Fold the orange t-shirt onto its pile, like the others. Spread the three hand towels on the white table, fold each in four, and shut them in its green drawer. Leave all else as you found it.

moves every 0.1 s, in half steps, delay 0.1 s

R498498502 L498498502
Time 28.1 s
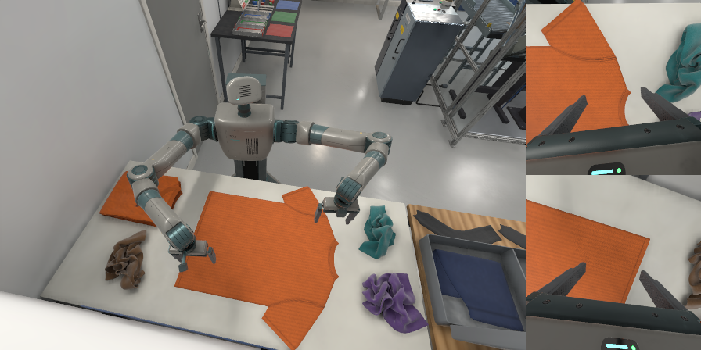C553 R426754331500600500400500505128e372696397 L570744370500600500600500495128e621690437

B496503498
B487510491
B474520483
B463528476
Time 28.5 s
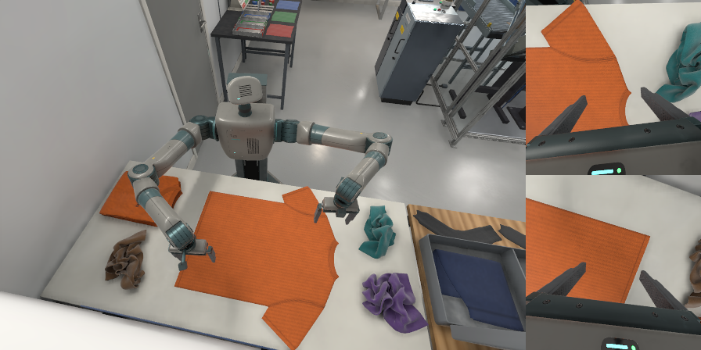C553 R425755334500600501400500507128e373696399 L570745370500600501600500494128e622691438

B456534472
B454536470
B457534471
B464528475
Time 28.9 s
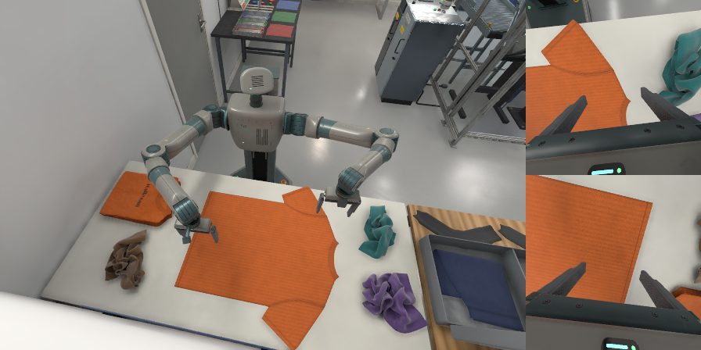C553 R427753356500600500401500514128e379696423 L575744381500600500599500486128e630690443

B474520482
B487510490
hold
hold
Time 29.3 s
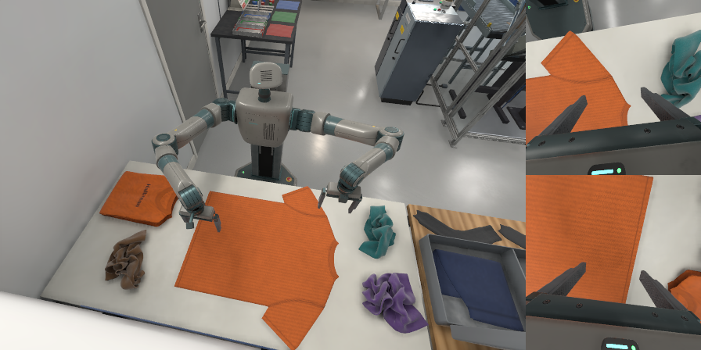C553 R428753367500600500402500519128e384697440 L576744386500600500598500481128e635690445

hold
hold
hold
hold
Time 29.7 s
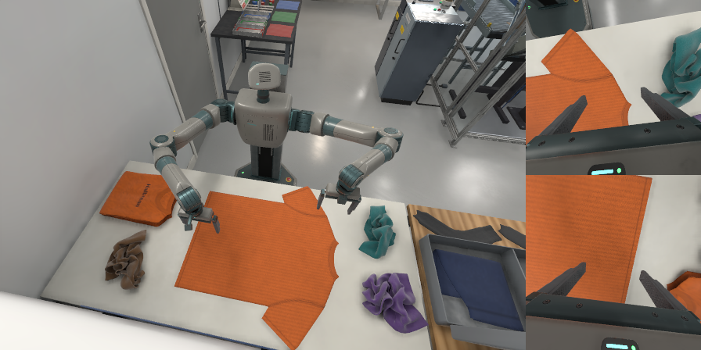C553 R427754366500600500402500519128e383696439 L576744385500600500598500481128e635690444

R498500502
hold
hold
hold
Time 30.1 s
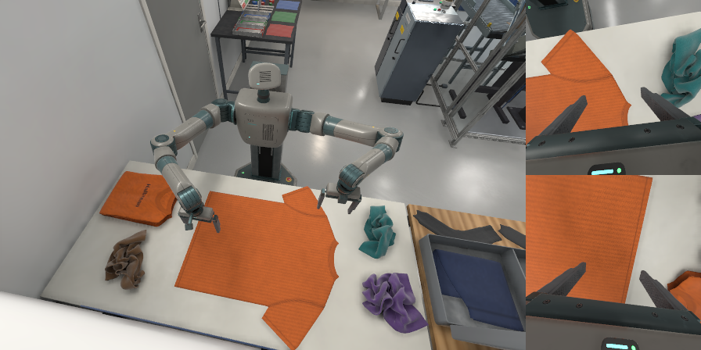C553 R427754367500600500402500519128e384696439 L576744385500600500598500481128e635690445

hold
R498494502 L498494502
R498486502e504490496 L498484502e496486496
R498470502e504476496 L498470502e496472496
R498456504e504460496 L498454502e496456496
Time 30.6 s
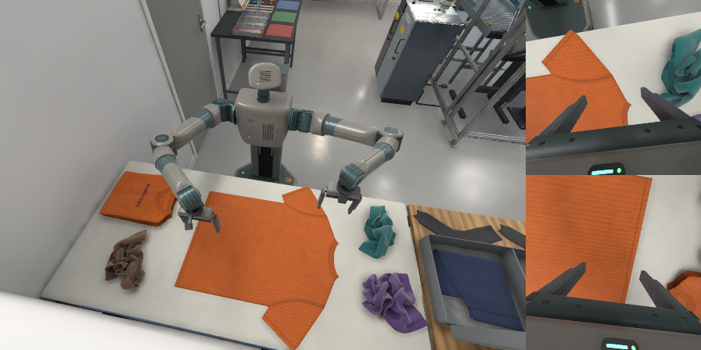C553 R427753366500600500402500519128e384696439 L576743385500600500598500481128e635690445

R498442504e506452496 L498442504e496450496
R498438504e506448496 L498436504e496446496
R500438502e508446496 L498436502e496444496
R500442502e506448496 L500442502e496446496
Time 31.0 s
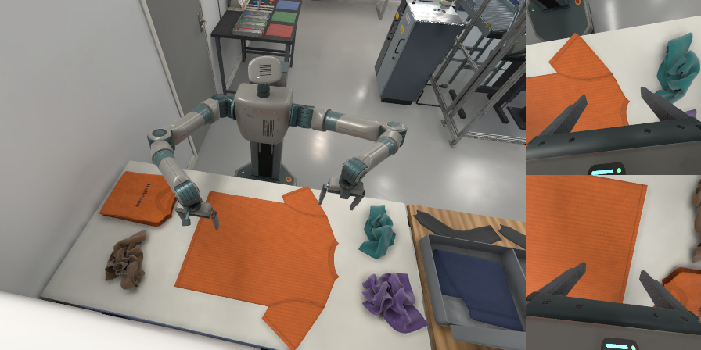C553 R427743367500600500402500519128e384688440 L576734385500600500598500481128e635682445

R500444502e506450496 L500446502e496448496
R498448502e504452496 L498448502e496450496
R498448502e504452496 L498448502e496450494
R498448502e504450496 L498446502e496448494
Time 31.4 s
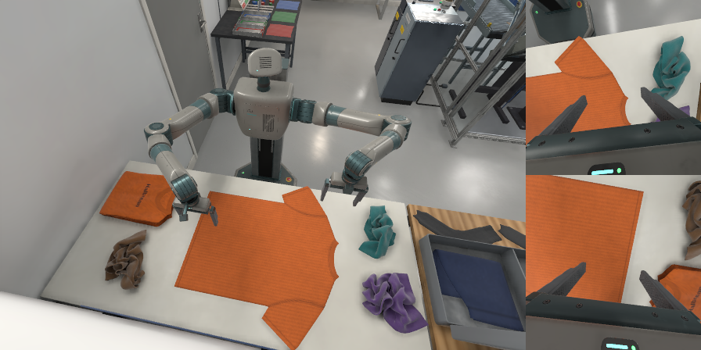C553 R427734367500600500402500519128e384679439 L576725385500600500598500481128e635673445

R498444504e504448496 L498442504e496444496
R498444504e504448496 L498442504e496444496
R498442504e504448496 L498442504e496444496
R498442502e506446496 L498442502e496444496
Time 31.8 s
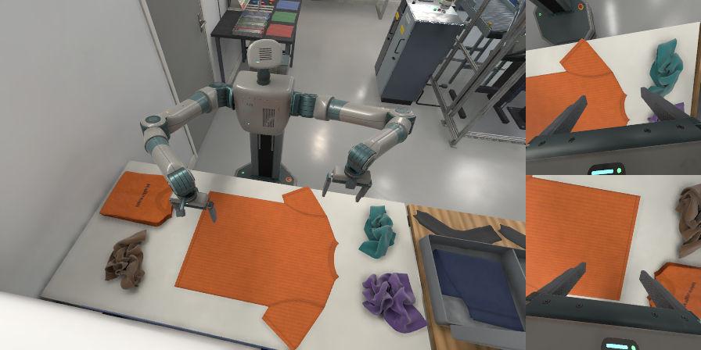C553 R427725367500600500402500519128e384670440 L576715385500600500598500481128e635664445

R498446502e506450496 L498446502e496446496
R500448502e506452496 L498446502e496448496
R500452504e504454496 L498450504e496450496
R500458504e504458496 L498458504e498454496
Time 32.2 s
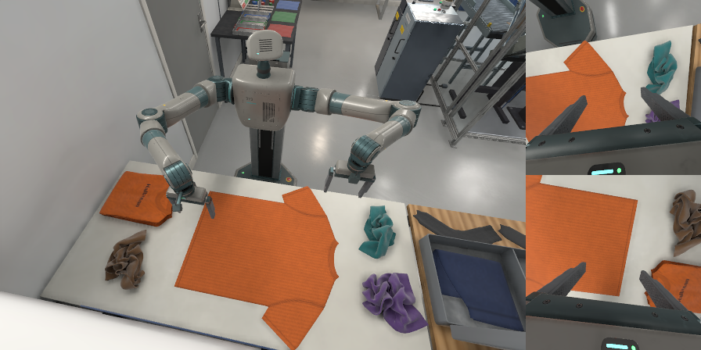C553 R427716366500600500402500519128e384660440 L576706385500600500598500481128e635655445

R498472504e502470496 L498472504e498466496
hold
L500492502
hold
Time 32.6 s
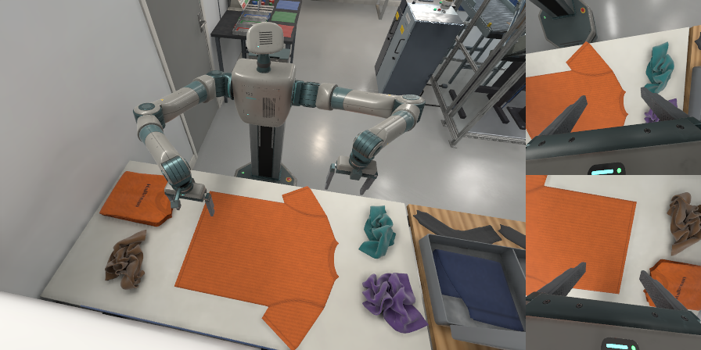C553 R427711367500600500402500519128e383654440 L576702385500600500598500481128e635648445

hold
hold
L498496504
R498500506500498500497 L496500506500502500497
R498508514500492500500 L494510512500508500500
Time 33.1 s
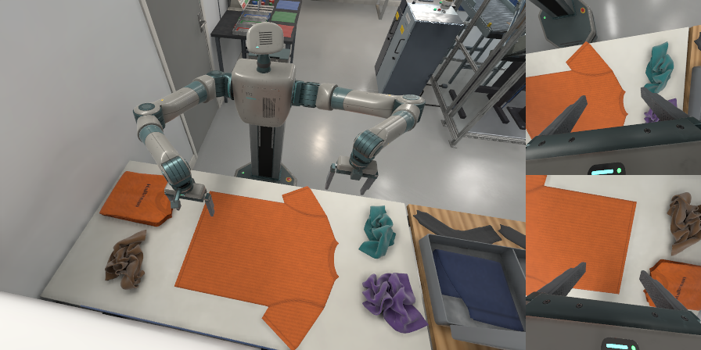C553 R427711367500600500402500519128e383654440 L576702385500600500598500481128e635648445

R497518526500484500494 L490522520500516500493
R497532538500474500500 L485536530500526500500
R497540548500468500494 L481546536500532500494
R497546552500464500500 L479554540500536500500
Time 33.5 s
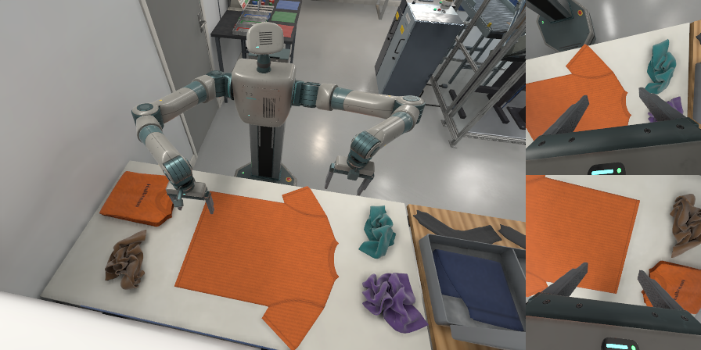C553 R427714370500600500401500511119e380656441 L575705387500600500596500473120e636650445

R497546554500462498494 L479556542500538500494
R497548554500462498500 L479554540500538500500
R497548554500462498495 L479554542500538500494
R499548554500462500500e468524519 L479554542500538500500e506516502
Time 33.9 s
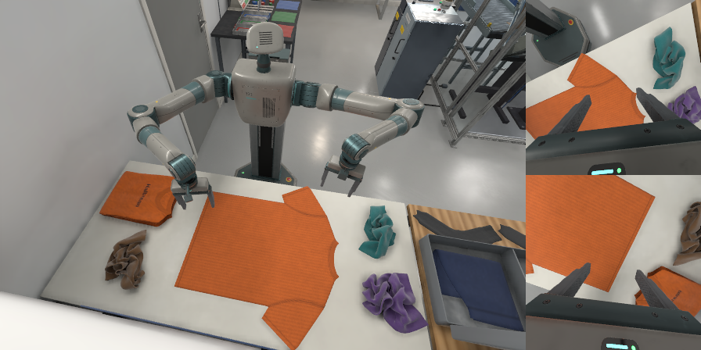C553 R427723378500600500401500489107e373661445 L572715393500600500588500453108e638654446

R497548556500462500494 L479556542500538500494
R497548554500462500500 L479554542500536500500
R497548554502464500494 L479556542500536500494
R497548554502464500500 L479556542500536502500
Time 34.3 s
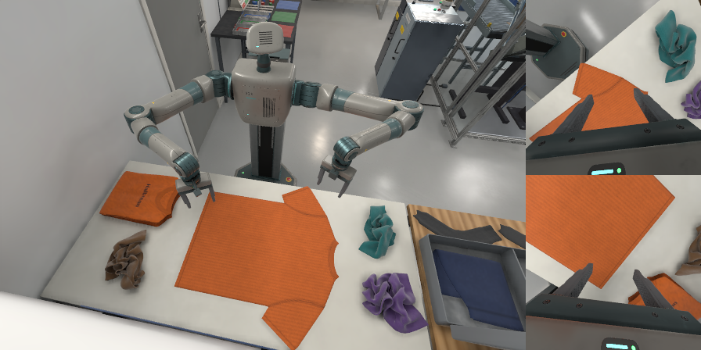C553 R426732388500600499407499464090e366666450 L568726401500600500574500433089e639658447

R499548554500462500494 L479556540500538502494
R497548554500462498500 L479554540500538502500
R497548554500462498494 L479554542500538500494
R497546554500462498500 L479554542500538500500
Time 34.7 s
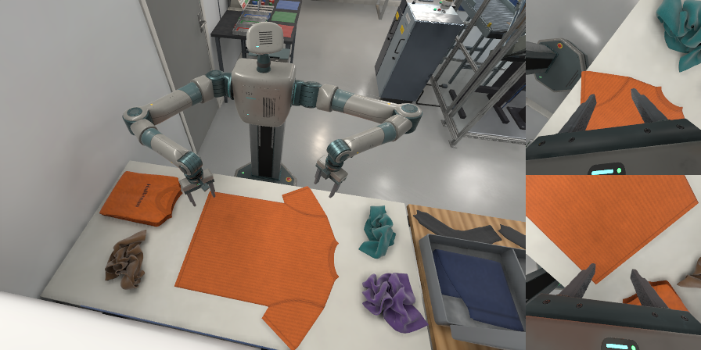C553 R426740396500600500415500447084e362670452 L565735407500600500559500420084e640661446

R497548554500462500494 L479554542500538500494e490514486
R499548554500462500500 L479554540500538500500e492512486
R499548554500464500494 L481554540500538500494
R499548554502464500500e484522520 L481556540500536500500
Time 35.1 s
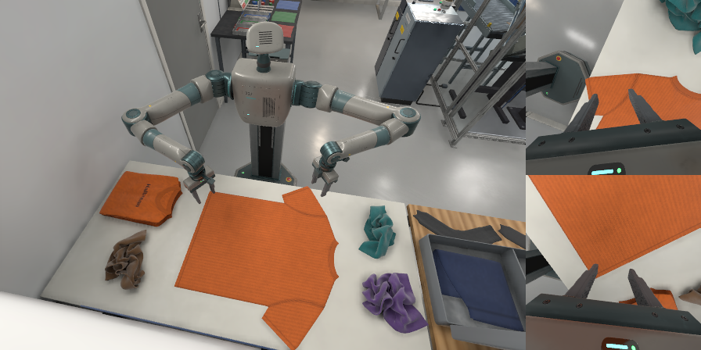C553 R426748405500600499429500429072e358675456 L561745413500600500540500408072e639664445

R497548554500464500494 L481556542500536500494
R497548554500462500500 L479556540500536502500
R497548554500462500494 L479556542500538502494
R499548554500462500500 L479556542500538500500
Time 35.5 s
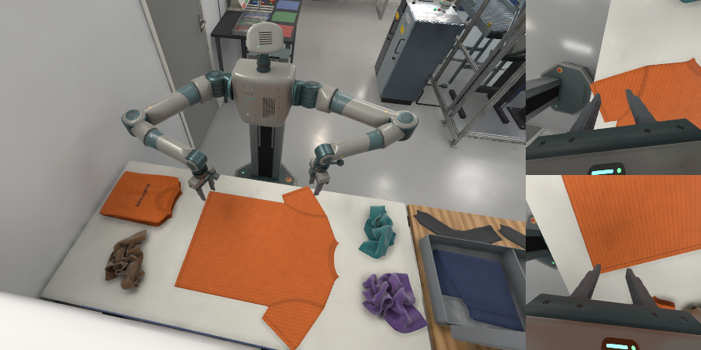C553 R426757414500600500446500416060e355679460 L558755420500600500519500402060e638668442

R499548554500462500494 L479554542500538500494
R499548554500462500500 L479554540500538500500e479518472
R497544548500466500497 L481552538500536500500
R499538542502470500500 L485544532500530500500
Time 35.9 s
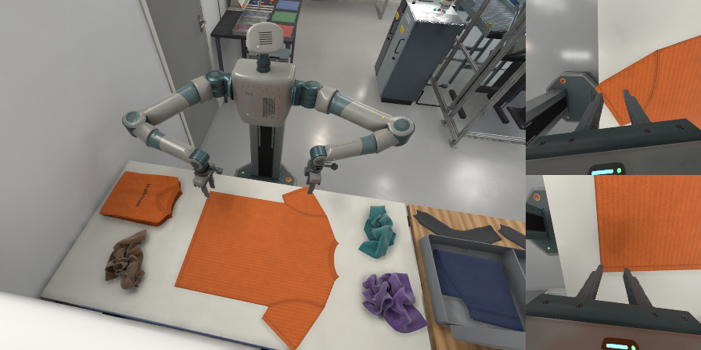C553 R425765422500600499467499406048e352683463 L555764426500600500496500400048e635672438

R499526530500478500500 L489530524500520500500
R500514518 L494516514500512502500
L498504508500504502497
L500500504
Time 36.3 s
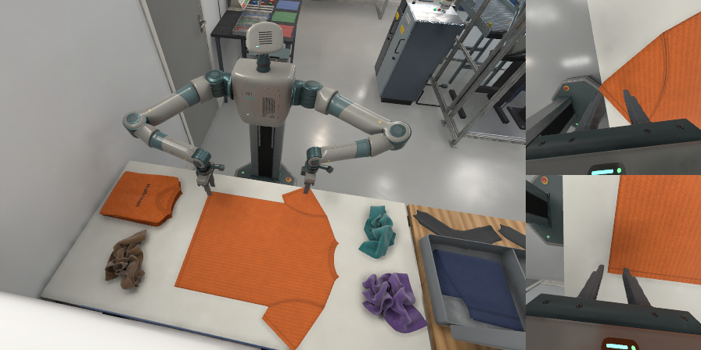C553 R425771428500600500481500402045e351686465 L553771430500600500482500402048e632675435

hold
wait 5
R500498504
L500496504
hold
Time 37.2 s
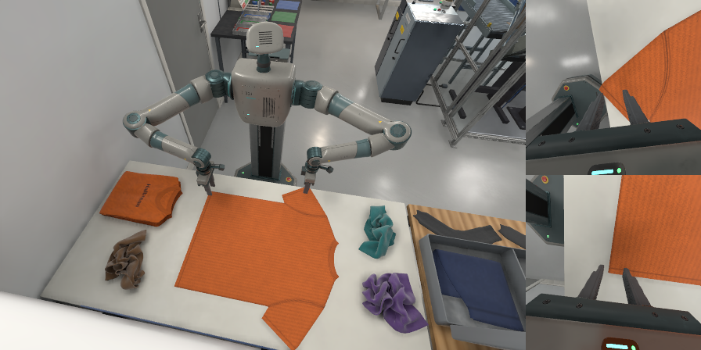C553 R425771428500600500481500402045e351686466 L553771431499600500481500402045e633675436

hold
L498498502
hold
hold
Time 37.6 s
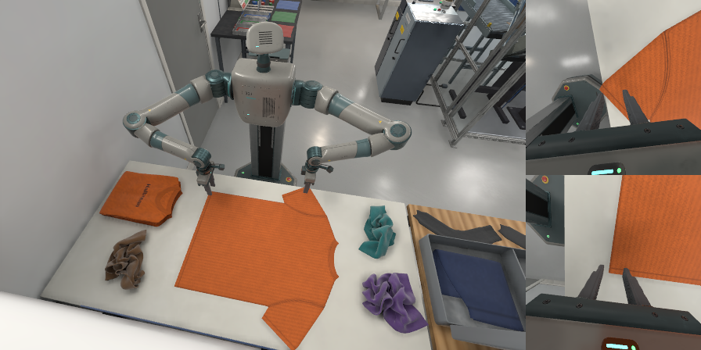C553 R425771428500600500481500402045e351686466 L553771431499600500481500402045e633675436

R498500500 L502502500
R496502496 L504504500
R496508492 L506510498
R494512490 L508512498
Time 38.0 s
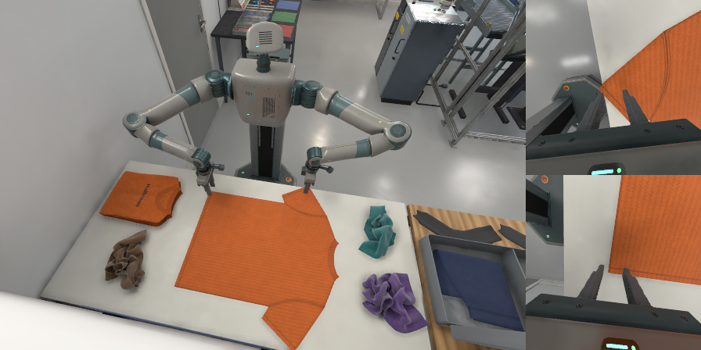C553 R425771428500600500481500402045e351687466 L553771431499600500482500402045e633675436

R496516490 L508516496
R496518490 L508518498
R498520494 L504518498
R498520498 L502520500
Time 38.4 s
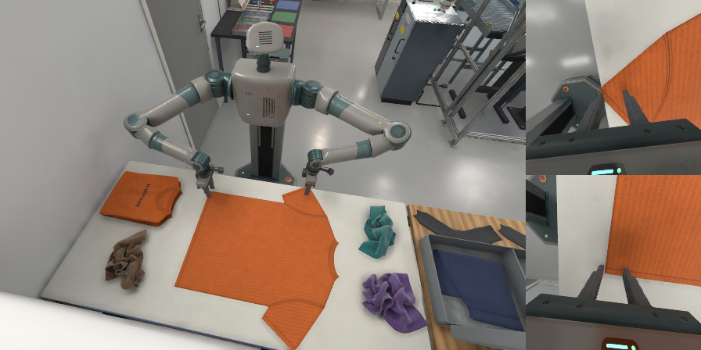C553 R424774426500600500481500402045e351688465 L554774430499600500482500402045e634677437

R498518502500500500500 L500518502
R498514502 L500514502
R500508502 L498508502
hold
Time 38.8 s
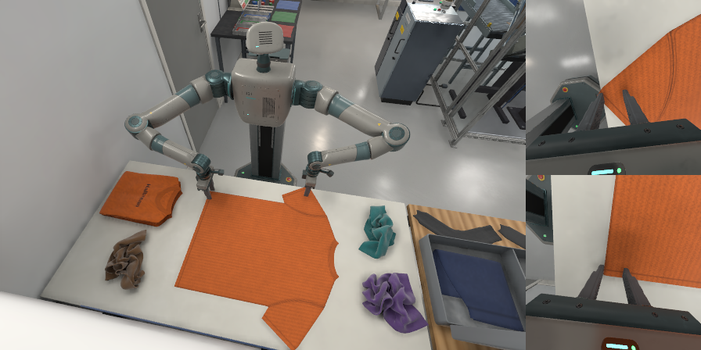C553 R424777426500600500481500402045e351690465 L555778430499600500481500402045e633678436

hold
L500498502
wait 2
R500500502 L500500502
R500504502 L500504502
R500506502 L500506502
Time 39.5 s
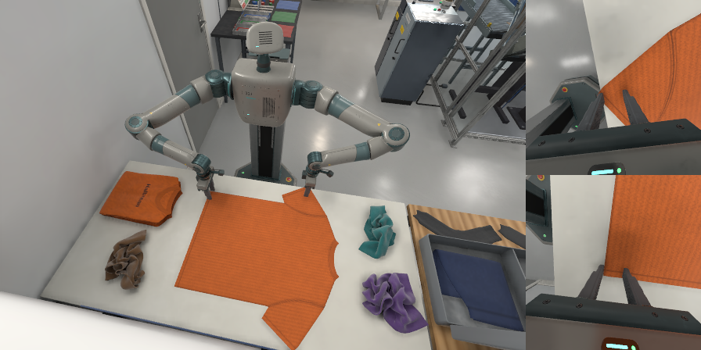C553 R424778426500600500481500402045e351690465 L554778430499600500481500402045e633679436

R500508502 L500508502
hold
hold
R500504498500500500493 L500506500500500498493
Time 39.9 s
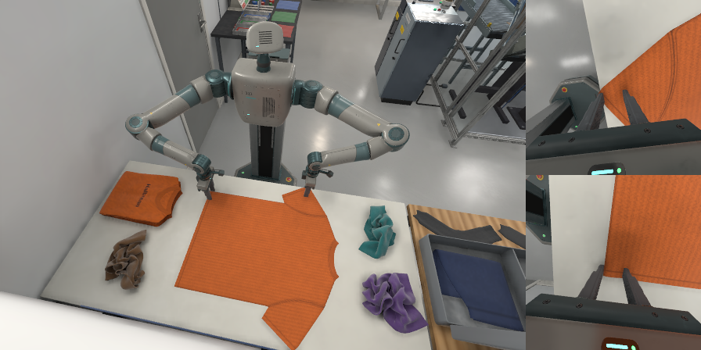C553 R424778426500600500481500402045e352691465 L554778430499600500481500402045e633679436

R498504496502500500490 L498506496500500498490
R498504494502500500490 L498504494500500500490
R498504494502500498490 L498504492500500500490
R498504492500500498492 L498504492498500500490
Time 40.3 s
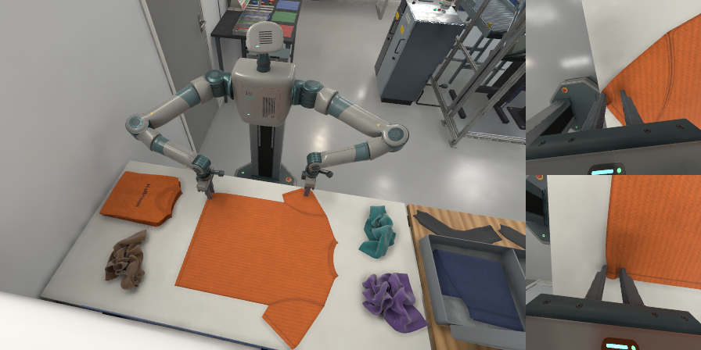C553 R424778425500600500481500402025e352691465 L554778429500600500481500402025e632679435

R498504494500500500490e502496496 L498504490498500500490
R498504494 L498504490
R498502494500500500494 L500504490500500500493
R496502492 L500504492
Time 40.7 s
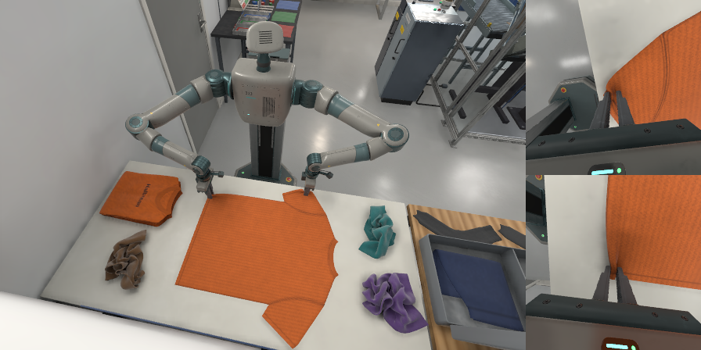C553 R424778423500600500481500402008e352690464 L554778427499600500481500402006e632679435

R496502492500500500495 L500504492500500500495
R496502492 L498504492
R498502494 L498504492
R498502496
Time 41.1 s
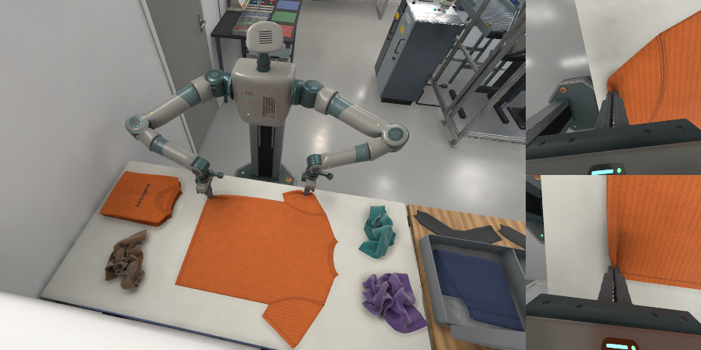C553 R423778422500600500481500402003e352690464 L554778426499600500481500402003e632678435

L500504496
hold
hold
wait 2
R498496500502500500500 L500488500500500498500
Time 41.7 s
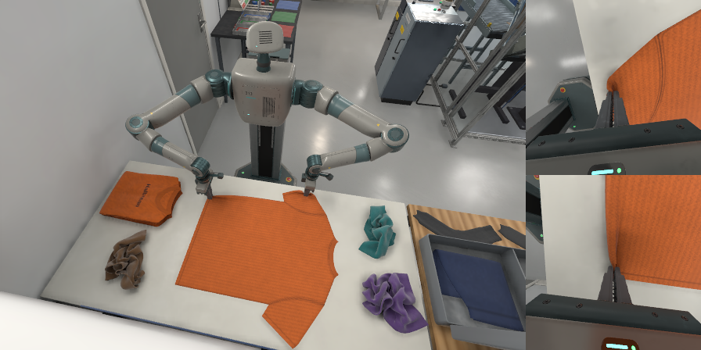C553 R423778421500600500481500402003e353690464 L553778425499600500481500402003e632678435

R498488500504500498500 L500472498502500498500
R498478498508500498500 L498448494504500498500
R498468498508500498500 L498430488506500498500e500456500
R498464496510500498500 L496420484506500498500
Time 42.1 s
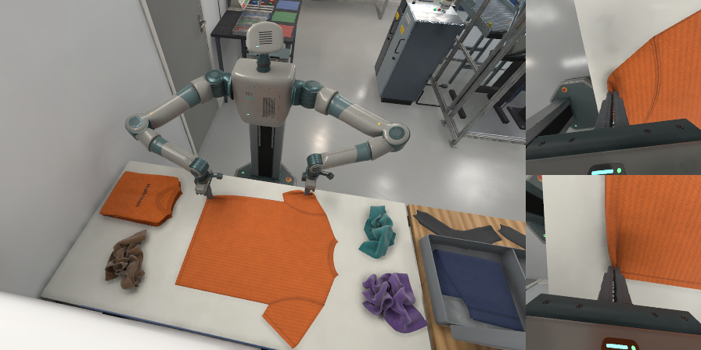C553 R423776421501600503481503402003e353688463 L553772424500600502481502402003e632675435

R498464496510500498500 L495420478508500498500
R496466492510500498500 L493424470508500498500
R498468488510500498500 L493428462508500498500
R496472486510500498500 L491430454508500498500
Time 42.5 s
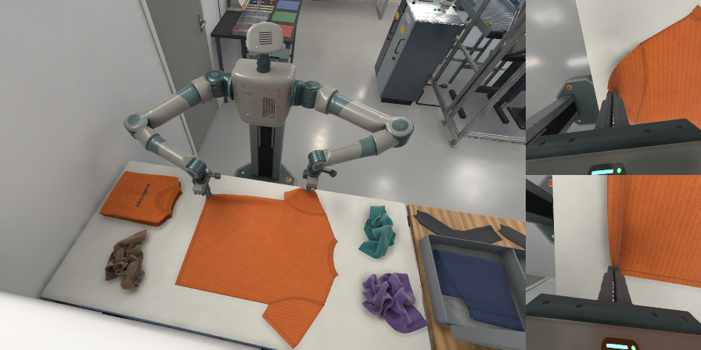C553 R423771419502600508481508402003e353686462 L553760420501600506482506402003e631669435

R496474484512500498500 L489434448508500498500
R494476482510500498500 L487442442508500498500
R494478480510500498500 L485450438506500498500e465470471
R494482480510500498500 L485458434506500498500e463474469
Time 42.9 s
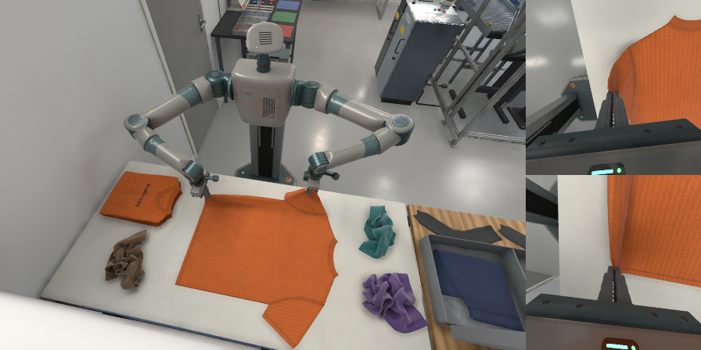C553 R422766416503599515482515403003e356684459 L551749409502599511482512402003e627662431

R496484478510500498500 L486462430506500498500e459476467
R496486478510500498500 L486466428506500498500e455482465
R497486476508500498500 L486470424506500498500e451486463
R495486476508500498500 L484474422506500498500e447488461
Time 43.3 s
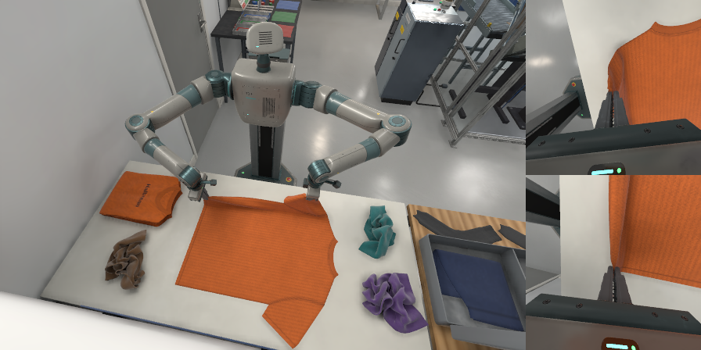C553 R421764412504598520482521404003e358683457 L548743398503599515482515403003e622659427

R495488476508500498500 L484480422506500498500
R495492476510500498500 L484488422506500498500
R495498476510500498500 L484496422506500498500
R495500476510500498500 L484506422506500500500
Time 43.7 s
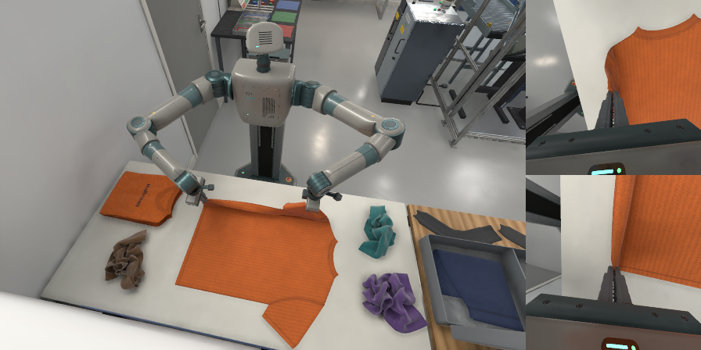C553 R421762408505596526482526405003e361682454 L546740384504598519482520404003e613658421

R495502476508500498500e527502477 L484512422506500500500
R495504476508500498500 L486516422504500498500
R495504476508500498500 L486518422504502498500
R495506478510500500500 L486524426504502498500
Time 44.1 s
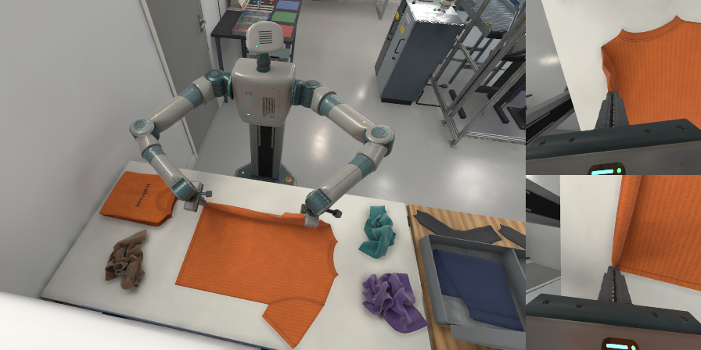C553 R420763403507595531482532407003e365683450 L543742371504597524482524405003e603660414

R495506478510500500500 L486528430506500498500
R496510478510500498500 L485536434506500498500
R494512480510500498500 L487542436506500498500e407542466
R494516482510500498500 L487550440506500498500e399546468
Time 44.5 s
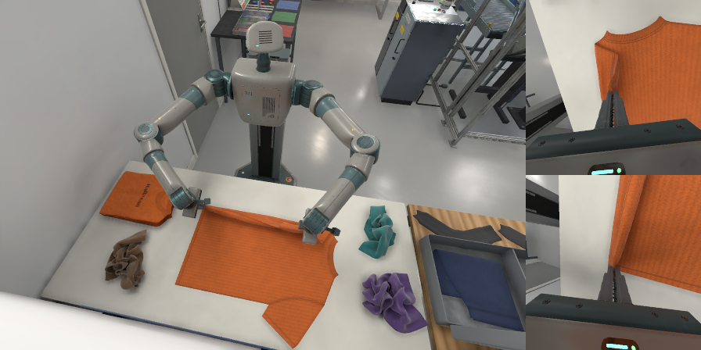C553 R419765398507592538483538409003e371685445 L540749357505596528482529406003e586667406

R496518484510500498500 L489558444506500498500
R496520486510500498500 L489562452506500498500
R498522488510500498500 L493568462506500496500
R498522492510500498500 L495568472506500496500
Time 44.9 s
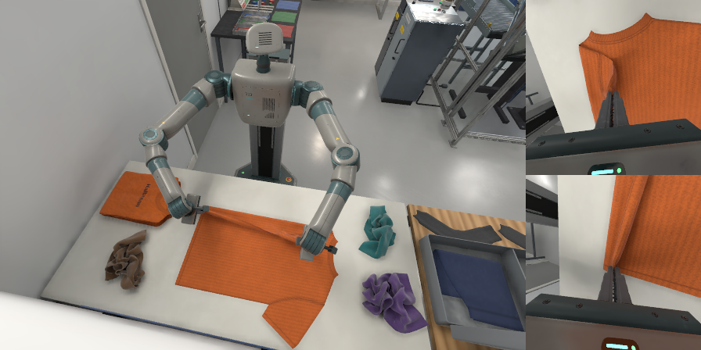C553 R418768395509590543483544412003e376689442 L539759347505594533482533407003e569677402

R500522496510500498500e541514477 L496568480
R500520498508500500500e536516481 L498562488504502498500
R500516500506500500500e530516481 L500548496e356588509
R500510502504500500500e526516489 L500526504502500498500e368574513
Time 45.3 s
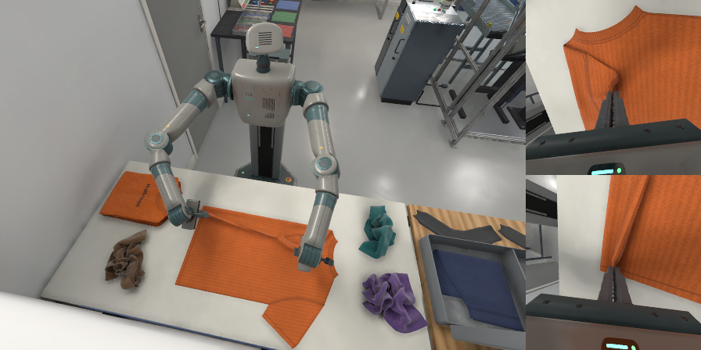C553 R418772394509587548483548414003e380691440 L538769343506593536483536408003e557686401

Le410548512
L502500514500500498500
hold
hold
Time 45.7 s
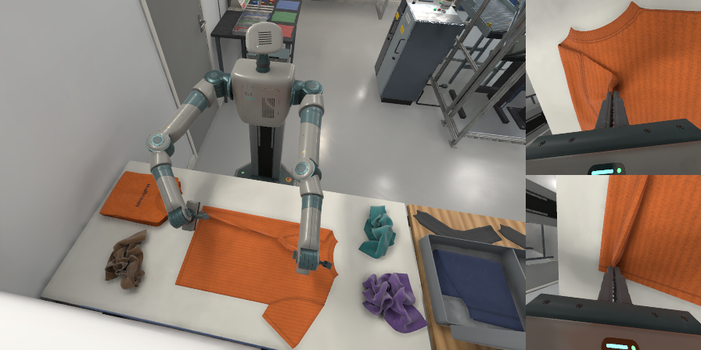C553 R418773394510587549484550415003e382692439 L538772343507593536483537409003e540696403

hold
hold
hold
R500498502
L502496512
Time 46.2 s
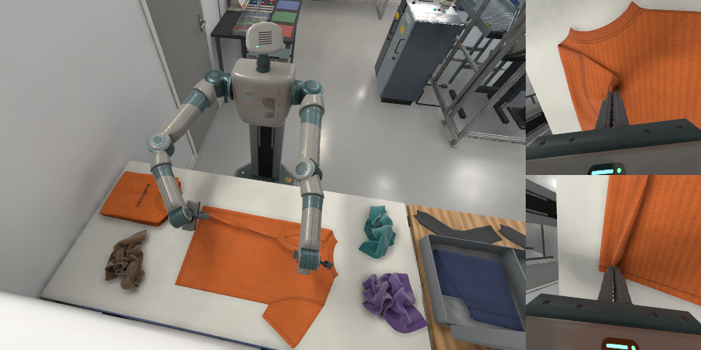C553 R418773394509587549483550415003e382692439 L538772343507593536483537409003e540696403

hold
hold
hold
R502498502500500500512 L502496512500500500512
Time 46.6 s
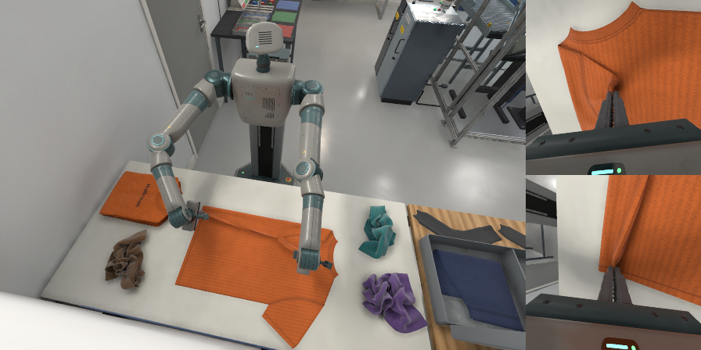C553 R418773394509587549483550415003e382692439 L538772343507593536483537409003e541695403

hold
hold
R500498504
hold
hold
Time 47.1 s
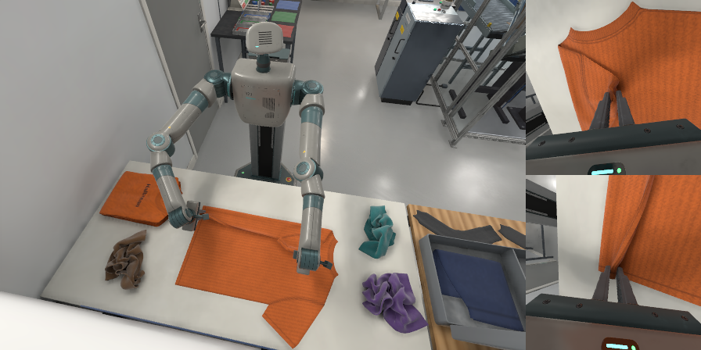C553 R418773394509587549484550415015e382692439 L538772343507593536483537409015e541695403

hold
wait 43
R502498502500500500515 L502496512500500500515
hold
hold
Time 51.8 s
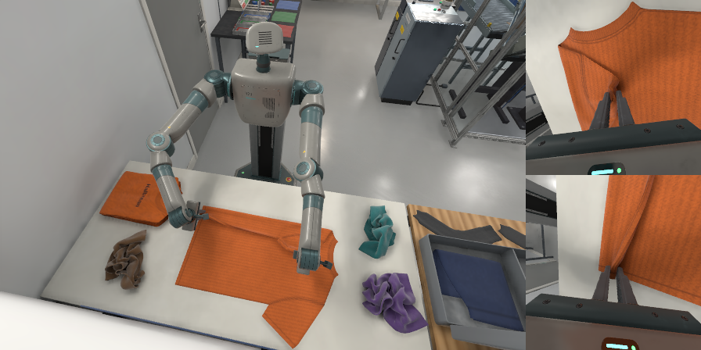C553 R418773394509587549483550415027e382692439 L538772343507593537483537409020e541695403

R500498502
R500496500500500500503 L502496508498500500503e510494498
R498492492496500500500 L502492498492500500500e550466489
R498486482490500502506 L500484490486500502506e588432488
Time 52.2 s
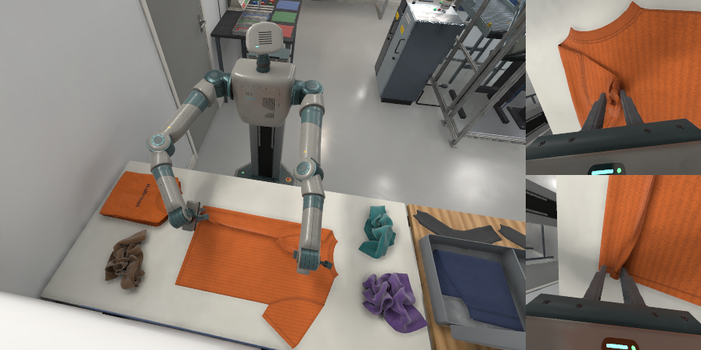C553 R418773394509587549483550415033e382692439 L538772343507593536483537409033e542695403

R497476466482500504500 L498474484476500503500
R495468456476498505500 L496466480470500507500
R493462450472500505500 L492462484472500507500
R491460450470500505503 L492460488478500505503
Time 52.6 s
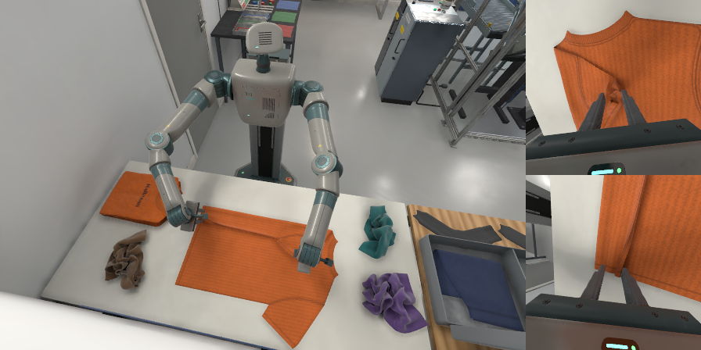C553 R417770389508591542483542411039e381689439 L538769339506597525482526405039e560680401

R489458448470500505500 L492460492482500506500
R489458450470500505500 L496458492484500504500e538478505
R491456450472500505500 L498456492484500504500e538478507
R491454452472500505500 L500456494486500504500e532476509
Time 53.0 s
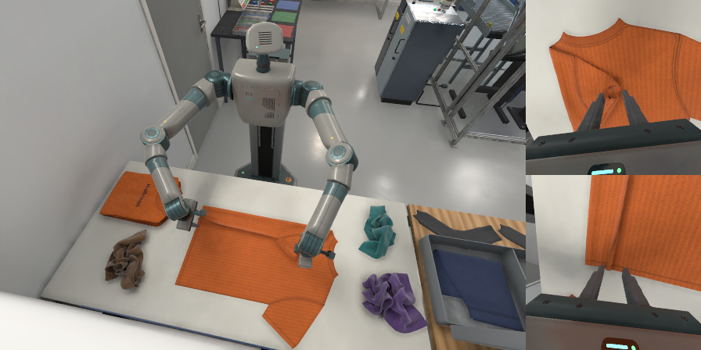C553 R416763380505597525482526405042e378683440 L537763337503599513482513403042e570670402

R491452452472500505500 L500454494484500504500
R489452454472500505503e490468506 L498454496486500504503
R493458462476500503500e492474506 L498460498488500504500
R495466472482500504500e498478502 L498468500490500502500
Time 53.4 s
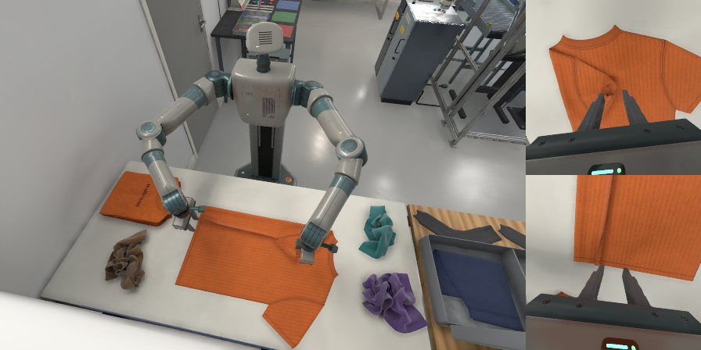C553 R414756371502600509481509402045e376678441 L537755335501600504482504402045e578664404

R496480486490500502500
L500490502
R498496500498500500500
hold
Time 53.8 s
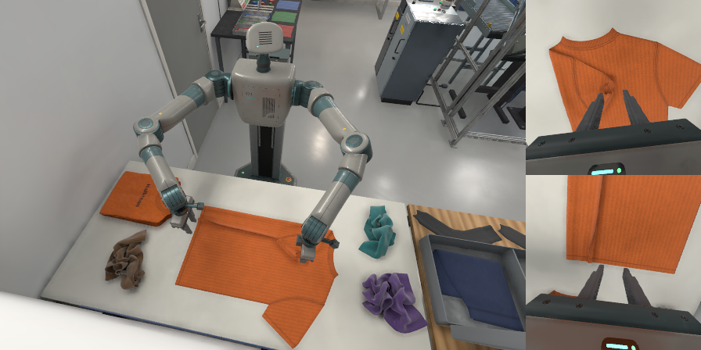C553 R413752367500600501481501402045e374674442 L536752335500600500482500402045e580661405

hold
hold
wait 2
R502500506 L500500504
R505502524 L500502514496500502500
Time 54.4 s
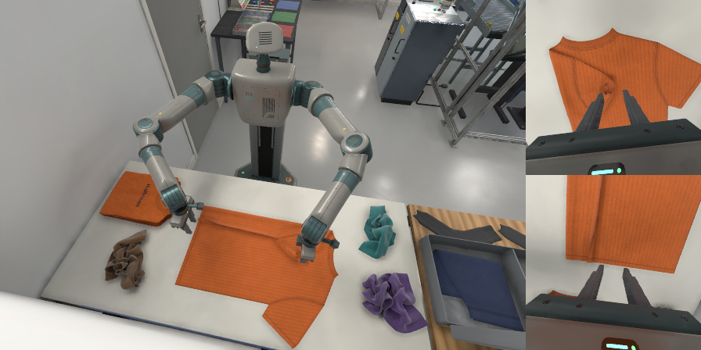C553 R413752367500600501481501402045e374674443 L536751335500600500482500402045e580661405

R509508546 L501506526490500502500
R514518572 L503512538482500504500
R518528590 L503520548478500504500
R520538590 L501532546476500505500
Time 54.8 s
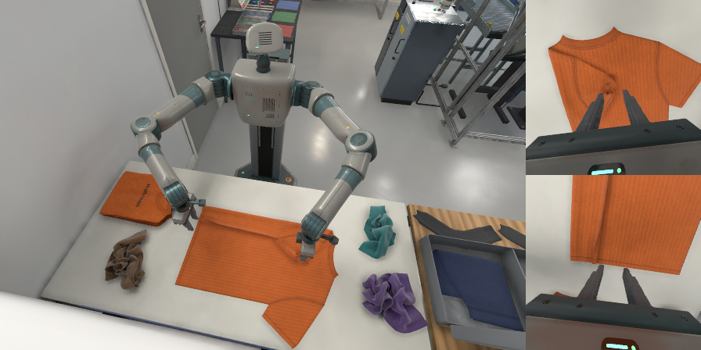C553 R414753373500600501481501402045e370675445 L537753338500600495482495402045e586659407

R518546580e469520527 L499538538474500505500e560516521
R513552562 L497546526474500505500
R509558546 L498552516474500505500
R505564528 L496556506480500506500
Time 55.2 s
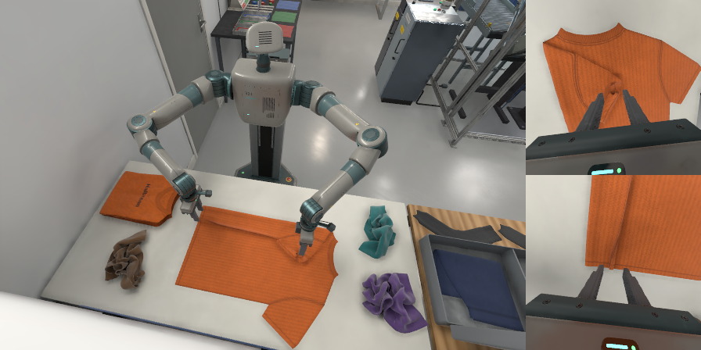C553 R417761387500600500481500402045e363678451 L537759344497598480482479404045e597660411

R504566512 L496558500486500504500e508546498
R500564502 L496556494e500556494
R498552494 L496548488496502502500e494554492
R498532492 L498530482e486538490
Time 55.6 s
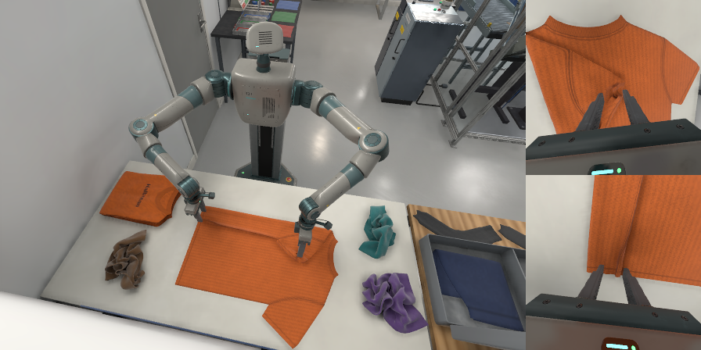C553 R418772390500600501481501402045e363684452 L536769344495595470483470406045e600666412

R496514490 L496514478e484522492
R496502486 L495502470
R494498480 L493498458
R495498472 L491496450
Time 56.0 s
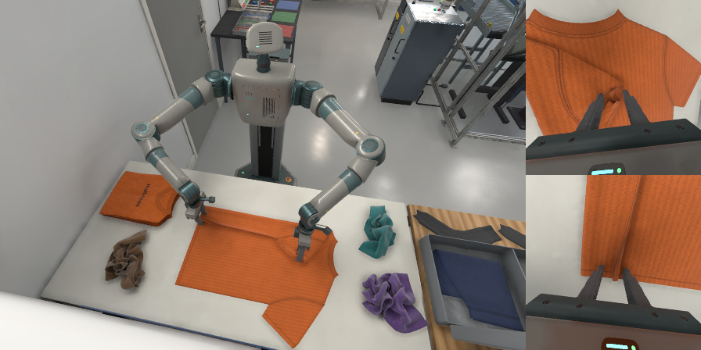C553 R418776387500600501481501402045e365687450 L535773339494595470482469407045e597671410

R495498468 L491498448
R495498464 L491500446
R493498462 L491500446
R491498458e528500479 L491500446
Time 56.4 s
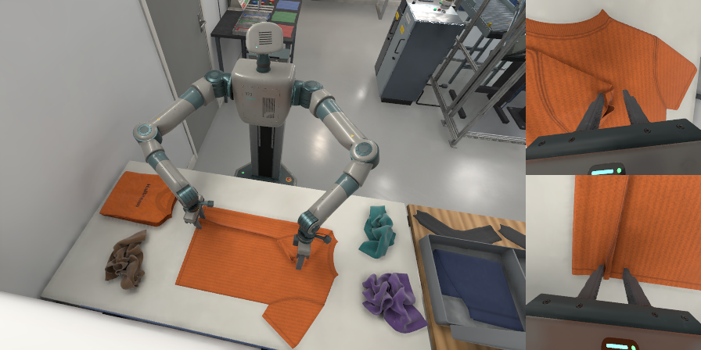C553 R417776382500600501481501402045e367687448 L534773331494595470482469407045e592674408

R491498456 L493500448
R491494456 L493496454500498498500
R493492462 L497494466502498498500
R493484466 L499486476504500498500
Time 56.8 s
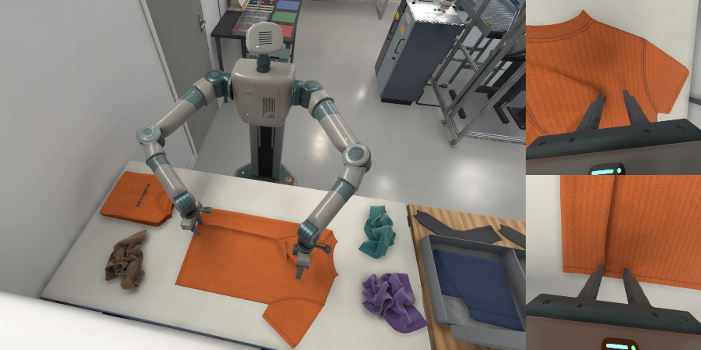C553 R415776375500600501481501402045e372687445 L533774322494595470482470406045e585677405

R493474470 L500476482506500498500
R495460472 L500466486506500498500
R497450476 L500458490508500498500e464488491
R496442480 L502448494508500498500
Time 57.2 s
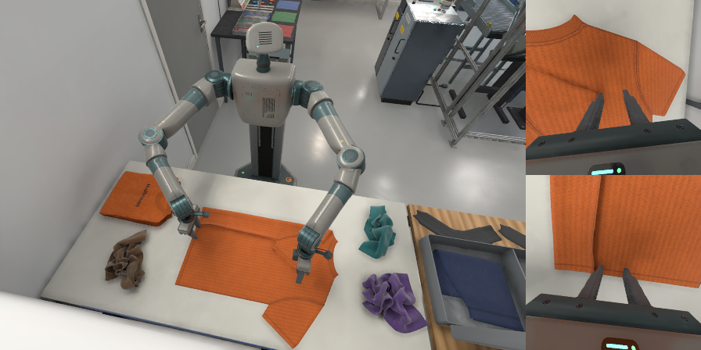C553 R414773369500600501481501402045e375686442 L533771318495596474482473405045e580678404

R496436482 L502442496508500498500
R496440488 L502446500
R498450492e514474488 L502454500504500500500
R498468498 L502470502
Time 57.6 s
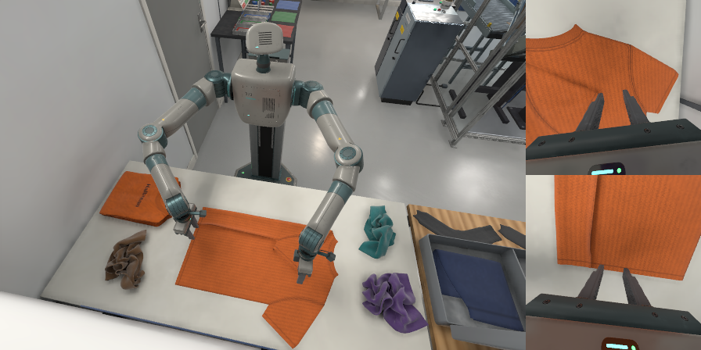C553 R413763365500600501481501402045e377682441 L533762316496597478482478404045e577674403

R500484500 L502486502502500500500
hold
hold
hold
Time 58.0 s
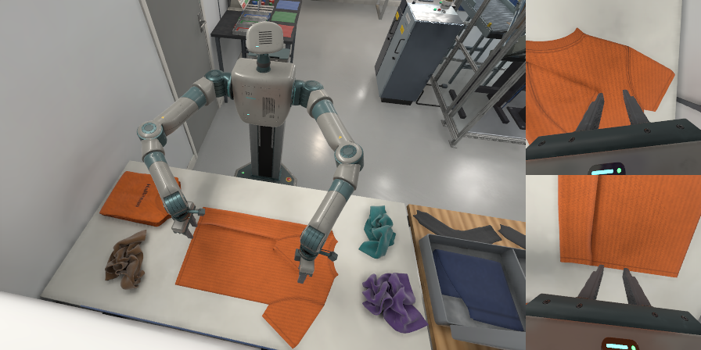C553 R413759364500600501481501402045e377679441 L533759316496598479482479404045e576672403

hold
L500496506
L502496508 B501501499
L504496510 B503502499
L506498514 B505502498
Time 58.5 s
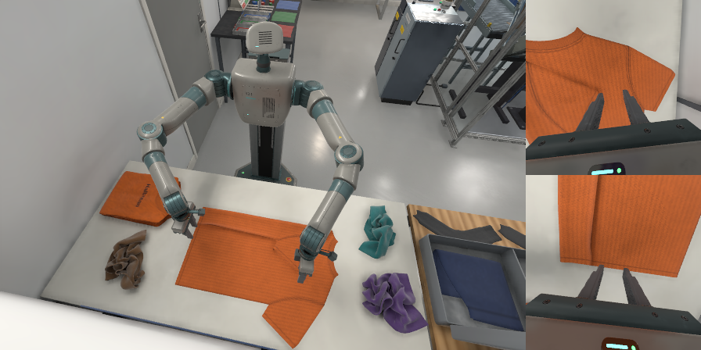C553 R413759364500600501481501402045e377679441 L533759316496598479482479404045e577672403

L508500516500498500500 B505502497
L506500520 B506503497
L505496524500498500500 B507504497
L507494526500498500500 B509505496
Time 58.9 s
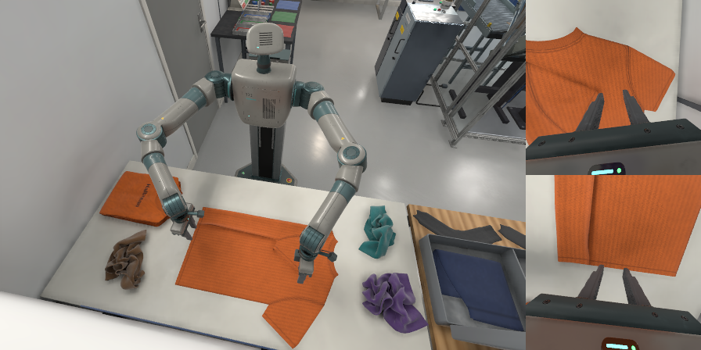C553 R413759363500600501481501402045e377679439 L533759316496598479482479404045e579671401

L511498528 B509505495
L511498530500498500500 B510505495
L511498536500498500500 B511506495
L511496538500496500500 B512506494
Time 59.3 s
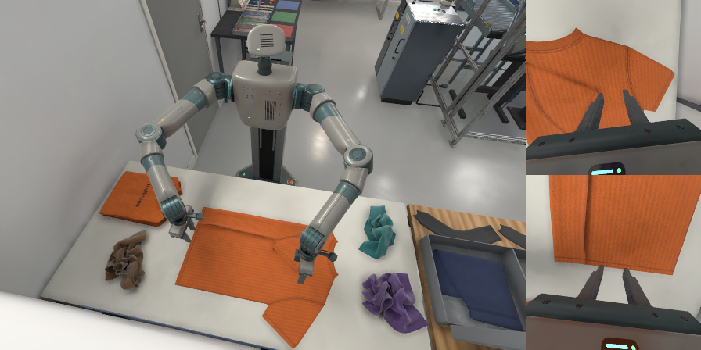C553 R412759360500600501479501402045e377679437 L533759316496598479481479404045e584670397

L513498540e522488506 B513507493
L513498540502496500500 B513507493
L513498542 B514507493
L515498546500496500500 B514507493
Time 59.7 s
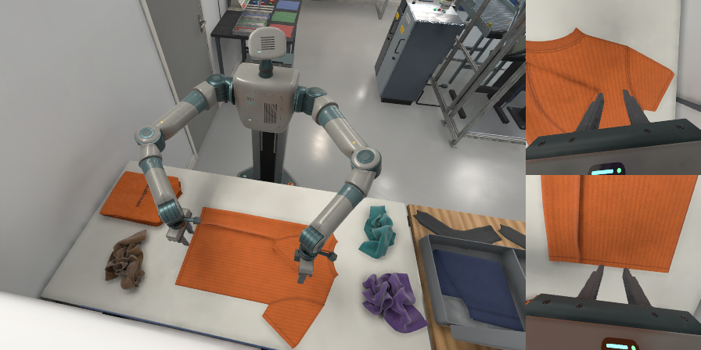C553 R410759355500600501477501403045e377679433 L533759316496598479482479404045e590666391

L515496546500496500500 B515508493
L515498548500496500500 B515508493
L517498548 B516508492
L515498548500496500500 B516508492
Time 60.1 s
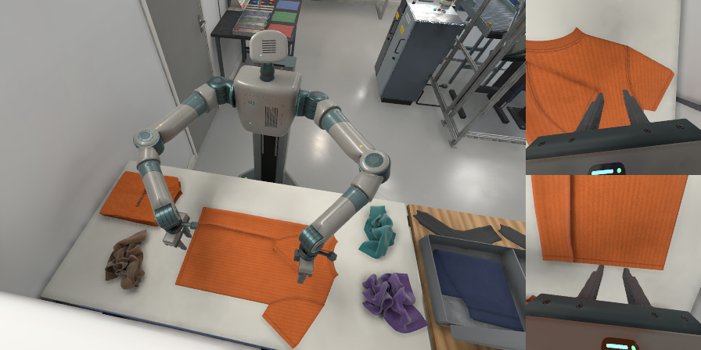C553 R408759351500600501476501403045e377679429 L533759316496598479482479404045e594665386

L515496548e528490513 B516508492
L515498548502496500500e526490513 B516508492
L517498550502496500500e522490510 B516508492
L515498550 B515509492
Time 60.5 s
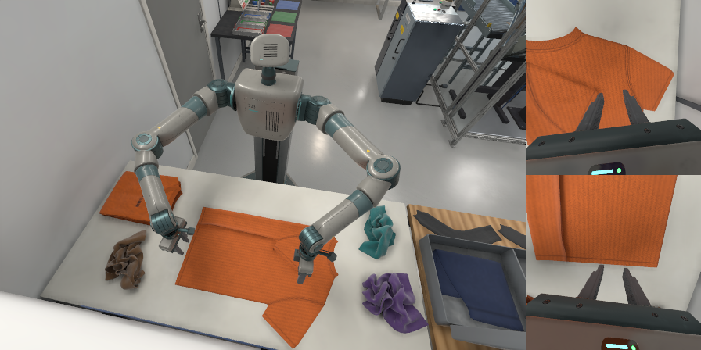C553 R406759346500600501473501404045e376679425 L533759316496598479482478404045e599663379

L515498548500496500500 B515508493
L515498548 B515508493
L515498546500496500500 B515507493
L513498544 B514507493
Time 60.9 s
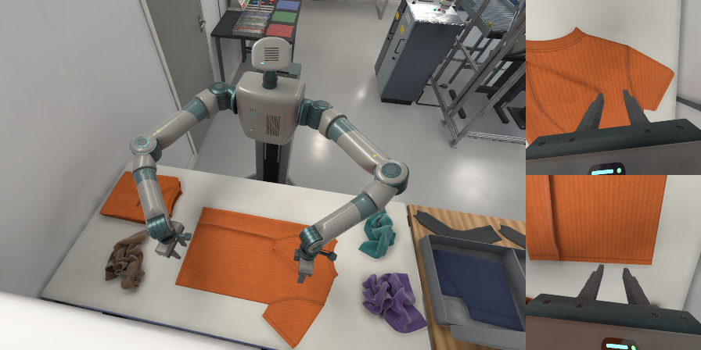C553 R404759341500600501471501404045e376679421 L533759316496598479482479404045e603662373

L513498542502496500500 B513507493
L513498540 B513507494
L513498538500496500500 B512507494
L513498534 B511506495
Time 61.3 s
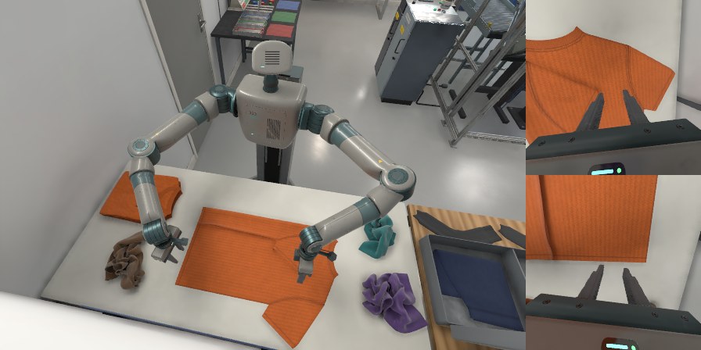C553 R402759337500600501469501405045e375679417 L532759316496598479482479404045e606661367

L511498534 B510505495
L509496532500498500500e506494504 B510505495
L507496528 B509504495
L505498524 B507504496
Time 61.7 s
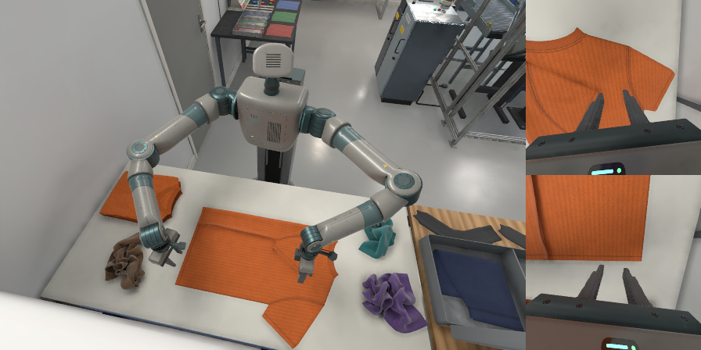C553 R401759334500600501468501405045e375679414 L533759316496598479482479404045e608661362

L505498522 B506503497
L506498520500498500500 B505503498
L506498516 B504502498
L502498512 B503502499
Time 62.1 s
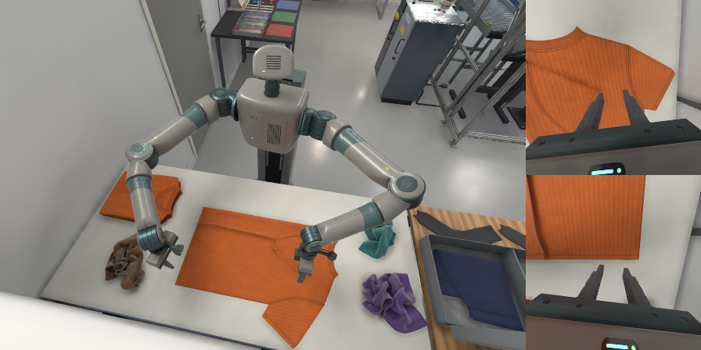C553 R400759331500600501467501406045e375679412 L533759317496598479482479404045e610660359

hold
hold
L500498504
hold
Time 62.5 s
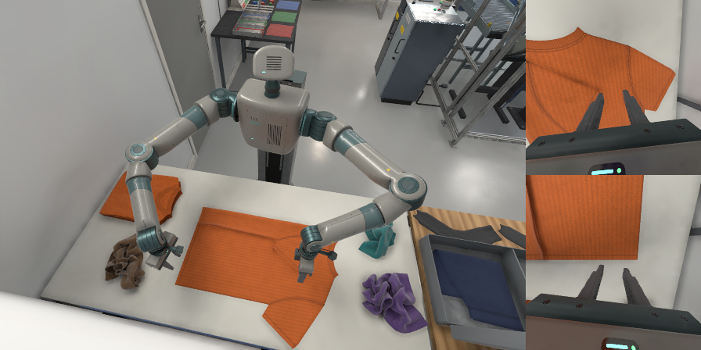C553 R399759331500600501467501406045e375679412 L533759317496598479482479404045e610660358

hold
hold
R502498496500498500500 L496498480502500500500
R502500490500496500500 L493498456504500500500
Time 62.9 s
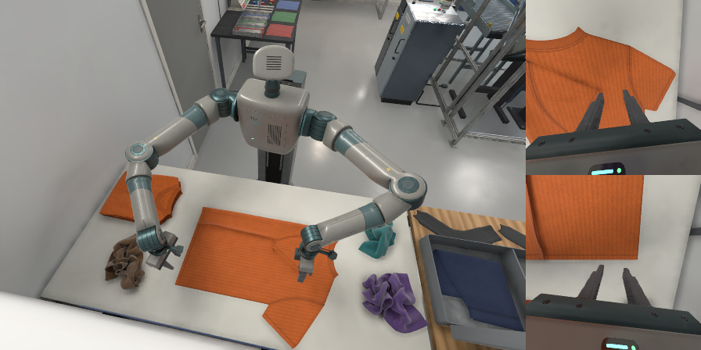C553 R399759331500600501467501406045e375679412 L533759317496598479482479404045e610660359

R504502480500494500500 L488502422506500498500
R505508472500492500500 L486506402510500498500
R507512470498490500500 L484510394510500496500e421522462
R507516470498490500500 L484512396510500498500e419526464
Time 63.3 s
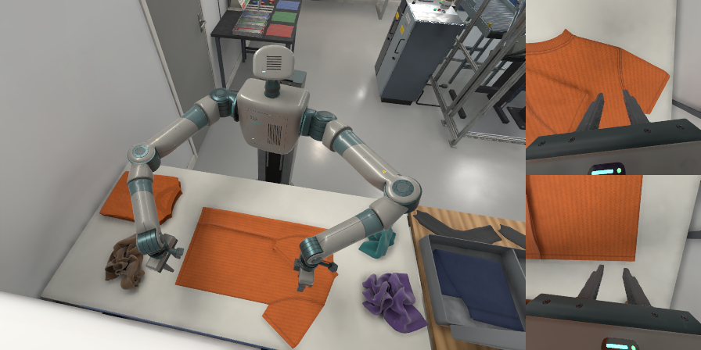C553 R400760328500600501470501405045e378680409 L532760306497599483482483403045e604662355

R507520474498490500500 L486516404510500498500e411530464
R507522474498490500500 L486518412510500498500
R507526476498490502500 L488522420510500498500
R507530476500490502500 L488528426510500496500
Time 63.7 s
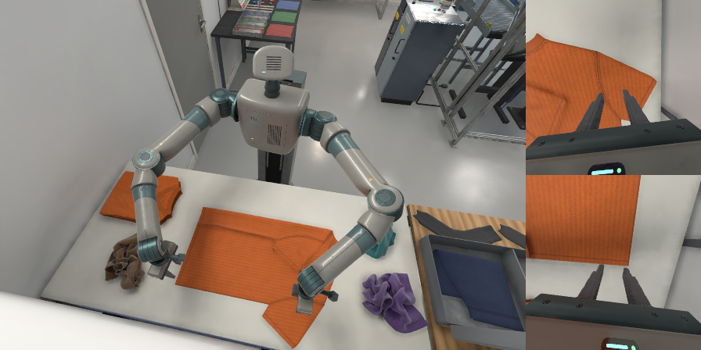C553 R401763322501600500476501403045e383682405 L529763289498600491482490402045e590666350

R506540480500492500500 L489536434508500496500
R506546482500494500500 L489546444508500496500
R504546486 L491552458506500498500
R504542492 L493550472506500498500
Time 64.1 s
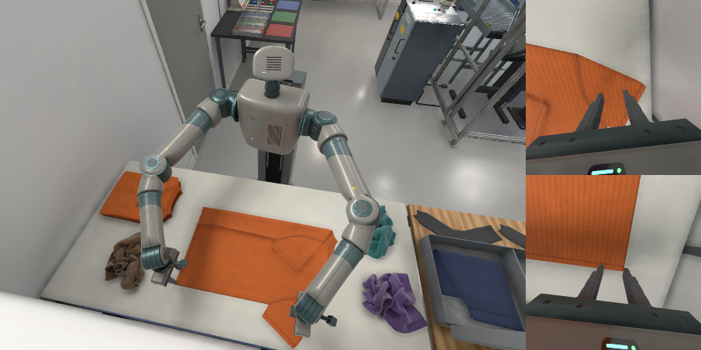C553 R402770318500600501481501402045e389687402 L527769276499600497481497402045e575676346

R502530498 L498536486
R502520500 L498522496
R500516504 L500516502
R500516504 L500516504
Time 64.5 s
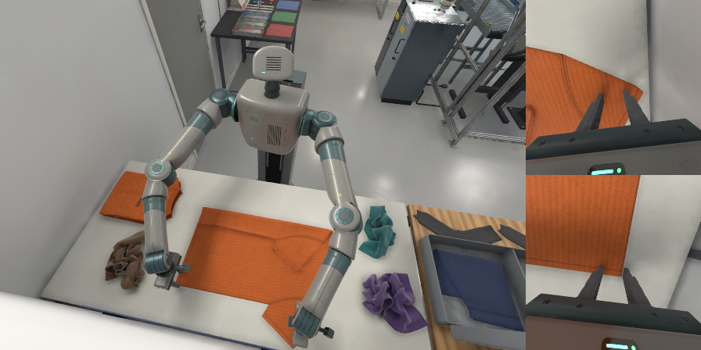C553 R403776317500600500481500402045e392691400 L526776272500600501481501402045e565684345

R500516504 L502516504
R500512502 L500512504
L500506504
hold
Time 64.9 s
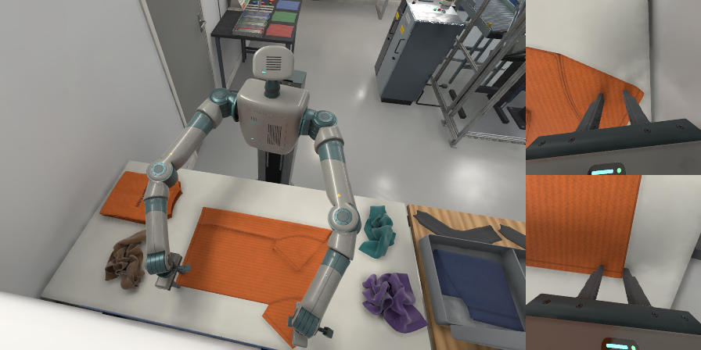C553 R403778317500600500481500402045e393692400 L526778272500600500481500402045e564686345

hold
R500506506 L500506508
R502506508498500500490 L502506510500500500490
R502506512498500500490 L502506514500500500490
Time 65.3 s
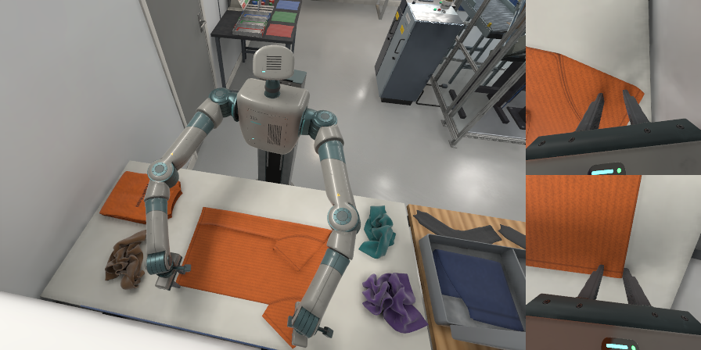C553 R403778317500600500481500402045e394693400 L526778272500600500482500402045e564686345

R502506512498500500494 L504506516500500500490
R502506514 L504506516500500500494e502498498
R502506514500500500492 L504506514500500500490
R502506514 L504506514
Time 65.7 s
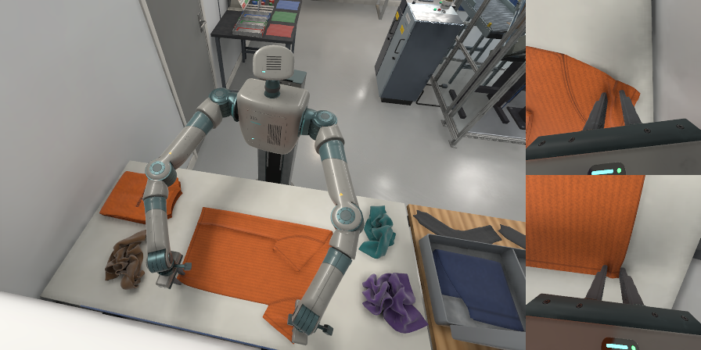C553 R403778318500600500481500402029e391692401 L527778274500600499482499402029e567685345

R502506514500500500493 L502506514502500500490
R502506514 L504506516502500500490
R502506514500500500494e496498502 L504506516502500500495
R502506514 L504506516
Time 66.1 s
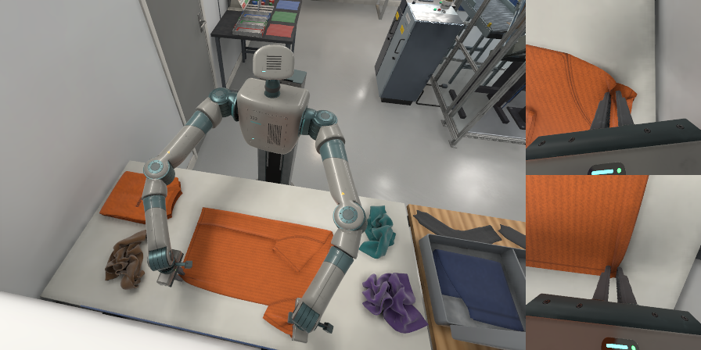C553 R403778320500600500481500402014e389692402 L527778275500600500482500402013e568683345

R502506514500500500495 L504504514500500498495
hold
hold
hold
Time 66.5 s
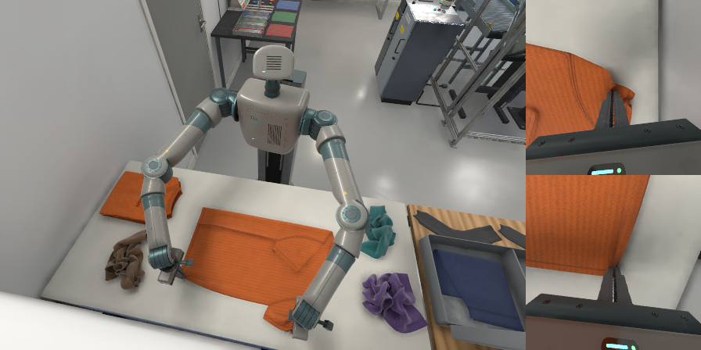C553 R404778321499600499481499402004e387691403 L527778277500600499482499402004e571682345

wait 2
R500496506 L502490506
R500488508 L502474508500500500500
R500474508 L502450512
R502460512498500500500 L504430518498500500500
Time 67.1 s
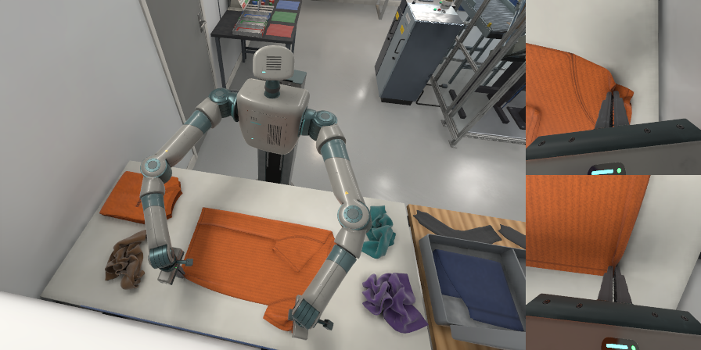C553 R404778321500600500481500402004e387690404 L527777277500600500481500402004e572681345

R502452514 L503418524
R502452516496500500500 L505420528498500502500e532446507
R504456518 L505424534498500502500
R504462522496500500500 L509428542498500500500
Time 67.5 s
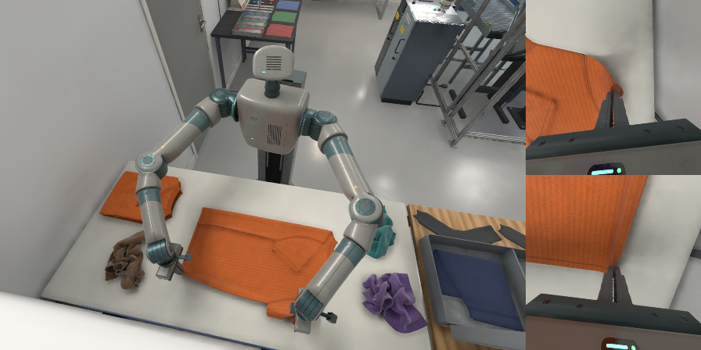C553 R404770323499600498481498402004e383686406 L528764281500600498481498402004e578673346

R505464528 L509432552498500500500
R505466532 L511436558498500500500
R505470534498500500500e478480517 L513444564498500500500
R505474536 L513452566498500502500
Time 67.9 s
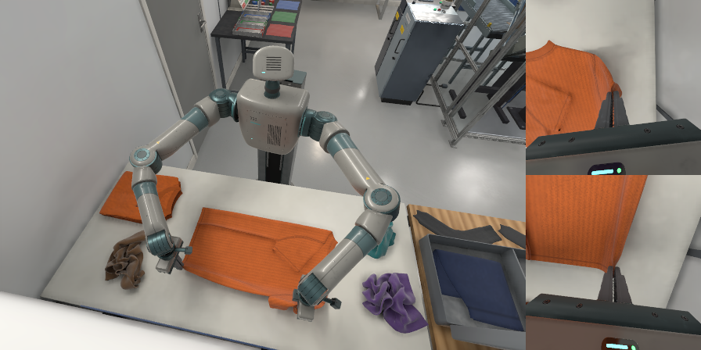C553 R405765328499600496481496402004e378683409 L529753289499600496481496402004e588663349

R505476536496500500500 L512458570498500500500
R507480540 L514464574498500500500
R507482540496498500500 L514468578498500500500e547476525
R507486542 L514474582e545478525
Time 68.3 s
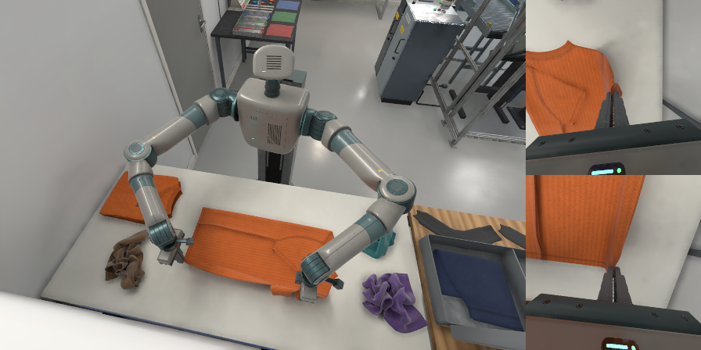C553 R406761334499600494481494402004e373679414 L532746300499600494481494402004e598657353

R507490542498500500500 L514484582498500502500e545484525
R507494544498500500500 L514492582
R509500544 L514502582498500500500
R507504544496500502500 L516508582498500500500
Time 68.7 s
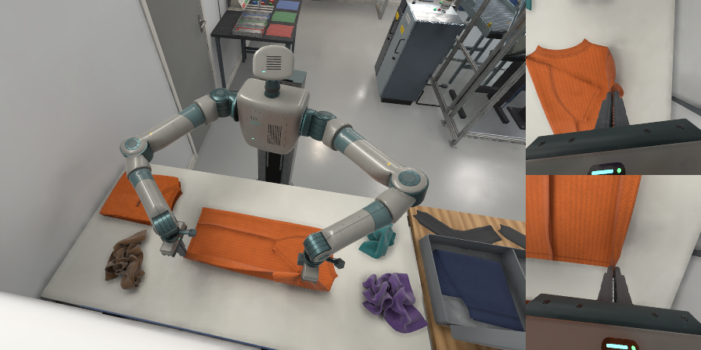C553 R407759341499600493481493402004e368678419 L534743314498600492481492402004e607654358

R507508542e482502522 L516514582
R507510542496500500500e482500522 L514518580498500500500
R507512540 L514524576498500500500
R507516538498500500500 L512530572
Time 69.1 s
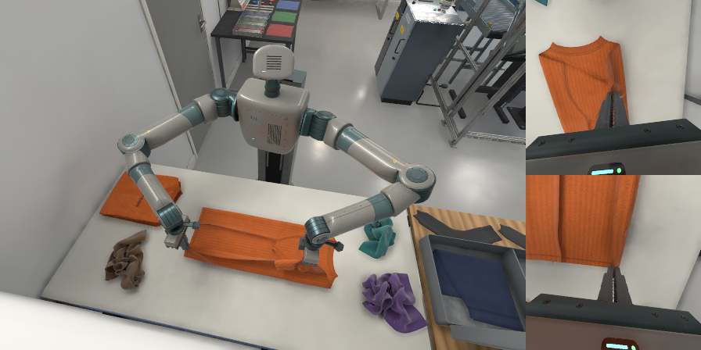C553 R409761347498600491481491402004e364678423 L537746328498600491481490402004e614654362

R505522536496500500500 L512540568498500502500e516516508
R507528532 L511550564
R505532530496500500500 L511558556496500502500
R503534526 L509564548
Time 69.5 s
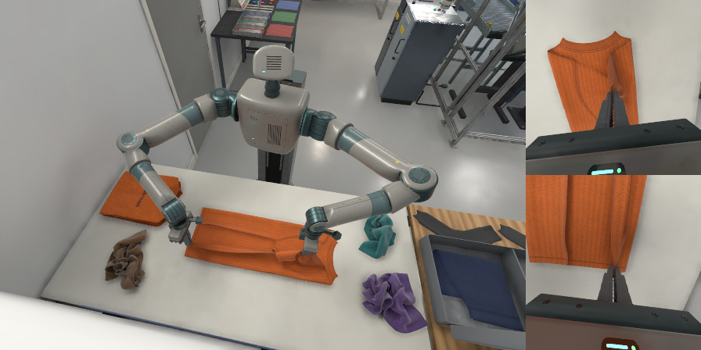C553 R410766354498599489481489402004e360681428 L539755340498599489481489402004e619658364

R504538520496500502500 L507570538496500500500
R502538516 L505572530e502560492
R502534512 L502564522e500558492
R500526508498500500500 L502550514498498502500
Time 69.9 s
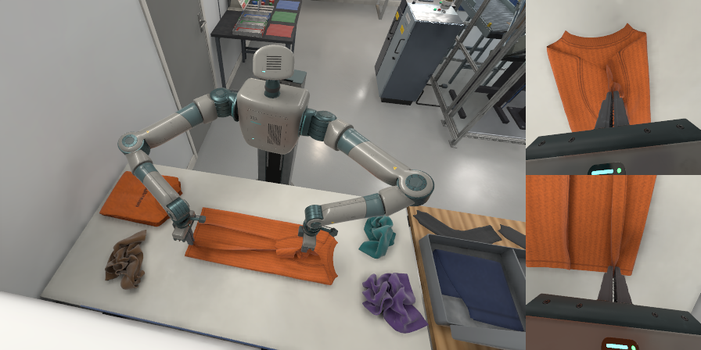C553 R410772356497599487481487403004e360684429 L540767345498599487481487403004e619667363

R500514504 L500530506
R500506502
L500502504498500500500
hold
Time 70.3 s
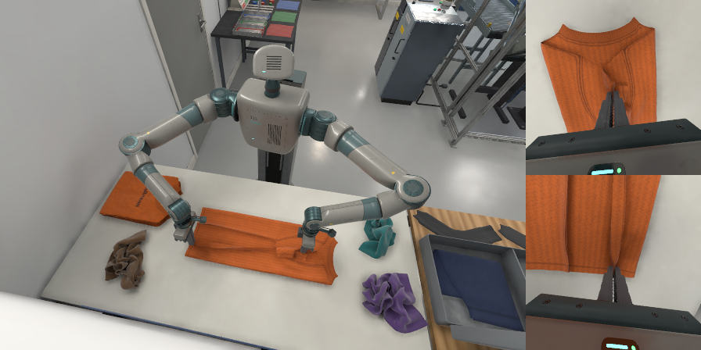C553 R410774357498599487481486403004e360685429 L540771346497599487482486403004e620670363

hold
hold
R500500504506500498511 L500498502500500500511
R500502506514500498526 L500498502500500500526
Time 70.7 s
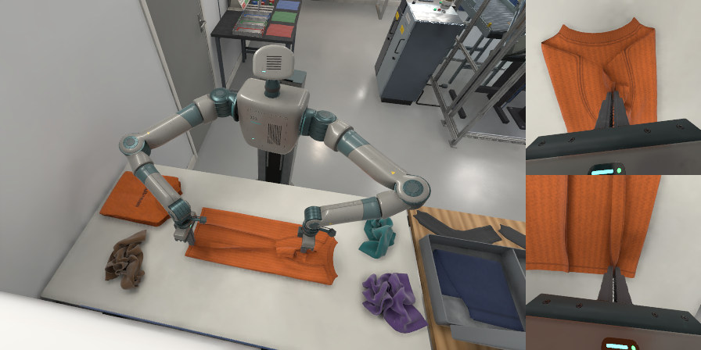C553 R410775357498599487481487403006e360685429 L540771346497599486482486403009e620670363

R500504506520500496500
R502502506522500496500 L500496500500500500504
R504502510 L500488500502496500500
R506500516508500498500 L498478500502492500507
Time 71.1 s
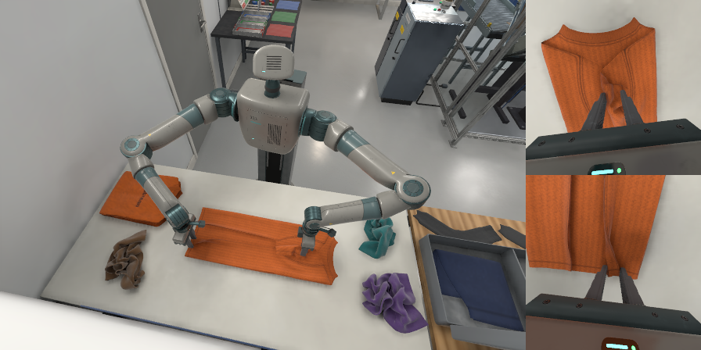C553 R410775357499600498481498402030e362686426 L540771346497599486482486403034e620670363

R507502526 L496468500504486500500
R507500534e492498510 L494460500506482500500
R507500538e488496516 L490462496506474502500
R507498538e488496516 L488468492506470502505
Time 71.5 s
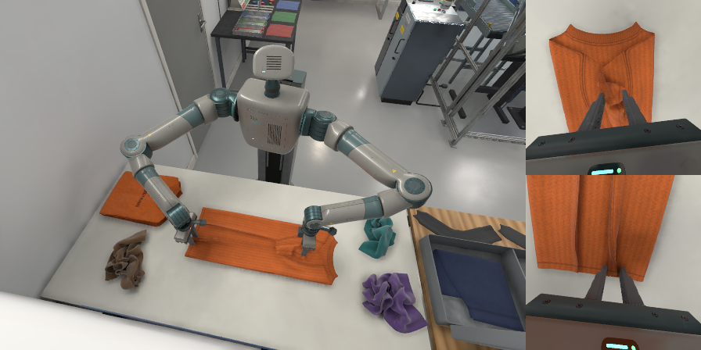C553 R412776362500600500481500402030e361685427 L540765345498599489492489401041e620667363

R507500538e490498514 L486474488504466502500
R507500538 L484478486504466502500
R505498536 L482480482502466502500
R505498534 L480482482502466502504
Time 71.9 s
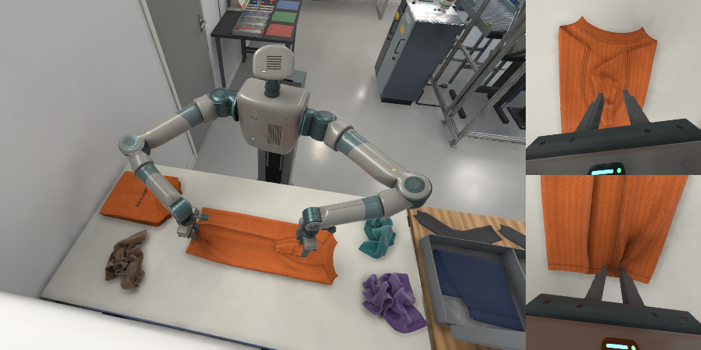C553 R413776368500600500481500402030e360685429 L538762343499600491510492401046e618666362

R505498532 L478484482502466502500
R505498530 L478486482504466502500
R505494526 L480488484504466502500e472490485
R507490524 L482488484504466502503
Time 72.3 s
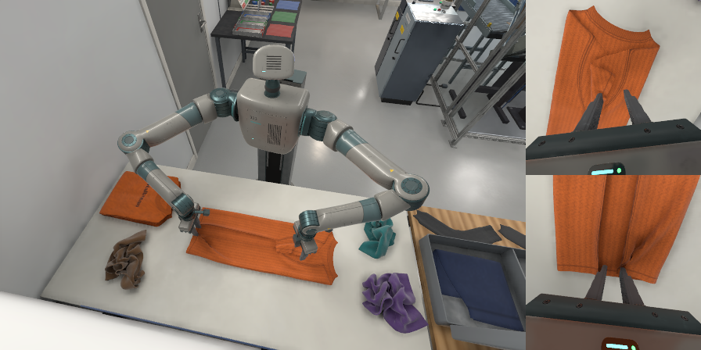C553 R414776373500600500481500402030e358685432 L534759340499600493530494405050e614665360

R512480520 L484488486504466500500
R516470520 L484490486504466500500
R520458516 L484490486506466500500
R522452516 L484492486506468500500
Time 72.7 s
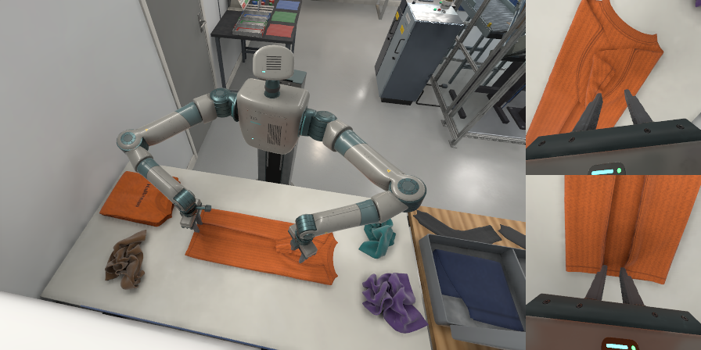C553 R416772376500600500481500402030e357684433 L531758337500600496548496412053e610663358

R524444515 L484492486506468500500
R524442513 L482494486504468500503
R522446508 L484494488504472500500
R516456506e504472490 L488496492502478500500
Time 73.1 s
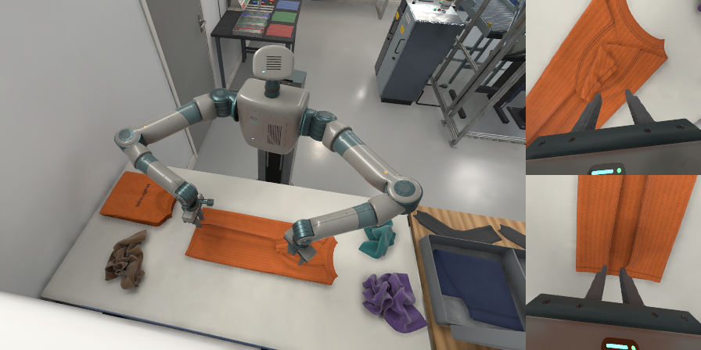C553 R420762378500600500481500402030e357679433 L528757334500600499566499425056e606663356

R510472504
hold
L500498500
hold
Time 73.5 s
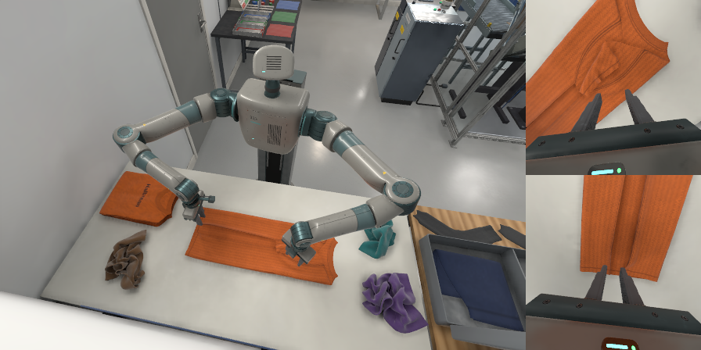C553 R421759378500600500481500402030e357676432 L527757333500600500570500428056e605663356

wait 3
B499497504
B495486517
B491472536
B487458553
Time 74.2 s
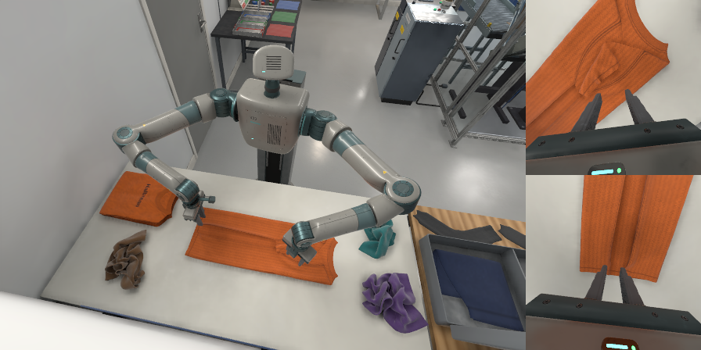C553 R422759378500600500483500402030e356676431 L529757334500600500571500429056e606663359

B485450562
B484447565
B485450562
B487458553
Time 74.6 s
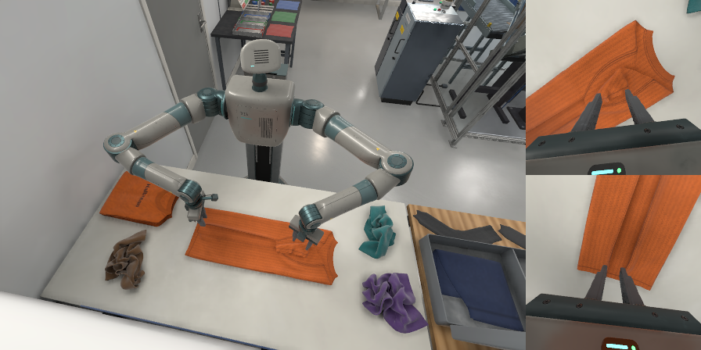C553 R424759377500600500499500400030e352676418 L537756352500600500582500442056e609663388

B491471538
B496486519
hold
hold
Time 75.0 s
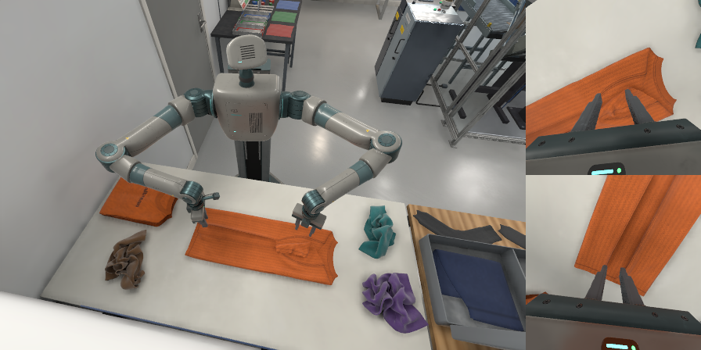C553 R426759376500600500511500401030e350676408 L541756364501600500588499452056e609663408

hold
hold
hold
hold
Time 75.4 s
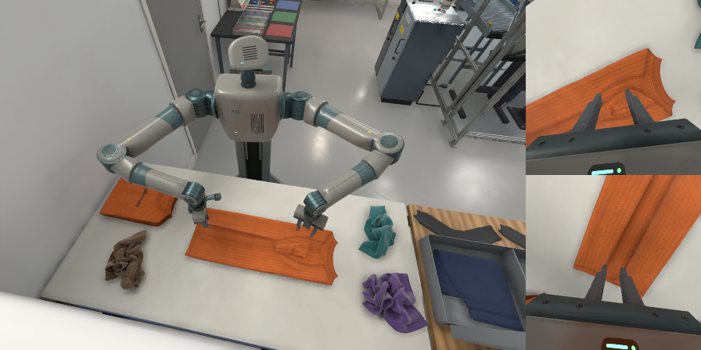C553 R428759375500600500511500401030e350676408 L542757363500600500588500452056e610663408

hold
hold
hold
hold
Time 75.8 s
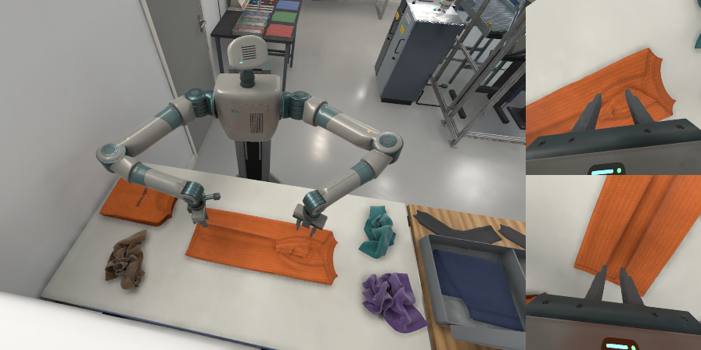C553 R427759376500600500511500401030e350676408 L542757363500600500588500452056e609663408

hold
R496498496500494500500 L480498510500498500500
R492498486500488500503 L458498515
R487498476500480500500 L427498526500496500500
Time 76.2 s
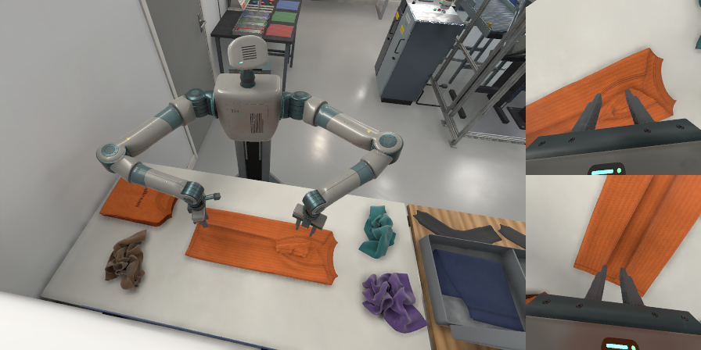C553 R427759375500600500512500401031e350676408 L540757364500600500588500452056e609663408

R483500468500474500500 L405498532500494500500
R481500466500470500500 L391500538500492500500e429494446
R481500464500468500504 L389500539500492500500e419492444
R481500466498468500500 L389502539500492500500
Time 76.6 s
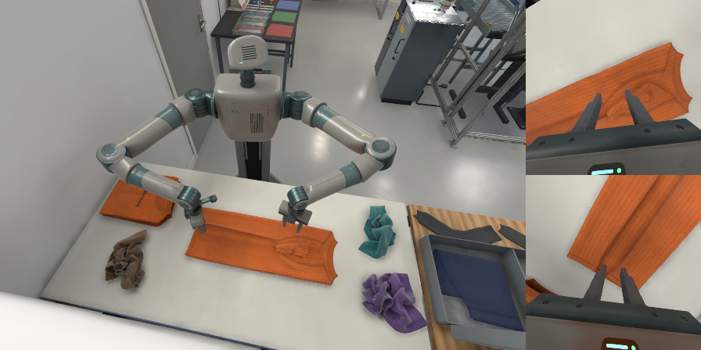C553 R424759370500600501527501404037e350676408 L525757369501600500590499456056e601663401

R483498466498468500500 L391500538500492500500
R483500468498468500500 L391502538500492502500
R485500468500468500504 L393502536500492502497
R485502472500468500500 L393504536500492502497e407504458
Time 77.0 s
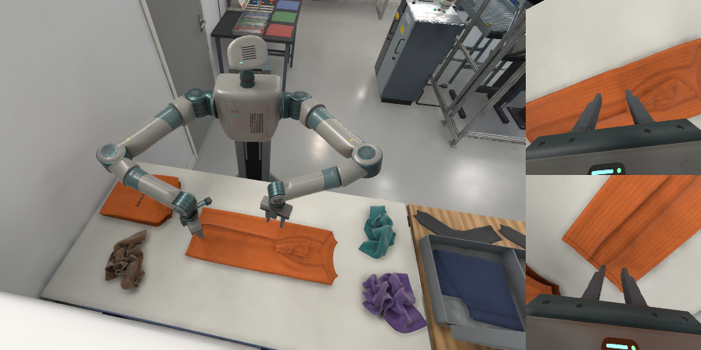C553 R421759363500600500545500411041e350676408 L506757375501600500592499460054e586662392

R485502472498468500500 L395504534500492502500e403502462
R485502474498468500500 L395504534500492502500
R485502476498468500503 L397504534500492500500
R487502476500468500500e506496494 L397504534500492500500
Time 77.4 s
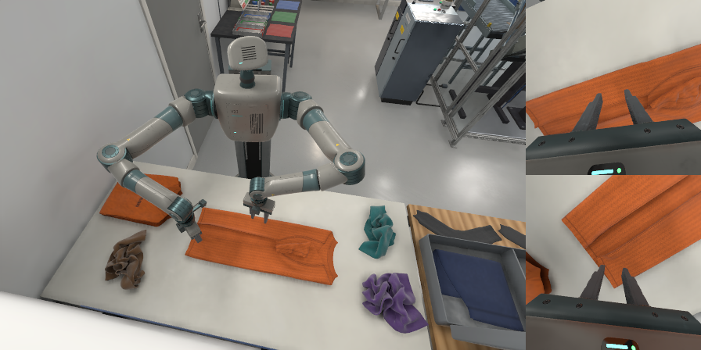C553 R418760358500600500561500421044e350677408 L488758380500600500593500464053e570662385

R489502478500466500500e508496492 L399506532500492500500
R488502480500468500500 L401508530500492502500
R488504482498468500504 L401508530500492502500
R488504482498468500500 L401508528500492502500
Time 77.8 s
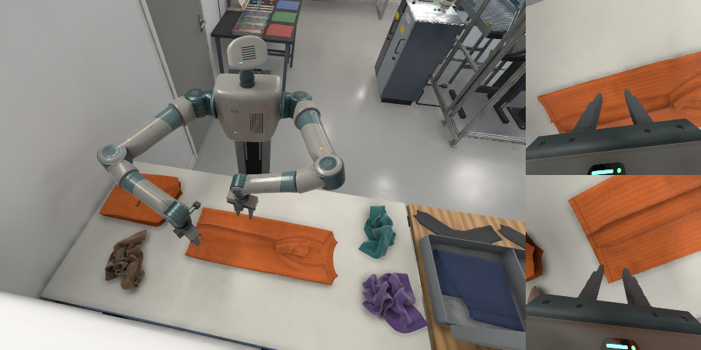C553 R416761354500600501575500434048e351676407 L470760385501600500595499469053e552664381

R488504484498468500500 L401508530500492502500
R488504486500468500500 L403510528500492502500e404516498
R490506488500468500504 L405510526500492502500e404516502
R490506488500468500500 L405510526498494502500e404516506
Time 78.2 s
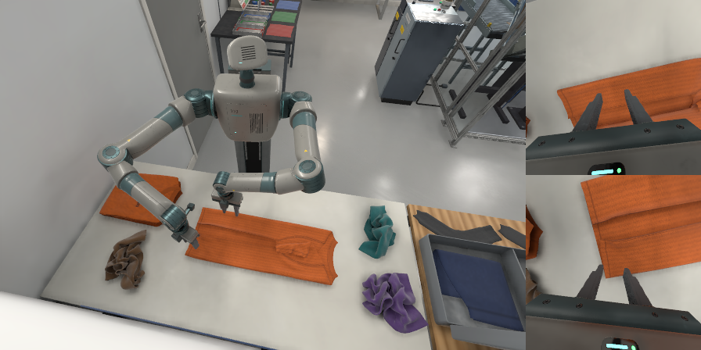C553 R413762351501600500587500450052e351677407 L453761390501600500596500474053e535667380

R490508490500468500500 L405514526498494502500e404520510
R492514492498470500500 L405518526498494502500
R492522494498472500500 L407524524500492502500
R492536494498476502500 L409538522
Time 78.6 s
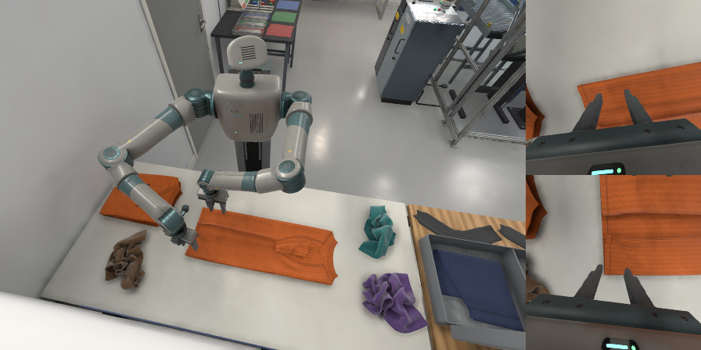C553 R412764349501600500594499467052e351678407 L437764394500600500597500477053e518669381

R492548494500480502500 L413550522500494500500
R496550496500482500500 L426550518
R496542498500486500500 L444540515
R498528500 L468528507498498502500
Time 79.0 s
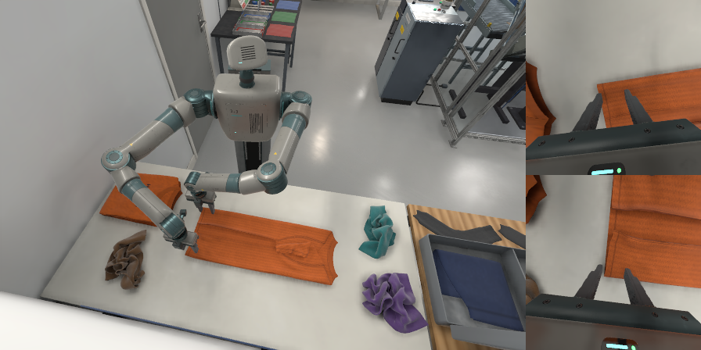C553 R410772348500600500598500479052e352682406 L422772397501600501598499481053e503677385

R502520502 L488520506
R504518502 L500518502e496512502
R504520502e508510496 L502520502e498512500
R502520502 L502520502e498512502
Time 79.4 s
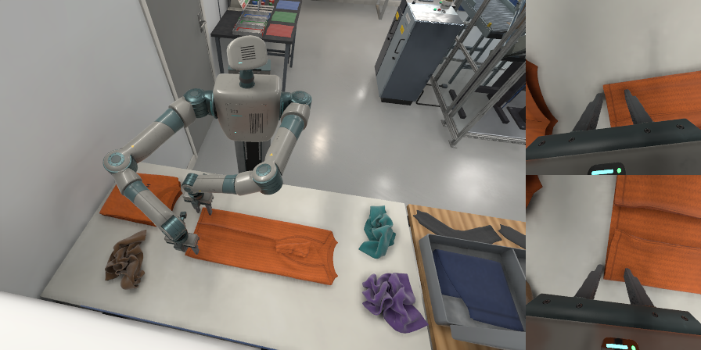C553 R410777348500600500598500481052e353685406 L419776398500600500598500481053e499681386

R500516502 L500516502
hold
hold
hold
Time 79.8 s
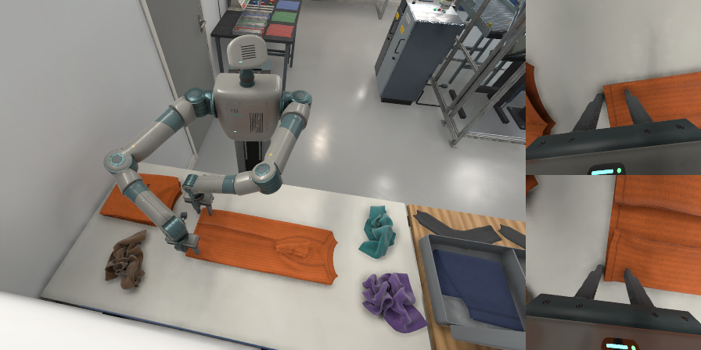C553 R410778348501600499598499481051e353685406 L419778398501600499598499481053e498681387

hold
hold
R504508502 L504508500
R506508502502500502492 L508508500502500502491
R510508500 L512508500
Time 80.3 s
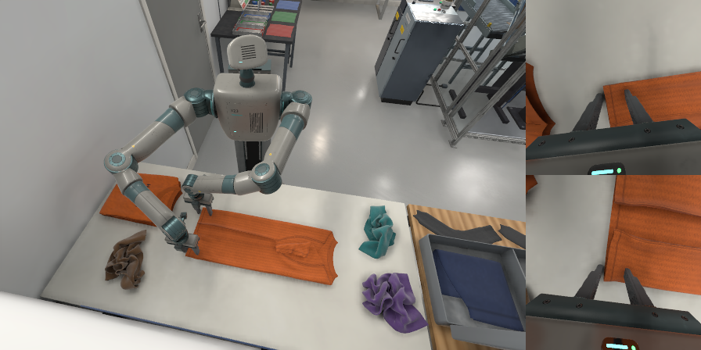C553 R410778348501600499598499481051e353686406 L419778398501600499598499481052e498682387

R512508500502500502483 L512508500502500504490
R512508502 L514508500500500502500
R510508502500500502490 L514508500500500502490
R512508502500500502490 L516508498500500500490
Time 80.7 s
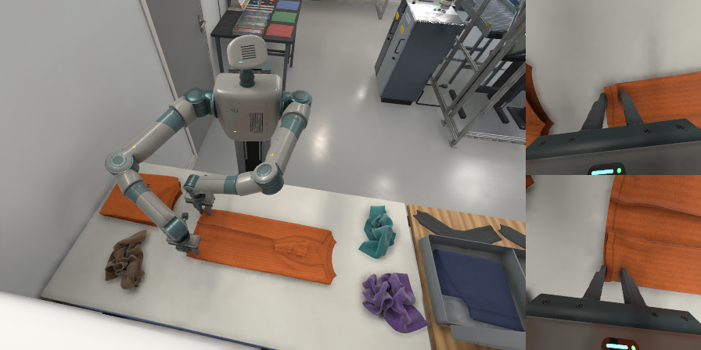C553 R412778347501600500598499481024e354686405 L421778397501600500598499481024e499682386

R512508502502500502492 L514508498500500502492
R514508502 L516508498
R512508502502500502492 L516508498502500502492
R512508502 L516508498502500500500
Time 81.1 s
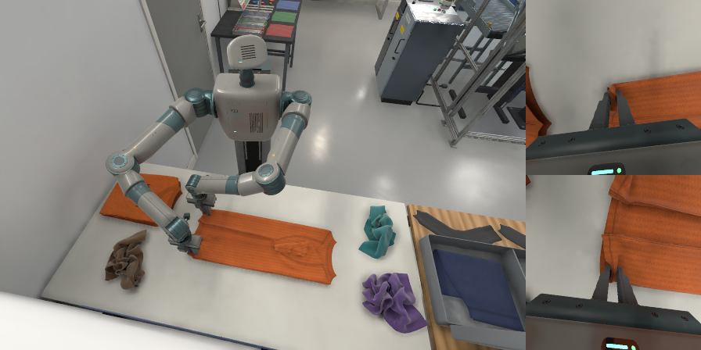C553 R414778347501600500598499481007e355686404 L423778397500600499598500481008e501681385

R510508502500500500495 L514508500
R510510502
hold
hold
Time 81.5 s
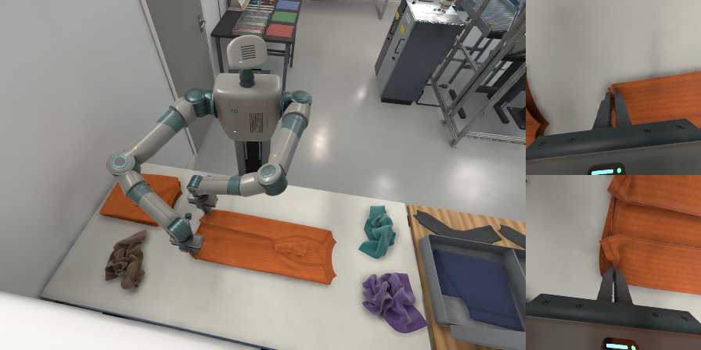C553 R415778347501600499598499481005e356686404 L424778397500600500598500481008e503681385

hold
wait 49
R504494504 L510494500
R508476502 L512476500
R512450500 L516450498
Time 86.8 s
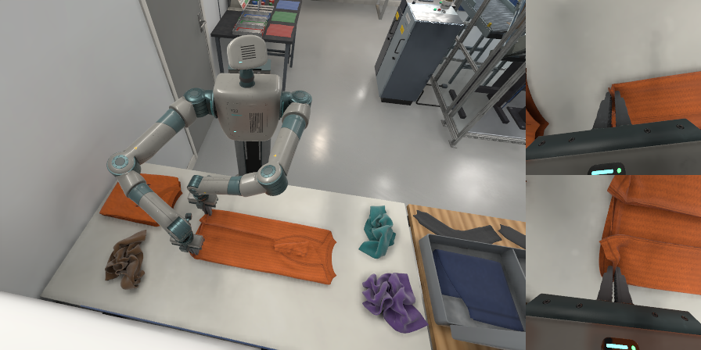C553 R415778347501600499598499481005e356686404 L425778396500600500598500481008e503681385

R518426500e502482496 L518426500e520448492
R522412500e512454488 L524414499
R526412501 L528412501
R532412497 L532414497
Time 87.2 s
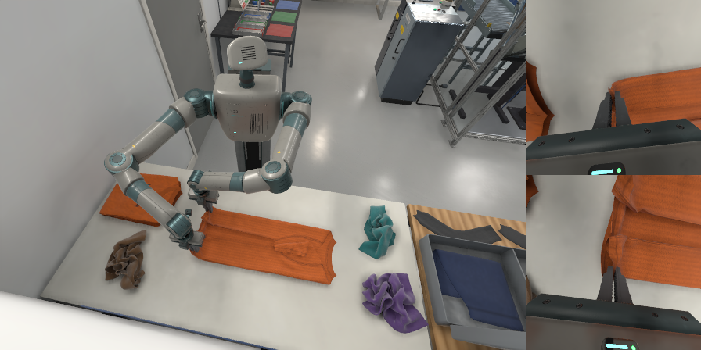C553 R419764346501600499598499481005e357679403 L428764396500600500598500481008e508670383

R538418495 L536416495
R542418493 L540418493
R544418493 L544420493
R546422493 L548422495
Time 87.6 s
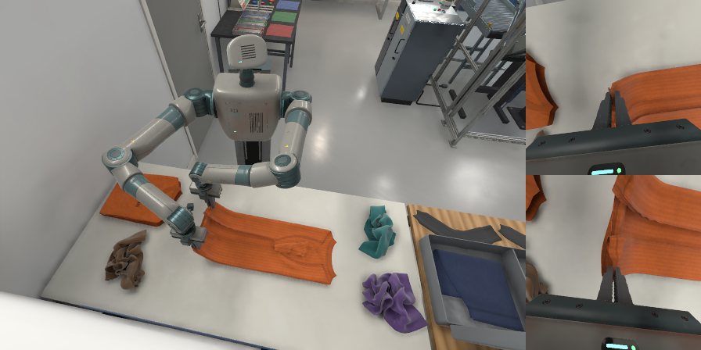C553 R424752345501600500598499481005e360673401 L433752395500600500598500481008e514664382

R550424495e540462479 L550426495
R554428493e544460479 L554428493
R556430493 L556432491
R560432491 L560432491
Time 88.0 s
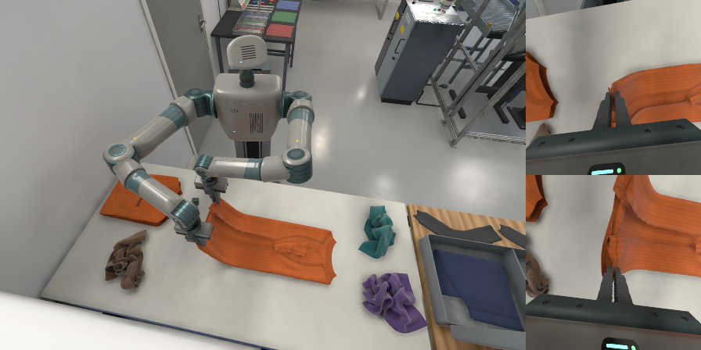C553 R432740344501600500598499481005e365667398 L442739393500600500598500481008e523656382

R564434489 L562434489
R568438490 L568438490e568460508
R568442490 L568442490
R560452491 L562452491
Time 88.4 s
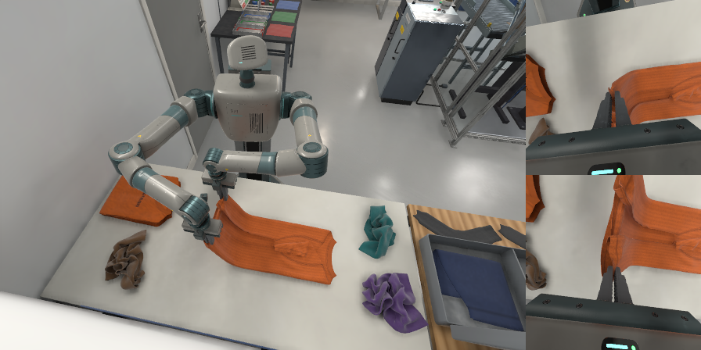C553 R443729341501600500598499481005e374661394 L452728391500600500598500481008e534649383

R548462493 L548464495
R530476497 L530478499
hold
hold
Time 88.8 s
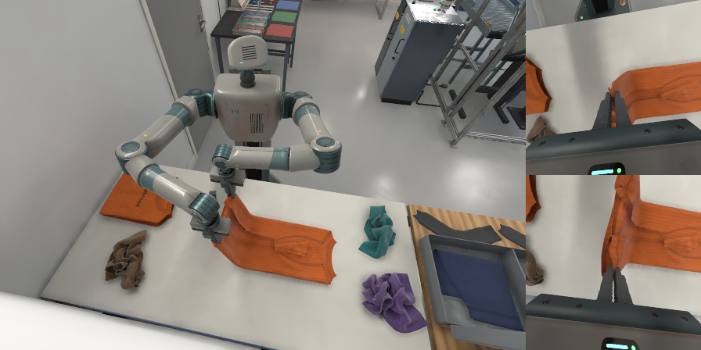C553 R451723340500600500598500481005e382657392 L460723390500600500598500481008e544644384

hold
hold
hold
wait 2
B500501500
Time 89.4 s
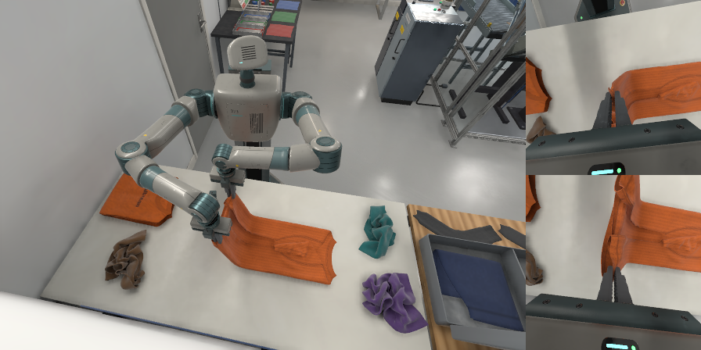C553 R451723340501600500598499481005e383657392 L460723390500600500598500481008e544644384

B501508500
B503519500
B505532500
B507544500
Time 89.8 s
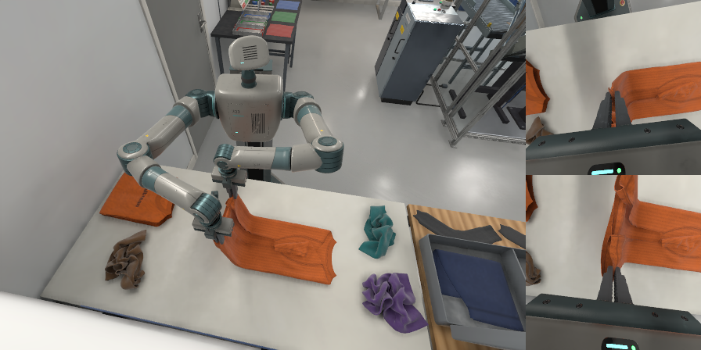C553 R454723339501600500598499481005e386657391 L464723389501600500598499481008e547644384

B508554500
R506498502500500502500 B509560500
B509564500
B510567500
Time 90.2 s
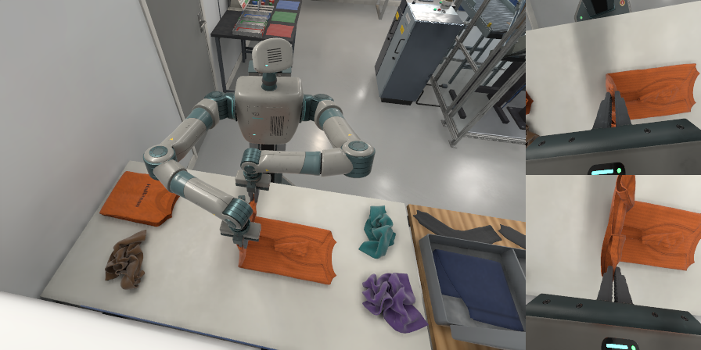C553 R482723334500600500598500482005e414657386 L491723384500600500598500481008e575644378

L498498502 B510567500
B510564500
B509558500
B508551500
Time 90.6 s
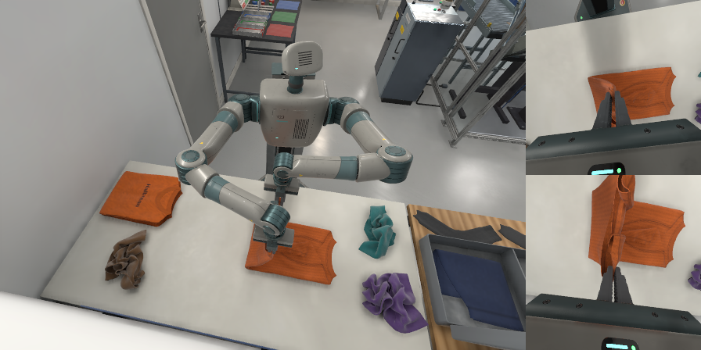C553 R506723330500600500598500481005e434657382 L515723379500600500598500481008e595644374

B506542500
B505531500
B503519500
hold
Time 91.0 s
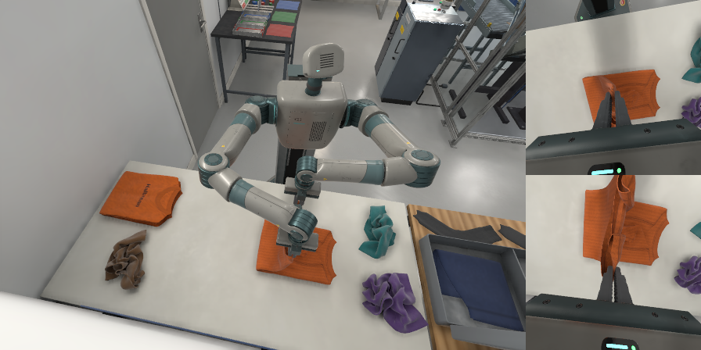C553 R522723327500600500598500481005e452657378 L531723376500600500598500481008e613644371

hold
hold
hold
hold
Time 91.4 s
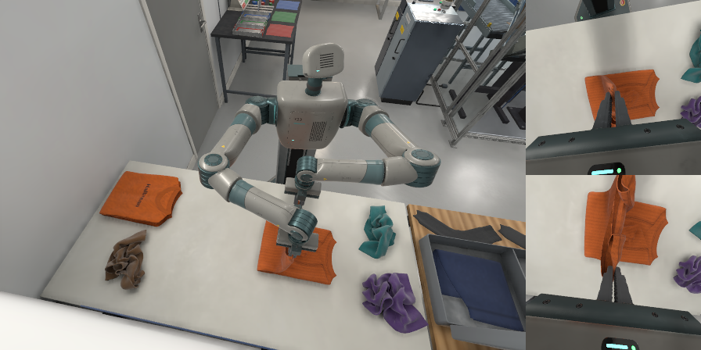C553 R521723327501600500598499481005e454657378 L531723376500600500598500481008e615644370

hold
hold
hold
hold
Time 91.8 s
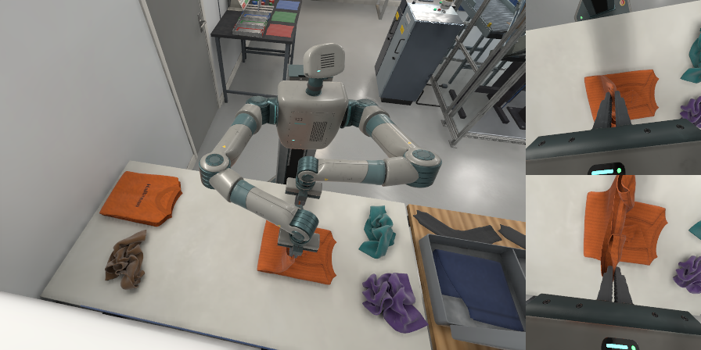C553 R522723326500600500598500481005e454657378 L531723376500600500598500481008e615644371

hold
hold
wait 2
R510508500 L510508500
R520518498 L520518496
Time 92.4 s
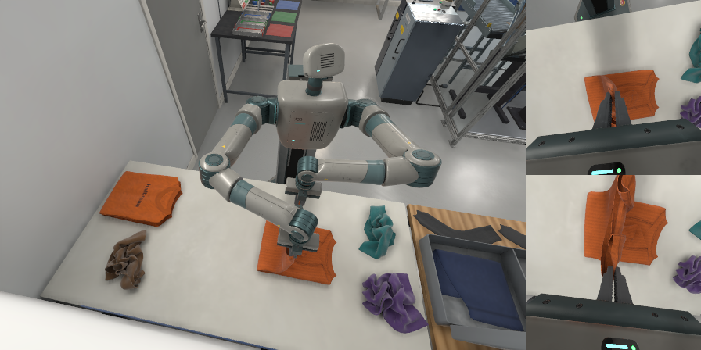C553 R522723326500600500598500481005e454657378 L531723376500600500598500481008e615644370

R536534495 L536534493
R546546491 L546546489
R554554489 L554554489
R554556489 L554558489
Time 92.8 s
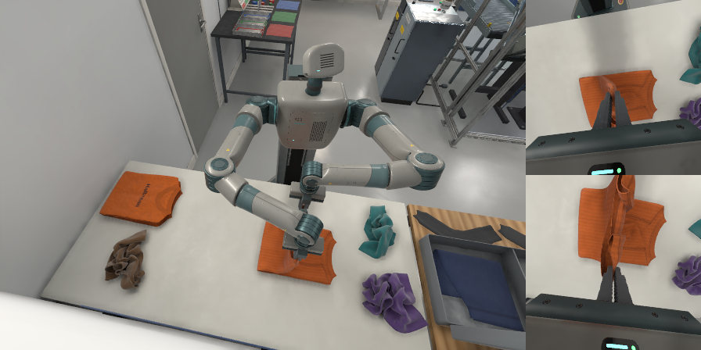C553 R528729325500600500598500481005e458660376 L537729374500600500598500481008e620647370

R552556489 L552558491
R550558491 L550560493
R548560493e554534485 L550560491
R548560493 L550560491
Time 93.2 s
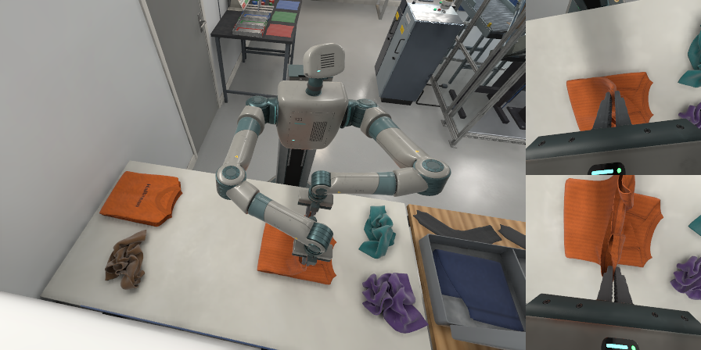C553 R537739323500600500598500481005e466666373 L546739372500600500598500481008e628654369

R548560493 L550560493e544538503
R550560493 L550560493e542536505
R550562493 L548562493498500500500
R546562493 L546564493
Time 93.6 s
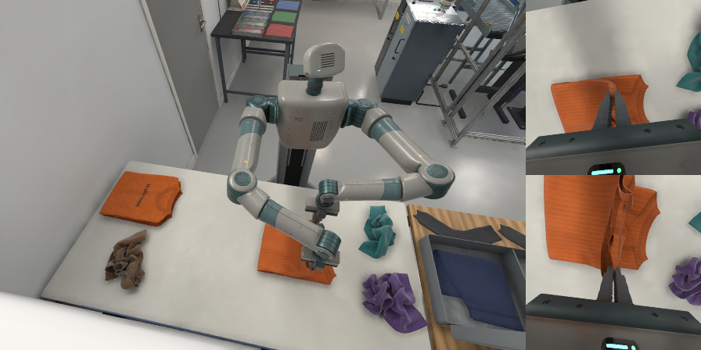C553 R545750321500600500598500481005e475672371 L554750371500600500598500481008e636661370

R542564493 L542564495
R538566495 L538566495
R532568497 L532568497
R528568497 L528568497
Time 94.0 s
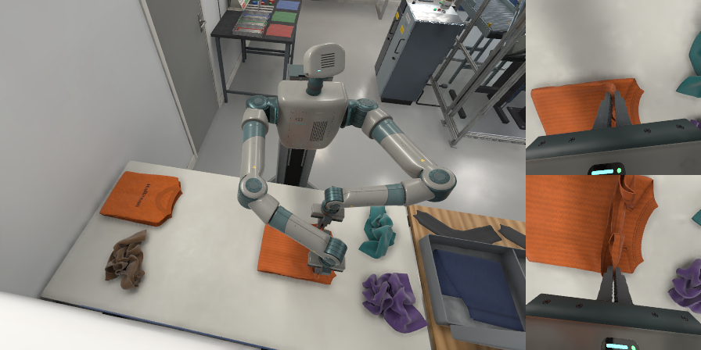C553 R552761320500600500598500481005e484680370 L562761369500600500598500481008e642668371

R520560498 L520560498
R512548500 L514548498
R506528500 L506528500e502518500
Re514506500 Le498504500
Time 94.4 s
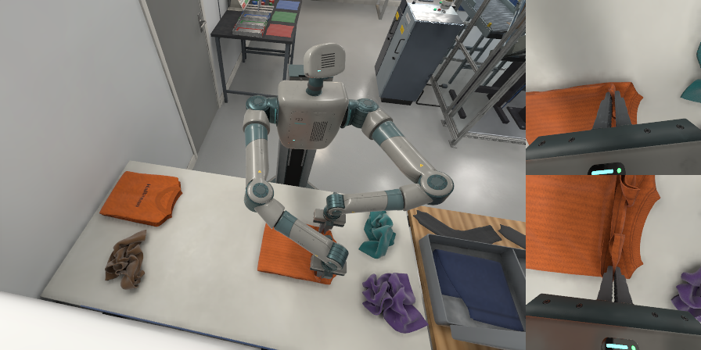C553 R556772319500600500598500481005e489687371 L565772368500600500598500481008e645675372

hold
hold
hold
hold
hold
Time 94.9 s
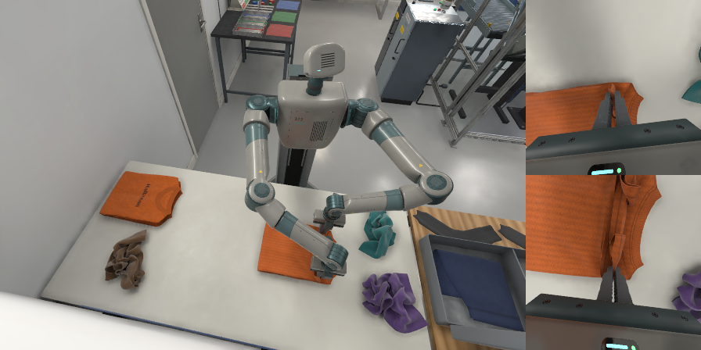C553 R556773319500600500598500481005e490687371 L566772369500600500598500481008e645676372

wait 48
R500498502500500500512 L500500502500500500508
R500498502500500500528 L500500502500500500525
R500500502 L502500502
R500500502
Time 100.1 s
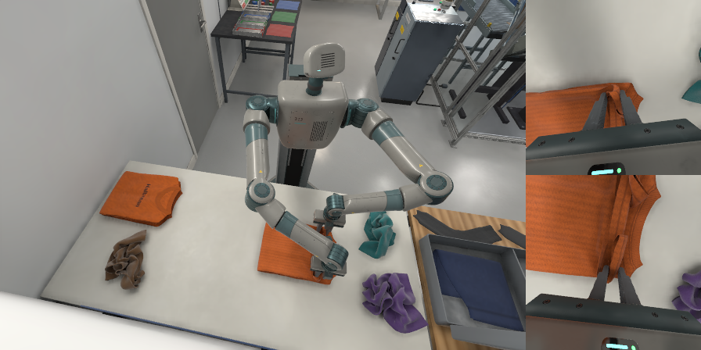C553 R556773319500600500598500481033e491687371 L566773369500600500598500481033e645676372

L500500502
R500498502500500500517 L498500502500500500517
L500500502
R500500502 L502500502
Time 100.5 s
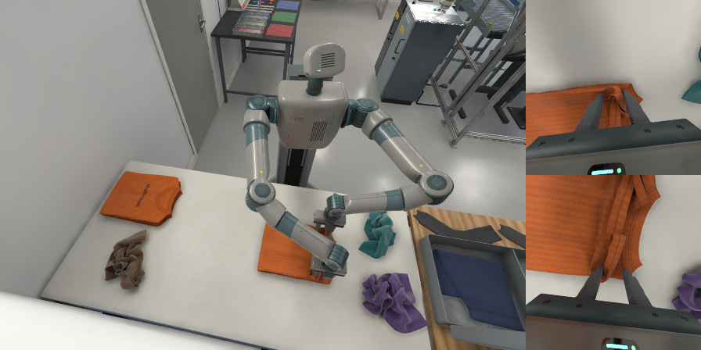C553 R557773319500600500598500481050e491687371 L566773368500600500598500481050e645676372

R508502500 L508500500
R518502498 L518502498
R532502497 L530504495
R544504495 L544504493
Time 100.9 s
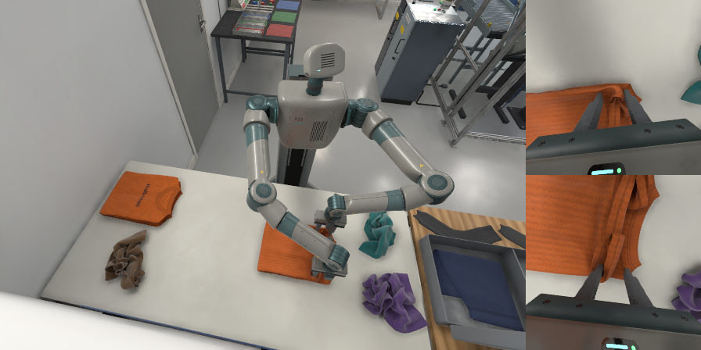C553 R558773318500600500598500481050e495688371 L568773368500600500598500481050e648676373

R554504493 L554504491
R560502491 L560502491
R562500491 L562502489
R558500491 L558500489
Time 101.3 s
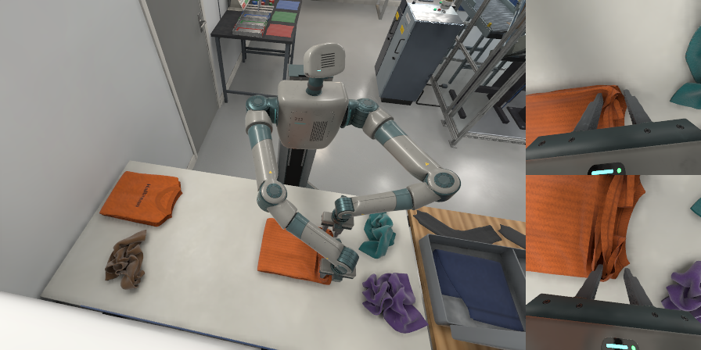C553 R568774317500600501598500481050e507690373 L577774366500600500598500481050e657676377

R546500495 L546498493
R530494497498500500505 L530496495500500498505e524494513
R512480498 L512482498e510482506
R498464502498500500505e500478498 L498466502500500498508
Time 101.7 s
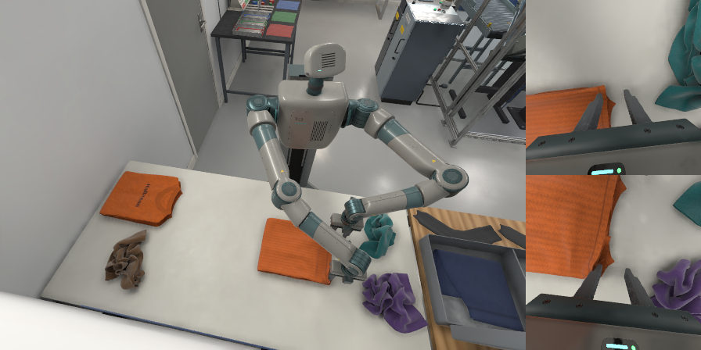C553 R575775315500600501598500481055e516691375 L585774365499600500598501481052e662676380

R486450504 L488450506
R480444506500500500507 L482444506500500500507
R472452509 L474452507
R464464511500500500503 L466464507500500500503
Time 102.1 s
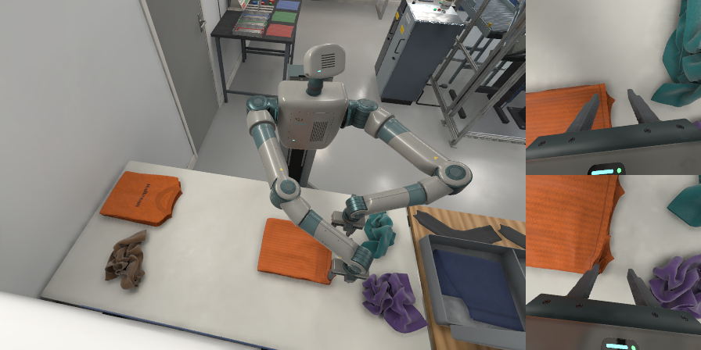C553 R574768315500600500598500481067e513686374 L584768365500600500598500481067e662671380

R462476509 L462478509
R464484509 L464486509
R476492507
L488496504
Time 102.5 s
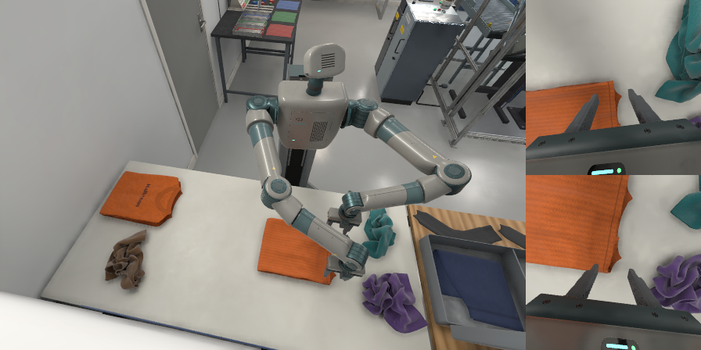C553 R569763316500600499598500481070e504683372 L578763366500600500598500481070e658669378

hold
hold
hold
L498498502
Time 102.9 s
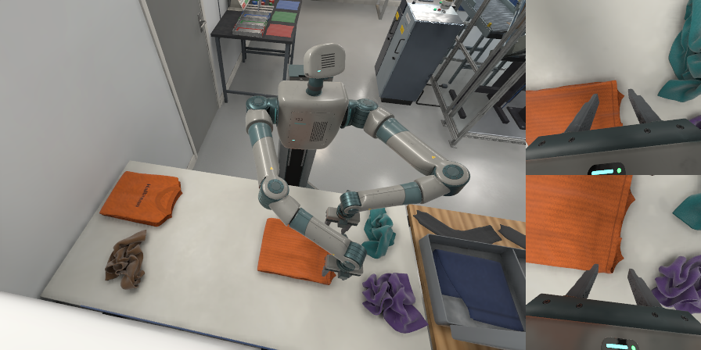C553 R568763317499600500598500481070e503683371 L577763366500600500598500481070e657669377

hold
hold
R496498504
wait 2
R498496502
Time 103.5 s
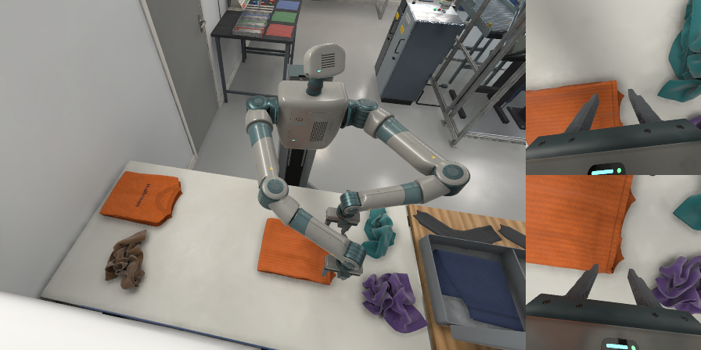C553 R567763317499600500598500481070e502683371 L577763366500600500598500481070e657669377

hold
hold
R496506502500500502500 L498508502500500502500
R494518502502500504497 L496518504500500506497
R492536500502500508500 L494534506502500510500
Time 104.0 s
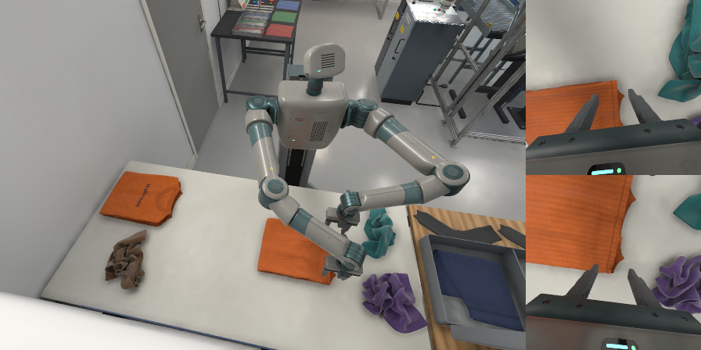C553 R567763317499600500598501481070e503683371 L577764366499600500598501481070e657669377

R492544498502500512500 L494544506502500512500
R492544498502500512500 L494542506502500512500
R492534500500500510500 L494536504
R494524500500500506500 L496524504500500506500
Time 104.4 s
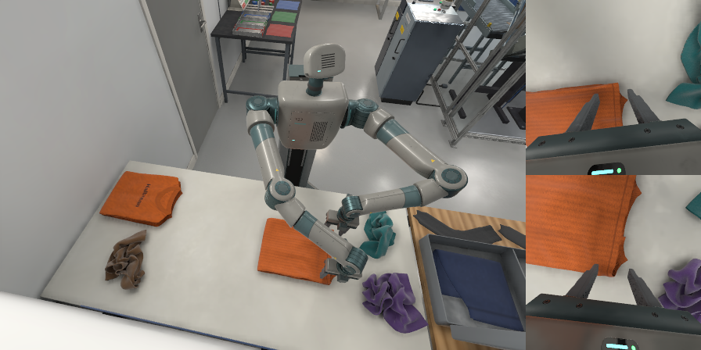C553 R566771316493600502598507481068e509687373 L576771367493600501598507481067e660675378

R494516502 L496518504
R496514502 L498514502
R498518504 L498518502e496510498
R500520504 L498520502e490510496
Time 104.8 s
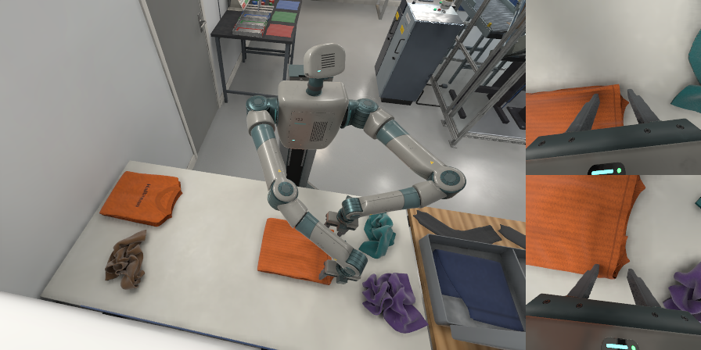C553 R566774316491600502598509481067e512690374 L576774367491600501598509481067e661678379

R498522502 L498522502
R498518502 L498518502
R498514504 L498514502
hold
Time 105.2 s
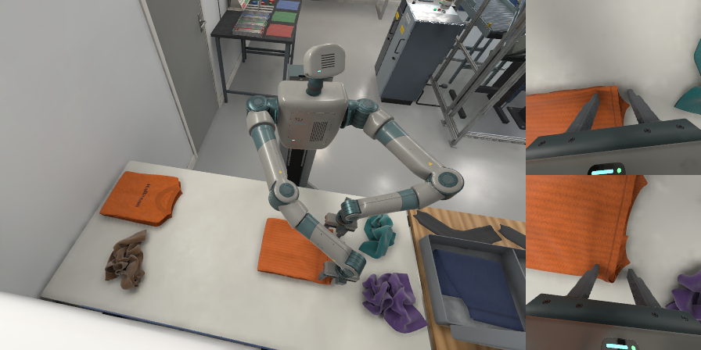C553 R566778316491600502598509481067e513692374 L576778367491600501598509481067e660680379

L500506502
hold
hold
hold
hold
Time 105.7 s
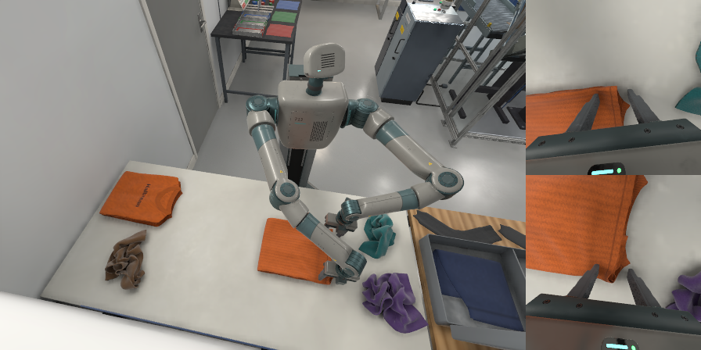C553 R566778316490599501598510481067e514693375 L576778367490599501598510481067e660680379

hold
R498504502
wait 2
R494504504 L496506502
R490504504500500500492 L492506504502500500492
R488504504 L490506504
R486504506502500502484e504498502 L486504504502500502486
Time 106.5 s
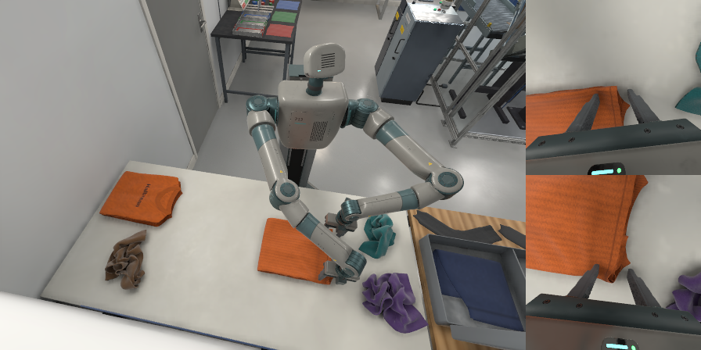C553 R565778316490599501598510482067e514693374 L575778367489599502598511481059e660681379

R484504506502500504500 L488504504500500502500
R482504506502500504477 L488504504500500504490
R484504506502500504500 L488506506500500504490
R488504504502500504490 L490506506500500504494
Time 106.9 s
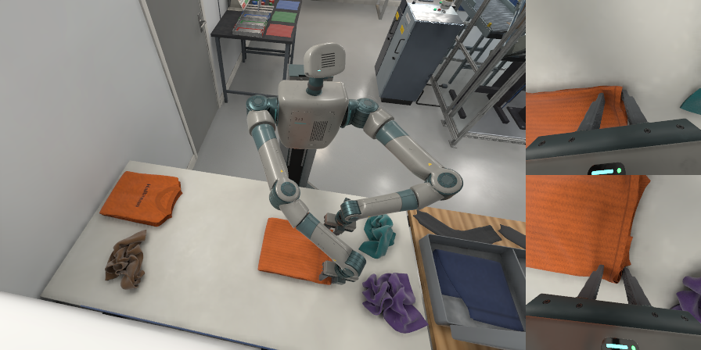C553 R564778316488599502597513481044e514691374 L573778367487599502597513481042e660681379

R486504504502500506490 L488506506502500506500
R486506504502500508493 L490506504502500508492
R486504506502500510500 L488504504502500510500
R486506506502500512492 L490504504502500510492
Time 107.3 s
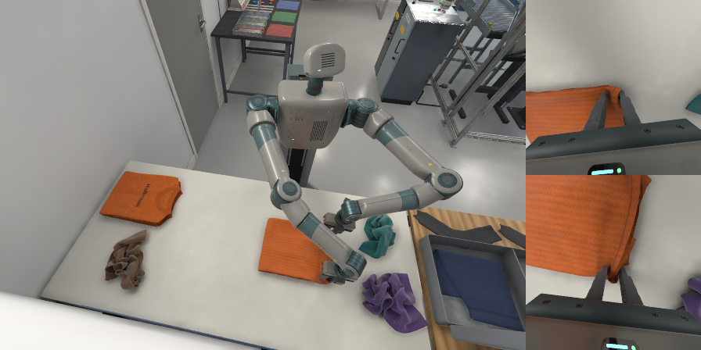C553 R562778317484599503597516482028e515692375 L571778368483599503597517481028e661682379

R486506506 L488506506502500508500
R486506506500500506490 L488508504502500504490
R488506504500500502490 L490506504502500502490
R490508504500500502494 L494508504500500500493
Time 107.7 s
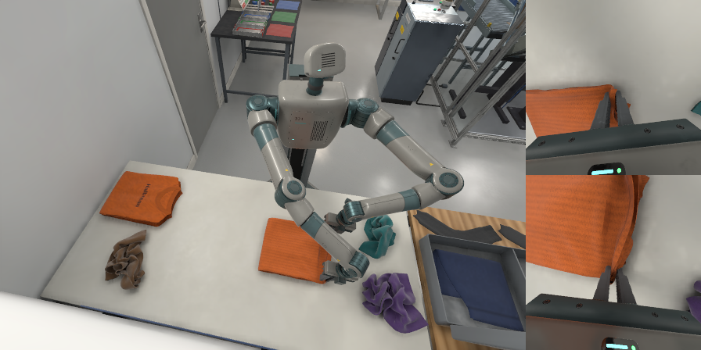C553 R560777317478598504596522482013e519692376 L570778368478597504596522482013e663683381

R492508504500500500494 L496506504500500500493
hold
hold
hold
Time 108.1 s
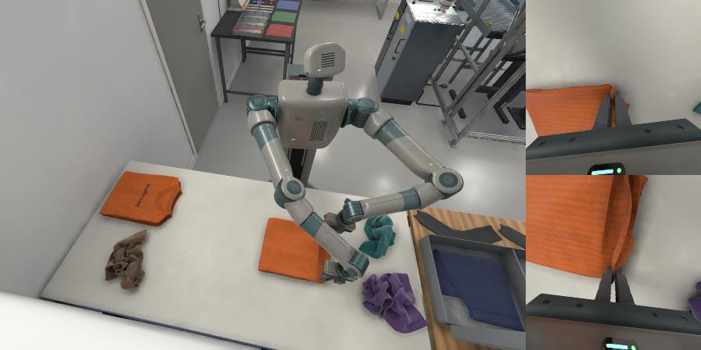C553 R560777317478597504596523482009e519692376 L569777368477597504596523482008e663684381

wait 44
R496508502
hold
hold
hold
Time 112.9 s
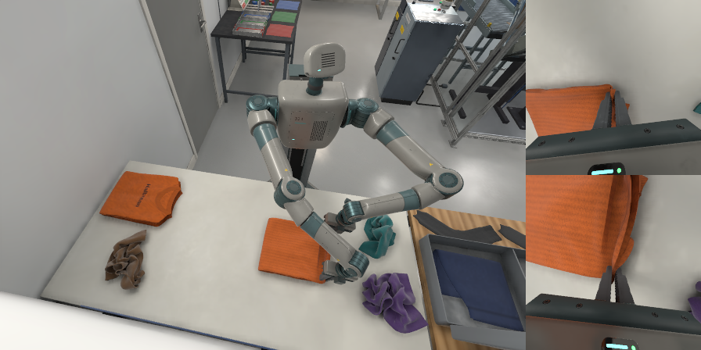C553 R560777317478597504596523482009e519692376 L569777368477597504596523482008e663684381

R492494504 L496492506
R490478504 L494478506
R484456504500500498500 L488456506500500498500
R478438505 L482436506500500496500
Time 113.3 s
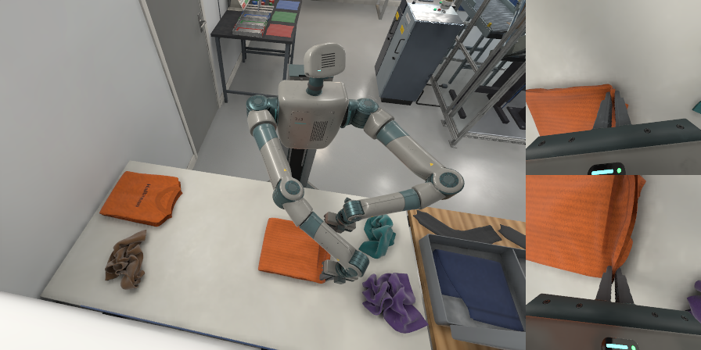C553 R559775317478597504596523482008e517691375 L569776368477597504596523482007e663683381

R474424507 L476424507e480450486
R474420509500500496500 L474422509500500496500
R472422509500500496500e452448489 L472424509500500496500
R470426509500500494500 L470426507500500496500
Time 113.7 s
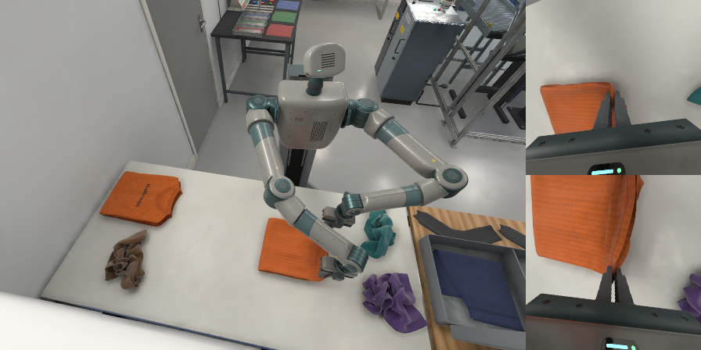C553 R555763318479598504596521482007e508683372 L565763369479598504596521482007e660676379

R466426507 L466428509500500496500
R462428509498502494500 L462428509500500494500
R458428511 L460428511498500494500
R456430513500500494500 L456430511498500494500e448450483
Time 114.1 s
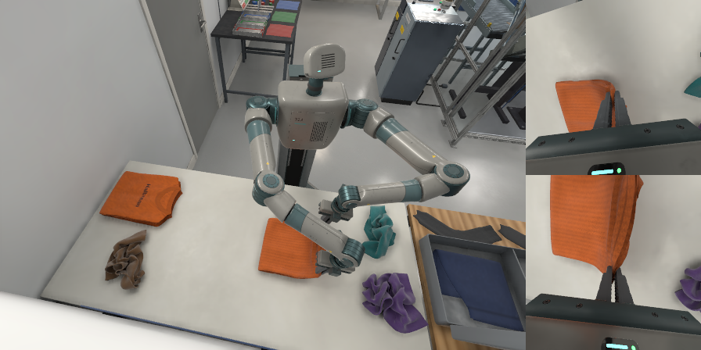C553 R550751319482598503597518482007e498674371 L560751370482598503597518482007e655668377

R454432513500500494500 L454432511498500494500e448448485
R454434511500500494500 L454434511e444450487
R452436511500500494500 L454436511500500494500
R452436511500500494500 L452436511500500494500
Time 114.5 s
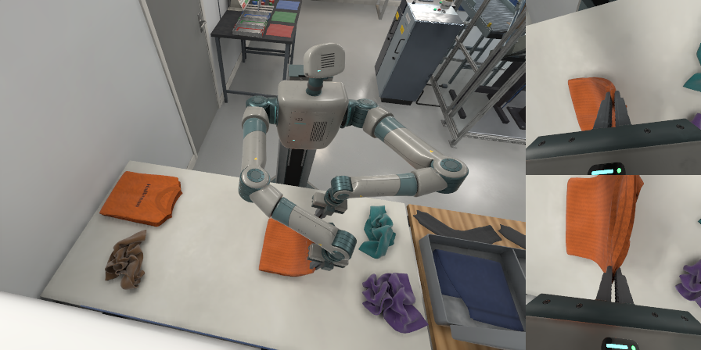C553 R541738320486599502597514481007e483666371 L551738372486599502597515482007e644656374

R450438513500500494500e442468509 L450438511500502494500
R446440513498500494500e440466511 L446442513498502494500
R444440513498500494500e436468515 L444442513498500494500
R444442513498500494500e440472515 L444444515498500494500
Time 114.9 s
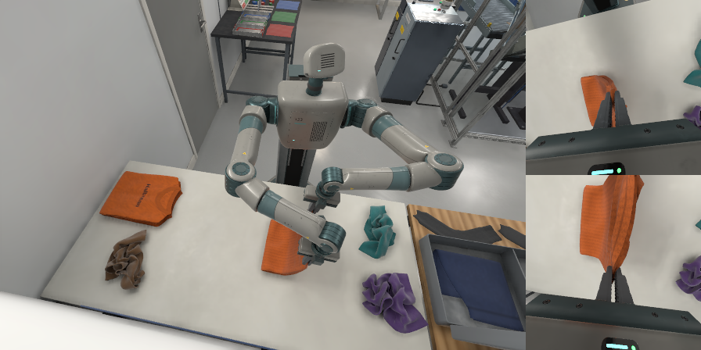C553 R534730322489599502598511482007e475661372 L544730373489599502598511481007e636650372

R444442513500500494500 L444442513498500494500
R446442513500500494500 L446442513498500494500
R448440513500500494500 L448440513498500494500
R450438513498500494500 L452440513498500492500
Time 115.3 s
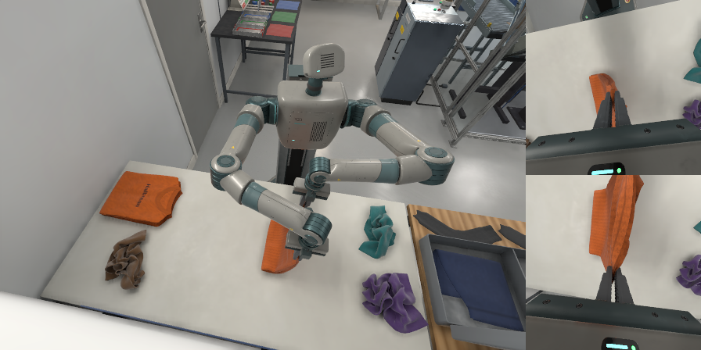C553 R524720324493600501598507482007e463656375 L534720375493600501598507481007e625643372

R454436511498500494500 L454436513
R456434511498500494500 L456436511500500494500
R460432511500500494500e468468519 L460432509500500494500
R462432511500500494500 L462434509498500494500
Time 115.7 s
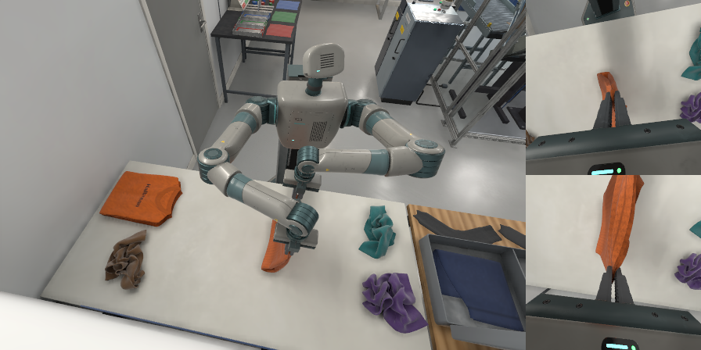C553 R516709325497600500598503481007e454652379 L526709376497600501598504481007e614636373

R470440507 L470440509498500494500
R476452507500500496500 L476454509e466472513
R488472506 L488470506
R496486504
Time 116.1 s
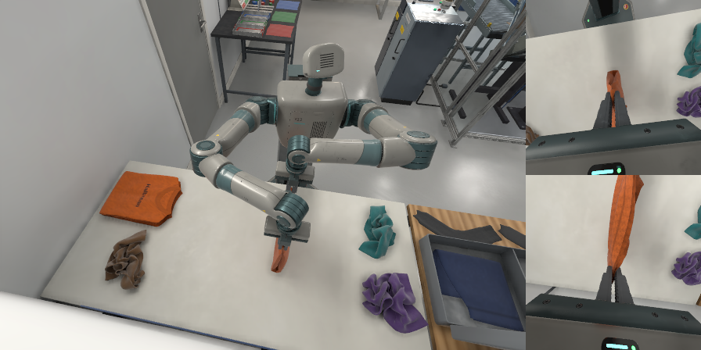C553 R510700326500600500598500482007e449647382 L520700378500600500598500481007e606630376

hold
hold
hold
hold
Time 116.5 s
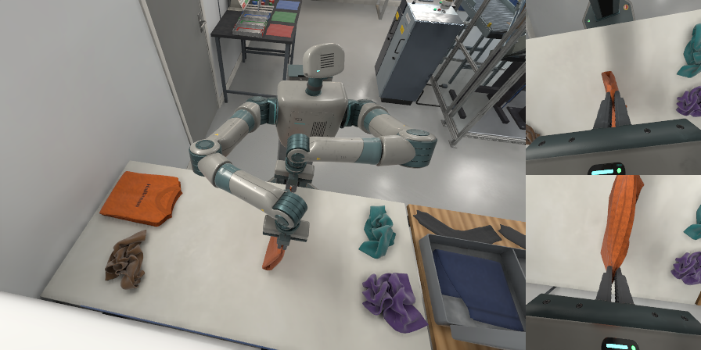C553 R510699326500600500598500482007e448646383 L520699378500600500598500481007e605628377

hold
R504498502
R508498502 L504498502
hold
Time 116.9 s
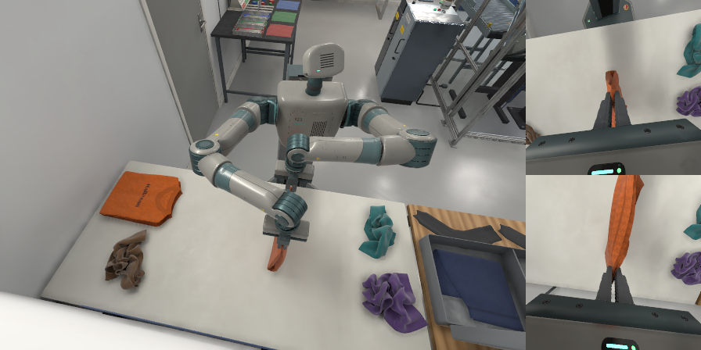C553 R510699326500600500598500482007e448646383 L520699378500600500598500481007e605628377

hold
hold
L502498504
hold
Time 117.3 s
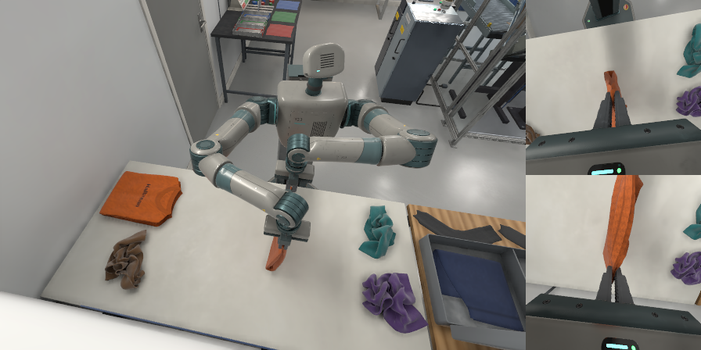C553 R511699326500600500598500482007e449646383 L520699378500600500598500481007e605628377

hold
hold
hold
hold
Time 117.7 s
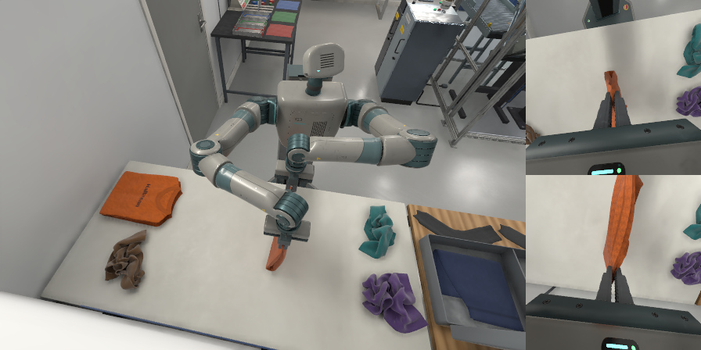C553 R511699326500600500598500482007e449646383 L520699378500600500598500481007e605628377

hold
hold
R500490504498508500500 L512492500500506500500
R498482504498514500500 L524484497500514500500
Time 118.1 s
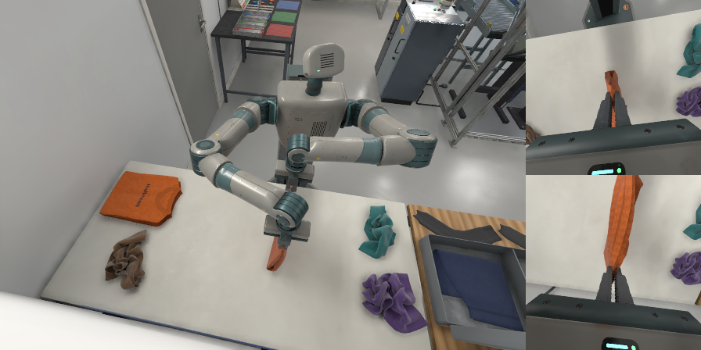C553 R511699326500600500598500482007e449646383 L520699378500600500598500481007e605628377

R496472504498524500500 L538474491500522500500
R496466504500530500500 L550466487500530500500
R496464504500536500500 L556464481500534500500
R498466502500536500500 L560466479500538498500
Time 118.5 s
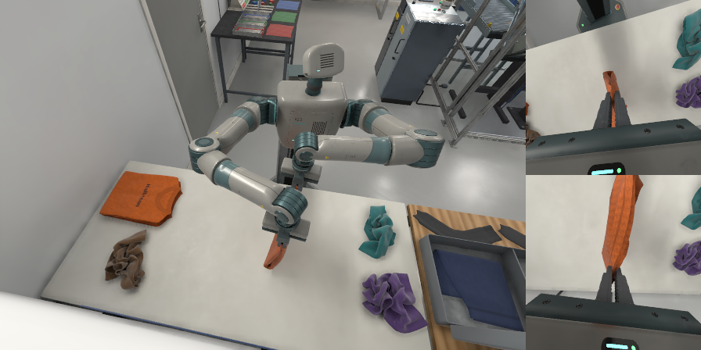C553 R510695327500600500595500468007e448644384 L527695376500600500595500468007e611628377

R500470502500536500500 L559470477500538498500
R500474502500536500500 L559476475500538498500
R502480504500538500500e510482502 L559480473500536500500
R504482506500538500500 L559484471500536500500
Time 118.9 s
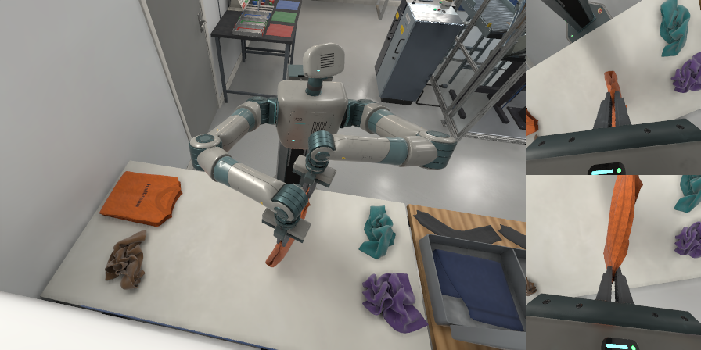C553 R509690327500600500586500448007e449641384 L536690371500600500585500448007e619630377

R508484508500538500500 L559484469500536500500
R512484510500536500500 L559486467500538500500e548516503
R512488512500536500500 L559486463500538500500
R514488512500536500500 L559488461498536498500
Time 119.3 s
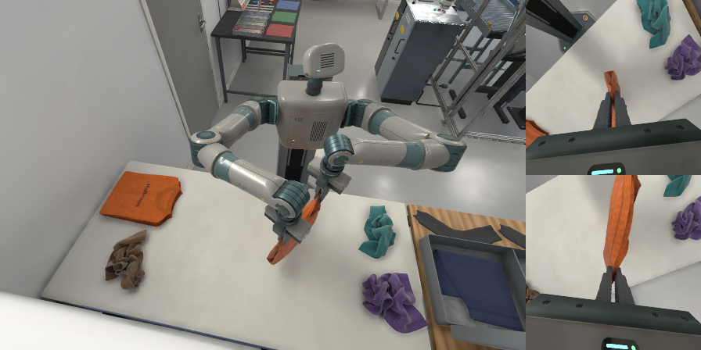C553 R511688328500600500572500431007e450638385 L546688365499600500572501431007e628633377

R516488514500538502500 L559490459498536498500
R518488514500538502500 L557490459498536500500
R518490516500538500500 L555492457500538500500
R520492514500536500500e512488500 L555490457500538500500
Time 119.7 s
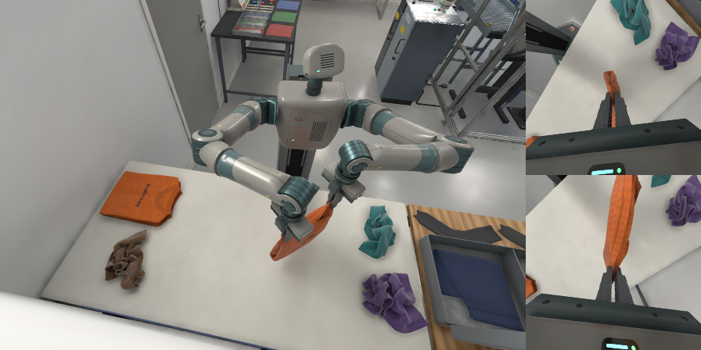C553 R513686329499600500555500417007e451637385 L556686358500600500556500417007e636636377

R520492514500536500500e512486500 L553492455500538498500e530506509
R520492514500536500500e514486500 L551492455500536498500e530494513
R522492516500538500500 L551494455500536498500e526496511
R524492517500538500500 L549492455498536500500e524508507
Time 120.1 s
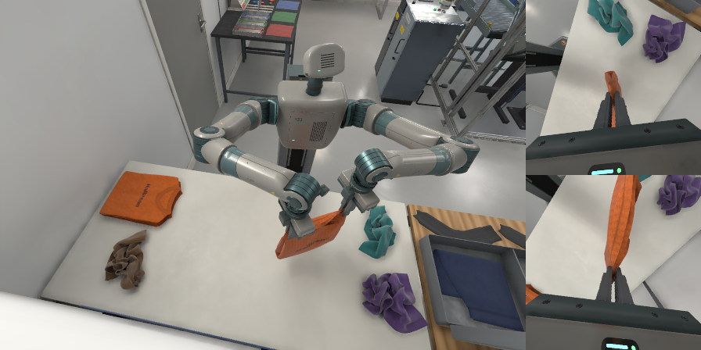C553 R516685331500600500536500407007e453634386 L565685350500600501536501407007e642637378

R530494515500536500500 L549492453498538500500e520508504
R532494515500536500500 L549494449498538500500e516496508
R536494515500536500500 L549494447500538500500e512496506
R538494517500538500500 L545494447500536500500e506502502
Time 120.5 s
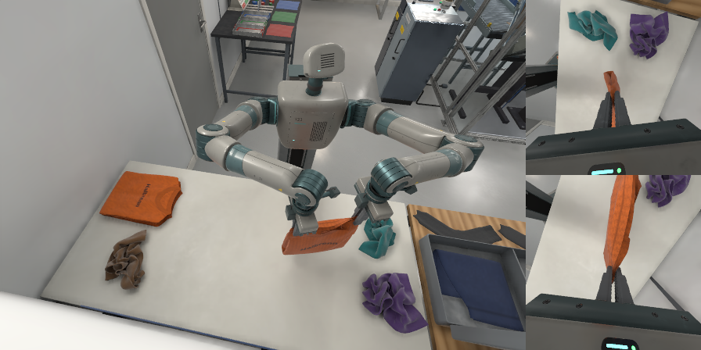C553 R521685334500600500515500401007e455632386 L574685341500600500515500401007e646637380

R542494517500538500500 L543494449500536500500e502512496
R542494515500538500500 L539496447498538500500e498514494
R542496515500536500500 L535496449498538500500e494512492
R542498517500536500500 L529496453498538498500e488504494
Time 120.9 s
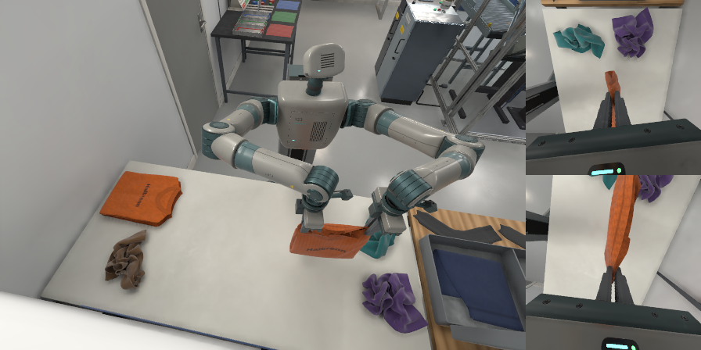C553 R529684336500600500490500401007e461629386 L582684331499600501490501400007e647638380

R540498519500536500500 L525498457498536498500e484492496
R540498521500538500500 L521498458498538498500e482494496
R540496521500538500500 L521496458498538500500e480500492
R542496521500536498500 L519496458498538500500e478510488
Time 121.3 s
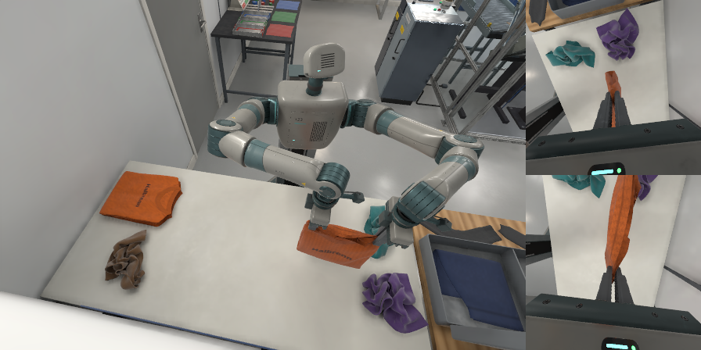C553 R536684338499600500471500404007e465627385 L585684324500600500471500404007e646637380

R542498519500536500500 L517498458500536500500e474510487
R544498519500536500500 L515498460500536500500
R544498521500538500500 L513498462500536500500
R543496523500536498500 L509498464498536500500
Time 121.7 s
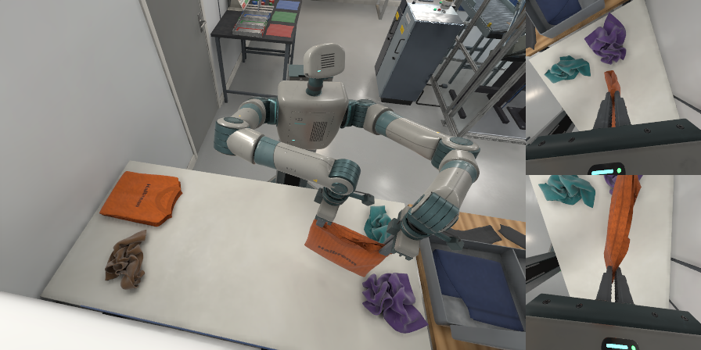C553 R543684341499600501451500413007e470624386 L589684316500600501451501413007e643638378

R536498521498532500500 L505498472498532500500
R528498517500524500500 L502498478498524498500
R516498510500514500500 L500498490498514498500
R506498506
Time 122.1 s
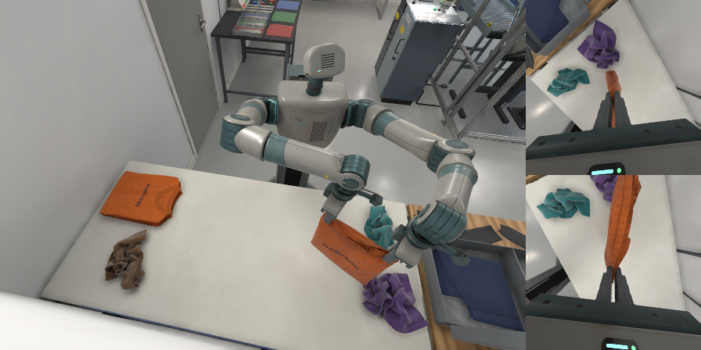C553 R550684344499600500436500423007e476622386 L590684311500600501436500423007e639640376

hold
L498496502
L498496502500502500500
hold
hold
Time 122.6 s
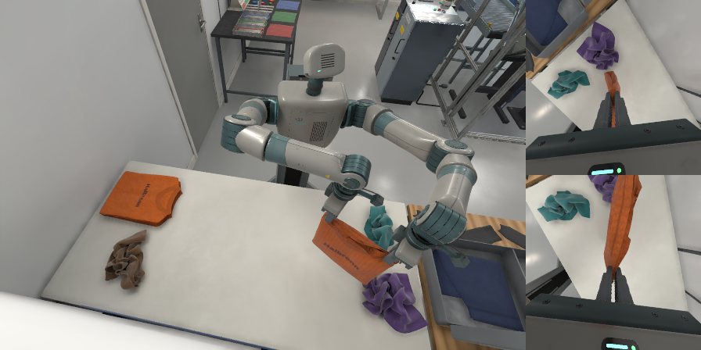C553 R550684344500600500435500424007e476622386 L590684310500600500435500424007e639640376

hold
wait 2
R496498504 L498496504
hold
L496496504
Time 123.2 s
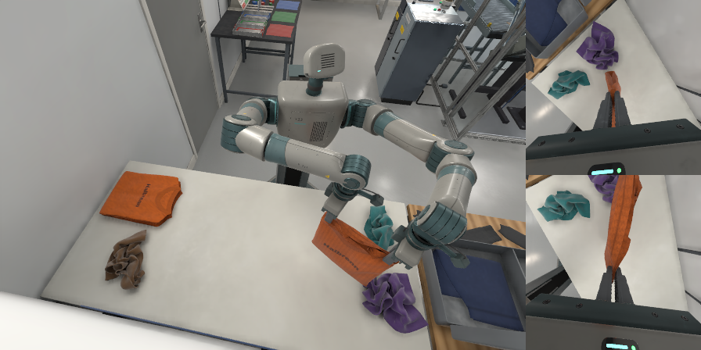C553 R550684344500600500436500424007e475622386 L590684310500600500435500424007e638640376

R496496502
hold
hold
hold
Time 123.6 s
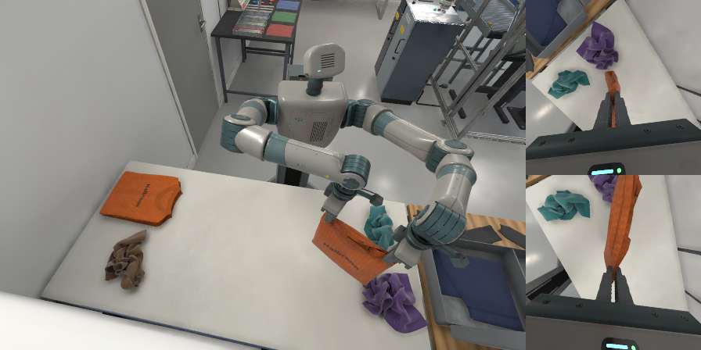C553 R549684344500600500436500424007e475622386 L589684310500600500435500424007e638640376

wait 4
B500499498
B500495492
B500489483
B500483472
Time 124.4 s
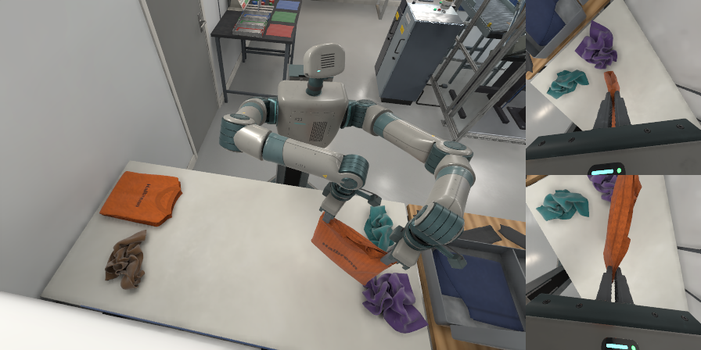C553 R547684344499600500434500424007e474622387 L586684310500600500434500425007e637640376

R488498504 B499477463
B499472454
B498467446
B498463438
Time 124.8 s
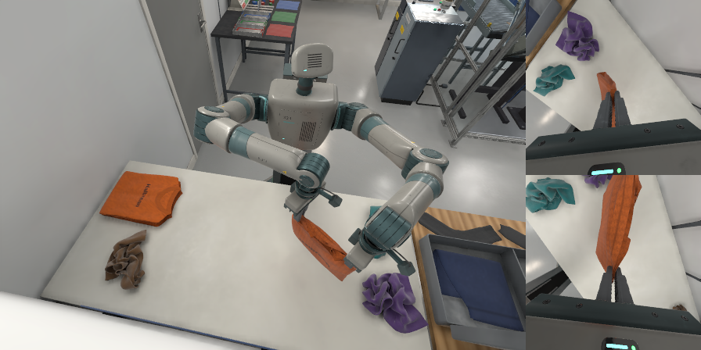C553 R519684347500600501426500432007e454622396 L554684308500600500426500433007e615640368

B497459432
B497455427
B497453422
B497451418
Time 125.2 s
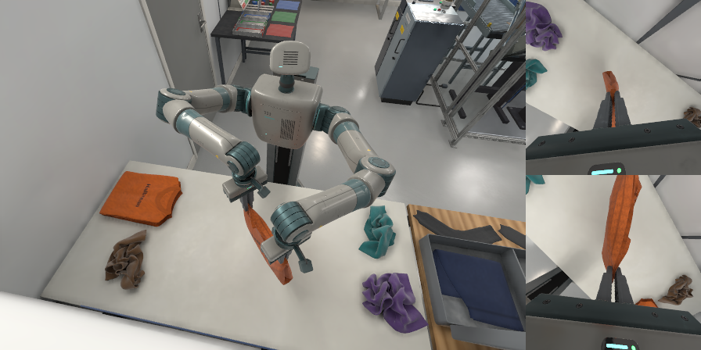C553 R467684360500600501413500451007e412622425 L493684314500600501413500451007e562640359

B496449416
B496448415
B496449415
B496450415
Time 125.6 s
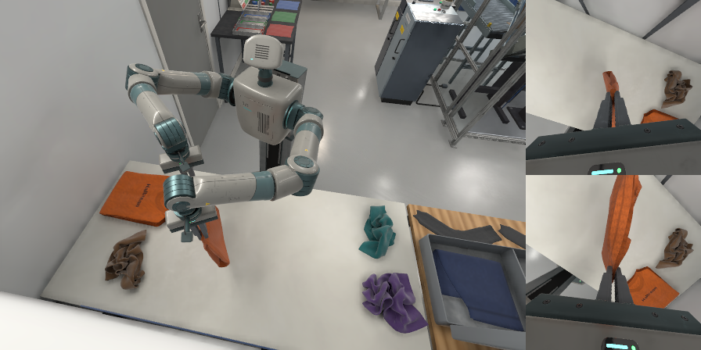C553 R416684388500600501404500474007e379622464 L430684337501600500403501474007e508640364

B496451418
B497453422
B497455426
L504498502500500502500 B497459432
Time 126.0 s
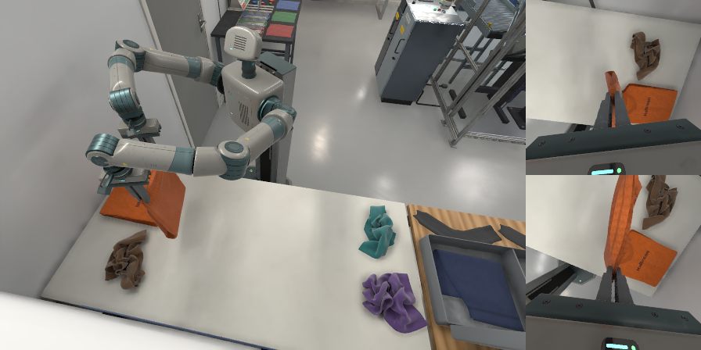C553 R380684419500600500400500494007e362622496 L384684367501600500400501494007e471640375

B498463438
B499468446
B499472454
B499477463
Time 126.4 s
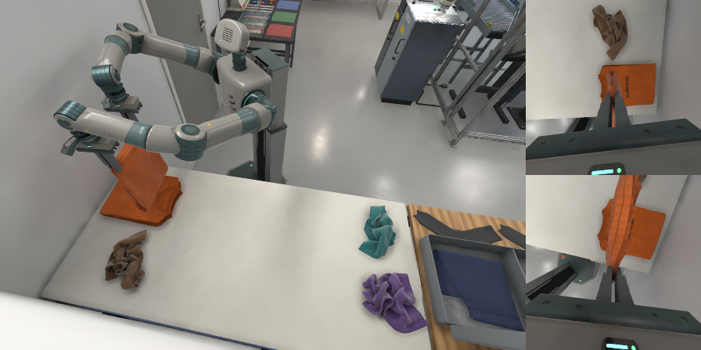C553 R353684454501600500401500512007e348622539 L347684403500600500401500513007e429640397

L506498496 B499483471
B500489481
B500495491
hold
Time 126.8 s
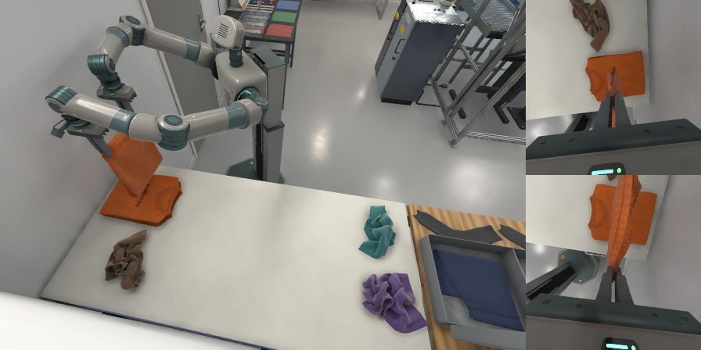C553 R346684467500600500402500518007e346622551 L337684415500600500402500519007e419640404

hold
hold
hold
hold
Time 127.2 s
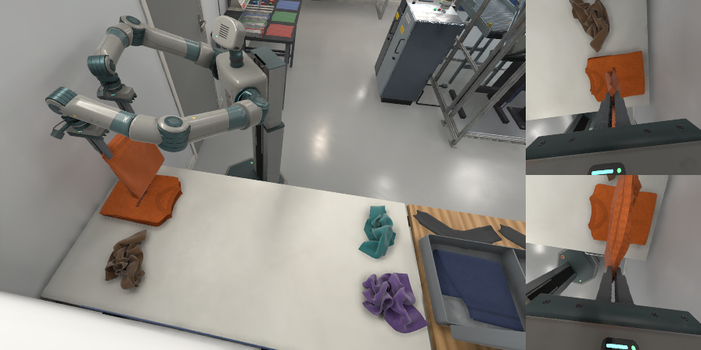C553 R347684466500600501402500518007e346622551 L337684414500600500402500519007e419640404

hold
hold
hold
hold
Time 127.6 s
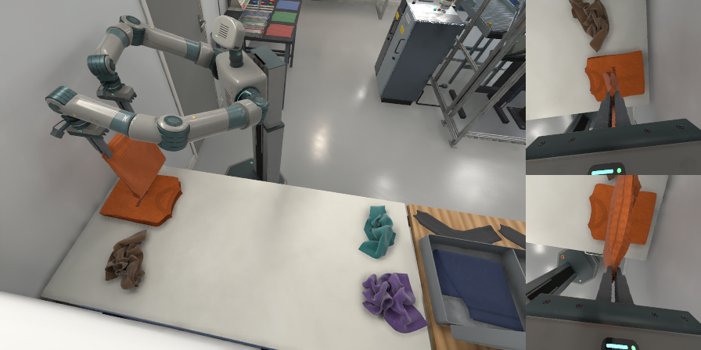C553 R347684466500600500402500518007e346622551 L337684415500600500402500519007e419640404

hold
hold
hold
hold
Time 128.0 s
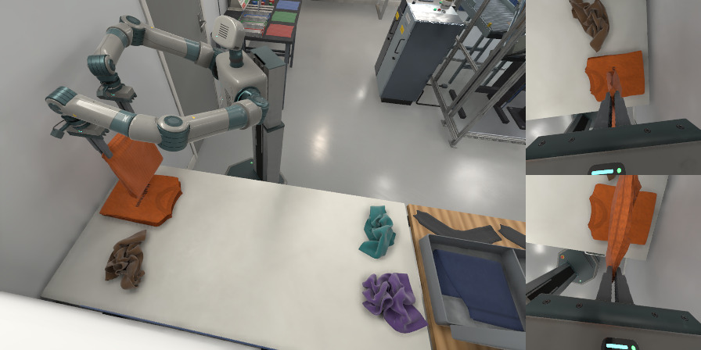C553 R347684466500600500402500518007e346622551 L337684414500600500402500519007e419640404

hold
hold
hold
hold
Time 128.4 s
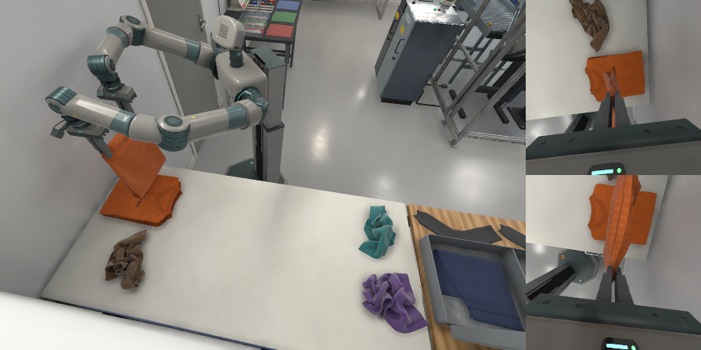C553 R347684466500600500402500518007e346622551 L337684414500600500402500519007e419640404

hold
hold
hold
hold
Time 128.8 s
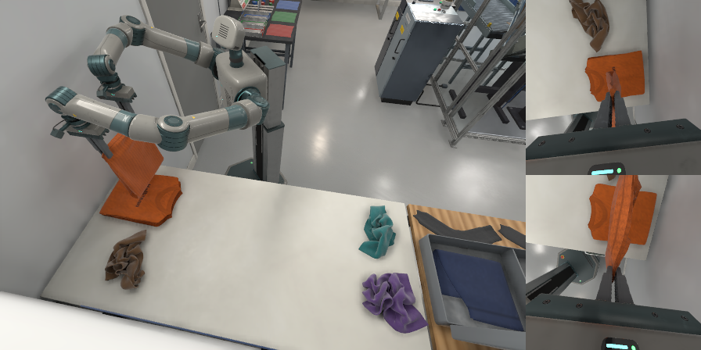C553 R347684466500600500402500518007e346622551 L337684414500600500402500519007e419640404

hold
hold
hold
hold
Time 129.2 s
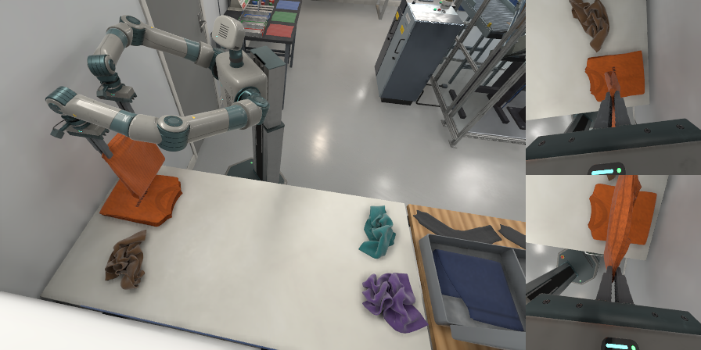C553 R347684466500600500402500518007e346622551 L337684414500600500402500519007e419640404

hold
R490498492500500502500 L492498492500500502500
R478498480502500506500 L478498480500500506500
R461498463502500510500 L461498465502500510500
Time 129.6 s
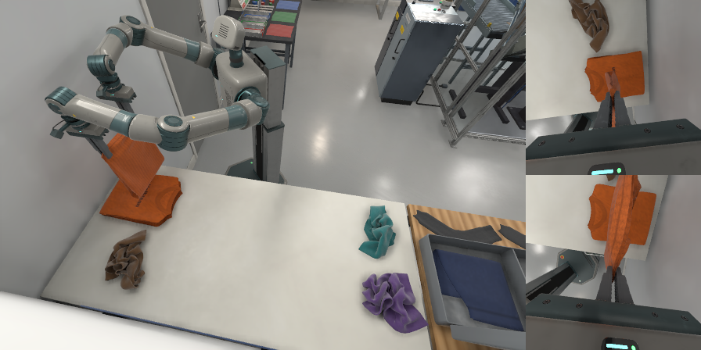C553 R345684465499600501402499518007e347623549 L336684413499600500402499518007e418640405

R449500453502500514500 L447498453502500514500
R441498451502500516500 L441498451502500516500
R439498453502502518500e527512435 L439498453502500516500
R439496459502502518500e527510439 L439498461502500518500
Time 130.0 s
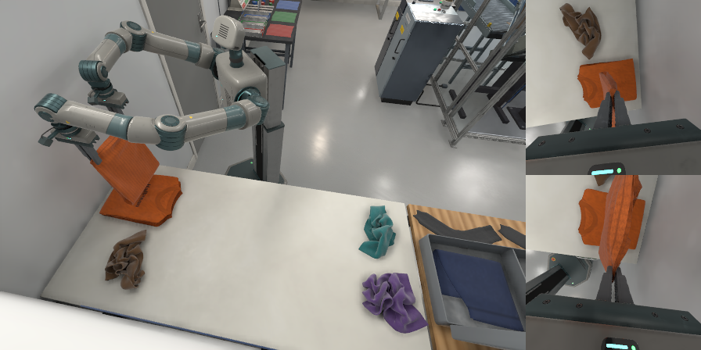C553 R337684457493600502402492518007e349624542 L327684406492600502402492518007e415641407

R439496467502502518500e527510443 L439496467502502518500
R439496475502500518500 L439496475502500518500
R438498483504500518500 L440498483502500518500
R440498493504500520500 L442500493502500518500
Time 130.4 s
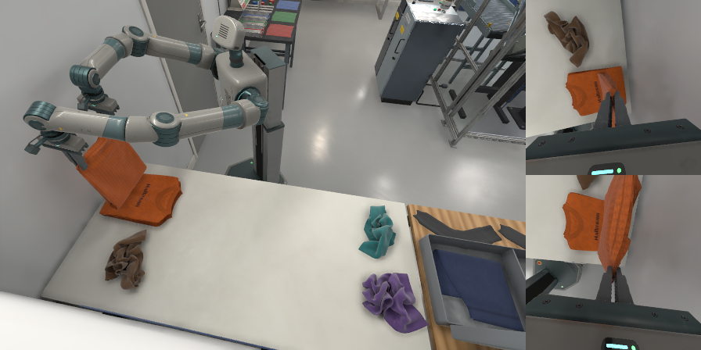C553 R325684450482598504403481518007e354626532 L315684399481598505404481518007e408643414

R440500501504500520500 L442500501500500518500
R442504509502500522500 L444504509502500520500
R442510513502500522500 L442508515502500522500
R440520517503500524500 L442520517503500524500
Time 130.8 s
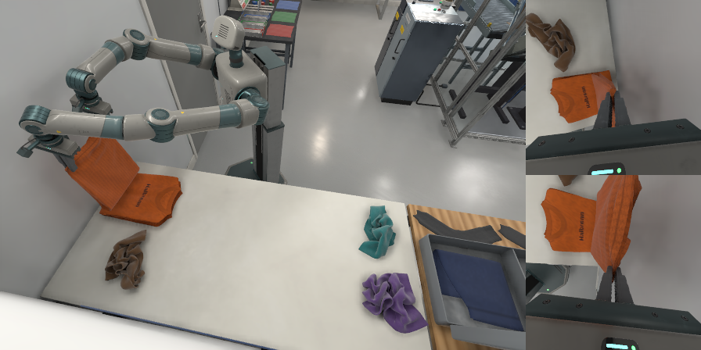C553 R316685450472596506406471518007e355627530 L306685399472596506406472518007e404644419

R442526515505500524500 L444526515503500524500
R450526513504500522500 L452526513504500522500
R460522511502500516500e496510496 L464522509504500518500
R478520507502500512500e498510496 L480522510502500512500
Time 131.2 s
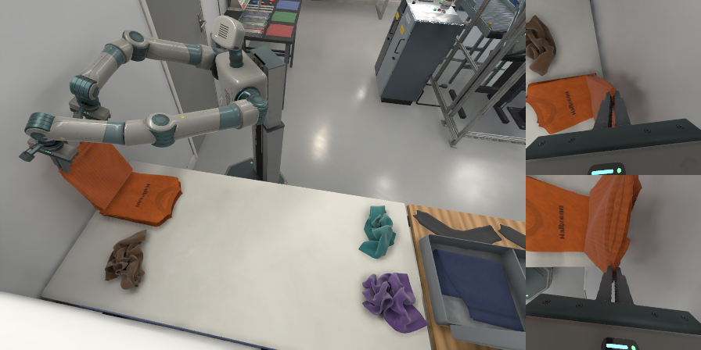C553 R306689452460591508410459517007e353629530 L296689401460591508410459517007e403649418

R490524508e496512494 L492524508500500508500e508518486
R500534504502500506500 L502534506500500506500
R502544504500500506500 L506544502502500506500
R506550500 L508550502502500506500
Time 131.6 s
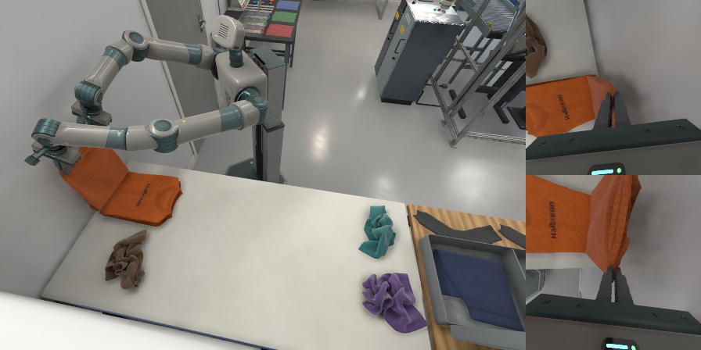C553 R304694453456589509412455517007e353629531 L294694401456589508412455517007e405652413

R510550500500500504500 L512550500
R520548500 L522546500
R532544499 L532544501
R542540497 L542540497
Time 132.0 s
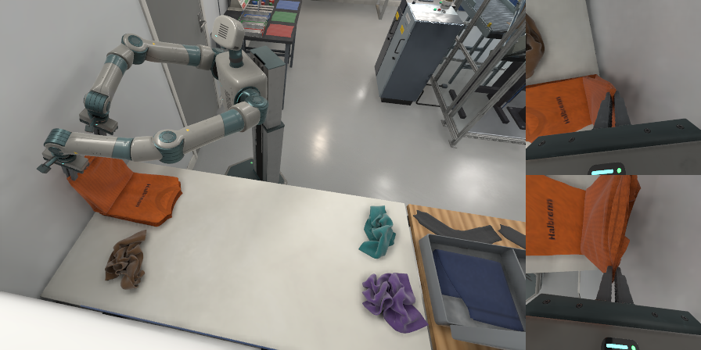C553 R305703452454588509413453517007e351633531 L296703401454588508413453516007e410658406

R548540495e504512484 L548540495
R548540495 L548538493
R546540495 L546538495
R544540495 L544540495e539524467
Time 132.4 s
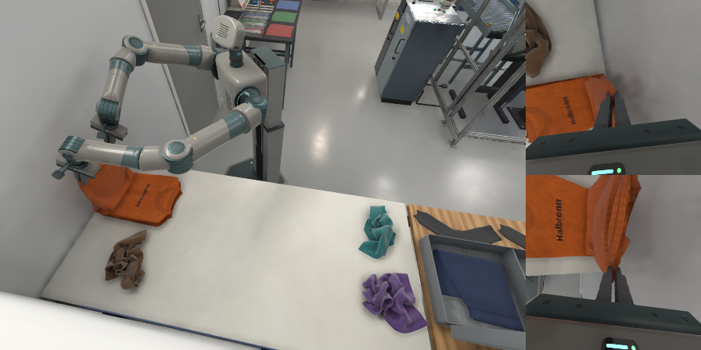C553 R313710451453588509413453516007e351634529 L303710399454588508413453516007e418662397

R542540497 L542540497e535518471
R540538497 L542538497
R540538497 L542538497
R542538495 L542536495
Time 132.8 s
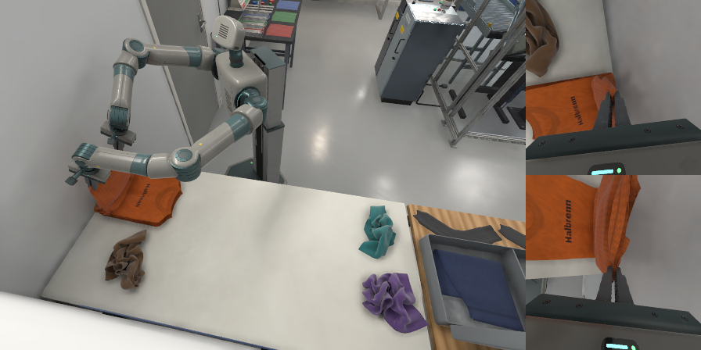C553 R320718450454588509413453517007e352636527 L310718398454588508413453516007e426665391

R542538495 L542536495
R536532497 L536532497
R528524499e506512484 L528524499
R518512500 L518512500
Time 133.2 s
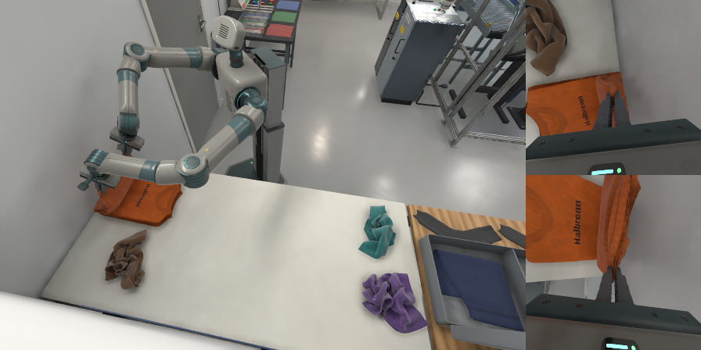C553 R327724448454588509413453517007e352638524 L317724397454588509413453516007e433669386

L510504502
hold
R500498504
hold
hold
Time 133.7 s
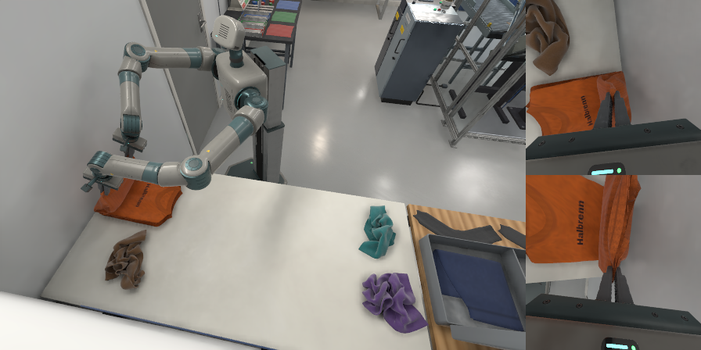C553 R328725448454588509413453516007e353639523 L318725397454588509413453516007e435670385

hold
L500498504
hold
L498498504
R500498504
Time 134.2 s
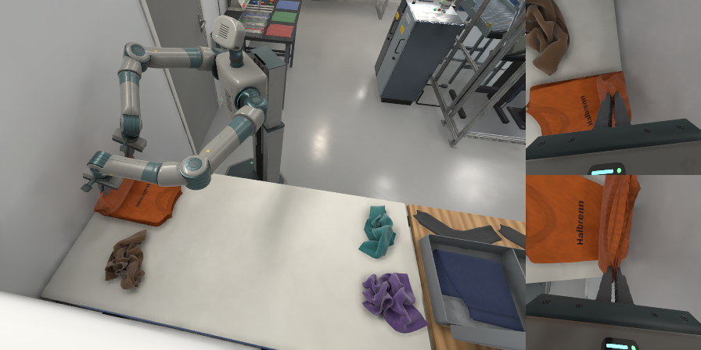C553 R328725448454588509413453516007e353639523 L318725397454588509413453516007e434670385

hold
hold
hold
R496490504 L498488504
R492480506 L492480504
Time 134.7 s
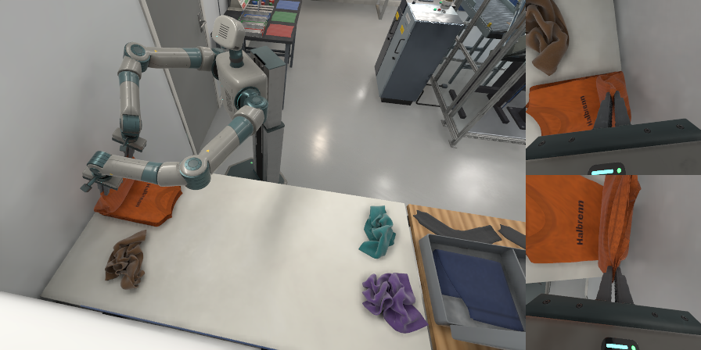C553 R328725448454588509413453516007e353639523 L318726397454588509413453516007e434670385

R484468508 L484466506
R480460508 L480458508
R476454507 L476452509
R474452507 L474450509
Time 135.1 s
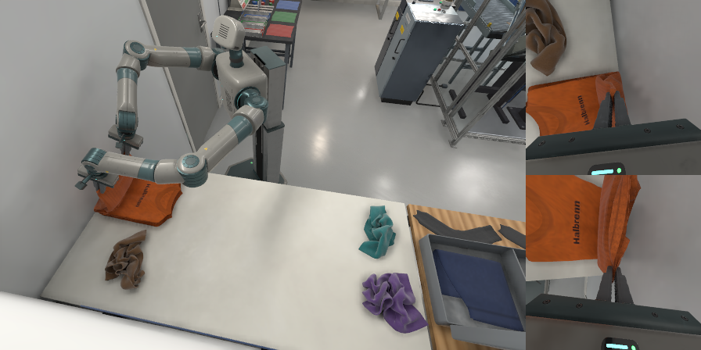C553 R324720449454588509413453516007e352636525 L315719398454588509413453516007e431667388

R474450509 L474452507
R474452509e502486508 L474452509
R474450509e504484506 L476450509
R476452507 L476448509
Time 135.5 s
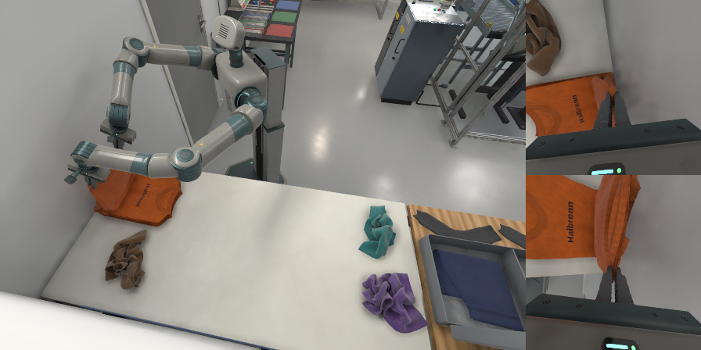C553 R320712450454588509413453516007e353633528 L310712398454588509413453516007e426664391

R476452507 L476450507
R476450507 L476452507
R476448509 L476450507e463472535
R478448509 L478446507
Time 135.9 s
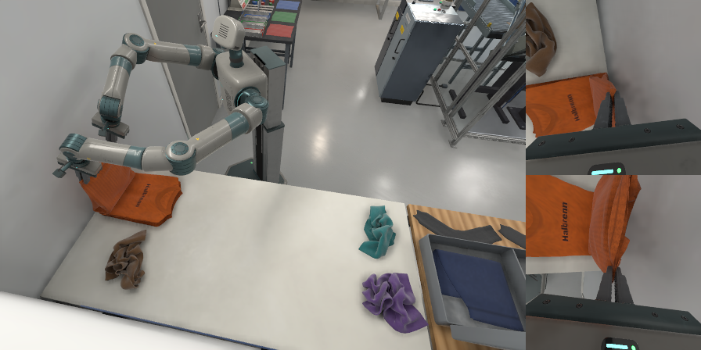C553 R316705450454588509413453516007e353631529 L306705399454588509413453516007e422661395

R480448510 L480446508
R480446508 L480444510
R478446507e508488496 L480446508
R476448507 L478448507
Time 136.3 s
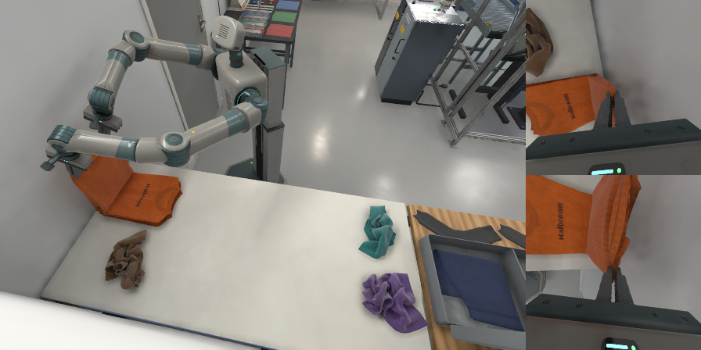C553 R312696451454588509413453516007e353629530 L302696400454588509413453516007e417655400

R474452509 L476452507
R474458509500500502500 L474458509498500502500
R466464511500500504500 L466464511500500504500
R460470511500500506500 L462468511500500506500
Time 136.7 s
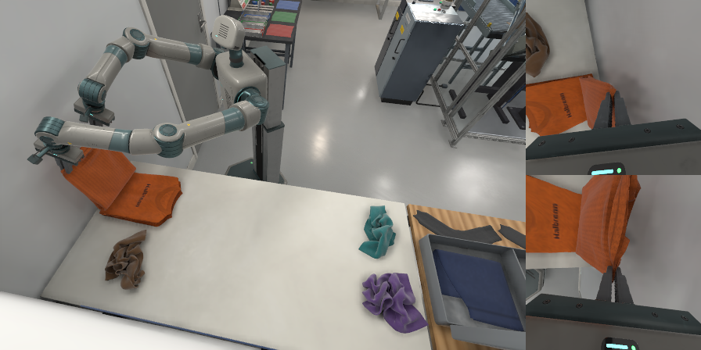C553 R307688452454588509413453516007e355626530 L298689401454588509413453517007e411651407

R462476511502500506500 L462476511500498506500
R468484511502500506500 L470482511500498506500
R482490508 L482490508
hold
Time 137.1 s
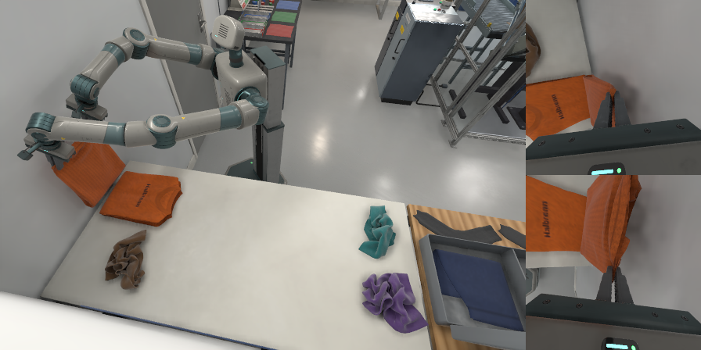C553 R301685453451587510415450516007e355627530 L291685402451587509415451516007e404649416

L502496504
hold
hold
hold
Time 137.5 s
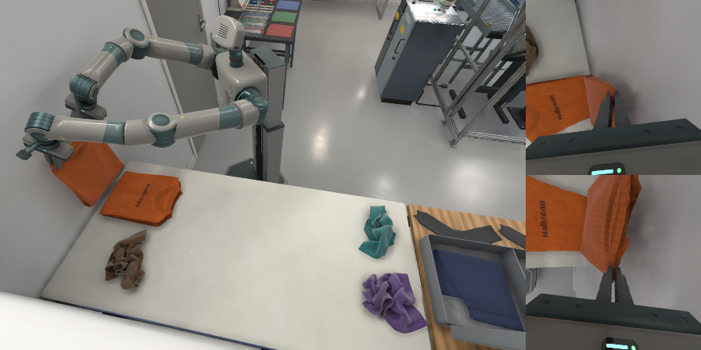C553 R300685453451587510415450516007e355627530 L290685402451587509415450516007e403649418

hold
L506498506
L508498506
hold
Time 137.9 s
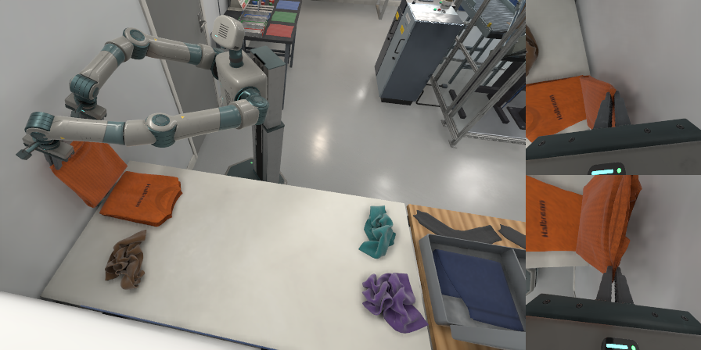C553 R300685453451587510415450516007e355627530 L290685402451587509415450516007e403649417

hold
hold
hold
hold
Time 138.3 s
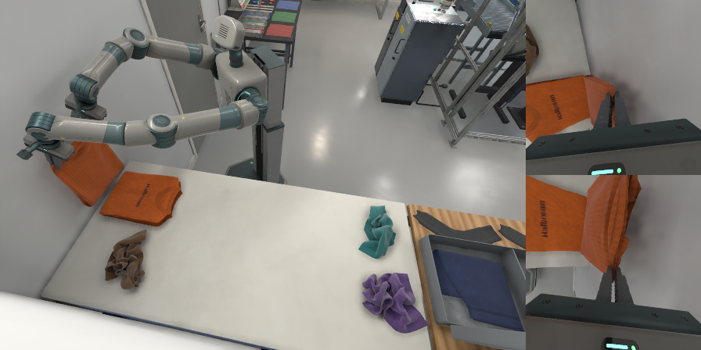C553 R300685453451587510415450516007e355627530 L290685402451587509415450516007e404649416

hold
hold
hold
hold
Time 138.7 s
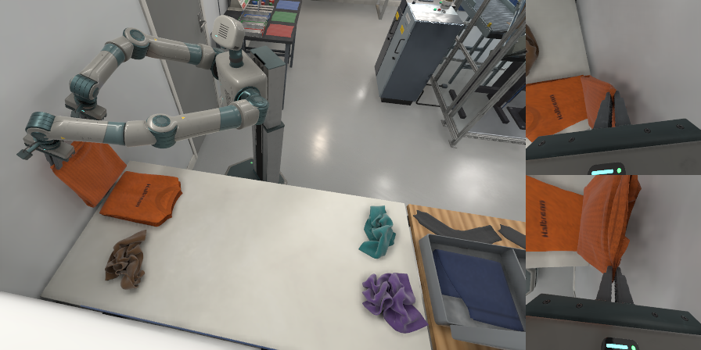C553 R300685453451587510415450516007e355627530 L290685402451587509415450516007e404649416

hold
hold
hold
hold
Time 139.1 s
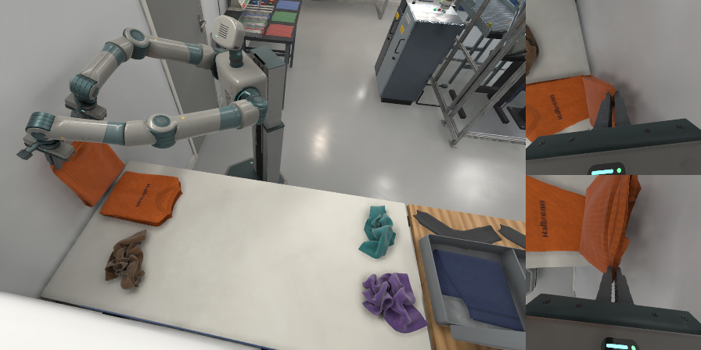C553 R300685453451587510415450516007e355627530 L290685402451587509415450516007e404649416

hold
hold
hold
hold
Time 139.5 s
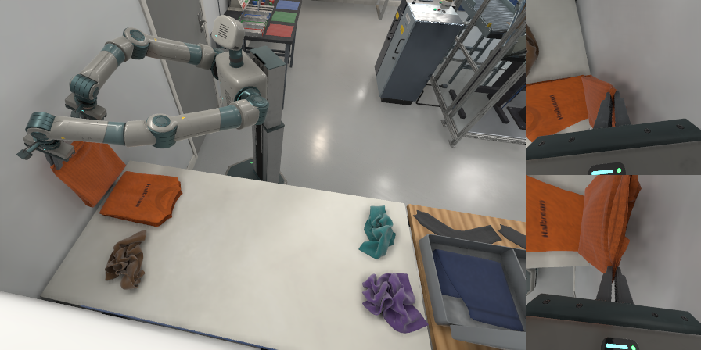C553 R300685453451587510415450516007e355627530 L290685402451587509415450516007e404649416

hold
hold
hold
hold
hold
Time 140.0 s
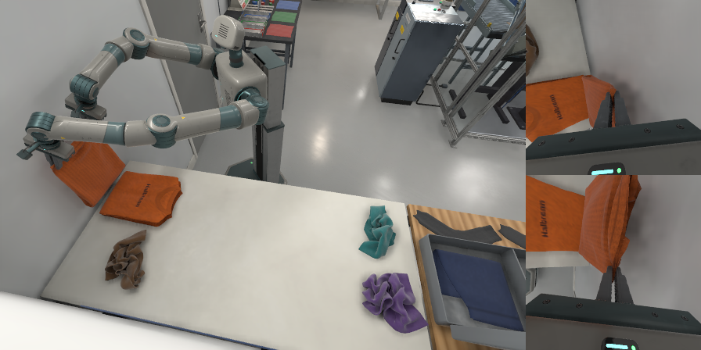C553 R300685453451587510415450516007e355627530 L290685402451587509415450516007e404649416

R502506504 L506506504
R504514504 L506514504
R506526502 L510526502
R510532502 L512534502
R514536500e496516494 L516536502
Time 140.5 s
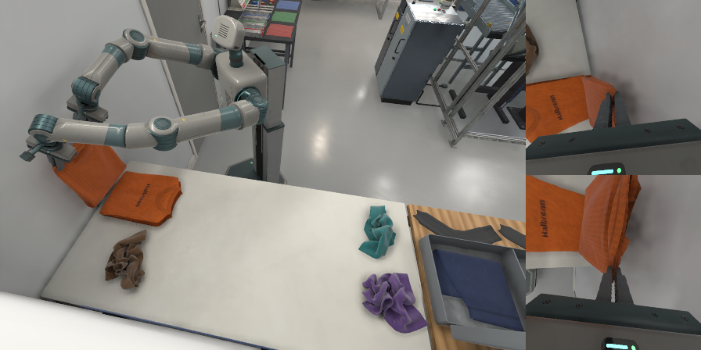C553 R301689453451587510415450516007e353628530 L291688402451587509415450516007e406652413

R518534500e498512494 L520536500
R524530499 L526530501
R530528499 L534526499e527516463
R536526497 L538526499e535514461
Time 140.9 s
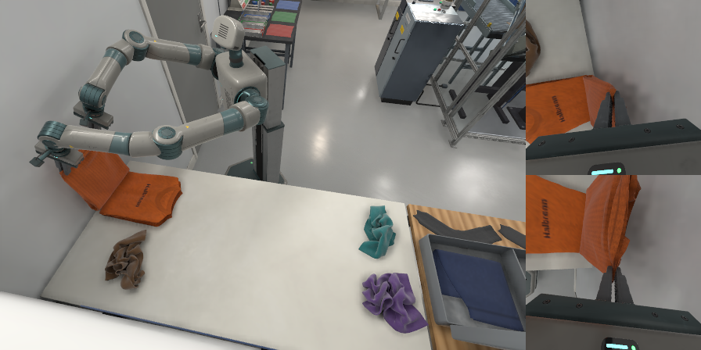C553 R303694453451586510415450516007e353629530 L294694402451587509415450516007e409655408

R538524497 L538524497
R538520497 L538522497502502502500
R538520499500500502500 L538520497
R538520499 L538518497
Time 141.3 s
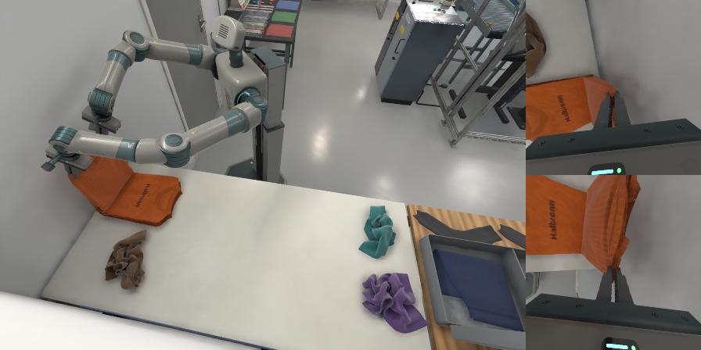C553 R310698451451586510415450516007e354629530 L300699400450586509415449516007e417656400

R538518497 L538518497500500502500
R538518497 L538518497
R538520497 L538520497500500502500
R536522497500500502500 L536520497
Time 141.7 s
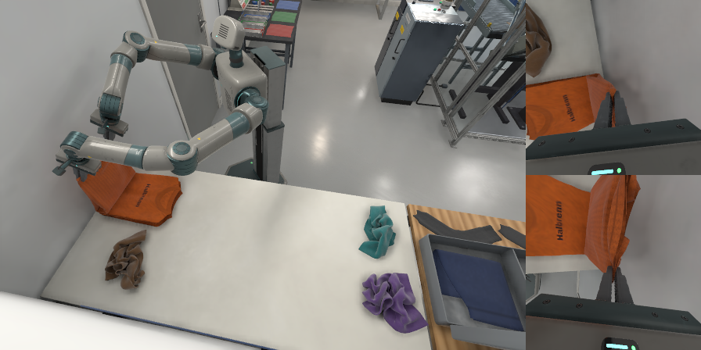C553 R317702450450586510416449516007e354629528 L307703399449586509416448516007e426660392

R534524497 L536522497
R534524497e510506480 L534524497500500502500
R534524499500500502500 L534524499
R534524499 L534524499500500504500
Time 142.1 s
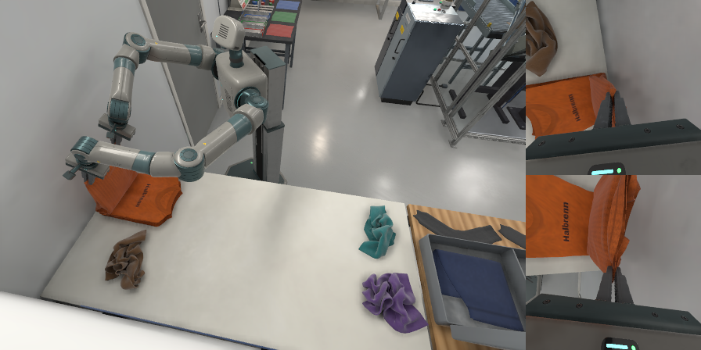C553 R322707449449585510416448516007e356629526 L313707398449585509416448516007e432663387

R534524497500500502500 L534524497
R532526497500500502500 L532526497
R532528497 L532526497502500502500
R530530499500500502500 L532528499
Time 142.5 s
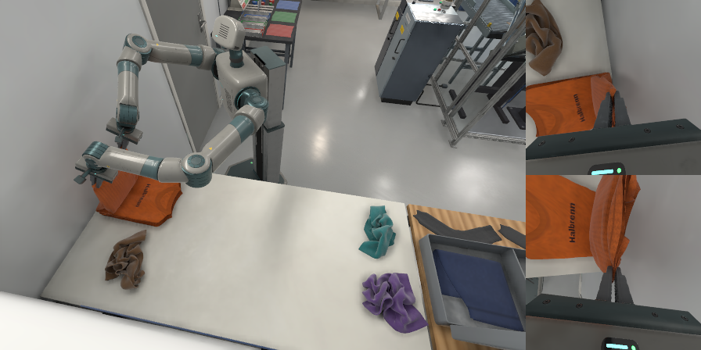C553 R327711448448585510417447516007e357630524 L318711397447585509417447516007e437665384

R530528499502500502500 L530526499e530516485
R526524499 L526522499500502502500e522508489
R520518500500500502500 L520518500e514508492
R512510502
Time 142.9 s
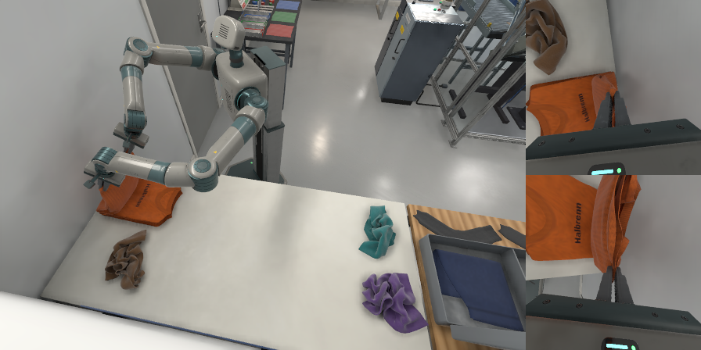C553 R332716447447584510417446515007e358632521 L322716396447584510418446515007e442667381

L506504502500500500500
hold
hold
hold
hold
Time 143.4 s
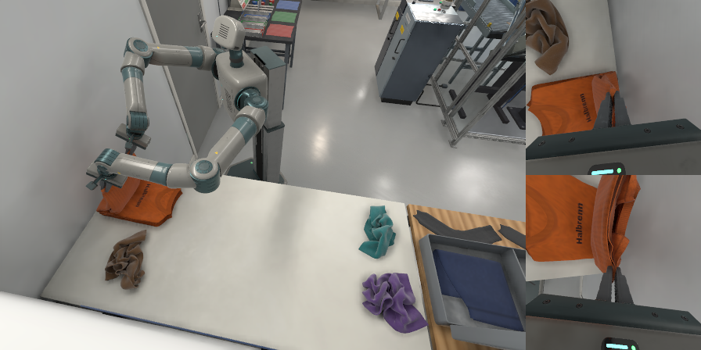C553 R333717447447584510417446516007e358633521 L323717396447584510418446516007e444668380

L502496504
L500496504
hold
hold
L500496502
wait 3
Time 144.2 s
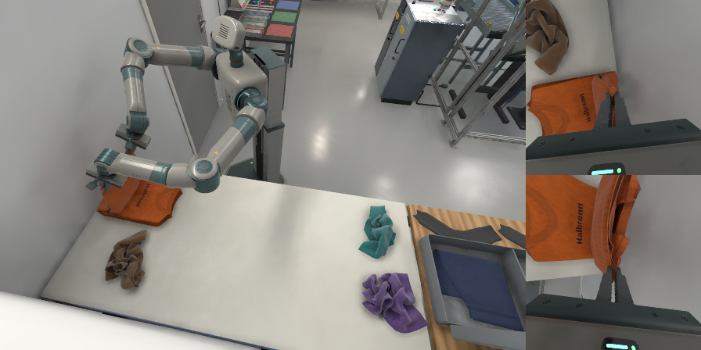C553 R333717447447584510417446516007e358633521 L323717396447584510418446516007e444668381

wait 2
R508504502 L508504502
R514512500500500502500 L514512502500500502500
R526526499 L526524499
R532534497 L532532497
R538540497502500502500 L538538495500500502500
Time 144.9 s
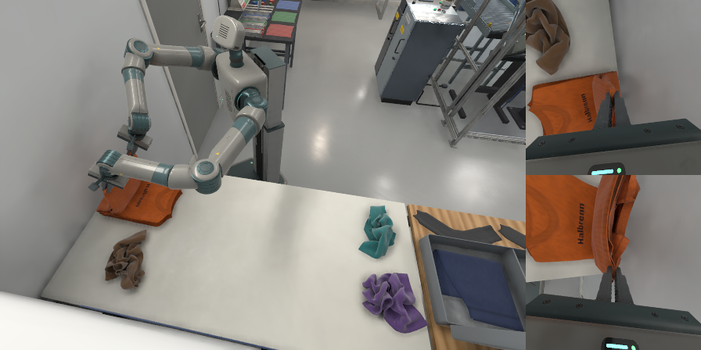C553 R334719447446584510418445516007e359633520 L325719396446584510418445516007e446669380

R538540497e517522470 L538540497
R538542497500500502500 L538542497500500502500
R538540497500500502500 L536540497
R538542497 L536540497500500504500
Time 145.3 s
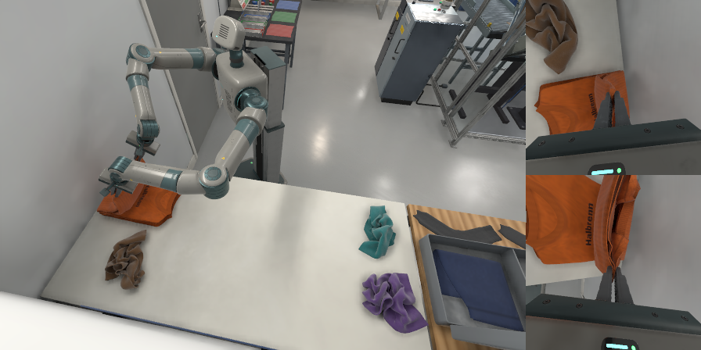C553 R341726446445583511418444515007e361636516 L331726395445583510418444515007e452673377

R536542497500500502500e505540474 L536540497
R536542497500500502500e499550476 L536540497
R536542497500500504500e501552476 L536542497502500502500
R536542497e507546474 L536542497
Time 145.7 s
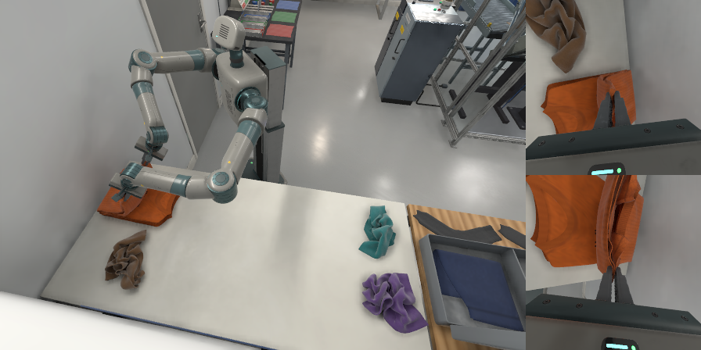C553 R348735444444582511419443515007e362644511 L338735393444582510419443515007e461678374

R536542497500500504500e507552474 L536544497502500504500
R536542495500500504500e505558474 L536542495
R536542497500500504500e505560476 L536542497500500504500
R534544497500500504500e507560476 L536542497500500504500
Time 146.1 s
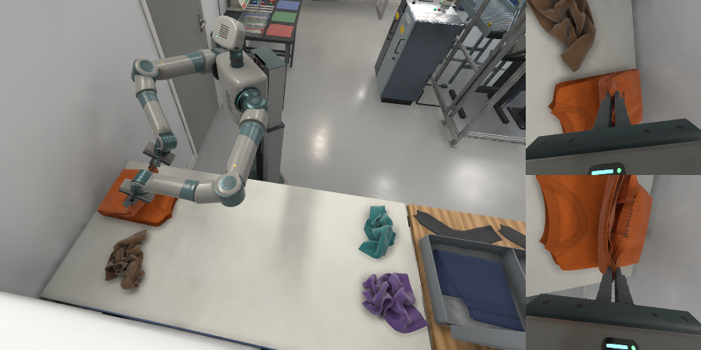C553 R354742443443581511420442515007e363652507 L344742392443581511420441515007e468682373

R534544497500500504500e506564478 L534542497
R534544497500500504500e511562476 L534544497500500504500
R534544497500500504500 L532542497500500504500
R532544497500500504500 L534544497502500504500
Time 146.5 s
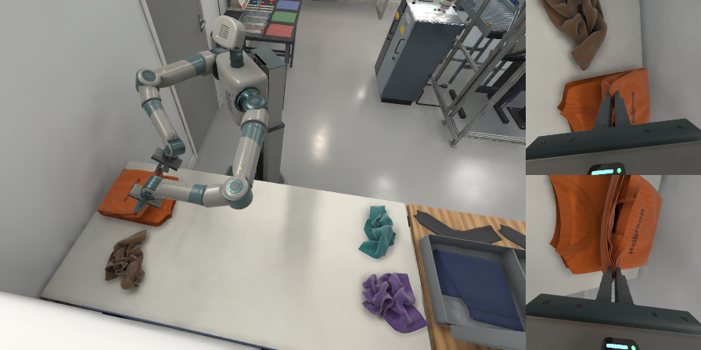C553 R359749442441580511421440515007e364659504 L349749391441580511421440515007e472684372

R532544497e516556478 L532544497
R532544497500500502500e512566482 L532546497
R530546499 L530544499
R526540499 L526538499
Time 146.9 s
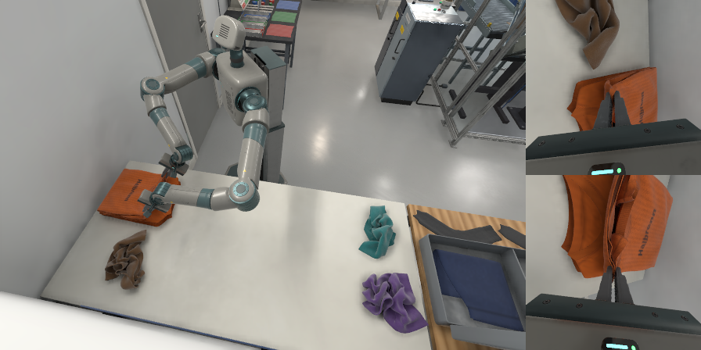C553 R364757441440579511422439515007e366668501 L354757390440579512422439514007e478687372

R518530500 L520530500
R512516500
R506506502 L506506502
hold
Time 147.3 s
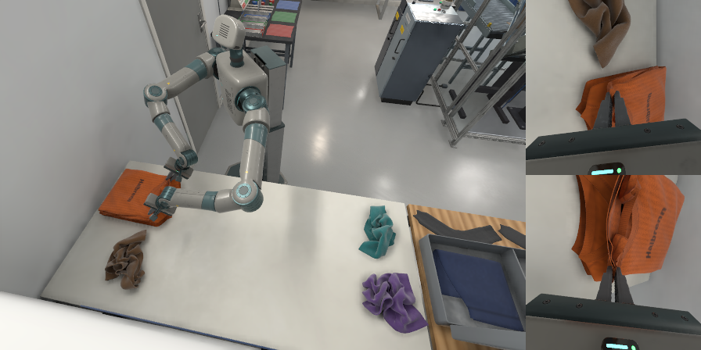C553 R367763441439579511423438515007e368674499 L358763390440579512422439514007e481689372

L502500502498500500500
hold
hold
hold
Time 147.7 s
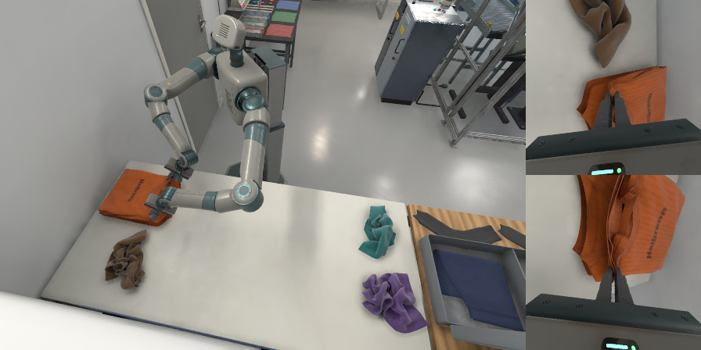C553 R368763441439579511423438515007e368674499 L358763389440579511422439514007e481689372

hold
hold
L500498502
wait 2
L500498502
R502498502500500498508 L502498502500500498508
R504498502500500494500 L504498502498500494500
R506498502498500490515 L504498500498500492520
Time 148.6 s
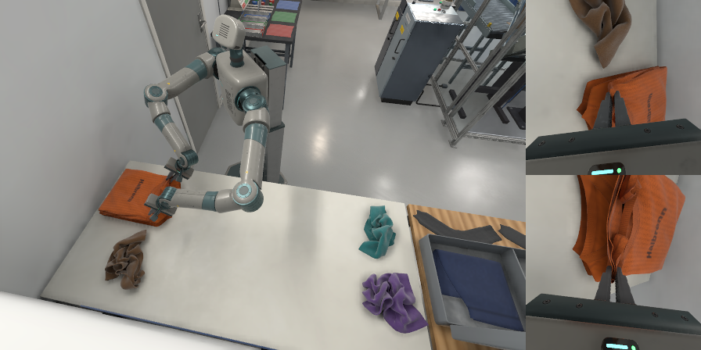C553 R368763441440579511422439515015e368674499 L358764389440579511422439514010e481689372

R506498502498500490500 L504498502496500490500
R506500502496500488500 L506498502496500488500
R506500502496500486500 L506498502496500486500
R508502502496500482500 L508498502496500482500
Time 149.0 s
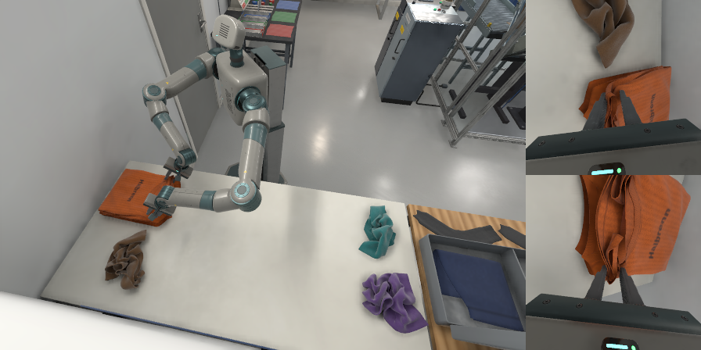C553 R368764440444582511419443515030e366674501 L359764389444582510419443515030e478688372

R512502500495500476500 L512502502497500476500
R516504500495500472504 L516502500495500472504
R520504498495500468500 L520504498495500468500
R524504499495500468500 L524504499493500468500
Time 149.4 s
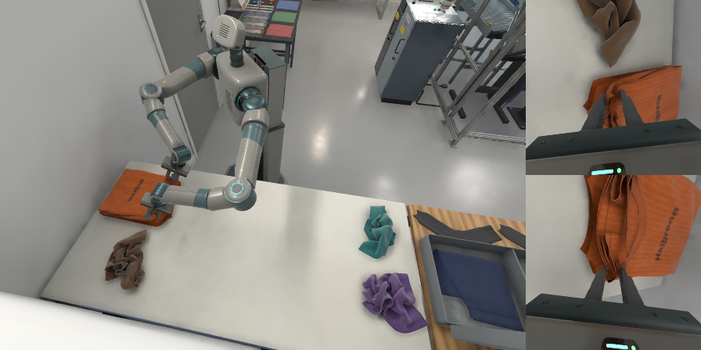C553 R370764440455589508413454516030e361675505 L360764389455589508413454516034e473687372

R528504497493500468500 L528502497493500468500e450480507
R534504497493500468500 L536502497493500468500
R544504495493500468500e482524520 L542502495493500468500
R548502493495500470500e490522512 L548502493495500468500
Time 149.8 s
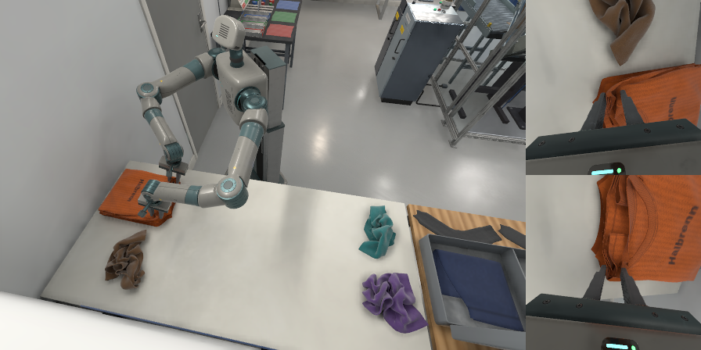C553 R375765439473596505406472518034e356678510 L365766388473596505406472518034e466683373

R552502493495500474500e494520508 L552502493495500472500
R554502493496500478500 L554500491496500478500
R556500493496500484500 L556500491496500484500
R552496493498500488500 L552496493498500490500
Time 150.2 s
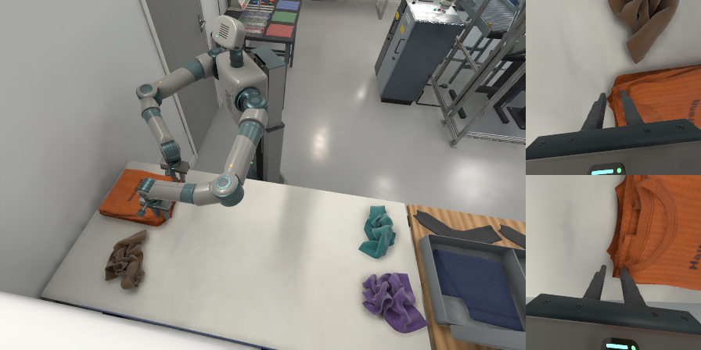C553 R383766438489599502402489518034e354682511 L373766386489599502402489518034e463681374

R544496495498500492500 L544496495498500492500
R532492497498500494500 L534492497498500494500
R524486497498500496500 L524486499498500494500
R518478498498500496500 L518476500
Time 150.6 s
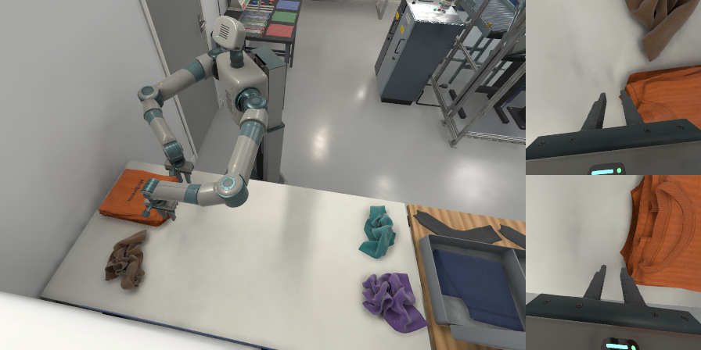C553 R391766436495600501402495518034e356683510 L381766385494600501402494518034e467680373

R516468500498500496500 L516466500500500496500
R516458500 L516458500500500496500
R514450500500500496500 L514450498498500496500
R512442500500500496500e504488494 L512442500498500496500e500472500
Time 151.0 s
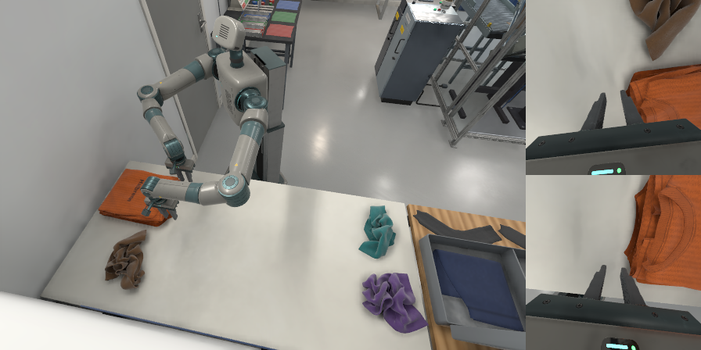C553 R393761436497600500402497519034e356682510 L384761384497600501402497518034e469679372

R510438502500500496500e498466500 L510436500498500496500
R508438502 L506436502
R504446502498500498500 L504444502500500496500
R504460502 L502460504
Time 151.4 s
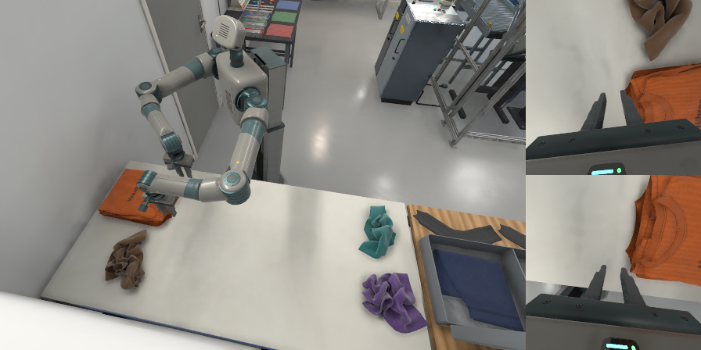C553 R395750435499600500402499518034e355675510 L385750384499600500402499518034e470673372

R500476502 L502478502
hold
hold
hold
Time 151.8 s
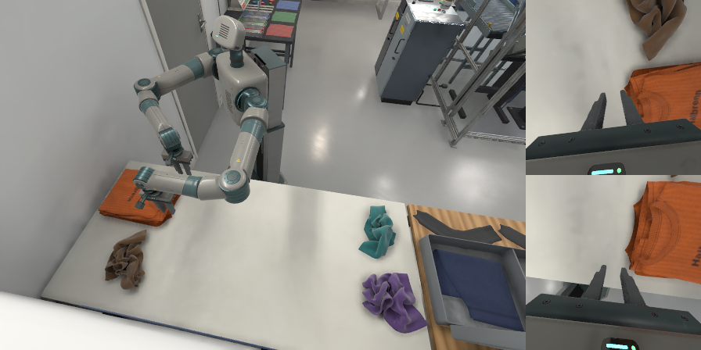C553 R395746435500600500402500518034e355673510 L386747384500600500402500518034e470672372

R500494508 L480496496500500500504
R496490514 L456498485500500500511
R491482526 L425504472e428500516
R489478536 L407510466498500500507e405502524
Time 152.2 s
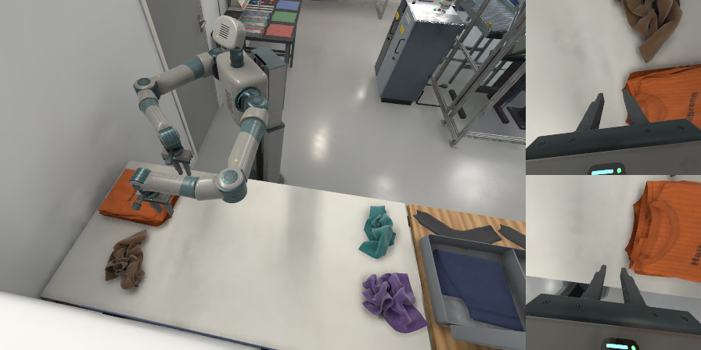C553 R395746436499600500402500518034e355673511 L381747382500600501402500518045e467672373

R489474546 L399516464e397506530
R493472552 L403518464498500502507
R493470556 L413526468
R497470560 L423530472498500502503
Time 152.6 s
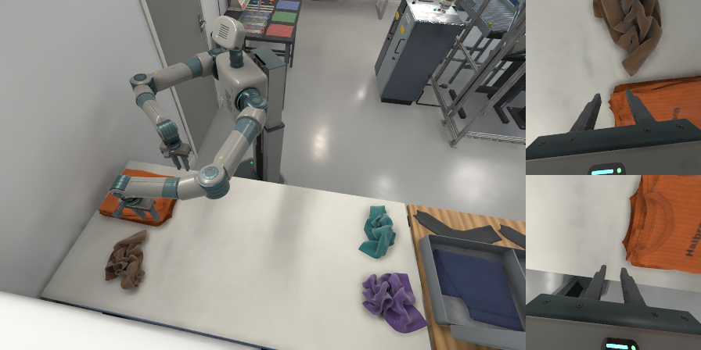C553 R393742444500600499402500518034e350670516 L365750376501600501402501518059e451673377

R497470566 L432538478
R496470572 L442546485
R498470580e469478549 L452564489
R502470584 L460578493
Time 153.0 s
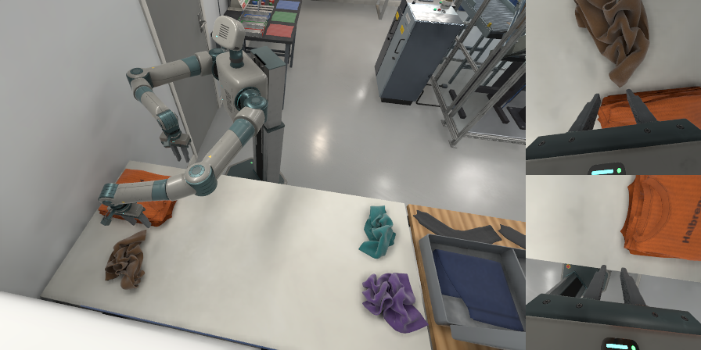C553 R392737454499600499402500518034e345667524 L353757372501600501402501518062e438677383

R504474576 L470580495
R505480564 L480568500
R503488540 L490546502
L498528502e484514512
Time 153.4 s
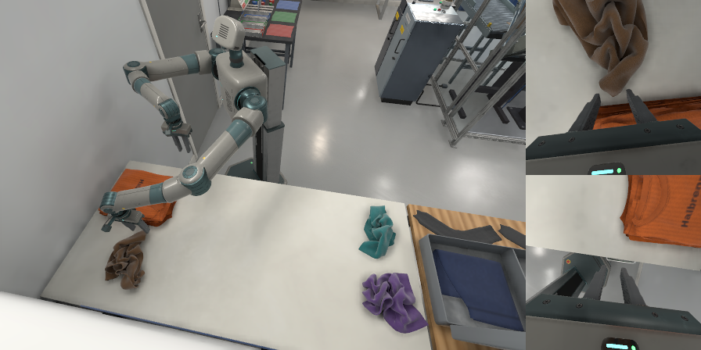C553 R392733466499600499402500519034e340664532 L348770371501600500402501518062e430685388

L500522502
L502522502
L502526502
L502526502
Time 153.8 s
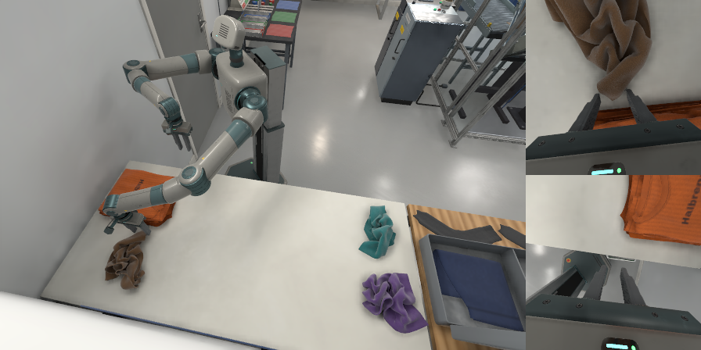C553 R393733468500600500402500518034e339663533 L348775371500600500402500518062e429687389

L502522502
L502516504
L502508502
hold
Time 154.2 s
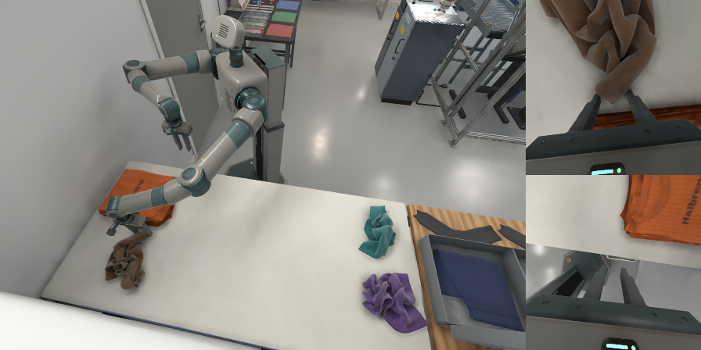C553 R393733468500600500402500519034e339663533 L348779371500600500402500518062e429690390

hold
hold
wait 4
R500498502
L502500502500500500490
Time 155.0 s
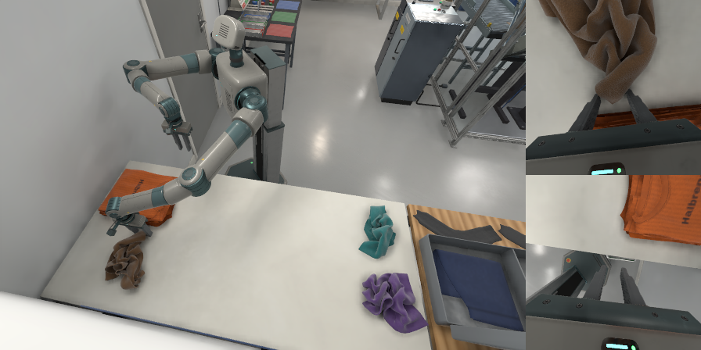C553 R393733468500600500402500518034e339663533 L348779371500600500402500518062e428690390

hold
hold
hold
L502500504500500500490
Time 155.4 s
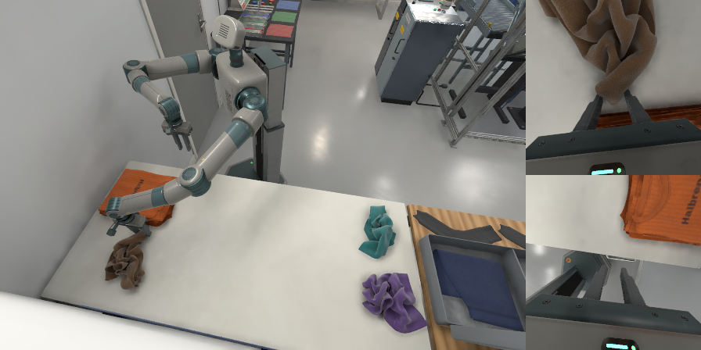C553 R393733468500600500402500518034e339663533 L348779370500600500402500518052e428690390

hold
hold
hold
L502498504500500500490
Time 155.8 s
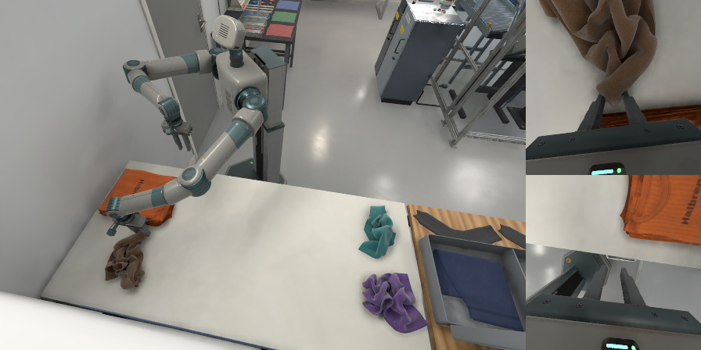C553 R392733468500600500402500518034e339663533 L348779370500600500402500518042e428690390

hold
hold
hold
L502498504500500500490
hold
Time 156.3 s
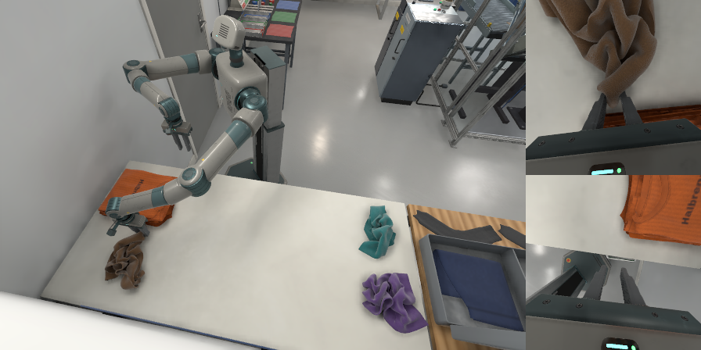C553 R392733468500600500402500518034e339663533 L348779370500600500402500518032e429690390

hold
hold
L502498502500500500490
L502498502500500500490
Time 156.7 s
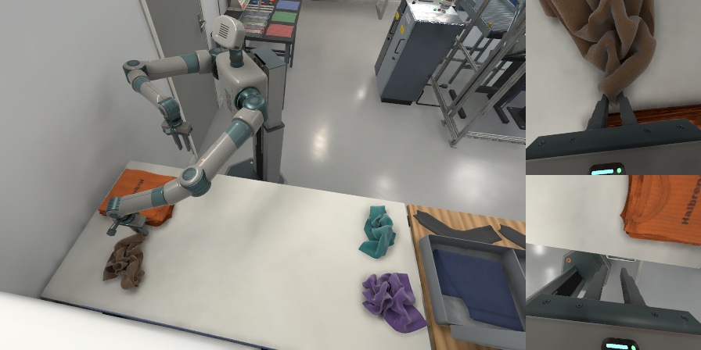C553 R392733468500600500402500518034e339663533 L348779371500600500402500518022e429690390

L500498502500500500494
L500498502500500500494
hold
hold
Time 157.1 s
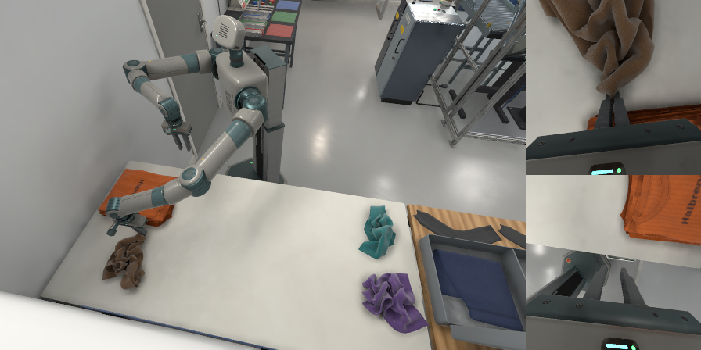C553 R392733468500600500402500519034e339663533 L348779371500600500402500518005e428690390

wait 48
L504480496
L506458490
L512428478
R502498502 L519406472
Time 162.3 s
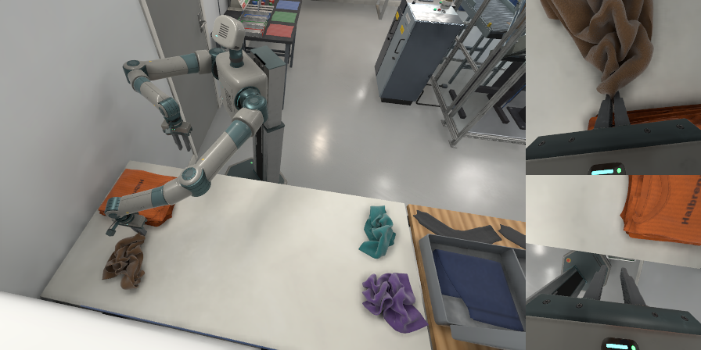C553 R392733467500600500402500519034e339663533 L348775369500600500402500518005e430688388

L527396469e522448483
L531392469e522446483
L537396471e528446481
L541398475e530448483
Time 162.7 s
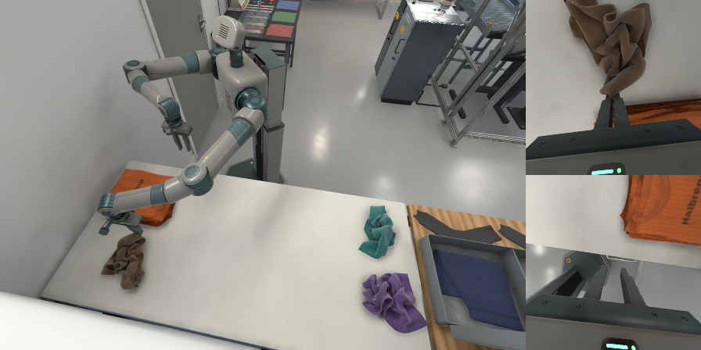C553 R393733467500600500402500518034e339663533 L351761364500600500402500518005e434681385

L546402479
L555404477
L563406477
L569408478
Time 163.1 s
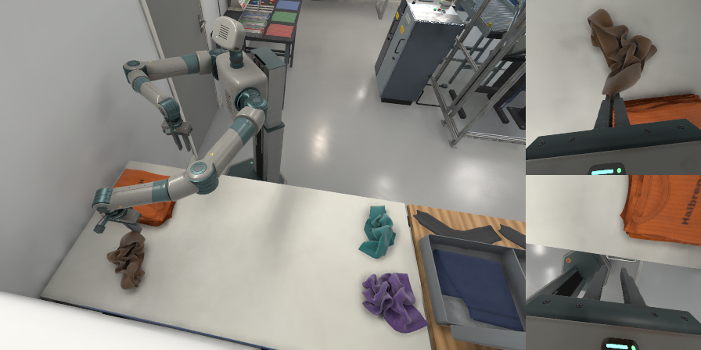C553 R392733467500600500402500518034e339664533 L359744360500600500402500518005e442672381

L574412480
L578414480
L580418482
L580418484e566466485
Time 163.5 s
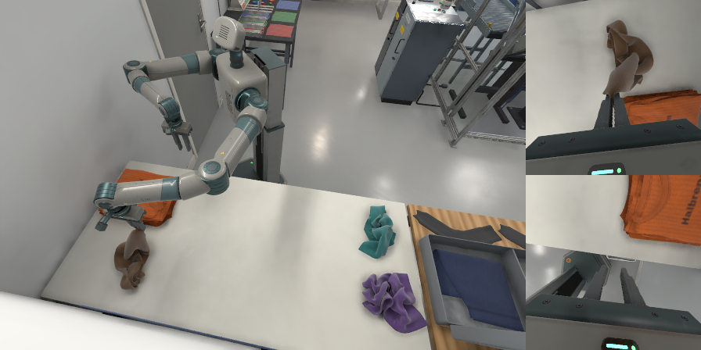C553 R392733467500600500402500518034e339664533 L371729355500600500402500518005e454665377

L582422486496500500500
L584424488492500500500
L588428492490500502500
R502498504500500500500 L590428496490500502500
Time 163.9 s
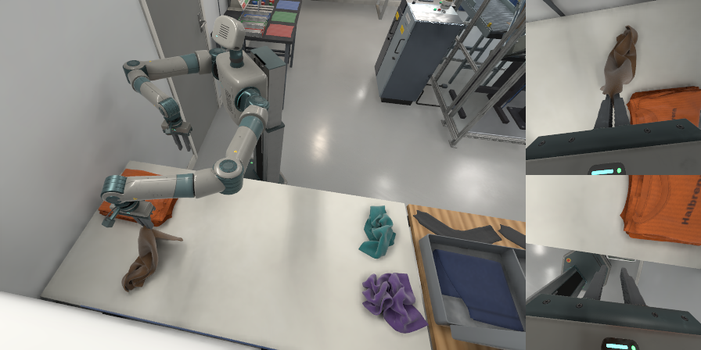C553 R392733467500600500402500518034e339663533 L384716352499600498402500519005e467660374

L594430500490500502500
L596434502490500500500
R500498502 L598438504490500500500
L598440506488500500500e584494502
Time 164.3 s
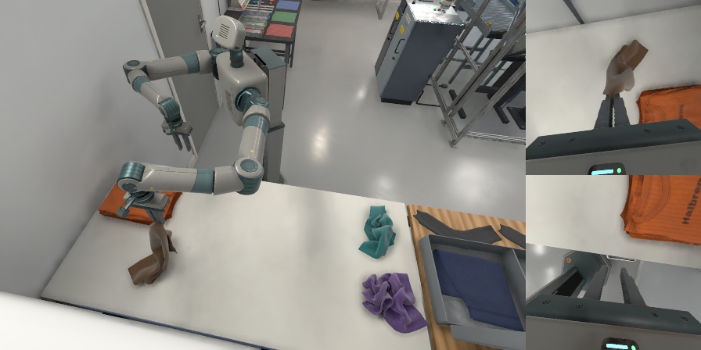C553 R393733468500600500402500518034e339663533 L400705351498600492402499519005e483658373

L598442508486500502500
L600446510484500502500
L600448512482500502500
L602450514480500502500
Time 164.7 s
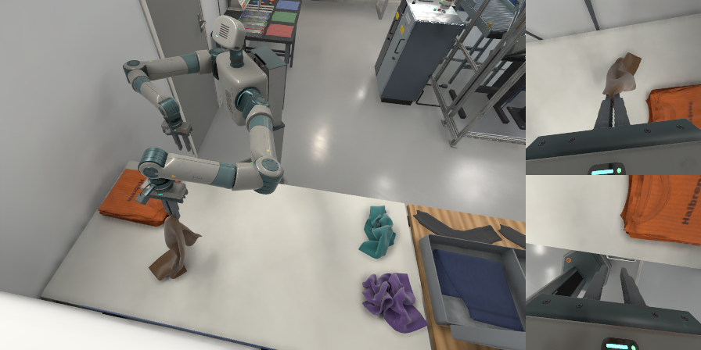C553 R392733467500600500402500518034e339663533 L417695352496599484402499519005e498658373

L602454520480500504500
L600456522480500504500
L586466522484500502500
L566472517488498502500e550508513
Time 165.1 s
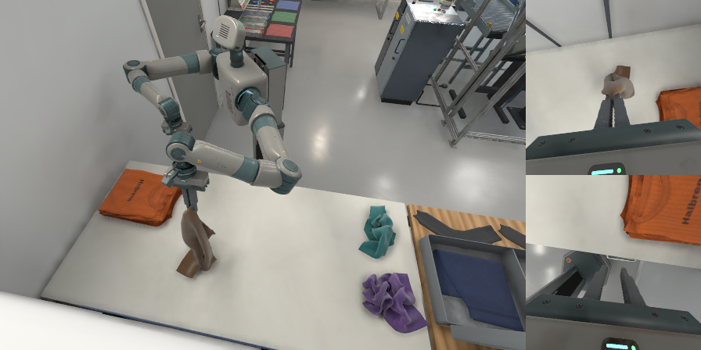C553 R393733467500600500402500518034e339664534 L436687355494595470402499519005e516663376

L540482513e536498511
hold
hold
L502498504500500498500
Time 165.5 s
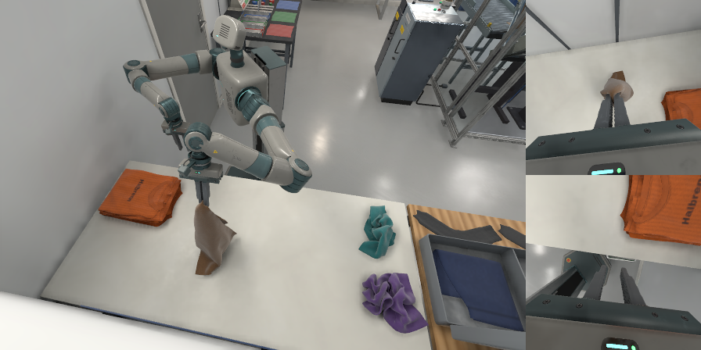C553 R393733467500600500402500518034e339664534 L443684356493594467402499518005e521663377

hold
hold
hold
hold
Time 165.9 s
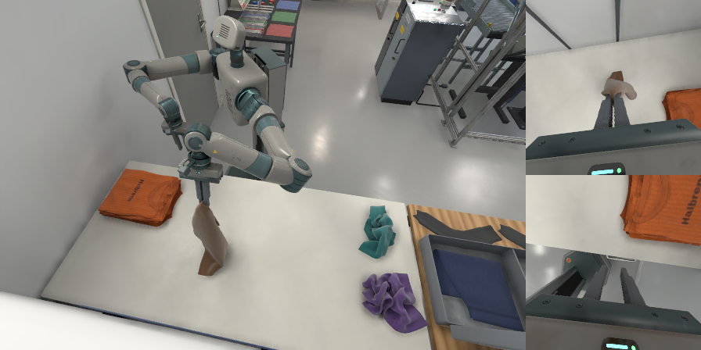C553 R392733467500600500402500519034e339664534 L443684356494594467402500518005e521662377

hold
L498496504
L494496504498502500500 B500500502
L490496506 B500500503
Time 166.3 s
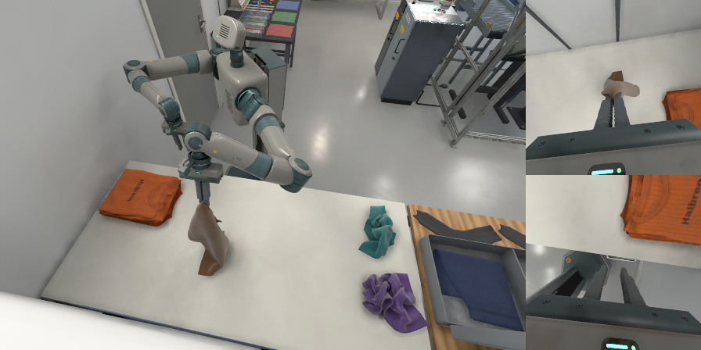C553 R392733467500600500402500518034e339664534 L443684356494594467402500518005e521662377

L488498506 B500500505
L484498508500502502500 B500501506
L480498508500504502500 B500501507
L476496507 B500501508
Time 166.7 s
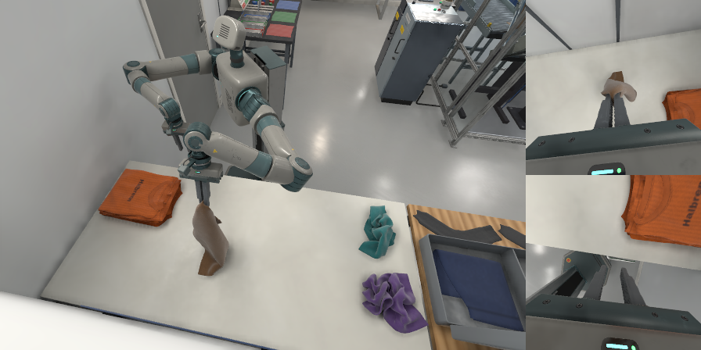C553 R393733466500600500401500517034e339664532 L443684356494594466402500518005e521661377

L472496509500506500500 B500500510
L466496511 B499500511
L462496513500506500500 B499500512
L460496513500506500500 B500501513
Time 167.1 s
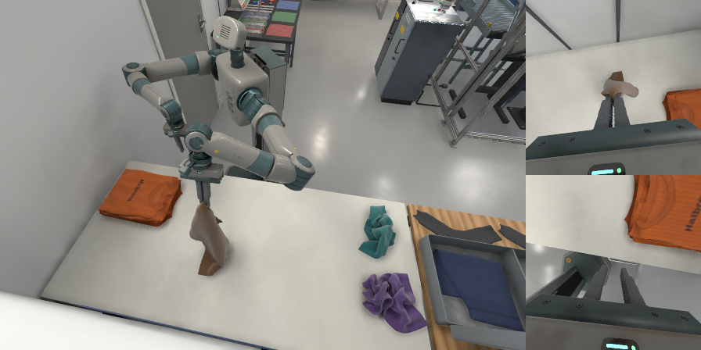C553 R396733464500600500401500515034e340664528 L443684356494594466402500518005e523659378

L456496513500508500500 B500501514
L452498513500508500500 B500501515
L448498515500508500500 B499501516
L446496517498508502500 B500501518
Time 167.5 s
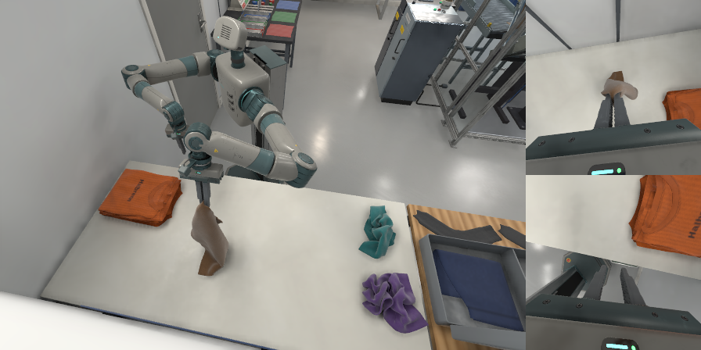C553 R399733460500600500401500511034e341664522 L443684356494594467402500518005e524656378

L444496519498510502500 B499501519
L440496519500510502500 B500501519
L436498519500510500500e452474493 B499502520
L432496518500510500500e448472493 B500502521
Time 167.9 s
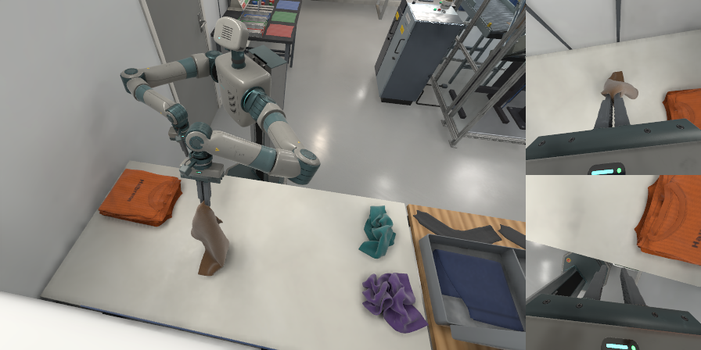C553 R404733456500600500400500505034e342664515 L443684356494594466402500518005e526653379

L432498518500510500500e446474493 B499501522
L430496520500510502500e444476493 B500501522
L425496522500512502500e442476493 B499501523
L423496522498512502500 B500502524
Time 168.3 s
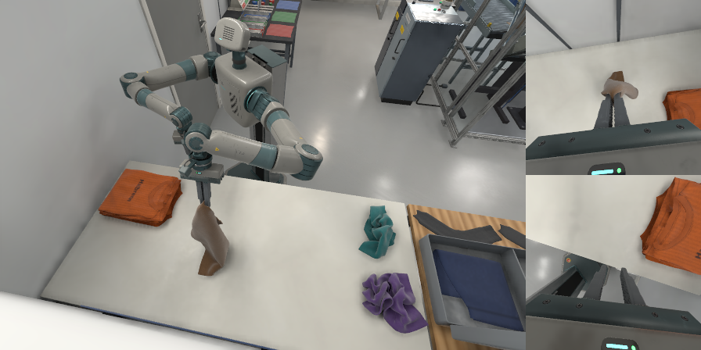C553 R409733452500600500400500499034e344663506 L443684356494594467402500518005e528648381

L424498520498512500500 B499501524
L422496520498512500500 B500502525
L419498522500512500500 B499502525
L417496522500514502500 B499502525
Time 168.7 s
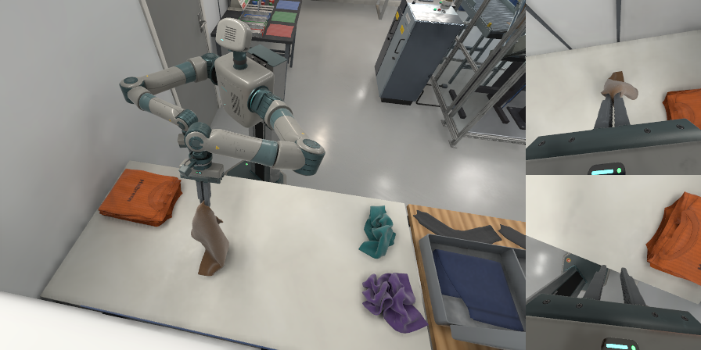C553 R417733446500600500400500491034e349663494 L443684356494594466402500518005e529643383

L417498522500514502500e432480494 B499501525
L417496524500514502500 B500501526
L415496524500512500500 B500501527
L415498524500512500500 B499502527
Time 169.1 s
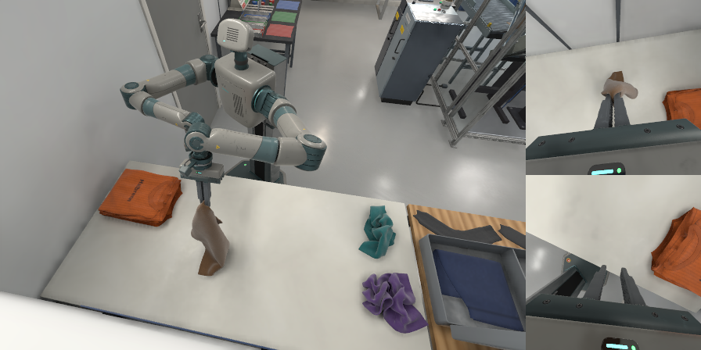C553 R424733442500600500401500485034e352663487 L443684356494594466402500518005e530641385

L415498522500512500500 B499502526
L417496524498514502500 B499502526
L417496524498514502500e428486496 B500501526
L415496524498514502500e428484498 B500501526
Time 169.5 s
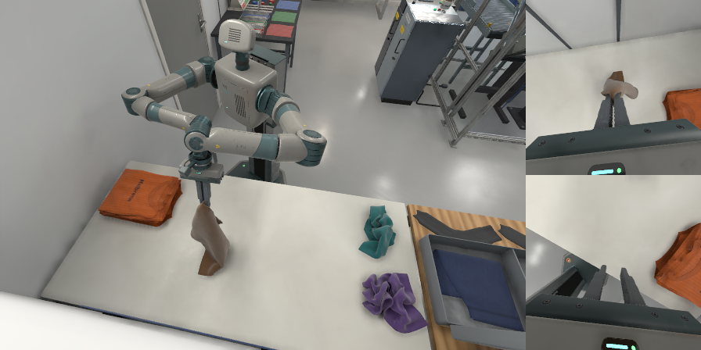C553 R432733438500600500403500477034e357663477 L443684356494594467402500518005e530639387

L415496524500512500500 B499501525
L415498522500512500500 B499502525
L419498522500512500500 B499502525
L422498520500512502500 B500502525
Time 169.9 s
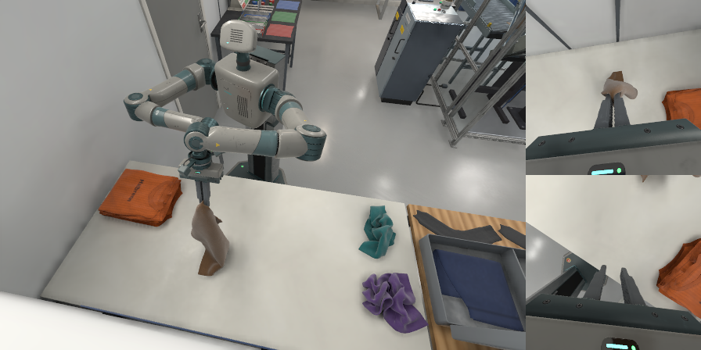C553 R440733435500600500405500470034e362663468 L443684356494594466402500518005e530636390

L424498520500512502500 B499501524
L421496522498512502500 B500501524
L423496522498512500500e434492501 B500501523
L425496522498512500500 B500502522
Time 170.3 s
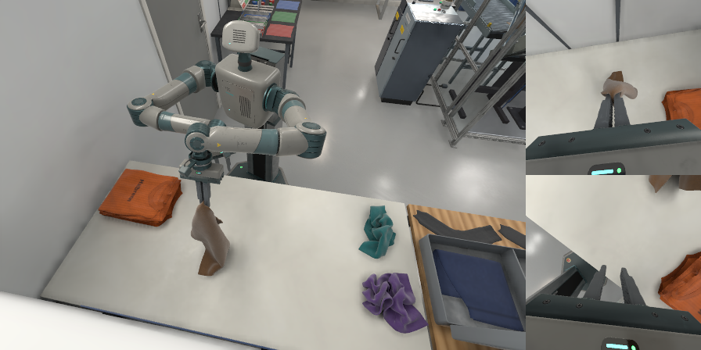C553 R448733432500600500407500463034e368663459 L443684356493594467402500518005e530635393

L430498518500510500500 B499502521
L434498518500510500500 B499501521
L436498519500510500500 B499501520
L436496519498510500500 B500501519
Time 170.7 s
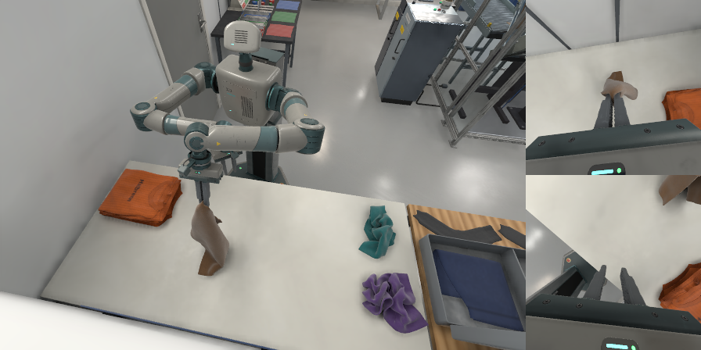C553 R455733430500600500409500458034e374663452 L443684356494594467402500518005e529634396

L440496517498510502500 B500501518
L444498515498508502500e450498501 B500501517
L448498515500508500500e452496503 B499501516
L450496517500508500500 B499501515
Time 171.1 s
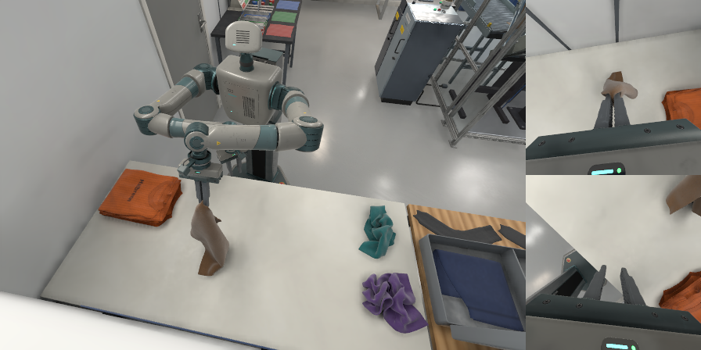C553 R461733429500600500412500453034e379663447 L442684356493594466402500519005e529634398

L454496515500508500500 B500501514
L456496513 B500501513
L460500511500506500500 B500501512
L464500509 B500500511
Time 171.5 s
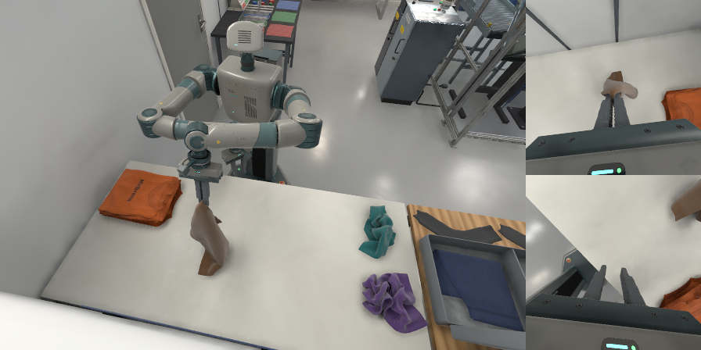C553 R466733428500600500414500449034e383663443 L442684356493594466402500519005e528633400

L470496511498506500500 B500500509
L472496509 B499500508
L476496509498504500500 B499501507
L482498510 B500501505
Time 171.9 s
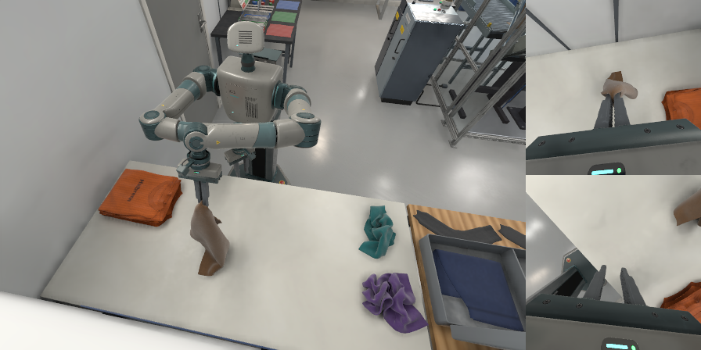C553 R469733428500600500415500447034e386663440 L442684356494594466402500519005e527633402

L486498506500502502500 B500501504
L490498504
L492498504500502500500 B500500502
L496496506
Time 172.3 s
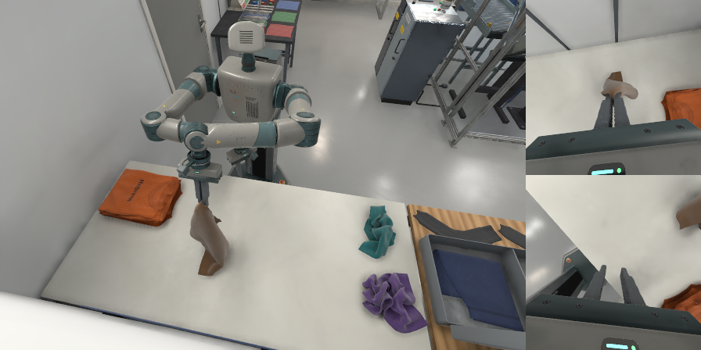C553 R471733427500600500416500446034e388663439 L442684356493594466402500519005e527634402

hold
hold
hold
hold
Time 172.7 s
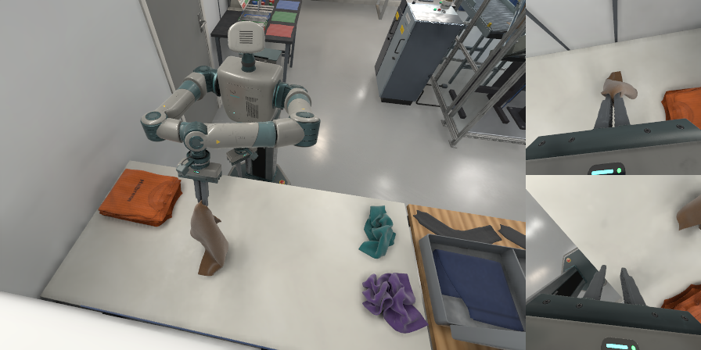C553 R471733428500600500416500446034e388663439 L441684357493594466402500520005e527634402

hold
hold
R500494502 L500492504
R500484502e498488500 L500484504e494490498
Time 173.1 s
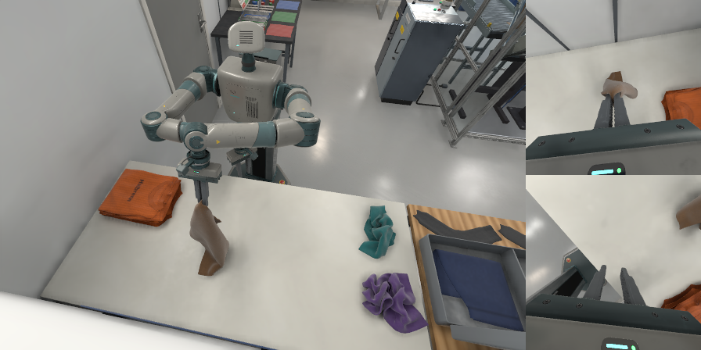C553 R471733428500600500416500446034e388663439 L441684357493594466402500520005e527634402

R500470502e498474500 L500470504e494476498
R500456504e498460500 L498456504e494462498
R500446504e498454500 L500444504e494454500
R500438504e498448502 L500436504e492450500
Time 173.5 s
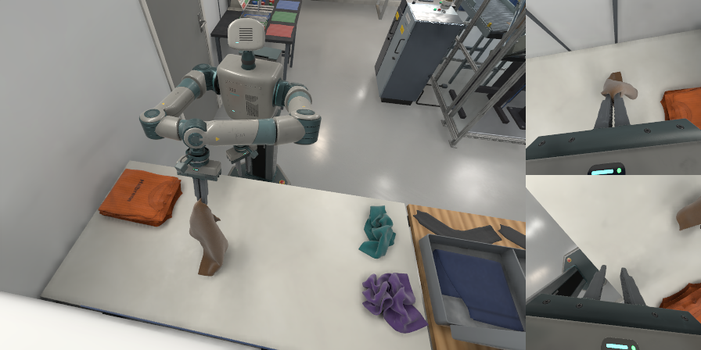C553 R471729427500600500416500446034e388659439 L441680357493594466402500520005e527630402

R498438502e498448502 L500436502e492448500
R498442502e498448500 L498440502e492450500
R498446502e498452500 L498444502e494452498
R500446504e498450500 L498446504e494450498
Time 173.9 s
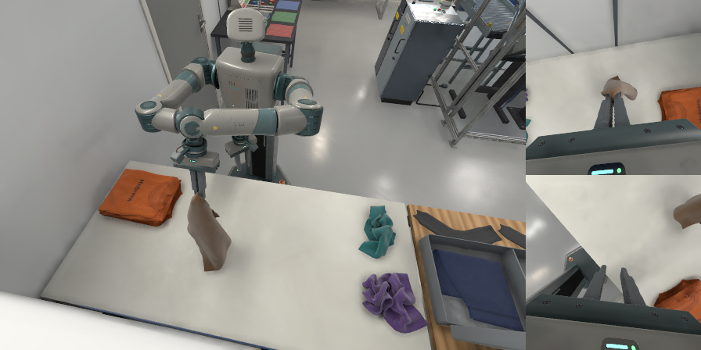C553 R471718427500600500416500446034e388650439 L441670357493594466402500520005e527620403

R500444504e498450500 L500444504e496450498
R500444504e498448500 L500444504e496448500
R500446504e498452500 L500446504e494452498
R500446502e498450500 L500446504e494452498
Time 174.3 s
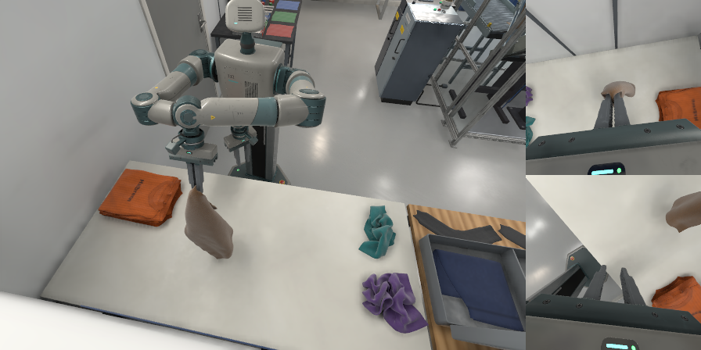C553 R471709428500600500416500446034e388641439 L441661357493594466402500520005e527611403

R498446502e498452500 L500446504e494452498
R498446502e498450500 L500444504e494450498
R498444504e498450500 L500442504e494448500
R500446504e498450500 L498444504e494452498
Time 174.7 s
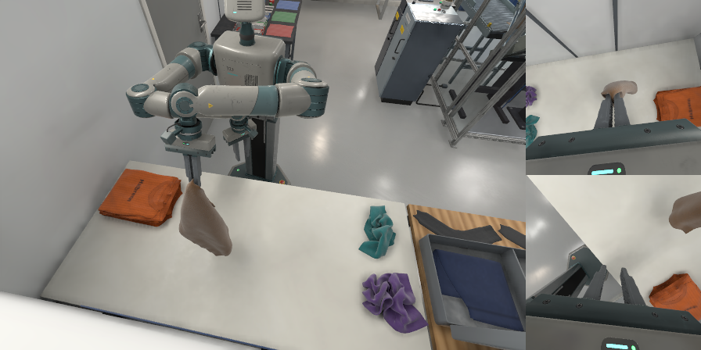C553 R471700427500600500416500446034e388632439 L441652357493594466402500520005e527602403

R500444504e498450500 L498442504e494450498
R500442502e498448500 L498442504e494450498
R500442502e498448500 L500442502e494448500
R500448502e498452500 L500448502e494452498
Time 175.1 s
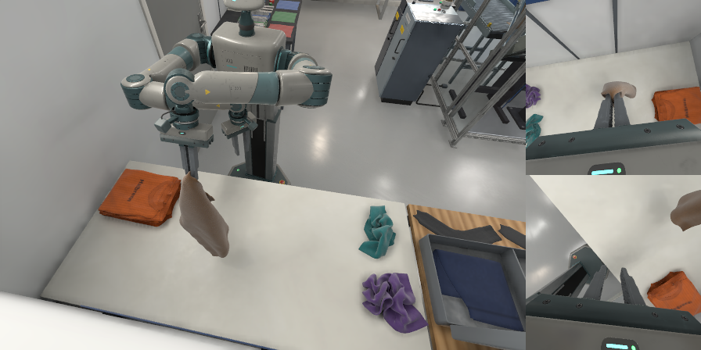C553 R471691428500600500416500446034e388622439 L441642357493594466402500520005e527593403

R500458504e498458500 L500456504e496456496
R500472504e498470500 L500470504e496468496
R498484504 L500484504
hold
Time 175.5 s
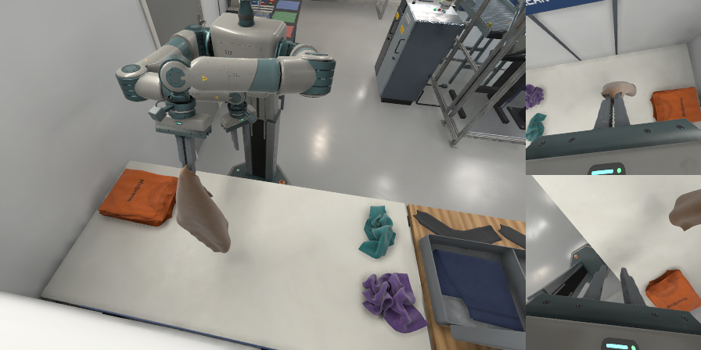C553 R471683428500600500416500446034e388614439 L441635357493594466402500520005e527584402

hold
R500496502
hold
hold
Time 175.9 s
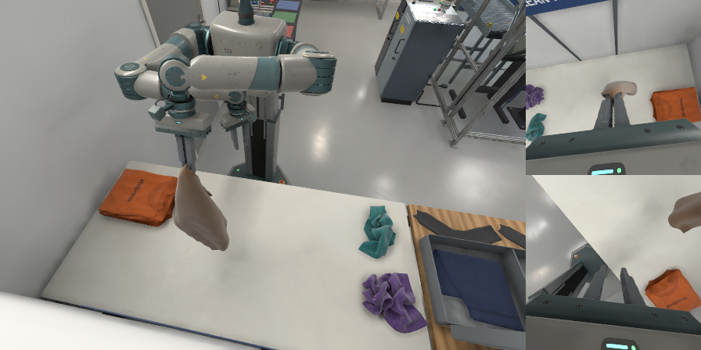C553 R471683427500600500416500446034e388613439 L441635356493594466402500520005e527584402

hold
hold
hold
hold
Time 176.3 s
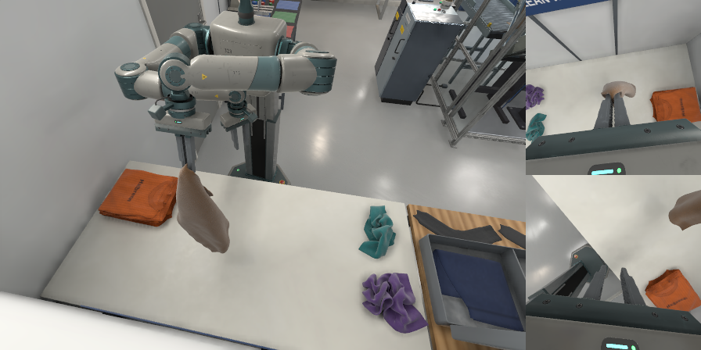C553 R471683428500600500416500446034e388613439 L441634357493594466402500520005e527584403

hold
hold
hold
hold
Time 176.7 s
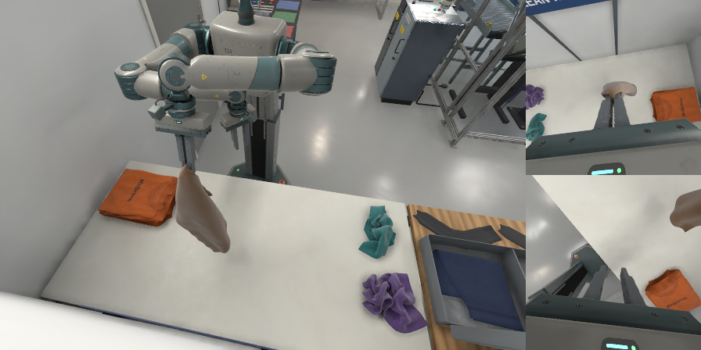C553 R471683427500600500416500446034e388613439 L441634357493594466402500520005e527584403

hold
hold
hold
hold
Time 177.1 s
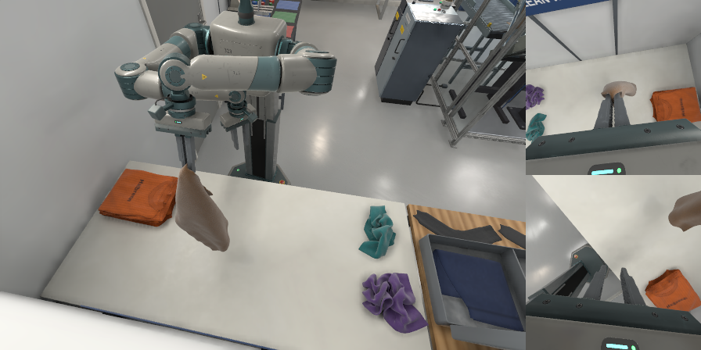C553 R471683427500600500416500446034e388613439 L441634357493594466402500520005e527584403

hold
hold
hold
hold
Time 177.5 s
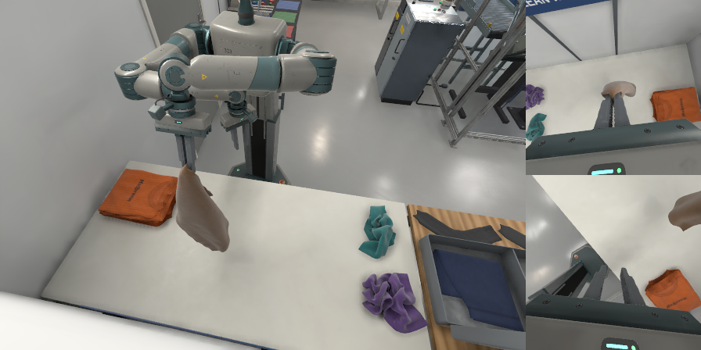C553 R471683427500600500416500446034e388613439 L441634357493594466402500520005e527584403

hold
hold
hold
hold
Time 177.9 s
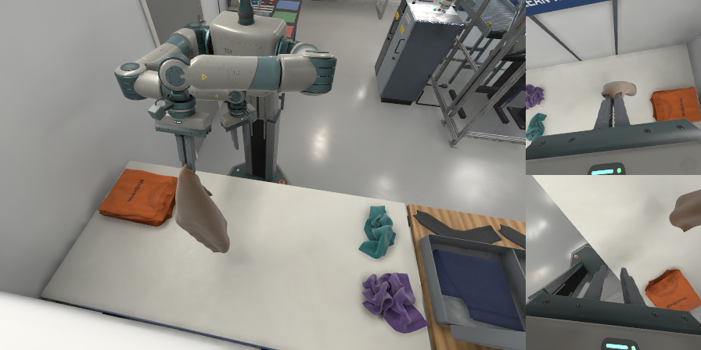C553 R471683427500600500416500446034e388613439 L441634357493594466402500520005e527584403

hold
hold
hold
hold
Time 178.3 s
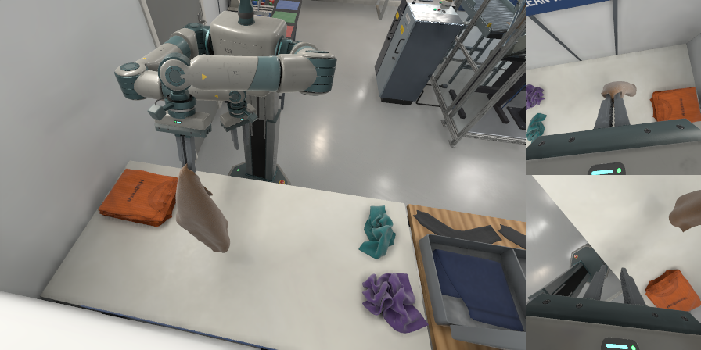C553 R471683427500600500416500446034e388613439 L441634357493594466402500520005e527584403

hold
hold
hold
hold
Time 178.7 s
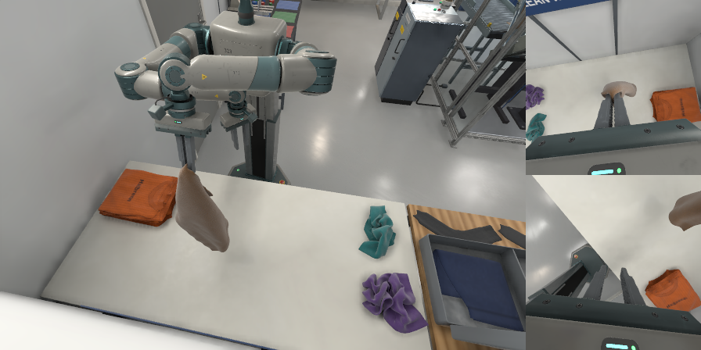C553 R471683427500600500416500446034e388613439 L441634357493594466402500520005e527584403

hold
hold
hold
hold
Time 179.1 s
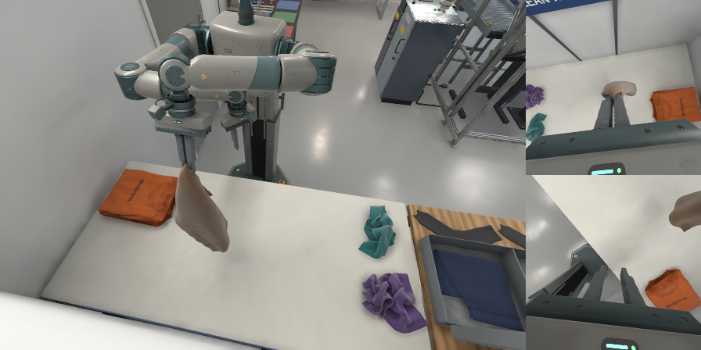C553 R471683427500600500416500446034e388613439 L441634357493594466402500520005e527584403

hold
hold
hold
hold
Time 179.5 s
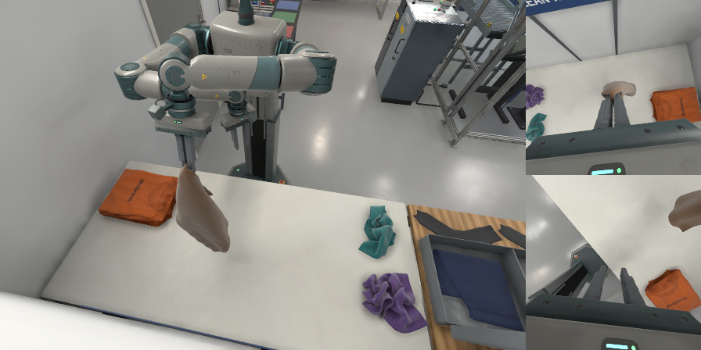C553 R471683427500600500416500446034e388613439 L441634357493594466402500520005e527584403

hold
hold
hold
hold
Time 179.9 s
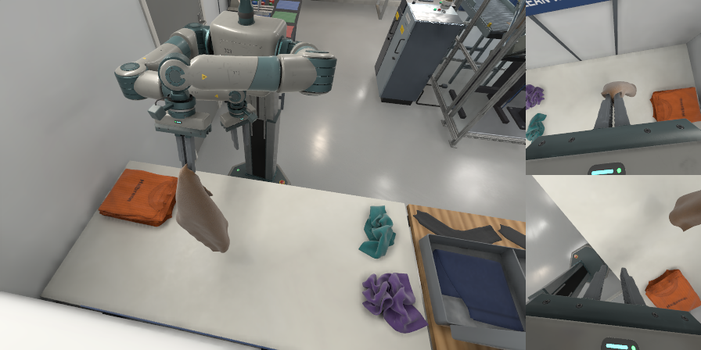C553 R471683427500600500416500446034e388613439 L441634357493594466402500520005e527584403

hold
hold
hold
hold
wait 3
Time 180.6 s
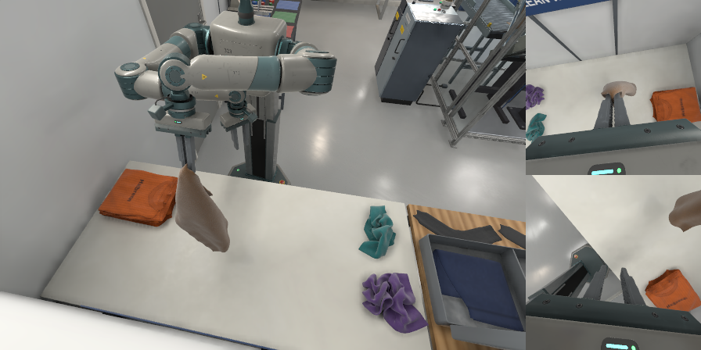C553 R471683427500600500416500446034e388613439 L441634357493594466402500520005e527584403

hold
R494500498494504498500
R490502494488506498503
R482504488478512496500
R476504483472514495500
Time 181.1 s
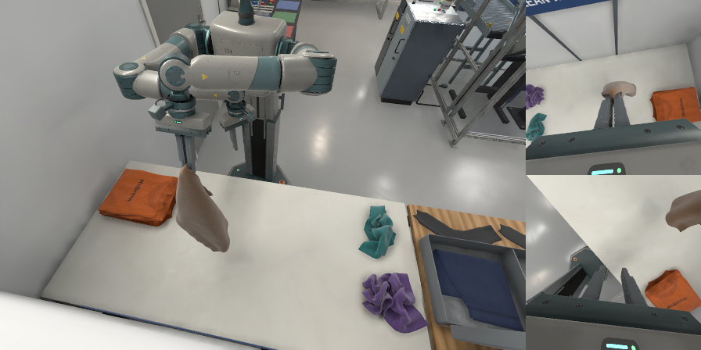C553 R470683426501600494414498449037e386613439 L441634356493594466402500520005e527584403

R472506479466518493500
R473506475466518493500
R473506477466518493500
R473504475466518493503
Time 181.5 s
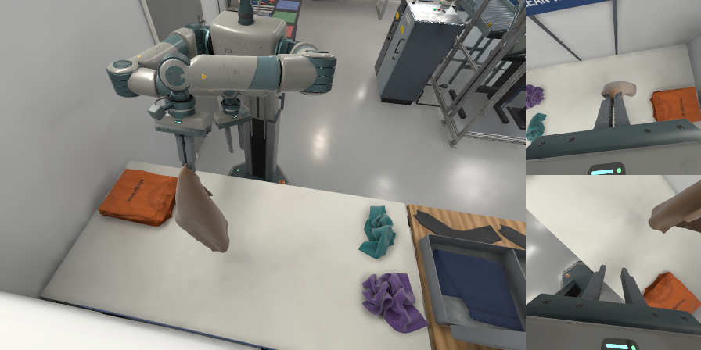C553 R466684422503597477410493458037e381613441 L441634357493594466402500520005e527584403

R473504477466518493500
R473504477464518493500
R473502477464520493500
R473502477464520493503
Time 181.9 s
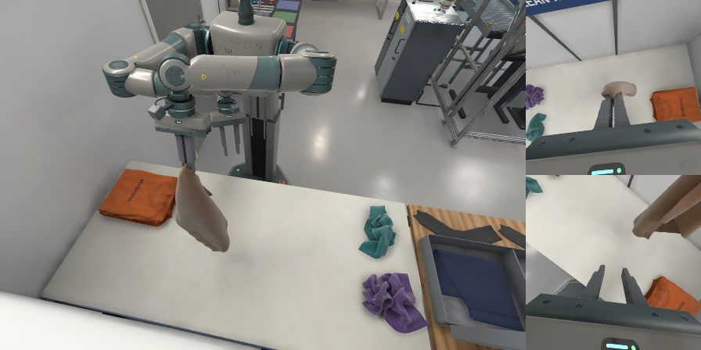C553 R461685418503590457405489469040e376614443 L441634357493594466402500520005e527584403

R471500477466518493500
R471502477466518493500
R470502479466518493500
R470502479466518493500
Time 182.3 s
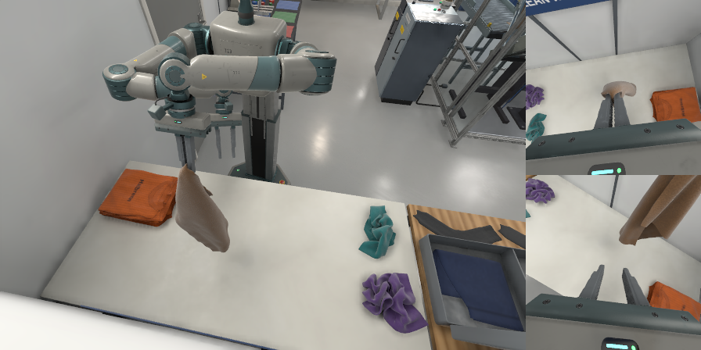C553 R456686413501580440402488483043e374618444 L441634357493594466402500520005e527584403

R470500479464518493500e500530500
R470500479464518495504e500534498 Le494504498
R470498479464520495500e502536498 Le494508498
R470500481466520493503e502546500 Le492512500
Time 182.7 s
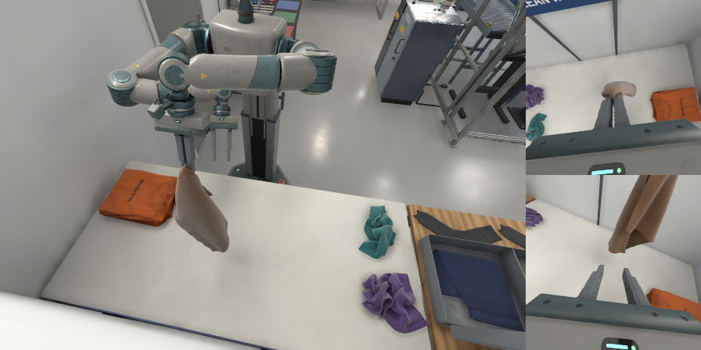C553 R451686409496566425401490496047e373623444 L441634357493594466402500520005e527583402

R468498479466520493500e502544500
R468498481466518493500e502544502
R468500483464518493500e506544500
R468498483466518493500
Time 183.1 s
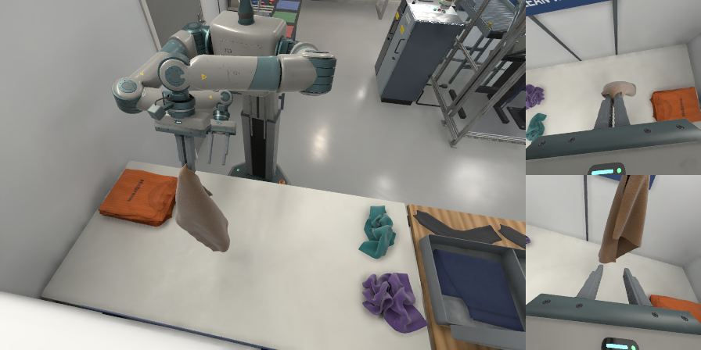C553 R446686405490550414401494509048e374631443 L441634357493594466402500520005e527584402

R474500487470516495503
R480496490478512498500
R488498496486508498500
hold
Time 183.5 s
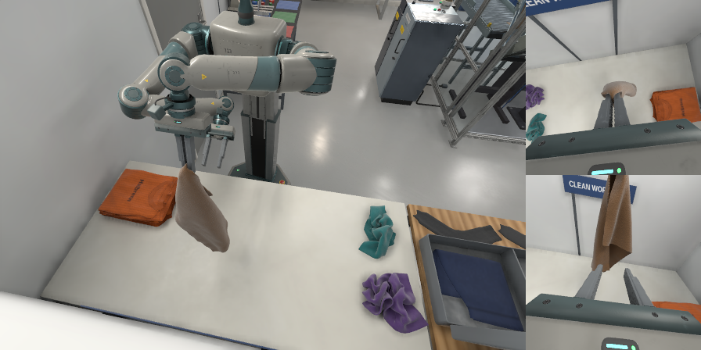C553 R442686403483536408402499518051e376637443 L441634357493594466402500520005e527584402

hold
hold
hold
hold
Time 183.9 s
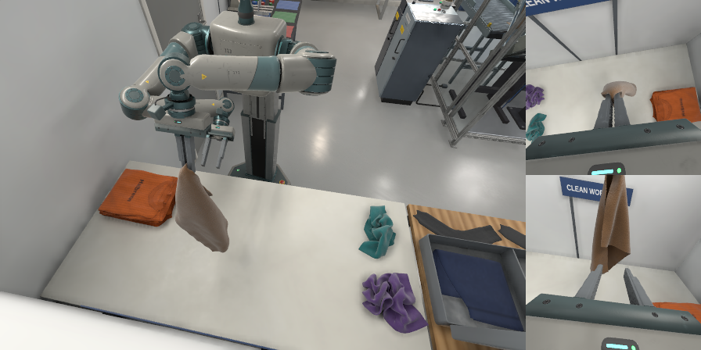C553 R441686403482534408402500519051e376639443 L441634357493594466402500520005e527584402

R502498504
hold
hold
R502498504
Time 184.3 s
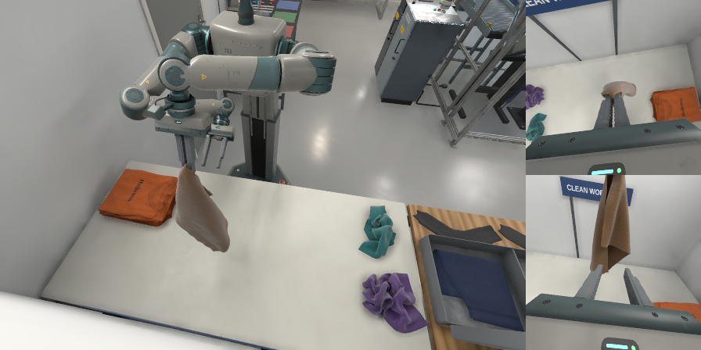C553 R441686403482534408402500519051e376639443 L441634357493594466402500520005e527584402

hold
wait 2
R502496492
R506494478
R509492460498500502500e500484498
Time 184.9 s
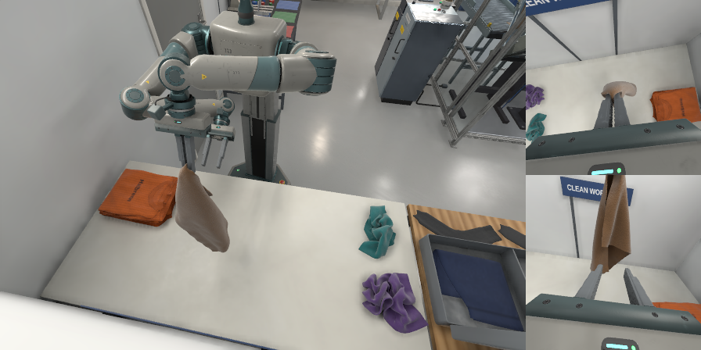C553 R442686403482534408402500519051e376639443 L441634357493594466402500520005e527584402

R513492448e500478496
R513490440496500500500e502478496
R511492438
R507492438496500500500
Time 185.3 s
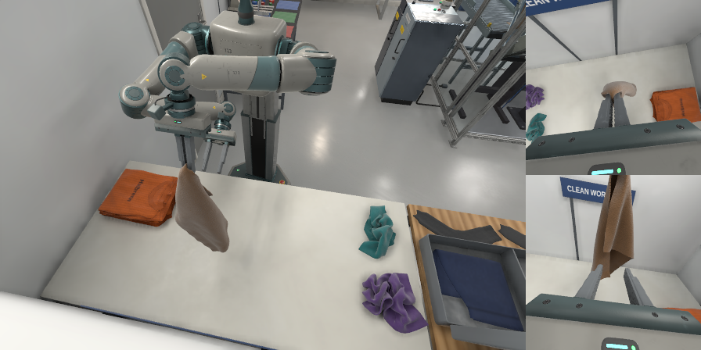C553 R443685394482533407402500519051e377636442 L441634357493594466402500520005e527584402

R505494438
R501494438e496486500
R497496440498498500500e492486502
R491496440e494484502
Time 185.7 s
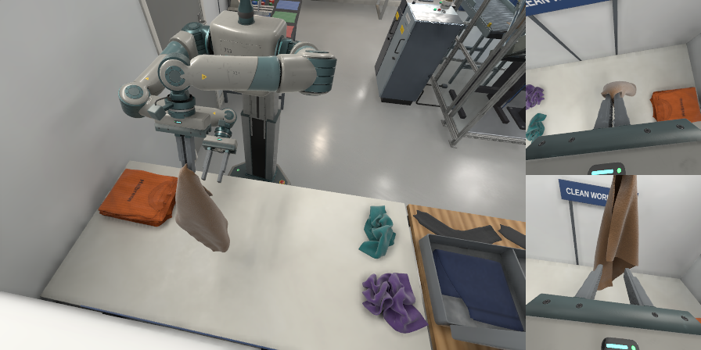C553 R445685383482532407402500519051e378634442 L441634357493594466402500520005e527584402

R489498440e490490504
R487498440e496490502
R487500442
R489500450
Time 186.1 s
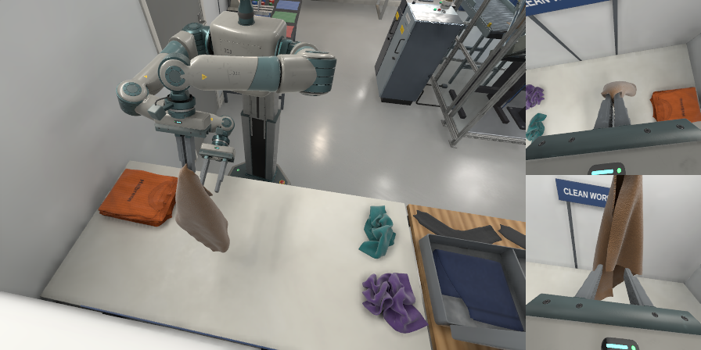C553 R443684372482531407402500519051e377632442 L441634357493594466402500520005e527584402

R493500462
R496498480
R498498492
hold
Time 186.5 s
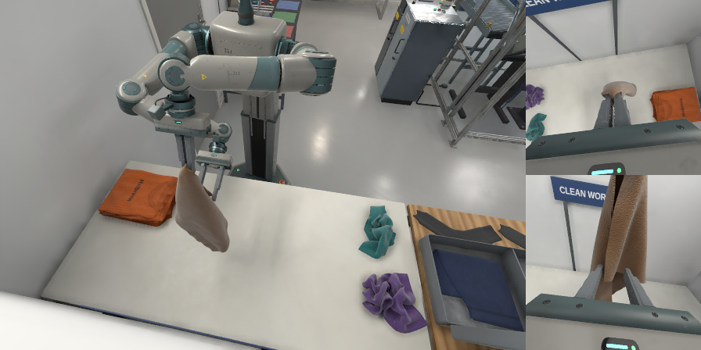C553 R441685364482531407402500519051e377632442 L441634357493594466402500520005e527584402

hold
hold
R500498504498500500460
R500498504498500500460
R500498504500500500460
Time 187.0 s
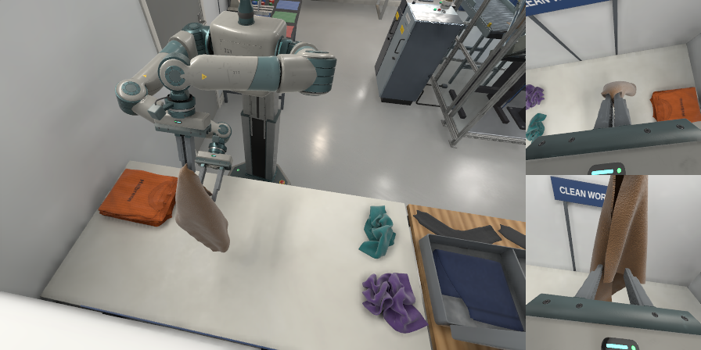C553 R441685364482531407402500519051e376632442 L441634357493594466402500520005e527584402

hold
hold
R500498502500500500460
R500498502500500500493
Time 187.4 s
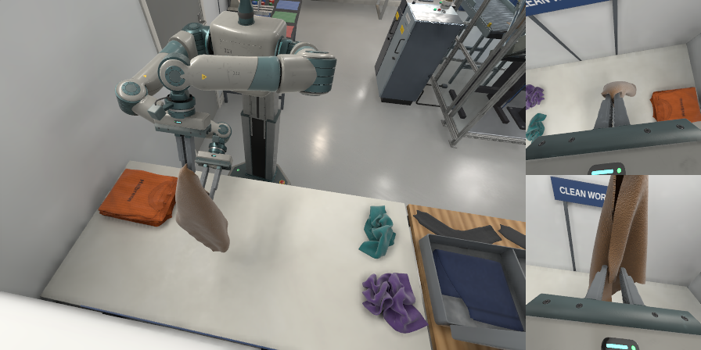C553 R441685364482531407402500519008e376632442 L441634357493594466402500520005e527584402

R500498502500500500495
hold
hold
hold
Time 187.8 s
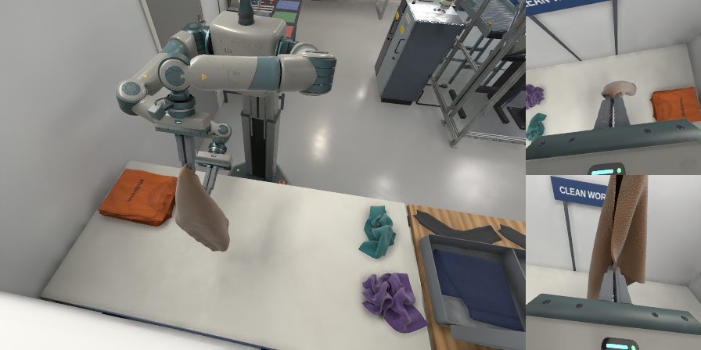C553 R441685364482531407402500519003e376632442 L441634357493594466402500520005e527584402

hold
R500498504
hold
hold
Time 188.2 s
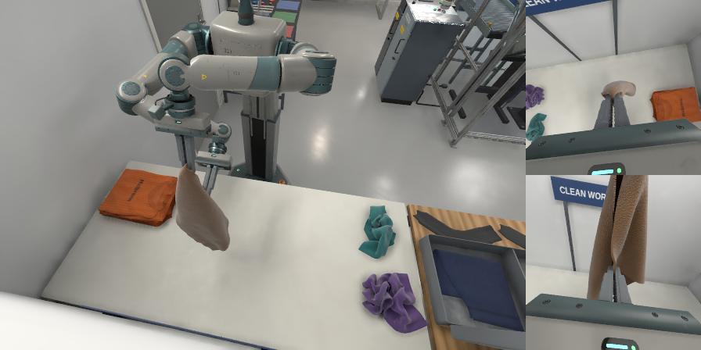C553 R441685364482531407402500519003e376632442 L441634357493594466402500520005e527584402

hold
hold
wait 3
R490498504 L506498502498500500500
R478496504504500500500e482486508 L512498498496500500500
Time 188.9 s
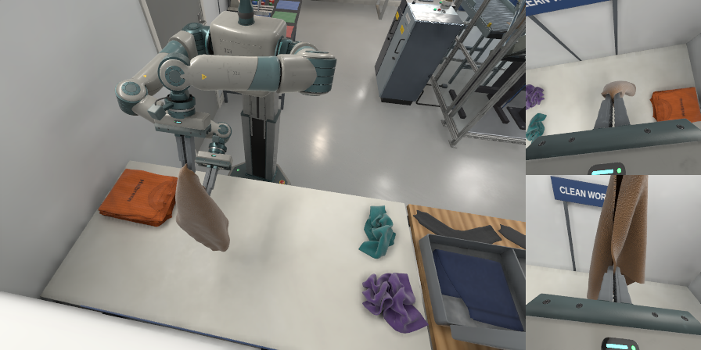C553 R441685364482531407402500519003e376632442 L441634357493594466402500520005e527584402

R460494505508500498500e462478517 L522500495494500502500
R448492505512500498500e451472523 L528504491492498502500
R440490505514500496500e443472529 L530508491492498502500
R438490503514500496500e443474531 L528514491492498502500
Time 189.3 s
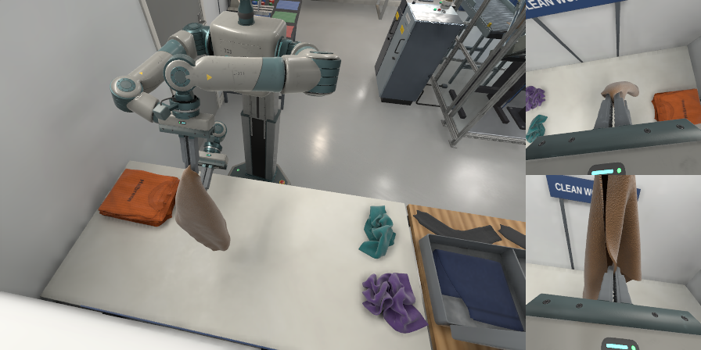C553 R436684364483535408402500519003e371629444 L444635355493593463402500519005e531584402

R438486501514500496500e449470531 L524518491490500502500
R438484499514500498500e447464533 L524522489490500502500
R438482499514500498500e451464533 L522530489488500502500
R438476497514500498500e455462533 L520534488490500502500
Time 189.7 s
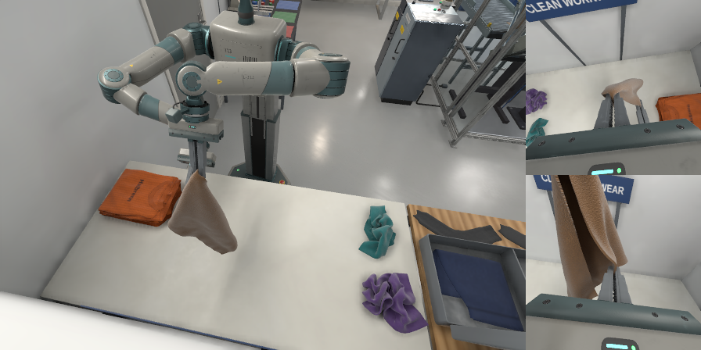C553 R425683364483543411402500518003e362624450 L449638353492591458402500519005e537586402

R442476495514500496500e459460533 L518542490490500502500
R446472493514500496500e467462529 L514544492490500502500
R450468493516500496500 L510546494488500502500
R456464493516502496500 L506546498486500504500
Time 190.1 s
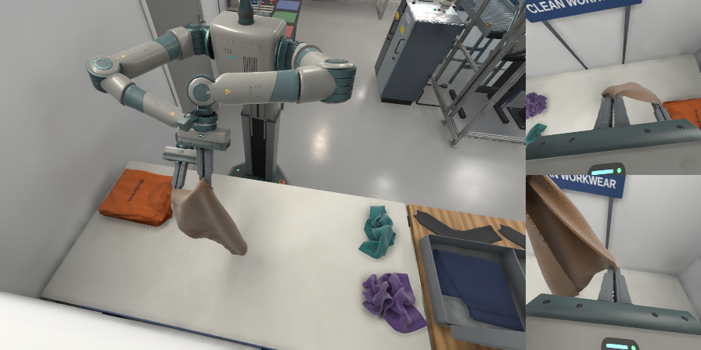C553 R415679363484550415402500518003e355617456 L452645351491588453402500519005e541589400

R460462493516502496500 L506552500486500504500
R464460495518500498500 L506554500486500504500
R466454493518500498500 L504558500486500502500
R470452493518500496500e496452516 L504560500486500502500
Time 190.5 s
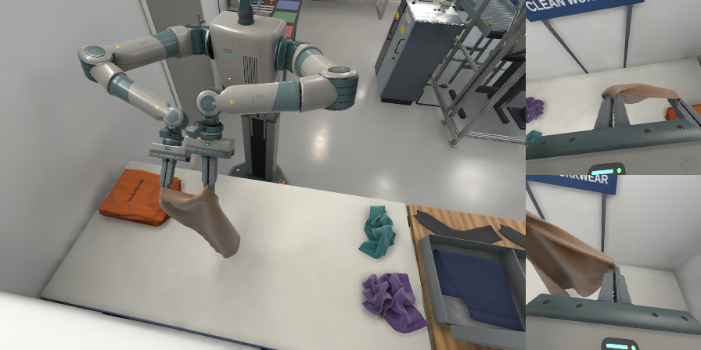C553 R407673361485560421402500519003e350607461 L453655350489583445402500519005e545595399

R476456493514500496500e500456512 L502554502488500502500
R484464496510500496500 L502542502490500502500
R492478500 L502524504
R498488502502500500500
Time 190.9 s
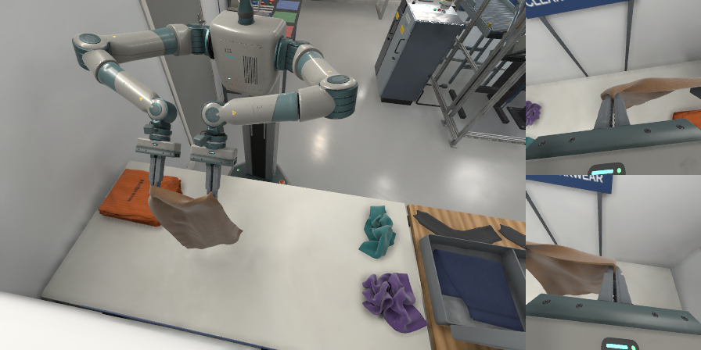C553 R404666359486566426402500519003e350601463 L453663349489579440402500519005e545599398

L500500504
R500498502
R500498502
hold
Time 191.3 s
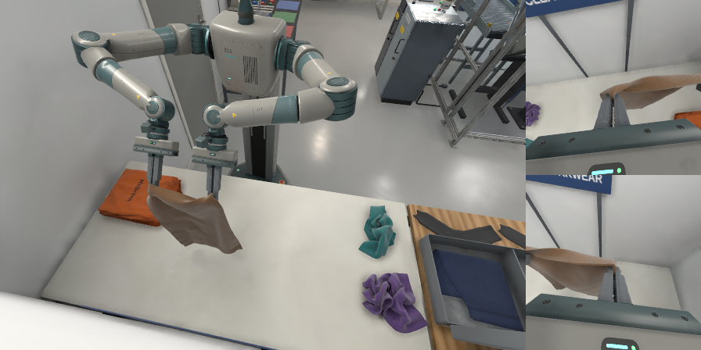C553 R403665359486567427402500519003e350600463 L453665350489579439402500519005e545600397

hold
L502498502
L504498502
hold
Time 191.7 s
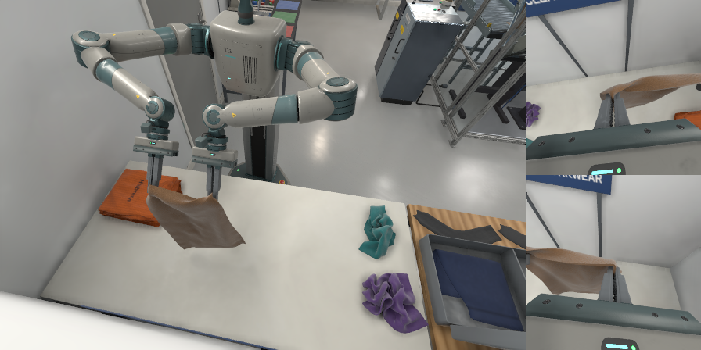C553 R403665359486567427402500519003e350600463 L453665350489579439402500519005e545600397

hold
hold
hold
L500496504
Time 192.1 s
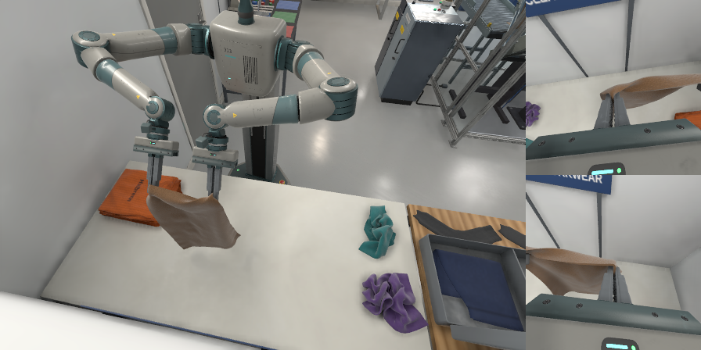C553 R403665359486567427402500519003e350600463 L454665349489579439402500519005e546600397

hold
hold
hold
hold
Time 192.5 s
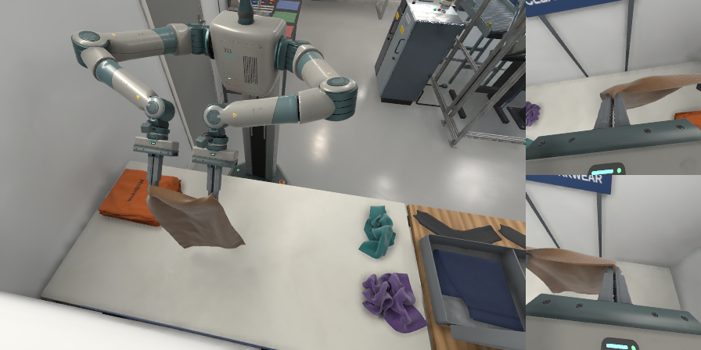C553 R403665359486567427402500519003e350600463 L454665350489579439402500519005e546600397

hold
hold
hold
hold
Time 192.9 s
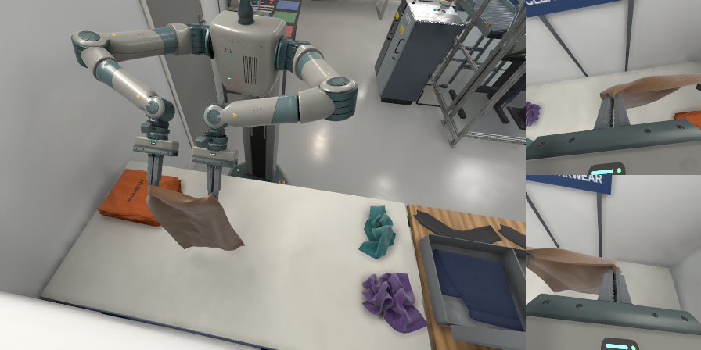C553 R403665359486567427402500519003e350600463 L454665350489579439402500519005e546600397

hold
hold
hold
hold
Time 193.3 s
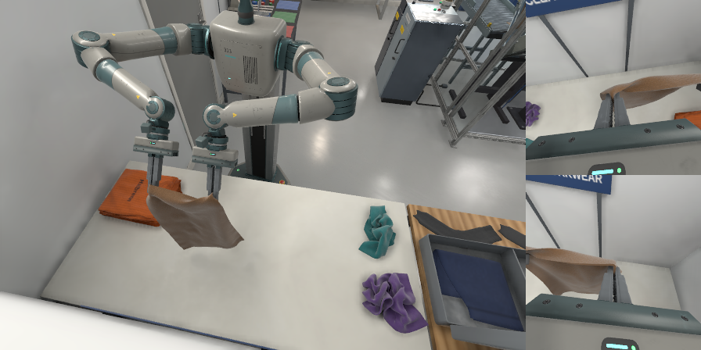C553 R403665359486567427402500519003e350600463 L454665350489579439402500519005e545600397

hold
hold
hold
hold
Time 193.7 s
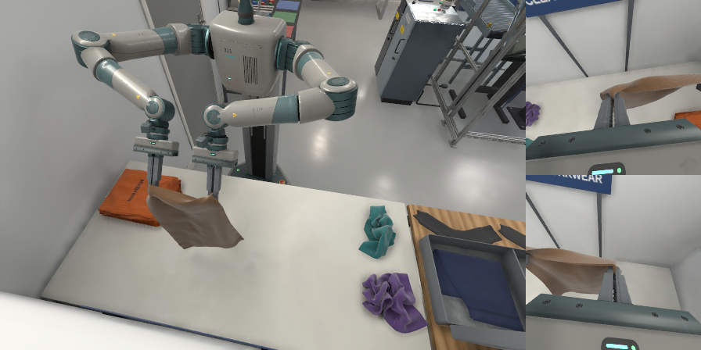C553 R403665359486567427402500519003e350600463 L454665350489579439402500519005e545600397

hold
hold
hold
hold
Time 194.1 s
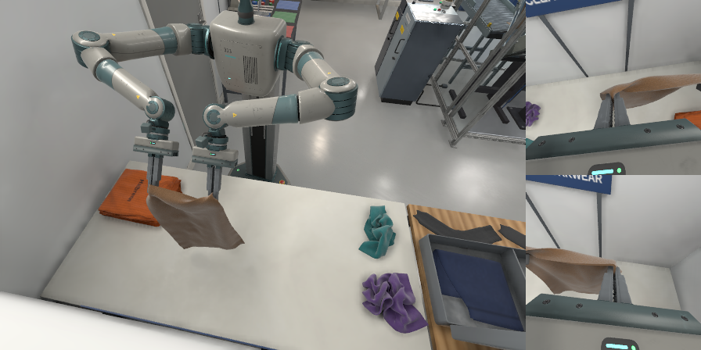C553 R403665359486567427402500519003e350600463 L454665350489579439402500519005e545600397

hold
hold
hold
hold
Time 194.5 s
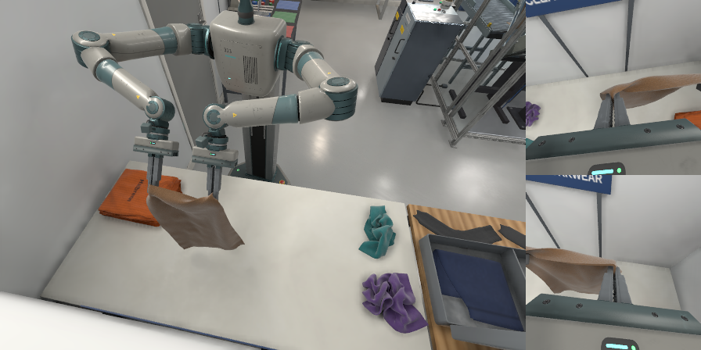C553 R403665359486567427402500519003e350600463 L454665350489579439402500519005e546600397

hold
hold
hold
hold
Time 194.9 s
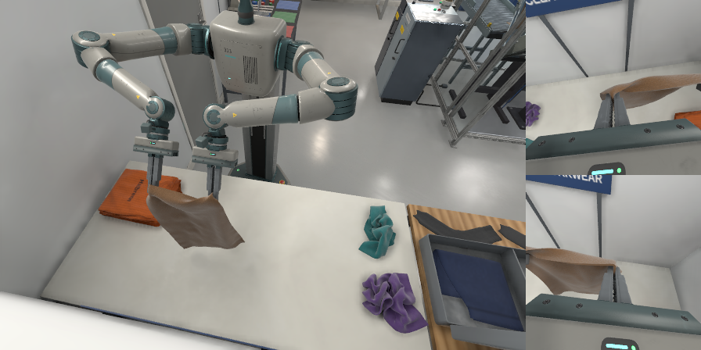C553 R403665359486567427402500519003e350600463 L454665350489579439402500519005e546600397

hold
hold
hold
hold
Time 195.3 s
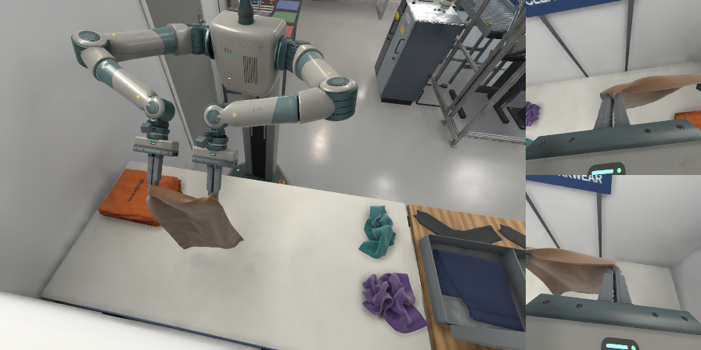C553 R403665359486567427402500519003e350600463 L454665350489579439402500519005e546600397

hold
hold
hold
hold
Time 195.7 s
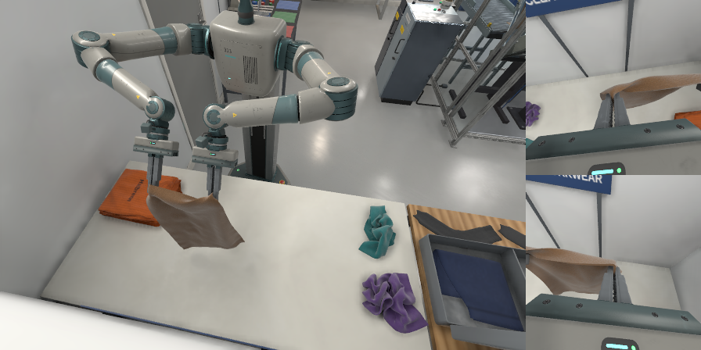C553 R403665359486567427402500519003e350600463 L454665350489579439402500519005e546600397

hold
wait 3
R500498490502500500500 L500498490
R501496476504500500500 L501498476498500502500
R499496456506500498500 L501498456496500502500
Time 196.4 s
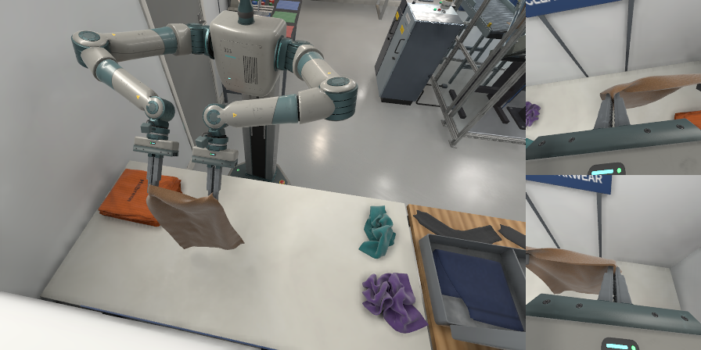C553 R403665359486567427402500519003e350600463 L454665349489579439402500519005e545600397

R499496440508500498500 L499498440494500502500
R498498432508500498500e545506463 L500498432492500500500
R496498428508500498500e549506461 L496498430492500502500e482510496
R494498430508500498500 L494496430492500502500
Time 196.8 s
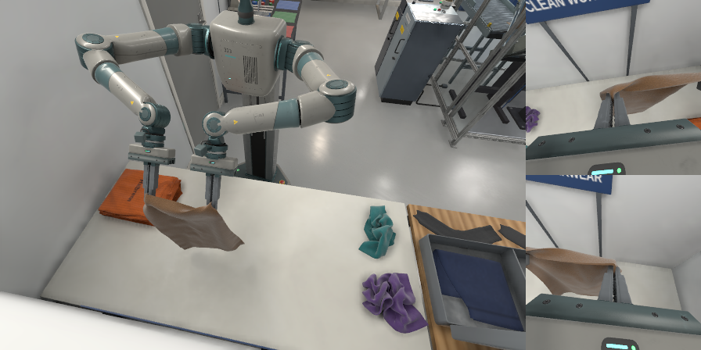C553 R403665349487570430402500519003e355600458 L453665340488577437402500519005e545602397

R492498432508500498500 L490496430492500502500
R490498432 L490498430
R488500430500500500500 L488502430494500502500
R488502428496500500500 L486504430494500502500
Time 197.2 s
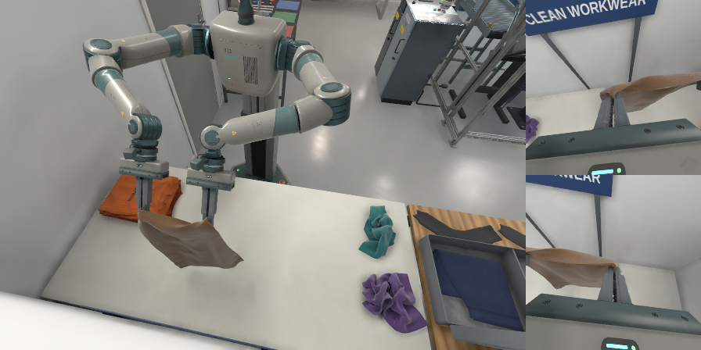C553 R401665337487574434402500519003e363602452 L452665327488575435402500519005e541604396

R486506428494500502500 L486506430492500502500
R486508430492500502500e555534463 L486508428
R486510432492500502500 L488508430494500502500
R489508444 L489506442494500502500
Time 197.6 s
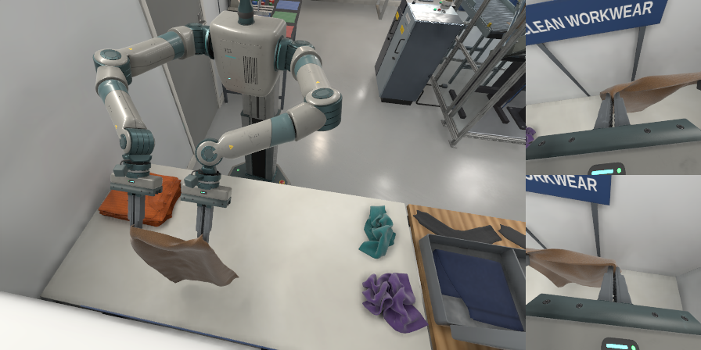C553 R399667324487573433402500518003e371607447 L450667314487573432402500518005e536607395

R491510458 L493508458
R496516484496500500500 L494516484
R500528508 L500526506
R503542534 L505542532498500500500
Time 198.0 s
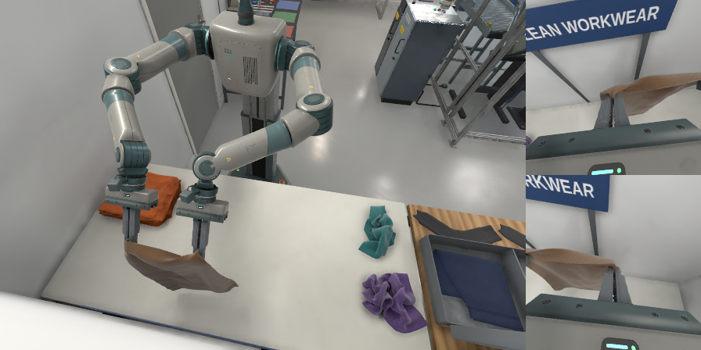C553 R398670315487571431402500518003e377612443 L448669305487571431402500518005e531612394

R507552550 L509552548e514522496
R511554562 L513556562e524518499
R512552570 L512550570
R514546578e457506523 L514546578
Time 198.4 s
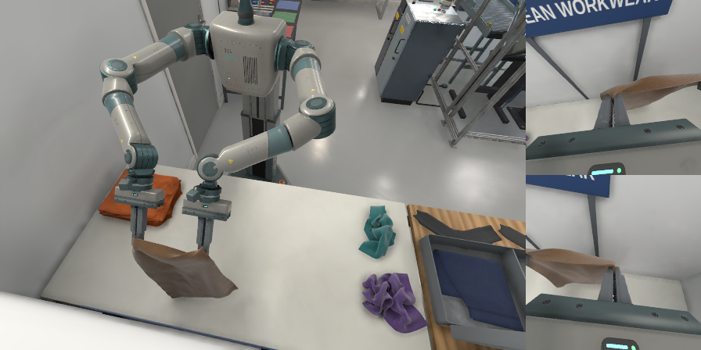C553 R398677321487570430402500518003e371614445 L449677312487571430402500518005e535614394

R516544582e462504521 L514542580
R516542582 L514542582
R514544582 L516544580
R514546578 L514548578
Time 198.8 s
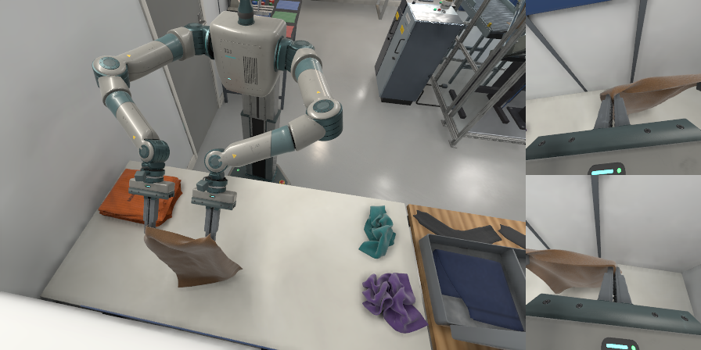C553 R401685334487570430402500518003e363614450 L452685325487570430402500518005e540616394

R512550576 L514550574
R514554572e476530513 L514552572
R514554572e480532512 L512554572
R512554570e484530510 L512556572
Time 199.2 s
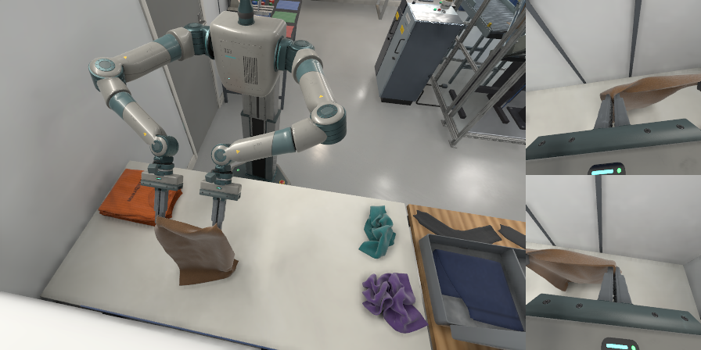C553 R404695348487570430402500518003e356619454 L454695339487570430402500518005e544622394

R512558572 L514556570
R512558570 L514556568
R512558570 L512556568
R512558568 L512560568
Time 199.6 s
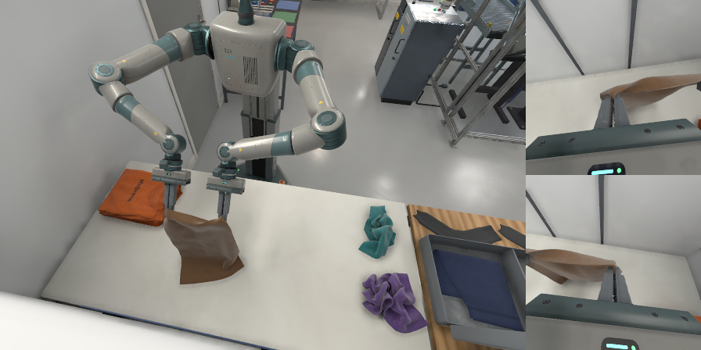C553 R406705360487570430402500518003e352626457 L457705350487571430402500518005e545628394

R514558568e492542508 L512558568
R513558566 L514560568
R513560566 L512558568
R513560566 L513560566
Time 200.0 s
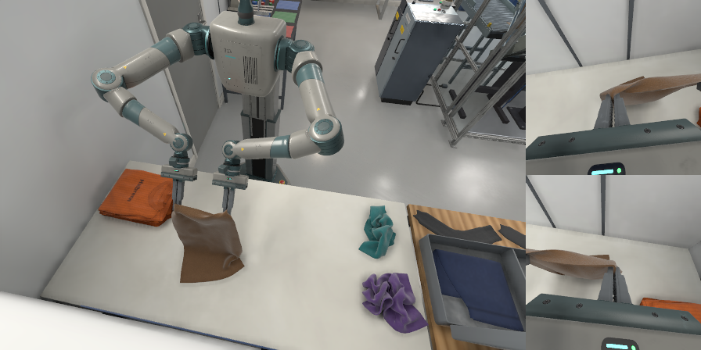C553 R408714370487570430402500518003e351631458 L458714360487571430402500518005e545634394

R513562566e498548508 L513560564
R513560564e500550508 L513562564
R513562564e500552510 L511562564
R513562564e500556512 L513562564
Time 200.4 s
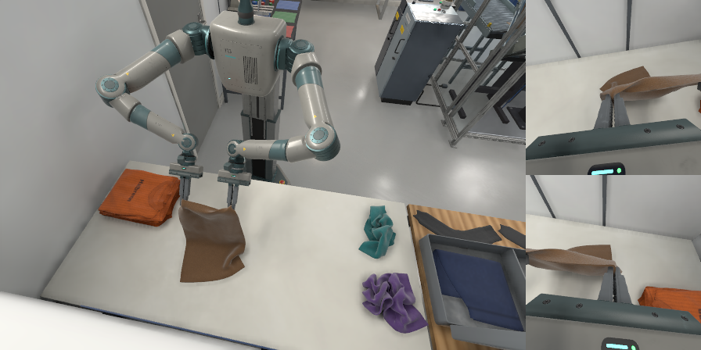C553 R410726382487570430402500518003e349642461 L461726372487571430402500519005e543645396

R513562564e502556512 L513562564
R513562564 L513562564
R513562564 L513562564
R513562564 L513564564e480556516
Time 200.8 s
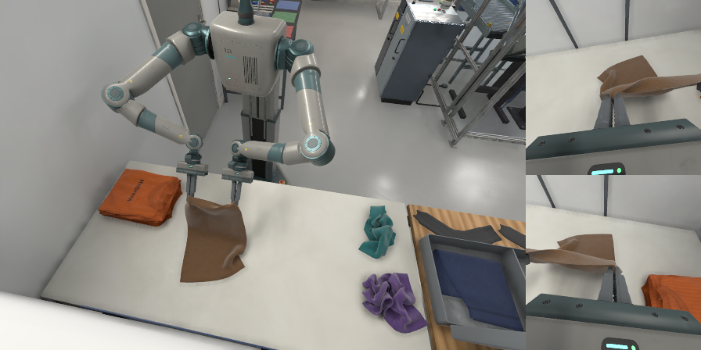C553 R412737393487570430402500518003e349651463 L463737383487571430402500518005e541655398

R513562564 L513562564
R513562564502502500500e510554514 L513562566
R513562566e510552514 L513562566502500500500
R513562566504500500500e510548514 L513562566504500498500
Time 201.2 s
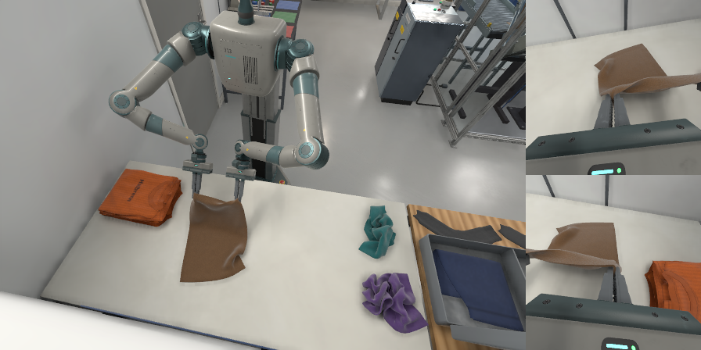C553 R414747402487571430402500519003e350659466 L464746392487571430402500518005e539662400

R513562566504500500500e508550518 L515562564506500498500
R513562566504500500500e508550520 L513562566
R513562566504500498500e510550520 L513562566504500500500
R514560568506500498500 L512560568504500500500
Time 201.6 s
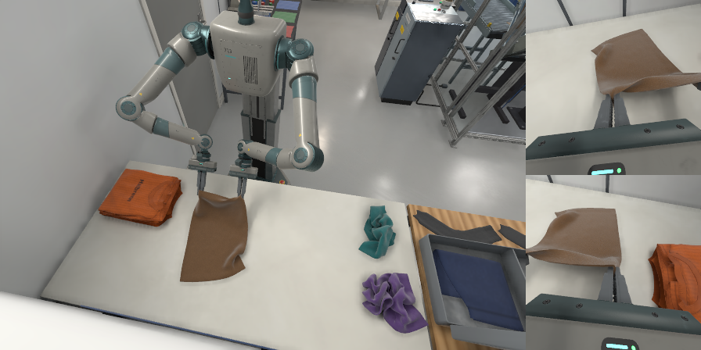C553 R416757413487572432402500519003e351668469 L467757403487573432402500518005e536672404

R514558568 L514558568506500498500
R514556570506500500500e503562544 L514556572506500498500
R514554570506500500500e501564550 L514552570506500498500
R511544562506500498500 L513544562506500500500
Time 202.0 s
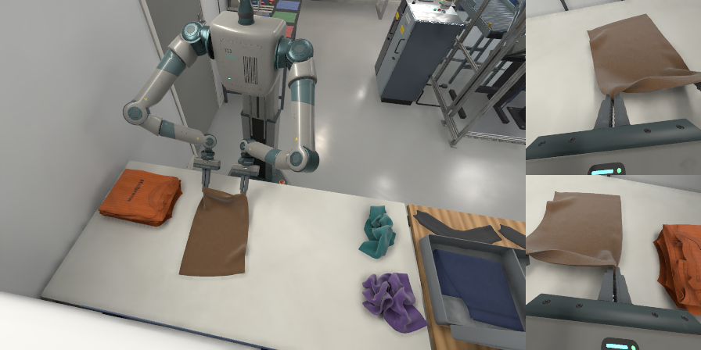C553 R418768424487574434402500519003e353677473 L469768415488575434402500519005e534682409

R509532550504500498500 L511532550
R505518530 L507518532504500500500
R504508514502500500500 L504508514
hold
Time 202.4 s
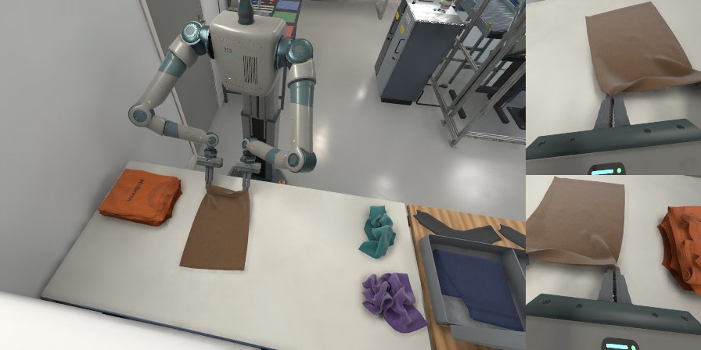C553 R420774433488576436402500519003e353685480 L470774424488576436402500519005e534688413

hold
R502498502
hold
hold
L500498502
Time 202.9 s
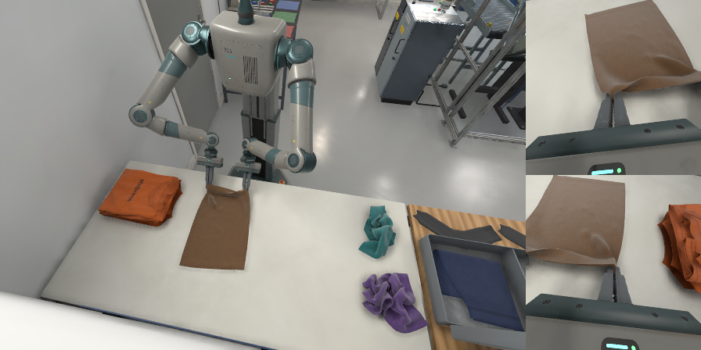C553 R420775434488577437402500519003e353685480 L470775424488577437402500518005e534688413

hold
L502498502
R504498504 L508498504
R506498506 L516498506
R510498508 L524500507
R512498508 L530500507
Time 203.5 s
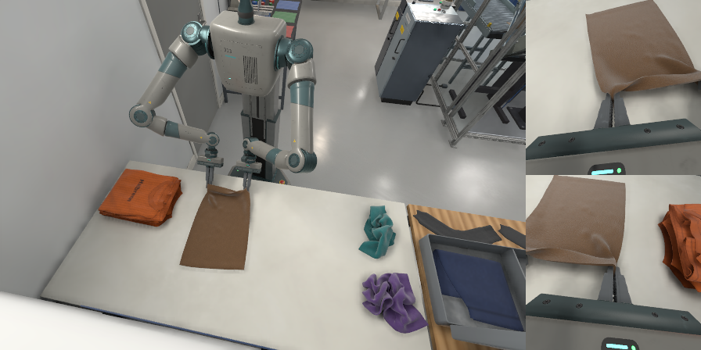C553 R420775434488577437402500519003e353685480 L472775425488577437402500518005e535689413

R514498508 L532500507e532502505
R514498508 L534498509e538508509
R512498508 L534498509500500500490e544510511
R510498508 L532500509e540510511
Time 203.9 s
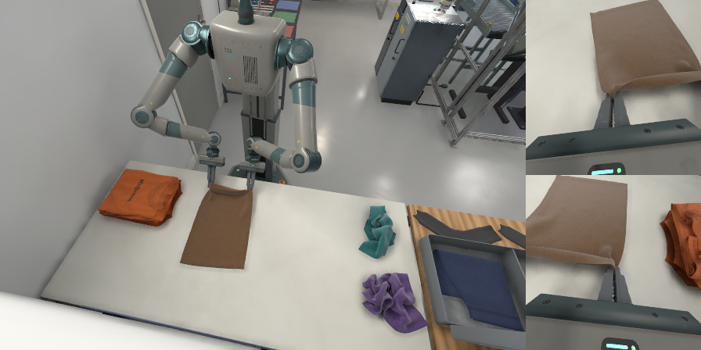C553 R423775435488577437402500519003e354686480 L477775426488577437402500519005e539689414

R508498508 L526500507
L520500504
hold
hold
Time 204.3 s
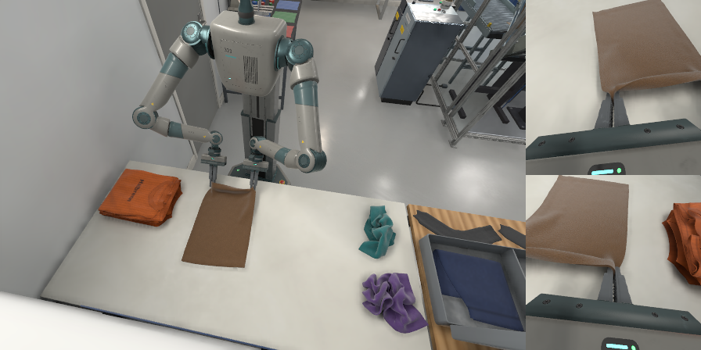C553 R425775436489577437402500518003e356688480 L481775427487577437402499519004e545690415

hold
R494498504500502500510 L506500502498498498510
R494498506500502500522 L506500504498498498521
R496498508 L502498506500500500500
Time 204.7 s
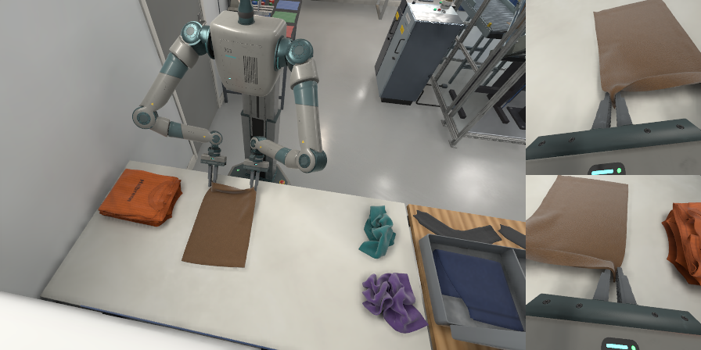C553 R424775436488577437402500519025e356688480 L481775427488577437402500519024e545690415

R498498510 L500498510
R498496520e496498502 L506496518
R495494532502500500504 L511492530502500500504e514516514
R493486548 L519486544e520518518
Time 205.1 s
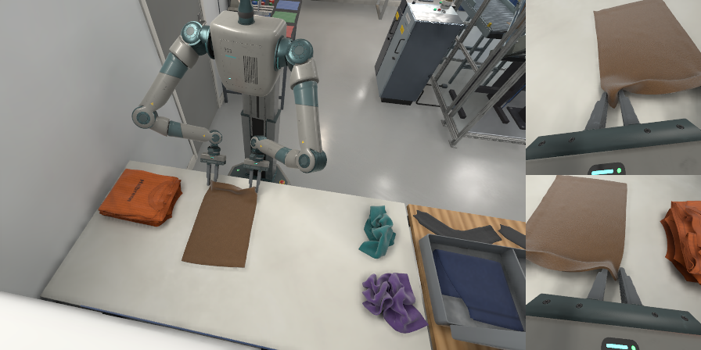C553 R423775439488577437402500519029e355688481 L482775428488577437402500519029e545691416

R491480558506500500503 L523478553506500498503
R495474550510500498500 L523472545510500498500
R495472532516500498504 L521468528514500496504
R500466514520500496500 L518464512518500496500
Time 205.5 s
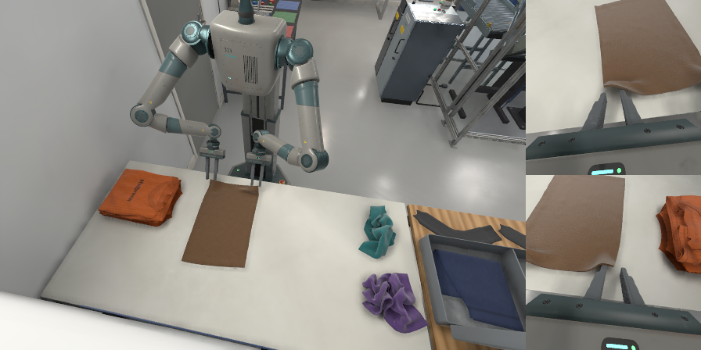C553 R422771447489579440402500519036e352687483 L485771436488580440402500519036e548693418

R502460506522500496504e483454474 L516458504522500496504
R502452504524500495500e481444470 L516452502526500495500
R502444506526500495504e481436468 L514446502526500495504
R502436506526500495500e481432468 L514438504526500495500
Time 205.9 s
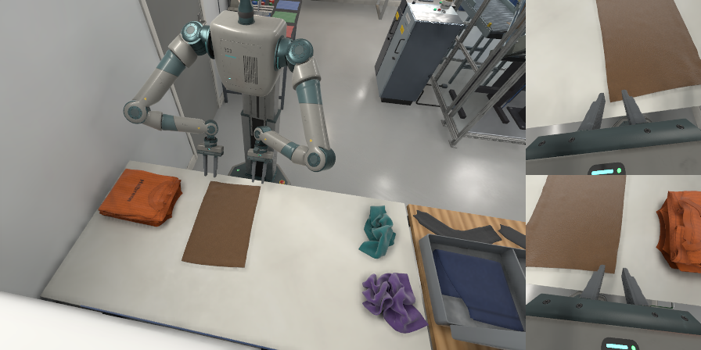C553 R422765448491587451402500519044e349680480 L488764437491587451402500519044e553687414

R500432504526500495504e485428468 L512432504526500495504
R500426500526500495500e483422468 L514426502526500495500
R500422498526500495500e487420470 L512422500524500495500
R500428496522500496500e487426474 L510430500522500496500
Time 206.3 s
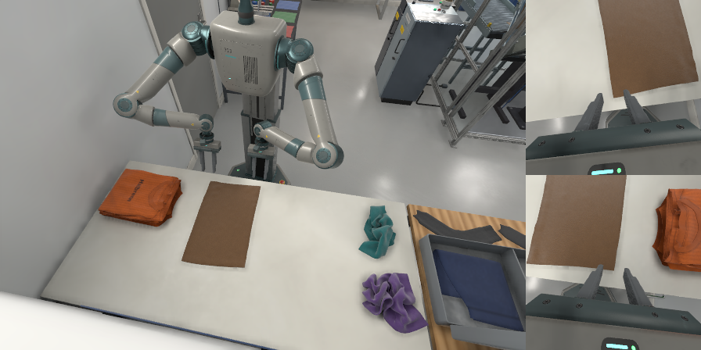C553 R422753448494593465402500519048e346668475 L490753437493594465402500519048e558676409

R500442496516500498500 L506444500516500496500
R500464498510500498500 L504466502510500498500
L502482502
hold
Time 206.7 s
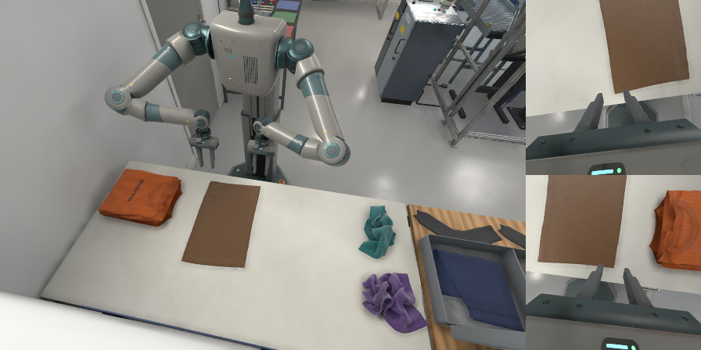C553 R422744447495596474402500519048e344658471 L491744437495596474402500519048e561666405

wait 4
L500500502
hold
L500500500
hold
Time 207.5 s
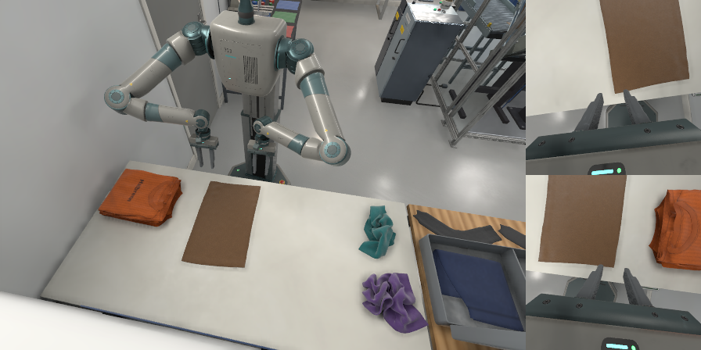C553 R422744447495597474402500519048e344657471 L491744437495597474402500519048e562665405

hold
hold
hold
B500506501
B499516504
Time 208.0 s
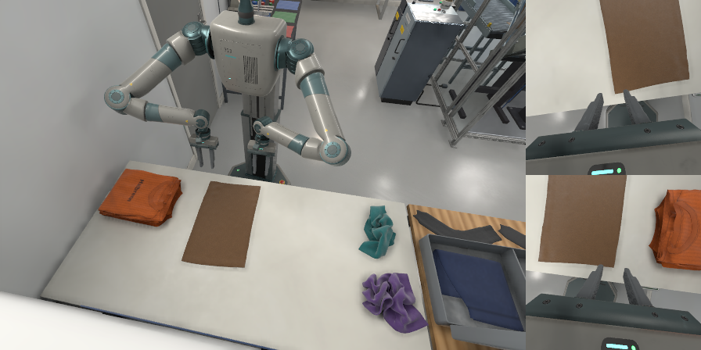C553 R422744447495597474402500519048e344657471 L491744436495597474402500519048e562665405

B498528507
L510500500 B498538509
B497548512
B496557514
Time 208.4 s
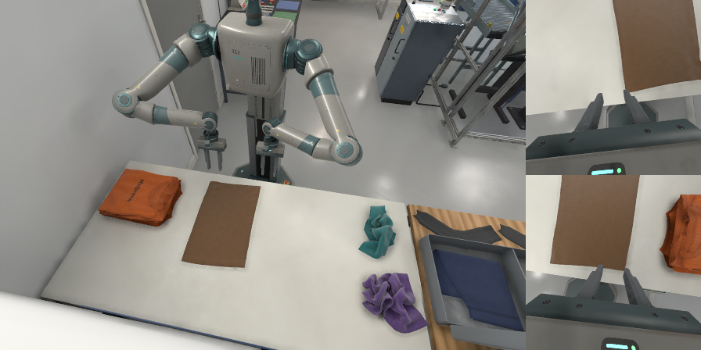C553 R435744443496597474401501517048e355657466 L505744433496596474401500517048e574665404

B496563515
B496567516
B495568517
B495569517
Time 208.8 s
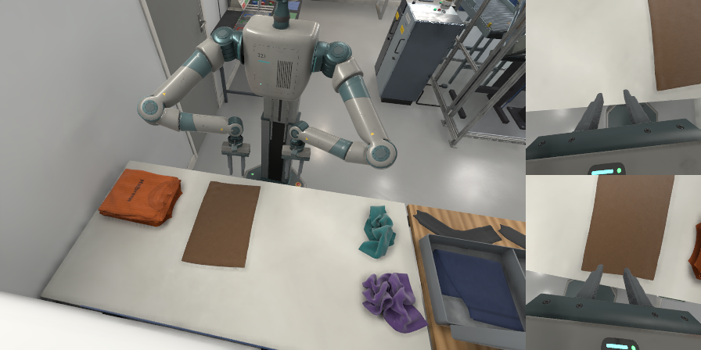C553 R466744434497597474401500512048e382657454 L535744428497597474401500513048e604665401

B496567516
B496564515
B496558514
B496550513
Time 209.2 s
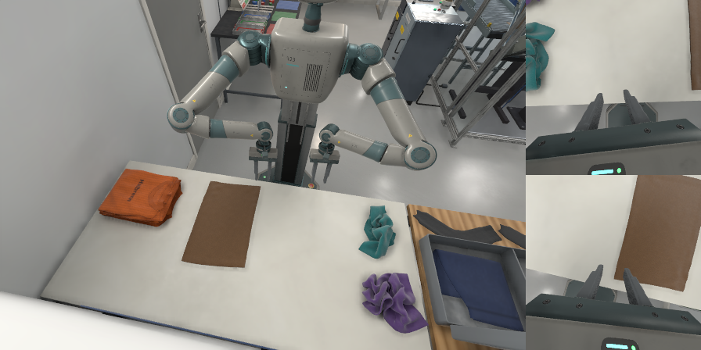C553 R497744426498597474400500508048e413657442 L567744423498597474400500508048e637665400

B497541511
B498531508
B499520504
hold
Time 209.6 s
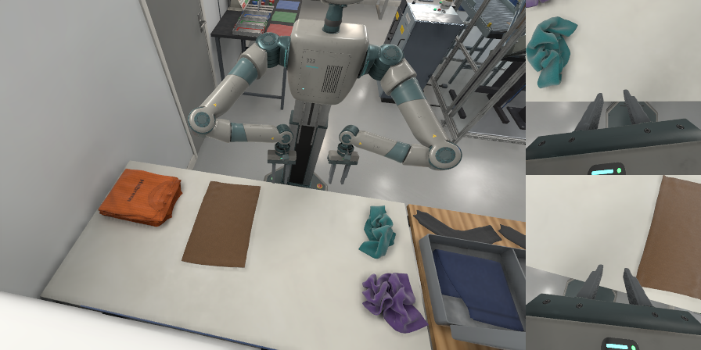C553 R516744422499597474400500505048e433657436 L586744421498597474400499505048e658665400

hold
hold
hold
hold
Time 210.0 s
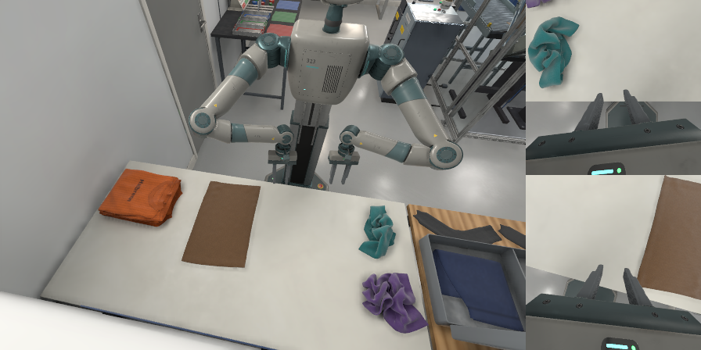C553 R516744422499597474400500505048e435657435 L586744421499597474400500505048e660665400

hold
hold
hold
hold
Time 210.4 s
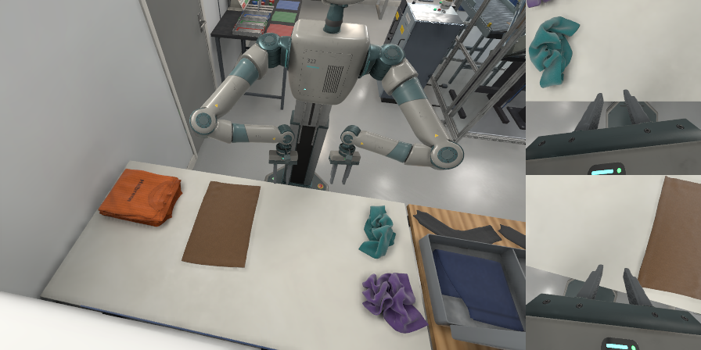C553 R517744422499597474400500505048e436657435 L587744421498597474400500505048e661665400

hold
L502498492500494500503
L508498478502486502505
L513500458504476504500
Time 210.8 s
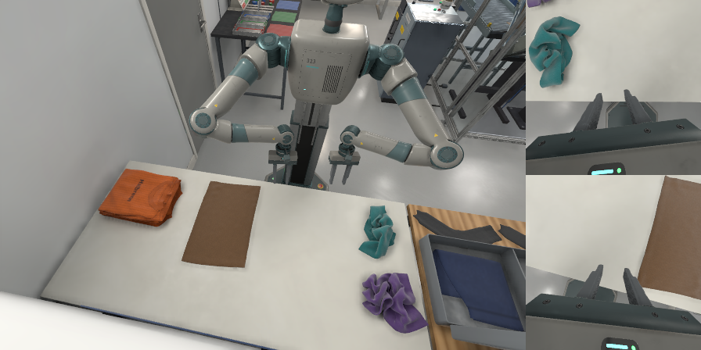C553 R516744422499597474400500505048e436657435 L587744420499597474400500504053e661665400

L517500446506470506500
L519500436506466506500
L519500434506464506504
L519502434506462506500
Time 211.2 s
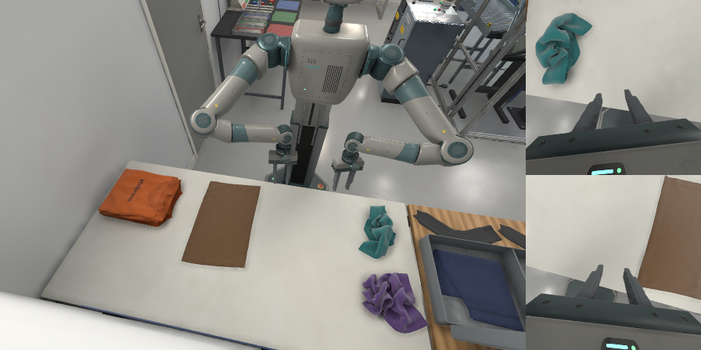C553 R517744422499597474400500505048e436657435 L590744410501597478401497483057e669660402

L521502436506462506500
L521502436506462506500
L521502436506464506504
L521504436506464506500
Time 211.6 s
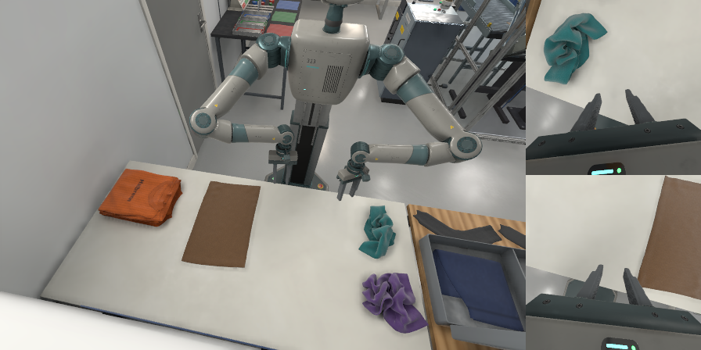C553 R516744422499597474400500505048e436657435 L593745400502598481407495464061e673658404

L521506436506464506500
L523506439506462506500
L521506438506462506504
L523508439506462504500
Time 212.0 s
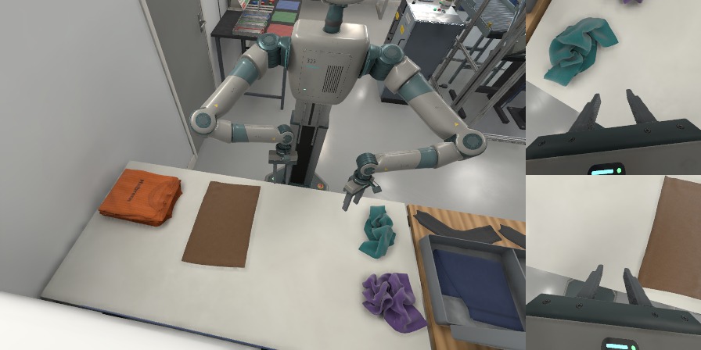C553 R517744422499597474400500505048e436657435 L597746389502599486417493444065e677656405

L523508439506464504500
L523510439506464506500
L523510439504464506505
L523512439504462506500
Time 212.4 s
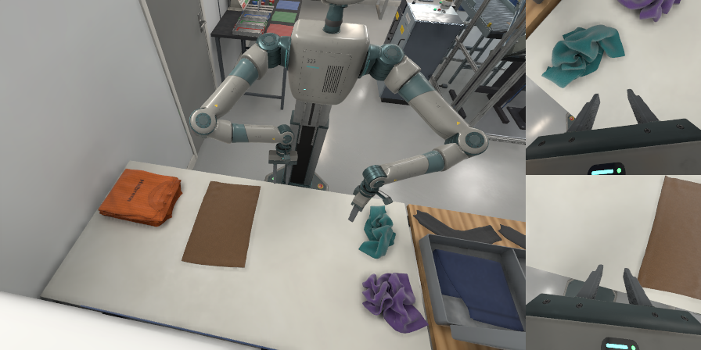C553 R517744422499597474400500505048e436657435 L601748378501600490431494427070e678656406

L523512439506462506500
L523512439506462506500e490500494
L521516440506464504500
L523528441506464502500
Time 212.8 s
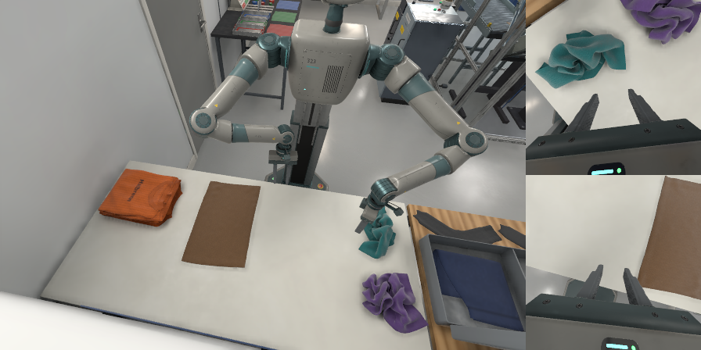C553 R517744422499597474400500505048e436657435 L605750367499600494450495414070e678656407

L525544441506464500500
L527568441506466500500
L527584443504466500500
L523582453504472500500
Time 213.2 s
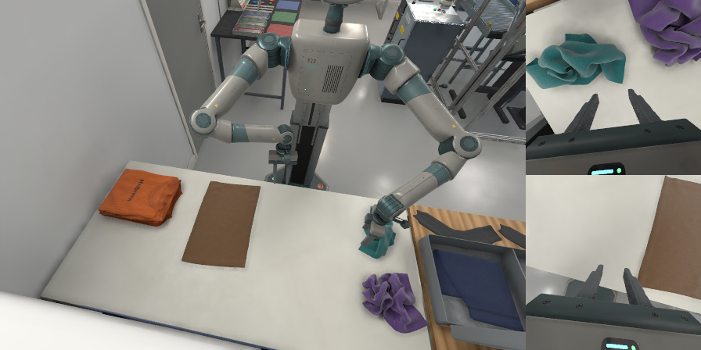C553 R517744422499597474400500505048e436657435 L610759356500600499469499405070e674659405

L519566464502478498500
L510544480
L506528492498494500500
L500524498498498500500
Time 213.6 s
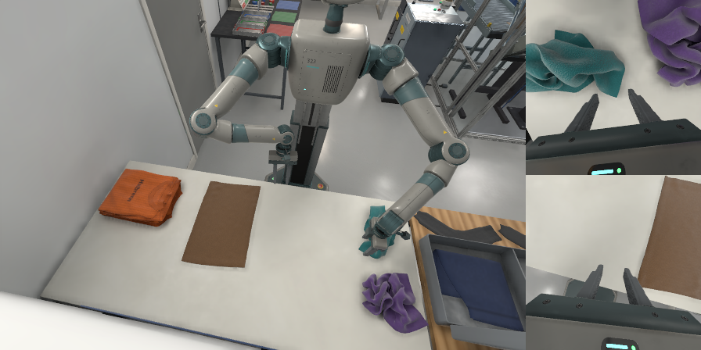C553 R517744422499597474400500505048e436657435 L613770350500600501481501402070e668666404

L500526502
L498532502
L500532502
L498528502
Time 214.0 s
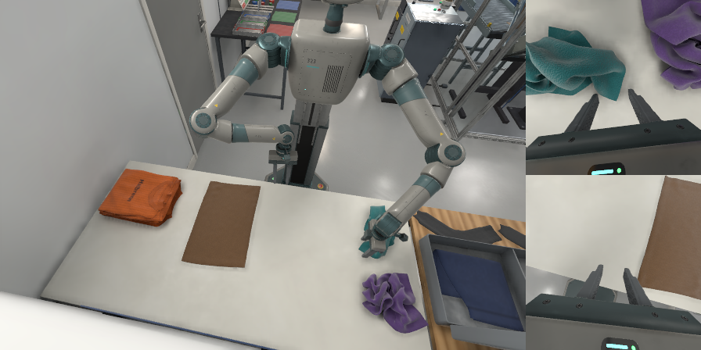C553 R517744422499597474400500505048e436657435 L613775350500600500481500402070e666669404

L500520502
hold
hold
L500506502
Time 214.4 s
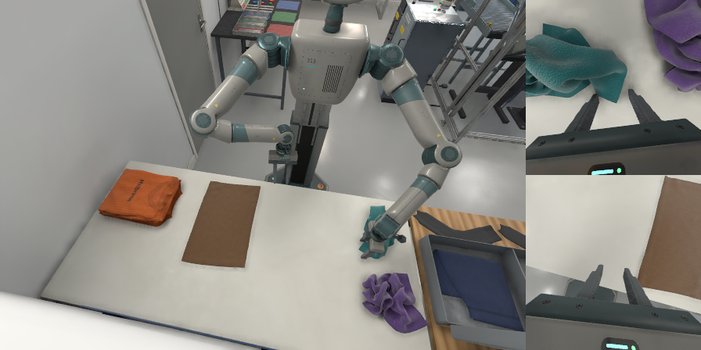C553 R517744422499597474400500505048e436657435 L613778350500600500481500402070e664671404

hold
hold
hold
hold
L500504504498500502490
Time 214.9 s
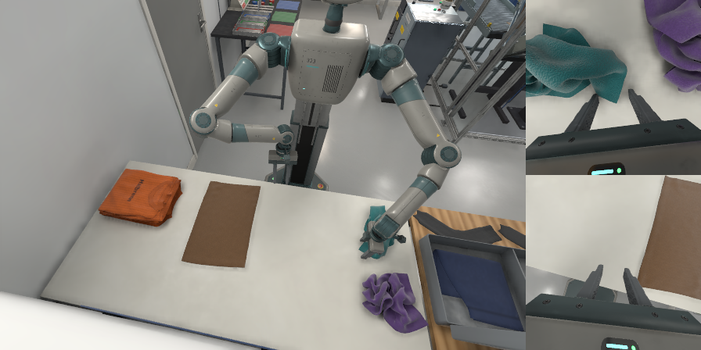C553 R516744422499597474400500505048e436657435 L613778350501600501481501402070e664671404

hold
hold
hold
L500504502498500500487
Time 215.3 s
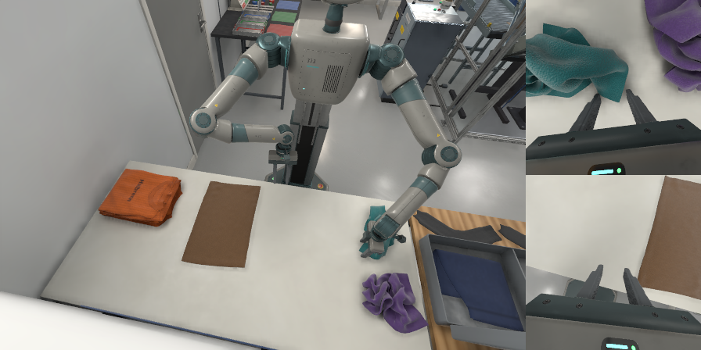C553 R516744422499597474400500505048e436657435 L613778350500600501481501402061e664671404

hold
hold
hold
L500504502498500502490
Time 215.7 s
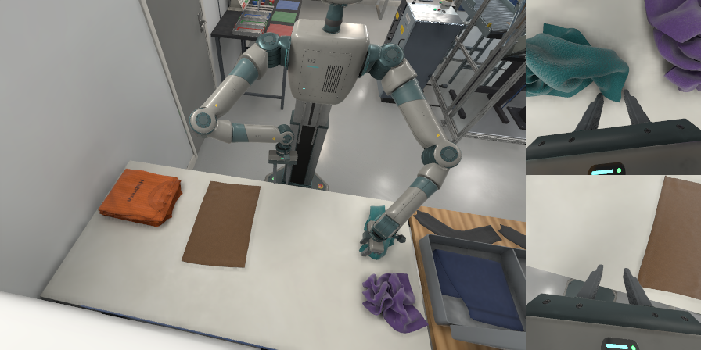C553 R516744422499597474400500505048e436657435 L613778350501600501481501402048e664671404

L500504502498500502490
L500504502498500502497
hold
L500504502500500500500
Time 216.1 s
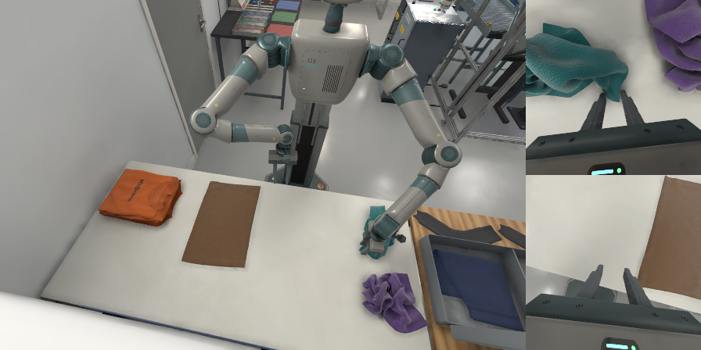C553 R516744422499597474400500505048e436657435 L613778350500600500481500402035e664671405

hold
L500504500500500500490
hold
L500504502498500502497
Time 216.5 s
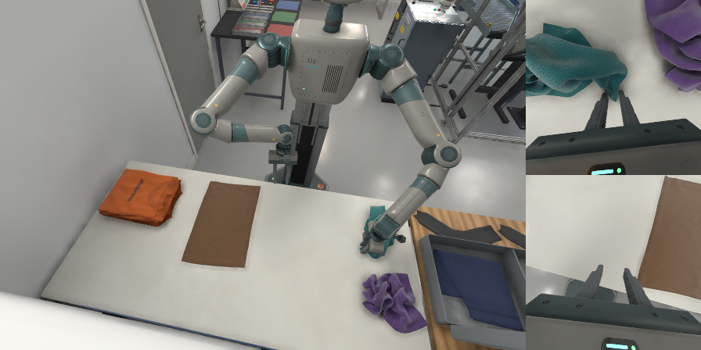C553 R516744422499597474400500505048e436657435 L613778350501600501481501402025e664671404

hold
L500504502498500500490
L500506502500500500490
L500506502500500500493e492498494
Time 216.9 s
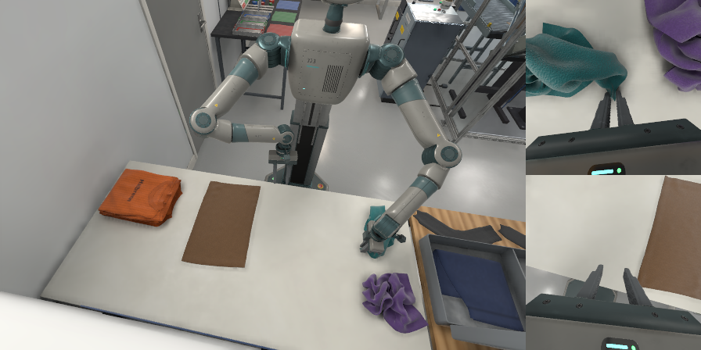C553 R517744422499597474400500505048e436657435 L613778350500600500481500402013e664671405

L500504502500500500493e494498496
hold
hold
hold
hold
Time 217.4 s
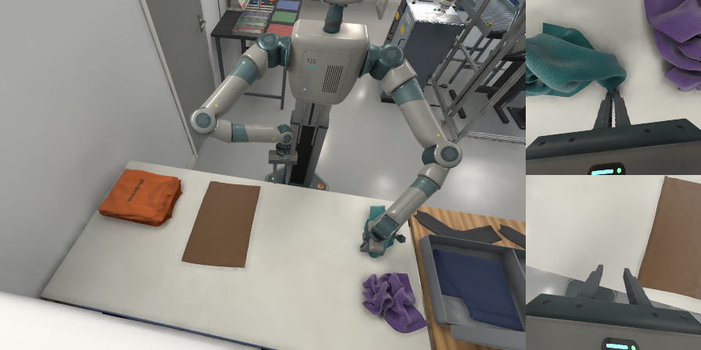C553 R516744422499597474400500505048e436657435 L612778350501600500481500402007e664670404

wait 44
R498494498498502500500 L504486504
R498490492496506500500 L508464506500502502500
R496480486494510502500 L510430508
R494474484492514502500 L510402512500504502500
R494468482490516502500 L508386512500504500500
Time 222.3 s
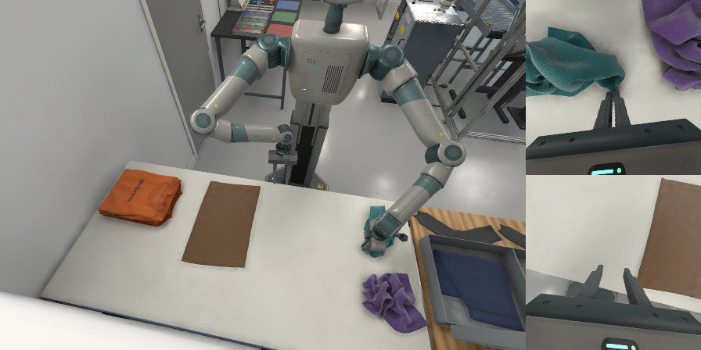C553 R516743421498596472400500508048e436657435 L613774350500600500481500402007e667668404

R492468480488516502500 L506384512500506500500
R495466478488512502500 L498386506498510500500e526442495
R495466478486510502500 L494390502498518500500e520442492
R496462478484506502500 L484392502496524498500
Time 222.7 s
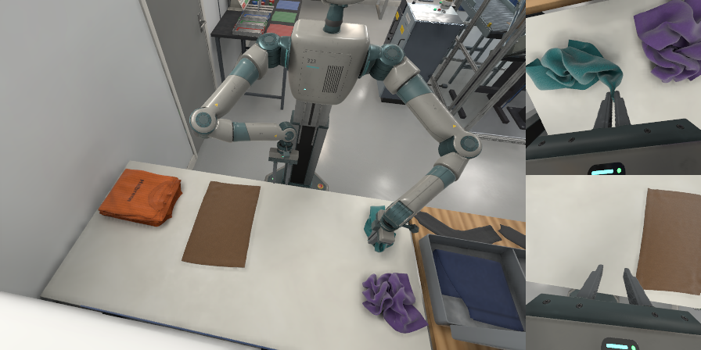C553 R515737417494594467401500516048e437656434 L614755352500600499477499403007e675658405

R496460478482502504500 L472392501496530498500
R498456478482500504500e508480486 L460392501496532500500
R498454478482500504500e508478486 L450392501496534500500
R500454478482500504500e510476484 L442394501494534500500
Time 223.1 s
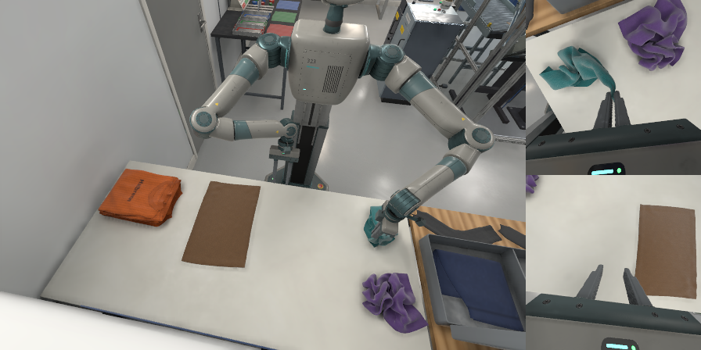C553 R515731413492591458402500519048e438654432 L611736351500600497462497407007e677649403

R502454478482500504500 L436396501494536500500
R502456478482500504500 L434398499494536500500
R504456478482500504500 L434400499494534500500
R502460478482500504500 L434402499494534498500
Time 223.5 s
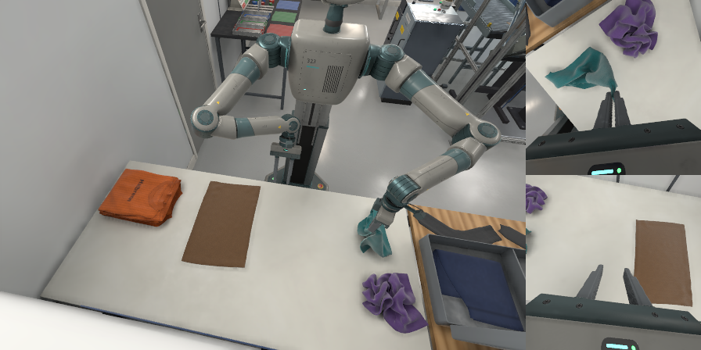C553 R515723409490585449402500519048e440651429 L601719351499600493444494417006e674642400

R503462476482500504500 L436404499494534498500e453450469
R505464476484500504500 L434406497494534496500
R507464476484500504500 L432408494492534496500
R508464478484500504500 L428410494492532496500
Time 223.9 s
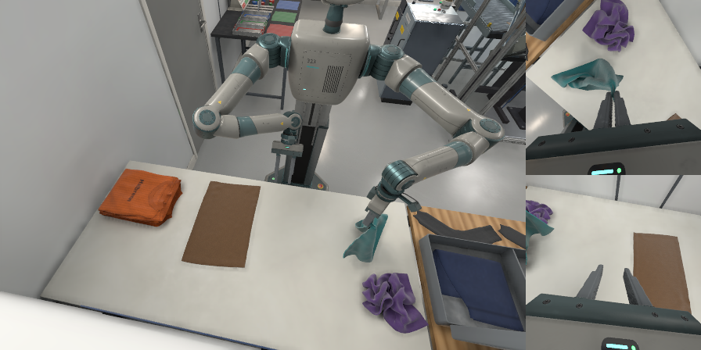C553 R516717404489580441402500519048e442649427 L590703350499599490429492430006e667633395

R507466476482500504500e516486486 L426412494492532496500
R509466476482500502500e516484486 L422412492492534498500
R509468476484500502500 L422414492492534498500
R510468478484500502500 L420414492492534498500
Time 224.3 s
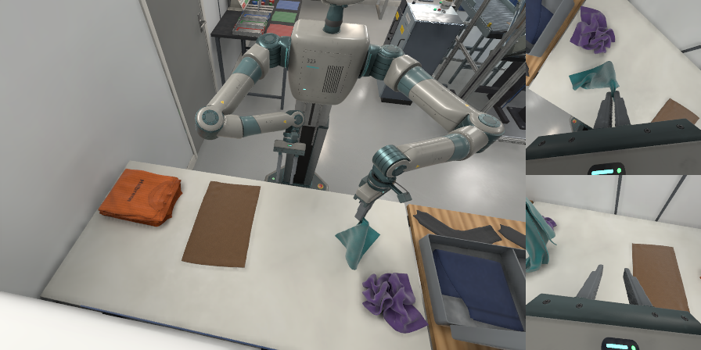C553 R517711400487573433402500519048e446647425 L577688348499599486417491446006e657625390

R511466476484500504500 L420414492492534496500
R513464476484500504500 L418414490492534496500
R513464476484500504500 L420414490492534496500
R513462476482500504500 L422414492490534496500
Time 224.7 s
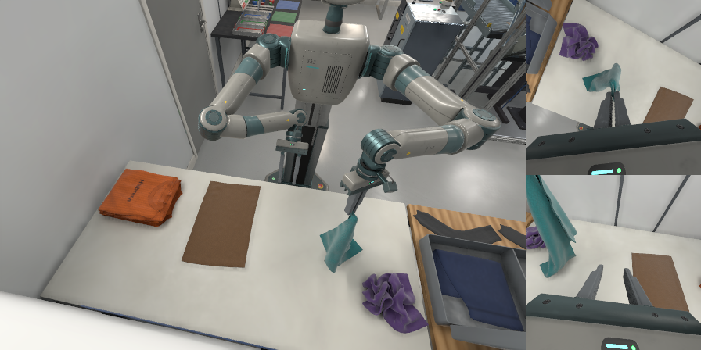C553 R519706395486567427402500519048e449645422 L564673346497598482407491464006e645618387

R512462478482500504500e522484485 L422412492490534496500e424448492
R514460478482500504500e522482485 L422412490488534494500e424442498
R514458478482500504500e522478485 L424414490486534494500
R516456478482500504500 L422414490486534494500
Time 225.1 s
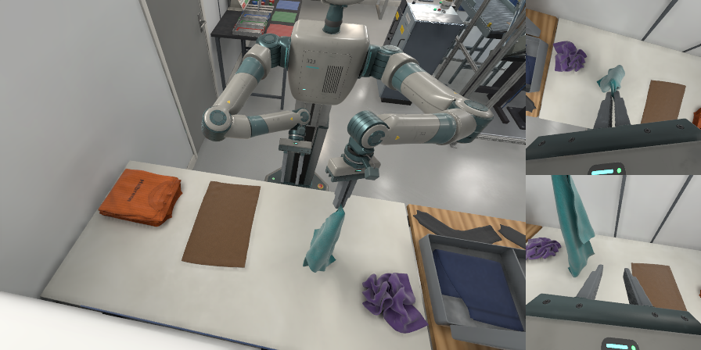C553 R521699391485559420402500519048e453643420 L550659344496597478402492483006e632609386

R516456478482500504500 L422414490486534494500
R518456478482500504500e526478485 L422414488486534494500
R518456478482500504500e532460481 L424416488486532492500
R516462482484500504500e534446479 L436428491488528494500
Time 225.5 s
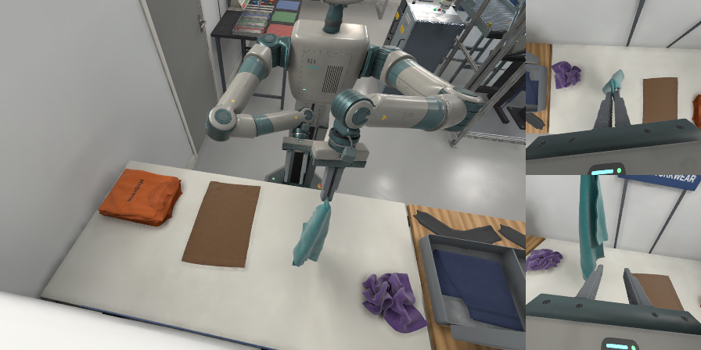C553 R524692387484550415402500519048e458640417 L537645342495596471400496504006e619599387

R514468488488500502500e530446483 L450444495490522496500
R508480494492500502500e518464490 L472466497494514498500
Re508480496
hold
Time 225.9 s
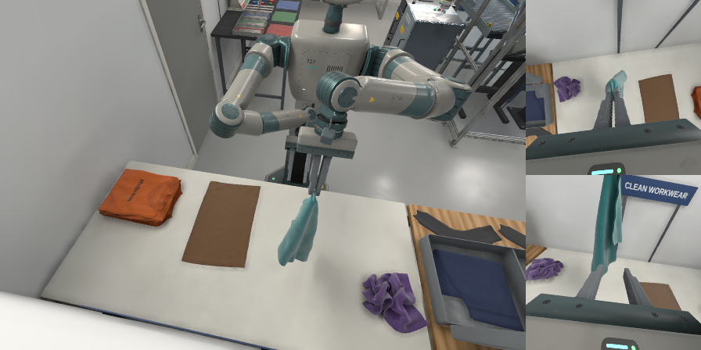C553 R526687384483542411402500519048e464632413 L527634340494594467402500518006e609593389

hold
hold
hold
hold
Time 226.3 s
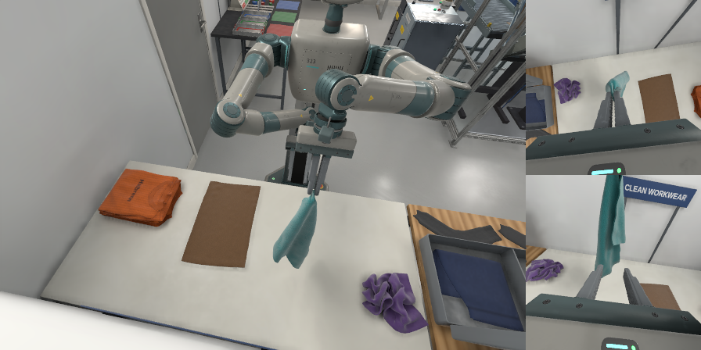C553 R526687384483542411402500519048e464632413 L527634340494594467402500519006e609593389

L502496506
L504496506
hold
hold
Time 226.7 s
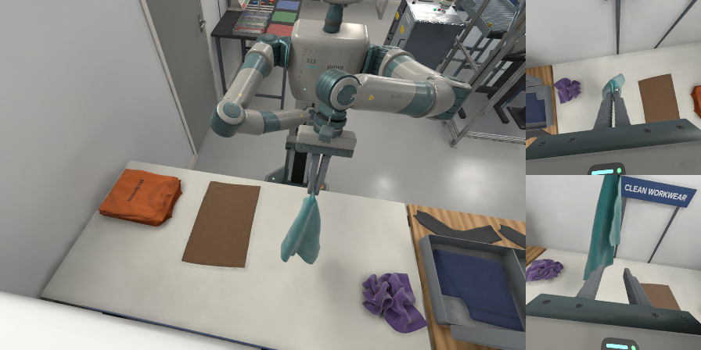C553 R526687384483542411402500519048e464632413 L527634340494594467402500519006e609593389

hold
hold
hold
hold
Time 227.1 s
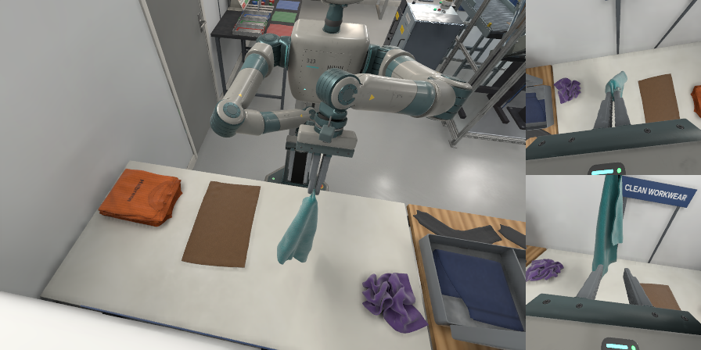C553 R526687384483542411402500519048e464632413 L527634341494594467402500519006e610593389

hold
hold
hold
hold
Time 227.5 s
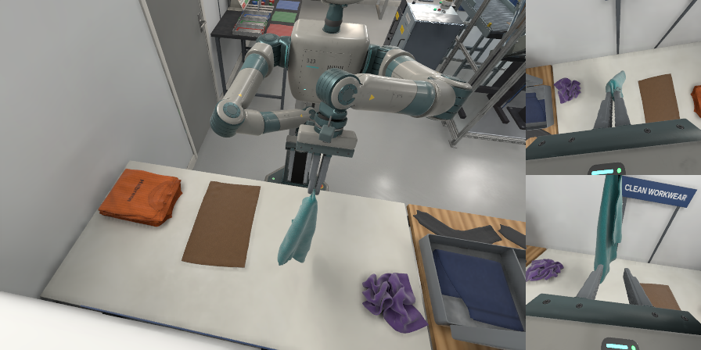C553 R526687384483542411402500519048e464632413 L527634341494594467402500519006e610593389

hold
hold
hold
hold
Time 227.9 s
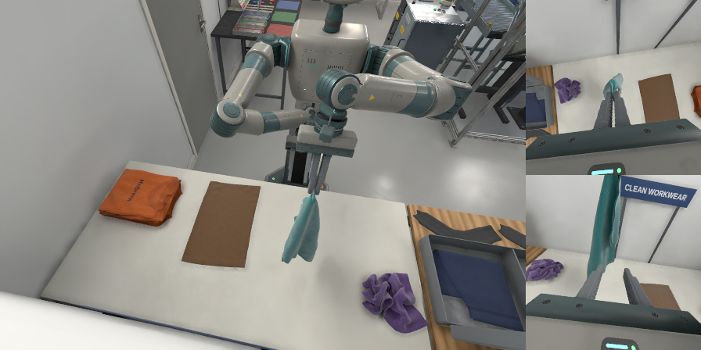C553 R526687384483542411402500519048e464632413 L527634341494594467402500519006e610593389

hold
hold
hold
hold
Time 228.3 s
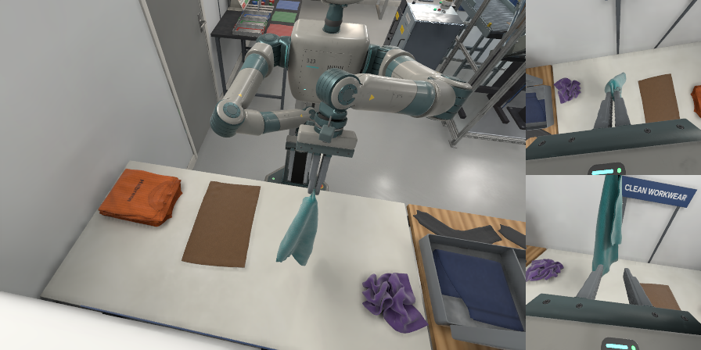C553 R526687384483542411402500519048e464632413 L527634341494594467402500519006e610593389

hold
hold
hold
hold
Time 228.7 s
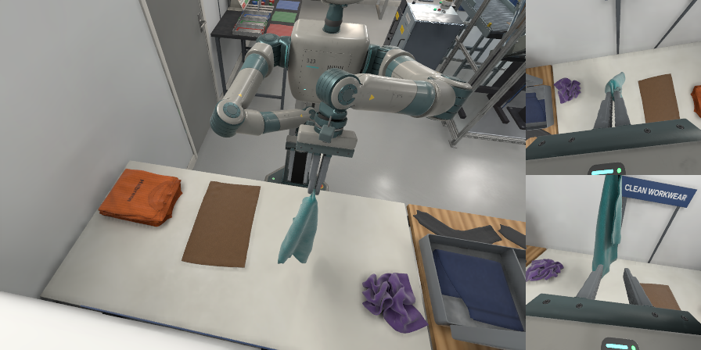C553 R526687384483542411402500519048e464632413 L527634341494594467402500519006e610593389

hold
hold
hold
hold
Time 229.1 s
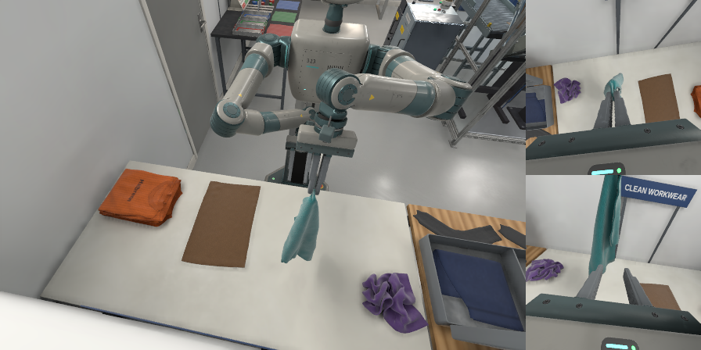C553 R526687384483542411402500519048e464632413 L527634341494594467402500519006e610593389

hold
hold
hold
hold
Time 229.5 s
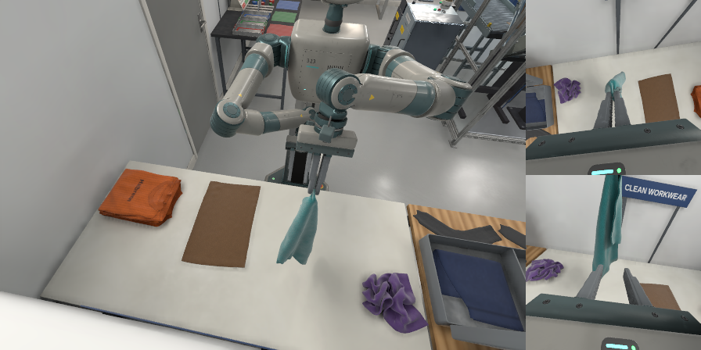C553 R526687384483542411402500519048e464632413 L527634341494594467402500519006e610593389

hold
hold
hold
hold
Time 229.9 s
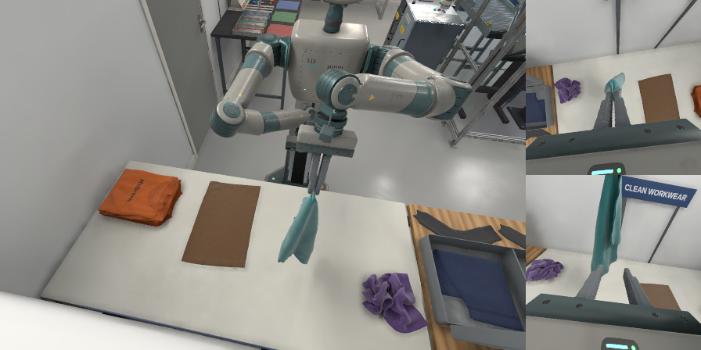C553 R526687384483542411402500519048e464632413 L527634341494594467402500519006e610593389

hold
hold
hold
hold
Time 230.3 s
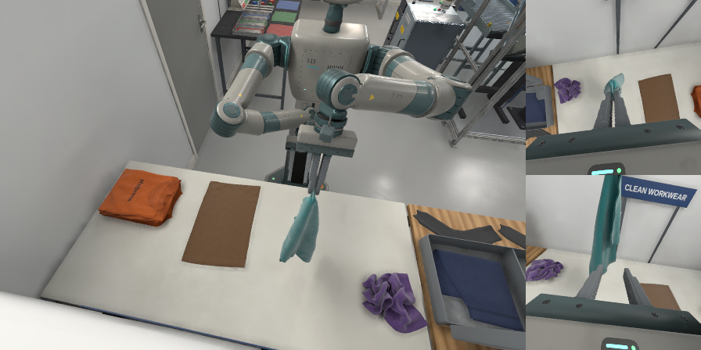C553 R526687384483542411402500519048e464632413 L527634341494594467402500519006e610593389

hold
hold
hold
hold
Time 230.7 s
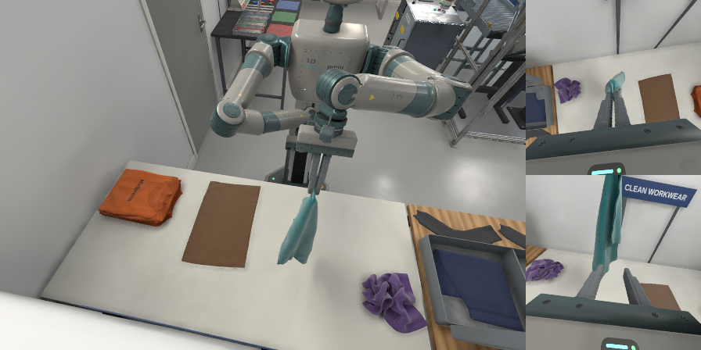C553 R526687384483542411402500519048e464632413 L527634341494594467402500519006e610593389

hold
hold
hold
hold
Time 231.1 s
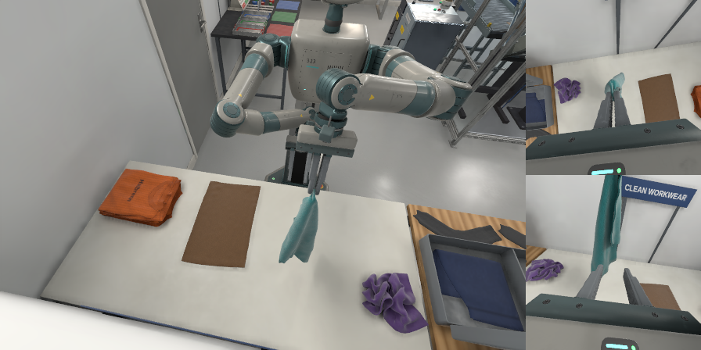C553 R526687384483542411402500519048e464632413 L527634341494594467402500519006e610593389

hold
hold
hold
hold
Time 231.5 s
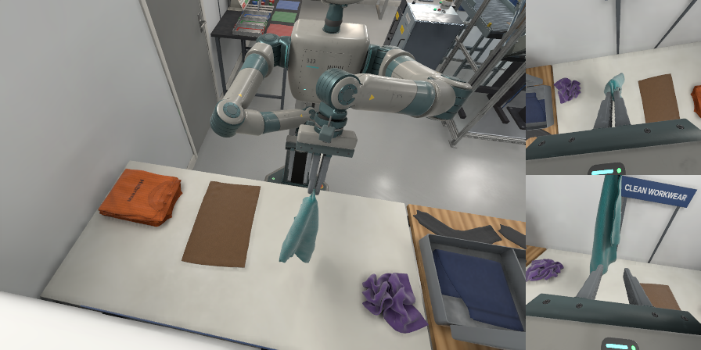C553 R526687384483542411402500519048e464632413 L527634341494594467402500519006e610593389

hold
hold
hold
hold
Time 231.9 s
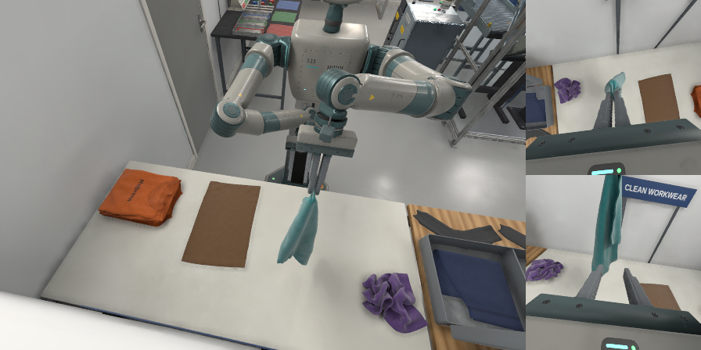C553 R526687384483542411402500519048e464632413 L527634341494594467402500519006e610593389

hold
hold
hold
hold
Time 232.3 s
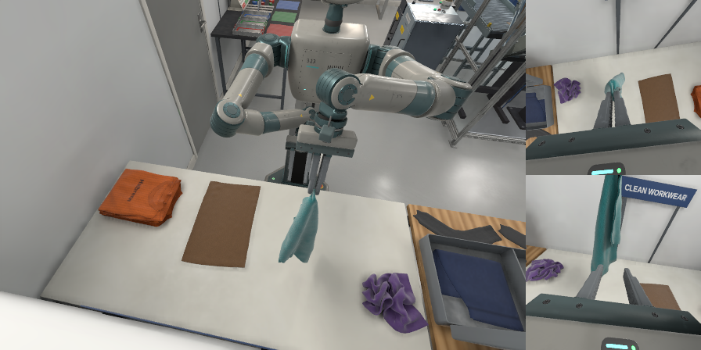C553 R526687384483542411402500519048e464632413 L527634341494594467402500519006e610593389

hold
hold
hold
hold
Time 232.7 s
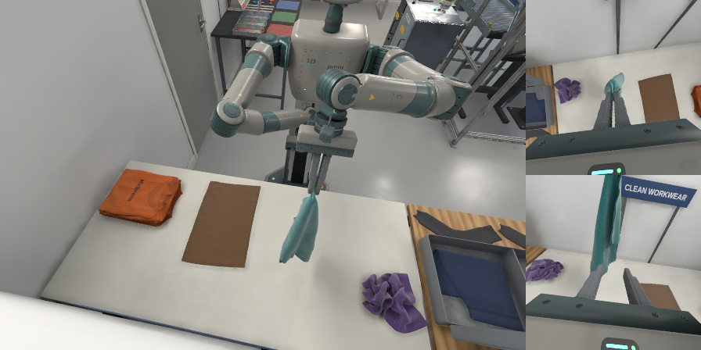C553 R526687384483542411402500519048e464632413 L527634341494594467402500519006e610593389

hold
hold
R500498492
R496498480498500500495
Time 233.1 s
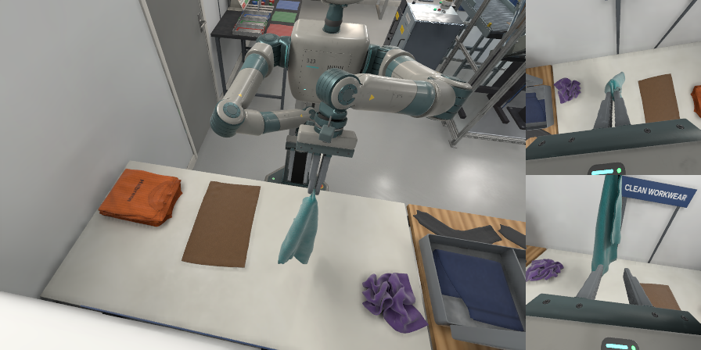C553 R526687384483542411402500519048e464631413 L527634341494594467402500519006e610593389

R495498464
R491498452498500500496e474482509
R491498444498500500500e476480509
R489498442496500500496e482478508
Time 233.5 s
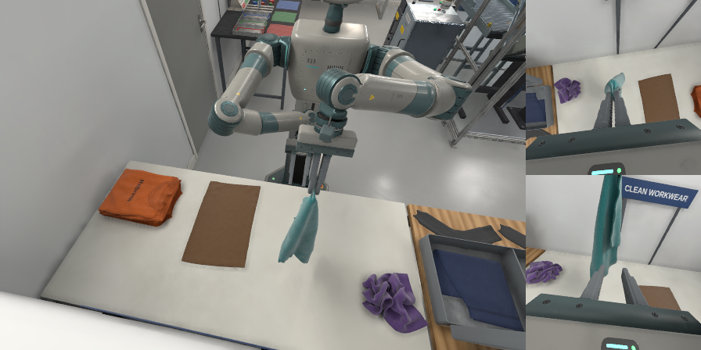C553 R526687378483541411402500519039e462630414 L527634341494594467402500519006e610593389

R491500444
R491500444496500500496
R489498442
R489500442496500502497e484494506 L500496504
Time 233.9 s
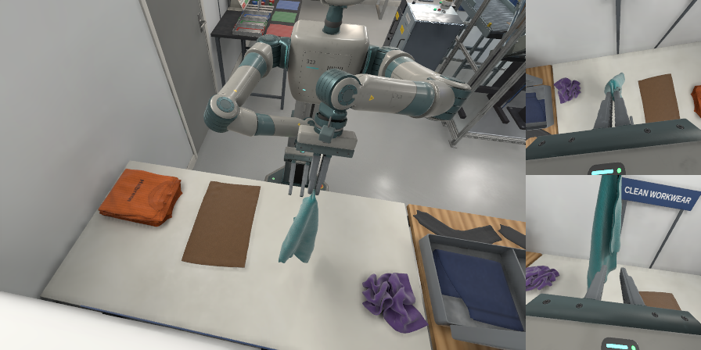C553 R524687367482539410402500519031e458627416 L527634340494594467402500519006e609593389

R489502442e486492504
R491502444e492494502
R491504444498498500500e494498504
R489508444e494500504
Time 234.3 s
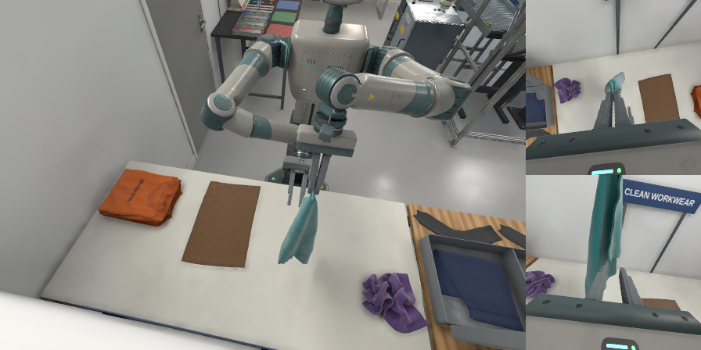C553 R522687357482538409402500519028e457626416 L527634341494594467402500519006e609593389

R489510444e494502502
R489510446e496502502
R491508454
R493508466500500500500
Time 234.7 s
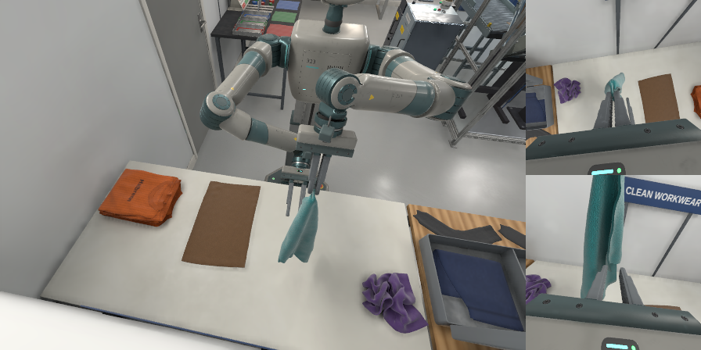C553 R520689347483537409402500519028e456626416 L527634341494594467402500519006e609593389

R496504482
R500500494
hold
hold
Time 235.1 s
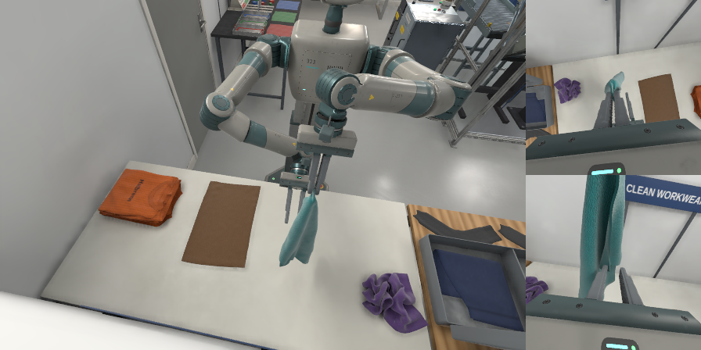C553 R519690342483537409402500519028e456627417 L527634340494594467402500519006e609593389

hold
hold
hold
R502498502
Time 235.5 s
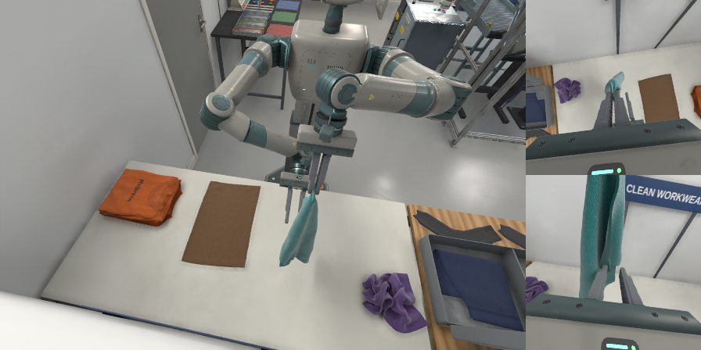C553 R519690342483537409402500519028e456627417 L527634341494594467402500519006e609593389

hold
hold
hold
hold
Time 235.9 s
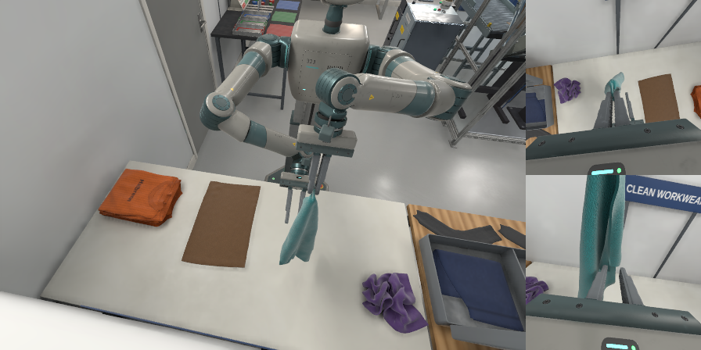C553 R519690342483537409402500519028e456627417 L527634341494594467402500519006e609593389

hold
hold
hold
hold
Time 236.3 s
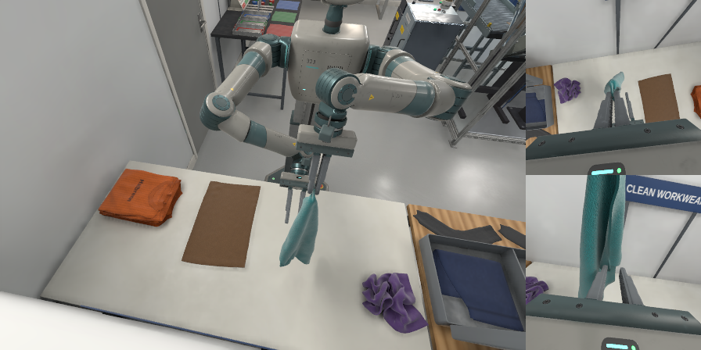C553 R519690342483537409402500519028e456627416 L527634341494594467402500519006e609593389

hold
hold
hold
hold
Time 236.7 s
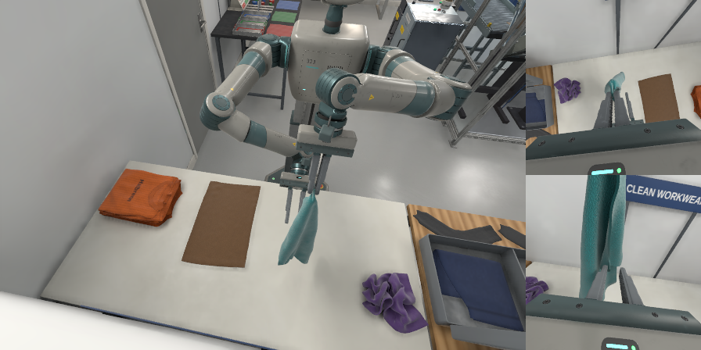C553 R519690342483537409402500519028e456627416 L527634341494594467402500519006e609593389

hold
hold
hold
hold
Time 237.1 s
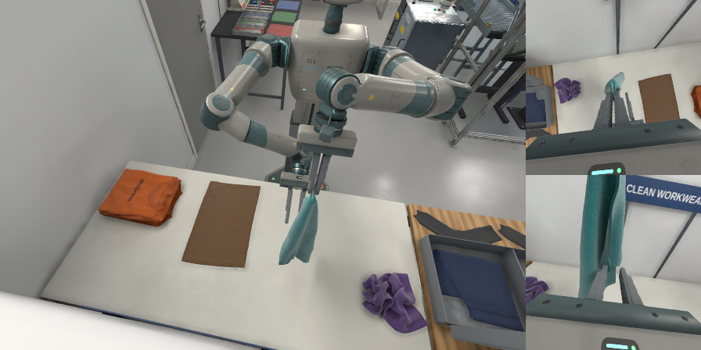C553 R519690342483537409402500519028e456627416 L527634341494594467402500519006e609593389

hold
hold
hold
hold
hold
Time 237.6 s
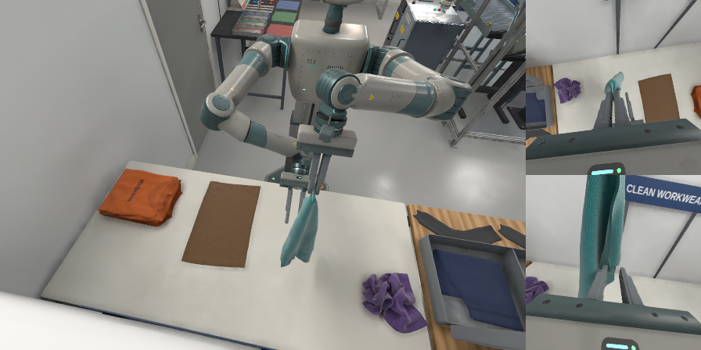C553 R519690342483537409402500519028e456627416 L527634341494594467402500519006e609593389

hold
hold
hold
hold
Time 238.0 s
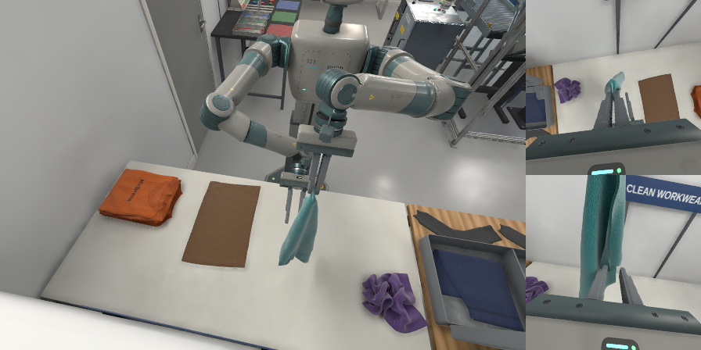C553 R519690342483537409402500519028e456627416 L527634341494594467402500519006e609593389

hold
hold
R504496510
R506494518500500500506
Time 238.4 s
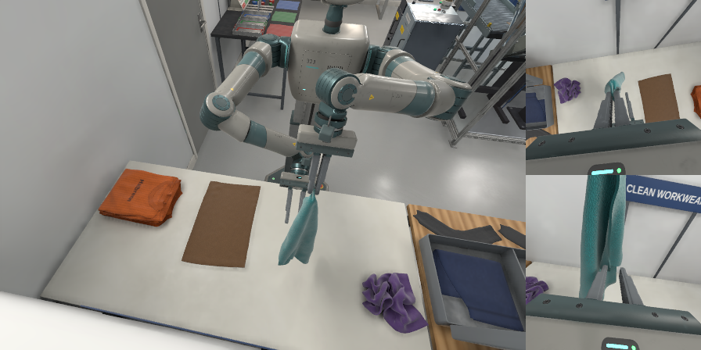C553 R519690342483537409402500519028e456627416 L527634341494594467402500519006e609593389

R509490532
R513488540500500500503e506498496
R513486546e506496496
R515486546e506496496
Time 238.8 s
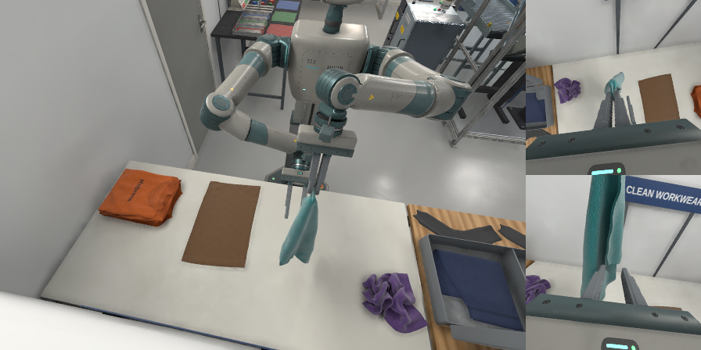C553 R520689347483538409402500519038e456627416 L527634341494594467402500519006e609593389

R511488540e506496498
R509490530
R506494518
R502496510500500500503
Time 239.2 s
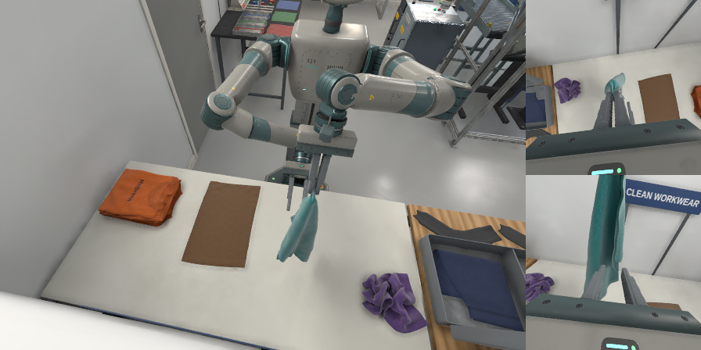C553 R522687353483537409402500519038e458626416 L527634341494594467402500519006e610593389

hold
hold
R502498502
hold
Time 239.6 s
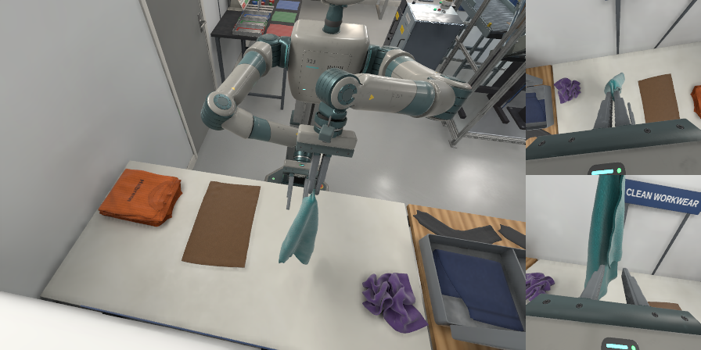C553 R522687354483538409402500518041e458626416 L527634341494594467402500519006e609593389

hold
hold
hold
hold
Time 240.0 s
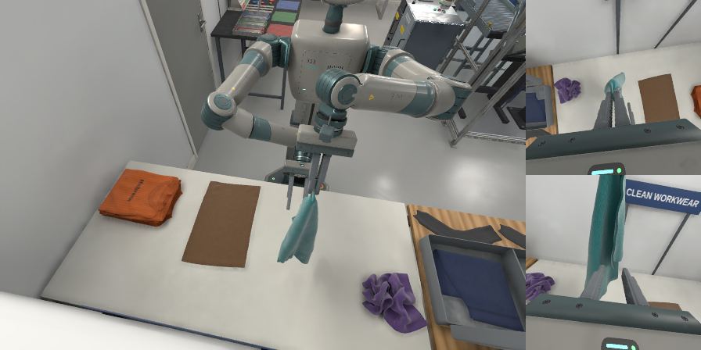C553 R522687354483538409402500518041e458626416 L527634341494594467402500519006e609593389

hold
hold
hold
hold
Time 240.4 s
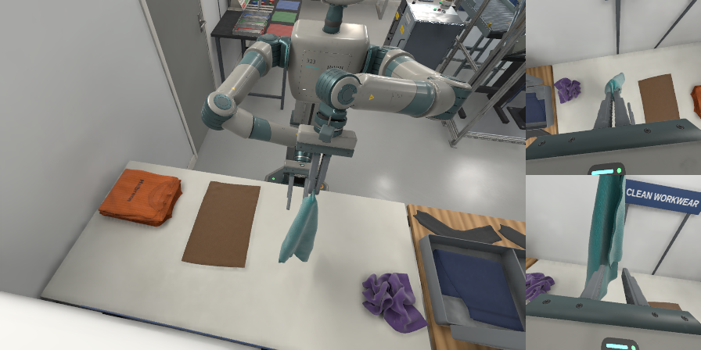C553 R522687354483538409402500518041e458626416 L527634341494594467402500519006e609593389

hold
hold
hold
hold
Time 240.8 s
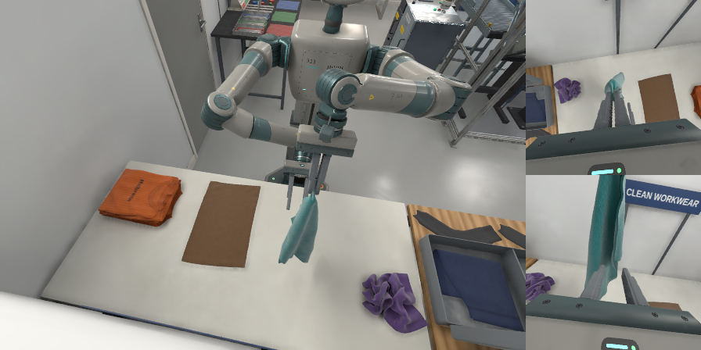C553 R522687354483538409402500518041e458626416 L527634341494594467402500519006e609593389

hold
hold
hold
hold
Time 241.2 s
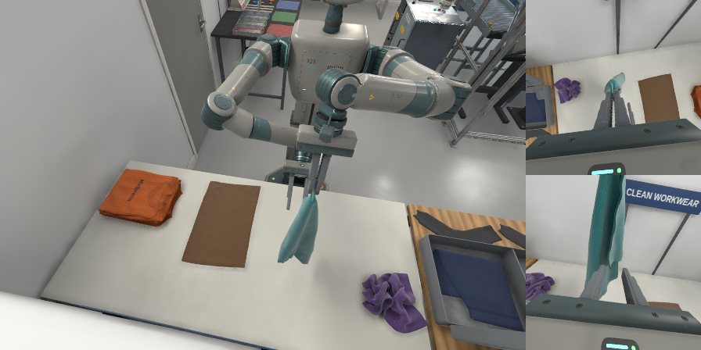C553 R522687354483538409402500518041e458626416 L527634341494594467402500519006e609593389

hold
hold
hold
hold
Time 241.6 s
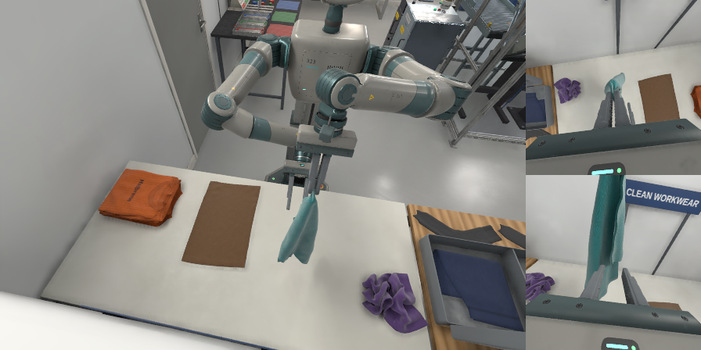C553 R522687354483538409402500518041e458626416 L527634341494594467402500519006e609593389

hold
hold
hold
hold
hold
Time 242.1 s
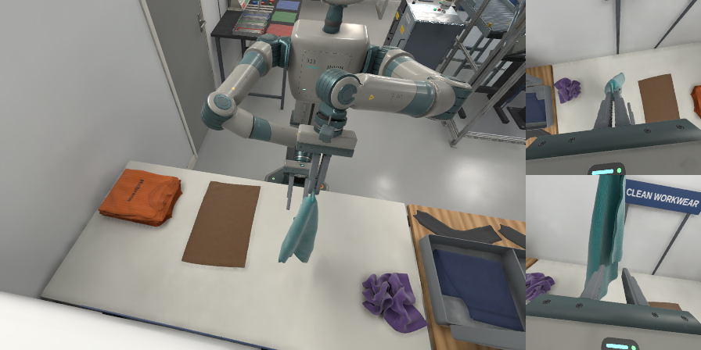C553 R522687354483538409402500518041e458626416 L527634341494594467402500519006e609593389

hold
hold
hold
hold
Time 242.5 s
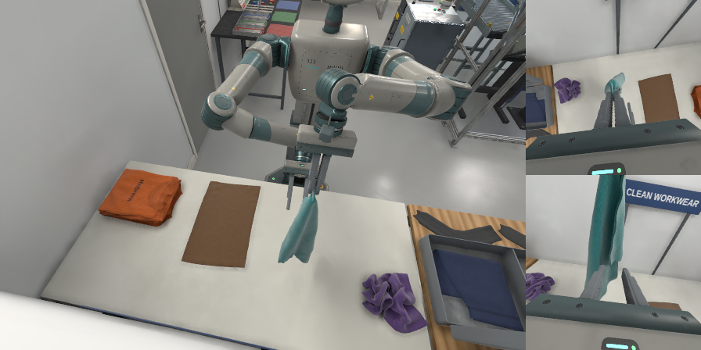C553 R522687354483538409402500518041e458626416 L527634341494594467402500519006e609593389

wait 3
R500500498
R498502490
R496504480
R495506472
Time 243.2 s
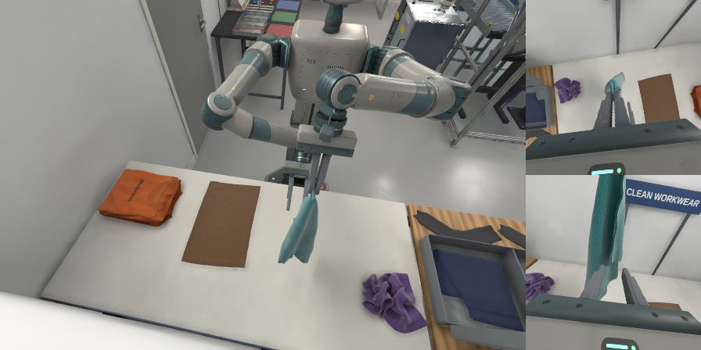C553 R522688353483538409402500518041e458626416 L527634341494594467402500519006e609593389

R495508468
R495510468e500504500
R495510468e500502500
R495508468e506500498
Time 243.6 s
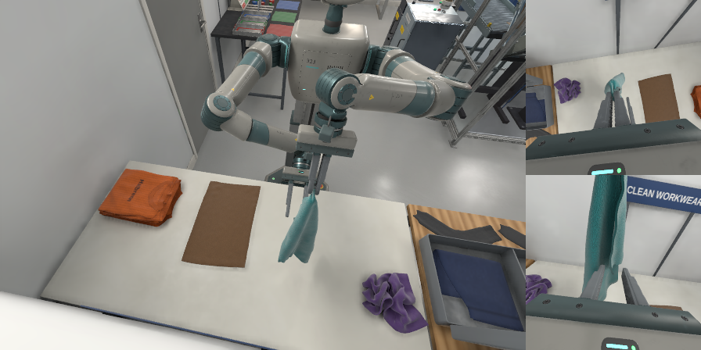C553 R521690347483538409402500519041e457627416 L527634341494594467402500519006e609593389

R497506474
R496504480
R498502490
hold
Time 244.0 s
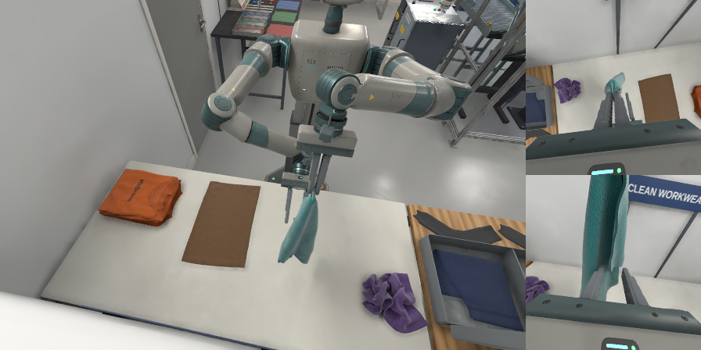C553 R520691342483538409402500519041e458627416 L527634341494594467402500519006e609593389

hold
hold
R502498502500500500460
hold
hold
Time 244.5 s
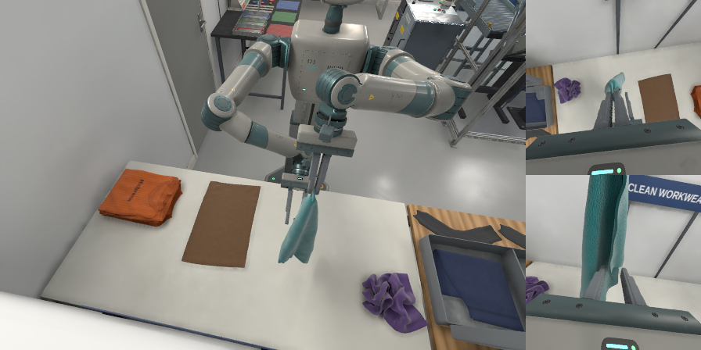C553 R520691342483538409402500518020e457627416 L527634341494594467402500519006e609593389

hold
hold
hold
hold
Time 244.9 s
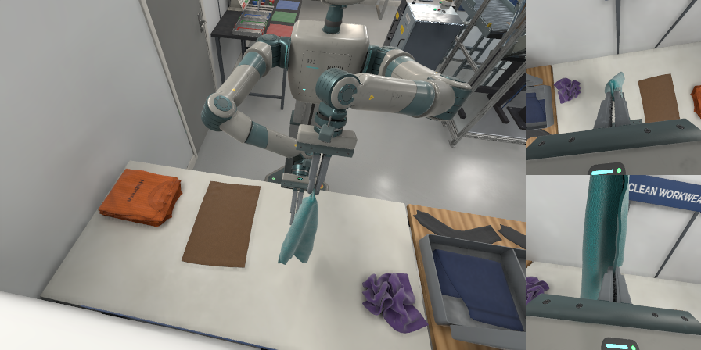C553 R520691342483538409402500519003e457627416 L527634341494594467402500519006e609593389

hold
hold
hold
hold
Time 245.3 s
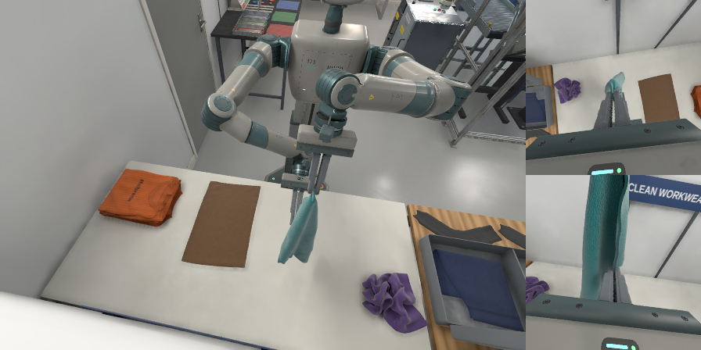C553 R520691342483538409402500518003e458627416 L527634341494594467402500519006e609593389

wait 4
R492494504502500500500 L512498500498500500500
R480492506504500500500 L526500497496500500500
R466486505510500498500 L544504491492500502500
R456482505512500498500e455470523 L556508487490500502500
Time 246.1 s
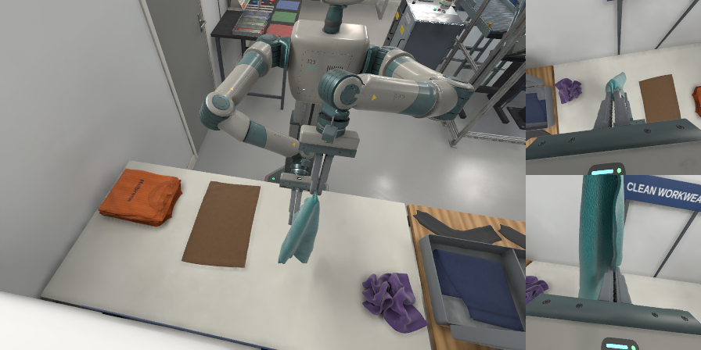C553 R517690342483540410402500518003e455626417 L530634340494593465402500518006e613593389

R452476505514500496500e451458527 L560514485490502502500
R450474505516500496500 L558518485488502502500
R450470505516500496500 L554526485488502502500
R450464503516500498500 L550534485486500502500
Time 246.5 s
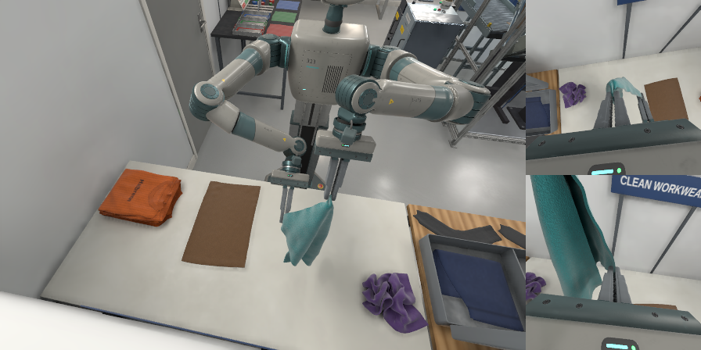C553 R510687342484547413402500518003e448620421 L539637337492591459402500519006e622595388

R450458501514500498500 L546544485486500504500
R454454501514500498500e461452533 L542548485486500504500
R460452499514500496500e473446529 L536552485486500504500
R468450497516500496500e481446526 L530552487486500502500
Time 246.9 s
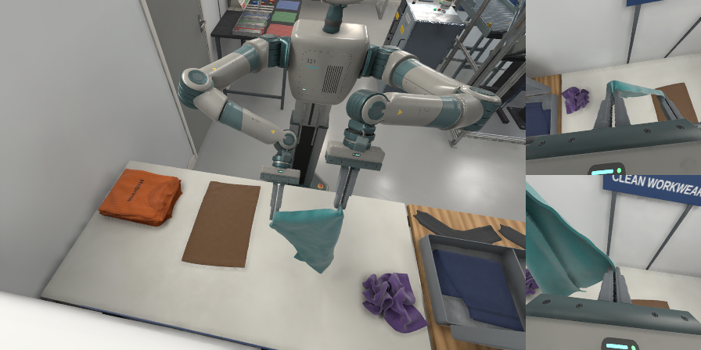C553 R502680342485554418402500518003e440612427 L547645334491587452402500519006e633601387

R472450497516502496500 L524554489486500502500
R476450497518500498500 L520556488486500502500
R480448498518500498500 L516558490486500502500
R484446496516500498500 L514560490488500502500e522538498
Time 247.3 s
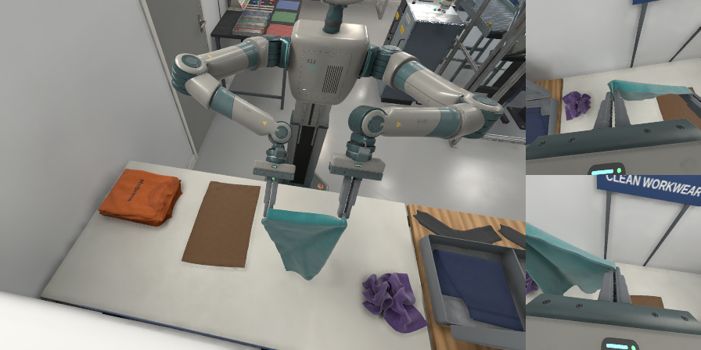C553 R497672341485563423402500519003e436603432 L551654331490583445402500519006e640607387

R492452496514500496500 L508552494490500502500
R496460498510500498500 L506540496492500502500
R498474500506500498500 L502524500494500502500
hold
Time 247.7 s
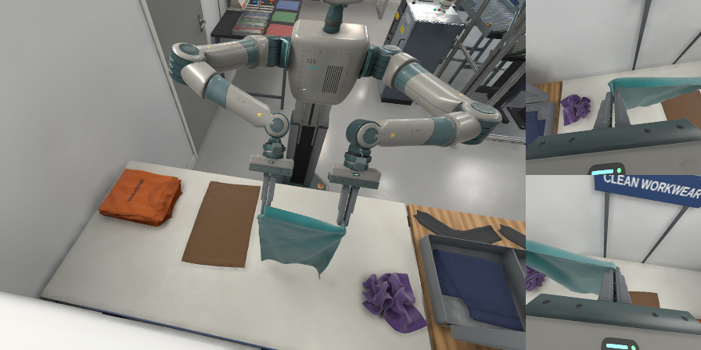C553 R495665340486569429402500519003e436596434 L552663330489579440402500518006e643613387

hold
hold
hold
hold
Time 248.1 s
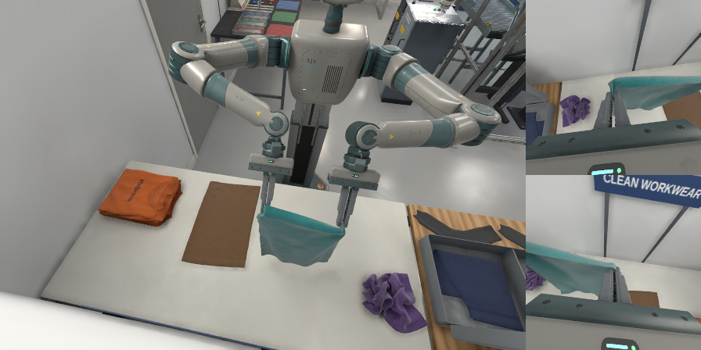C553 R495664340487569429402500519003e436595435 L552664330489579440402500519006e643614387

hold
hold
hold
hold
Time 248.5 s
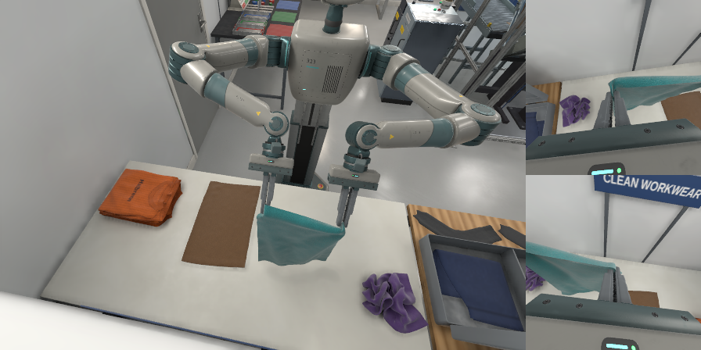C553 R495664340487569429402500519003e436595435 L552664330489579440402500519006e643614387

hold
hold
hold
hold
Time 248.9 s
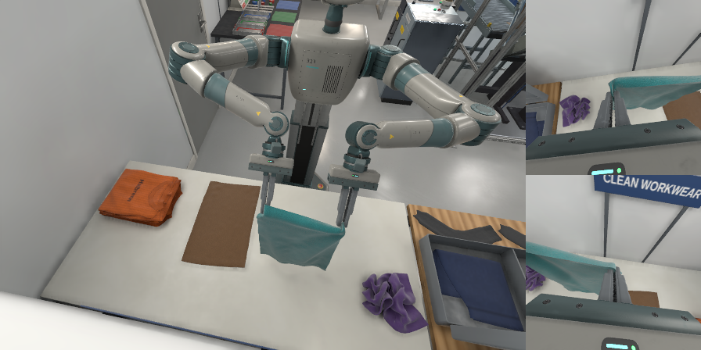C553 R495664340487569429402500519003e436595435 L552664330489579440402500519006e643614387

hold
hold
hold
hold
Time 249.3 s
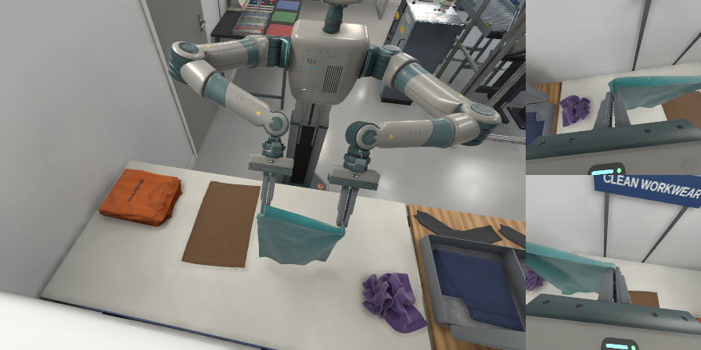C553 R495664340487569429402500519003e436595435 L552664330489579440402500519006e643614387

hold
hold
hold
hold
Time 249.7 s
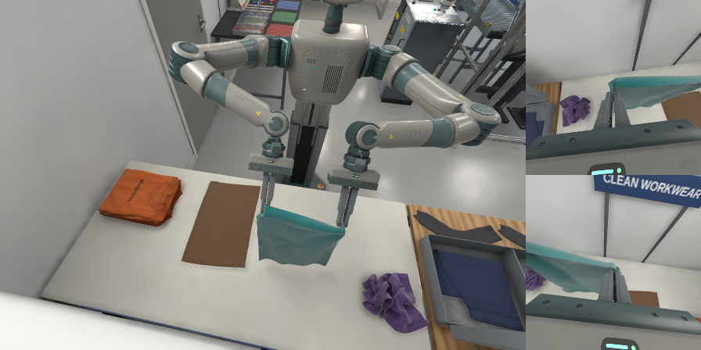C553 R495664340487569429402500519003e436595435 L552664330489579440402500519006e643614387

hold
hold
hold
hold
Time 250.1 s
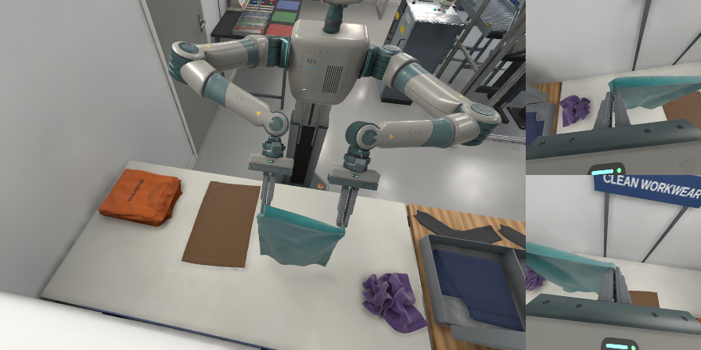C553 R495664340487569429402500519003e436595435 L552664330489579440402500519006e643614387

hold
hold
hold
hold
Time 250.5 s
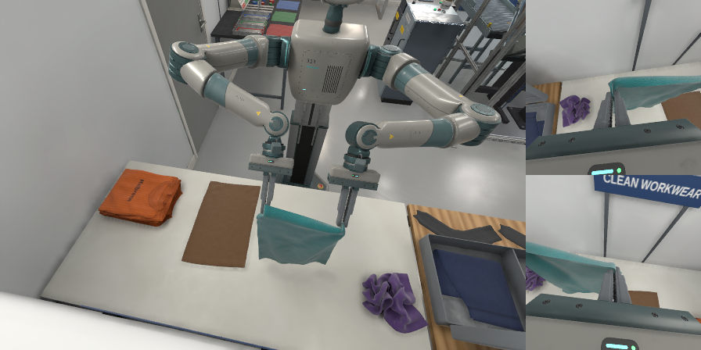C553 R495664340487569429402500519003e436595435 L552664330489579440402500519006e643614387

hold
hold
hold
hold
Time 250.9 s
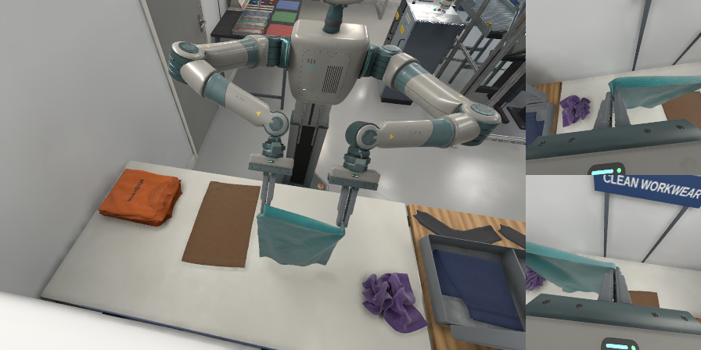C553 R495664340487569429402500519003e436595435 L552664330489579440402500519006e643614387

hold
hold
hold
hold
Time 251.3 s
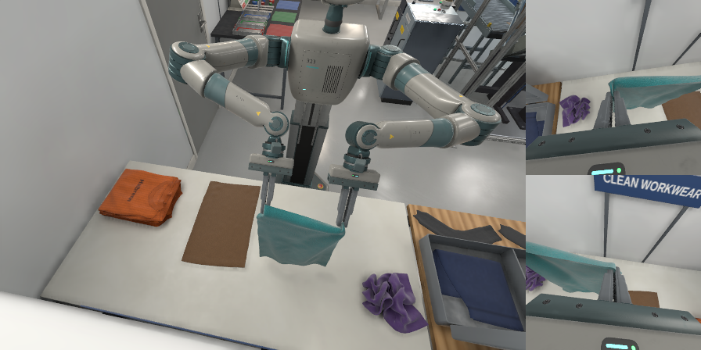C553 R495664340487569429402500519003e436595435 L552664330489579440402500519006e643614387

hold
hold
hold
hold
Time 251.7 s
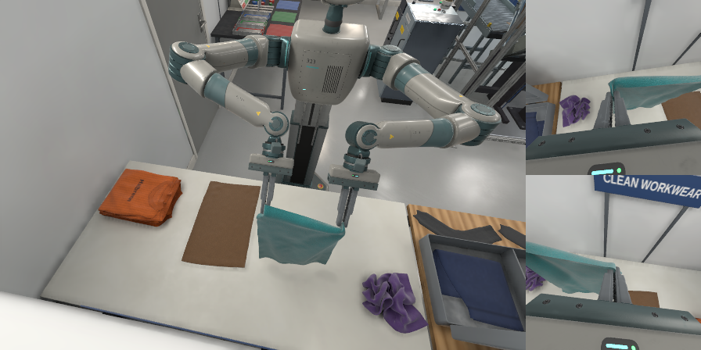C553 R495664340487569429402500519003e436595435 L552664330489579440402500519006e643614387

hold
hold
hold
hold
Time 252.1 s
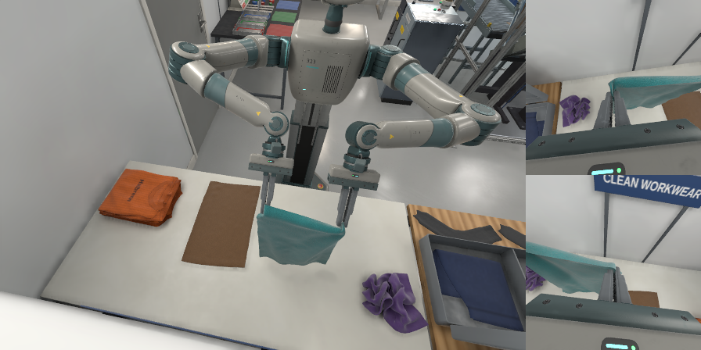C553 R495664340487569429402500519003e436595435 L552664330489579440402500519006e643614387

hold
hold
hold
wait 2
R498498490502500500500e510498492 L500498490498500500500
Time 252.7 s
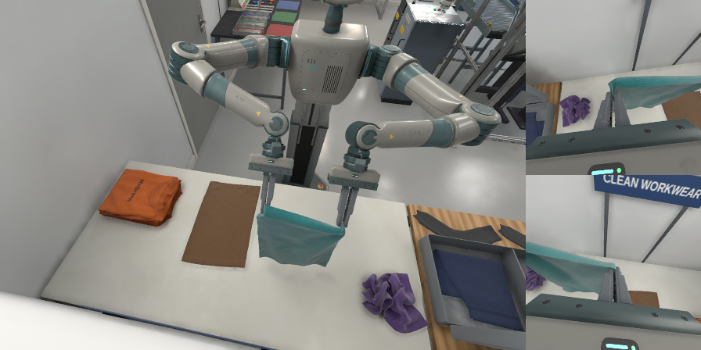C553 R495664340487569429402500519003e436595435 L552664330489579440402500519006e643614387

R497498476e516498488 L499498476
R493498454504500500500 L497498454496500500500
R491500440506500498500 L495500440494500500500
R490500430506500498500 L492500430492500502500
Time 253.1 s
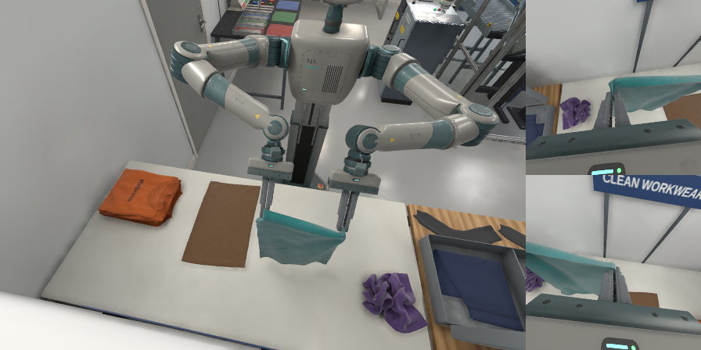C553 R494664335487571430402500518003e438595434 L552664325489578439402500519006e642614387

R488500428506500498500 L492502426492500502500
R488500430504500500500e539514467 L490500426492500502500
R488500430504500500500 L490500428492500502500
R488500430500500500500 L488502430492500502500
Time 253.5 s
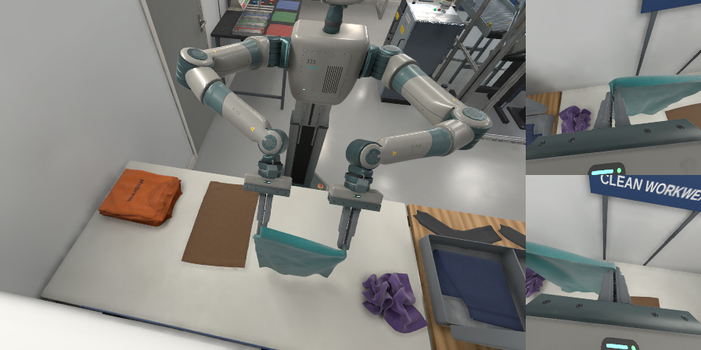C553 R492665322487574434402500519003e443597429 L550665311488576436402500519006e638616386

R486502428498500500500 L488504428492500502500
R484504428494500502500 L486504428
R484506426e545530467 L486504426494500500500
R486508426494500502500 L486506426494500500500
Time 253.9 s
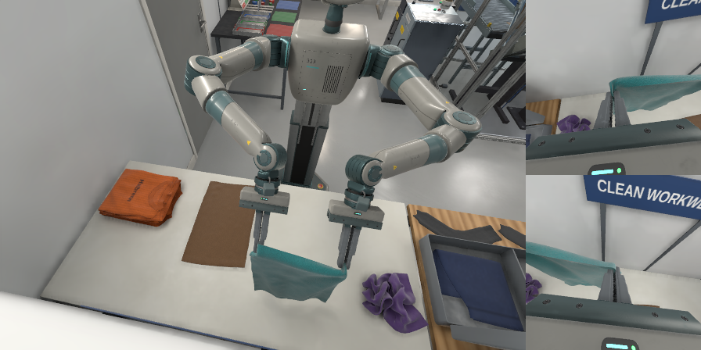C553 R490666309487573433402500518003e449600424 L547666299487574433402500519006e632618384

R486508428494500500500 L488508428492500502500
R489506440494502500500 L489506440
R491508456 L491506456
R496514482496500502500 L496514482496500500500
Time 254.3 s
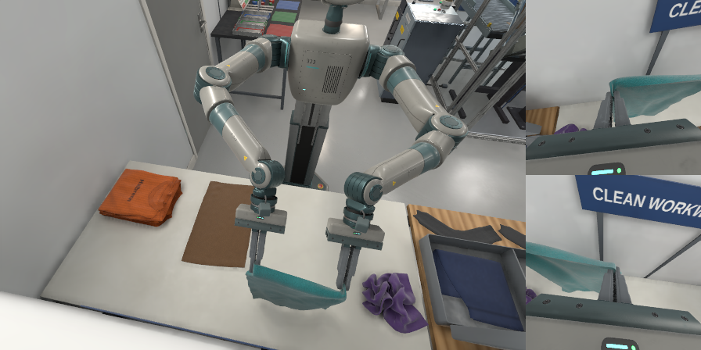C553 R487667297487572431402500519003e456605419 L545668286487572431402500519006e624621384

R500528508 L502526508
R505544534 L507542532
R509552550e478516507 L511552548e530526501
R513556564e472514511 L513556562
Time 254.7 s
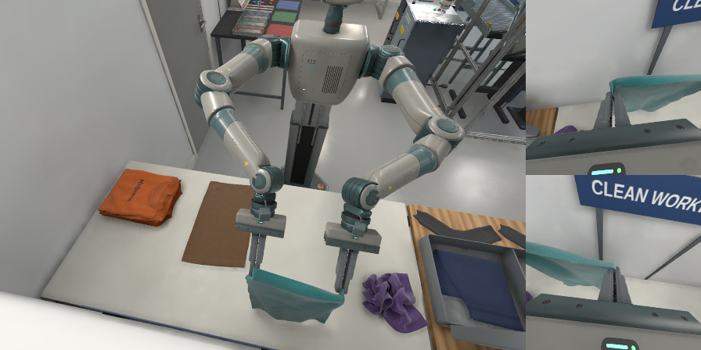C553 R488674299487570430402500518003e454609419 L545674288487571430402500519006e625625384

R514552572e468512515 L514552570
R516548580e466512517 L516548578
R514544582e466514517 L516544582
R514544584e470514515 L516542584
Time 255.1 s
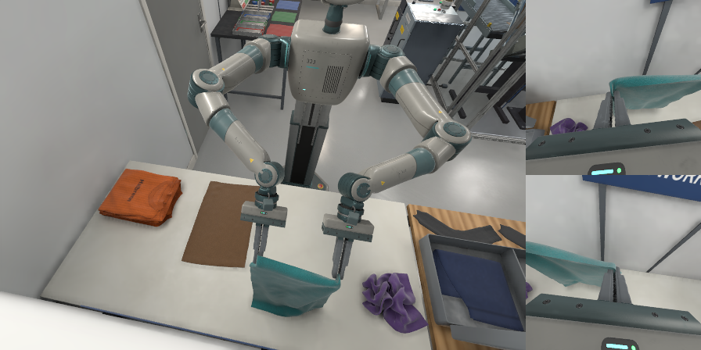C553 R490682309487570430402500518003e449609421 L547682299487570430402500519006e632628384

R514546582e472522513 L516546582
R516550578e476524511 L516550578
R514552576e478530509 L514552574
R514552572e482532508 L514552572
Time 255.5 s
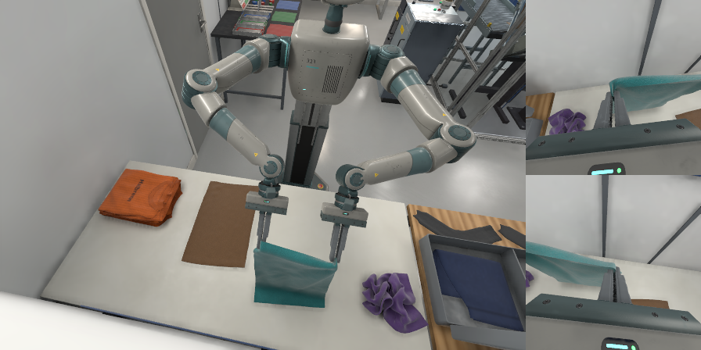C553 R492690323487570430402500518003e443612425 L550690312487570430402500519006e639632385

R512554572e486532506 L514556572
R512556572e486538506 L514556572
R514556572e490538504 L514558572
R512558570e490542504 L514556570
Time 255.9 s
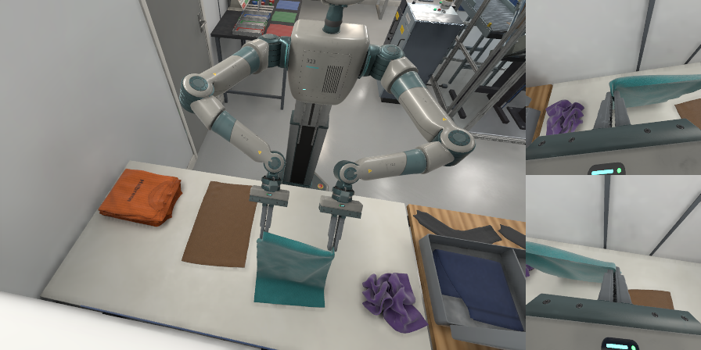C553 R495701336487571430402500518003e439619427 L553701326487570430402500519006e644639387

R512558570e492540504 L512558570
R512560568e492546502 L514558568
R512560570e494546504 L512562568
R512560568e498548502 L515558566
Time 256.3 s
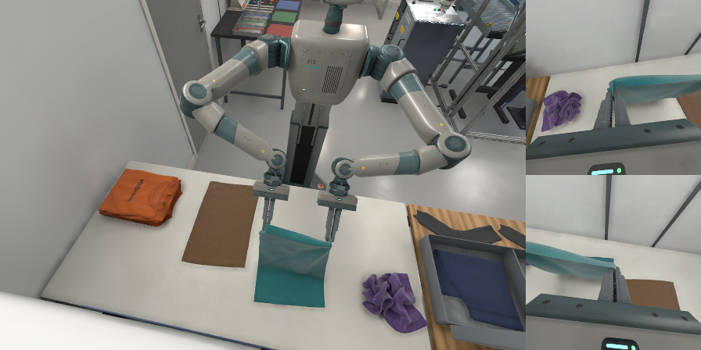C553 R497710346487571430402500518003e438624428 L555710336487571430402500519006e646645388

R512560568e500550502 L512562568
R512560568e502552502 L515560566
R513560566e500552504 L513560566
R513564566e502556504 L513564566
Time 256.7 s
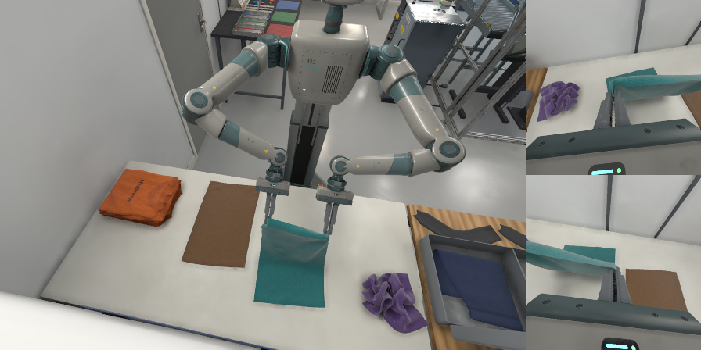C553 R499721358487571430402500519003e437632428 L557720347487571430402500519006e648652391

R513564566e502560506 L513564566
R513564564e506562506 L513564564
R513564564e506558506 L513564564
R511564564e508556506 L513564564
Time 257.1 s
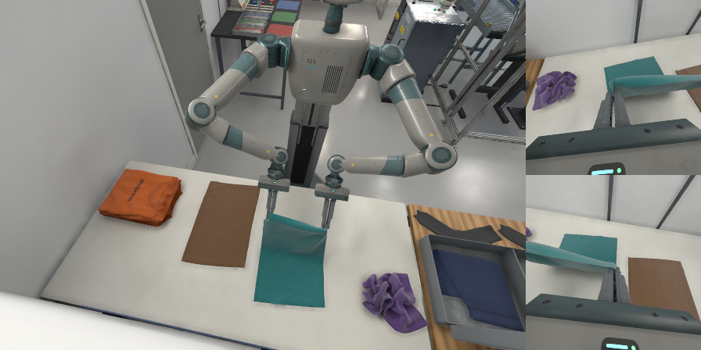C553 R501732368487571430402500519003e437642429 L559732358487571430402500519006e649661393

R513564566e510560508 L513564564
R513564566e510562510 L513564566
R513562566e512564512 L513562566
R513562566502500500500e512560512 L515564566502500500500
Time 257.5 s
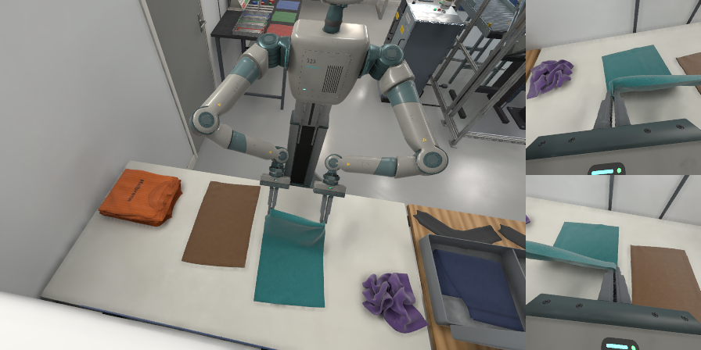C553 R503743379487571430402500519003e438652431 L561743369487571430402500519006e649670397

R513564566 L515564566504500500500
R513564566504500498500e505574530 L515566566504500498500
R513564566504500498500e499578538 L513564566504500498500
R511564566504500498500 L513564566504500498500
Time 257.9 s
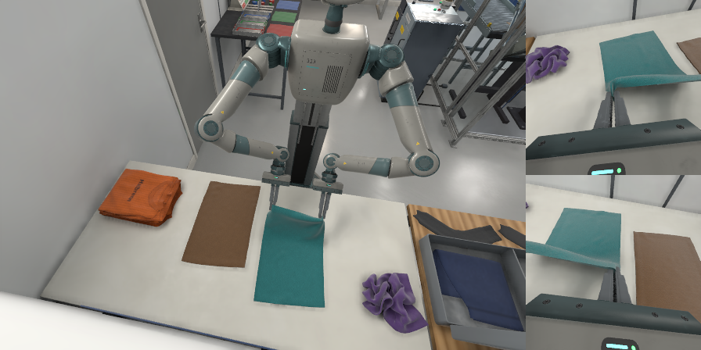C553 R505754390487572432402500519003e440663434 L563754380487572432402500519006e649678402

R510562568504500500500 L512562568504500498500
R512560570504500500500e513554524 L514558570506500498500
R514556572506500500500 L514556572
R514554574506500498500e505560542 L514552574506500500500
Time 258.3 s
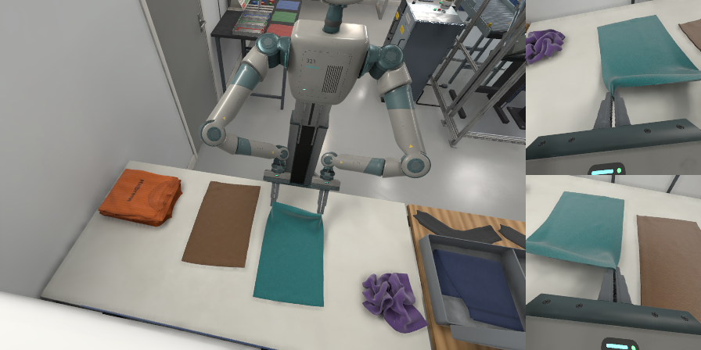C553 R507765402487574433402500518003e441675440 L565765391488574434402500519006e648687407

R514548574506500498500e499564550 L514550574506500500500
R512540568506500498500e499554544 L513540566
R509528554e503536526 L511528552504500498500
R505516532 L507516532
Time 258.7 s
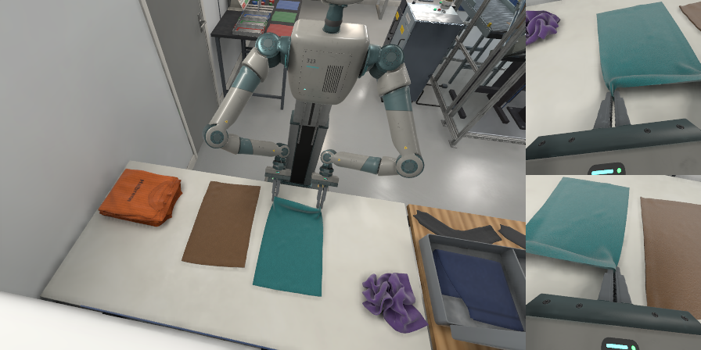C553 R510774415488576436402500519003e442687448 L567774404488576436402500519006e648695413

hold
hold
hold
hold
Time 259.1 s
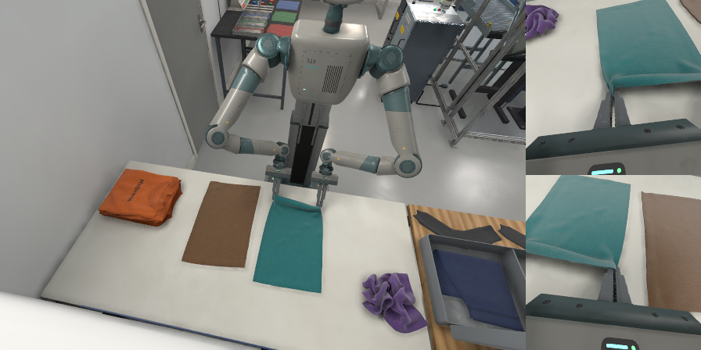C553 R510775416488576437402500518003e442688448 L568775405488577437402500519006e648696414

hold
hold
hold
L500500500
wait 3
R502498506 L502498504
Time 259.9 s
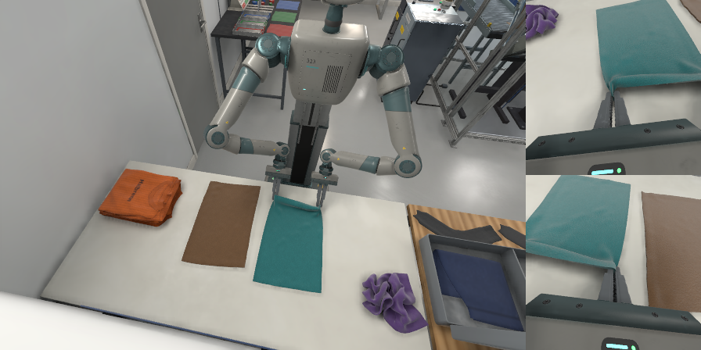C553 R510775416488576437402500518003e442688448 L568775405488577437402500519006e648696414

R502498510 L504498508
R502498516 L506500514
R500498518 L508500516
R500498518 L506500516
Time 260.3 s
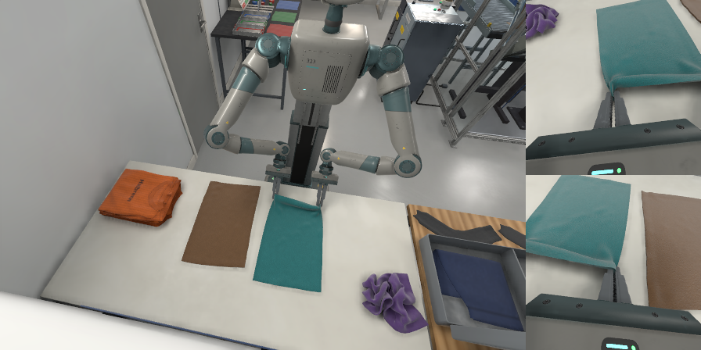C553 R510775418488576437402500518003e442688449 L568775407488577437402500519006e648696415

R500498514500500500510 L506498512500500500506
R500500512 L504498510
R500500508500500500512 L504498508500500500512
R500500508 L504500508
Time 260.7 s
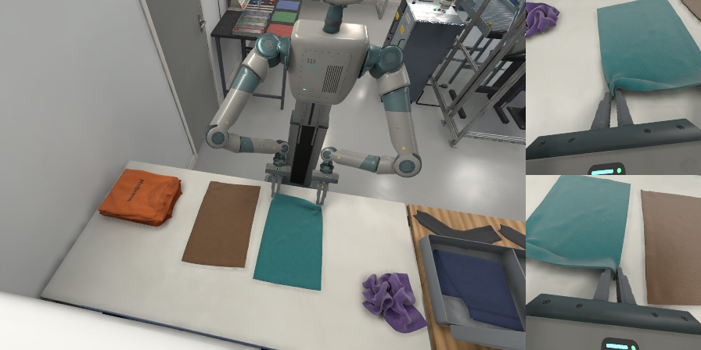C553 R510775420488577437402500518024e442689450 L569775408488577437402500519024e649697415

R498498510 L506498508
R498494522 L510496518
R495492536502500500505 L513492532502500500505
R493484550504500500500 L521484546504500500500
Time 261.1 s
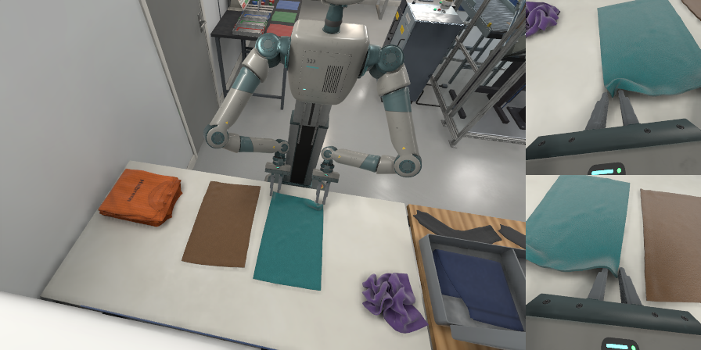C553 R510775422488577437402500518030e441690451 L570775410488577437402500519030e649697416

R491478558506500498503 L527476553506500498503e516498506
R493472548510500498500 L527470543510500498500e518486496
R495468530516500496504 L523466525516500496504
R496464512520500496500 L520462510520500496500
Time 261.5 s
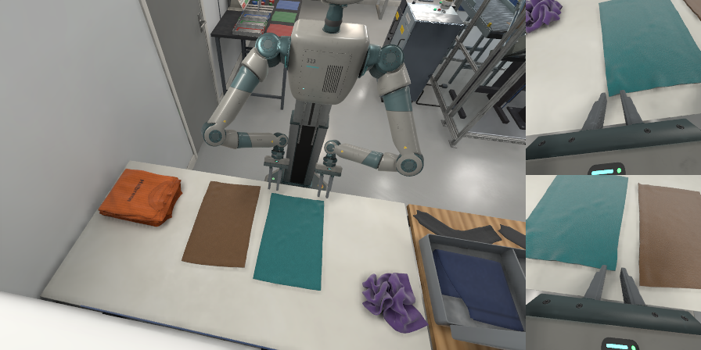C553 R508771431489579440402500518037e438690454 L574771418488579440402500519037e652697417

R498458504524502497504 L516456502524500495504
R500452504526500497500 L516448500526500495500
R500444504526500495503 L514440498526500495504
R500438502526500495500 L514432498524500495500
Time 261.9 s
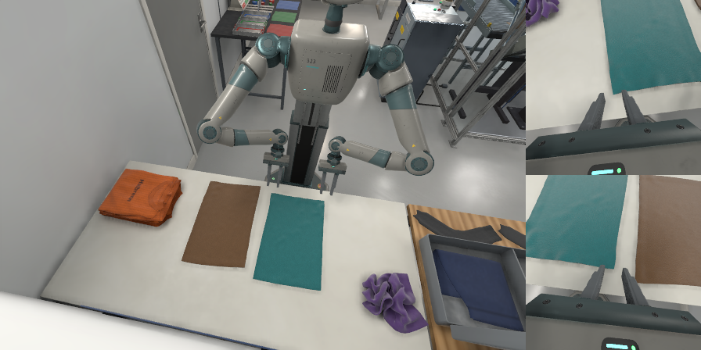C553 R508763431491588454402500519044e433681451 L577762418491588454402500519045e657688411

R500434498524500495504e479430470 L512426494524500495504
R498428492524500497500e481424466 L510420490524498495500
R496424488524500497500e481418468 L508418484524498495500
R498430488522500496500e483426474 L506426486522500496500
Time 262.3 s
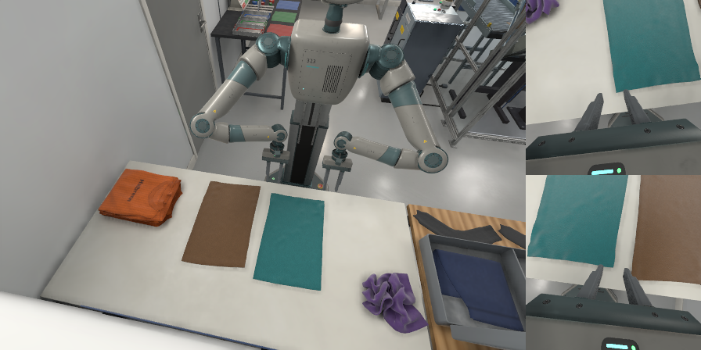C553 R507753430493594465402500519048e430672447 L579751417494594465402500519049e660679407

R498444490516500496500e486438480 L502438486516500498500
R498466494510500498500e492462488 L502462494510500498500
R500482498504500498503 L502480498
hold
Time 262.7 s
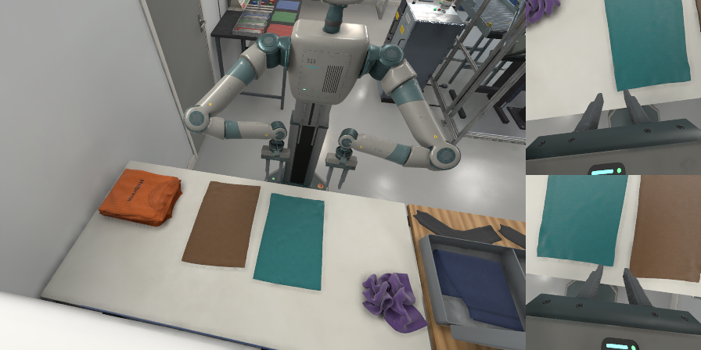C553 R507744428495597474402500518051e428661444 L580741415495597474402500519049e662669402

R500498502500500500500
hold
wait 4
R500500500
hold
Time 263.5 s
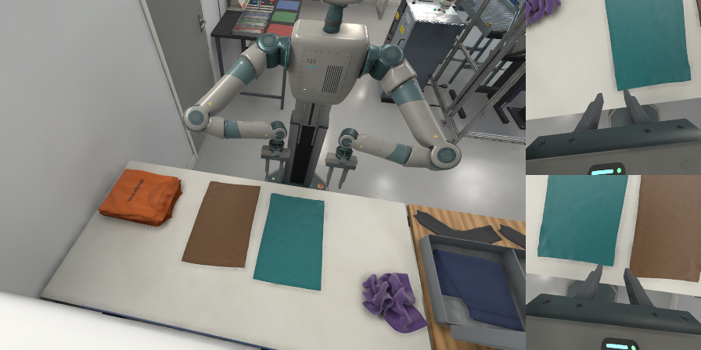C553 R507744428495597474402500518051e428661444 L580741415495597474402500519049e661669402

hold
hold
B500501500
B500506500
R500498502 L500498502 B500516500
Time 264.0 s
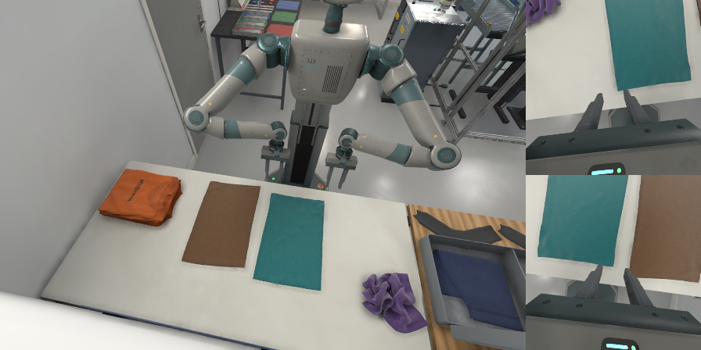C553 R507744428495597474402500518051e428661444 L580741414495597474402500519049e662669402

R502498502 B501529500
B501540501
B501550501
B501558501
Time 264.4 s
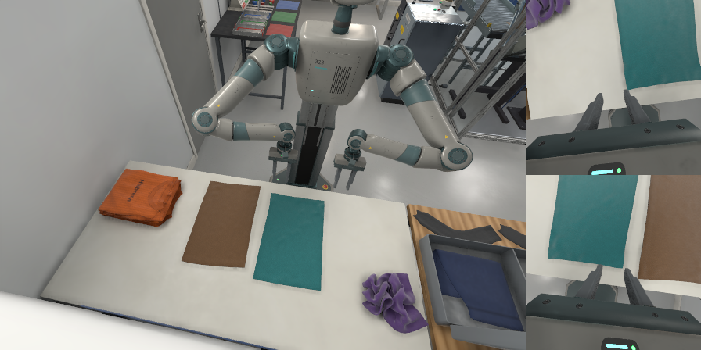C553 R522744425496597474402500518051e444661440 L595741411496597474402501518049e678669399

B502565500
B502568501
B502569501
B502568501
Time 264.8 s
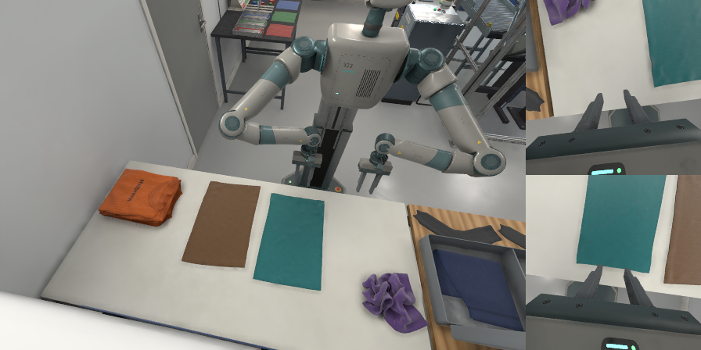C553 R546744419496597474402500518051e463661436 L619741406496597474402500518049e697669394

B502565501
B501560501
B501553501
B501544500
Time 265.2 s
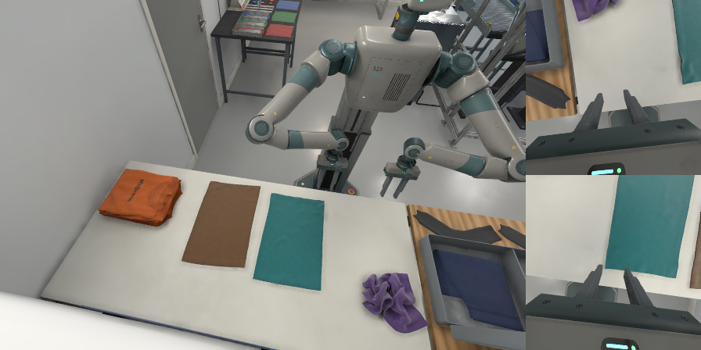C553 R575744413495597474402500518051e495661428 L648741400495597474402500518049e729669387

B501533500
B500521500
B500510500
hold
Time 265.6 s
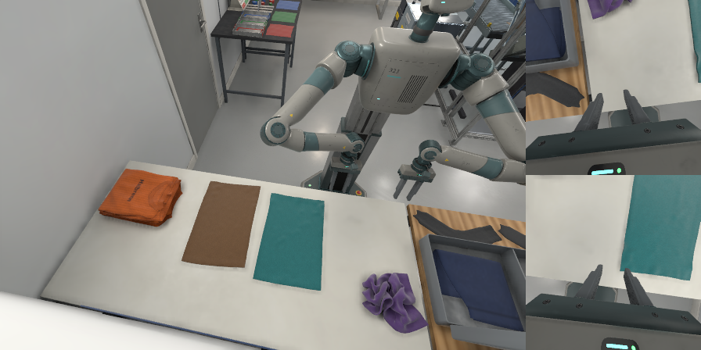C553 R585744411495597474402500518051e504661426 L658741397495597474402500518049e738669385

hold
hold
hold
hold
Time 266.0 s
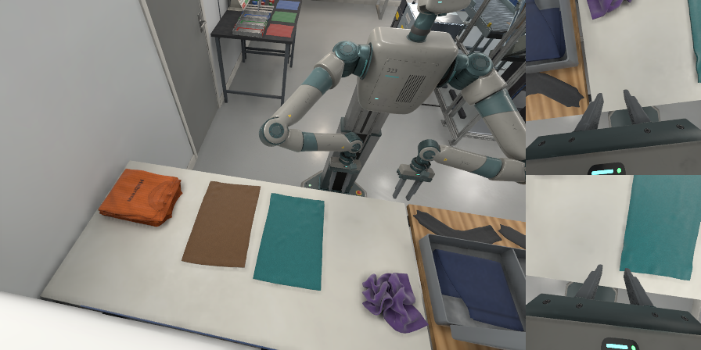C553 R584744411496597474402500518051e505661426 L657741398496597474402500518049e739669385

L498500486500500500503
L493500466502500500505
L483500440
L480502422504500500503
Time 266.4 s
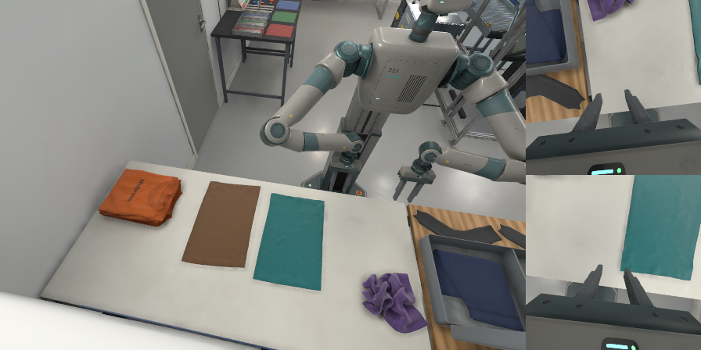C553 R585744411495597474402500518051e505661426 L657742394496597475402500518054e739668385

L478504407504500500500
L478504403506500500500
L478502403506500500500
L478502403504500500505
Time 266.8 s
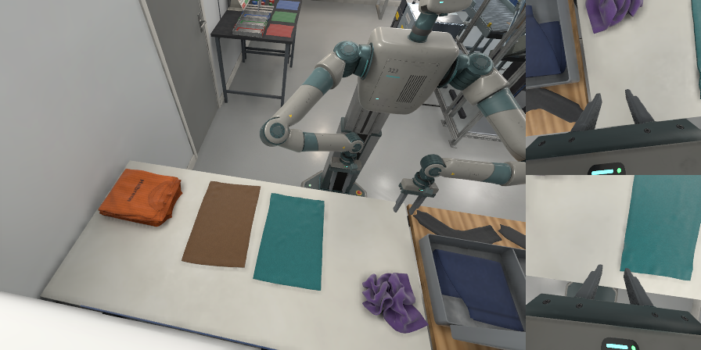C553 R584744411495597474402500518051e505661426 L653743378496597478402500518057e739663383

L478502403504500500500
L478502403504500500500
L476502403504502500500
L476504403504502500505
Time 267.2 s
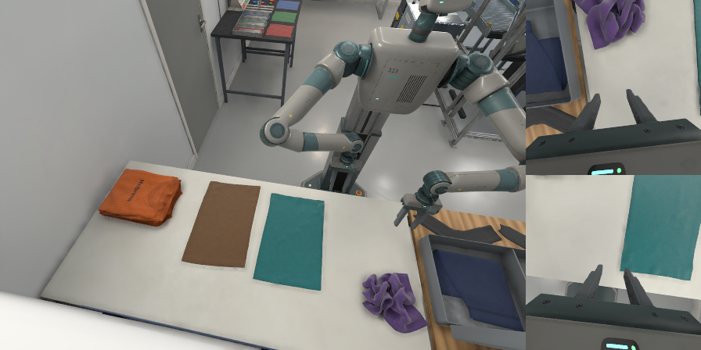C553 R584744411495597474402500518051e505661426 L649743362496598481402500518062e735659380

L478504403504500498500
L478504403
L478502403504500500500
L478502405504500500503
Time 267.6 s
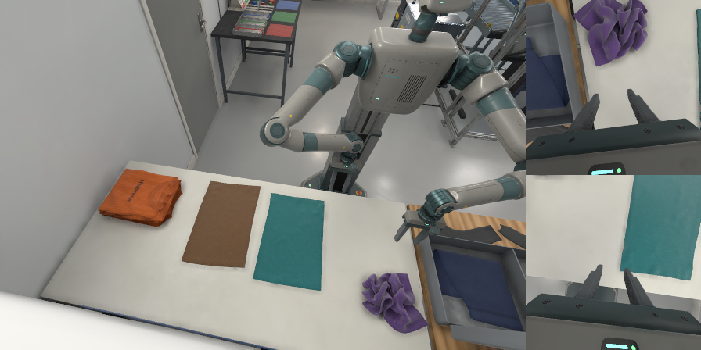C553 R584744411495597474402500518051e505661426 L645745343497599485402500518067e726657376

L482500420
L485500440
L491498466
hold
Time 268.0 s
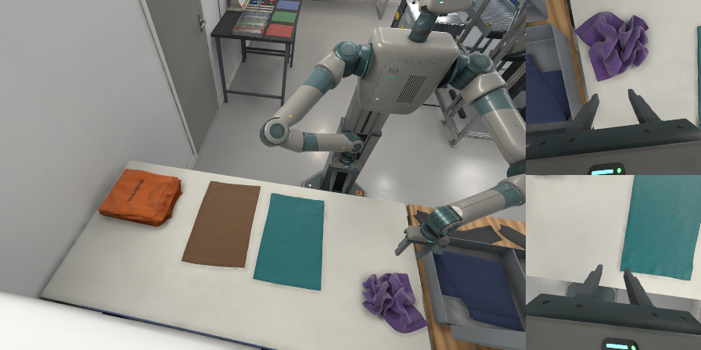C553 R584744411496597474402500518051e505661426 L642745331497599487402500518070e720657374

L500498498
hold
L502500502500500500500
hold
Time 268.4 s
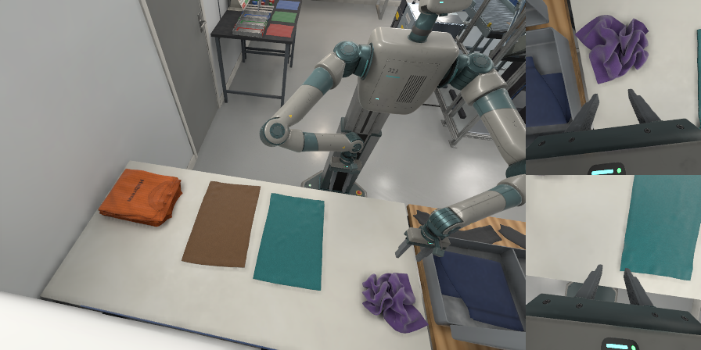C553 R584744411496597474402500518051e505661426 L642745330497599486402500518070e719657374

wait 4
L500496504
hold
hold
L500498502
hold
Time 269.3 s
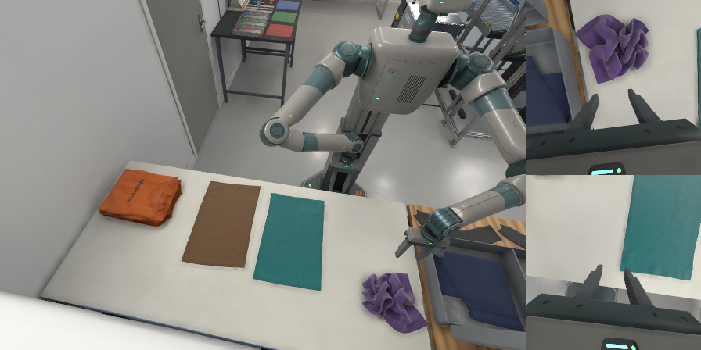C553 R584744411496597474402500518051e505661426 L642745330497599486402500518070e719657374

hold
L506512496500508500500
L512526490500514500500
L520546480500524500500
L527560475500532500500
L531570469500538500500
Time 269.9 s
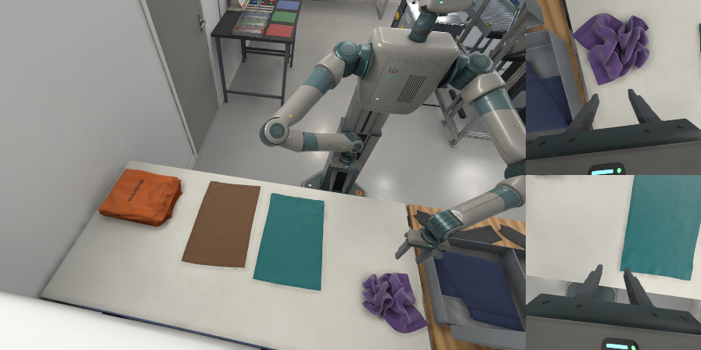C553 R584744411496597474402500518051e505661426 L643749329497599487403500525070e719658374

L531574469500540500500
L531574469498540502500
L531570469498538502500
L527560475498532500500
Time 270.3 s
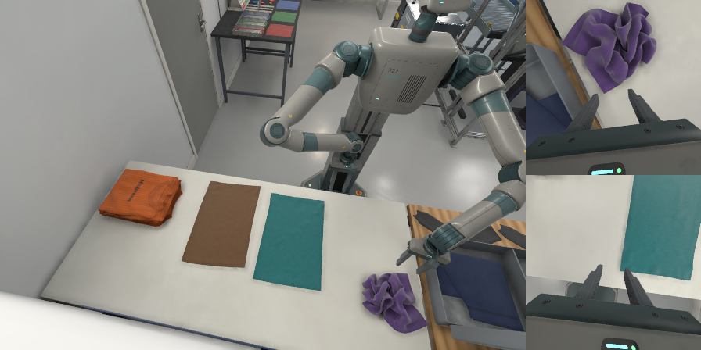C553 R584744411496597474402500518051e505661426 L648761323494599488411500547070e718664376

L520546480498526500500
L512532490e482514502
L506522496
L500520500
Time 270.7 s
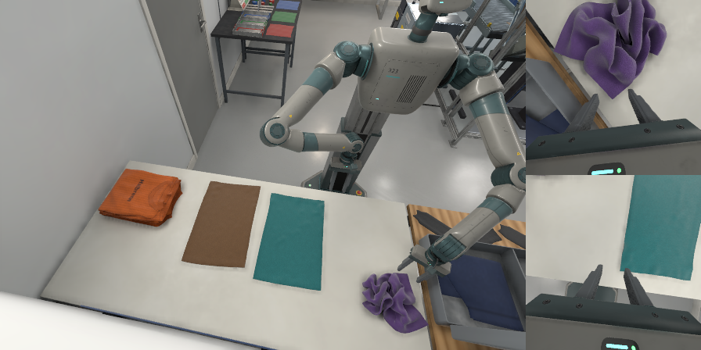C553 R584744411496597474402500518051e505661426 L652771319491599489420500561070e717668377

L500522502
L500526502500500500500
L502528502
L500524502
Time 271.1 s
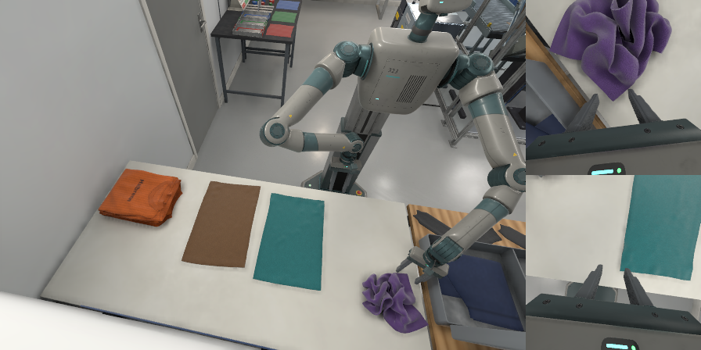C553 R584744411496597474402500518051e505661426 L652775319491599489421500561070e715670378

L502516502
L500508502
hold
hold
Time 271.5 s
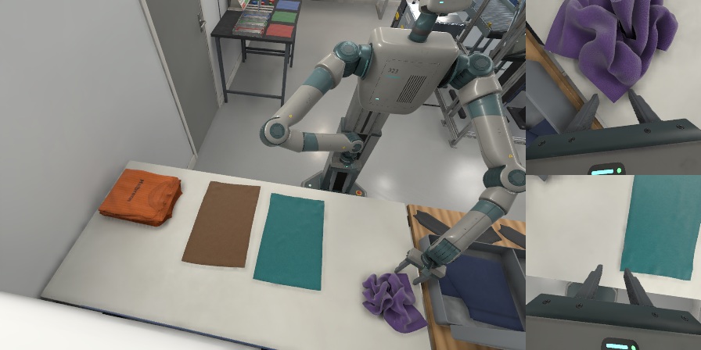C553 R584744411496597474402500518051e505661426 L652779319491599489421500561070e713672378

hold
hold
L500500504500500500489
hold
hold
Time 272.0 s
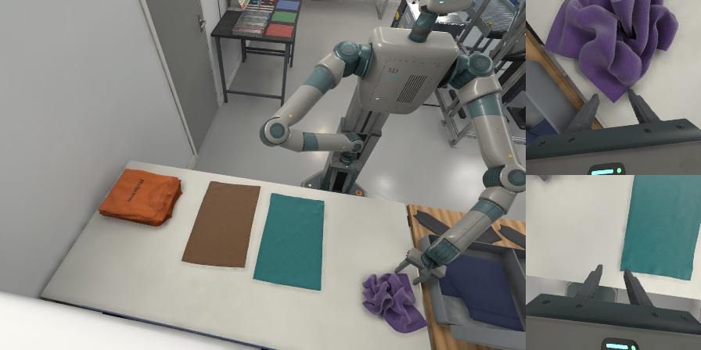C553 R584744411496597474402500518051e505661426 L652779319491599489421500561059e713672378

hold
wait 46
L500500502500500500490
L500500502500500500490
L500500504500500500497
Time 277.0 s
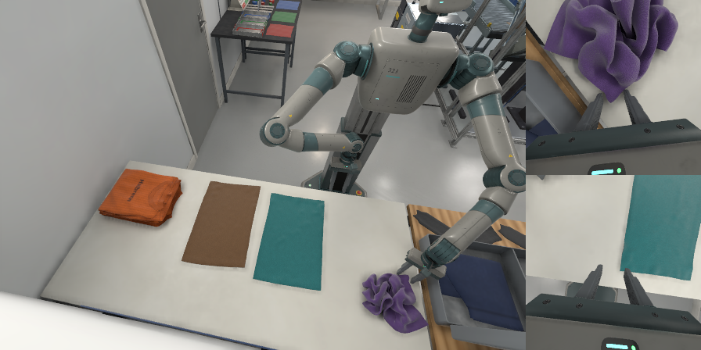C553 R584744411496597474402500518051e505661426 L652779319491599489421500561049e713672378

hold
hold
hold
hold
L502500502500500500490
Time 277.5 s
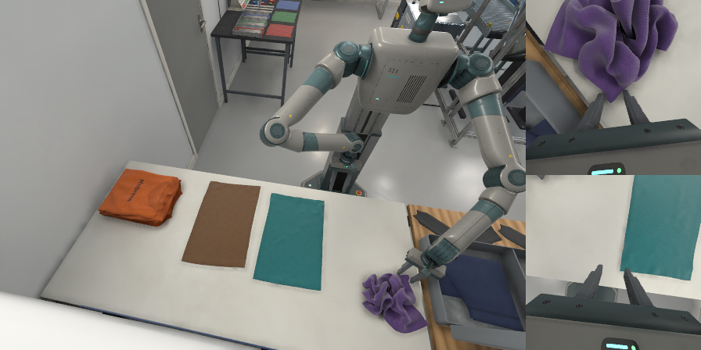C553 R584744411496597474402500518051e505661426 L652779319491599489421500561046e713672378

hold
L502500502500500500497
hold
hold
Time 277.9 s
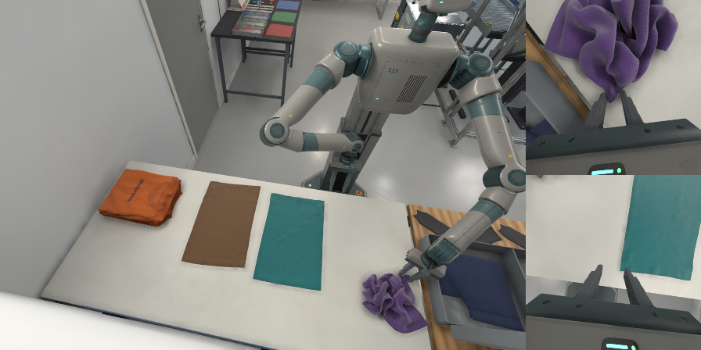C553 R584744411496597474402500518051e505661426 L652779319491599489421500561033e713672378

hold
L500500504500500500490
hold
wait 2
L500500504500500500490
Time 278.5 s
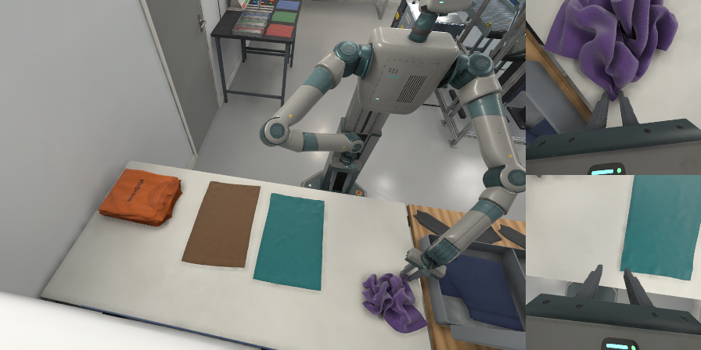C553 R584744411496597474402500518051e505661426 L652779319491599489421500561023e713672378

L500500504500500500490
L500500502500500500493
L502500502500500500493
L502500502
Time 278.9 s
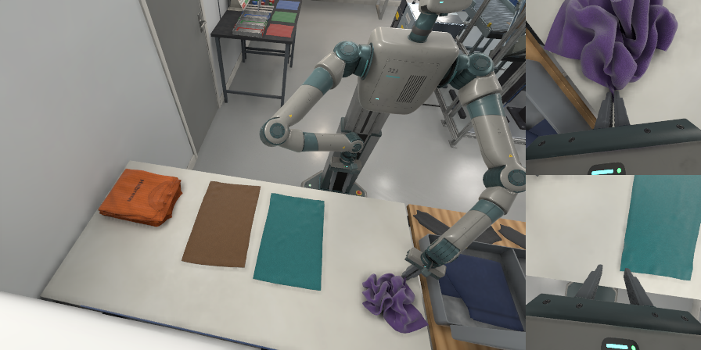C553 R584744411496597474402500518051e505661426 L652779319491599489421500561005e713672378

hold
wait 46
R502494494498500500500 L496484498500498500500
R502490486496500500500 L490462496500496500500
R505482474494500502500 L480432490498492500500
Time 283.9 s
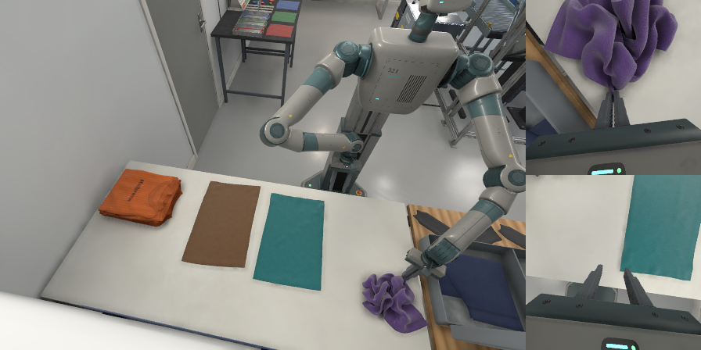C553 R584744410496596474402500518051e505661426 L652778318491599489420500561005e713672378

R507476466492500502500 L476410485498488500500
R509470462492502502500 L470396485498488502500e498446478
R509468462490502502500 L470392487498486502500
R511466466490502504500 L468392489498488502500
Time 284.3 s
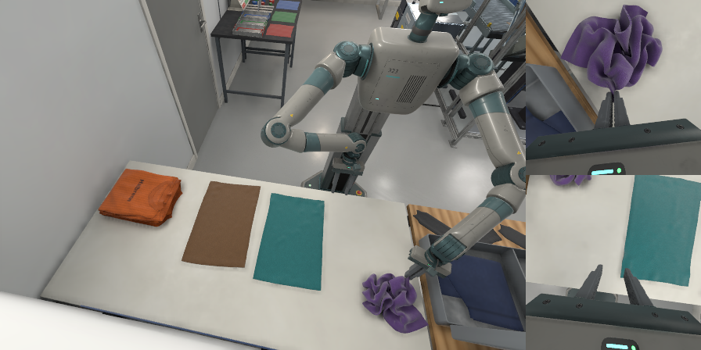C553 R585740404495595470402500518051e506659424 L647763316491599487417500556005e714666376

R511464468488500504500 L468394491498488500500
R513462470484500504500 L466394493498488500500
R513460472482500504500e516486478 L464394495498488498500
R513458474482500504500e516486478 L462394499498490498500
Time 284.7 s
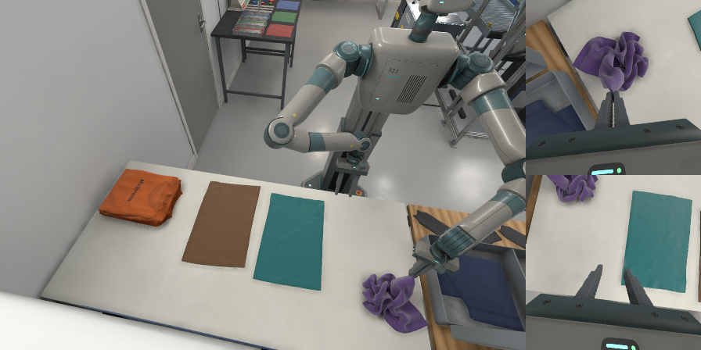C553 R587734398493593463402500519051e509657421 L642745314492599485413501549005e714656372

R513456476482500504500e519482476 L460394499498490498500
R515454476482500504500 L460394499496490498500
R515454476482500504500 L460394501496490498500e468440485
R517454476482500504500 L462394503498490498500
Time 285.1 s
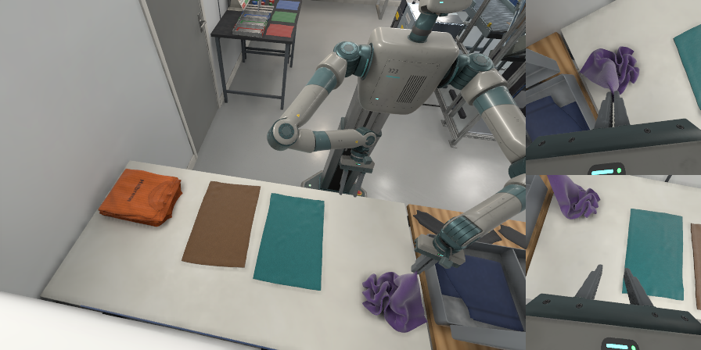C553 R589727394491588453402500519051e512654417 L635728313494598483410502544005e711647370

R517454476480500504500 L464392503498490498500
R517454474480500504500 L464392507498490500500
R515454472480500504500 L466392509496492500500
R517454470480500504500 L470394509496492502500
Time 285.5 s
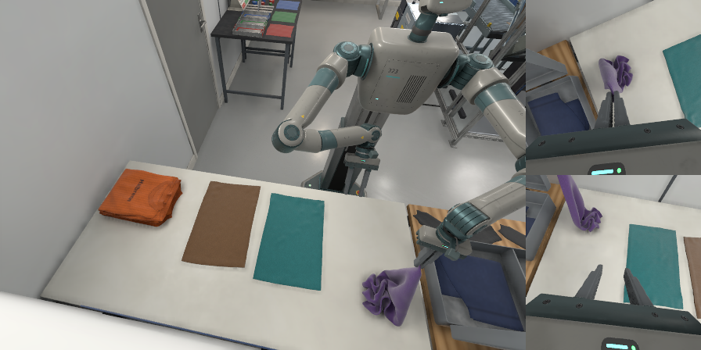C553 R592719389489582444402500519051e517653413 L628710314496598481408504538005e706637368

R519456470480500504500e529484477 L470392511496492502500
R519456468478500504500e531484477 L470392513496490504500
R519456466478500505500e531482475 L470392515496490504500
R519456466478500505500e531484477 L472392515496490502500
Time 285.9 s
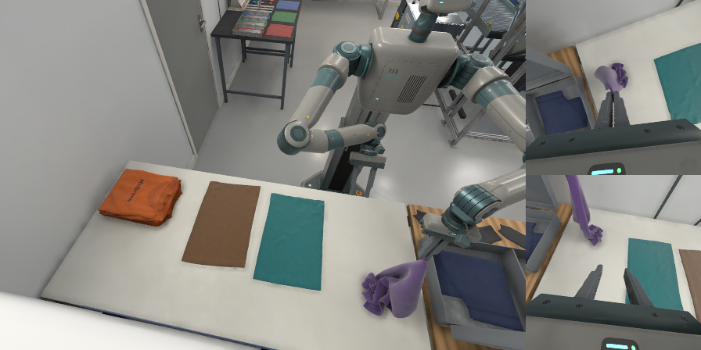C553 R595712383488574434402500519051e522651409 L623692315496598478406503534005e703628367

R521454466478500504500 L472390515496492502500
R521452464478500504500 L474390517496492502500e472438503
R523452465478500504500 L474390517494492504500e478438505
R523452465478500505500 L476390517494492504500e478438507
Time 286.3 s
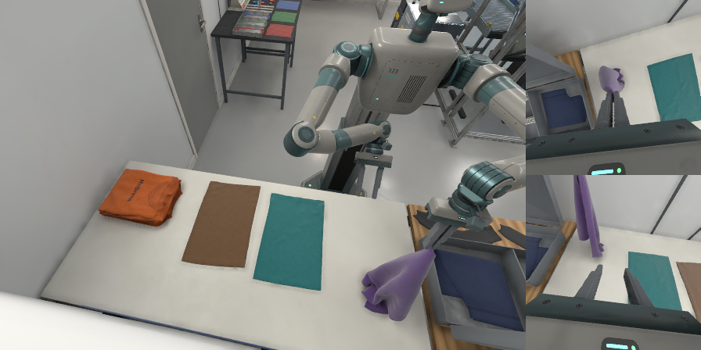C553 R598704377486565426402500519051e527648405 L618673317495597476404503529005e700617367

R525452467478500505500 L476390515494492504500
R525450465478500504500 L478390515494492504500
R527448465478500504500e532478481 L478390515492492504500
R527448463478500504500e534474481 L478390515492492504500
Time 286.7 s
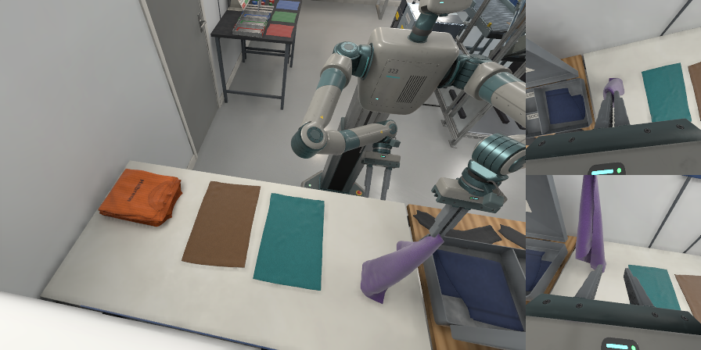C553 R602696371484555418402500519051e533646401 L614655320494596472403501524005e696607368

R529448465480500504500e538464479 L478394515492492504500
R525454471482500504500e532460481 L482408516494492504500
R520464478486500504500e530458483 L488428512494494502500
R510478488e516470490 L494456508
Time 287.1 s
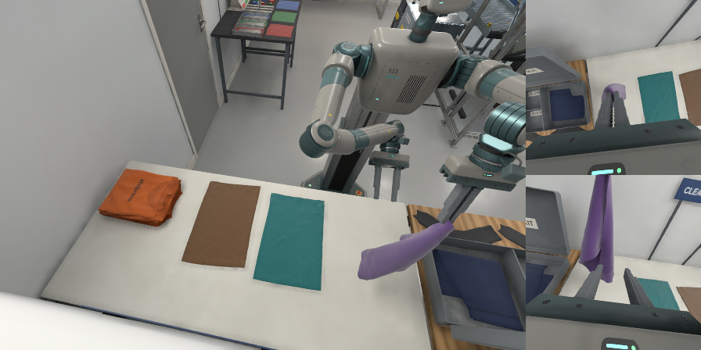C553 R607688364483544412402500519051e541639397 L610637322494594467402500519005e692595371

Re506482496
R500496500498500500500
hold
hold
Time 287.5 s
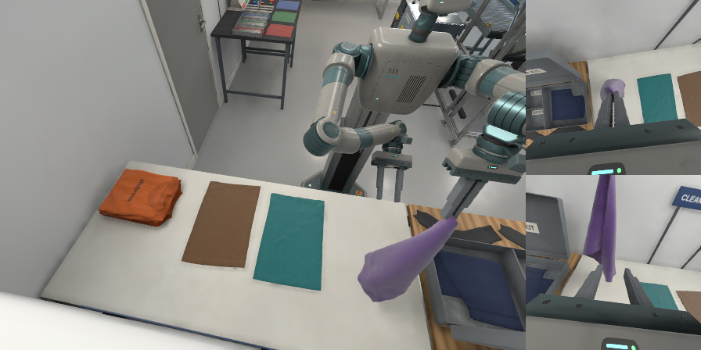C553 R607686363483542411402500519051e542637396 L610634322494594466402500519005e691594372

hold
hold
hold
hold
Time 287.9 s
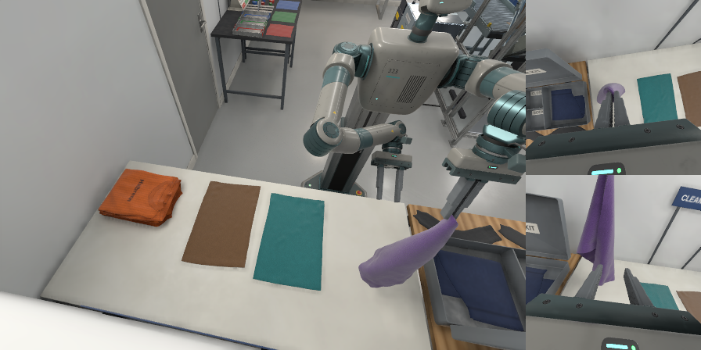C553 R607686363483542411402500519051e542637396 L610634322494594466402500519005e691594372

hold
hold
hold
hold
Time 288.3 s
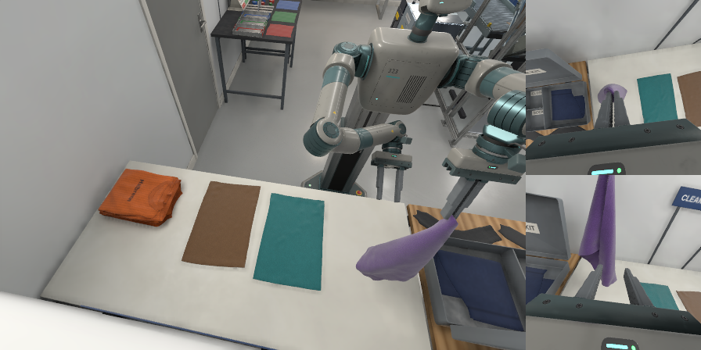C553 R607686363483542411402500519051e543637396 L610634322494594466402500519005e691594372

hold
hold
hold
hold
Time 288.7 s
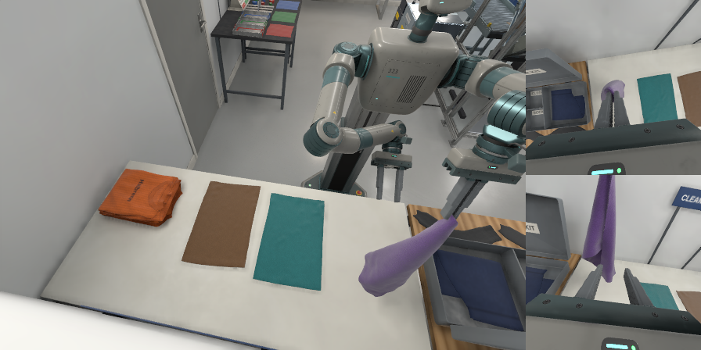C553 R607686363483542411402500519051e542637396 L610634322494594466402500519005e691594372

hold
hold
hold
hold
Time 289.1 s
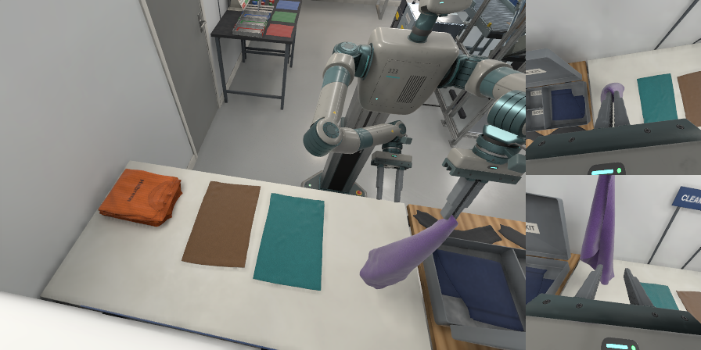C553 R607686363483542411402500519051e542637396 L610634322494594466402500519005e691594372

hold
hold
hold
hold
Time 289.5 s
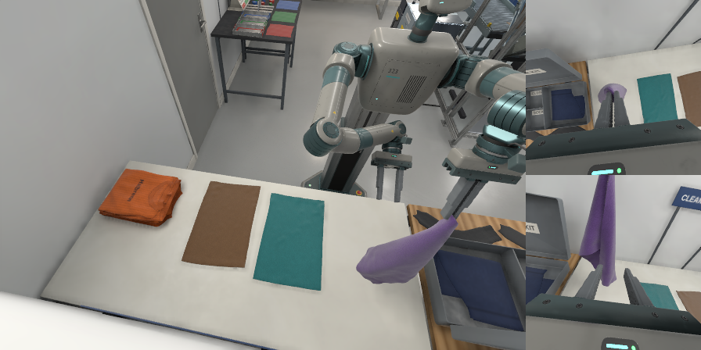C553 R607686363483542411402500519051e542637396 L610634322494594466402500519005e691594372

hold
hold
hold
hold
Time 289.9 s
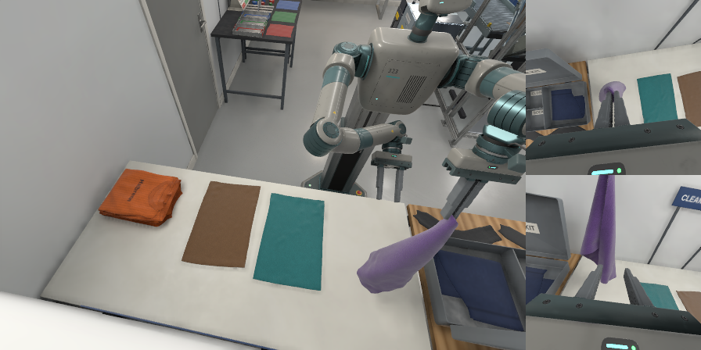C553 R607686363483542411402500519051e542637396 L610634322494594466402500519005e691594372

hold
hold
hold
hold
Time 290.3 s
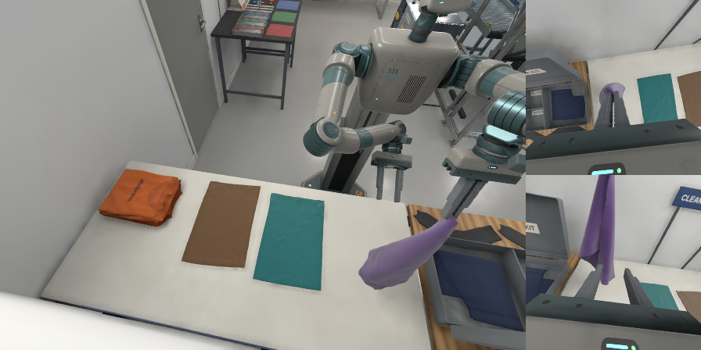C553 R607686363483542411402500519051e542637396 L610634322494594466402500519005e691594372

hold
hold
hold
hold
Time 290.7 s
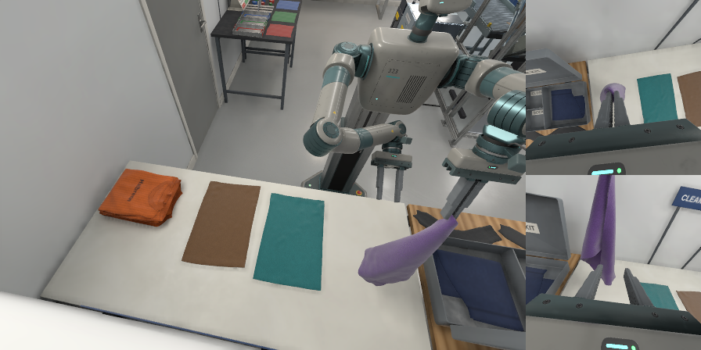C553 R607686363483542411402500519051e542637396 L610634322494594466402500519005e691594372

hold
hold
hold
hold
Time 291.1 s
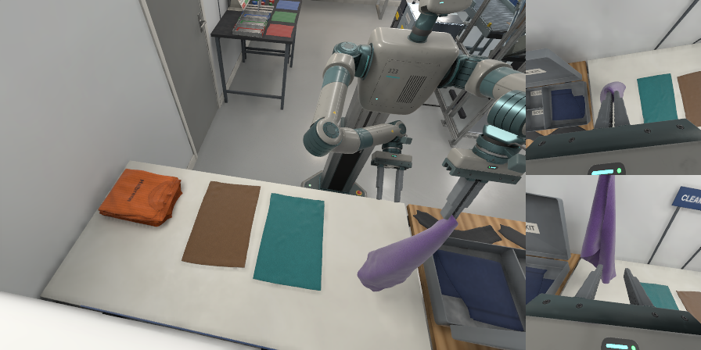C553 R607686363483542411402500519051e542637396 L610634322494594466402500519005e691594372

hold
hold
hold
hold
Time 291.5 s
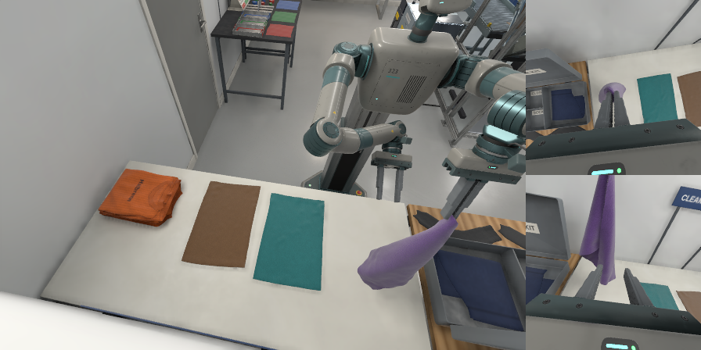C553 R607686363483542411402500519051e542637396 L610634322494594466402500519005e691594372

hold
hold
hold
hold
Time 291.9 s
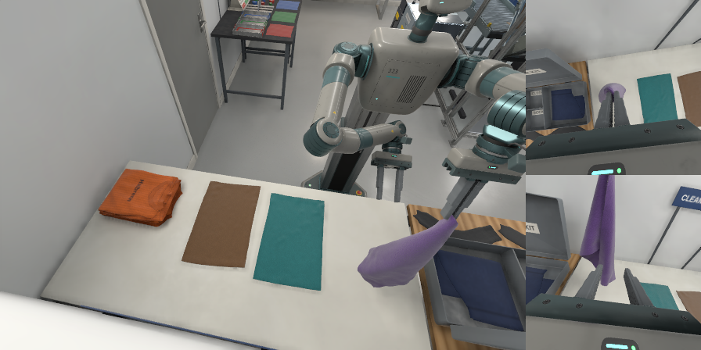C553 R607686363483542411402500519051e542637396 L610634322494594466402500519005e691594372

hold
hold
hold
hold
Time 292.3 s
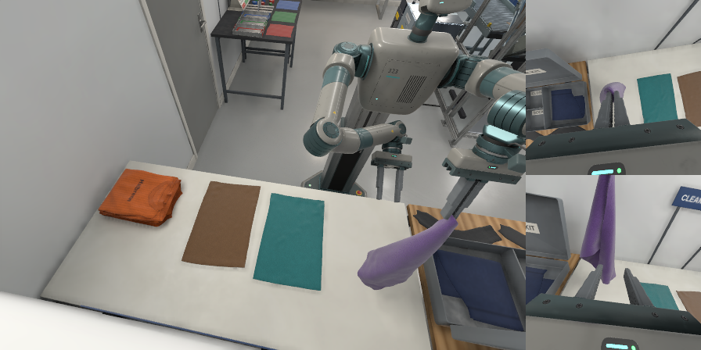C553 R607686363483542411402500519051e542637396 L610634322494594466402500519005e691594372

hold
hold
hold
hold
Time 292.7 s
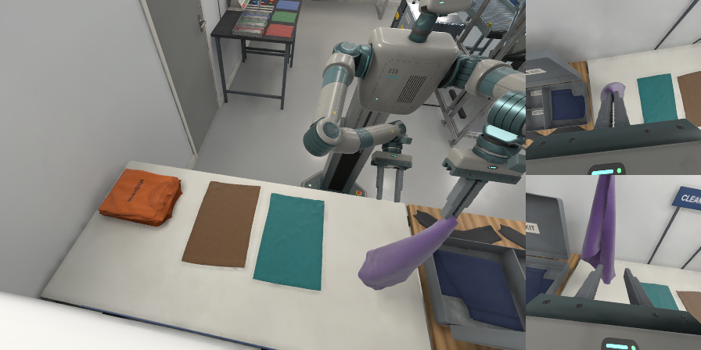C553 R607686363483542411402500519051e542637396 L610634322494594466402500519005e691594372

hold
hold
hold
hold
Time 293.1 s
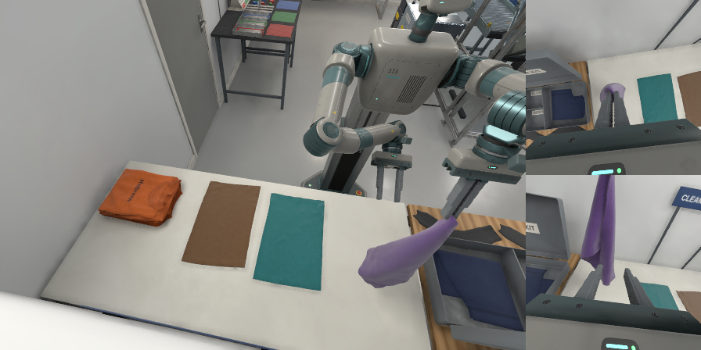C553 R607686363483542411402500519051e542637396 L610634322494594466402500519005e691594372

hold
hold
hold
hold
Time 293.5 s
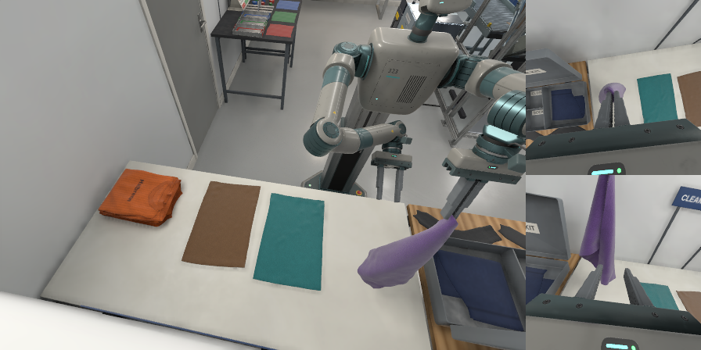C553 R607686363483542411402500519051e542637396 L610634322494594466402500519005e691594372

hold
hold
hold
hold
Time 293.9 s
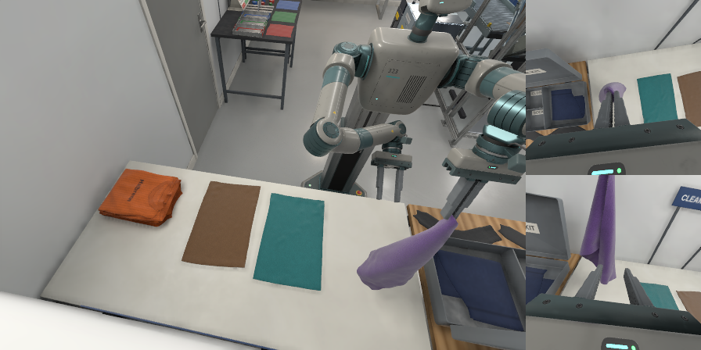C553 R607686363483542411402500519051e542637396 L610634322494594466402500519005e691594372

hold
hold
hold
R502500502 L500496504500496502500
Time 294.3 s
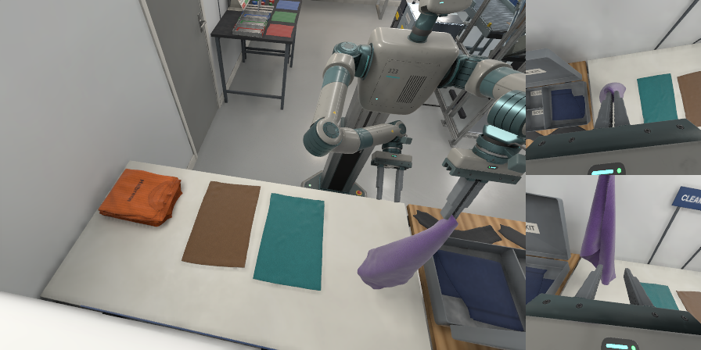C553 R607686363483542411402500519051e542637396 L610634322494594466402500519005e691594372

R502502502 L500496504500490504500
R504504502 L500498504502482508500
R504504502498500500500e502496498 L498498504502476508500
R504506502e504496498 L498498504502472510500
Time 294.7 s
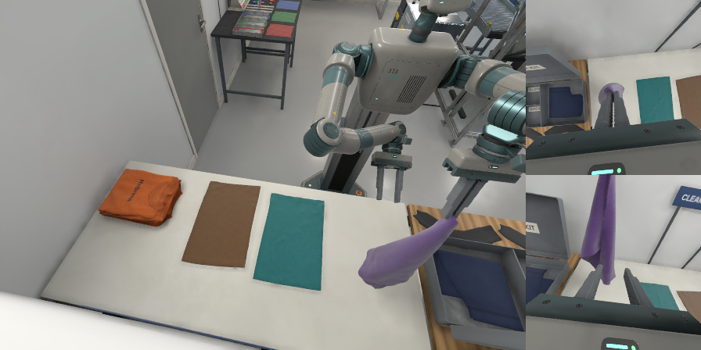C553 R608687363483542411402500519051e543637396 L609634322493594467401497512005e691594372

R504506502e502496498 L498498504502470510500
R502506502498500500500e504500500 L498498504502470510500
R502506502e504500500 L498498504502470510500
R502506502e502494498 L498498504502472510500
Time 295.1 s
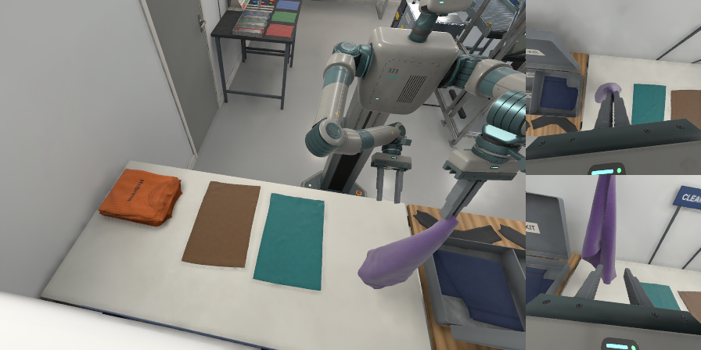C553 R608688363483541410402500519051e544637395 L609634322494594467400491495005e691594372

R504506502498500500500 L498498504502470510500
R504506502 L498498504502472510500
R504506502e504496498 L498496504502470510500
R502506504 L498498504500472510500
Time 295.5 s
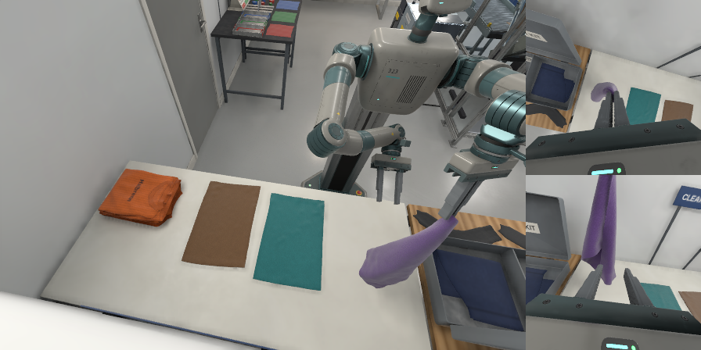C553 R608690363483540410402500519051e545637395 L608634322494594467404486478005e690594372

R504506504498500502500 L498498504500470510500
R504506504 L498498504502472512500
R504506502e506498498 L498498504502470512500
R502506502498500500500e504494498 L500498502502472510500
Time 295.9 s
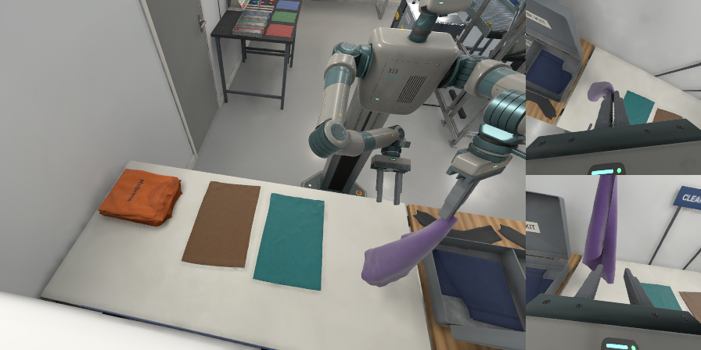C553 R609691363483539410402500519051e547637394 L608634322493594466411479459005e690595372

R502506502e506492498 L498498504502470510500
R502506502e504494498 L498498504502472510500
R504506502498500500500e506498498 L498496504502470510500
R504506502e506498498 L498498504502472510500
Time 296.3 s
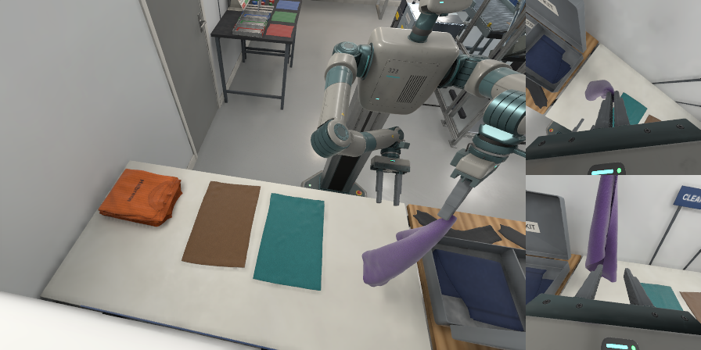C553 R609692363483538409402500519051e549636394 L608634322494594466419475446005e689595372

R504506502e506496498 L498496504502472510500
R502504502 L498498504502476508500
R502502502498500500500 L500498504500480506500
L500498504500488504500
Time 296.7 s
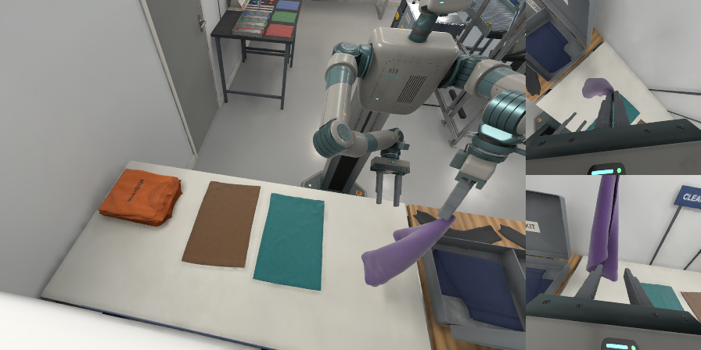C553 R610694363483538409402500519051e550636393 L607634322494594466431472433005e688595372

hold
hold
hold
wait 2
R500498504e500494500
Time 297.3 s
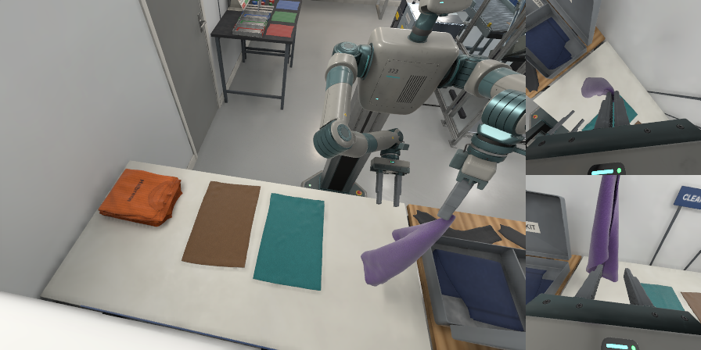C553 R610694363483537409402500519051e551636393 L607634323494594466433471432005e689595372

Re500494500
R500498504
hold
hold
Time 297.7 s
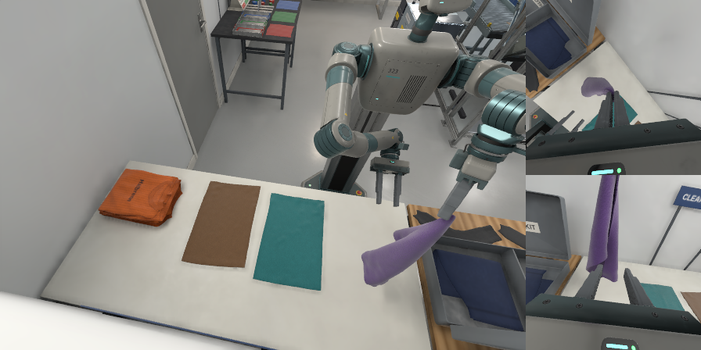C553 R610694363483537409402500519051e551636393 L607634323494594466433471432005e689595372

hold
hold
hold
R500502502 L500496504500494502500
R502506502502500500500 L500496504500490504500e496494502
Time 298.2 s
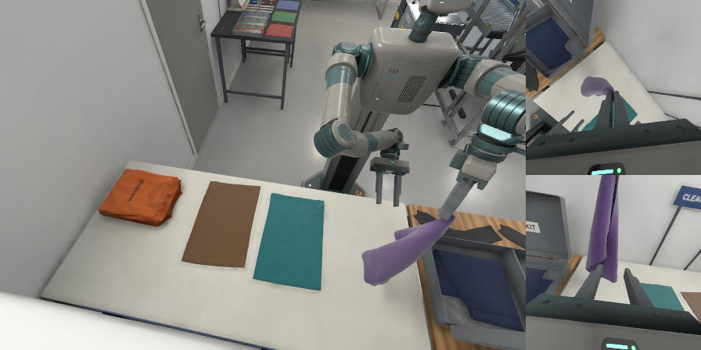C553 R610694363483537409402500519051e551636393 L607634323494594466433471432005e689595372

R502512502 L500494502502482508500
R502516504504500500500 L502494502502476510500
R502518504504500500500 L502494502502470510500
R502520502 L500494504502470510500
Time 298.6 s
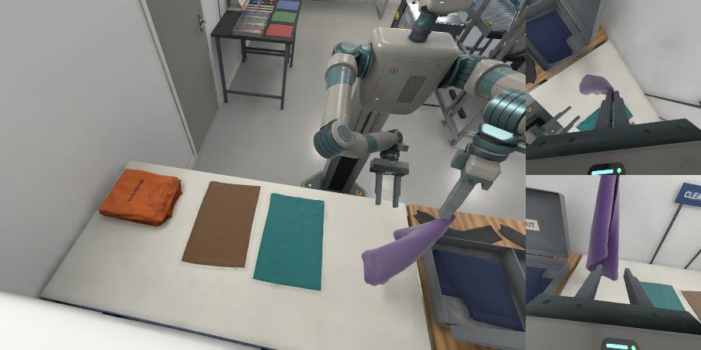C553 R610696363483539409402500519051e551637393 L607634322493594466442469424005e689594372

R500520502504500498500e494504502 L500494504502470510500
R500520502504500498497 L500494504502470510500
R500518502504500498500 L500494504502470510500
R502520502504500500500 L500494504502470510500
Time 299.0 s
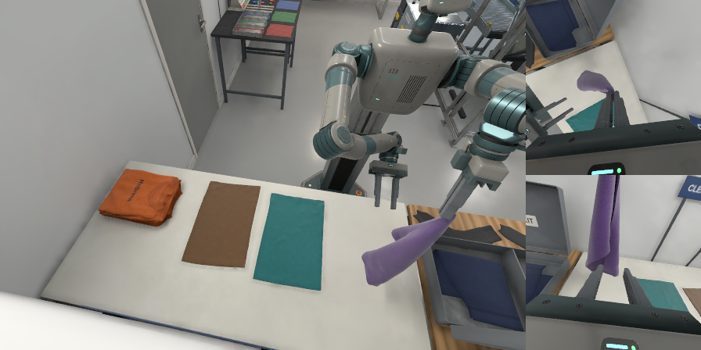C553 R610700363483541410402500519048e551638394 L607633322494594466459467415005e688594372

R502520504504500500500 L500494504502470512500
R502520504504500500500 L502494504502470512500
R502520502 L502494502502470512500
R502520502504500498500 L502494502502470510500
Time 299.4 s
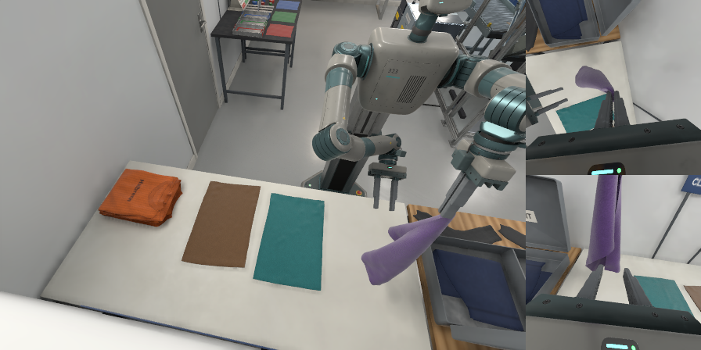C553 R610703363483543411402500519048e551640394 L607632323493594466477466409005e688594372

R500520502 L500494502502470510500
R500518502504500498500e496502502 L500494504502470510500
R500518502504500500500 L500494504502470510500
R502518502504500500500 L502494504502470510500
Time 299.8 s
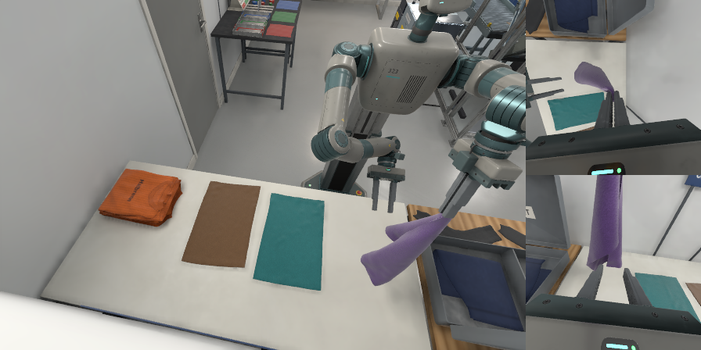C553 R610708363483545412402500519048e550642394 L607632322494594466498466406005e688594372

R502520504504500500500 L502494504502470510500
R502520504504500498500 L502494504502470512500
R502520502504500498500 L500494504502470512500
R502520502 L500494504502470512500
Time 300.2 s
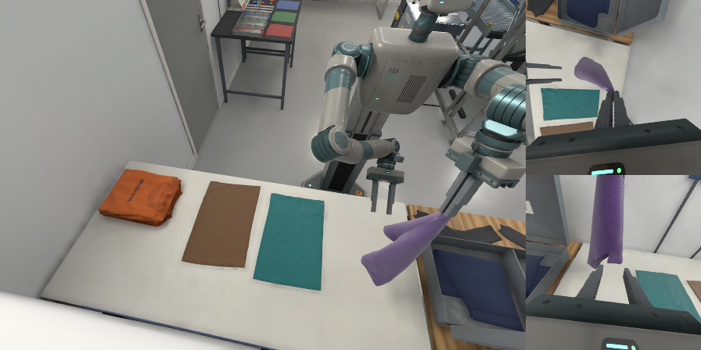C553 R610711363483547413402500519048e550644395 L607631323494594466514467407005e688595372

R502520502504500500500 L500494504502470510500e492496502
R502520502504500500497 L500492502502470510500
R502518502504500500500 L500492502502470510500
R502518502504500498500e496504502 L500492504502470510500
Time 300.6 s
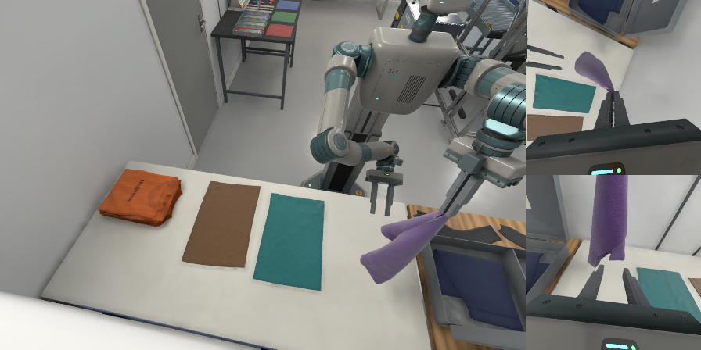C553 R611715363483549415402500519045e550646395 L607630323494594466533470410005e688594372

R500520504e496500500 L502494504502470510500
R500520504504500500500e496506502 L502494504502468512500
R502520504504500500500e496508502 L502494504502470512500
R502520502504500500500e496508502 L502494504502470510500
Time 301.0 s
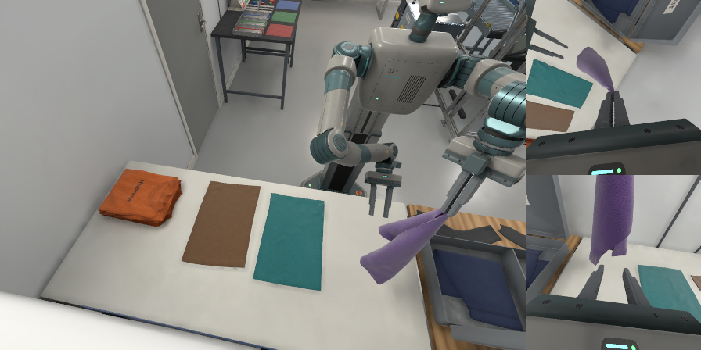C553 R611719363484551416402500519045e550648395 L607630323494594466553474419005e687594372

R502516502 L500494502502476508500
R500512502502500500500 L500496502502480506500
hold
L500498504500494502500
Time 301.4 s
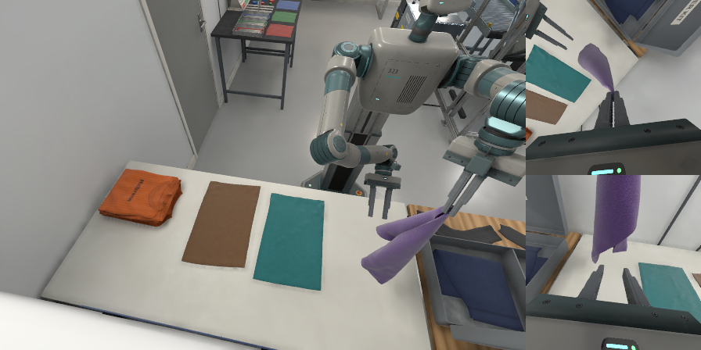C553 R611721363484552416402500519045e550649395 L607629322494594466563477425005e687594372

hold
hold
hold
hold
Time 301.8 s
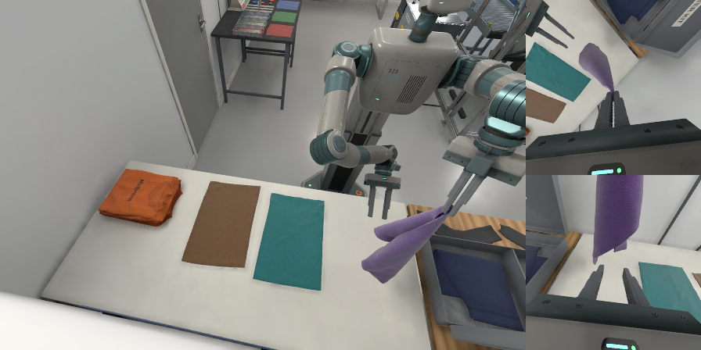C553 R611721363484553417402500519045e550649396 L607629322494594466564478426005e687594372

hold
hold
hold
hold
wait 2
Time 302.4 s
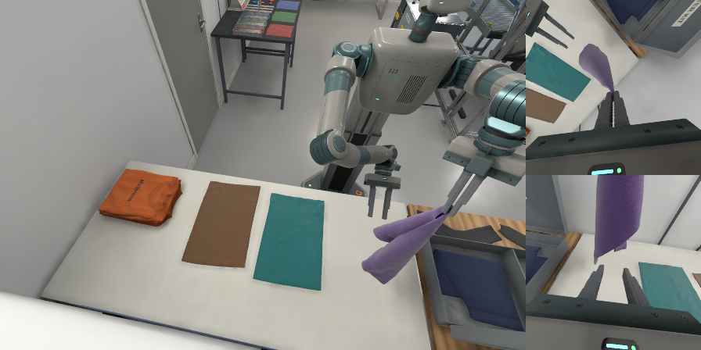C553 R611721363484553417402500519045e550649396 L607629322494594466564478426005e687594372

hold
hold
hold
hold
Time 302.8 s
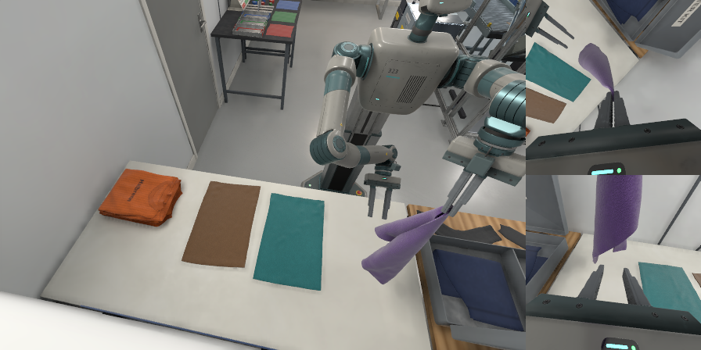C553 R611721363484553417402500519045e550649396 L607629322494594466564478426005e687594372

hold
hold
hold
hold
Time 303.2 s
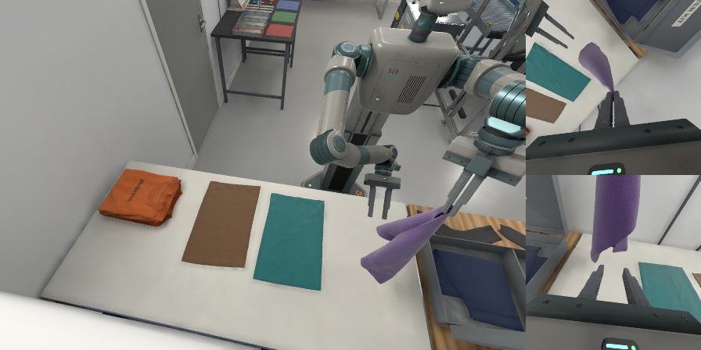C553 R611721363484553417402500519045e550649396 L607629322494594466564478426005e687594372

hold
hold
hold
R496502494498500500503
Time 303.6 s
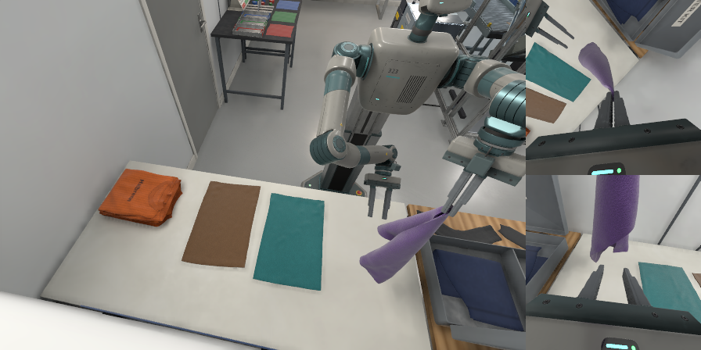C553 R611721363484553417402500519045e550649396 L607629322494594466564478426005e687594372

R492504486496500500509
R485508474490500502500
R479510464488500502506
R477512457486500504500e490504504
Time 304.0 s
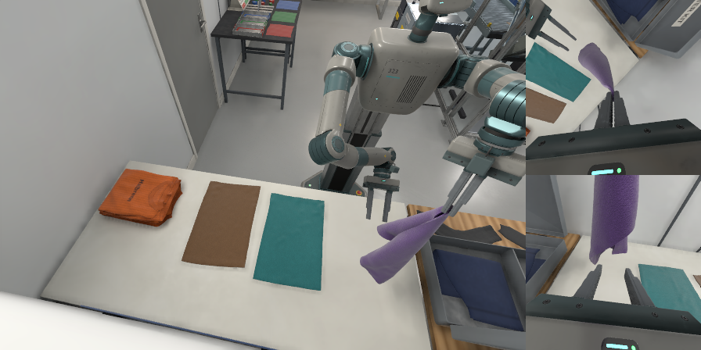C553 R609722360483550415402500519060e549650396 L607629322494594466564478426005e687594372

R477512455486500504506e490504504
R479512456484498504500e494506504
R481510456484500502506e486522510
R483512456484500502500e482536516
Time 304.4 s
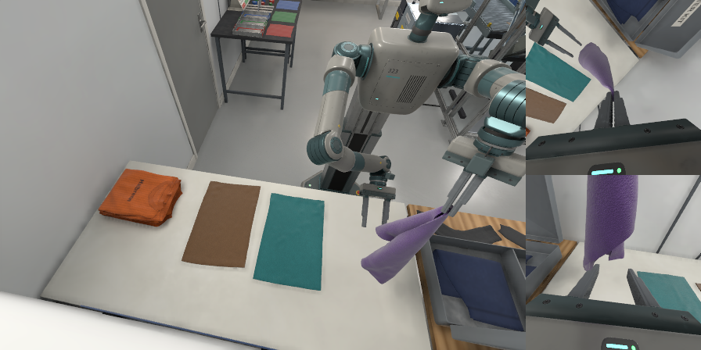C553 R605725350483541410402500519072e547651397 L607629322494594466564478426005e687594372

R485512456486500502500e474546521
R487512454488500502500e471550525
R489514454e473544523
R489514454e482526516
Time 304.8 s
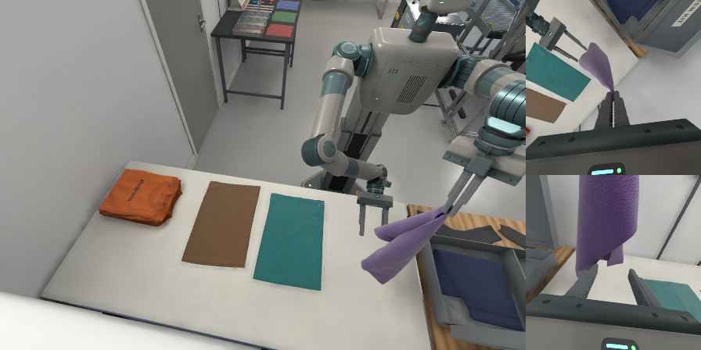C553 R603727343482535408402500519072e544658400 L607629322494594466564478426005e687594372

R491512454
R493514454
R493514454
R491514452
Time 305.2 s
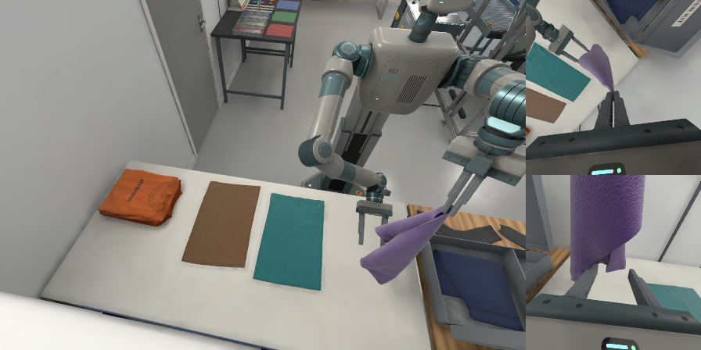C553 R601730335482534408402500519072e542661402 L607629322494594466564478426005e687594372

R491512454e508498496
R493510460
R495508470
hold
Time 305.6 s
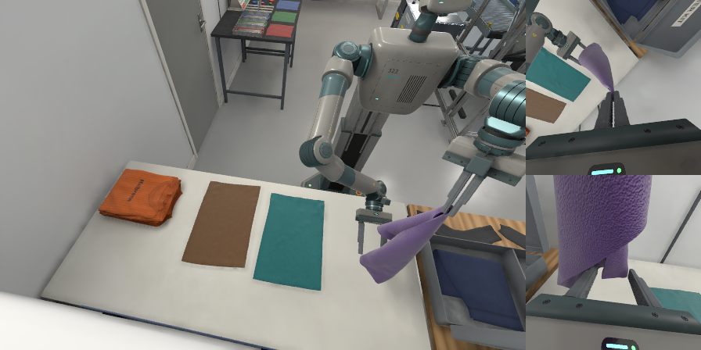C553 R599733327482534408402500519072e543661401 L607629322494594466564478426005e687594372

hold
hold
hold
hold
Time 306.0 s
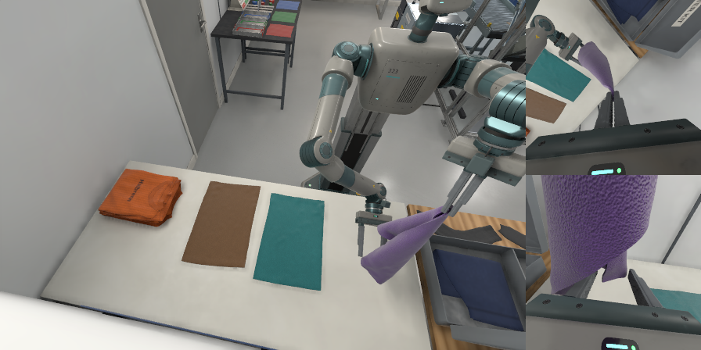C553 R599733325482534408402500519072e543661401 L607629323494594466564478426005e687594372

hold
hold
hold
hold
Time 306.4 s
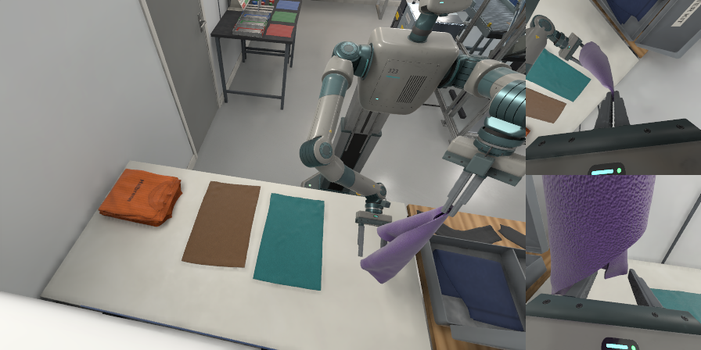C553 R599733325482534408402500519072e543661401 L607629322494594466564478426005e687594372

hold
hold
hold
hold
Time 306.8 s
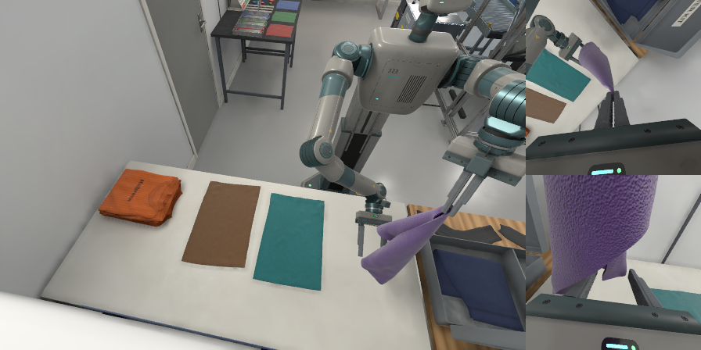C553 R599733325482534408402500519072e543661401 L607629322494594466564478426005e687594372

hold
hold
hold
hold
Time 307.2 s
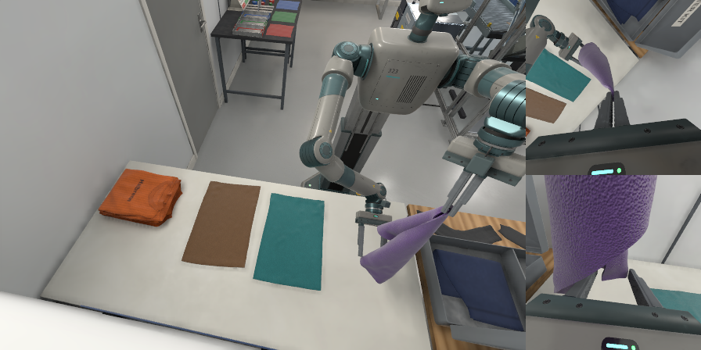C553 R599733325482534408402500519072e543661401 L607629322494594466564478426005e687594372

hold
hold
hold
hold
hold
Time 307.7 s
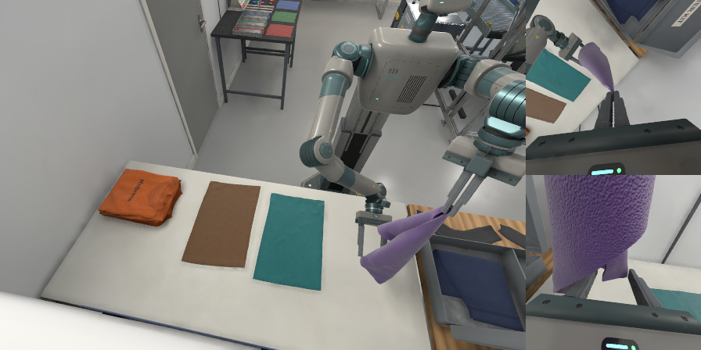C553 R599733325482534408402500519072e543661401 L607629322494594466564478426005e687594372

hold
hold
hold
hold
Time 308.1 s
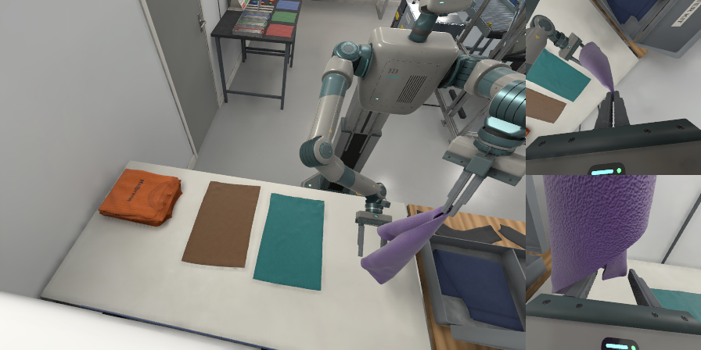C553 R599733325482534408402500519072e543661401 L607629322494594466564478426005e687594372

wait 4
R500498500
R500498498500500500480
R500498496
R500498498500500500467
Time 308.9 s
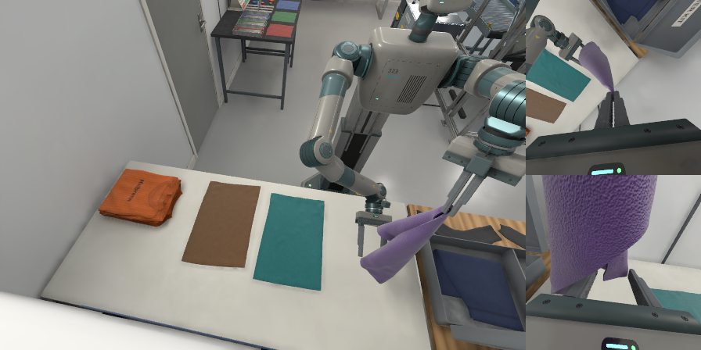C553 R599733325482534408402500519063e543661401 L607629322494594466564478426005e687594372

R500498498
R500498498
R500496498500500500490
R500496500500500500490
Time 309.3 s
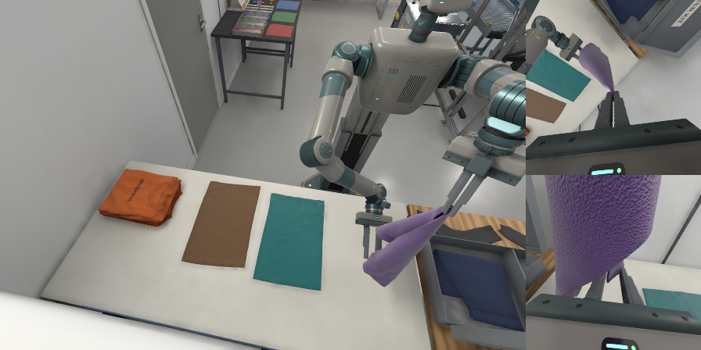C553 R599733324482534408402500519030e543661401 L607629322494594466564478426005e687594372

R500496502500500500490
R500498502500500502490
R500498502500500502495
R500498502500500500495
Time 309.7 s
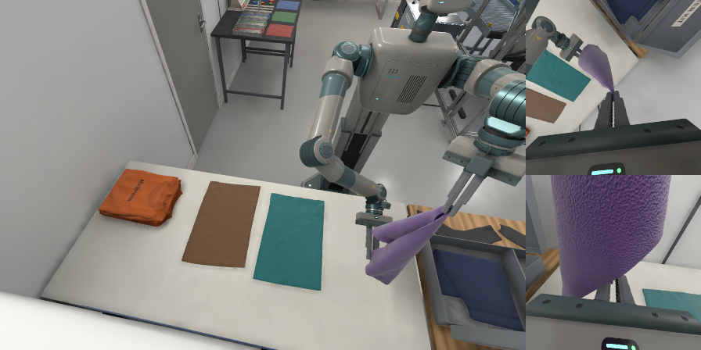C553 R599733324482534408402500519010e543661401 L607629322494594466564478426005e687594372

hold
hold
hold
hold
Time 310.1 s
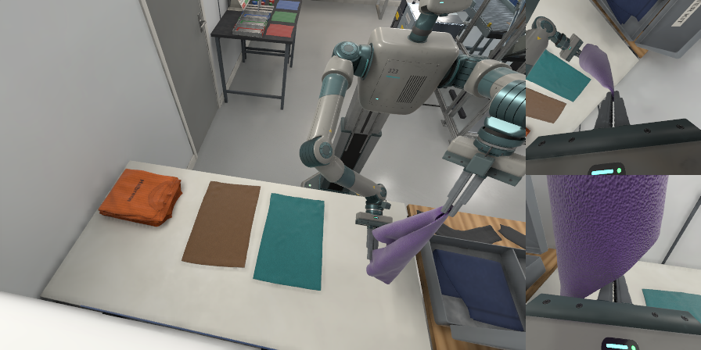C553 R599733324482534408402500519004e543661401 L607629322494594466564478426005e687594372

hold
hold
hold
hold
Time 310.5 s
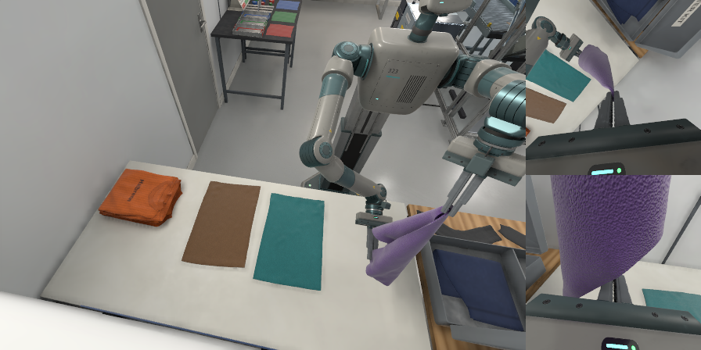C553 R599733324482534408402500519004e543661401 L607629322494594466564478426005e687594372

hold
hold
hold
hold
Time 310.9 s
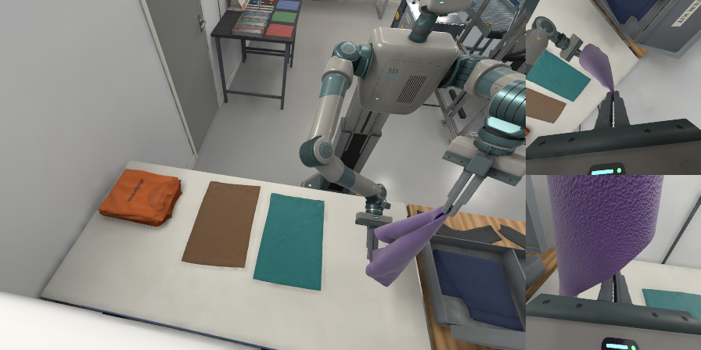C553 R599733324482534408402500519004e543661401 L607629322494594466564478426005e687594372

hold
hold
hold
hold
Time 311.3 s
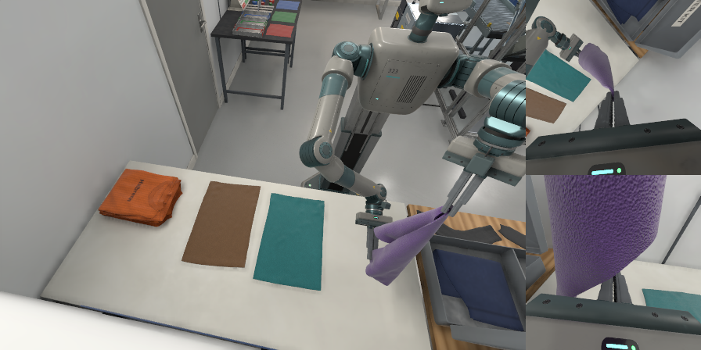C553 R599733324482534408402500519004e543661401 L607629322494594466564478426005e687594372

hold
hold
hold
hold
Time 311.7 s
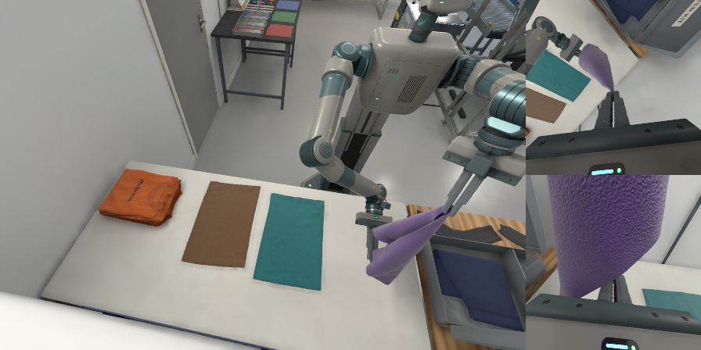C553 R599733324482534408402500519004e543661401 L607629322494594466564478426005e687594372

hold
hold
hold
hold
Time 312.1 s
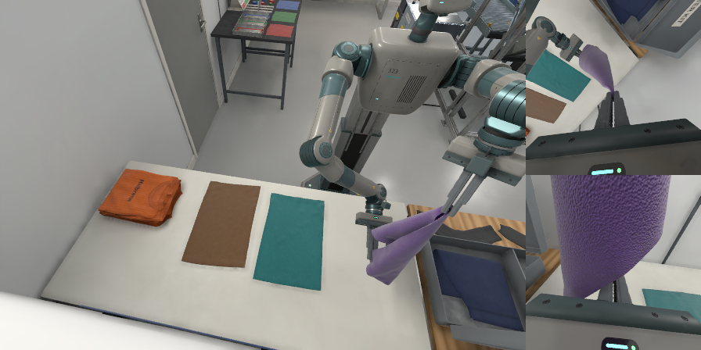C553 R599733324482534408402500519004e543661401 L607629322494594466564478426005e687594372

hold
hold
hold
hold
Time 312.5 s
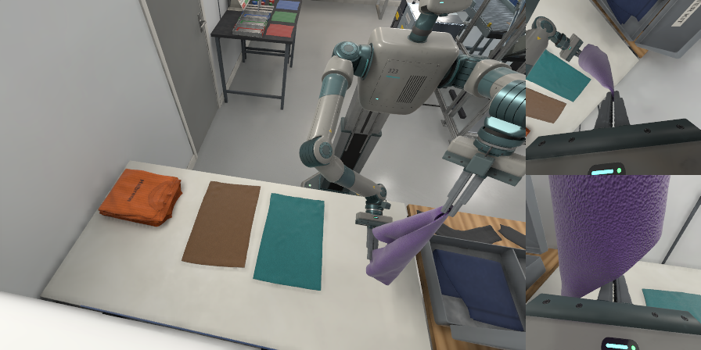C553 R599733324482534408402500519004e543661401 L607629322494594466564478426005e687594372

hold
hold
hold
hold
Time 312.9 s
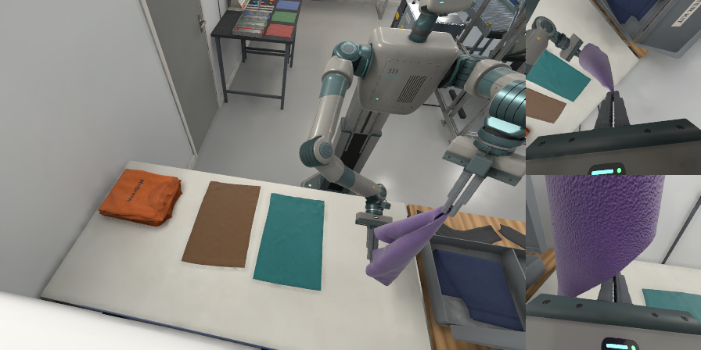C553 R599733324482534408402500519004e543661401 L607629322494594466564478426005e687594372

hold
hold
hold
hold
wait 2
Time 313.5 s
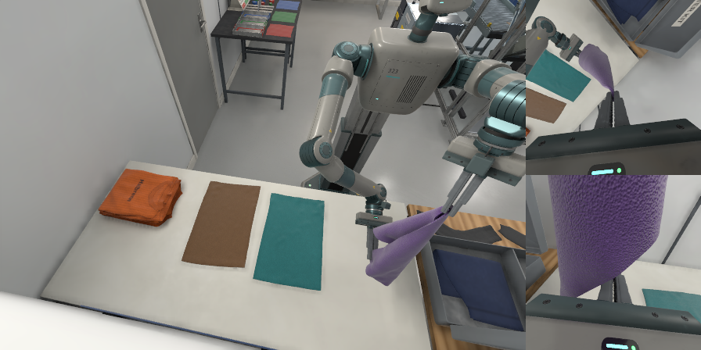C553 R599733324482534408402500519004e543661401 L607629322494594466564478426005e687594372

hold
hold
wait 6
R490496506502498500500 L506498506500506498500
R476494507504496500500e474482503 L510498508500512494500
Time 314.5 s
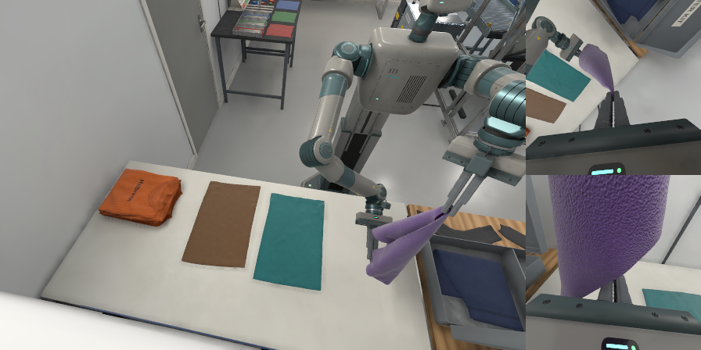C553 R599733324482535408402500519004e543661401 L607629322494594466564478426005e687594372

R454488511508494500500e450466509 L516500510498522490500
R440486513510492498500e434456515 L518502514498528486500
R432482514512492498500e426452520 L520506516498532486500
R430482514512492498500e421452526 L520508520498534484500
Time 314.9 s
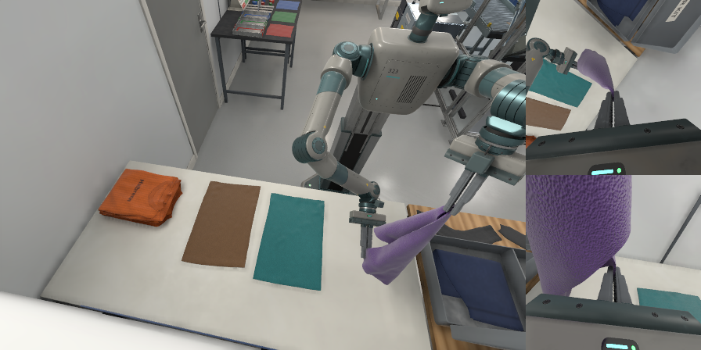C553 R590731326486540409401500515004e533654404 L610630324496594466550473418005e689594372

R432480514512492498500e421458532 L519510522498534484500
R432480514512492498500e415472544 L519512526498536482500
R434478513512490498500e419472546 L517514528498536484500
R434480513514490498500 L515516530498536484500
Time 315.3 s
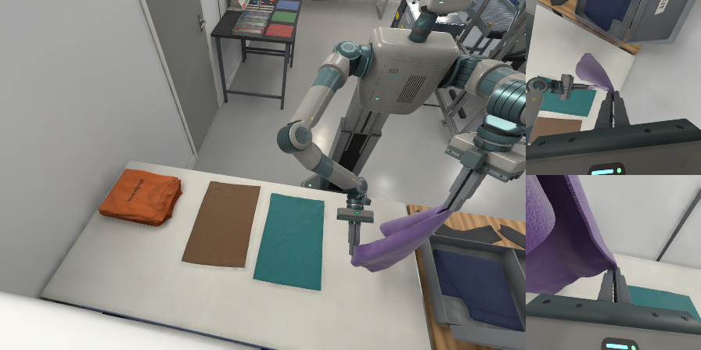C553 R579729327490545411401500511004e522649408 L613632327497594466532469411005e692594372

R436478511514490498500 L513518532500534484500
R438476511514490498500 L513518532500534482500
R438476511514490498500 L511522536500534482500e506490502
R438474509516488498500e439460551 L509524540500534480500e506480506
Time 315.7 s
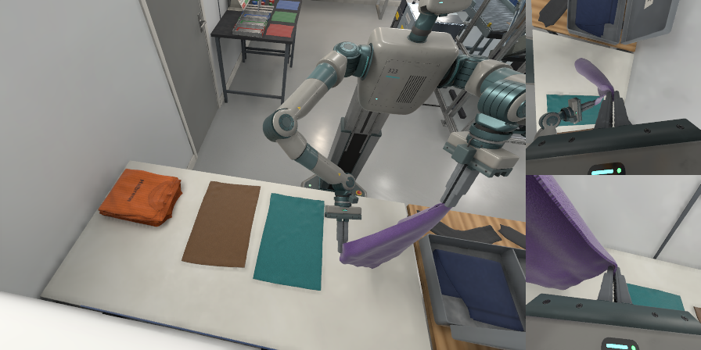C553 R568725329496553415400500505004e509642416 L614635332500594466510466406005e695595371

R436474509516486498500e441456553 L509528546500534480500e506480506
R436474509516486498500 L509532552500534480500
R434470507516484498500 L507538556502532480500
R436472505518486498500e459452545 L507542558502532480500
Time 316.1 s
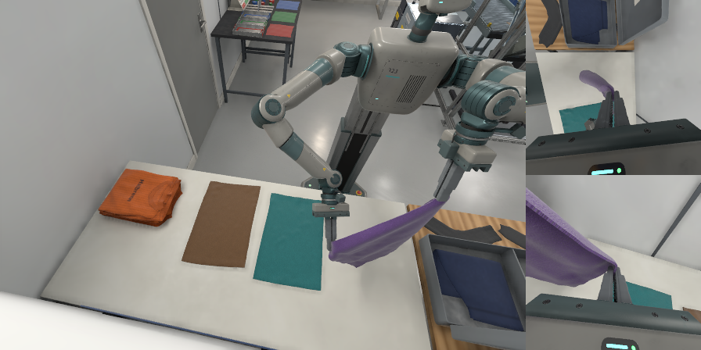C553 R557721330503560420400501497004e499634425 L615640340504594465487466407005e696592372

R438472505518486498500e465454543 L507546560502532480500e494490504
R442470505518486498500e471454537 L507548562500534480500e494484506
R444468505516484498500e481444526 L507548564500534480500e490488504
R448466505516484498500e492436516 L507550564502534480500e484506498
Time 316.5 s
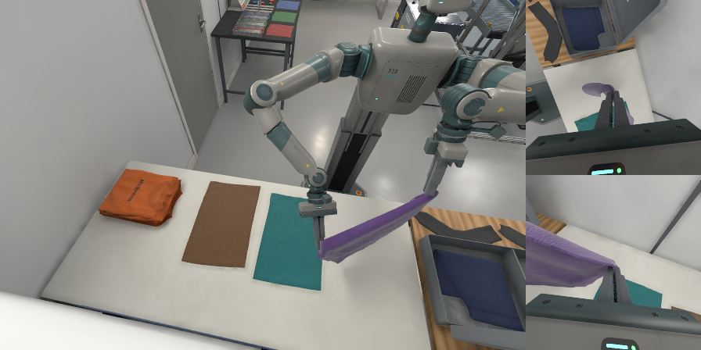C553 R546717331510568428401503489004e492626433 L616649349508593465465470411005e696591373

R454468503518486498500e504424504 L505550562502532480500
R460468501518486498500e520416486 L503552556502532480500
R468468499516486498500e530410479 L501550552502530482500
R472468499514488500500e541408471 L501546548504526484500
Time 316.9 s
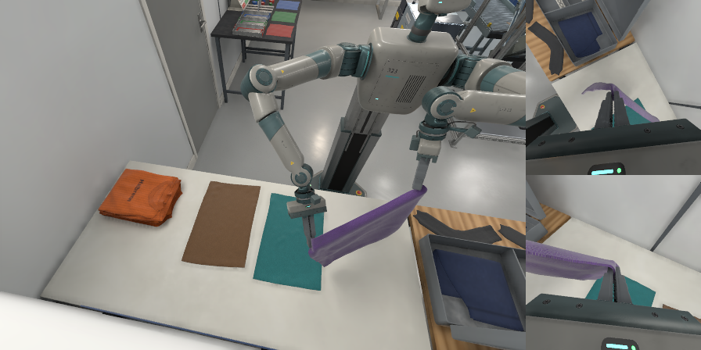C553 R537712331517575436402506480004e491614436 L616658359512592463445476420005e693592372

R474470501512490502500e539424473 L499544546504524486500
R476470501512492504500e526452483 L497542542504520486500
R480472502512490504500e504488500 L495542542504520486500
R484470504512488504500e484522514 L493546544506522486500
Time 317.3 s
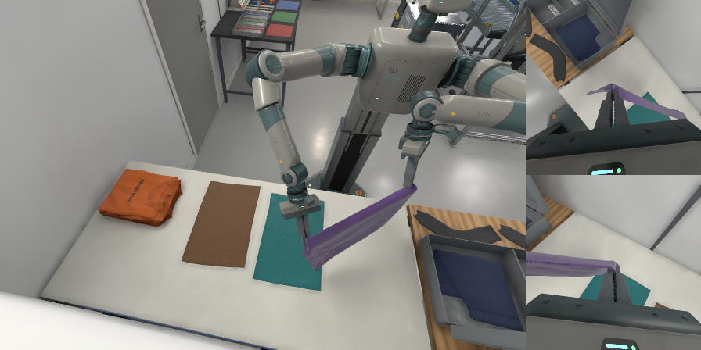C553 R532707330520579443403506475004e496601433 L615666367515592464433483428005e688595372

R482470506514488504500e472544521 L489552546506524486500
R482468506514488504500e474550517 L485558548506524484500
R480466504514488504500e482546510 L485560548506524484500
R484464502514486504500e490538504 L483560548506524484500
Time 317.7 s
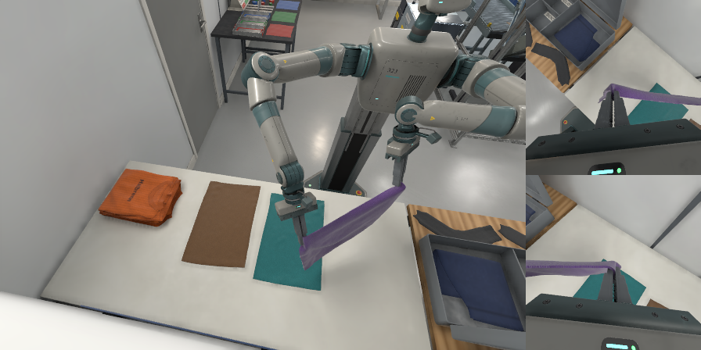C553 R529702330522584451405506469004e492605436 L613675374518592464422491438005e681599371

R488462502514486504500e496530498 L483562546506524484500
R492462502514486504500 L481562544506526484500
R494464502512488504500 L479560544506524486500
R496470502510490504500 L481552538506520488500
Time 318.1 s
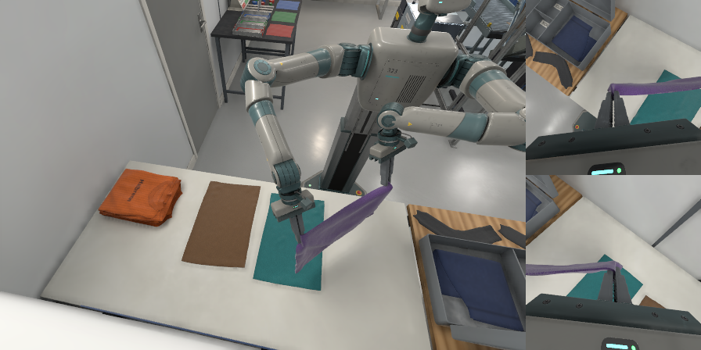C553 R526696330523588460408507462004e491609437 L609686381522591465414502450005e671605372

R498476502508492502500 L487540528504516492500
R502482502 L494522516502510494500
hold
hold
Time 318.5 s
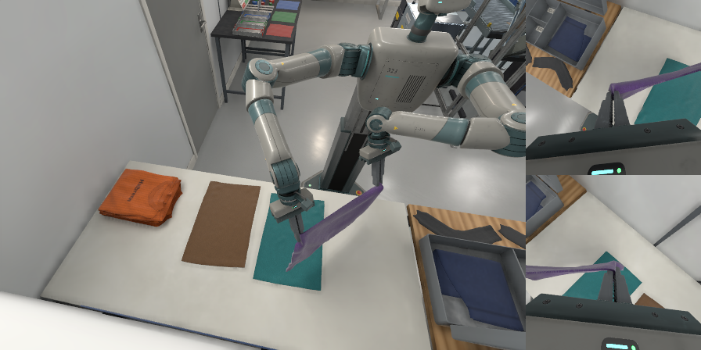C553 R525693330524590465410508458003e492609435 L606693385524591465410507458005e664610373

L504498504
hold
hold
hold
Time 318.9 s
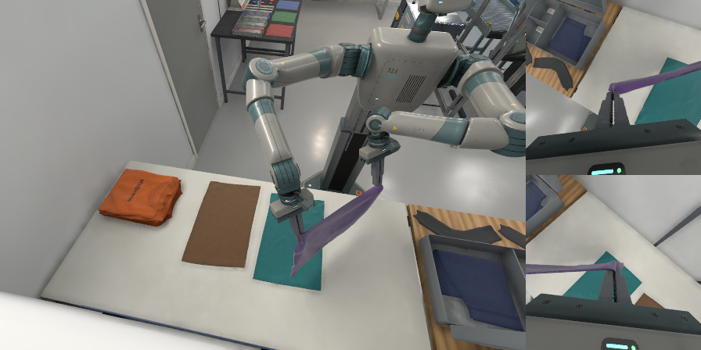C553 R525693330524590465410508458003e492609435 L606693386524591465410507458005e664610373

L504498502
R504498500 L506498502
hold
hold
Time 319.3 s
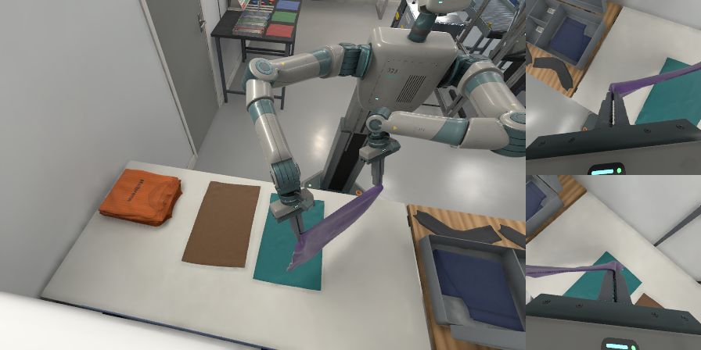C553 R525693330524590465410508458003e492609435 L607693386524591465410507458005e664610373

hold
hold
hold
hold
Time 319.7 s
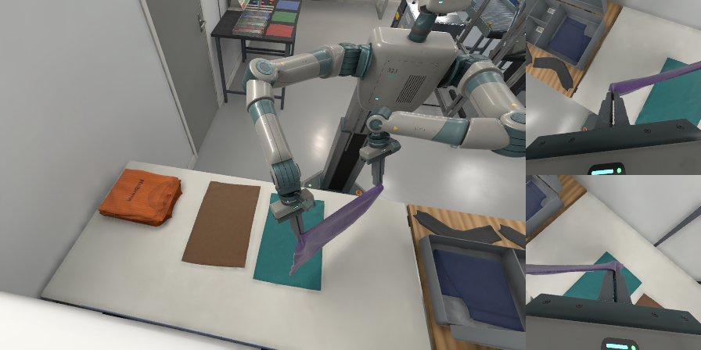C553 R525693330524590465410508458003e492609435 L607693386524591465410507458005e664610373

hold
hold
hold
hold
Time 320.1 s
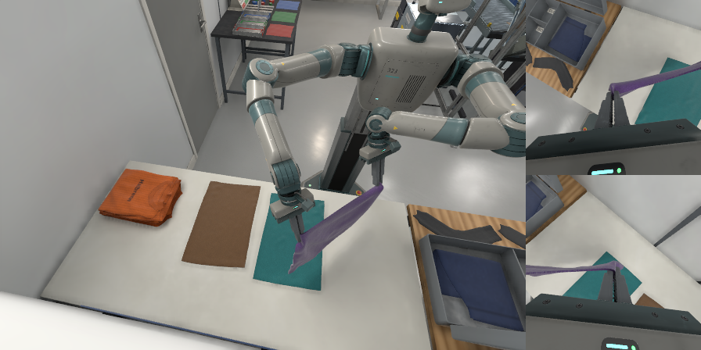C553 R525693330524590465410508458003e492609435 L607693386524591465410507458005e664610373

hold
hold
hold
hold
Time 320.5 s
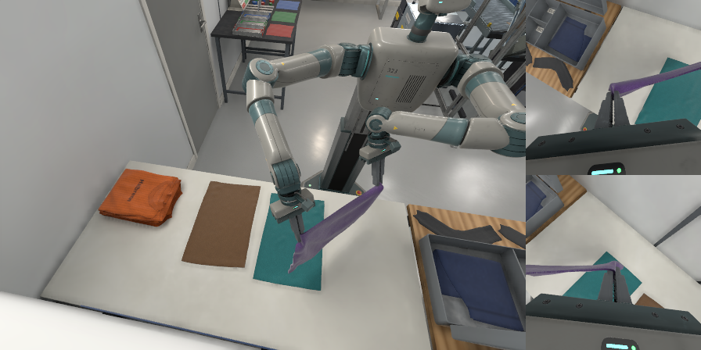C553 R525693330524590465410508458003e492609435 L607693386524591465410507458005e664610373

hold
hold
hold
hold
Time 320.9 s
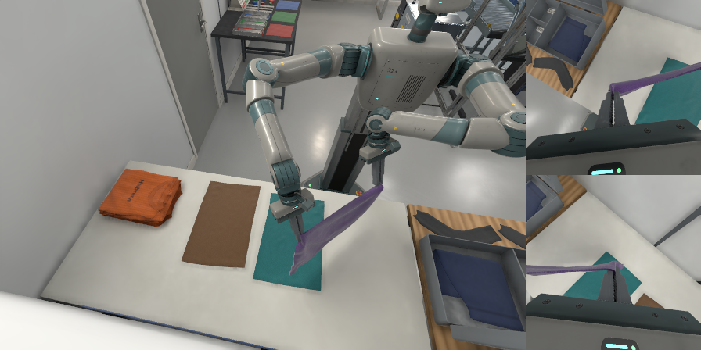C553 R525693330524590465410508458003e492609435 L607693386524591465410507458005e664610373

hold
hold
hold
hold
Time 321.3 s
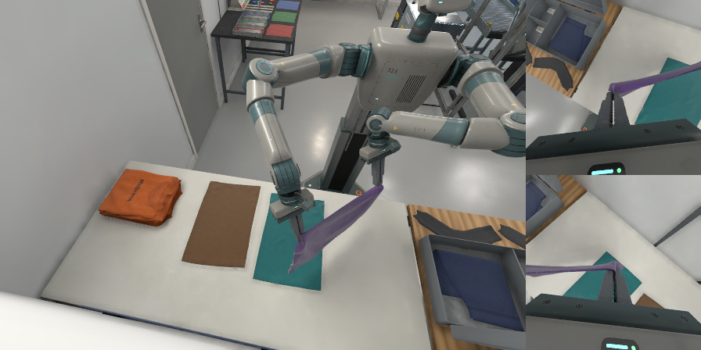C553 R525693330524590465410508458003e492609435 L607693386524591465410507458005e664610373

hold
hold
hold
hold
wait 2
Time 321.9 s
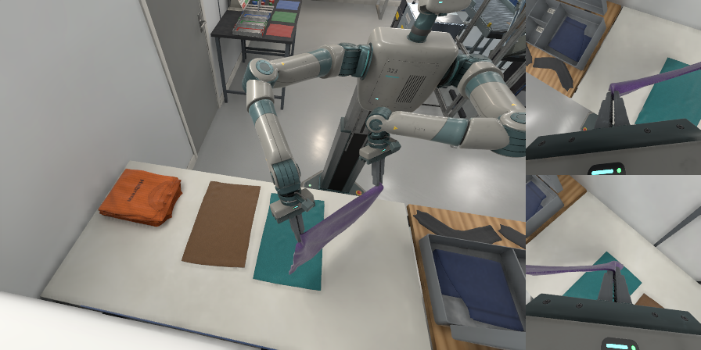C553 R525693330524590465410508458003e492609435 L607693386524591465410507458005e664610373

hold
hold
hold
hold
hold
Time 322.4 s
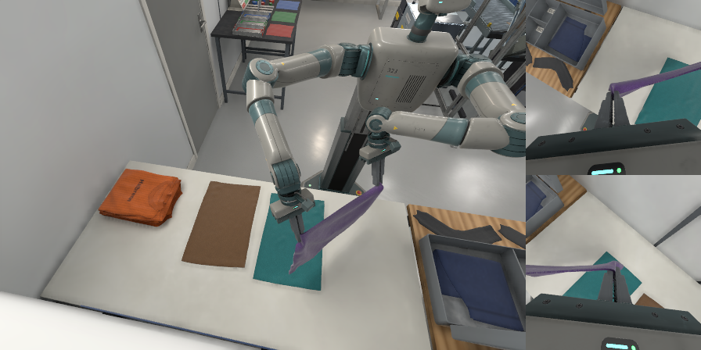C553 R525693330524590465410508458003e492609435 L607693386524591465410507458005e664610373

hold
hold
B500498503
B499494511
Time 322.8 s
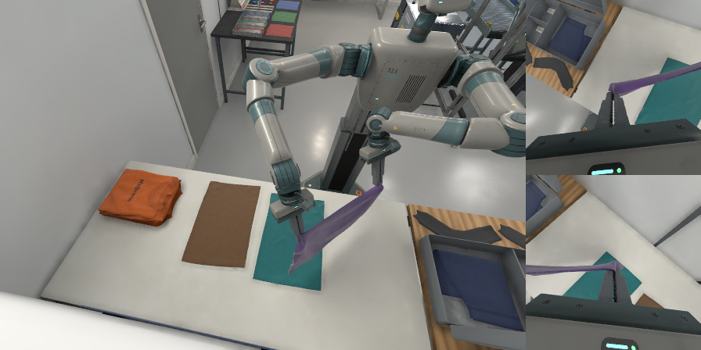C553 R525693330524590465410508458003e492609435 L607693386524591465410507458005e664610373

B498489523
B496484536
B496479547
R502496504500500502500 B495475556
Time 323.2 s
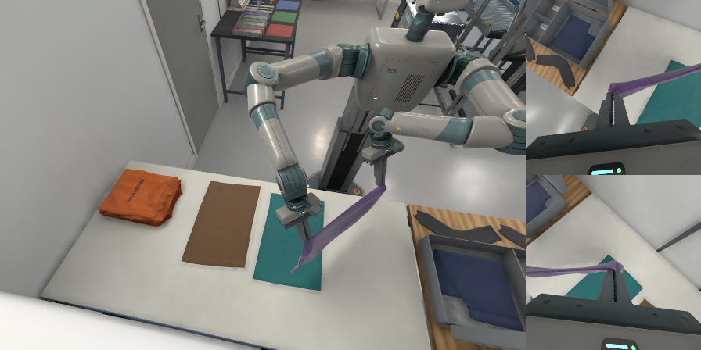C553 R532693325526590466412508452003e493609428 L610693385526591467412507452005e668610376

B495471564
B494468571
R504496502 B495465577
B495464580
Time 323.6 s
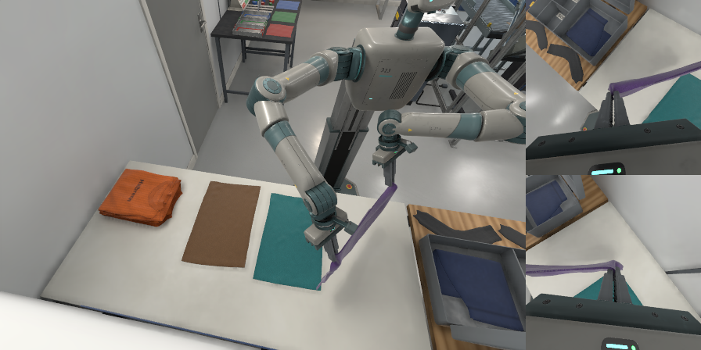C553 R554693313531591471422507438003e497608407 L620693386531591472422507438005e679610387

B494463582
B494463582
B494464580
L502498504 B495466576
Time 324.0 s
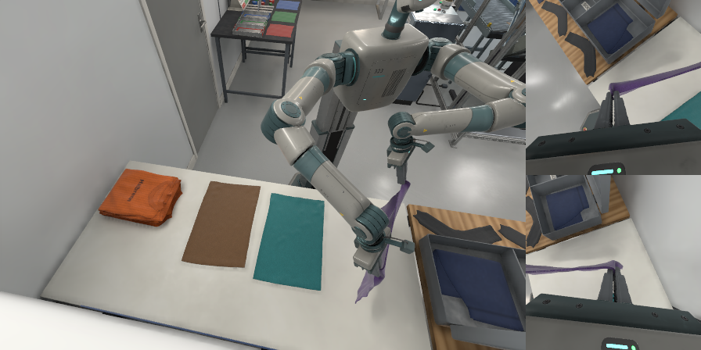C553 R586693302537591479439507421003e509608380 L633693389537591480439507421005e690610404

B495468571
B495471563
B495476554
B496480544
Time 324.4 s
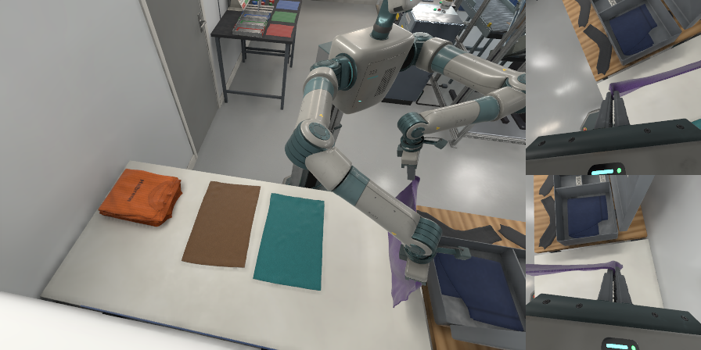C553 R616693300540591487456507410003e524608360 L644693394540591488456507410005e697610420

B497485534
B498490522
B499496510
hold
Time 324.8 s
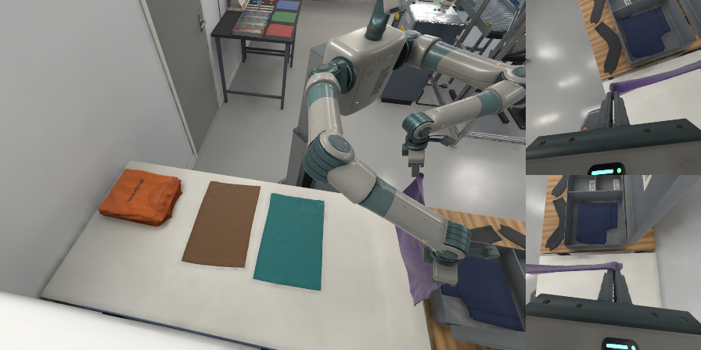C553 R631693301541591492466507406003e534608351 L649693397542591492466507406005e699610429

hold
hold
hold
hold
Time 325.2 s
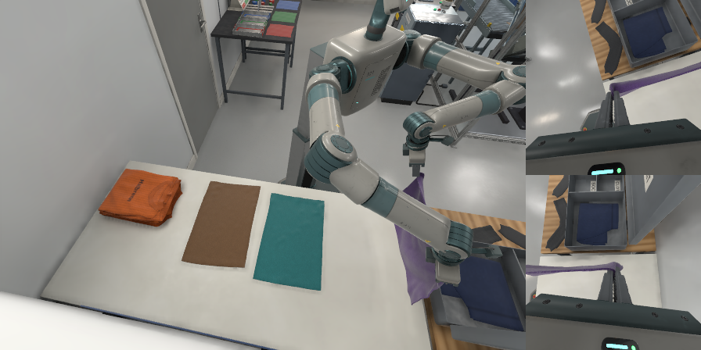C553 R631693301542591492466507406003e534608351 L649693398542591492466507406005e699610429

hold
hold
hold
hold
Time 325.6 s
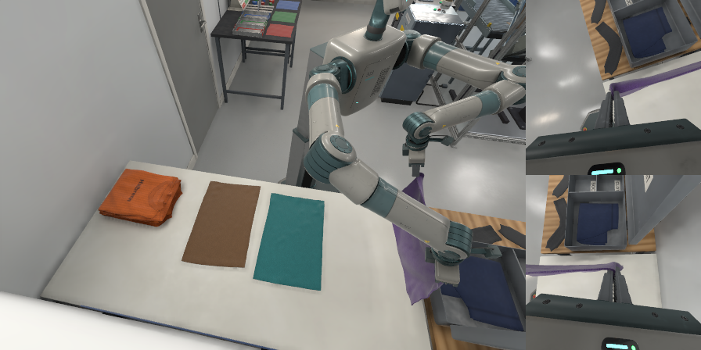C553 R631693301542591492466507406003e533608351 L649693397542591492466508406005e699610429

hold
hold
hold
hold
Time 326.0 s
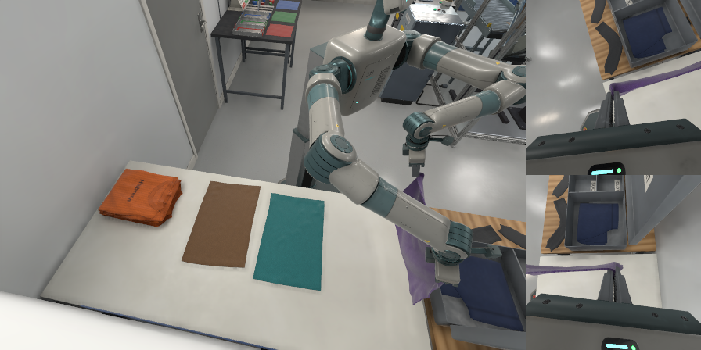C553 R631693301542591492466507406003e533608351 L649693398542591492466507406005e699610429

hold
hold
hold
hold
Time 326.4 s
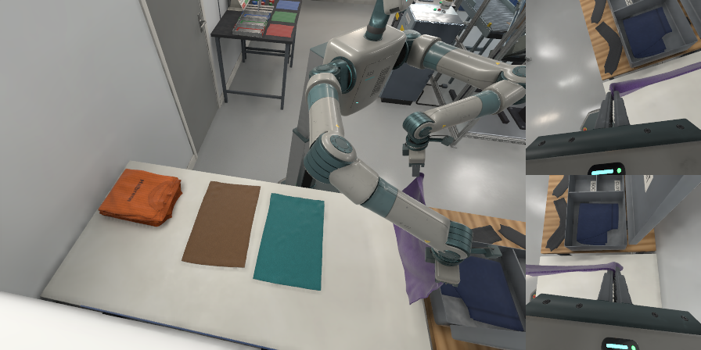C553 R631693301542591492466507406003e533608351 L649693397542591492466507406005e699610429

hold
hold
hold
hold
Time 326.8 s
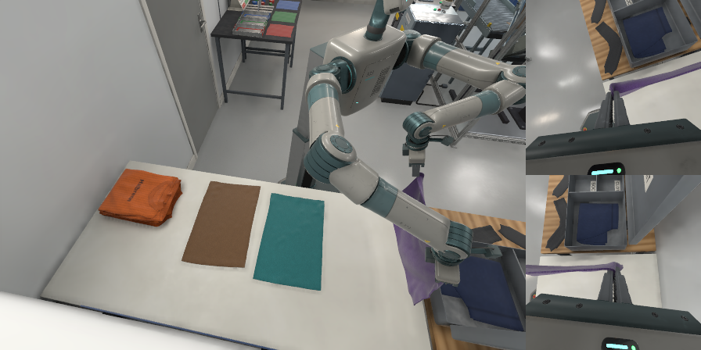C553 R631693301542591492466507406003e533608351 L649693397542591492466507406005e699610429

hold
hold
hold
hold
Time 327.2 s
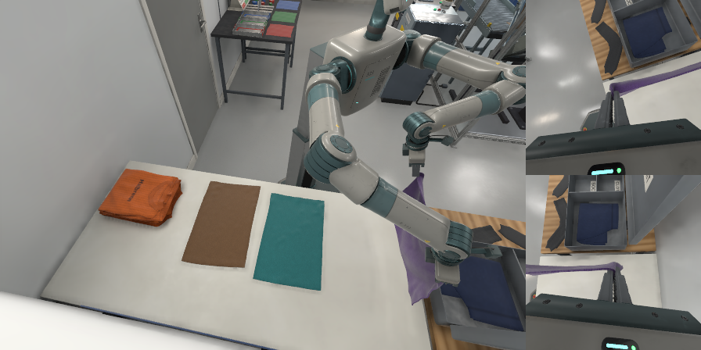C553 R631693301542591492466507406003e533608351 L649693397542591492466507406005e699610429

hold
hold
hold
hold
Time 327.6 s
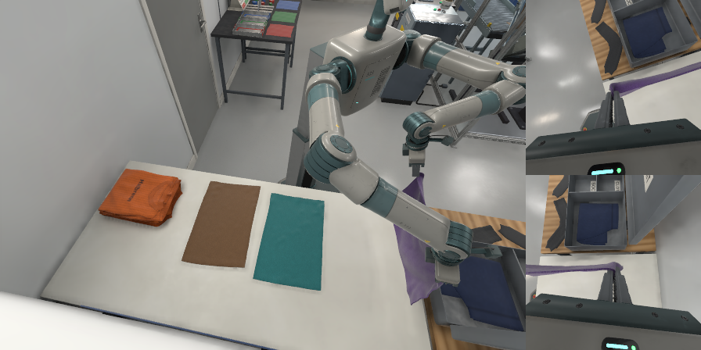C553 R631693301542591492466507406003e533608351 L649693397542591492466507406005e699610429

hold
hold
hold
hold
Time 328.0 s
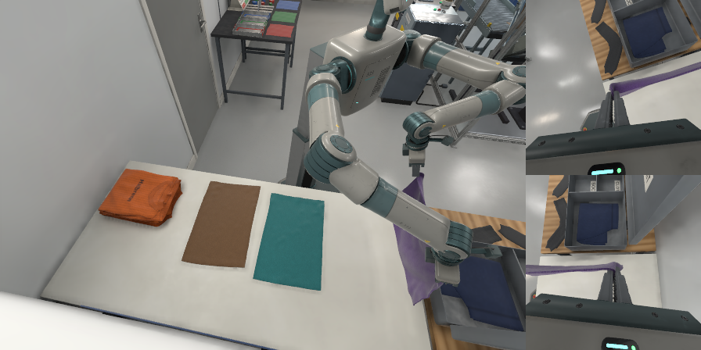C553 R631693301542591492466507406003e533608351 L649693397542591492466507406005e699610429

hold
hold
hold
hold
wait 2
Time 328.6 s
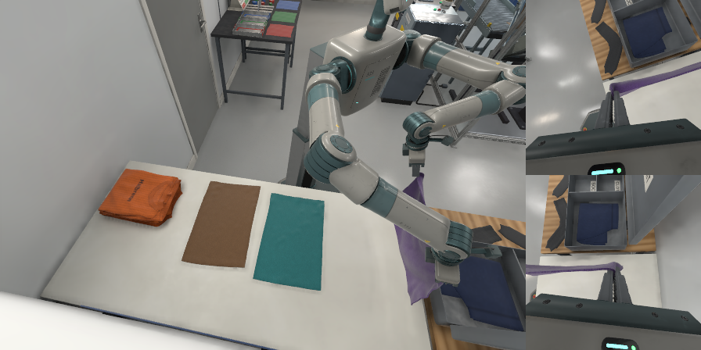C553 R631693301542591492466507406003e533608351 L649693397542591492466507406005e699610429

hold
hold
hold
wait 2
R510500498 L510502498500502500500
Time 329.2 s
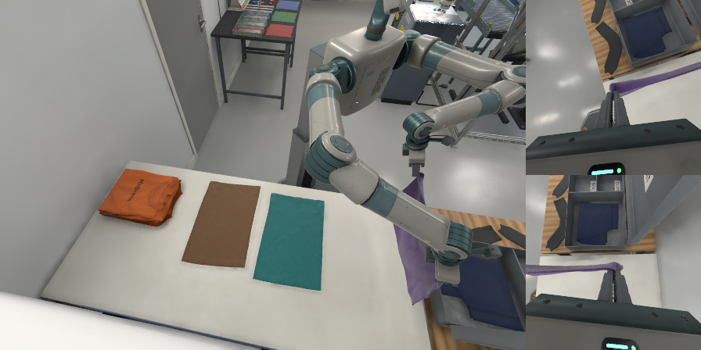C553 R631693301542591492466507406003e533608351 L649693397542591492466507406005e699610429

R520506490 L520506490
R534514483 L536514481502506500500
R545520475 L547520475504508502500
R551526475 L553526473504508502500
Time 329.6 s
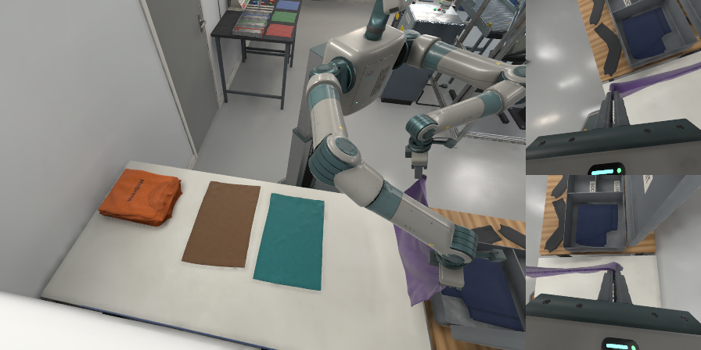C553 R635694298542591492466507406003e537610350 L653694395541591492464508407005e701611430

R551528477 L555528477504508502500
R550530483 L552530483502508500500
R550530489498500498500 L550532487502506500500
R550534491498500496500e564536497 L550536493
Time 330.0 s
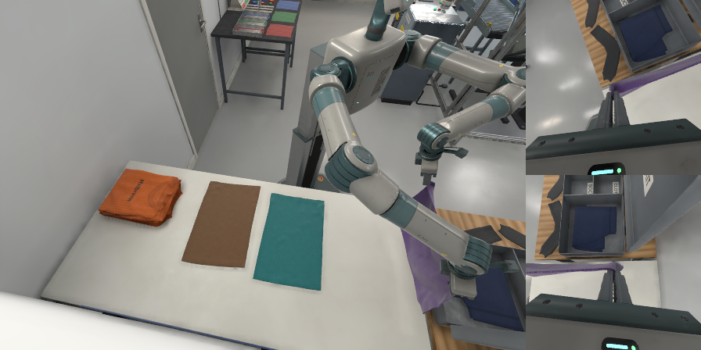C553 R643700294541591492466507406003e547615349 L662700391540591492460510409005e707614433

R548538493498502494500 L550538493
R542534495 L542534495
R530530499498500496500 L532530497
R512524502498500496500 L512526502
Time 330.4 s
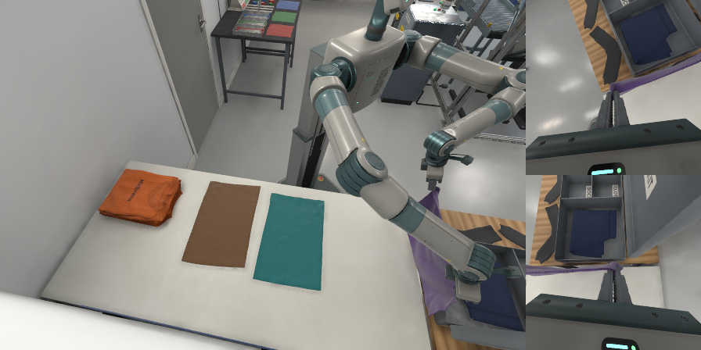C553 R651706292544590492466508406003e556620349 L670706389540591493459511409005e711618436

R492526506498500494500 L492526506500500502500
R472532509498500492500 L472534509500500504500
R458540511498500490500 L460544511502500506500
R450546513498500490500 L450548513502500506500
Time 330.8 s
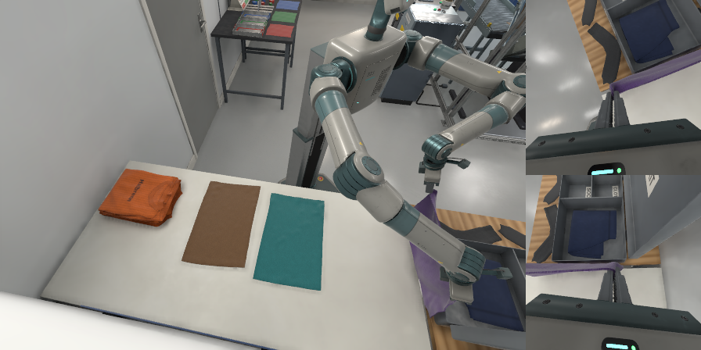C553 R650712293547588491466508406003e555624348 L668712389539592493459510409005e712622436

R446546513e450530501 L448546513500500506500
R442542515498500494500e452520501 L444544515
R440538517e452518503 L440540515500500504500
R438538517498500496500 L438540517502500504500
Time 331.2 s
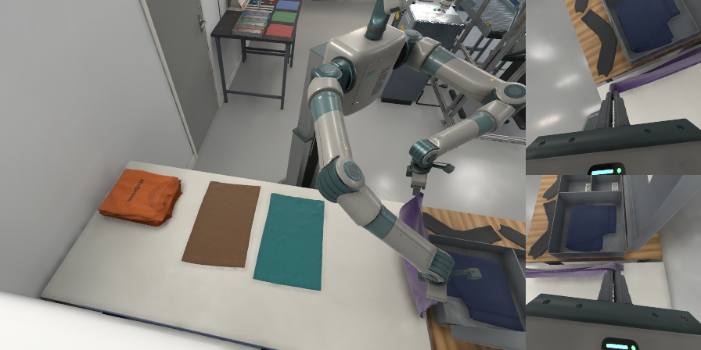C553 R641720294550586490467509406003e545628348 L659720391536593493458509410005e707628433

R438538515 L436540515
R440542515500500496500 L440542515500500504500
R442544515500500496500 L442544515500500504500
R444546515 L444546515
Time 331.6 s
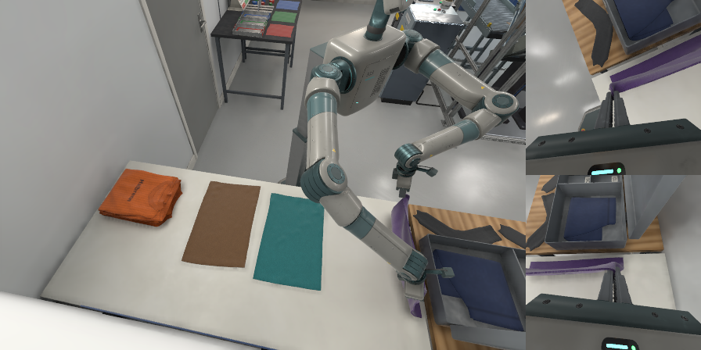C553 R629728296553584490467509406003e532633350 L647728393534594494458509410005e699637428

R446546515500500496500 L446548515500500504500e458540485
R448546515 L446550515e456536485
R446550515500500496500 L448550513500500504500e456538487
R448548515498500496500 L446550515
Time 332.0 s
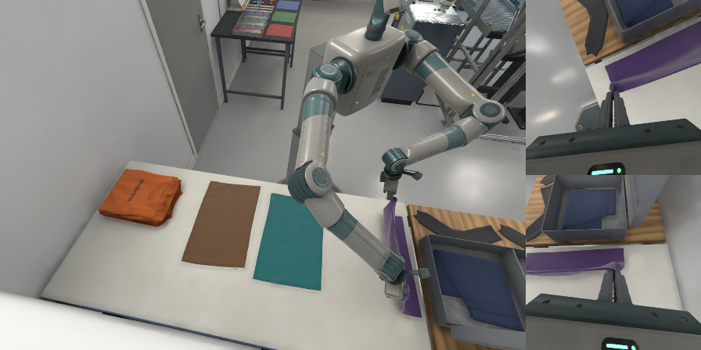C553 R621736298554584490467510406003e526637351 L639736395532594494458508410005e693642426

R446550513498500496500 L448552515
R448550515498498496500 L448552513500500504500
R448552515 L450552513
R450552513500500496500 L450552513
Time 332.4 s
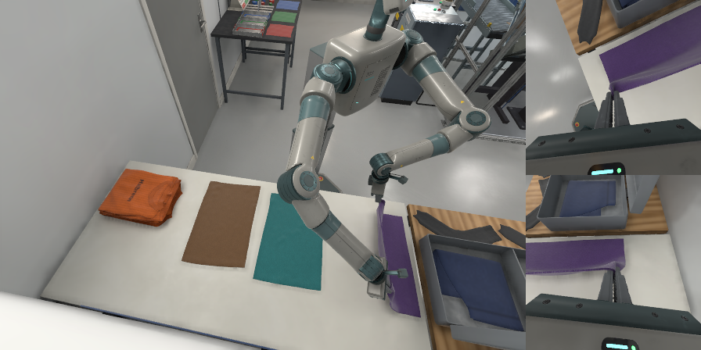C553 R611745300556582489468510406003e519643354 L630745397531595494458508410005e685649425

R452552513e480540516 L450554513500502504500
R452554513500500496500 L452554513
R452554513498500498500 L452556513500500504500
R452556513498500498500 L454556511e462568513
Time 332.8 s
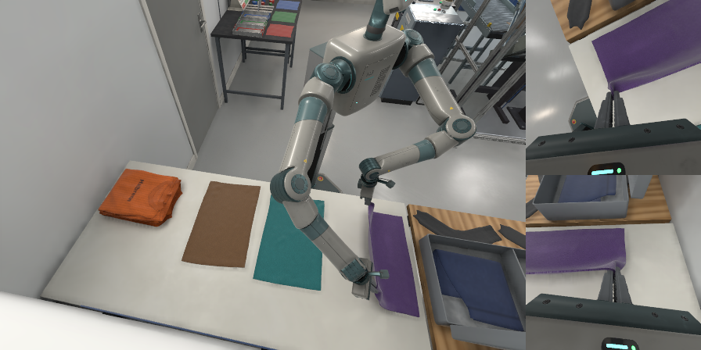C553 R603755302558581489468511406003e514649357 L621754398529595495457508410005e678657424

R452554513498500498500 L452556513500500504500e462576519
R452554511498500496500 L452556513e461578523
R452552513 L452554513500500504500e459578527
R450552513 L450554513e455570525
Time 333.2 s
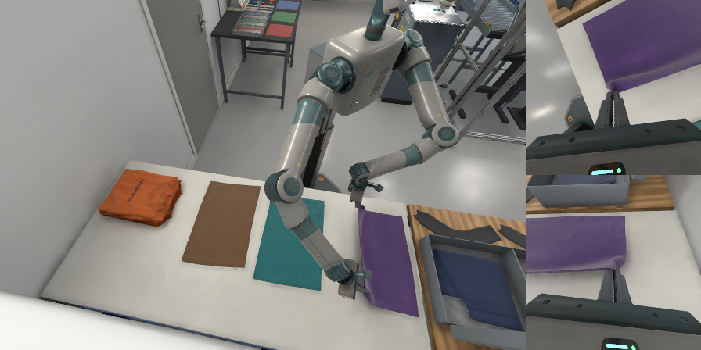C553 R595765303559580489468510406003e510657361 L613764400528596495457508410005e671668427

R452550513500500498500 L450552513500500504500e455570529
R458542511 L458542511e461562529
R468532509500500498500 L468532509e469548523
R482518508498500498500 L482518506
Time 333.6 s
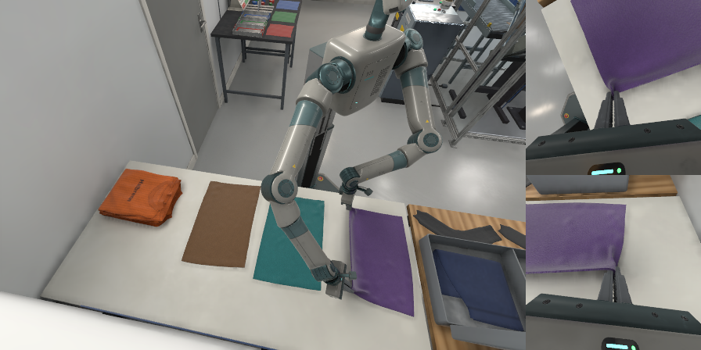C553 R586774305560579489468511406003e507665365 L604774402526597496457507410005e663682433

R492506504 L492508504
hold
hold
hold
hold
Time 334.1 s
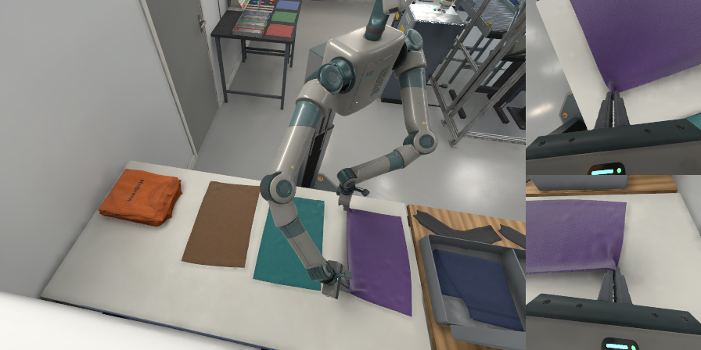C553 R585775305561579488468510406003e506667366 L603775402526597495457507410005e662684433

hold
R502494504
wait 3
R498496504 L498500504
R494496504 L494500506500500502500
R486498506 L486502510
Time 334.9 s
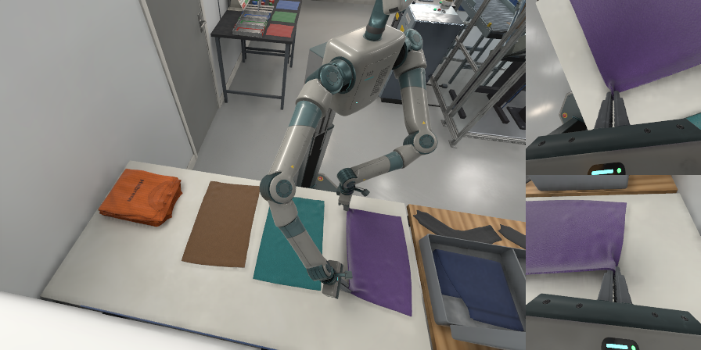C553 R585775305561579488468510406003e506666366 L603775402526597495457507410005e662684433

R482498506 L482502512
R482498506 L482502512500500502500
R486496506500500500509 L486502510500500502508
R490496504 L492500508
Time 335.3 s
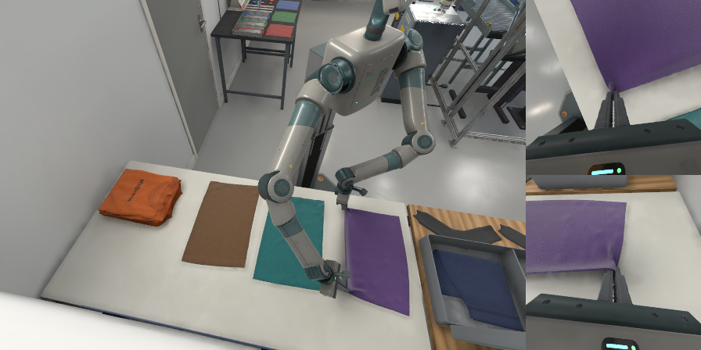C553 R582775306561579488468510406003e504666367 L600776403525597495457506410005e660685434

R494496504500500500521 L496498508500500502512
R494496502 L498498508
R492496502500500500523 L496498508
R482494500500500502500 L488494510500498502500
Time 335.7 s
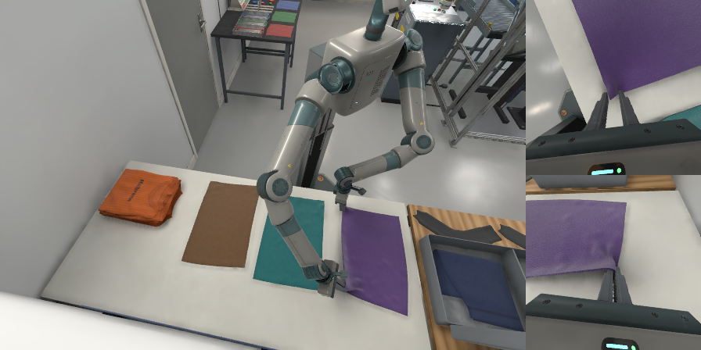C553 R581775306561579488468511406009e503666368 L599776404524597495457506410025e660685434

R470492497500500504500 L480486516500496506504
R454486495502500506500 L470478521502494510500
R446480495502500508505 L463472525502494514503
R456474495502498510500 L468466521502492516500
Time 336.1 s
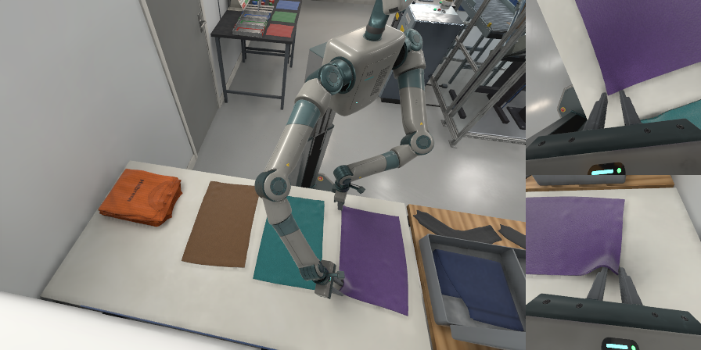C553 R576774305559580488468510406026e501665368 L596774406521598496459505409029e660686434

R472470499502496514504e500460484 L478462515502490514503
R486466502502494520500e511450476 L490458508502488512500
R494464504501492524503 L498456502500488510504
R498460508501492526500 L502456500500488508500
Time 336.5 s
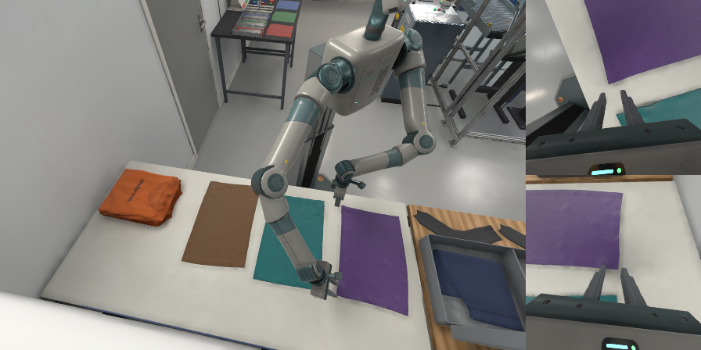C553 R570770304553584490469509405035e500658366 L592768408513599498463503407035e663685435

R500456510501490528503 L502454500500490508503
R504450512501490528500 L502452498502490508500
R508444512501490528504 L504448496502488508503
R516440514501492528500 L508446492502488508500
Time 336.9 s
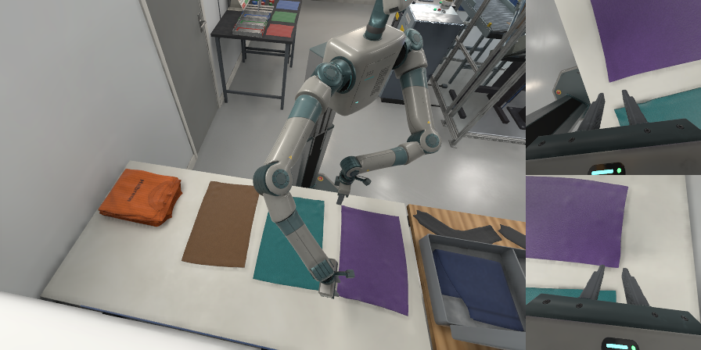C553 R570762305538592494473505404045e502646362 L592760408507600499470501405045e668683434

R522436516501492526503 L512444488500488508504
R532432521501490526500e537450475 L514442484500488508500
R535430523501490526500 L518442482500488508500
R537436523501492524500 L518450482500490506500
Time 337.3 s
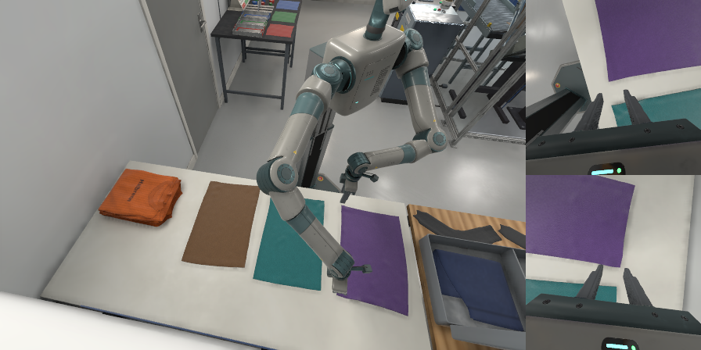C553 R573753307526597496477502403048e505640359 L593752406503600500476500403049e672681433

R532448519502494518500 L516460486500494504500
R522468514 L510476492500496502500
R510484508500498504500 L504486496
R502494506500500502500
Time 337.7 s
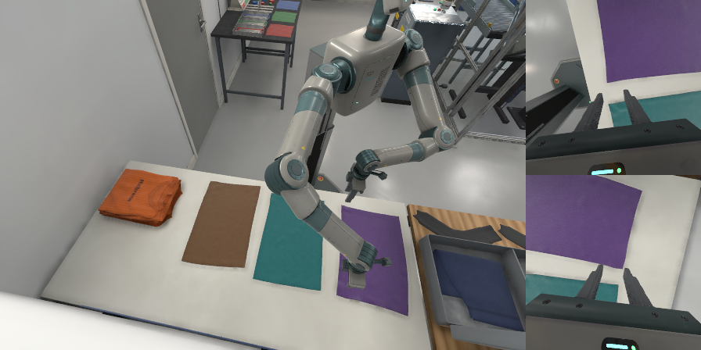C553 R579744310515599497481500402048e510633356 L596744403500600500481500402049e676678433

hold
hold
hold
hold
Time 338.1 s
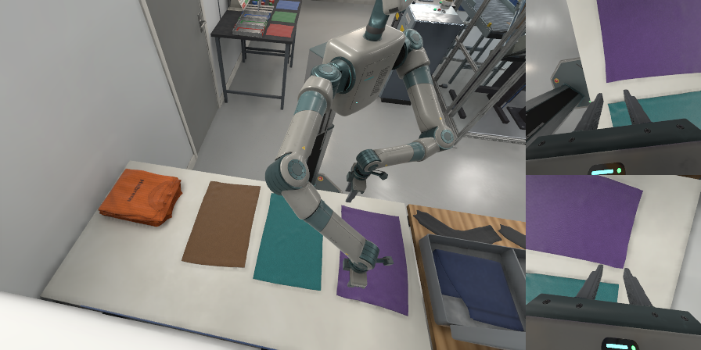C553 R579744310514599497481500402048e511633356 L596744402500600500481500402049e676677432

L502500504
R502498504 L502500502
hold
L502498502
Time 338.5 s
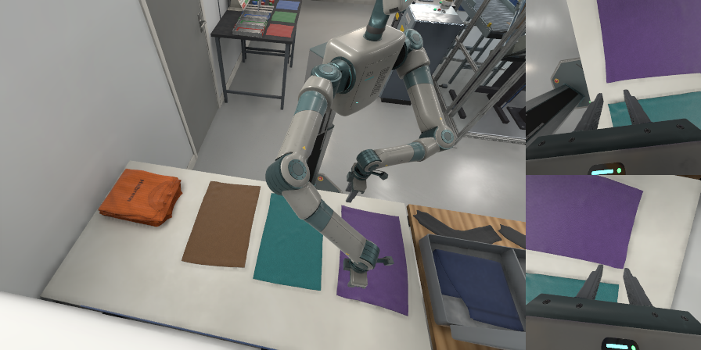C553 R579744310514599497481500402048e511633356 L596744402500600500481500402049e676678433

hold
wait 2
R500502502500508500500 L502502504500508500500
R498508500502516500500 L502508504500516500500
R498516500502526500500 L504516502500528500500
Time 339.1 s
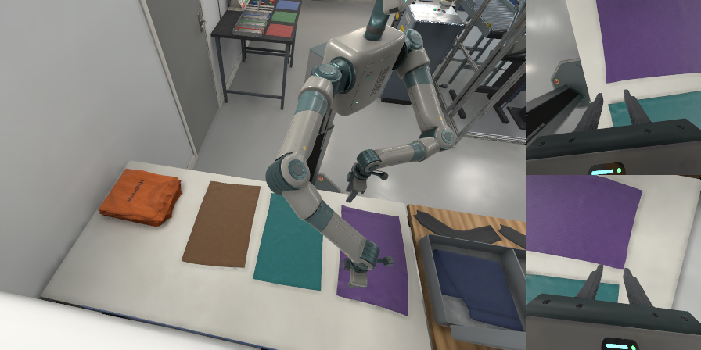C553 R579744310514599497479500402048e511633356 L597744402500600500479500402049e676677432

R498520498504536502500 L504522502500536498500
R500524498504542502500 L504526502500542498500
R500526498504544502500e524512493 L504526504502544498500
R498526498504544500500e520512494 L504526502502544500500
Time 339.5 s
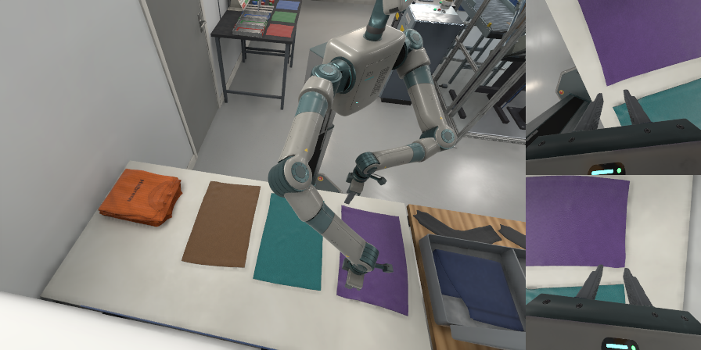C553 R579748310512599497459502409048e513635355 L597748402501600500459501409049e676677432

R496524498504544500497e522514493 L504526502500544500497
R498524498504544502500e522516495 L504526502500542500500
R498524498504544502500e522518495 L504526504500544498500
R498526498504542502500e524518495 L504526502500544498500
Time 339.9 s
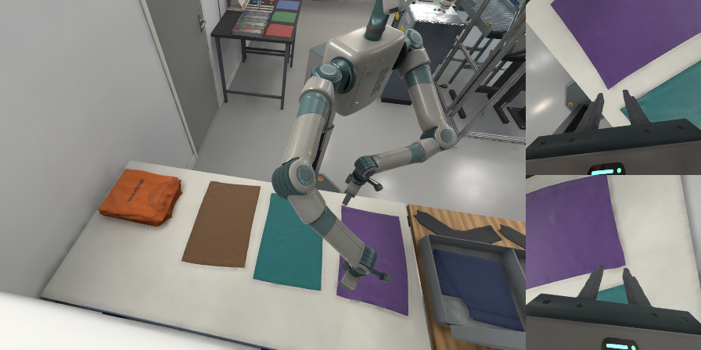C553 R578753309511599497437504422045e515637355 L598753402502600501437501422046e676676432

R498526498504542500500e522520495 L504526502500544498500
R498526498504544502500e522518496 L504526502500544500500
R498526498504544502500e526518495 L504526502500544500497
R498524498504544502500 L504526502500544500500
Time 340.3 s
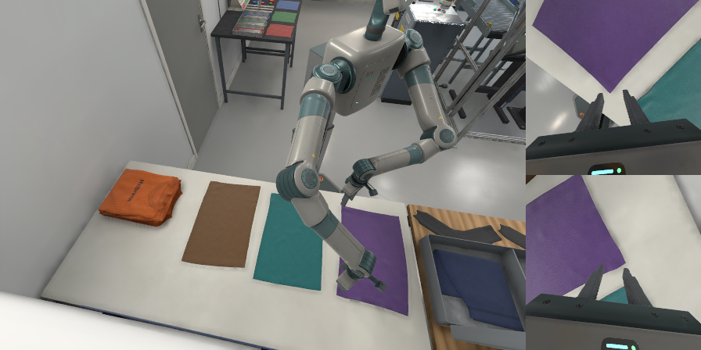C553 R578758308509600497419505441045e518639354 L598758402503600500419502442045e675675431

R498524498504544502497 L504526502500542498500
R498524500504544500500 L504526504502542498500
R498524500504544500500 L504526504502544498500
R498524498502542500500 L504526502502544500500
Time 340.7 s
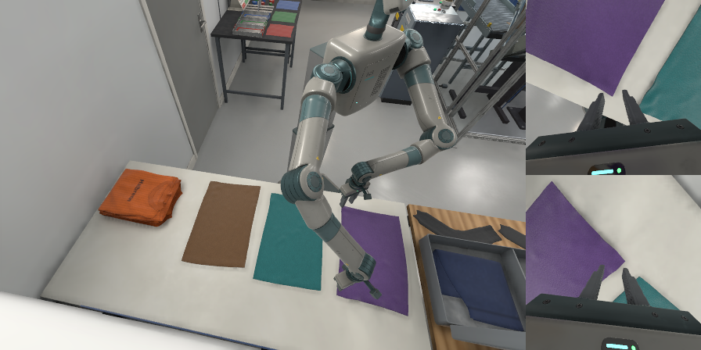C553 R578763307507600497407506464042e522642353 L599763402504600500407504464043e674674430

R498524498502542502500 L504526502500544500500
R498526500504542502500 L504526502500544500500
R498526498504544502497 L504526502500544500497
R498524498504544502500e530522497 L504526502500544498500
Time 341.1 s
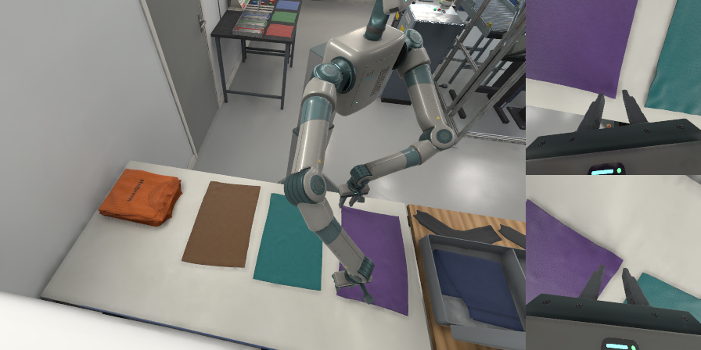C553 R577768306506600498401506489040e525645353 L600768402504600500401504490043e673674430

R498524498504542502500e532522497 L504524502500542498500
R500520500504536500500 L504520502500536500500
R500516500502528500500 L504516502500528500500
R500514502500518500500 L504516502500516500500
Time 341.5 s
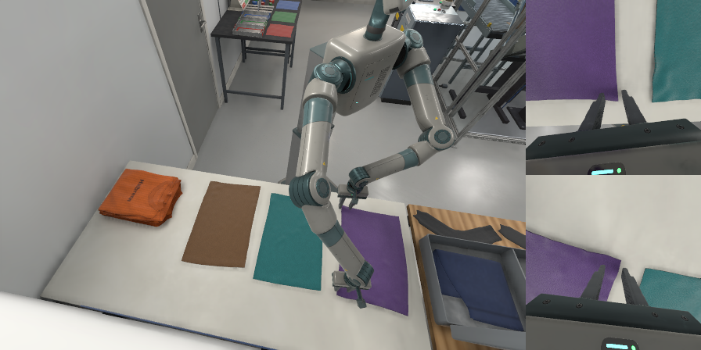C553 R577772305505600499401505513039e528648353 L600772402505600499401505514040e672674430

R500514504 L500516502
R500520504 L500522502
R500524502 L500526504
R500526502 L500526504
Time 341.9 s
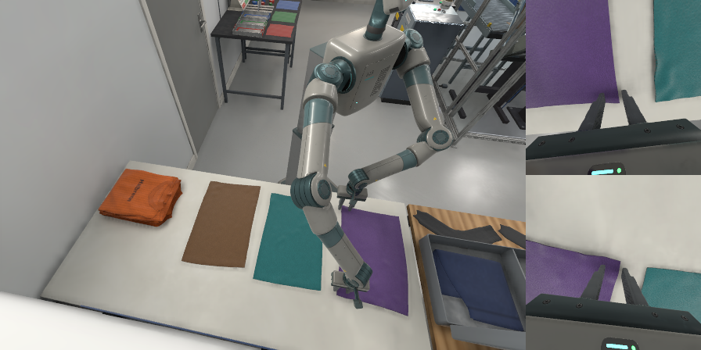C553 R577776305505600499402505519039e530652353 L600776402505600499402505519040e670676430

R500520504 L500522502e494520510
R500510504 L500512502e496518510
hold
R500504504
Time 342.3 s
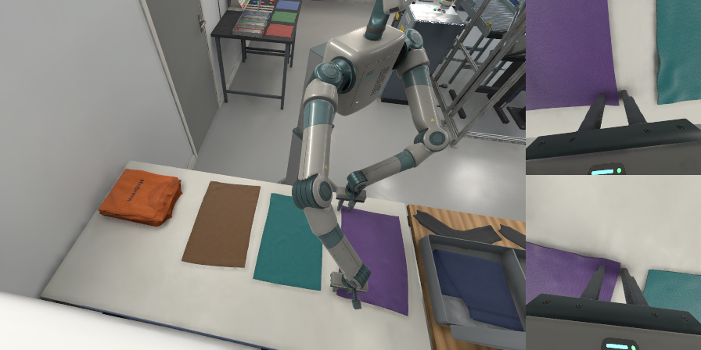C553 R577778305505600499402505519039e531653354 L600779402505600499402505519040e670678431

hold
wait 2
R504502502 L504504502
R506502502500500500494 L508504500500500500493
R510502502500500498500 L512504500500500498500
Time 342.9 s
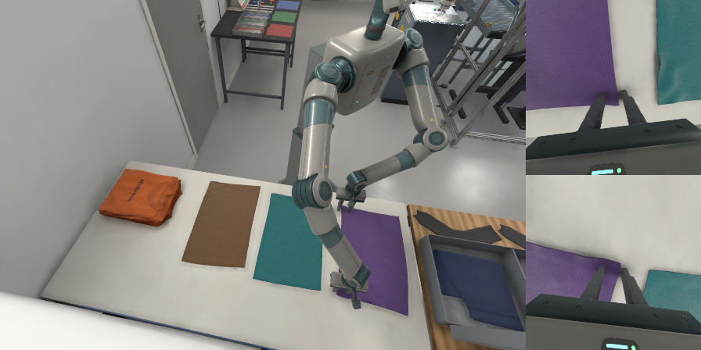C553 R577779305505600499402505519039e531654354 L600779402505600499402505519040e669678432

R512502502500500498487 L512504500500500498492
R510502502500500496500 L514504500500500496500
R510502502500500496491 L512504500498500496493
R510502502498500494500 L514504500498500494500
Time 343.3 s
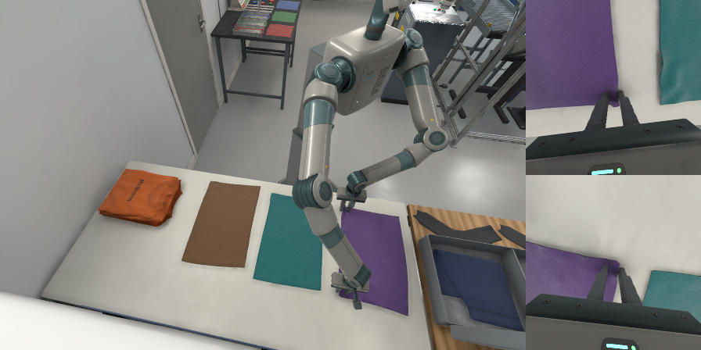C553 R579778305507600499402507519026e532654354 L602779401507600499402507519025e670678431

R510502502498498494494 L514504500498500494494
R512502502498498490500 L514504500498500490500
R512502502498500488500 L514504500498500488500e484510502
R508502502498500490500 L510502500498500490500e484514504
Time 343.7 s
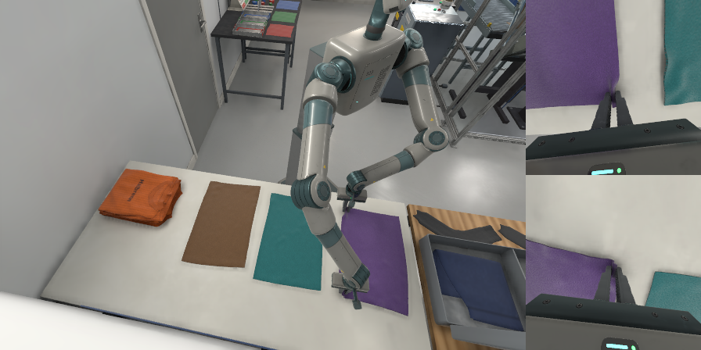C553 R580778305511599498402511518011e530655354 L603778401511599498402511519012e669677431

hold
R504502502500500498494 L506502502500500498494
R504502502500500500494 L506502502500500498494e498512506
Le500514508
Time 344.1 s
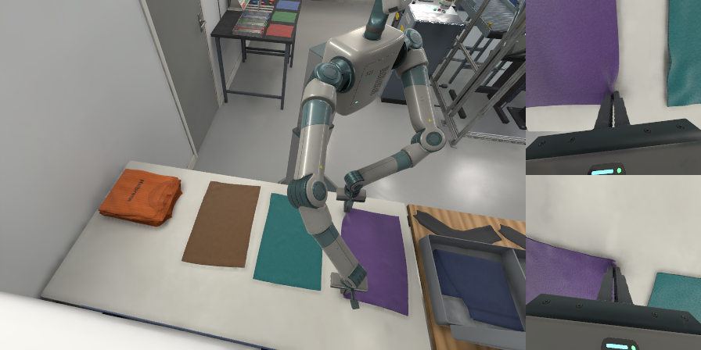C553 R581778304515599497403516519005e528655355 L604778401515599497403515519005e667679431

hold
hold
R500502506500500500490 L502502504500500500490
hold
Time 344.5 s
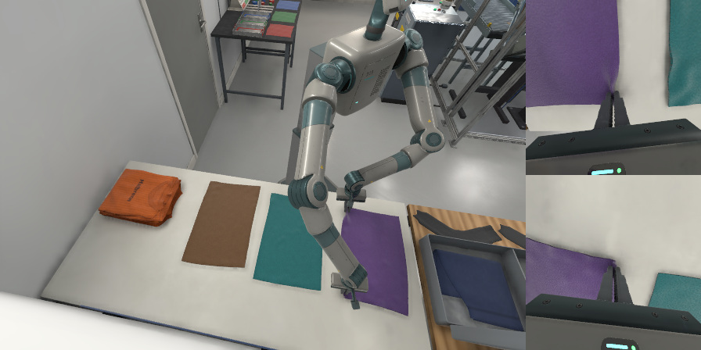C553 R581778304515599497403516519004e528655355 L605778401515599497403516519005e668680432

hold
hold
hold
R502486504 L502488502500500502500
R504468504498500502500e498476494 L504472502
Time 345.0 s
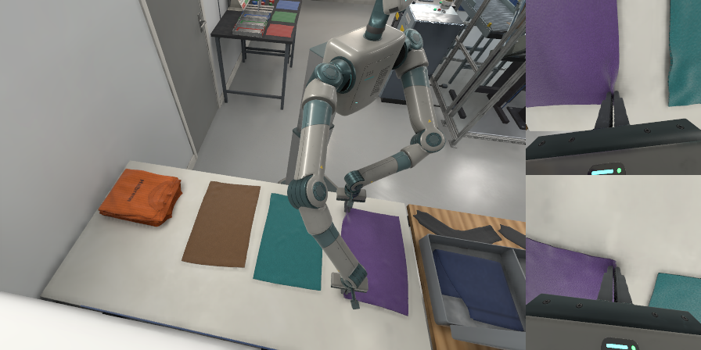C553 R581778304516599497403516519004e528655355 L605778401515599497403516519004e668680432

R510444500496500502500e492458492 L510448500500498506500
R518424498494500500500e492446488 L516430500502498506500
R526416497492500500500e492448490 L528422497502500506500
R536418495492500498500e496452492 L536422495502500506500
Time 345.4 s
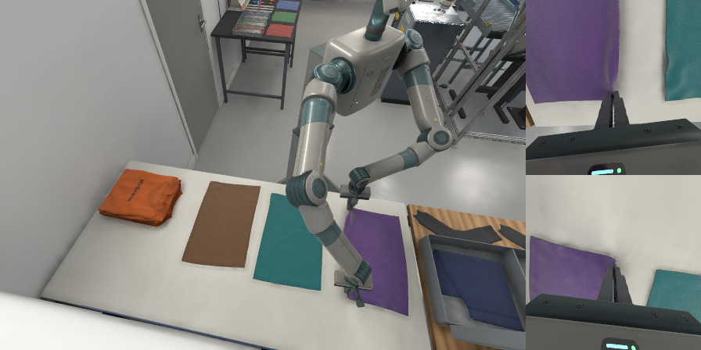C553 R583770304515599495403516518004e526649353 L606770400512599497403513518004e672677431

R548426491492500498500 L548430489
R558434487492500498500 L556438487502500504500
R568444484492500498500 L566448485502500504500
R574454482492500498500 L572456486502500504500
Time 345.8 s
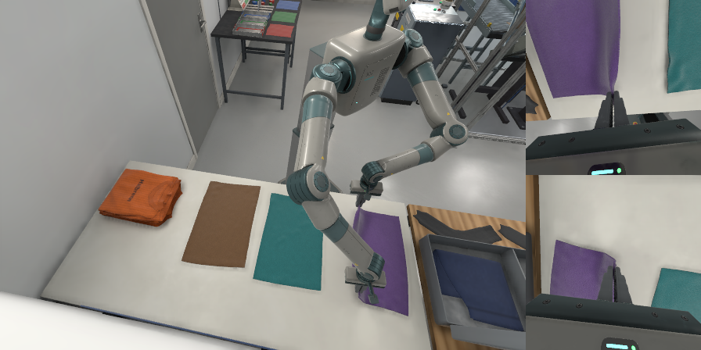C553 R593757301516598489403518518004e528640352 L616757398510600498402510519004e685668431

R580462480492500498500 L578466482500500504500
R582472480492502498500 L580474482500500504500
R586482480490502496500e572508490 L582486480500500504500
R586496480490500496500e576514494 L582498480502500506500
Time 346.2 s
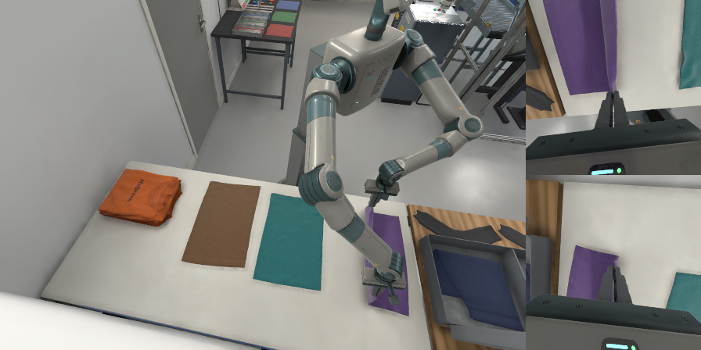C553 R605752298517598486403519517004e534639350 L628753395508600498402508519004e694664433

R587506478490500496500e584522496 L584510482
R583518478490500496500 L582518482502500506500
R580526480490500496500 L578528482
R574536482490500496500 L572536484500500506500
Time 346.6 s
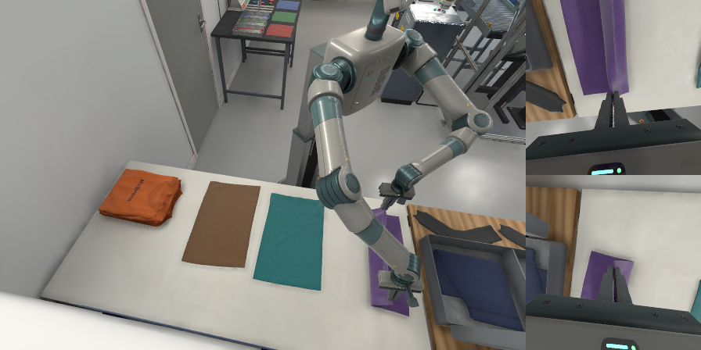C553 R621754293519596480404523516004e550643349 L643755391504600500402504519004e706662439

R566546485490500496500 L566548485
R558558487490502496500 L558558489500500504500
R546568491490502496500 L546568493500500504500
R536572493490500496500 L534572495500500504500
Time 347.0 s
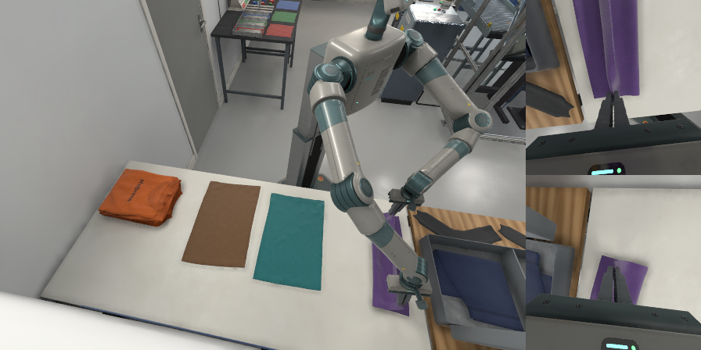C553 R632764290521595476405525516004e562652352 L654765388502600500402502519004e709666444

R522564496490500498500e553564525 L522564496498500504500
R512550500492500498500e542550521 L512552498498500504500
R506528502 L506530500
L502514502500500502500
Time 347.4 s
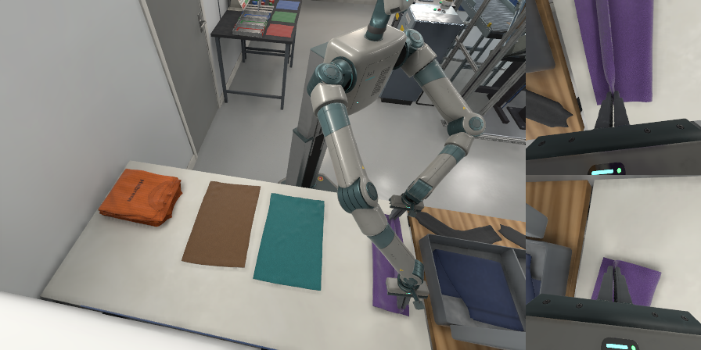C553 R634773289522594472405527515004e568659355 L657774387500600500402500519004e708671445

hold
hold
hold
hold
hold
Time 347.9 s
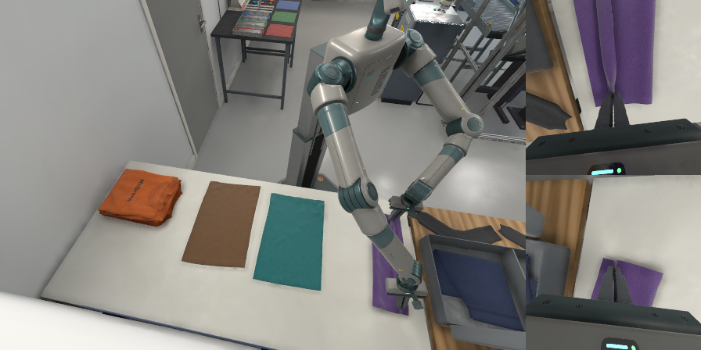C553 R635775289522593472405527515004e569661356 L657775387500600500402500519004e708672446

hold
R498496506
hold
R498496504
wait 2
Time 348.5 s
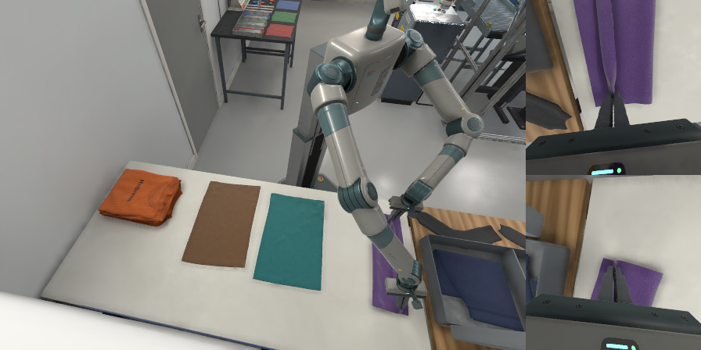C553 R634775289522593472405527515004e569661356 L657775387500600500402500519004e708672446

hold
R500494504498500500513 L500500504500500500513
R498492506498500500530 L498500504500500500530
R498488506 L498502504
R498490506
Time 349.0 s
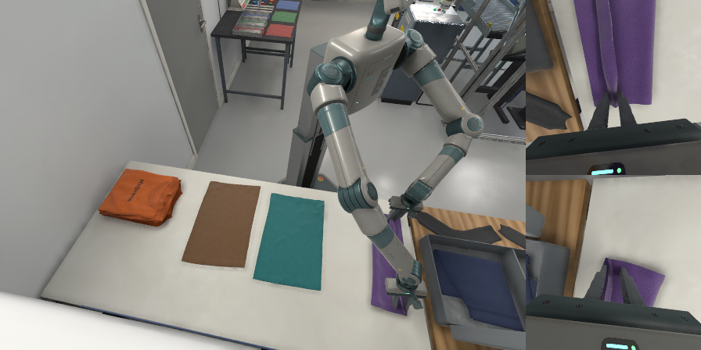C553 R634774289522593471405527515034e568660355 L657776387500600500402500519034e708672446

R506492502498500498500 L506502502
R516494502496500498500 L514502500
R530496499494500496500 L528502497
R538496499492500494500 L538500495
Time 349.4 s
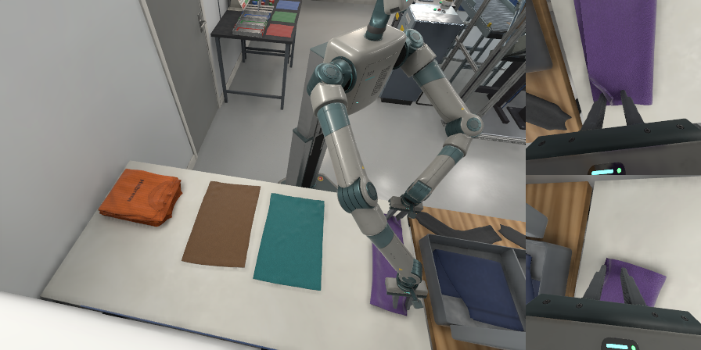C553 R635773289523593470405528515034e568660355 L657776387500600500402500519034e708673446

R544496495490500494500 L550498493
R546494495490500494500 L554498493
R548494495490500494500 L556498493
R544492497490500494500 L552498493
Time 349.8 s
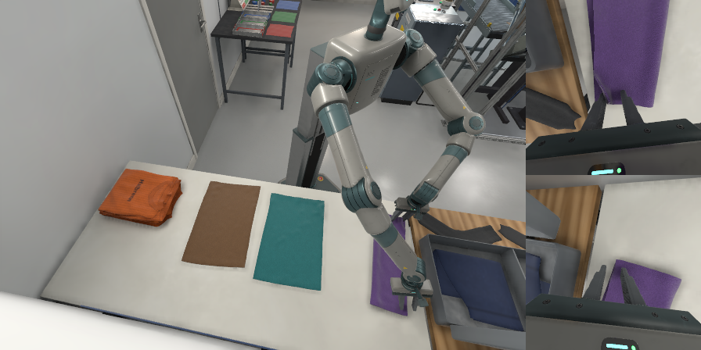C553 R643773287526590466406532513034e574662357 L666776385500600500402500519034e711672448

R536492499490500494500 L542498495
R524492501492500496500 L528498497
R512490504 L516494500
R504484506498500500500 L508488500
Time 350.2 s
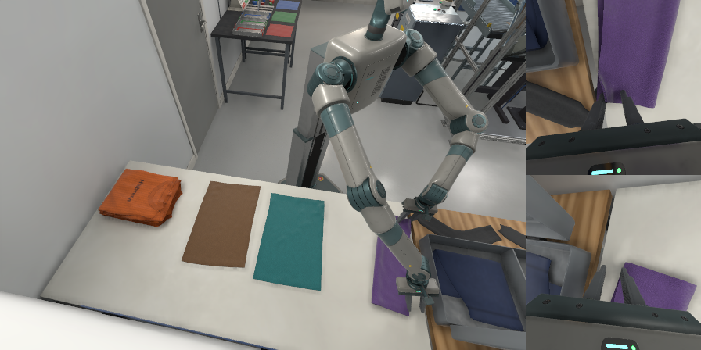C553 R649773286529588461407536511034e577663358 L673776384500600500402500519034e713671449

R500476508498500502500 L502478502
R498468508500502504500e504472494 L498472502
R496460510500502504500e502464488 L498462504
R494454510500502504500 L498456502
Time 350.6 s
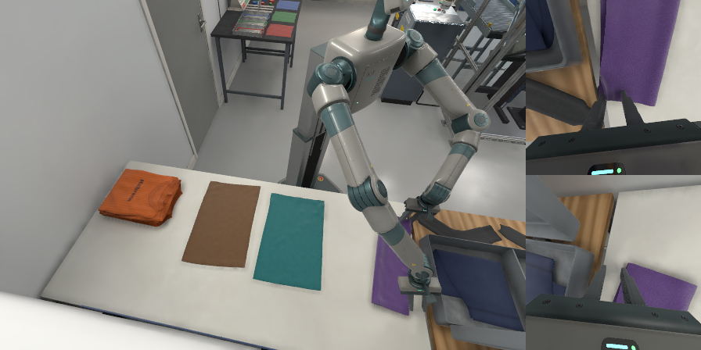C553 R649770287528588461407535511034e577660357 L673774384500600500402500519034e714670449

R492446510500500504500 L498446502
R490440510502500504500e476470485 L496442502e514464492
R488436512502500504500 L496436504
R486434512502500504500 L496434504
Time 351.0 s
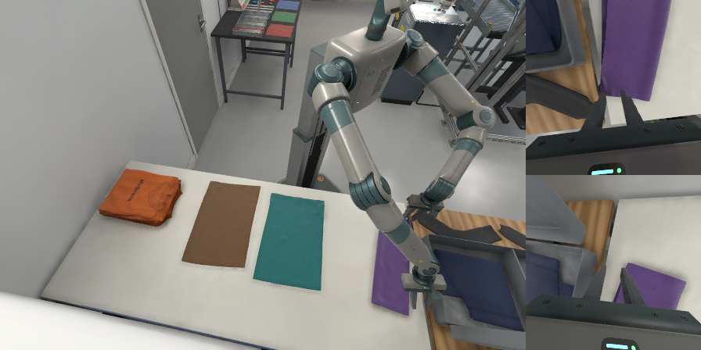C553 R648761288526588461406532512034e572650353 L673764384500600500402500519034e718663449

R488440510500500504500 L496440504
R490450510 L496452502
R496470508500500502500 L498470504
R496484506
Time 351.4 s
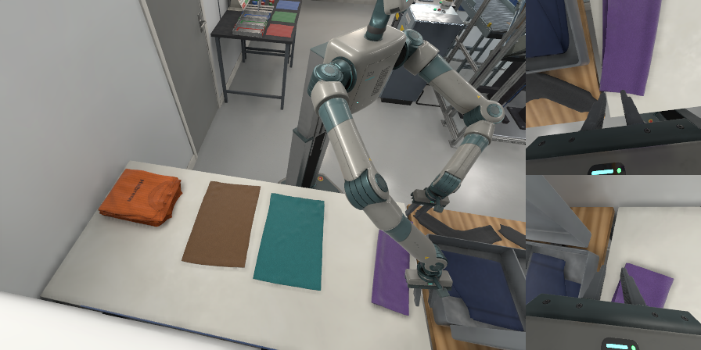C553 R646752289524589461406531512034e568644351 L672755384500600500402500519034e720658449

hold
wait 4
L498498502
hold
L498498502
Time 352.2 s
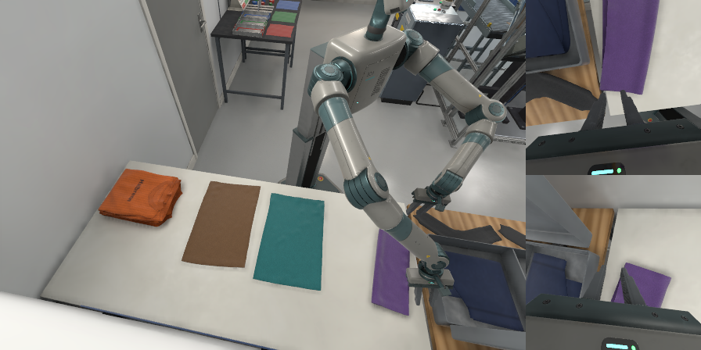C553 R646751289523589461405530512034e568644351 L672754384500600500402500519034e720658449

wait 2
R504498522500494504500 L504496508
R507498542502486506503 L508492512500496500500
R512498572502476510500 L518486518500494500500
R514498592504468514500e508482498 L521482526500492500500
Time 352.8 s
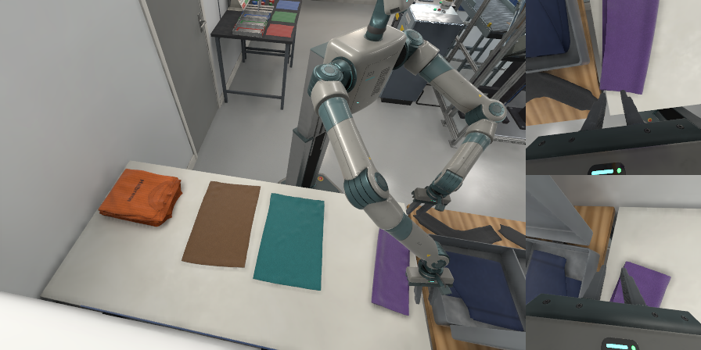C553 R647751291523590462405529509037e568643351 L672754385500600500402500518034e720657449

R518500608504462516500e516480498 L527480531500490500500
R520502610504460518500e512488502 L527478535500490500500
R520504610504460518500 L531478537500490500500
R518504608504460518503 L529476539500490500500
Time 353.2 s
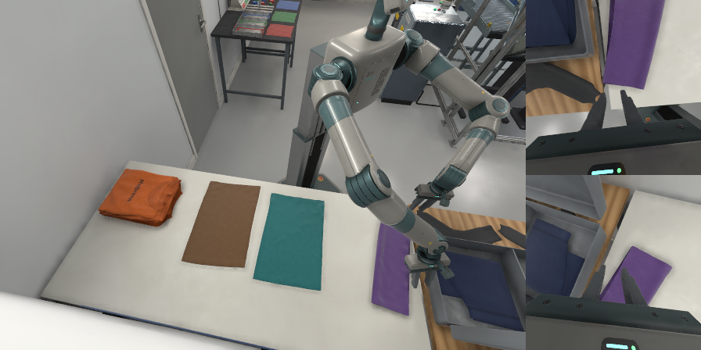C553 R649751307523592468403521490037e568639350 L676751389500600500401500513034e725656453

R516504608506462518500 L531478541500490500500
R516506606506462518500 L531476543500490500500
R516506606506460518500e528510507 L531476545500490500500
R516508604504460518503e532516509 L531476547500490500500
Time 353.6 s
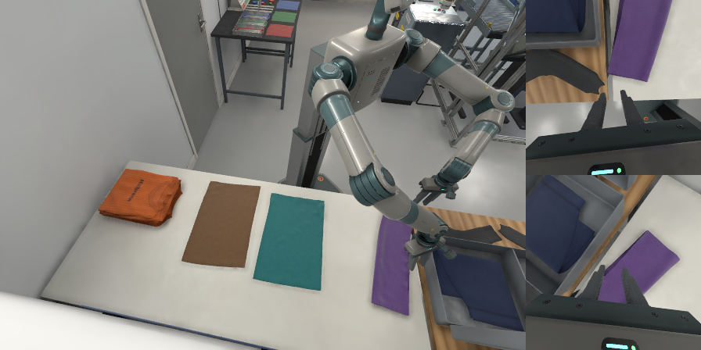C553 R653753327519595476407510466040e572638351 L682747396500600500400500506034e733652461

R516508604504460516500 L531476549500490500500
R514508602504462516500 L533476549500490500500
R514510600506460518500 L535476551500490500500
R514510600506460518500 L535476553500490500500
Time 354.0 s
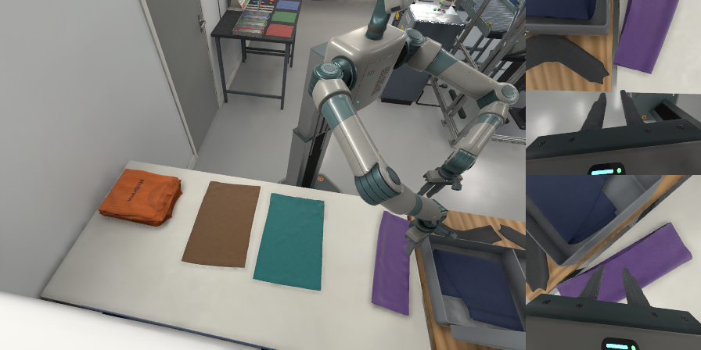C553 R655754343515597481415503447043e576639352 L687743403500600500400500501034e737650467

R514512598506460518500e560502517 L535474553502490500500
R514512598504462518503e564504521 L535474555502490500500e531480549
R514516596504464516500e563508523 L535474555502486500500
R516518596504468514500e565514527 L535472557500482500500
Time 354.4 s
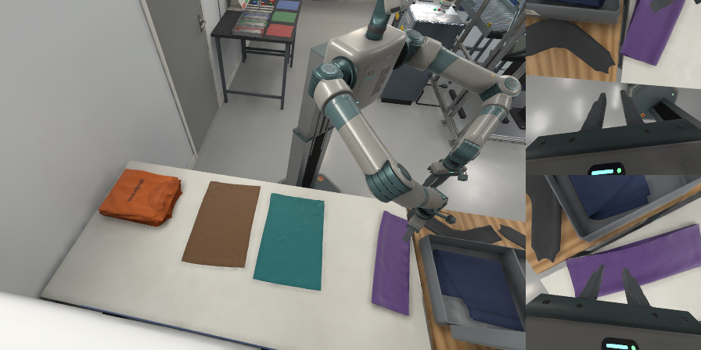C553 R658757361507599487432495427046e588639356 L694739413500600500400500494034e745646478

R518532594506470512500e565528531 L535472561500478500500
R524542591506474512500e567540538 L537472565500474500500
R528556589506474512500e573548546 L538472569502474500500
R530560585504476510500e571556550 L538472569502474500500
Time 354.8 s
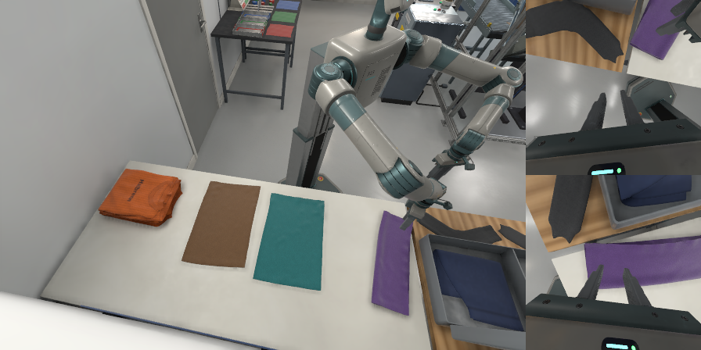C553 R661761375502600490445493417046e596643360 L700735422500600499401500483034e749644487

R526556573504478508500e561552547 L533474561502478500500
R521544554502484506500 L525480549500482500500
R511530532 L513486528500488500500
R502524514
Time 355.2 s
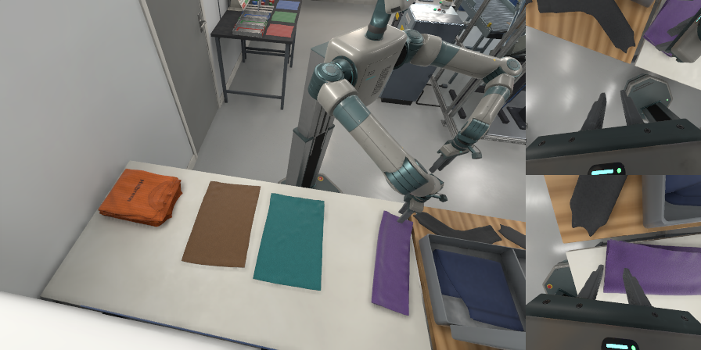C553 R667771388497600492457492410046e606651367 L706731432500600500405500470034e753641499

R498524502
R496528500e494536508
R498526502e490542508
R498520502e488540506
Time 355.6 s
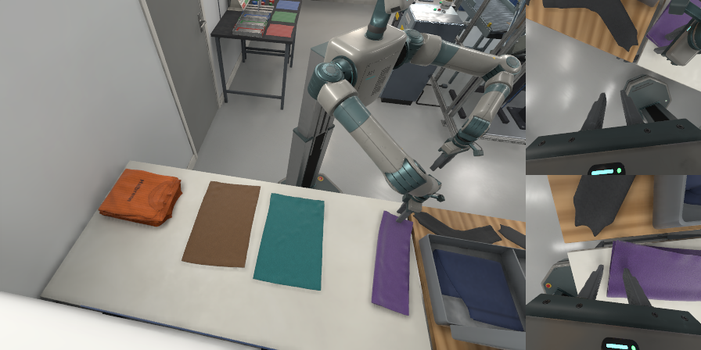C553 R667776389496600493458492410046e608655370 L707730434500600500406500467034e753641501

R498510502
R496506500
hold
hold
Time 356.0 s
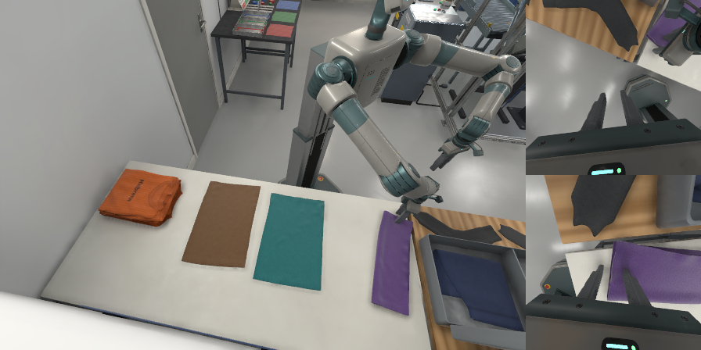C553 R667778390496600492458491410046e606659370 L707730434500600500406500467034e753641501

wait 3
L496498498
L494498498
hold
hold
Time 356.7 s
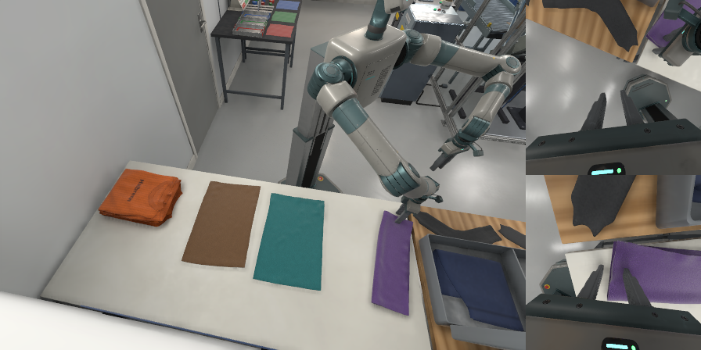C553 R667778390496600492458491410046e606659370 L707730433500600500406500467034e753641501

hold
R496502498 L498498500
R494502494500500500492
R492502490498500502500
R490502488496500502485
R490502490494500502500
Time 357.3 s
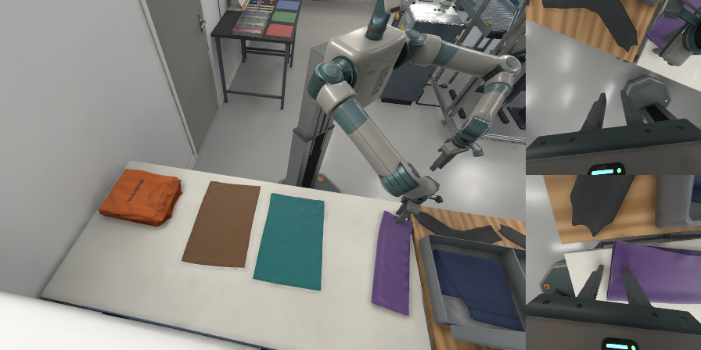C553 R667778389496600491458491410046e606659370 L707730433500600500406500467034e753641501

R490502490494500504477
R492502492492500504500
R492504490490500506490
R492502488488500506500
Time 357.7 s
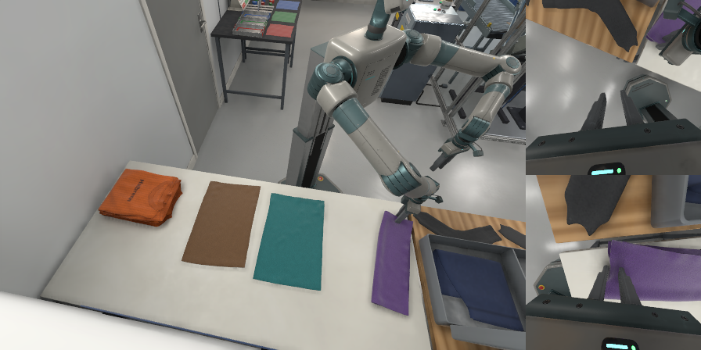C553 R666778387494599487458485410015e608659371 L707730433500600500406500467034e753641501

R492504490486500506493e516516516
R492502492490500506493e508514512
hold
hold
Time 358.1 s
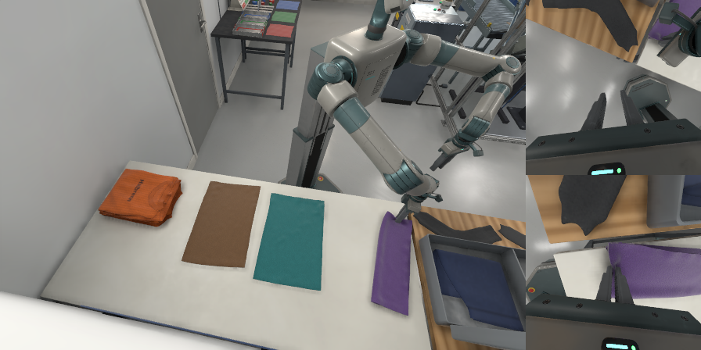C553 R666778386491598480459478411007e610660373 L707730433500600500406500467034e753641501

R494502498498500500500
hold
hold
hold
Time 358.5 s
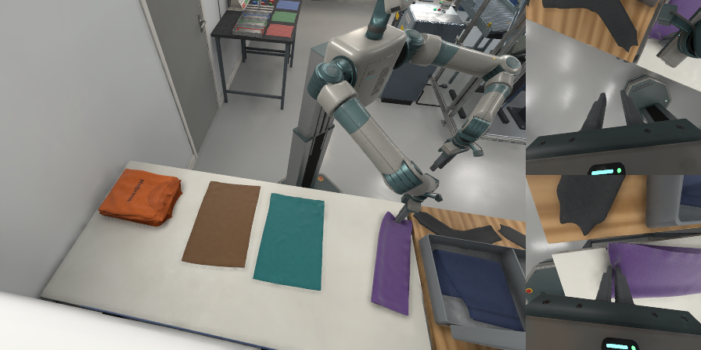C553 R665778385490597479459477412007e610660373 L707730433500600500406500467034e753641501

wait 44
R494488498502500498500
R492468496502498496500
R490442490504498492500
R490424484504498490500
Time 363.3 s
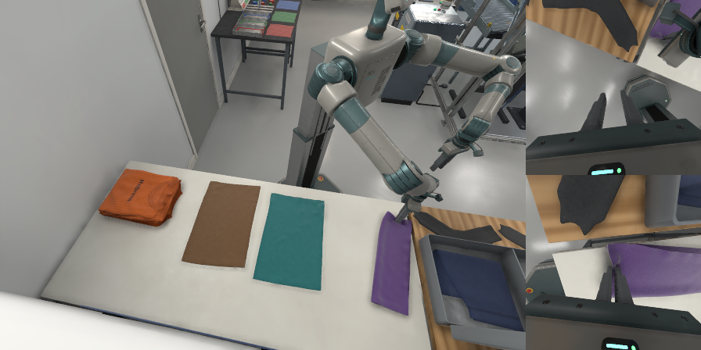C553 R665776385491598480459478411007e609659372 L707730433500600500406500467034e753641501

R489414478506498490500e457438455
R487416474506498490500e455436457
R483418466504498492500
R479422458502498494500
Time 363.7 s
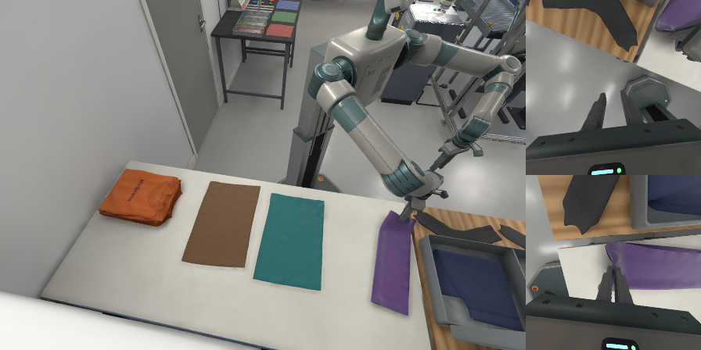C553 R664763382497598483459483410006e602648364 L707730433500600500406500467034e753641501

R477426449502498496500
R473430441
R471440435502498498500
R468448431e447456475
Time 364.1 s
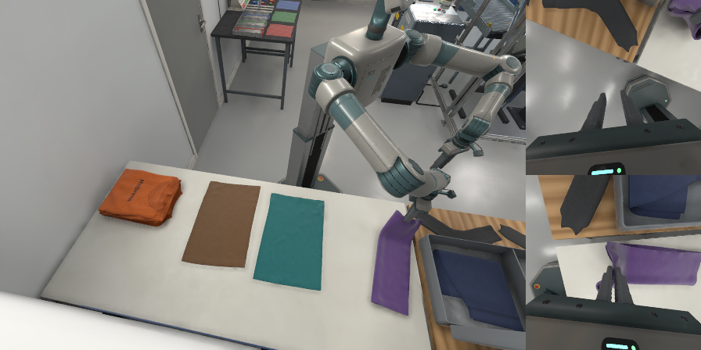C553 R660750373500599484460485410006e593639358 L707730433500600500406500467034e753641501

R468456427500498498500
R466460425500498498500
R466464421500498498500
R464468419500498498500
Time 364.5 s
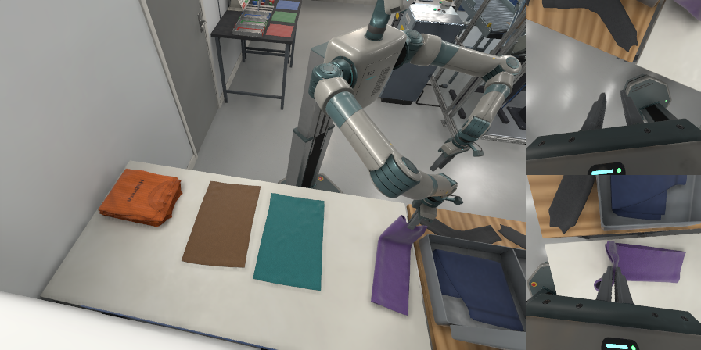C553 R655742361502599484461486409006e583632354 L707730433500600500406500467034e753641501

R464474417500498498500
R462480417500498496500e450486487
R464488415 Le498500494
R464494415500498496500
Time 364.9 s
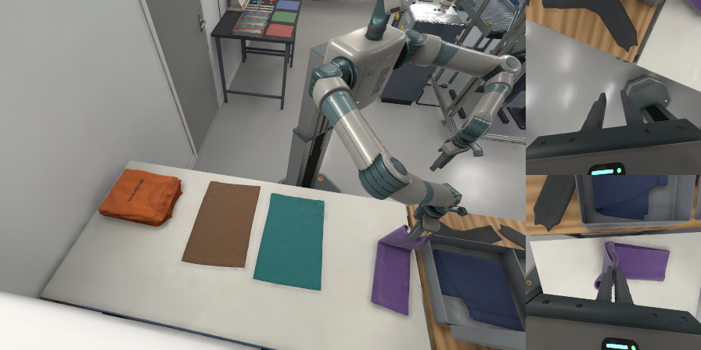C553 R650738347503599485461487409006e573629351 L707730433500600500406500467034e753641501

R464502415
R460512417500498498500
R462518417500498498500
R464520417500498496500
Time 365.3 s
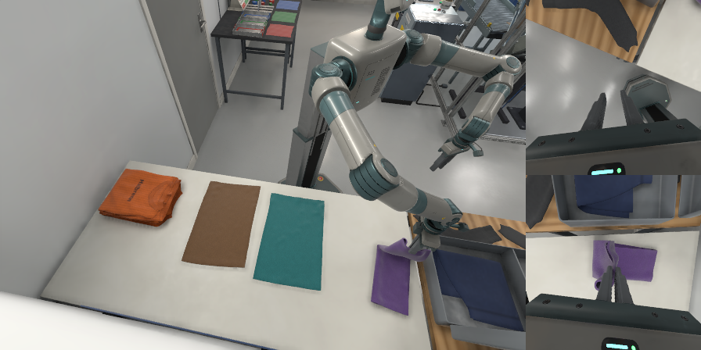C553 R644738333505599485462488408006e566629349 L707730433500600500406500467034e753641501

R466524421
R466526423500498496500
R468534425
R468544429498498498500
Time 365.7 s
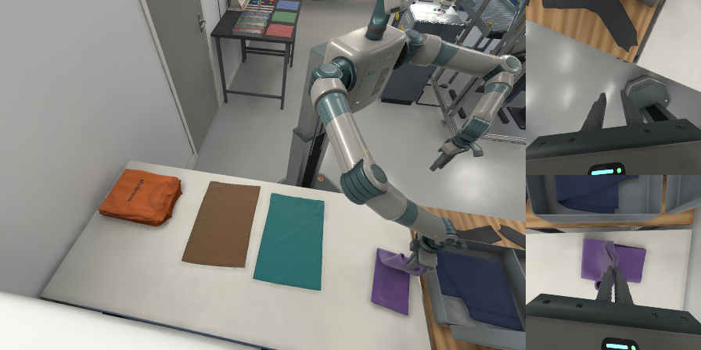C553 R637743317507599486463490408006e561635349 L707730433500600500406500467034e753641501

R472554433498498496500
R473562439
R475568447500498496500e520562512
R481570458e526564517
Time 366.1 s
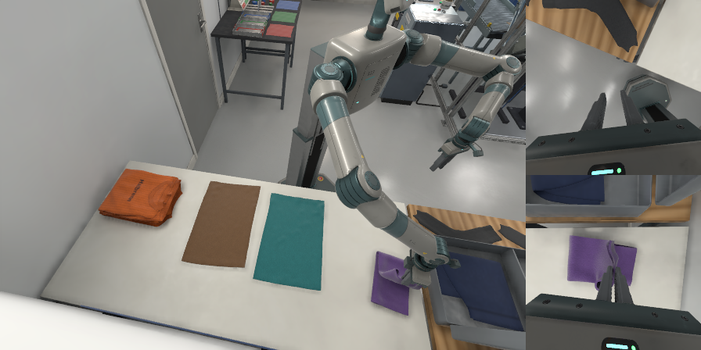C553 R633751306508599486464490407006e561642350 L707730433500600500406500467034e753641501

R483576466500496496500e532570519
R487580474
R490572484
R494556490498500498500
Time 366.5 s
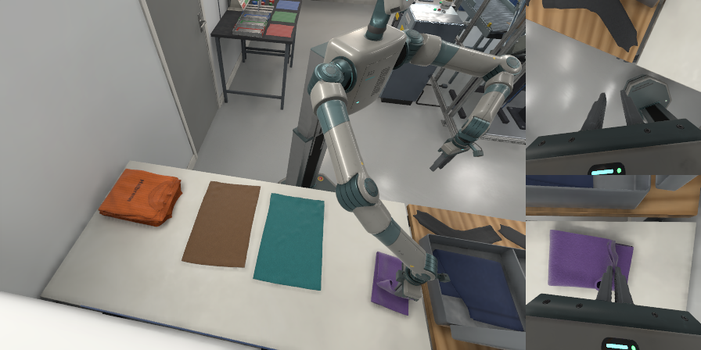C553 R630764299510599488465492407006e565653353 L707730433500600500406500467034e753641501

R496532498
R498514500
R498502502
hold
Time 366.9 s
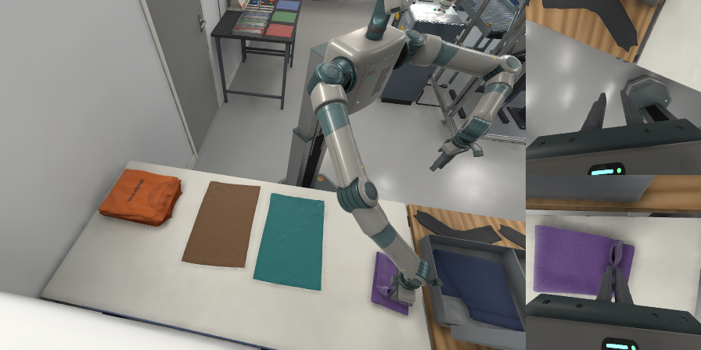C553 R629772298511599487465492407006e567660355 L707730433500600500406500467034e753641501

hold
R496498500
R494498496
R492498492498500500500
R490498488
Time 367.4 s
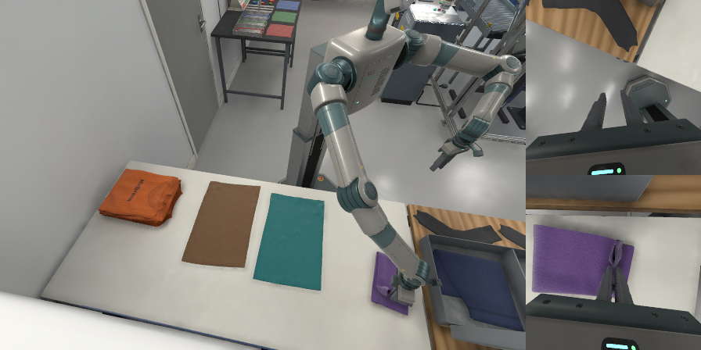C553 R629772297511598487465491407006e568660355 L707730433500600500406500467034e753641501

R488498488
R490498490498500500509
R494496494
R496494496498500500515
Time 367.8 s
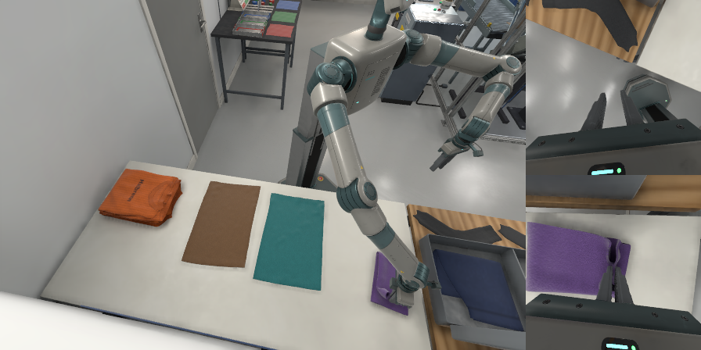C553 R628773295511598486465490407015e568661355 L707730433500600500406500467034e753641501

hold
R498494498
R496494494496500500500
R492494486492500500500
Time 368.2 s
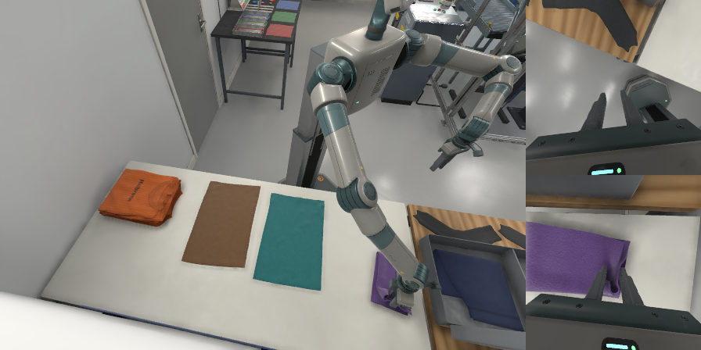C553 R627772294511598485465490407029e568661355 L707730433500600500406500467034e753641501

R487492474486500500500
R483492464480500500500
R481490454476500499500
R479490452476502499500e502498498
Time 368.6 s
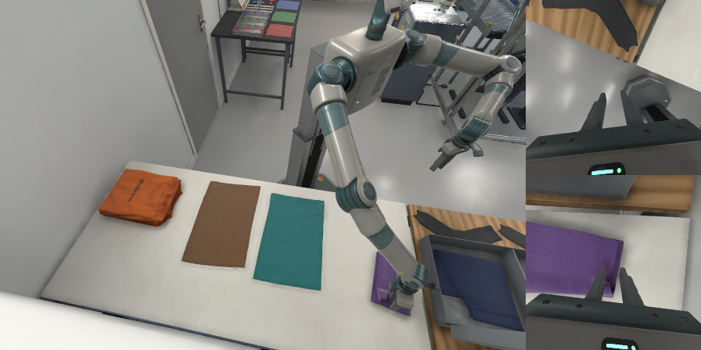C553 R626772290511597479465484408029e566660355 L707730433500600500406500467034e753641501

R481488456478502500500e502492500
R483488468480502498500
R486484484488500500500
R488480496496500500500
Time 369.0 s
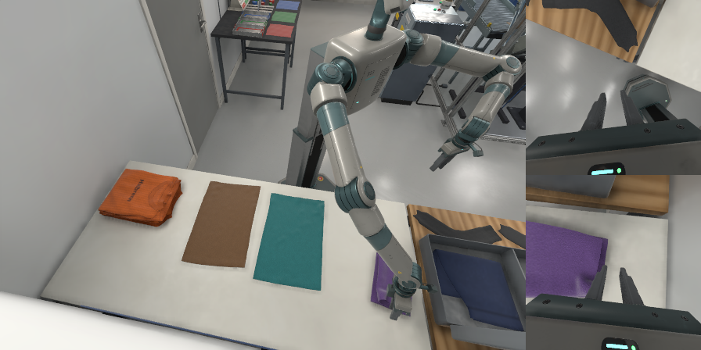C553 R623770282511593466464472411029e565658354 L707730433500600500406500467034e753641501

R492474506502500502500
R490470508504500502500
R492464510504500502500
R492458512506500502500
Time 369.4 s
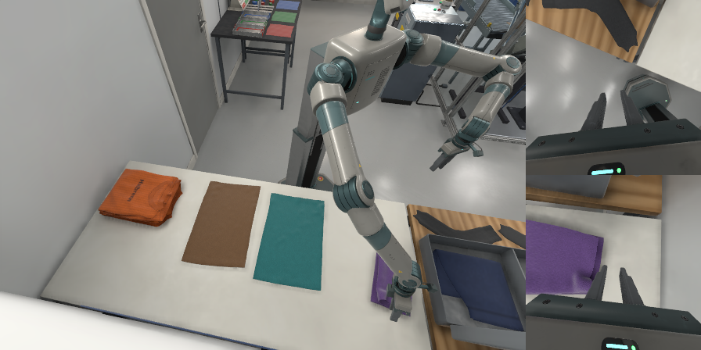C553 R621766281511593465465471411029e561653352 L707730433500600500406500467034e753641501

R494452516506500502500
R494448518
R498442522504500502500e488456490
R497442526504500502500
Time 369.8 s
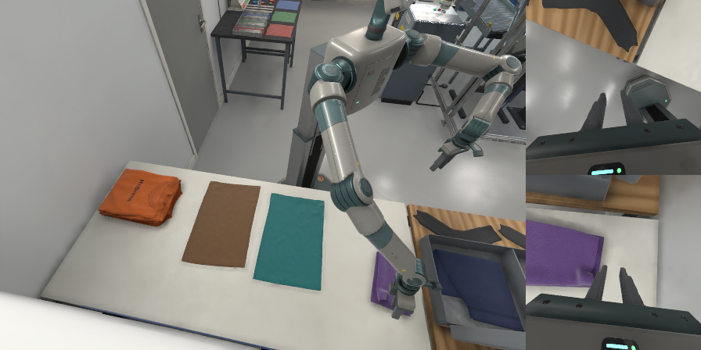C553 R620758283510594468465473410029e557647350 L707730433500600500406500467034e753641501

R499446524504500502500
R500456522504500502500
R500472514
hold
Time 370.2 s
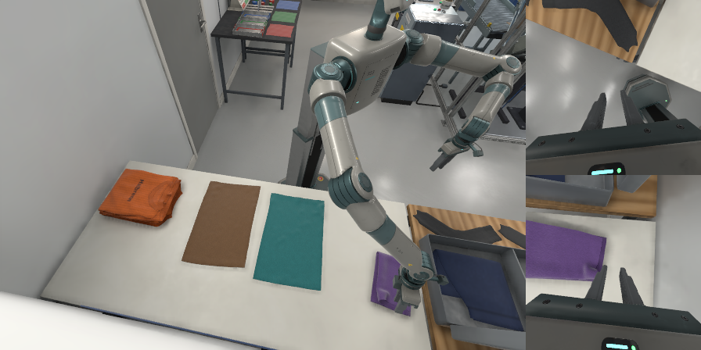C553 R621751287509595469465474410029e555641349 L707730433500600500406500467034e753641501

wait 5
R498498502
hold
hold
B498498500
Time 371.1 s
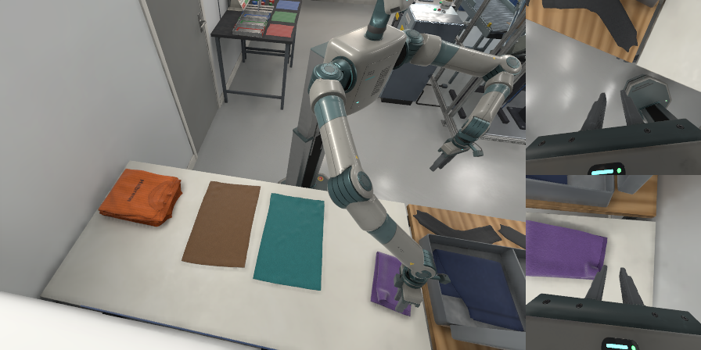C553 R620749287508595470465475410029e555640349 L706730433500600500406500467034e753641501

B493494500
B486486500
B478478500
B471471500
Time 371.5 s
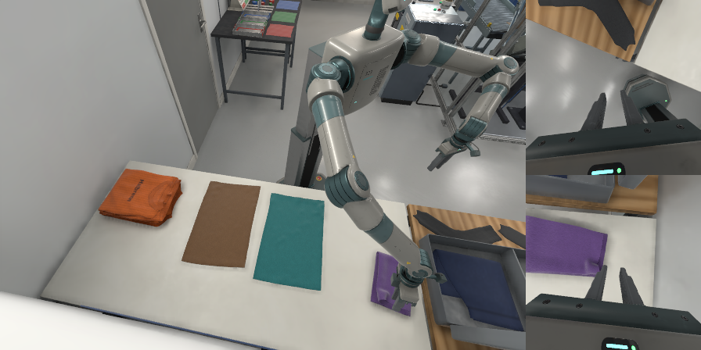C553 R615749289508595470465475410029e547640351 L701731435499600500406499467034e746641503

B464465500
B459459500
B455455501
B453453501
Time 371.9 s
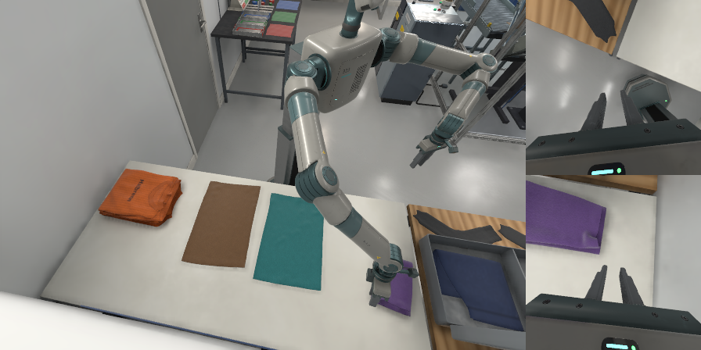C553 R594749292508595470465475410029e531640354 L680730438500600500406500467034e730641506

B451451500
B450450500
B450451500
B452453500
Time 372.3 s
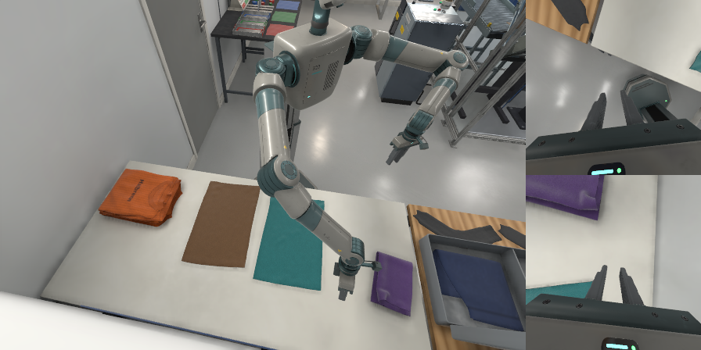C553 R566749298508595470466475410029e504640359 L652730444500600500406500467034e702641511

B455456500
B459460500
B465465500
B471471500
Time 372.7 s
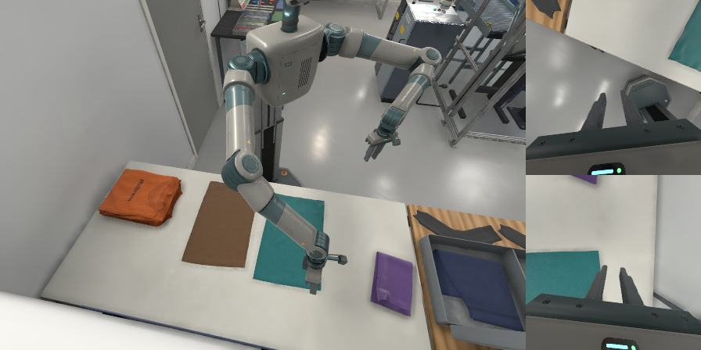C553 R541749303509595470465475410029e478640364 L626730449500600500406500467034e676641516

B478478501
B485486500
B493493500
hold
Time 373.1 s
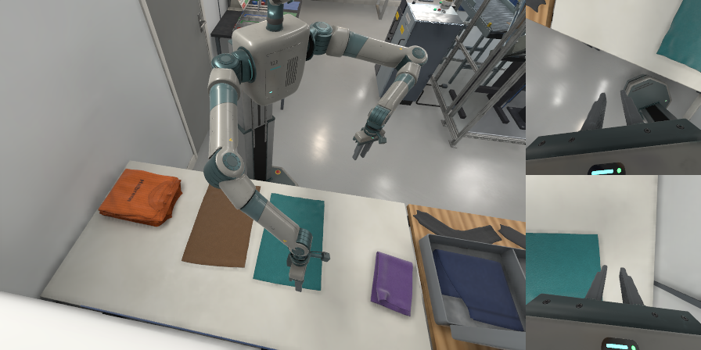C553 R529749305509595470465475410029e465640367 L615730451500600500406500467034e663641519

hold
hold
hold
hold
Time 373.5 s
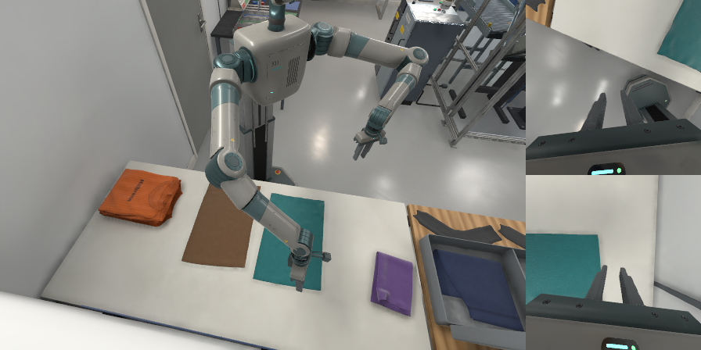C553 R530750305508595470466475410029e464640367 L616730451500600500406500467034e662641519

hold
hold
hold
hold
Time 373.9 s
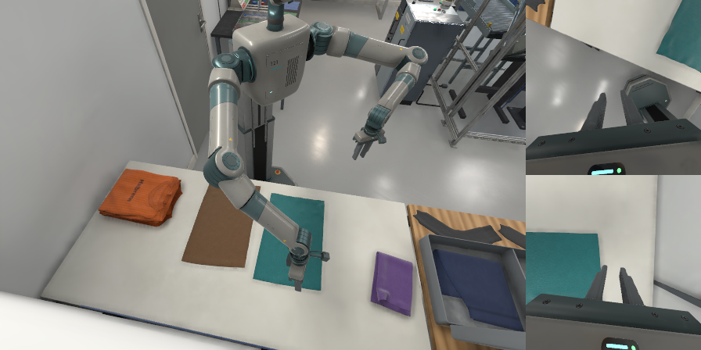C553 R529749305509595470466475410029e464640367 L615730451500600500406500467034e662641519

hold
hold
hold
R490498506502506498500 L478498496500502500500
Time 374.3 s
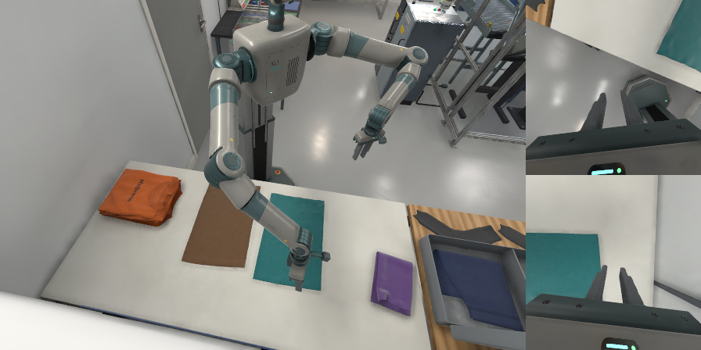C553 R530749305509595470466475410029e464640367 L615730451500600500406500467034e662641519

R482498510504514498503 L456500487500506500500
R470500513506524496500 L425502474500510500500
R462502517508530496500 L403504466500512498500
R454502517508536494500 L389506461500514498500
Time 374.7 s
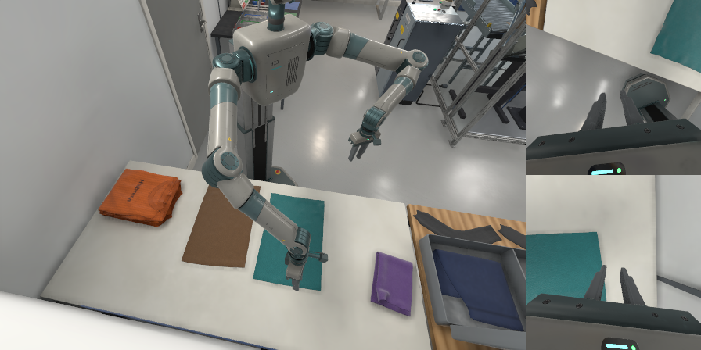C553 R527750306507596472457477412032e462640367 L608730448500600500405500470034e661642514

R452504519508538494500 L387510461500514498503
R454504519510538494500 L389514463500514500500
R456506521510538494500 L391518466500514500500
R458506521510536494503e480500502 L393520468498514500500
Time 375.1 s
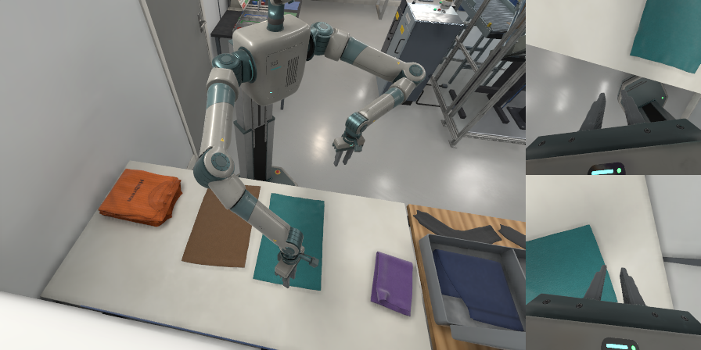C553 R519751309505597476438484423032e456639367 L589732441501600500402501478037e653646496

R458508521510536494500 L395524470498514498500
R458508519510536494500 L395526472498514498500
R460510521510538494500 L397528472500516500500
R460512521508538496500 L399530474500516500500
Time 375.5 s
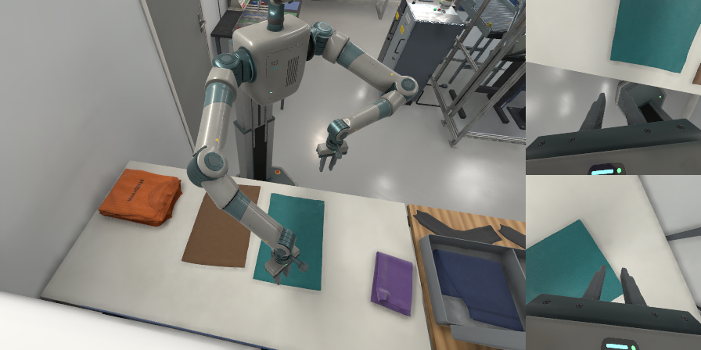C553 R512752312504598481423490437035e451639367 L571737436502600500401502486037e642652480

R460514521508538496500 L401534474500514500500
R462514521510538496503 L403534476498514500500
R462516519510538494500 L405536476498514500503
R464516519510538494500 L406538478498514500500
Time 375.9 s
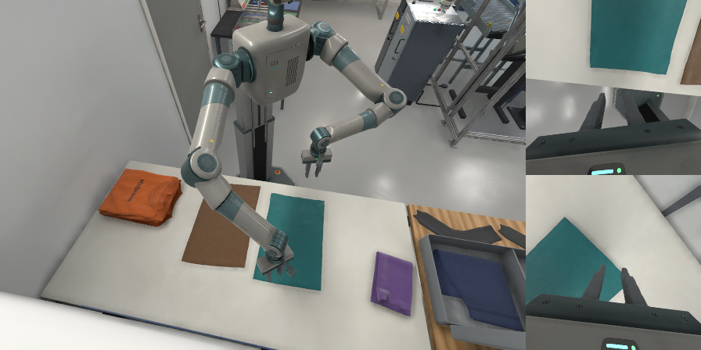C553 R505755315502599485410496456038e446641367 L554743431502600500400502495037e629658467

R464516519508536494500 L406538480500514498500
R464516519510538494500e482510506 L408540482500514498500
R466518519510536494500 L408540482498516500500
R466518519510536494500 L410542484498514500500
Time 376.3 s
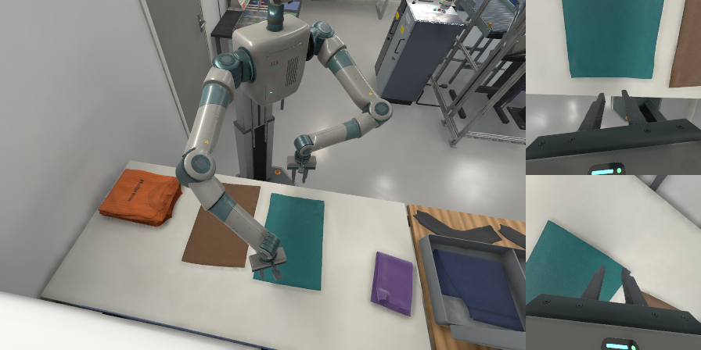C553 R498759318503599490403501477038e442642368 L538750427504600500400504504040e614664458

R466522519508536496500 L412544484498514500500
R468526517508534496500 L416550486498512500500
R468534517508532498500 L416560486498512500500
R468542517508530498500 L420570490500510498500
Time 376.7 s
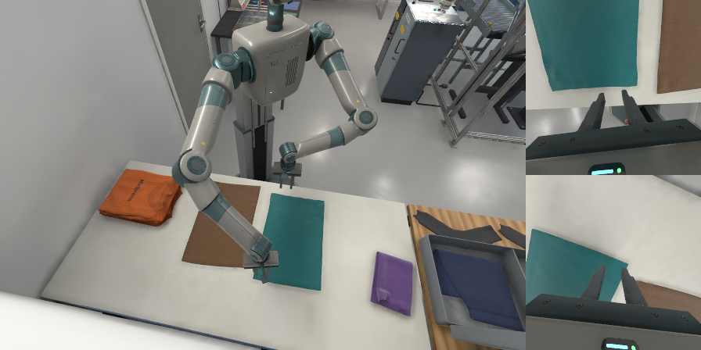C553 R492764320504600496400504501038e438646370 L521759423504600499401504513040e596671451

R470546517506530498500 L422572490500510498500
R474544515506526498500 L436564493498508498500
R482534514504520498500 L450552495498508500500
R490524508502512500500 L472536499
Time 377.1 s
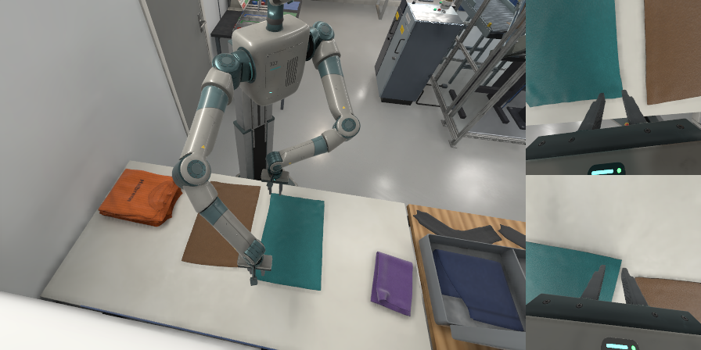C553 R487771322505600499401505515038e437650371 L510770421505600500402505517040e584677450

R498520506e518516500 L488526502
R502522504 L498524502
R502526502 L500528502
R500524504 L500526504
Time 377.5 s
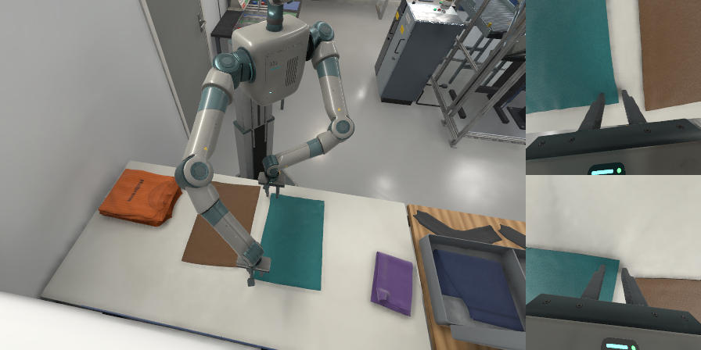C553 R487776323505600499402505519038e439653371 L507776421505600499402505519040e579681451

R498520504 L500520502
L500510502
R500504504
L500504502
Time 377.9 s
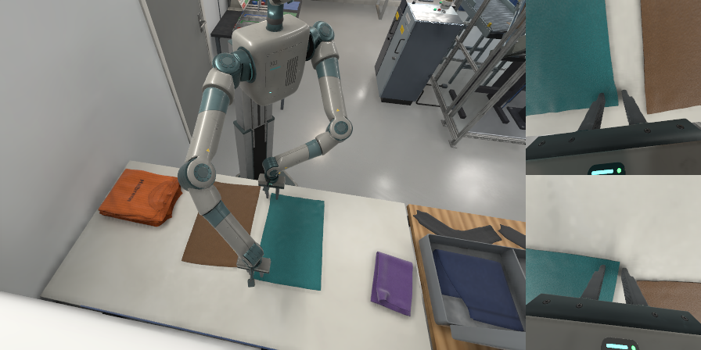C553 R487778323505600499402505519039e440655371 L507778421505600499402505519040e578682452

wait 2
R502502502 L504504502
R506502502500500500495 L508504500500500500493
R510502502500500498500 L510504500
R510502502500500498492 L512504500500500498486
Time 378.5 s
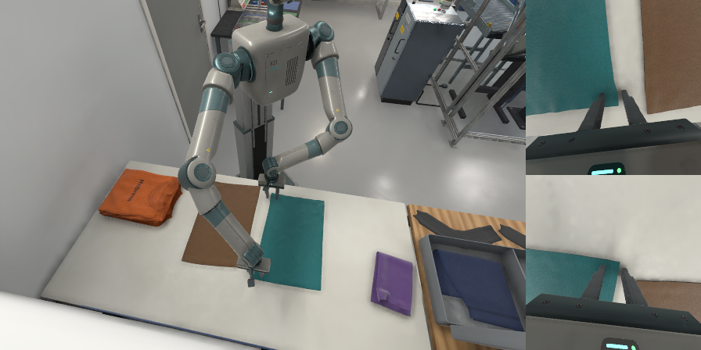C553 R487778323505600499402506519034e440655372 L507779421506600499402506519040e578682451

R512502500500500496500 L514504500498500496500
R512502502498500496492 L516502500498500496479
R512502502498500494500 L512502500498500494500
R510502502498498494494 L512504500498500492492
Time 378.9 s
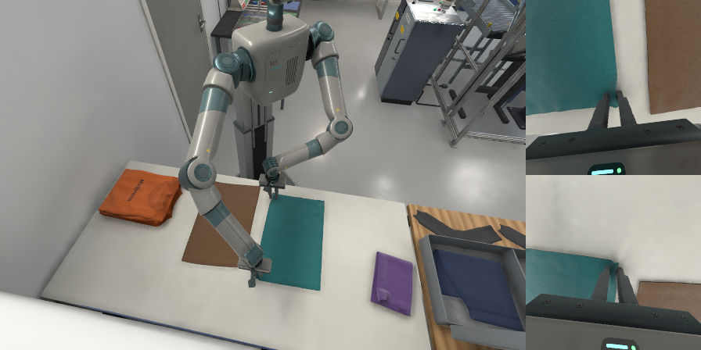C553 R489778322508600498402508519017e439656372 L509778421508600498402508519019e578682451

R510502502498498490500 L512504500498498490500
R510502502498500488500 L512504500498498488500e482506500
R508502502498500490500 L512502500e486508502
hold
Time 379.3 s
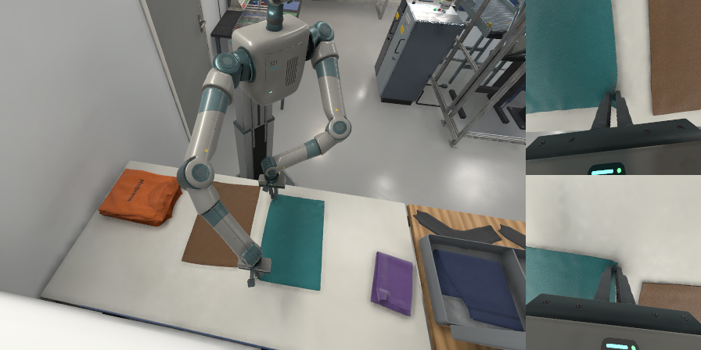C553 R490778322513599497403513519011e438656372 L511778420513599497403513518011e576681451

hold
R504502502500500500494 L506502502500500498494
R504502502500500500494 L506502502500500498494
hold
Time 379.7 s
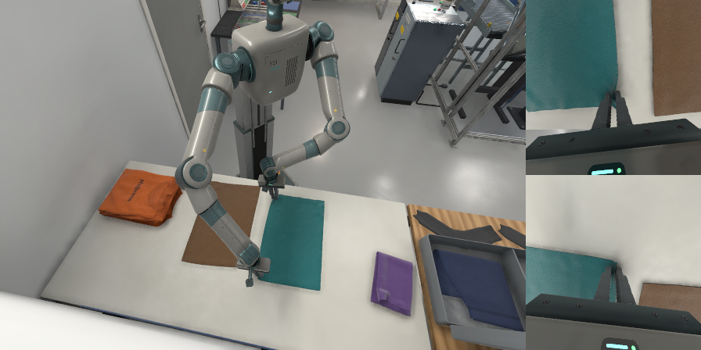C553 R490778322515599497403515519005e437656373 L511778420515599497403515518005e575682451

hold
hold
R502502504498500500490 L502502504500500500490
hold
hold
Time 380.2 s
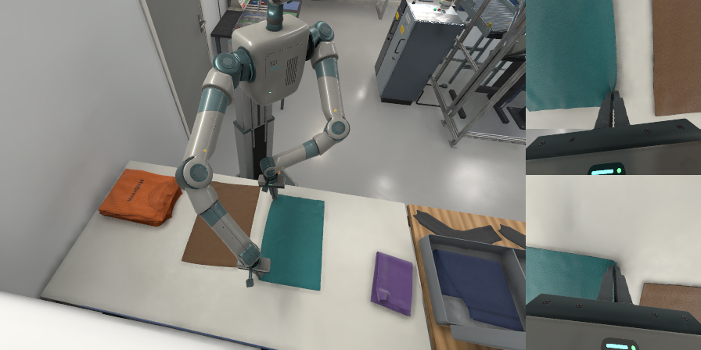C553 R491778322515599497403515519004e437657373 L511778420516599497403516518005e575682451

hold
hold
R502486504 L504488502500500502500
R504470502498500502500 L506472502500500506500
R510446502498500504500 L510450502502500510500
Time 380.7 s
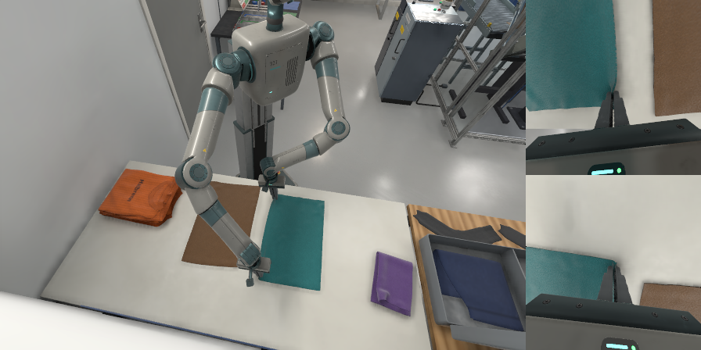C553 R491778322515599497403515519004e436656372 L511778420515599497403516518004e575682451

R516428500496500508500e504450486 L516434500502502512500
R524420501496500508500e508446486 L524426501504500514500
R532420499494500508500e514450486 L532426499504500514500
R544426495494500506500e524460487 L542430497504500514500
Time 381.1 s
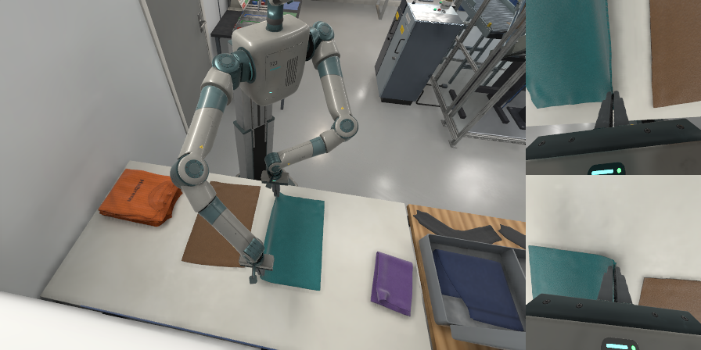C553 R493768322512599495403513519004e435648371 L514769420509600498402510519004e584677450

R554432493494500506500 L550436493504500514500
R562442491494500506500 L558446491504500512500
R566450491494500506500 L566454491504500512500
R572460492494500506500 L570462492502500512500
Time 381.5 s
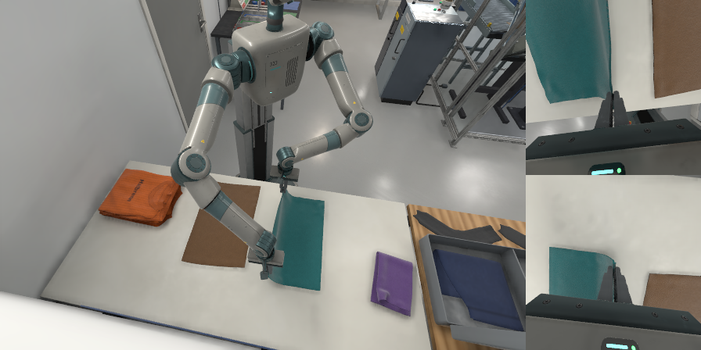C553 R501757320508599491402510518004e439641369 L522758418501600500402501518004e597671451

R576466490494500504500 L574468492502500512500
R580474490494500504500 L576478490502500512500
R582482490494500504500e588502494 L580486490502500512500
R582494488494500506500 L580498488504500514500
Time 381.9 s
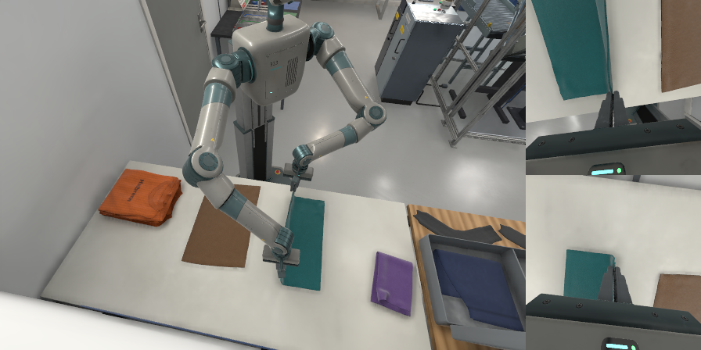C553 R514751318506599488402508518004e450639367 L534752416495600501402495519004e610667456

R582504488492500506500 L580506490504500514500
R582514490492502506500 L578514488502500514500
R578522490492502506500 L576522490502500512500
R574530492492500506500 L572530490502500512500
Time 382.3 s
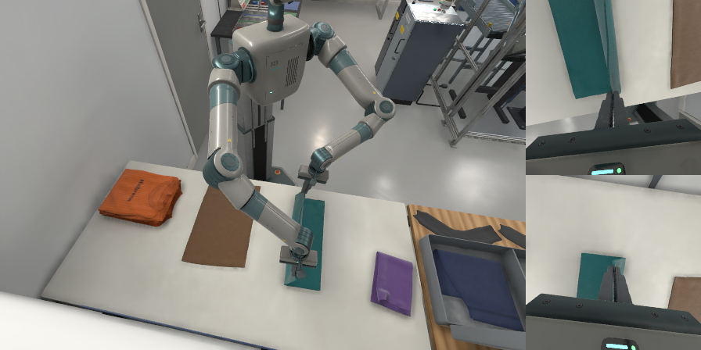C553 R528752315503599485402505518004e465641367 L548753414487599503403486518004e621666464

R568538492492500506500 L566538491502500514500
R562548493492500506500 L560548493502500514500
R554558495492500506500 L554558493502500514500
R544566497492500506500 L542566497502500512500
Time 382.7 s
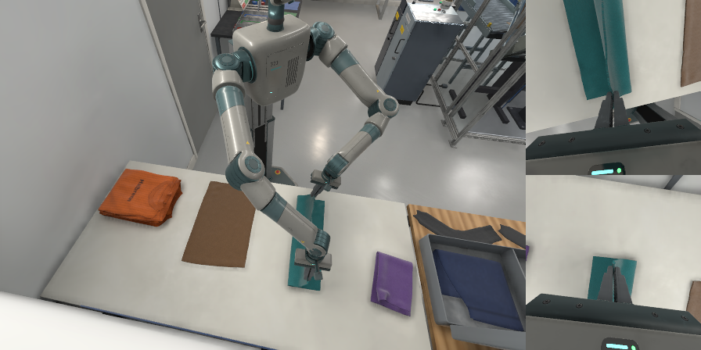C553 R542759313499598481402502519004e485651372 L560760412478598504404478518004e628670472

R532570497492500504500 L532568497502500512500
R520562498492500504500 L518562500502500512500
R510550502494500504500 L512550500500500510500
R504528504 L504530502
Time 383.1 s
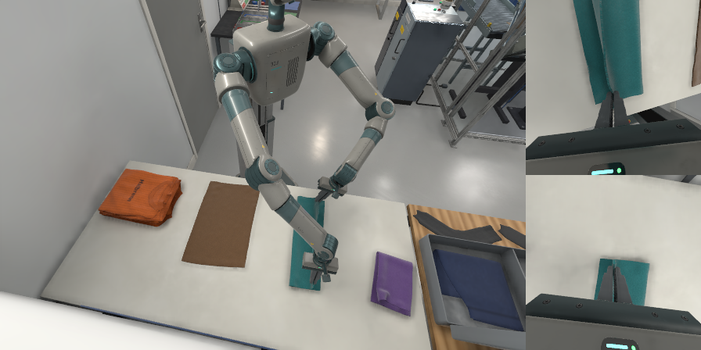C553 R547770312497597478402501519004e494661378 L566770411472596506406471518004e627676475

hold
hold
R496498504
hold
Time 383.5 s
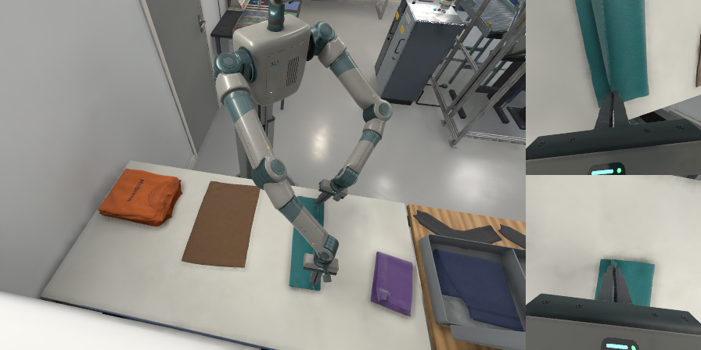C553 R548774312495597476402500519004e498665381 L566774411470595505407469518004e626678476

hold
hold
hold
R498494506 L500498504
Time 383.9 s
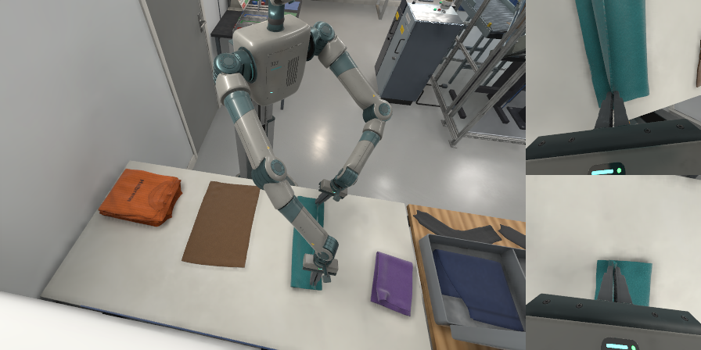C553 R548774312496597476402500519004e498665381 L566774411470595505407469518004e626678476

R496492506
L500498504
hold
hold
R498496506
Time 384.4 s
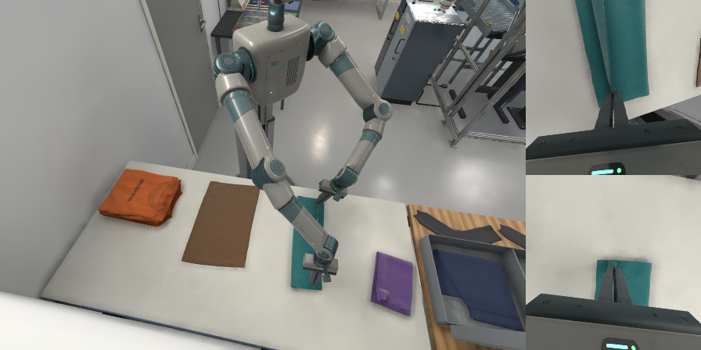C553 R548774312496597476402500519004e498665381 L566774411470595505407469518004e626678476

hold
R498496506500500500510 L500498504500500498510
R498498506 L500496504500500494500
R498500506500500500514 L500494502498500492521
L498494502498500490500
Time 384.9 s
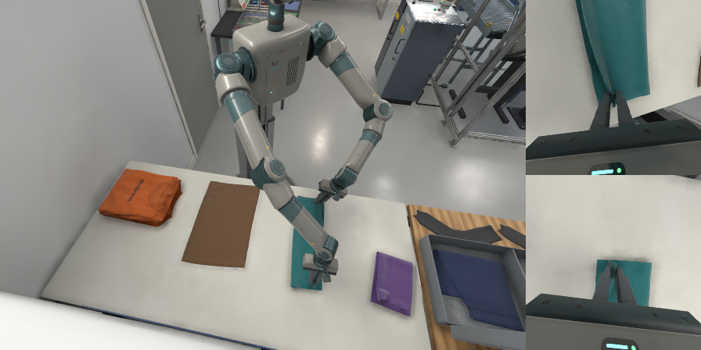C553 R548774312496597476402500519027e498665381 L567774411472596505406471518027e626678476

R504498502498500498500 L506496500498500488500
R518496500496500496500 L518498498498498488500
R534494499494498490500 L536500495496498486500e502482490
R550492497492498486500 L550500493496496482500
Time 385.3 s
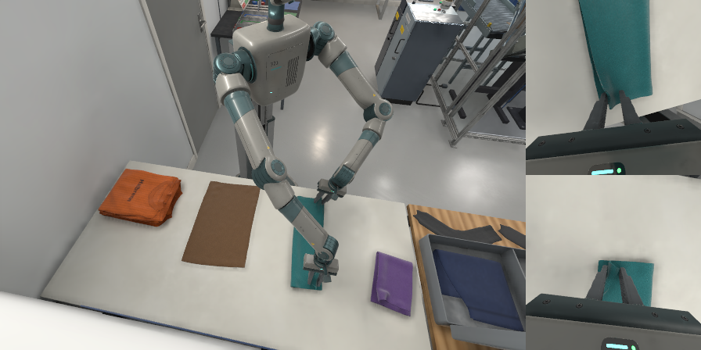C553 R549775312497597475402502519028e499666381 L568774411478597504404478518028e626677475

R552484495490498484500 L556496491496494478500
R544478497492496486500 L550490493496492478500
R532464499494494490500e500476488 L540474495496492478500
R518446498496492496500 L532456497496492480500
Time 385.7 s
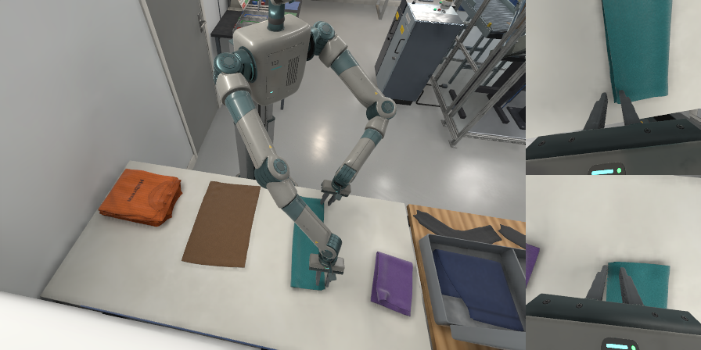C553 R558773311505596471402511517028e501666383 L577773409490599501402489515028e627673473

R510436502498490500500 L524444499498492484500
R502434506500488502500 L516440500498492488500
R496440512504486504500 L506444504500492492500
R488444516506486506500 L502446508500492496500
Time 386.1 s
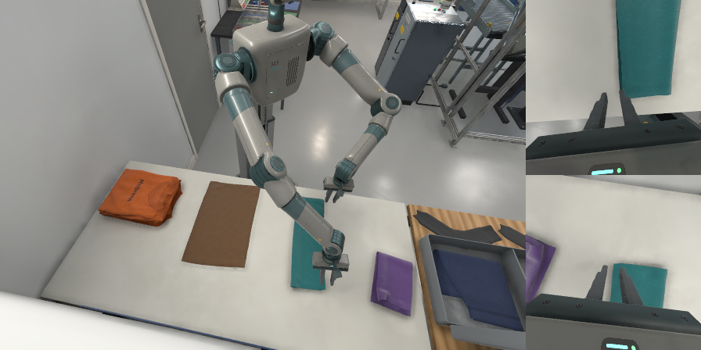C553 R560763310508595471401511511028e497657378 L581765408499600500401499510028e629667472

R482448522506486508500 L500450510500492498500
R473450527506484508500 L500452514500494500500
R465454533506484508500 L498454518500494500500
R457454537506484508500e459452477 L493454524500494500500
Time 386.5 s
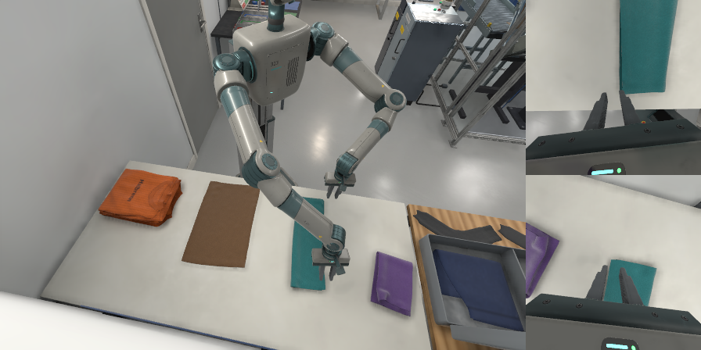C553 R557755313506596474400507502028e491649373 L581756410500600500400500506028e632662472

R457460537506486508500 L492458522500494500500
R459468535506488508500 L492464520500494500500
R471480527504492506500 L494476516
R484488516
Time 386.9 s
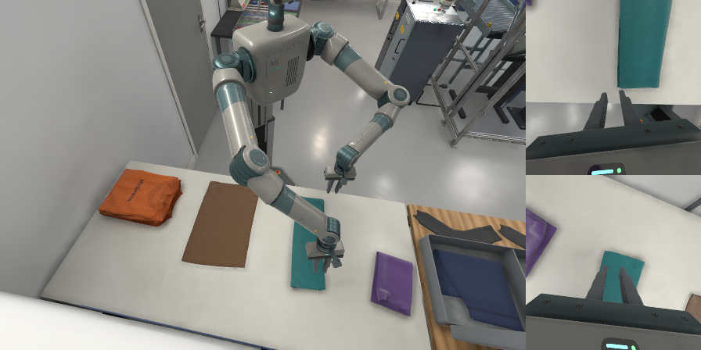C553 R550748319503597478400502493028e481639369 L580749413500600499400500502028e635659474

hold
hold
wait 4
R500498502
hold
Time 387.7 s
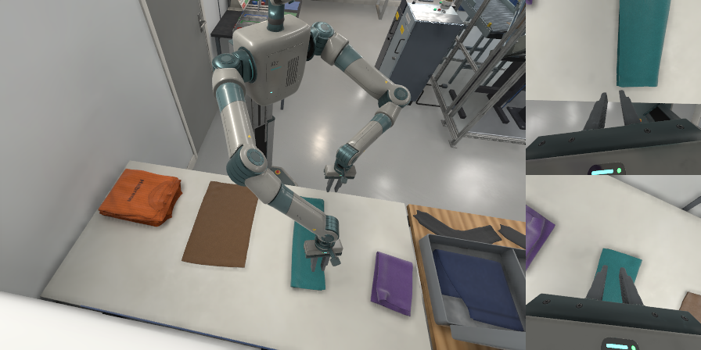C553 R549748320503598478400501493028e481639369 L580749414500600500400500502028e635658474

R500500502
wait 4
R500496504
Re506508502 Le498500496
Re506508500 L500496502e500502496
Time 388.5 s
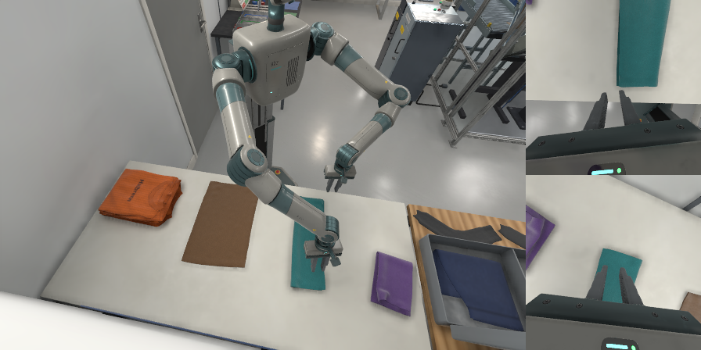C553 R549748320503598478400501493028e481639369 L580749414500600500400500502028e635658474

R498496502e504512500 Le502506496
Re502514498 Le502510496
Re500516498 Le504512496
R500494502e500518498 Le504516496
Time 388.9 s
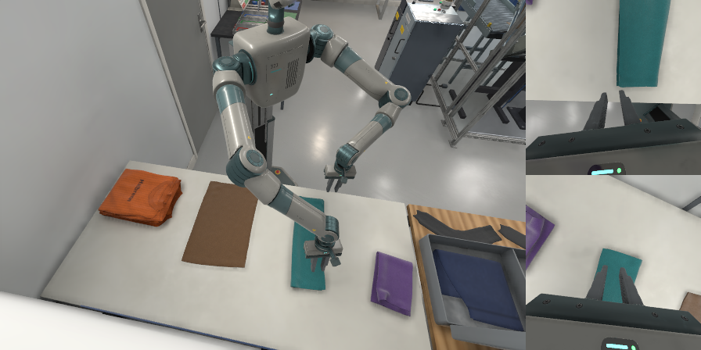C553 R549748320503598478400501493028e480640368 L580749414500600500400500502028e636659474

Re498520498 Le504518496
Re498520498 Le506518496
Re498522498 Le506520496
Re496524498 Le506522496
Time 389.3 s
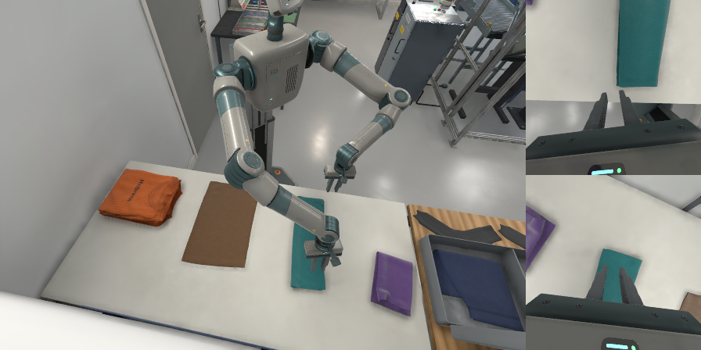C553 R549748320503597478400501493028e479642368 L580749413500600499400500502028e637662473

Re496526498 Le506524496
R500496504e496528498 Le504524496
Re496528500 Le504524498
Re498526500 Le504520496
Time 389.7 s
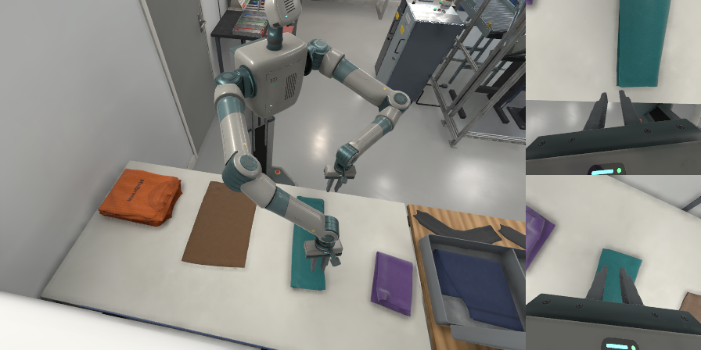C553 R549748320503597478400501493028e476646367 L580749414500600500400500502028e639666473

Re498526500 Le504522496
Re498528500 Le504524496
Re498530500 Le504526496
Re498530502 Le502526498
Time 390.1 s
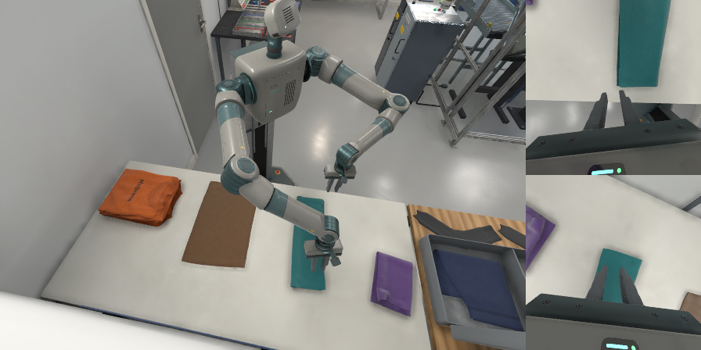C553 R549748320503597478400501493028e475648367 L580749414500600499400500502028e640669473

Re500530502 Le502524498
Re500528502 Le502524498
Re502530502 Le502524498
R500498502e502528502 Le502522496
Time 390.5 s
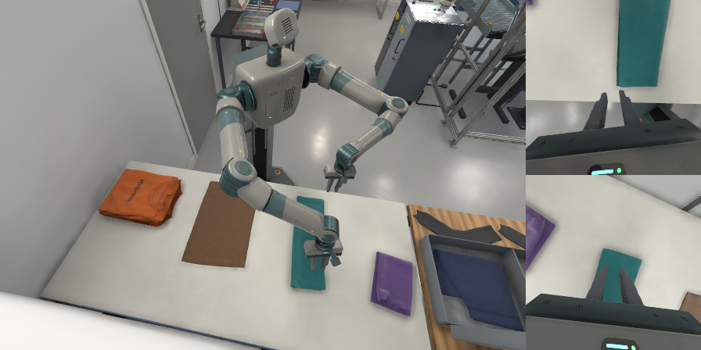C553 R549748320503597478400501493028e473652367 L580749414500600499400500502028e640673473

Re502526502 Le500520498
R500500504e504524502 L500500502e500516498
Re504520502 Le500514498
hold
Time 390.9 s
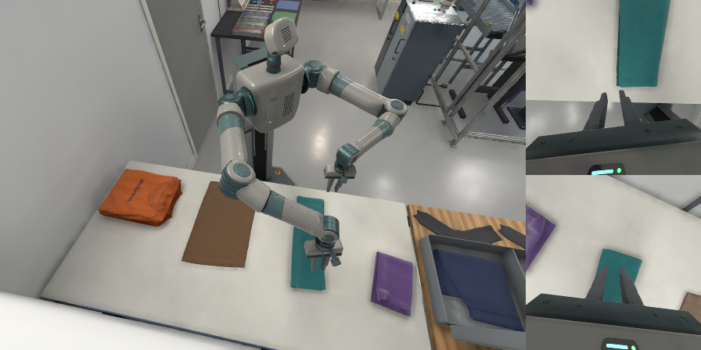C553 R549748320503597478400501493028e472656367 L580749414500600500400500502028e641675473

Re506516502 Le498512498
hold
L500500504
hold
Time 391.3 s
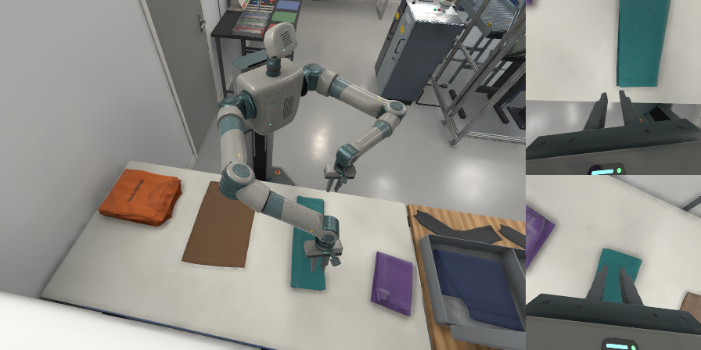C553 R549748320503598478400501493028e472658368 L580749414500600500400500502028e641677473

hold
hold
R498504500500492500500 L508498510500498500500
R498508498502484500503 L518494518500496500500
R494516496504472502500 L533490529500492500500
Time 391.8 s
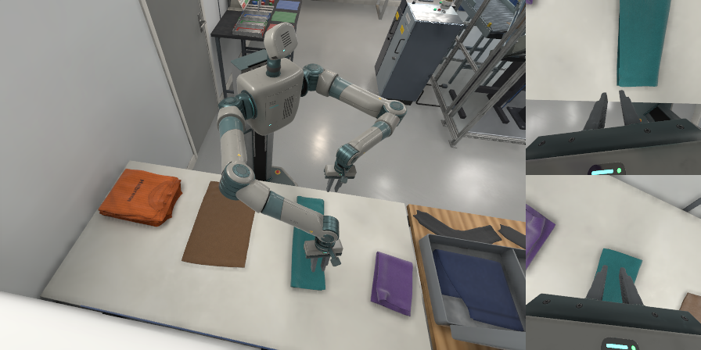C553 R549749319504598478401501489030e471658368 L581748415500600500400500501028e642677474

R494518494504464502500 L543488537500490500500
R492524492504458502500 L551486543500490500500
R492524492504456502500 L553484545500490500500
R494524492506456502500 L553484545500490500500
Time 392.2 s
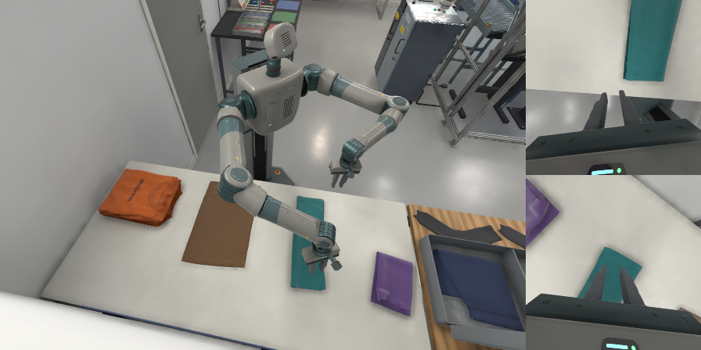C553 R548752318506598482405501470031e470662367 L588747420500600500400500496028e646676480

R492524494506456502504e504530498 L551484545500488500500
R492524492504456502500e506530498 L551484545502488500500
R492524492504456502500e508526500 L551484543502490500500
R492526492504456502500 L551484543502490500500
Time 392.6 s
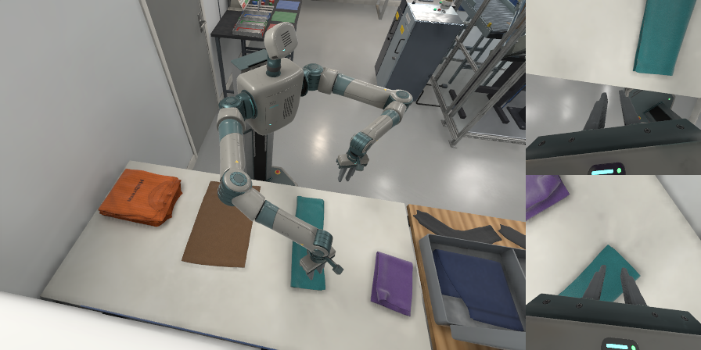C553 R547756316509599487416501446035e469666367 L596744427500600500401500489028e652675490

R490524492504456502503 L553484543500490500500
R490524494506456502500 L553484545500490500500
R490522492504456500500 L553484545500490500500
R490524494506456502500 L551484545500488500500
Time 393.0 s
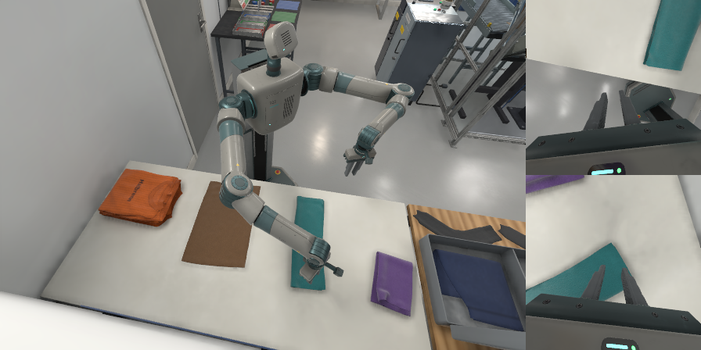C553 R545762314511599494435502424038e470672366 L607741435500600500402500483028e658673503

R492524492504456502503 L551486545500488500500
R492526492504456502500 L551486545500488500500
R492524492504456502500 L553486543502490500500
R488524494504458502500 L551484543502490500500e515490558
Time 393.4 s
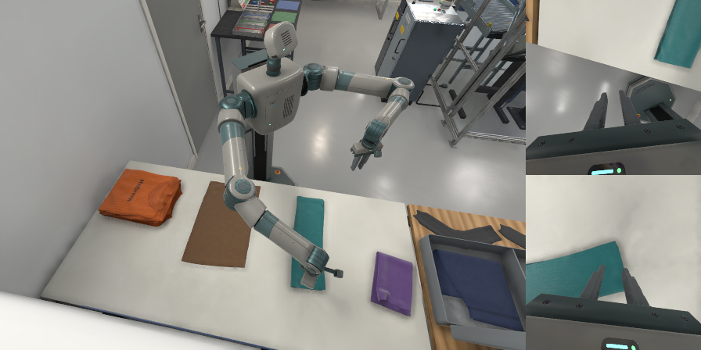C553 R544766313511599499454504411041e472676367 L615739442500600500403500477028e661673512

R488522494504458502504 L551484543500490500500e513490560
R488524494504456502500 L551484545500490500500e511488560
R488524492504456502500 L549484543500490500500
R490520492504462502500 L543486537500490500500
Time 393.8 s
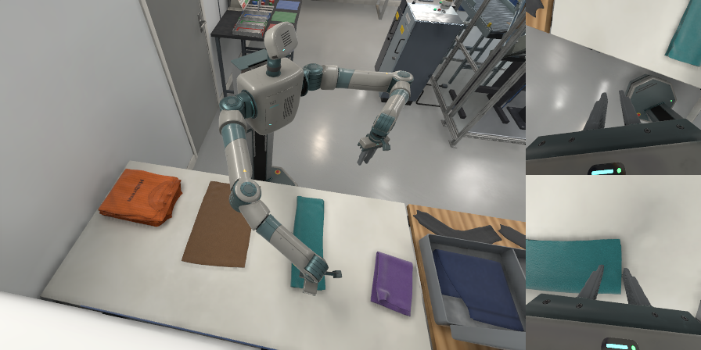C553 R542770311509600504478506403045e477681368 L624737449499600500404499471028e664671523

R492516496504472502500 L533490529
R496514498502484500500 L520492518500496498500
R496516502
R498520502
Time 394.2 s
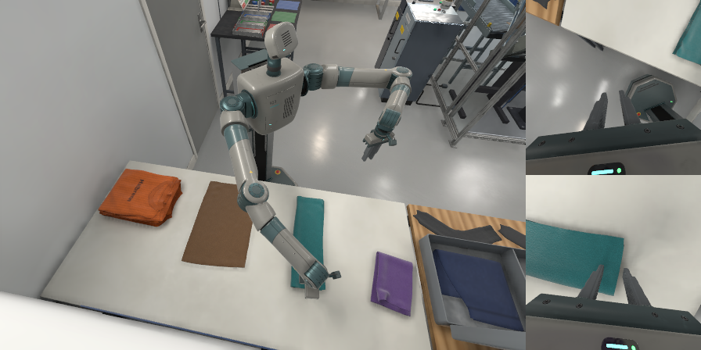C553 R541773310507599508493509401045e483686369 L629736453499600500406499467028e665670531

R498526502
R498526502
R498522504
R498512504
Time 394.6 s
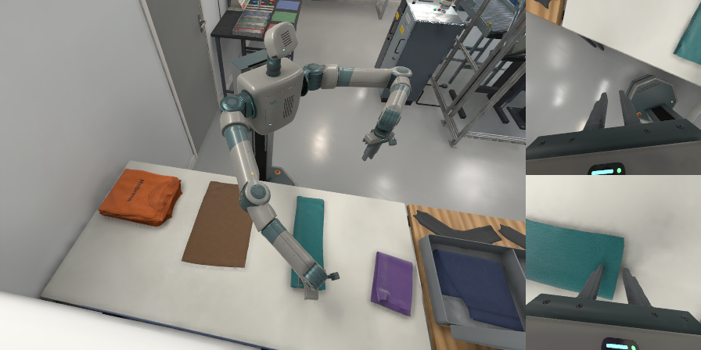C553 R542778310508599508494508401045e485689370 L629735454500600500406500467028e665670531

R496506504
hold
hold
hold
hold
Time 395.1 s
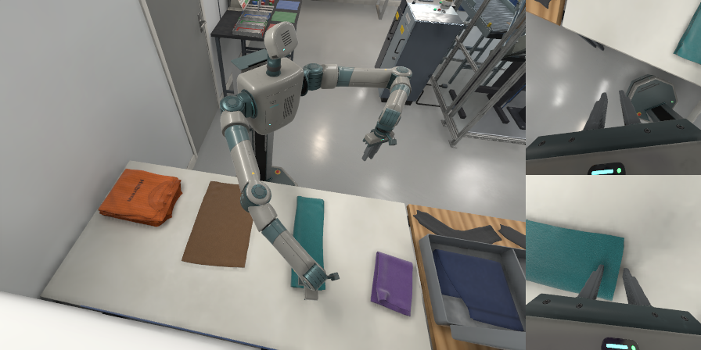C553 R542778310508599508494509401045e486690370 L629735454500600500406500467028e665670531

L496498498
hold
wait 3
R498506508
R498506510502500500493
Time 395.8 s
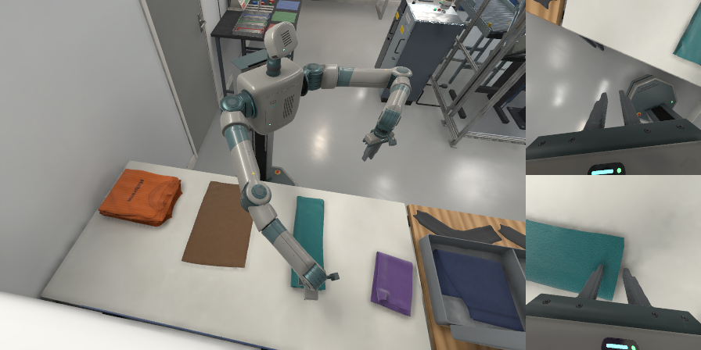C553 R542778310508599508494509401045e486690370 L629735453500600500406500467028e665670531

R498504514
R498504514504500500490
R498506516506500500500
R498506514508500500491
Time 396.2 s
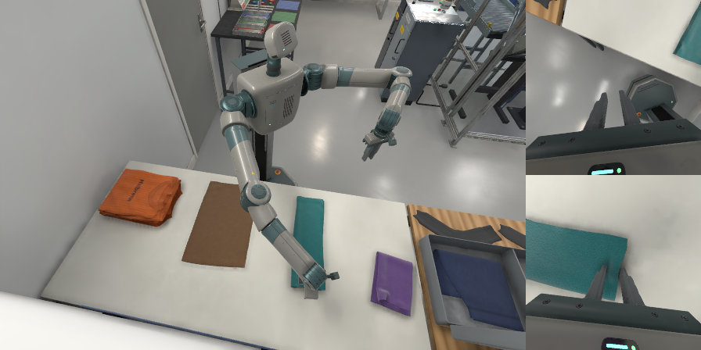C553 R542778311508599510494510401030e486690370 L629735453500600500406500467028e665670531

R498504516510500500500
R498506516510500500493
R498506518
R496508518504500500492
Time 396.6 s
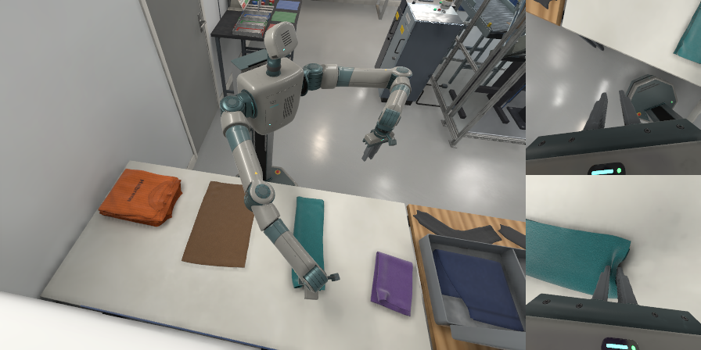C553 R542778313508599515494516401015e490691372 L629735453500600500406500467028e665670531

R496506514502500500492
R494506510500500500495
R496506508500500500495
R496506506
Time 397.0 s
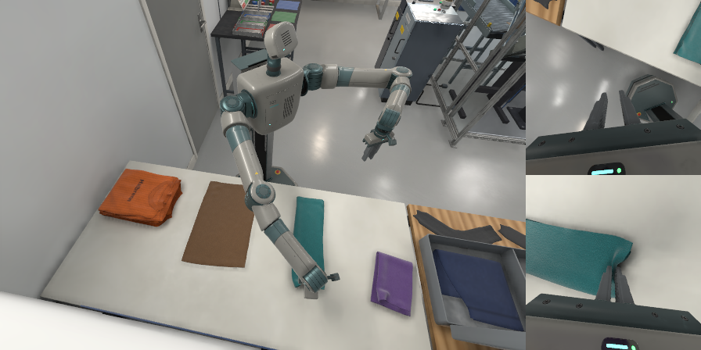C553 R542778314508598517494517402008e490692372 L629735453500600500406500467028e665670531

hold
hold
hold
R496490508498500500500
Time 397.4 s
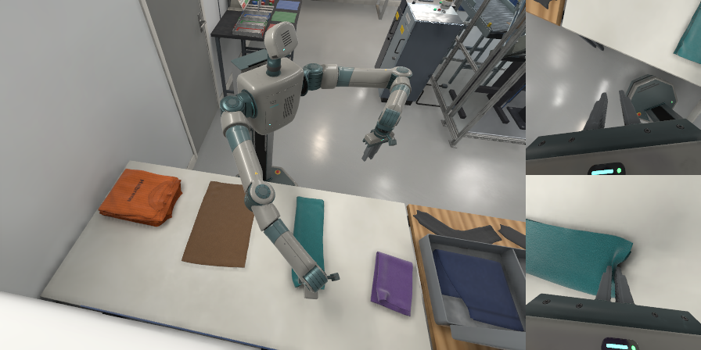C553 R542778314508598517493517402008e490692372 L629735453500600500406500467028e665670531

R498472510494500500500e460468485
R498444514488500502500e435440477
R500422520484502502500e429424476 L498498502
R499412528482502502500e426422482
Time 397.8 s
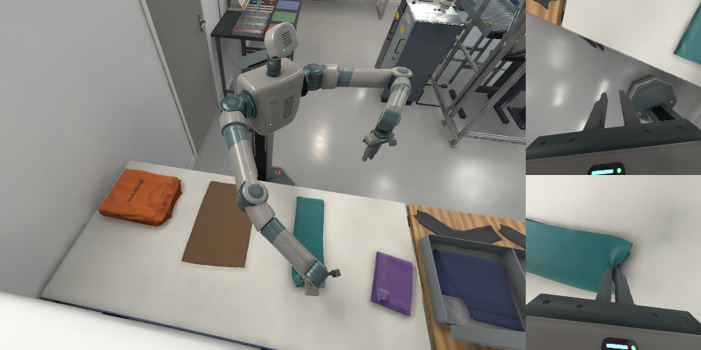C553 R542773315507599512493513401008e483687369 L629735453500600500406500467028e665670531

R501414534482502502500e438428487
R503420540482502502500e450434493
R507422546482502504500e464436497
R507426556484502504500e472438499
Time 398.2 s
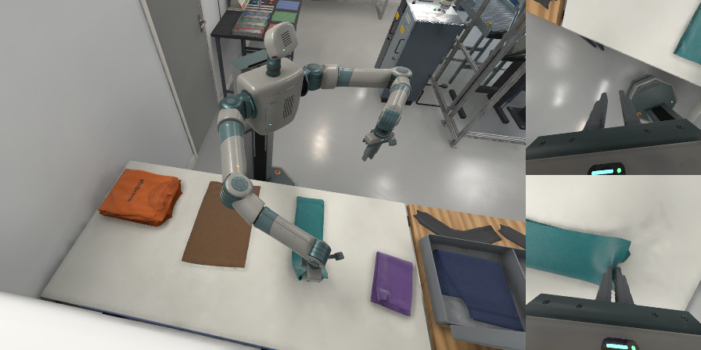C553 R543757322506600500492500400007e468670366 L629735453500600500406500467028e665670531

R509430562484502504500e476438503
R508438568484502504500e486446504
R508446572484504504500
R510454574484504506500
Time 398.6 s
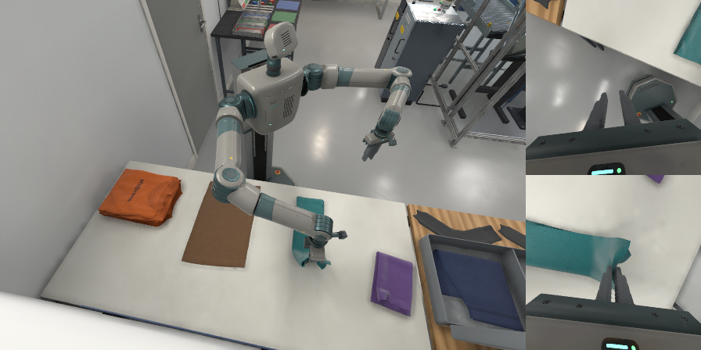C553 R544747331504600491490491401007e464662367 L629736453500600500406500467028e665670531

R510458578484502504500
R512464580484502504500
R512466584484502504500
R512472586484502504500e528464509
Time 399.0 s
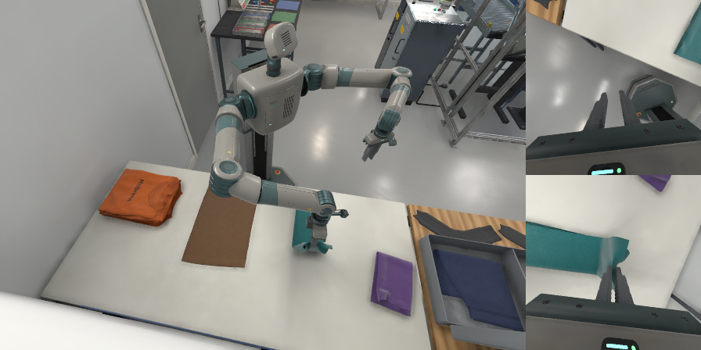C553 R546741344501598481489481402007e463654368 L629735453500600500406500467028e665670531

R512476588486502506500e538462511
R512482588486502506500
R514488588486502504500
R512496588484502504500
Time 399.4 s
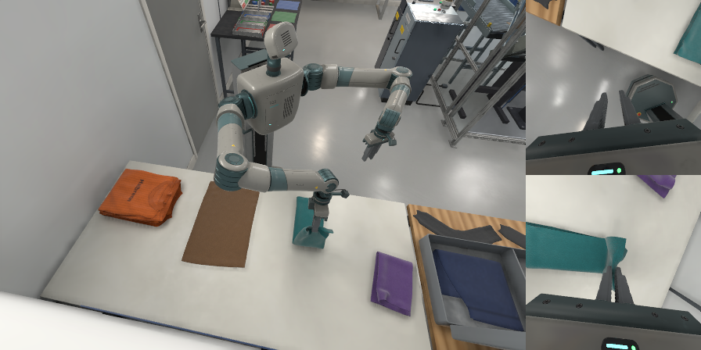C553 R549737359498596472488472405007e468647369 L629736453500600500406500467028e665670531

R512504588484502504500
R512510588484502504500
R512516588484504504500
R512520586484504504500e590498522
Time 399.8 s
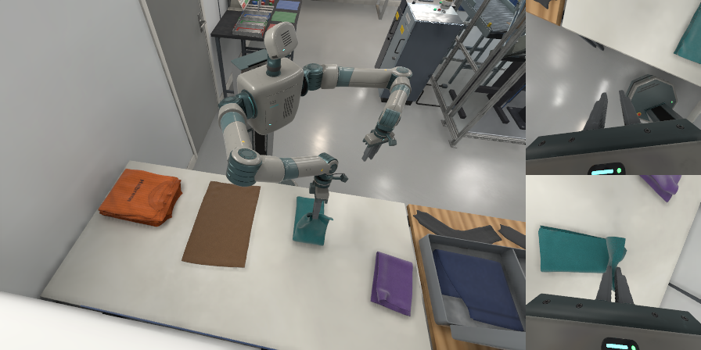C553 R552738376496592462488462409007e481644372 L629736453500600500406500467028e665670531

R512522586484502504500e597500528
R510526582484502504500
R510530580484502504500
R508538576482502504500
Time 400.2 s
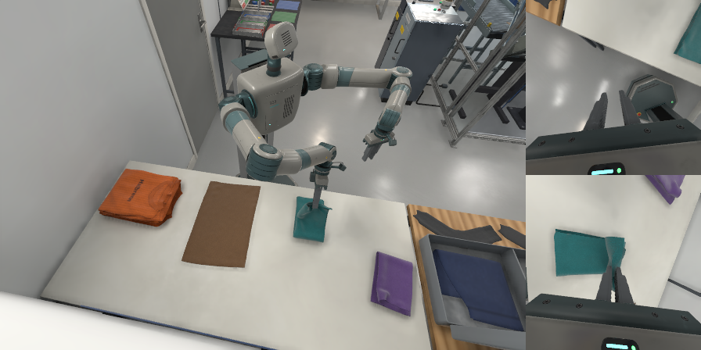C553 R554742388493589454487454412007e493644376 L629736453500600500406500467028e665670531

R508546572482502504500
R508556568482502504500
R507562562482502504500
R505568552482502504500
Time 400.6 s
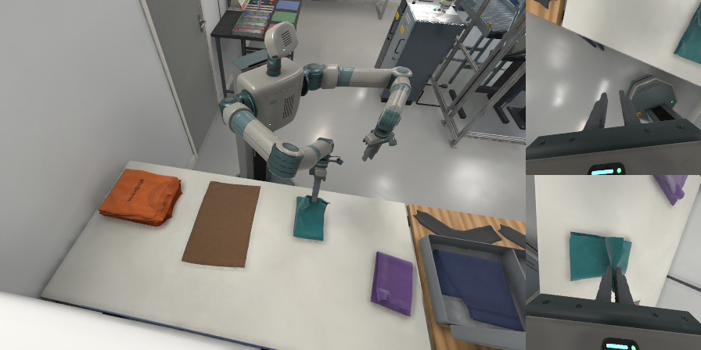C553 R556750401491583445487444418007e511650382 L629736453500600500406500467028e665670531

R503570544480502504500
R503576536480502504500e583572552
R503578530480502504500
R502570520482502502500
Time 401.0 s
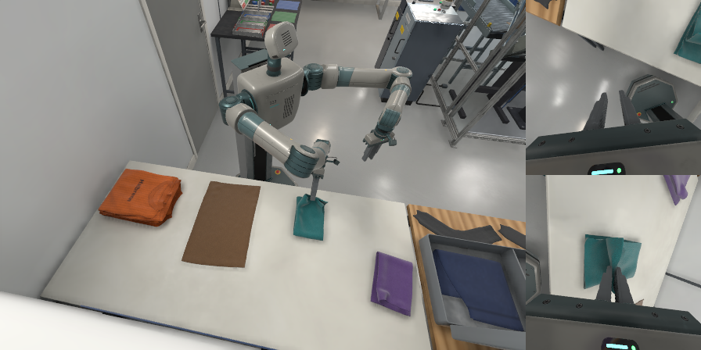C553 R557763408488576436487435425007e527661391 L629735453500600500406500467028e665670530

R500554512486502502500
R498532506
hold
hold
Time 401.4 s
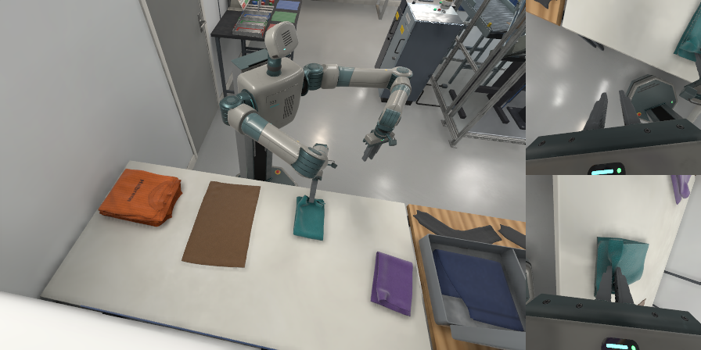C553 R557772410486571431487429430007e535672398 L629736453500600500406500467028e665670530

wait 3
R496498500
R496500498
R496500496
R496500498
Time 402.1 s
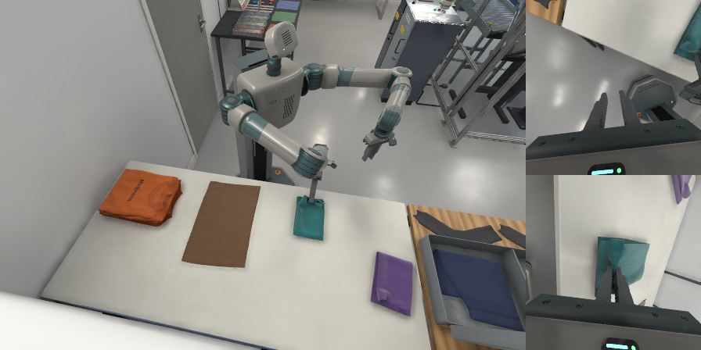C553 R557772410486571431487430430007e535672397 L629736453500600500406500467028e665670530

hold
hold
R498498506504500498500
R500496512508500498500
R502496516512500496500
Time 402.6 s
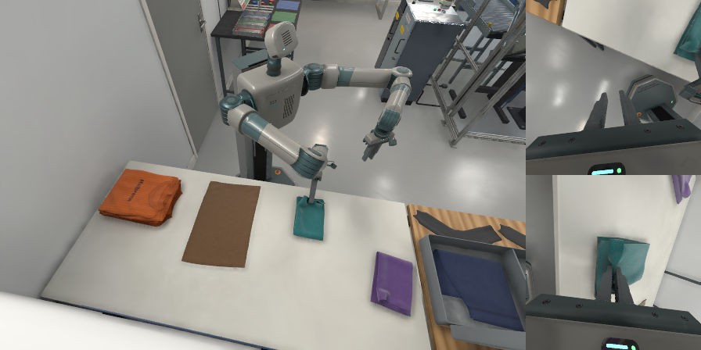C553 R557772410487572432487430429007e534672397 L629736453500600500406500467028e665670530

R502496516514500496505
R502498510518500496500
R500496504520500496507
R498496500522500496500
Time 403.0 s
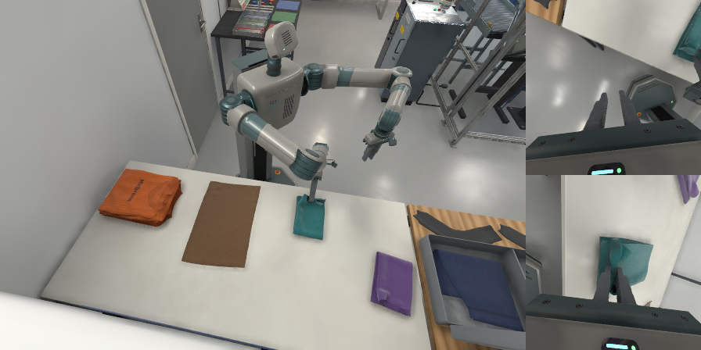C553 R558772412488577437486436424013e532671394 L629736453500600500406500467028e665670530

R496496500522500495510
R496496498524500495500
R498494500524500495500
R498496500522500496500
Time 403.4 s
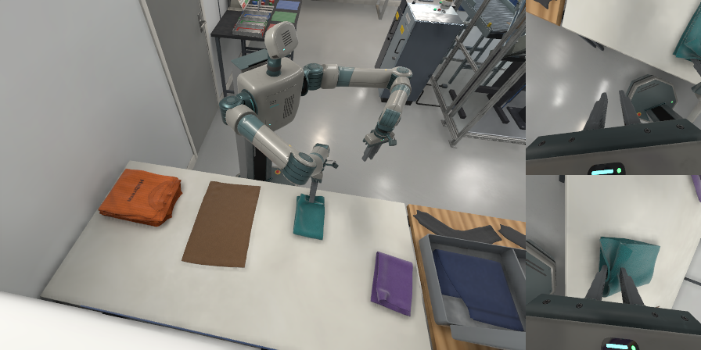C553 R558772412490585448484447417030e524669388 L629736453500600500406500467028e665670530

R500498504518500496500
R500502506522500495500
R502504508526500495500e451500469
R500504508530500493500
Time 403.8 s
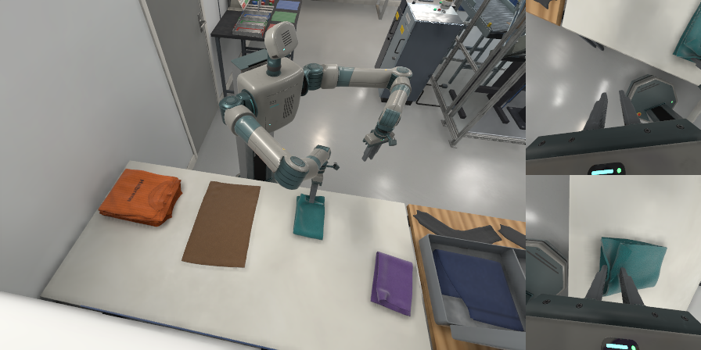C553 R558772413492591459483458411030e517668383 L629736453500600500406500467028e665670531

R500502508530500493500
R500502510532500493500
R504502514530500495500
R505504528530500495500
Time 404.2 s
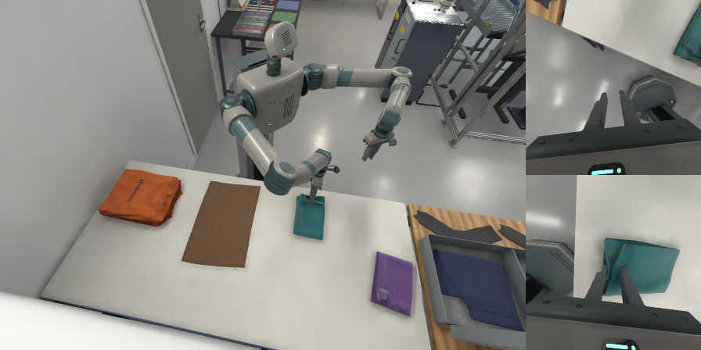C553 R559772414496598478482478404030e505670376 L629736453500600500406500467028e665670531

R509504544528500495500
R511504554526500495500
R511502554524500495500
R507498542
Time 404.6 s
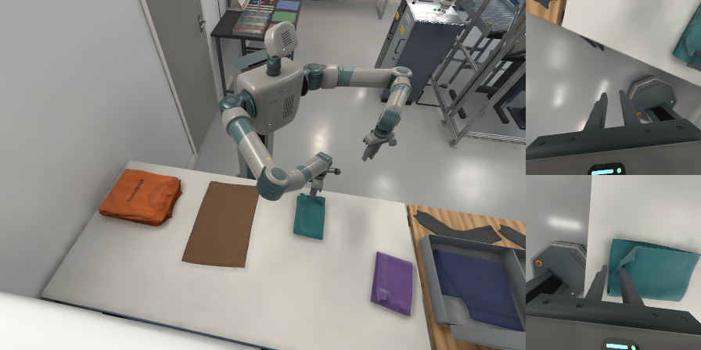C553 R560773420498600493482492402030e502673375 L629736453500600500406500467028e665670531

R503494528510500498500
R502484518
R500476512
R498466510
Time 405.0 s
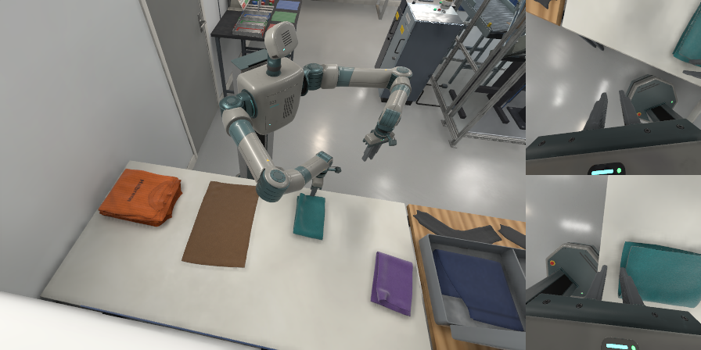C553 R562772426500600500482500402030e501674374 L629736453500600500406500467028e665670531

R496458508e502468502
R496450508
R494444506
R494436506
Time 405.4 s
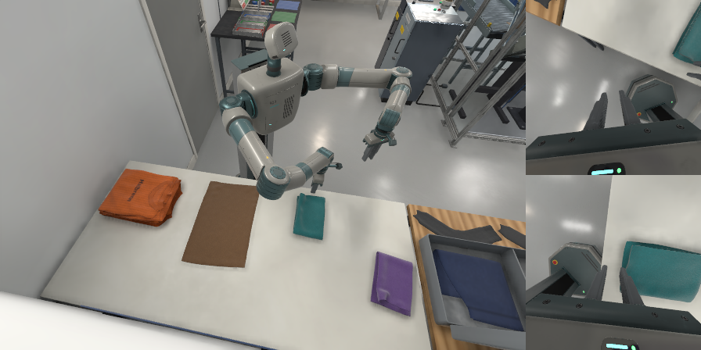C553 R561766427500600500482500402030e502670375 L629736453500600500406500467028e665670531

R492434504
R494438504
R496450502
R496468502
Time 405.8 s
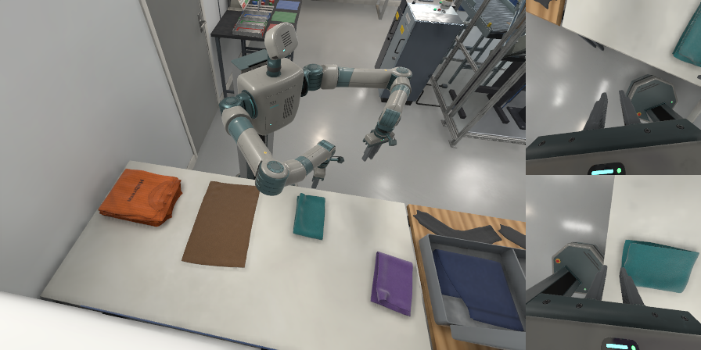C553 R561756428500600500482500402030e500663374 L629736453500600500406500467028e665670531

hold
hold
hold
hold
B500501497
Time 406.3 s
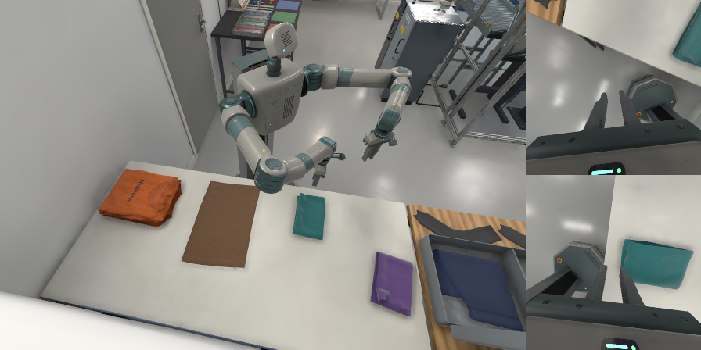C553 R561752428500600500482500402030e499660375 L629736453500600500406500467028e665671531

B500502491
B499503483
B499504476
B499505469
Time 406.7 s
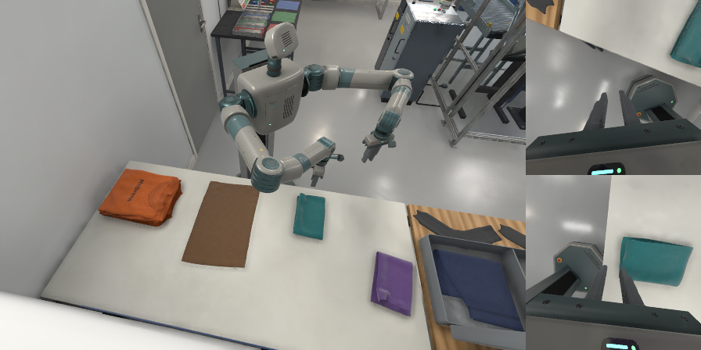C553 R558752427499600500478500402030e496660375 L628736450500600500405500470028e665671527

B499506462
B499507455
B499509449
B498510444
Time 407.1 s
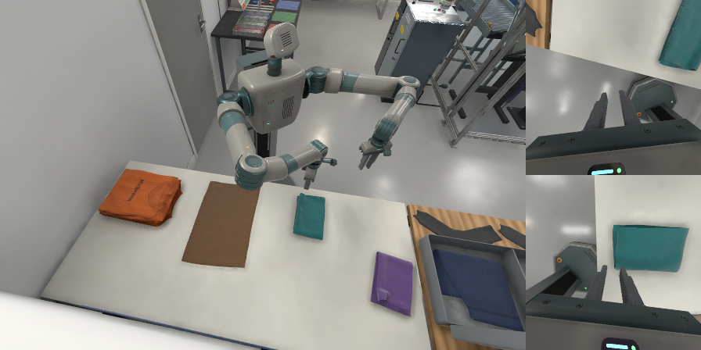C553 R549752422500600500467500405030e483660378 L620736437500600500402500481028e667671511

B498511439
B498511433
B499512428
L496498500 B498513424
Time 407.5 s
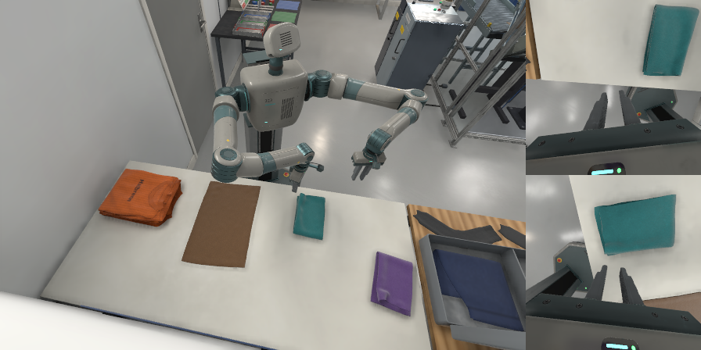C553 R531752417500600500448500414030e455660389 L604736417500600500400500502028e664670477

B498514421
B498514418
B498515416
B498515414
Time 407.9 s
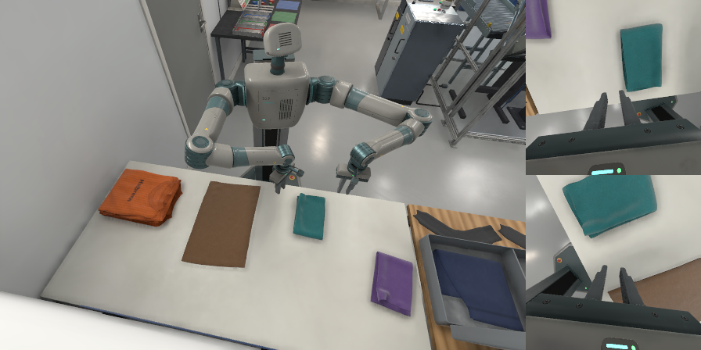C553 R513752416500600501432500427030e436660401 L585736401500600500403500522028e657671452

B498515412
B499515411
B498516411
B498516412
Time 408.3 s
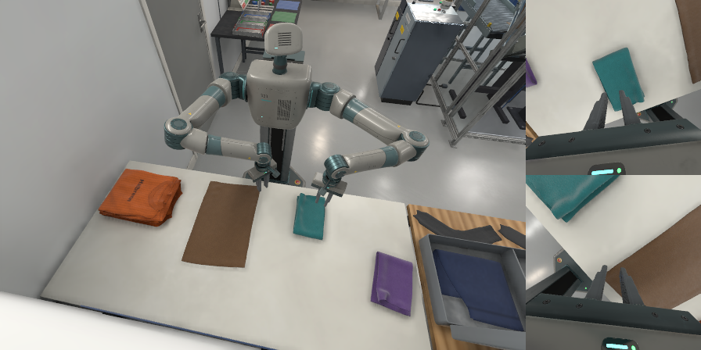C553 R491752420500600501416500446030e413660425 L556736387500600500411500546028e640671418

B498515413
L500496504500500500500 B498514415
B498514417
B498514420
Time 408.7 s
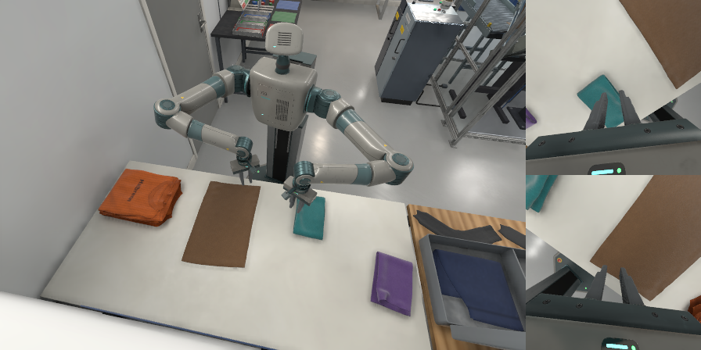C553 R471752429500600501405500469030e396660453 L526736381500600500426500567028e614670390

B499514423
B498513427
B498512431
B498511436
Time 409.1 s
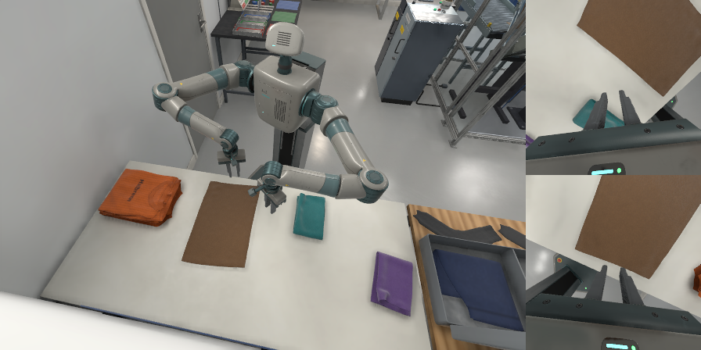C553 R456752440500600501400500490030e388660481 L499736382500600500442500581028e587670371

B499510441
B499509447
B499508453
B499507459
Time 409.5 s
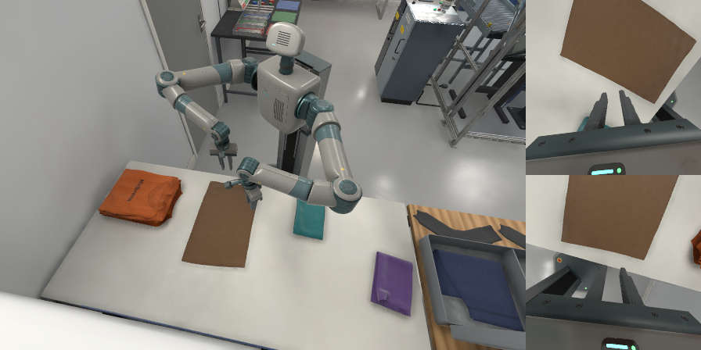C553 R446752451500600500400500507030e386660504 L479735386500600500456500590028e562670361

B499506466
B499505473
B499503480
B499502487
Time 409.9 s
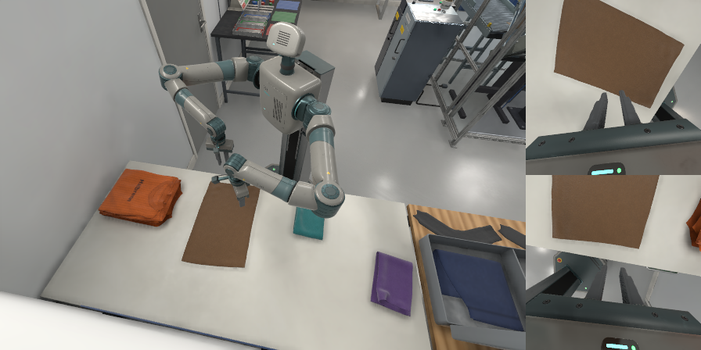C553 R442752458500600500401500516030e387660517 L468735390500600500465500594028e547670357

hold
hold
hold
R512498494 L500500486500492500500
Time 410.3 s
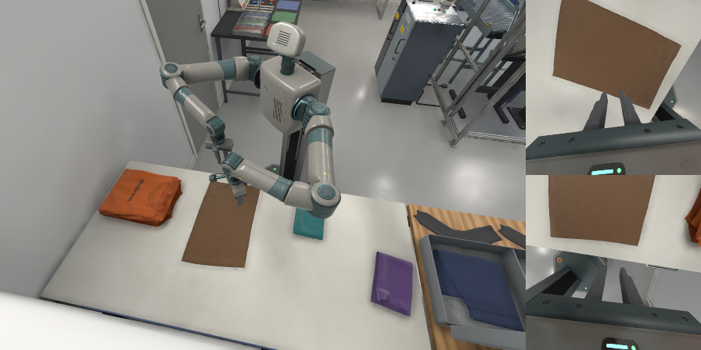C553 R441752459500600500402500518030e387660520 L467735391500600500466500594028e544670356

R526500487500500500503 L499502466500484500503
R545502473500500502500 L499508438500472500500
R559504463 L502516418500462502500
R567506458 L504524408500456502500
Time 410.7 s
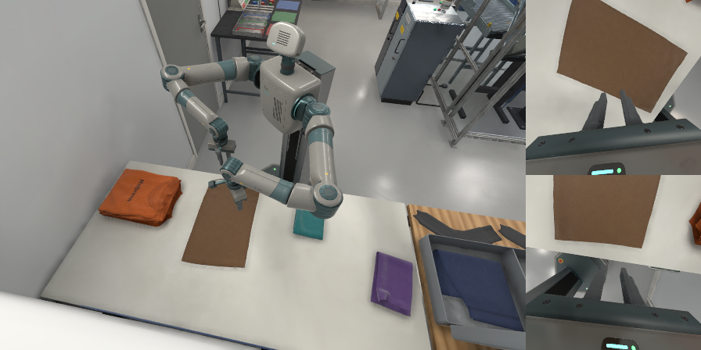C553 R445752456500600501402500517033e389660516 L466736384500600501457500590031e546671356

R571510460500500502503 L504530408500454502503
R569514462 L504536410500454502500
R569516464498502502500 L504540414500454502500
R569518464e550512431 L506548416500456502500
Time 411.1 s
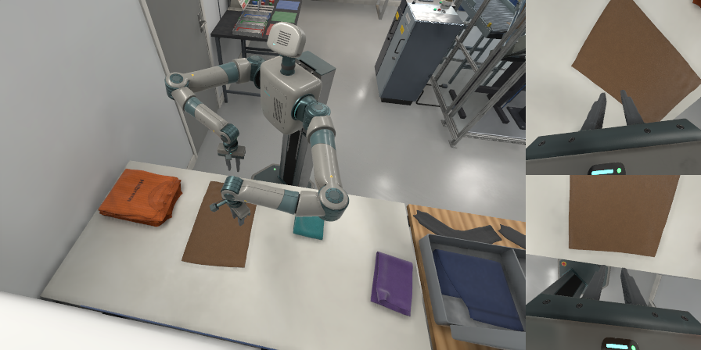C553 R457754449499600501402498518036e396662503 L467742368499600501434498575034e552674356

R569522464498502502503e552516431 L508550420500456502504e512516500
R569524464500500502500 L508556422498456502500
R569526466 L510556424498454502500
R569530468500500502500 L510560428498454502500
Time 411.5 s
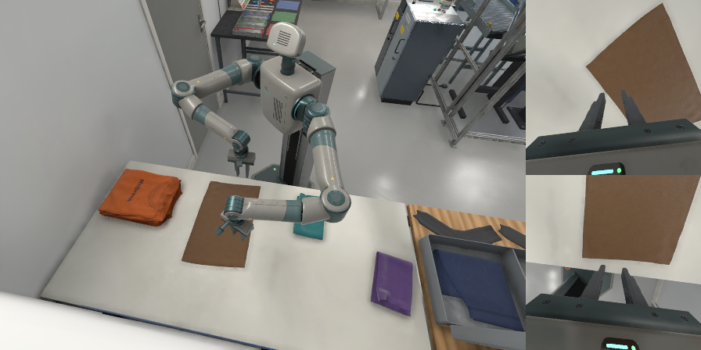C553 R469758442497600501402497518039e404665491 L468751354498600501417497555038e554677356

R567534470 L510562430500456502500
R569544470 L511570434500458502500
R565556471498500502500 L513578438500462502500
R557558475 L513574450500468502500
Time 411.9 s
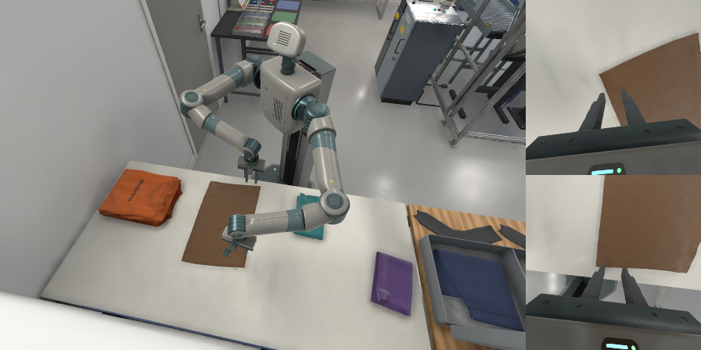C553 R480765436496600501402496519039e414670481 L470763342497600501405496531038e555682356

R542550483498500502500 L509560464500476502500
R526536491 L506540480
R512526498e516514488 L502526494498494502500
R504524502e510514494 L500522500e492506500
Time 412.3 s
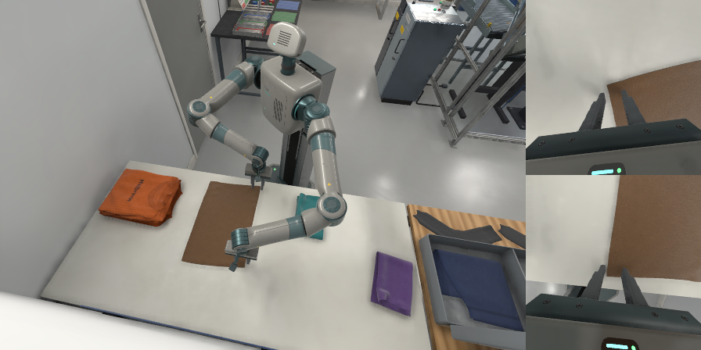C553 R487773433495600501402495519039e422677475 L472774335496600502402496519038e555687357

R500528504500500500500 L500526502
R500526502 L502526502
R500522502 L500522502
R500512502
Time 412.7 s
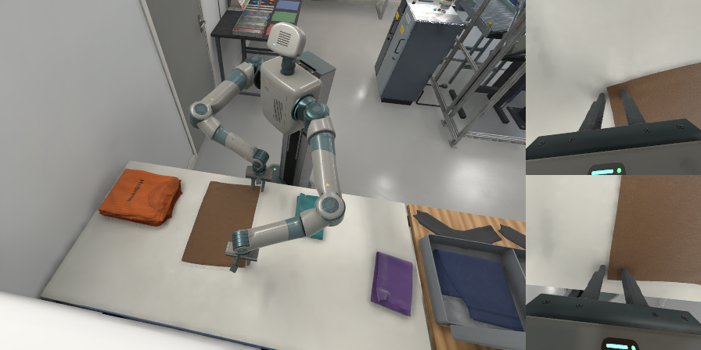C553 R487778433495600501402495519039e423680474 L471778335495600501402495518038e554688357

hold
hold
hold
R496504504500500500500 L500504504
R494504504500500502494 L496504504500500500495
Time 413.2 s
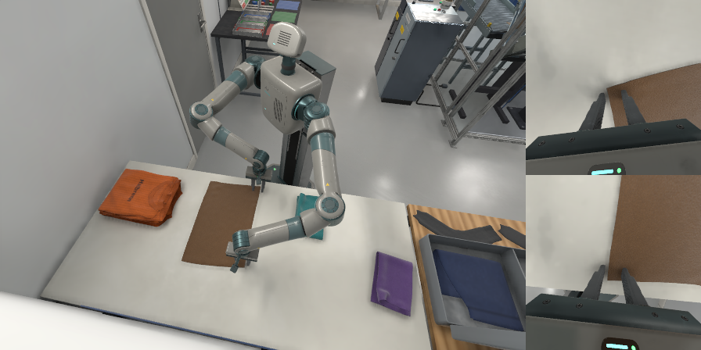C553 R487779433495600501402495519039e424680474 L471778335495600501402495518038e554688357

R490504506 L492504506500500502500
R490504506500500502493 L492504506502500502493
R488504506502500502500 L490504506502500504500
R488504506502500504492 L490504506502500504492
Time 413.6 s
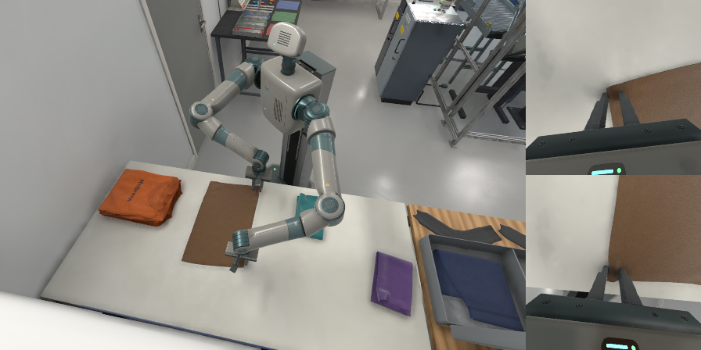C553 R486779433493600501402493519026e423680474 L470778335493600501402493518026e554689357

R488504504502500506500 L490504506500500504500
R488504504502500508493 L492504506502500506493
R488504504502500510500 L492504506502500510500
R490504504502500512500e512510492 L492502504502500512500
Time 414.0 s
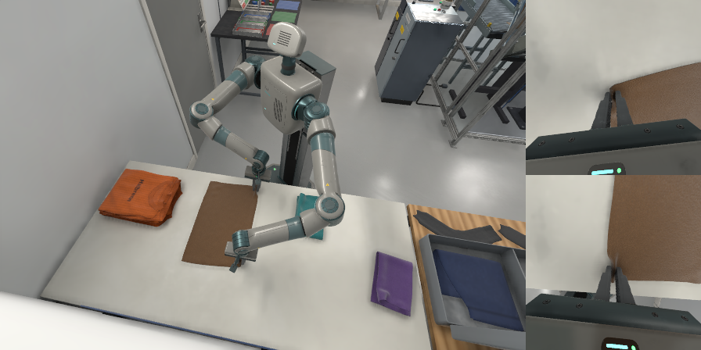C553 R484778434490599502402489518011e425679473 L468778336490599502402490518011e555689357

R492502504502500510495e510516494 L494502504502502510494
R494502504500500506495e504512498 L496502504502502506494
R496502504500500502500
L500502504500500500500
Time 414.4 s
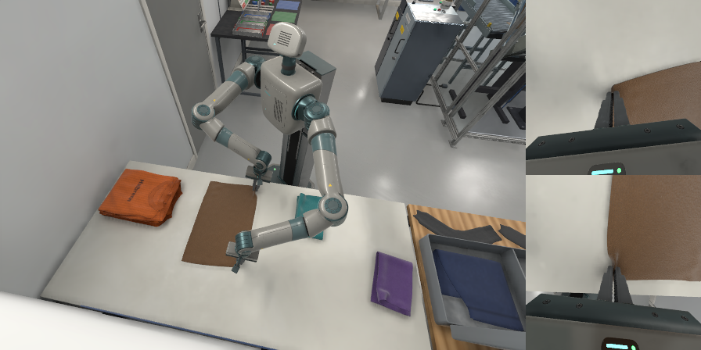C553 R484778434485599503403485518005e426680472 L467778336484599503403484518004e557689357

hold
R498502504500500500490 L500502504500500498490
hold
hold
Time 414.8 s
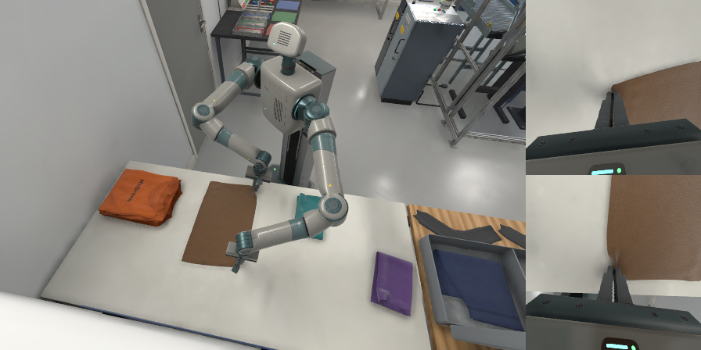C553 R483778434485599503403485518004e426680472 L467778336484599503403484518004e557689357

L500504504500500500500
hold
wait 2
R498488504500500498500 L500488504500500498500
R496472504500500496500 L498472504498500496500
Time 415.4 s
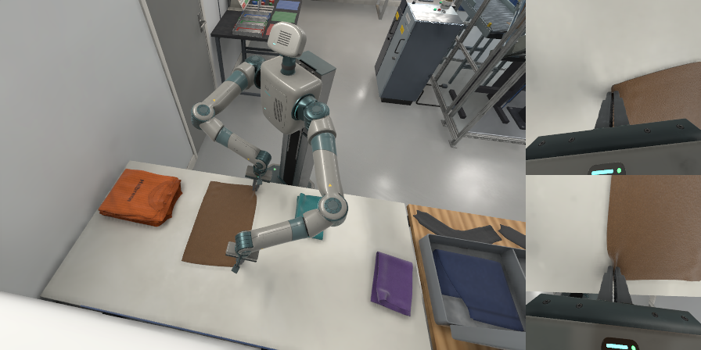C553 R483778434485599502403485518004e426680472 L467778336484599503403484518004e557689357

R490450504498500492500 L492448504496500494500
R486432506498500488500 L486428506494502492500
R478424505496500486500 L478420507494500492500
R470426507498500486500 L470422507494500492500
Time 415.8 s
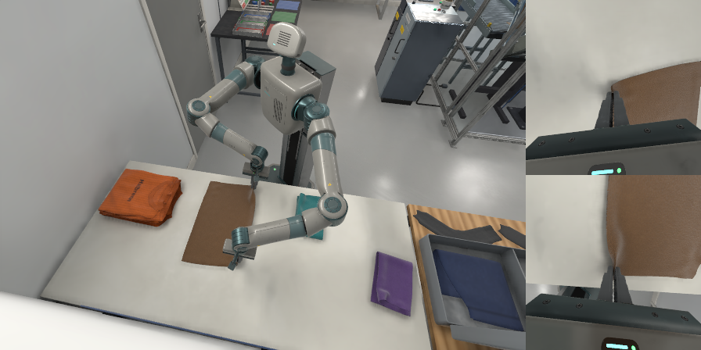C553 R481770434490599502402490519004e421676475 L466770336488599501402488518004e555687357

R458432507498500488500 L458428507494500492500
R450438509498500488500 L448434505
R442446509498500488500 L440442509496500494500e426476504
R434454511498500486500 L434450509494500494500e416474506
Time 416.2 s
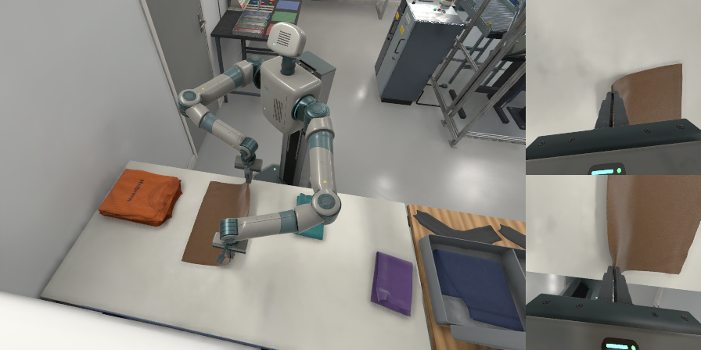C553 R473758435498600500402498519004e409669486 L457757337492600498402492519004e545681356

R430462512498500486500e438490569 L428458510494500492500
R426470512496500488500e442496569 L424466510492500492500e402488516
R424474510496500488500e446496569 L420472510494500494500e402492520
R424488512498500488500 L422486510494500494500
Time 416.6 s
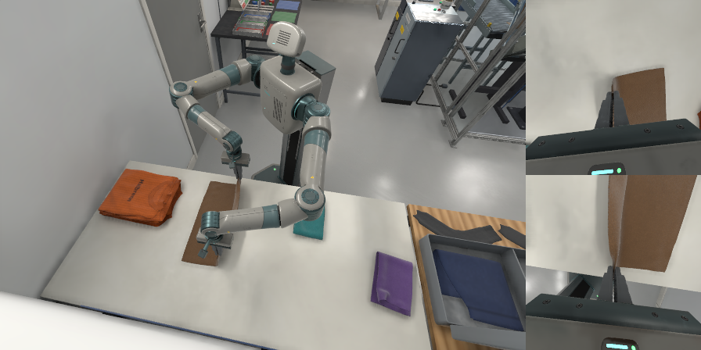C553 R462752436505600499402505519004e401668494 L445751338496600495402497519004e534677358

R422498512498500488500 L420496510494500494500
R420506512498500488500 L418504510492500494500
R422514512496500488500 L420514512492500494500
R424522512496500486500 L424522510492500494500
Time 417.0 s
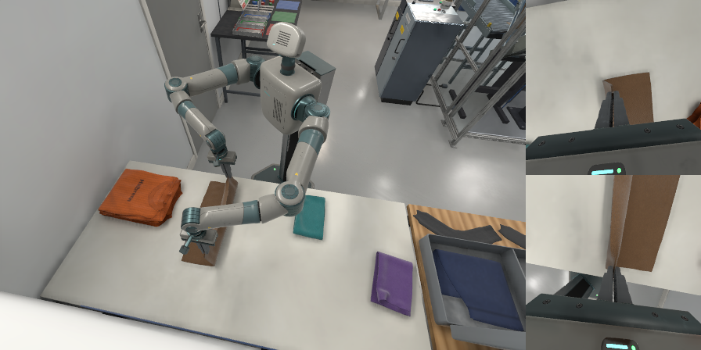C553 R447753438513599498403513519004e391671509 L430752339500600492402501519004e513678364

R428530510496500488500 L428530510494500494500
R434538511496500486500 L432538508494500494500
R440548509496500488500 L440548509492500494500
R448558509496500486500 L448558509492500494500
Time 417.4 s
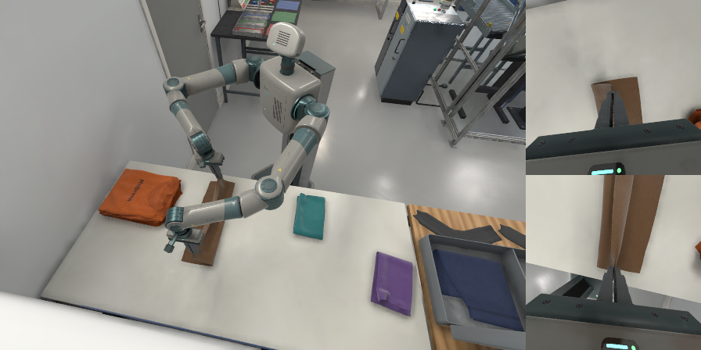C553 R435759439521598496404521518004e387678519 L418758340504599489402506518004e497682372

R458566507496500488500e491558532 L458564507492500496500
R470570507496500488500e495554524 L468568507492500496500
R480562506498500490500 L480562504494500496500
R490550504498500490500 L490550504494500496500
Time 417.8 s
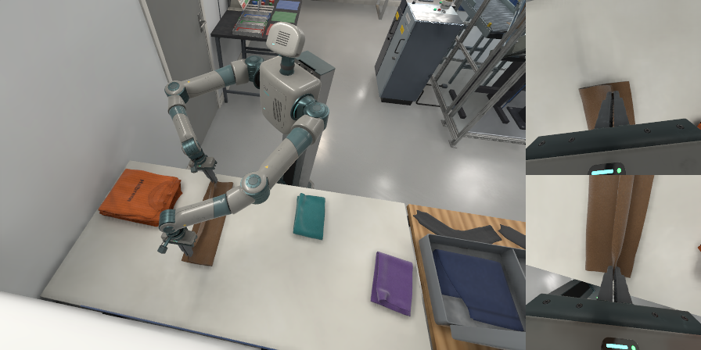C553 R429771440528596495406528518004e385687523 L411770341506599485402509518004e486689381

R496530502 L498530502
hold
hold
hold
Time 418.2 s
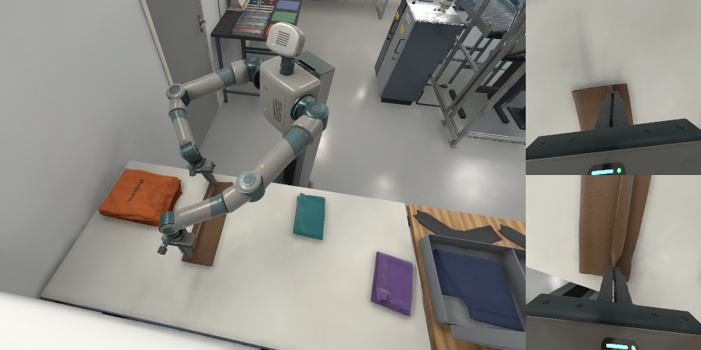C553 R428775440530595494406531518004e386690524 L410774341507598484402510518004e483691384

hold
L504498504
L504498504500500498500
hold
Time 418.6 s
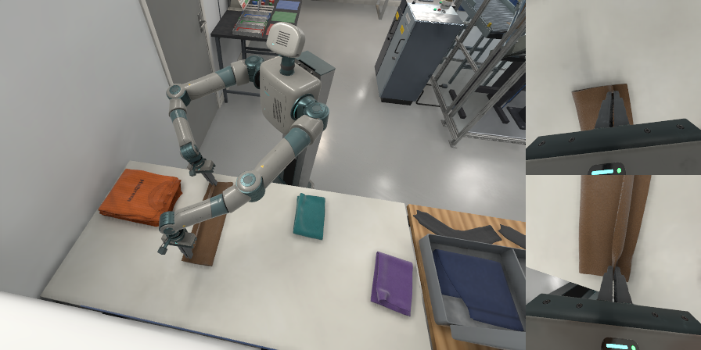C553 R428775440530595494406531518004e386690524 L410774341507598484402510518004e483691384

hold
hold
R502496502500500502510 L504498504500500502510
R500496502502500508524 L504498504502500504524
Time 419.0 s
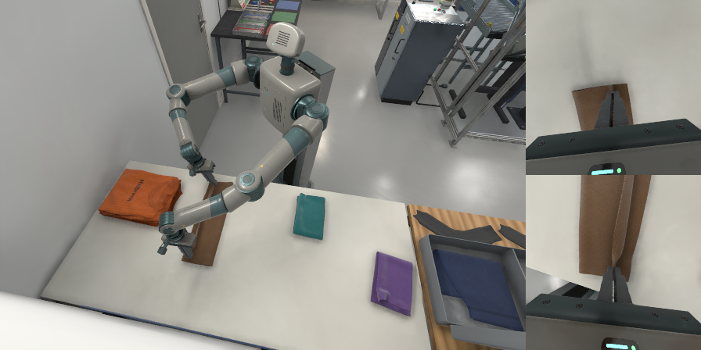C553 R428775440530595494406530518010e386690524 L410774341508598484402511518014e483691384

R500494502502500510500 L504500502502500506500
R498496502502500512500 L502500504502500506500
R488498504502500512500 L490498506500500508500
R474500507502500512500 L474496509498500510500
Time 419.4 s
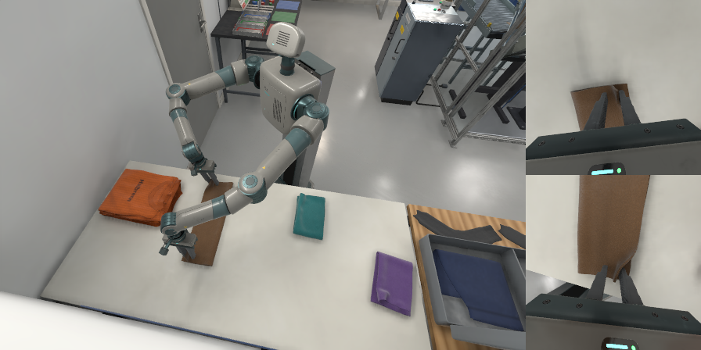C553 R427774440525597495405525518028e386688523 L410775341505599485402507518028e485691382

R458500511504500516500 L456496513498502512500
R446498513504500520500 L448496515498502516500
R448494513504500522500 L452490513498500516500
R456486511504500522500 L464480509500496516500e486492510
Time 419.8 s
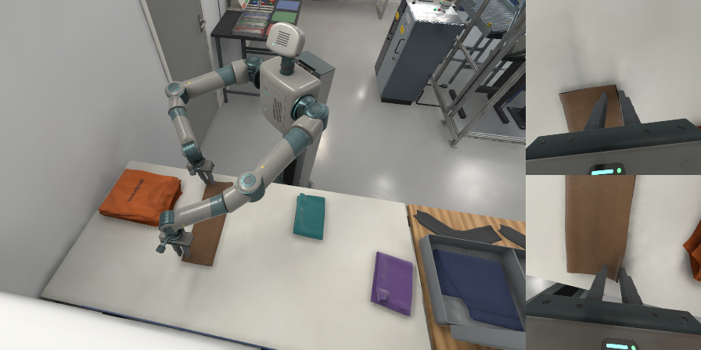C553 R420774442515599497403515518028e386686522 L403775343497599484402500519028e483692384

R466466509504500520500 L476460507500492512500
R472450507504500518500 L486442506502490510500
R482442506504500514500 L494434506502488506500
R490442506502500512500e500456494 L502436506504484504500
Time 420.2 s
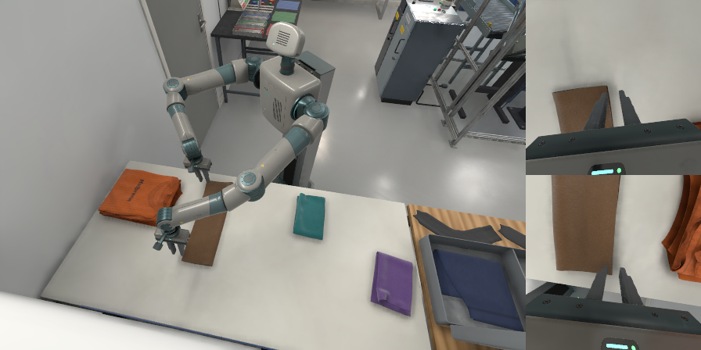C553 R414769443504600499402504518028e385680522 L398768343491598484401494514028e484689383

R498446508502500506500 L510440508506482502500
R500448512 L520446508506478500500
R504450518 L530448509506478500500
R505450522 L538452511506478500500
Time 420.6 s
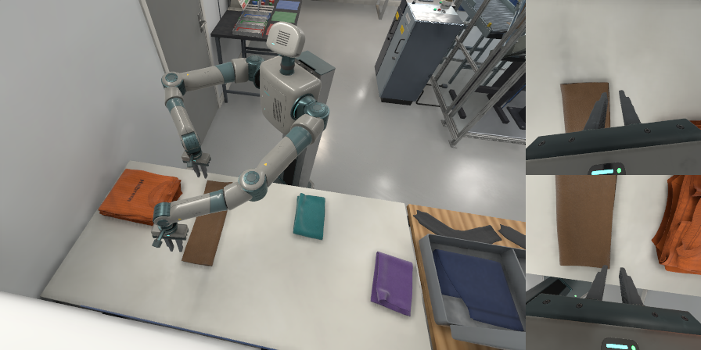C553 R413760444500600500402500518028e385673522 L399758344492599486400492503028e486684381

R507452528 L548452511508478498500
R505454528 L554454511508478498500
R505462528e496474520 L552462509506480498500e539478475
R505470522 L544474509504486498500
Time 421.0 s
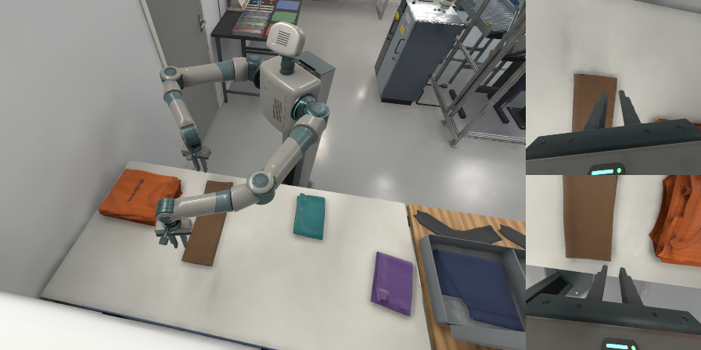C553 R414752448500600500402500519028e384668526 L407751346494599489401493489028e493679375

R504482514 L528482507504492500500
R502492508 L514490504502496500500
hold
hold
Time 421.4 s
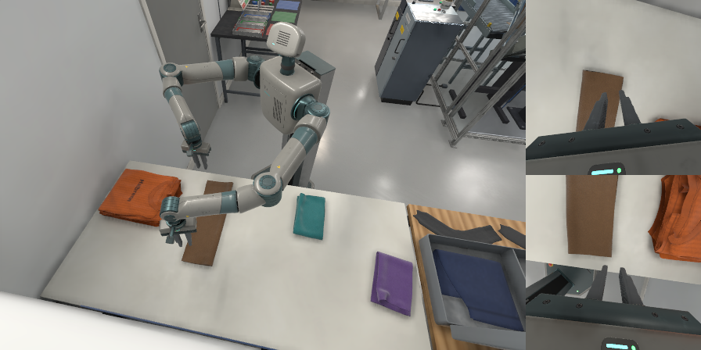C553 R414749450500600500402500518028e384665528 L412748346494599490402493484028e499677371

hold
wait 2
L502498504
L502498506
hold
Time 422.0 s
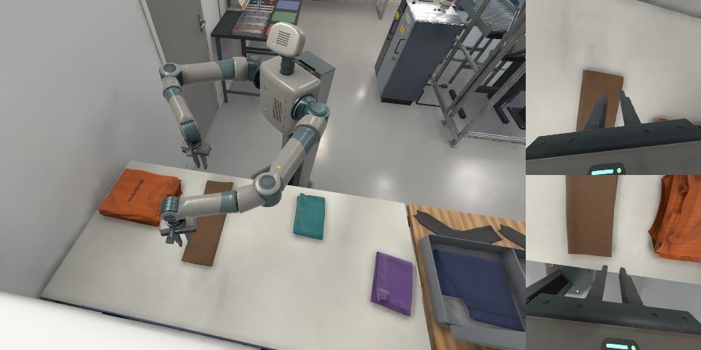C553 R414749450500600500402500518028e384665528 L411748346495599490402493484028e499677371

L502496504
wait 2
R498498514 L502502500502494500500
R491498530500500500503 L504508498504486500503
R481496550 L508516496506474500500
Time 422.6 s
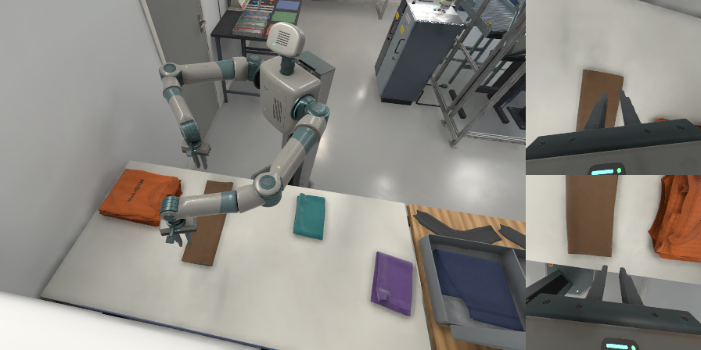C553 R414749451500600500402500518028e384665528 L412748346495599490402493483028e499677371

R475496565500500500505 L510520494506464500500
R472496573 L512524494506460500500
R472496577500500500508 L512524492506458500503
R472496577 L512526492508458500500
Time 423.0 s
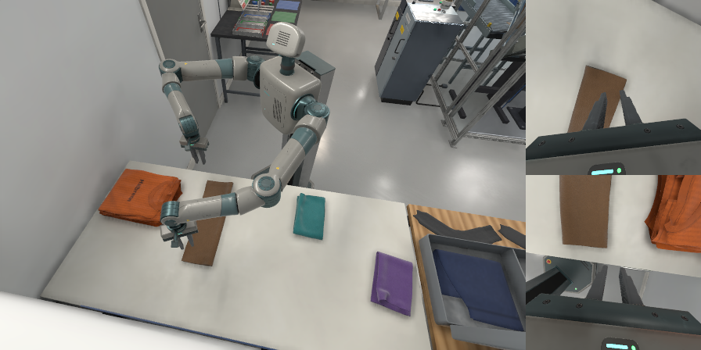C553 R410749460500600500402500519032e381664538 L413752345496600493406494466031e498679371

R470498577e490494576 L512526490508458500500
R470498575e492494576 L512526490508458502500
R472498575500500500504 L512526490508458502504
R472496575 L512526490508458502500
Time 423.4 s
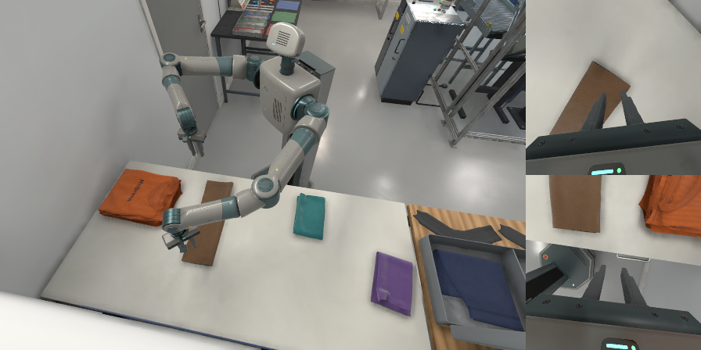C553 R405749474500600500402500518040e379664556 L415757343497600498419496441038e498683372

R472496577 L512526492508458500500
R470496575 L510526492508458500500
R470496575502500500504 L510526492508458500504
R472496575 L512526492508458500500e490512510
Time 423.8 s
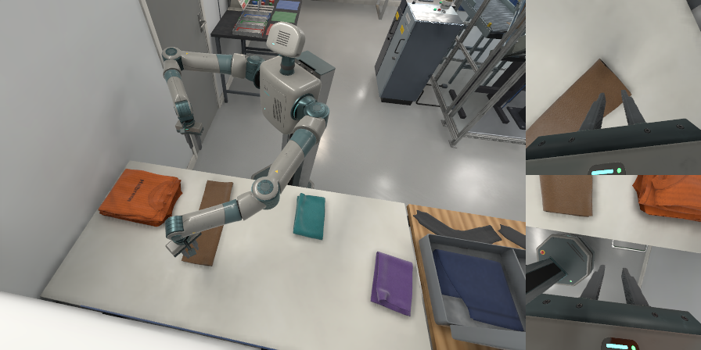C553 R400748486500600499402500519040e378664567 L416761341497600502434499425038e498686372

R472496575 L512526490506458500500e490514510
R472496575 L512524490506458502500e490516506
R472498575500500500505 L512524490508458502503e490520508
R472498575 L512526492508458502500
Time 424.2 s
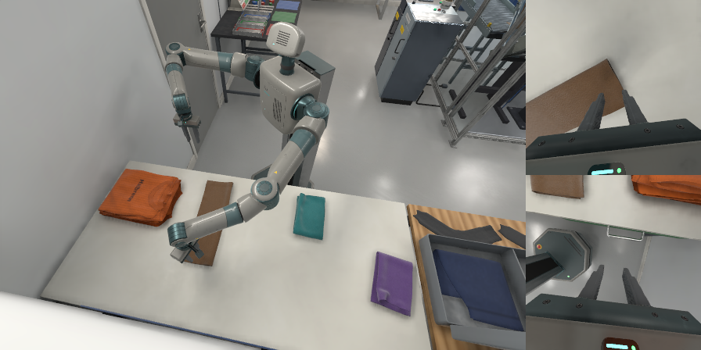C553 R395748498500600500402500518044e380665581 L418766339496600505455503411042e497688373

R474498573 L510526492508460500500
R477496563 L508520492506464500500
R483496550 L506516494504472500500
R489498530 L506514498
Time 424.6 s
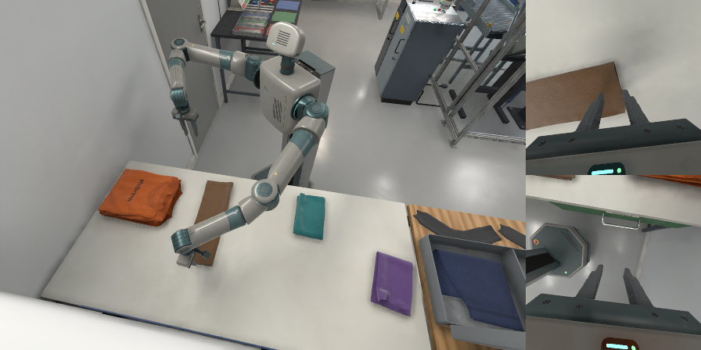C553 R390748511500600500402500518049e383666595 L419771338494599509478507403045e497691373

L506518500
L506522500
R502498500 L504528500
L504526502
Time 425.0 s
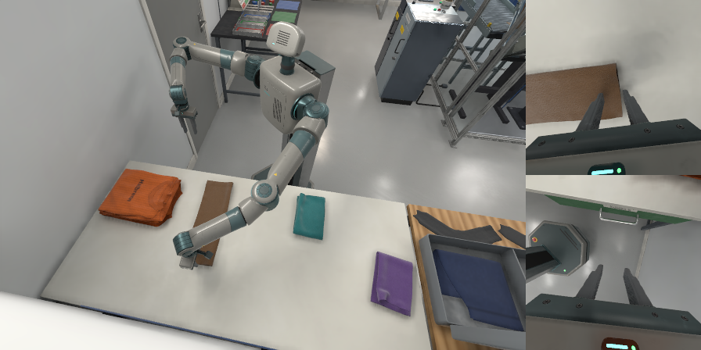C553 R389748514500600500402500518049e385666598 L419774337493599509485508401045e497693374

L502520502
hold
L504504502
hold
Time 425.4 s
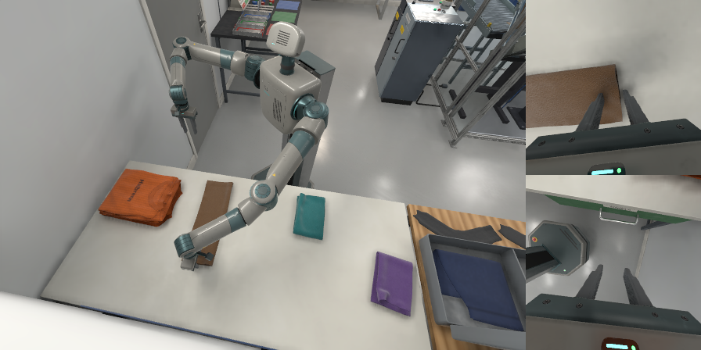C553 R389748514500600500402500518049e385666598 L419778337493599509485508401045e496695375

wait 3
L504502502500500500500
R504498498
hold
hold
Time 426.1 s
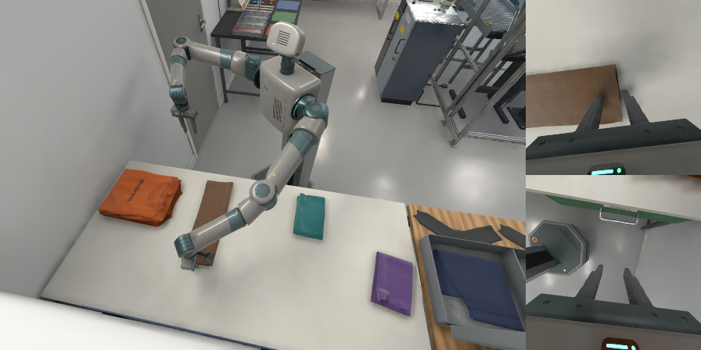C553 R389748514500600500402500518049e385666598 L419778337493599509485508402045e496695375

hold
L504502506500500500500
L504502510502500500494
L506502512504500500500
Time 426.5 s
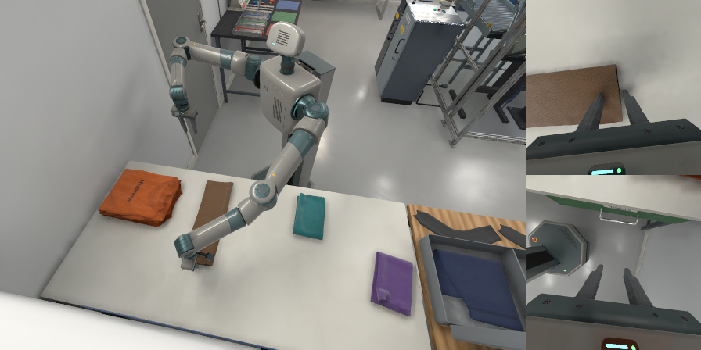C553 R389748514500600500402500518049e385666598 L419778337493599510485508402044e496695375

L506502512504500500490
L506502514506500500490
L506504514508500498493
L506502514510500498500
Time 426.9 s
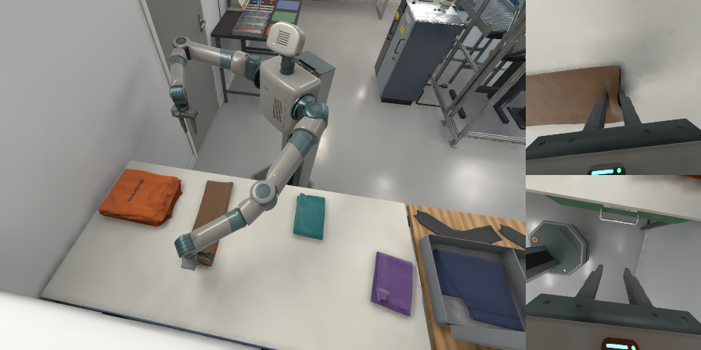C553 R389748514500600500402500518049e385666598 L420778339493599513485512402022e495695376

L506504516510500498493
L506502516508500498500
L506504516
hold
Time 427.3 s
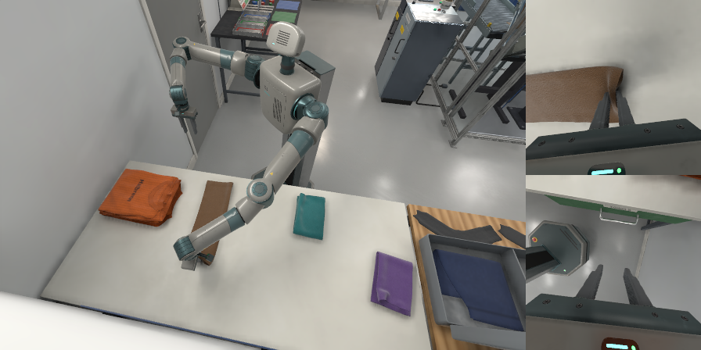C553 R389748514500600500402500518049e385666598 L420778341494598518485517403016e493696378

hold
hold
L504504504500500500492
L504502504500500500492
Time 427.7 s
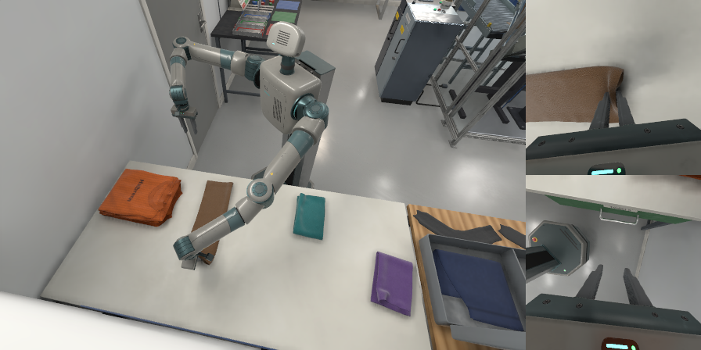C553 R389748514500600500402500518049e385666598 L420778341494598518485517403016e493696378

L504502504500500500493
R502498500 L504502504500500500495
L504502504500500500495
hold
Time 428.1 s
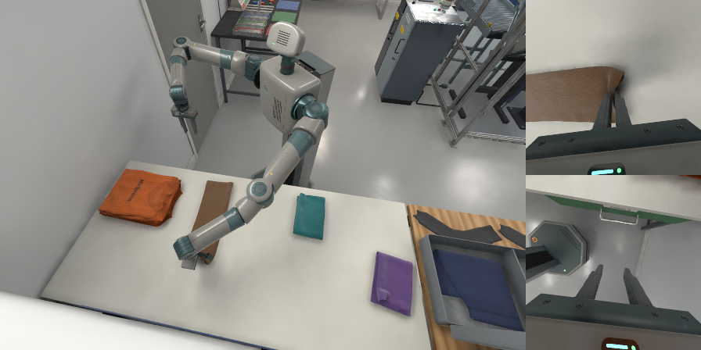C553 R389748514500600500402500518049e385666598 L420778342495598518485518403008e493696378

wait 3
L504486504496500502500
L504468506494500502500
L506442512488502502500
L508422518486502502500e551452459
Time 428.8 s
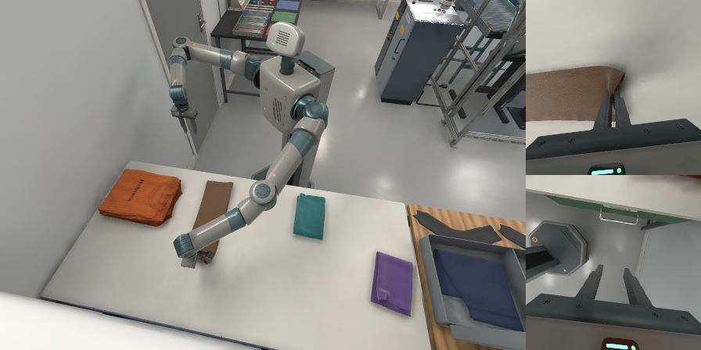C553 R389748514500600500402500518049e385666598 L420775342494599516485515402007e496695375

Re498494494 L509414526482502502500e553450461
L509414532482500502500e543450469
L509418540484500502500e537458477
L509422546484500502500e528456481
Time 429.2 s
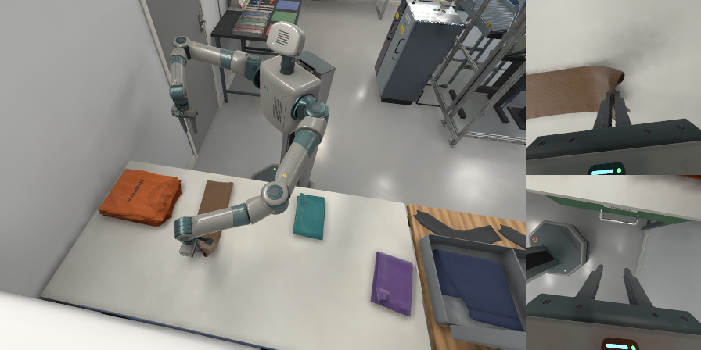C553 R389747514500600500402500518049e385666598 L421761346493600506484505401007e506687368

L509426554484500502500
L511430562484500502500
L514436568486500502500
L514444572486500500500
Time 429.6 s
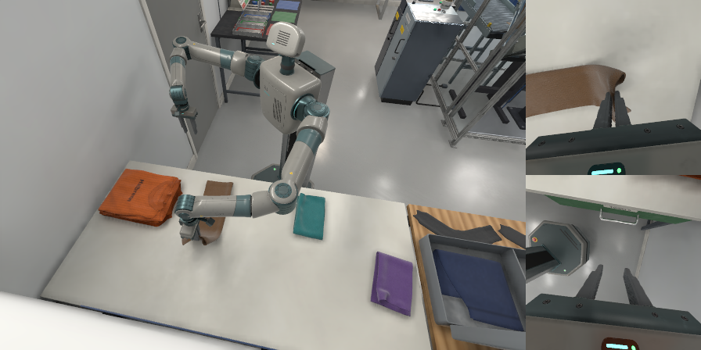C553 R389748514500600500402500518049e385666598 L422749356492600496485494401007e512680364

L514454574486500500500
L512460576486500500500
L514464580486500502500
L516466584486502502500e486476506
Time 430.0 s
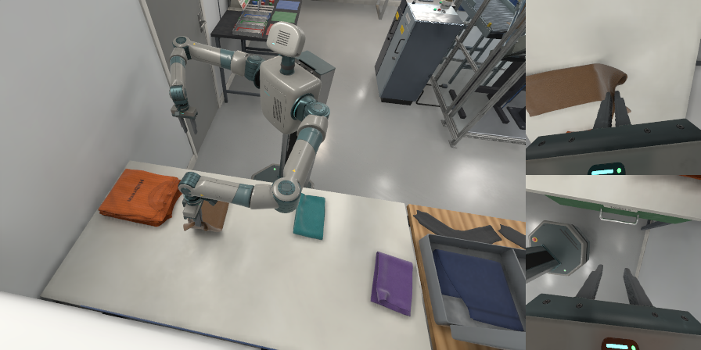C553 R389748514500600500402500518049e385666598 L424741368492599487485486402007e514675363

L516470586486502500500e478478509
L516476588486500500500e470480513
L516482588486500500500e466486515
L516490588486500502500e464488517
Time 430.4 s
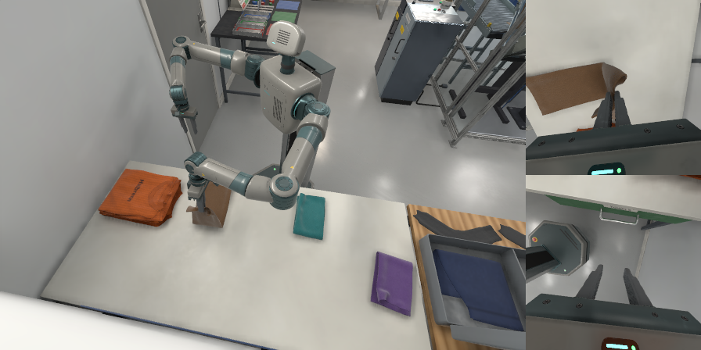C553 R389748514500600500402500518049e385665598 L427737383491597478484477404007e512671364

L516496588486500502500
L516504588486500500500
L516508588486500500500
L516514588486500500500
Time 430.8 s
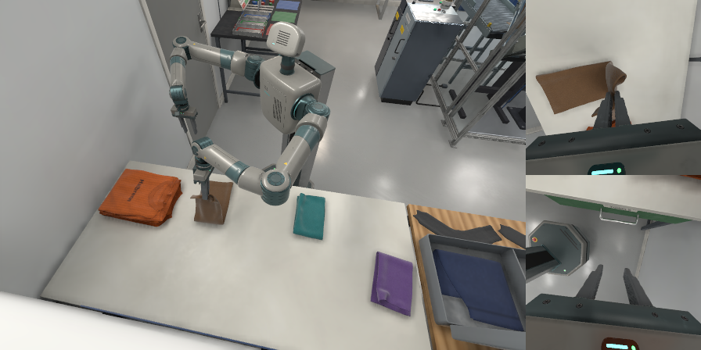C553 R389748514500600500402500518049e385666598 L429736398490595470485469406007e505669368

L516520586486500502500
L516522584486500502500e435506541
L516526582486500502500e429486550
L514530578484500500500e425478556
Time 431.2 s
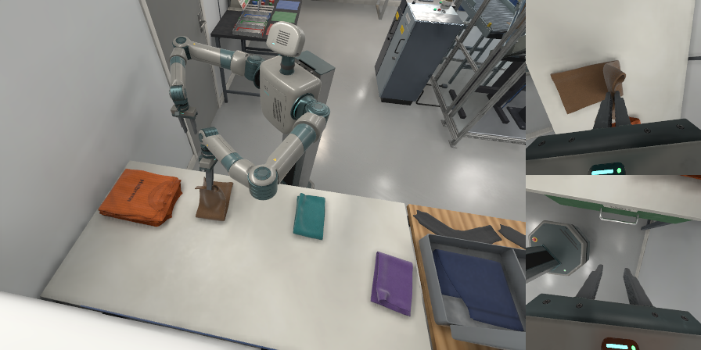C553 R389748514500600500402500518049e385666598 L431740413490592462485461409007e495670374

L514538576484500500500e420470566
L514546572484500500500e420486570
L514554568484500502500e422498574
L515562562484500502500e424504578
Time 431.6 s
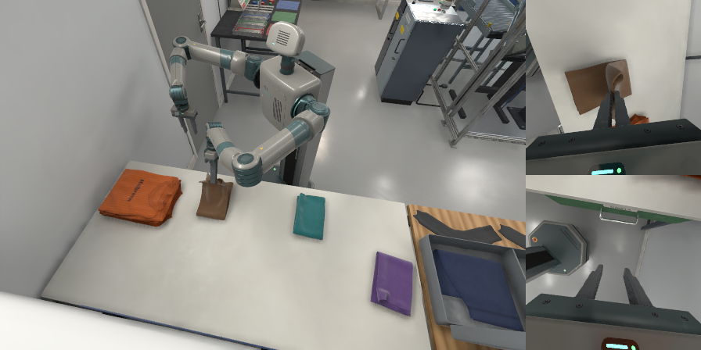C553 R389748514500600500402500518049e385665598 L433748427489587452485451414007e478666387

L511568552484500502500e428518580
L509570542484500502500
L507576534484500502500
L507578528482500502500
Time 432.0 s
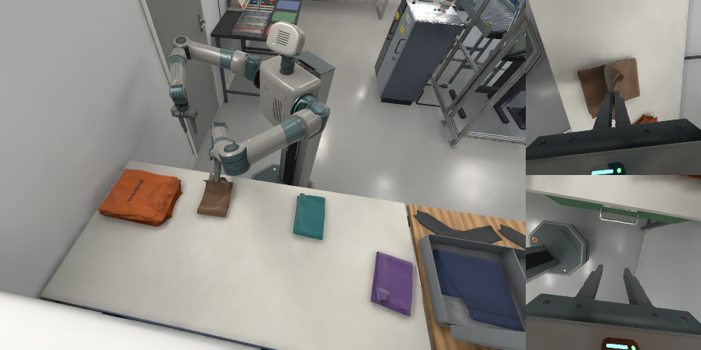C553 R389748514500600500402500518049e385666598 L434759435489582444485443419007e469668397

L508572520484500502500
L506556512488500502500
L504532506
hold
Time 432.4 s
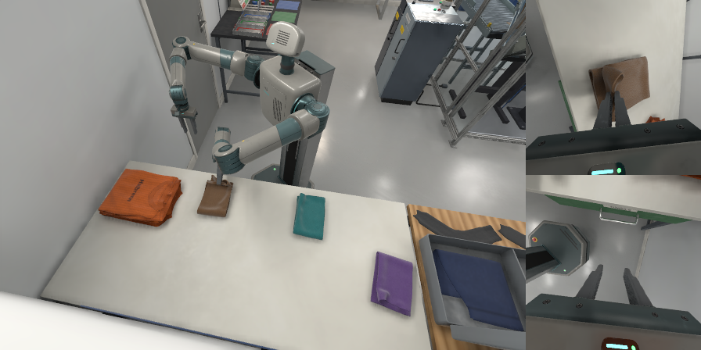C553 R389748514500600500402500518049e385666598 L435770438488577437486436424007e463679407

L502502500
hold
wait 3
L504500496
hold
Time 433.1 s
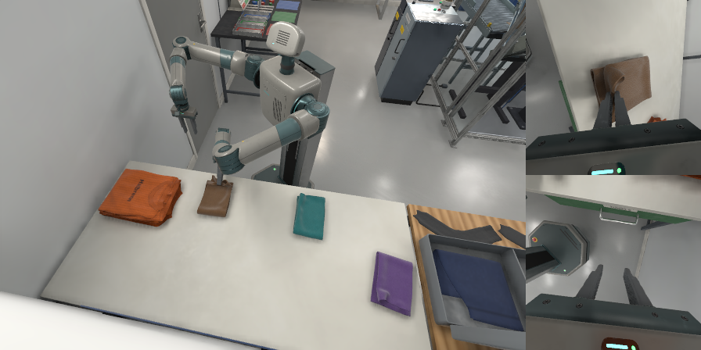C553 R389748514500600500402500518049e385666598 L435771438488577437486436424007e462681408

hold
hold
hold
hold
L504500500506500498503
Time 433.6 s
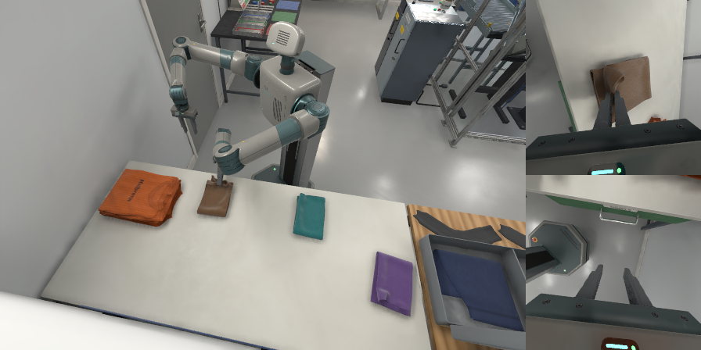C553 R389748514500600500402500518049e385666598 L435772438488577437486436424007e462681407

L504498500514500496513
L504496498520500496500
L504496498524500497510
L506496500524500497500
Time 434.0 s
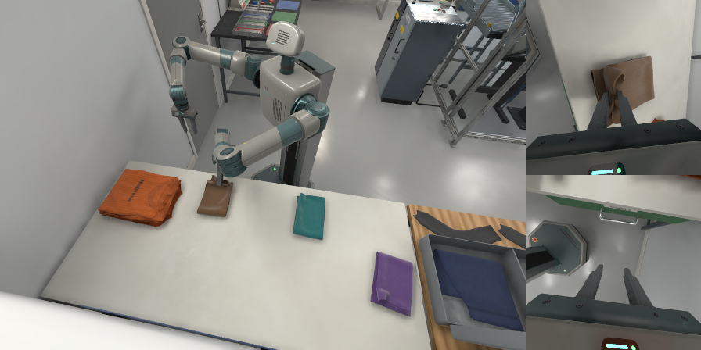C553 R389748514500600500402500518049e385666598 L435771438490582443485442420030e465680404

L506496500522500496500e531488457
L504496502520500496500
L504498502520500496500
L506500504522500496500
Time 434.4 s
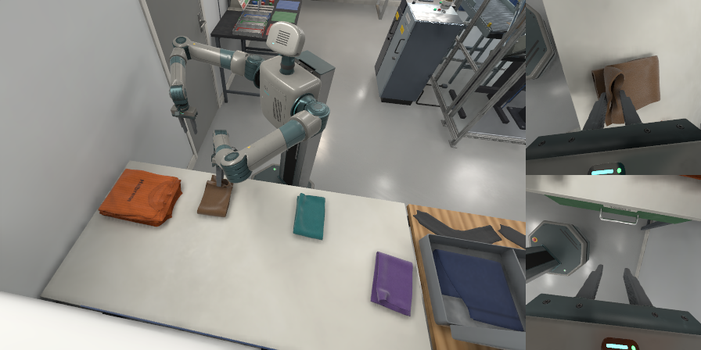C553 R389748514500600500402500518049e385666598 L436771438492589454483454413030e470678397

L508502504528500495500
L508504506530500495500
L508504506532500495500
L508504508532500495500
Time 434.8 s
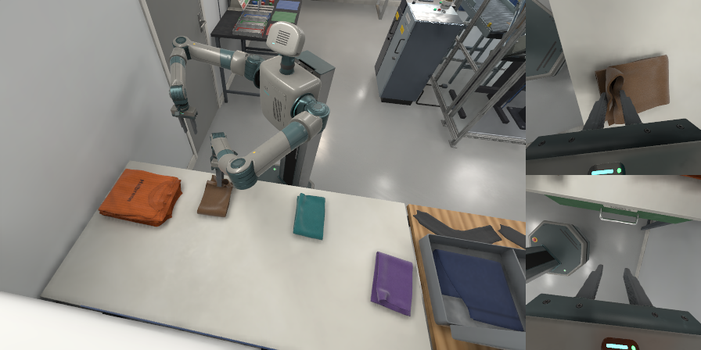C553 R389748514500600500402500518049e385666598 L436772439494595469482469407030e476679390

L510502514532500495500
L513504530528500495500
L515504546526500497500
L519504556524500497500
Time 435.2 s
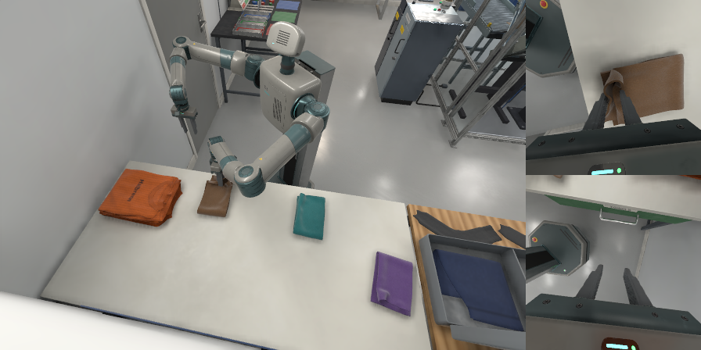C553 R389748514500600500402500518049e385666598 L438773443498599488481488402030e484682382

L517502554524500497500
L517498538518500496500
L512494520
L510486508
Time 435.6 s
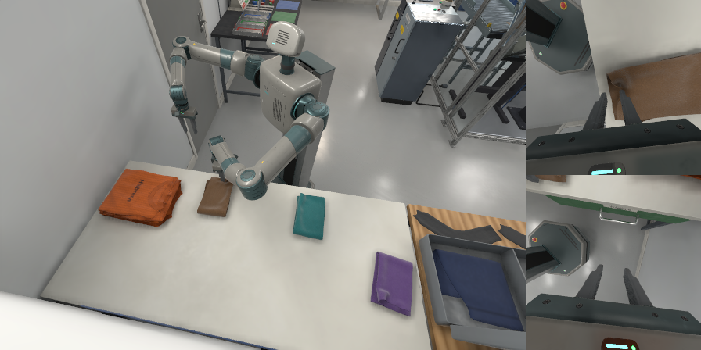C553 R389748514500600500402500518049e385666598 L440773450500600499481499402030e485685381

L508478502e502486496
L508468500e500476498
L508458498e502472496
L508450500e504464492
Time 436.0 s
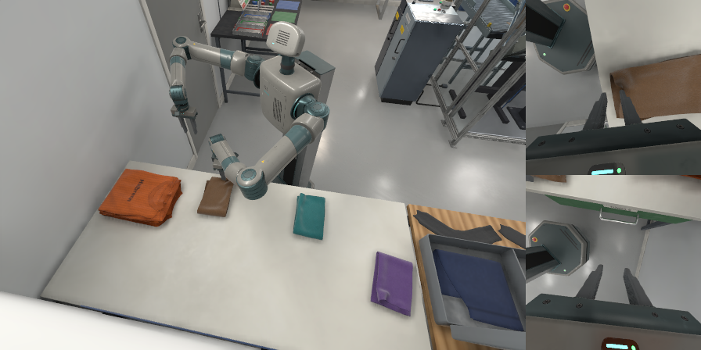C553 R389748514500600500402500518049e385666598 L441769451500600499481499402030e485683381

L508444500
L508436500
L508432498
L508438498
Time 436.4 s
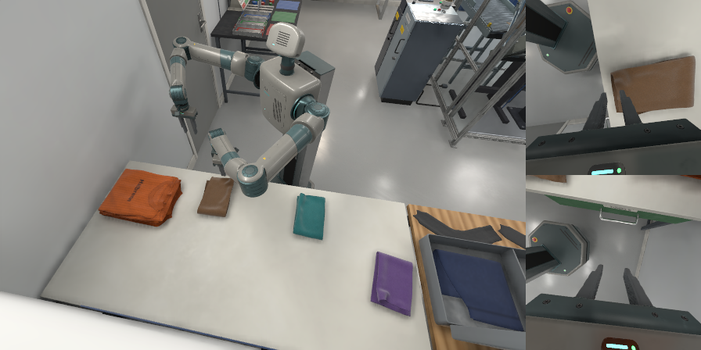C553 R389748514500600500402500518049e385666598 L442760451500600500481499402030e486676380

L506450498
L506468500
L504484500
hold
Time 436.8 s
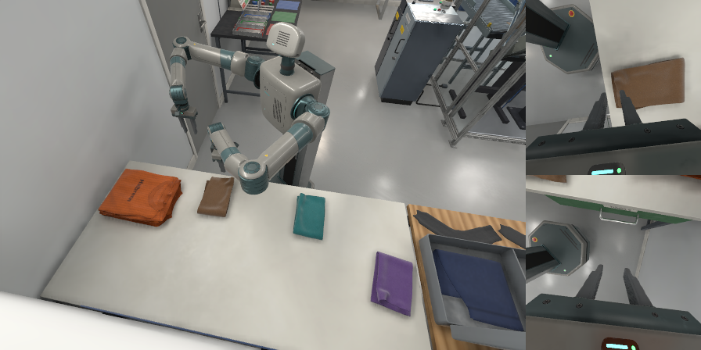C553 R389748514500600500402500518049e385666598 L443752451500600500481500402030e487670380

hold
R502504498498494504500
R502512498494486506500
R502522498490476508500
R500530496488468510497
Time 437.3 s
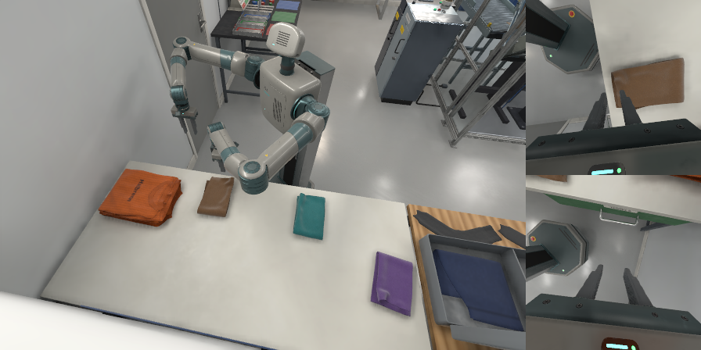C553 R389749514499600499401499516049e385667598 L443752451500600500481500402030e487670380

R500536494486464510500e507518522
R500538492486462512500
R500538492486462512500
R502538492486462512500
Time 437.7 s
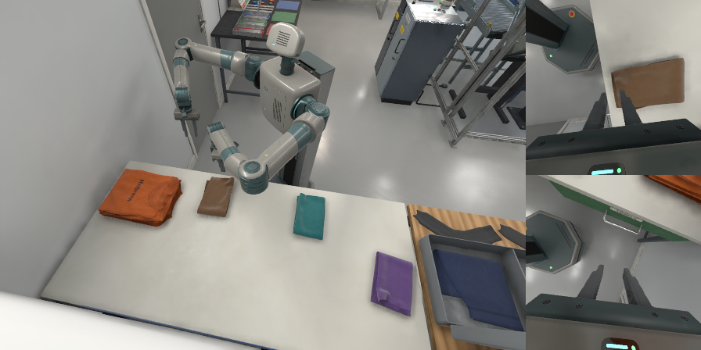C553 R388755513495599491400494496046e386670603 L443752451500600500481500402030e487670380

R502538492486462512500
R502538492484462512497
R500538490484462512500
R500540490484462512500
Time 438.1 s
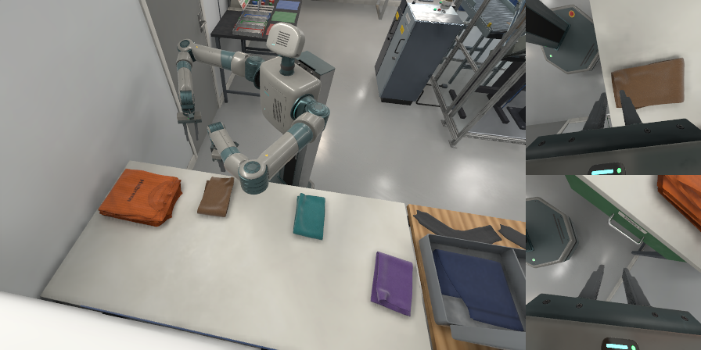C553 R388761512491598481404486474043e388674607 L443752451500600500481500402030e487670379

R502540490486460512500
R502540490486462512500
R502538490486462514500e510518516
R502540488484462514497e510518514
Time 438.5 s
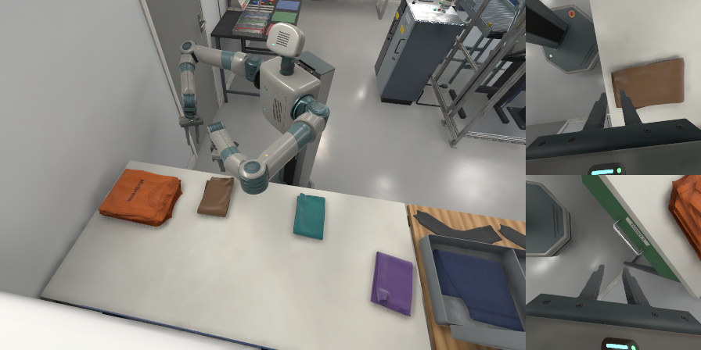C553 R388769510491595470414477455043e390678611 L443752451500600500481500402030e487670379

R502540488484462514500e510518516
R502542488484464514500e508518514
R500540484480470518500
R498540480477474523500
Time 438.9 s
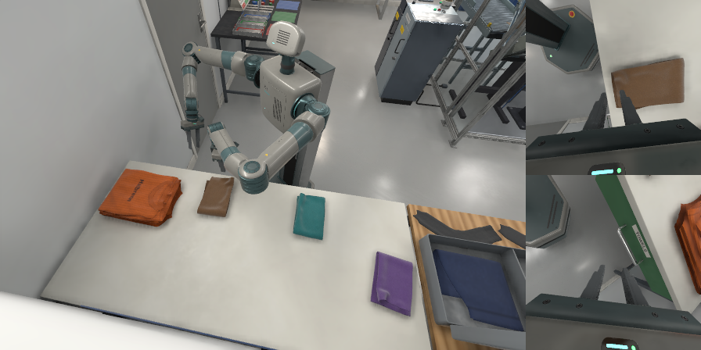C553 R388777508491590458430464438040e392682614 L443752451500600500481500402030e487670380

R497538474475476525500
R497538470475478527500
R495538464473478525500
R495540462473478525500
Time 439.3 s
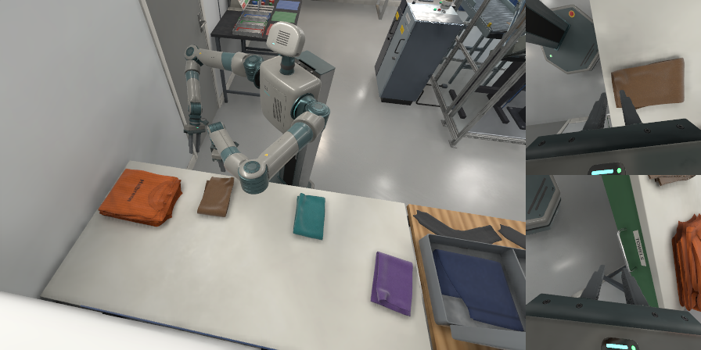C553 R387784504485582444446446435040e394690616 L443752451500600500481500402030e487670379

R495540456473478525500
R495540454475478527500
R495540450475478527500
R495538450473478527500
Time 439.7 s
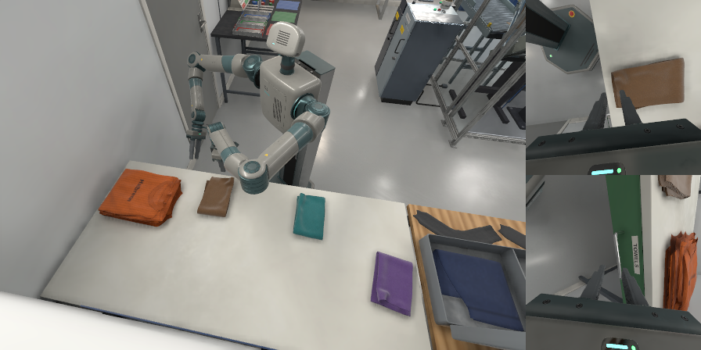C553 R385790497483571432461432438040e395698615 L443752451500600500481500402030e487670379

R495540448473478527500
R495538450475478525500
R495534456480482522500
R497526466484486518500
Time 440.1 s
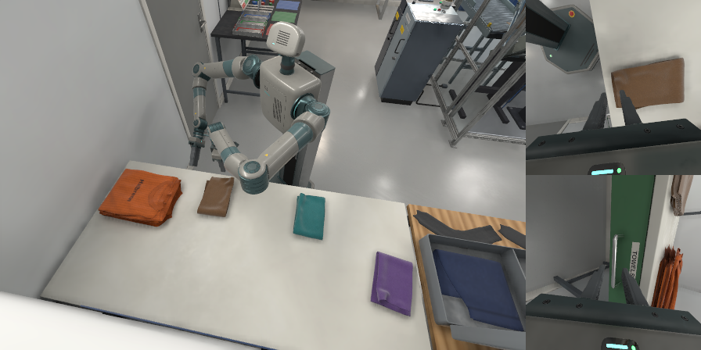C553 R384798487483556419483417446040e402717614 L443752451500600500481500402030e487670379

R498516480490492512500
hold
R500498498
hold
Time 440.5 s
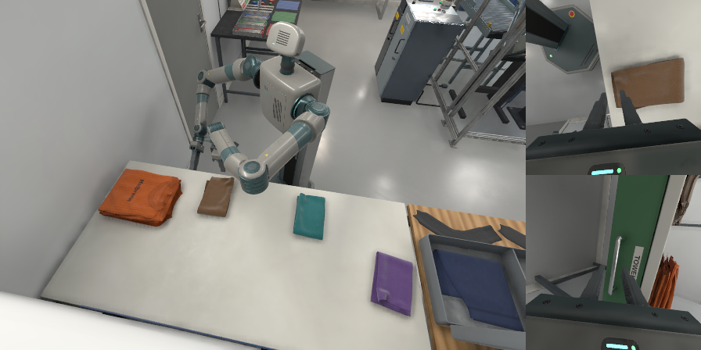C553 R384801484484550415491414451040e405723613 L443752451500600500481500402030e487670379

hold
R500502490
R498508480
R497518464
R495522454
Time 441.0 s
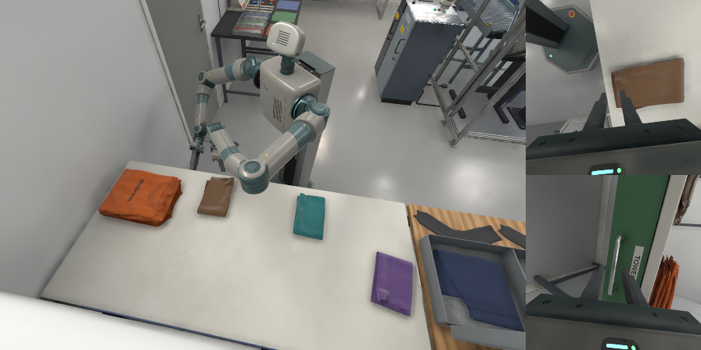C553 R383802483484550415491413451040e405724612 L443752451500600500481500402030e487670380

R493522456
R495518464
R498510480
R500504490
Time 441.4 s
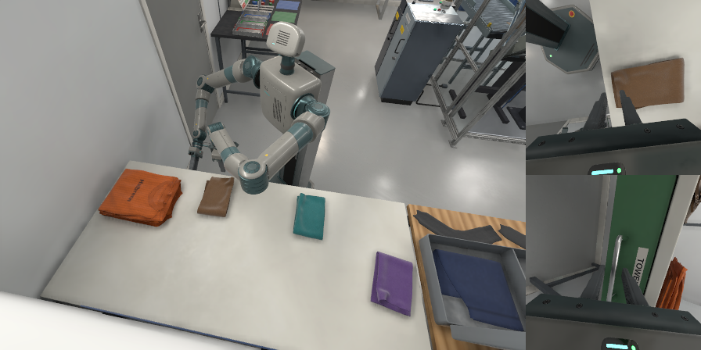C553 R382806475484550415491413451040e403729604 L443752451500600500481500402030e487670380

hold
R502498498500500500460
hold
hold
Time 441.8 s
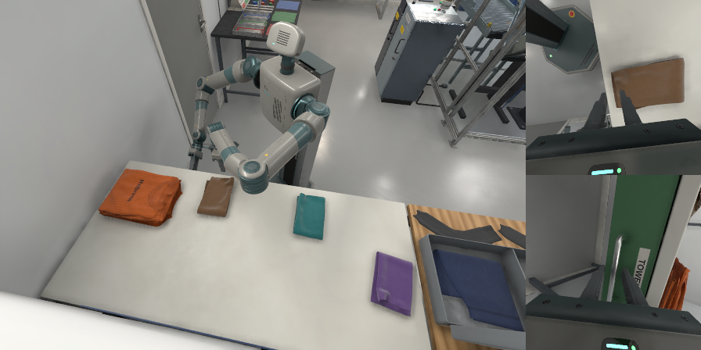C553 R382807474484550415491413451028e403729604 L443752451500600500481500402030e487670380

hold
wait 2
R504498510
R507498522
R511498542
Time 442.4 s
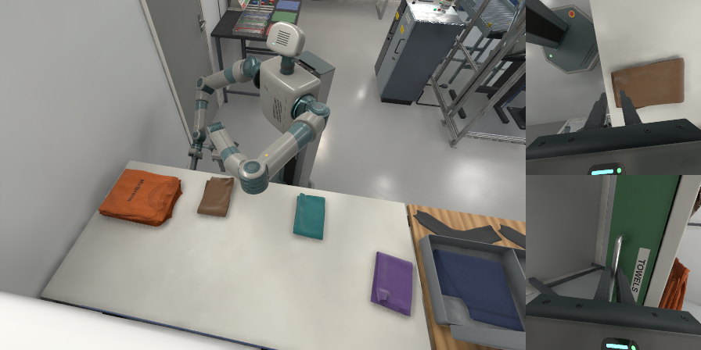C553 R382807474484550415491413451012e403729604 L443752450500600500481500402030e487670380

R515498562
R518498576 L504496504500500500500
R518498580
R518498578
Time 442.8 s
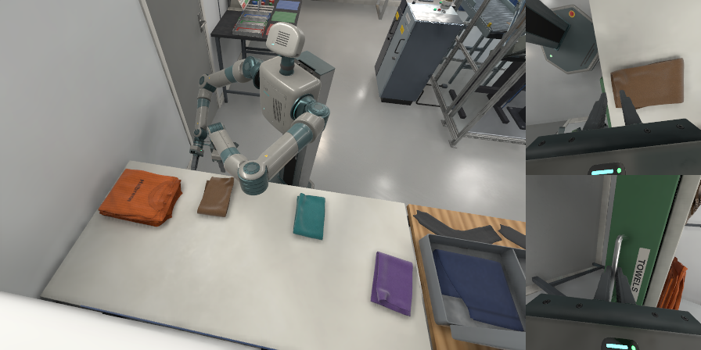C553 R383807482484550415491413451012e406729610 L443752450500600500481500402030e487670379

R516498578
R516498576
R516498578
R516498578
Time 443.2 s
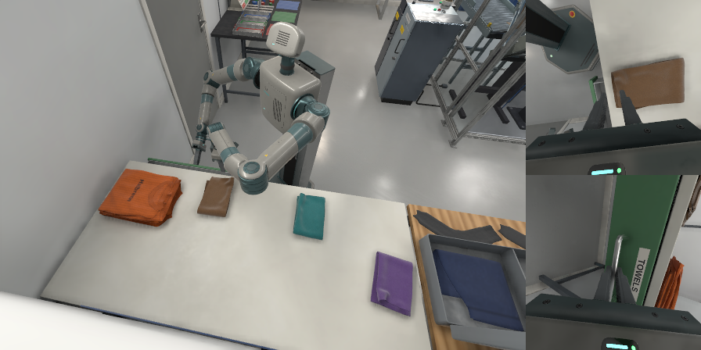C553 R385807493484549415491413451012e412728620 L443752450500600500481500402030e487670380

R516498578
R516498578
R516498576
R516498576
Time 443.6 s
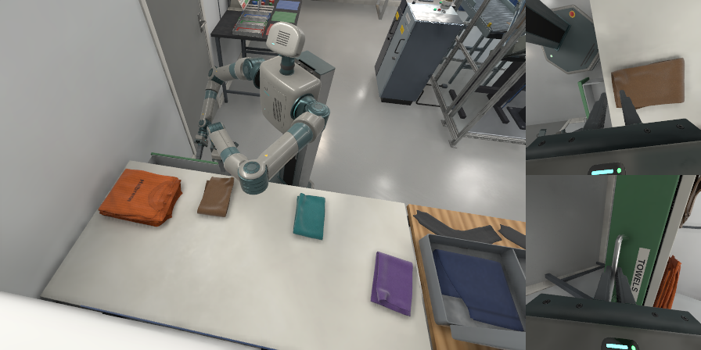C553 R388807505484549414491413452012e421726630 L443752451500600500481500402030e487670380

R516498576
R516498578
R516498576
R516498576
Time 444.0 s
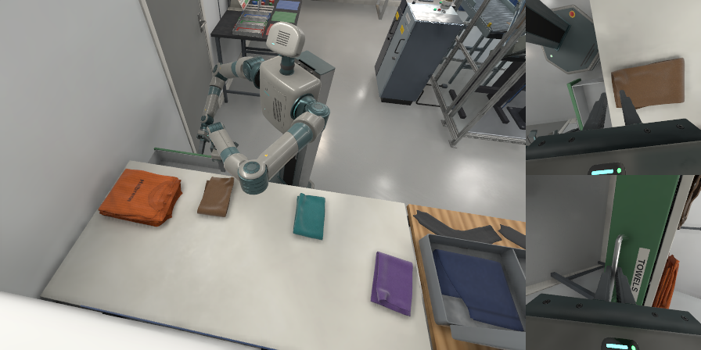C553 R390807514484549414491413452012e426725636 L443752451500600500481500402030e487670380

R516498574
R515498566
R511498554
R507498536
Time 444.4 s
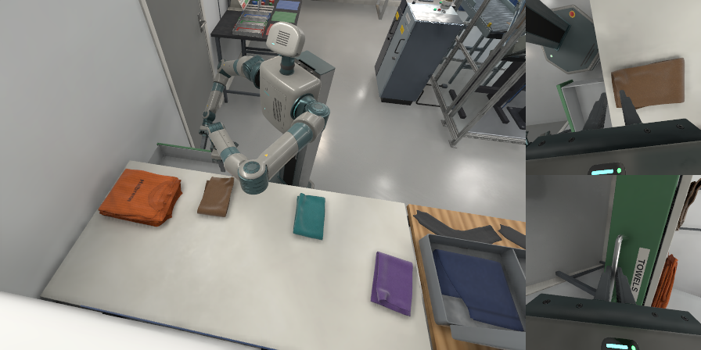C553 R391807525484549414491413452012e433722642 L443752451500600500481500402030e487670380

hold
R504498516
R504498514
hold
R504498514
R506498520
R505498526
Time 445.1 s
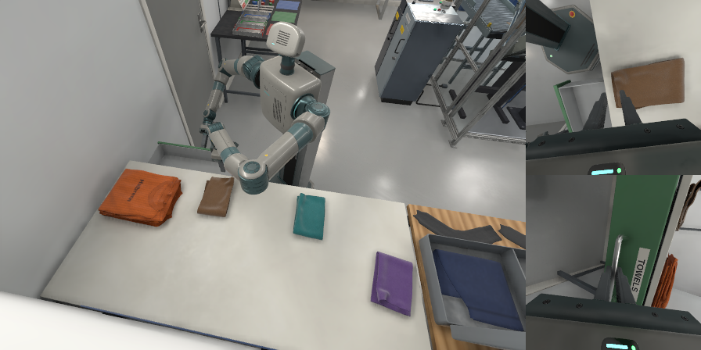C553 R392807527484549414491413452012e435721644 L443752451500600500481500402030e487670380

R507498536
R509498542
R509498540
R507498536
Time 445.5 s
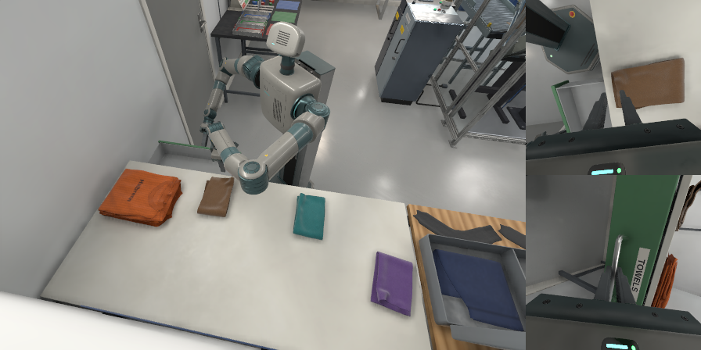C553 R392807530484549414491413452012e437720646 L443752451500600500481500402030e487670380

hold
hold
hold
hold
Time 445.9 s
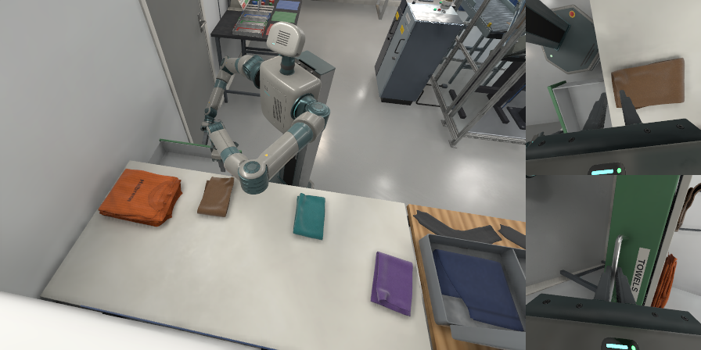C553 R393807533484549414491413451012e438719647 L443752451500600500481500402030e487670380

R504498518
R505498526
R507498536
R509498542
R509498540
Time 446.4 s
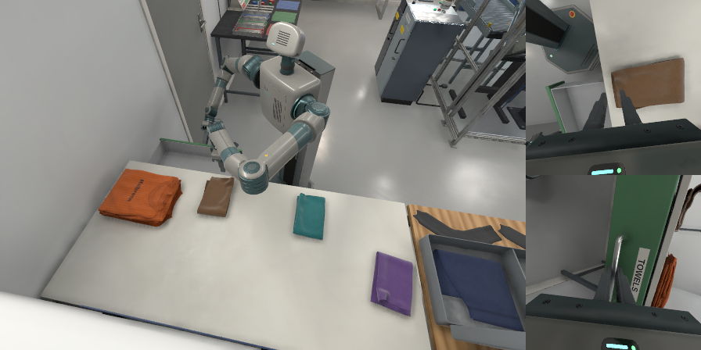C553 R394807535484549414491413451012e439719648 L443752450500600500481500402030e487670380

R507498534
R505498526
hold
hold
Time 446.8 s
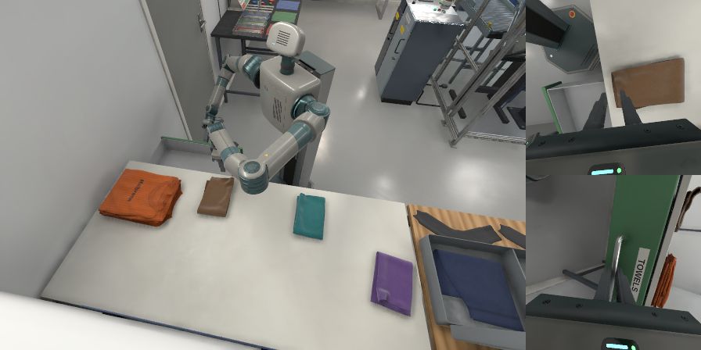C553 R394807539484549414491413451012e442717650 L443752451500600500481500402030e487670380

hold
R504498518
R505498524
R507498534
R509498542
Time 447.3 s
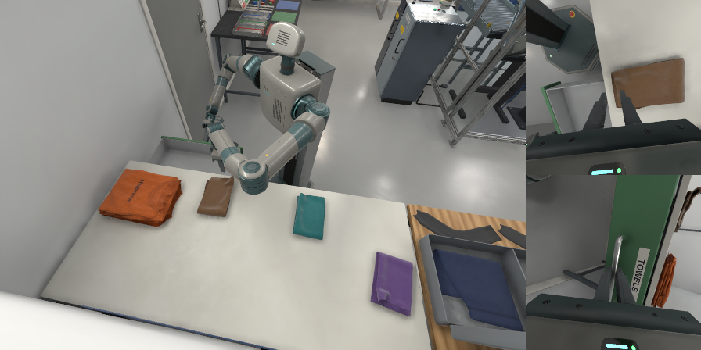C553 R395807541484549415491413451012e443717650 L443752451500600500481500402030e487670380

R509498542
R507498536
hold
R504498518
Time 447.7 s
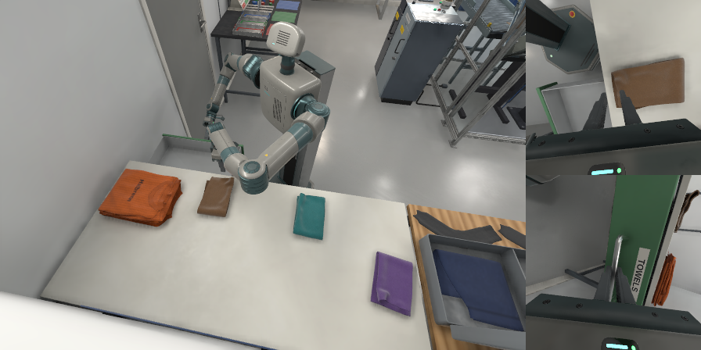C553 R395807545484549415491413451012e445716652 L443752451500600500481500402030e487670380

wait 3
R504498518
R505498526
R507498536
R509498542
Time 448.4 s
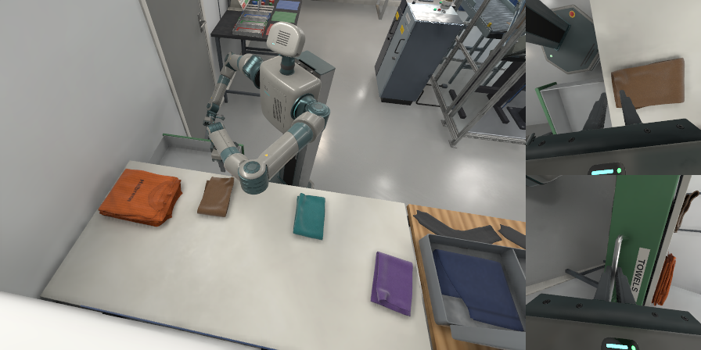C553 R396807546484549415491413451012e445715652 L443752451500600500481500402030e487670380

R509498540
R507498534
R505498524
R504498518
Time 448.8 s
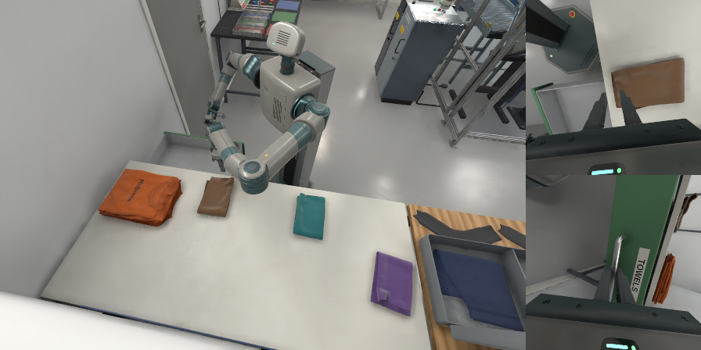C553 R397807551484549415491413451012e448714654 L443752451500600500481500402030e487670380

hold
hold
R504498518
R505498526
R507498536
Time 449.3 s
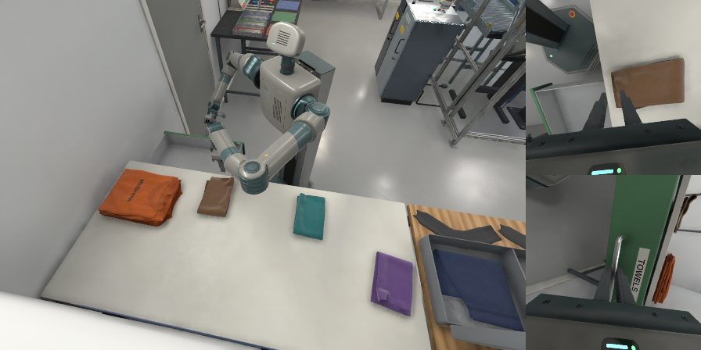C553 R397807551484549415491413451012e448713654 L443752451500600500481500402030e487670380

R509498542
R509498542
R507498536
hold
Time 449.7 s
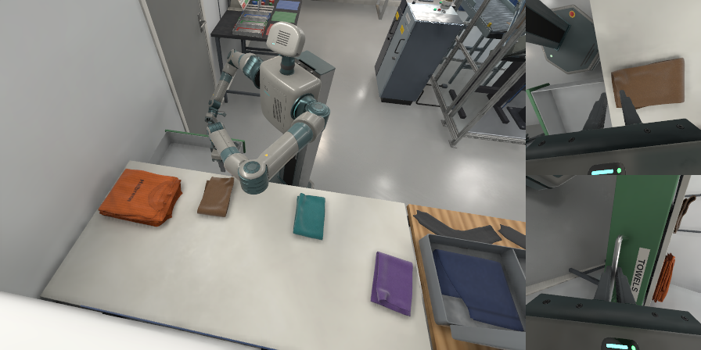C553 R397807556484549415491413451012e450712656 L443752451500600500481500402030e487670380

hold
hold
hold
R504498520
R505498528
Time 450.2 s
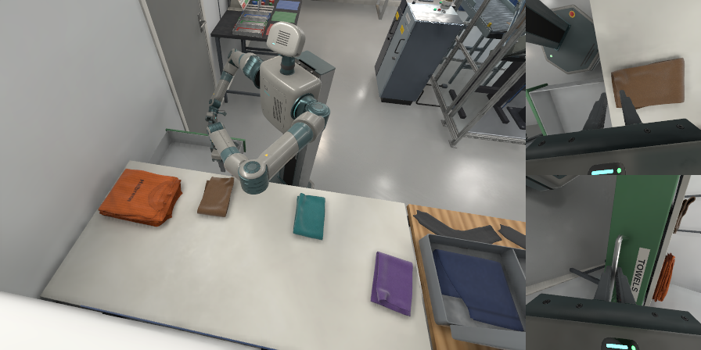C553 R398807557484549415491413451012e451712656 L443752451500600500481500402030e487670380

R507498534
R507498534
R505498528
hold
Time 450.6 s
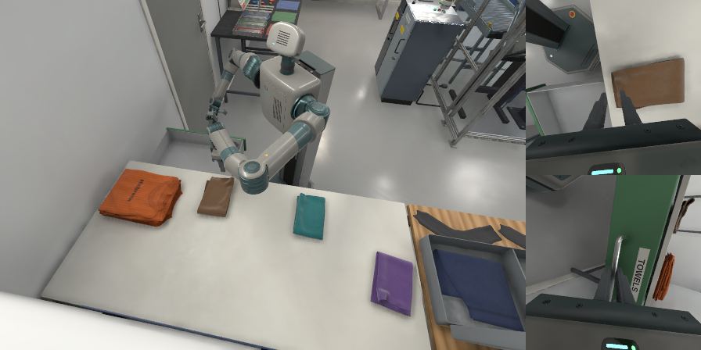C553 R398807561484549415491413451012e452711657 L443752451500600500481500402030e487670380

hold
hold
R504498520
R505498528
R507498536
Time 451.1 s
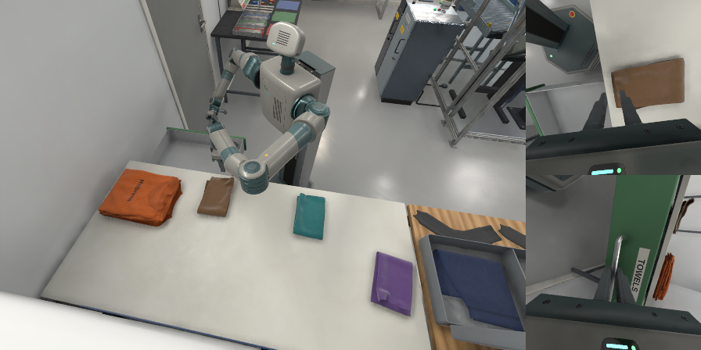C553 R399807562484549415491413451012e453710657 L443752451500600500481500402030e487670380

R507498536
R505498528
hold
hold
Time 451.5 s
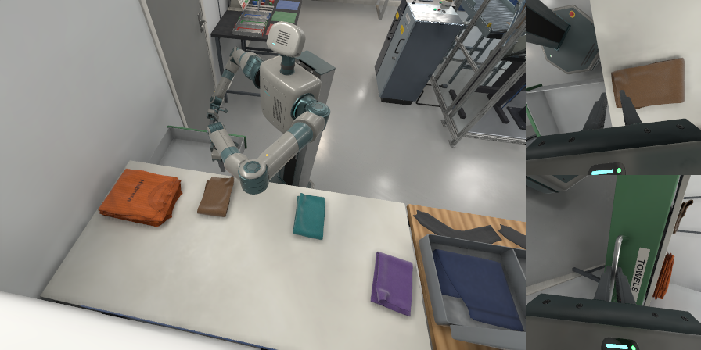C553 R399807565484549415491413451012e454709658 L443752451500600500481500402030e487670380

hold
L508496478
L515494452
L526490415
L534488391500502500503
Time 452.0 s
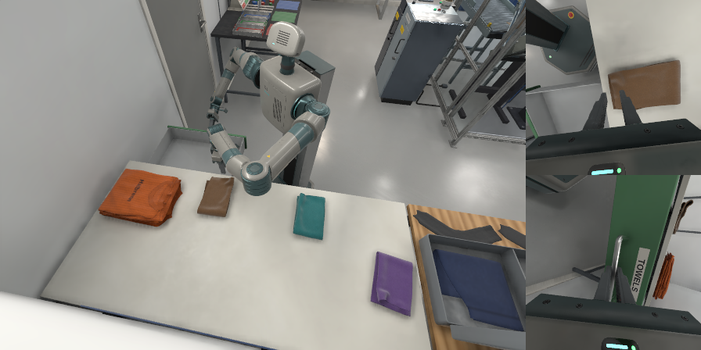C553 R399807565484549415491413451012e454709658 L444751446500600500481500402030e489670378

L541488375
L545488373e613488441
L549488375
L551488377500502500500
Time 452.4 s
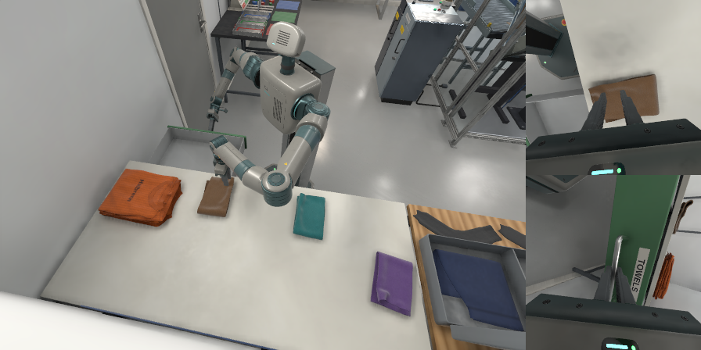C553 R399807565484549415491413451012e454709658 L450750425500600500481500402033e507669367

L555490381
L557490385500502500503
L561490389
L562492395e606498480
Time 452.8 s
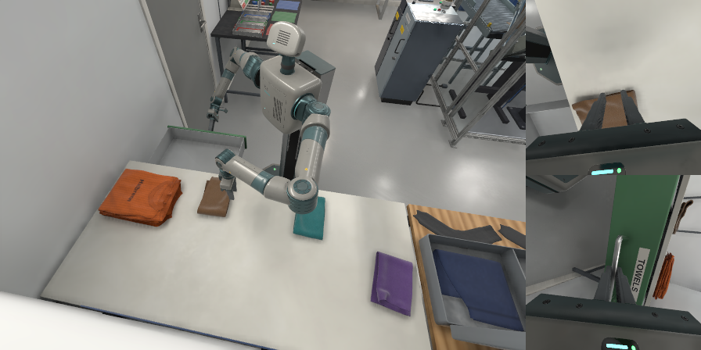C553 R399807565484549415491413451012e454709658 L459748405500600501480501402036e527669359

L566492401e602494486
L568492408498502500503
L572492414
L576494420
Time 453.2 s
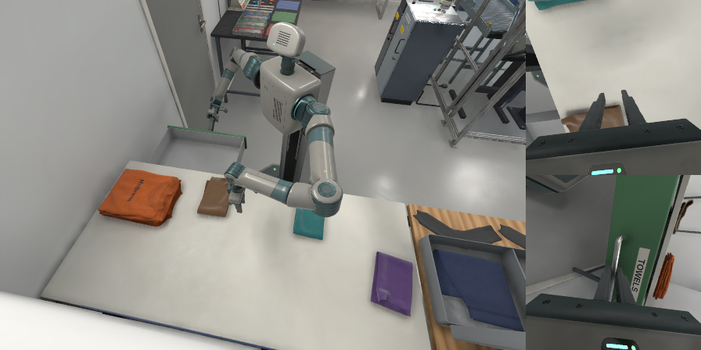C553 R399807565484550415491413451012e454710658 L471747386500600501479501402039e551668356

L580496428
L582498434498500500503
L585498442498502500500
L589498444
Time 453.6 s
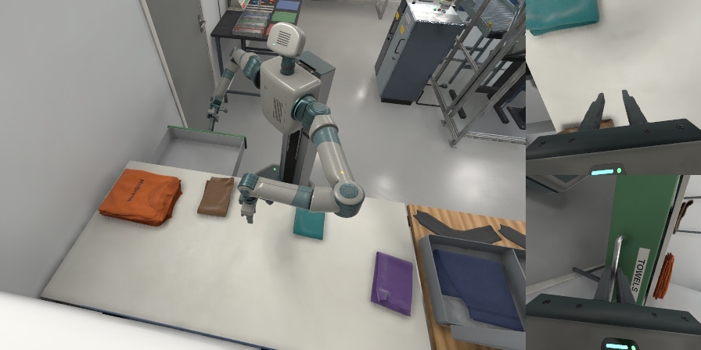C553 R399807565484550415491413451012e454710658 L483747375500600500478500402042e564670356

L593498446500502500500e600506518
L597498446500502500503e599506524
L603500448500504500500e601504530
L607502448
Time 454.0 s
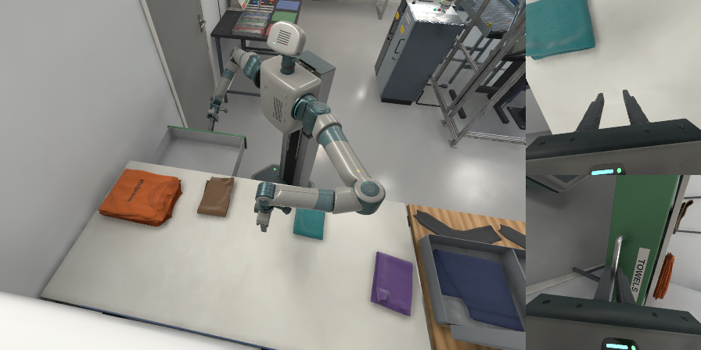C553 R399807565484550415491413451012e454709658 L499747365500600500477500403045e581671359

L611500451
L615500451498502498504
L617500453
L619502453498504498500
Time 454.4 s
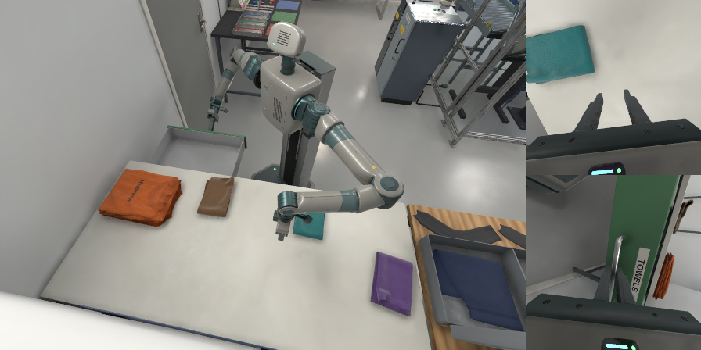C553 R399807565484550415491413451012e454710658 L518747356500600500475500403049e600673366

L619502455
L621502457500502500503
L623502461500502500500
L623502465
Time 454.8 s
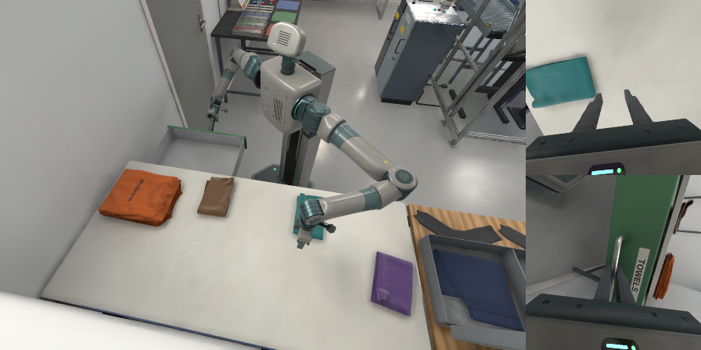C553 R399807565484550415491413451012e454710658 L538748348500600500474500404052e616676376

L623502467500504500500e569518562
L621502469498504500503
L619504473
L619506477
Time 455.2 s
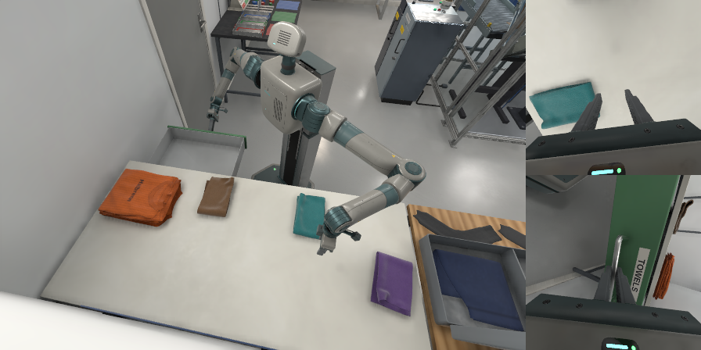C553 R399807565484550415491413451012e454710658 L558749342499600500472500404055e629679387

L618506481496502500500
L616506483494502500500e551516565
L616510485492504502500
L616512487492504502503
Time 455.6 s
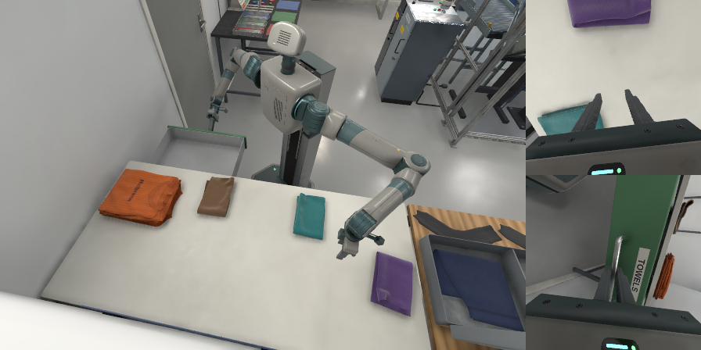C553 R399807565484550415491413451012e454709658 L581750338499600498470497405055e641682401

L618516491492504502500
L618518495492502502500e542512571
L618520497490502502500e538518571
L618522499492502502500e534518569
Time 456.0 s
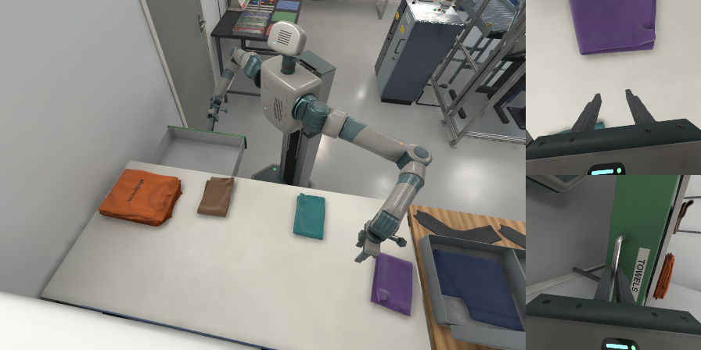C553 R399807565484550415491413451012e454709658 L598753336497600494469493405058e646683410

L618522501492502502500e530516567
L618524505492502502503e527514563
L620526507492502502500e525518565
L620528511492504502500
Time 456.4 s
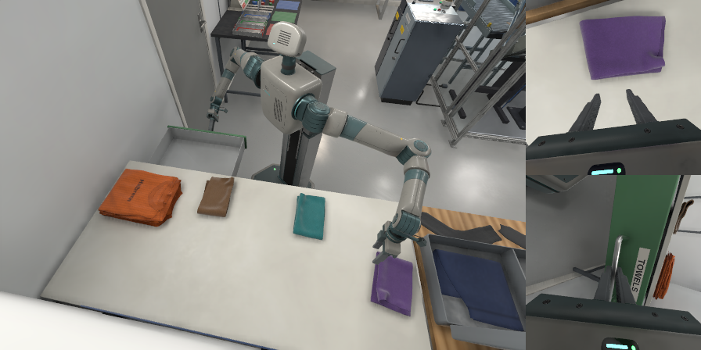C553 R399807565484550415491413451012e454709658 L618758336496599490467489406061e652686421

L620530513492504502500
L618530515492502500500
L602524514492502500500
L578518514e507516532
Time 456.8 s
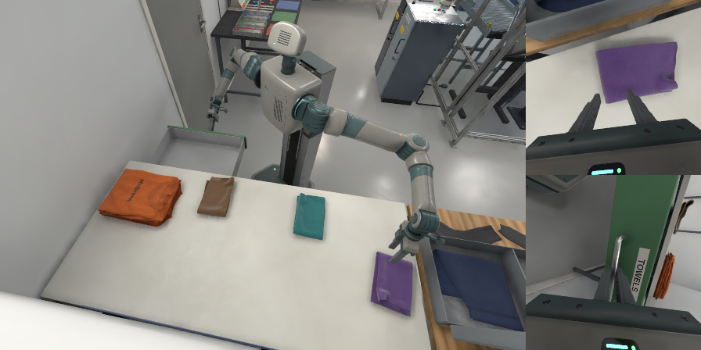C553 R399807565484550415491413451012e454709658 L638763338494599485466484407061e655689430

L548510509
L522504504498500500500
hold
hold
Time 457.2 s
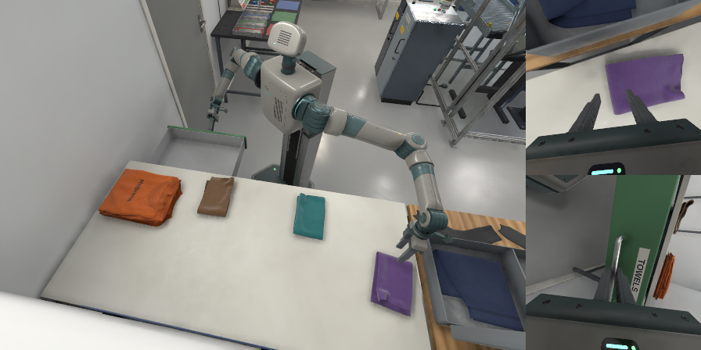C553 R399807565484550415491413451012e454709658 L646765339494598484465482408061e656691435

hold
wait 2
L498498502
hold
hold
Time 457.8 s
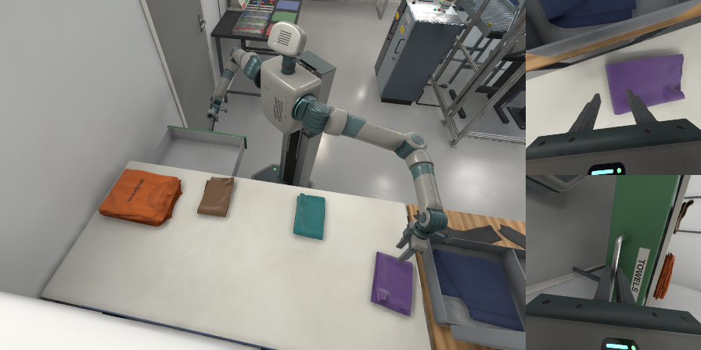C553 R399807565484550415491413451012e454709658 L646765339494598483465482408061e656691435

hold
L498506502
L498514502
L496528502
L496538502
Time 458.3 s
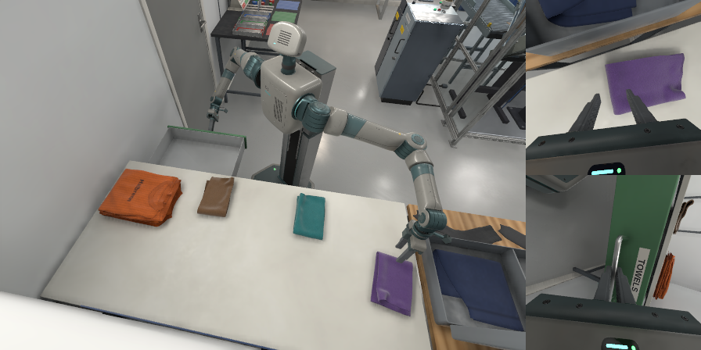C553 R399807565484550415491413451012e454709658 L645767339494598483465482408061e656692435

L494544502
L494544502498498500500
L496538504
L498530502
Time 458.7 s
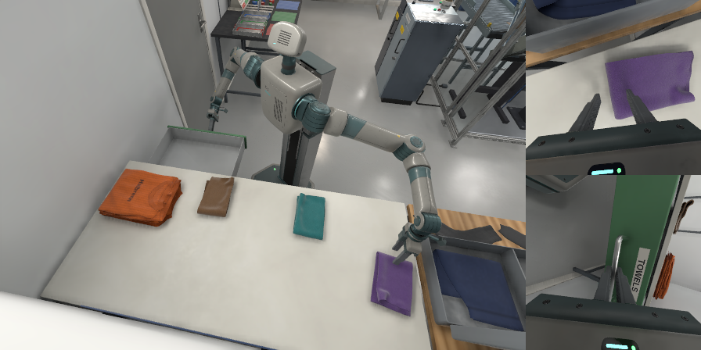C553 R399807565484550415491413451012e454709658 L644774339494598483466482408061e655695434

L498516500498500502500
L496506496496500502492
L496502494494500502500
L496500492492500502486
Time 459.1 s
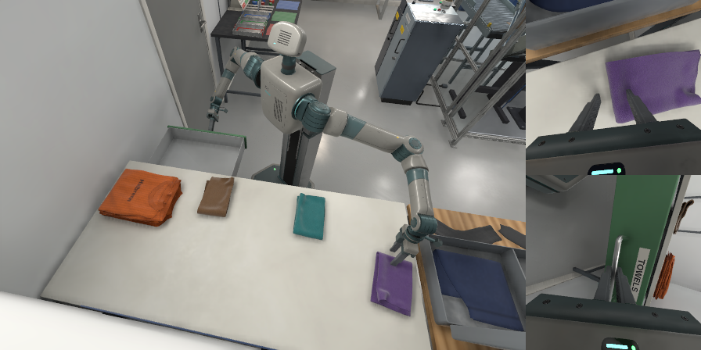C553 R399807565484550415491413451012e454709658 L644777339493598482466481408059e655696435

L496500490490500504500
L496500490490500504493e500520518
L496500490488500506500e500524520
L498500492486500506491e499526524
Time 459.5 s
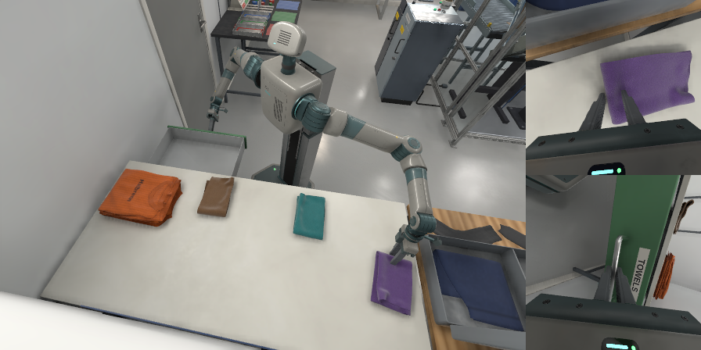C553 R399807565484550415491413451012e454709658 L643777337492597476467475409038e655698437

L498500492482500506500
L498500490480500506493
L498500490482500506500
L496502490488500506500
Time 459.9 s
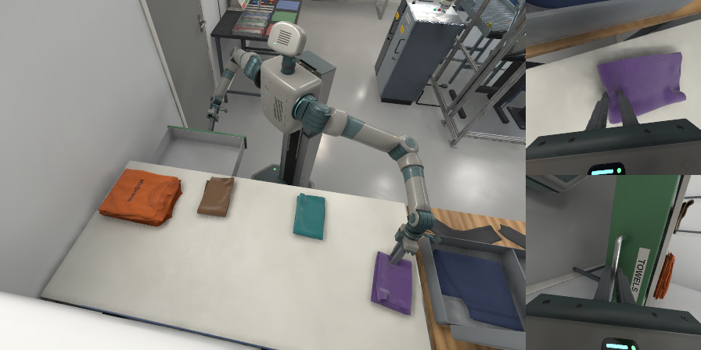C553 R399807565484550415491413451012e454709658 L643777336488593466468464412023e655704443

L498502494492500504500
hold
hold
L500502498500500500490
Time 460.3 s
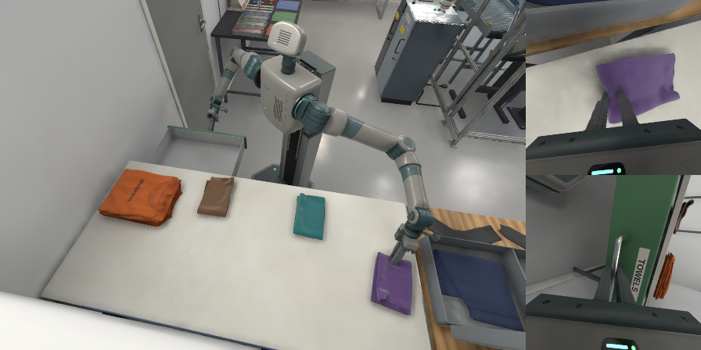C553 R399807565484550415491413451012e454709658 L642777335486591462469460414023e655705444

L500502498500500500490
L500502498500500500493
L500502500500500500493
L502504502500500500495
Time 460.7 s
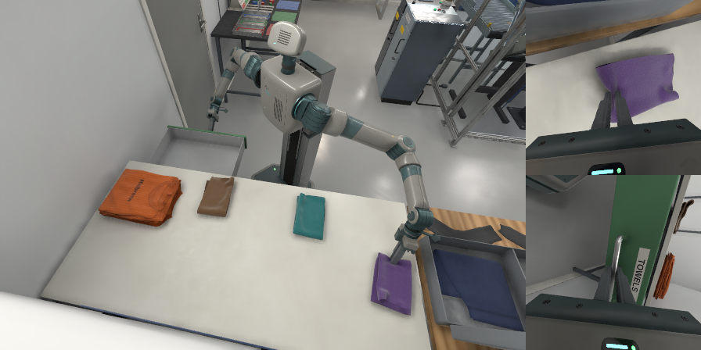C553 R399807565484550415491413451012e454709658 L642776334486591462469459414010e655705444

L502504502500500500495
hold
hold
hold
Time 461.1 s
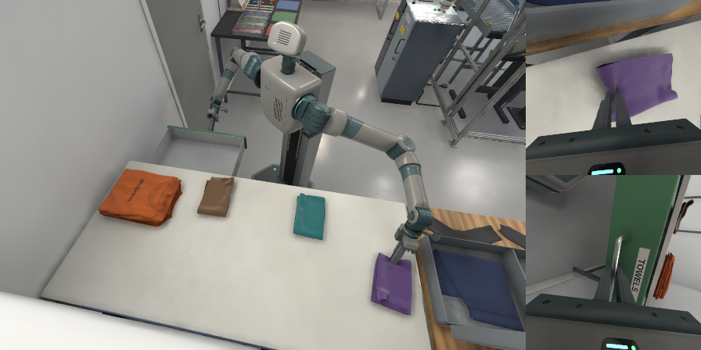C553 R399807565484550415491413451012e454709658 L642776334486591461469458415009e655705445

L500492498504500498500
L498478494506500498500
L494454486510500496500
L493436478510500496500e501460456
L489426474512500496500
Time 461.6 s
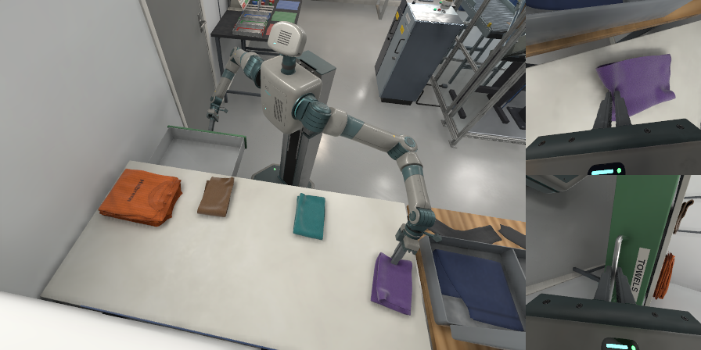C553 R399807565484550415491413451012e454709658 L642773333487592464468461413008e655702442

L489424472512500494500
L487424468514498494500
L487426466516498494500
L485426464516498494500
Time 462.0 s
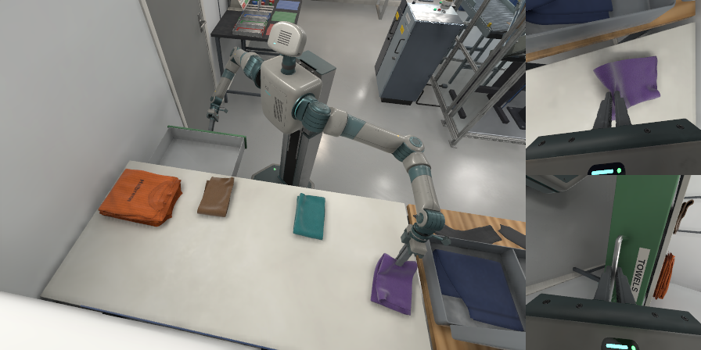C553 R399807565484550415491413451012e454709658 L640761328490595470467469411008e655693433

L485428464516498494500
L485430462516498494500
L483432462516498494500e468460423
L485442466514498496500e468472431
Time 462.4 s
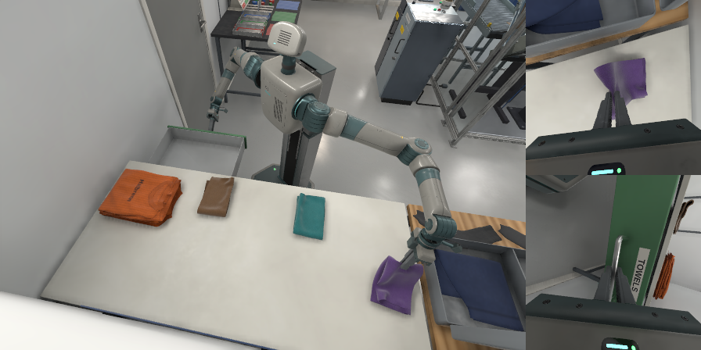C553 R399807565484550415491413451012e454709658 L637749322493598480468479408008e652684420

L487456472510498496500
L494474484
L498486494
hold
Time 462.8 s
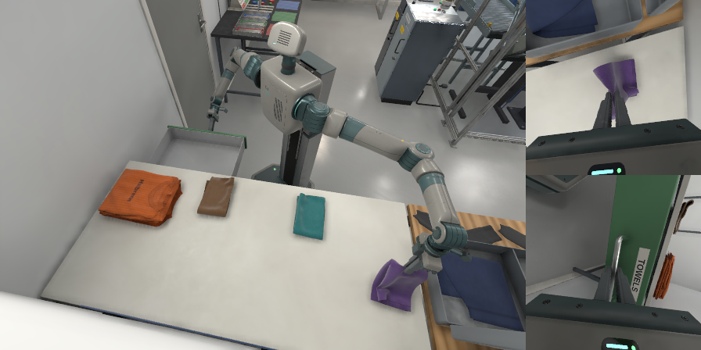C553 R399807565484550415491413451012e454709658 L635741316496599487468486406008e647680409

hold
hold
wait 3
L498482494500500498500
L496464486500498498500
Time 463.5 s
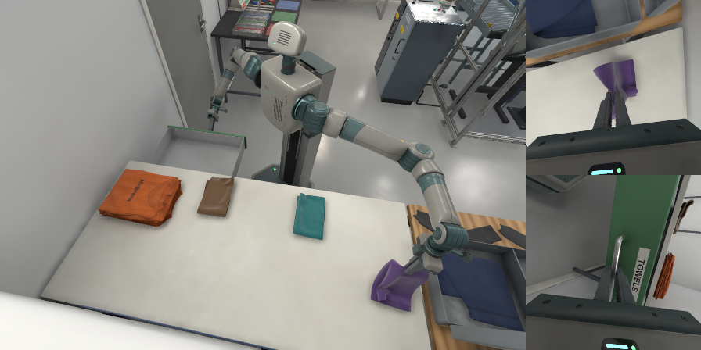C553 R399807565484550415491413451012e454709658 L635740316496599487468486406008e647680409

L487440476500496496500
L481424472498494494500
L475418475498492492500
L468420481498492492500
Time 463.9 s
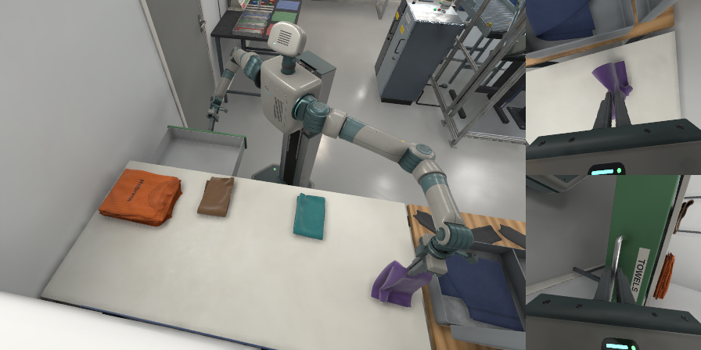C553 R399807565484550415491413451012e454709658 L632731311499599486470486406008e643675404

L464428495498490494500
L460434503498488496500e488488484
L452438513498484498500e490492486
L442442519498482498500
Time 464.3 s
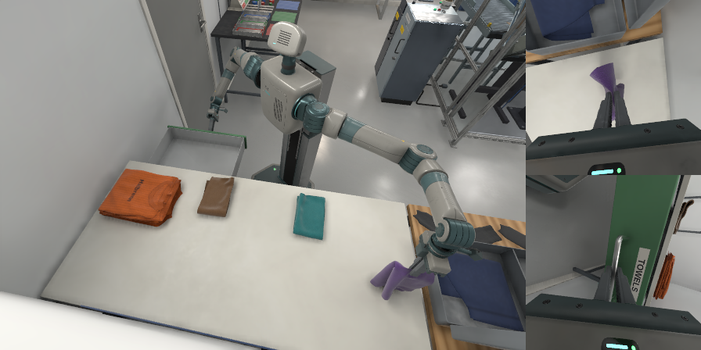C553 R399807565484550415491413451012e454709658 L626719310503599485476486404007e641672401

L429446526500482498500e494480496
L425452534500482498500e496464498
L431462536500484500500e500458504
L445472533500488500500e500466504
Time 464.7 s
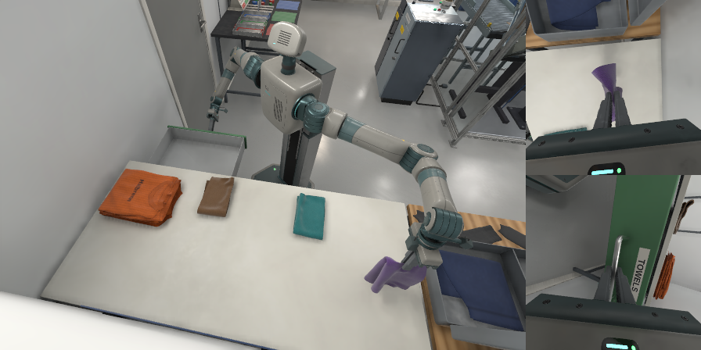C553 R399807565484550415491413451012e454709658 L616711313506599485484486402007e640670400

L468484521e500484502
L484492512500496502500
hold
hold
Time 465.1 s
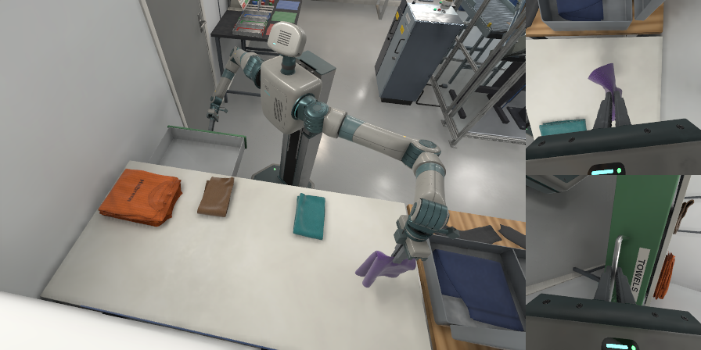C553 R399807566484550415491413451012e454709658 L609708317507599485489486402007e640665400

hold
hold
hold
L502496504
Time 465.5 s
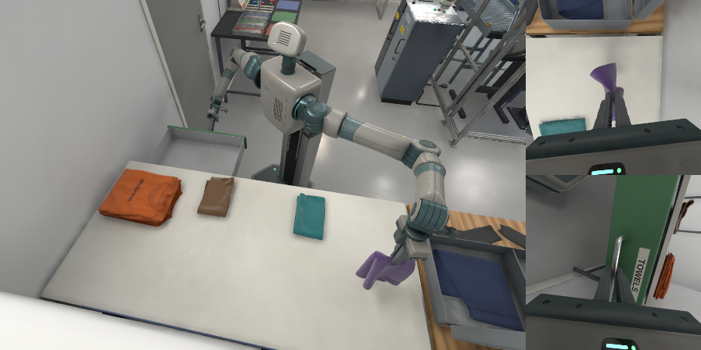C553 R399807566484550415491413451012e454709658 L608708317506599485490486402007e640666400

hold
hold
L504496504
hold
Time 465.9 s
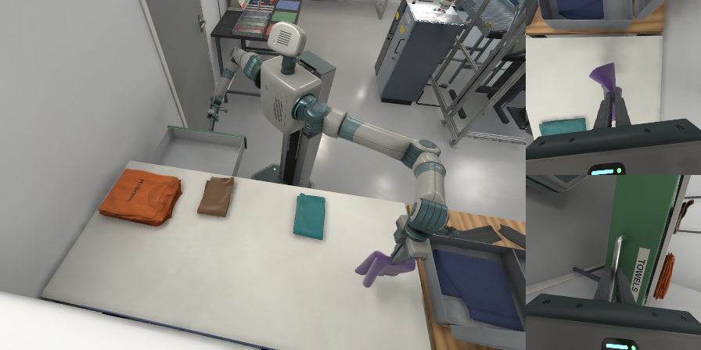C553 R399807566484550415491413451012e454709658 L608708317506599485490486402007e640666400

hold
hold
hold
hold
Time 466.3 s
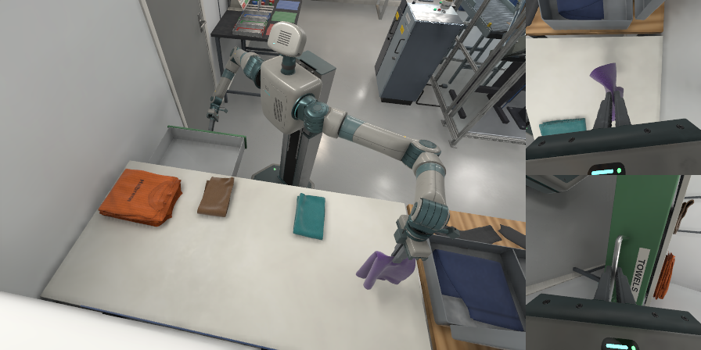C553 R399807566484550415491413451012e454709658 L609708317506599485490486402007e640666400

hold
hold
hold
hold
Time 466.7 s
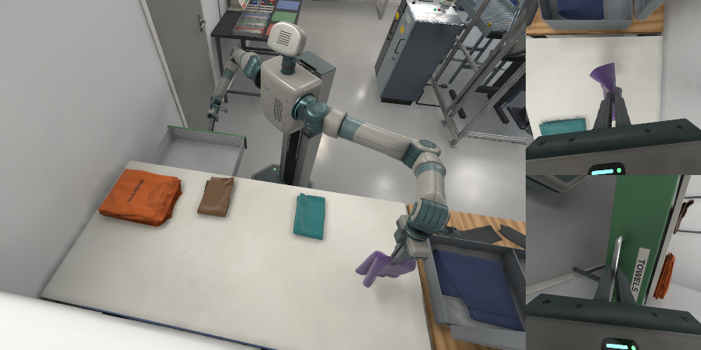C553 R399807566484550415491413451012e454709658 L609708317506599485490486402007e640666400

hold
hold
hold
hold
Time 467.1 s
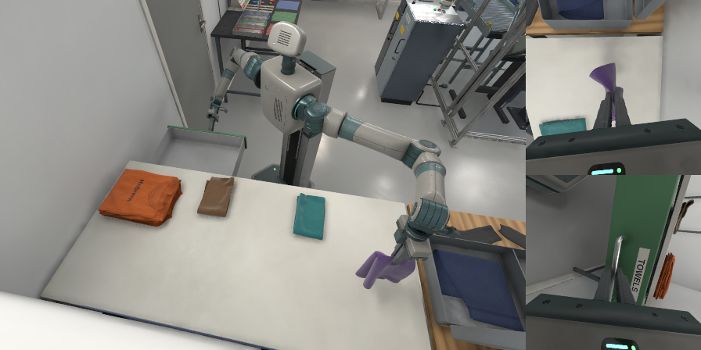C553 R399807566484550415491413451012e454709658 L609708317506599485490486402007e640666400

hold
hold
hold
hold
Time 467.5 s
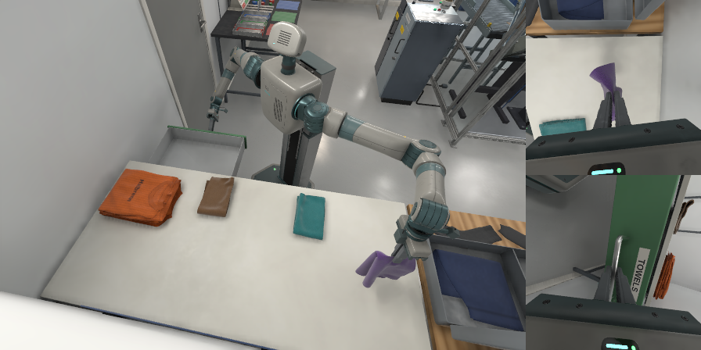C553 R399807566484550415491413451012e454709658 L609708317506599485490486402007e640666400

hold
hold
hold
hold
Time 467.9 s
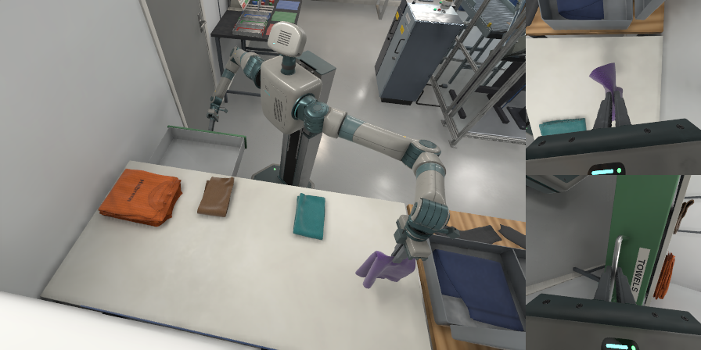C553 R399807566484550415491413451012e454709658 L609708317506599485490486402007e640666400

hold
hold
hold
hold
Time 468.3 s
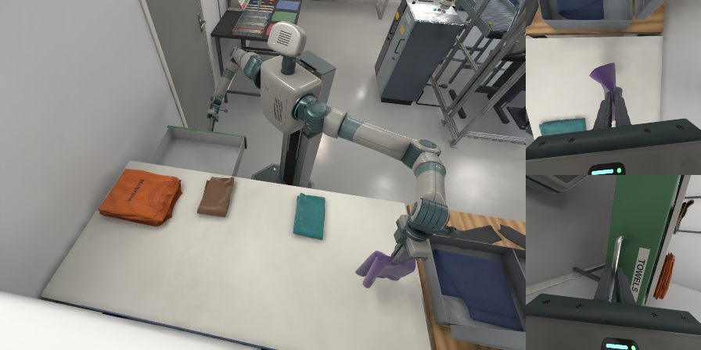C553 R399807566484550415491413451012e454709658 L609708317506599485490486402007e640666400

hold
hold
hold
hold
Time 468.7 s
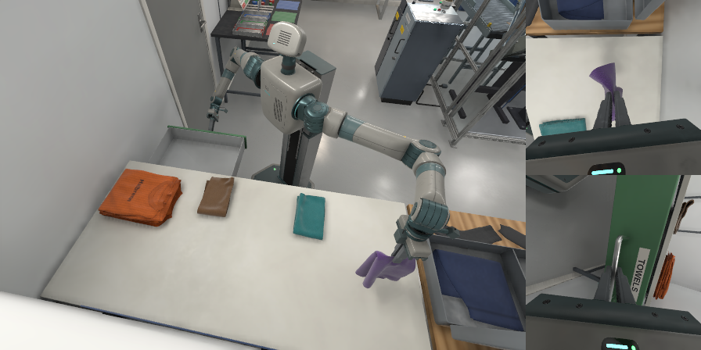C553 R399807566484550415491413451012e454709658 L609708317506599485490486402007e640666400

hold
hold
hold
hold
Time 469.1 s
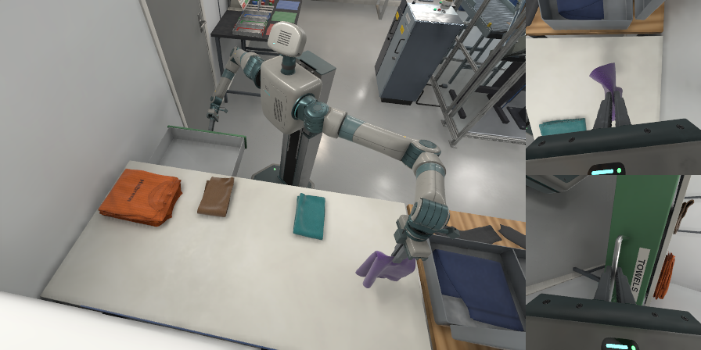C553 R399807566484550415491413451012e454709658 L609708317506599485490486402007e640666400

hold
hold
hold
hold
hold
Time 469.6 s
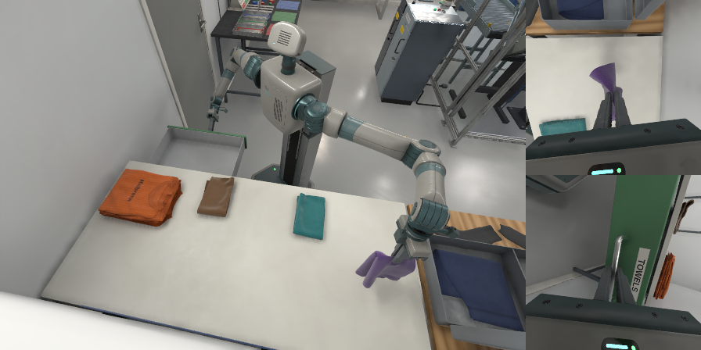C553 R399807566484550415491413451012e454709658 L609708317506599485490486402007e640666400

R502498508 B500500499
R504498506 B500499498
R504498500500498500500 B500498496
R504498496 B501496495
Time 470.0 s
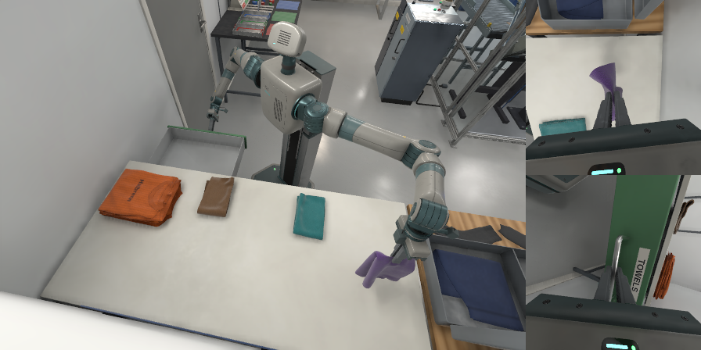C553 R399807566484550415491413451012e454710658 L607708317506599485489486402007e640666400

R506498492500498500500 B501495493
R506498488500496500500 B501494492
R506498482 B501494490
R506498478500496500500 B501493489
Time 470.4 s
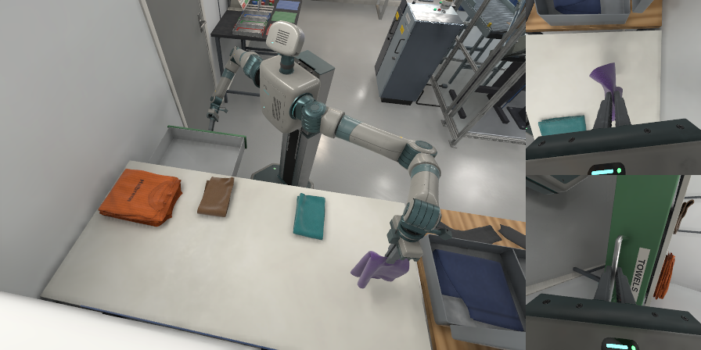C553 R399807566484550415491413451012e453710660 L602708317506599485487486402007e637666400

R507498474500496500500 B501492488
R509498470500494500500 B501491487
R509498464500494500500 L500496506 B501490486
R509498460500494500500 B502489484
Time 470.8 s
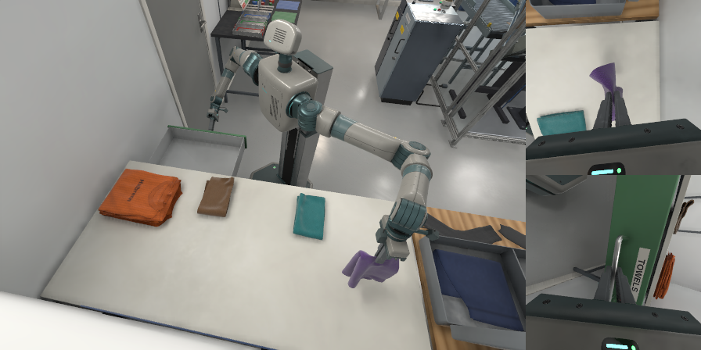C553 R399807566484550415491413451012e452712665 L591708317505599485483486402007e628666398

R509498456500494500500 B502488483
R509498454500492500500 B502488482
R509498452500492500500 B502488482
R509498450500492500500 B502487481
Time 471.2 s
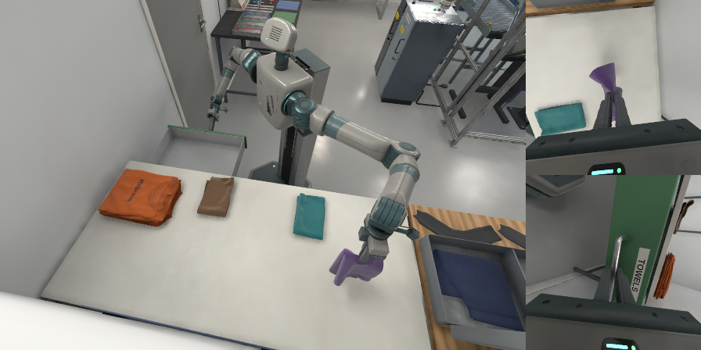C553 R399807566484550415491414451012e451713669 L579708318505599485479486403007e621666398

R509498446500492500500 B502486480
R509498444500492500500 B502486480
R509498444498492500500 B502486480
R509498442498492500500 B502486479
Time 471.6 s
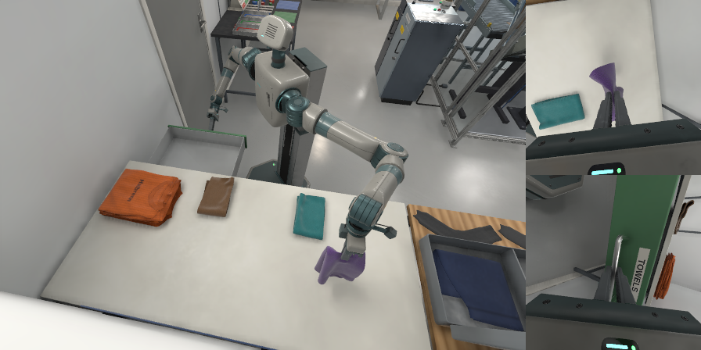C553 R400807567484550415491414450012e449716674 L563708320504599484474486404007e610666397

R509498440500492500500 B502486479
R509498440500492500500 B502486479
R509498440500492500500 B502486479
R509498440500492500500 L500496504500502500500 B502486479
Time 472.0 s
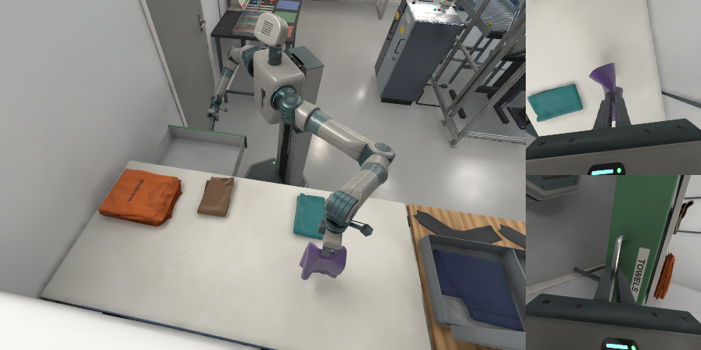C553 R400807567485550415491414451012e446720680 L545708324503599484468486406007e595666397

R509498442500494500500 B502486480
R509498444500494500500 B502486481
R509498446498494500500 B502487481
R509498448498494502500 B502487481
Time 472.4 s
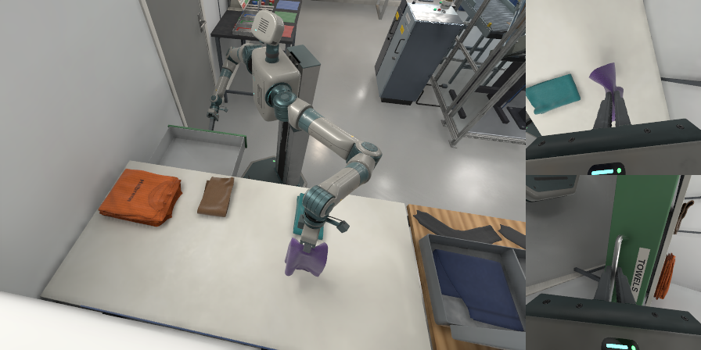C553 R400807567485551415491414450012e444722684 L531708327502599484463486408007e587666398

R507498450498494500500 L502496502 B502488482
R507498454500494500500 B502489483
R507498458500494500500 B502490484
R507498460500496500500 B501490486
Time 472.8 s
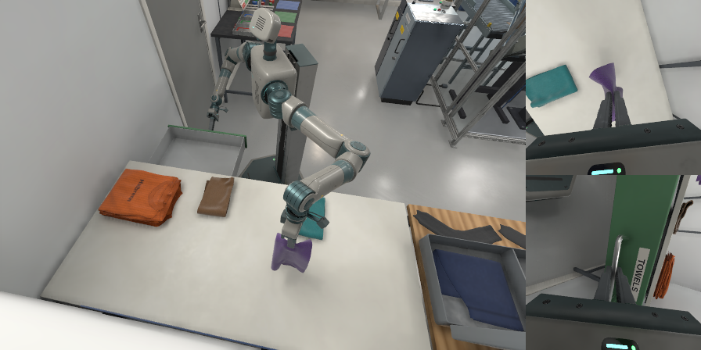C553 R400807567484550415491413451012e441724687 L518708331501599484458486410007e576666399

R505498464500496500500 B501491487
R505498468500496500500 B501492488
R505498472500496500500 B501493489
R505498476 B501493491
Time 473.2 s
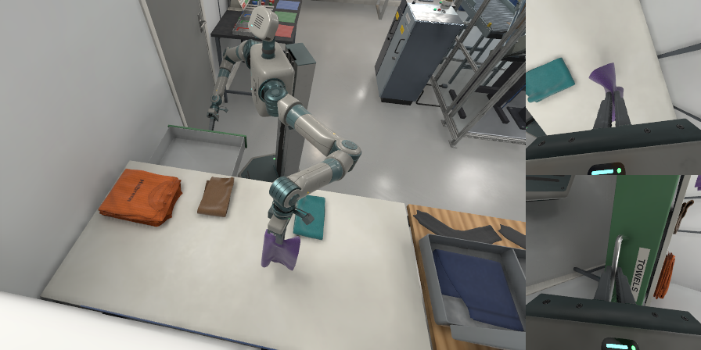C553 R400807567484550415491414451012e437725689 L508708334500599484455486412007e569666400

R504498480500498500500 B501494492
R504498486500498500500 B501496494
R502498492 B501497495
R502498496
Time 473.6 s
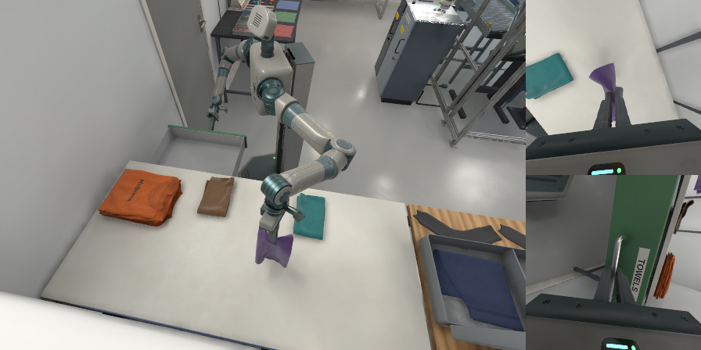C553 R400807567484550415491414451012e434725691 L503708337500599484453486413007e564666401

B500499498
R500498502
hold
hold
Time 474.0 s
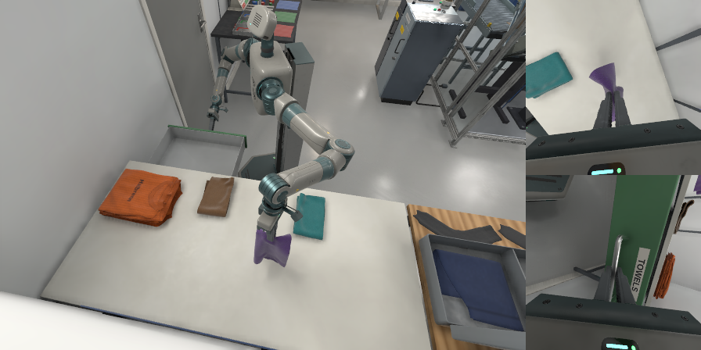C553 R400807567484550415491414451012e434725691 L502708337500599484452486413007e563666401

R502498502500500500500
hold
hold
hold
hold
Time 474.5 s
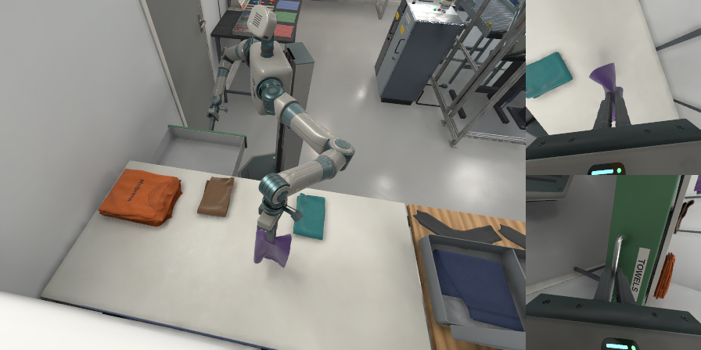C553 R400807567484550415491414450012e433725691 L502708337500599484452486413007e563666401

hold
hold
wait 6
L486496514500500500500
L467494527e490486496
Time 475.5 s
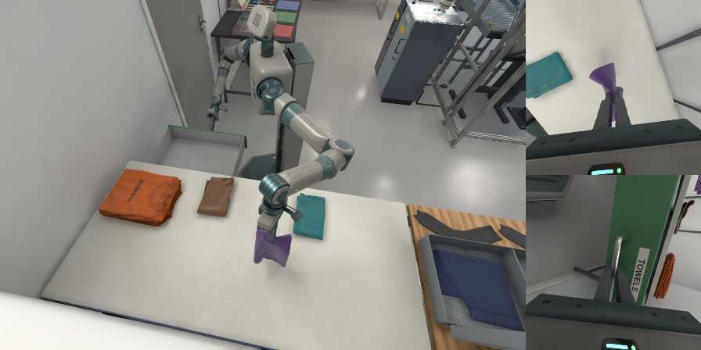C553 R400807567484550415491414450012e433725691 L502708337500599484452486413007e563666401

L443492547500498502500e486482494
L425492560500496502500e478484490
L414490570502494504500
L414492574502494504500
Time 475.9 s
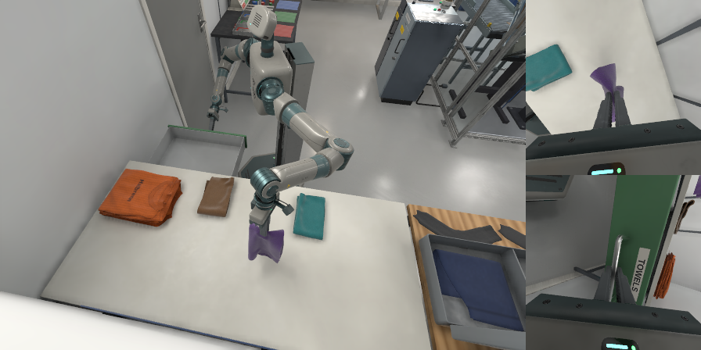C553 R400807567484550415491414450012e433725691 L493707343500599484454486412007e561663400

L416490578502494504500
L420492578502496504500
L420492580502496504500
L422492582502496504500
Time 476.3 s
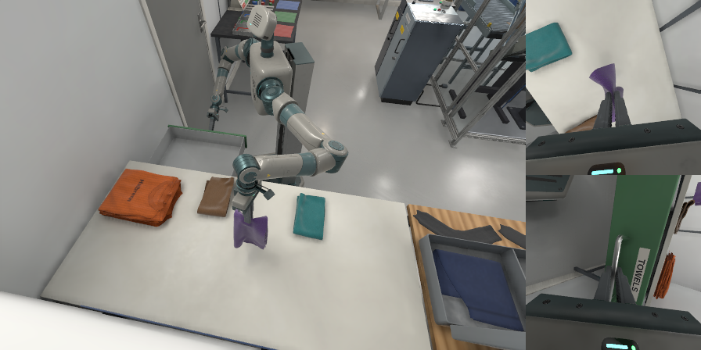C553 R400807567484551415491414450012e433725691 L479706356498599484458485411007e555664397

L424492584502494504500
L428492584502494504500
L432494584502494504500
L434494585502494504500
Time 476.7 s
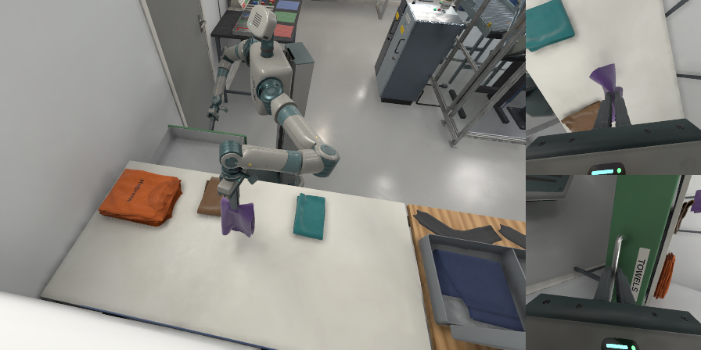C553 R400807567484550415491414450012e433725691 L464705371497599485461485409007e545666392

L436496587
L438496587502494504500
L442496589504494502500
L444496589504494504500
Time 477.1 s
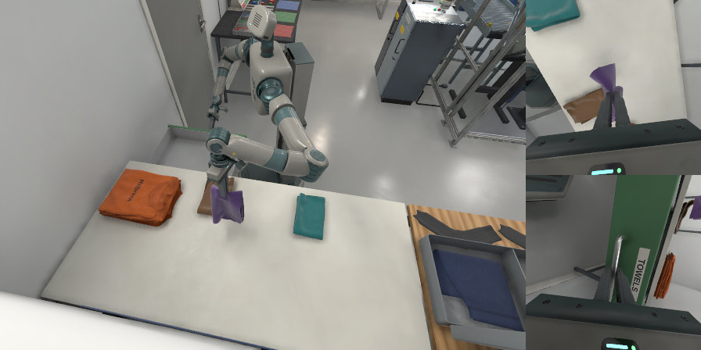C553 R400807567484550415491414450012e433725691 L452705385495599485465485408007e533668389

L446496591504494502500
L448496591502494504500
L450498593502494502500e410518490
Re504502500 L452498597504494502500e406512492
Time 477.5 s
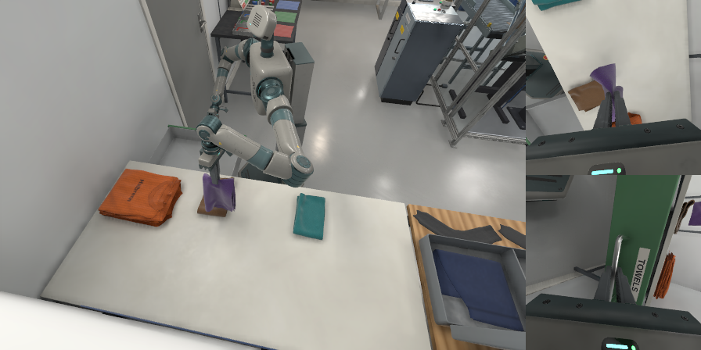C553 R400807567484550415491414450012e433725691 L444704399495599487468486407007e523671386

L454498601506494500500e400510496
L456498603506494500500e396510502
L458498605504494500500e394506506
L460498607504494500500e396498510
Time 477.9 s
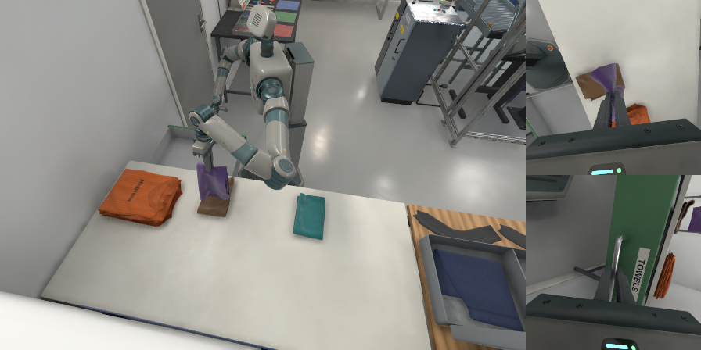C553 R400807567484550415491414450012e433725691 L435705415494599489471487405007e507673385

Re500502500 L464498609506494500500e402482512
L468498609506494500500e410466516
L474500609506494500500e418456518
L476500609506494500500e419448522
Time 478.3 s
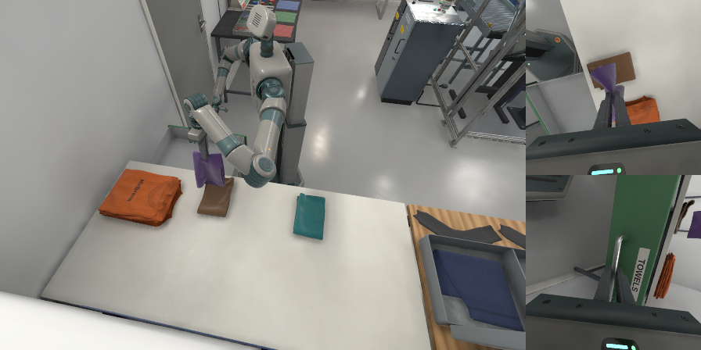C553 R400807567484550415491414450012e433725691 L429705433495599491474490404007e490671387

L482500608506494500500e425444524
L488502608504494498500e419450528
L493508612504494498500e409462536
L499516618504494496500
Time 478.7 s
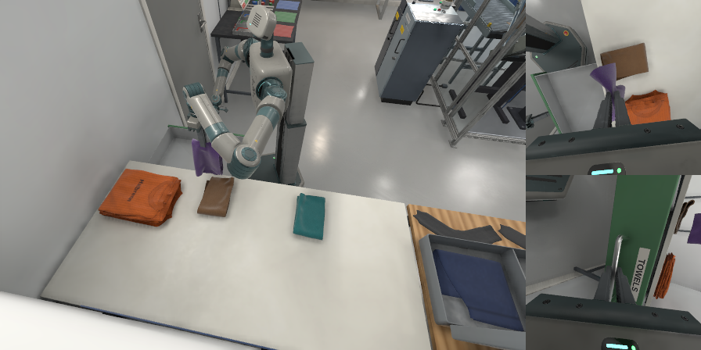C553 R400807567484550415491414450012e433725691 L425705452495600493477492403007e476662391

L501526614504494496500
L506538602504494496500
L506554576502496496500
L507568550
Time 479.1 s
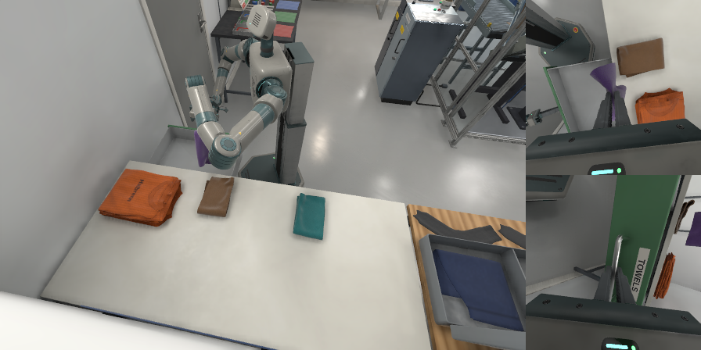C553 R400807567484550415491414450012e433725691 L424709471498600493480493402007e459659399

L505572526500498500500
L506566514
L504542506
L504520502500500500500
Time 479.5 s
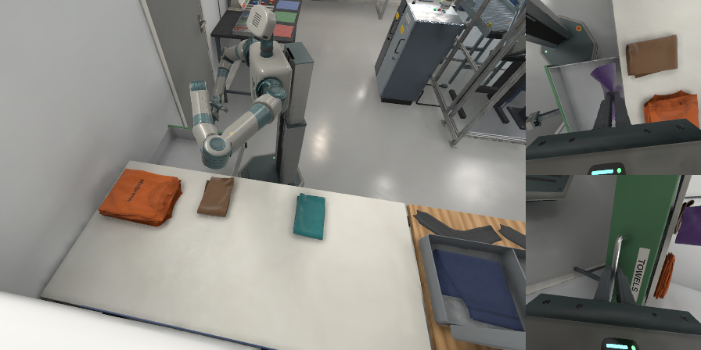C553 R400807567484550415491414451012e434725691 L425722478499600493481493402007e451665402

hold
hold
L502498500500498500500
hold
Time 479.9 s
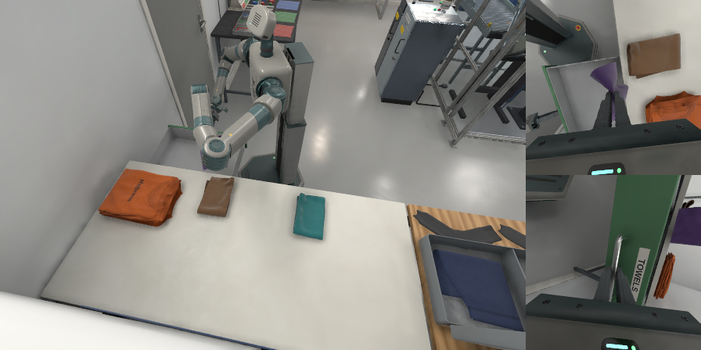C553 R400807567484550415491414451012e434725691 L425724478499600493480493402007e451666402

hold
hold
hold
hold
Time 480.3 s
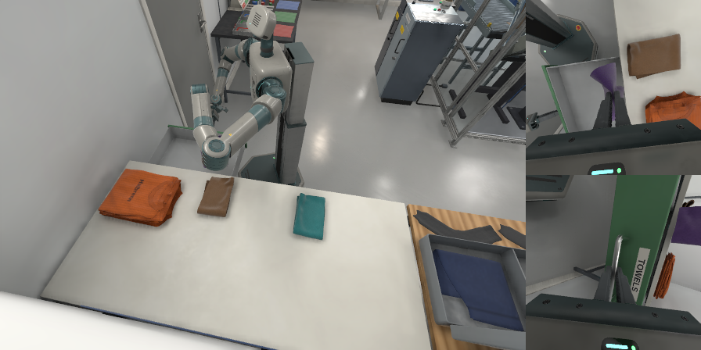C553 R400807567484550415491414451012e434725691 L425724478499600493481493402007e451666402

hold
hold
hold
hold
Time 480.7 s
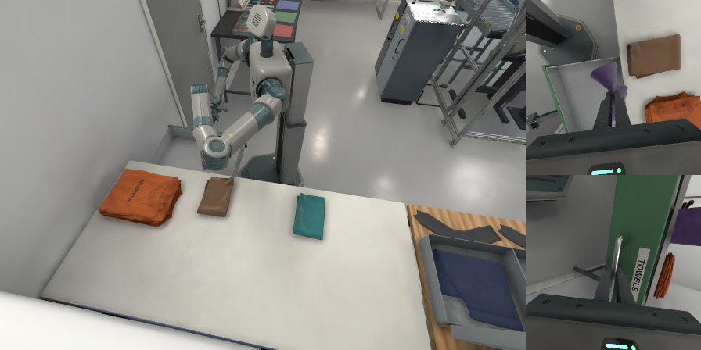C553 R400807567484550415491414451012e434725691 L425724478499600493481493402007e451666402

hold
hold
hold
hold
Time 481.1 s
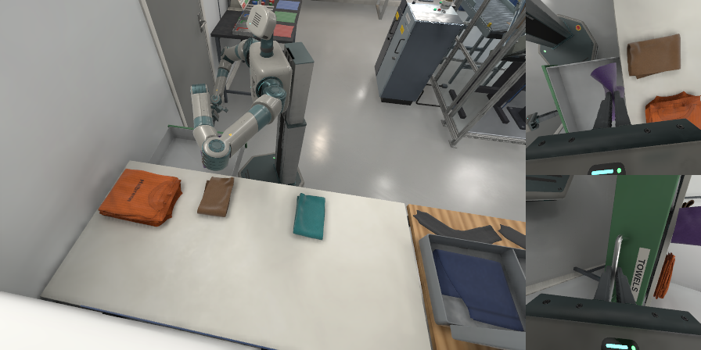C553 R400807567484550415491414451012e434725691 L425724478499600493481493402007e451666402

hold
hold
hold
hold
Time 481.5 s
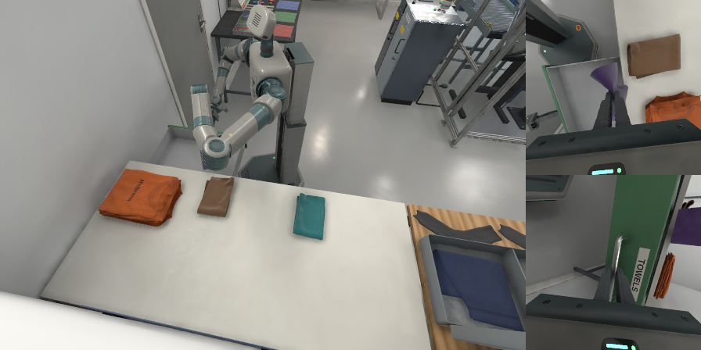C553 R400807567484550415491414451012e434725691 L425724478499600493481493402007e451666402

hold
hold
hold
hold
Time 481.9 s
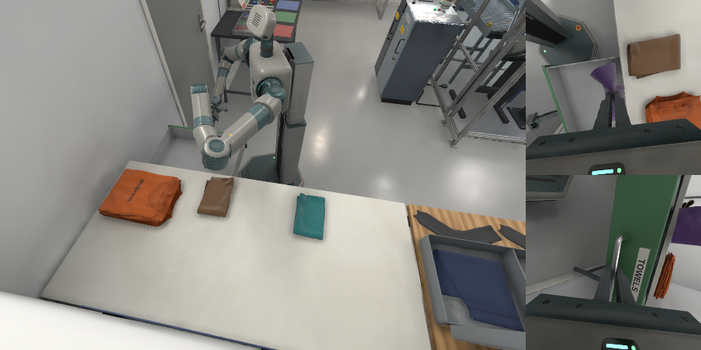C553 R400807567484550415491414451012e434725691 L425724478499600493481493402007e451666402

hold
hold
hold
hold
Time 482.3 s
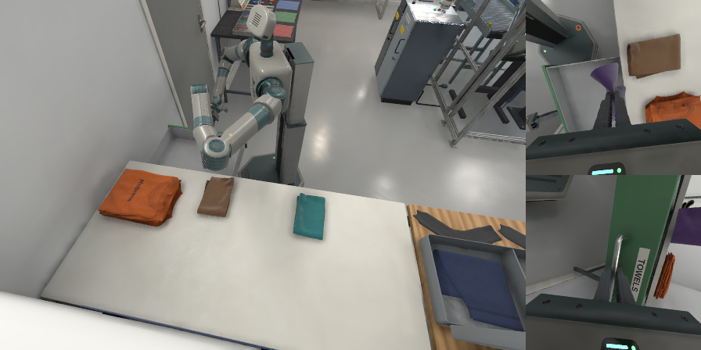C553 R400807567484550415491414451012e434725691 L425724478499600493481493402007e451666402

hold
hold
hold
hold
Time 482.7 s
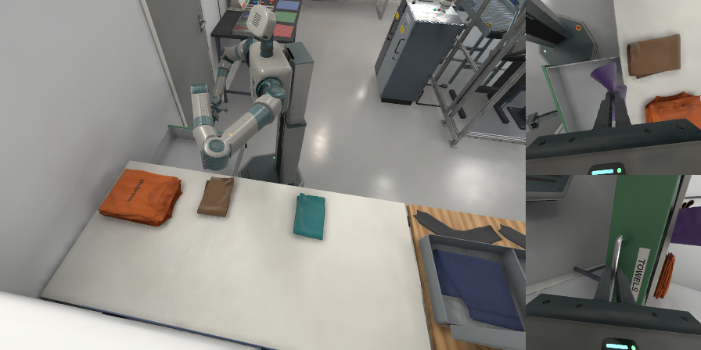C553 R400807567484550415491414451012e434725691 L425724478499600493481493402007e451666402

hold
hold
hold
hold
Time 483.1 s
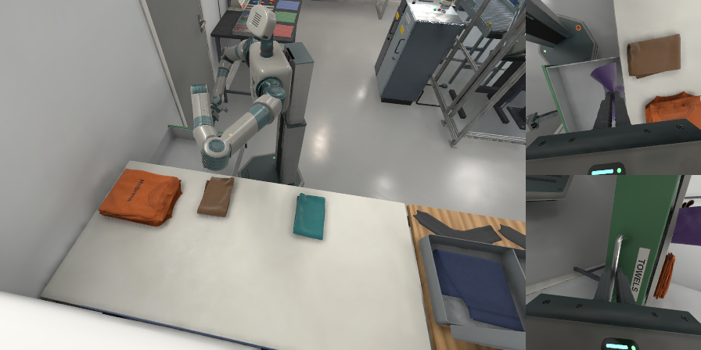C553 R400807567484550415491414451012e434725691 L425724478499600493481493402007e451666402

hold
hold
hold
hold
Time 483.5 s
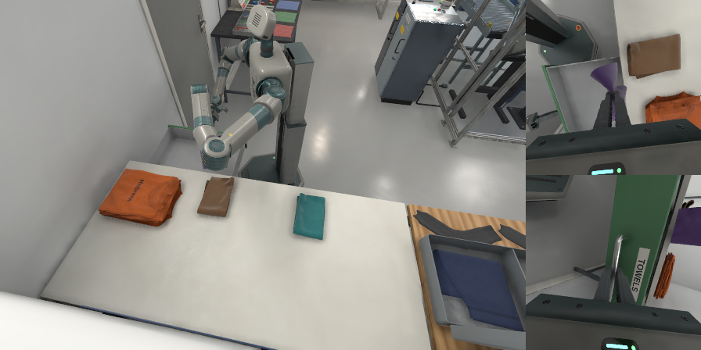C553 R400807567484550415491414451012e434725691 L425724478499600493481493402007e451666402

hold
hold
hold
hold
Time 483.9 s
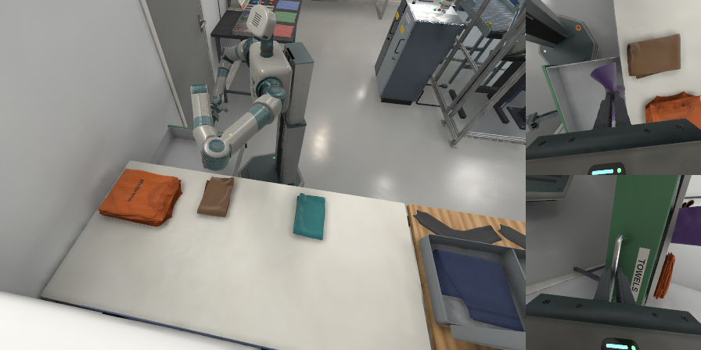C553 R400807567484550415491414451012e434725691 L425724478499600493481493402007e451666402

hold
hold
hold
hold
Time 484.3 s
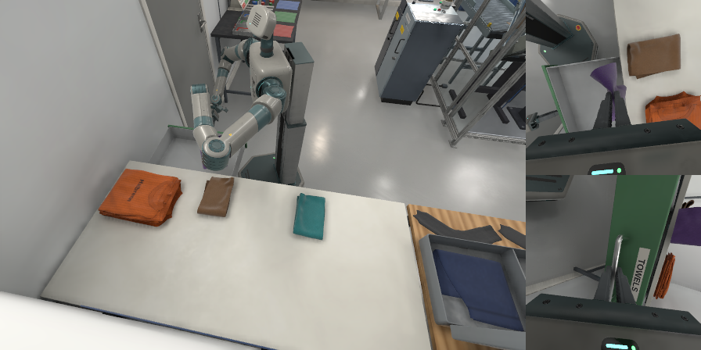C553 R400807567484550415491414451012e434725691 L425724478499600493481493402007e451666402

hold
hold
hold
hold
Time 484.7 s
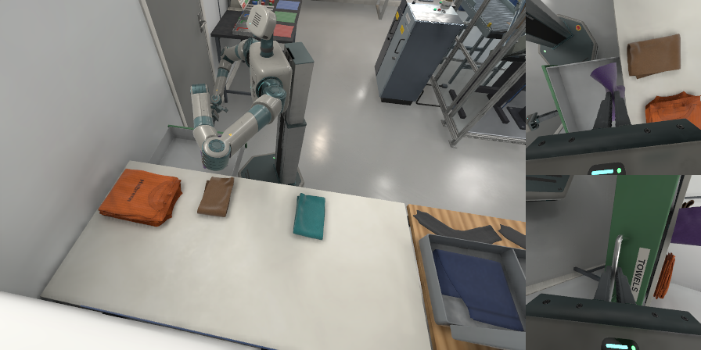C553 R400807567484550415491414451012e434725691 L425724478499600493481493402007e451666402

hold
hold
hold
hold
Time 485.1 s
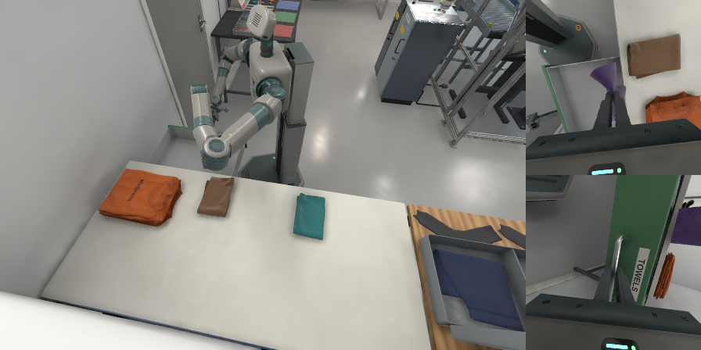C553 R400807567484550415491414451012e434725691 L425724478499600493481493402007e451666402

hold
hold
hold
hold
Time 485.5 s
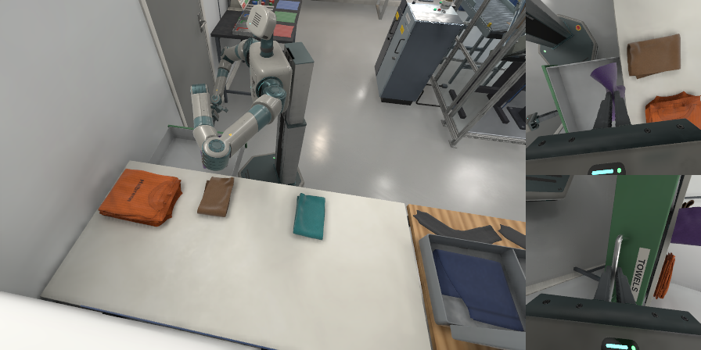C553 R400807567484550415491414451012e434725691 L425724478499600493481493402007e451666402

hold
hold
hold
hold
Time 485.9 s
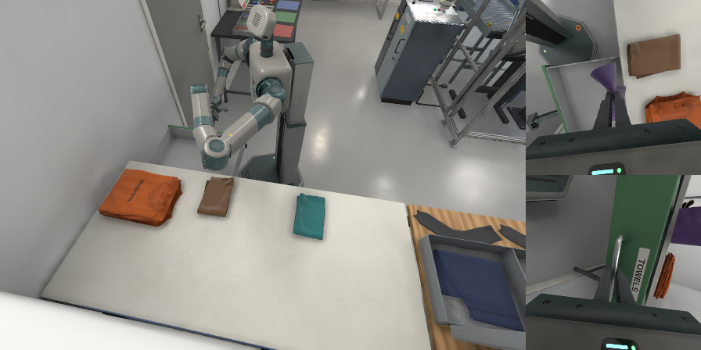C553 R400807567484550415491414451012e434725691 L425724478499600493481493402007e451666402

hold
hold
hold
hold
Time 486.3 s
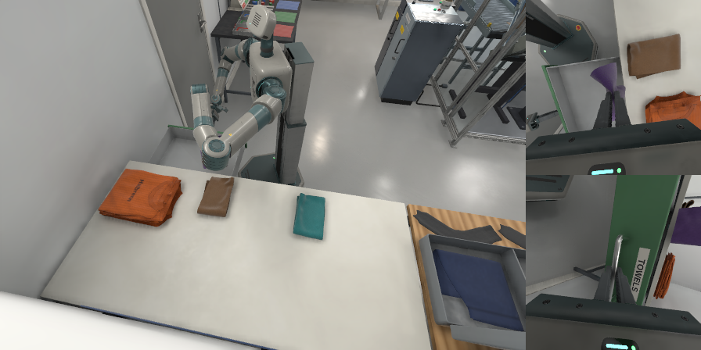C553 R400807567484550415491414451012e434725691 L425724478499600493481493402007e451666402

hold
hold
L506506510
L510516518
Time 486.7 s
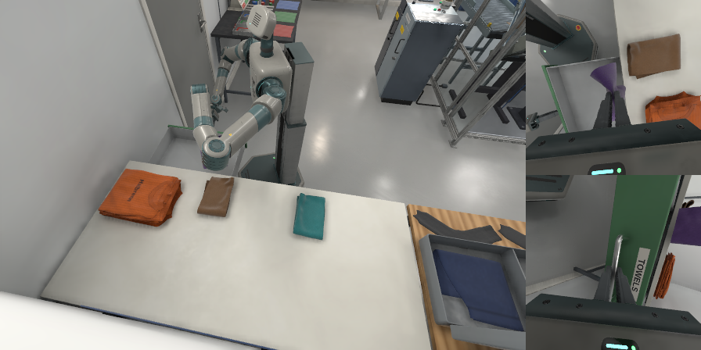C553 R400807567484550415491414451012e434725691 L425724478499600493481493402007e451666402

L511532526
L511544526
L510554516500498500500
L506560502498498502500
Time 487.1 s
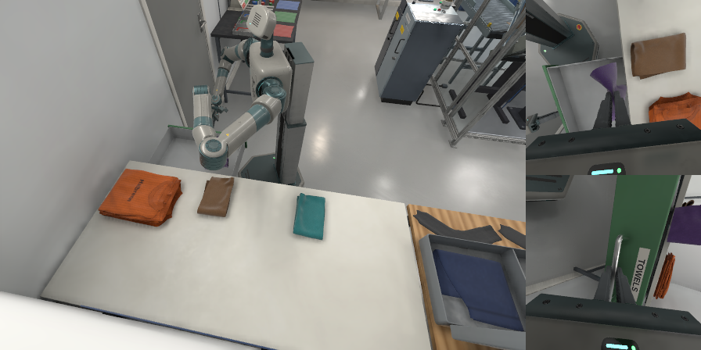C553 R400807567484550415491414451012e434725691 L426729481499600493481493402007e448668404

L502560490498498502500
L500560482e514534494
L497558470496500502500
L495554462494500502500
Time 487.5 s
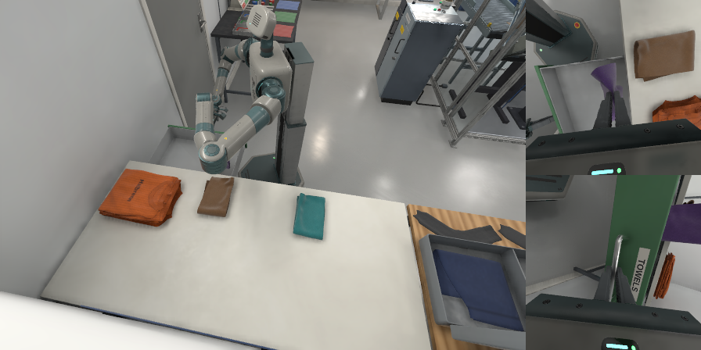C553 R400807567484550415491414451012e434725691 L427739481499600492482492402007e448675404

L497552466494500502500
L498552480494498502500
L502552502494498502500
L505550524
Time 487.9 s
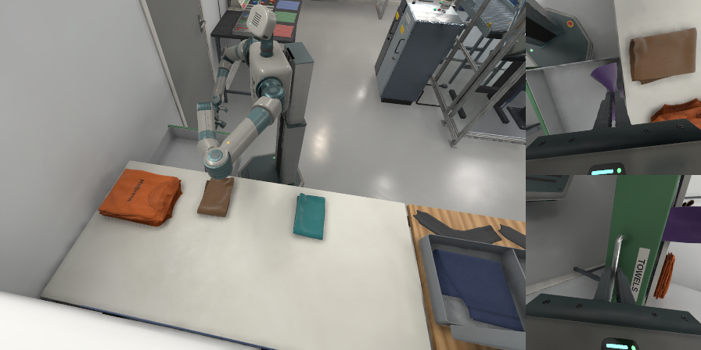C553 R400807567484550415491414451012e434725691 L426750475498599488482488402007e451682402

L509544540496500502500
L513538548496500502500
L513532554496500502500
L513530556496500502500
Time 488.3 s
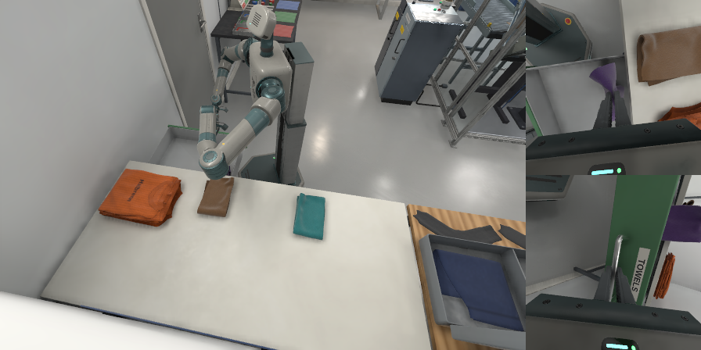C553 R400807567484550415491414451012e434725691 L426757480498599486482486403007e445687407

L513530558496500500500
L513530558496500500500
L513532556
L513534554
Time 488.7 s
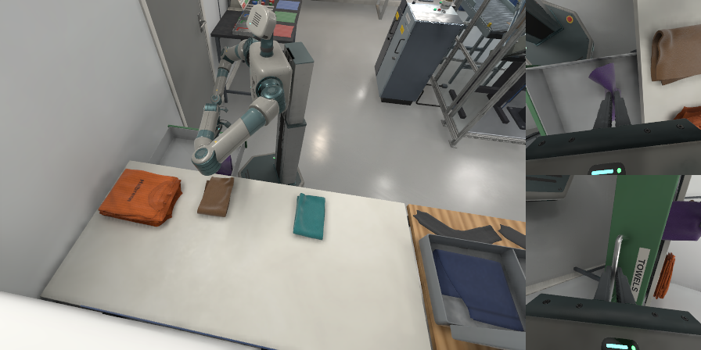C553 R400807567484550415491414451012e434725691 L428763490497599483482483403007e435693417

L513536552e461534555
L513538552
L511540550
L511540548
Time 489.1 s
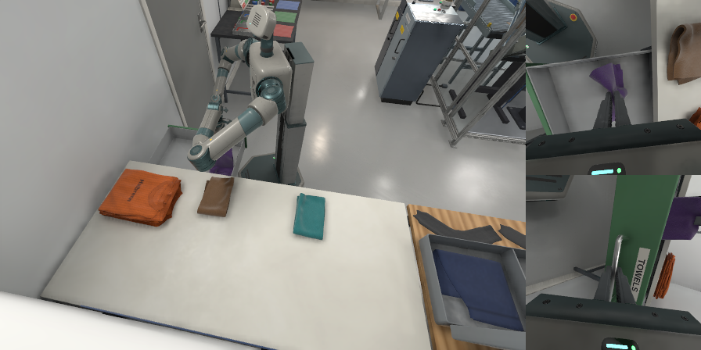C553 R400807567484550415491414451012e433725691 L430769499497598483481483403007e427699427

L509534540
L509526530
L506514518
hold
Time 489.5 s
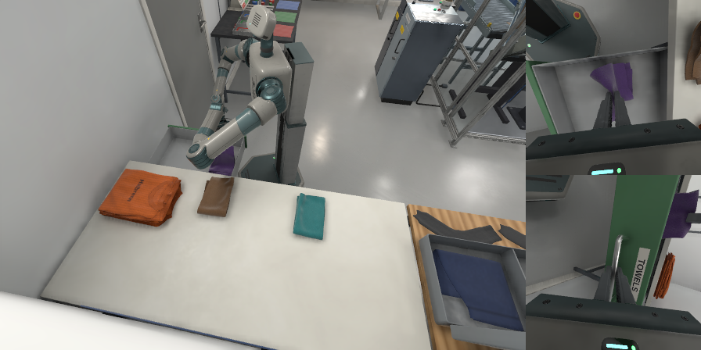C553 R400807567484550415491414451012e433725691 L431775507497598483481483403007e424706434

hold
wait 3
L502500498
L502500496
hold
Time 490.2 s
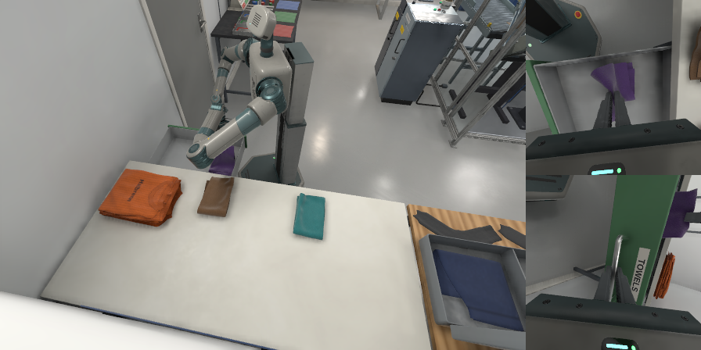C553 R400807567484550415491413451012e434725691 L432776508497599483481483403007e423707435

hold
hold
L504506508
L506514516
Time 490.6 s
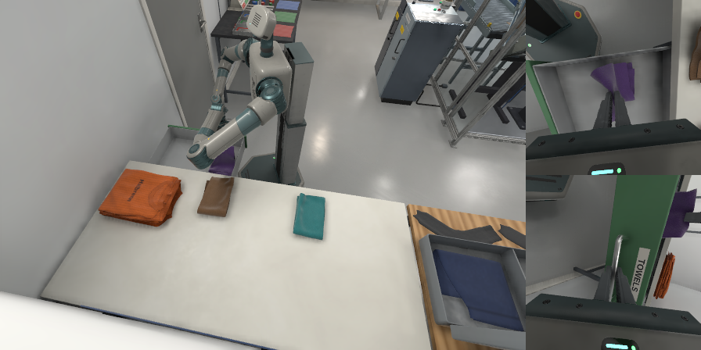C553 R400807567484550415491413451012e434725691 L432777508497599483481483403007e424707435

L509524528e481508536
L509532536e473500545
L511538540e473506551
L509540542
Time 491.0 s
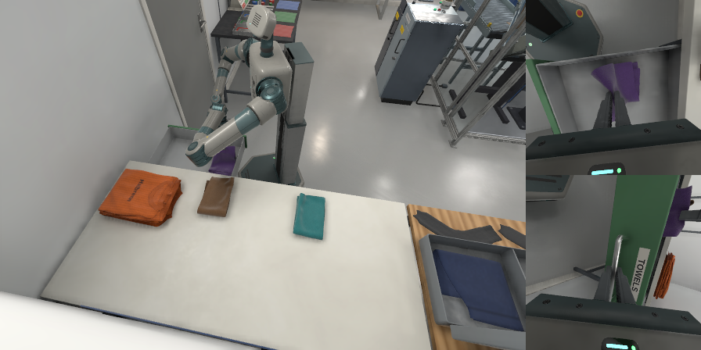C553 R400807567484550415491414451012e434725691 L433781512497598483481483403007e421708440

L511542542
L511542542
L511544540
L509544540
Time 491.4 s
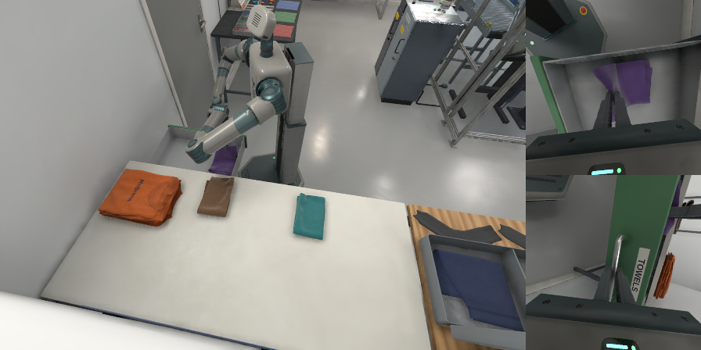C553 R400807567484550415491414451012e433725691 L434788520497598483481483403007e418713448

L509544540
L509544538
L511546538504500500500
L509546536
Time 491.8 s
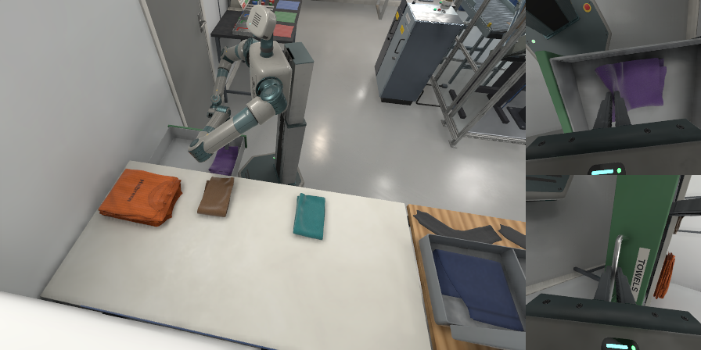C553 R400807567484550415491414451012e433725691 L435796527497598483481483403007e418720455

L509548536
L507546534504498502500e505528528
L507540530e505524524
L505530522
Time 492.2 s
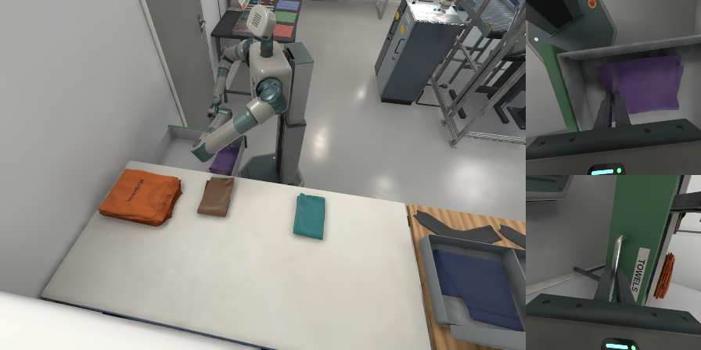C553 R400807567484550415491414451012e433725691 L437805533497599485482485403007e420727462

L504518514502500500500
hold
hold
hold
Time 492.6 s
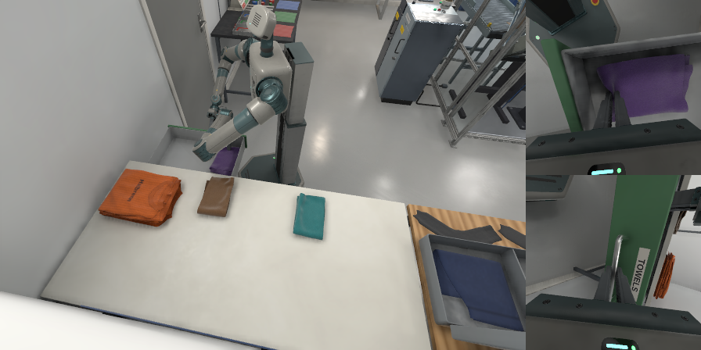C553 R400807567484550415491413451012e433725691 L437808535497599486482486403007e420729463

L502498498504500500506
L502496498506500498512
L502496498508500498500
L502494498508500498509
L502494500508500498500
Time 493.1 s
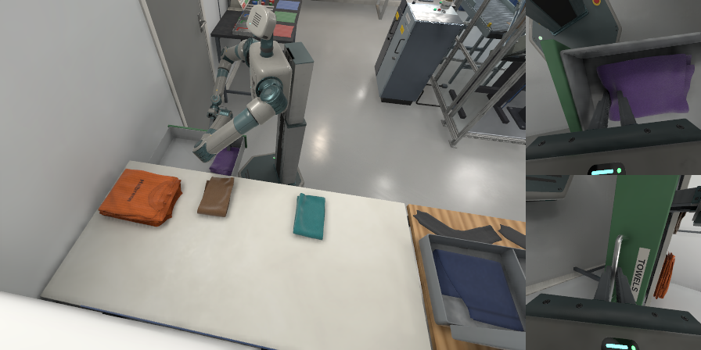C553 R400807567484550415491413451012e434725691 L437808535498599489482489402028e421728460

L502492500508500498500
L502482498
L502466498504500500500
L502442500
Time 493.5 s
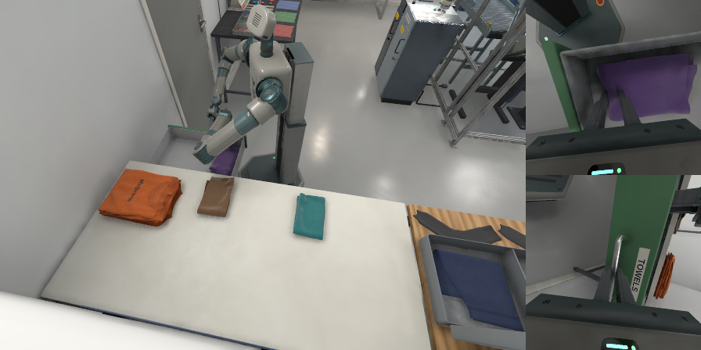C553 R400807567484550415491413451012e434725691 L437806535499600493481493402028e422728458

L502424500502500500503
L500414496502500500500e478454492
L500414490e478450486
L498416480502500500500e483446476
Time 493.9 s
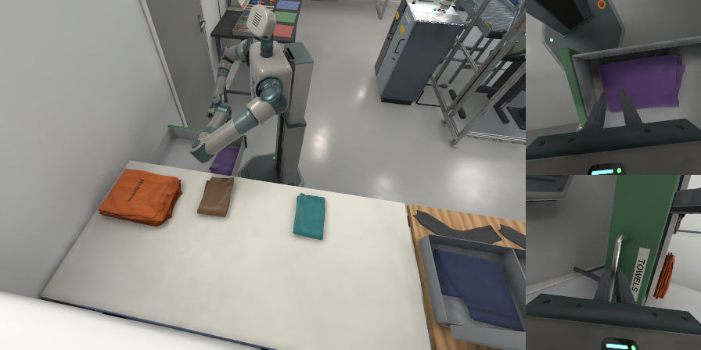C553 R400807567484550415491413451012e434725691 L437795535499600494481494402031e419723457

L497418470502500500503e487442466
L495420458
L493424450502500498500
L493436452
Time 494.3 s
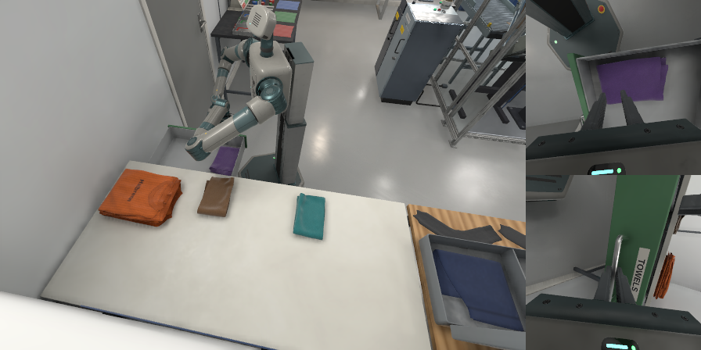C553 R400807567484550415491413451012e434725691 L436781531499600496481495402034e417713452

L495450460
L499470474
hold
hold
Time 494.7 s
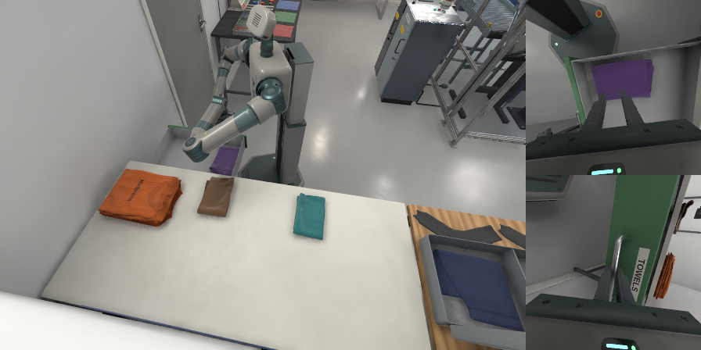C553 R400807567484550415491413451012e434725691 L435772524500600496481497402034e418705443

hold
L498490482500500500503
L495480460500500500505
L490466428502498500500
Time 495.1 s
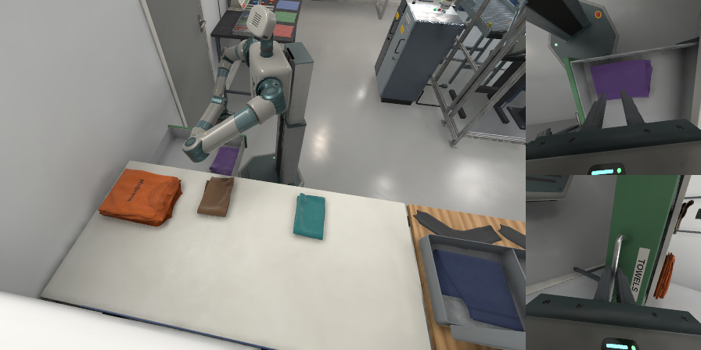C553 R400807567484550415491413451012e434725691 L435771523500600496481496402037e418705443

L488456406
L486452390
L487452386502500500505
L489458384502500500500
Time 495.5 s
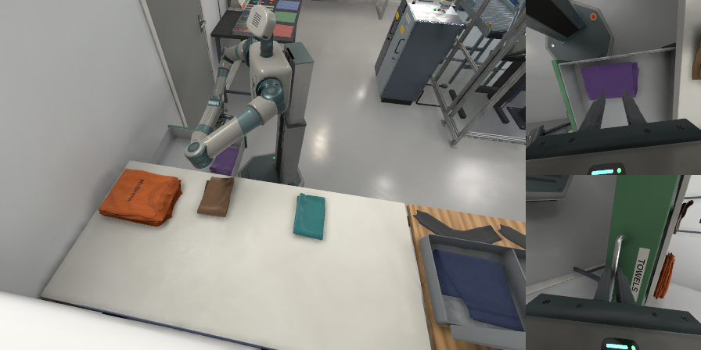C553 R400806567484550415491413451012e434725691 L432764506500600497482497402044e431694421

L491462386502500500503e611444388
L491468386502498500500
L491472384500498500503
L493478384500498500500
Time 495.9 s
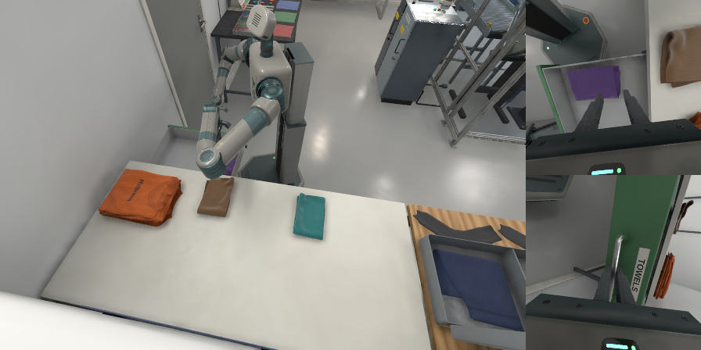C553 R400806567484550415491413451012e434725691 L430758489500600499482499402047e445687407

L493484384502500500500
L495492384504498500500
L495496384506498500505
L501500382506498498500
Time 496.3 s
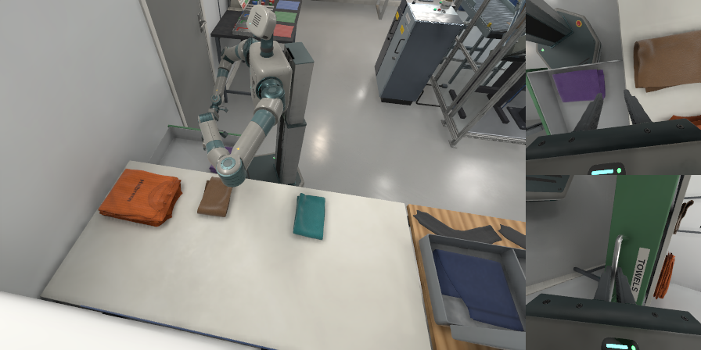C553 R400806567484550415491413451012e434725691 L428755470500600501483501401050e467683394

L503502382508500498500
L507504380508500498500
L507504380508498498505
L509504380508498498500
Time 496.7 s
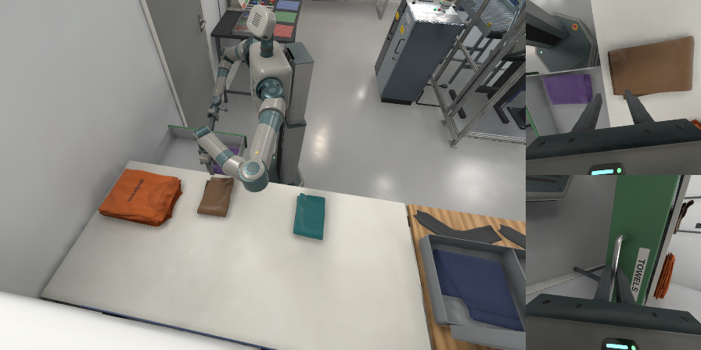C553 R400807567484550415491414451012e434725691 L429756447502600507484507402060e494680387

L507506382508498500500
L505508384508500500500
L503510386508498500500
L501516388508500498500
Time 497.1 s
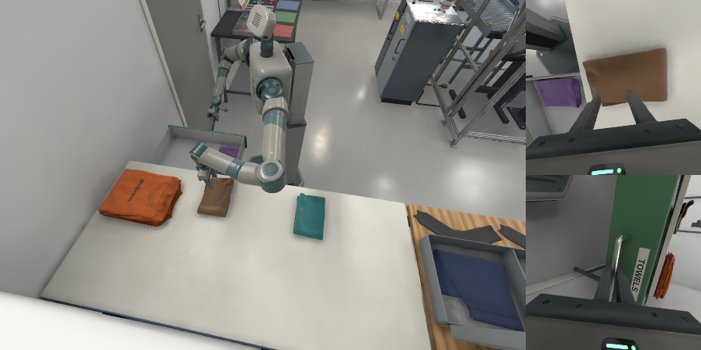C553 R400807567484550415491414451012e434725691 L429757426502599512484512402060e507679386

L499524388508500498500
L496534390508500498500
L496542394508498500500
L496540412508500500500e490500498
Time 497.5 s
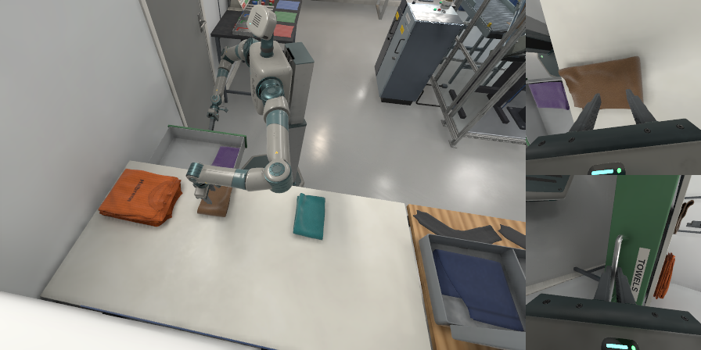C553 R400807567484550415491414451012e434725691 L429761409504598517485518403060e509679386

L496536432e486504502
L497528460502500500500e484502500
L498526482
L502534496
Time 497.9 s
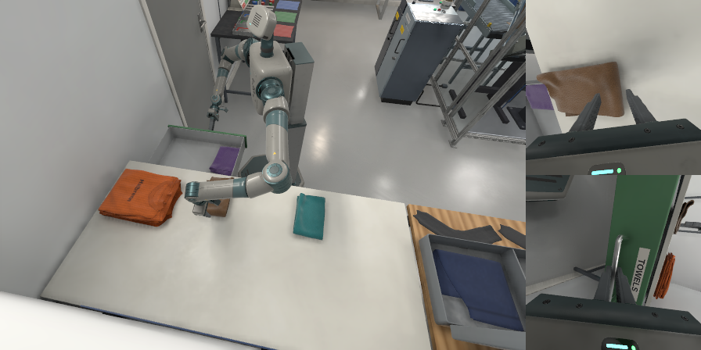C553 R400807567484550415491414451012e434725691 L428768396504598522485522404060e508680386

L502540502
L502540502
L502532502
L502518506502500500500
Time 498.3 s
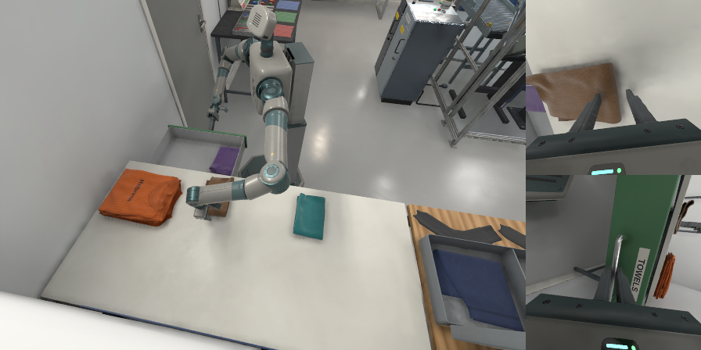C553 R400807567484550415491414450012e434725691 L428774396504598522485522404060e506681386

L504508508506500500494
L502500512508500500500
L504500512510500500492
L504498514512500498500
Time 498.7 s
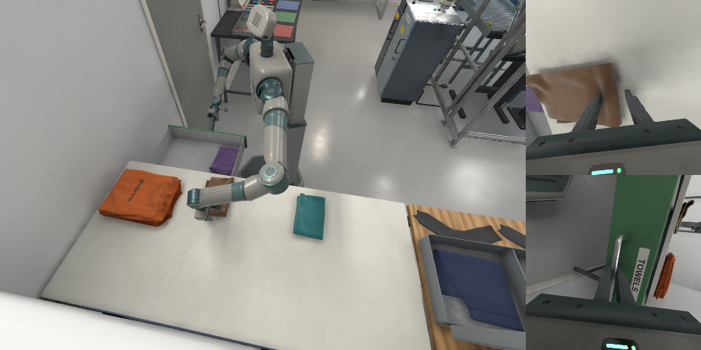C553 R400807567484550415491414450012e434725691 L428777396504597524485524404054e505682386

L504498512512500498492
L504498514514500496500
L504498512516500496492
L504498514522500496500
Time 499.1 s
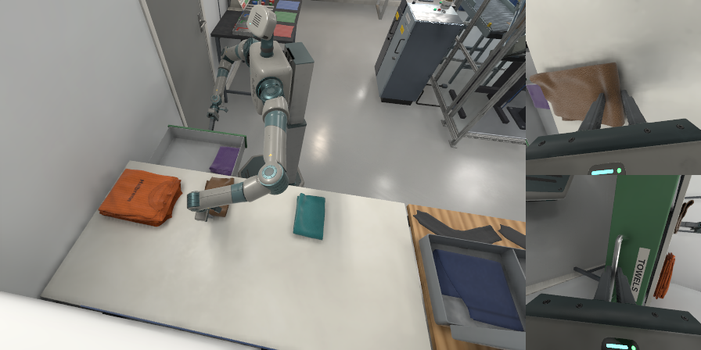C553 R400807567484550415491414450012e434725691 L428777398505595531486531406040e504682386

L502498514524500497492
L504498514528500497500
L502498512530500497500
L504498508522500498500
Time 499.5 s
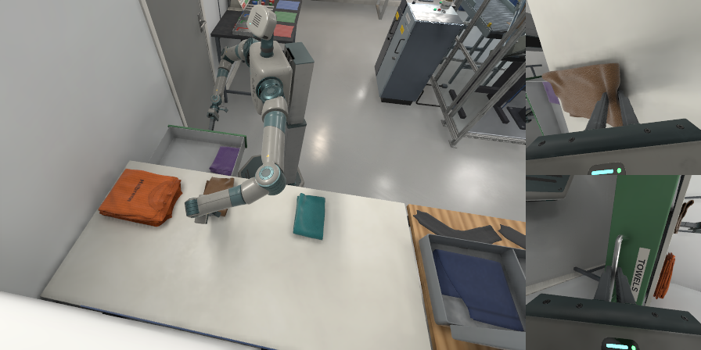C553 R400807567484550415491414450012e434725691 L429776400507590543487544411024e502684386

L502500506512500498500
L502502506504500500490
L502502506500500500490
L502498502500500500492
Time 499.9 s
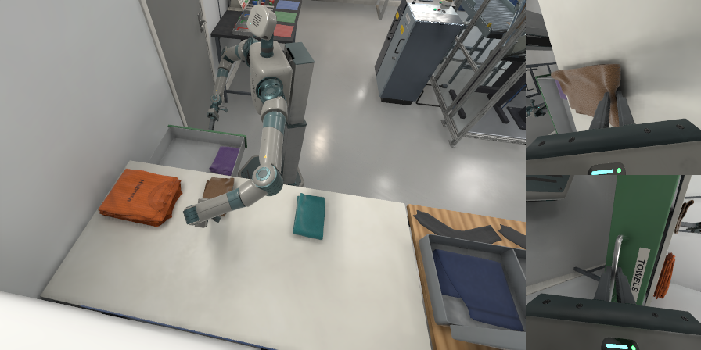C553 R400807567484550415491414450012e434725691 L429776401508585552487553416016e499686386

L502498502500500500492
L502498502500500500494
L502498502500500500494
L502498502500500500495
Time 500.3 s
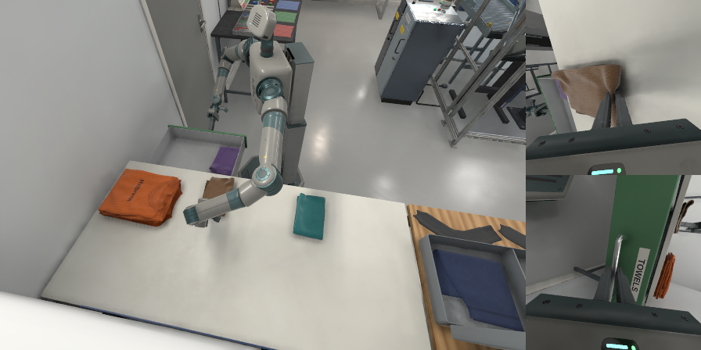C553 R400807567484550415491414450012e434725691 L429776401508585553487553416010e499686386

L502498500500500500495
L502500502498500500495
hold
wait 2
L502482506496500500500
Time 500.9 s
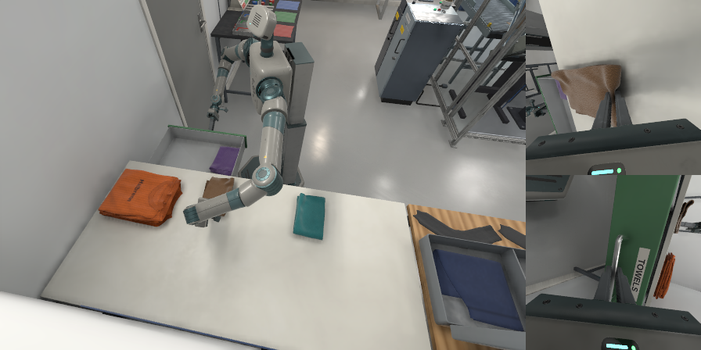C553 R400807567484550415491414450012e434725691 L429776401508585552487553416010e499686386

L504464510490500500500
L506438518484502502500
L505420526480502502500
L507408534478502502500
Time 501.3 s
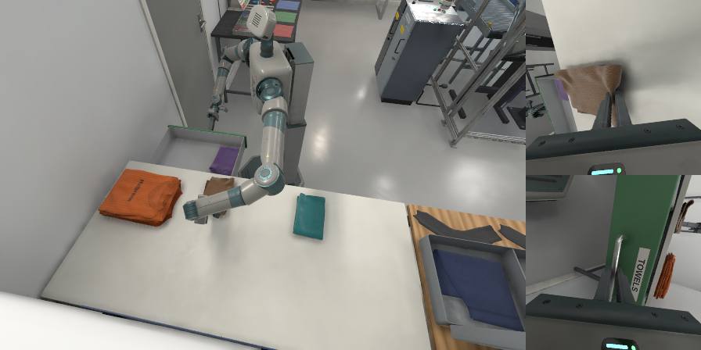C553 R400807567484550415491414450012e434725691 L429772402508587548487549414009e502684386

L507406540476500503500
L509408544476500503500
L509410546476500505500
L509410546476500503500
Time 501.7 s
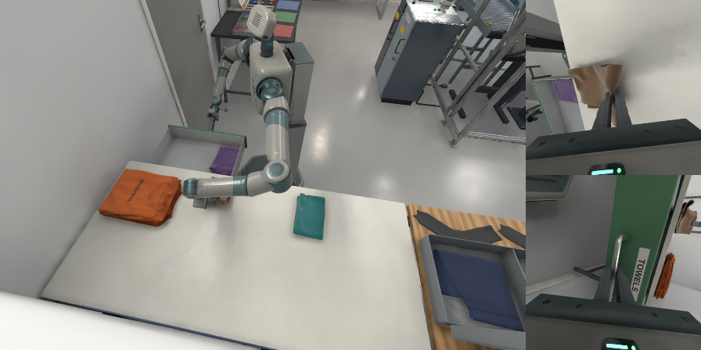C553 R400807567484550415491414450012e434725691 L430755410506594533486534407009e511678386

L509408546476500503500
L509406548478502504500
L507404548480506504500
L503400548482508506500
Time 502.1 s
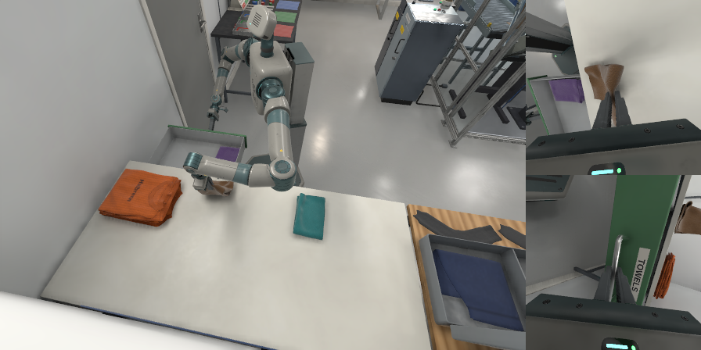C553 R400807567484550415491414450012e434725691 L431741416504598521485521403009e512675386

L501400548482510504500e466476501
L499408546482510504500e458474501
L497420542484514504500
L493434538486524504500
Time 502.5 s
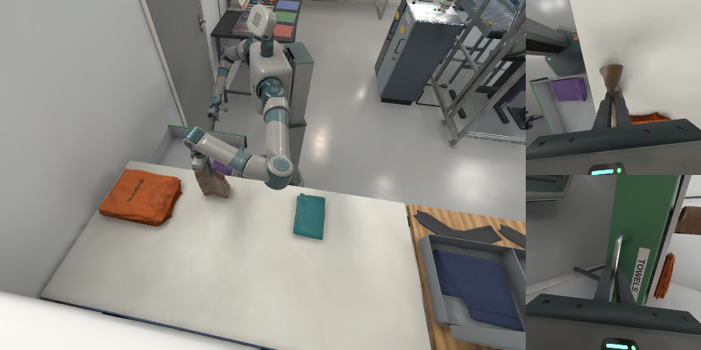C553 R400807567484550415491414450012e434725691 L431725424502599510480510403009e507672385

L491444534490536502500
L489454532492544502500
L487458530494548502500
L485464530494550502500
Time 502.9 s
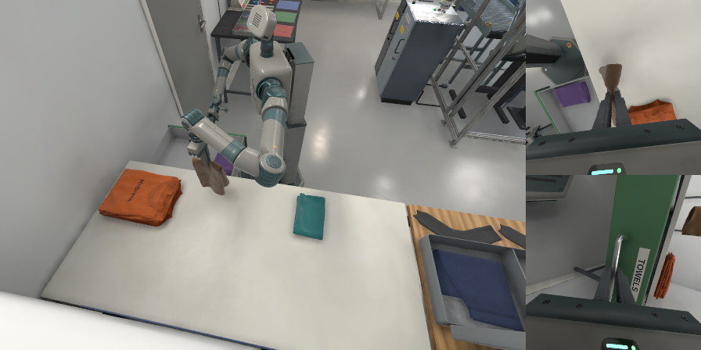C553 R400807567484550415491414450012e434725691 L430715430501600502463503407009e499669386

L483468528494550502500
L483474530494550502500
L481480530494548502500
L483484534494548500500e454484509
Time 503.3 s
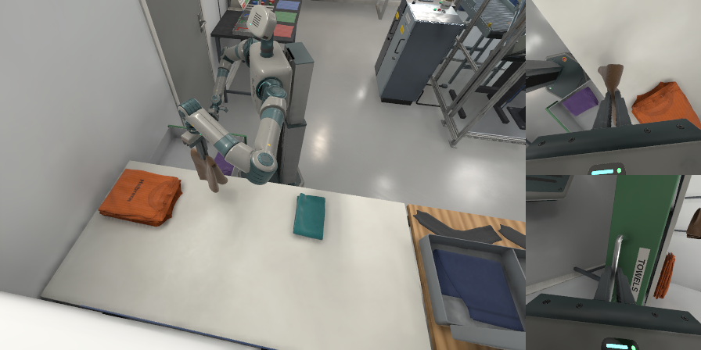C553 R400807567484550415491414450012e434725691 L427709435500600498438499421009e491666387

L483488536496548500500
L483490538498548500500
L483490538500548500500
L481490538500548498500
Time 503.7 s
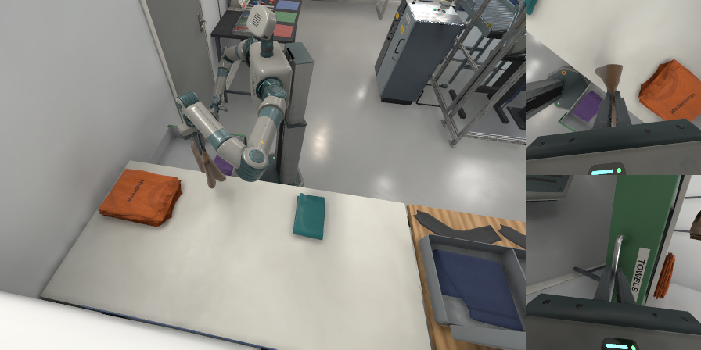C553 R400807567484550415491414451012e434725691 L423707441499600496419497442009e484664389

L481492540498550498500
L479492540498550498500
L479494542498550498500e452486517
L479494542500548498500e460474517
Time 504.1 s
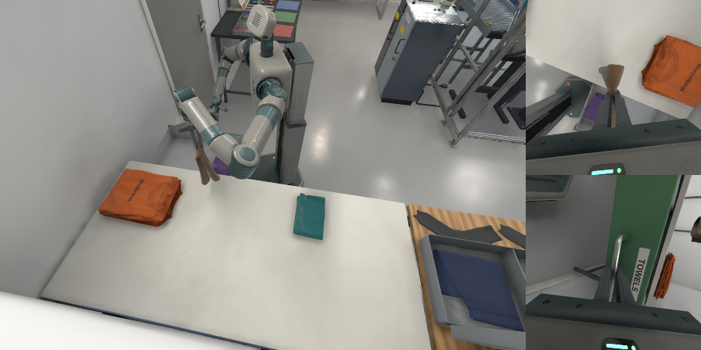C553 R400807567484550415491414450012e434725691 L420706447499600495405498468009e476663391

L479496542500548500500e460470521
L479496540500548500500
L479496540500548500500
L477496539500548498500
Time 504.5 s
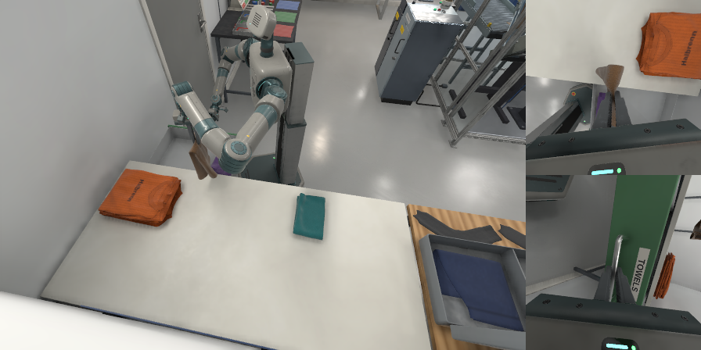C553 R400807567484550415491414450012e434725691 L416705454499600495400499495008e469659394

L473498539500548498500
L473500539498550498500e455480525
L471500539498550498500e457476525
L471498539500550500500e457478529
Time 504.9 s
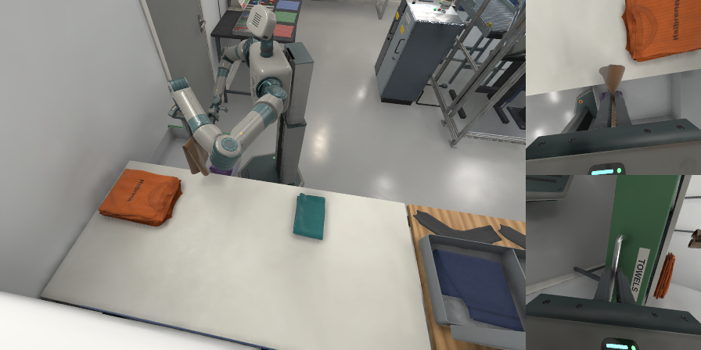C553 R400807567484550415491414450012e434725691 L410706461499600495404501527008e459656399

L471498539500548498500
L469500539500548498500
L469502539500548498500
L467502539500550500500
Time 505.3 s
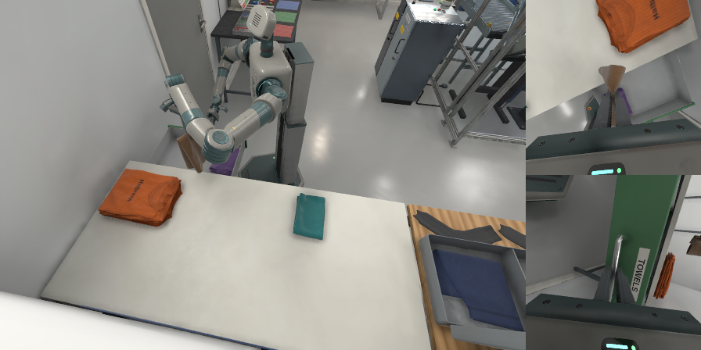C553 R400807567484550415491414451012e434725691 L405706468499600495415502553008e451655404

L469502539500550500500
L469500537500550498500
L471502535500548498500e459498531
L471502535500548498500e467482529
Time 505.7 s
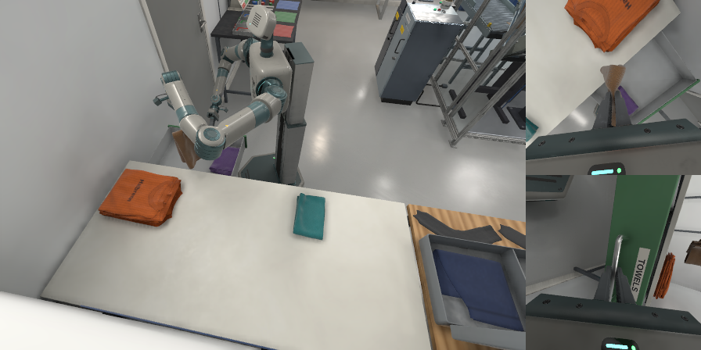C553 R400807567484550415491414451012e434725691 L400706474499600495432503573008e446656407

L471504533500548498500e469476531
L469506533500550500500e467488531
L469510533500550498500e465502529
L469514531500550498500
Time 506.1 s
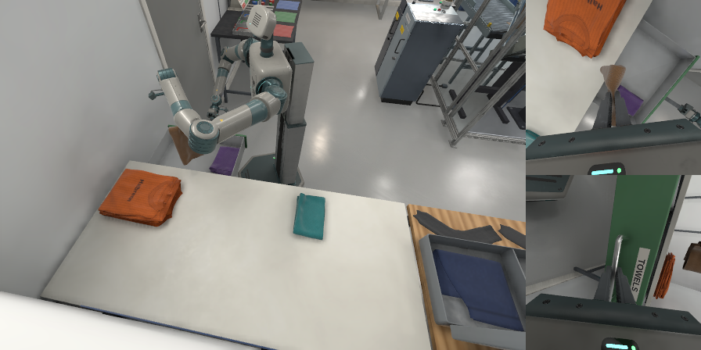C553 R400807567484550415491414451012e434725691 L394707480499600495455504589008e440653412

L471518531500548498500
L473522529500548498500
L477528527500548500500
L481540524498548500500
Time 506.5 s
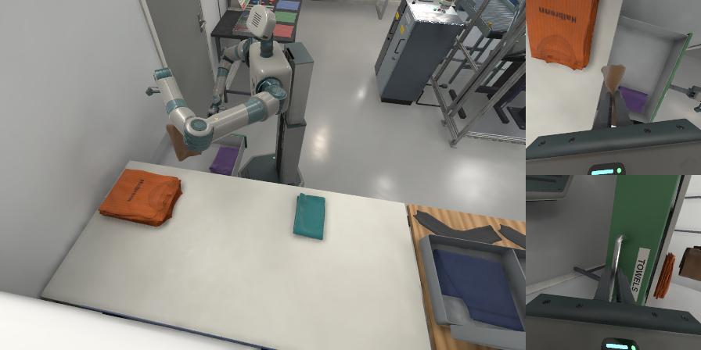C553 R400807567484550415491414451012e434725691 L389710485499600495482505598008e434655417

L486554520498548500500
L492560514496540498500
L496558510498532498500
L500540506
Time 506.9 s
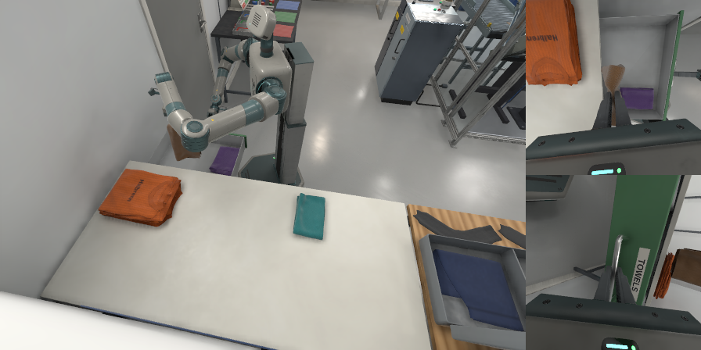C553 R400807567484550415491414451012e434725691 L386719489499600494509506599008e430661420

L502520502500510500500
hold
hold
L502498500
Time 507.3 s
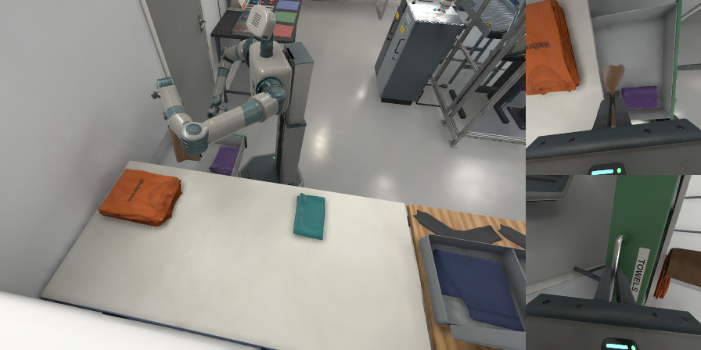C553 R400807567484550415491414451012e434725691 L385724489499600494517506598008e429664421

hold
hold
hold
hold
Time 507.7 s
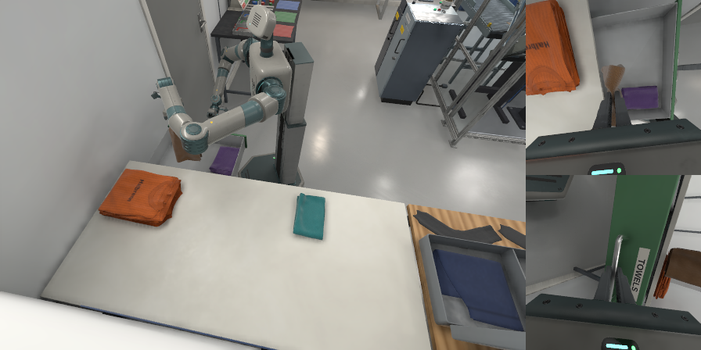C553 R400807567484550415491414451012e434725691 L385724490499600494517506598008e429664421

hold
hold
hold
hold
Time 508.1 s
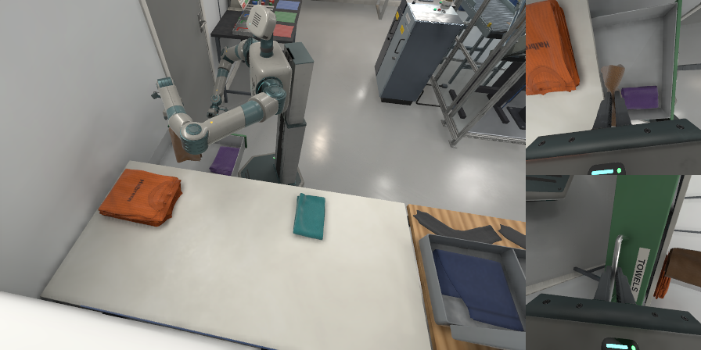C553 R400807567484550415491414451012e434725691 L385724490499600494517506598008e429664421

hold
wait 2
L502500500
L502510500e498502502
L502524500e498506502
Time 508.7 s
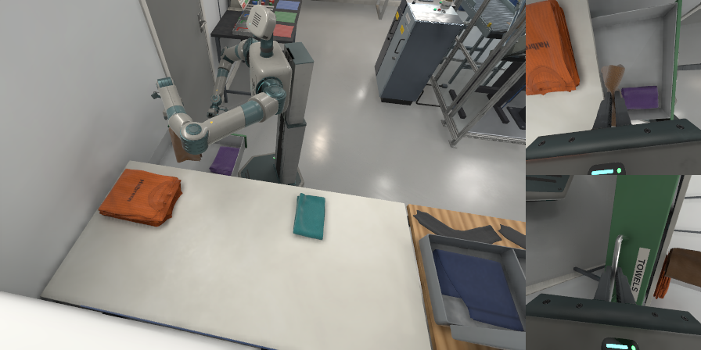C553 R400807567484550415491414451012e434725691 L385724490499600494517506598008e429664421

L500542500e498518500
L500556500
L500566498
L500568496498502502500
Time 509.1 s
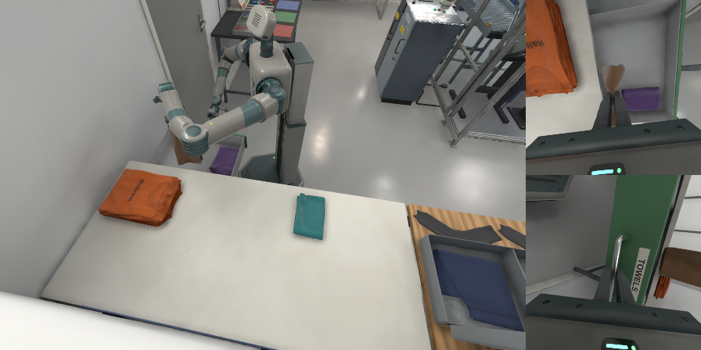C553 R400807567484550415491414451012e434725691 L385732490499600494517507598008e429667421

L500568490
L500566484496502502500
L499566474
L497562466494500502500
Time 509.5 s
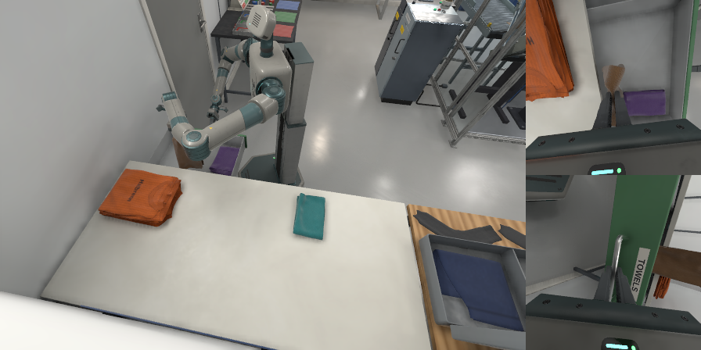C553 R400806567484550415491414451012e434725691 L385744488498600492517508598008e429674420

L495560466494500502500
L497558474492502502500
L500556496492502502500
L506554520
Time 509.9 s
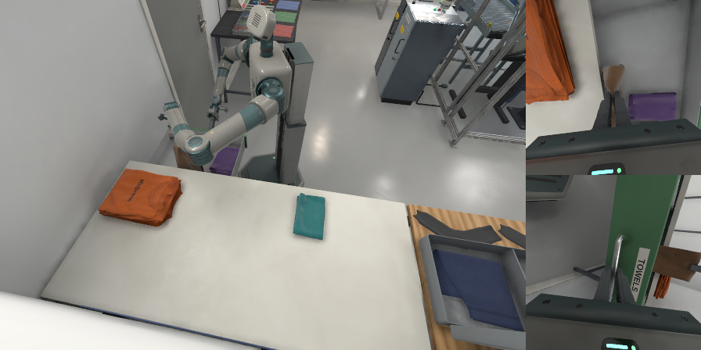C553 R400806567484550415491414451012e434725691 L384754483498599489517511598008e430679419

L511550540494500502500
L513542550
L513536556496502502500
L515532560496502502500
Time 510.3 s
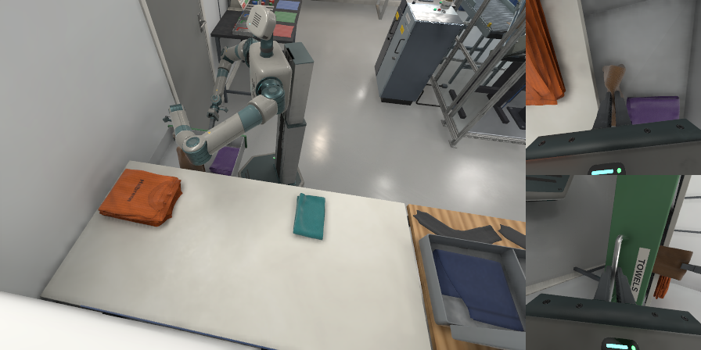C553 R400807567484550415491414451012e434725691 L385763489497599486517515598008e427685423

L515532562e461516557
L515532564496500500500e463522557
L513532562e467522553
L513534560
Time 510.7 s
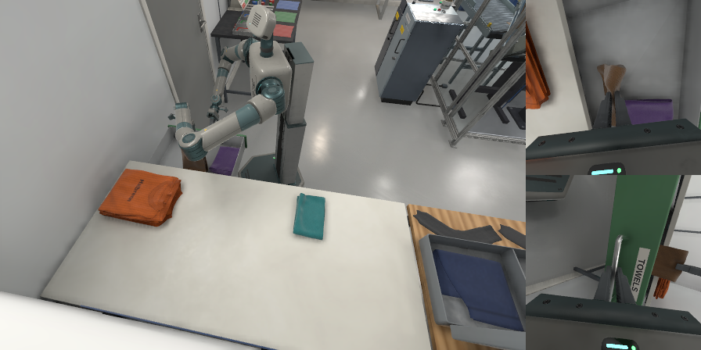C553 R400807567484550415491414451012e434725691 L387769500497599484517517597008e421688432

L513534558
L515536558
L515538558
L513538556
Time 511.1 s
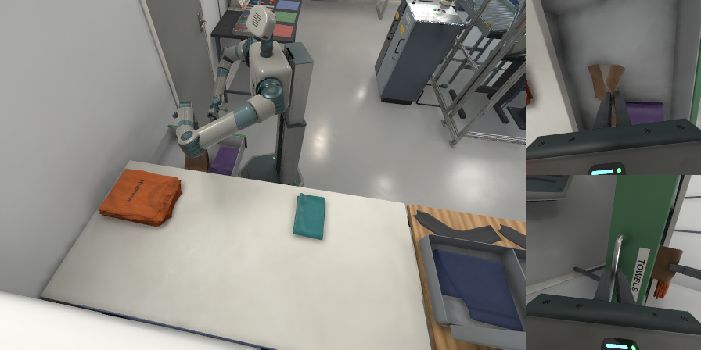C553 R400807567484550415491414451012e434725691 L389775510497599483517517597008e416693441

L513540554498500502500
L513540554
L513542554
L513544552498502500500
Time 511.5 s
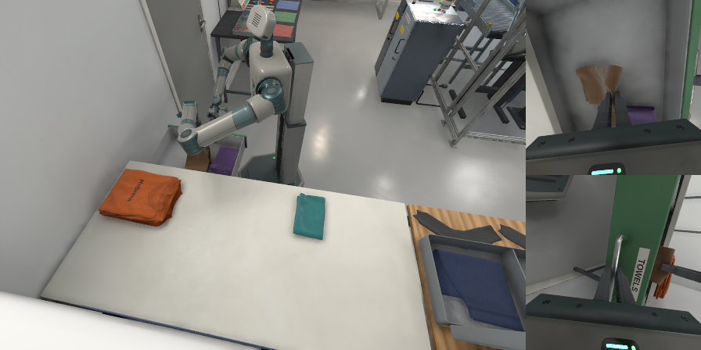C553 R400807567484550415491414451012e433725691 L391782520497598483516518597008e413699450

L511546550
L513548550
L511548548498500502500
L511550546
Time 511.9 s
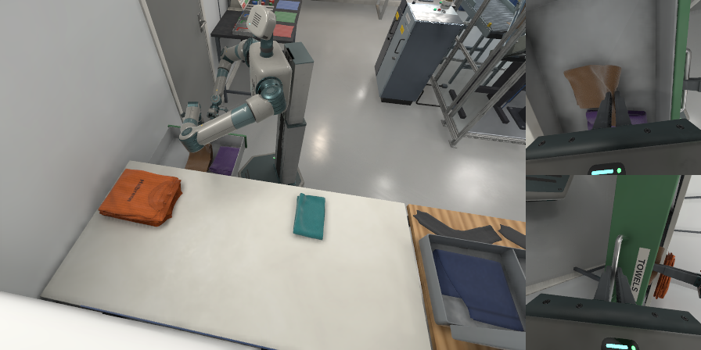C553 R400806567484550415491414451012e433725691 L393792530497598482517518597008e411707461

L511552544
L511554542
L509554540
L509554536
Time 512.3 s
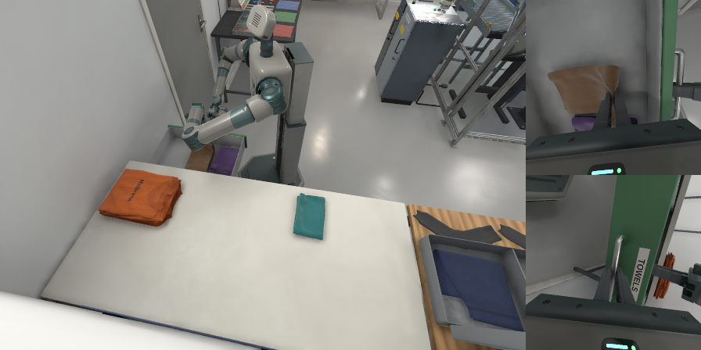C553 R400806567484550415491414451012e433725691 L394800537497598481516519597008e411712467

L507548530
L507538522
L504522514
hold
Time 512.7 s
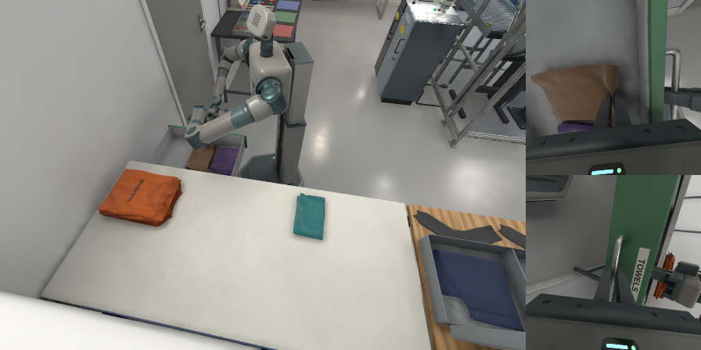C553 R400806567484550415491413451012e433725691 L395808542496598481516519597008e412718475

hold
hold
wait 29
L504500498502502500510
L504500498506500498500
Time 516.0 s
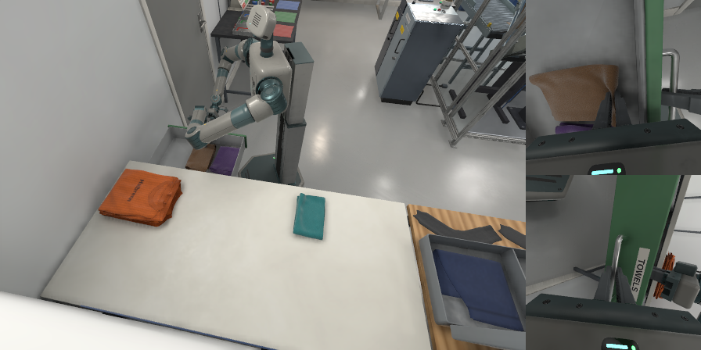C553 R400806567484550415491413451012e433725691 L395809542496598481516519597008e412718475

L504498500510500498508
L502494502512500498500
L502492504512500498510
L502492504514500498500
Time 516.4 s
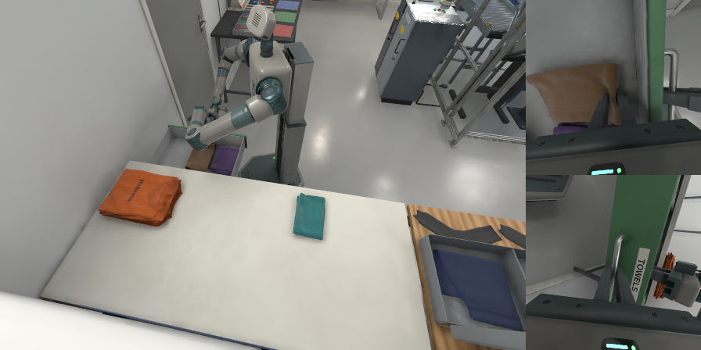C553 R400806567484550415491413451012e434725691 L395808543497599486517514598030e413719471

L502492502512500498500
L504480502510500498500
L502464502506500498500
L502440500504500498500
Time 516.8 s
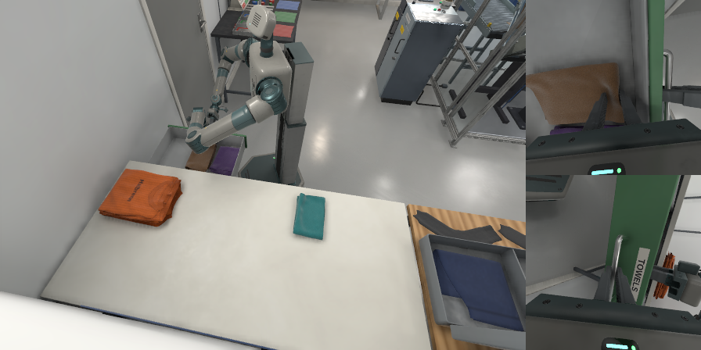C553 R400806567484550415491413451012e434725691 L395807543498600493517508598030e413719468

L502422500
L500412498502498500500
L500410492502496500503
L498414480502492500500
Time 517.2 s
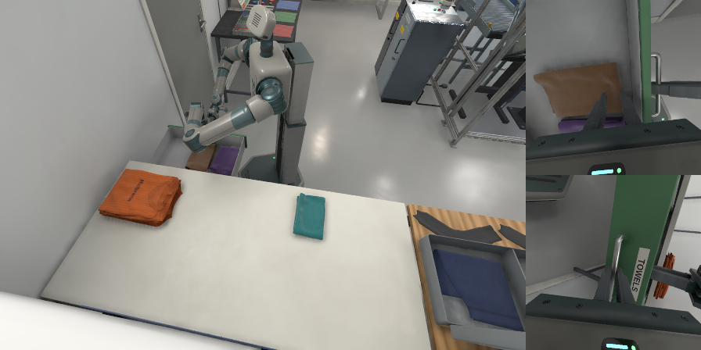C553 R400806567484550415491413451012e434725691 L395796544499600494517506598030e411713465

L497416468502492500500
L495418456502490500500
L493422448502492500500
L493432450502492498500
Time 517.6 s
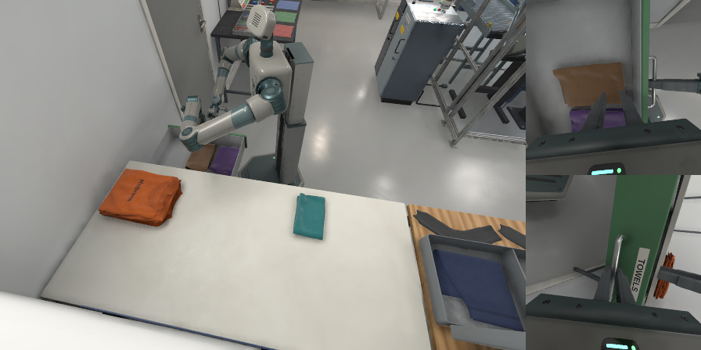C553 R400806567484550415491413451012e434725691 L394781539499600496512504599033e411705459

L495450458502494498503
L497470474
L500486486
hold
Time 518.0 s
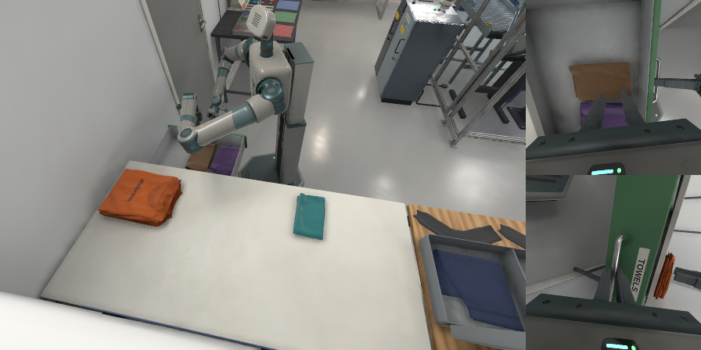C553 R400806567484550415491413451012e434725691 L393772532499600497508503600036e412699451

hold
hold
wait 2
L504490480500494500500
L509478456500486500500
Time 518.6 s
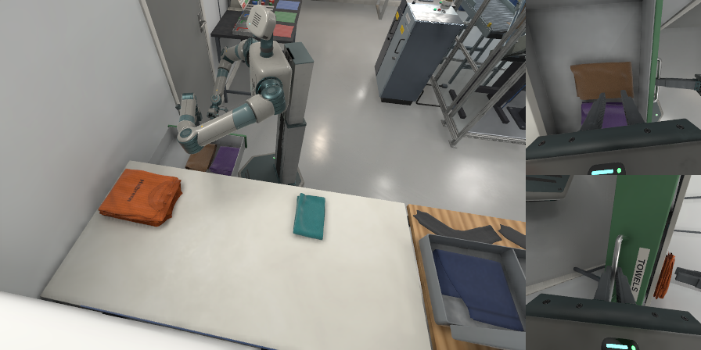C553 R400806567484550415491413451012e434725691 L393771531500600497508503600036e412699451

L516462422502474502500
L524454399502466500500
L529450385502460500500
L531450381502458500503e566464391
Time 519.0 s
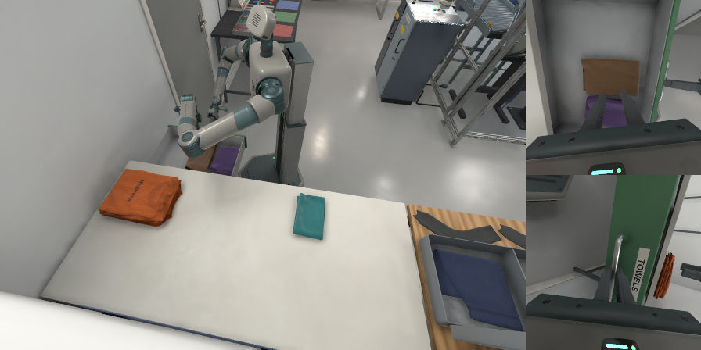C553 R400806567484550415491413451012e434725691 L395767521499600498496502600036e417696440

L533452381502458500500
L535456381502458500500
L539462383502458498500
L541466383502458498500
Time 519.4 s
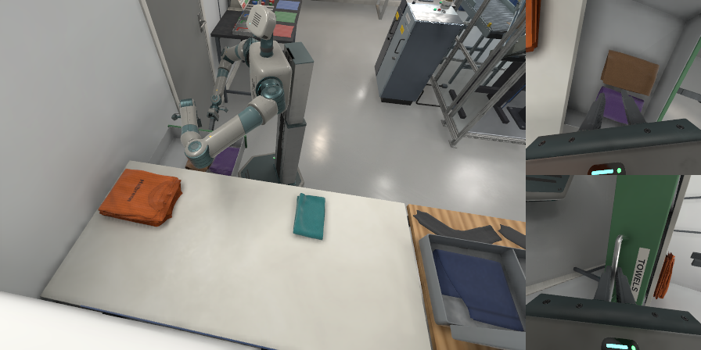C553 R400806567484550415491413451012e434725691 L400759501499600499471501596039e429690422

L543472385502458498500
L545478385500456500504
L547482387500456500500
L551484387500454498500
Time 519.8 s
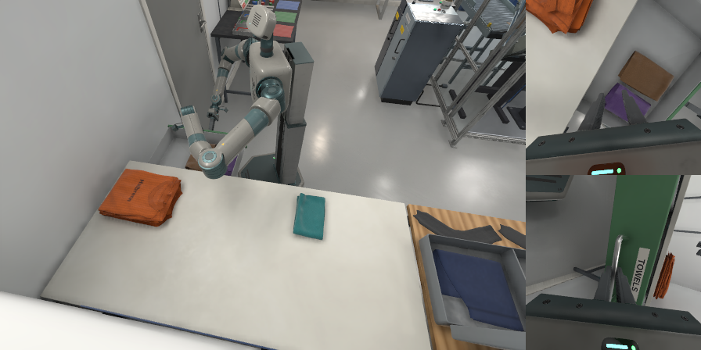C553 R400806567484550415491413451012e434725691 L406754481500600501448499586043e447687406

L553484387502454498500
L555484387502454498504
L557486387502454498500
L559488389500454498500
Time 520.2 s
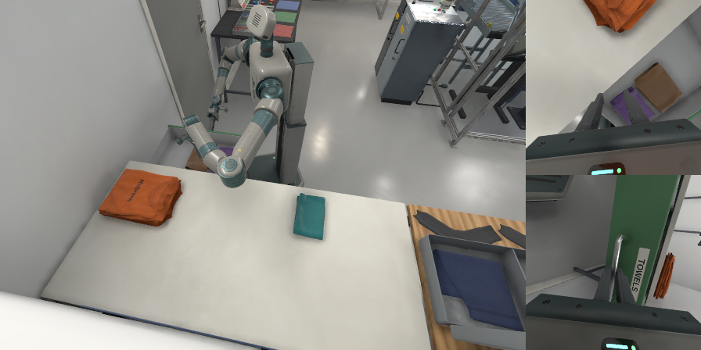C553 R400806567484550415491413451012e434725691 L415751462500600502427499568047e468684394

L562490391500454498500
L564492395500454498503
L568494398502454498500
L570494398502452498500
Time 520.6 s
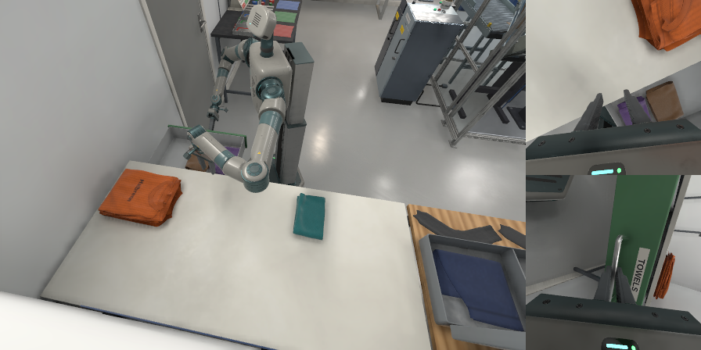C553 R400806567484550415491414451012e434725691 L425749443500600503411499546050e491681387

L572496398502454496500
L576498398502454496500
L580498398502454496500
L582498396502454496503
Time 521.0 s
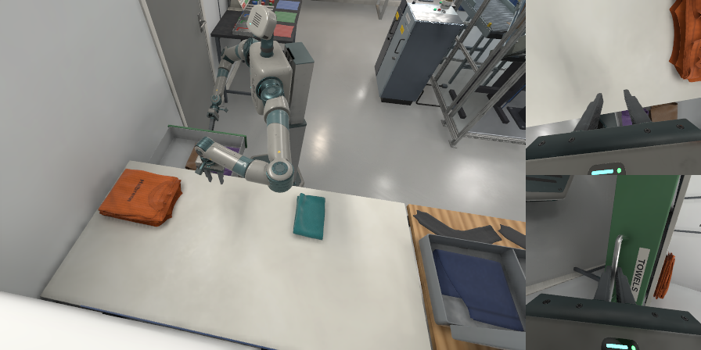C553 R400806567484550415491414451012e434725691 L437749425501600505402500520050e513677386

L586498396502454496500e614476517
L588498400502454496504e608484520
L594498404502454496500e603482528
L596498410502454496500e597484530
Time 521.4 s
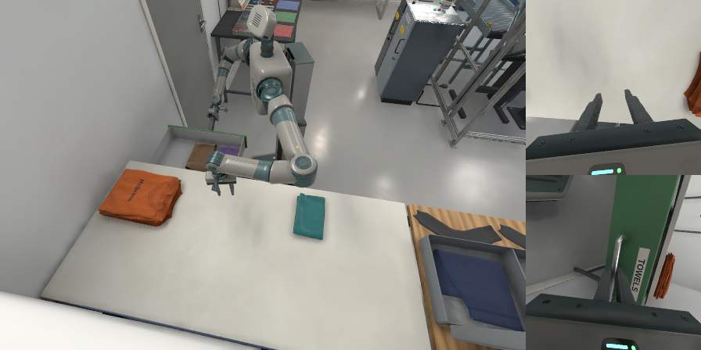C553 R400806567484550415491414451012e434725691 L451749407502600507400502492054e534673389

L602498418502454494500
L604498426502454494500
L605500436502454494503
L609502442502454494504
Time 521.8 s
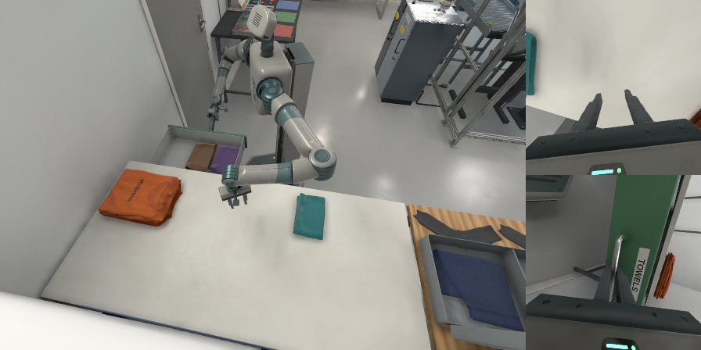C553 R400806567484550415491414451012e434725691 L470749391502599510407506462057e554669396

L615504449502454494500e579482544
L619506451502454492500e573486544
L621508453502454492500e571490546
L623512455504456492503
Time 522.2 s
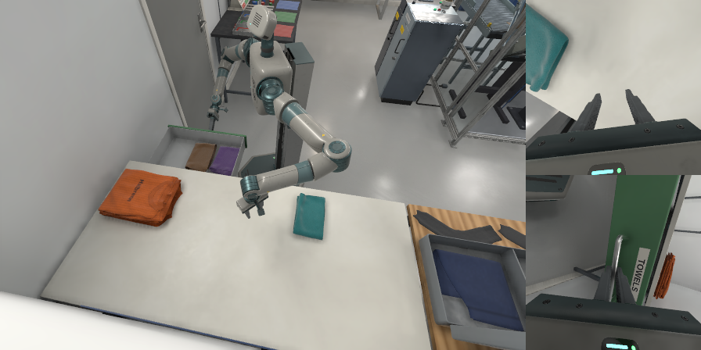C553 R400806567484550415491414450012e434725691 L487750383502599512419509442058e564666402

L625516459504456492500
L627518461502456492500
L627520467502456492500e551488543
L627522471502456492500e547494541
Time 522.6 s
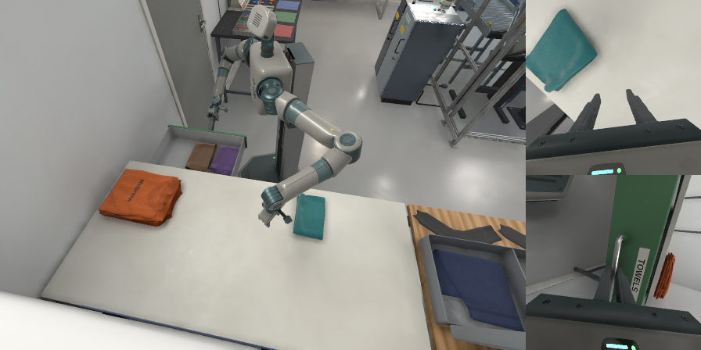C553 R400806567484550415491414450012e434725691 L508753375503599515438514423061e575664409

L625528475502460492500e541500537
L623532479502466492500e535502533
L622538481502470490500e527502527
L618542483504472490500e522508520
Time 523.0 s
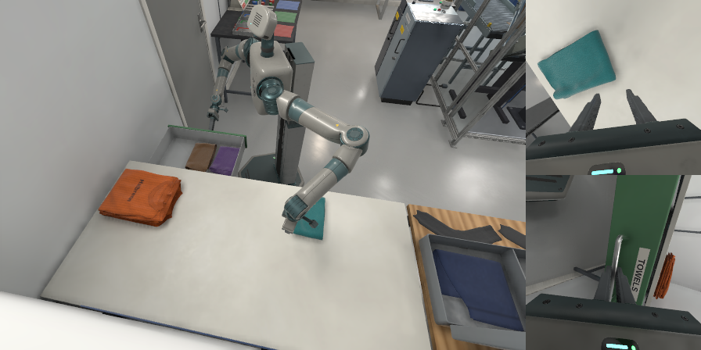C553 R400806567484550415491414450012e434725691 L529757370503598518459518410061e582663416

L602540484502476492500
L578532488502482494500
L546520493500490496500
hold
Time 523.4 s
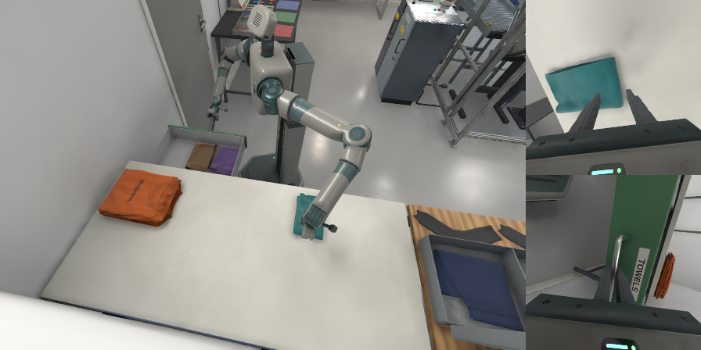C553 R400806567484550415491414450012e434725691 L547764368505598521474522406061e586665419

L508500500
hold
L502498502
hold
hold
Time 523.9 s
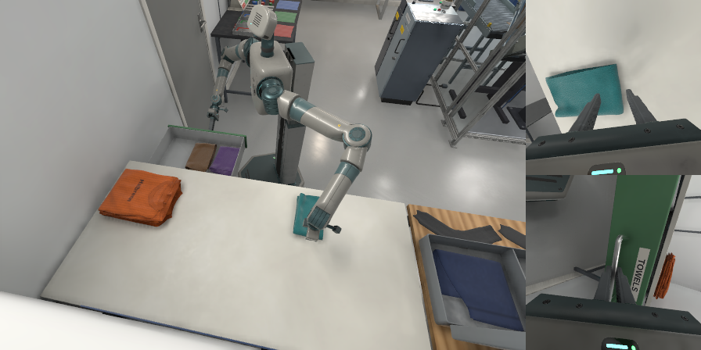C553 R400806567484550415491414450012e434725691 L549766367506598521476522405061e586665419

hold
L500498502
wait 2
L500506502500498500500
L500514502
L500526500
L500534500500498500500
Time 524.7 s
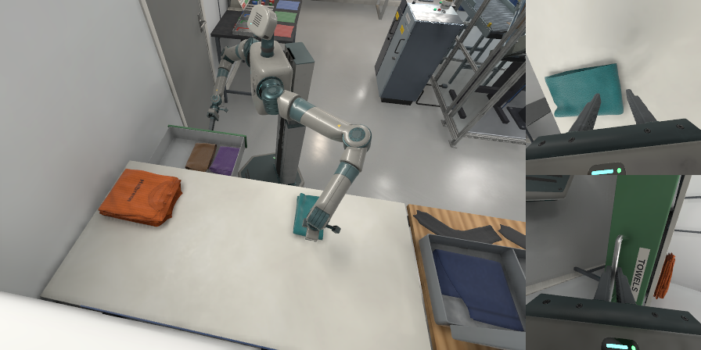C553 R400806567484550415491414450012e434725691 L549767367506598521477522405061e585666419

L498540498500496500500
L498542498
L498536498500496500500
L500526500
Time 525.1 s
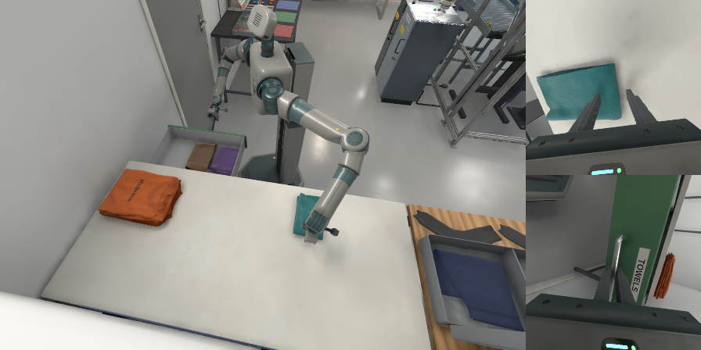C553 R400806567484550415491414450012e434725691 L549773367505597522478522405061e584669417

L502514504502498500500
L502504508504500500494
L504500512508500498500
L504500512510500498492
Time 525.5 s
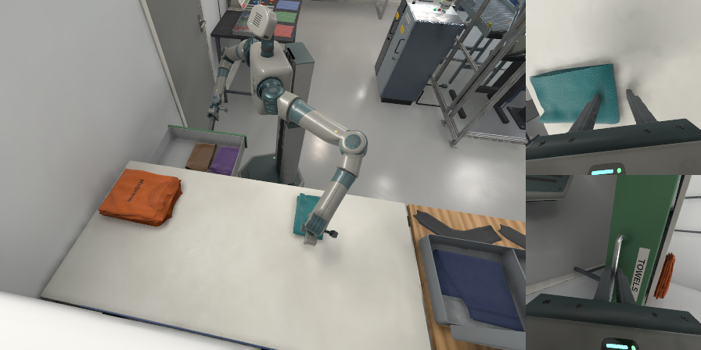C553 R400806567484550415491414450012e434725691 L549777367505597523479524405055e583670416

L504500514512500498500
L502498512512500498493
L504500514514500496500
L504498512516500496491
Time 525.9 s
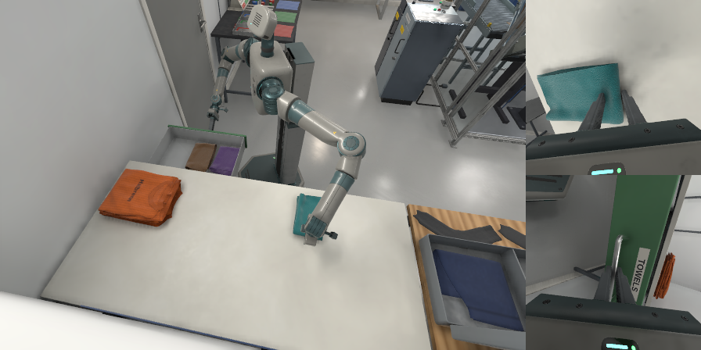C553 R400806567484550415491414450012e434725691 L549777369506595530480530407040e580671413

L504498514520500494500
L504498512524500495493
L504500512528500495500
L504500512530500495500
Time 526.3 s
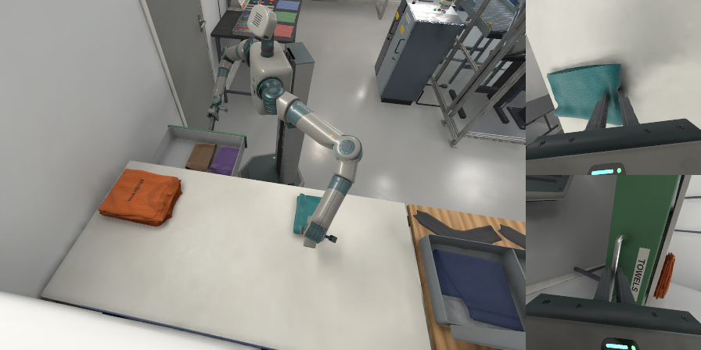C553 R400806567484550415491414450012e434725691 L549776371509592539481540411024e576672410

L504500510522500495500
L504500508512500496490
L504502508504500498490
L504498504500500500492
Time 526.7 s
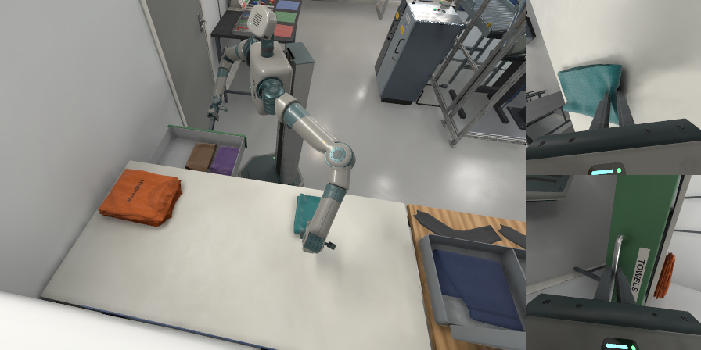C553 R400806567484550415491414450012e434725691 L549776372511585551482553417015e569675404

L502498502500500500492
L502500502500500500495
L502502502500500500495
L502504500498500500495
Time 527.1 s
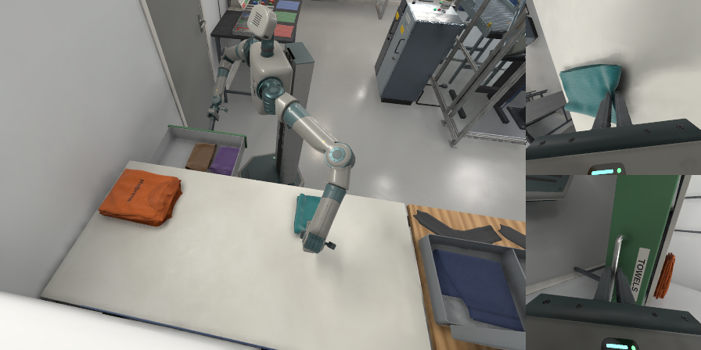C553 R400806567484550415491414450012e434725691 L550776372512585552482553417010e569675404

hold
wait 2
L502486504494500502500
L504466510490500504500
L506436518482500508500
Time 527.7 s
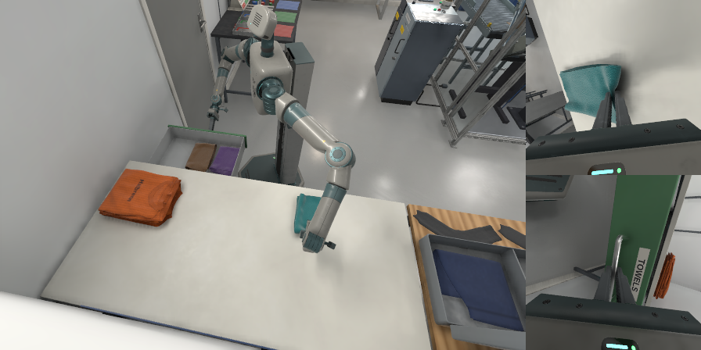C553 R400806567484550415491414450012e434725691 L550775372512585551482552417009e569674404

L507412526476500507500e586450574
L505398534474500507500e590438588
L505394542474500507500e584438592
L503396546474500507500e576436596
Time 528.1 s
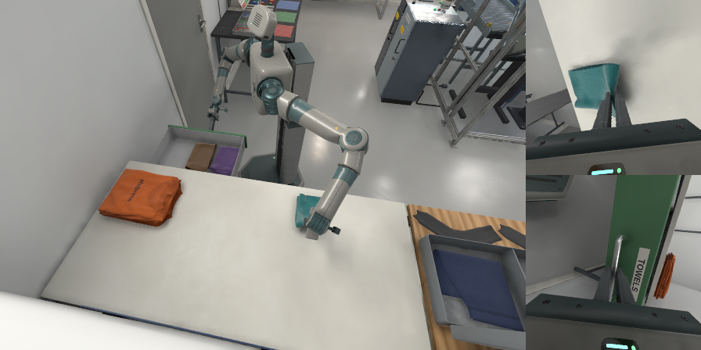C553 R400806567484550415491414450012e434725691 L551761377509592539480540410008e582666416

L499398548474500507500e570442598
L495400546474502507500
L491398542474504507500
L483394538476506507500
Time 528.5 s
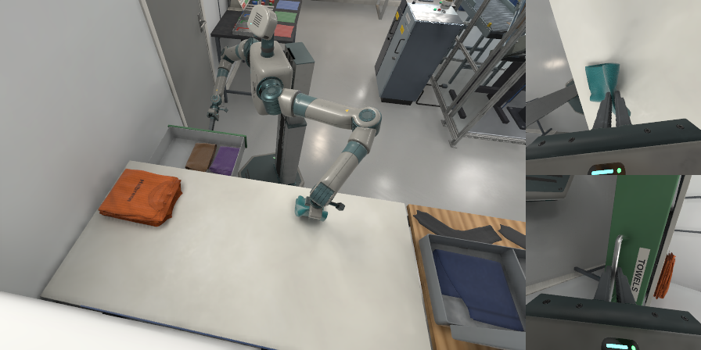C553 R400807567484551415491414450012e433725691 L550744384505597524478524405008e594655432

L471392535476508507500e532462573
L457398531476512507500e533518553
L447408525478514507500e527554529
L438426517482518506500e512550500
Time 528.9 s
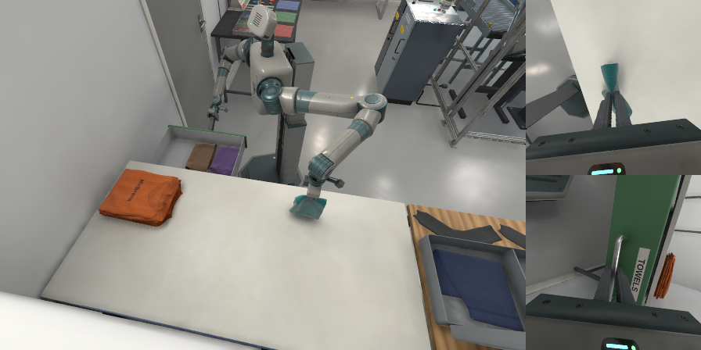C553 R400806567484550415491414450012e433725691 L545726390502600509472509404008e601649444

L428440510488524504500e491520474
L412452506492530502500e473494451
L398458506494532502500e459486435
L388464505494532502500e450484425
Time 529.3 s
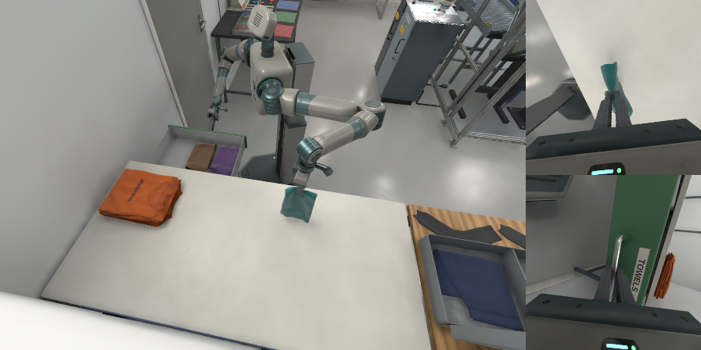C553 R400806567484550415491414450012e433725691 L529715392501600500457501410008e599653439

L382468505494532502500e444488419
L380474507492532502500e438492417
L380478509492532504500e430496416
L384486515494534502500e428498418
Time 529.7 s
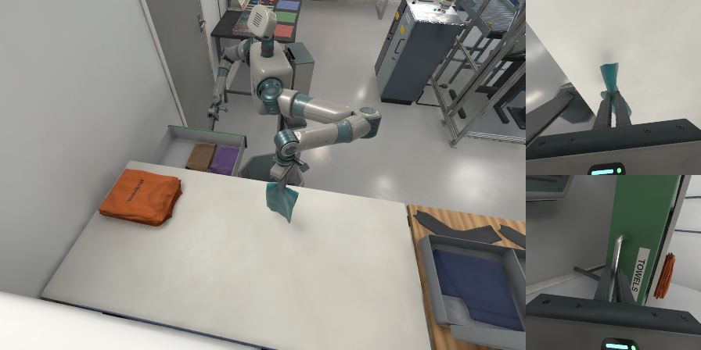C553 R400806567484550415491414450012e433725691 L512710393501600497443498418008e591652428

L388490519496538502500e422506418
L391494528498540500500
L393494534500540500500
L395496542500540500500
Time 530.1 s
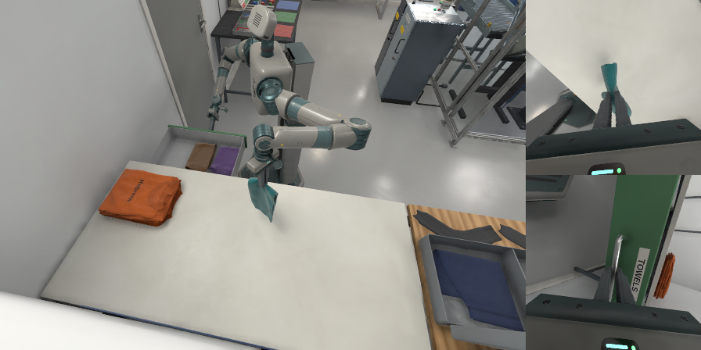C553 R400806567484550415491414450012e434725691 L492709396500600494427496432008e577652414

L395496546500542500500
L397496550500542500500e388536425
L397496554500542500500e376550425
L397496556500542500500e364554431
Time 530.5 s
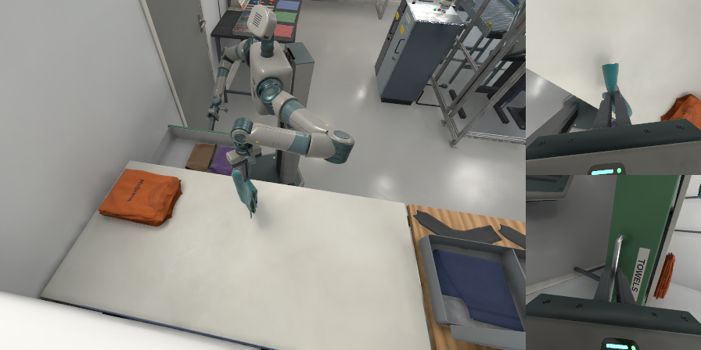C553 R400806567484550415491414450012e433725691 L474708404499600495413497451008e560655401

L399496558500542498500e353564435
L403498560500540498500
L405496562500540498500
L409496564500542498500
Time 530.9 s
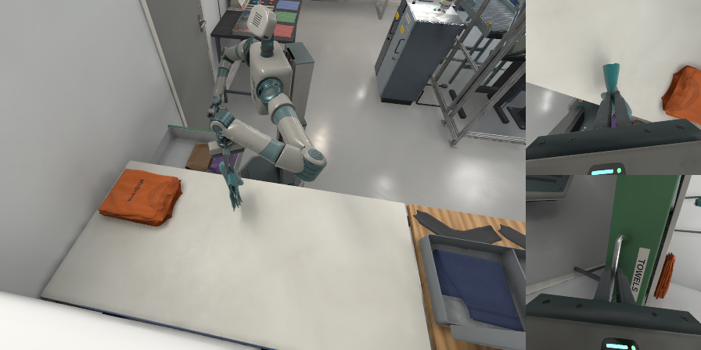C553 R400806567484550415491414450012e434725691 L456708413499600495404498473008e536665389

L412496566500544498500
L416496570500544500500e350538493
L420496576500544500500e364514501
L424494582500544500500e370494509
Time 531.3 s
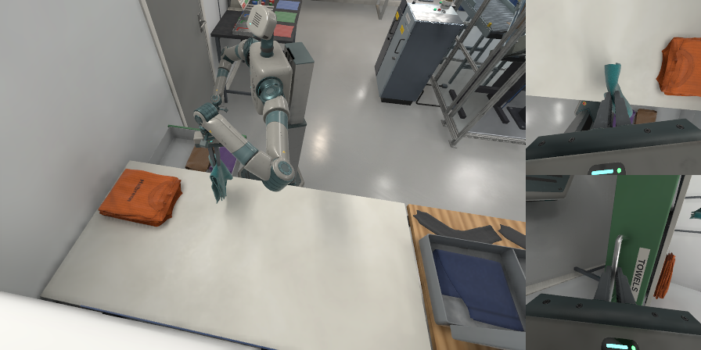C553 R400806567484550415491414450012e434725691 L441708424499600495400499498008e508676385

L428494588500546500500e370488517
Re500502500 L430494594500546498500e375478521
L430494596500546498500e385462525
L432494596500544498500e391446532
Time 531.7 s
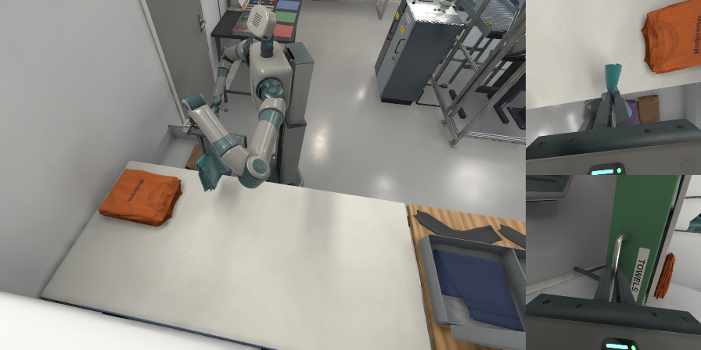C553 R400806567484550415491414450012e433725691 L426707441500600495404501527008e481673389

L432494594500544500500e399436538
L430496592500544500500e407432540
L428496586502546500500e413430546
L424496580502546500500e411450550
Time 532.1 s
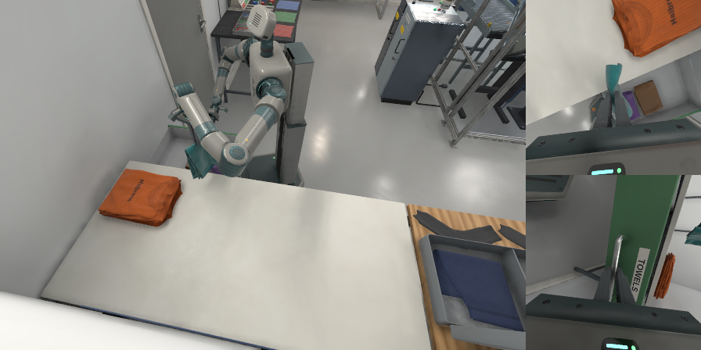C553 R400806567484550415491414450012e434725691 L416707455500600494412502548008e468664394

L418496572502546500500e409470554
L414500568500546500500e407484558
L411502564500548500500e415476560
L409504562500548500500e419478562
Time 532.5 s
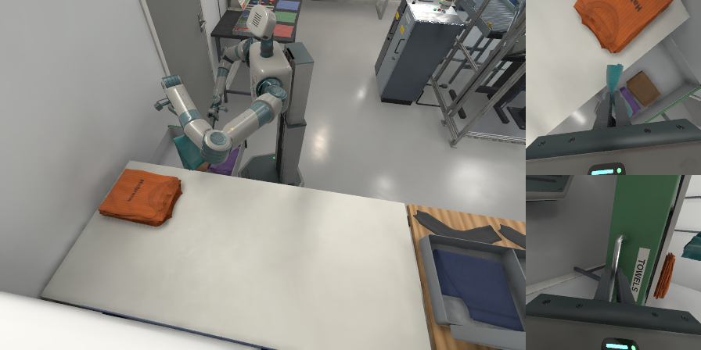C553 R400806567484550415491414450012e434725691 L401707468500600495428503570008e452657403

L407504560500548500500e420482566
L405506560500548500500
L405508558500548500500
L403510556500548500500
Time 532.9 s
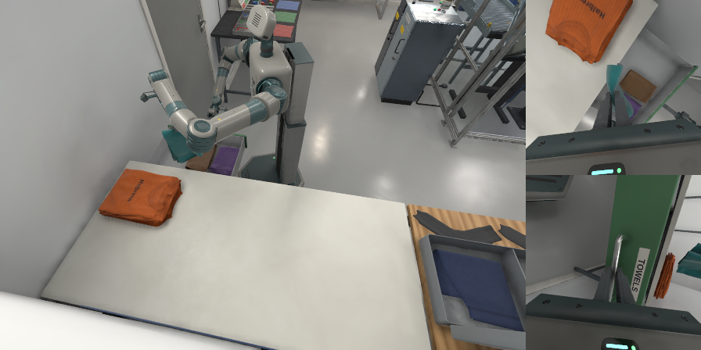C553 R400806567484550415491414450012e434725691 L385708478500600495450504587008e438654414

L405512552500548500500
L405514550500548500500
L407516546500548500500
L407522544500548500500
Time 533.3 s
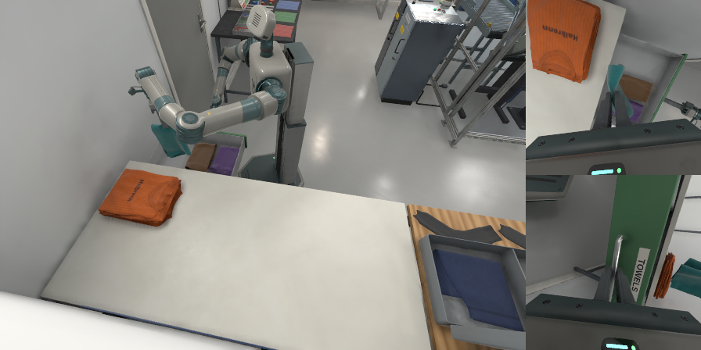C553 R400806567484550415491414451012e434725691 L366711488500600495480505598008e423656430

L409530540500546500500e446514577
L411546538498546500500
L417556534498544500500
L429556528498538500500
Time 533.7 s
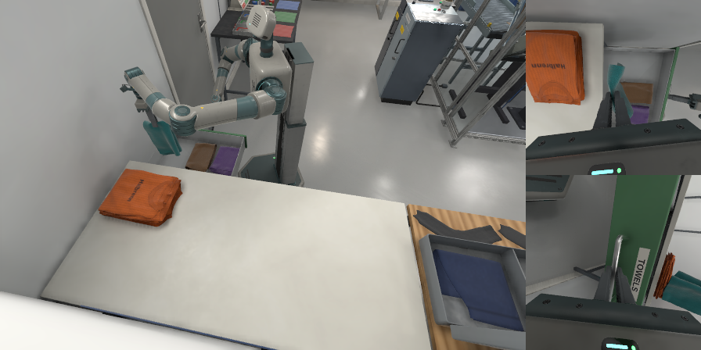C553 R400806567484550415491414451012e433725691 L351718495500600494506506600008e414660443

L446546519498528502500
L470530509500518502500
hold
hold
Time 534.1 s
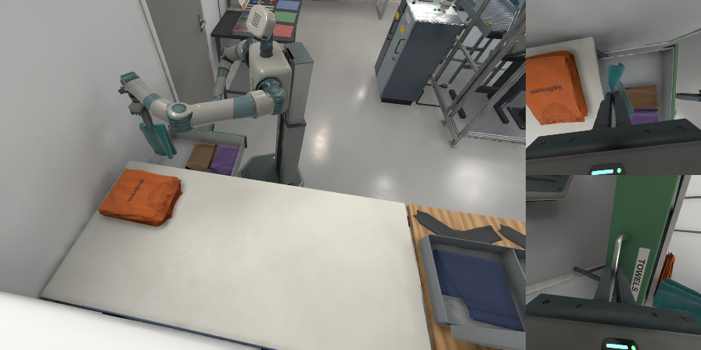C553 R400806567484550415491414451012e433725691 L343724498499600493519507598008e411663449

L502498498
hold
hold
hold
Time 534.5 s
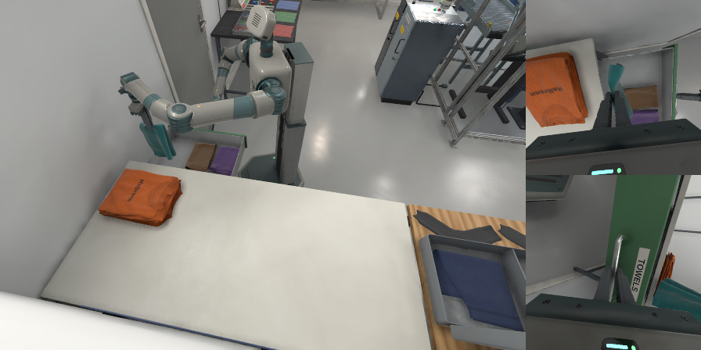C553 R400806567484550415491413451012e434725691 L343724498498600494519507598008e411664449

hold
L506498496
L506496496
hold
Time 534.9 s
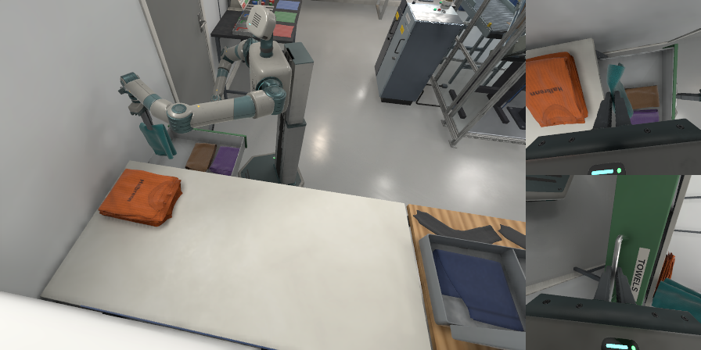C553 R400806567484550415491413451012e434725691 L343724498498600494519507598008e411664449

hold
hold
hold
hold
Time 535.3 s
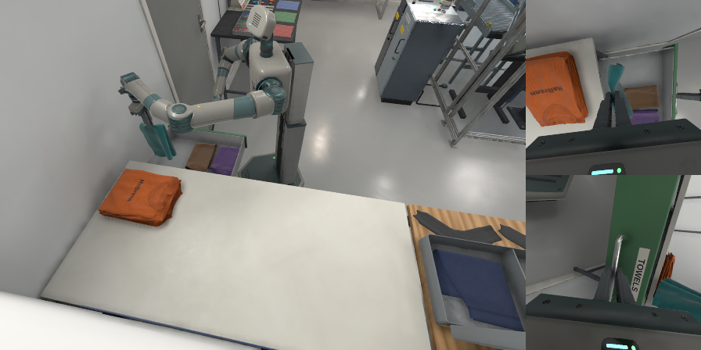C553 R400806567484550415491413451012e434725691 L343724498498600494519507598008e411663449

hold
hold
hold
hold
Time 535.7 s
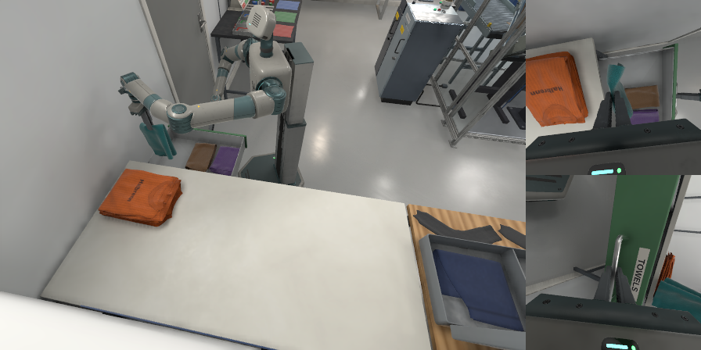C553 R400806567484550415491413451012e434725691 L343724498498600494519507598008e411663449

hold
hold
hold
hold
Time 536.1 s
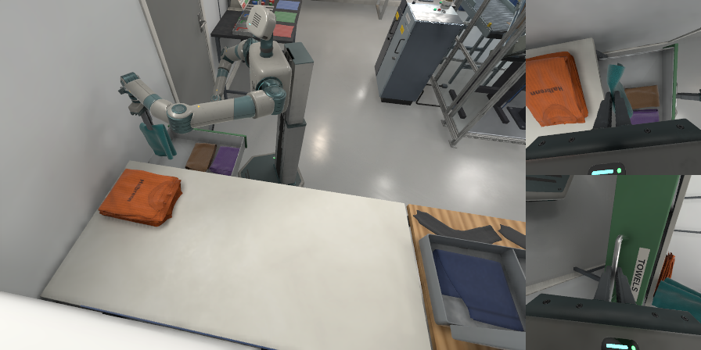C553 R400806567484550415491413451012e434725691 L343724498498600494519507598008e411663449

hold
hold
hold
hold
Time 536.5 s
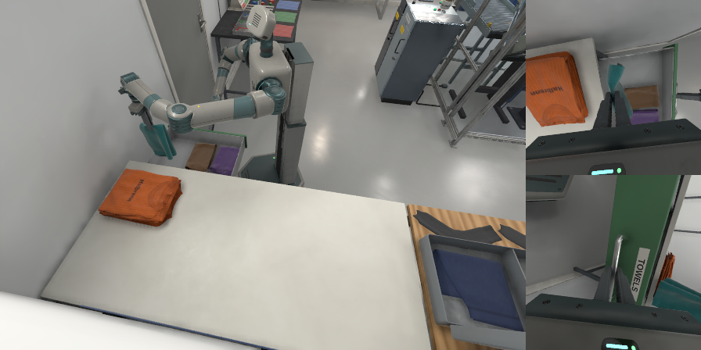C553 R400806567484550415491413451012e434725691 L343724498498600494519507598008e411663449

hold
L504510498
L502524498
L502544498
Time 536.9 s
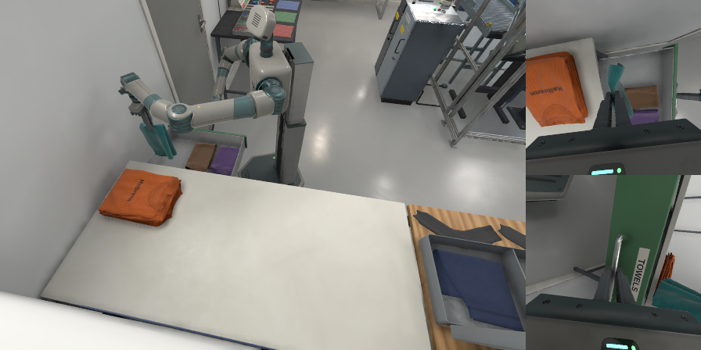C553 R400806567484550415491413451012e434725691 L343725498498600494519507598008e411664449

L502558500
L502566500500502500500
L502568496498502500500
L500566490e498534502
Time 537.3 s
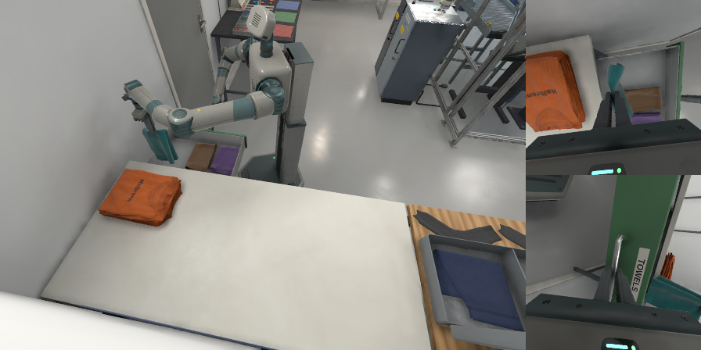C553 R400806567484550415491413451012e434725691 L343735498499600493519507598008e410669448

L500566484498502502500e500534500
L499564474496502502500e500530498
L497562466494500502500
L497560464494500502500
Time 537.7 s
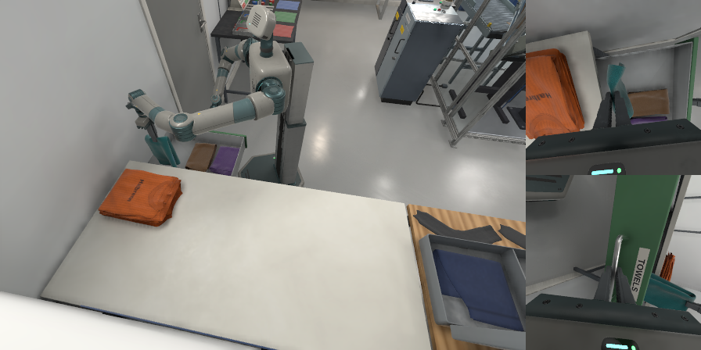C553 R400806567484550415491413451012e434725691 L343748494498600491520509598008e411676447

L497558472494500502500
L502556494494502502500
L506554516494502502500
L509550538494502502500
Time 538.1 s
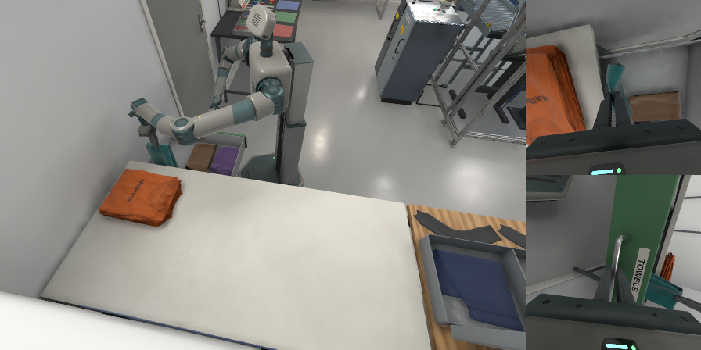C553 R400806567484550415491413451012e434725691 L342757491498599488519512597008e411680447

L511544548
L513534556496500502500
L515532560494500502500
L515530562
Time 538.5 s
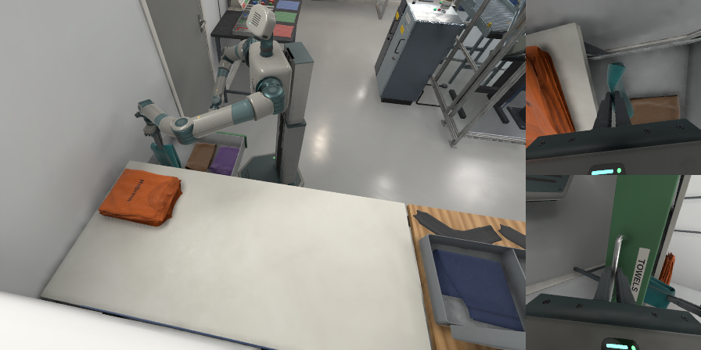C553 R400806567484550415491414451012e434725691 L344765501497599485519515597008e408686454

L515530562e483516552
L515532560
L515534558
L515536558
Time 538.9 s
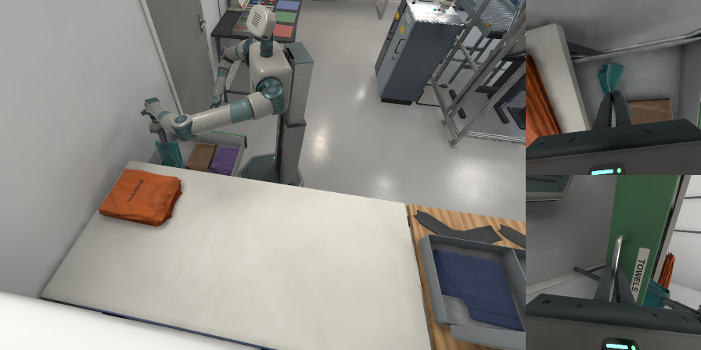C553 R400806567484550415491414451012e434725691 L346770510497599484519517597008e407688460

L515536558
L513536558
L513538556
L513540554498500500500
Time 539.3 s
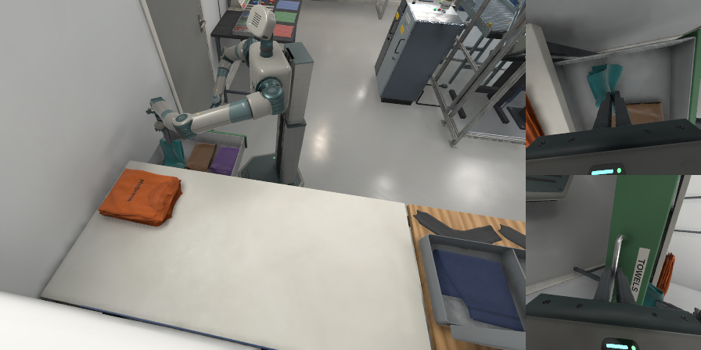C553 R400806567484550415491414451012e434725691 L348777520497599484519517597008e405692468

L513540554
L513542552498502502500
L513544552498502502500
L513546550
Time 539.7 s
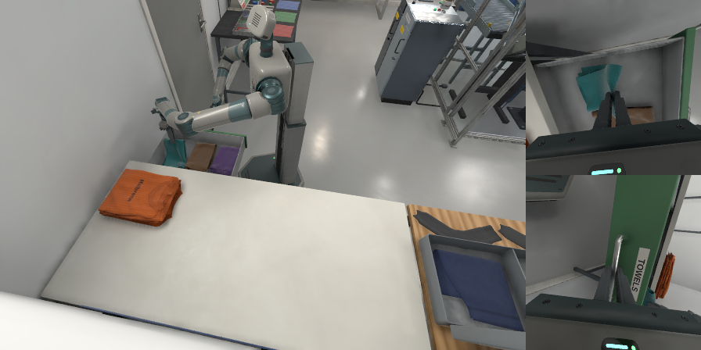C553 R400806567484550415491414451012e433725691 L350785531497598483519518596008e404699478

L511546550498500502500
L511548546
L511550544e503528560
L511552540
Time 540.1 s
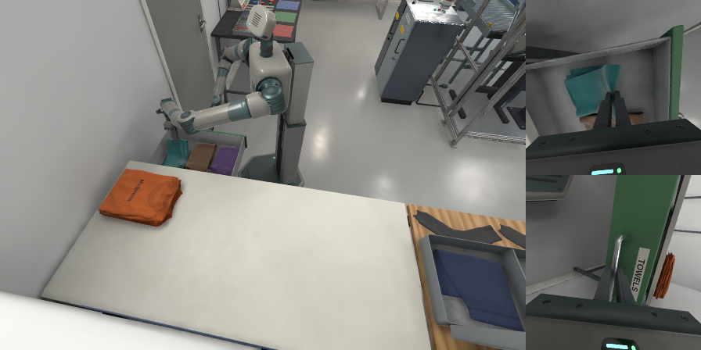C553 R400806567484550415491414451012e433725691 L351793538496598482519519596008e405703485

L509552540
L511556540
L509554538
L509548532
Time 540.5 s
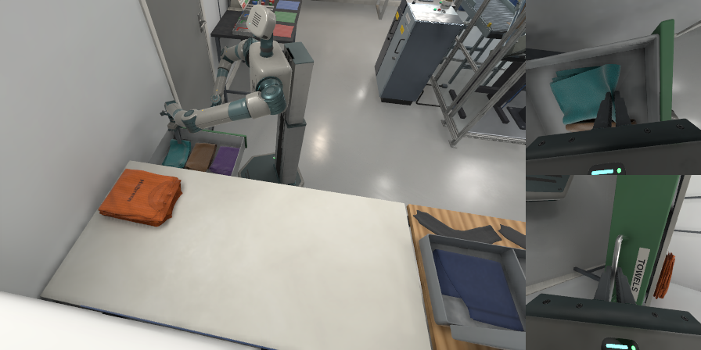C553 R400806567484550415491414451012e433725691 L352802546496598482519518596008e406708494

L505536522
L504522512
hold
L504502500
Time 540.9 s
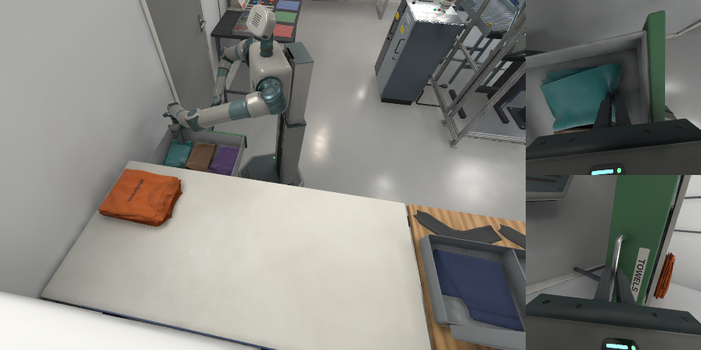C553 R400806567484550415491414451012e433725691 L353809549496598481519519596008e408713501

hold
hold
L504498500504500498510
L504496502510500496512
L504496504512500496500
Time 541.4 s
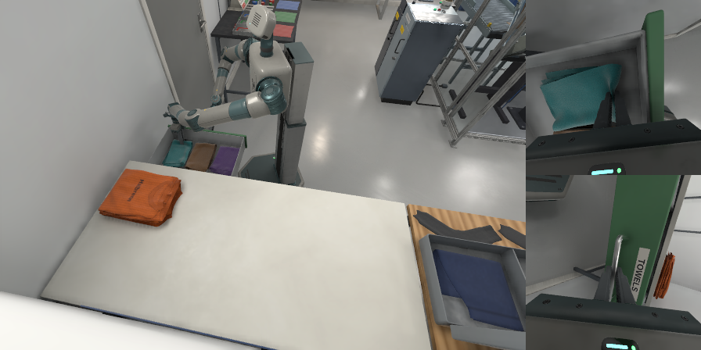C553 R400806567484550415491413451012e434725691 L353809550496598482519519596008e408713501

L504496504514500496522
L504494506514500496500
L504490504514500496500
L502478502510500498500
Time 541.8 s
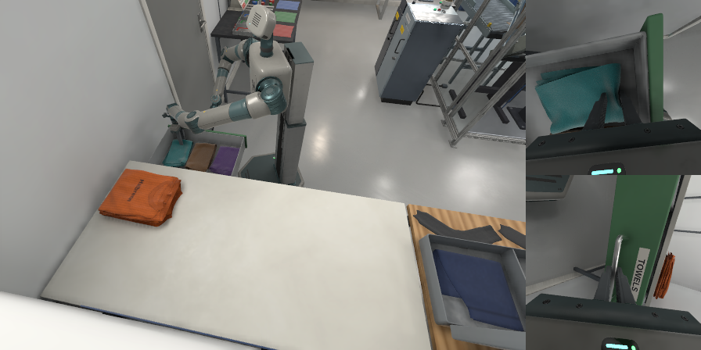C553 R400806567484550415491413451012e434725691 L353808551498599490519510598030e408713496

L504462502508500500500
L502440500
L502424498504500500500
L502416496502498498503e487454476
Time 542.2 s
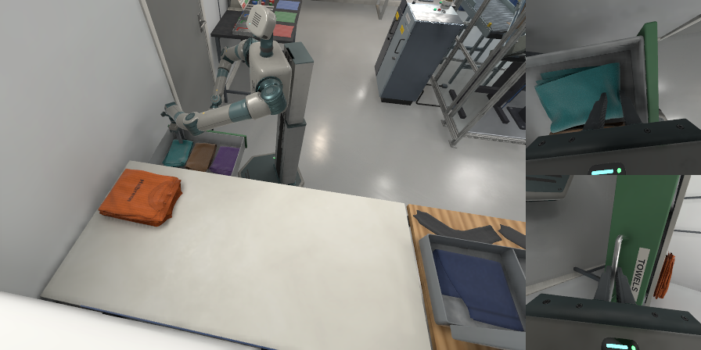C553 R400806567484550415491413451012e434725691 L353803551498600494519506598030e407711492

L502416490502496498505e485450476
L500418478502492498500
L499420464502492500503
L497424448502490500500
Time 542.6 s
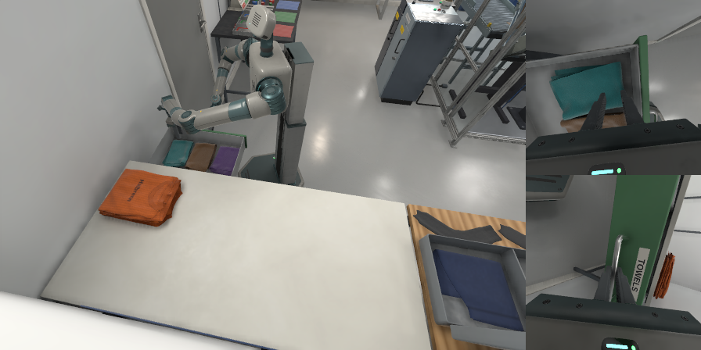C553 R400806567484550415491413451012e434725691 L353789550499600495518505598035e405703487

L495428440502492500500
L495440440502492498500
L497456448
L499474468
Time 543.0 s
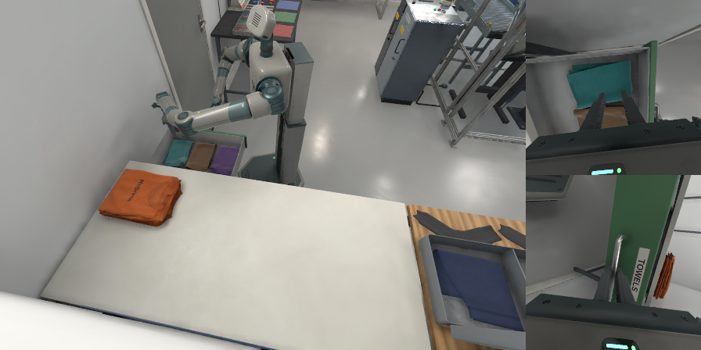C553 R400806567484550415491413451012e434725691 L352776540499600497512503599038e404695474

L502486484500498500503
hold
hold
hold
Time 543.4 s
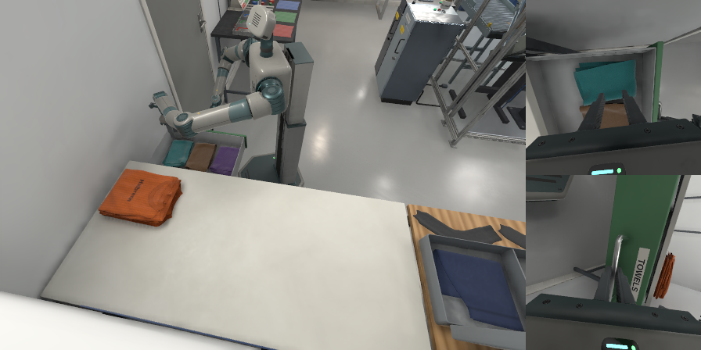C553 R400806567484550415491413451012e434725691 L352774537499600497511503599041e405695472

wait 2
L512488484500496500500
L525474469500488500505
L543454443500480502500
L558442427500474502503e522466404
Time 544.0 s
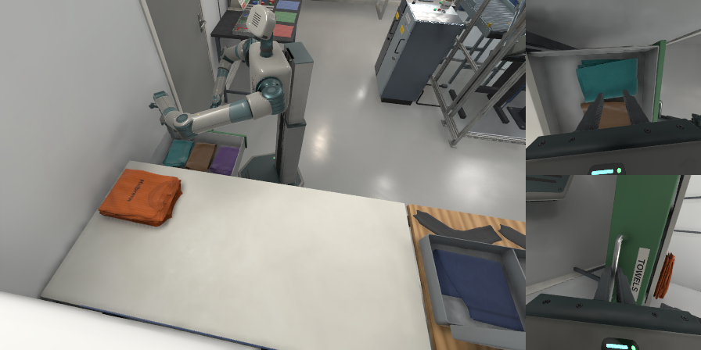C553 R400806567484550415491413451012e434725691 L354772534499600497507503600046e405694470

L568436416500470500500
L570436412500468500504
L572440412500468500500
L572442410500468500503
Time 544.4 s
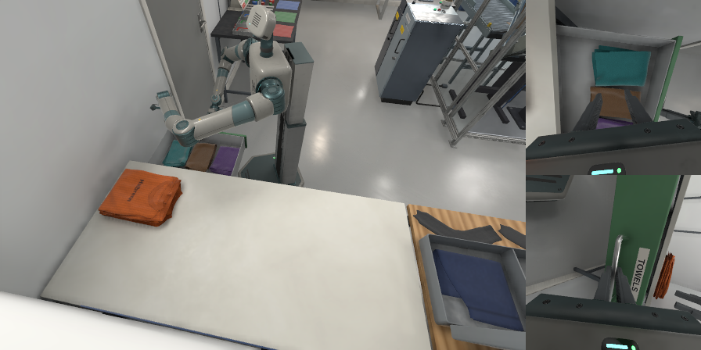C553 R400806567484550415491413451012e434725691 L366760518498600497487503599053e411687448

L574448410500468498500
L574452408500466498504
L576458408500466498500
L576462408500466500500
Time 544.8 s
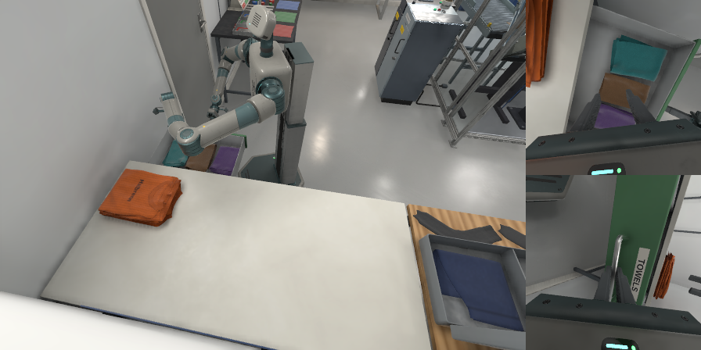C553 R400806567484550415491413451012e434725691 L377753505499600497471503596060e418684435

L578468406500466500500e572482410
L578472406500466500504e576480414
L580474406500464500500
L580476406500464500500
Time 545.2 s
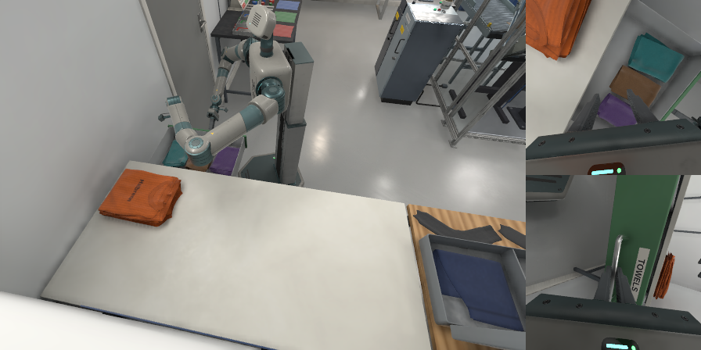C553 R400806567484550415491413451012e434725691 L391747487498600497450502586064e434680415

L580478404500462500500
L582480404500464500503
L582482404500464500500
L582482404500464500500
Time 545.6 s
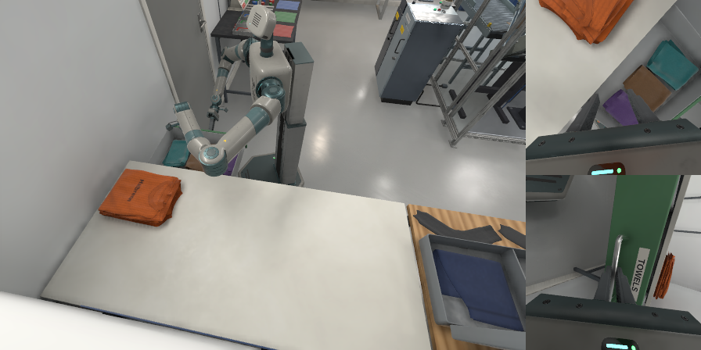C553 R400806567484550415491413451012e434725691 L403744473498600497434501575067e447679405

L582486404500462498500
L580488404500462500504
L580492404500462500500
L580494404500462500503
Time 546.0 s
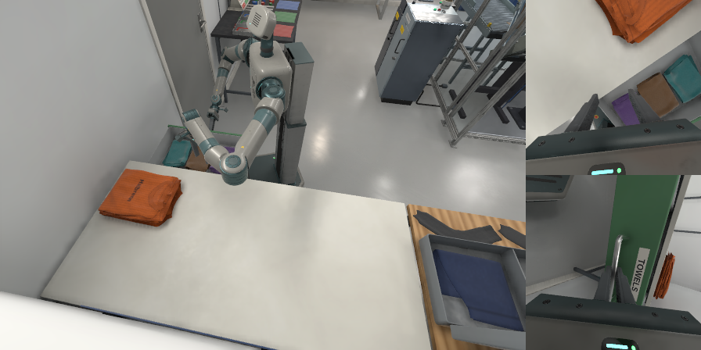C553 R400806567484550415491413451012e434725691 L417742457499600497419501559071e468678393

L578498404500458500500
L576498404500456500500
L576498404500454500500
L576498402498456500505
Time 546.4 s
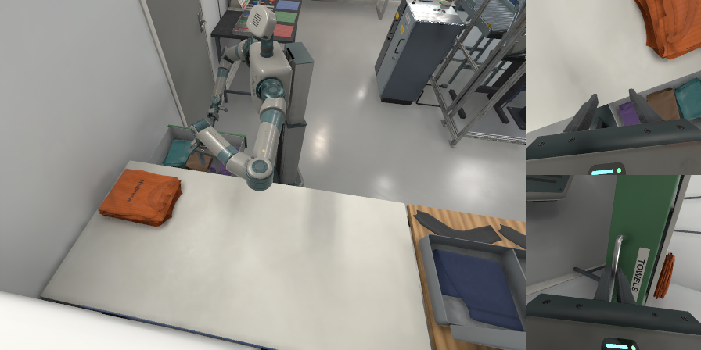C553 R400806567484550415491414451012e434725691 L429741440499600497407500537074e492677387

L576498402498456500500
L572500404498456502500
L562498419500462502500
L549498437500470500500
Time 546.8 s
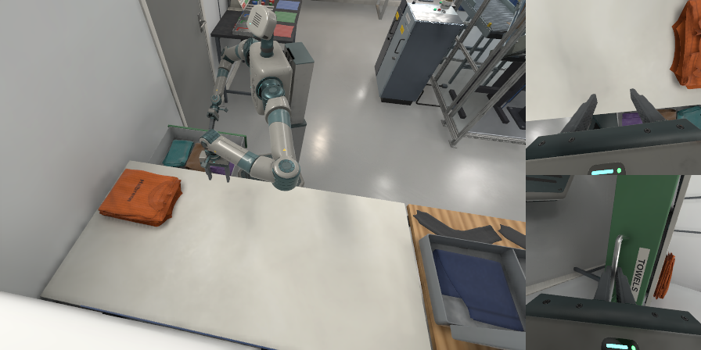C553 R400806567484550415491414451012e434725691 L442741423499600497401499512079e515675386

L531498463500482500500
hold
hold
hold
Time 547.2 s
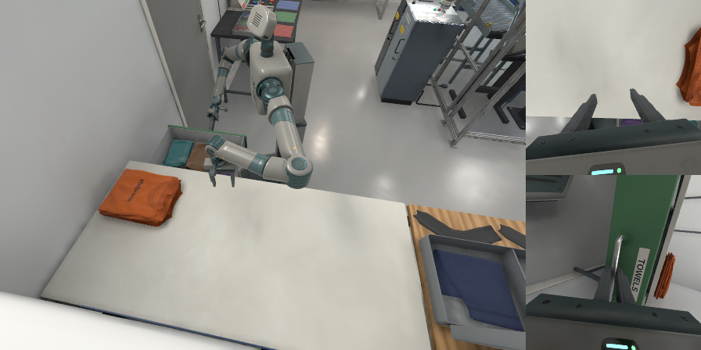C553 R400806567484550415491414450012e434725691 L447741417499600497400499501079e526674387

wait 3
L500498502
L500498504
hold
L500498502
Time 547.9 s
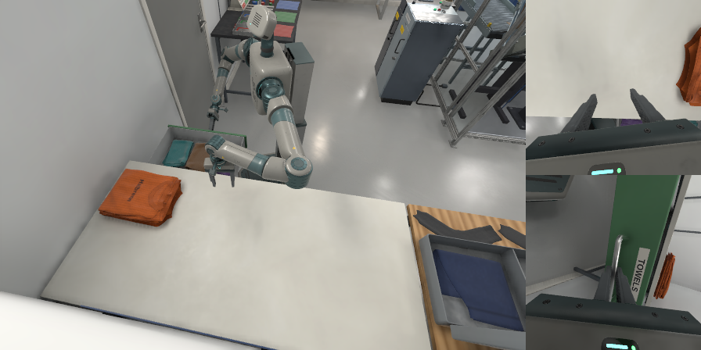C553 R400806567484550415491414450012e434725691 L447741417499600497400499501079e526674387

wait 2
R498500488
R497500474
R491500452
R488500428
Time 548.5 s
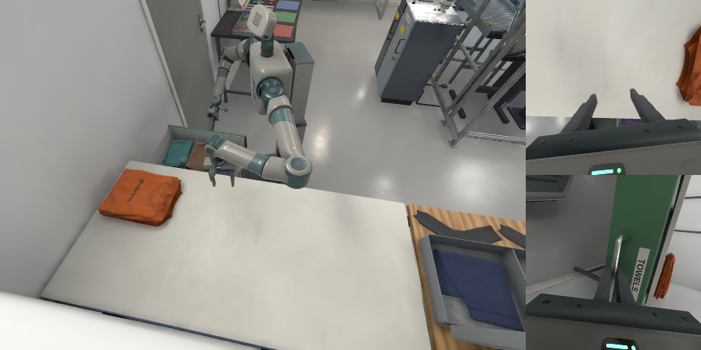C553 R400806567484550415491414450012e433725691 L447741417499600497400499501079e526674387

R484500414
R484500410
R484500412
R484498414
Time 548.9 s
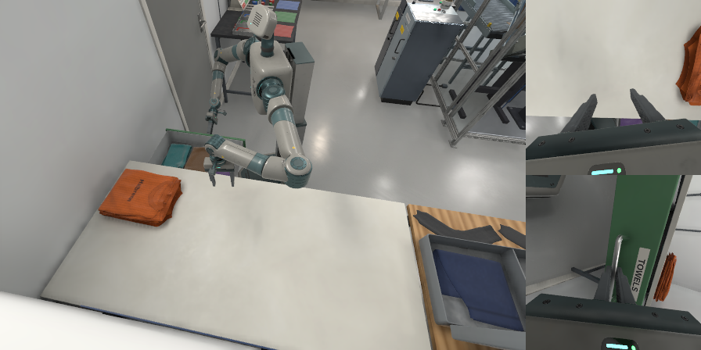C553 R397807556483551415491414450012e420724682 L446741417499600497400499501079e525674387

R486498414
R484498412
R484498412
R484498412
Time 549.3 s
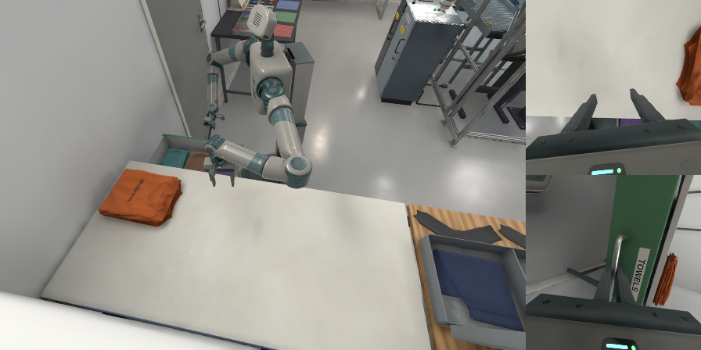C553 R395807544483551416491414450012e409724670 L446741417499600497400499501079e526674387

R484498412
R484498412
R486498412
R486498412
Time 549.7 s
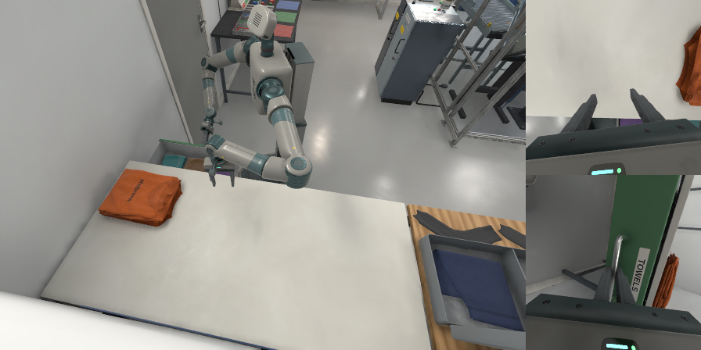C553 R393807531483551416491414450012e401725658 L447741417499600497400499501079e526674387

R486498412
R486498412
R486498414
R486498414
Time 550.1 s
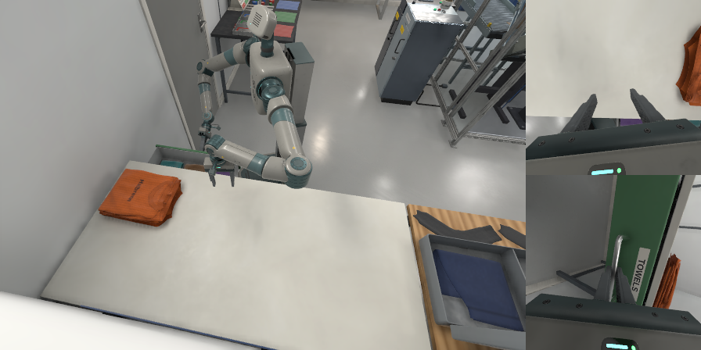C553 R390807518483551416491414450012e396725646 L446741417499600497400499501079e526674387

R486498414
R486498412
R486498412
R486498412
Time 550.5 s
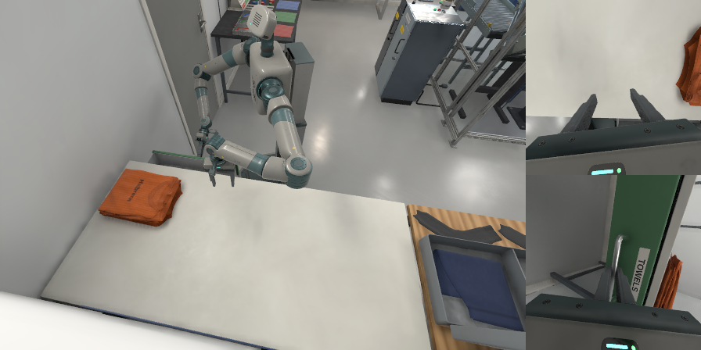C553 R388807506483551416491414450012e392726633 L447741417499600497400499501079e526674387

R486498414
R486498414
R486498414
R486498416
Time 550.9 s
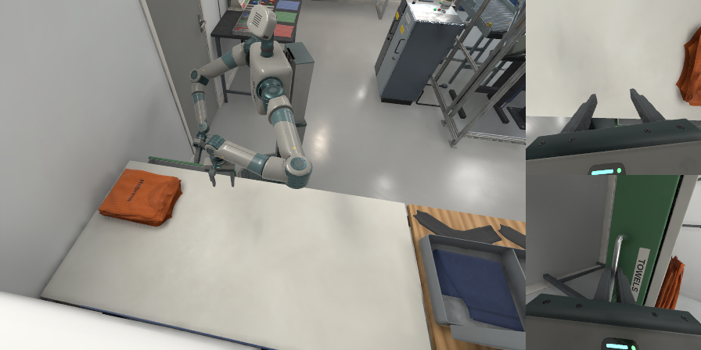C553 R385807493484551416491414450012e390726621 L447741417499600497400499501079e526674387

R488498426
R491498440
R493498454
R495498464
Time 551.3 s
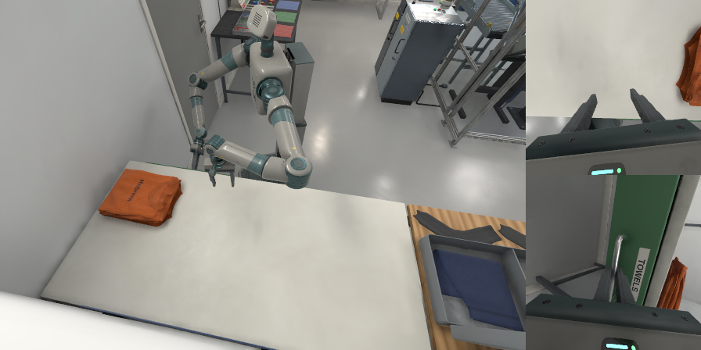C553 R383807481484551415491414450012e389726609 L447741417499600497400499501079e526674387

R495498466
R497498468
R497498468
R497498468
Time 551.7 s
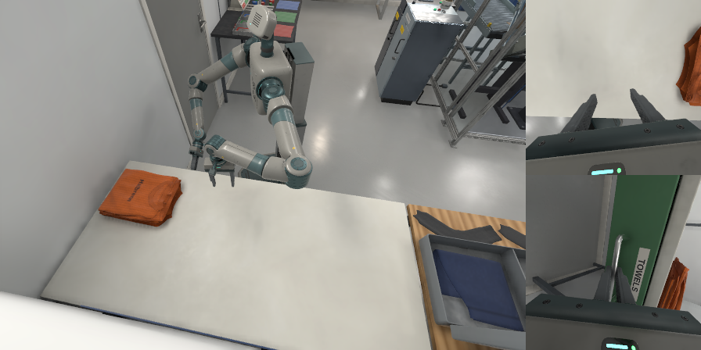C553 R382807478484551415491414450012e389727606 L447741417499600497400499501079e526674387

R497498468
R497498468
hold
R498498480
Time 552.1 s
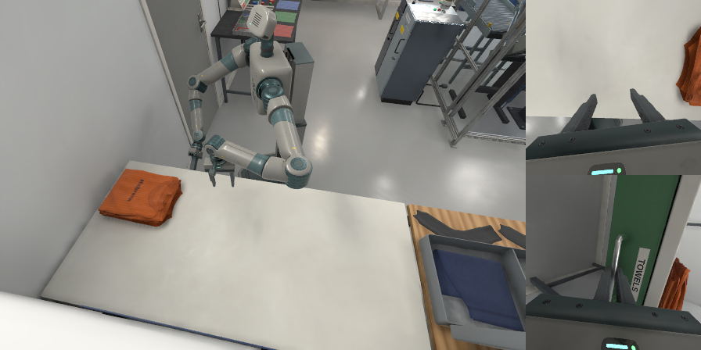C553 R382807474484551415491414450012e389726603 L447741417499600497400499501079e526674387

hold
hold
R500498490
R502498496498500500528
R502498498
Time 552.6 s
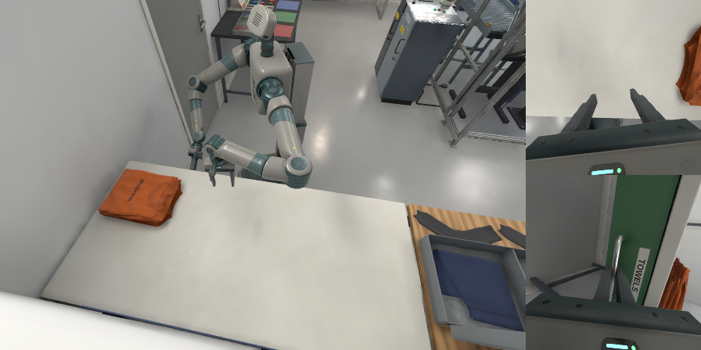C553 R382807474484551415491414450012e389726603 L447741417499600497400499501079e526674387

hold
hold
R502494508
R502492516
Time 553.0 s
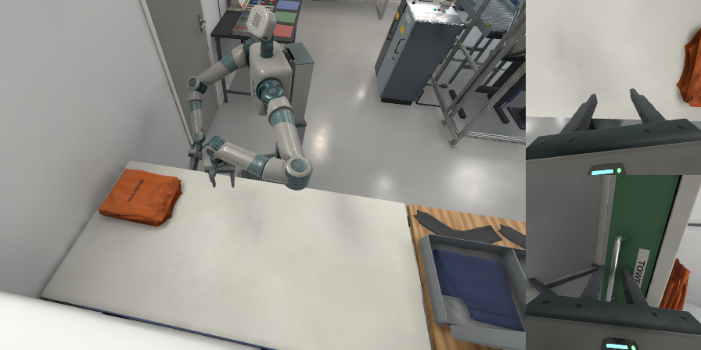C553 R382807473484551415491414450040e390727603 L447742416499600497400499501079e526674387

R503486526
R505476544
R509466556498500500505e483472552
R513460564500500500500e479458554
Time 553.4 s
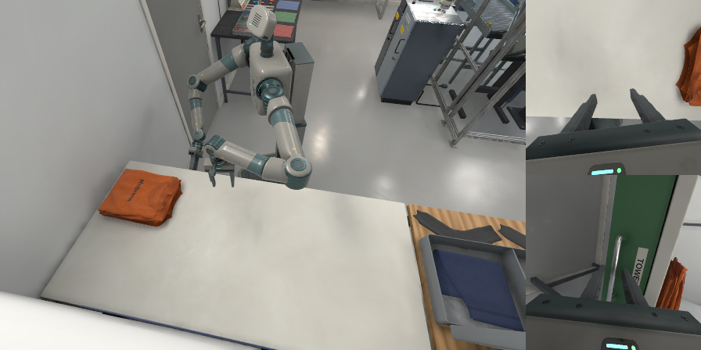C553 R382805477484551415491414450040e389726607 L446742417499600497400499501079e526674387

R515460566504500500507e475446547
R513456566508500500500
R515458564510500498507
R513456564510500498500
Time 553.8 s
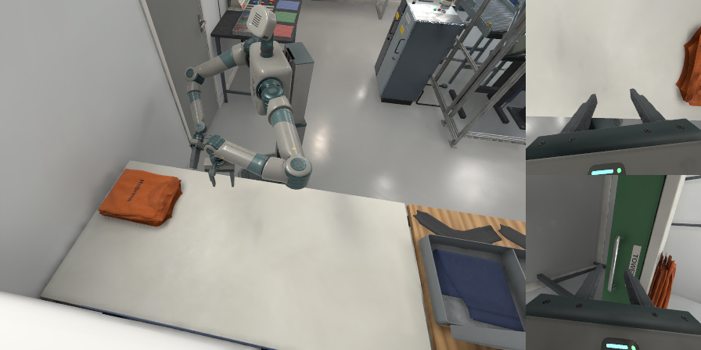C553 R384798488484552416491415449052e385717616 L446741417499600497400499501079e526674387

R513456564510500496508
R513456566510498498500
R515456566510498498509
R515456564512498498500
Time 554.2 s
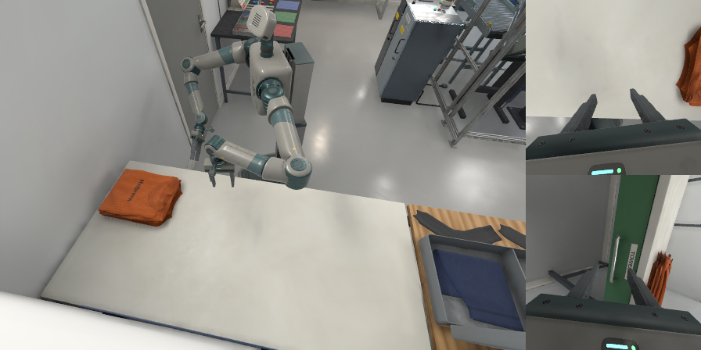C553 R386791499484557419489418444067e381705622 L446742417499600497400499501079e526674387

R513458562512500496504
R511464554510500496500
R509472544508500498500
R505482528
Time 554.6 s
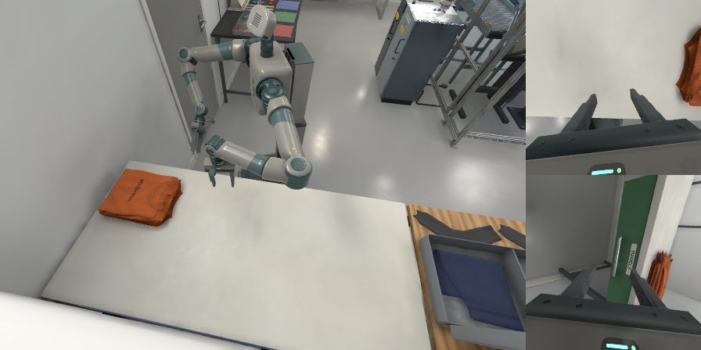C553 R388784509485562423488422439080e378692627 L447742417499600497400499501079e526674387

hold
hold
hold
hold
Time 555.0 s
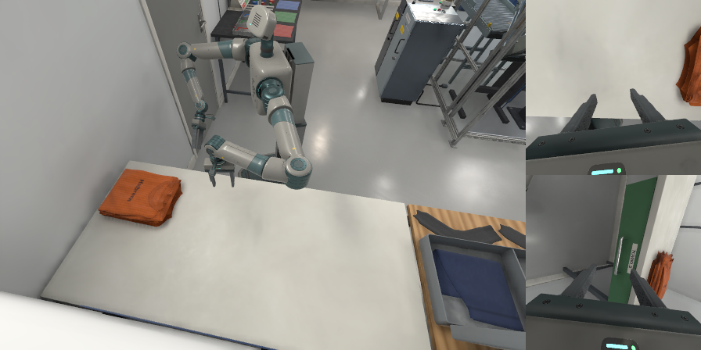C553 R389782513486564425488423437080e378688629 L447742417499600497400499501079e526674387

hold
hold
hold
R500498502
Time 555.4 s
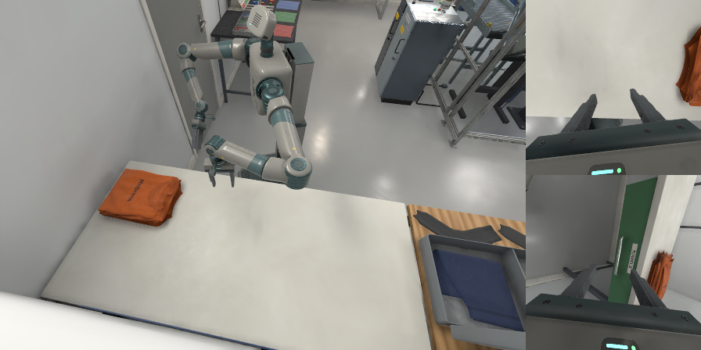C553 R389782513486564425488423437080e378688629 L446742417499600497400499501079e526674387

hold
hold
hold
hold
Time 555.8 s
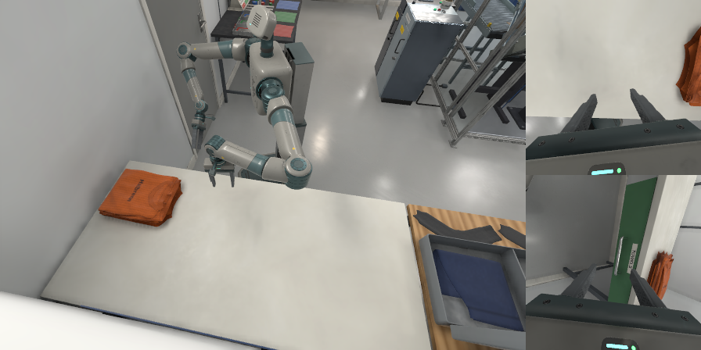C553 R389782513486564425488423437080e378688629 L446742417499600497400499501079e526674387

done
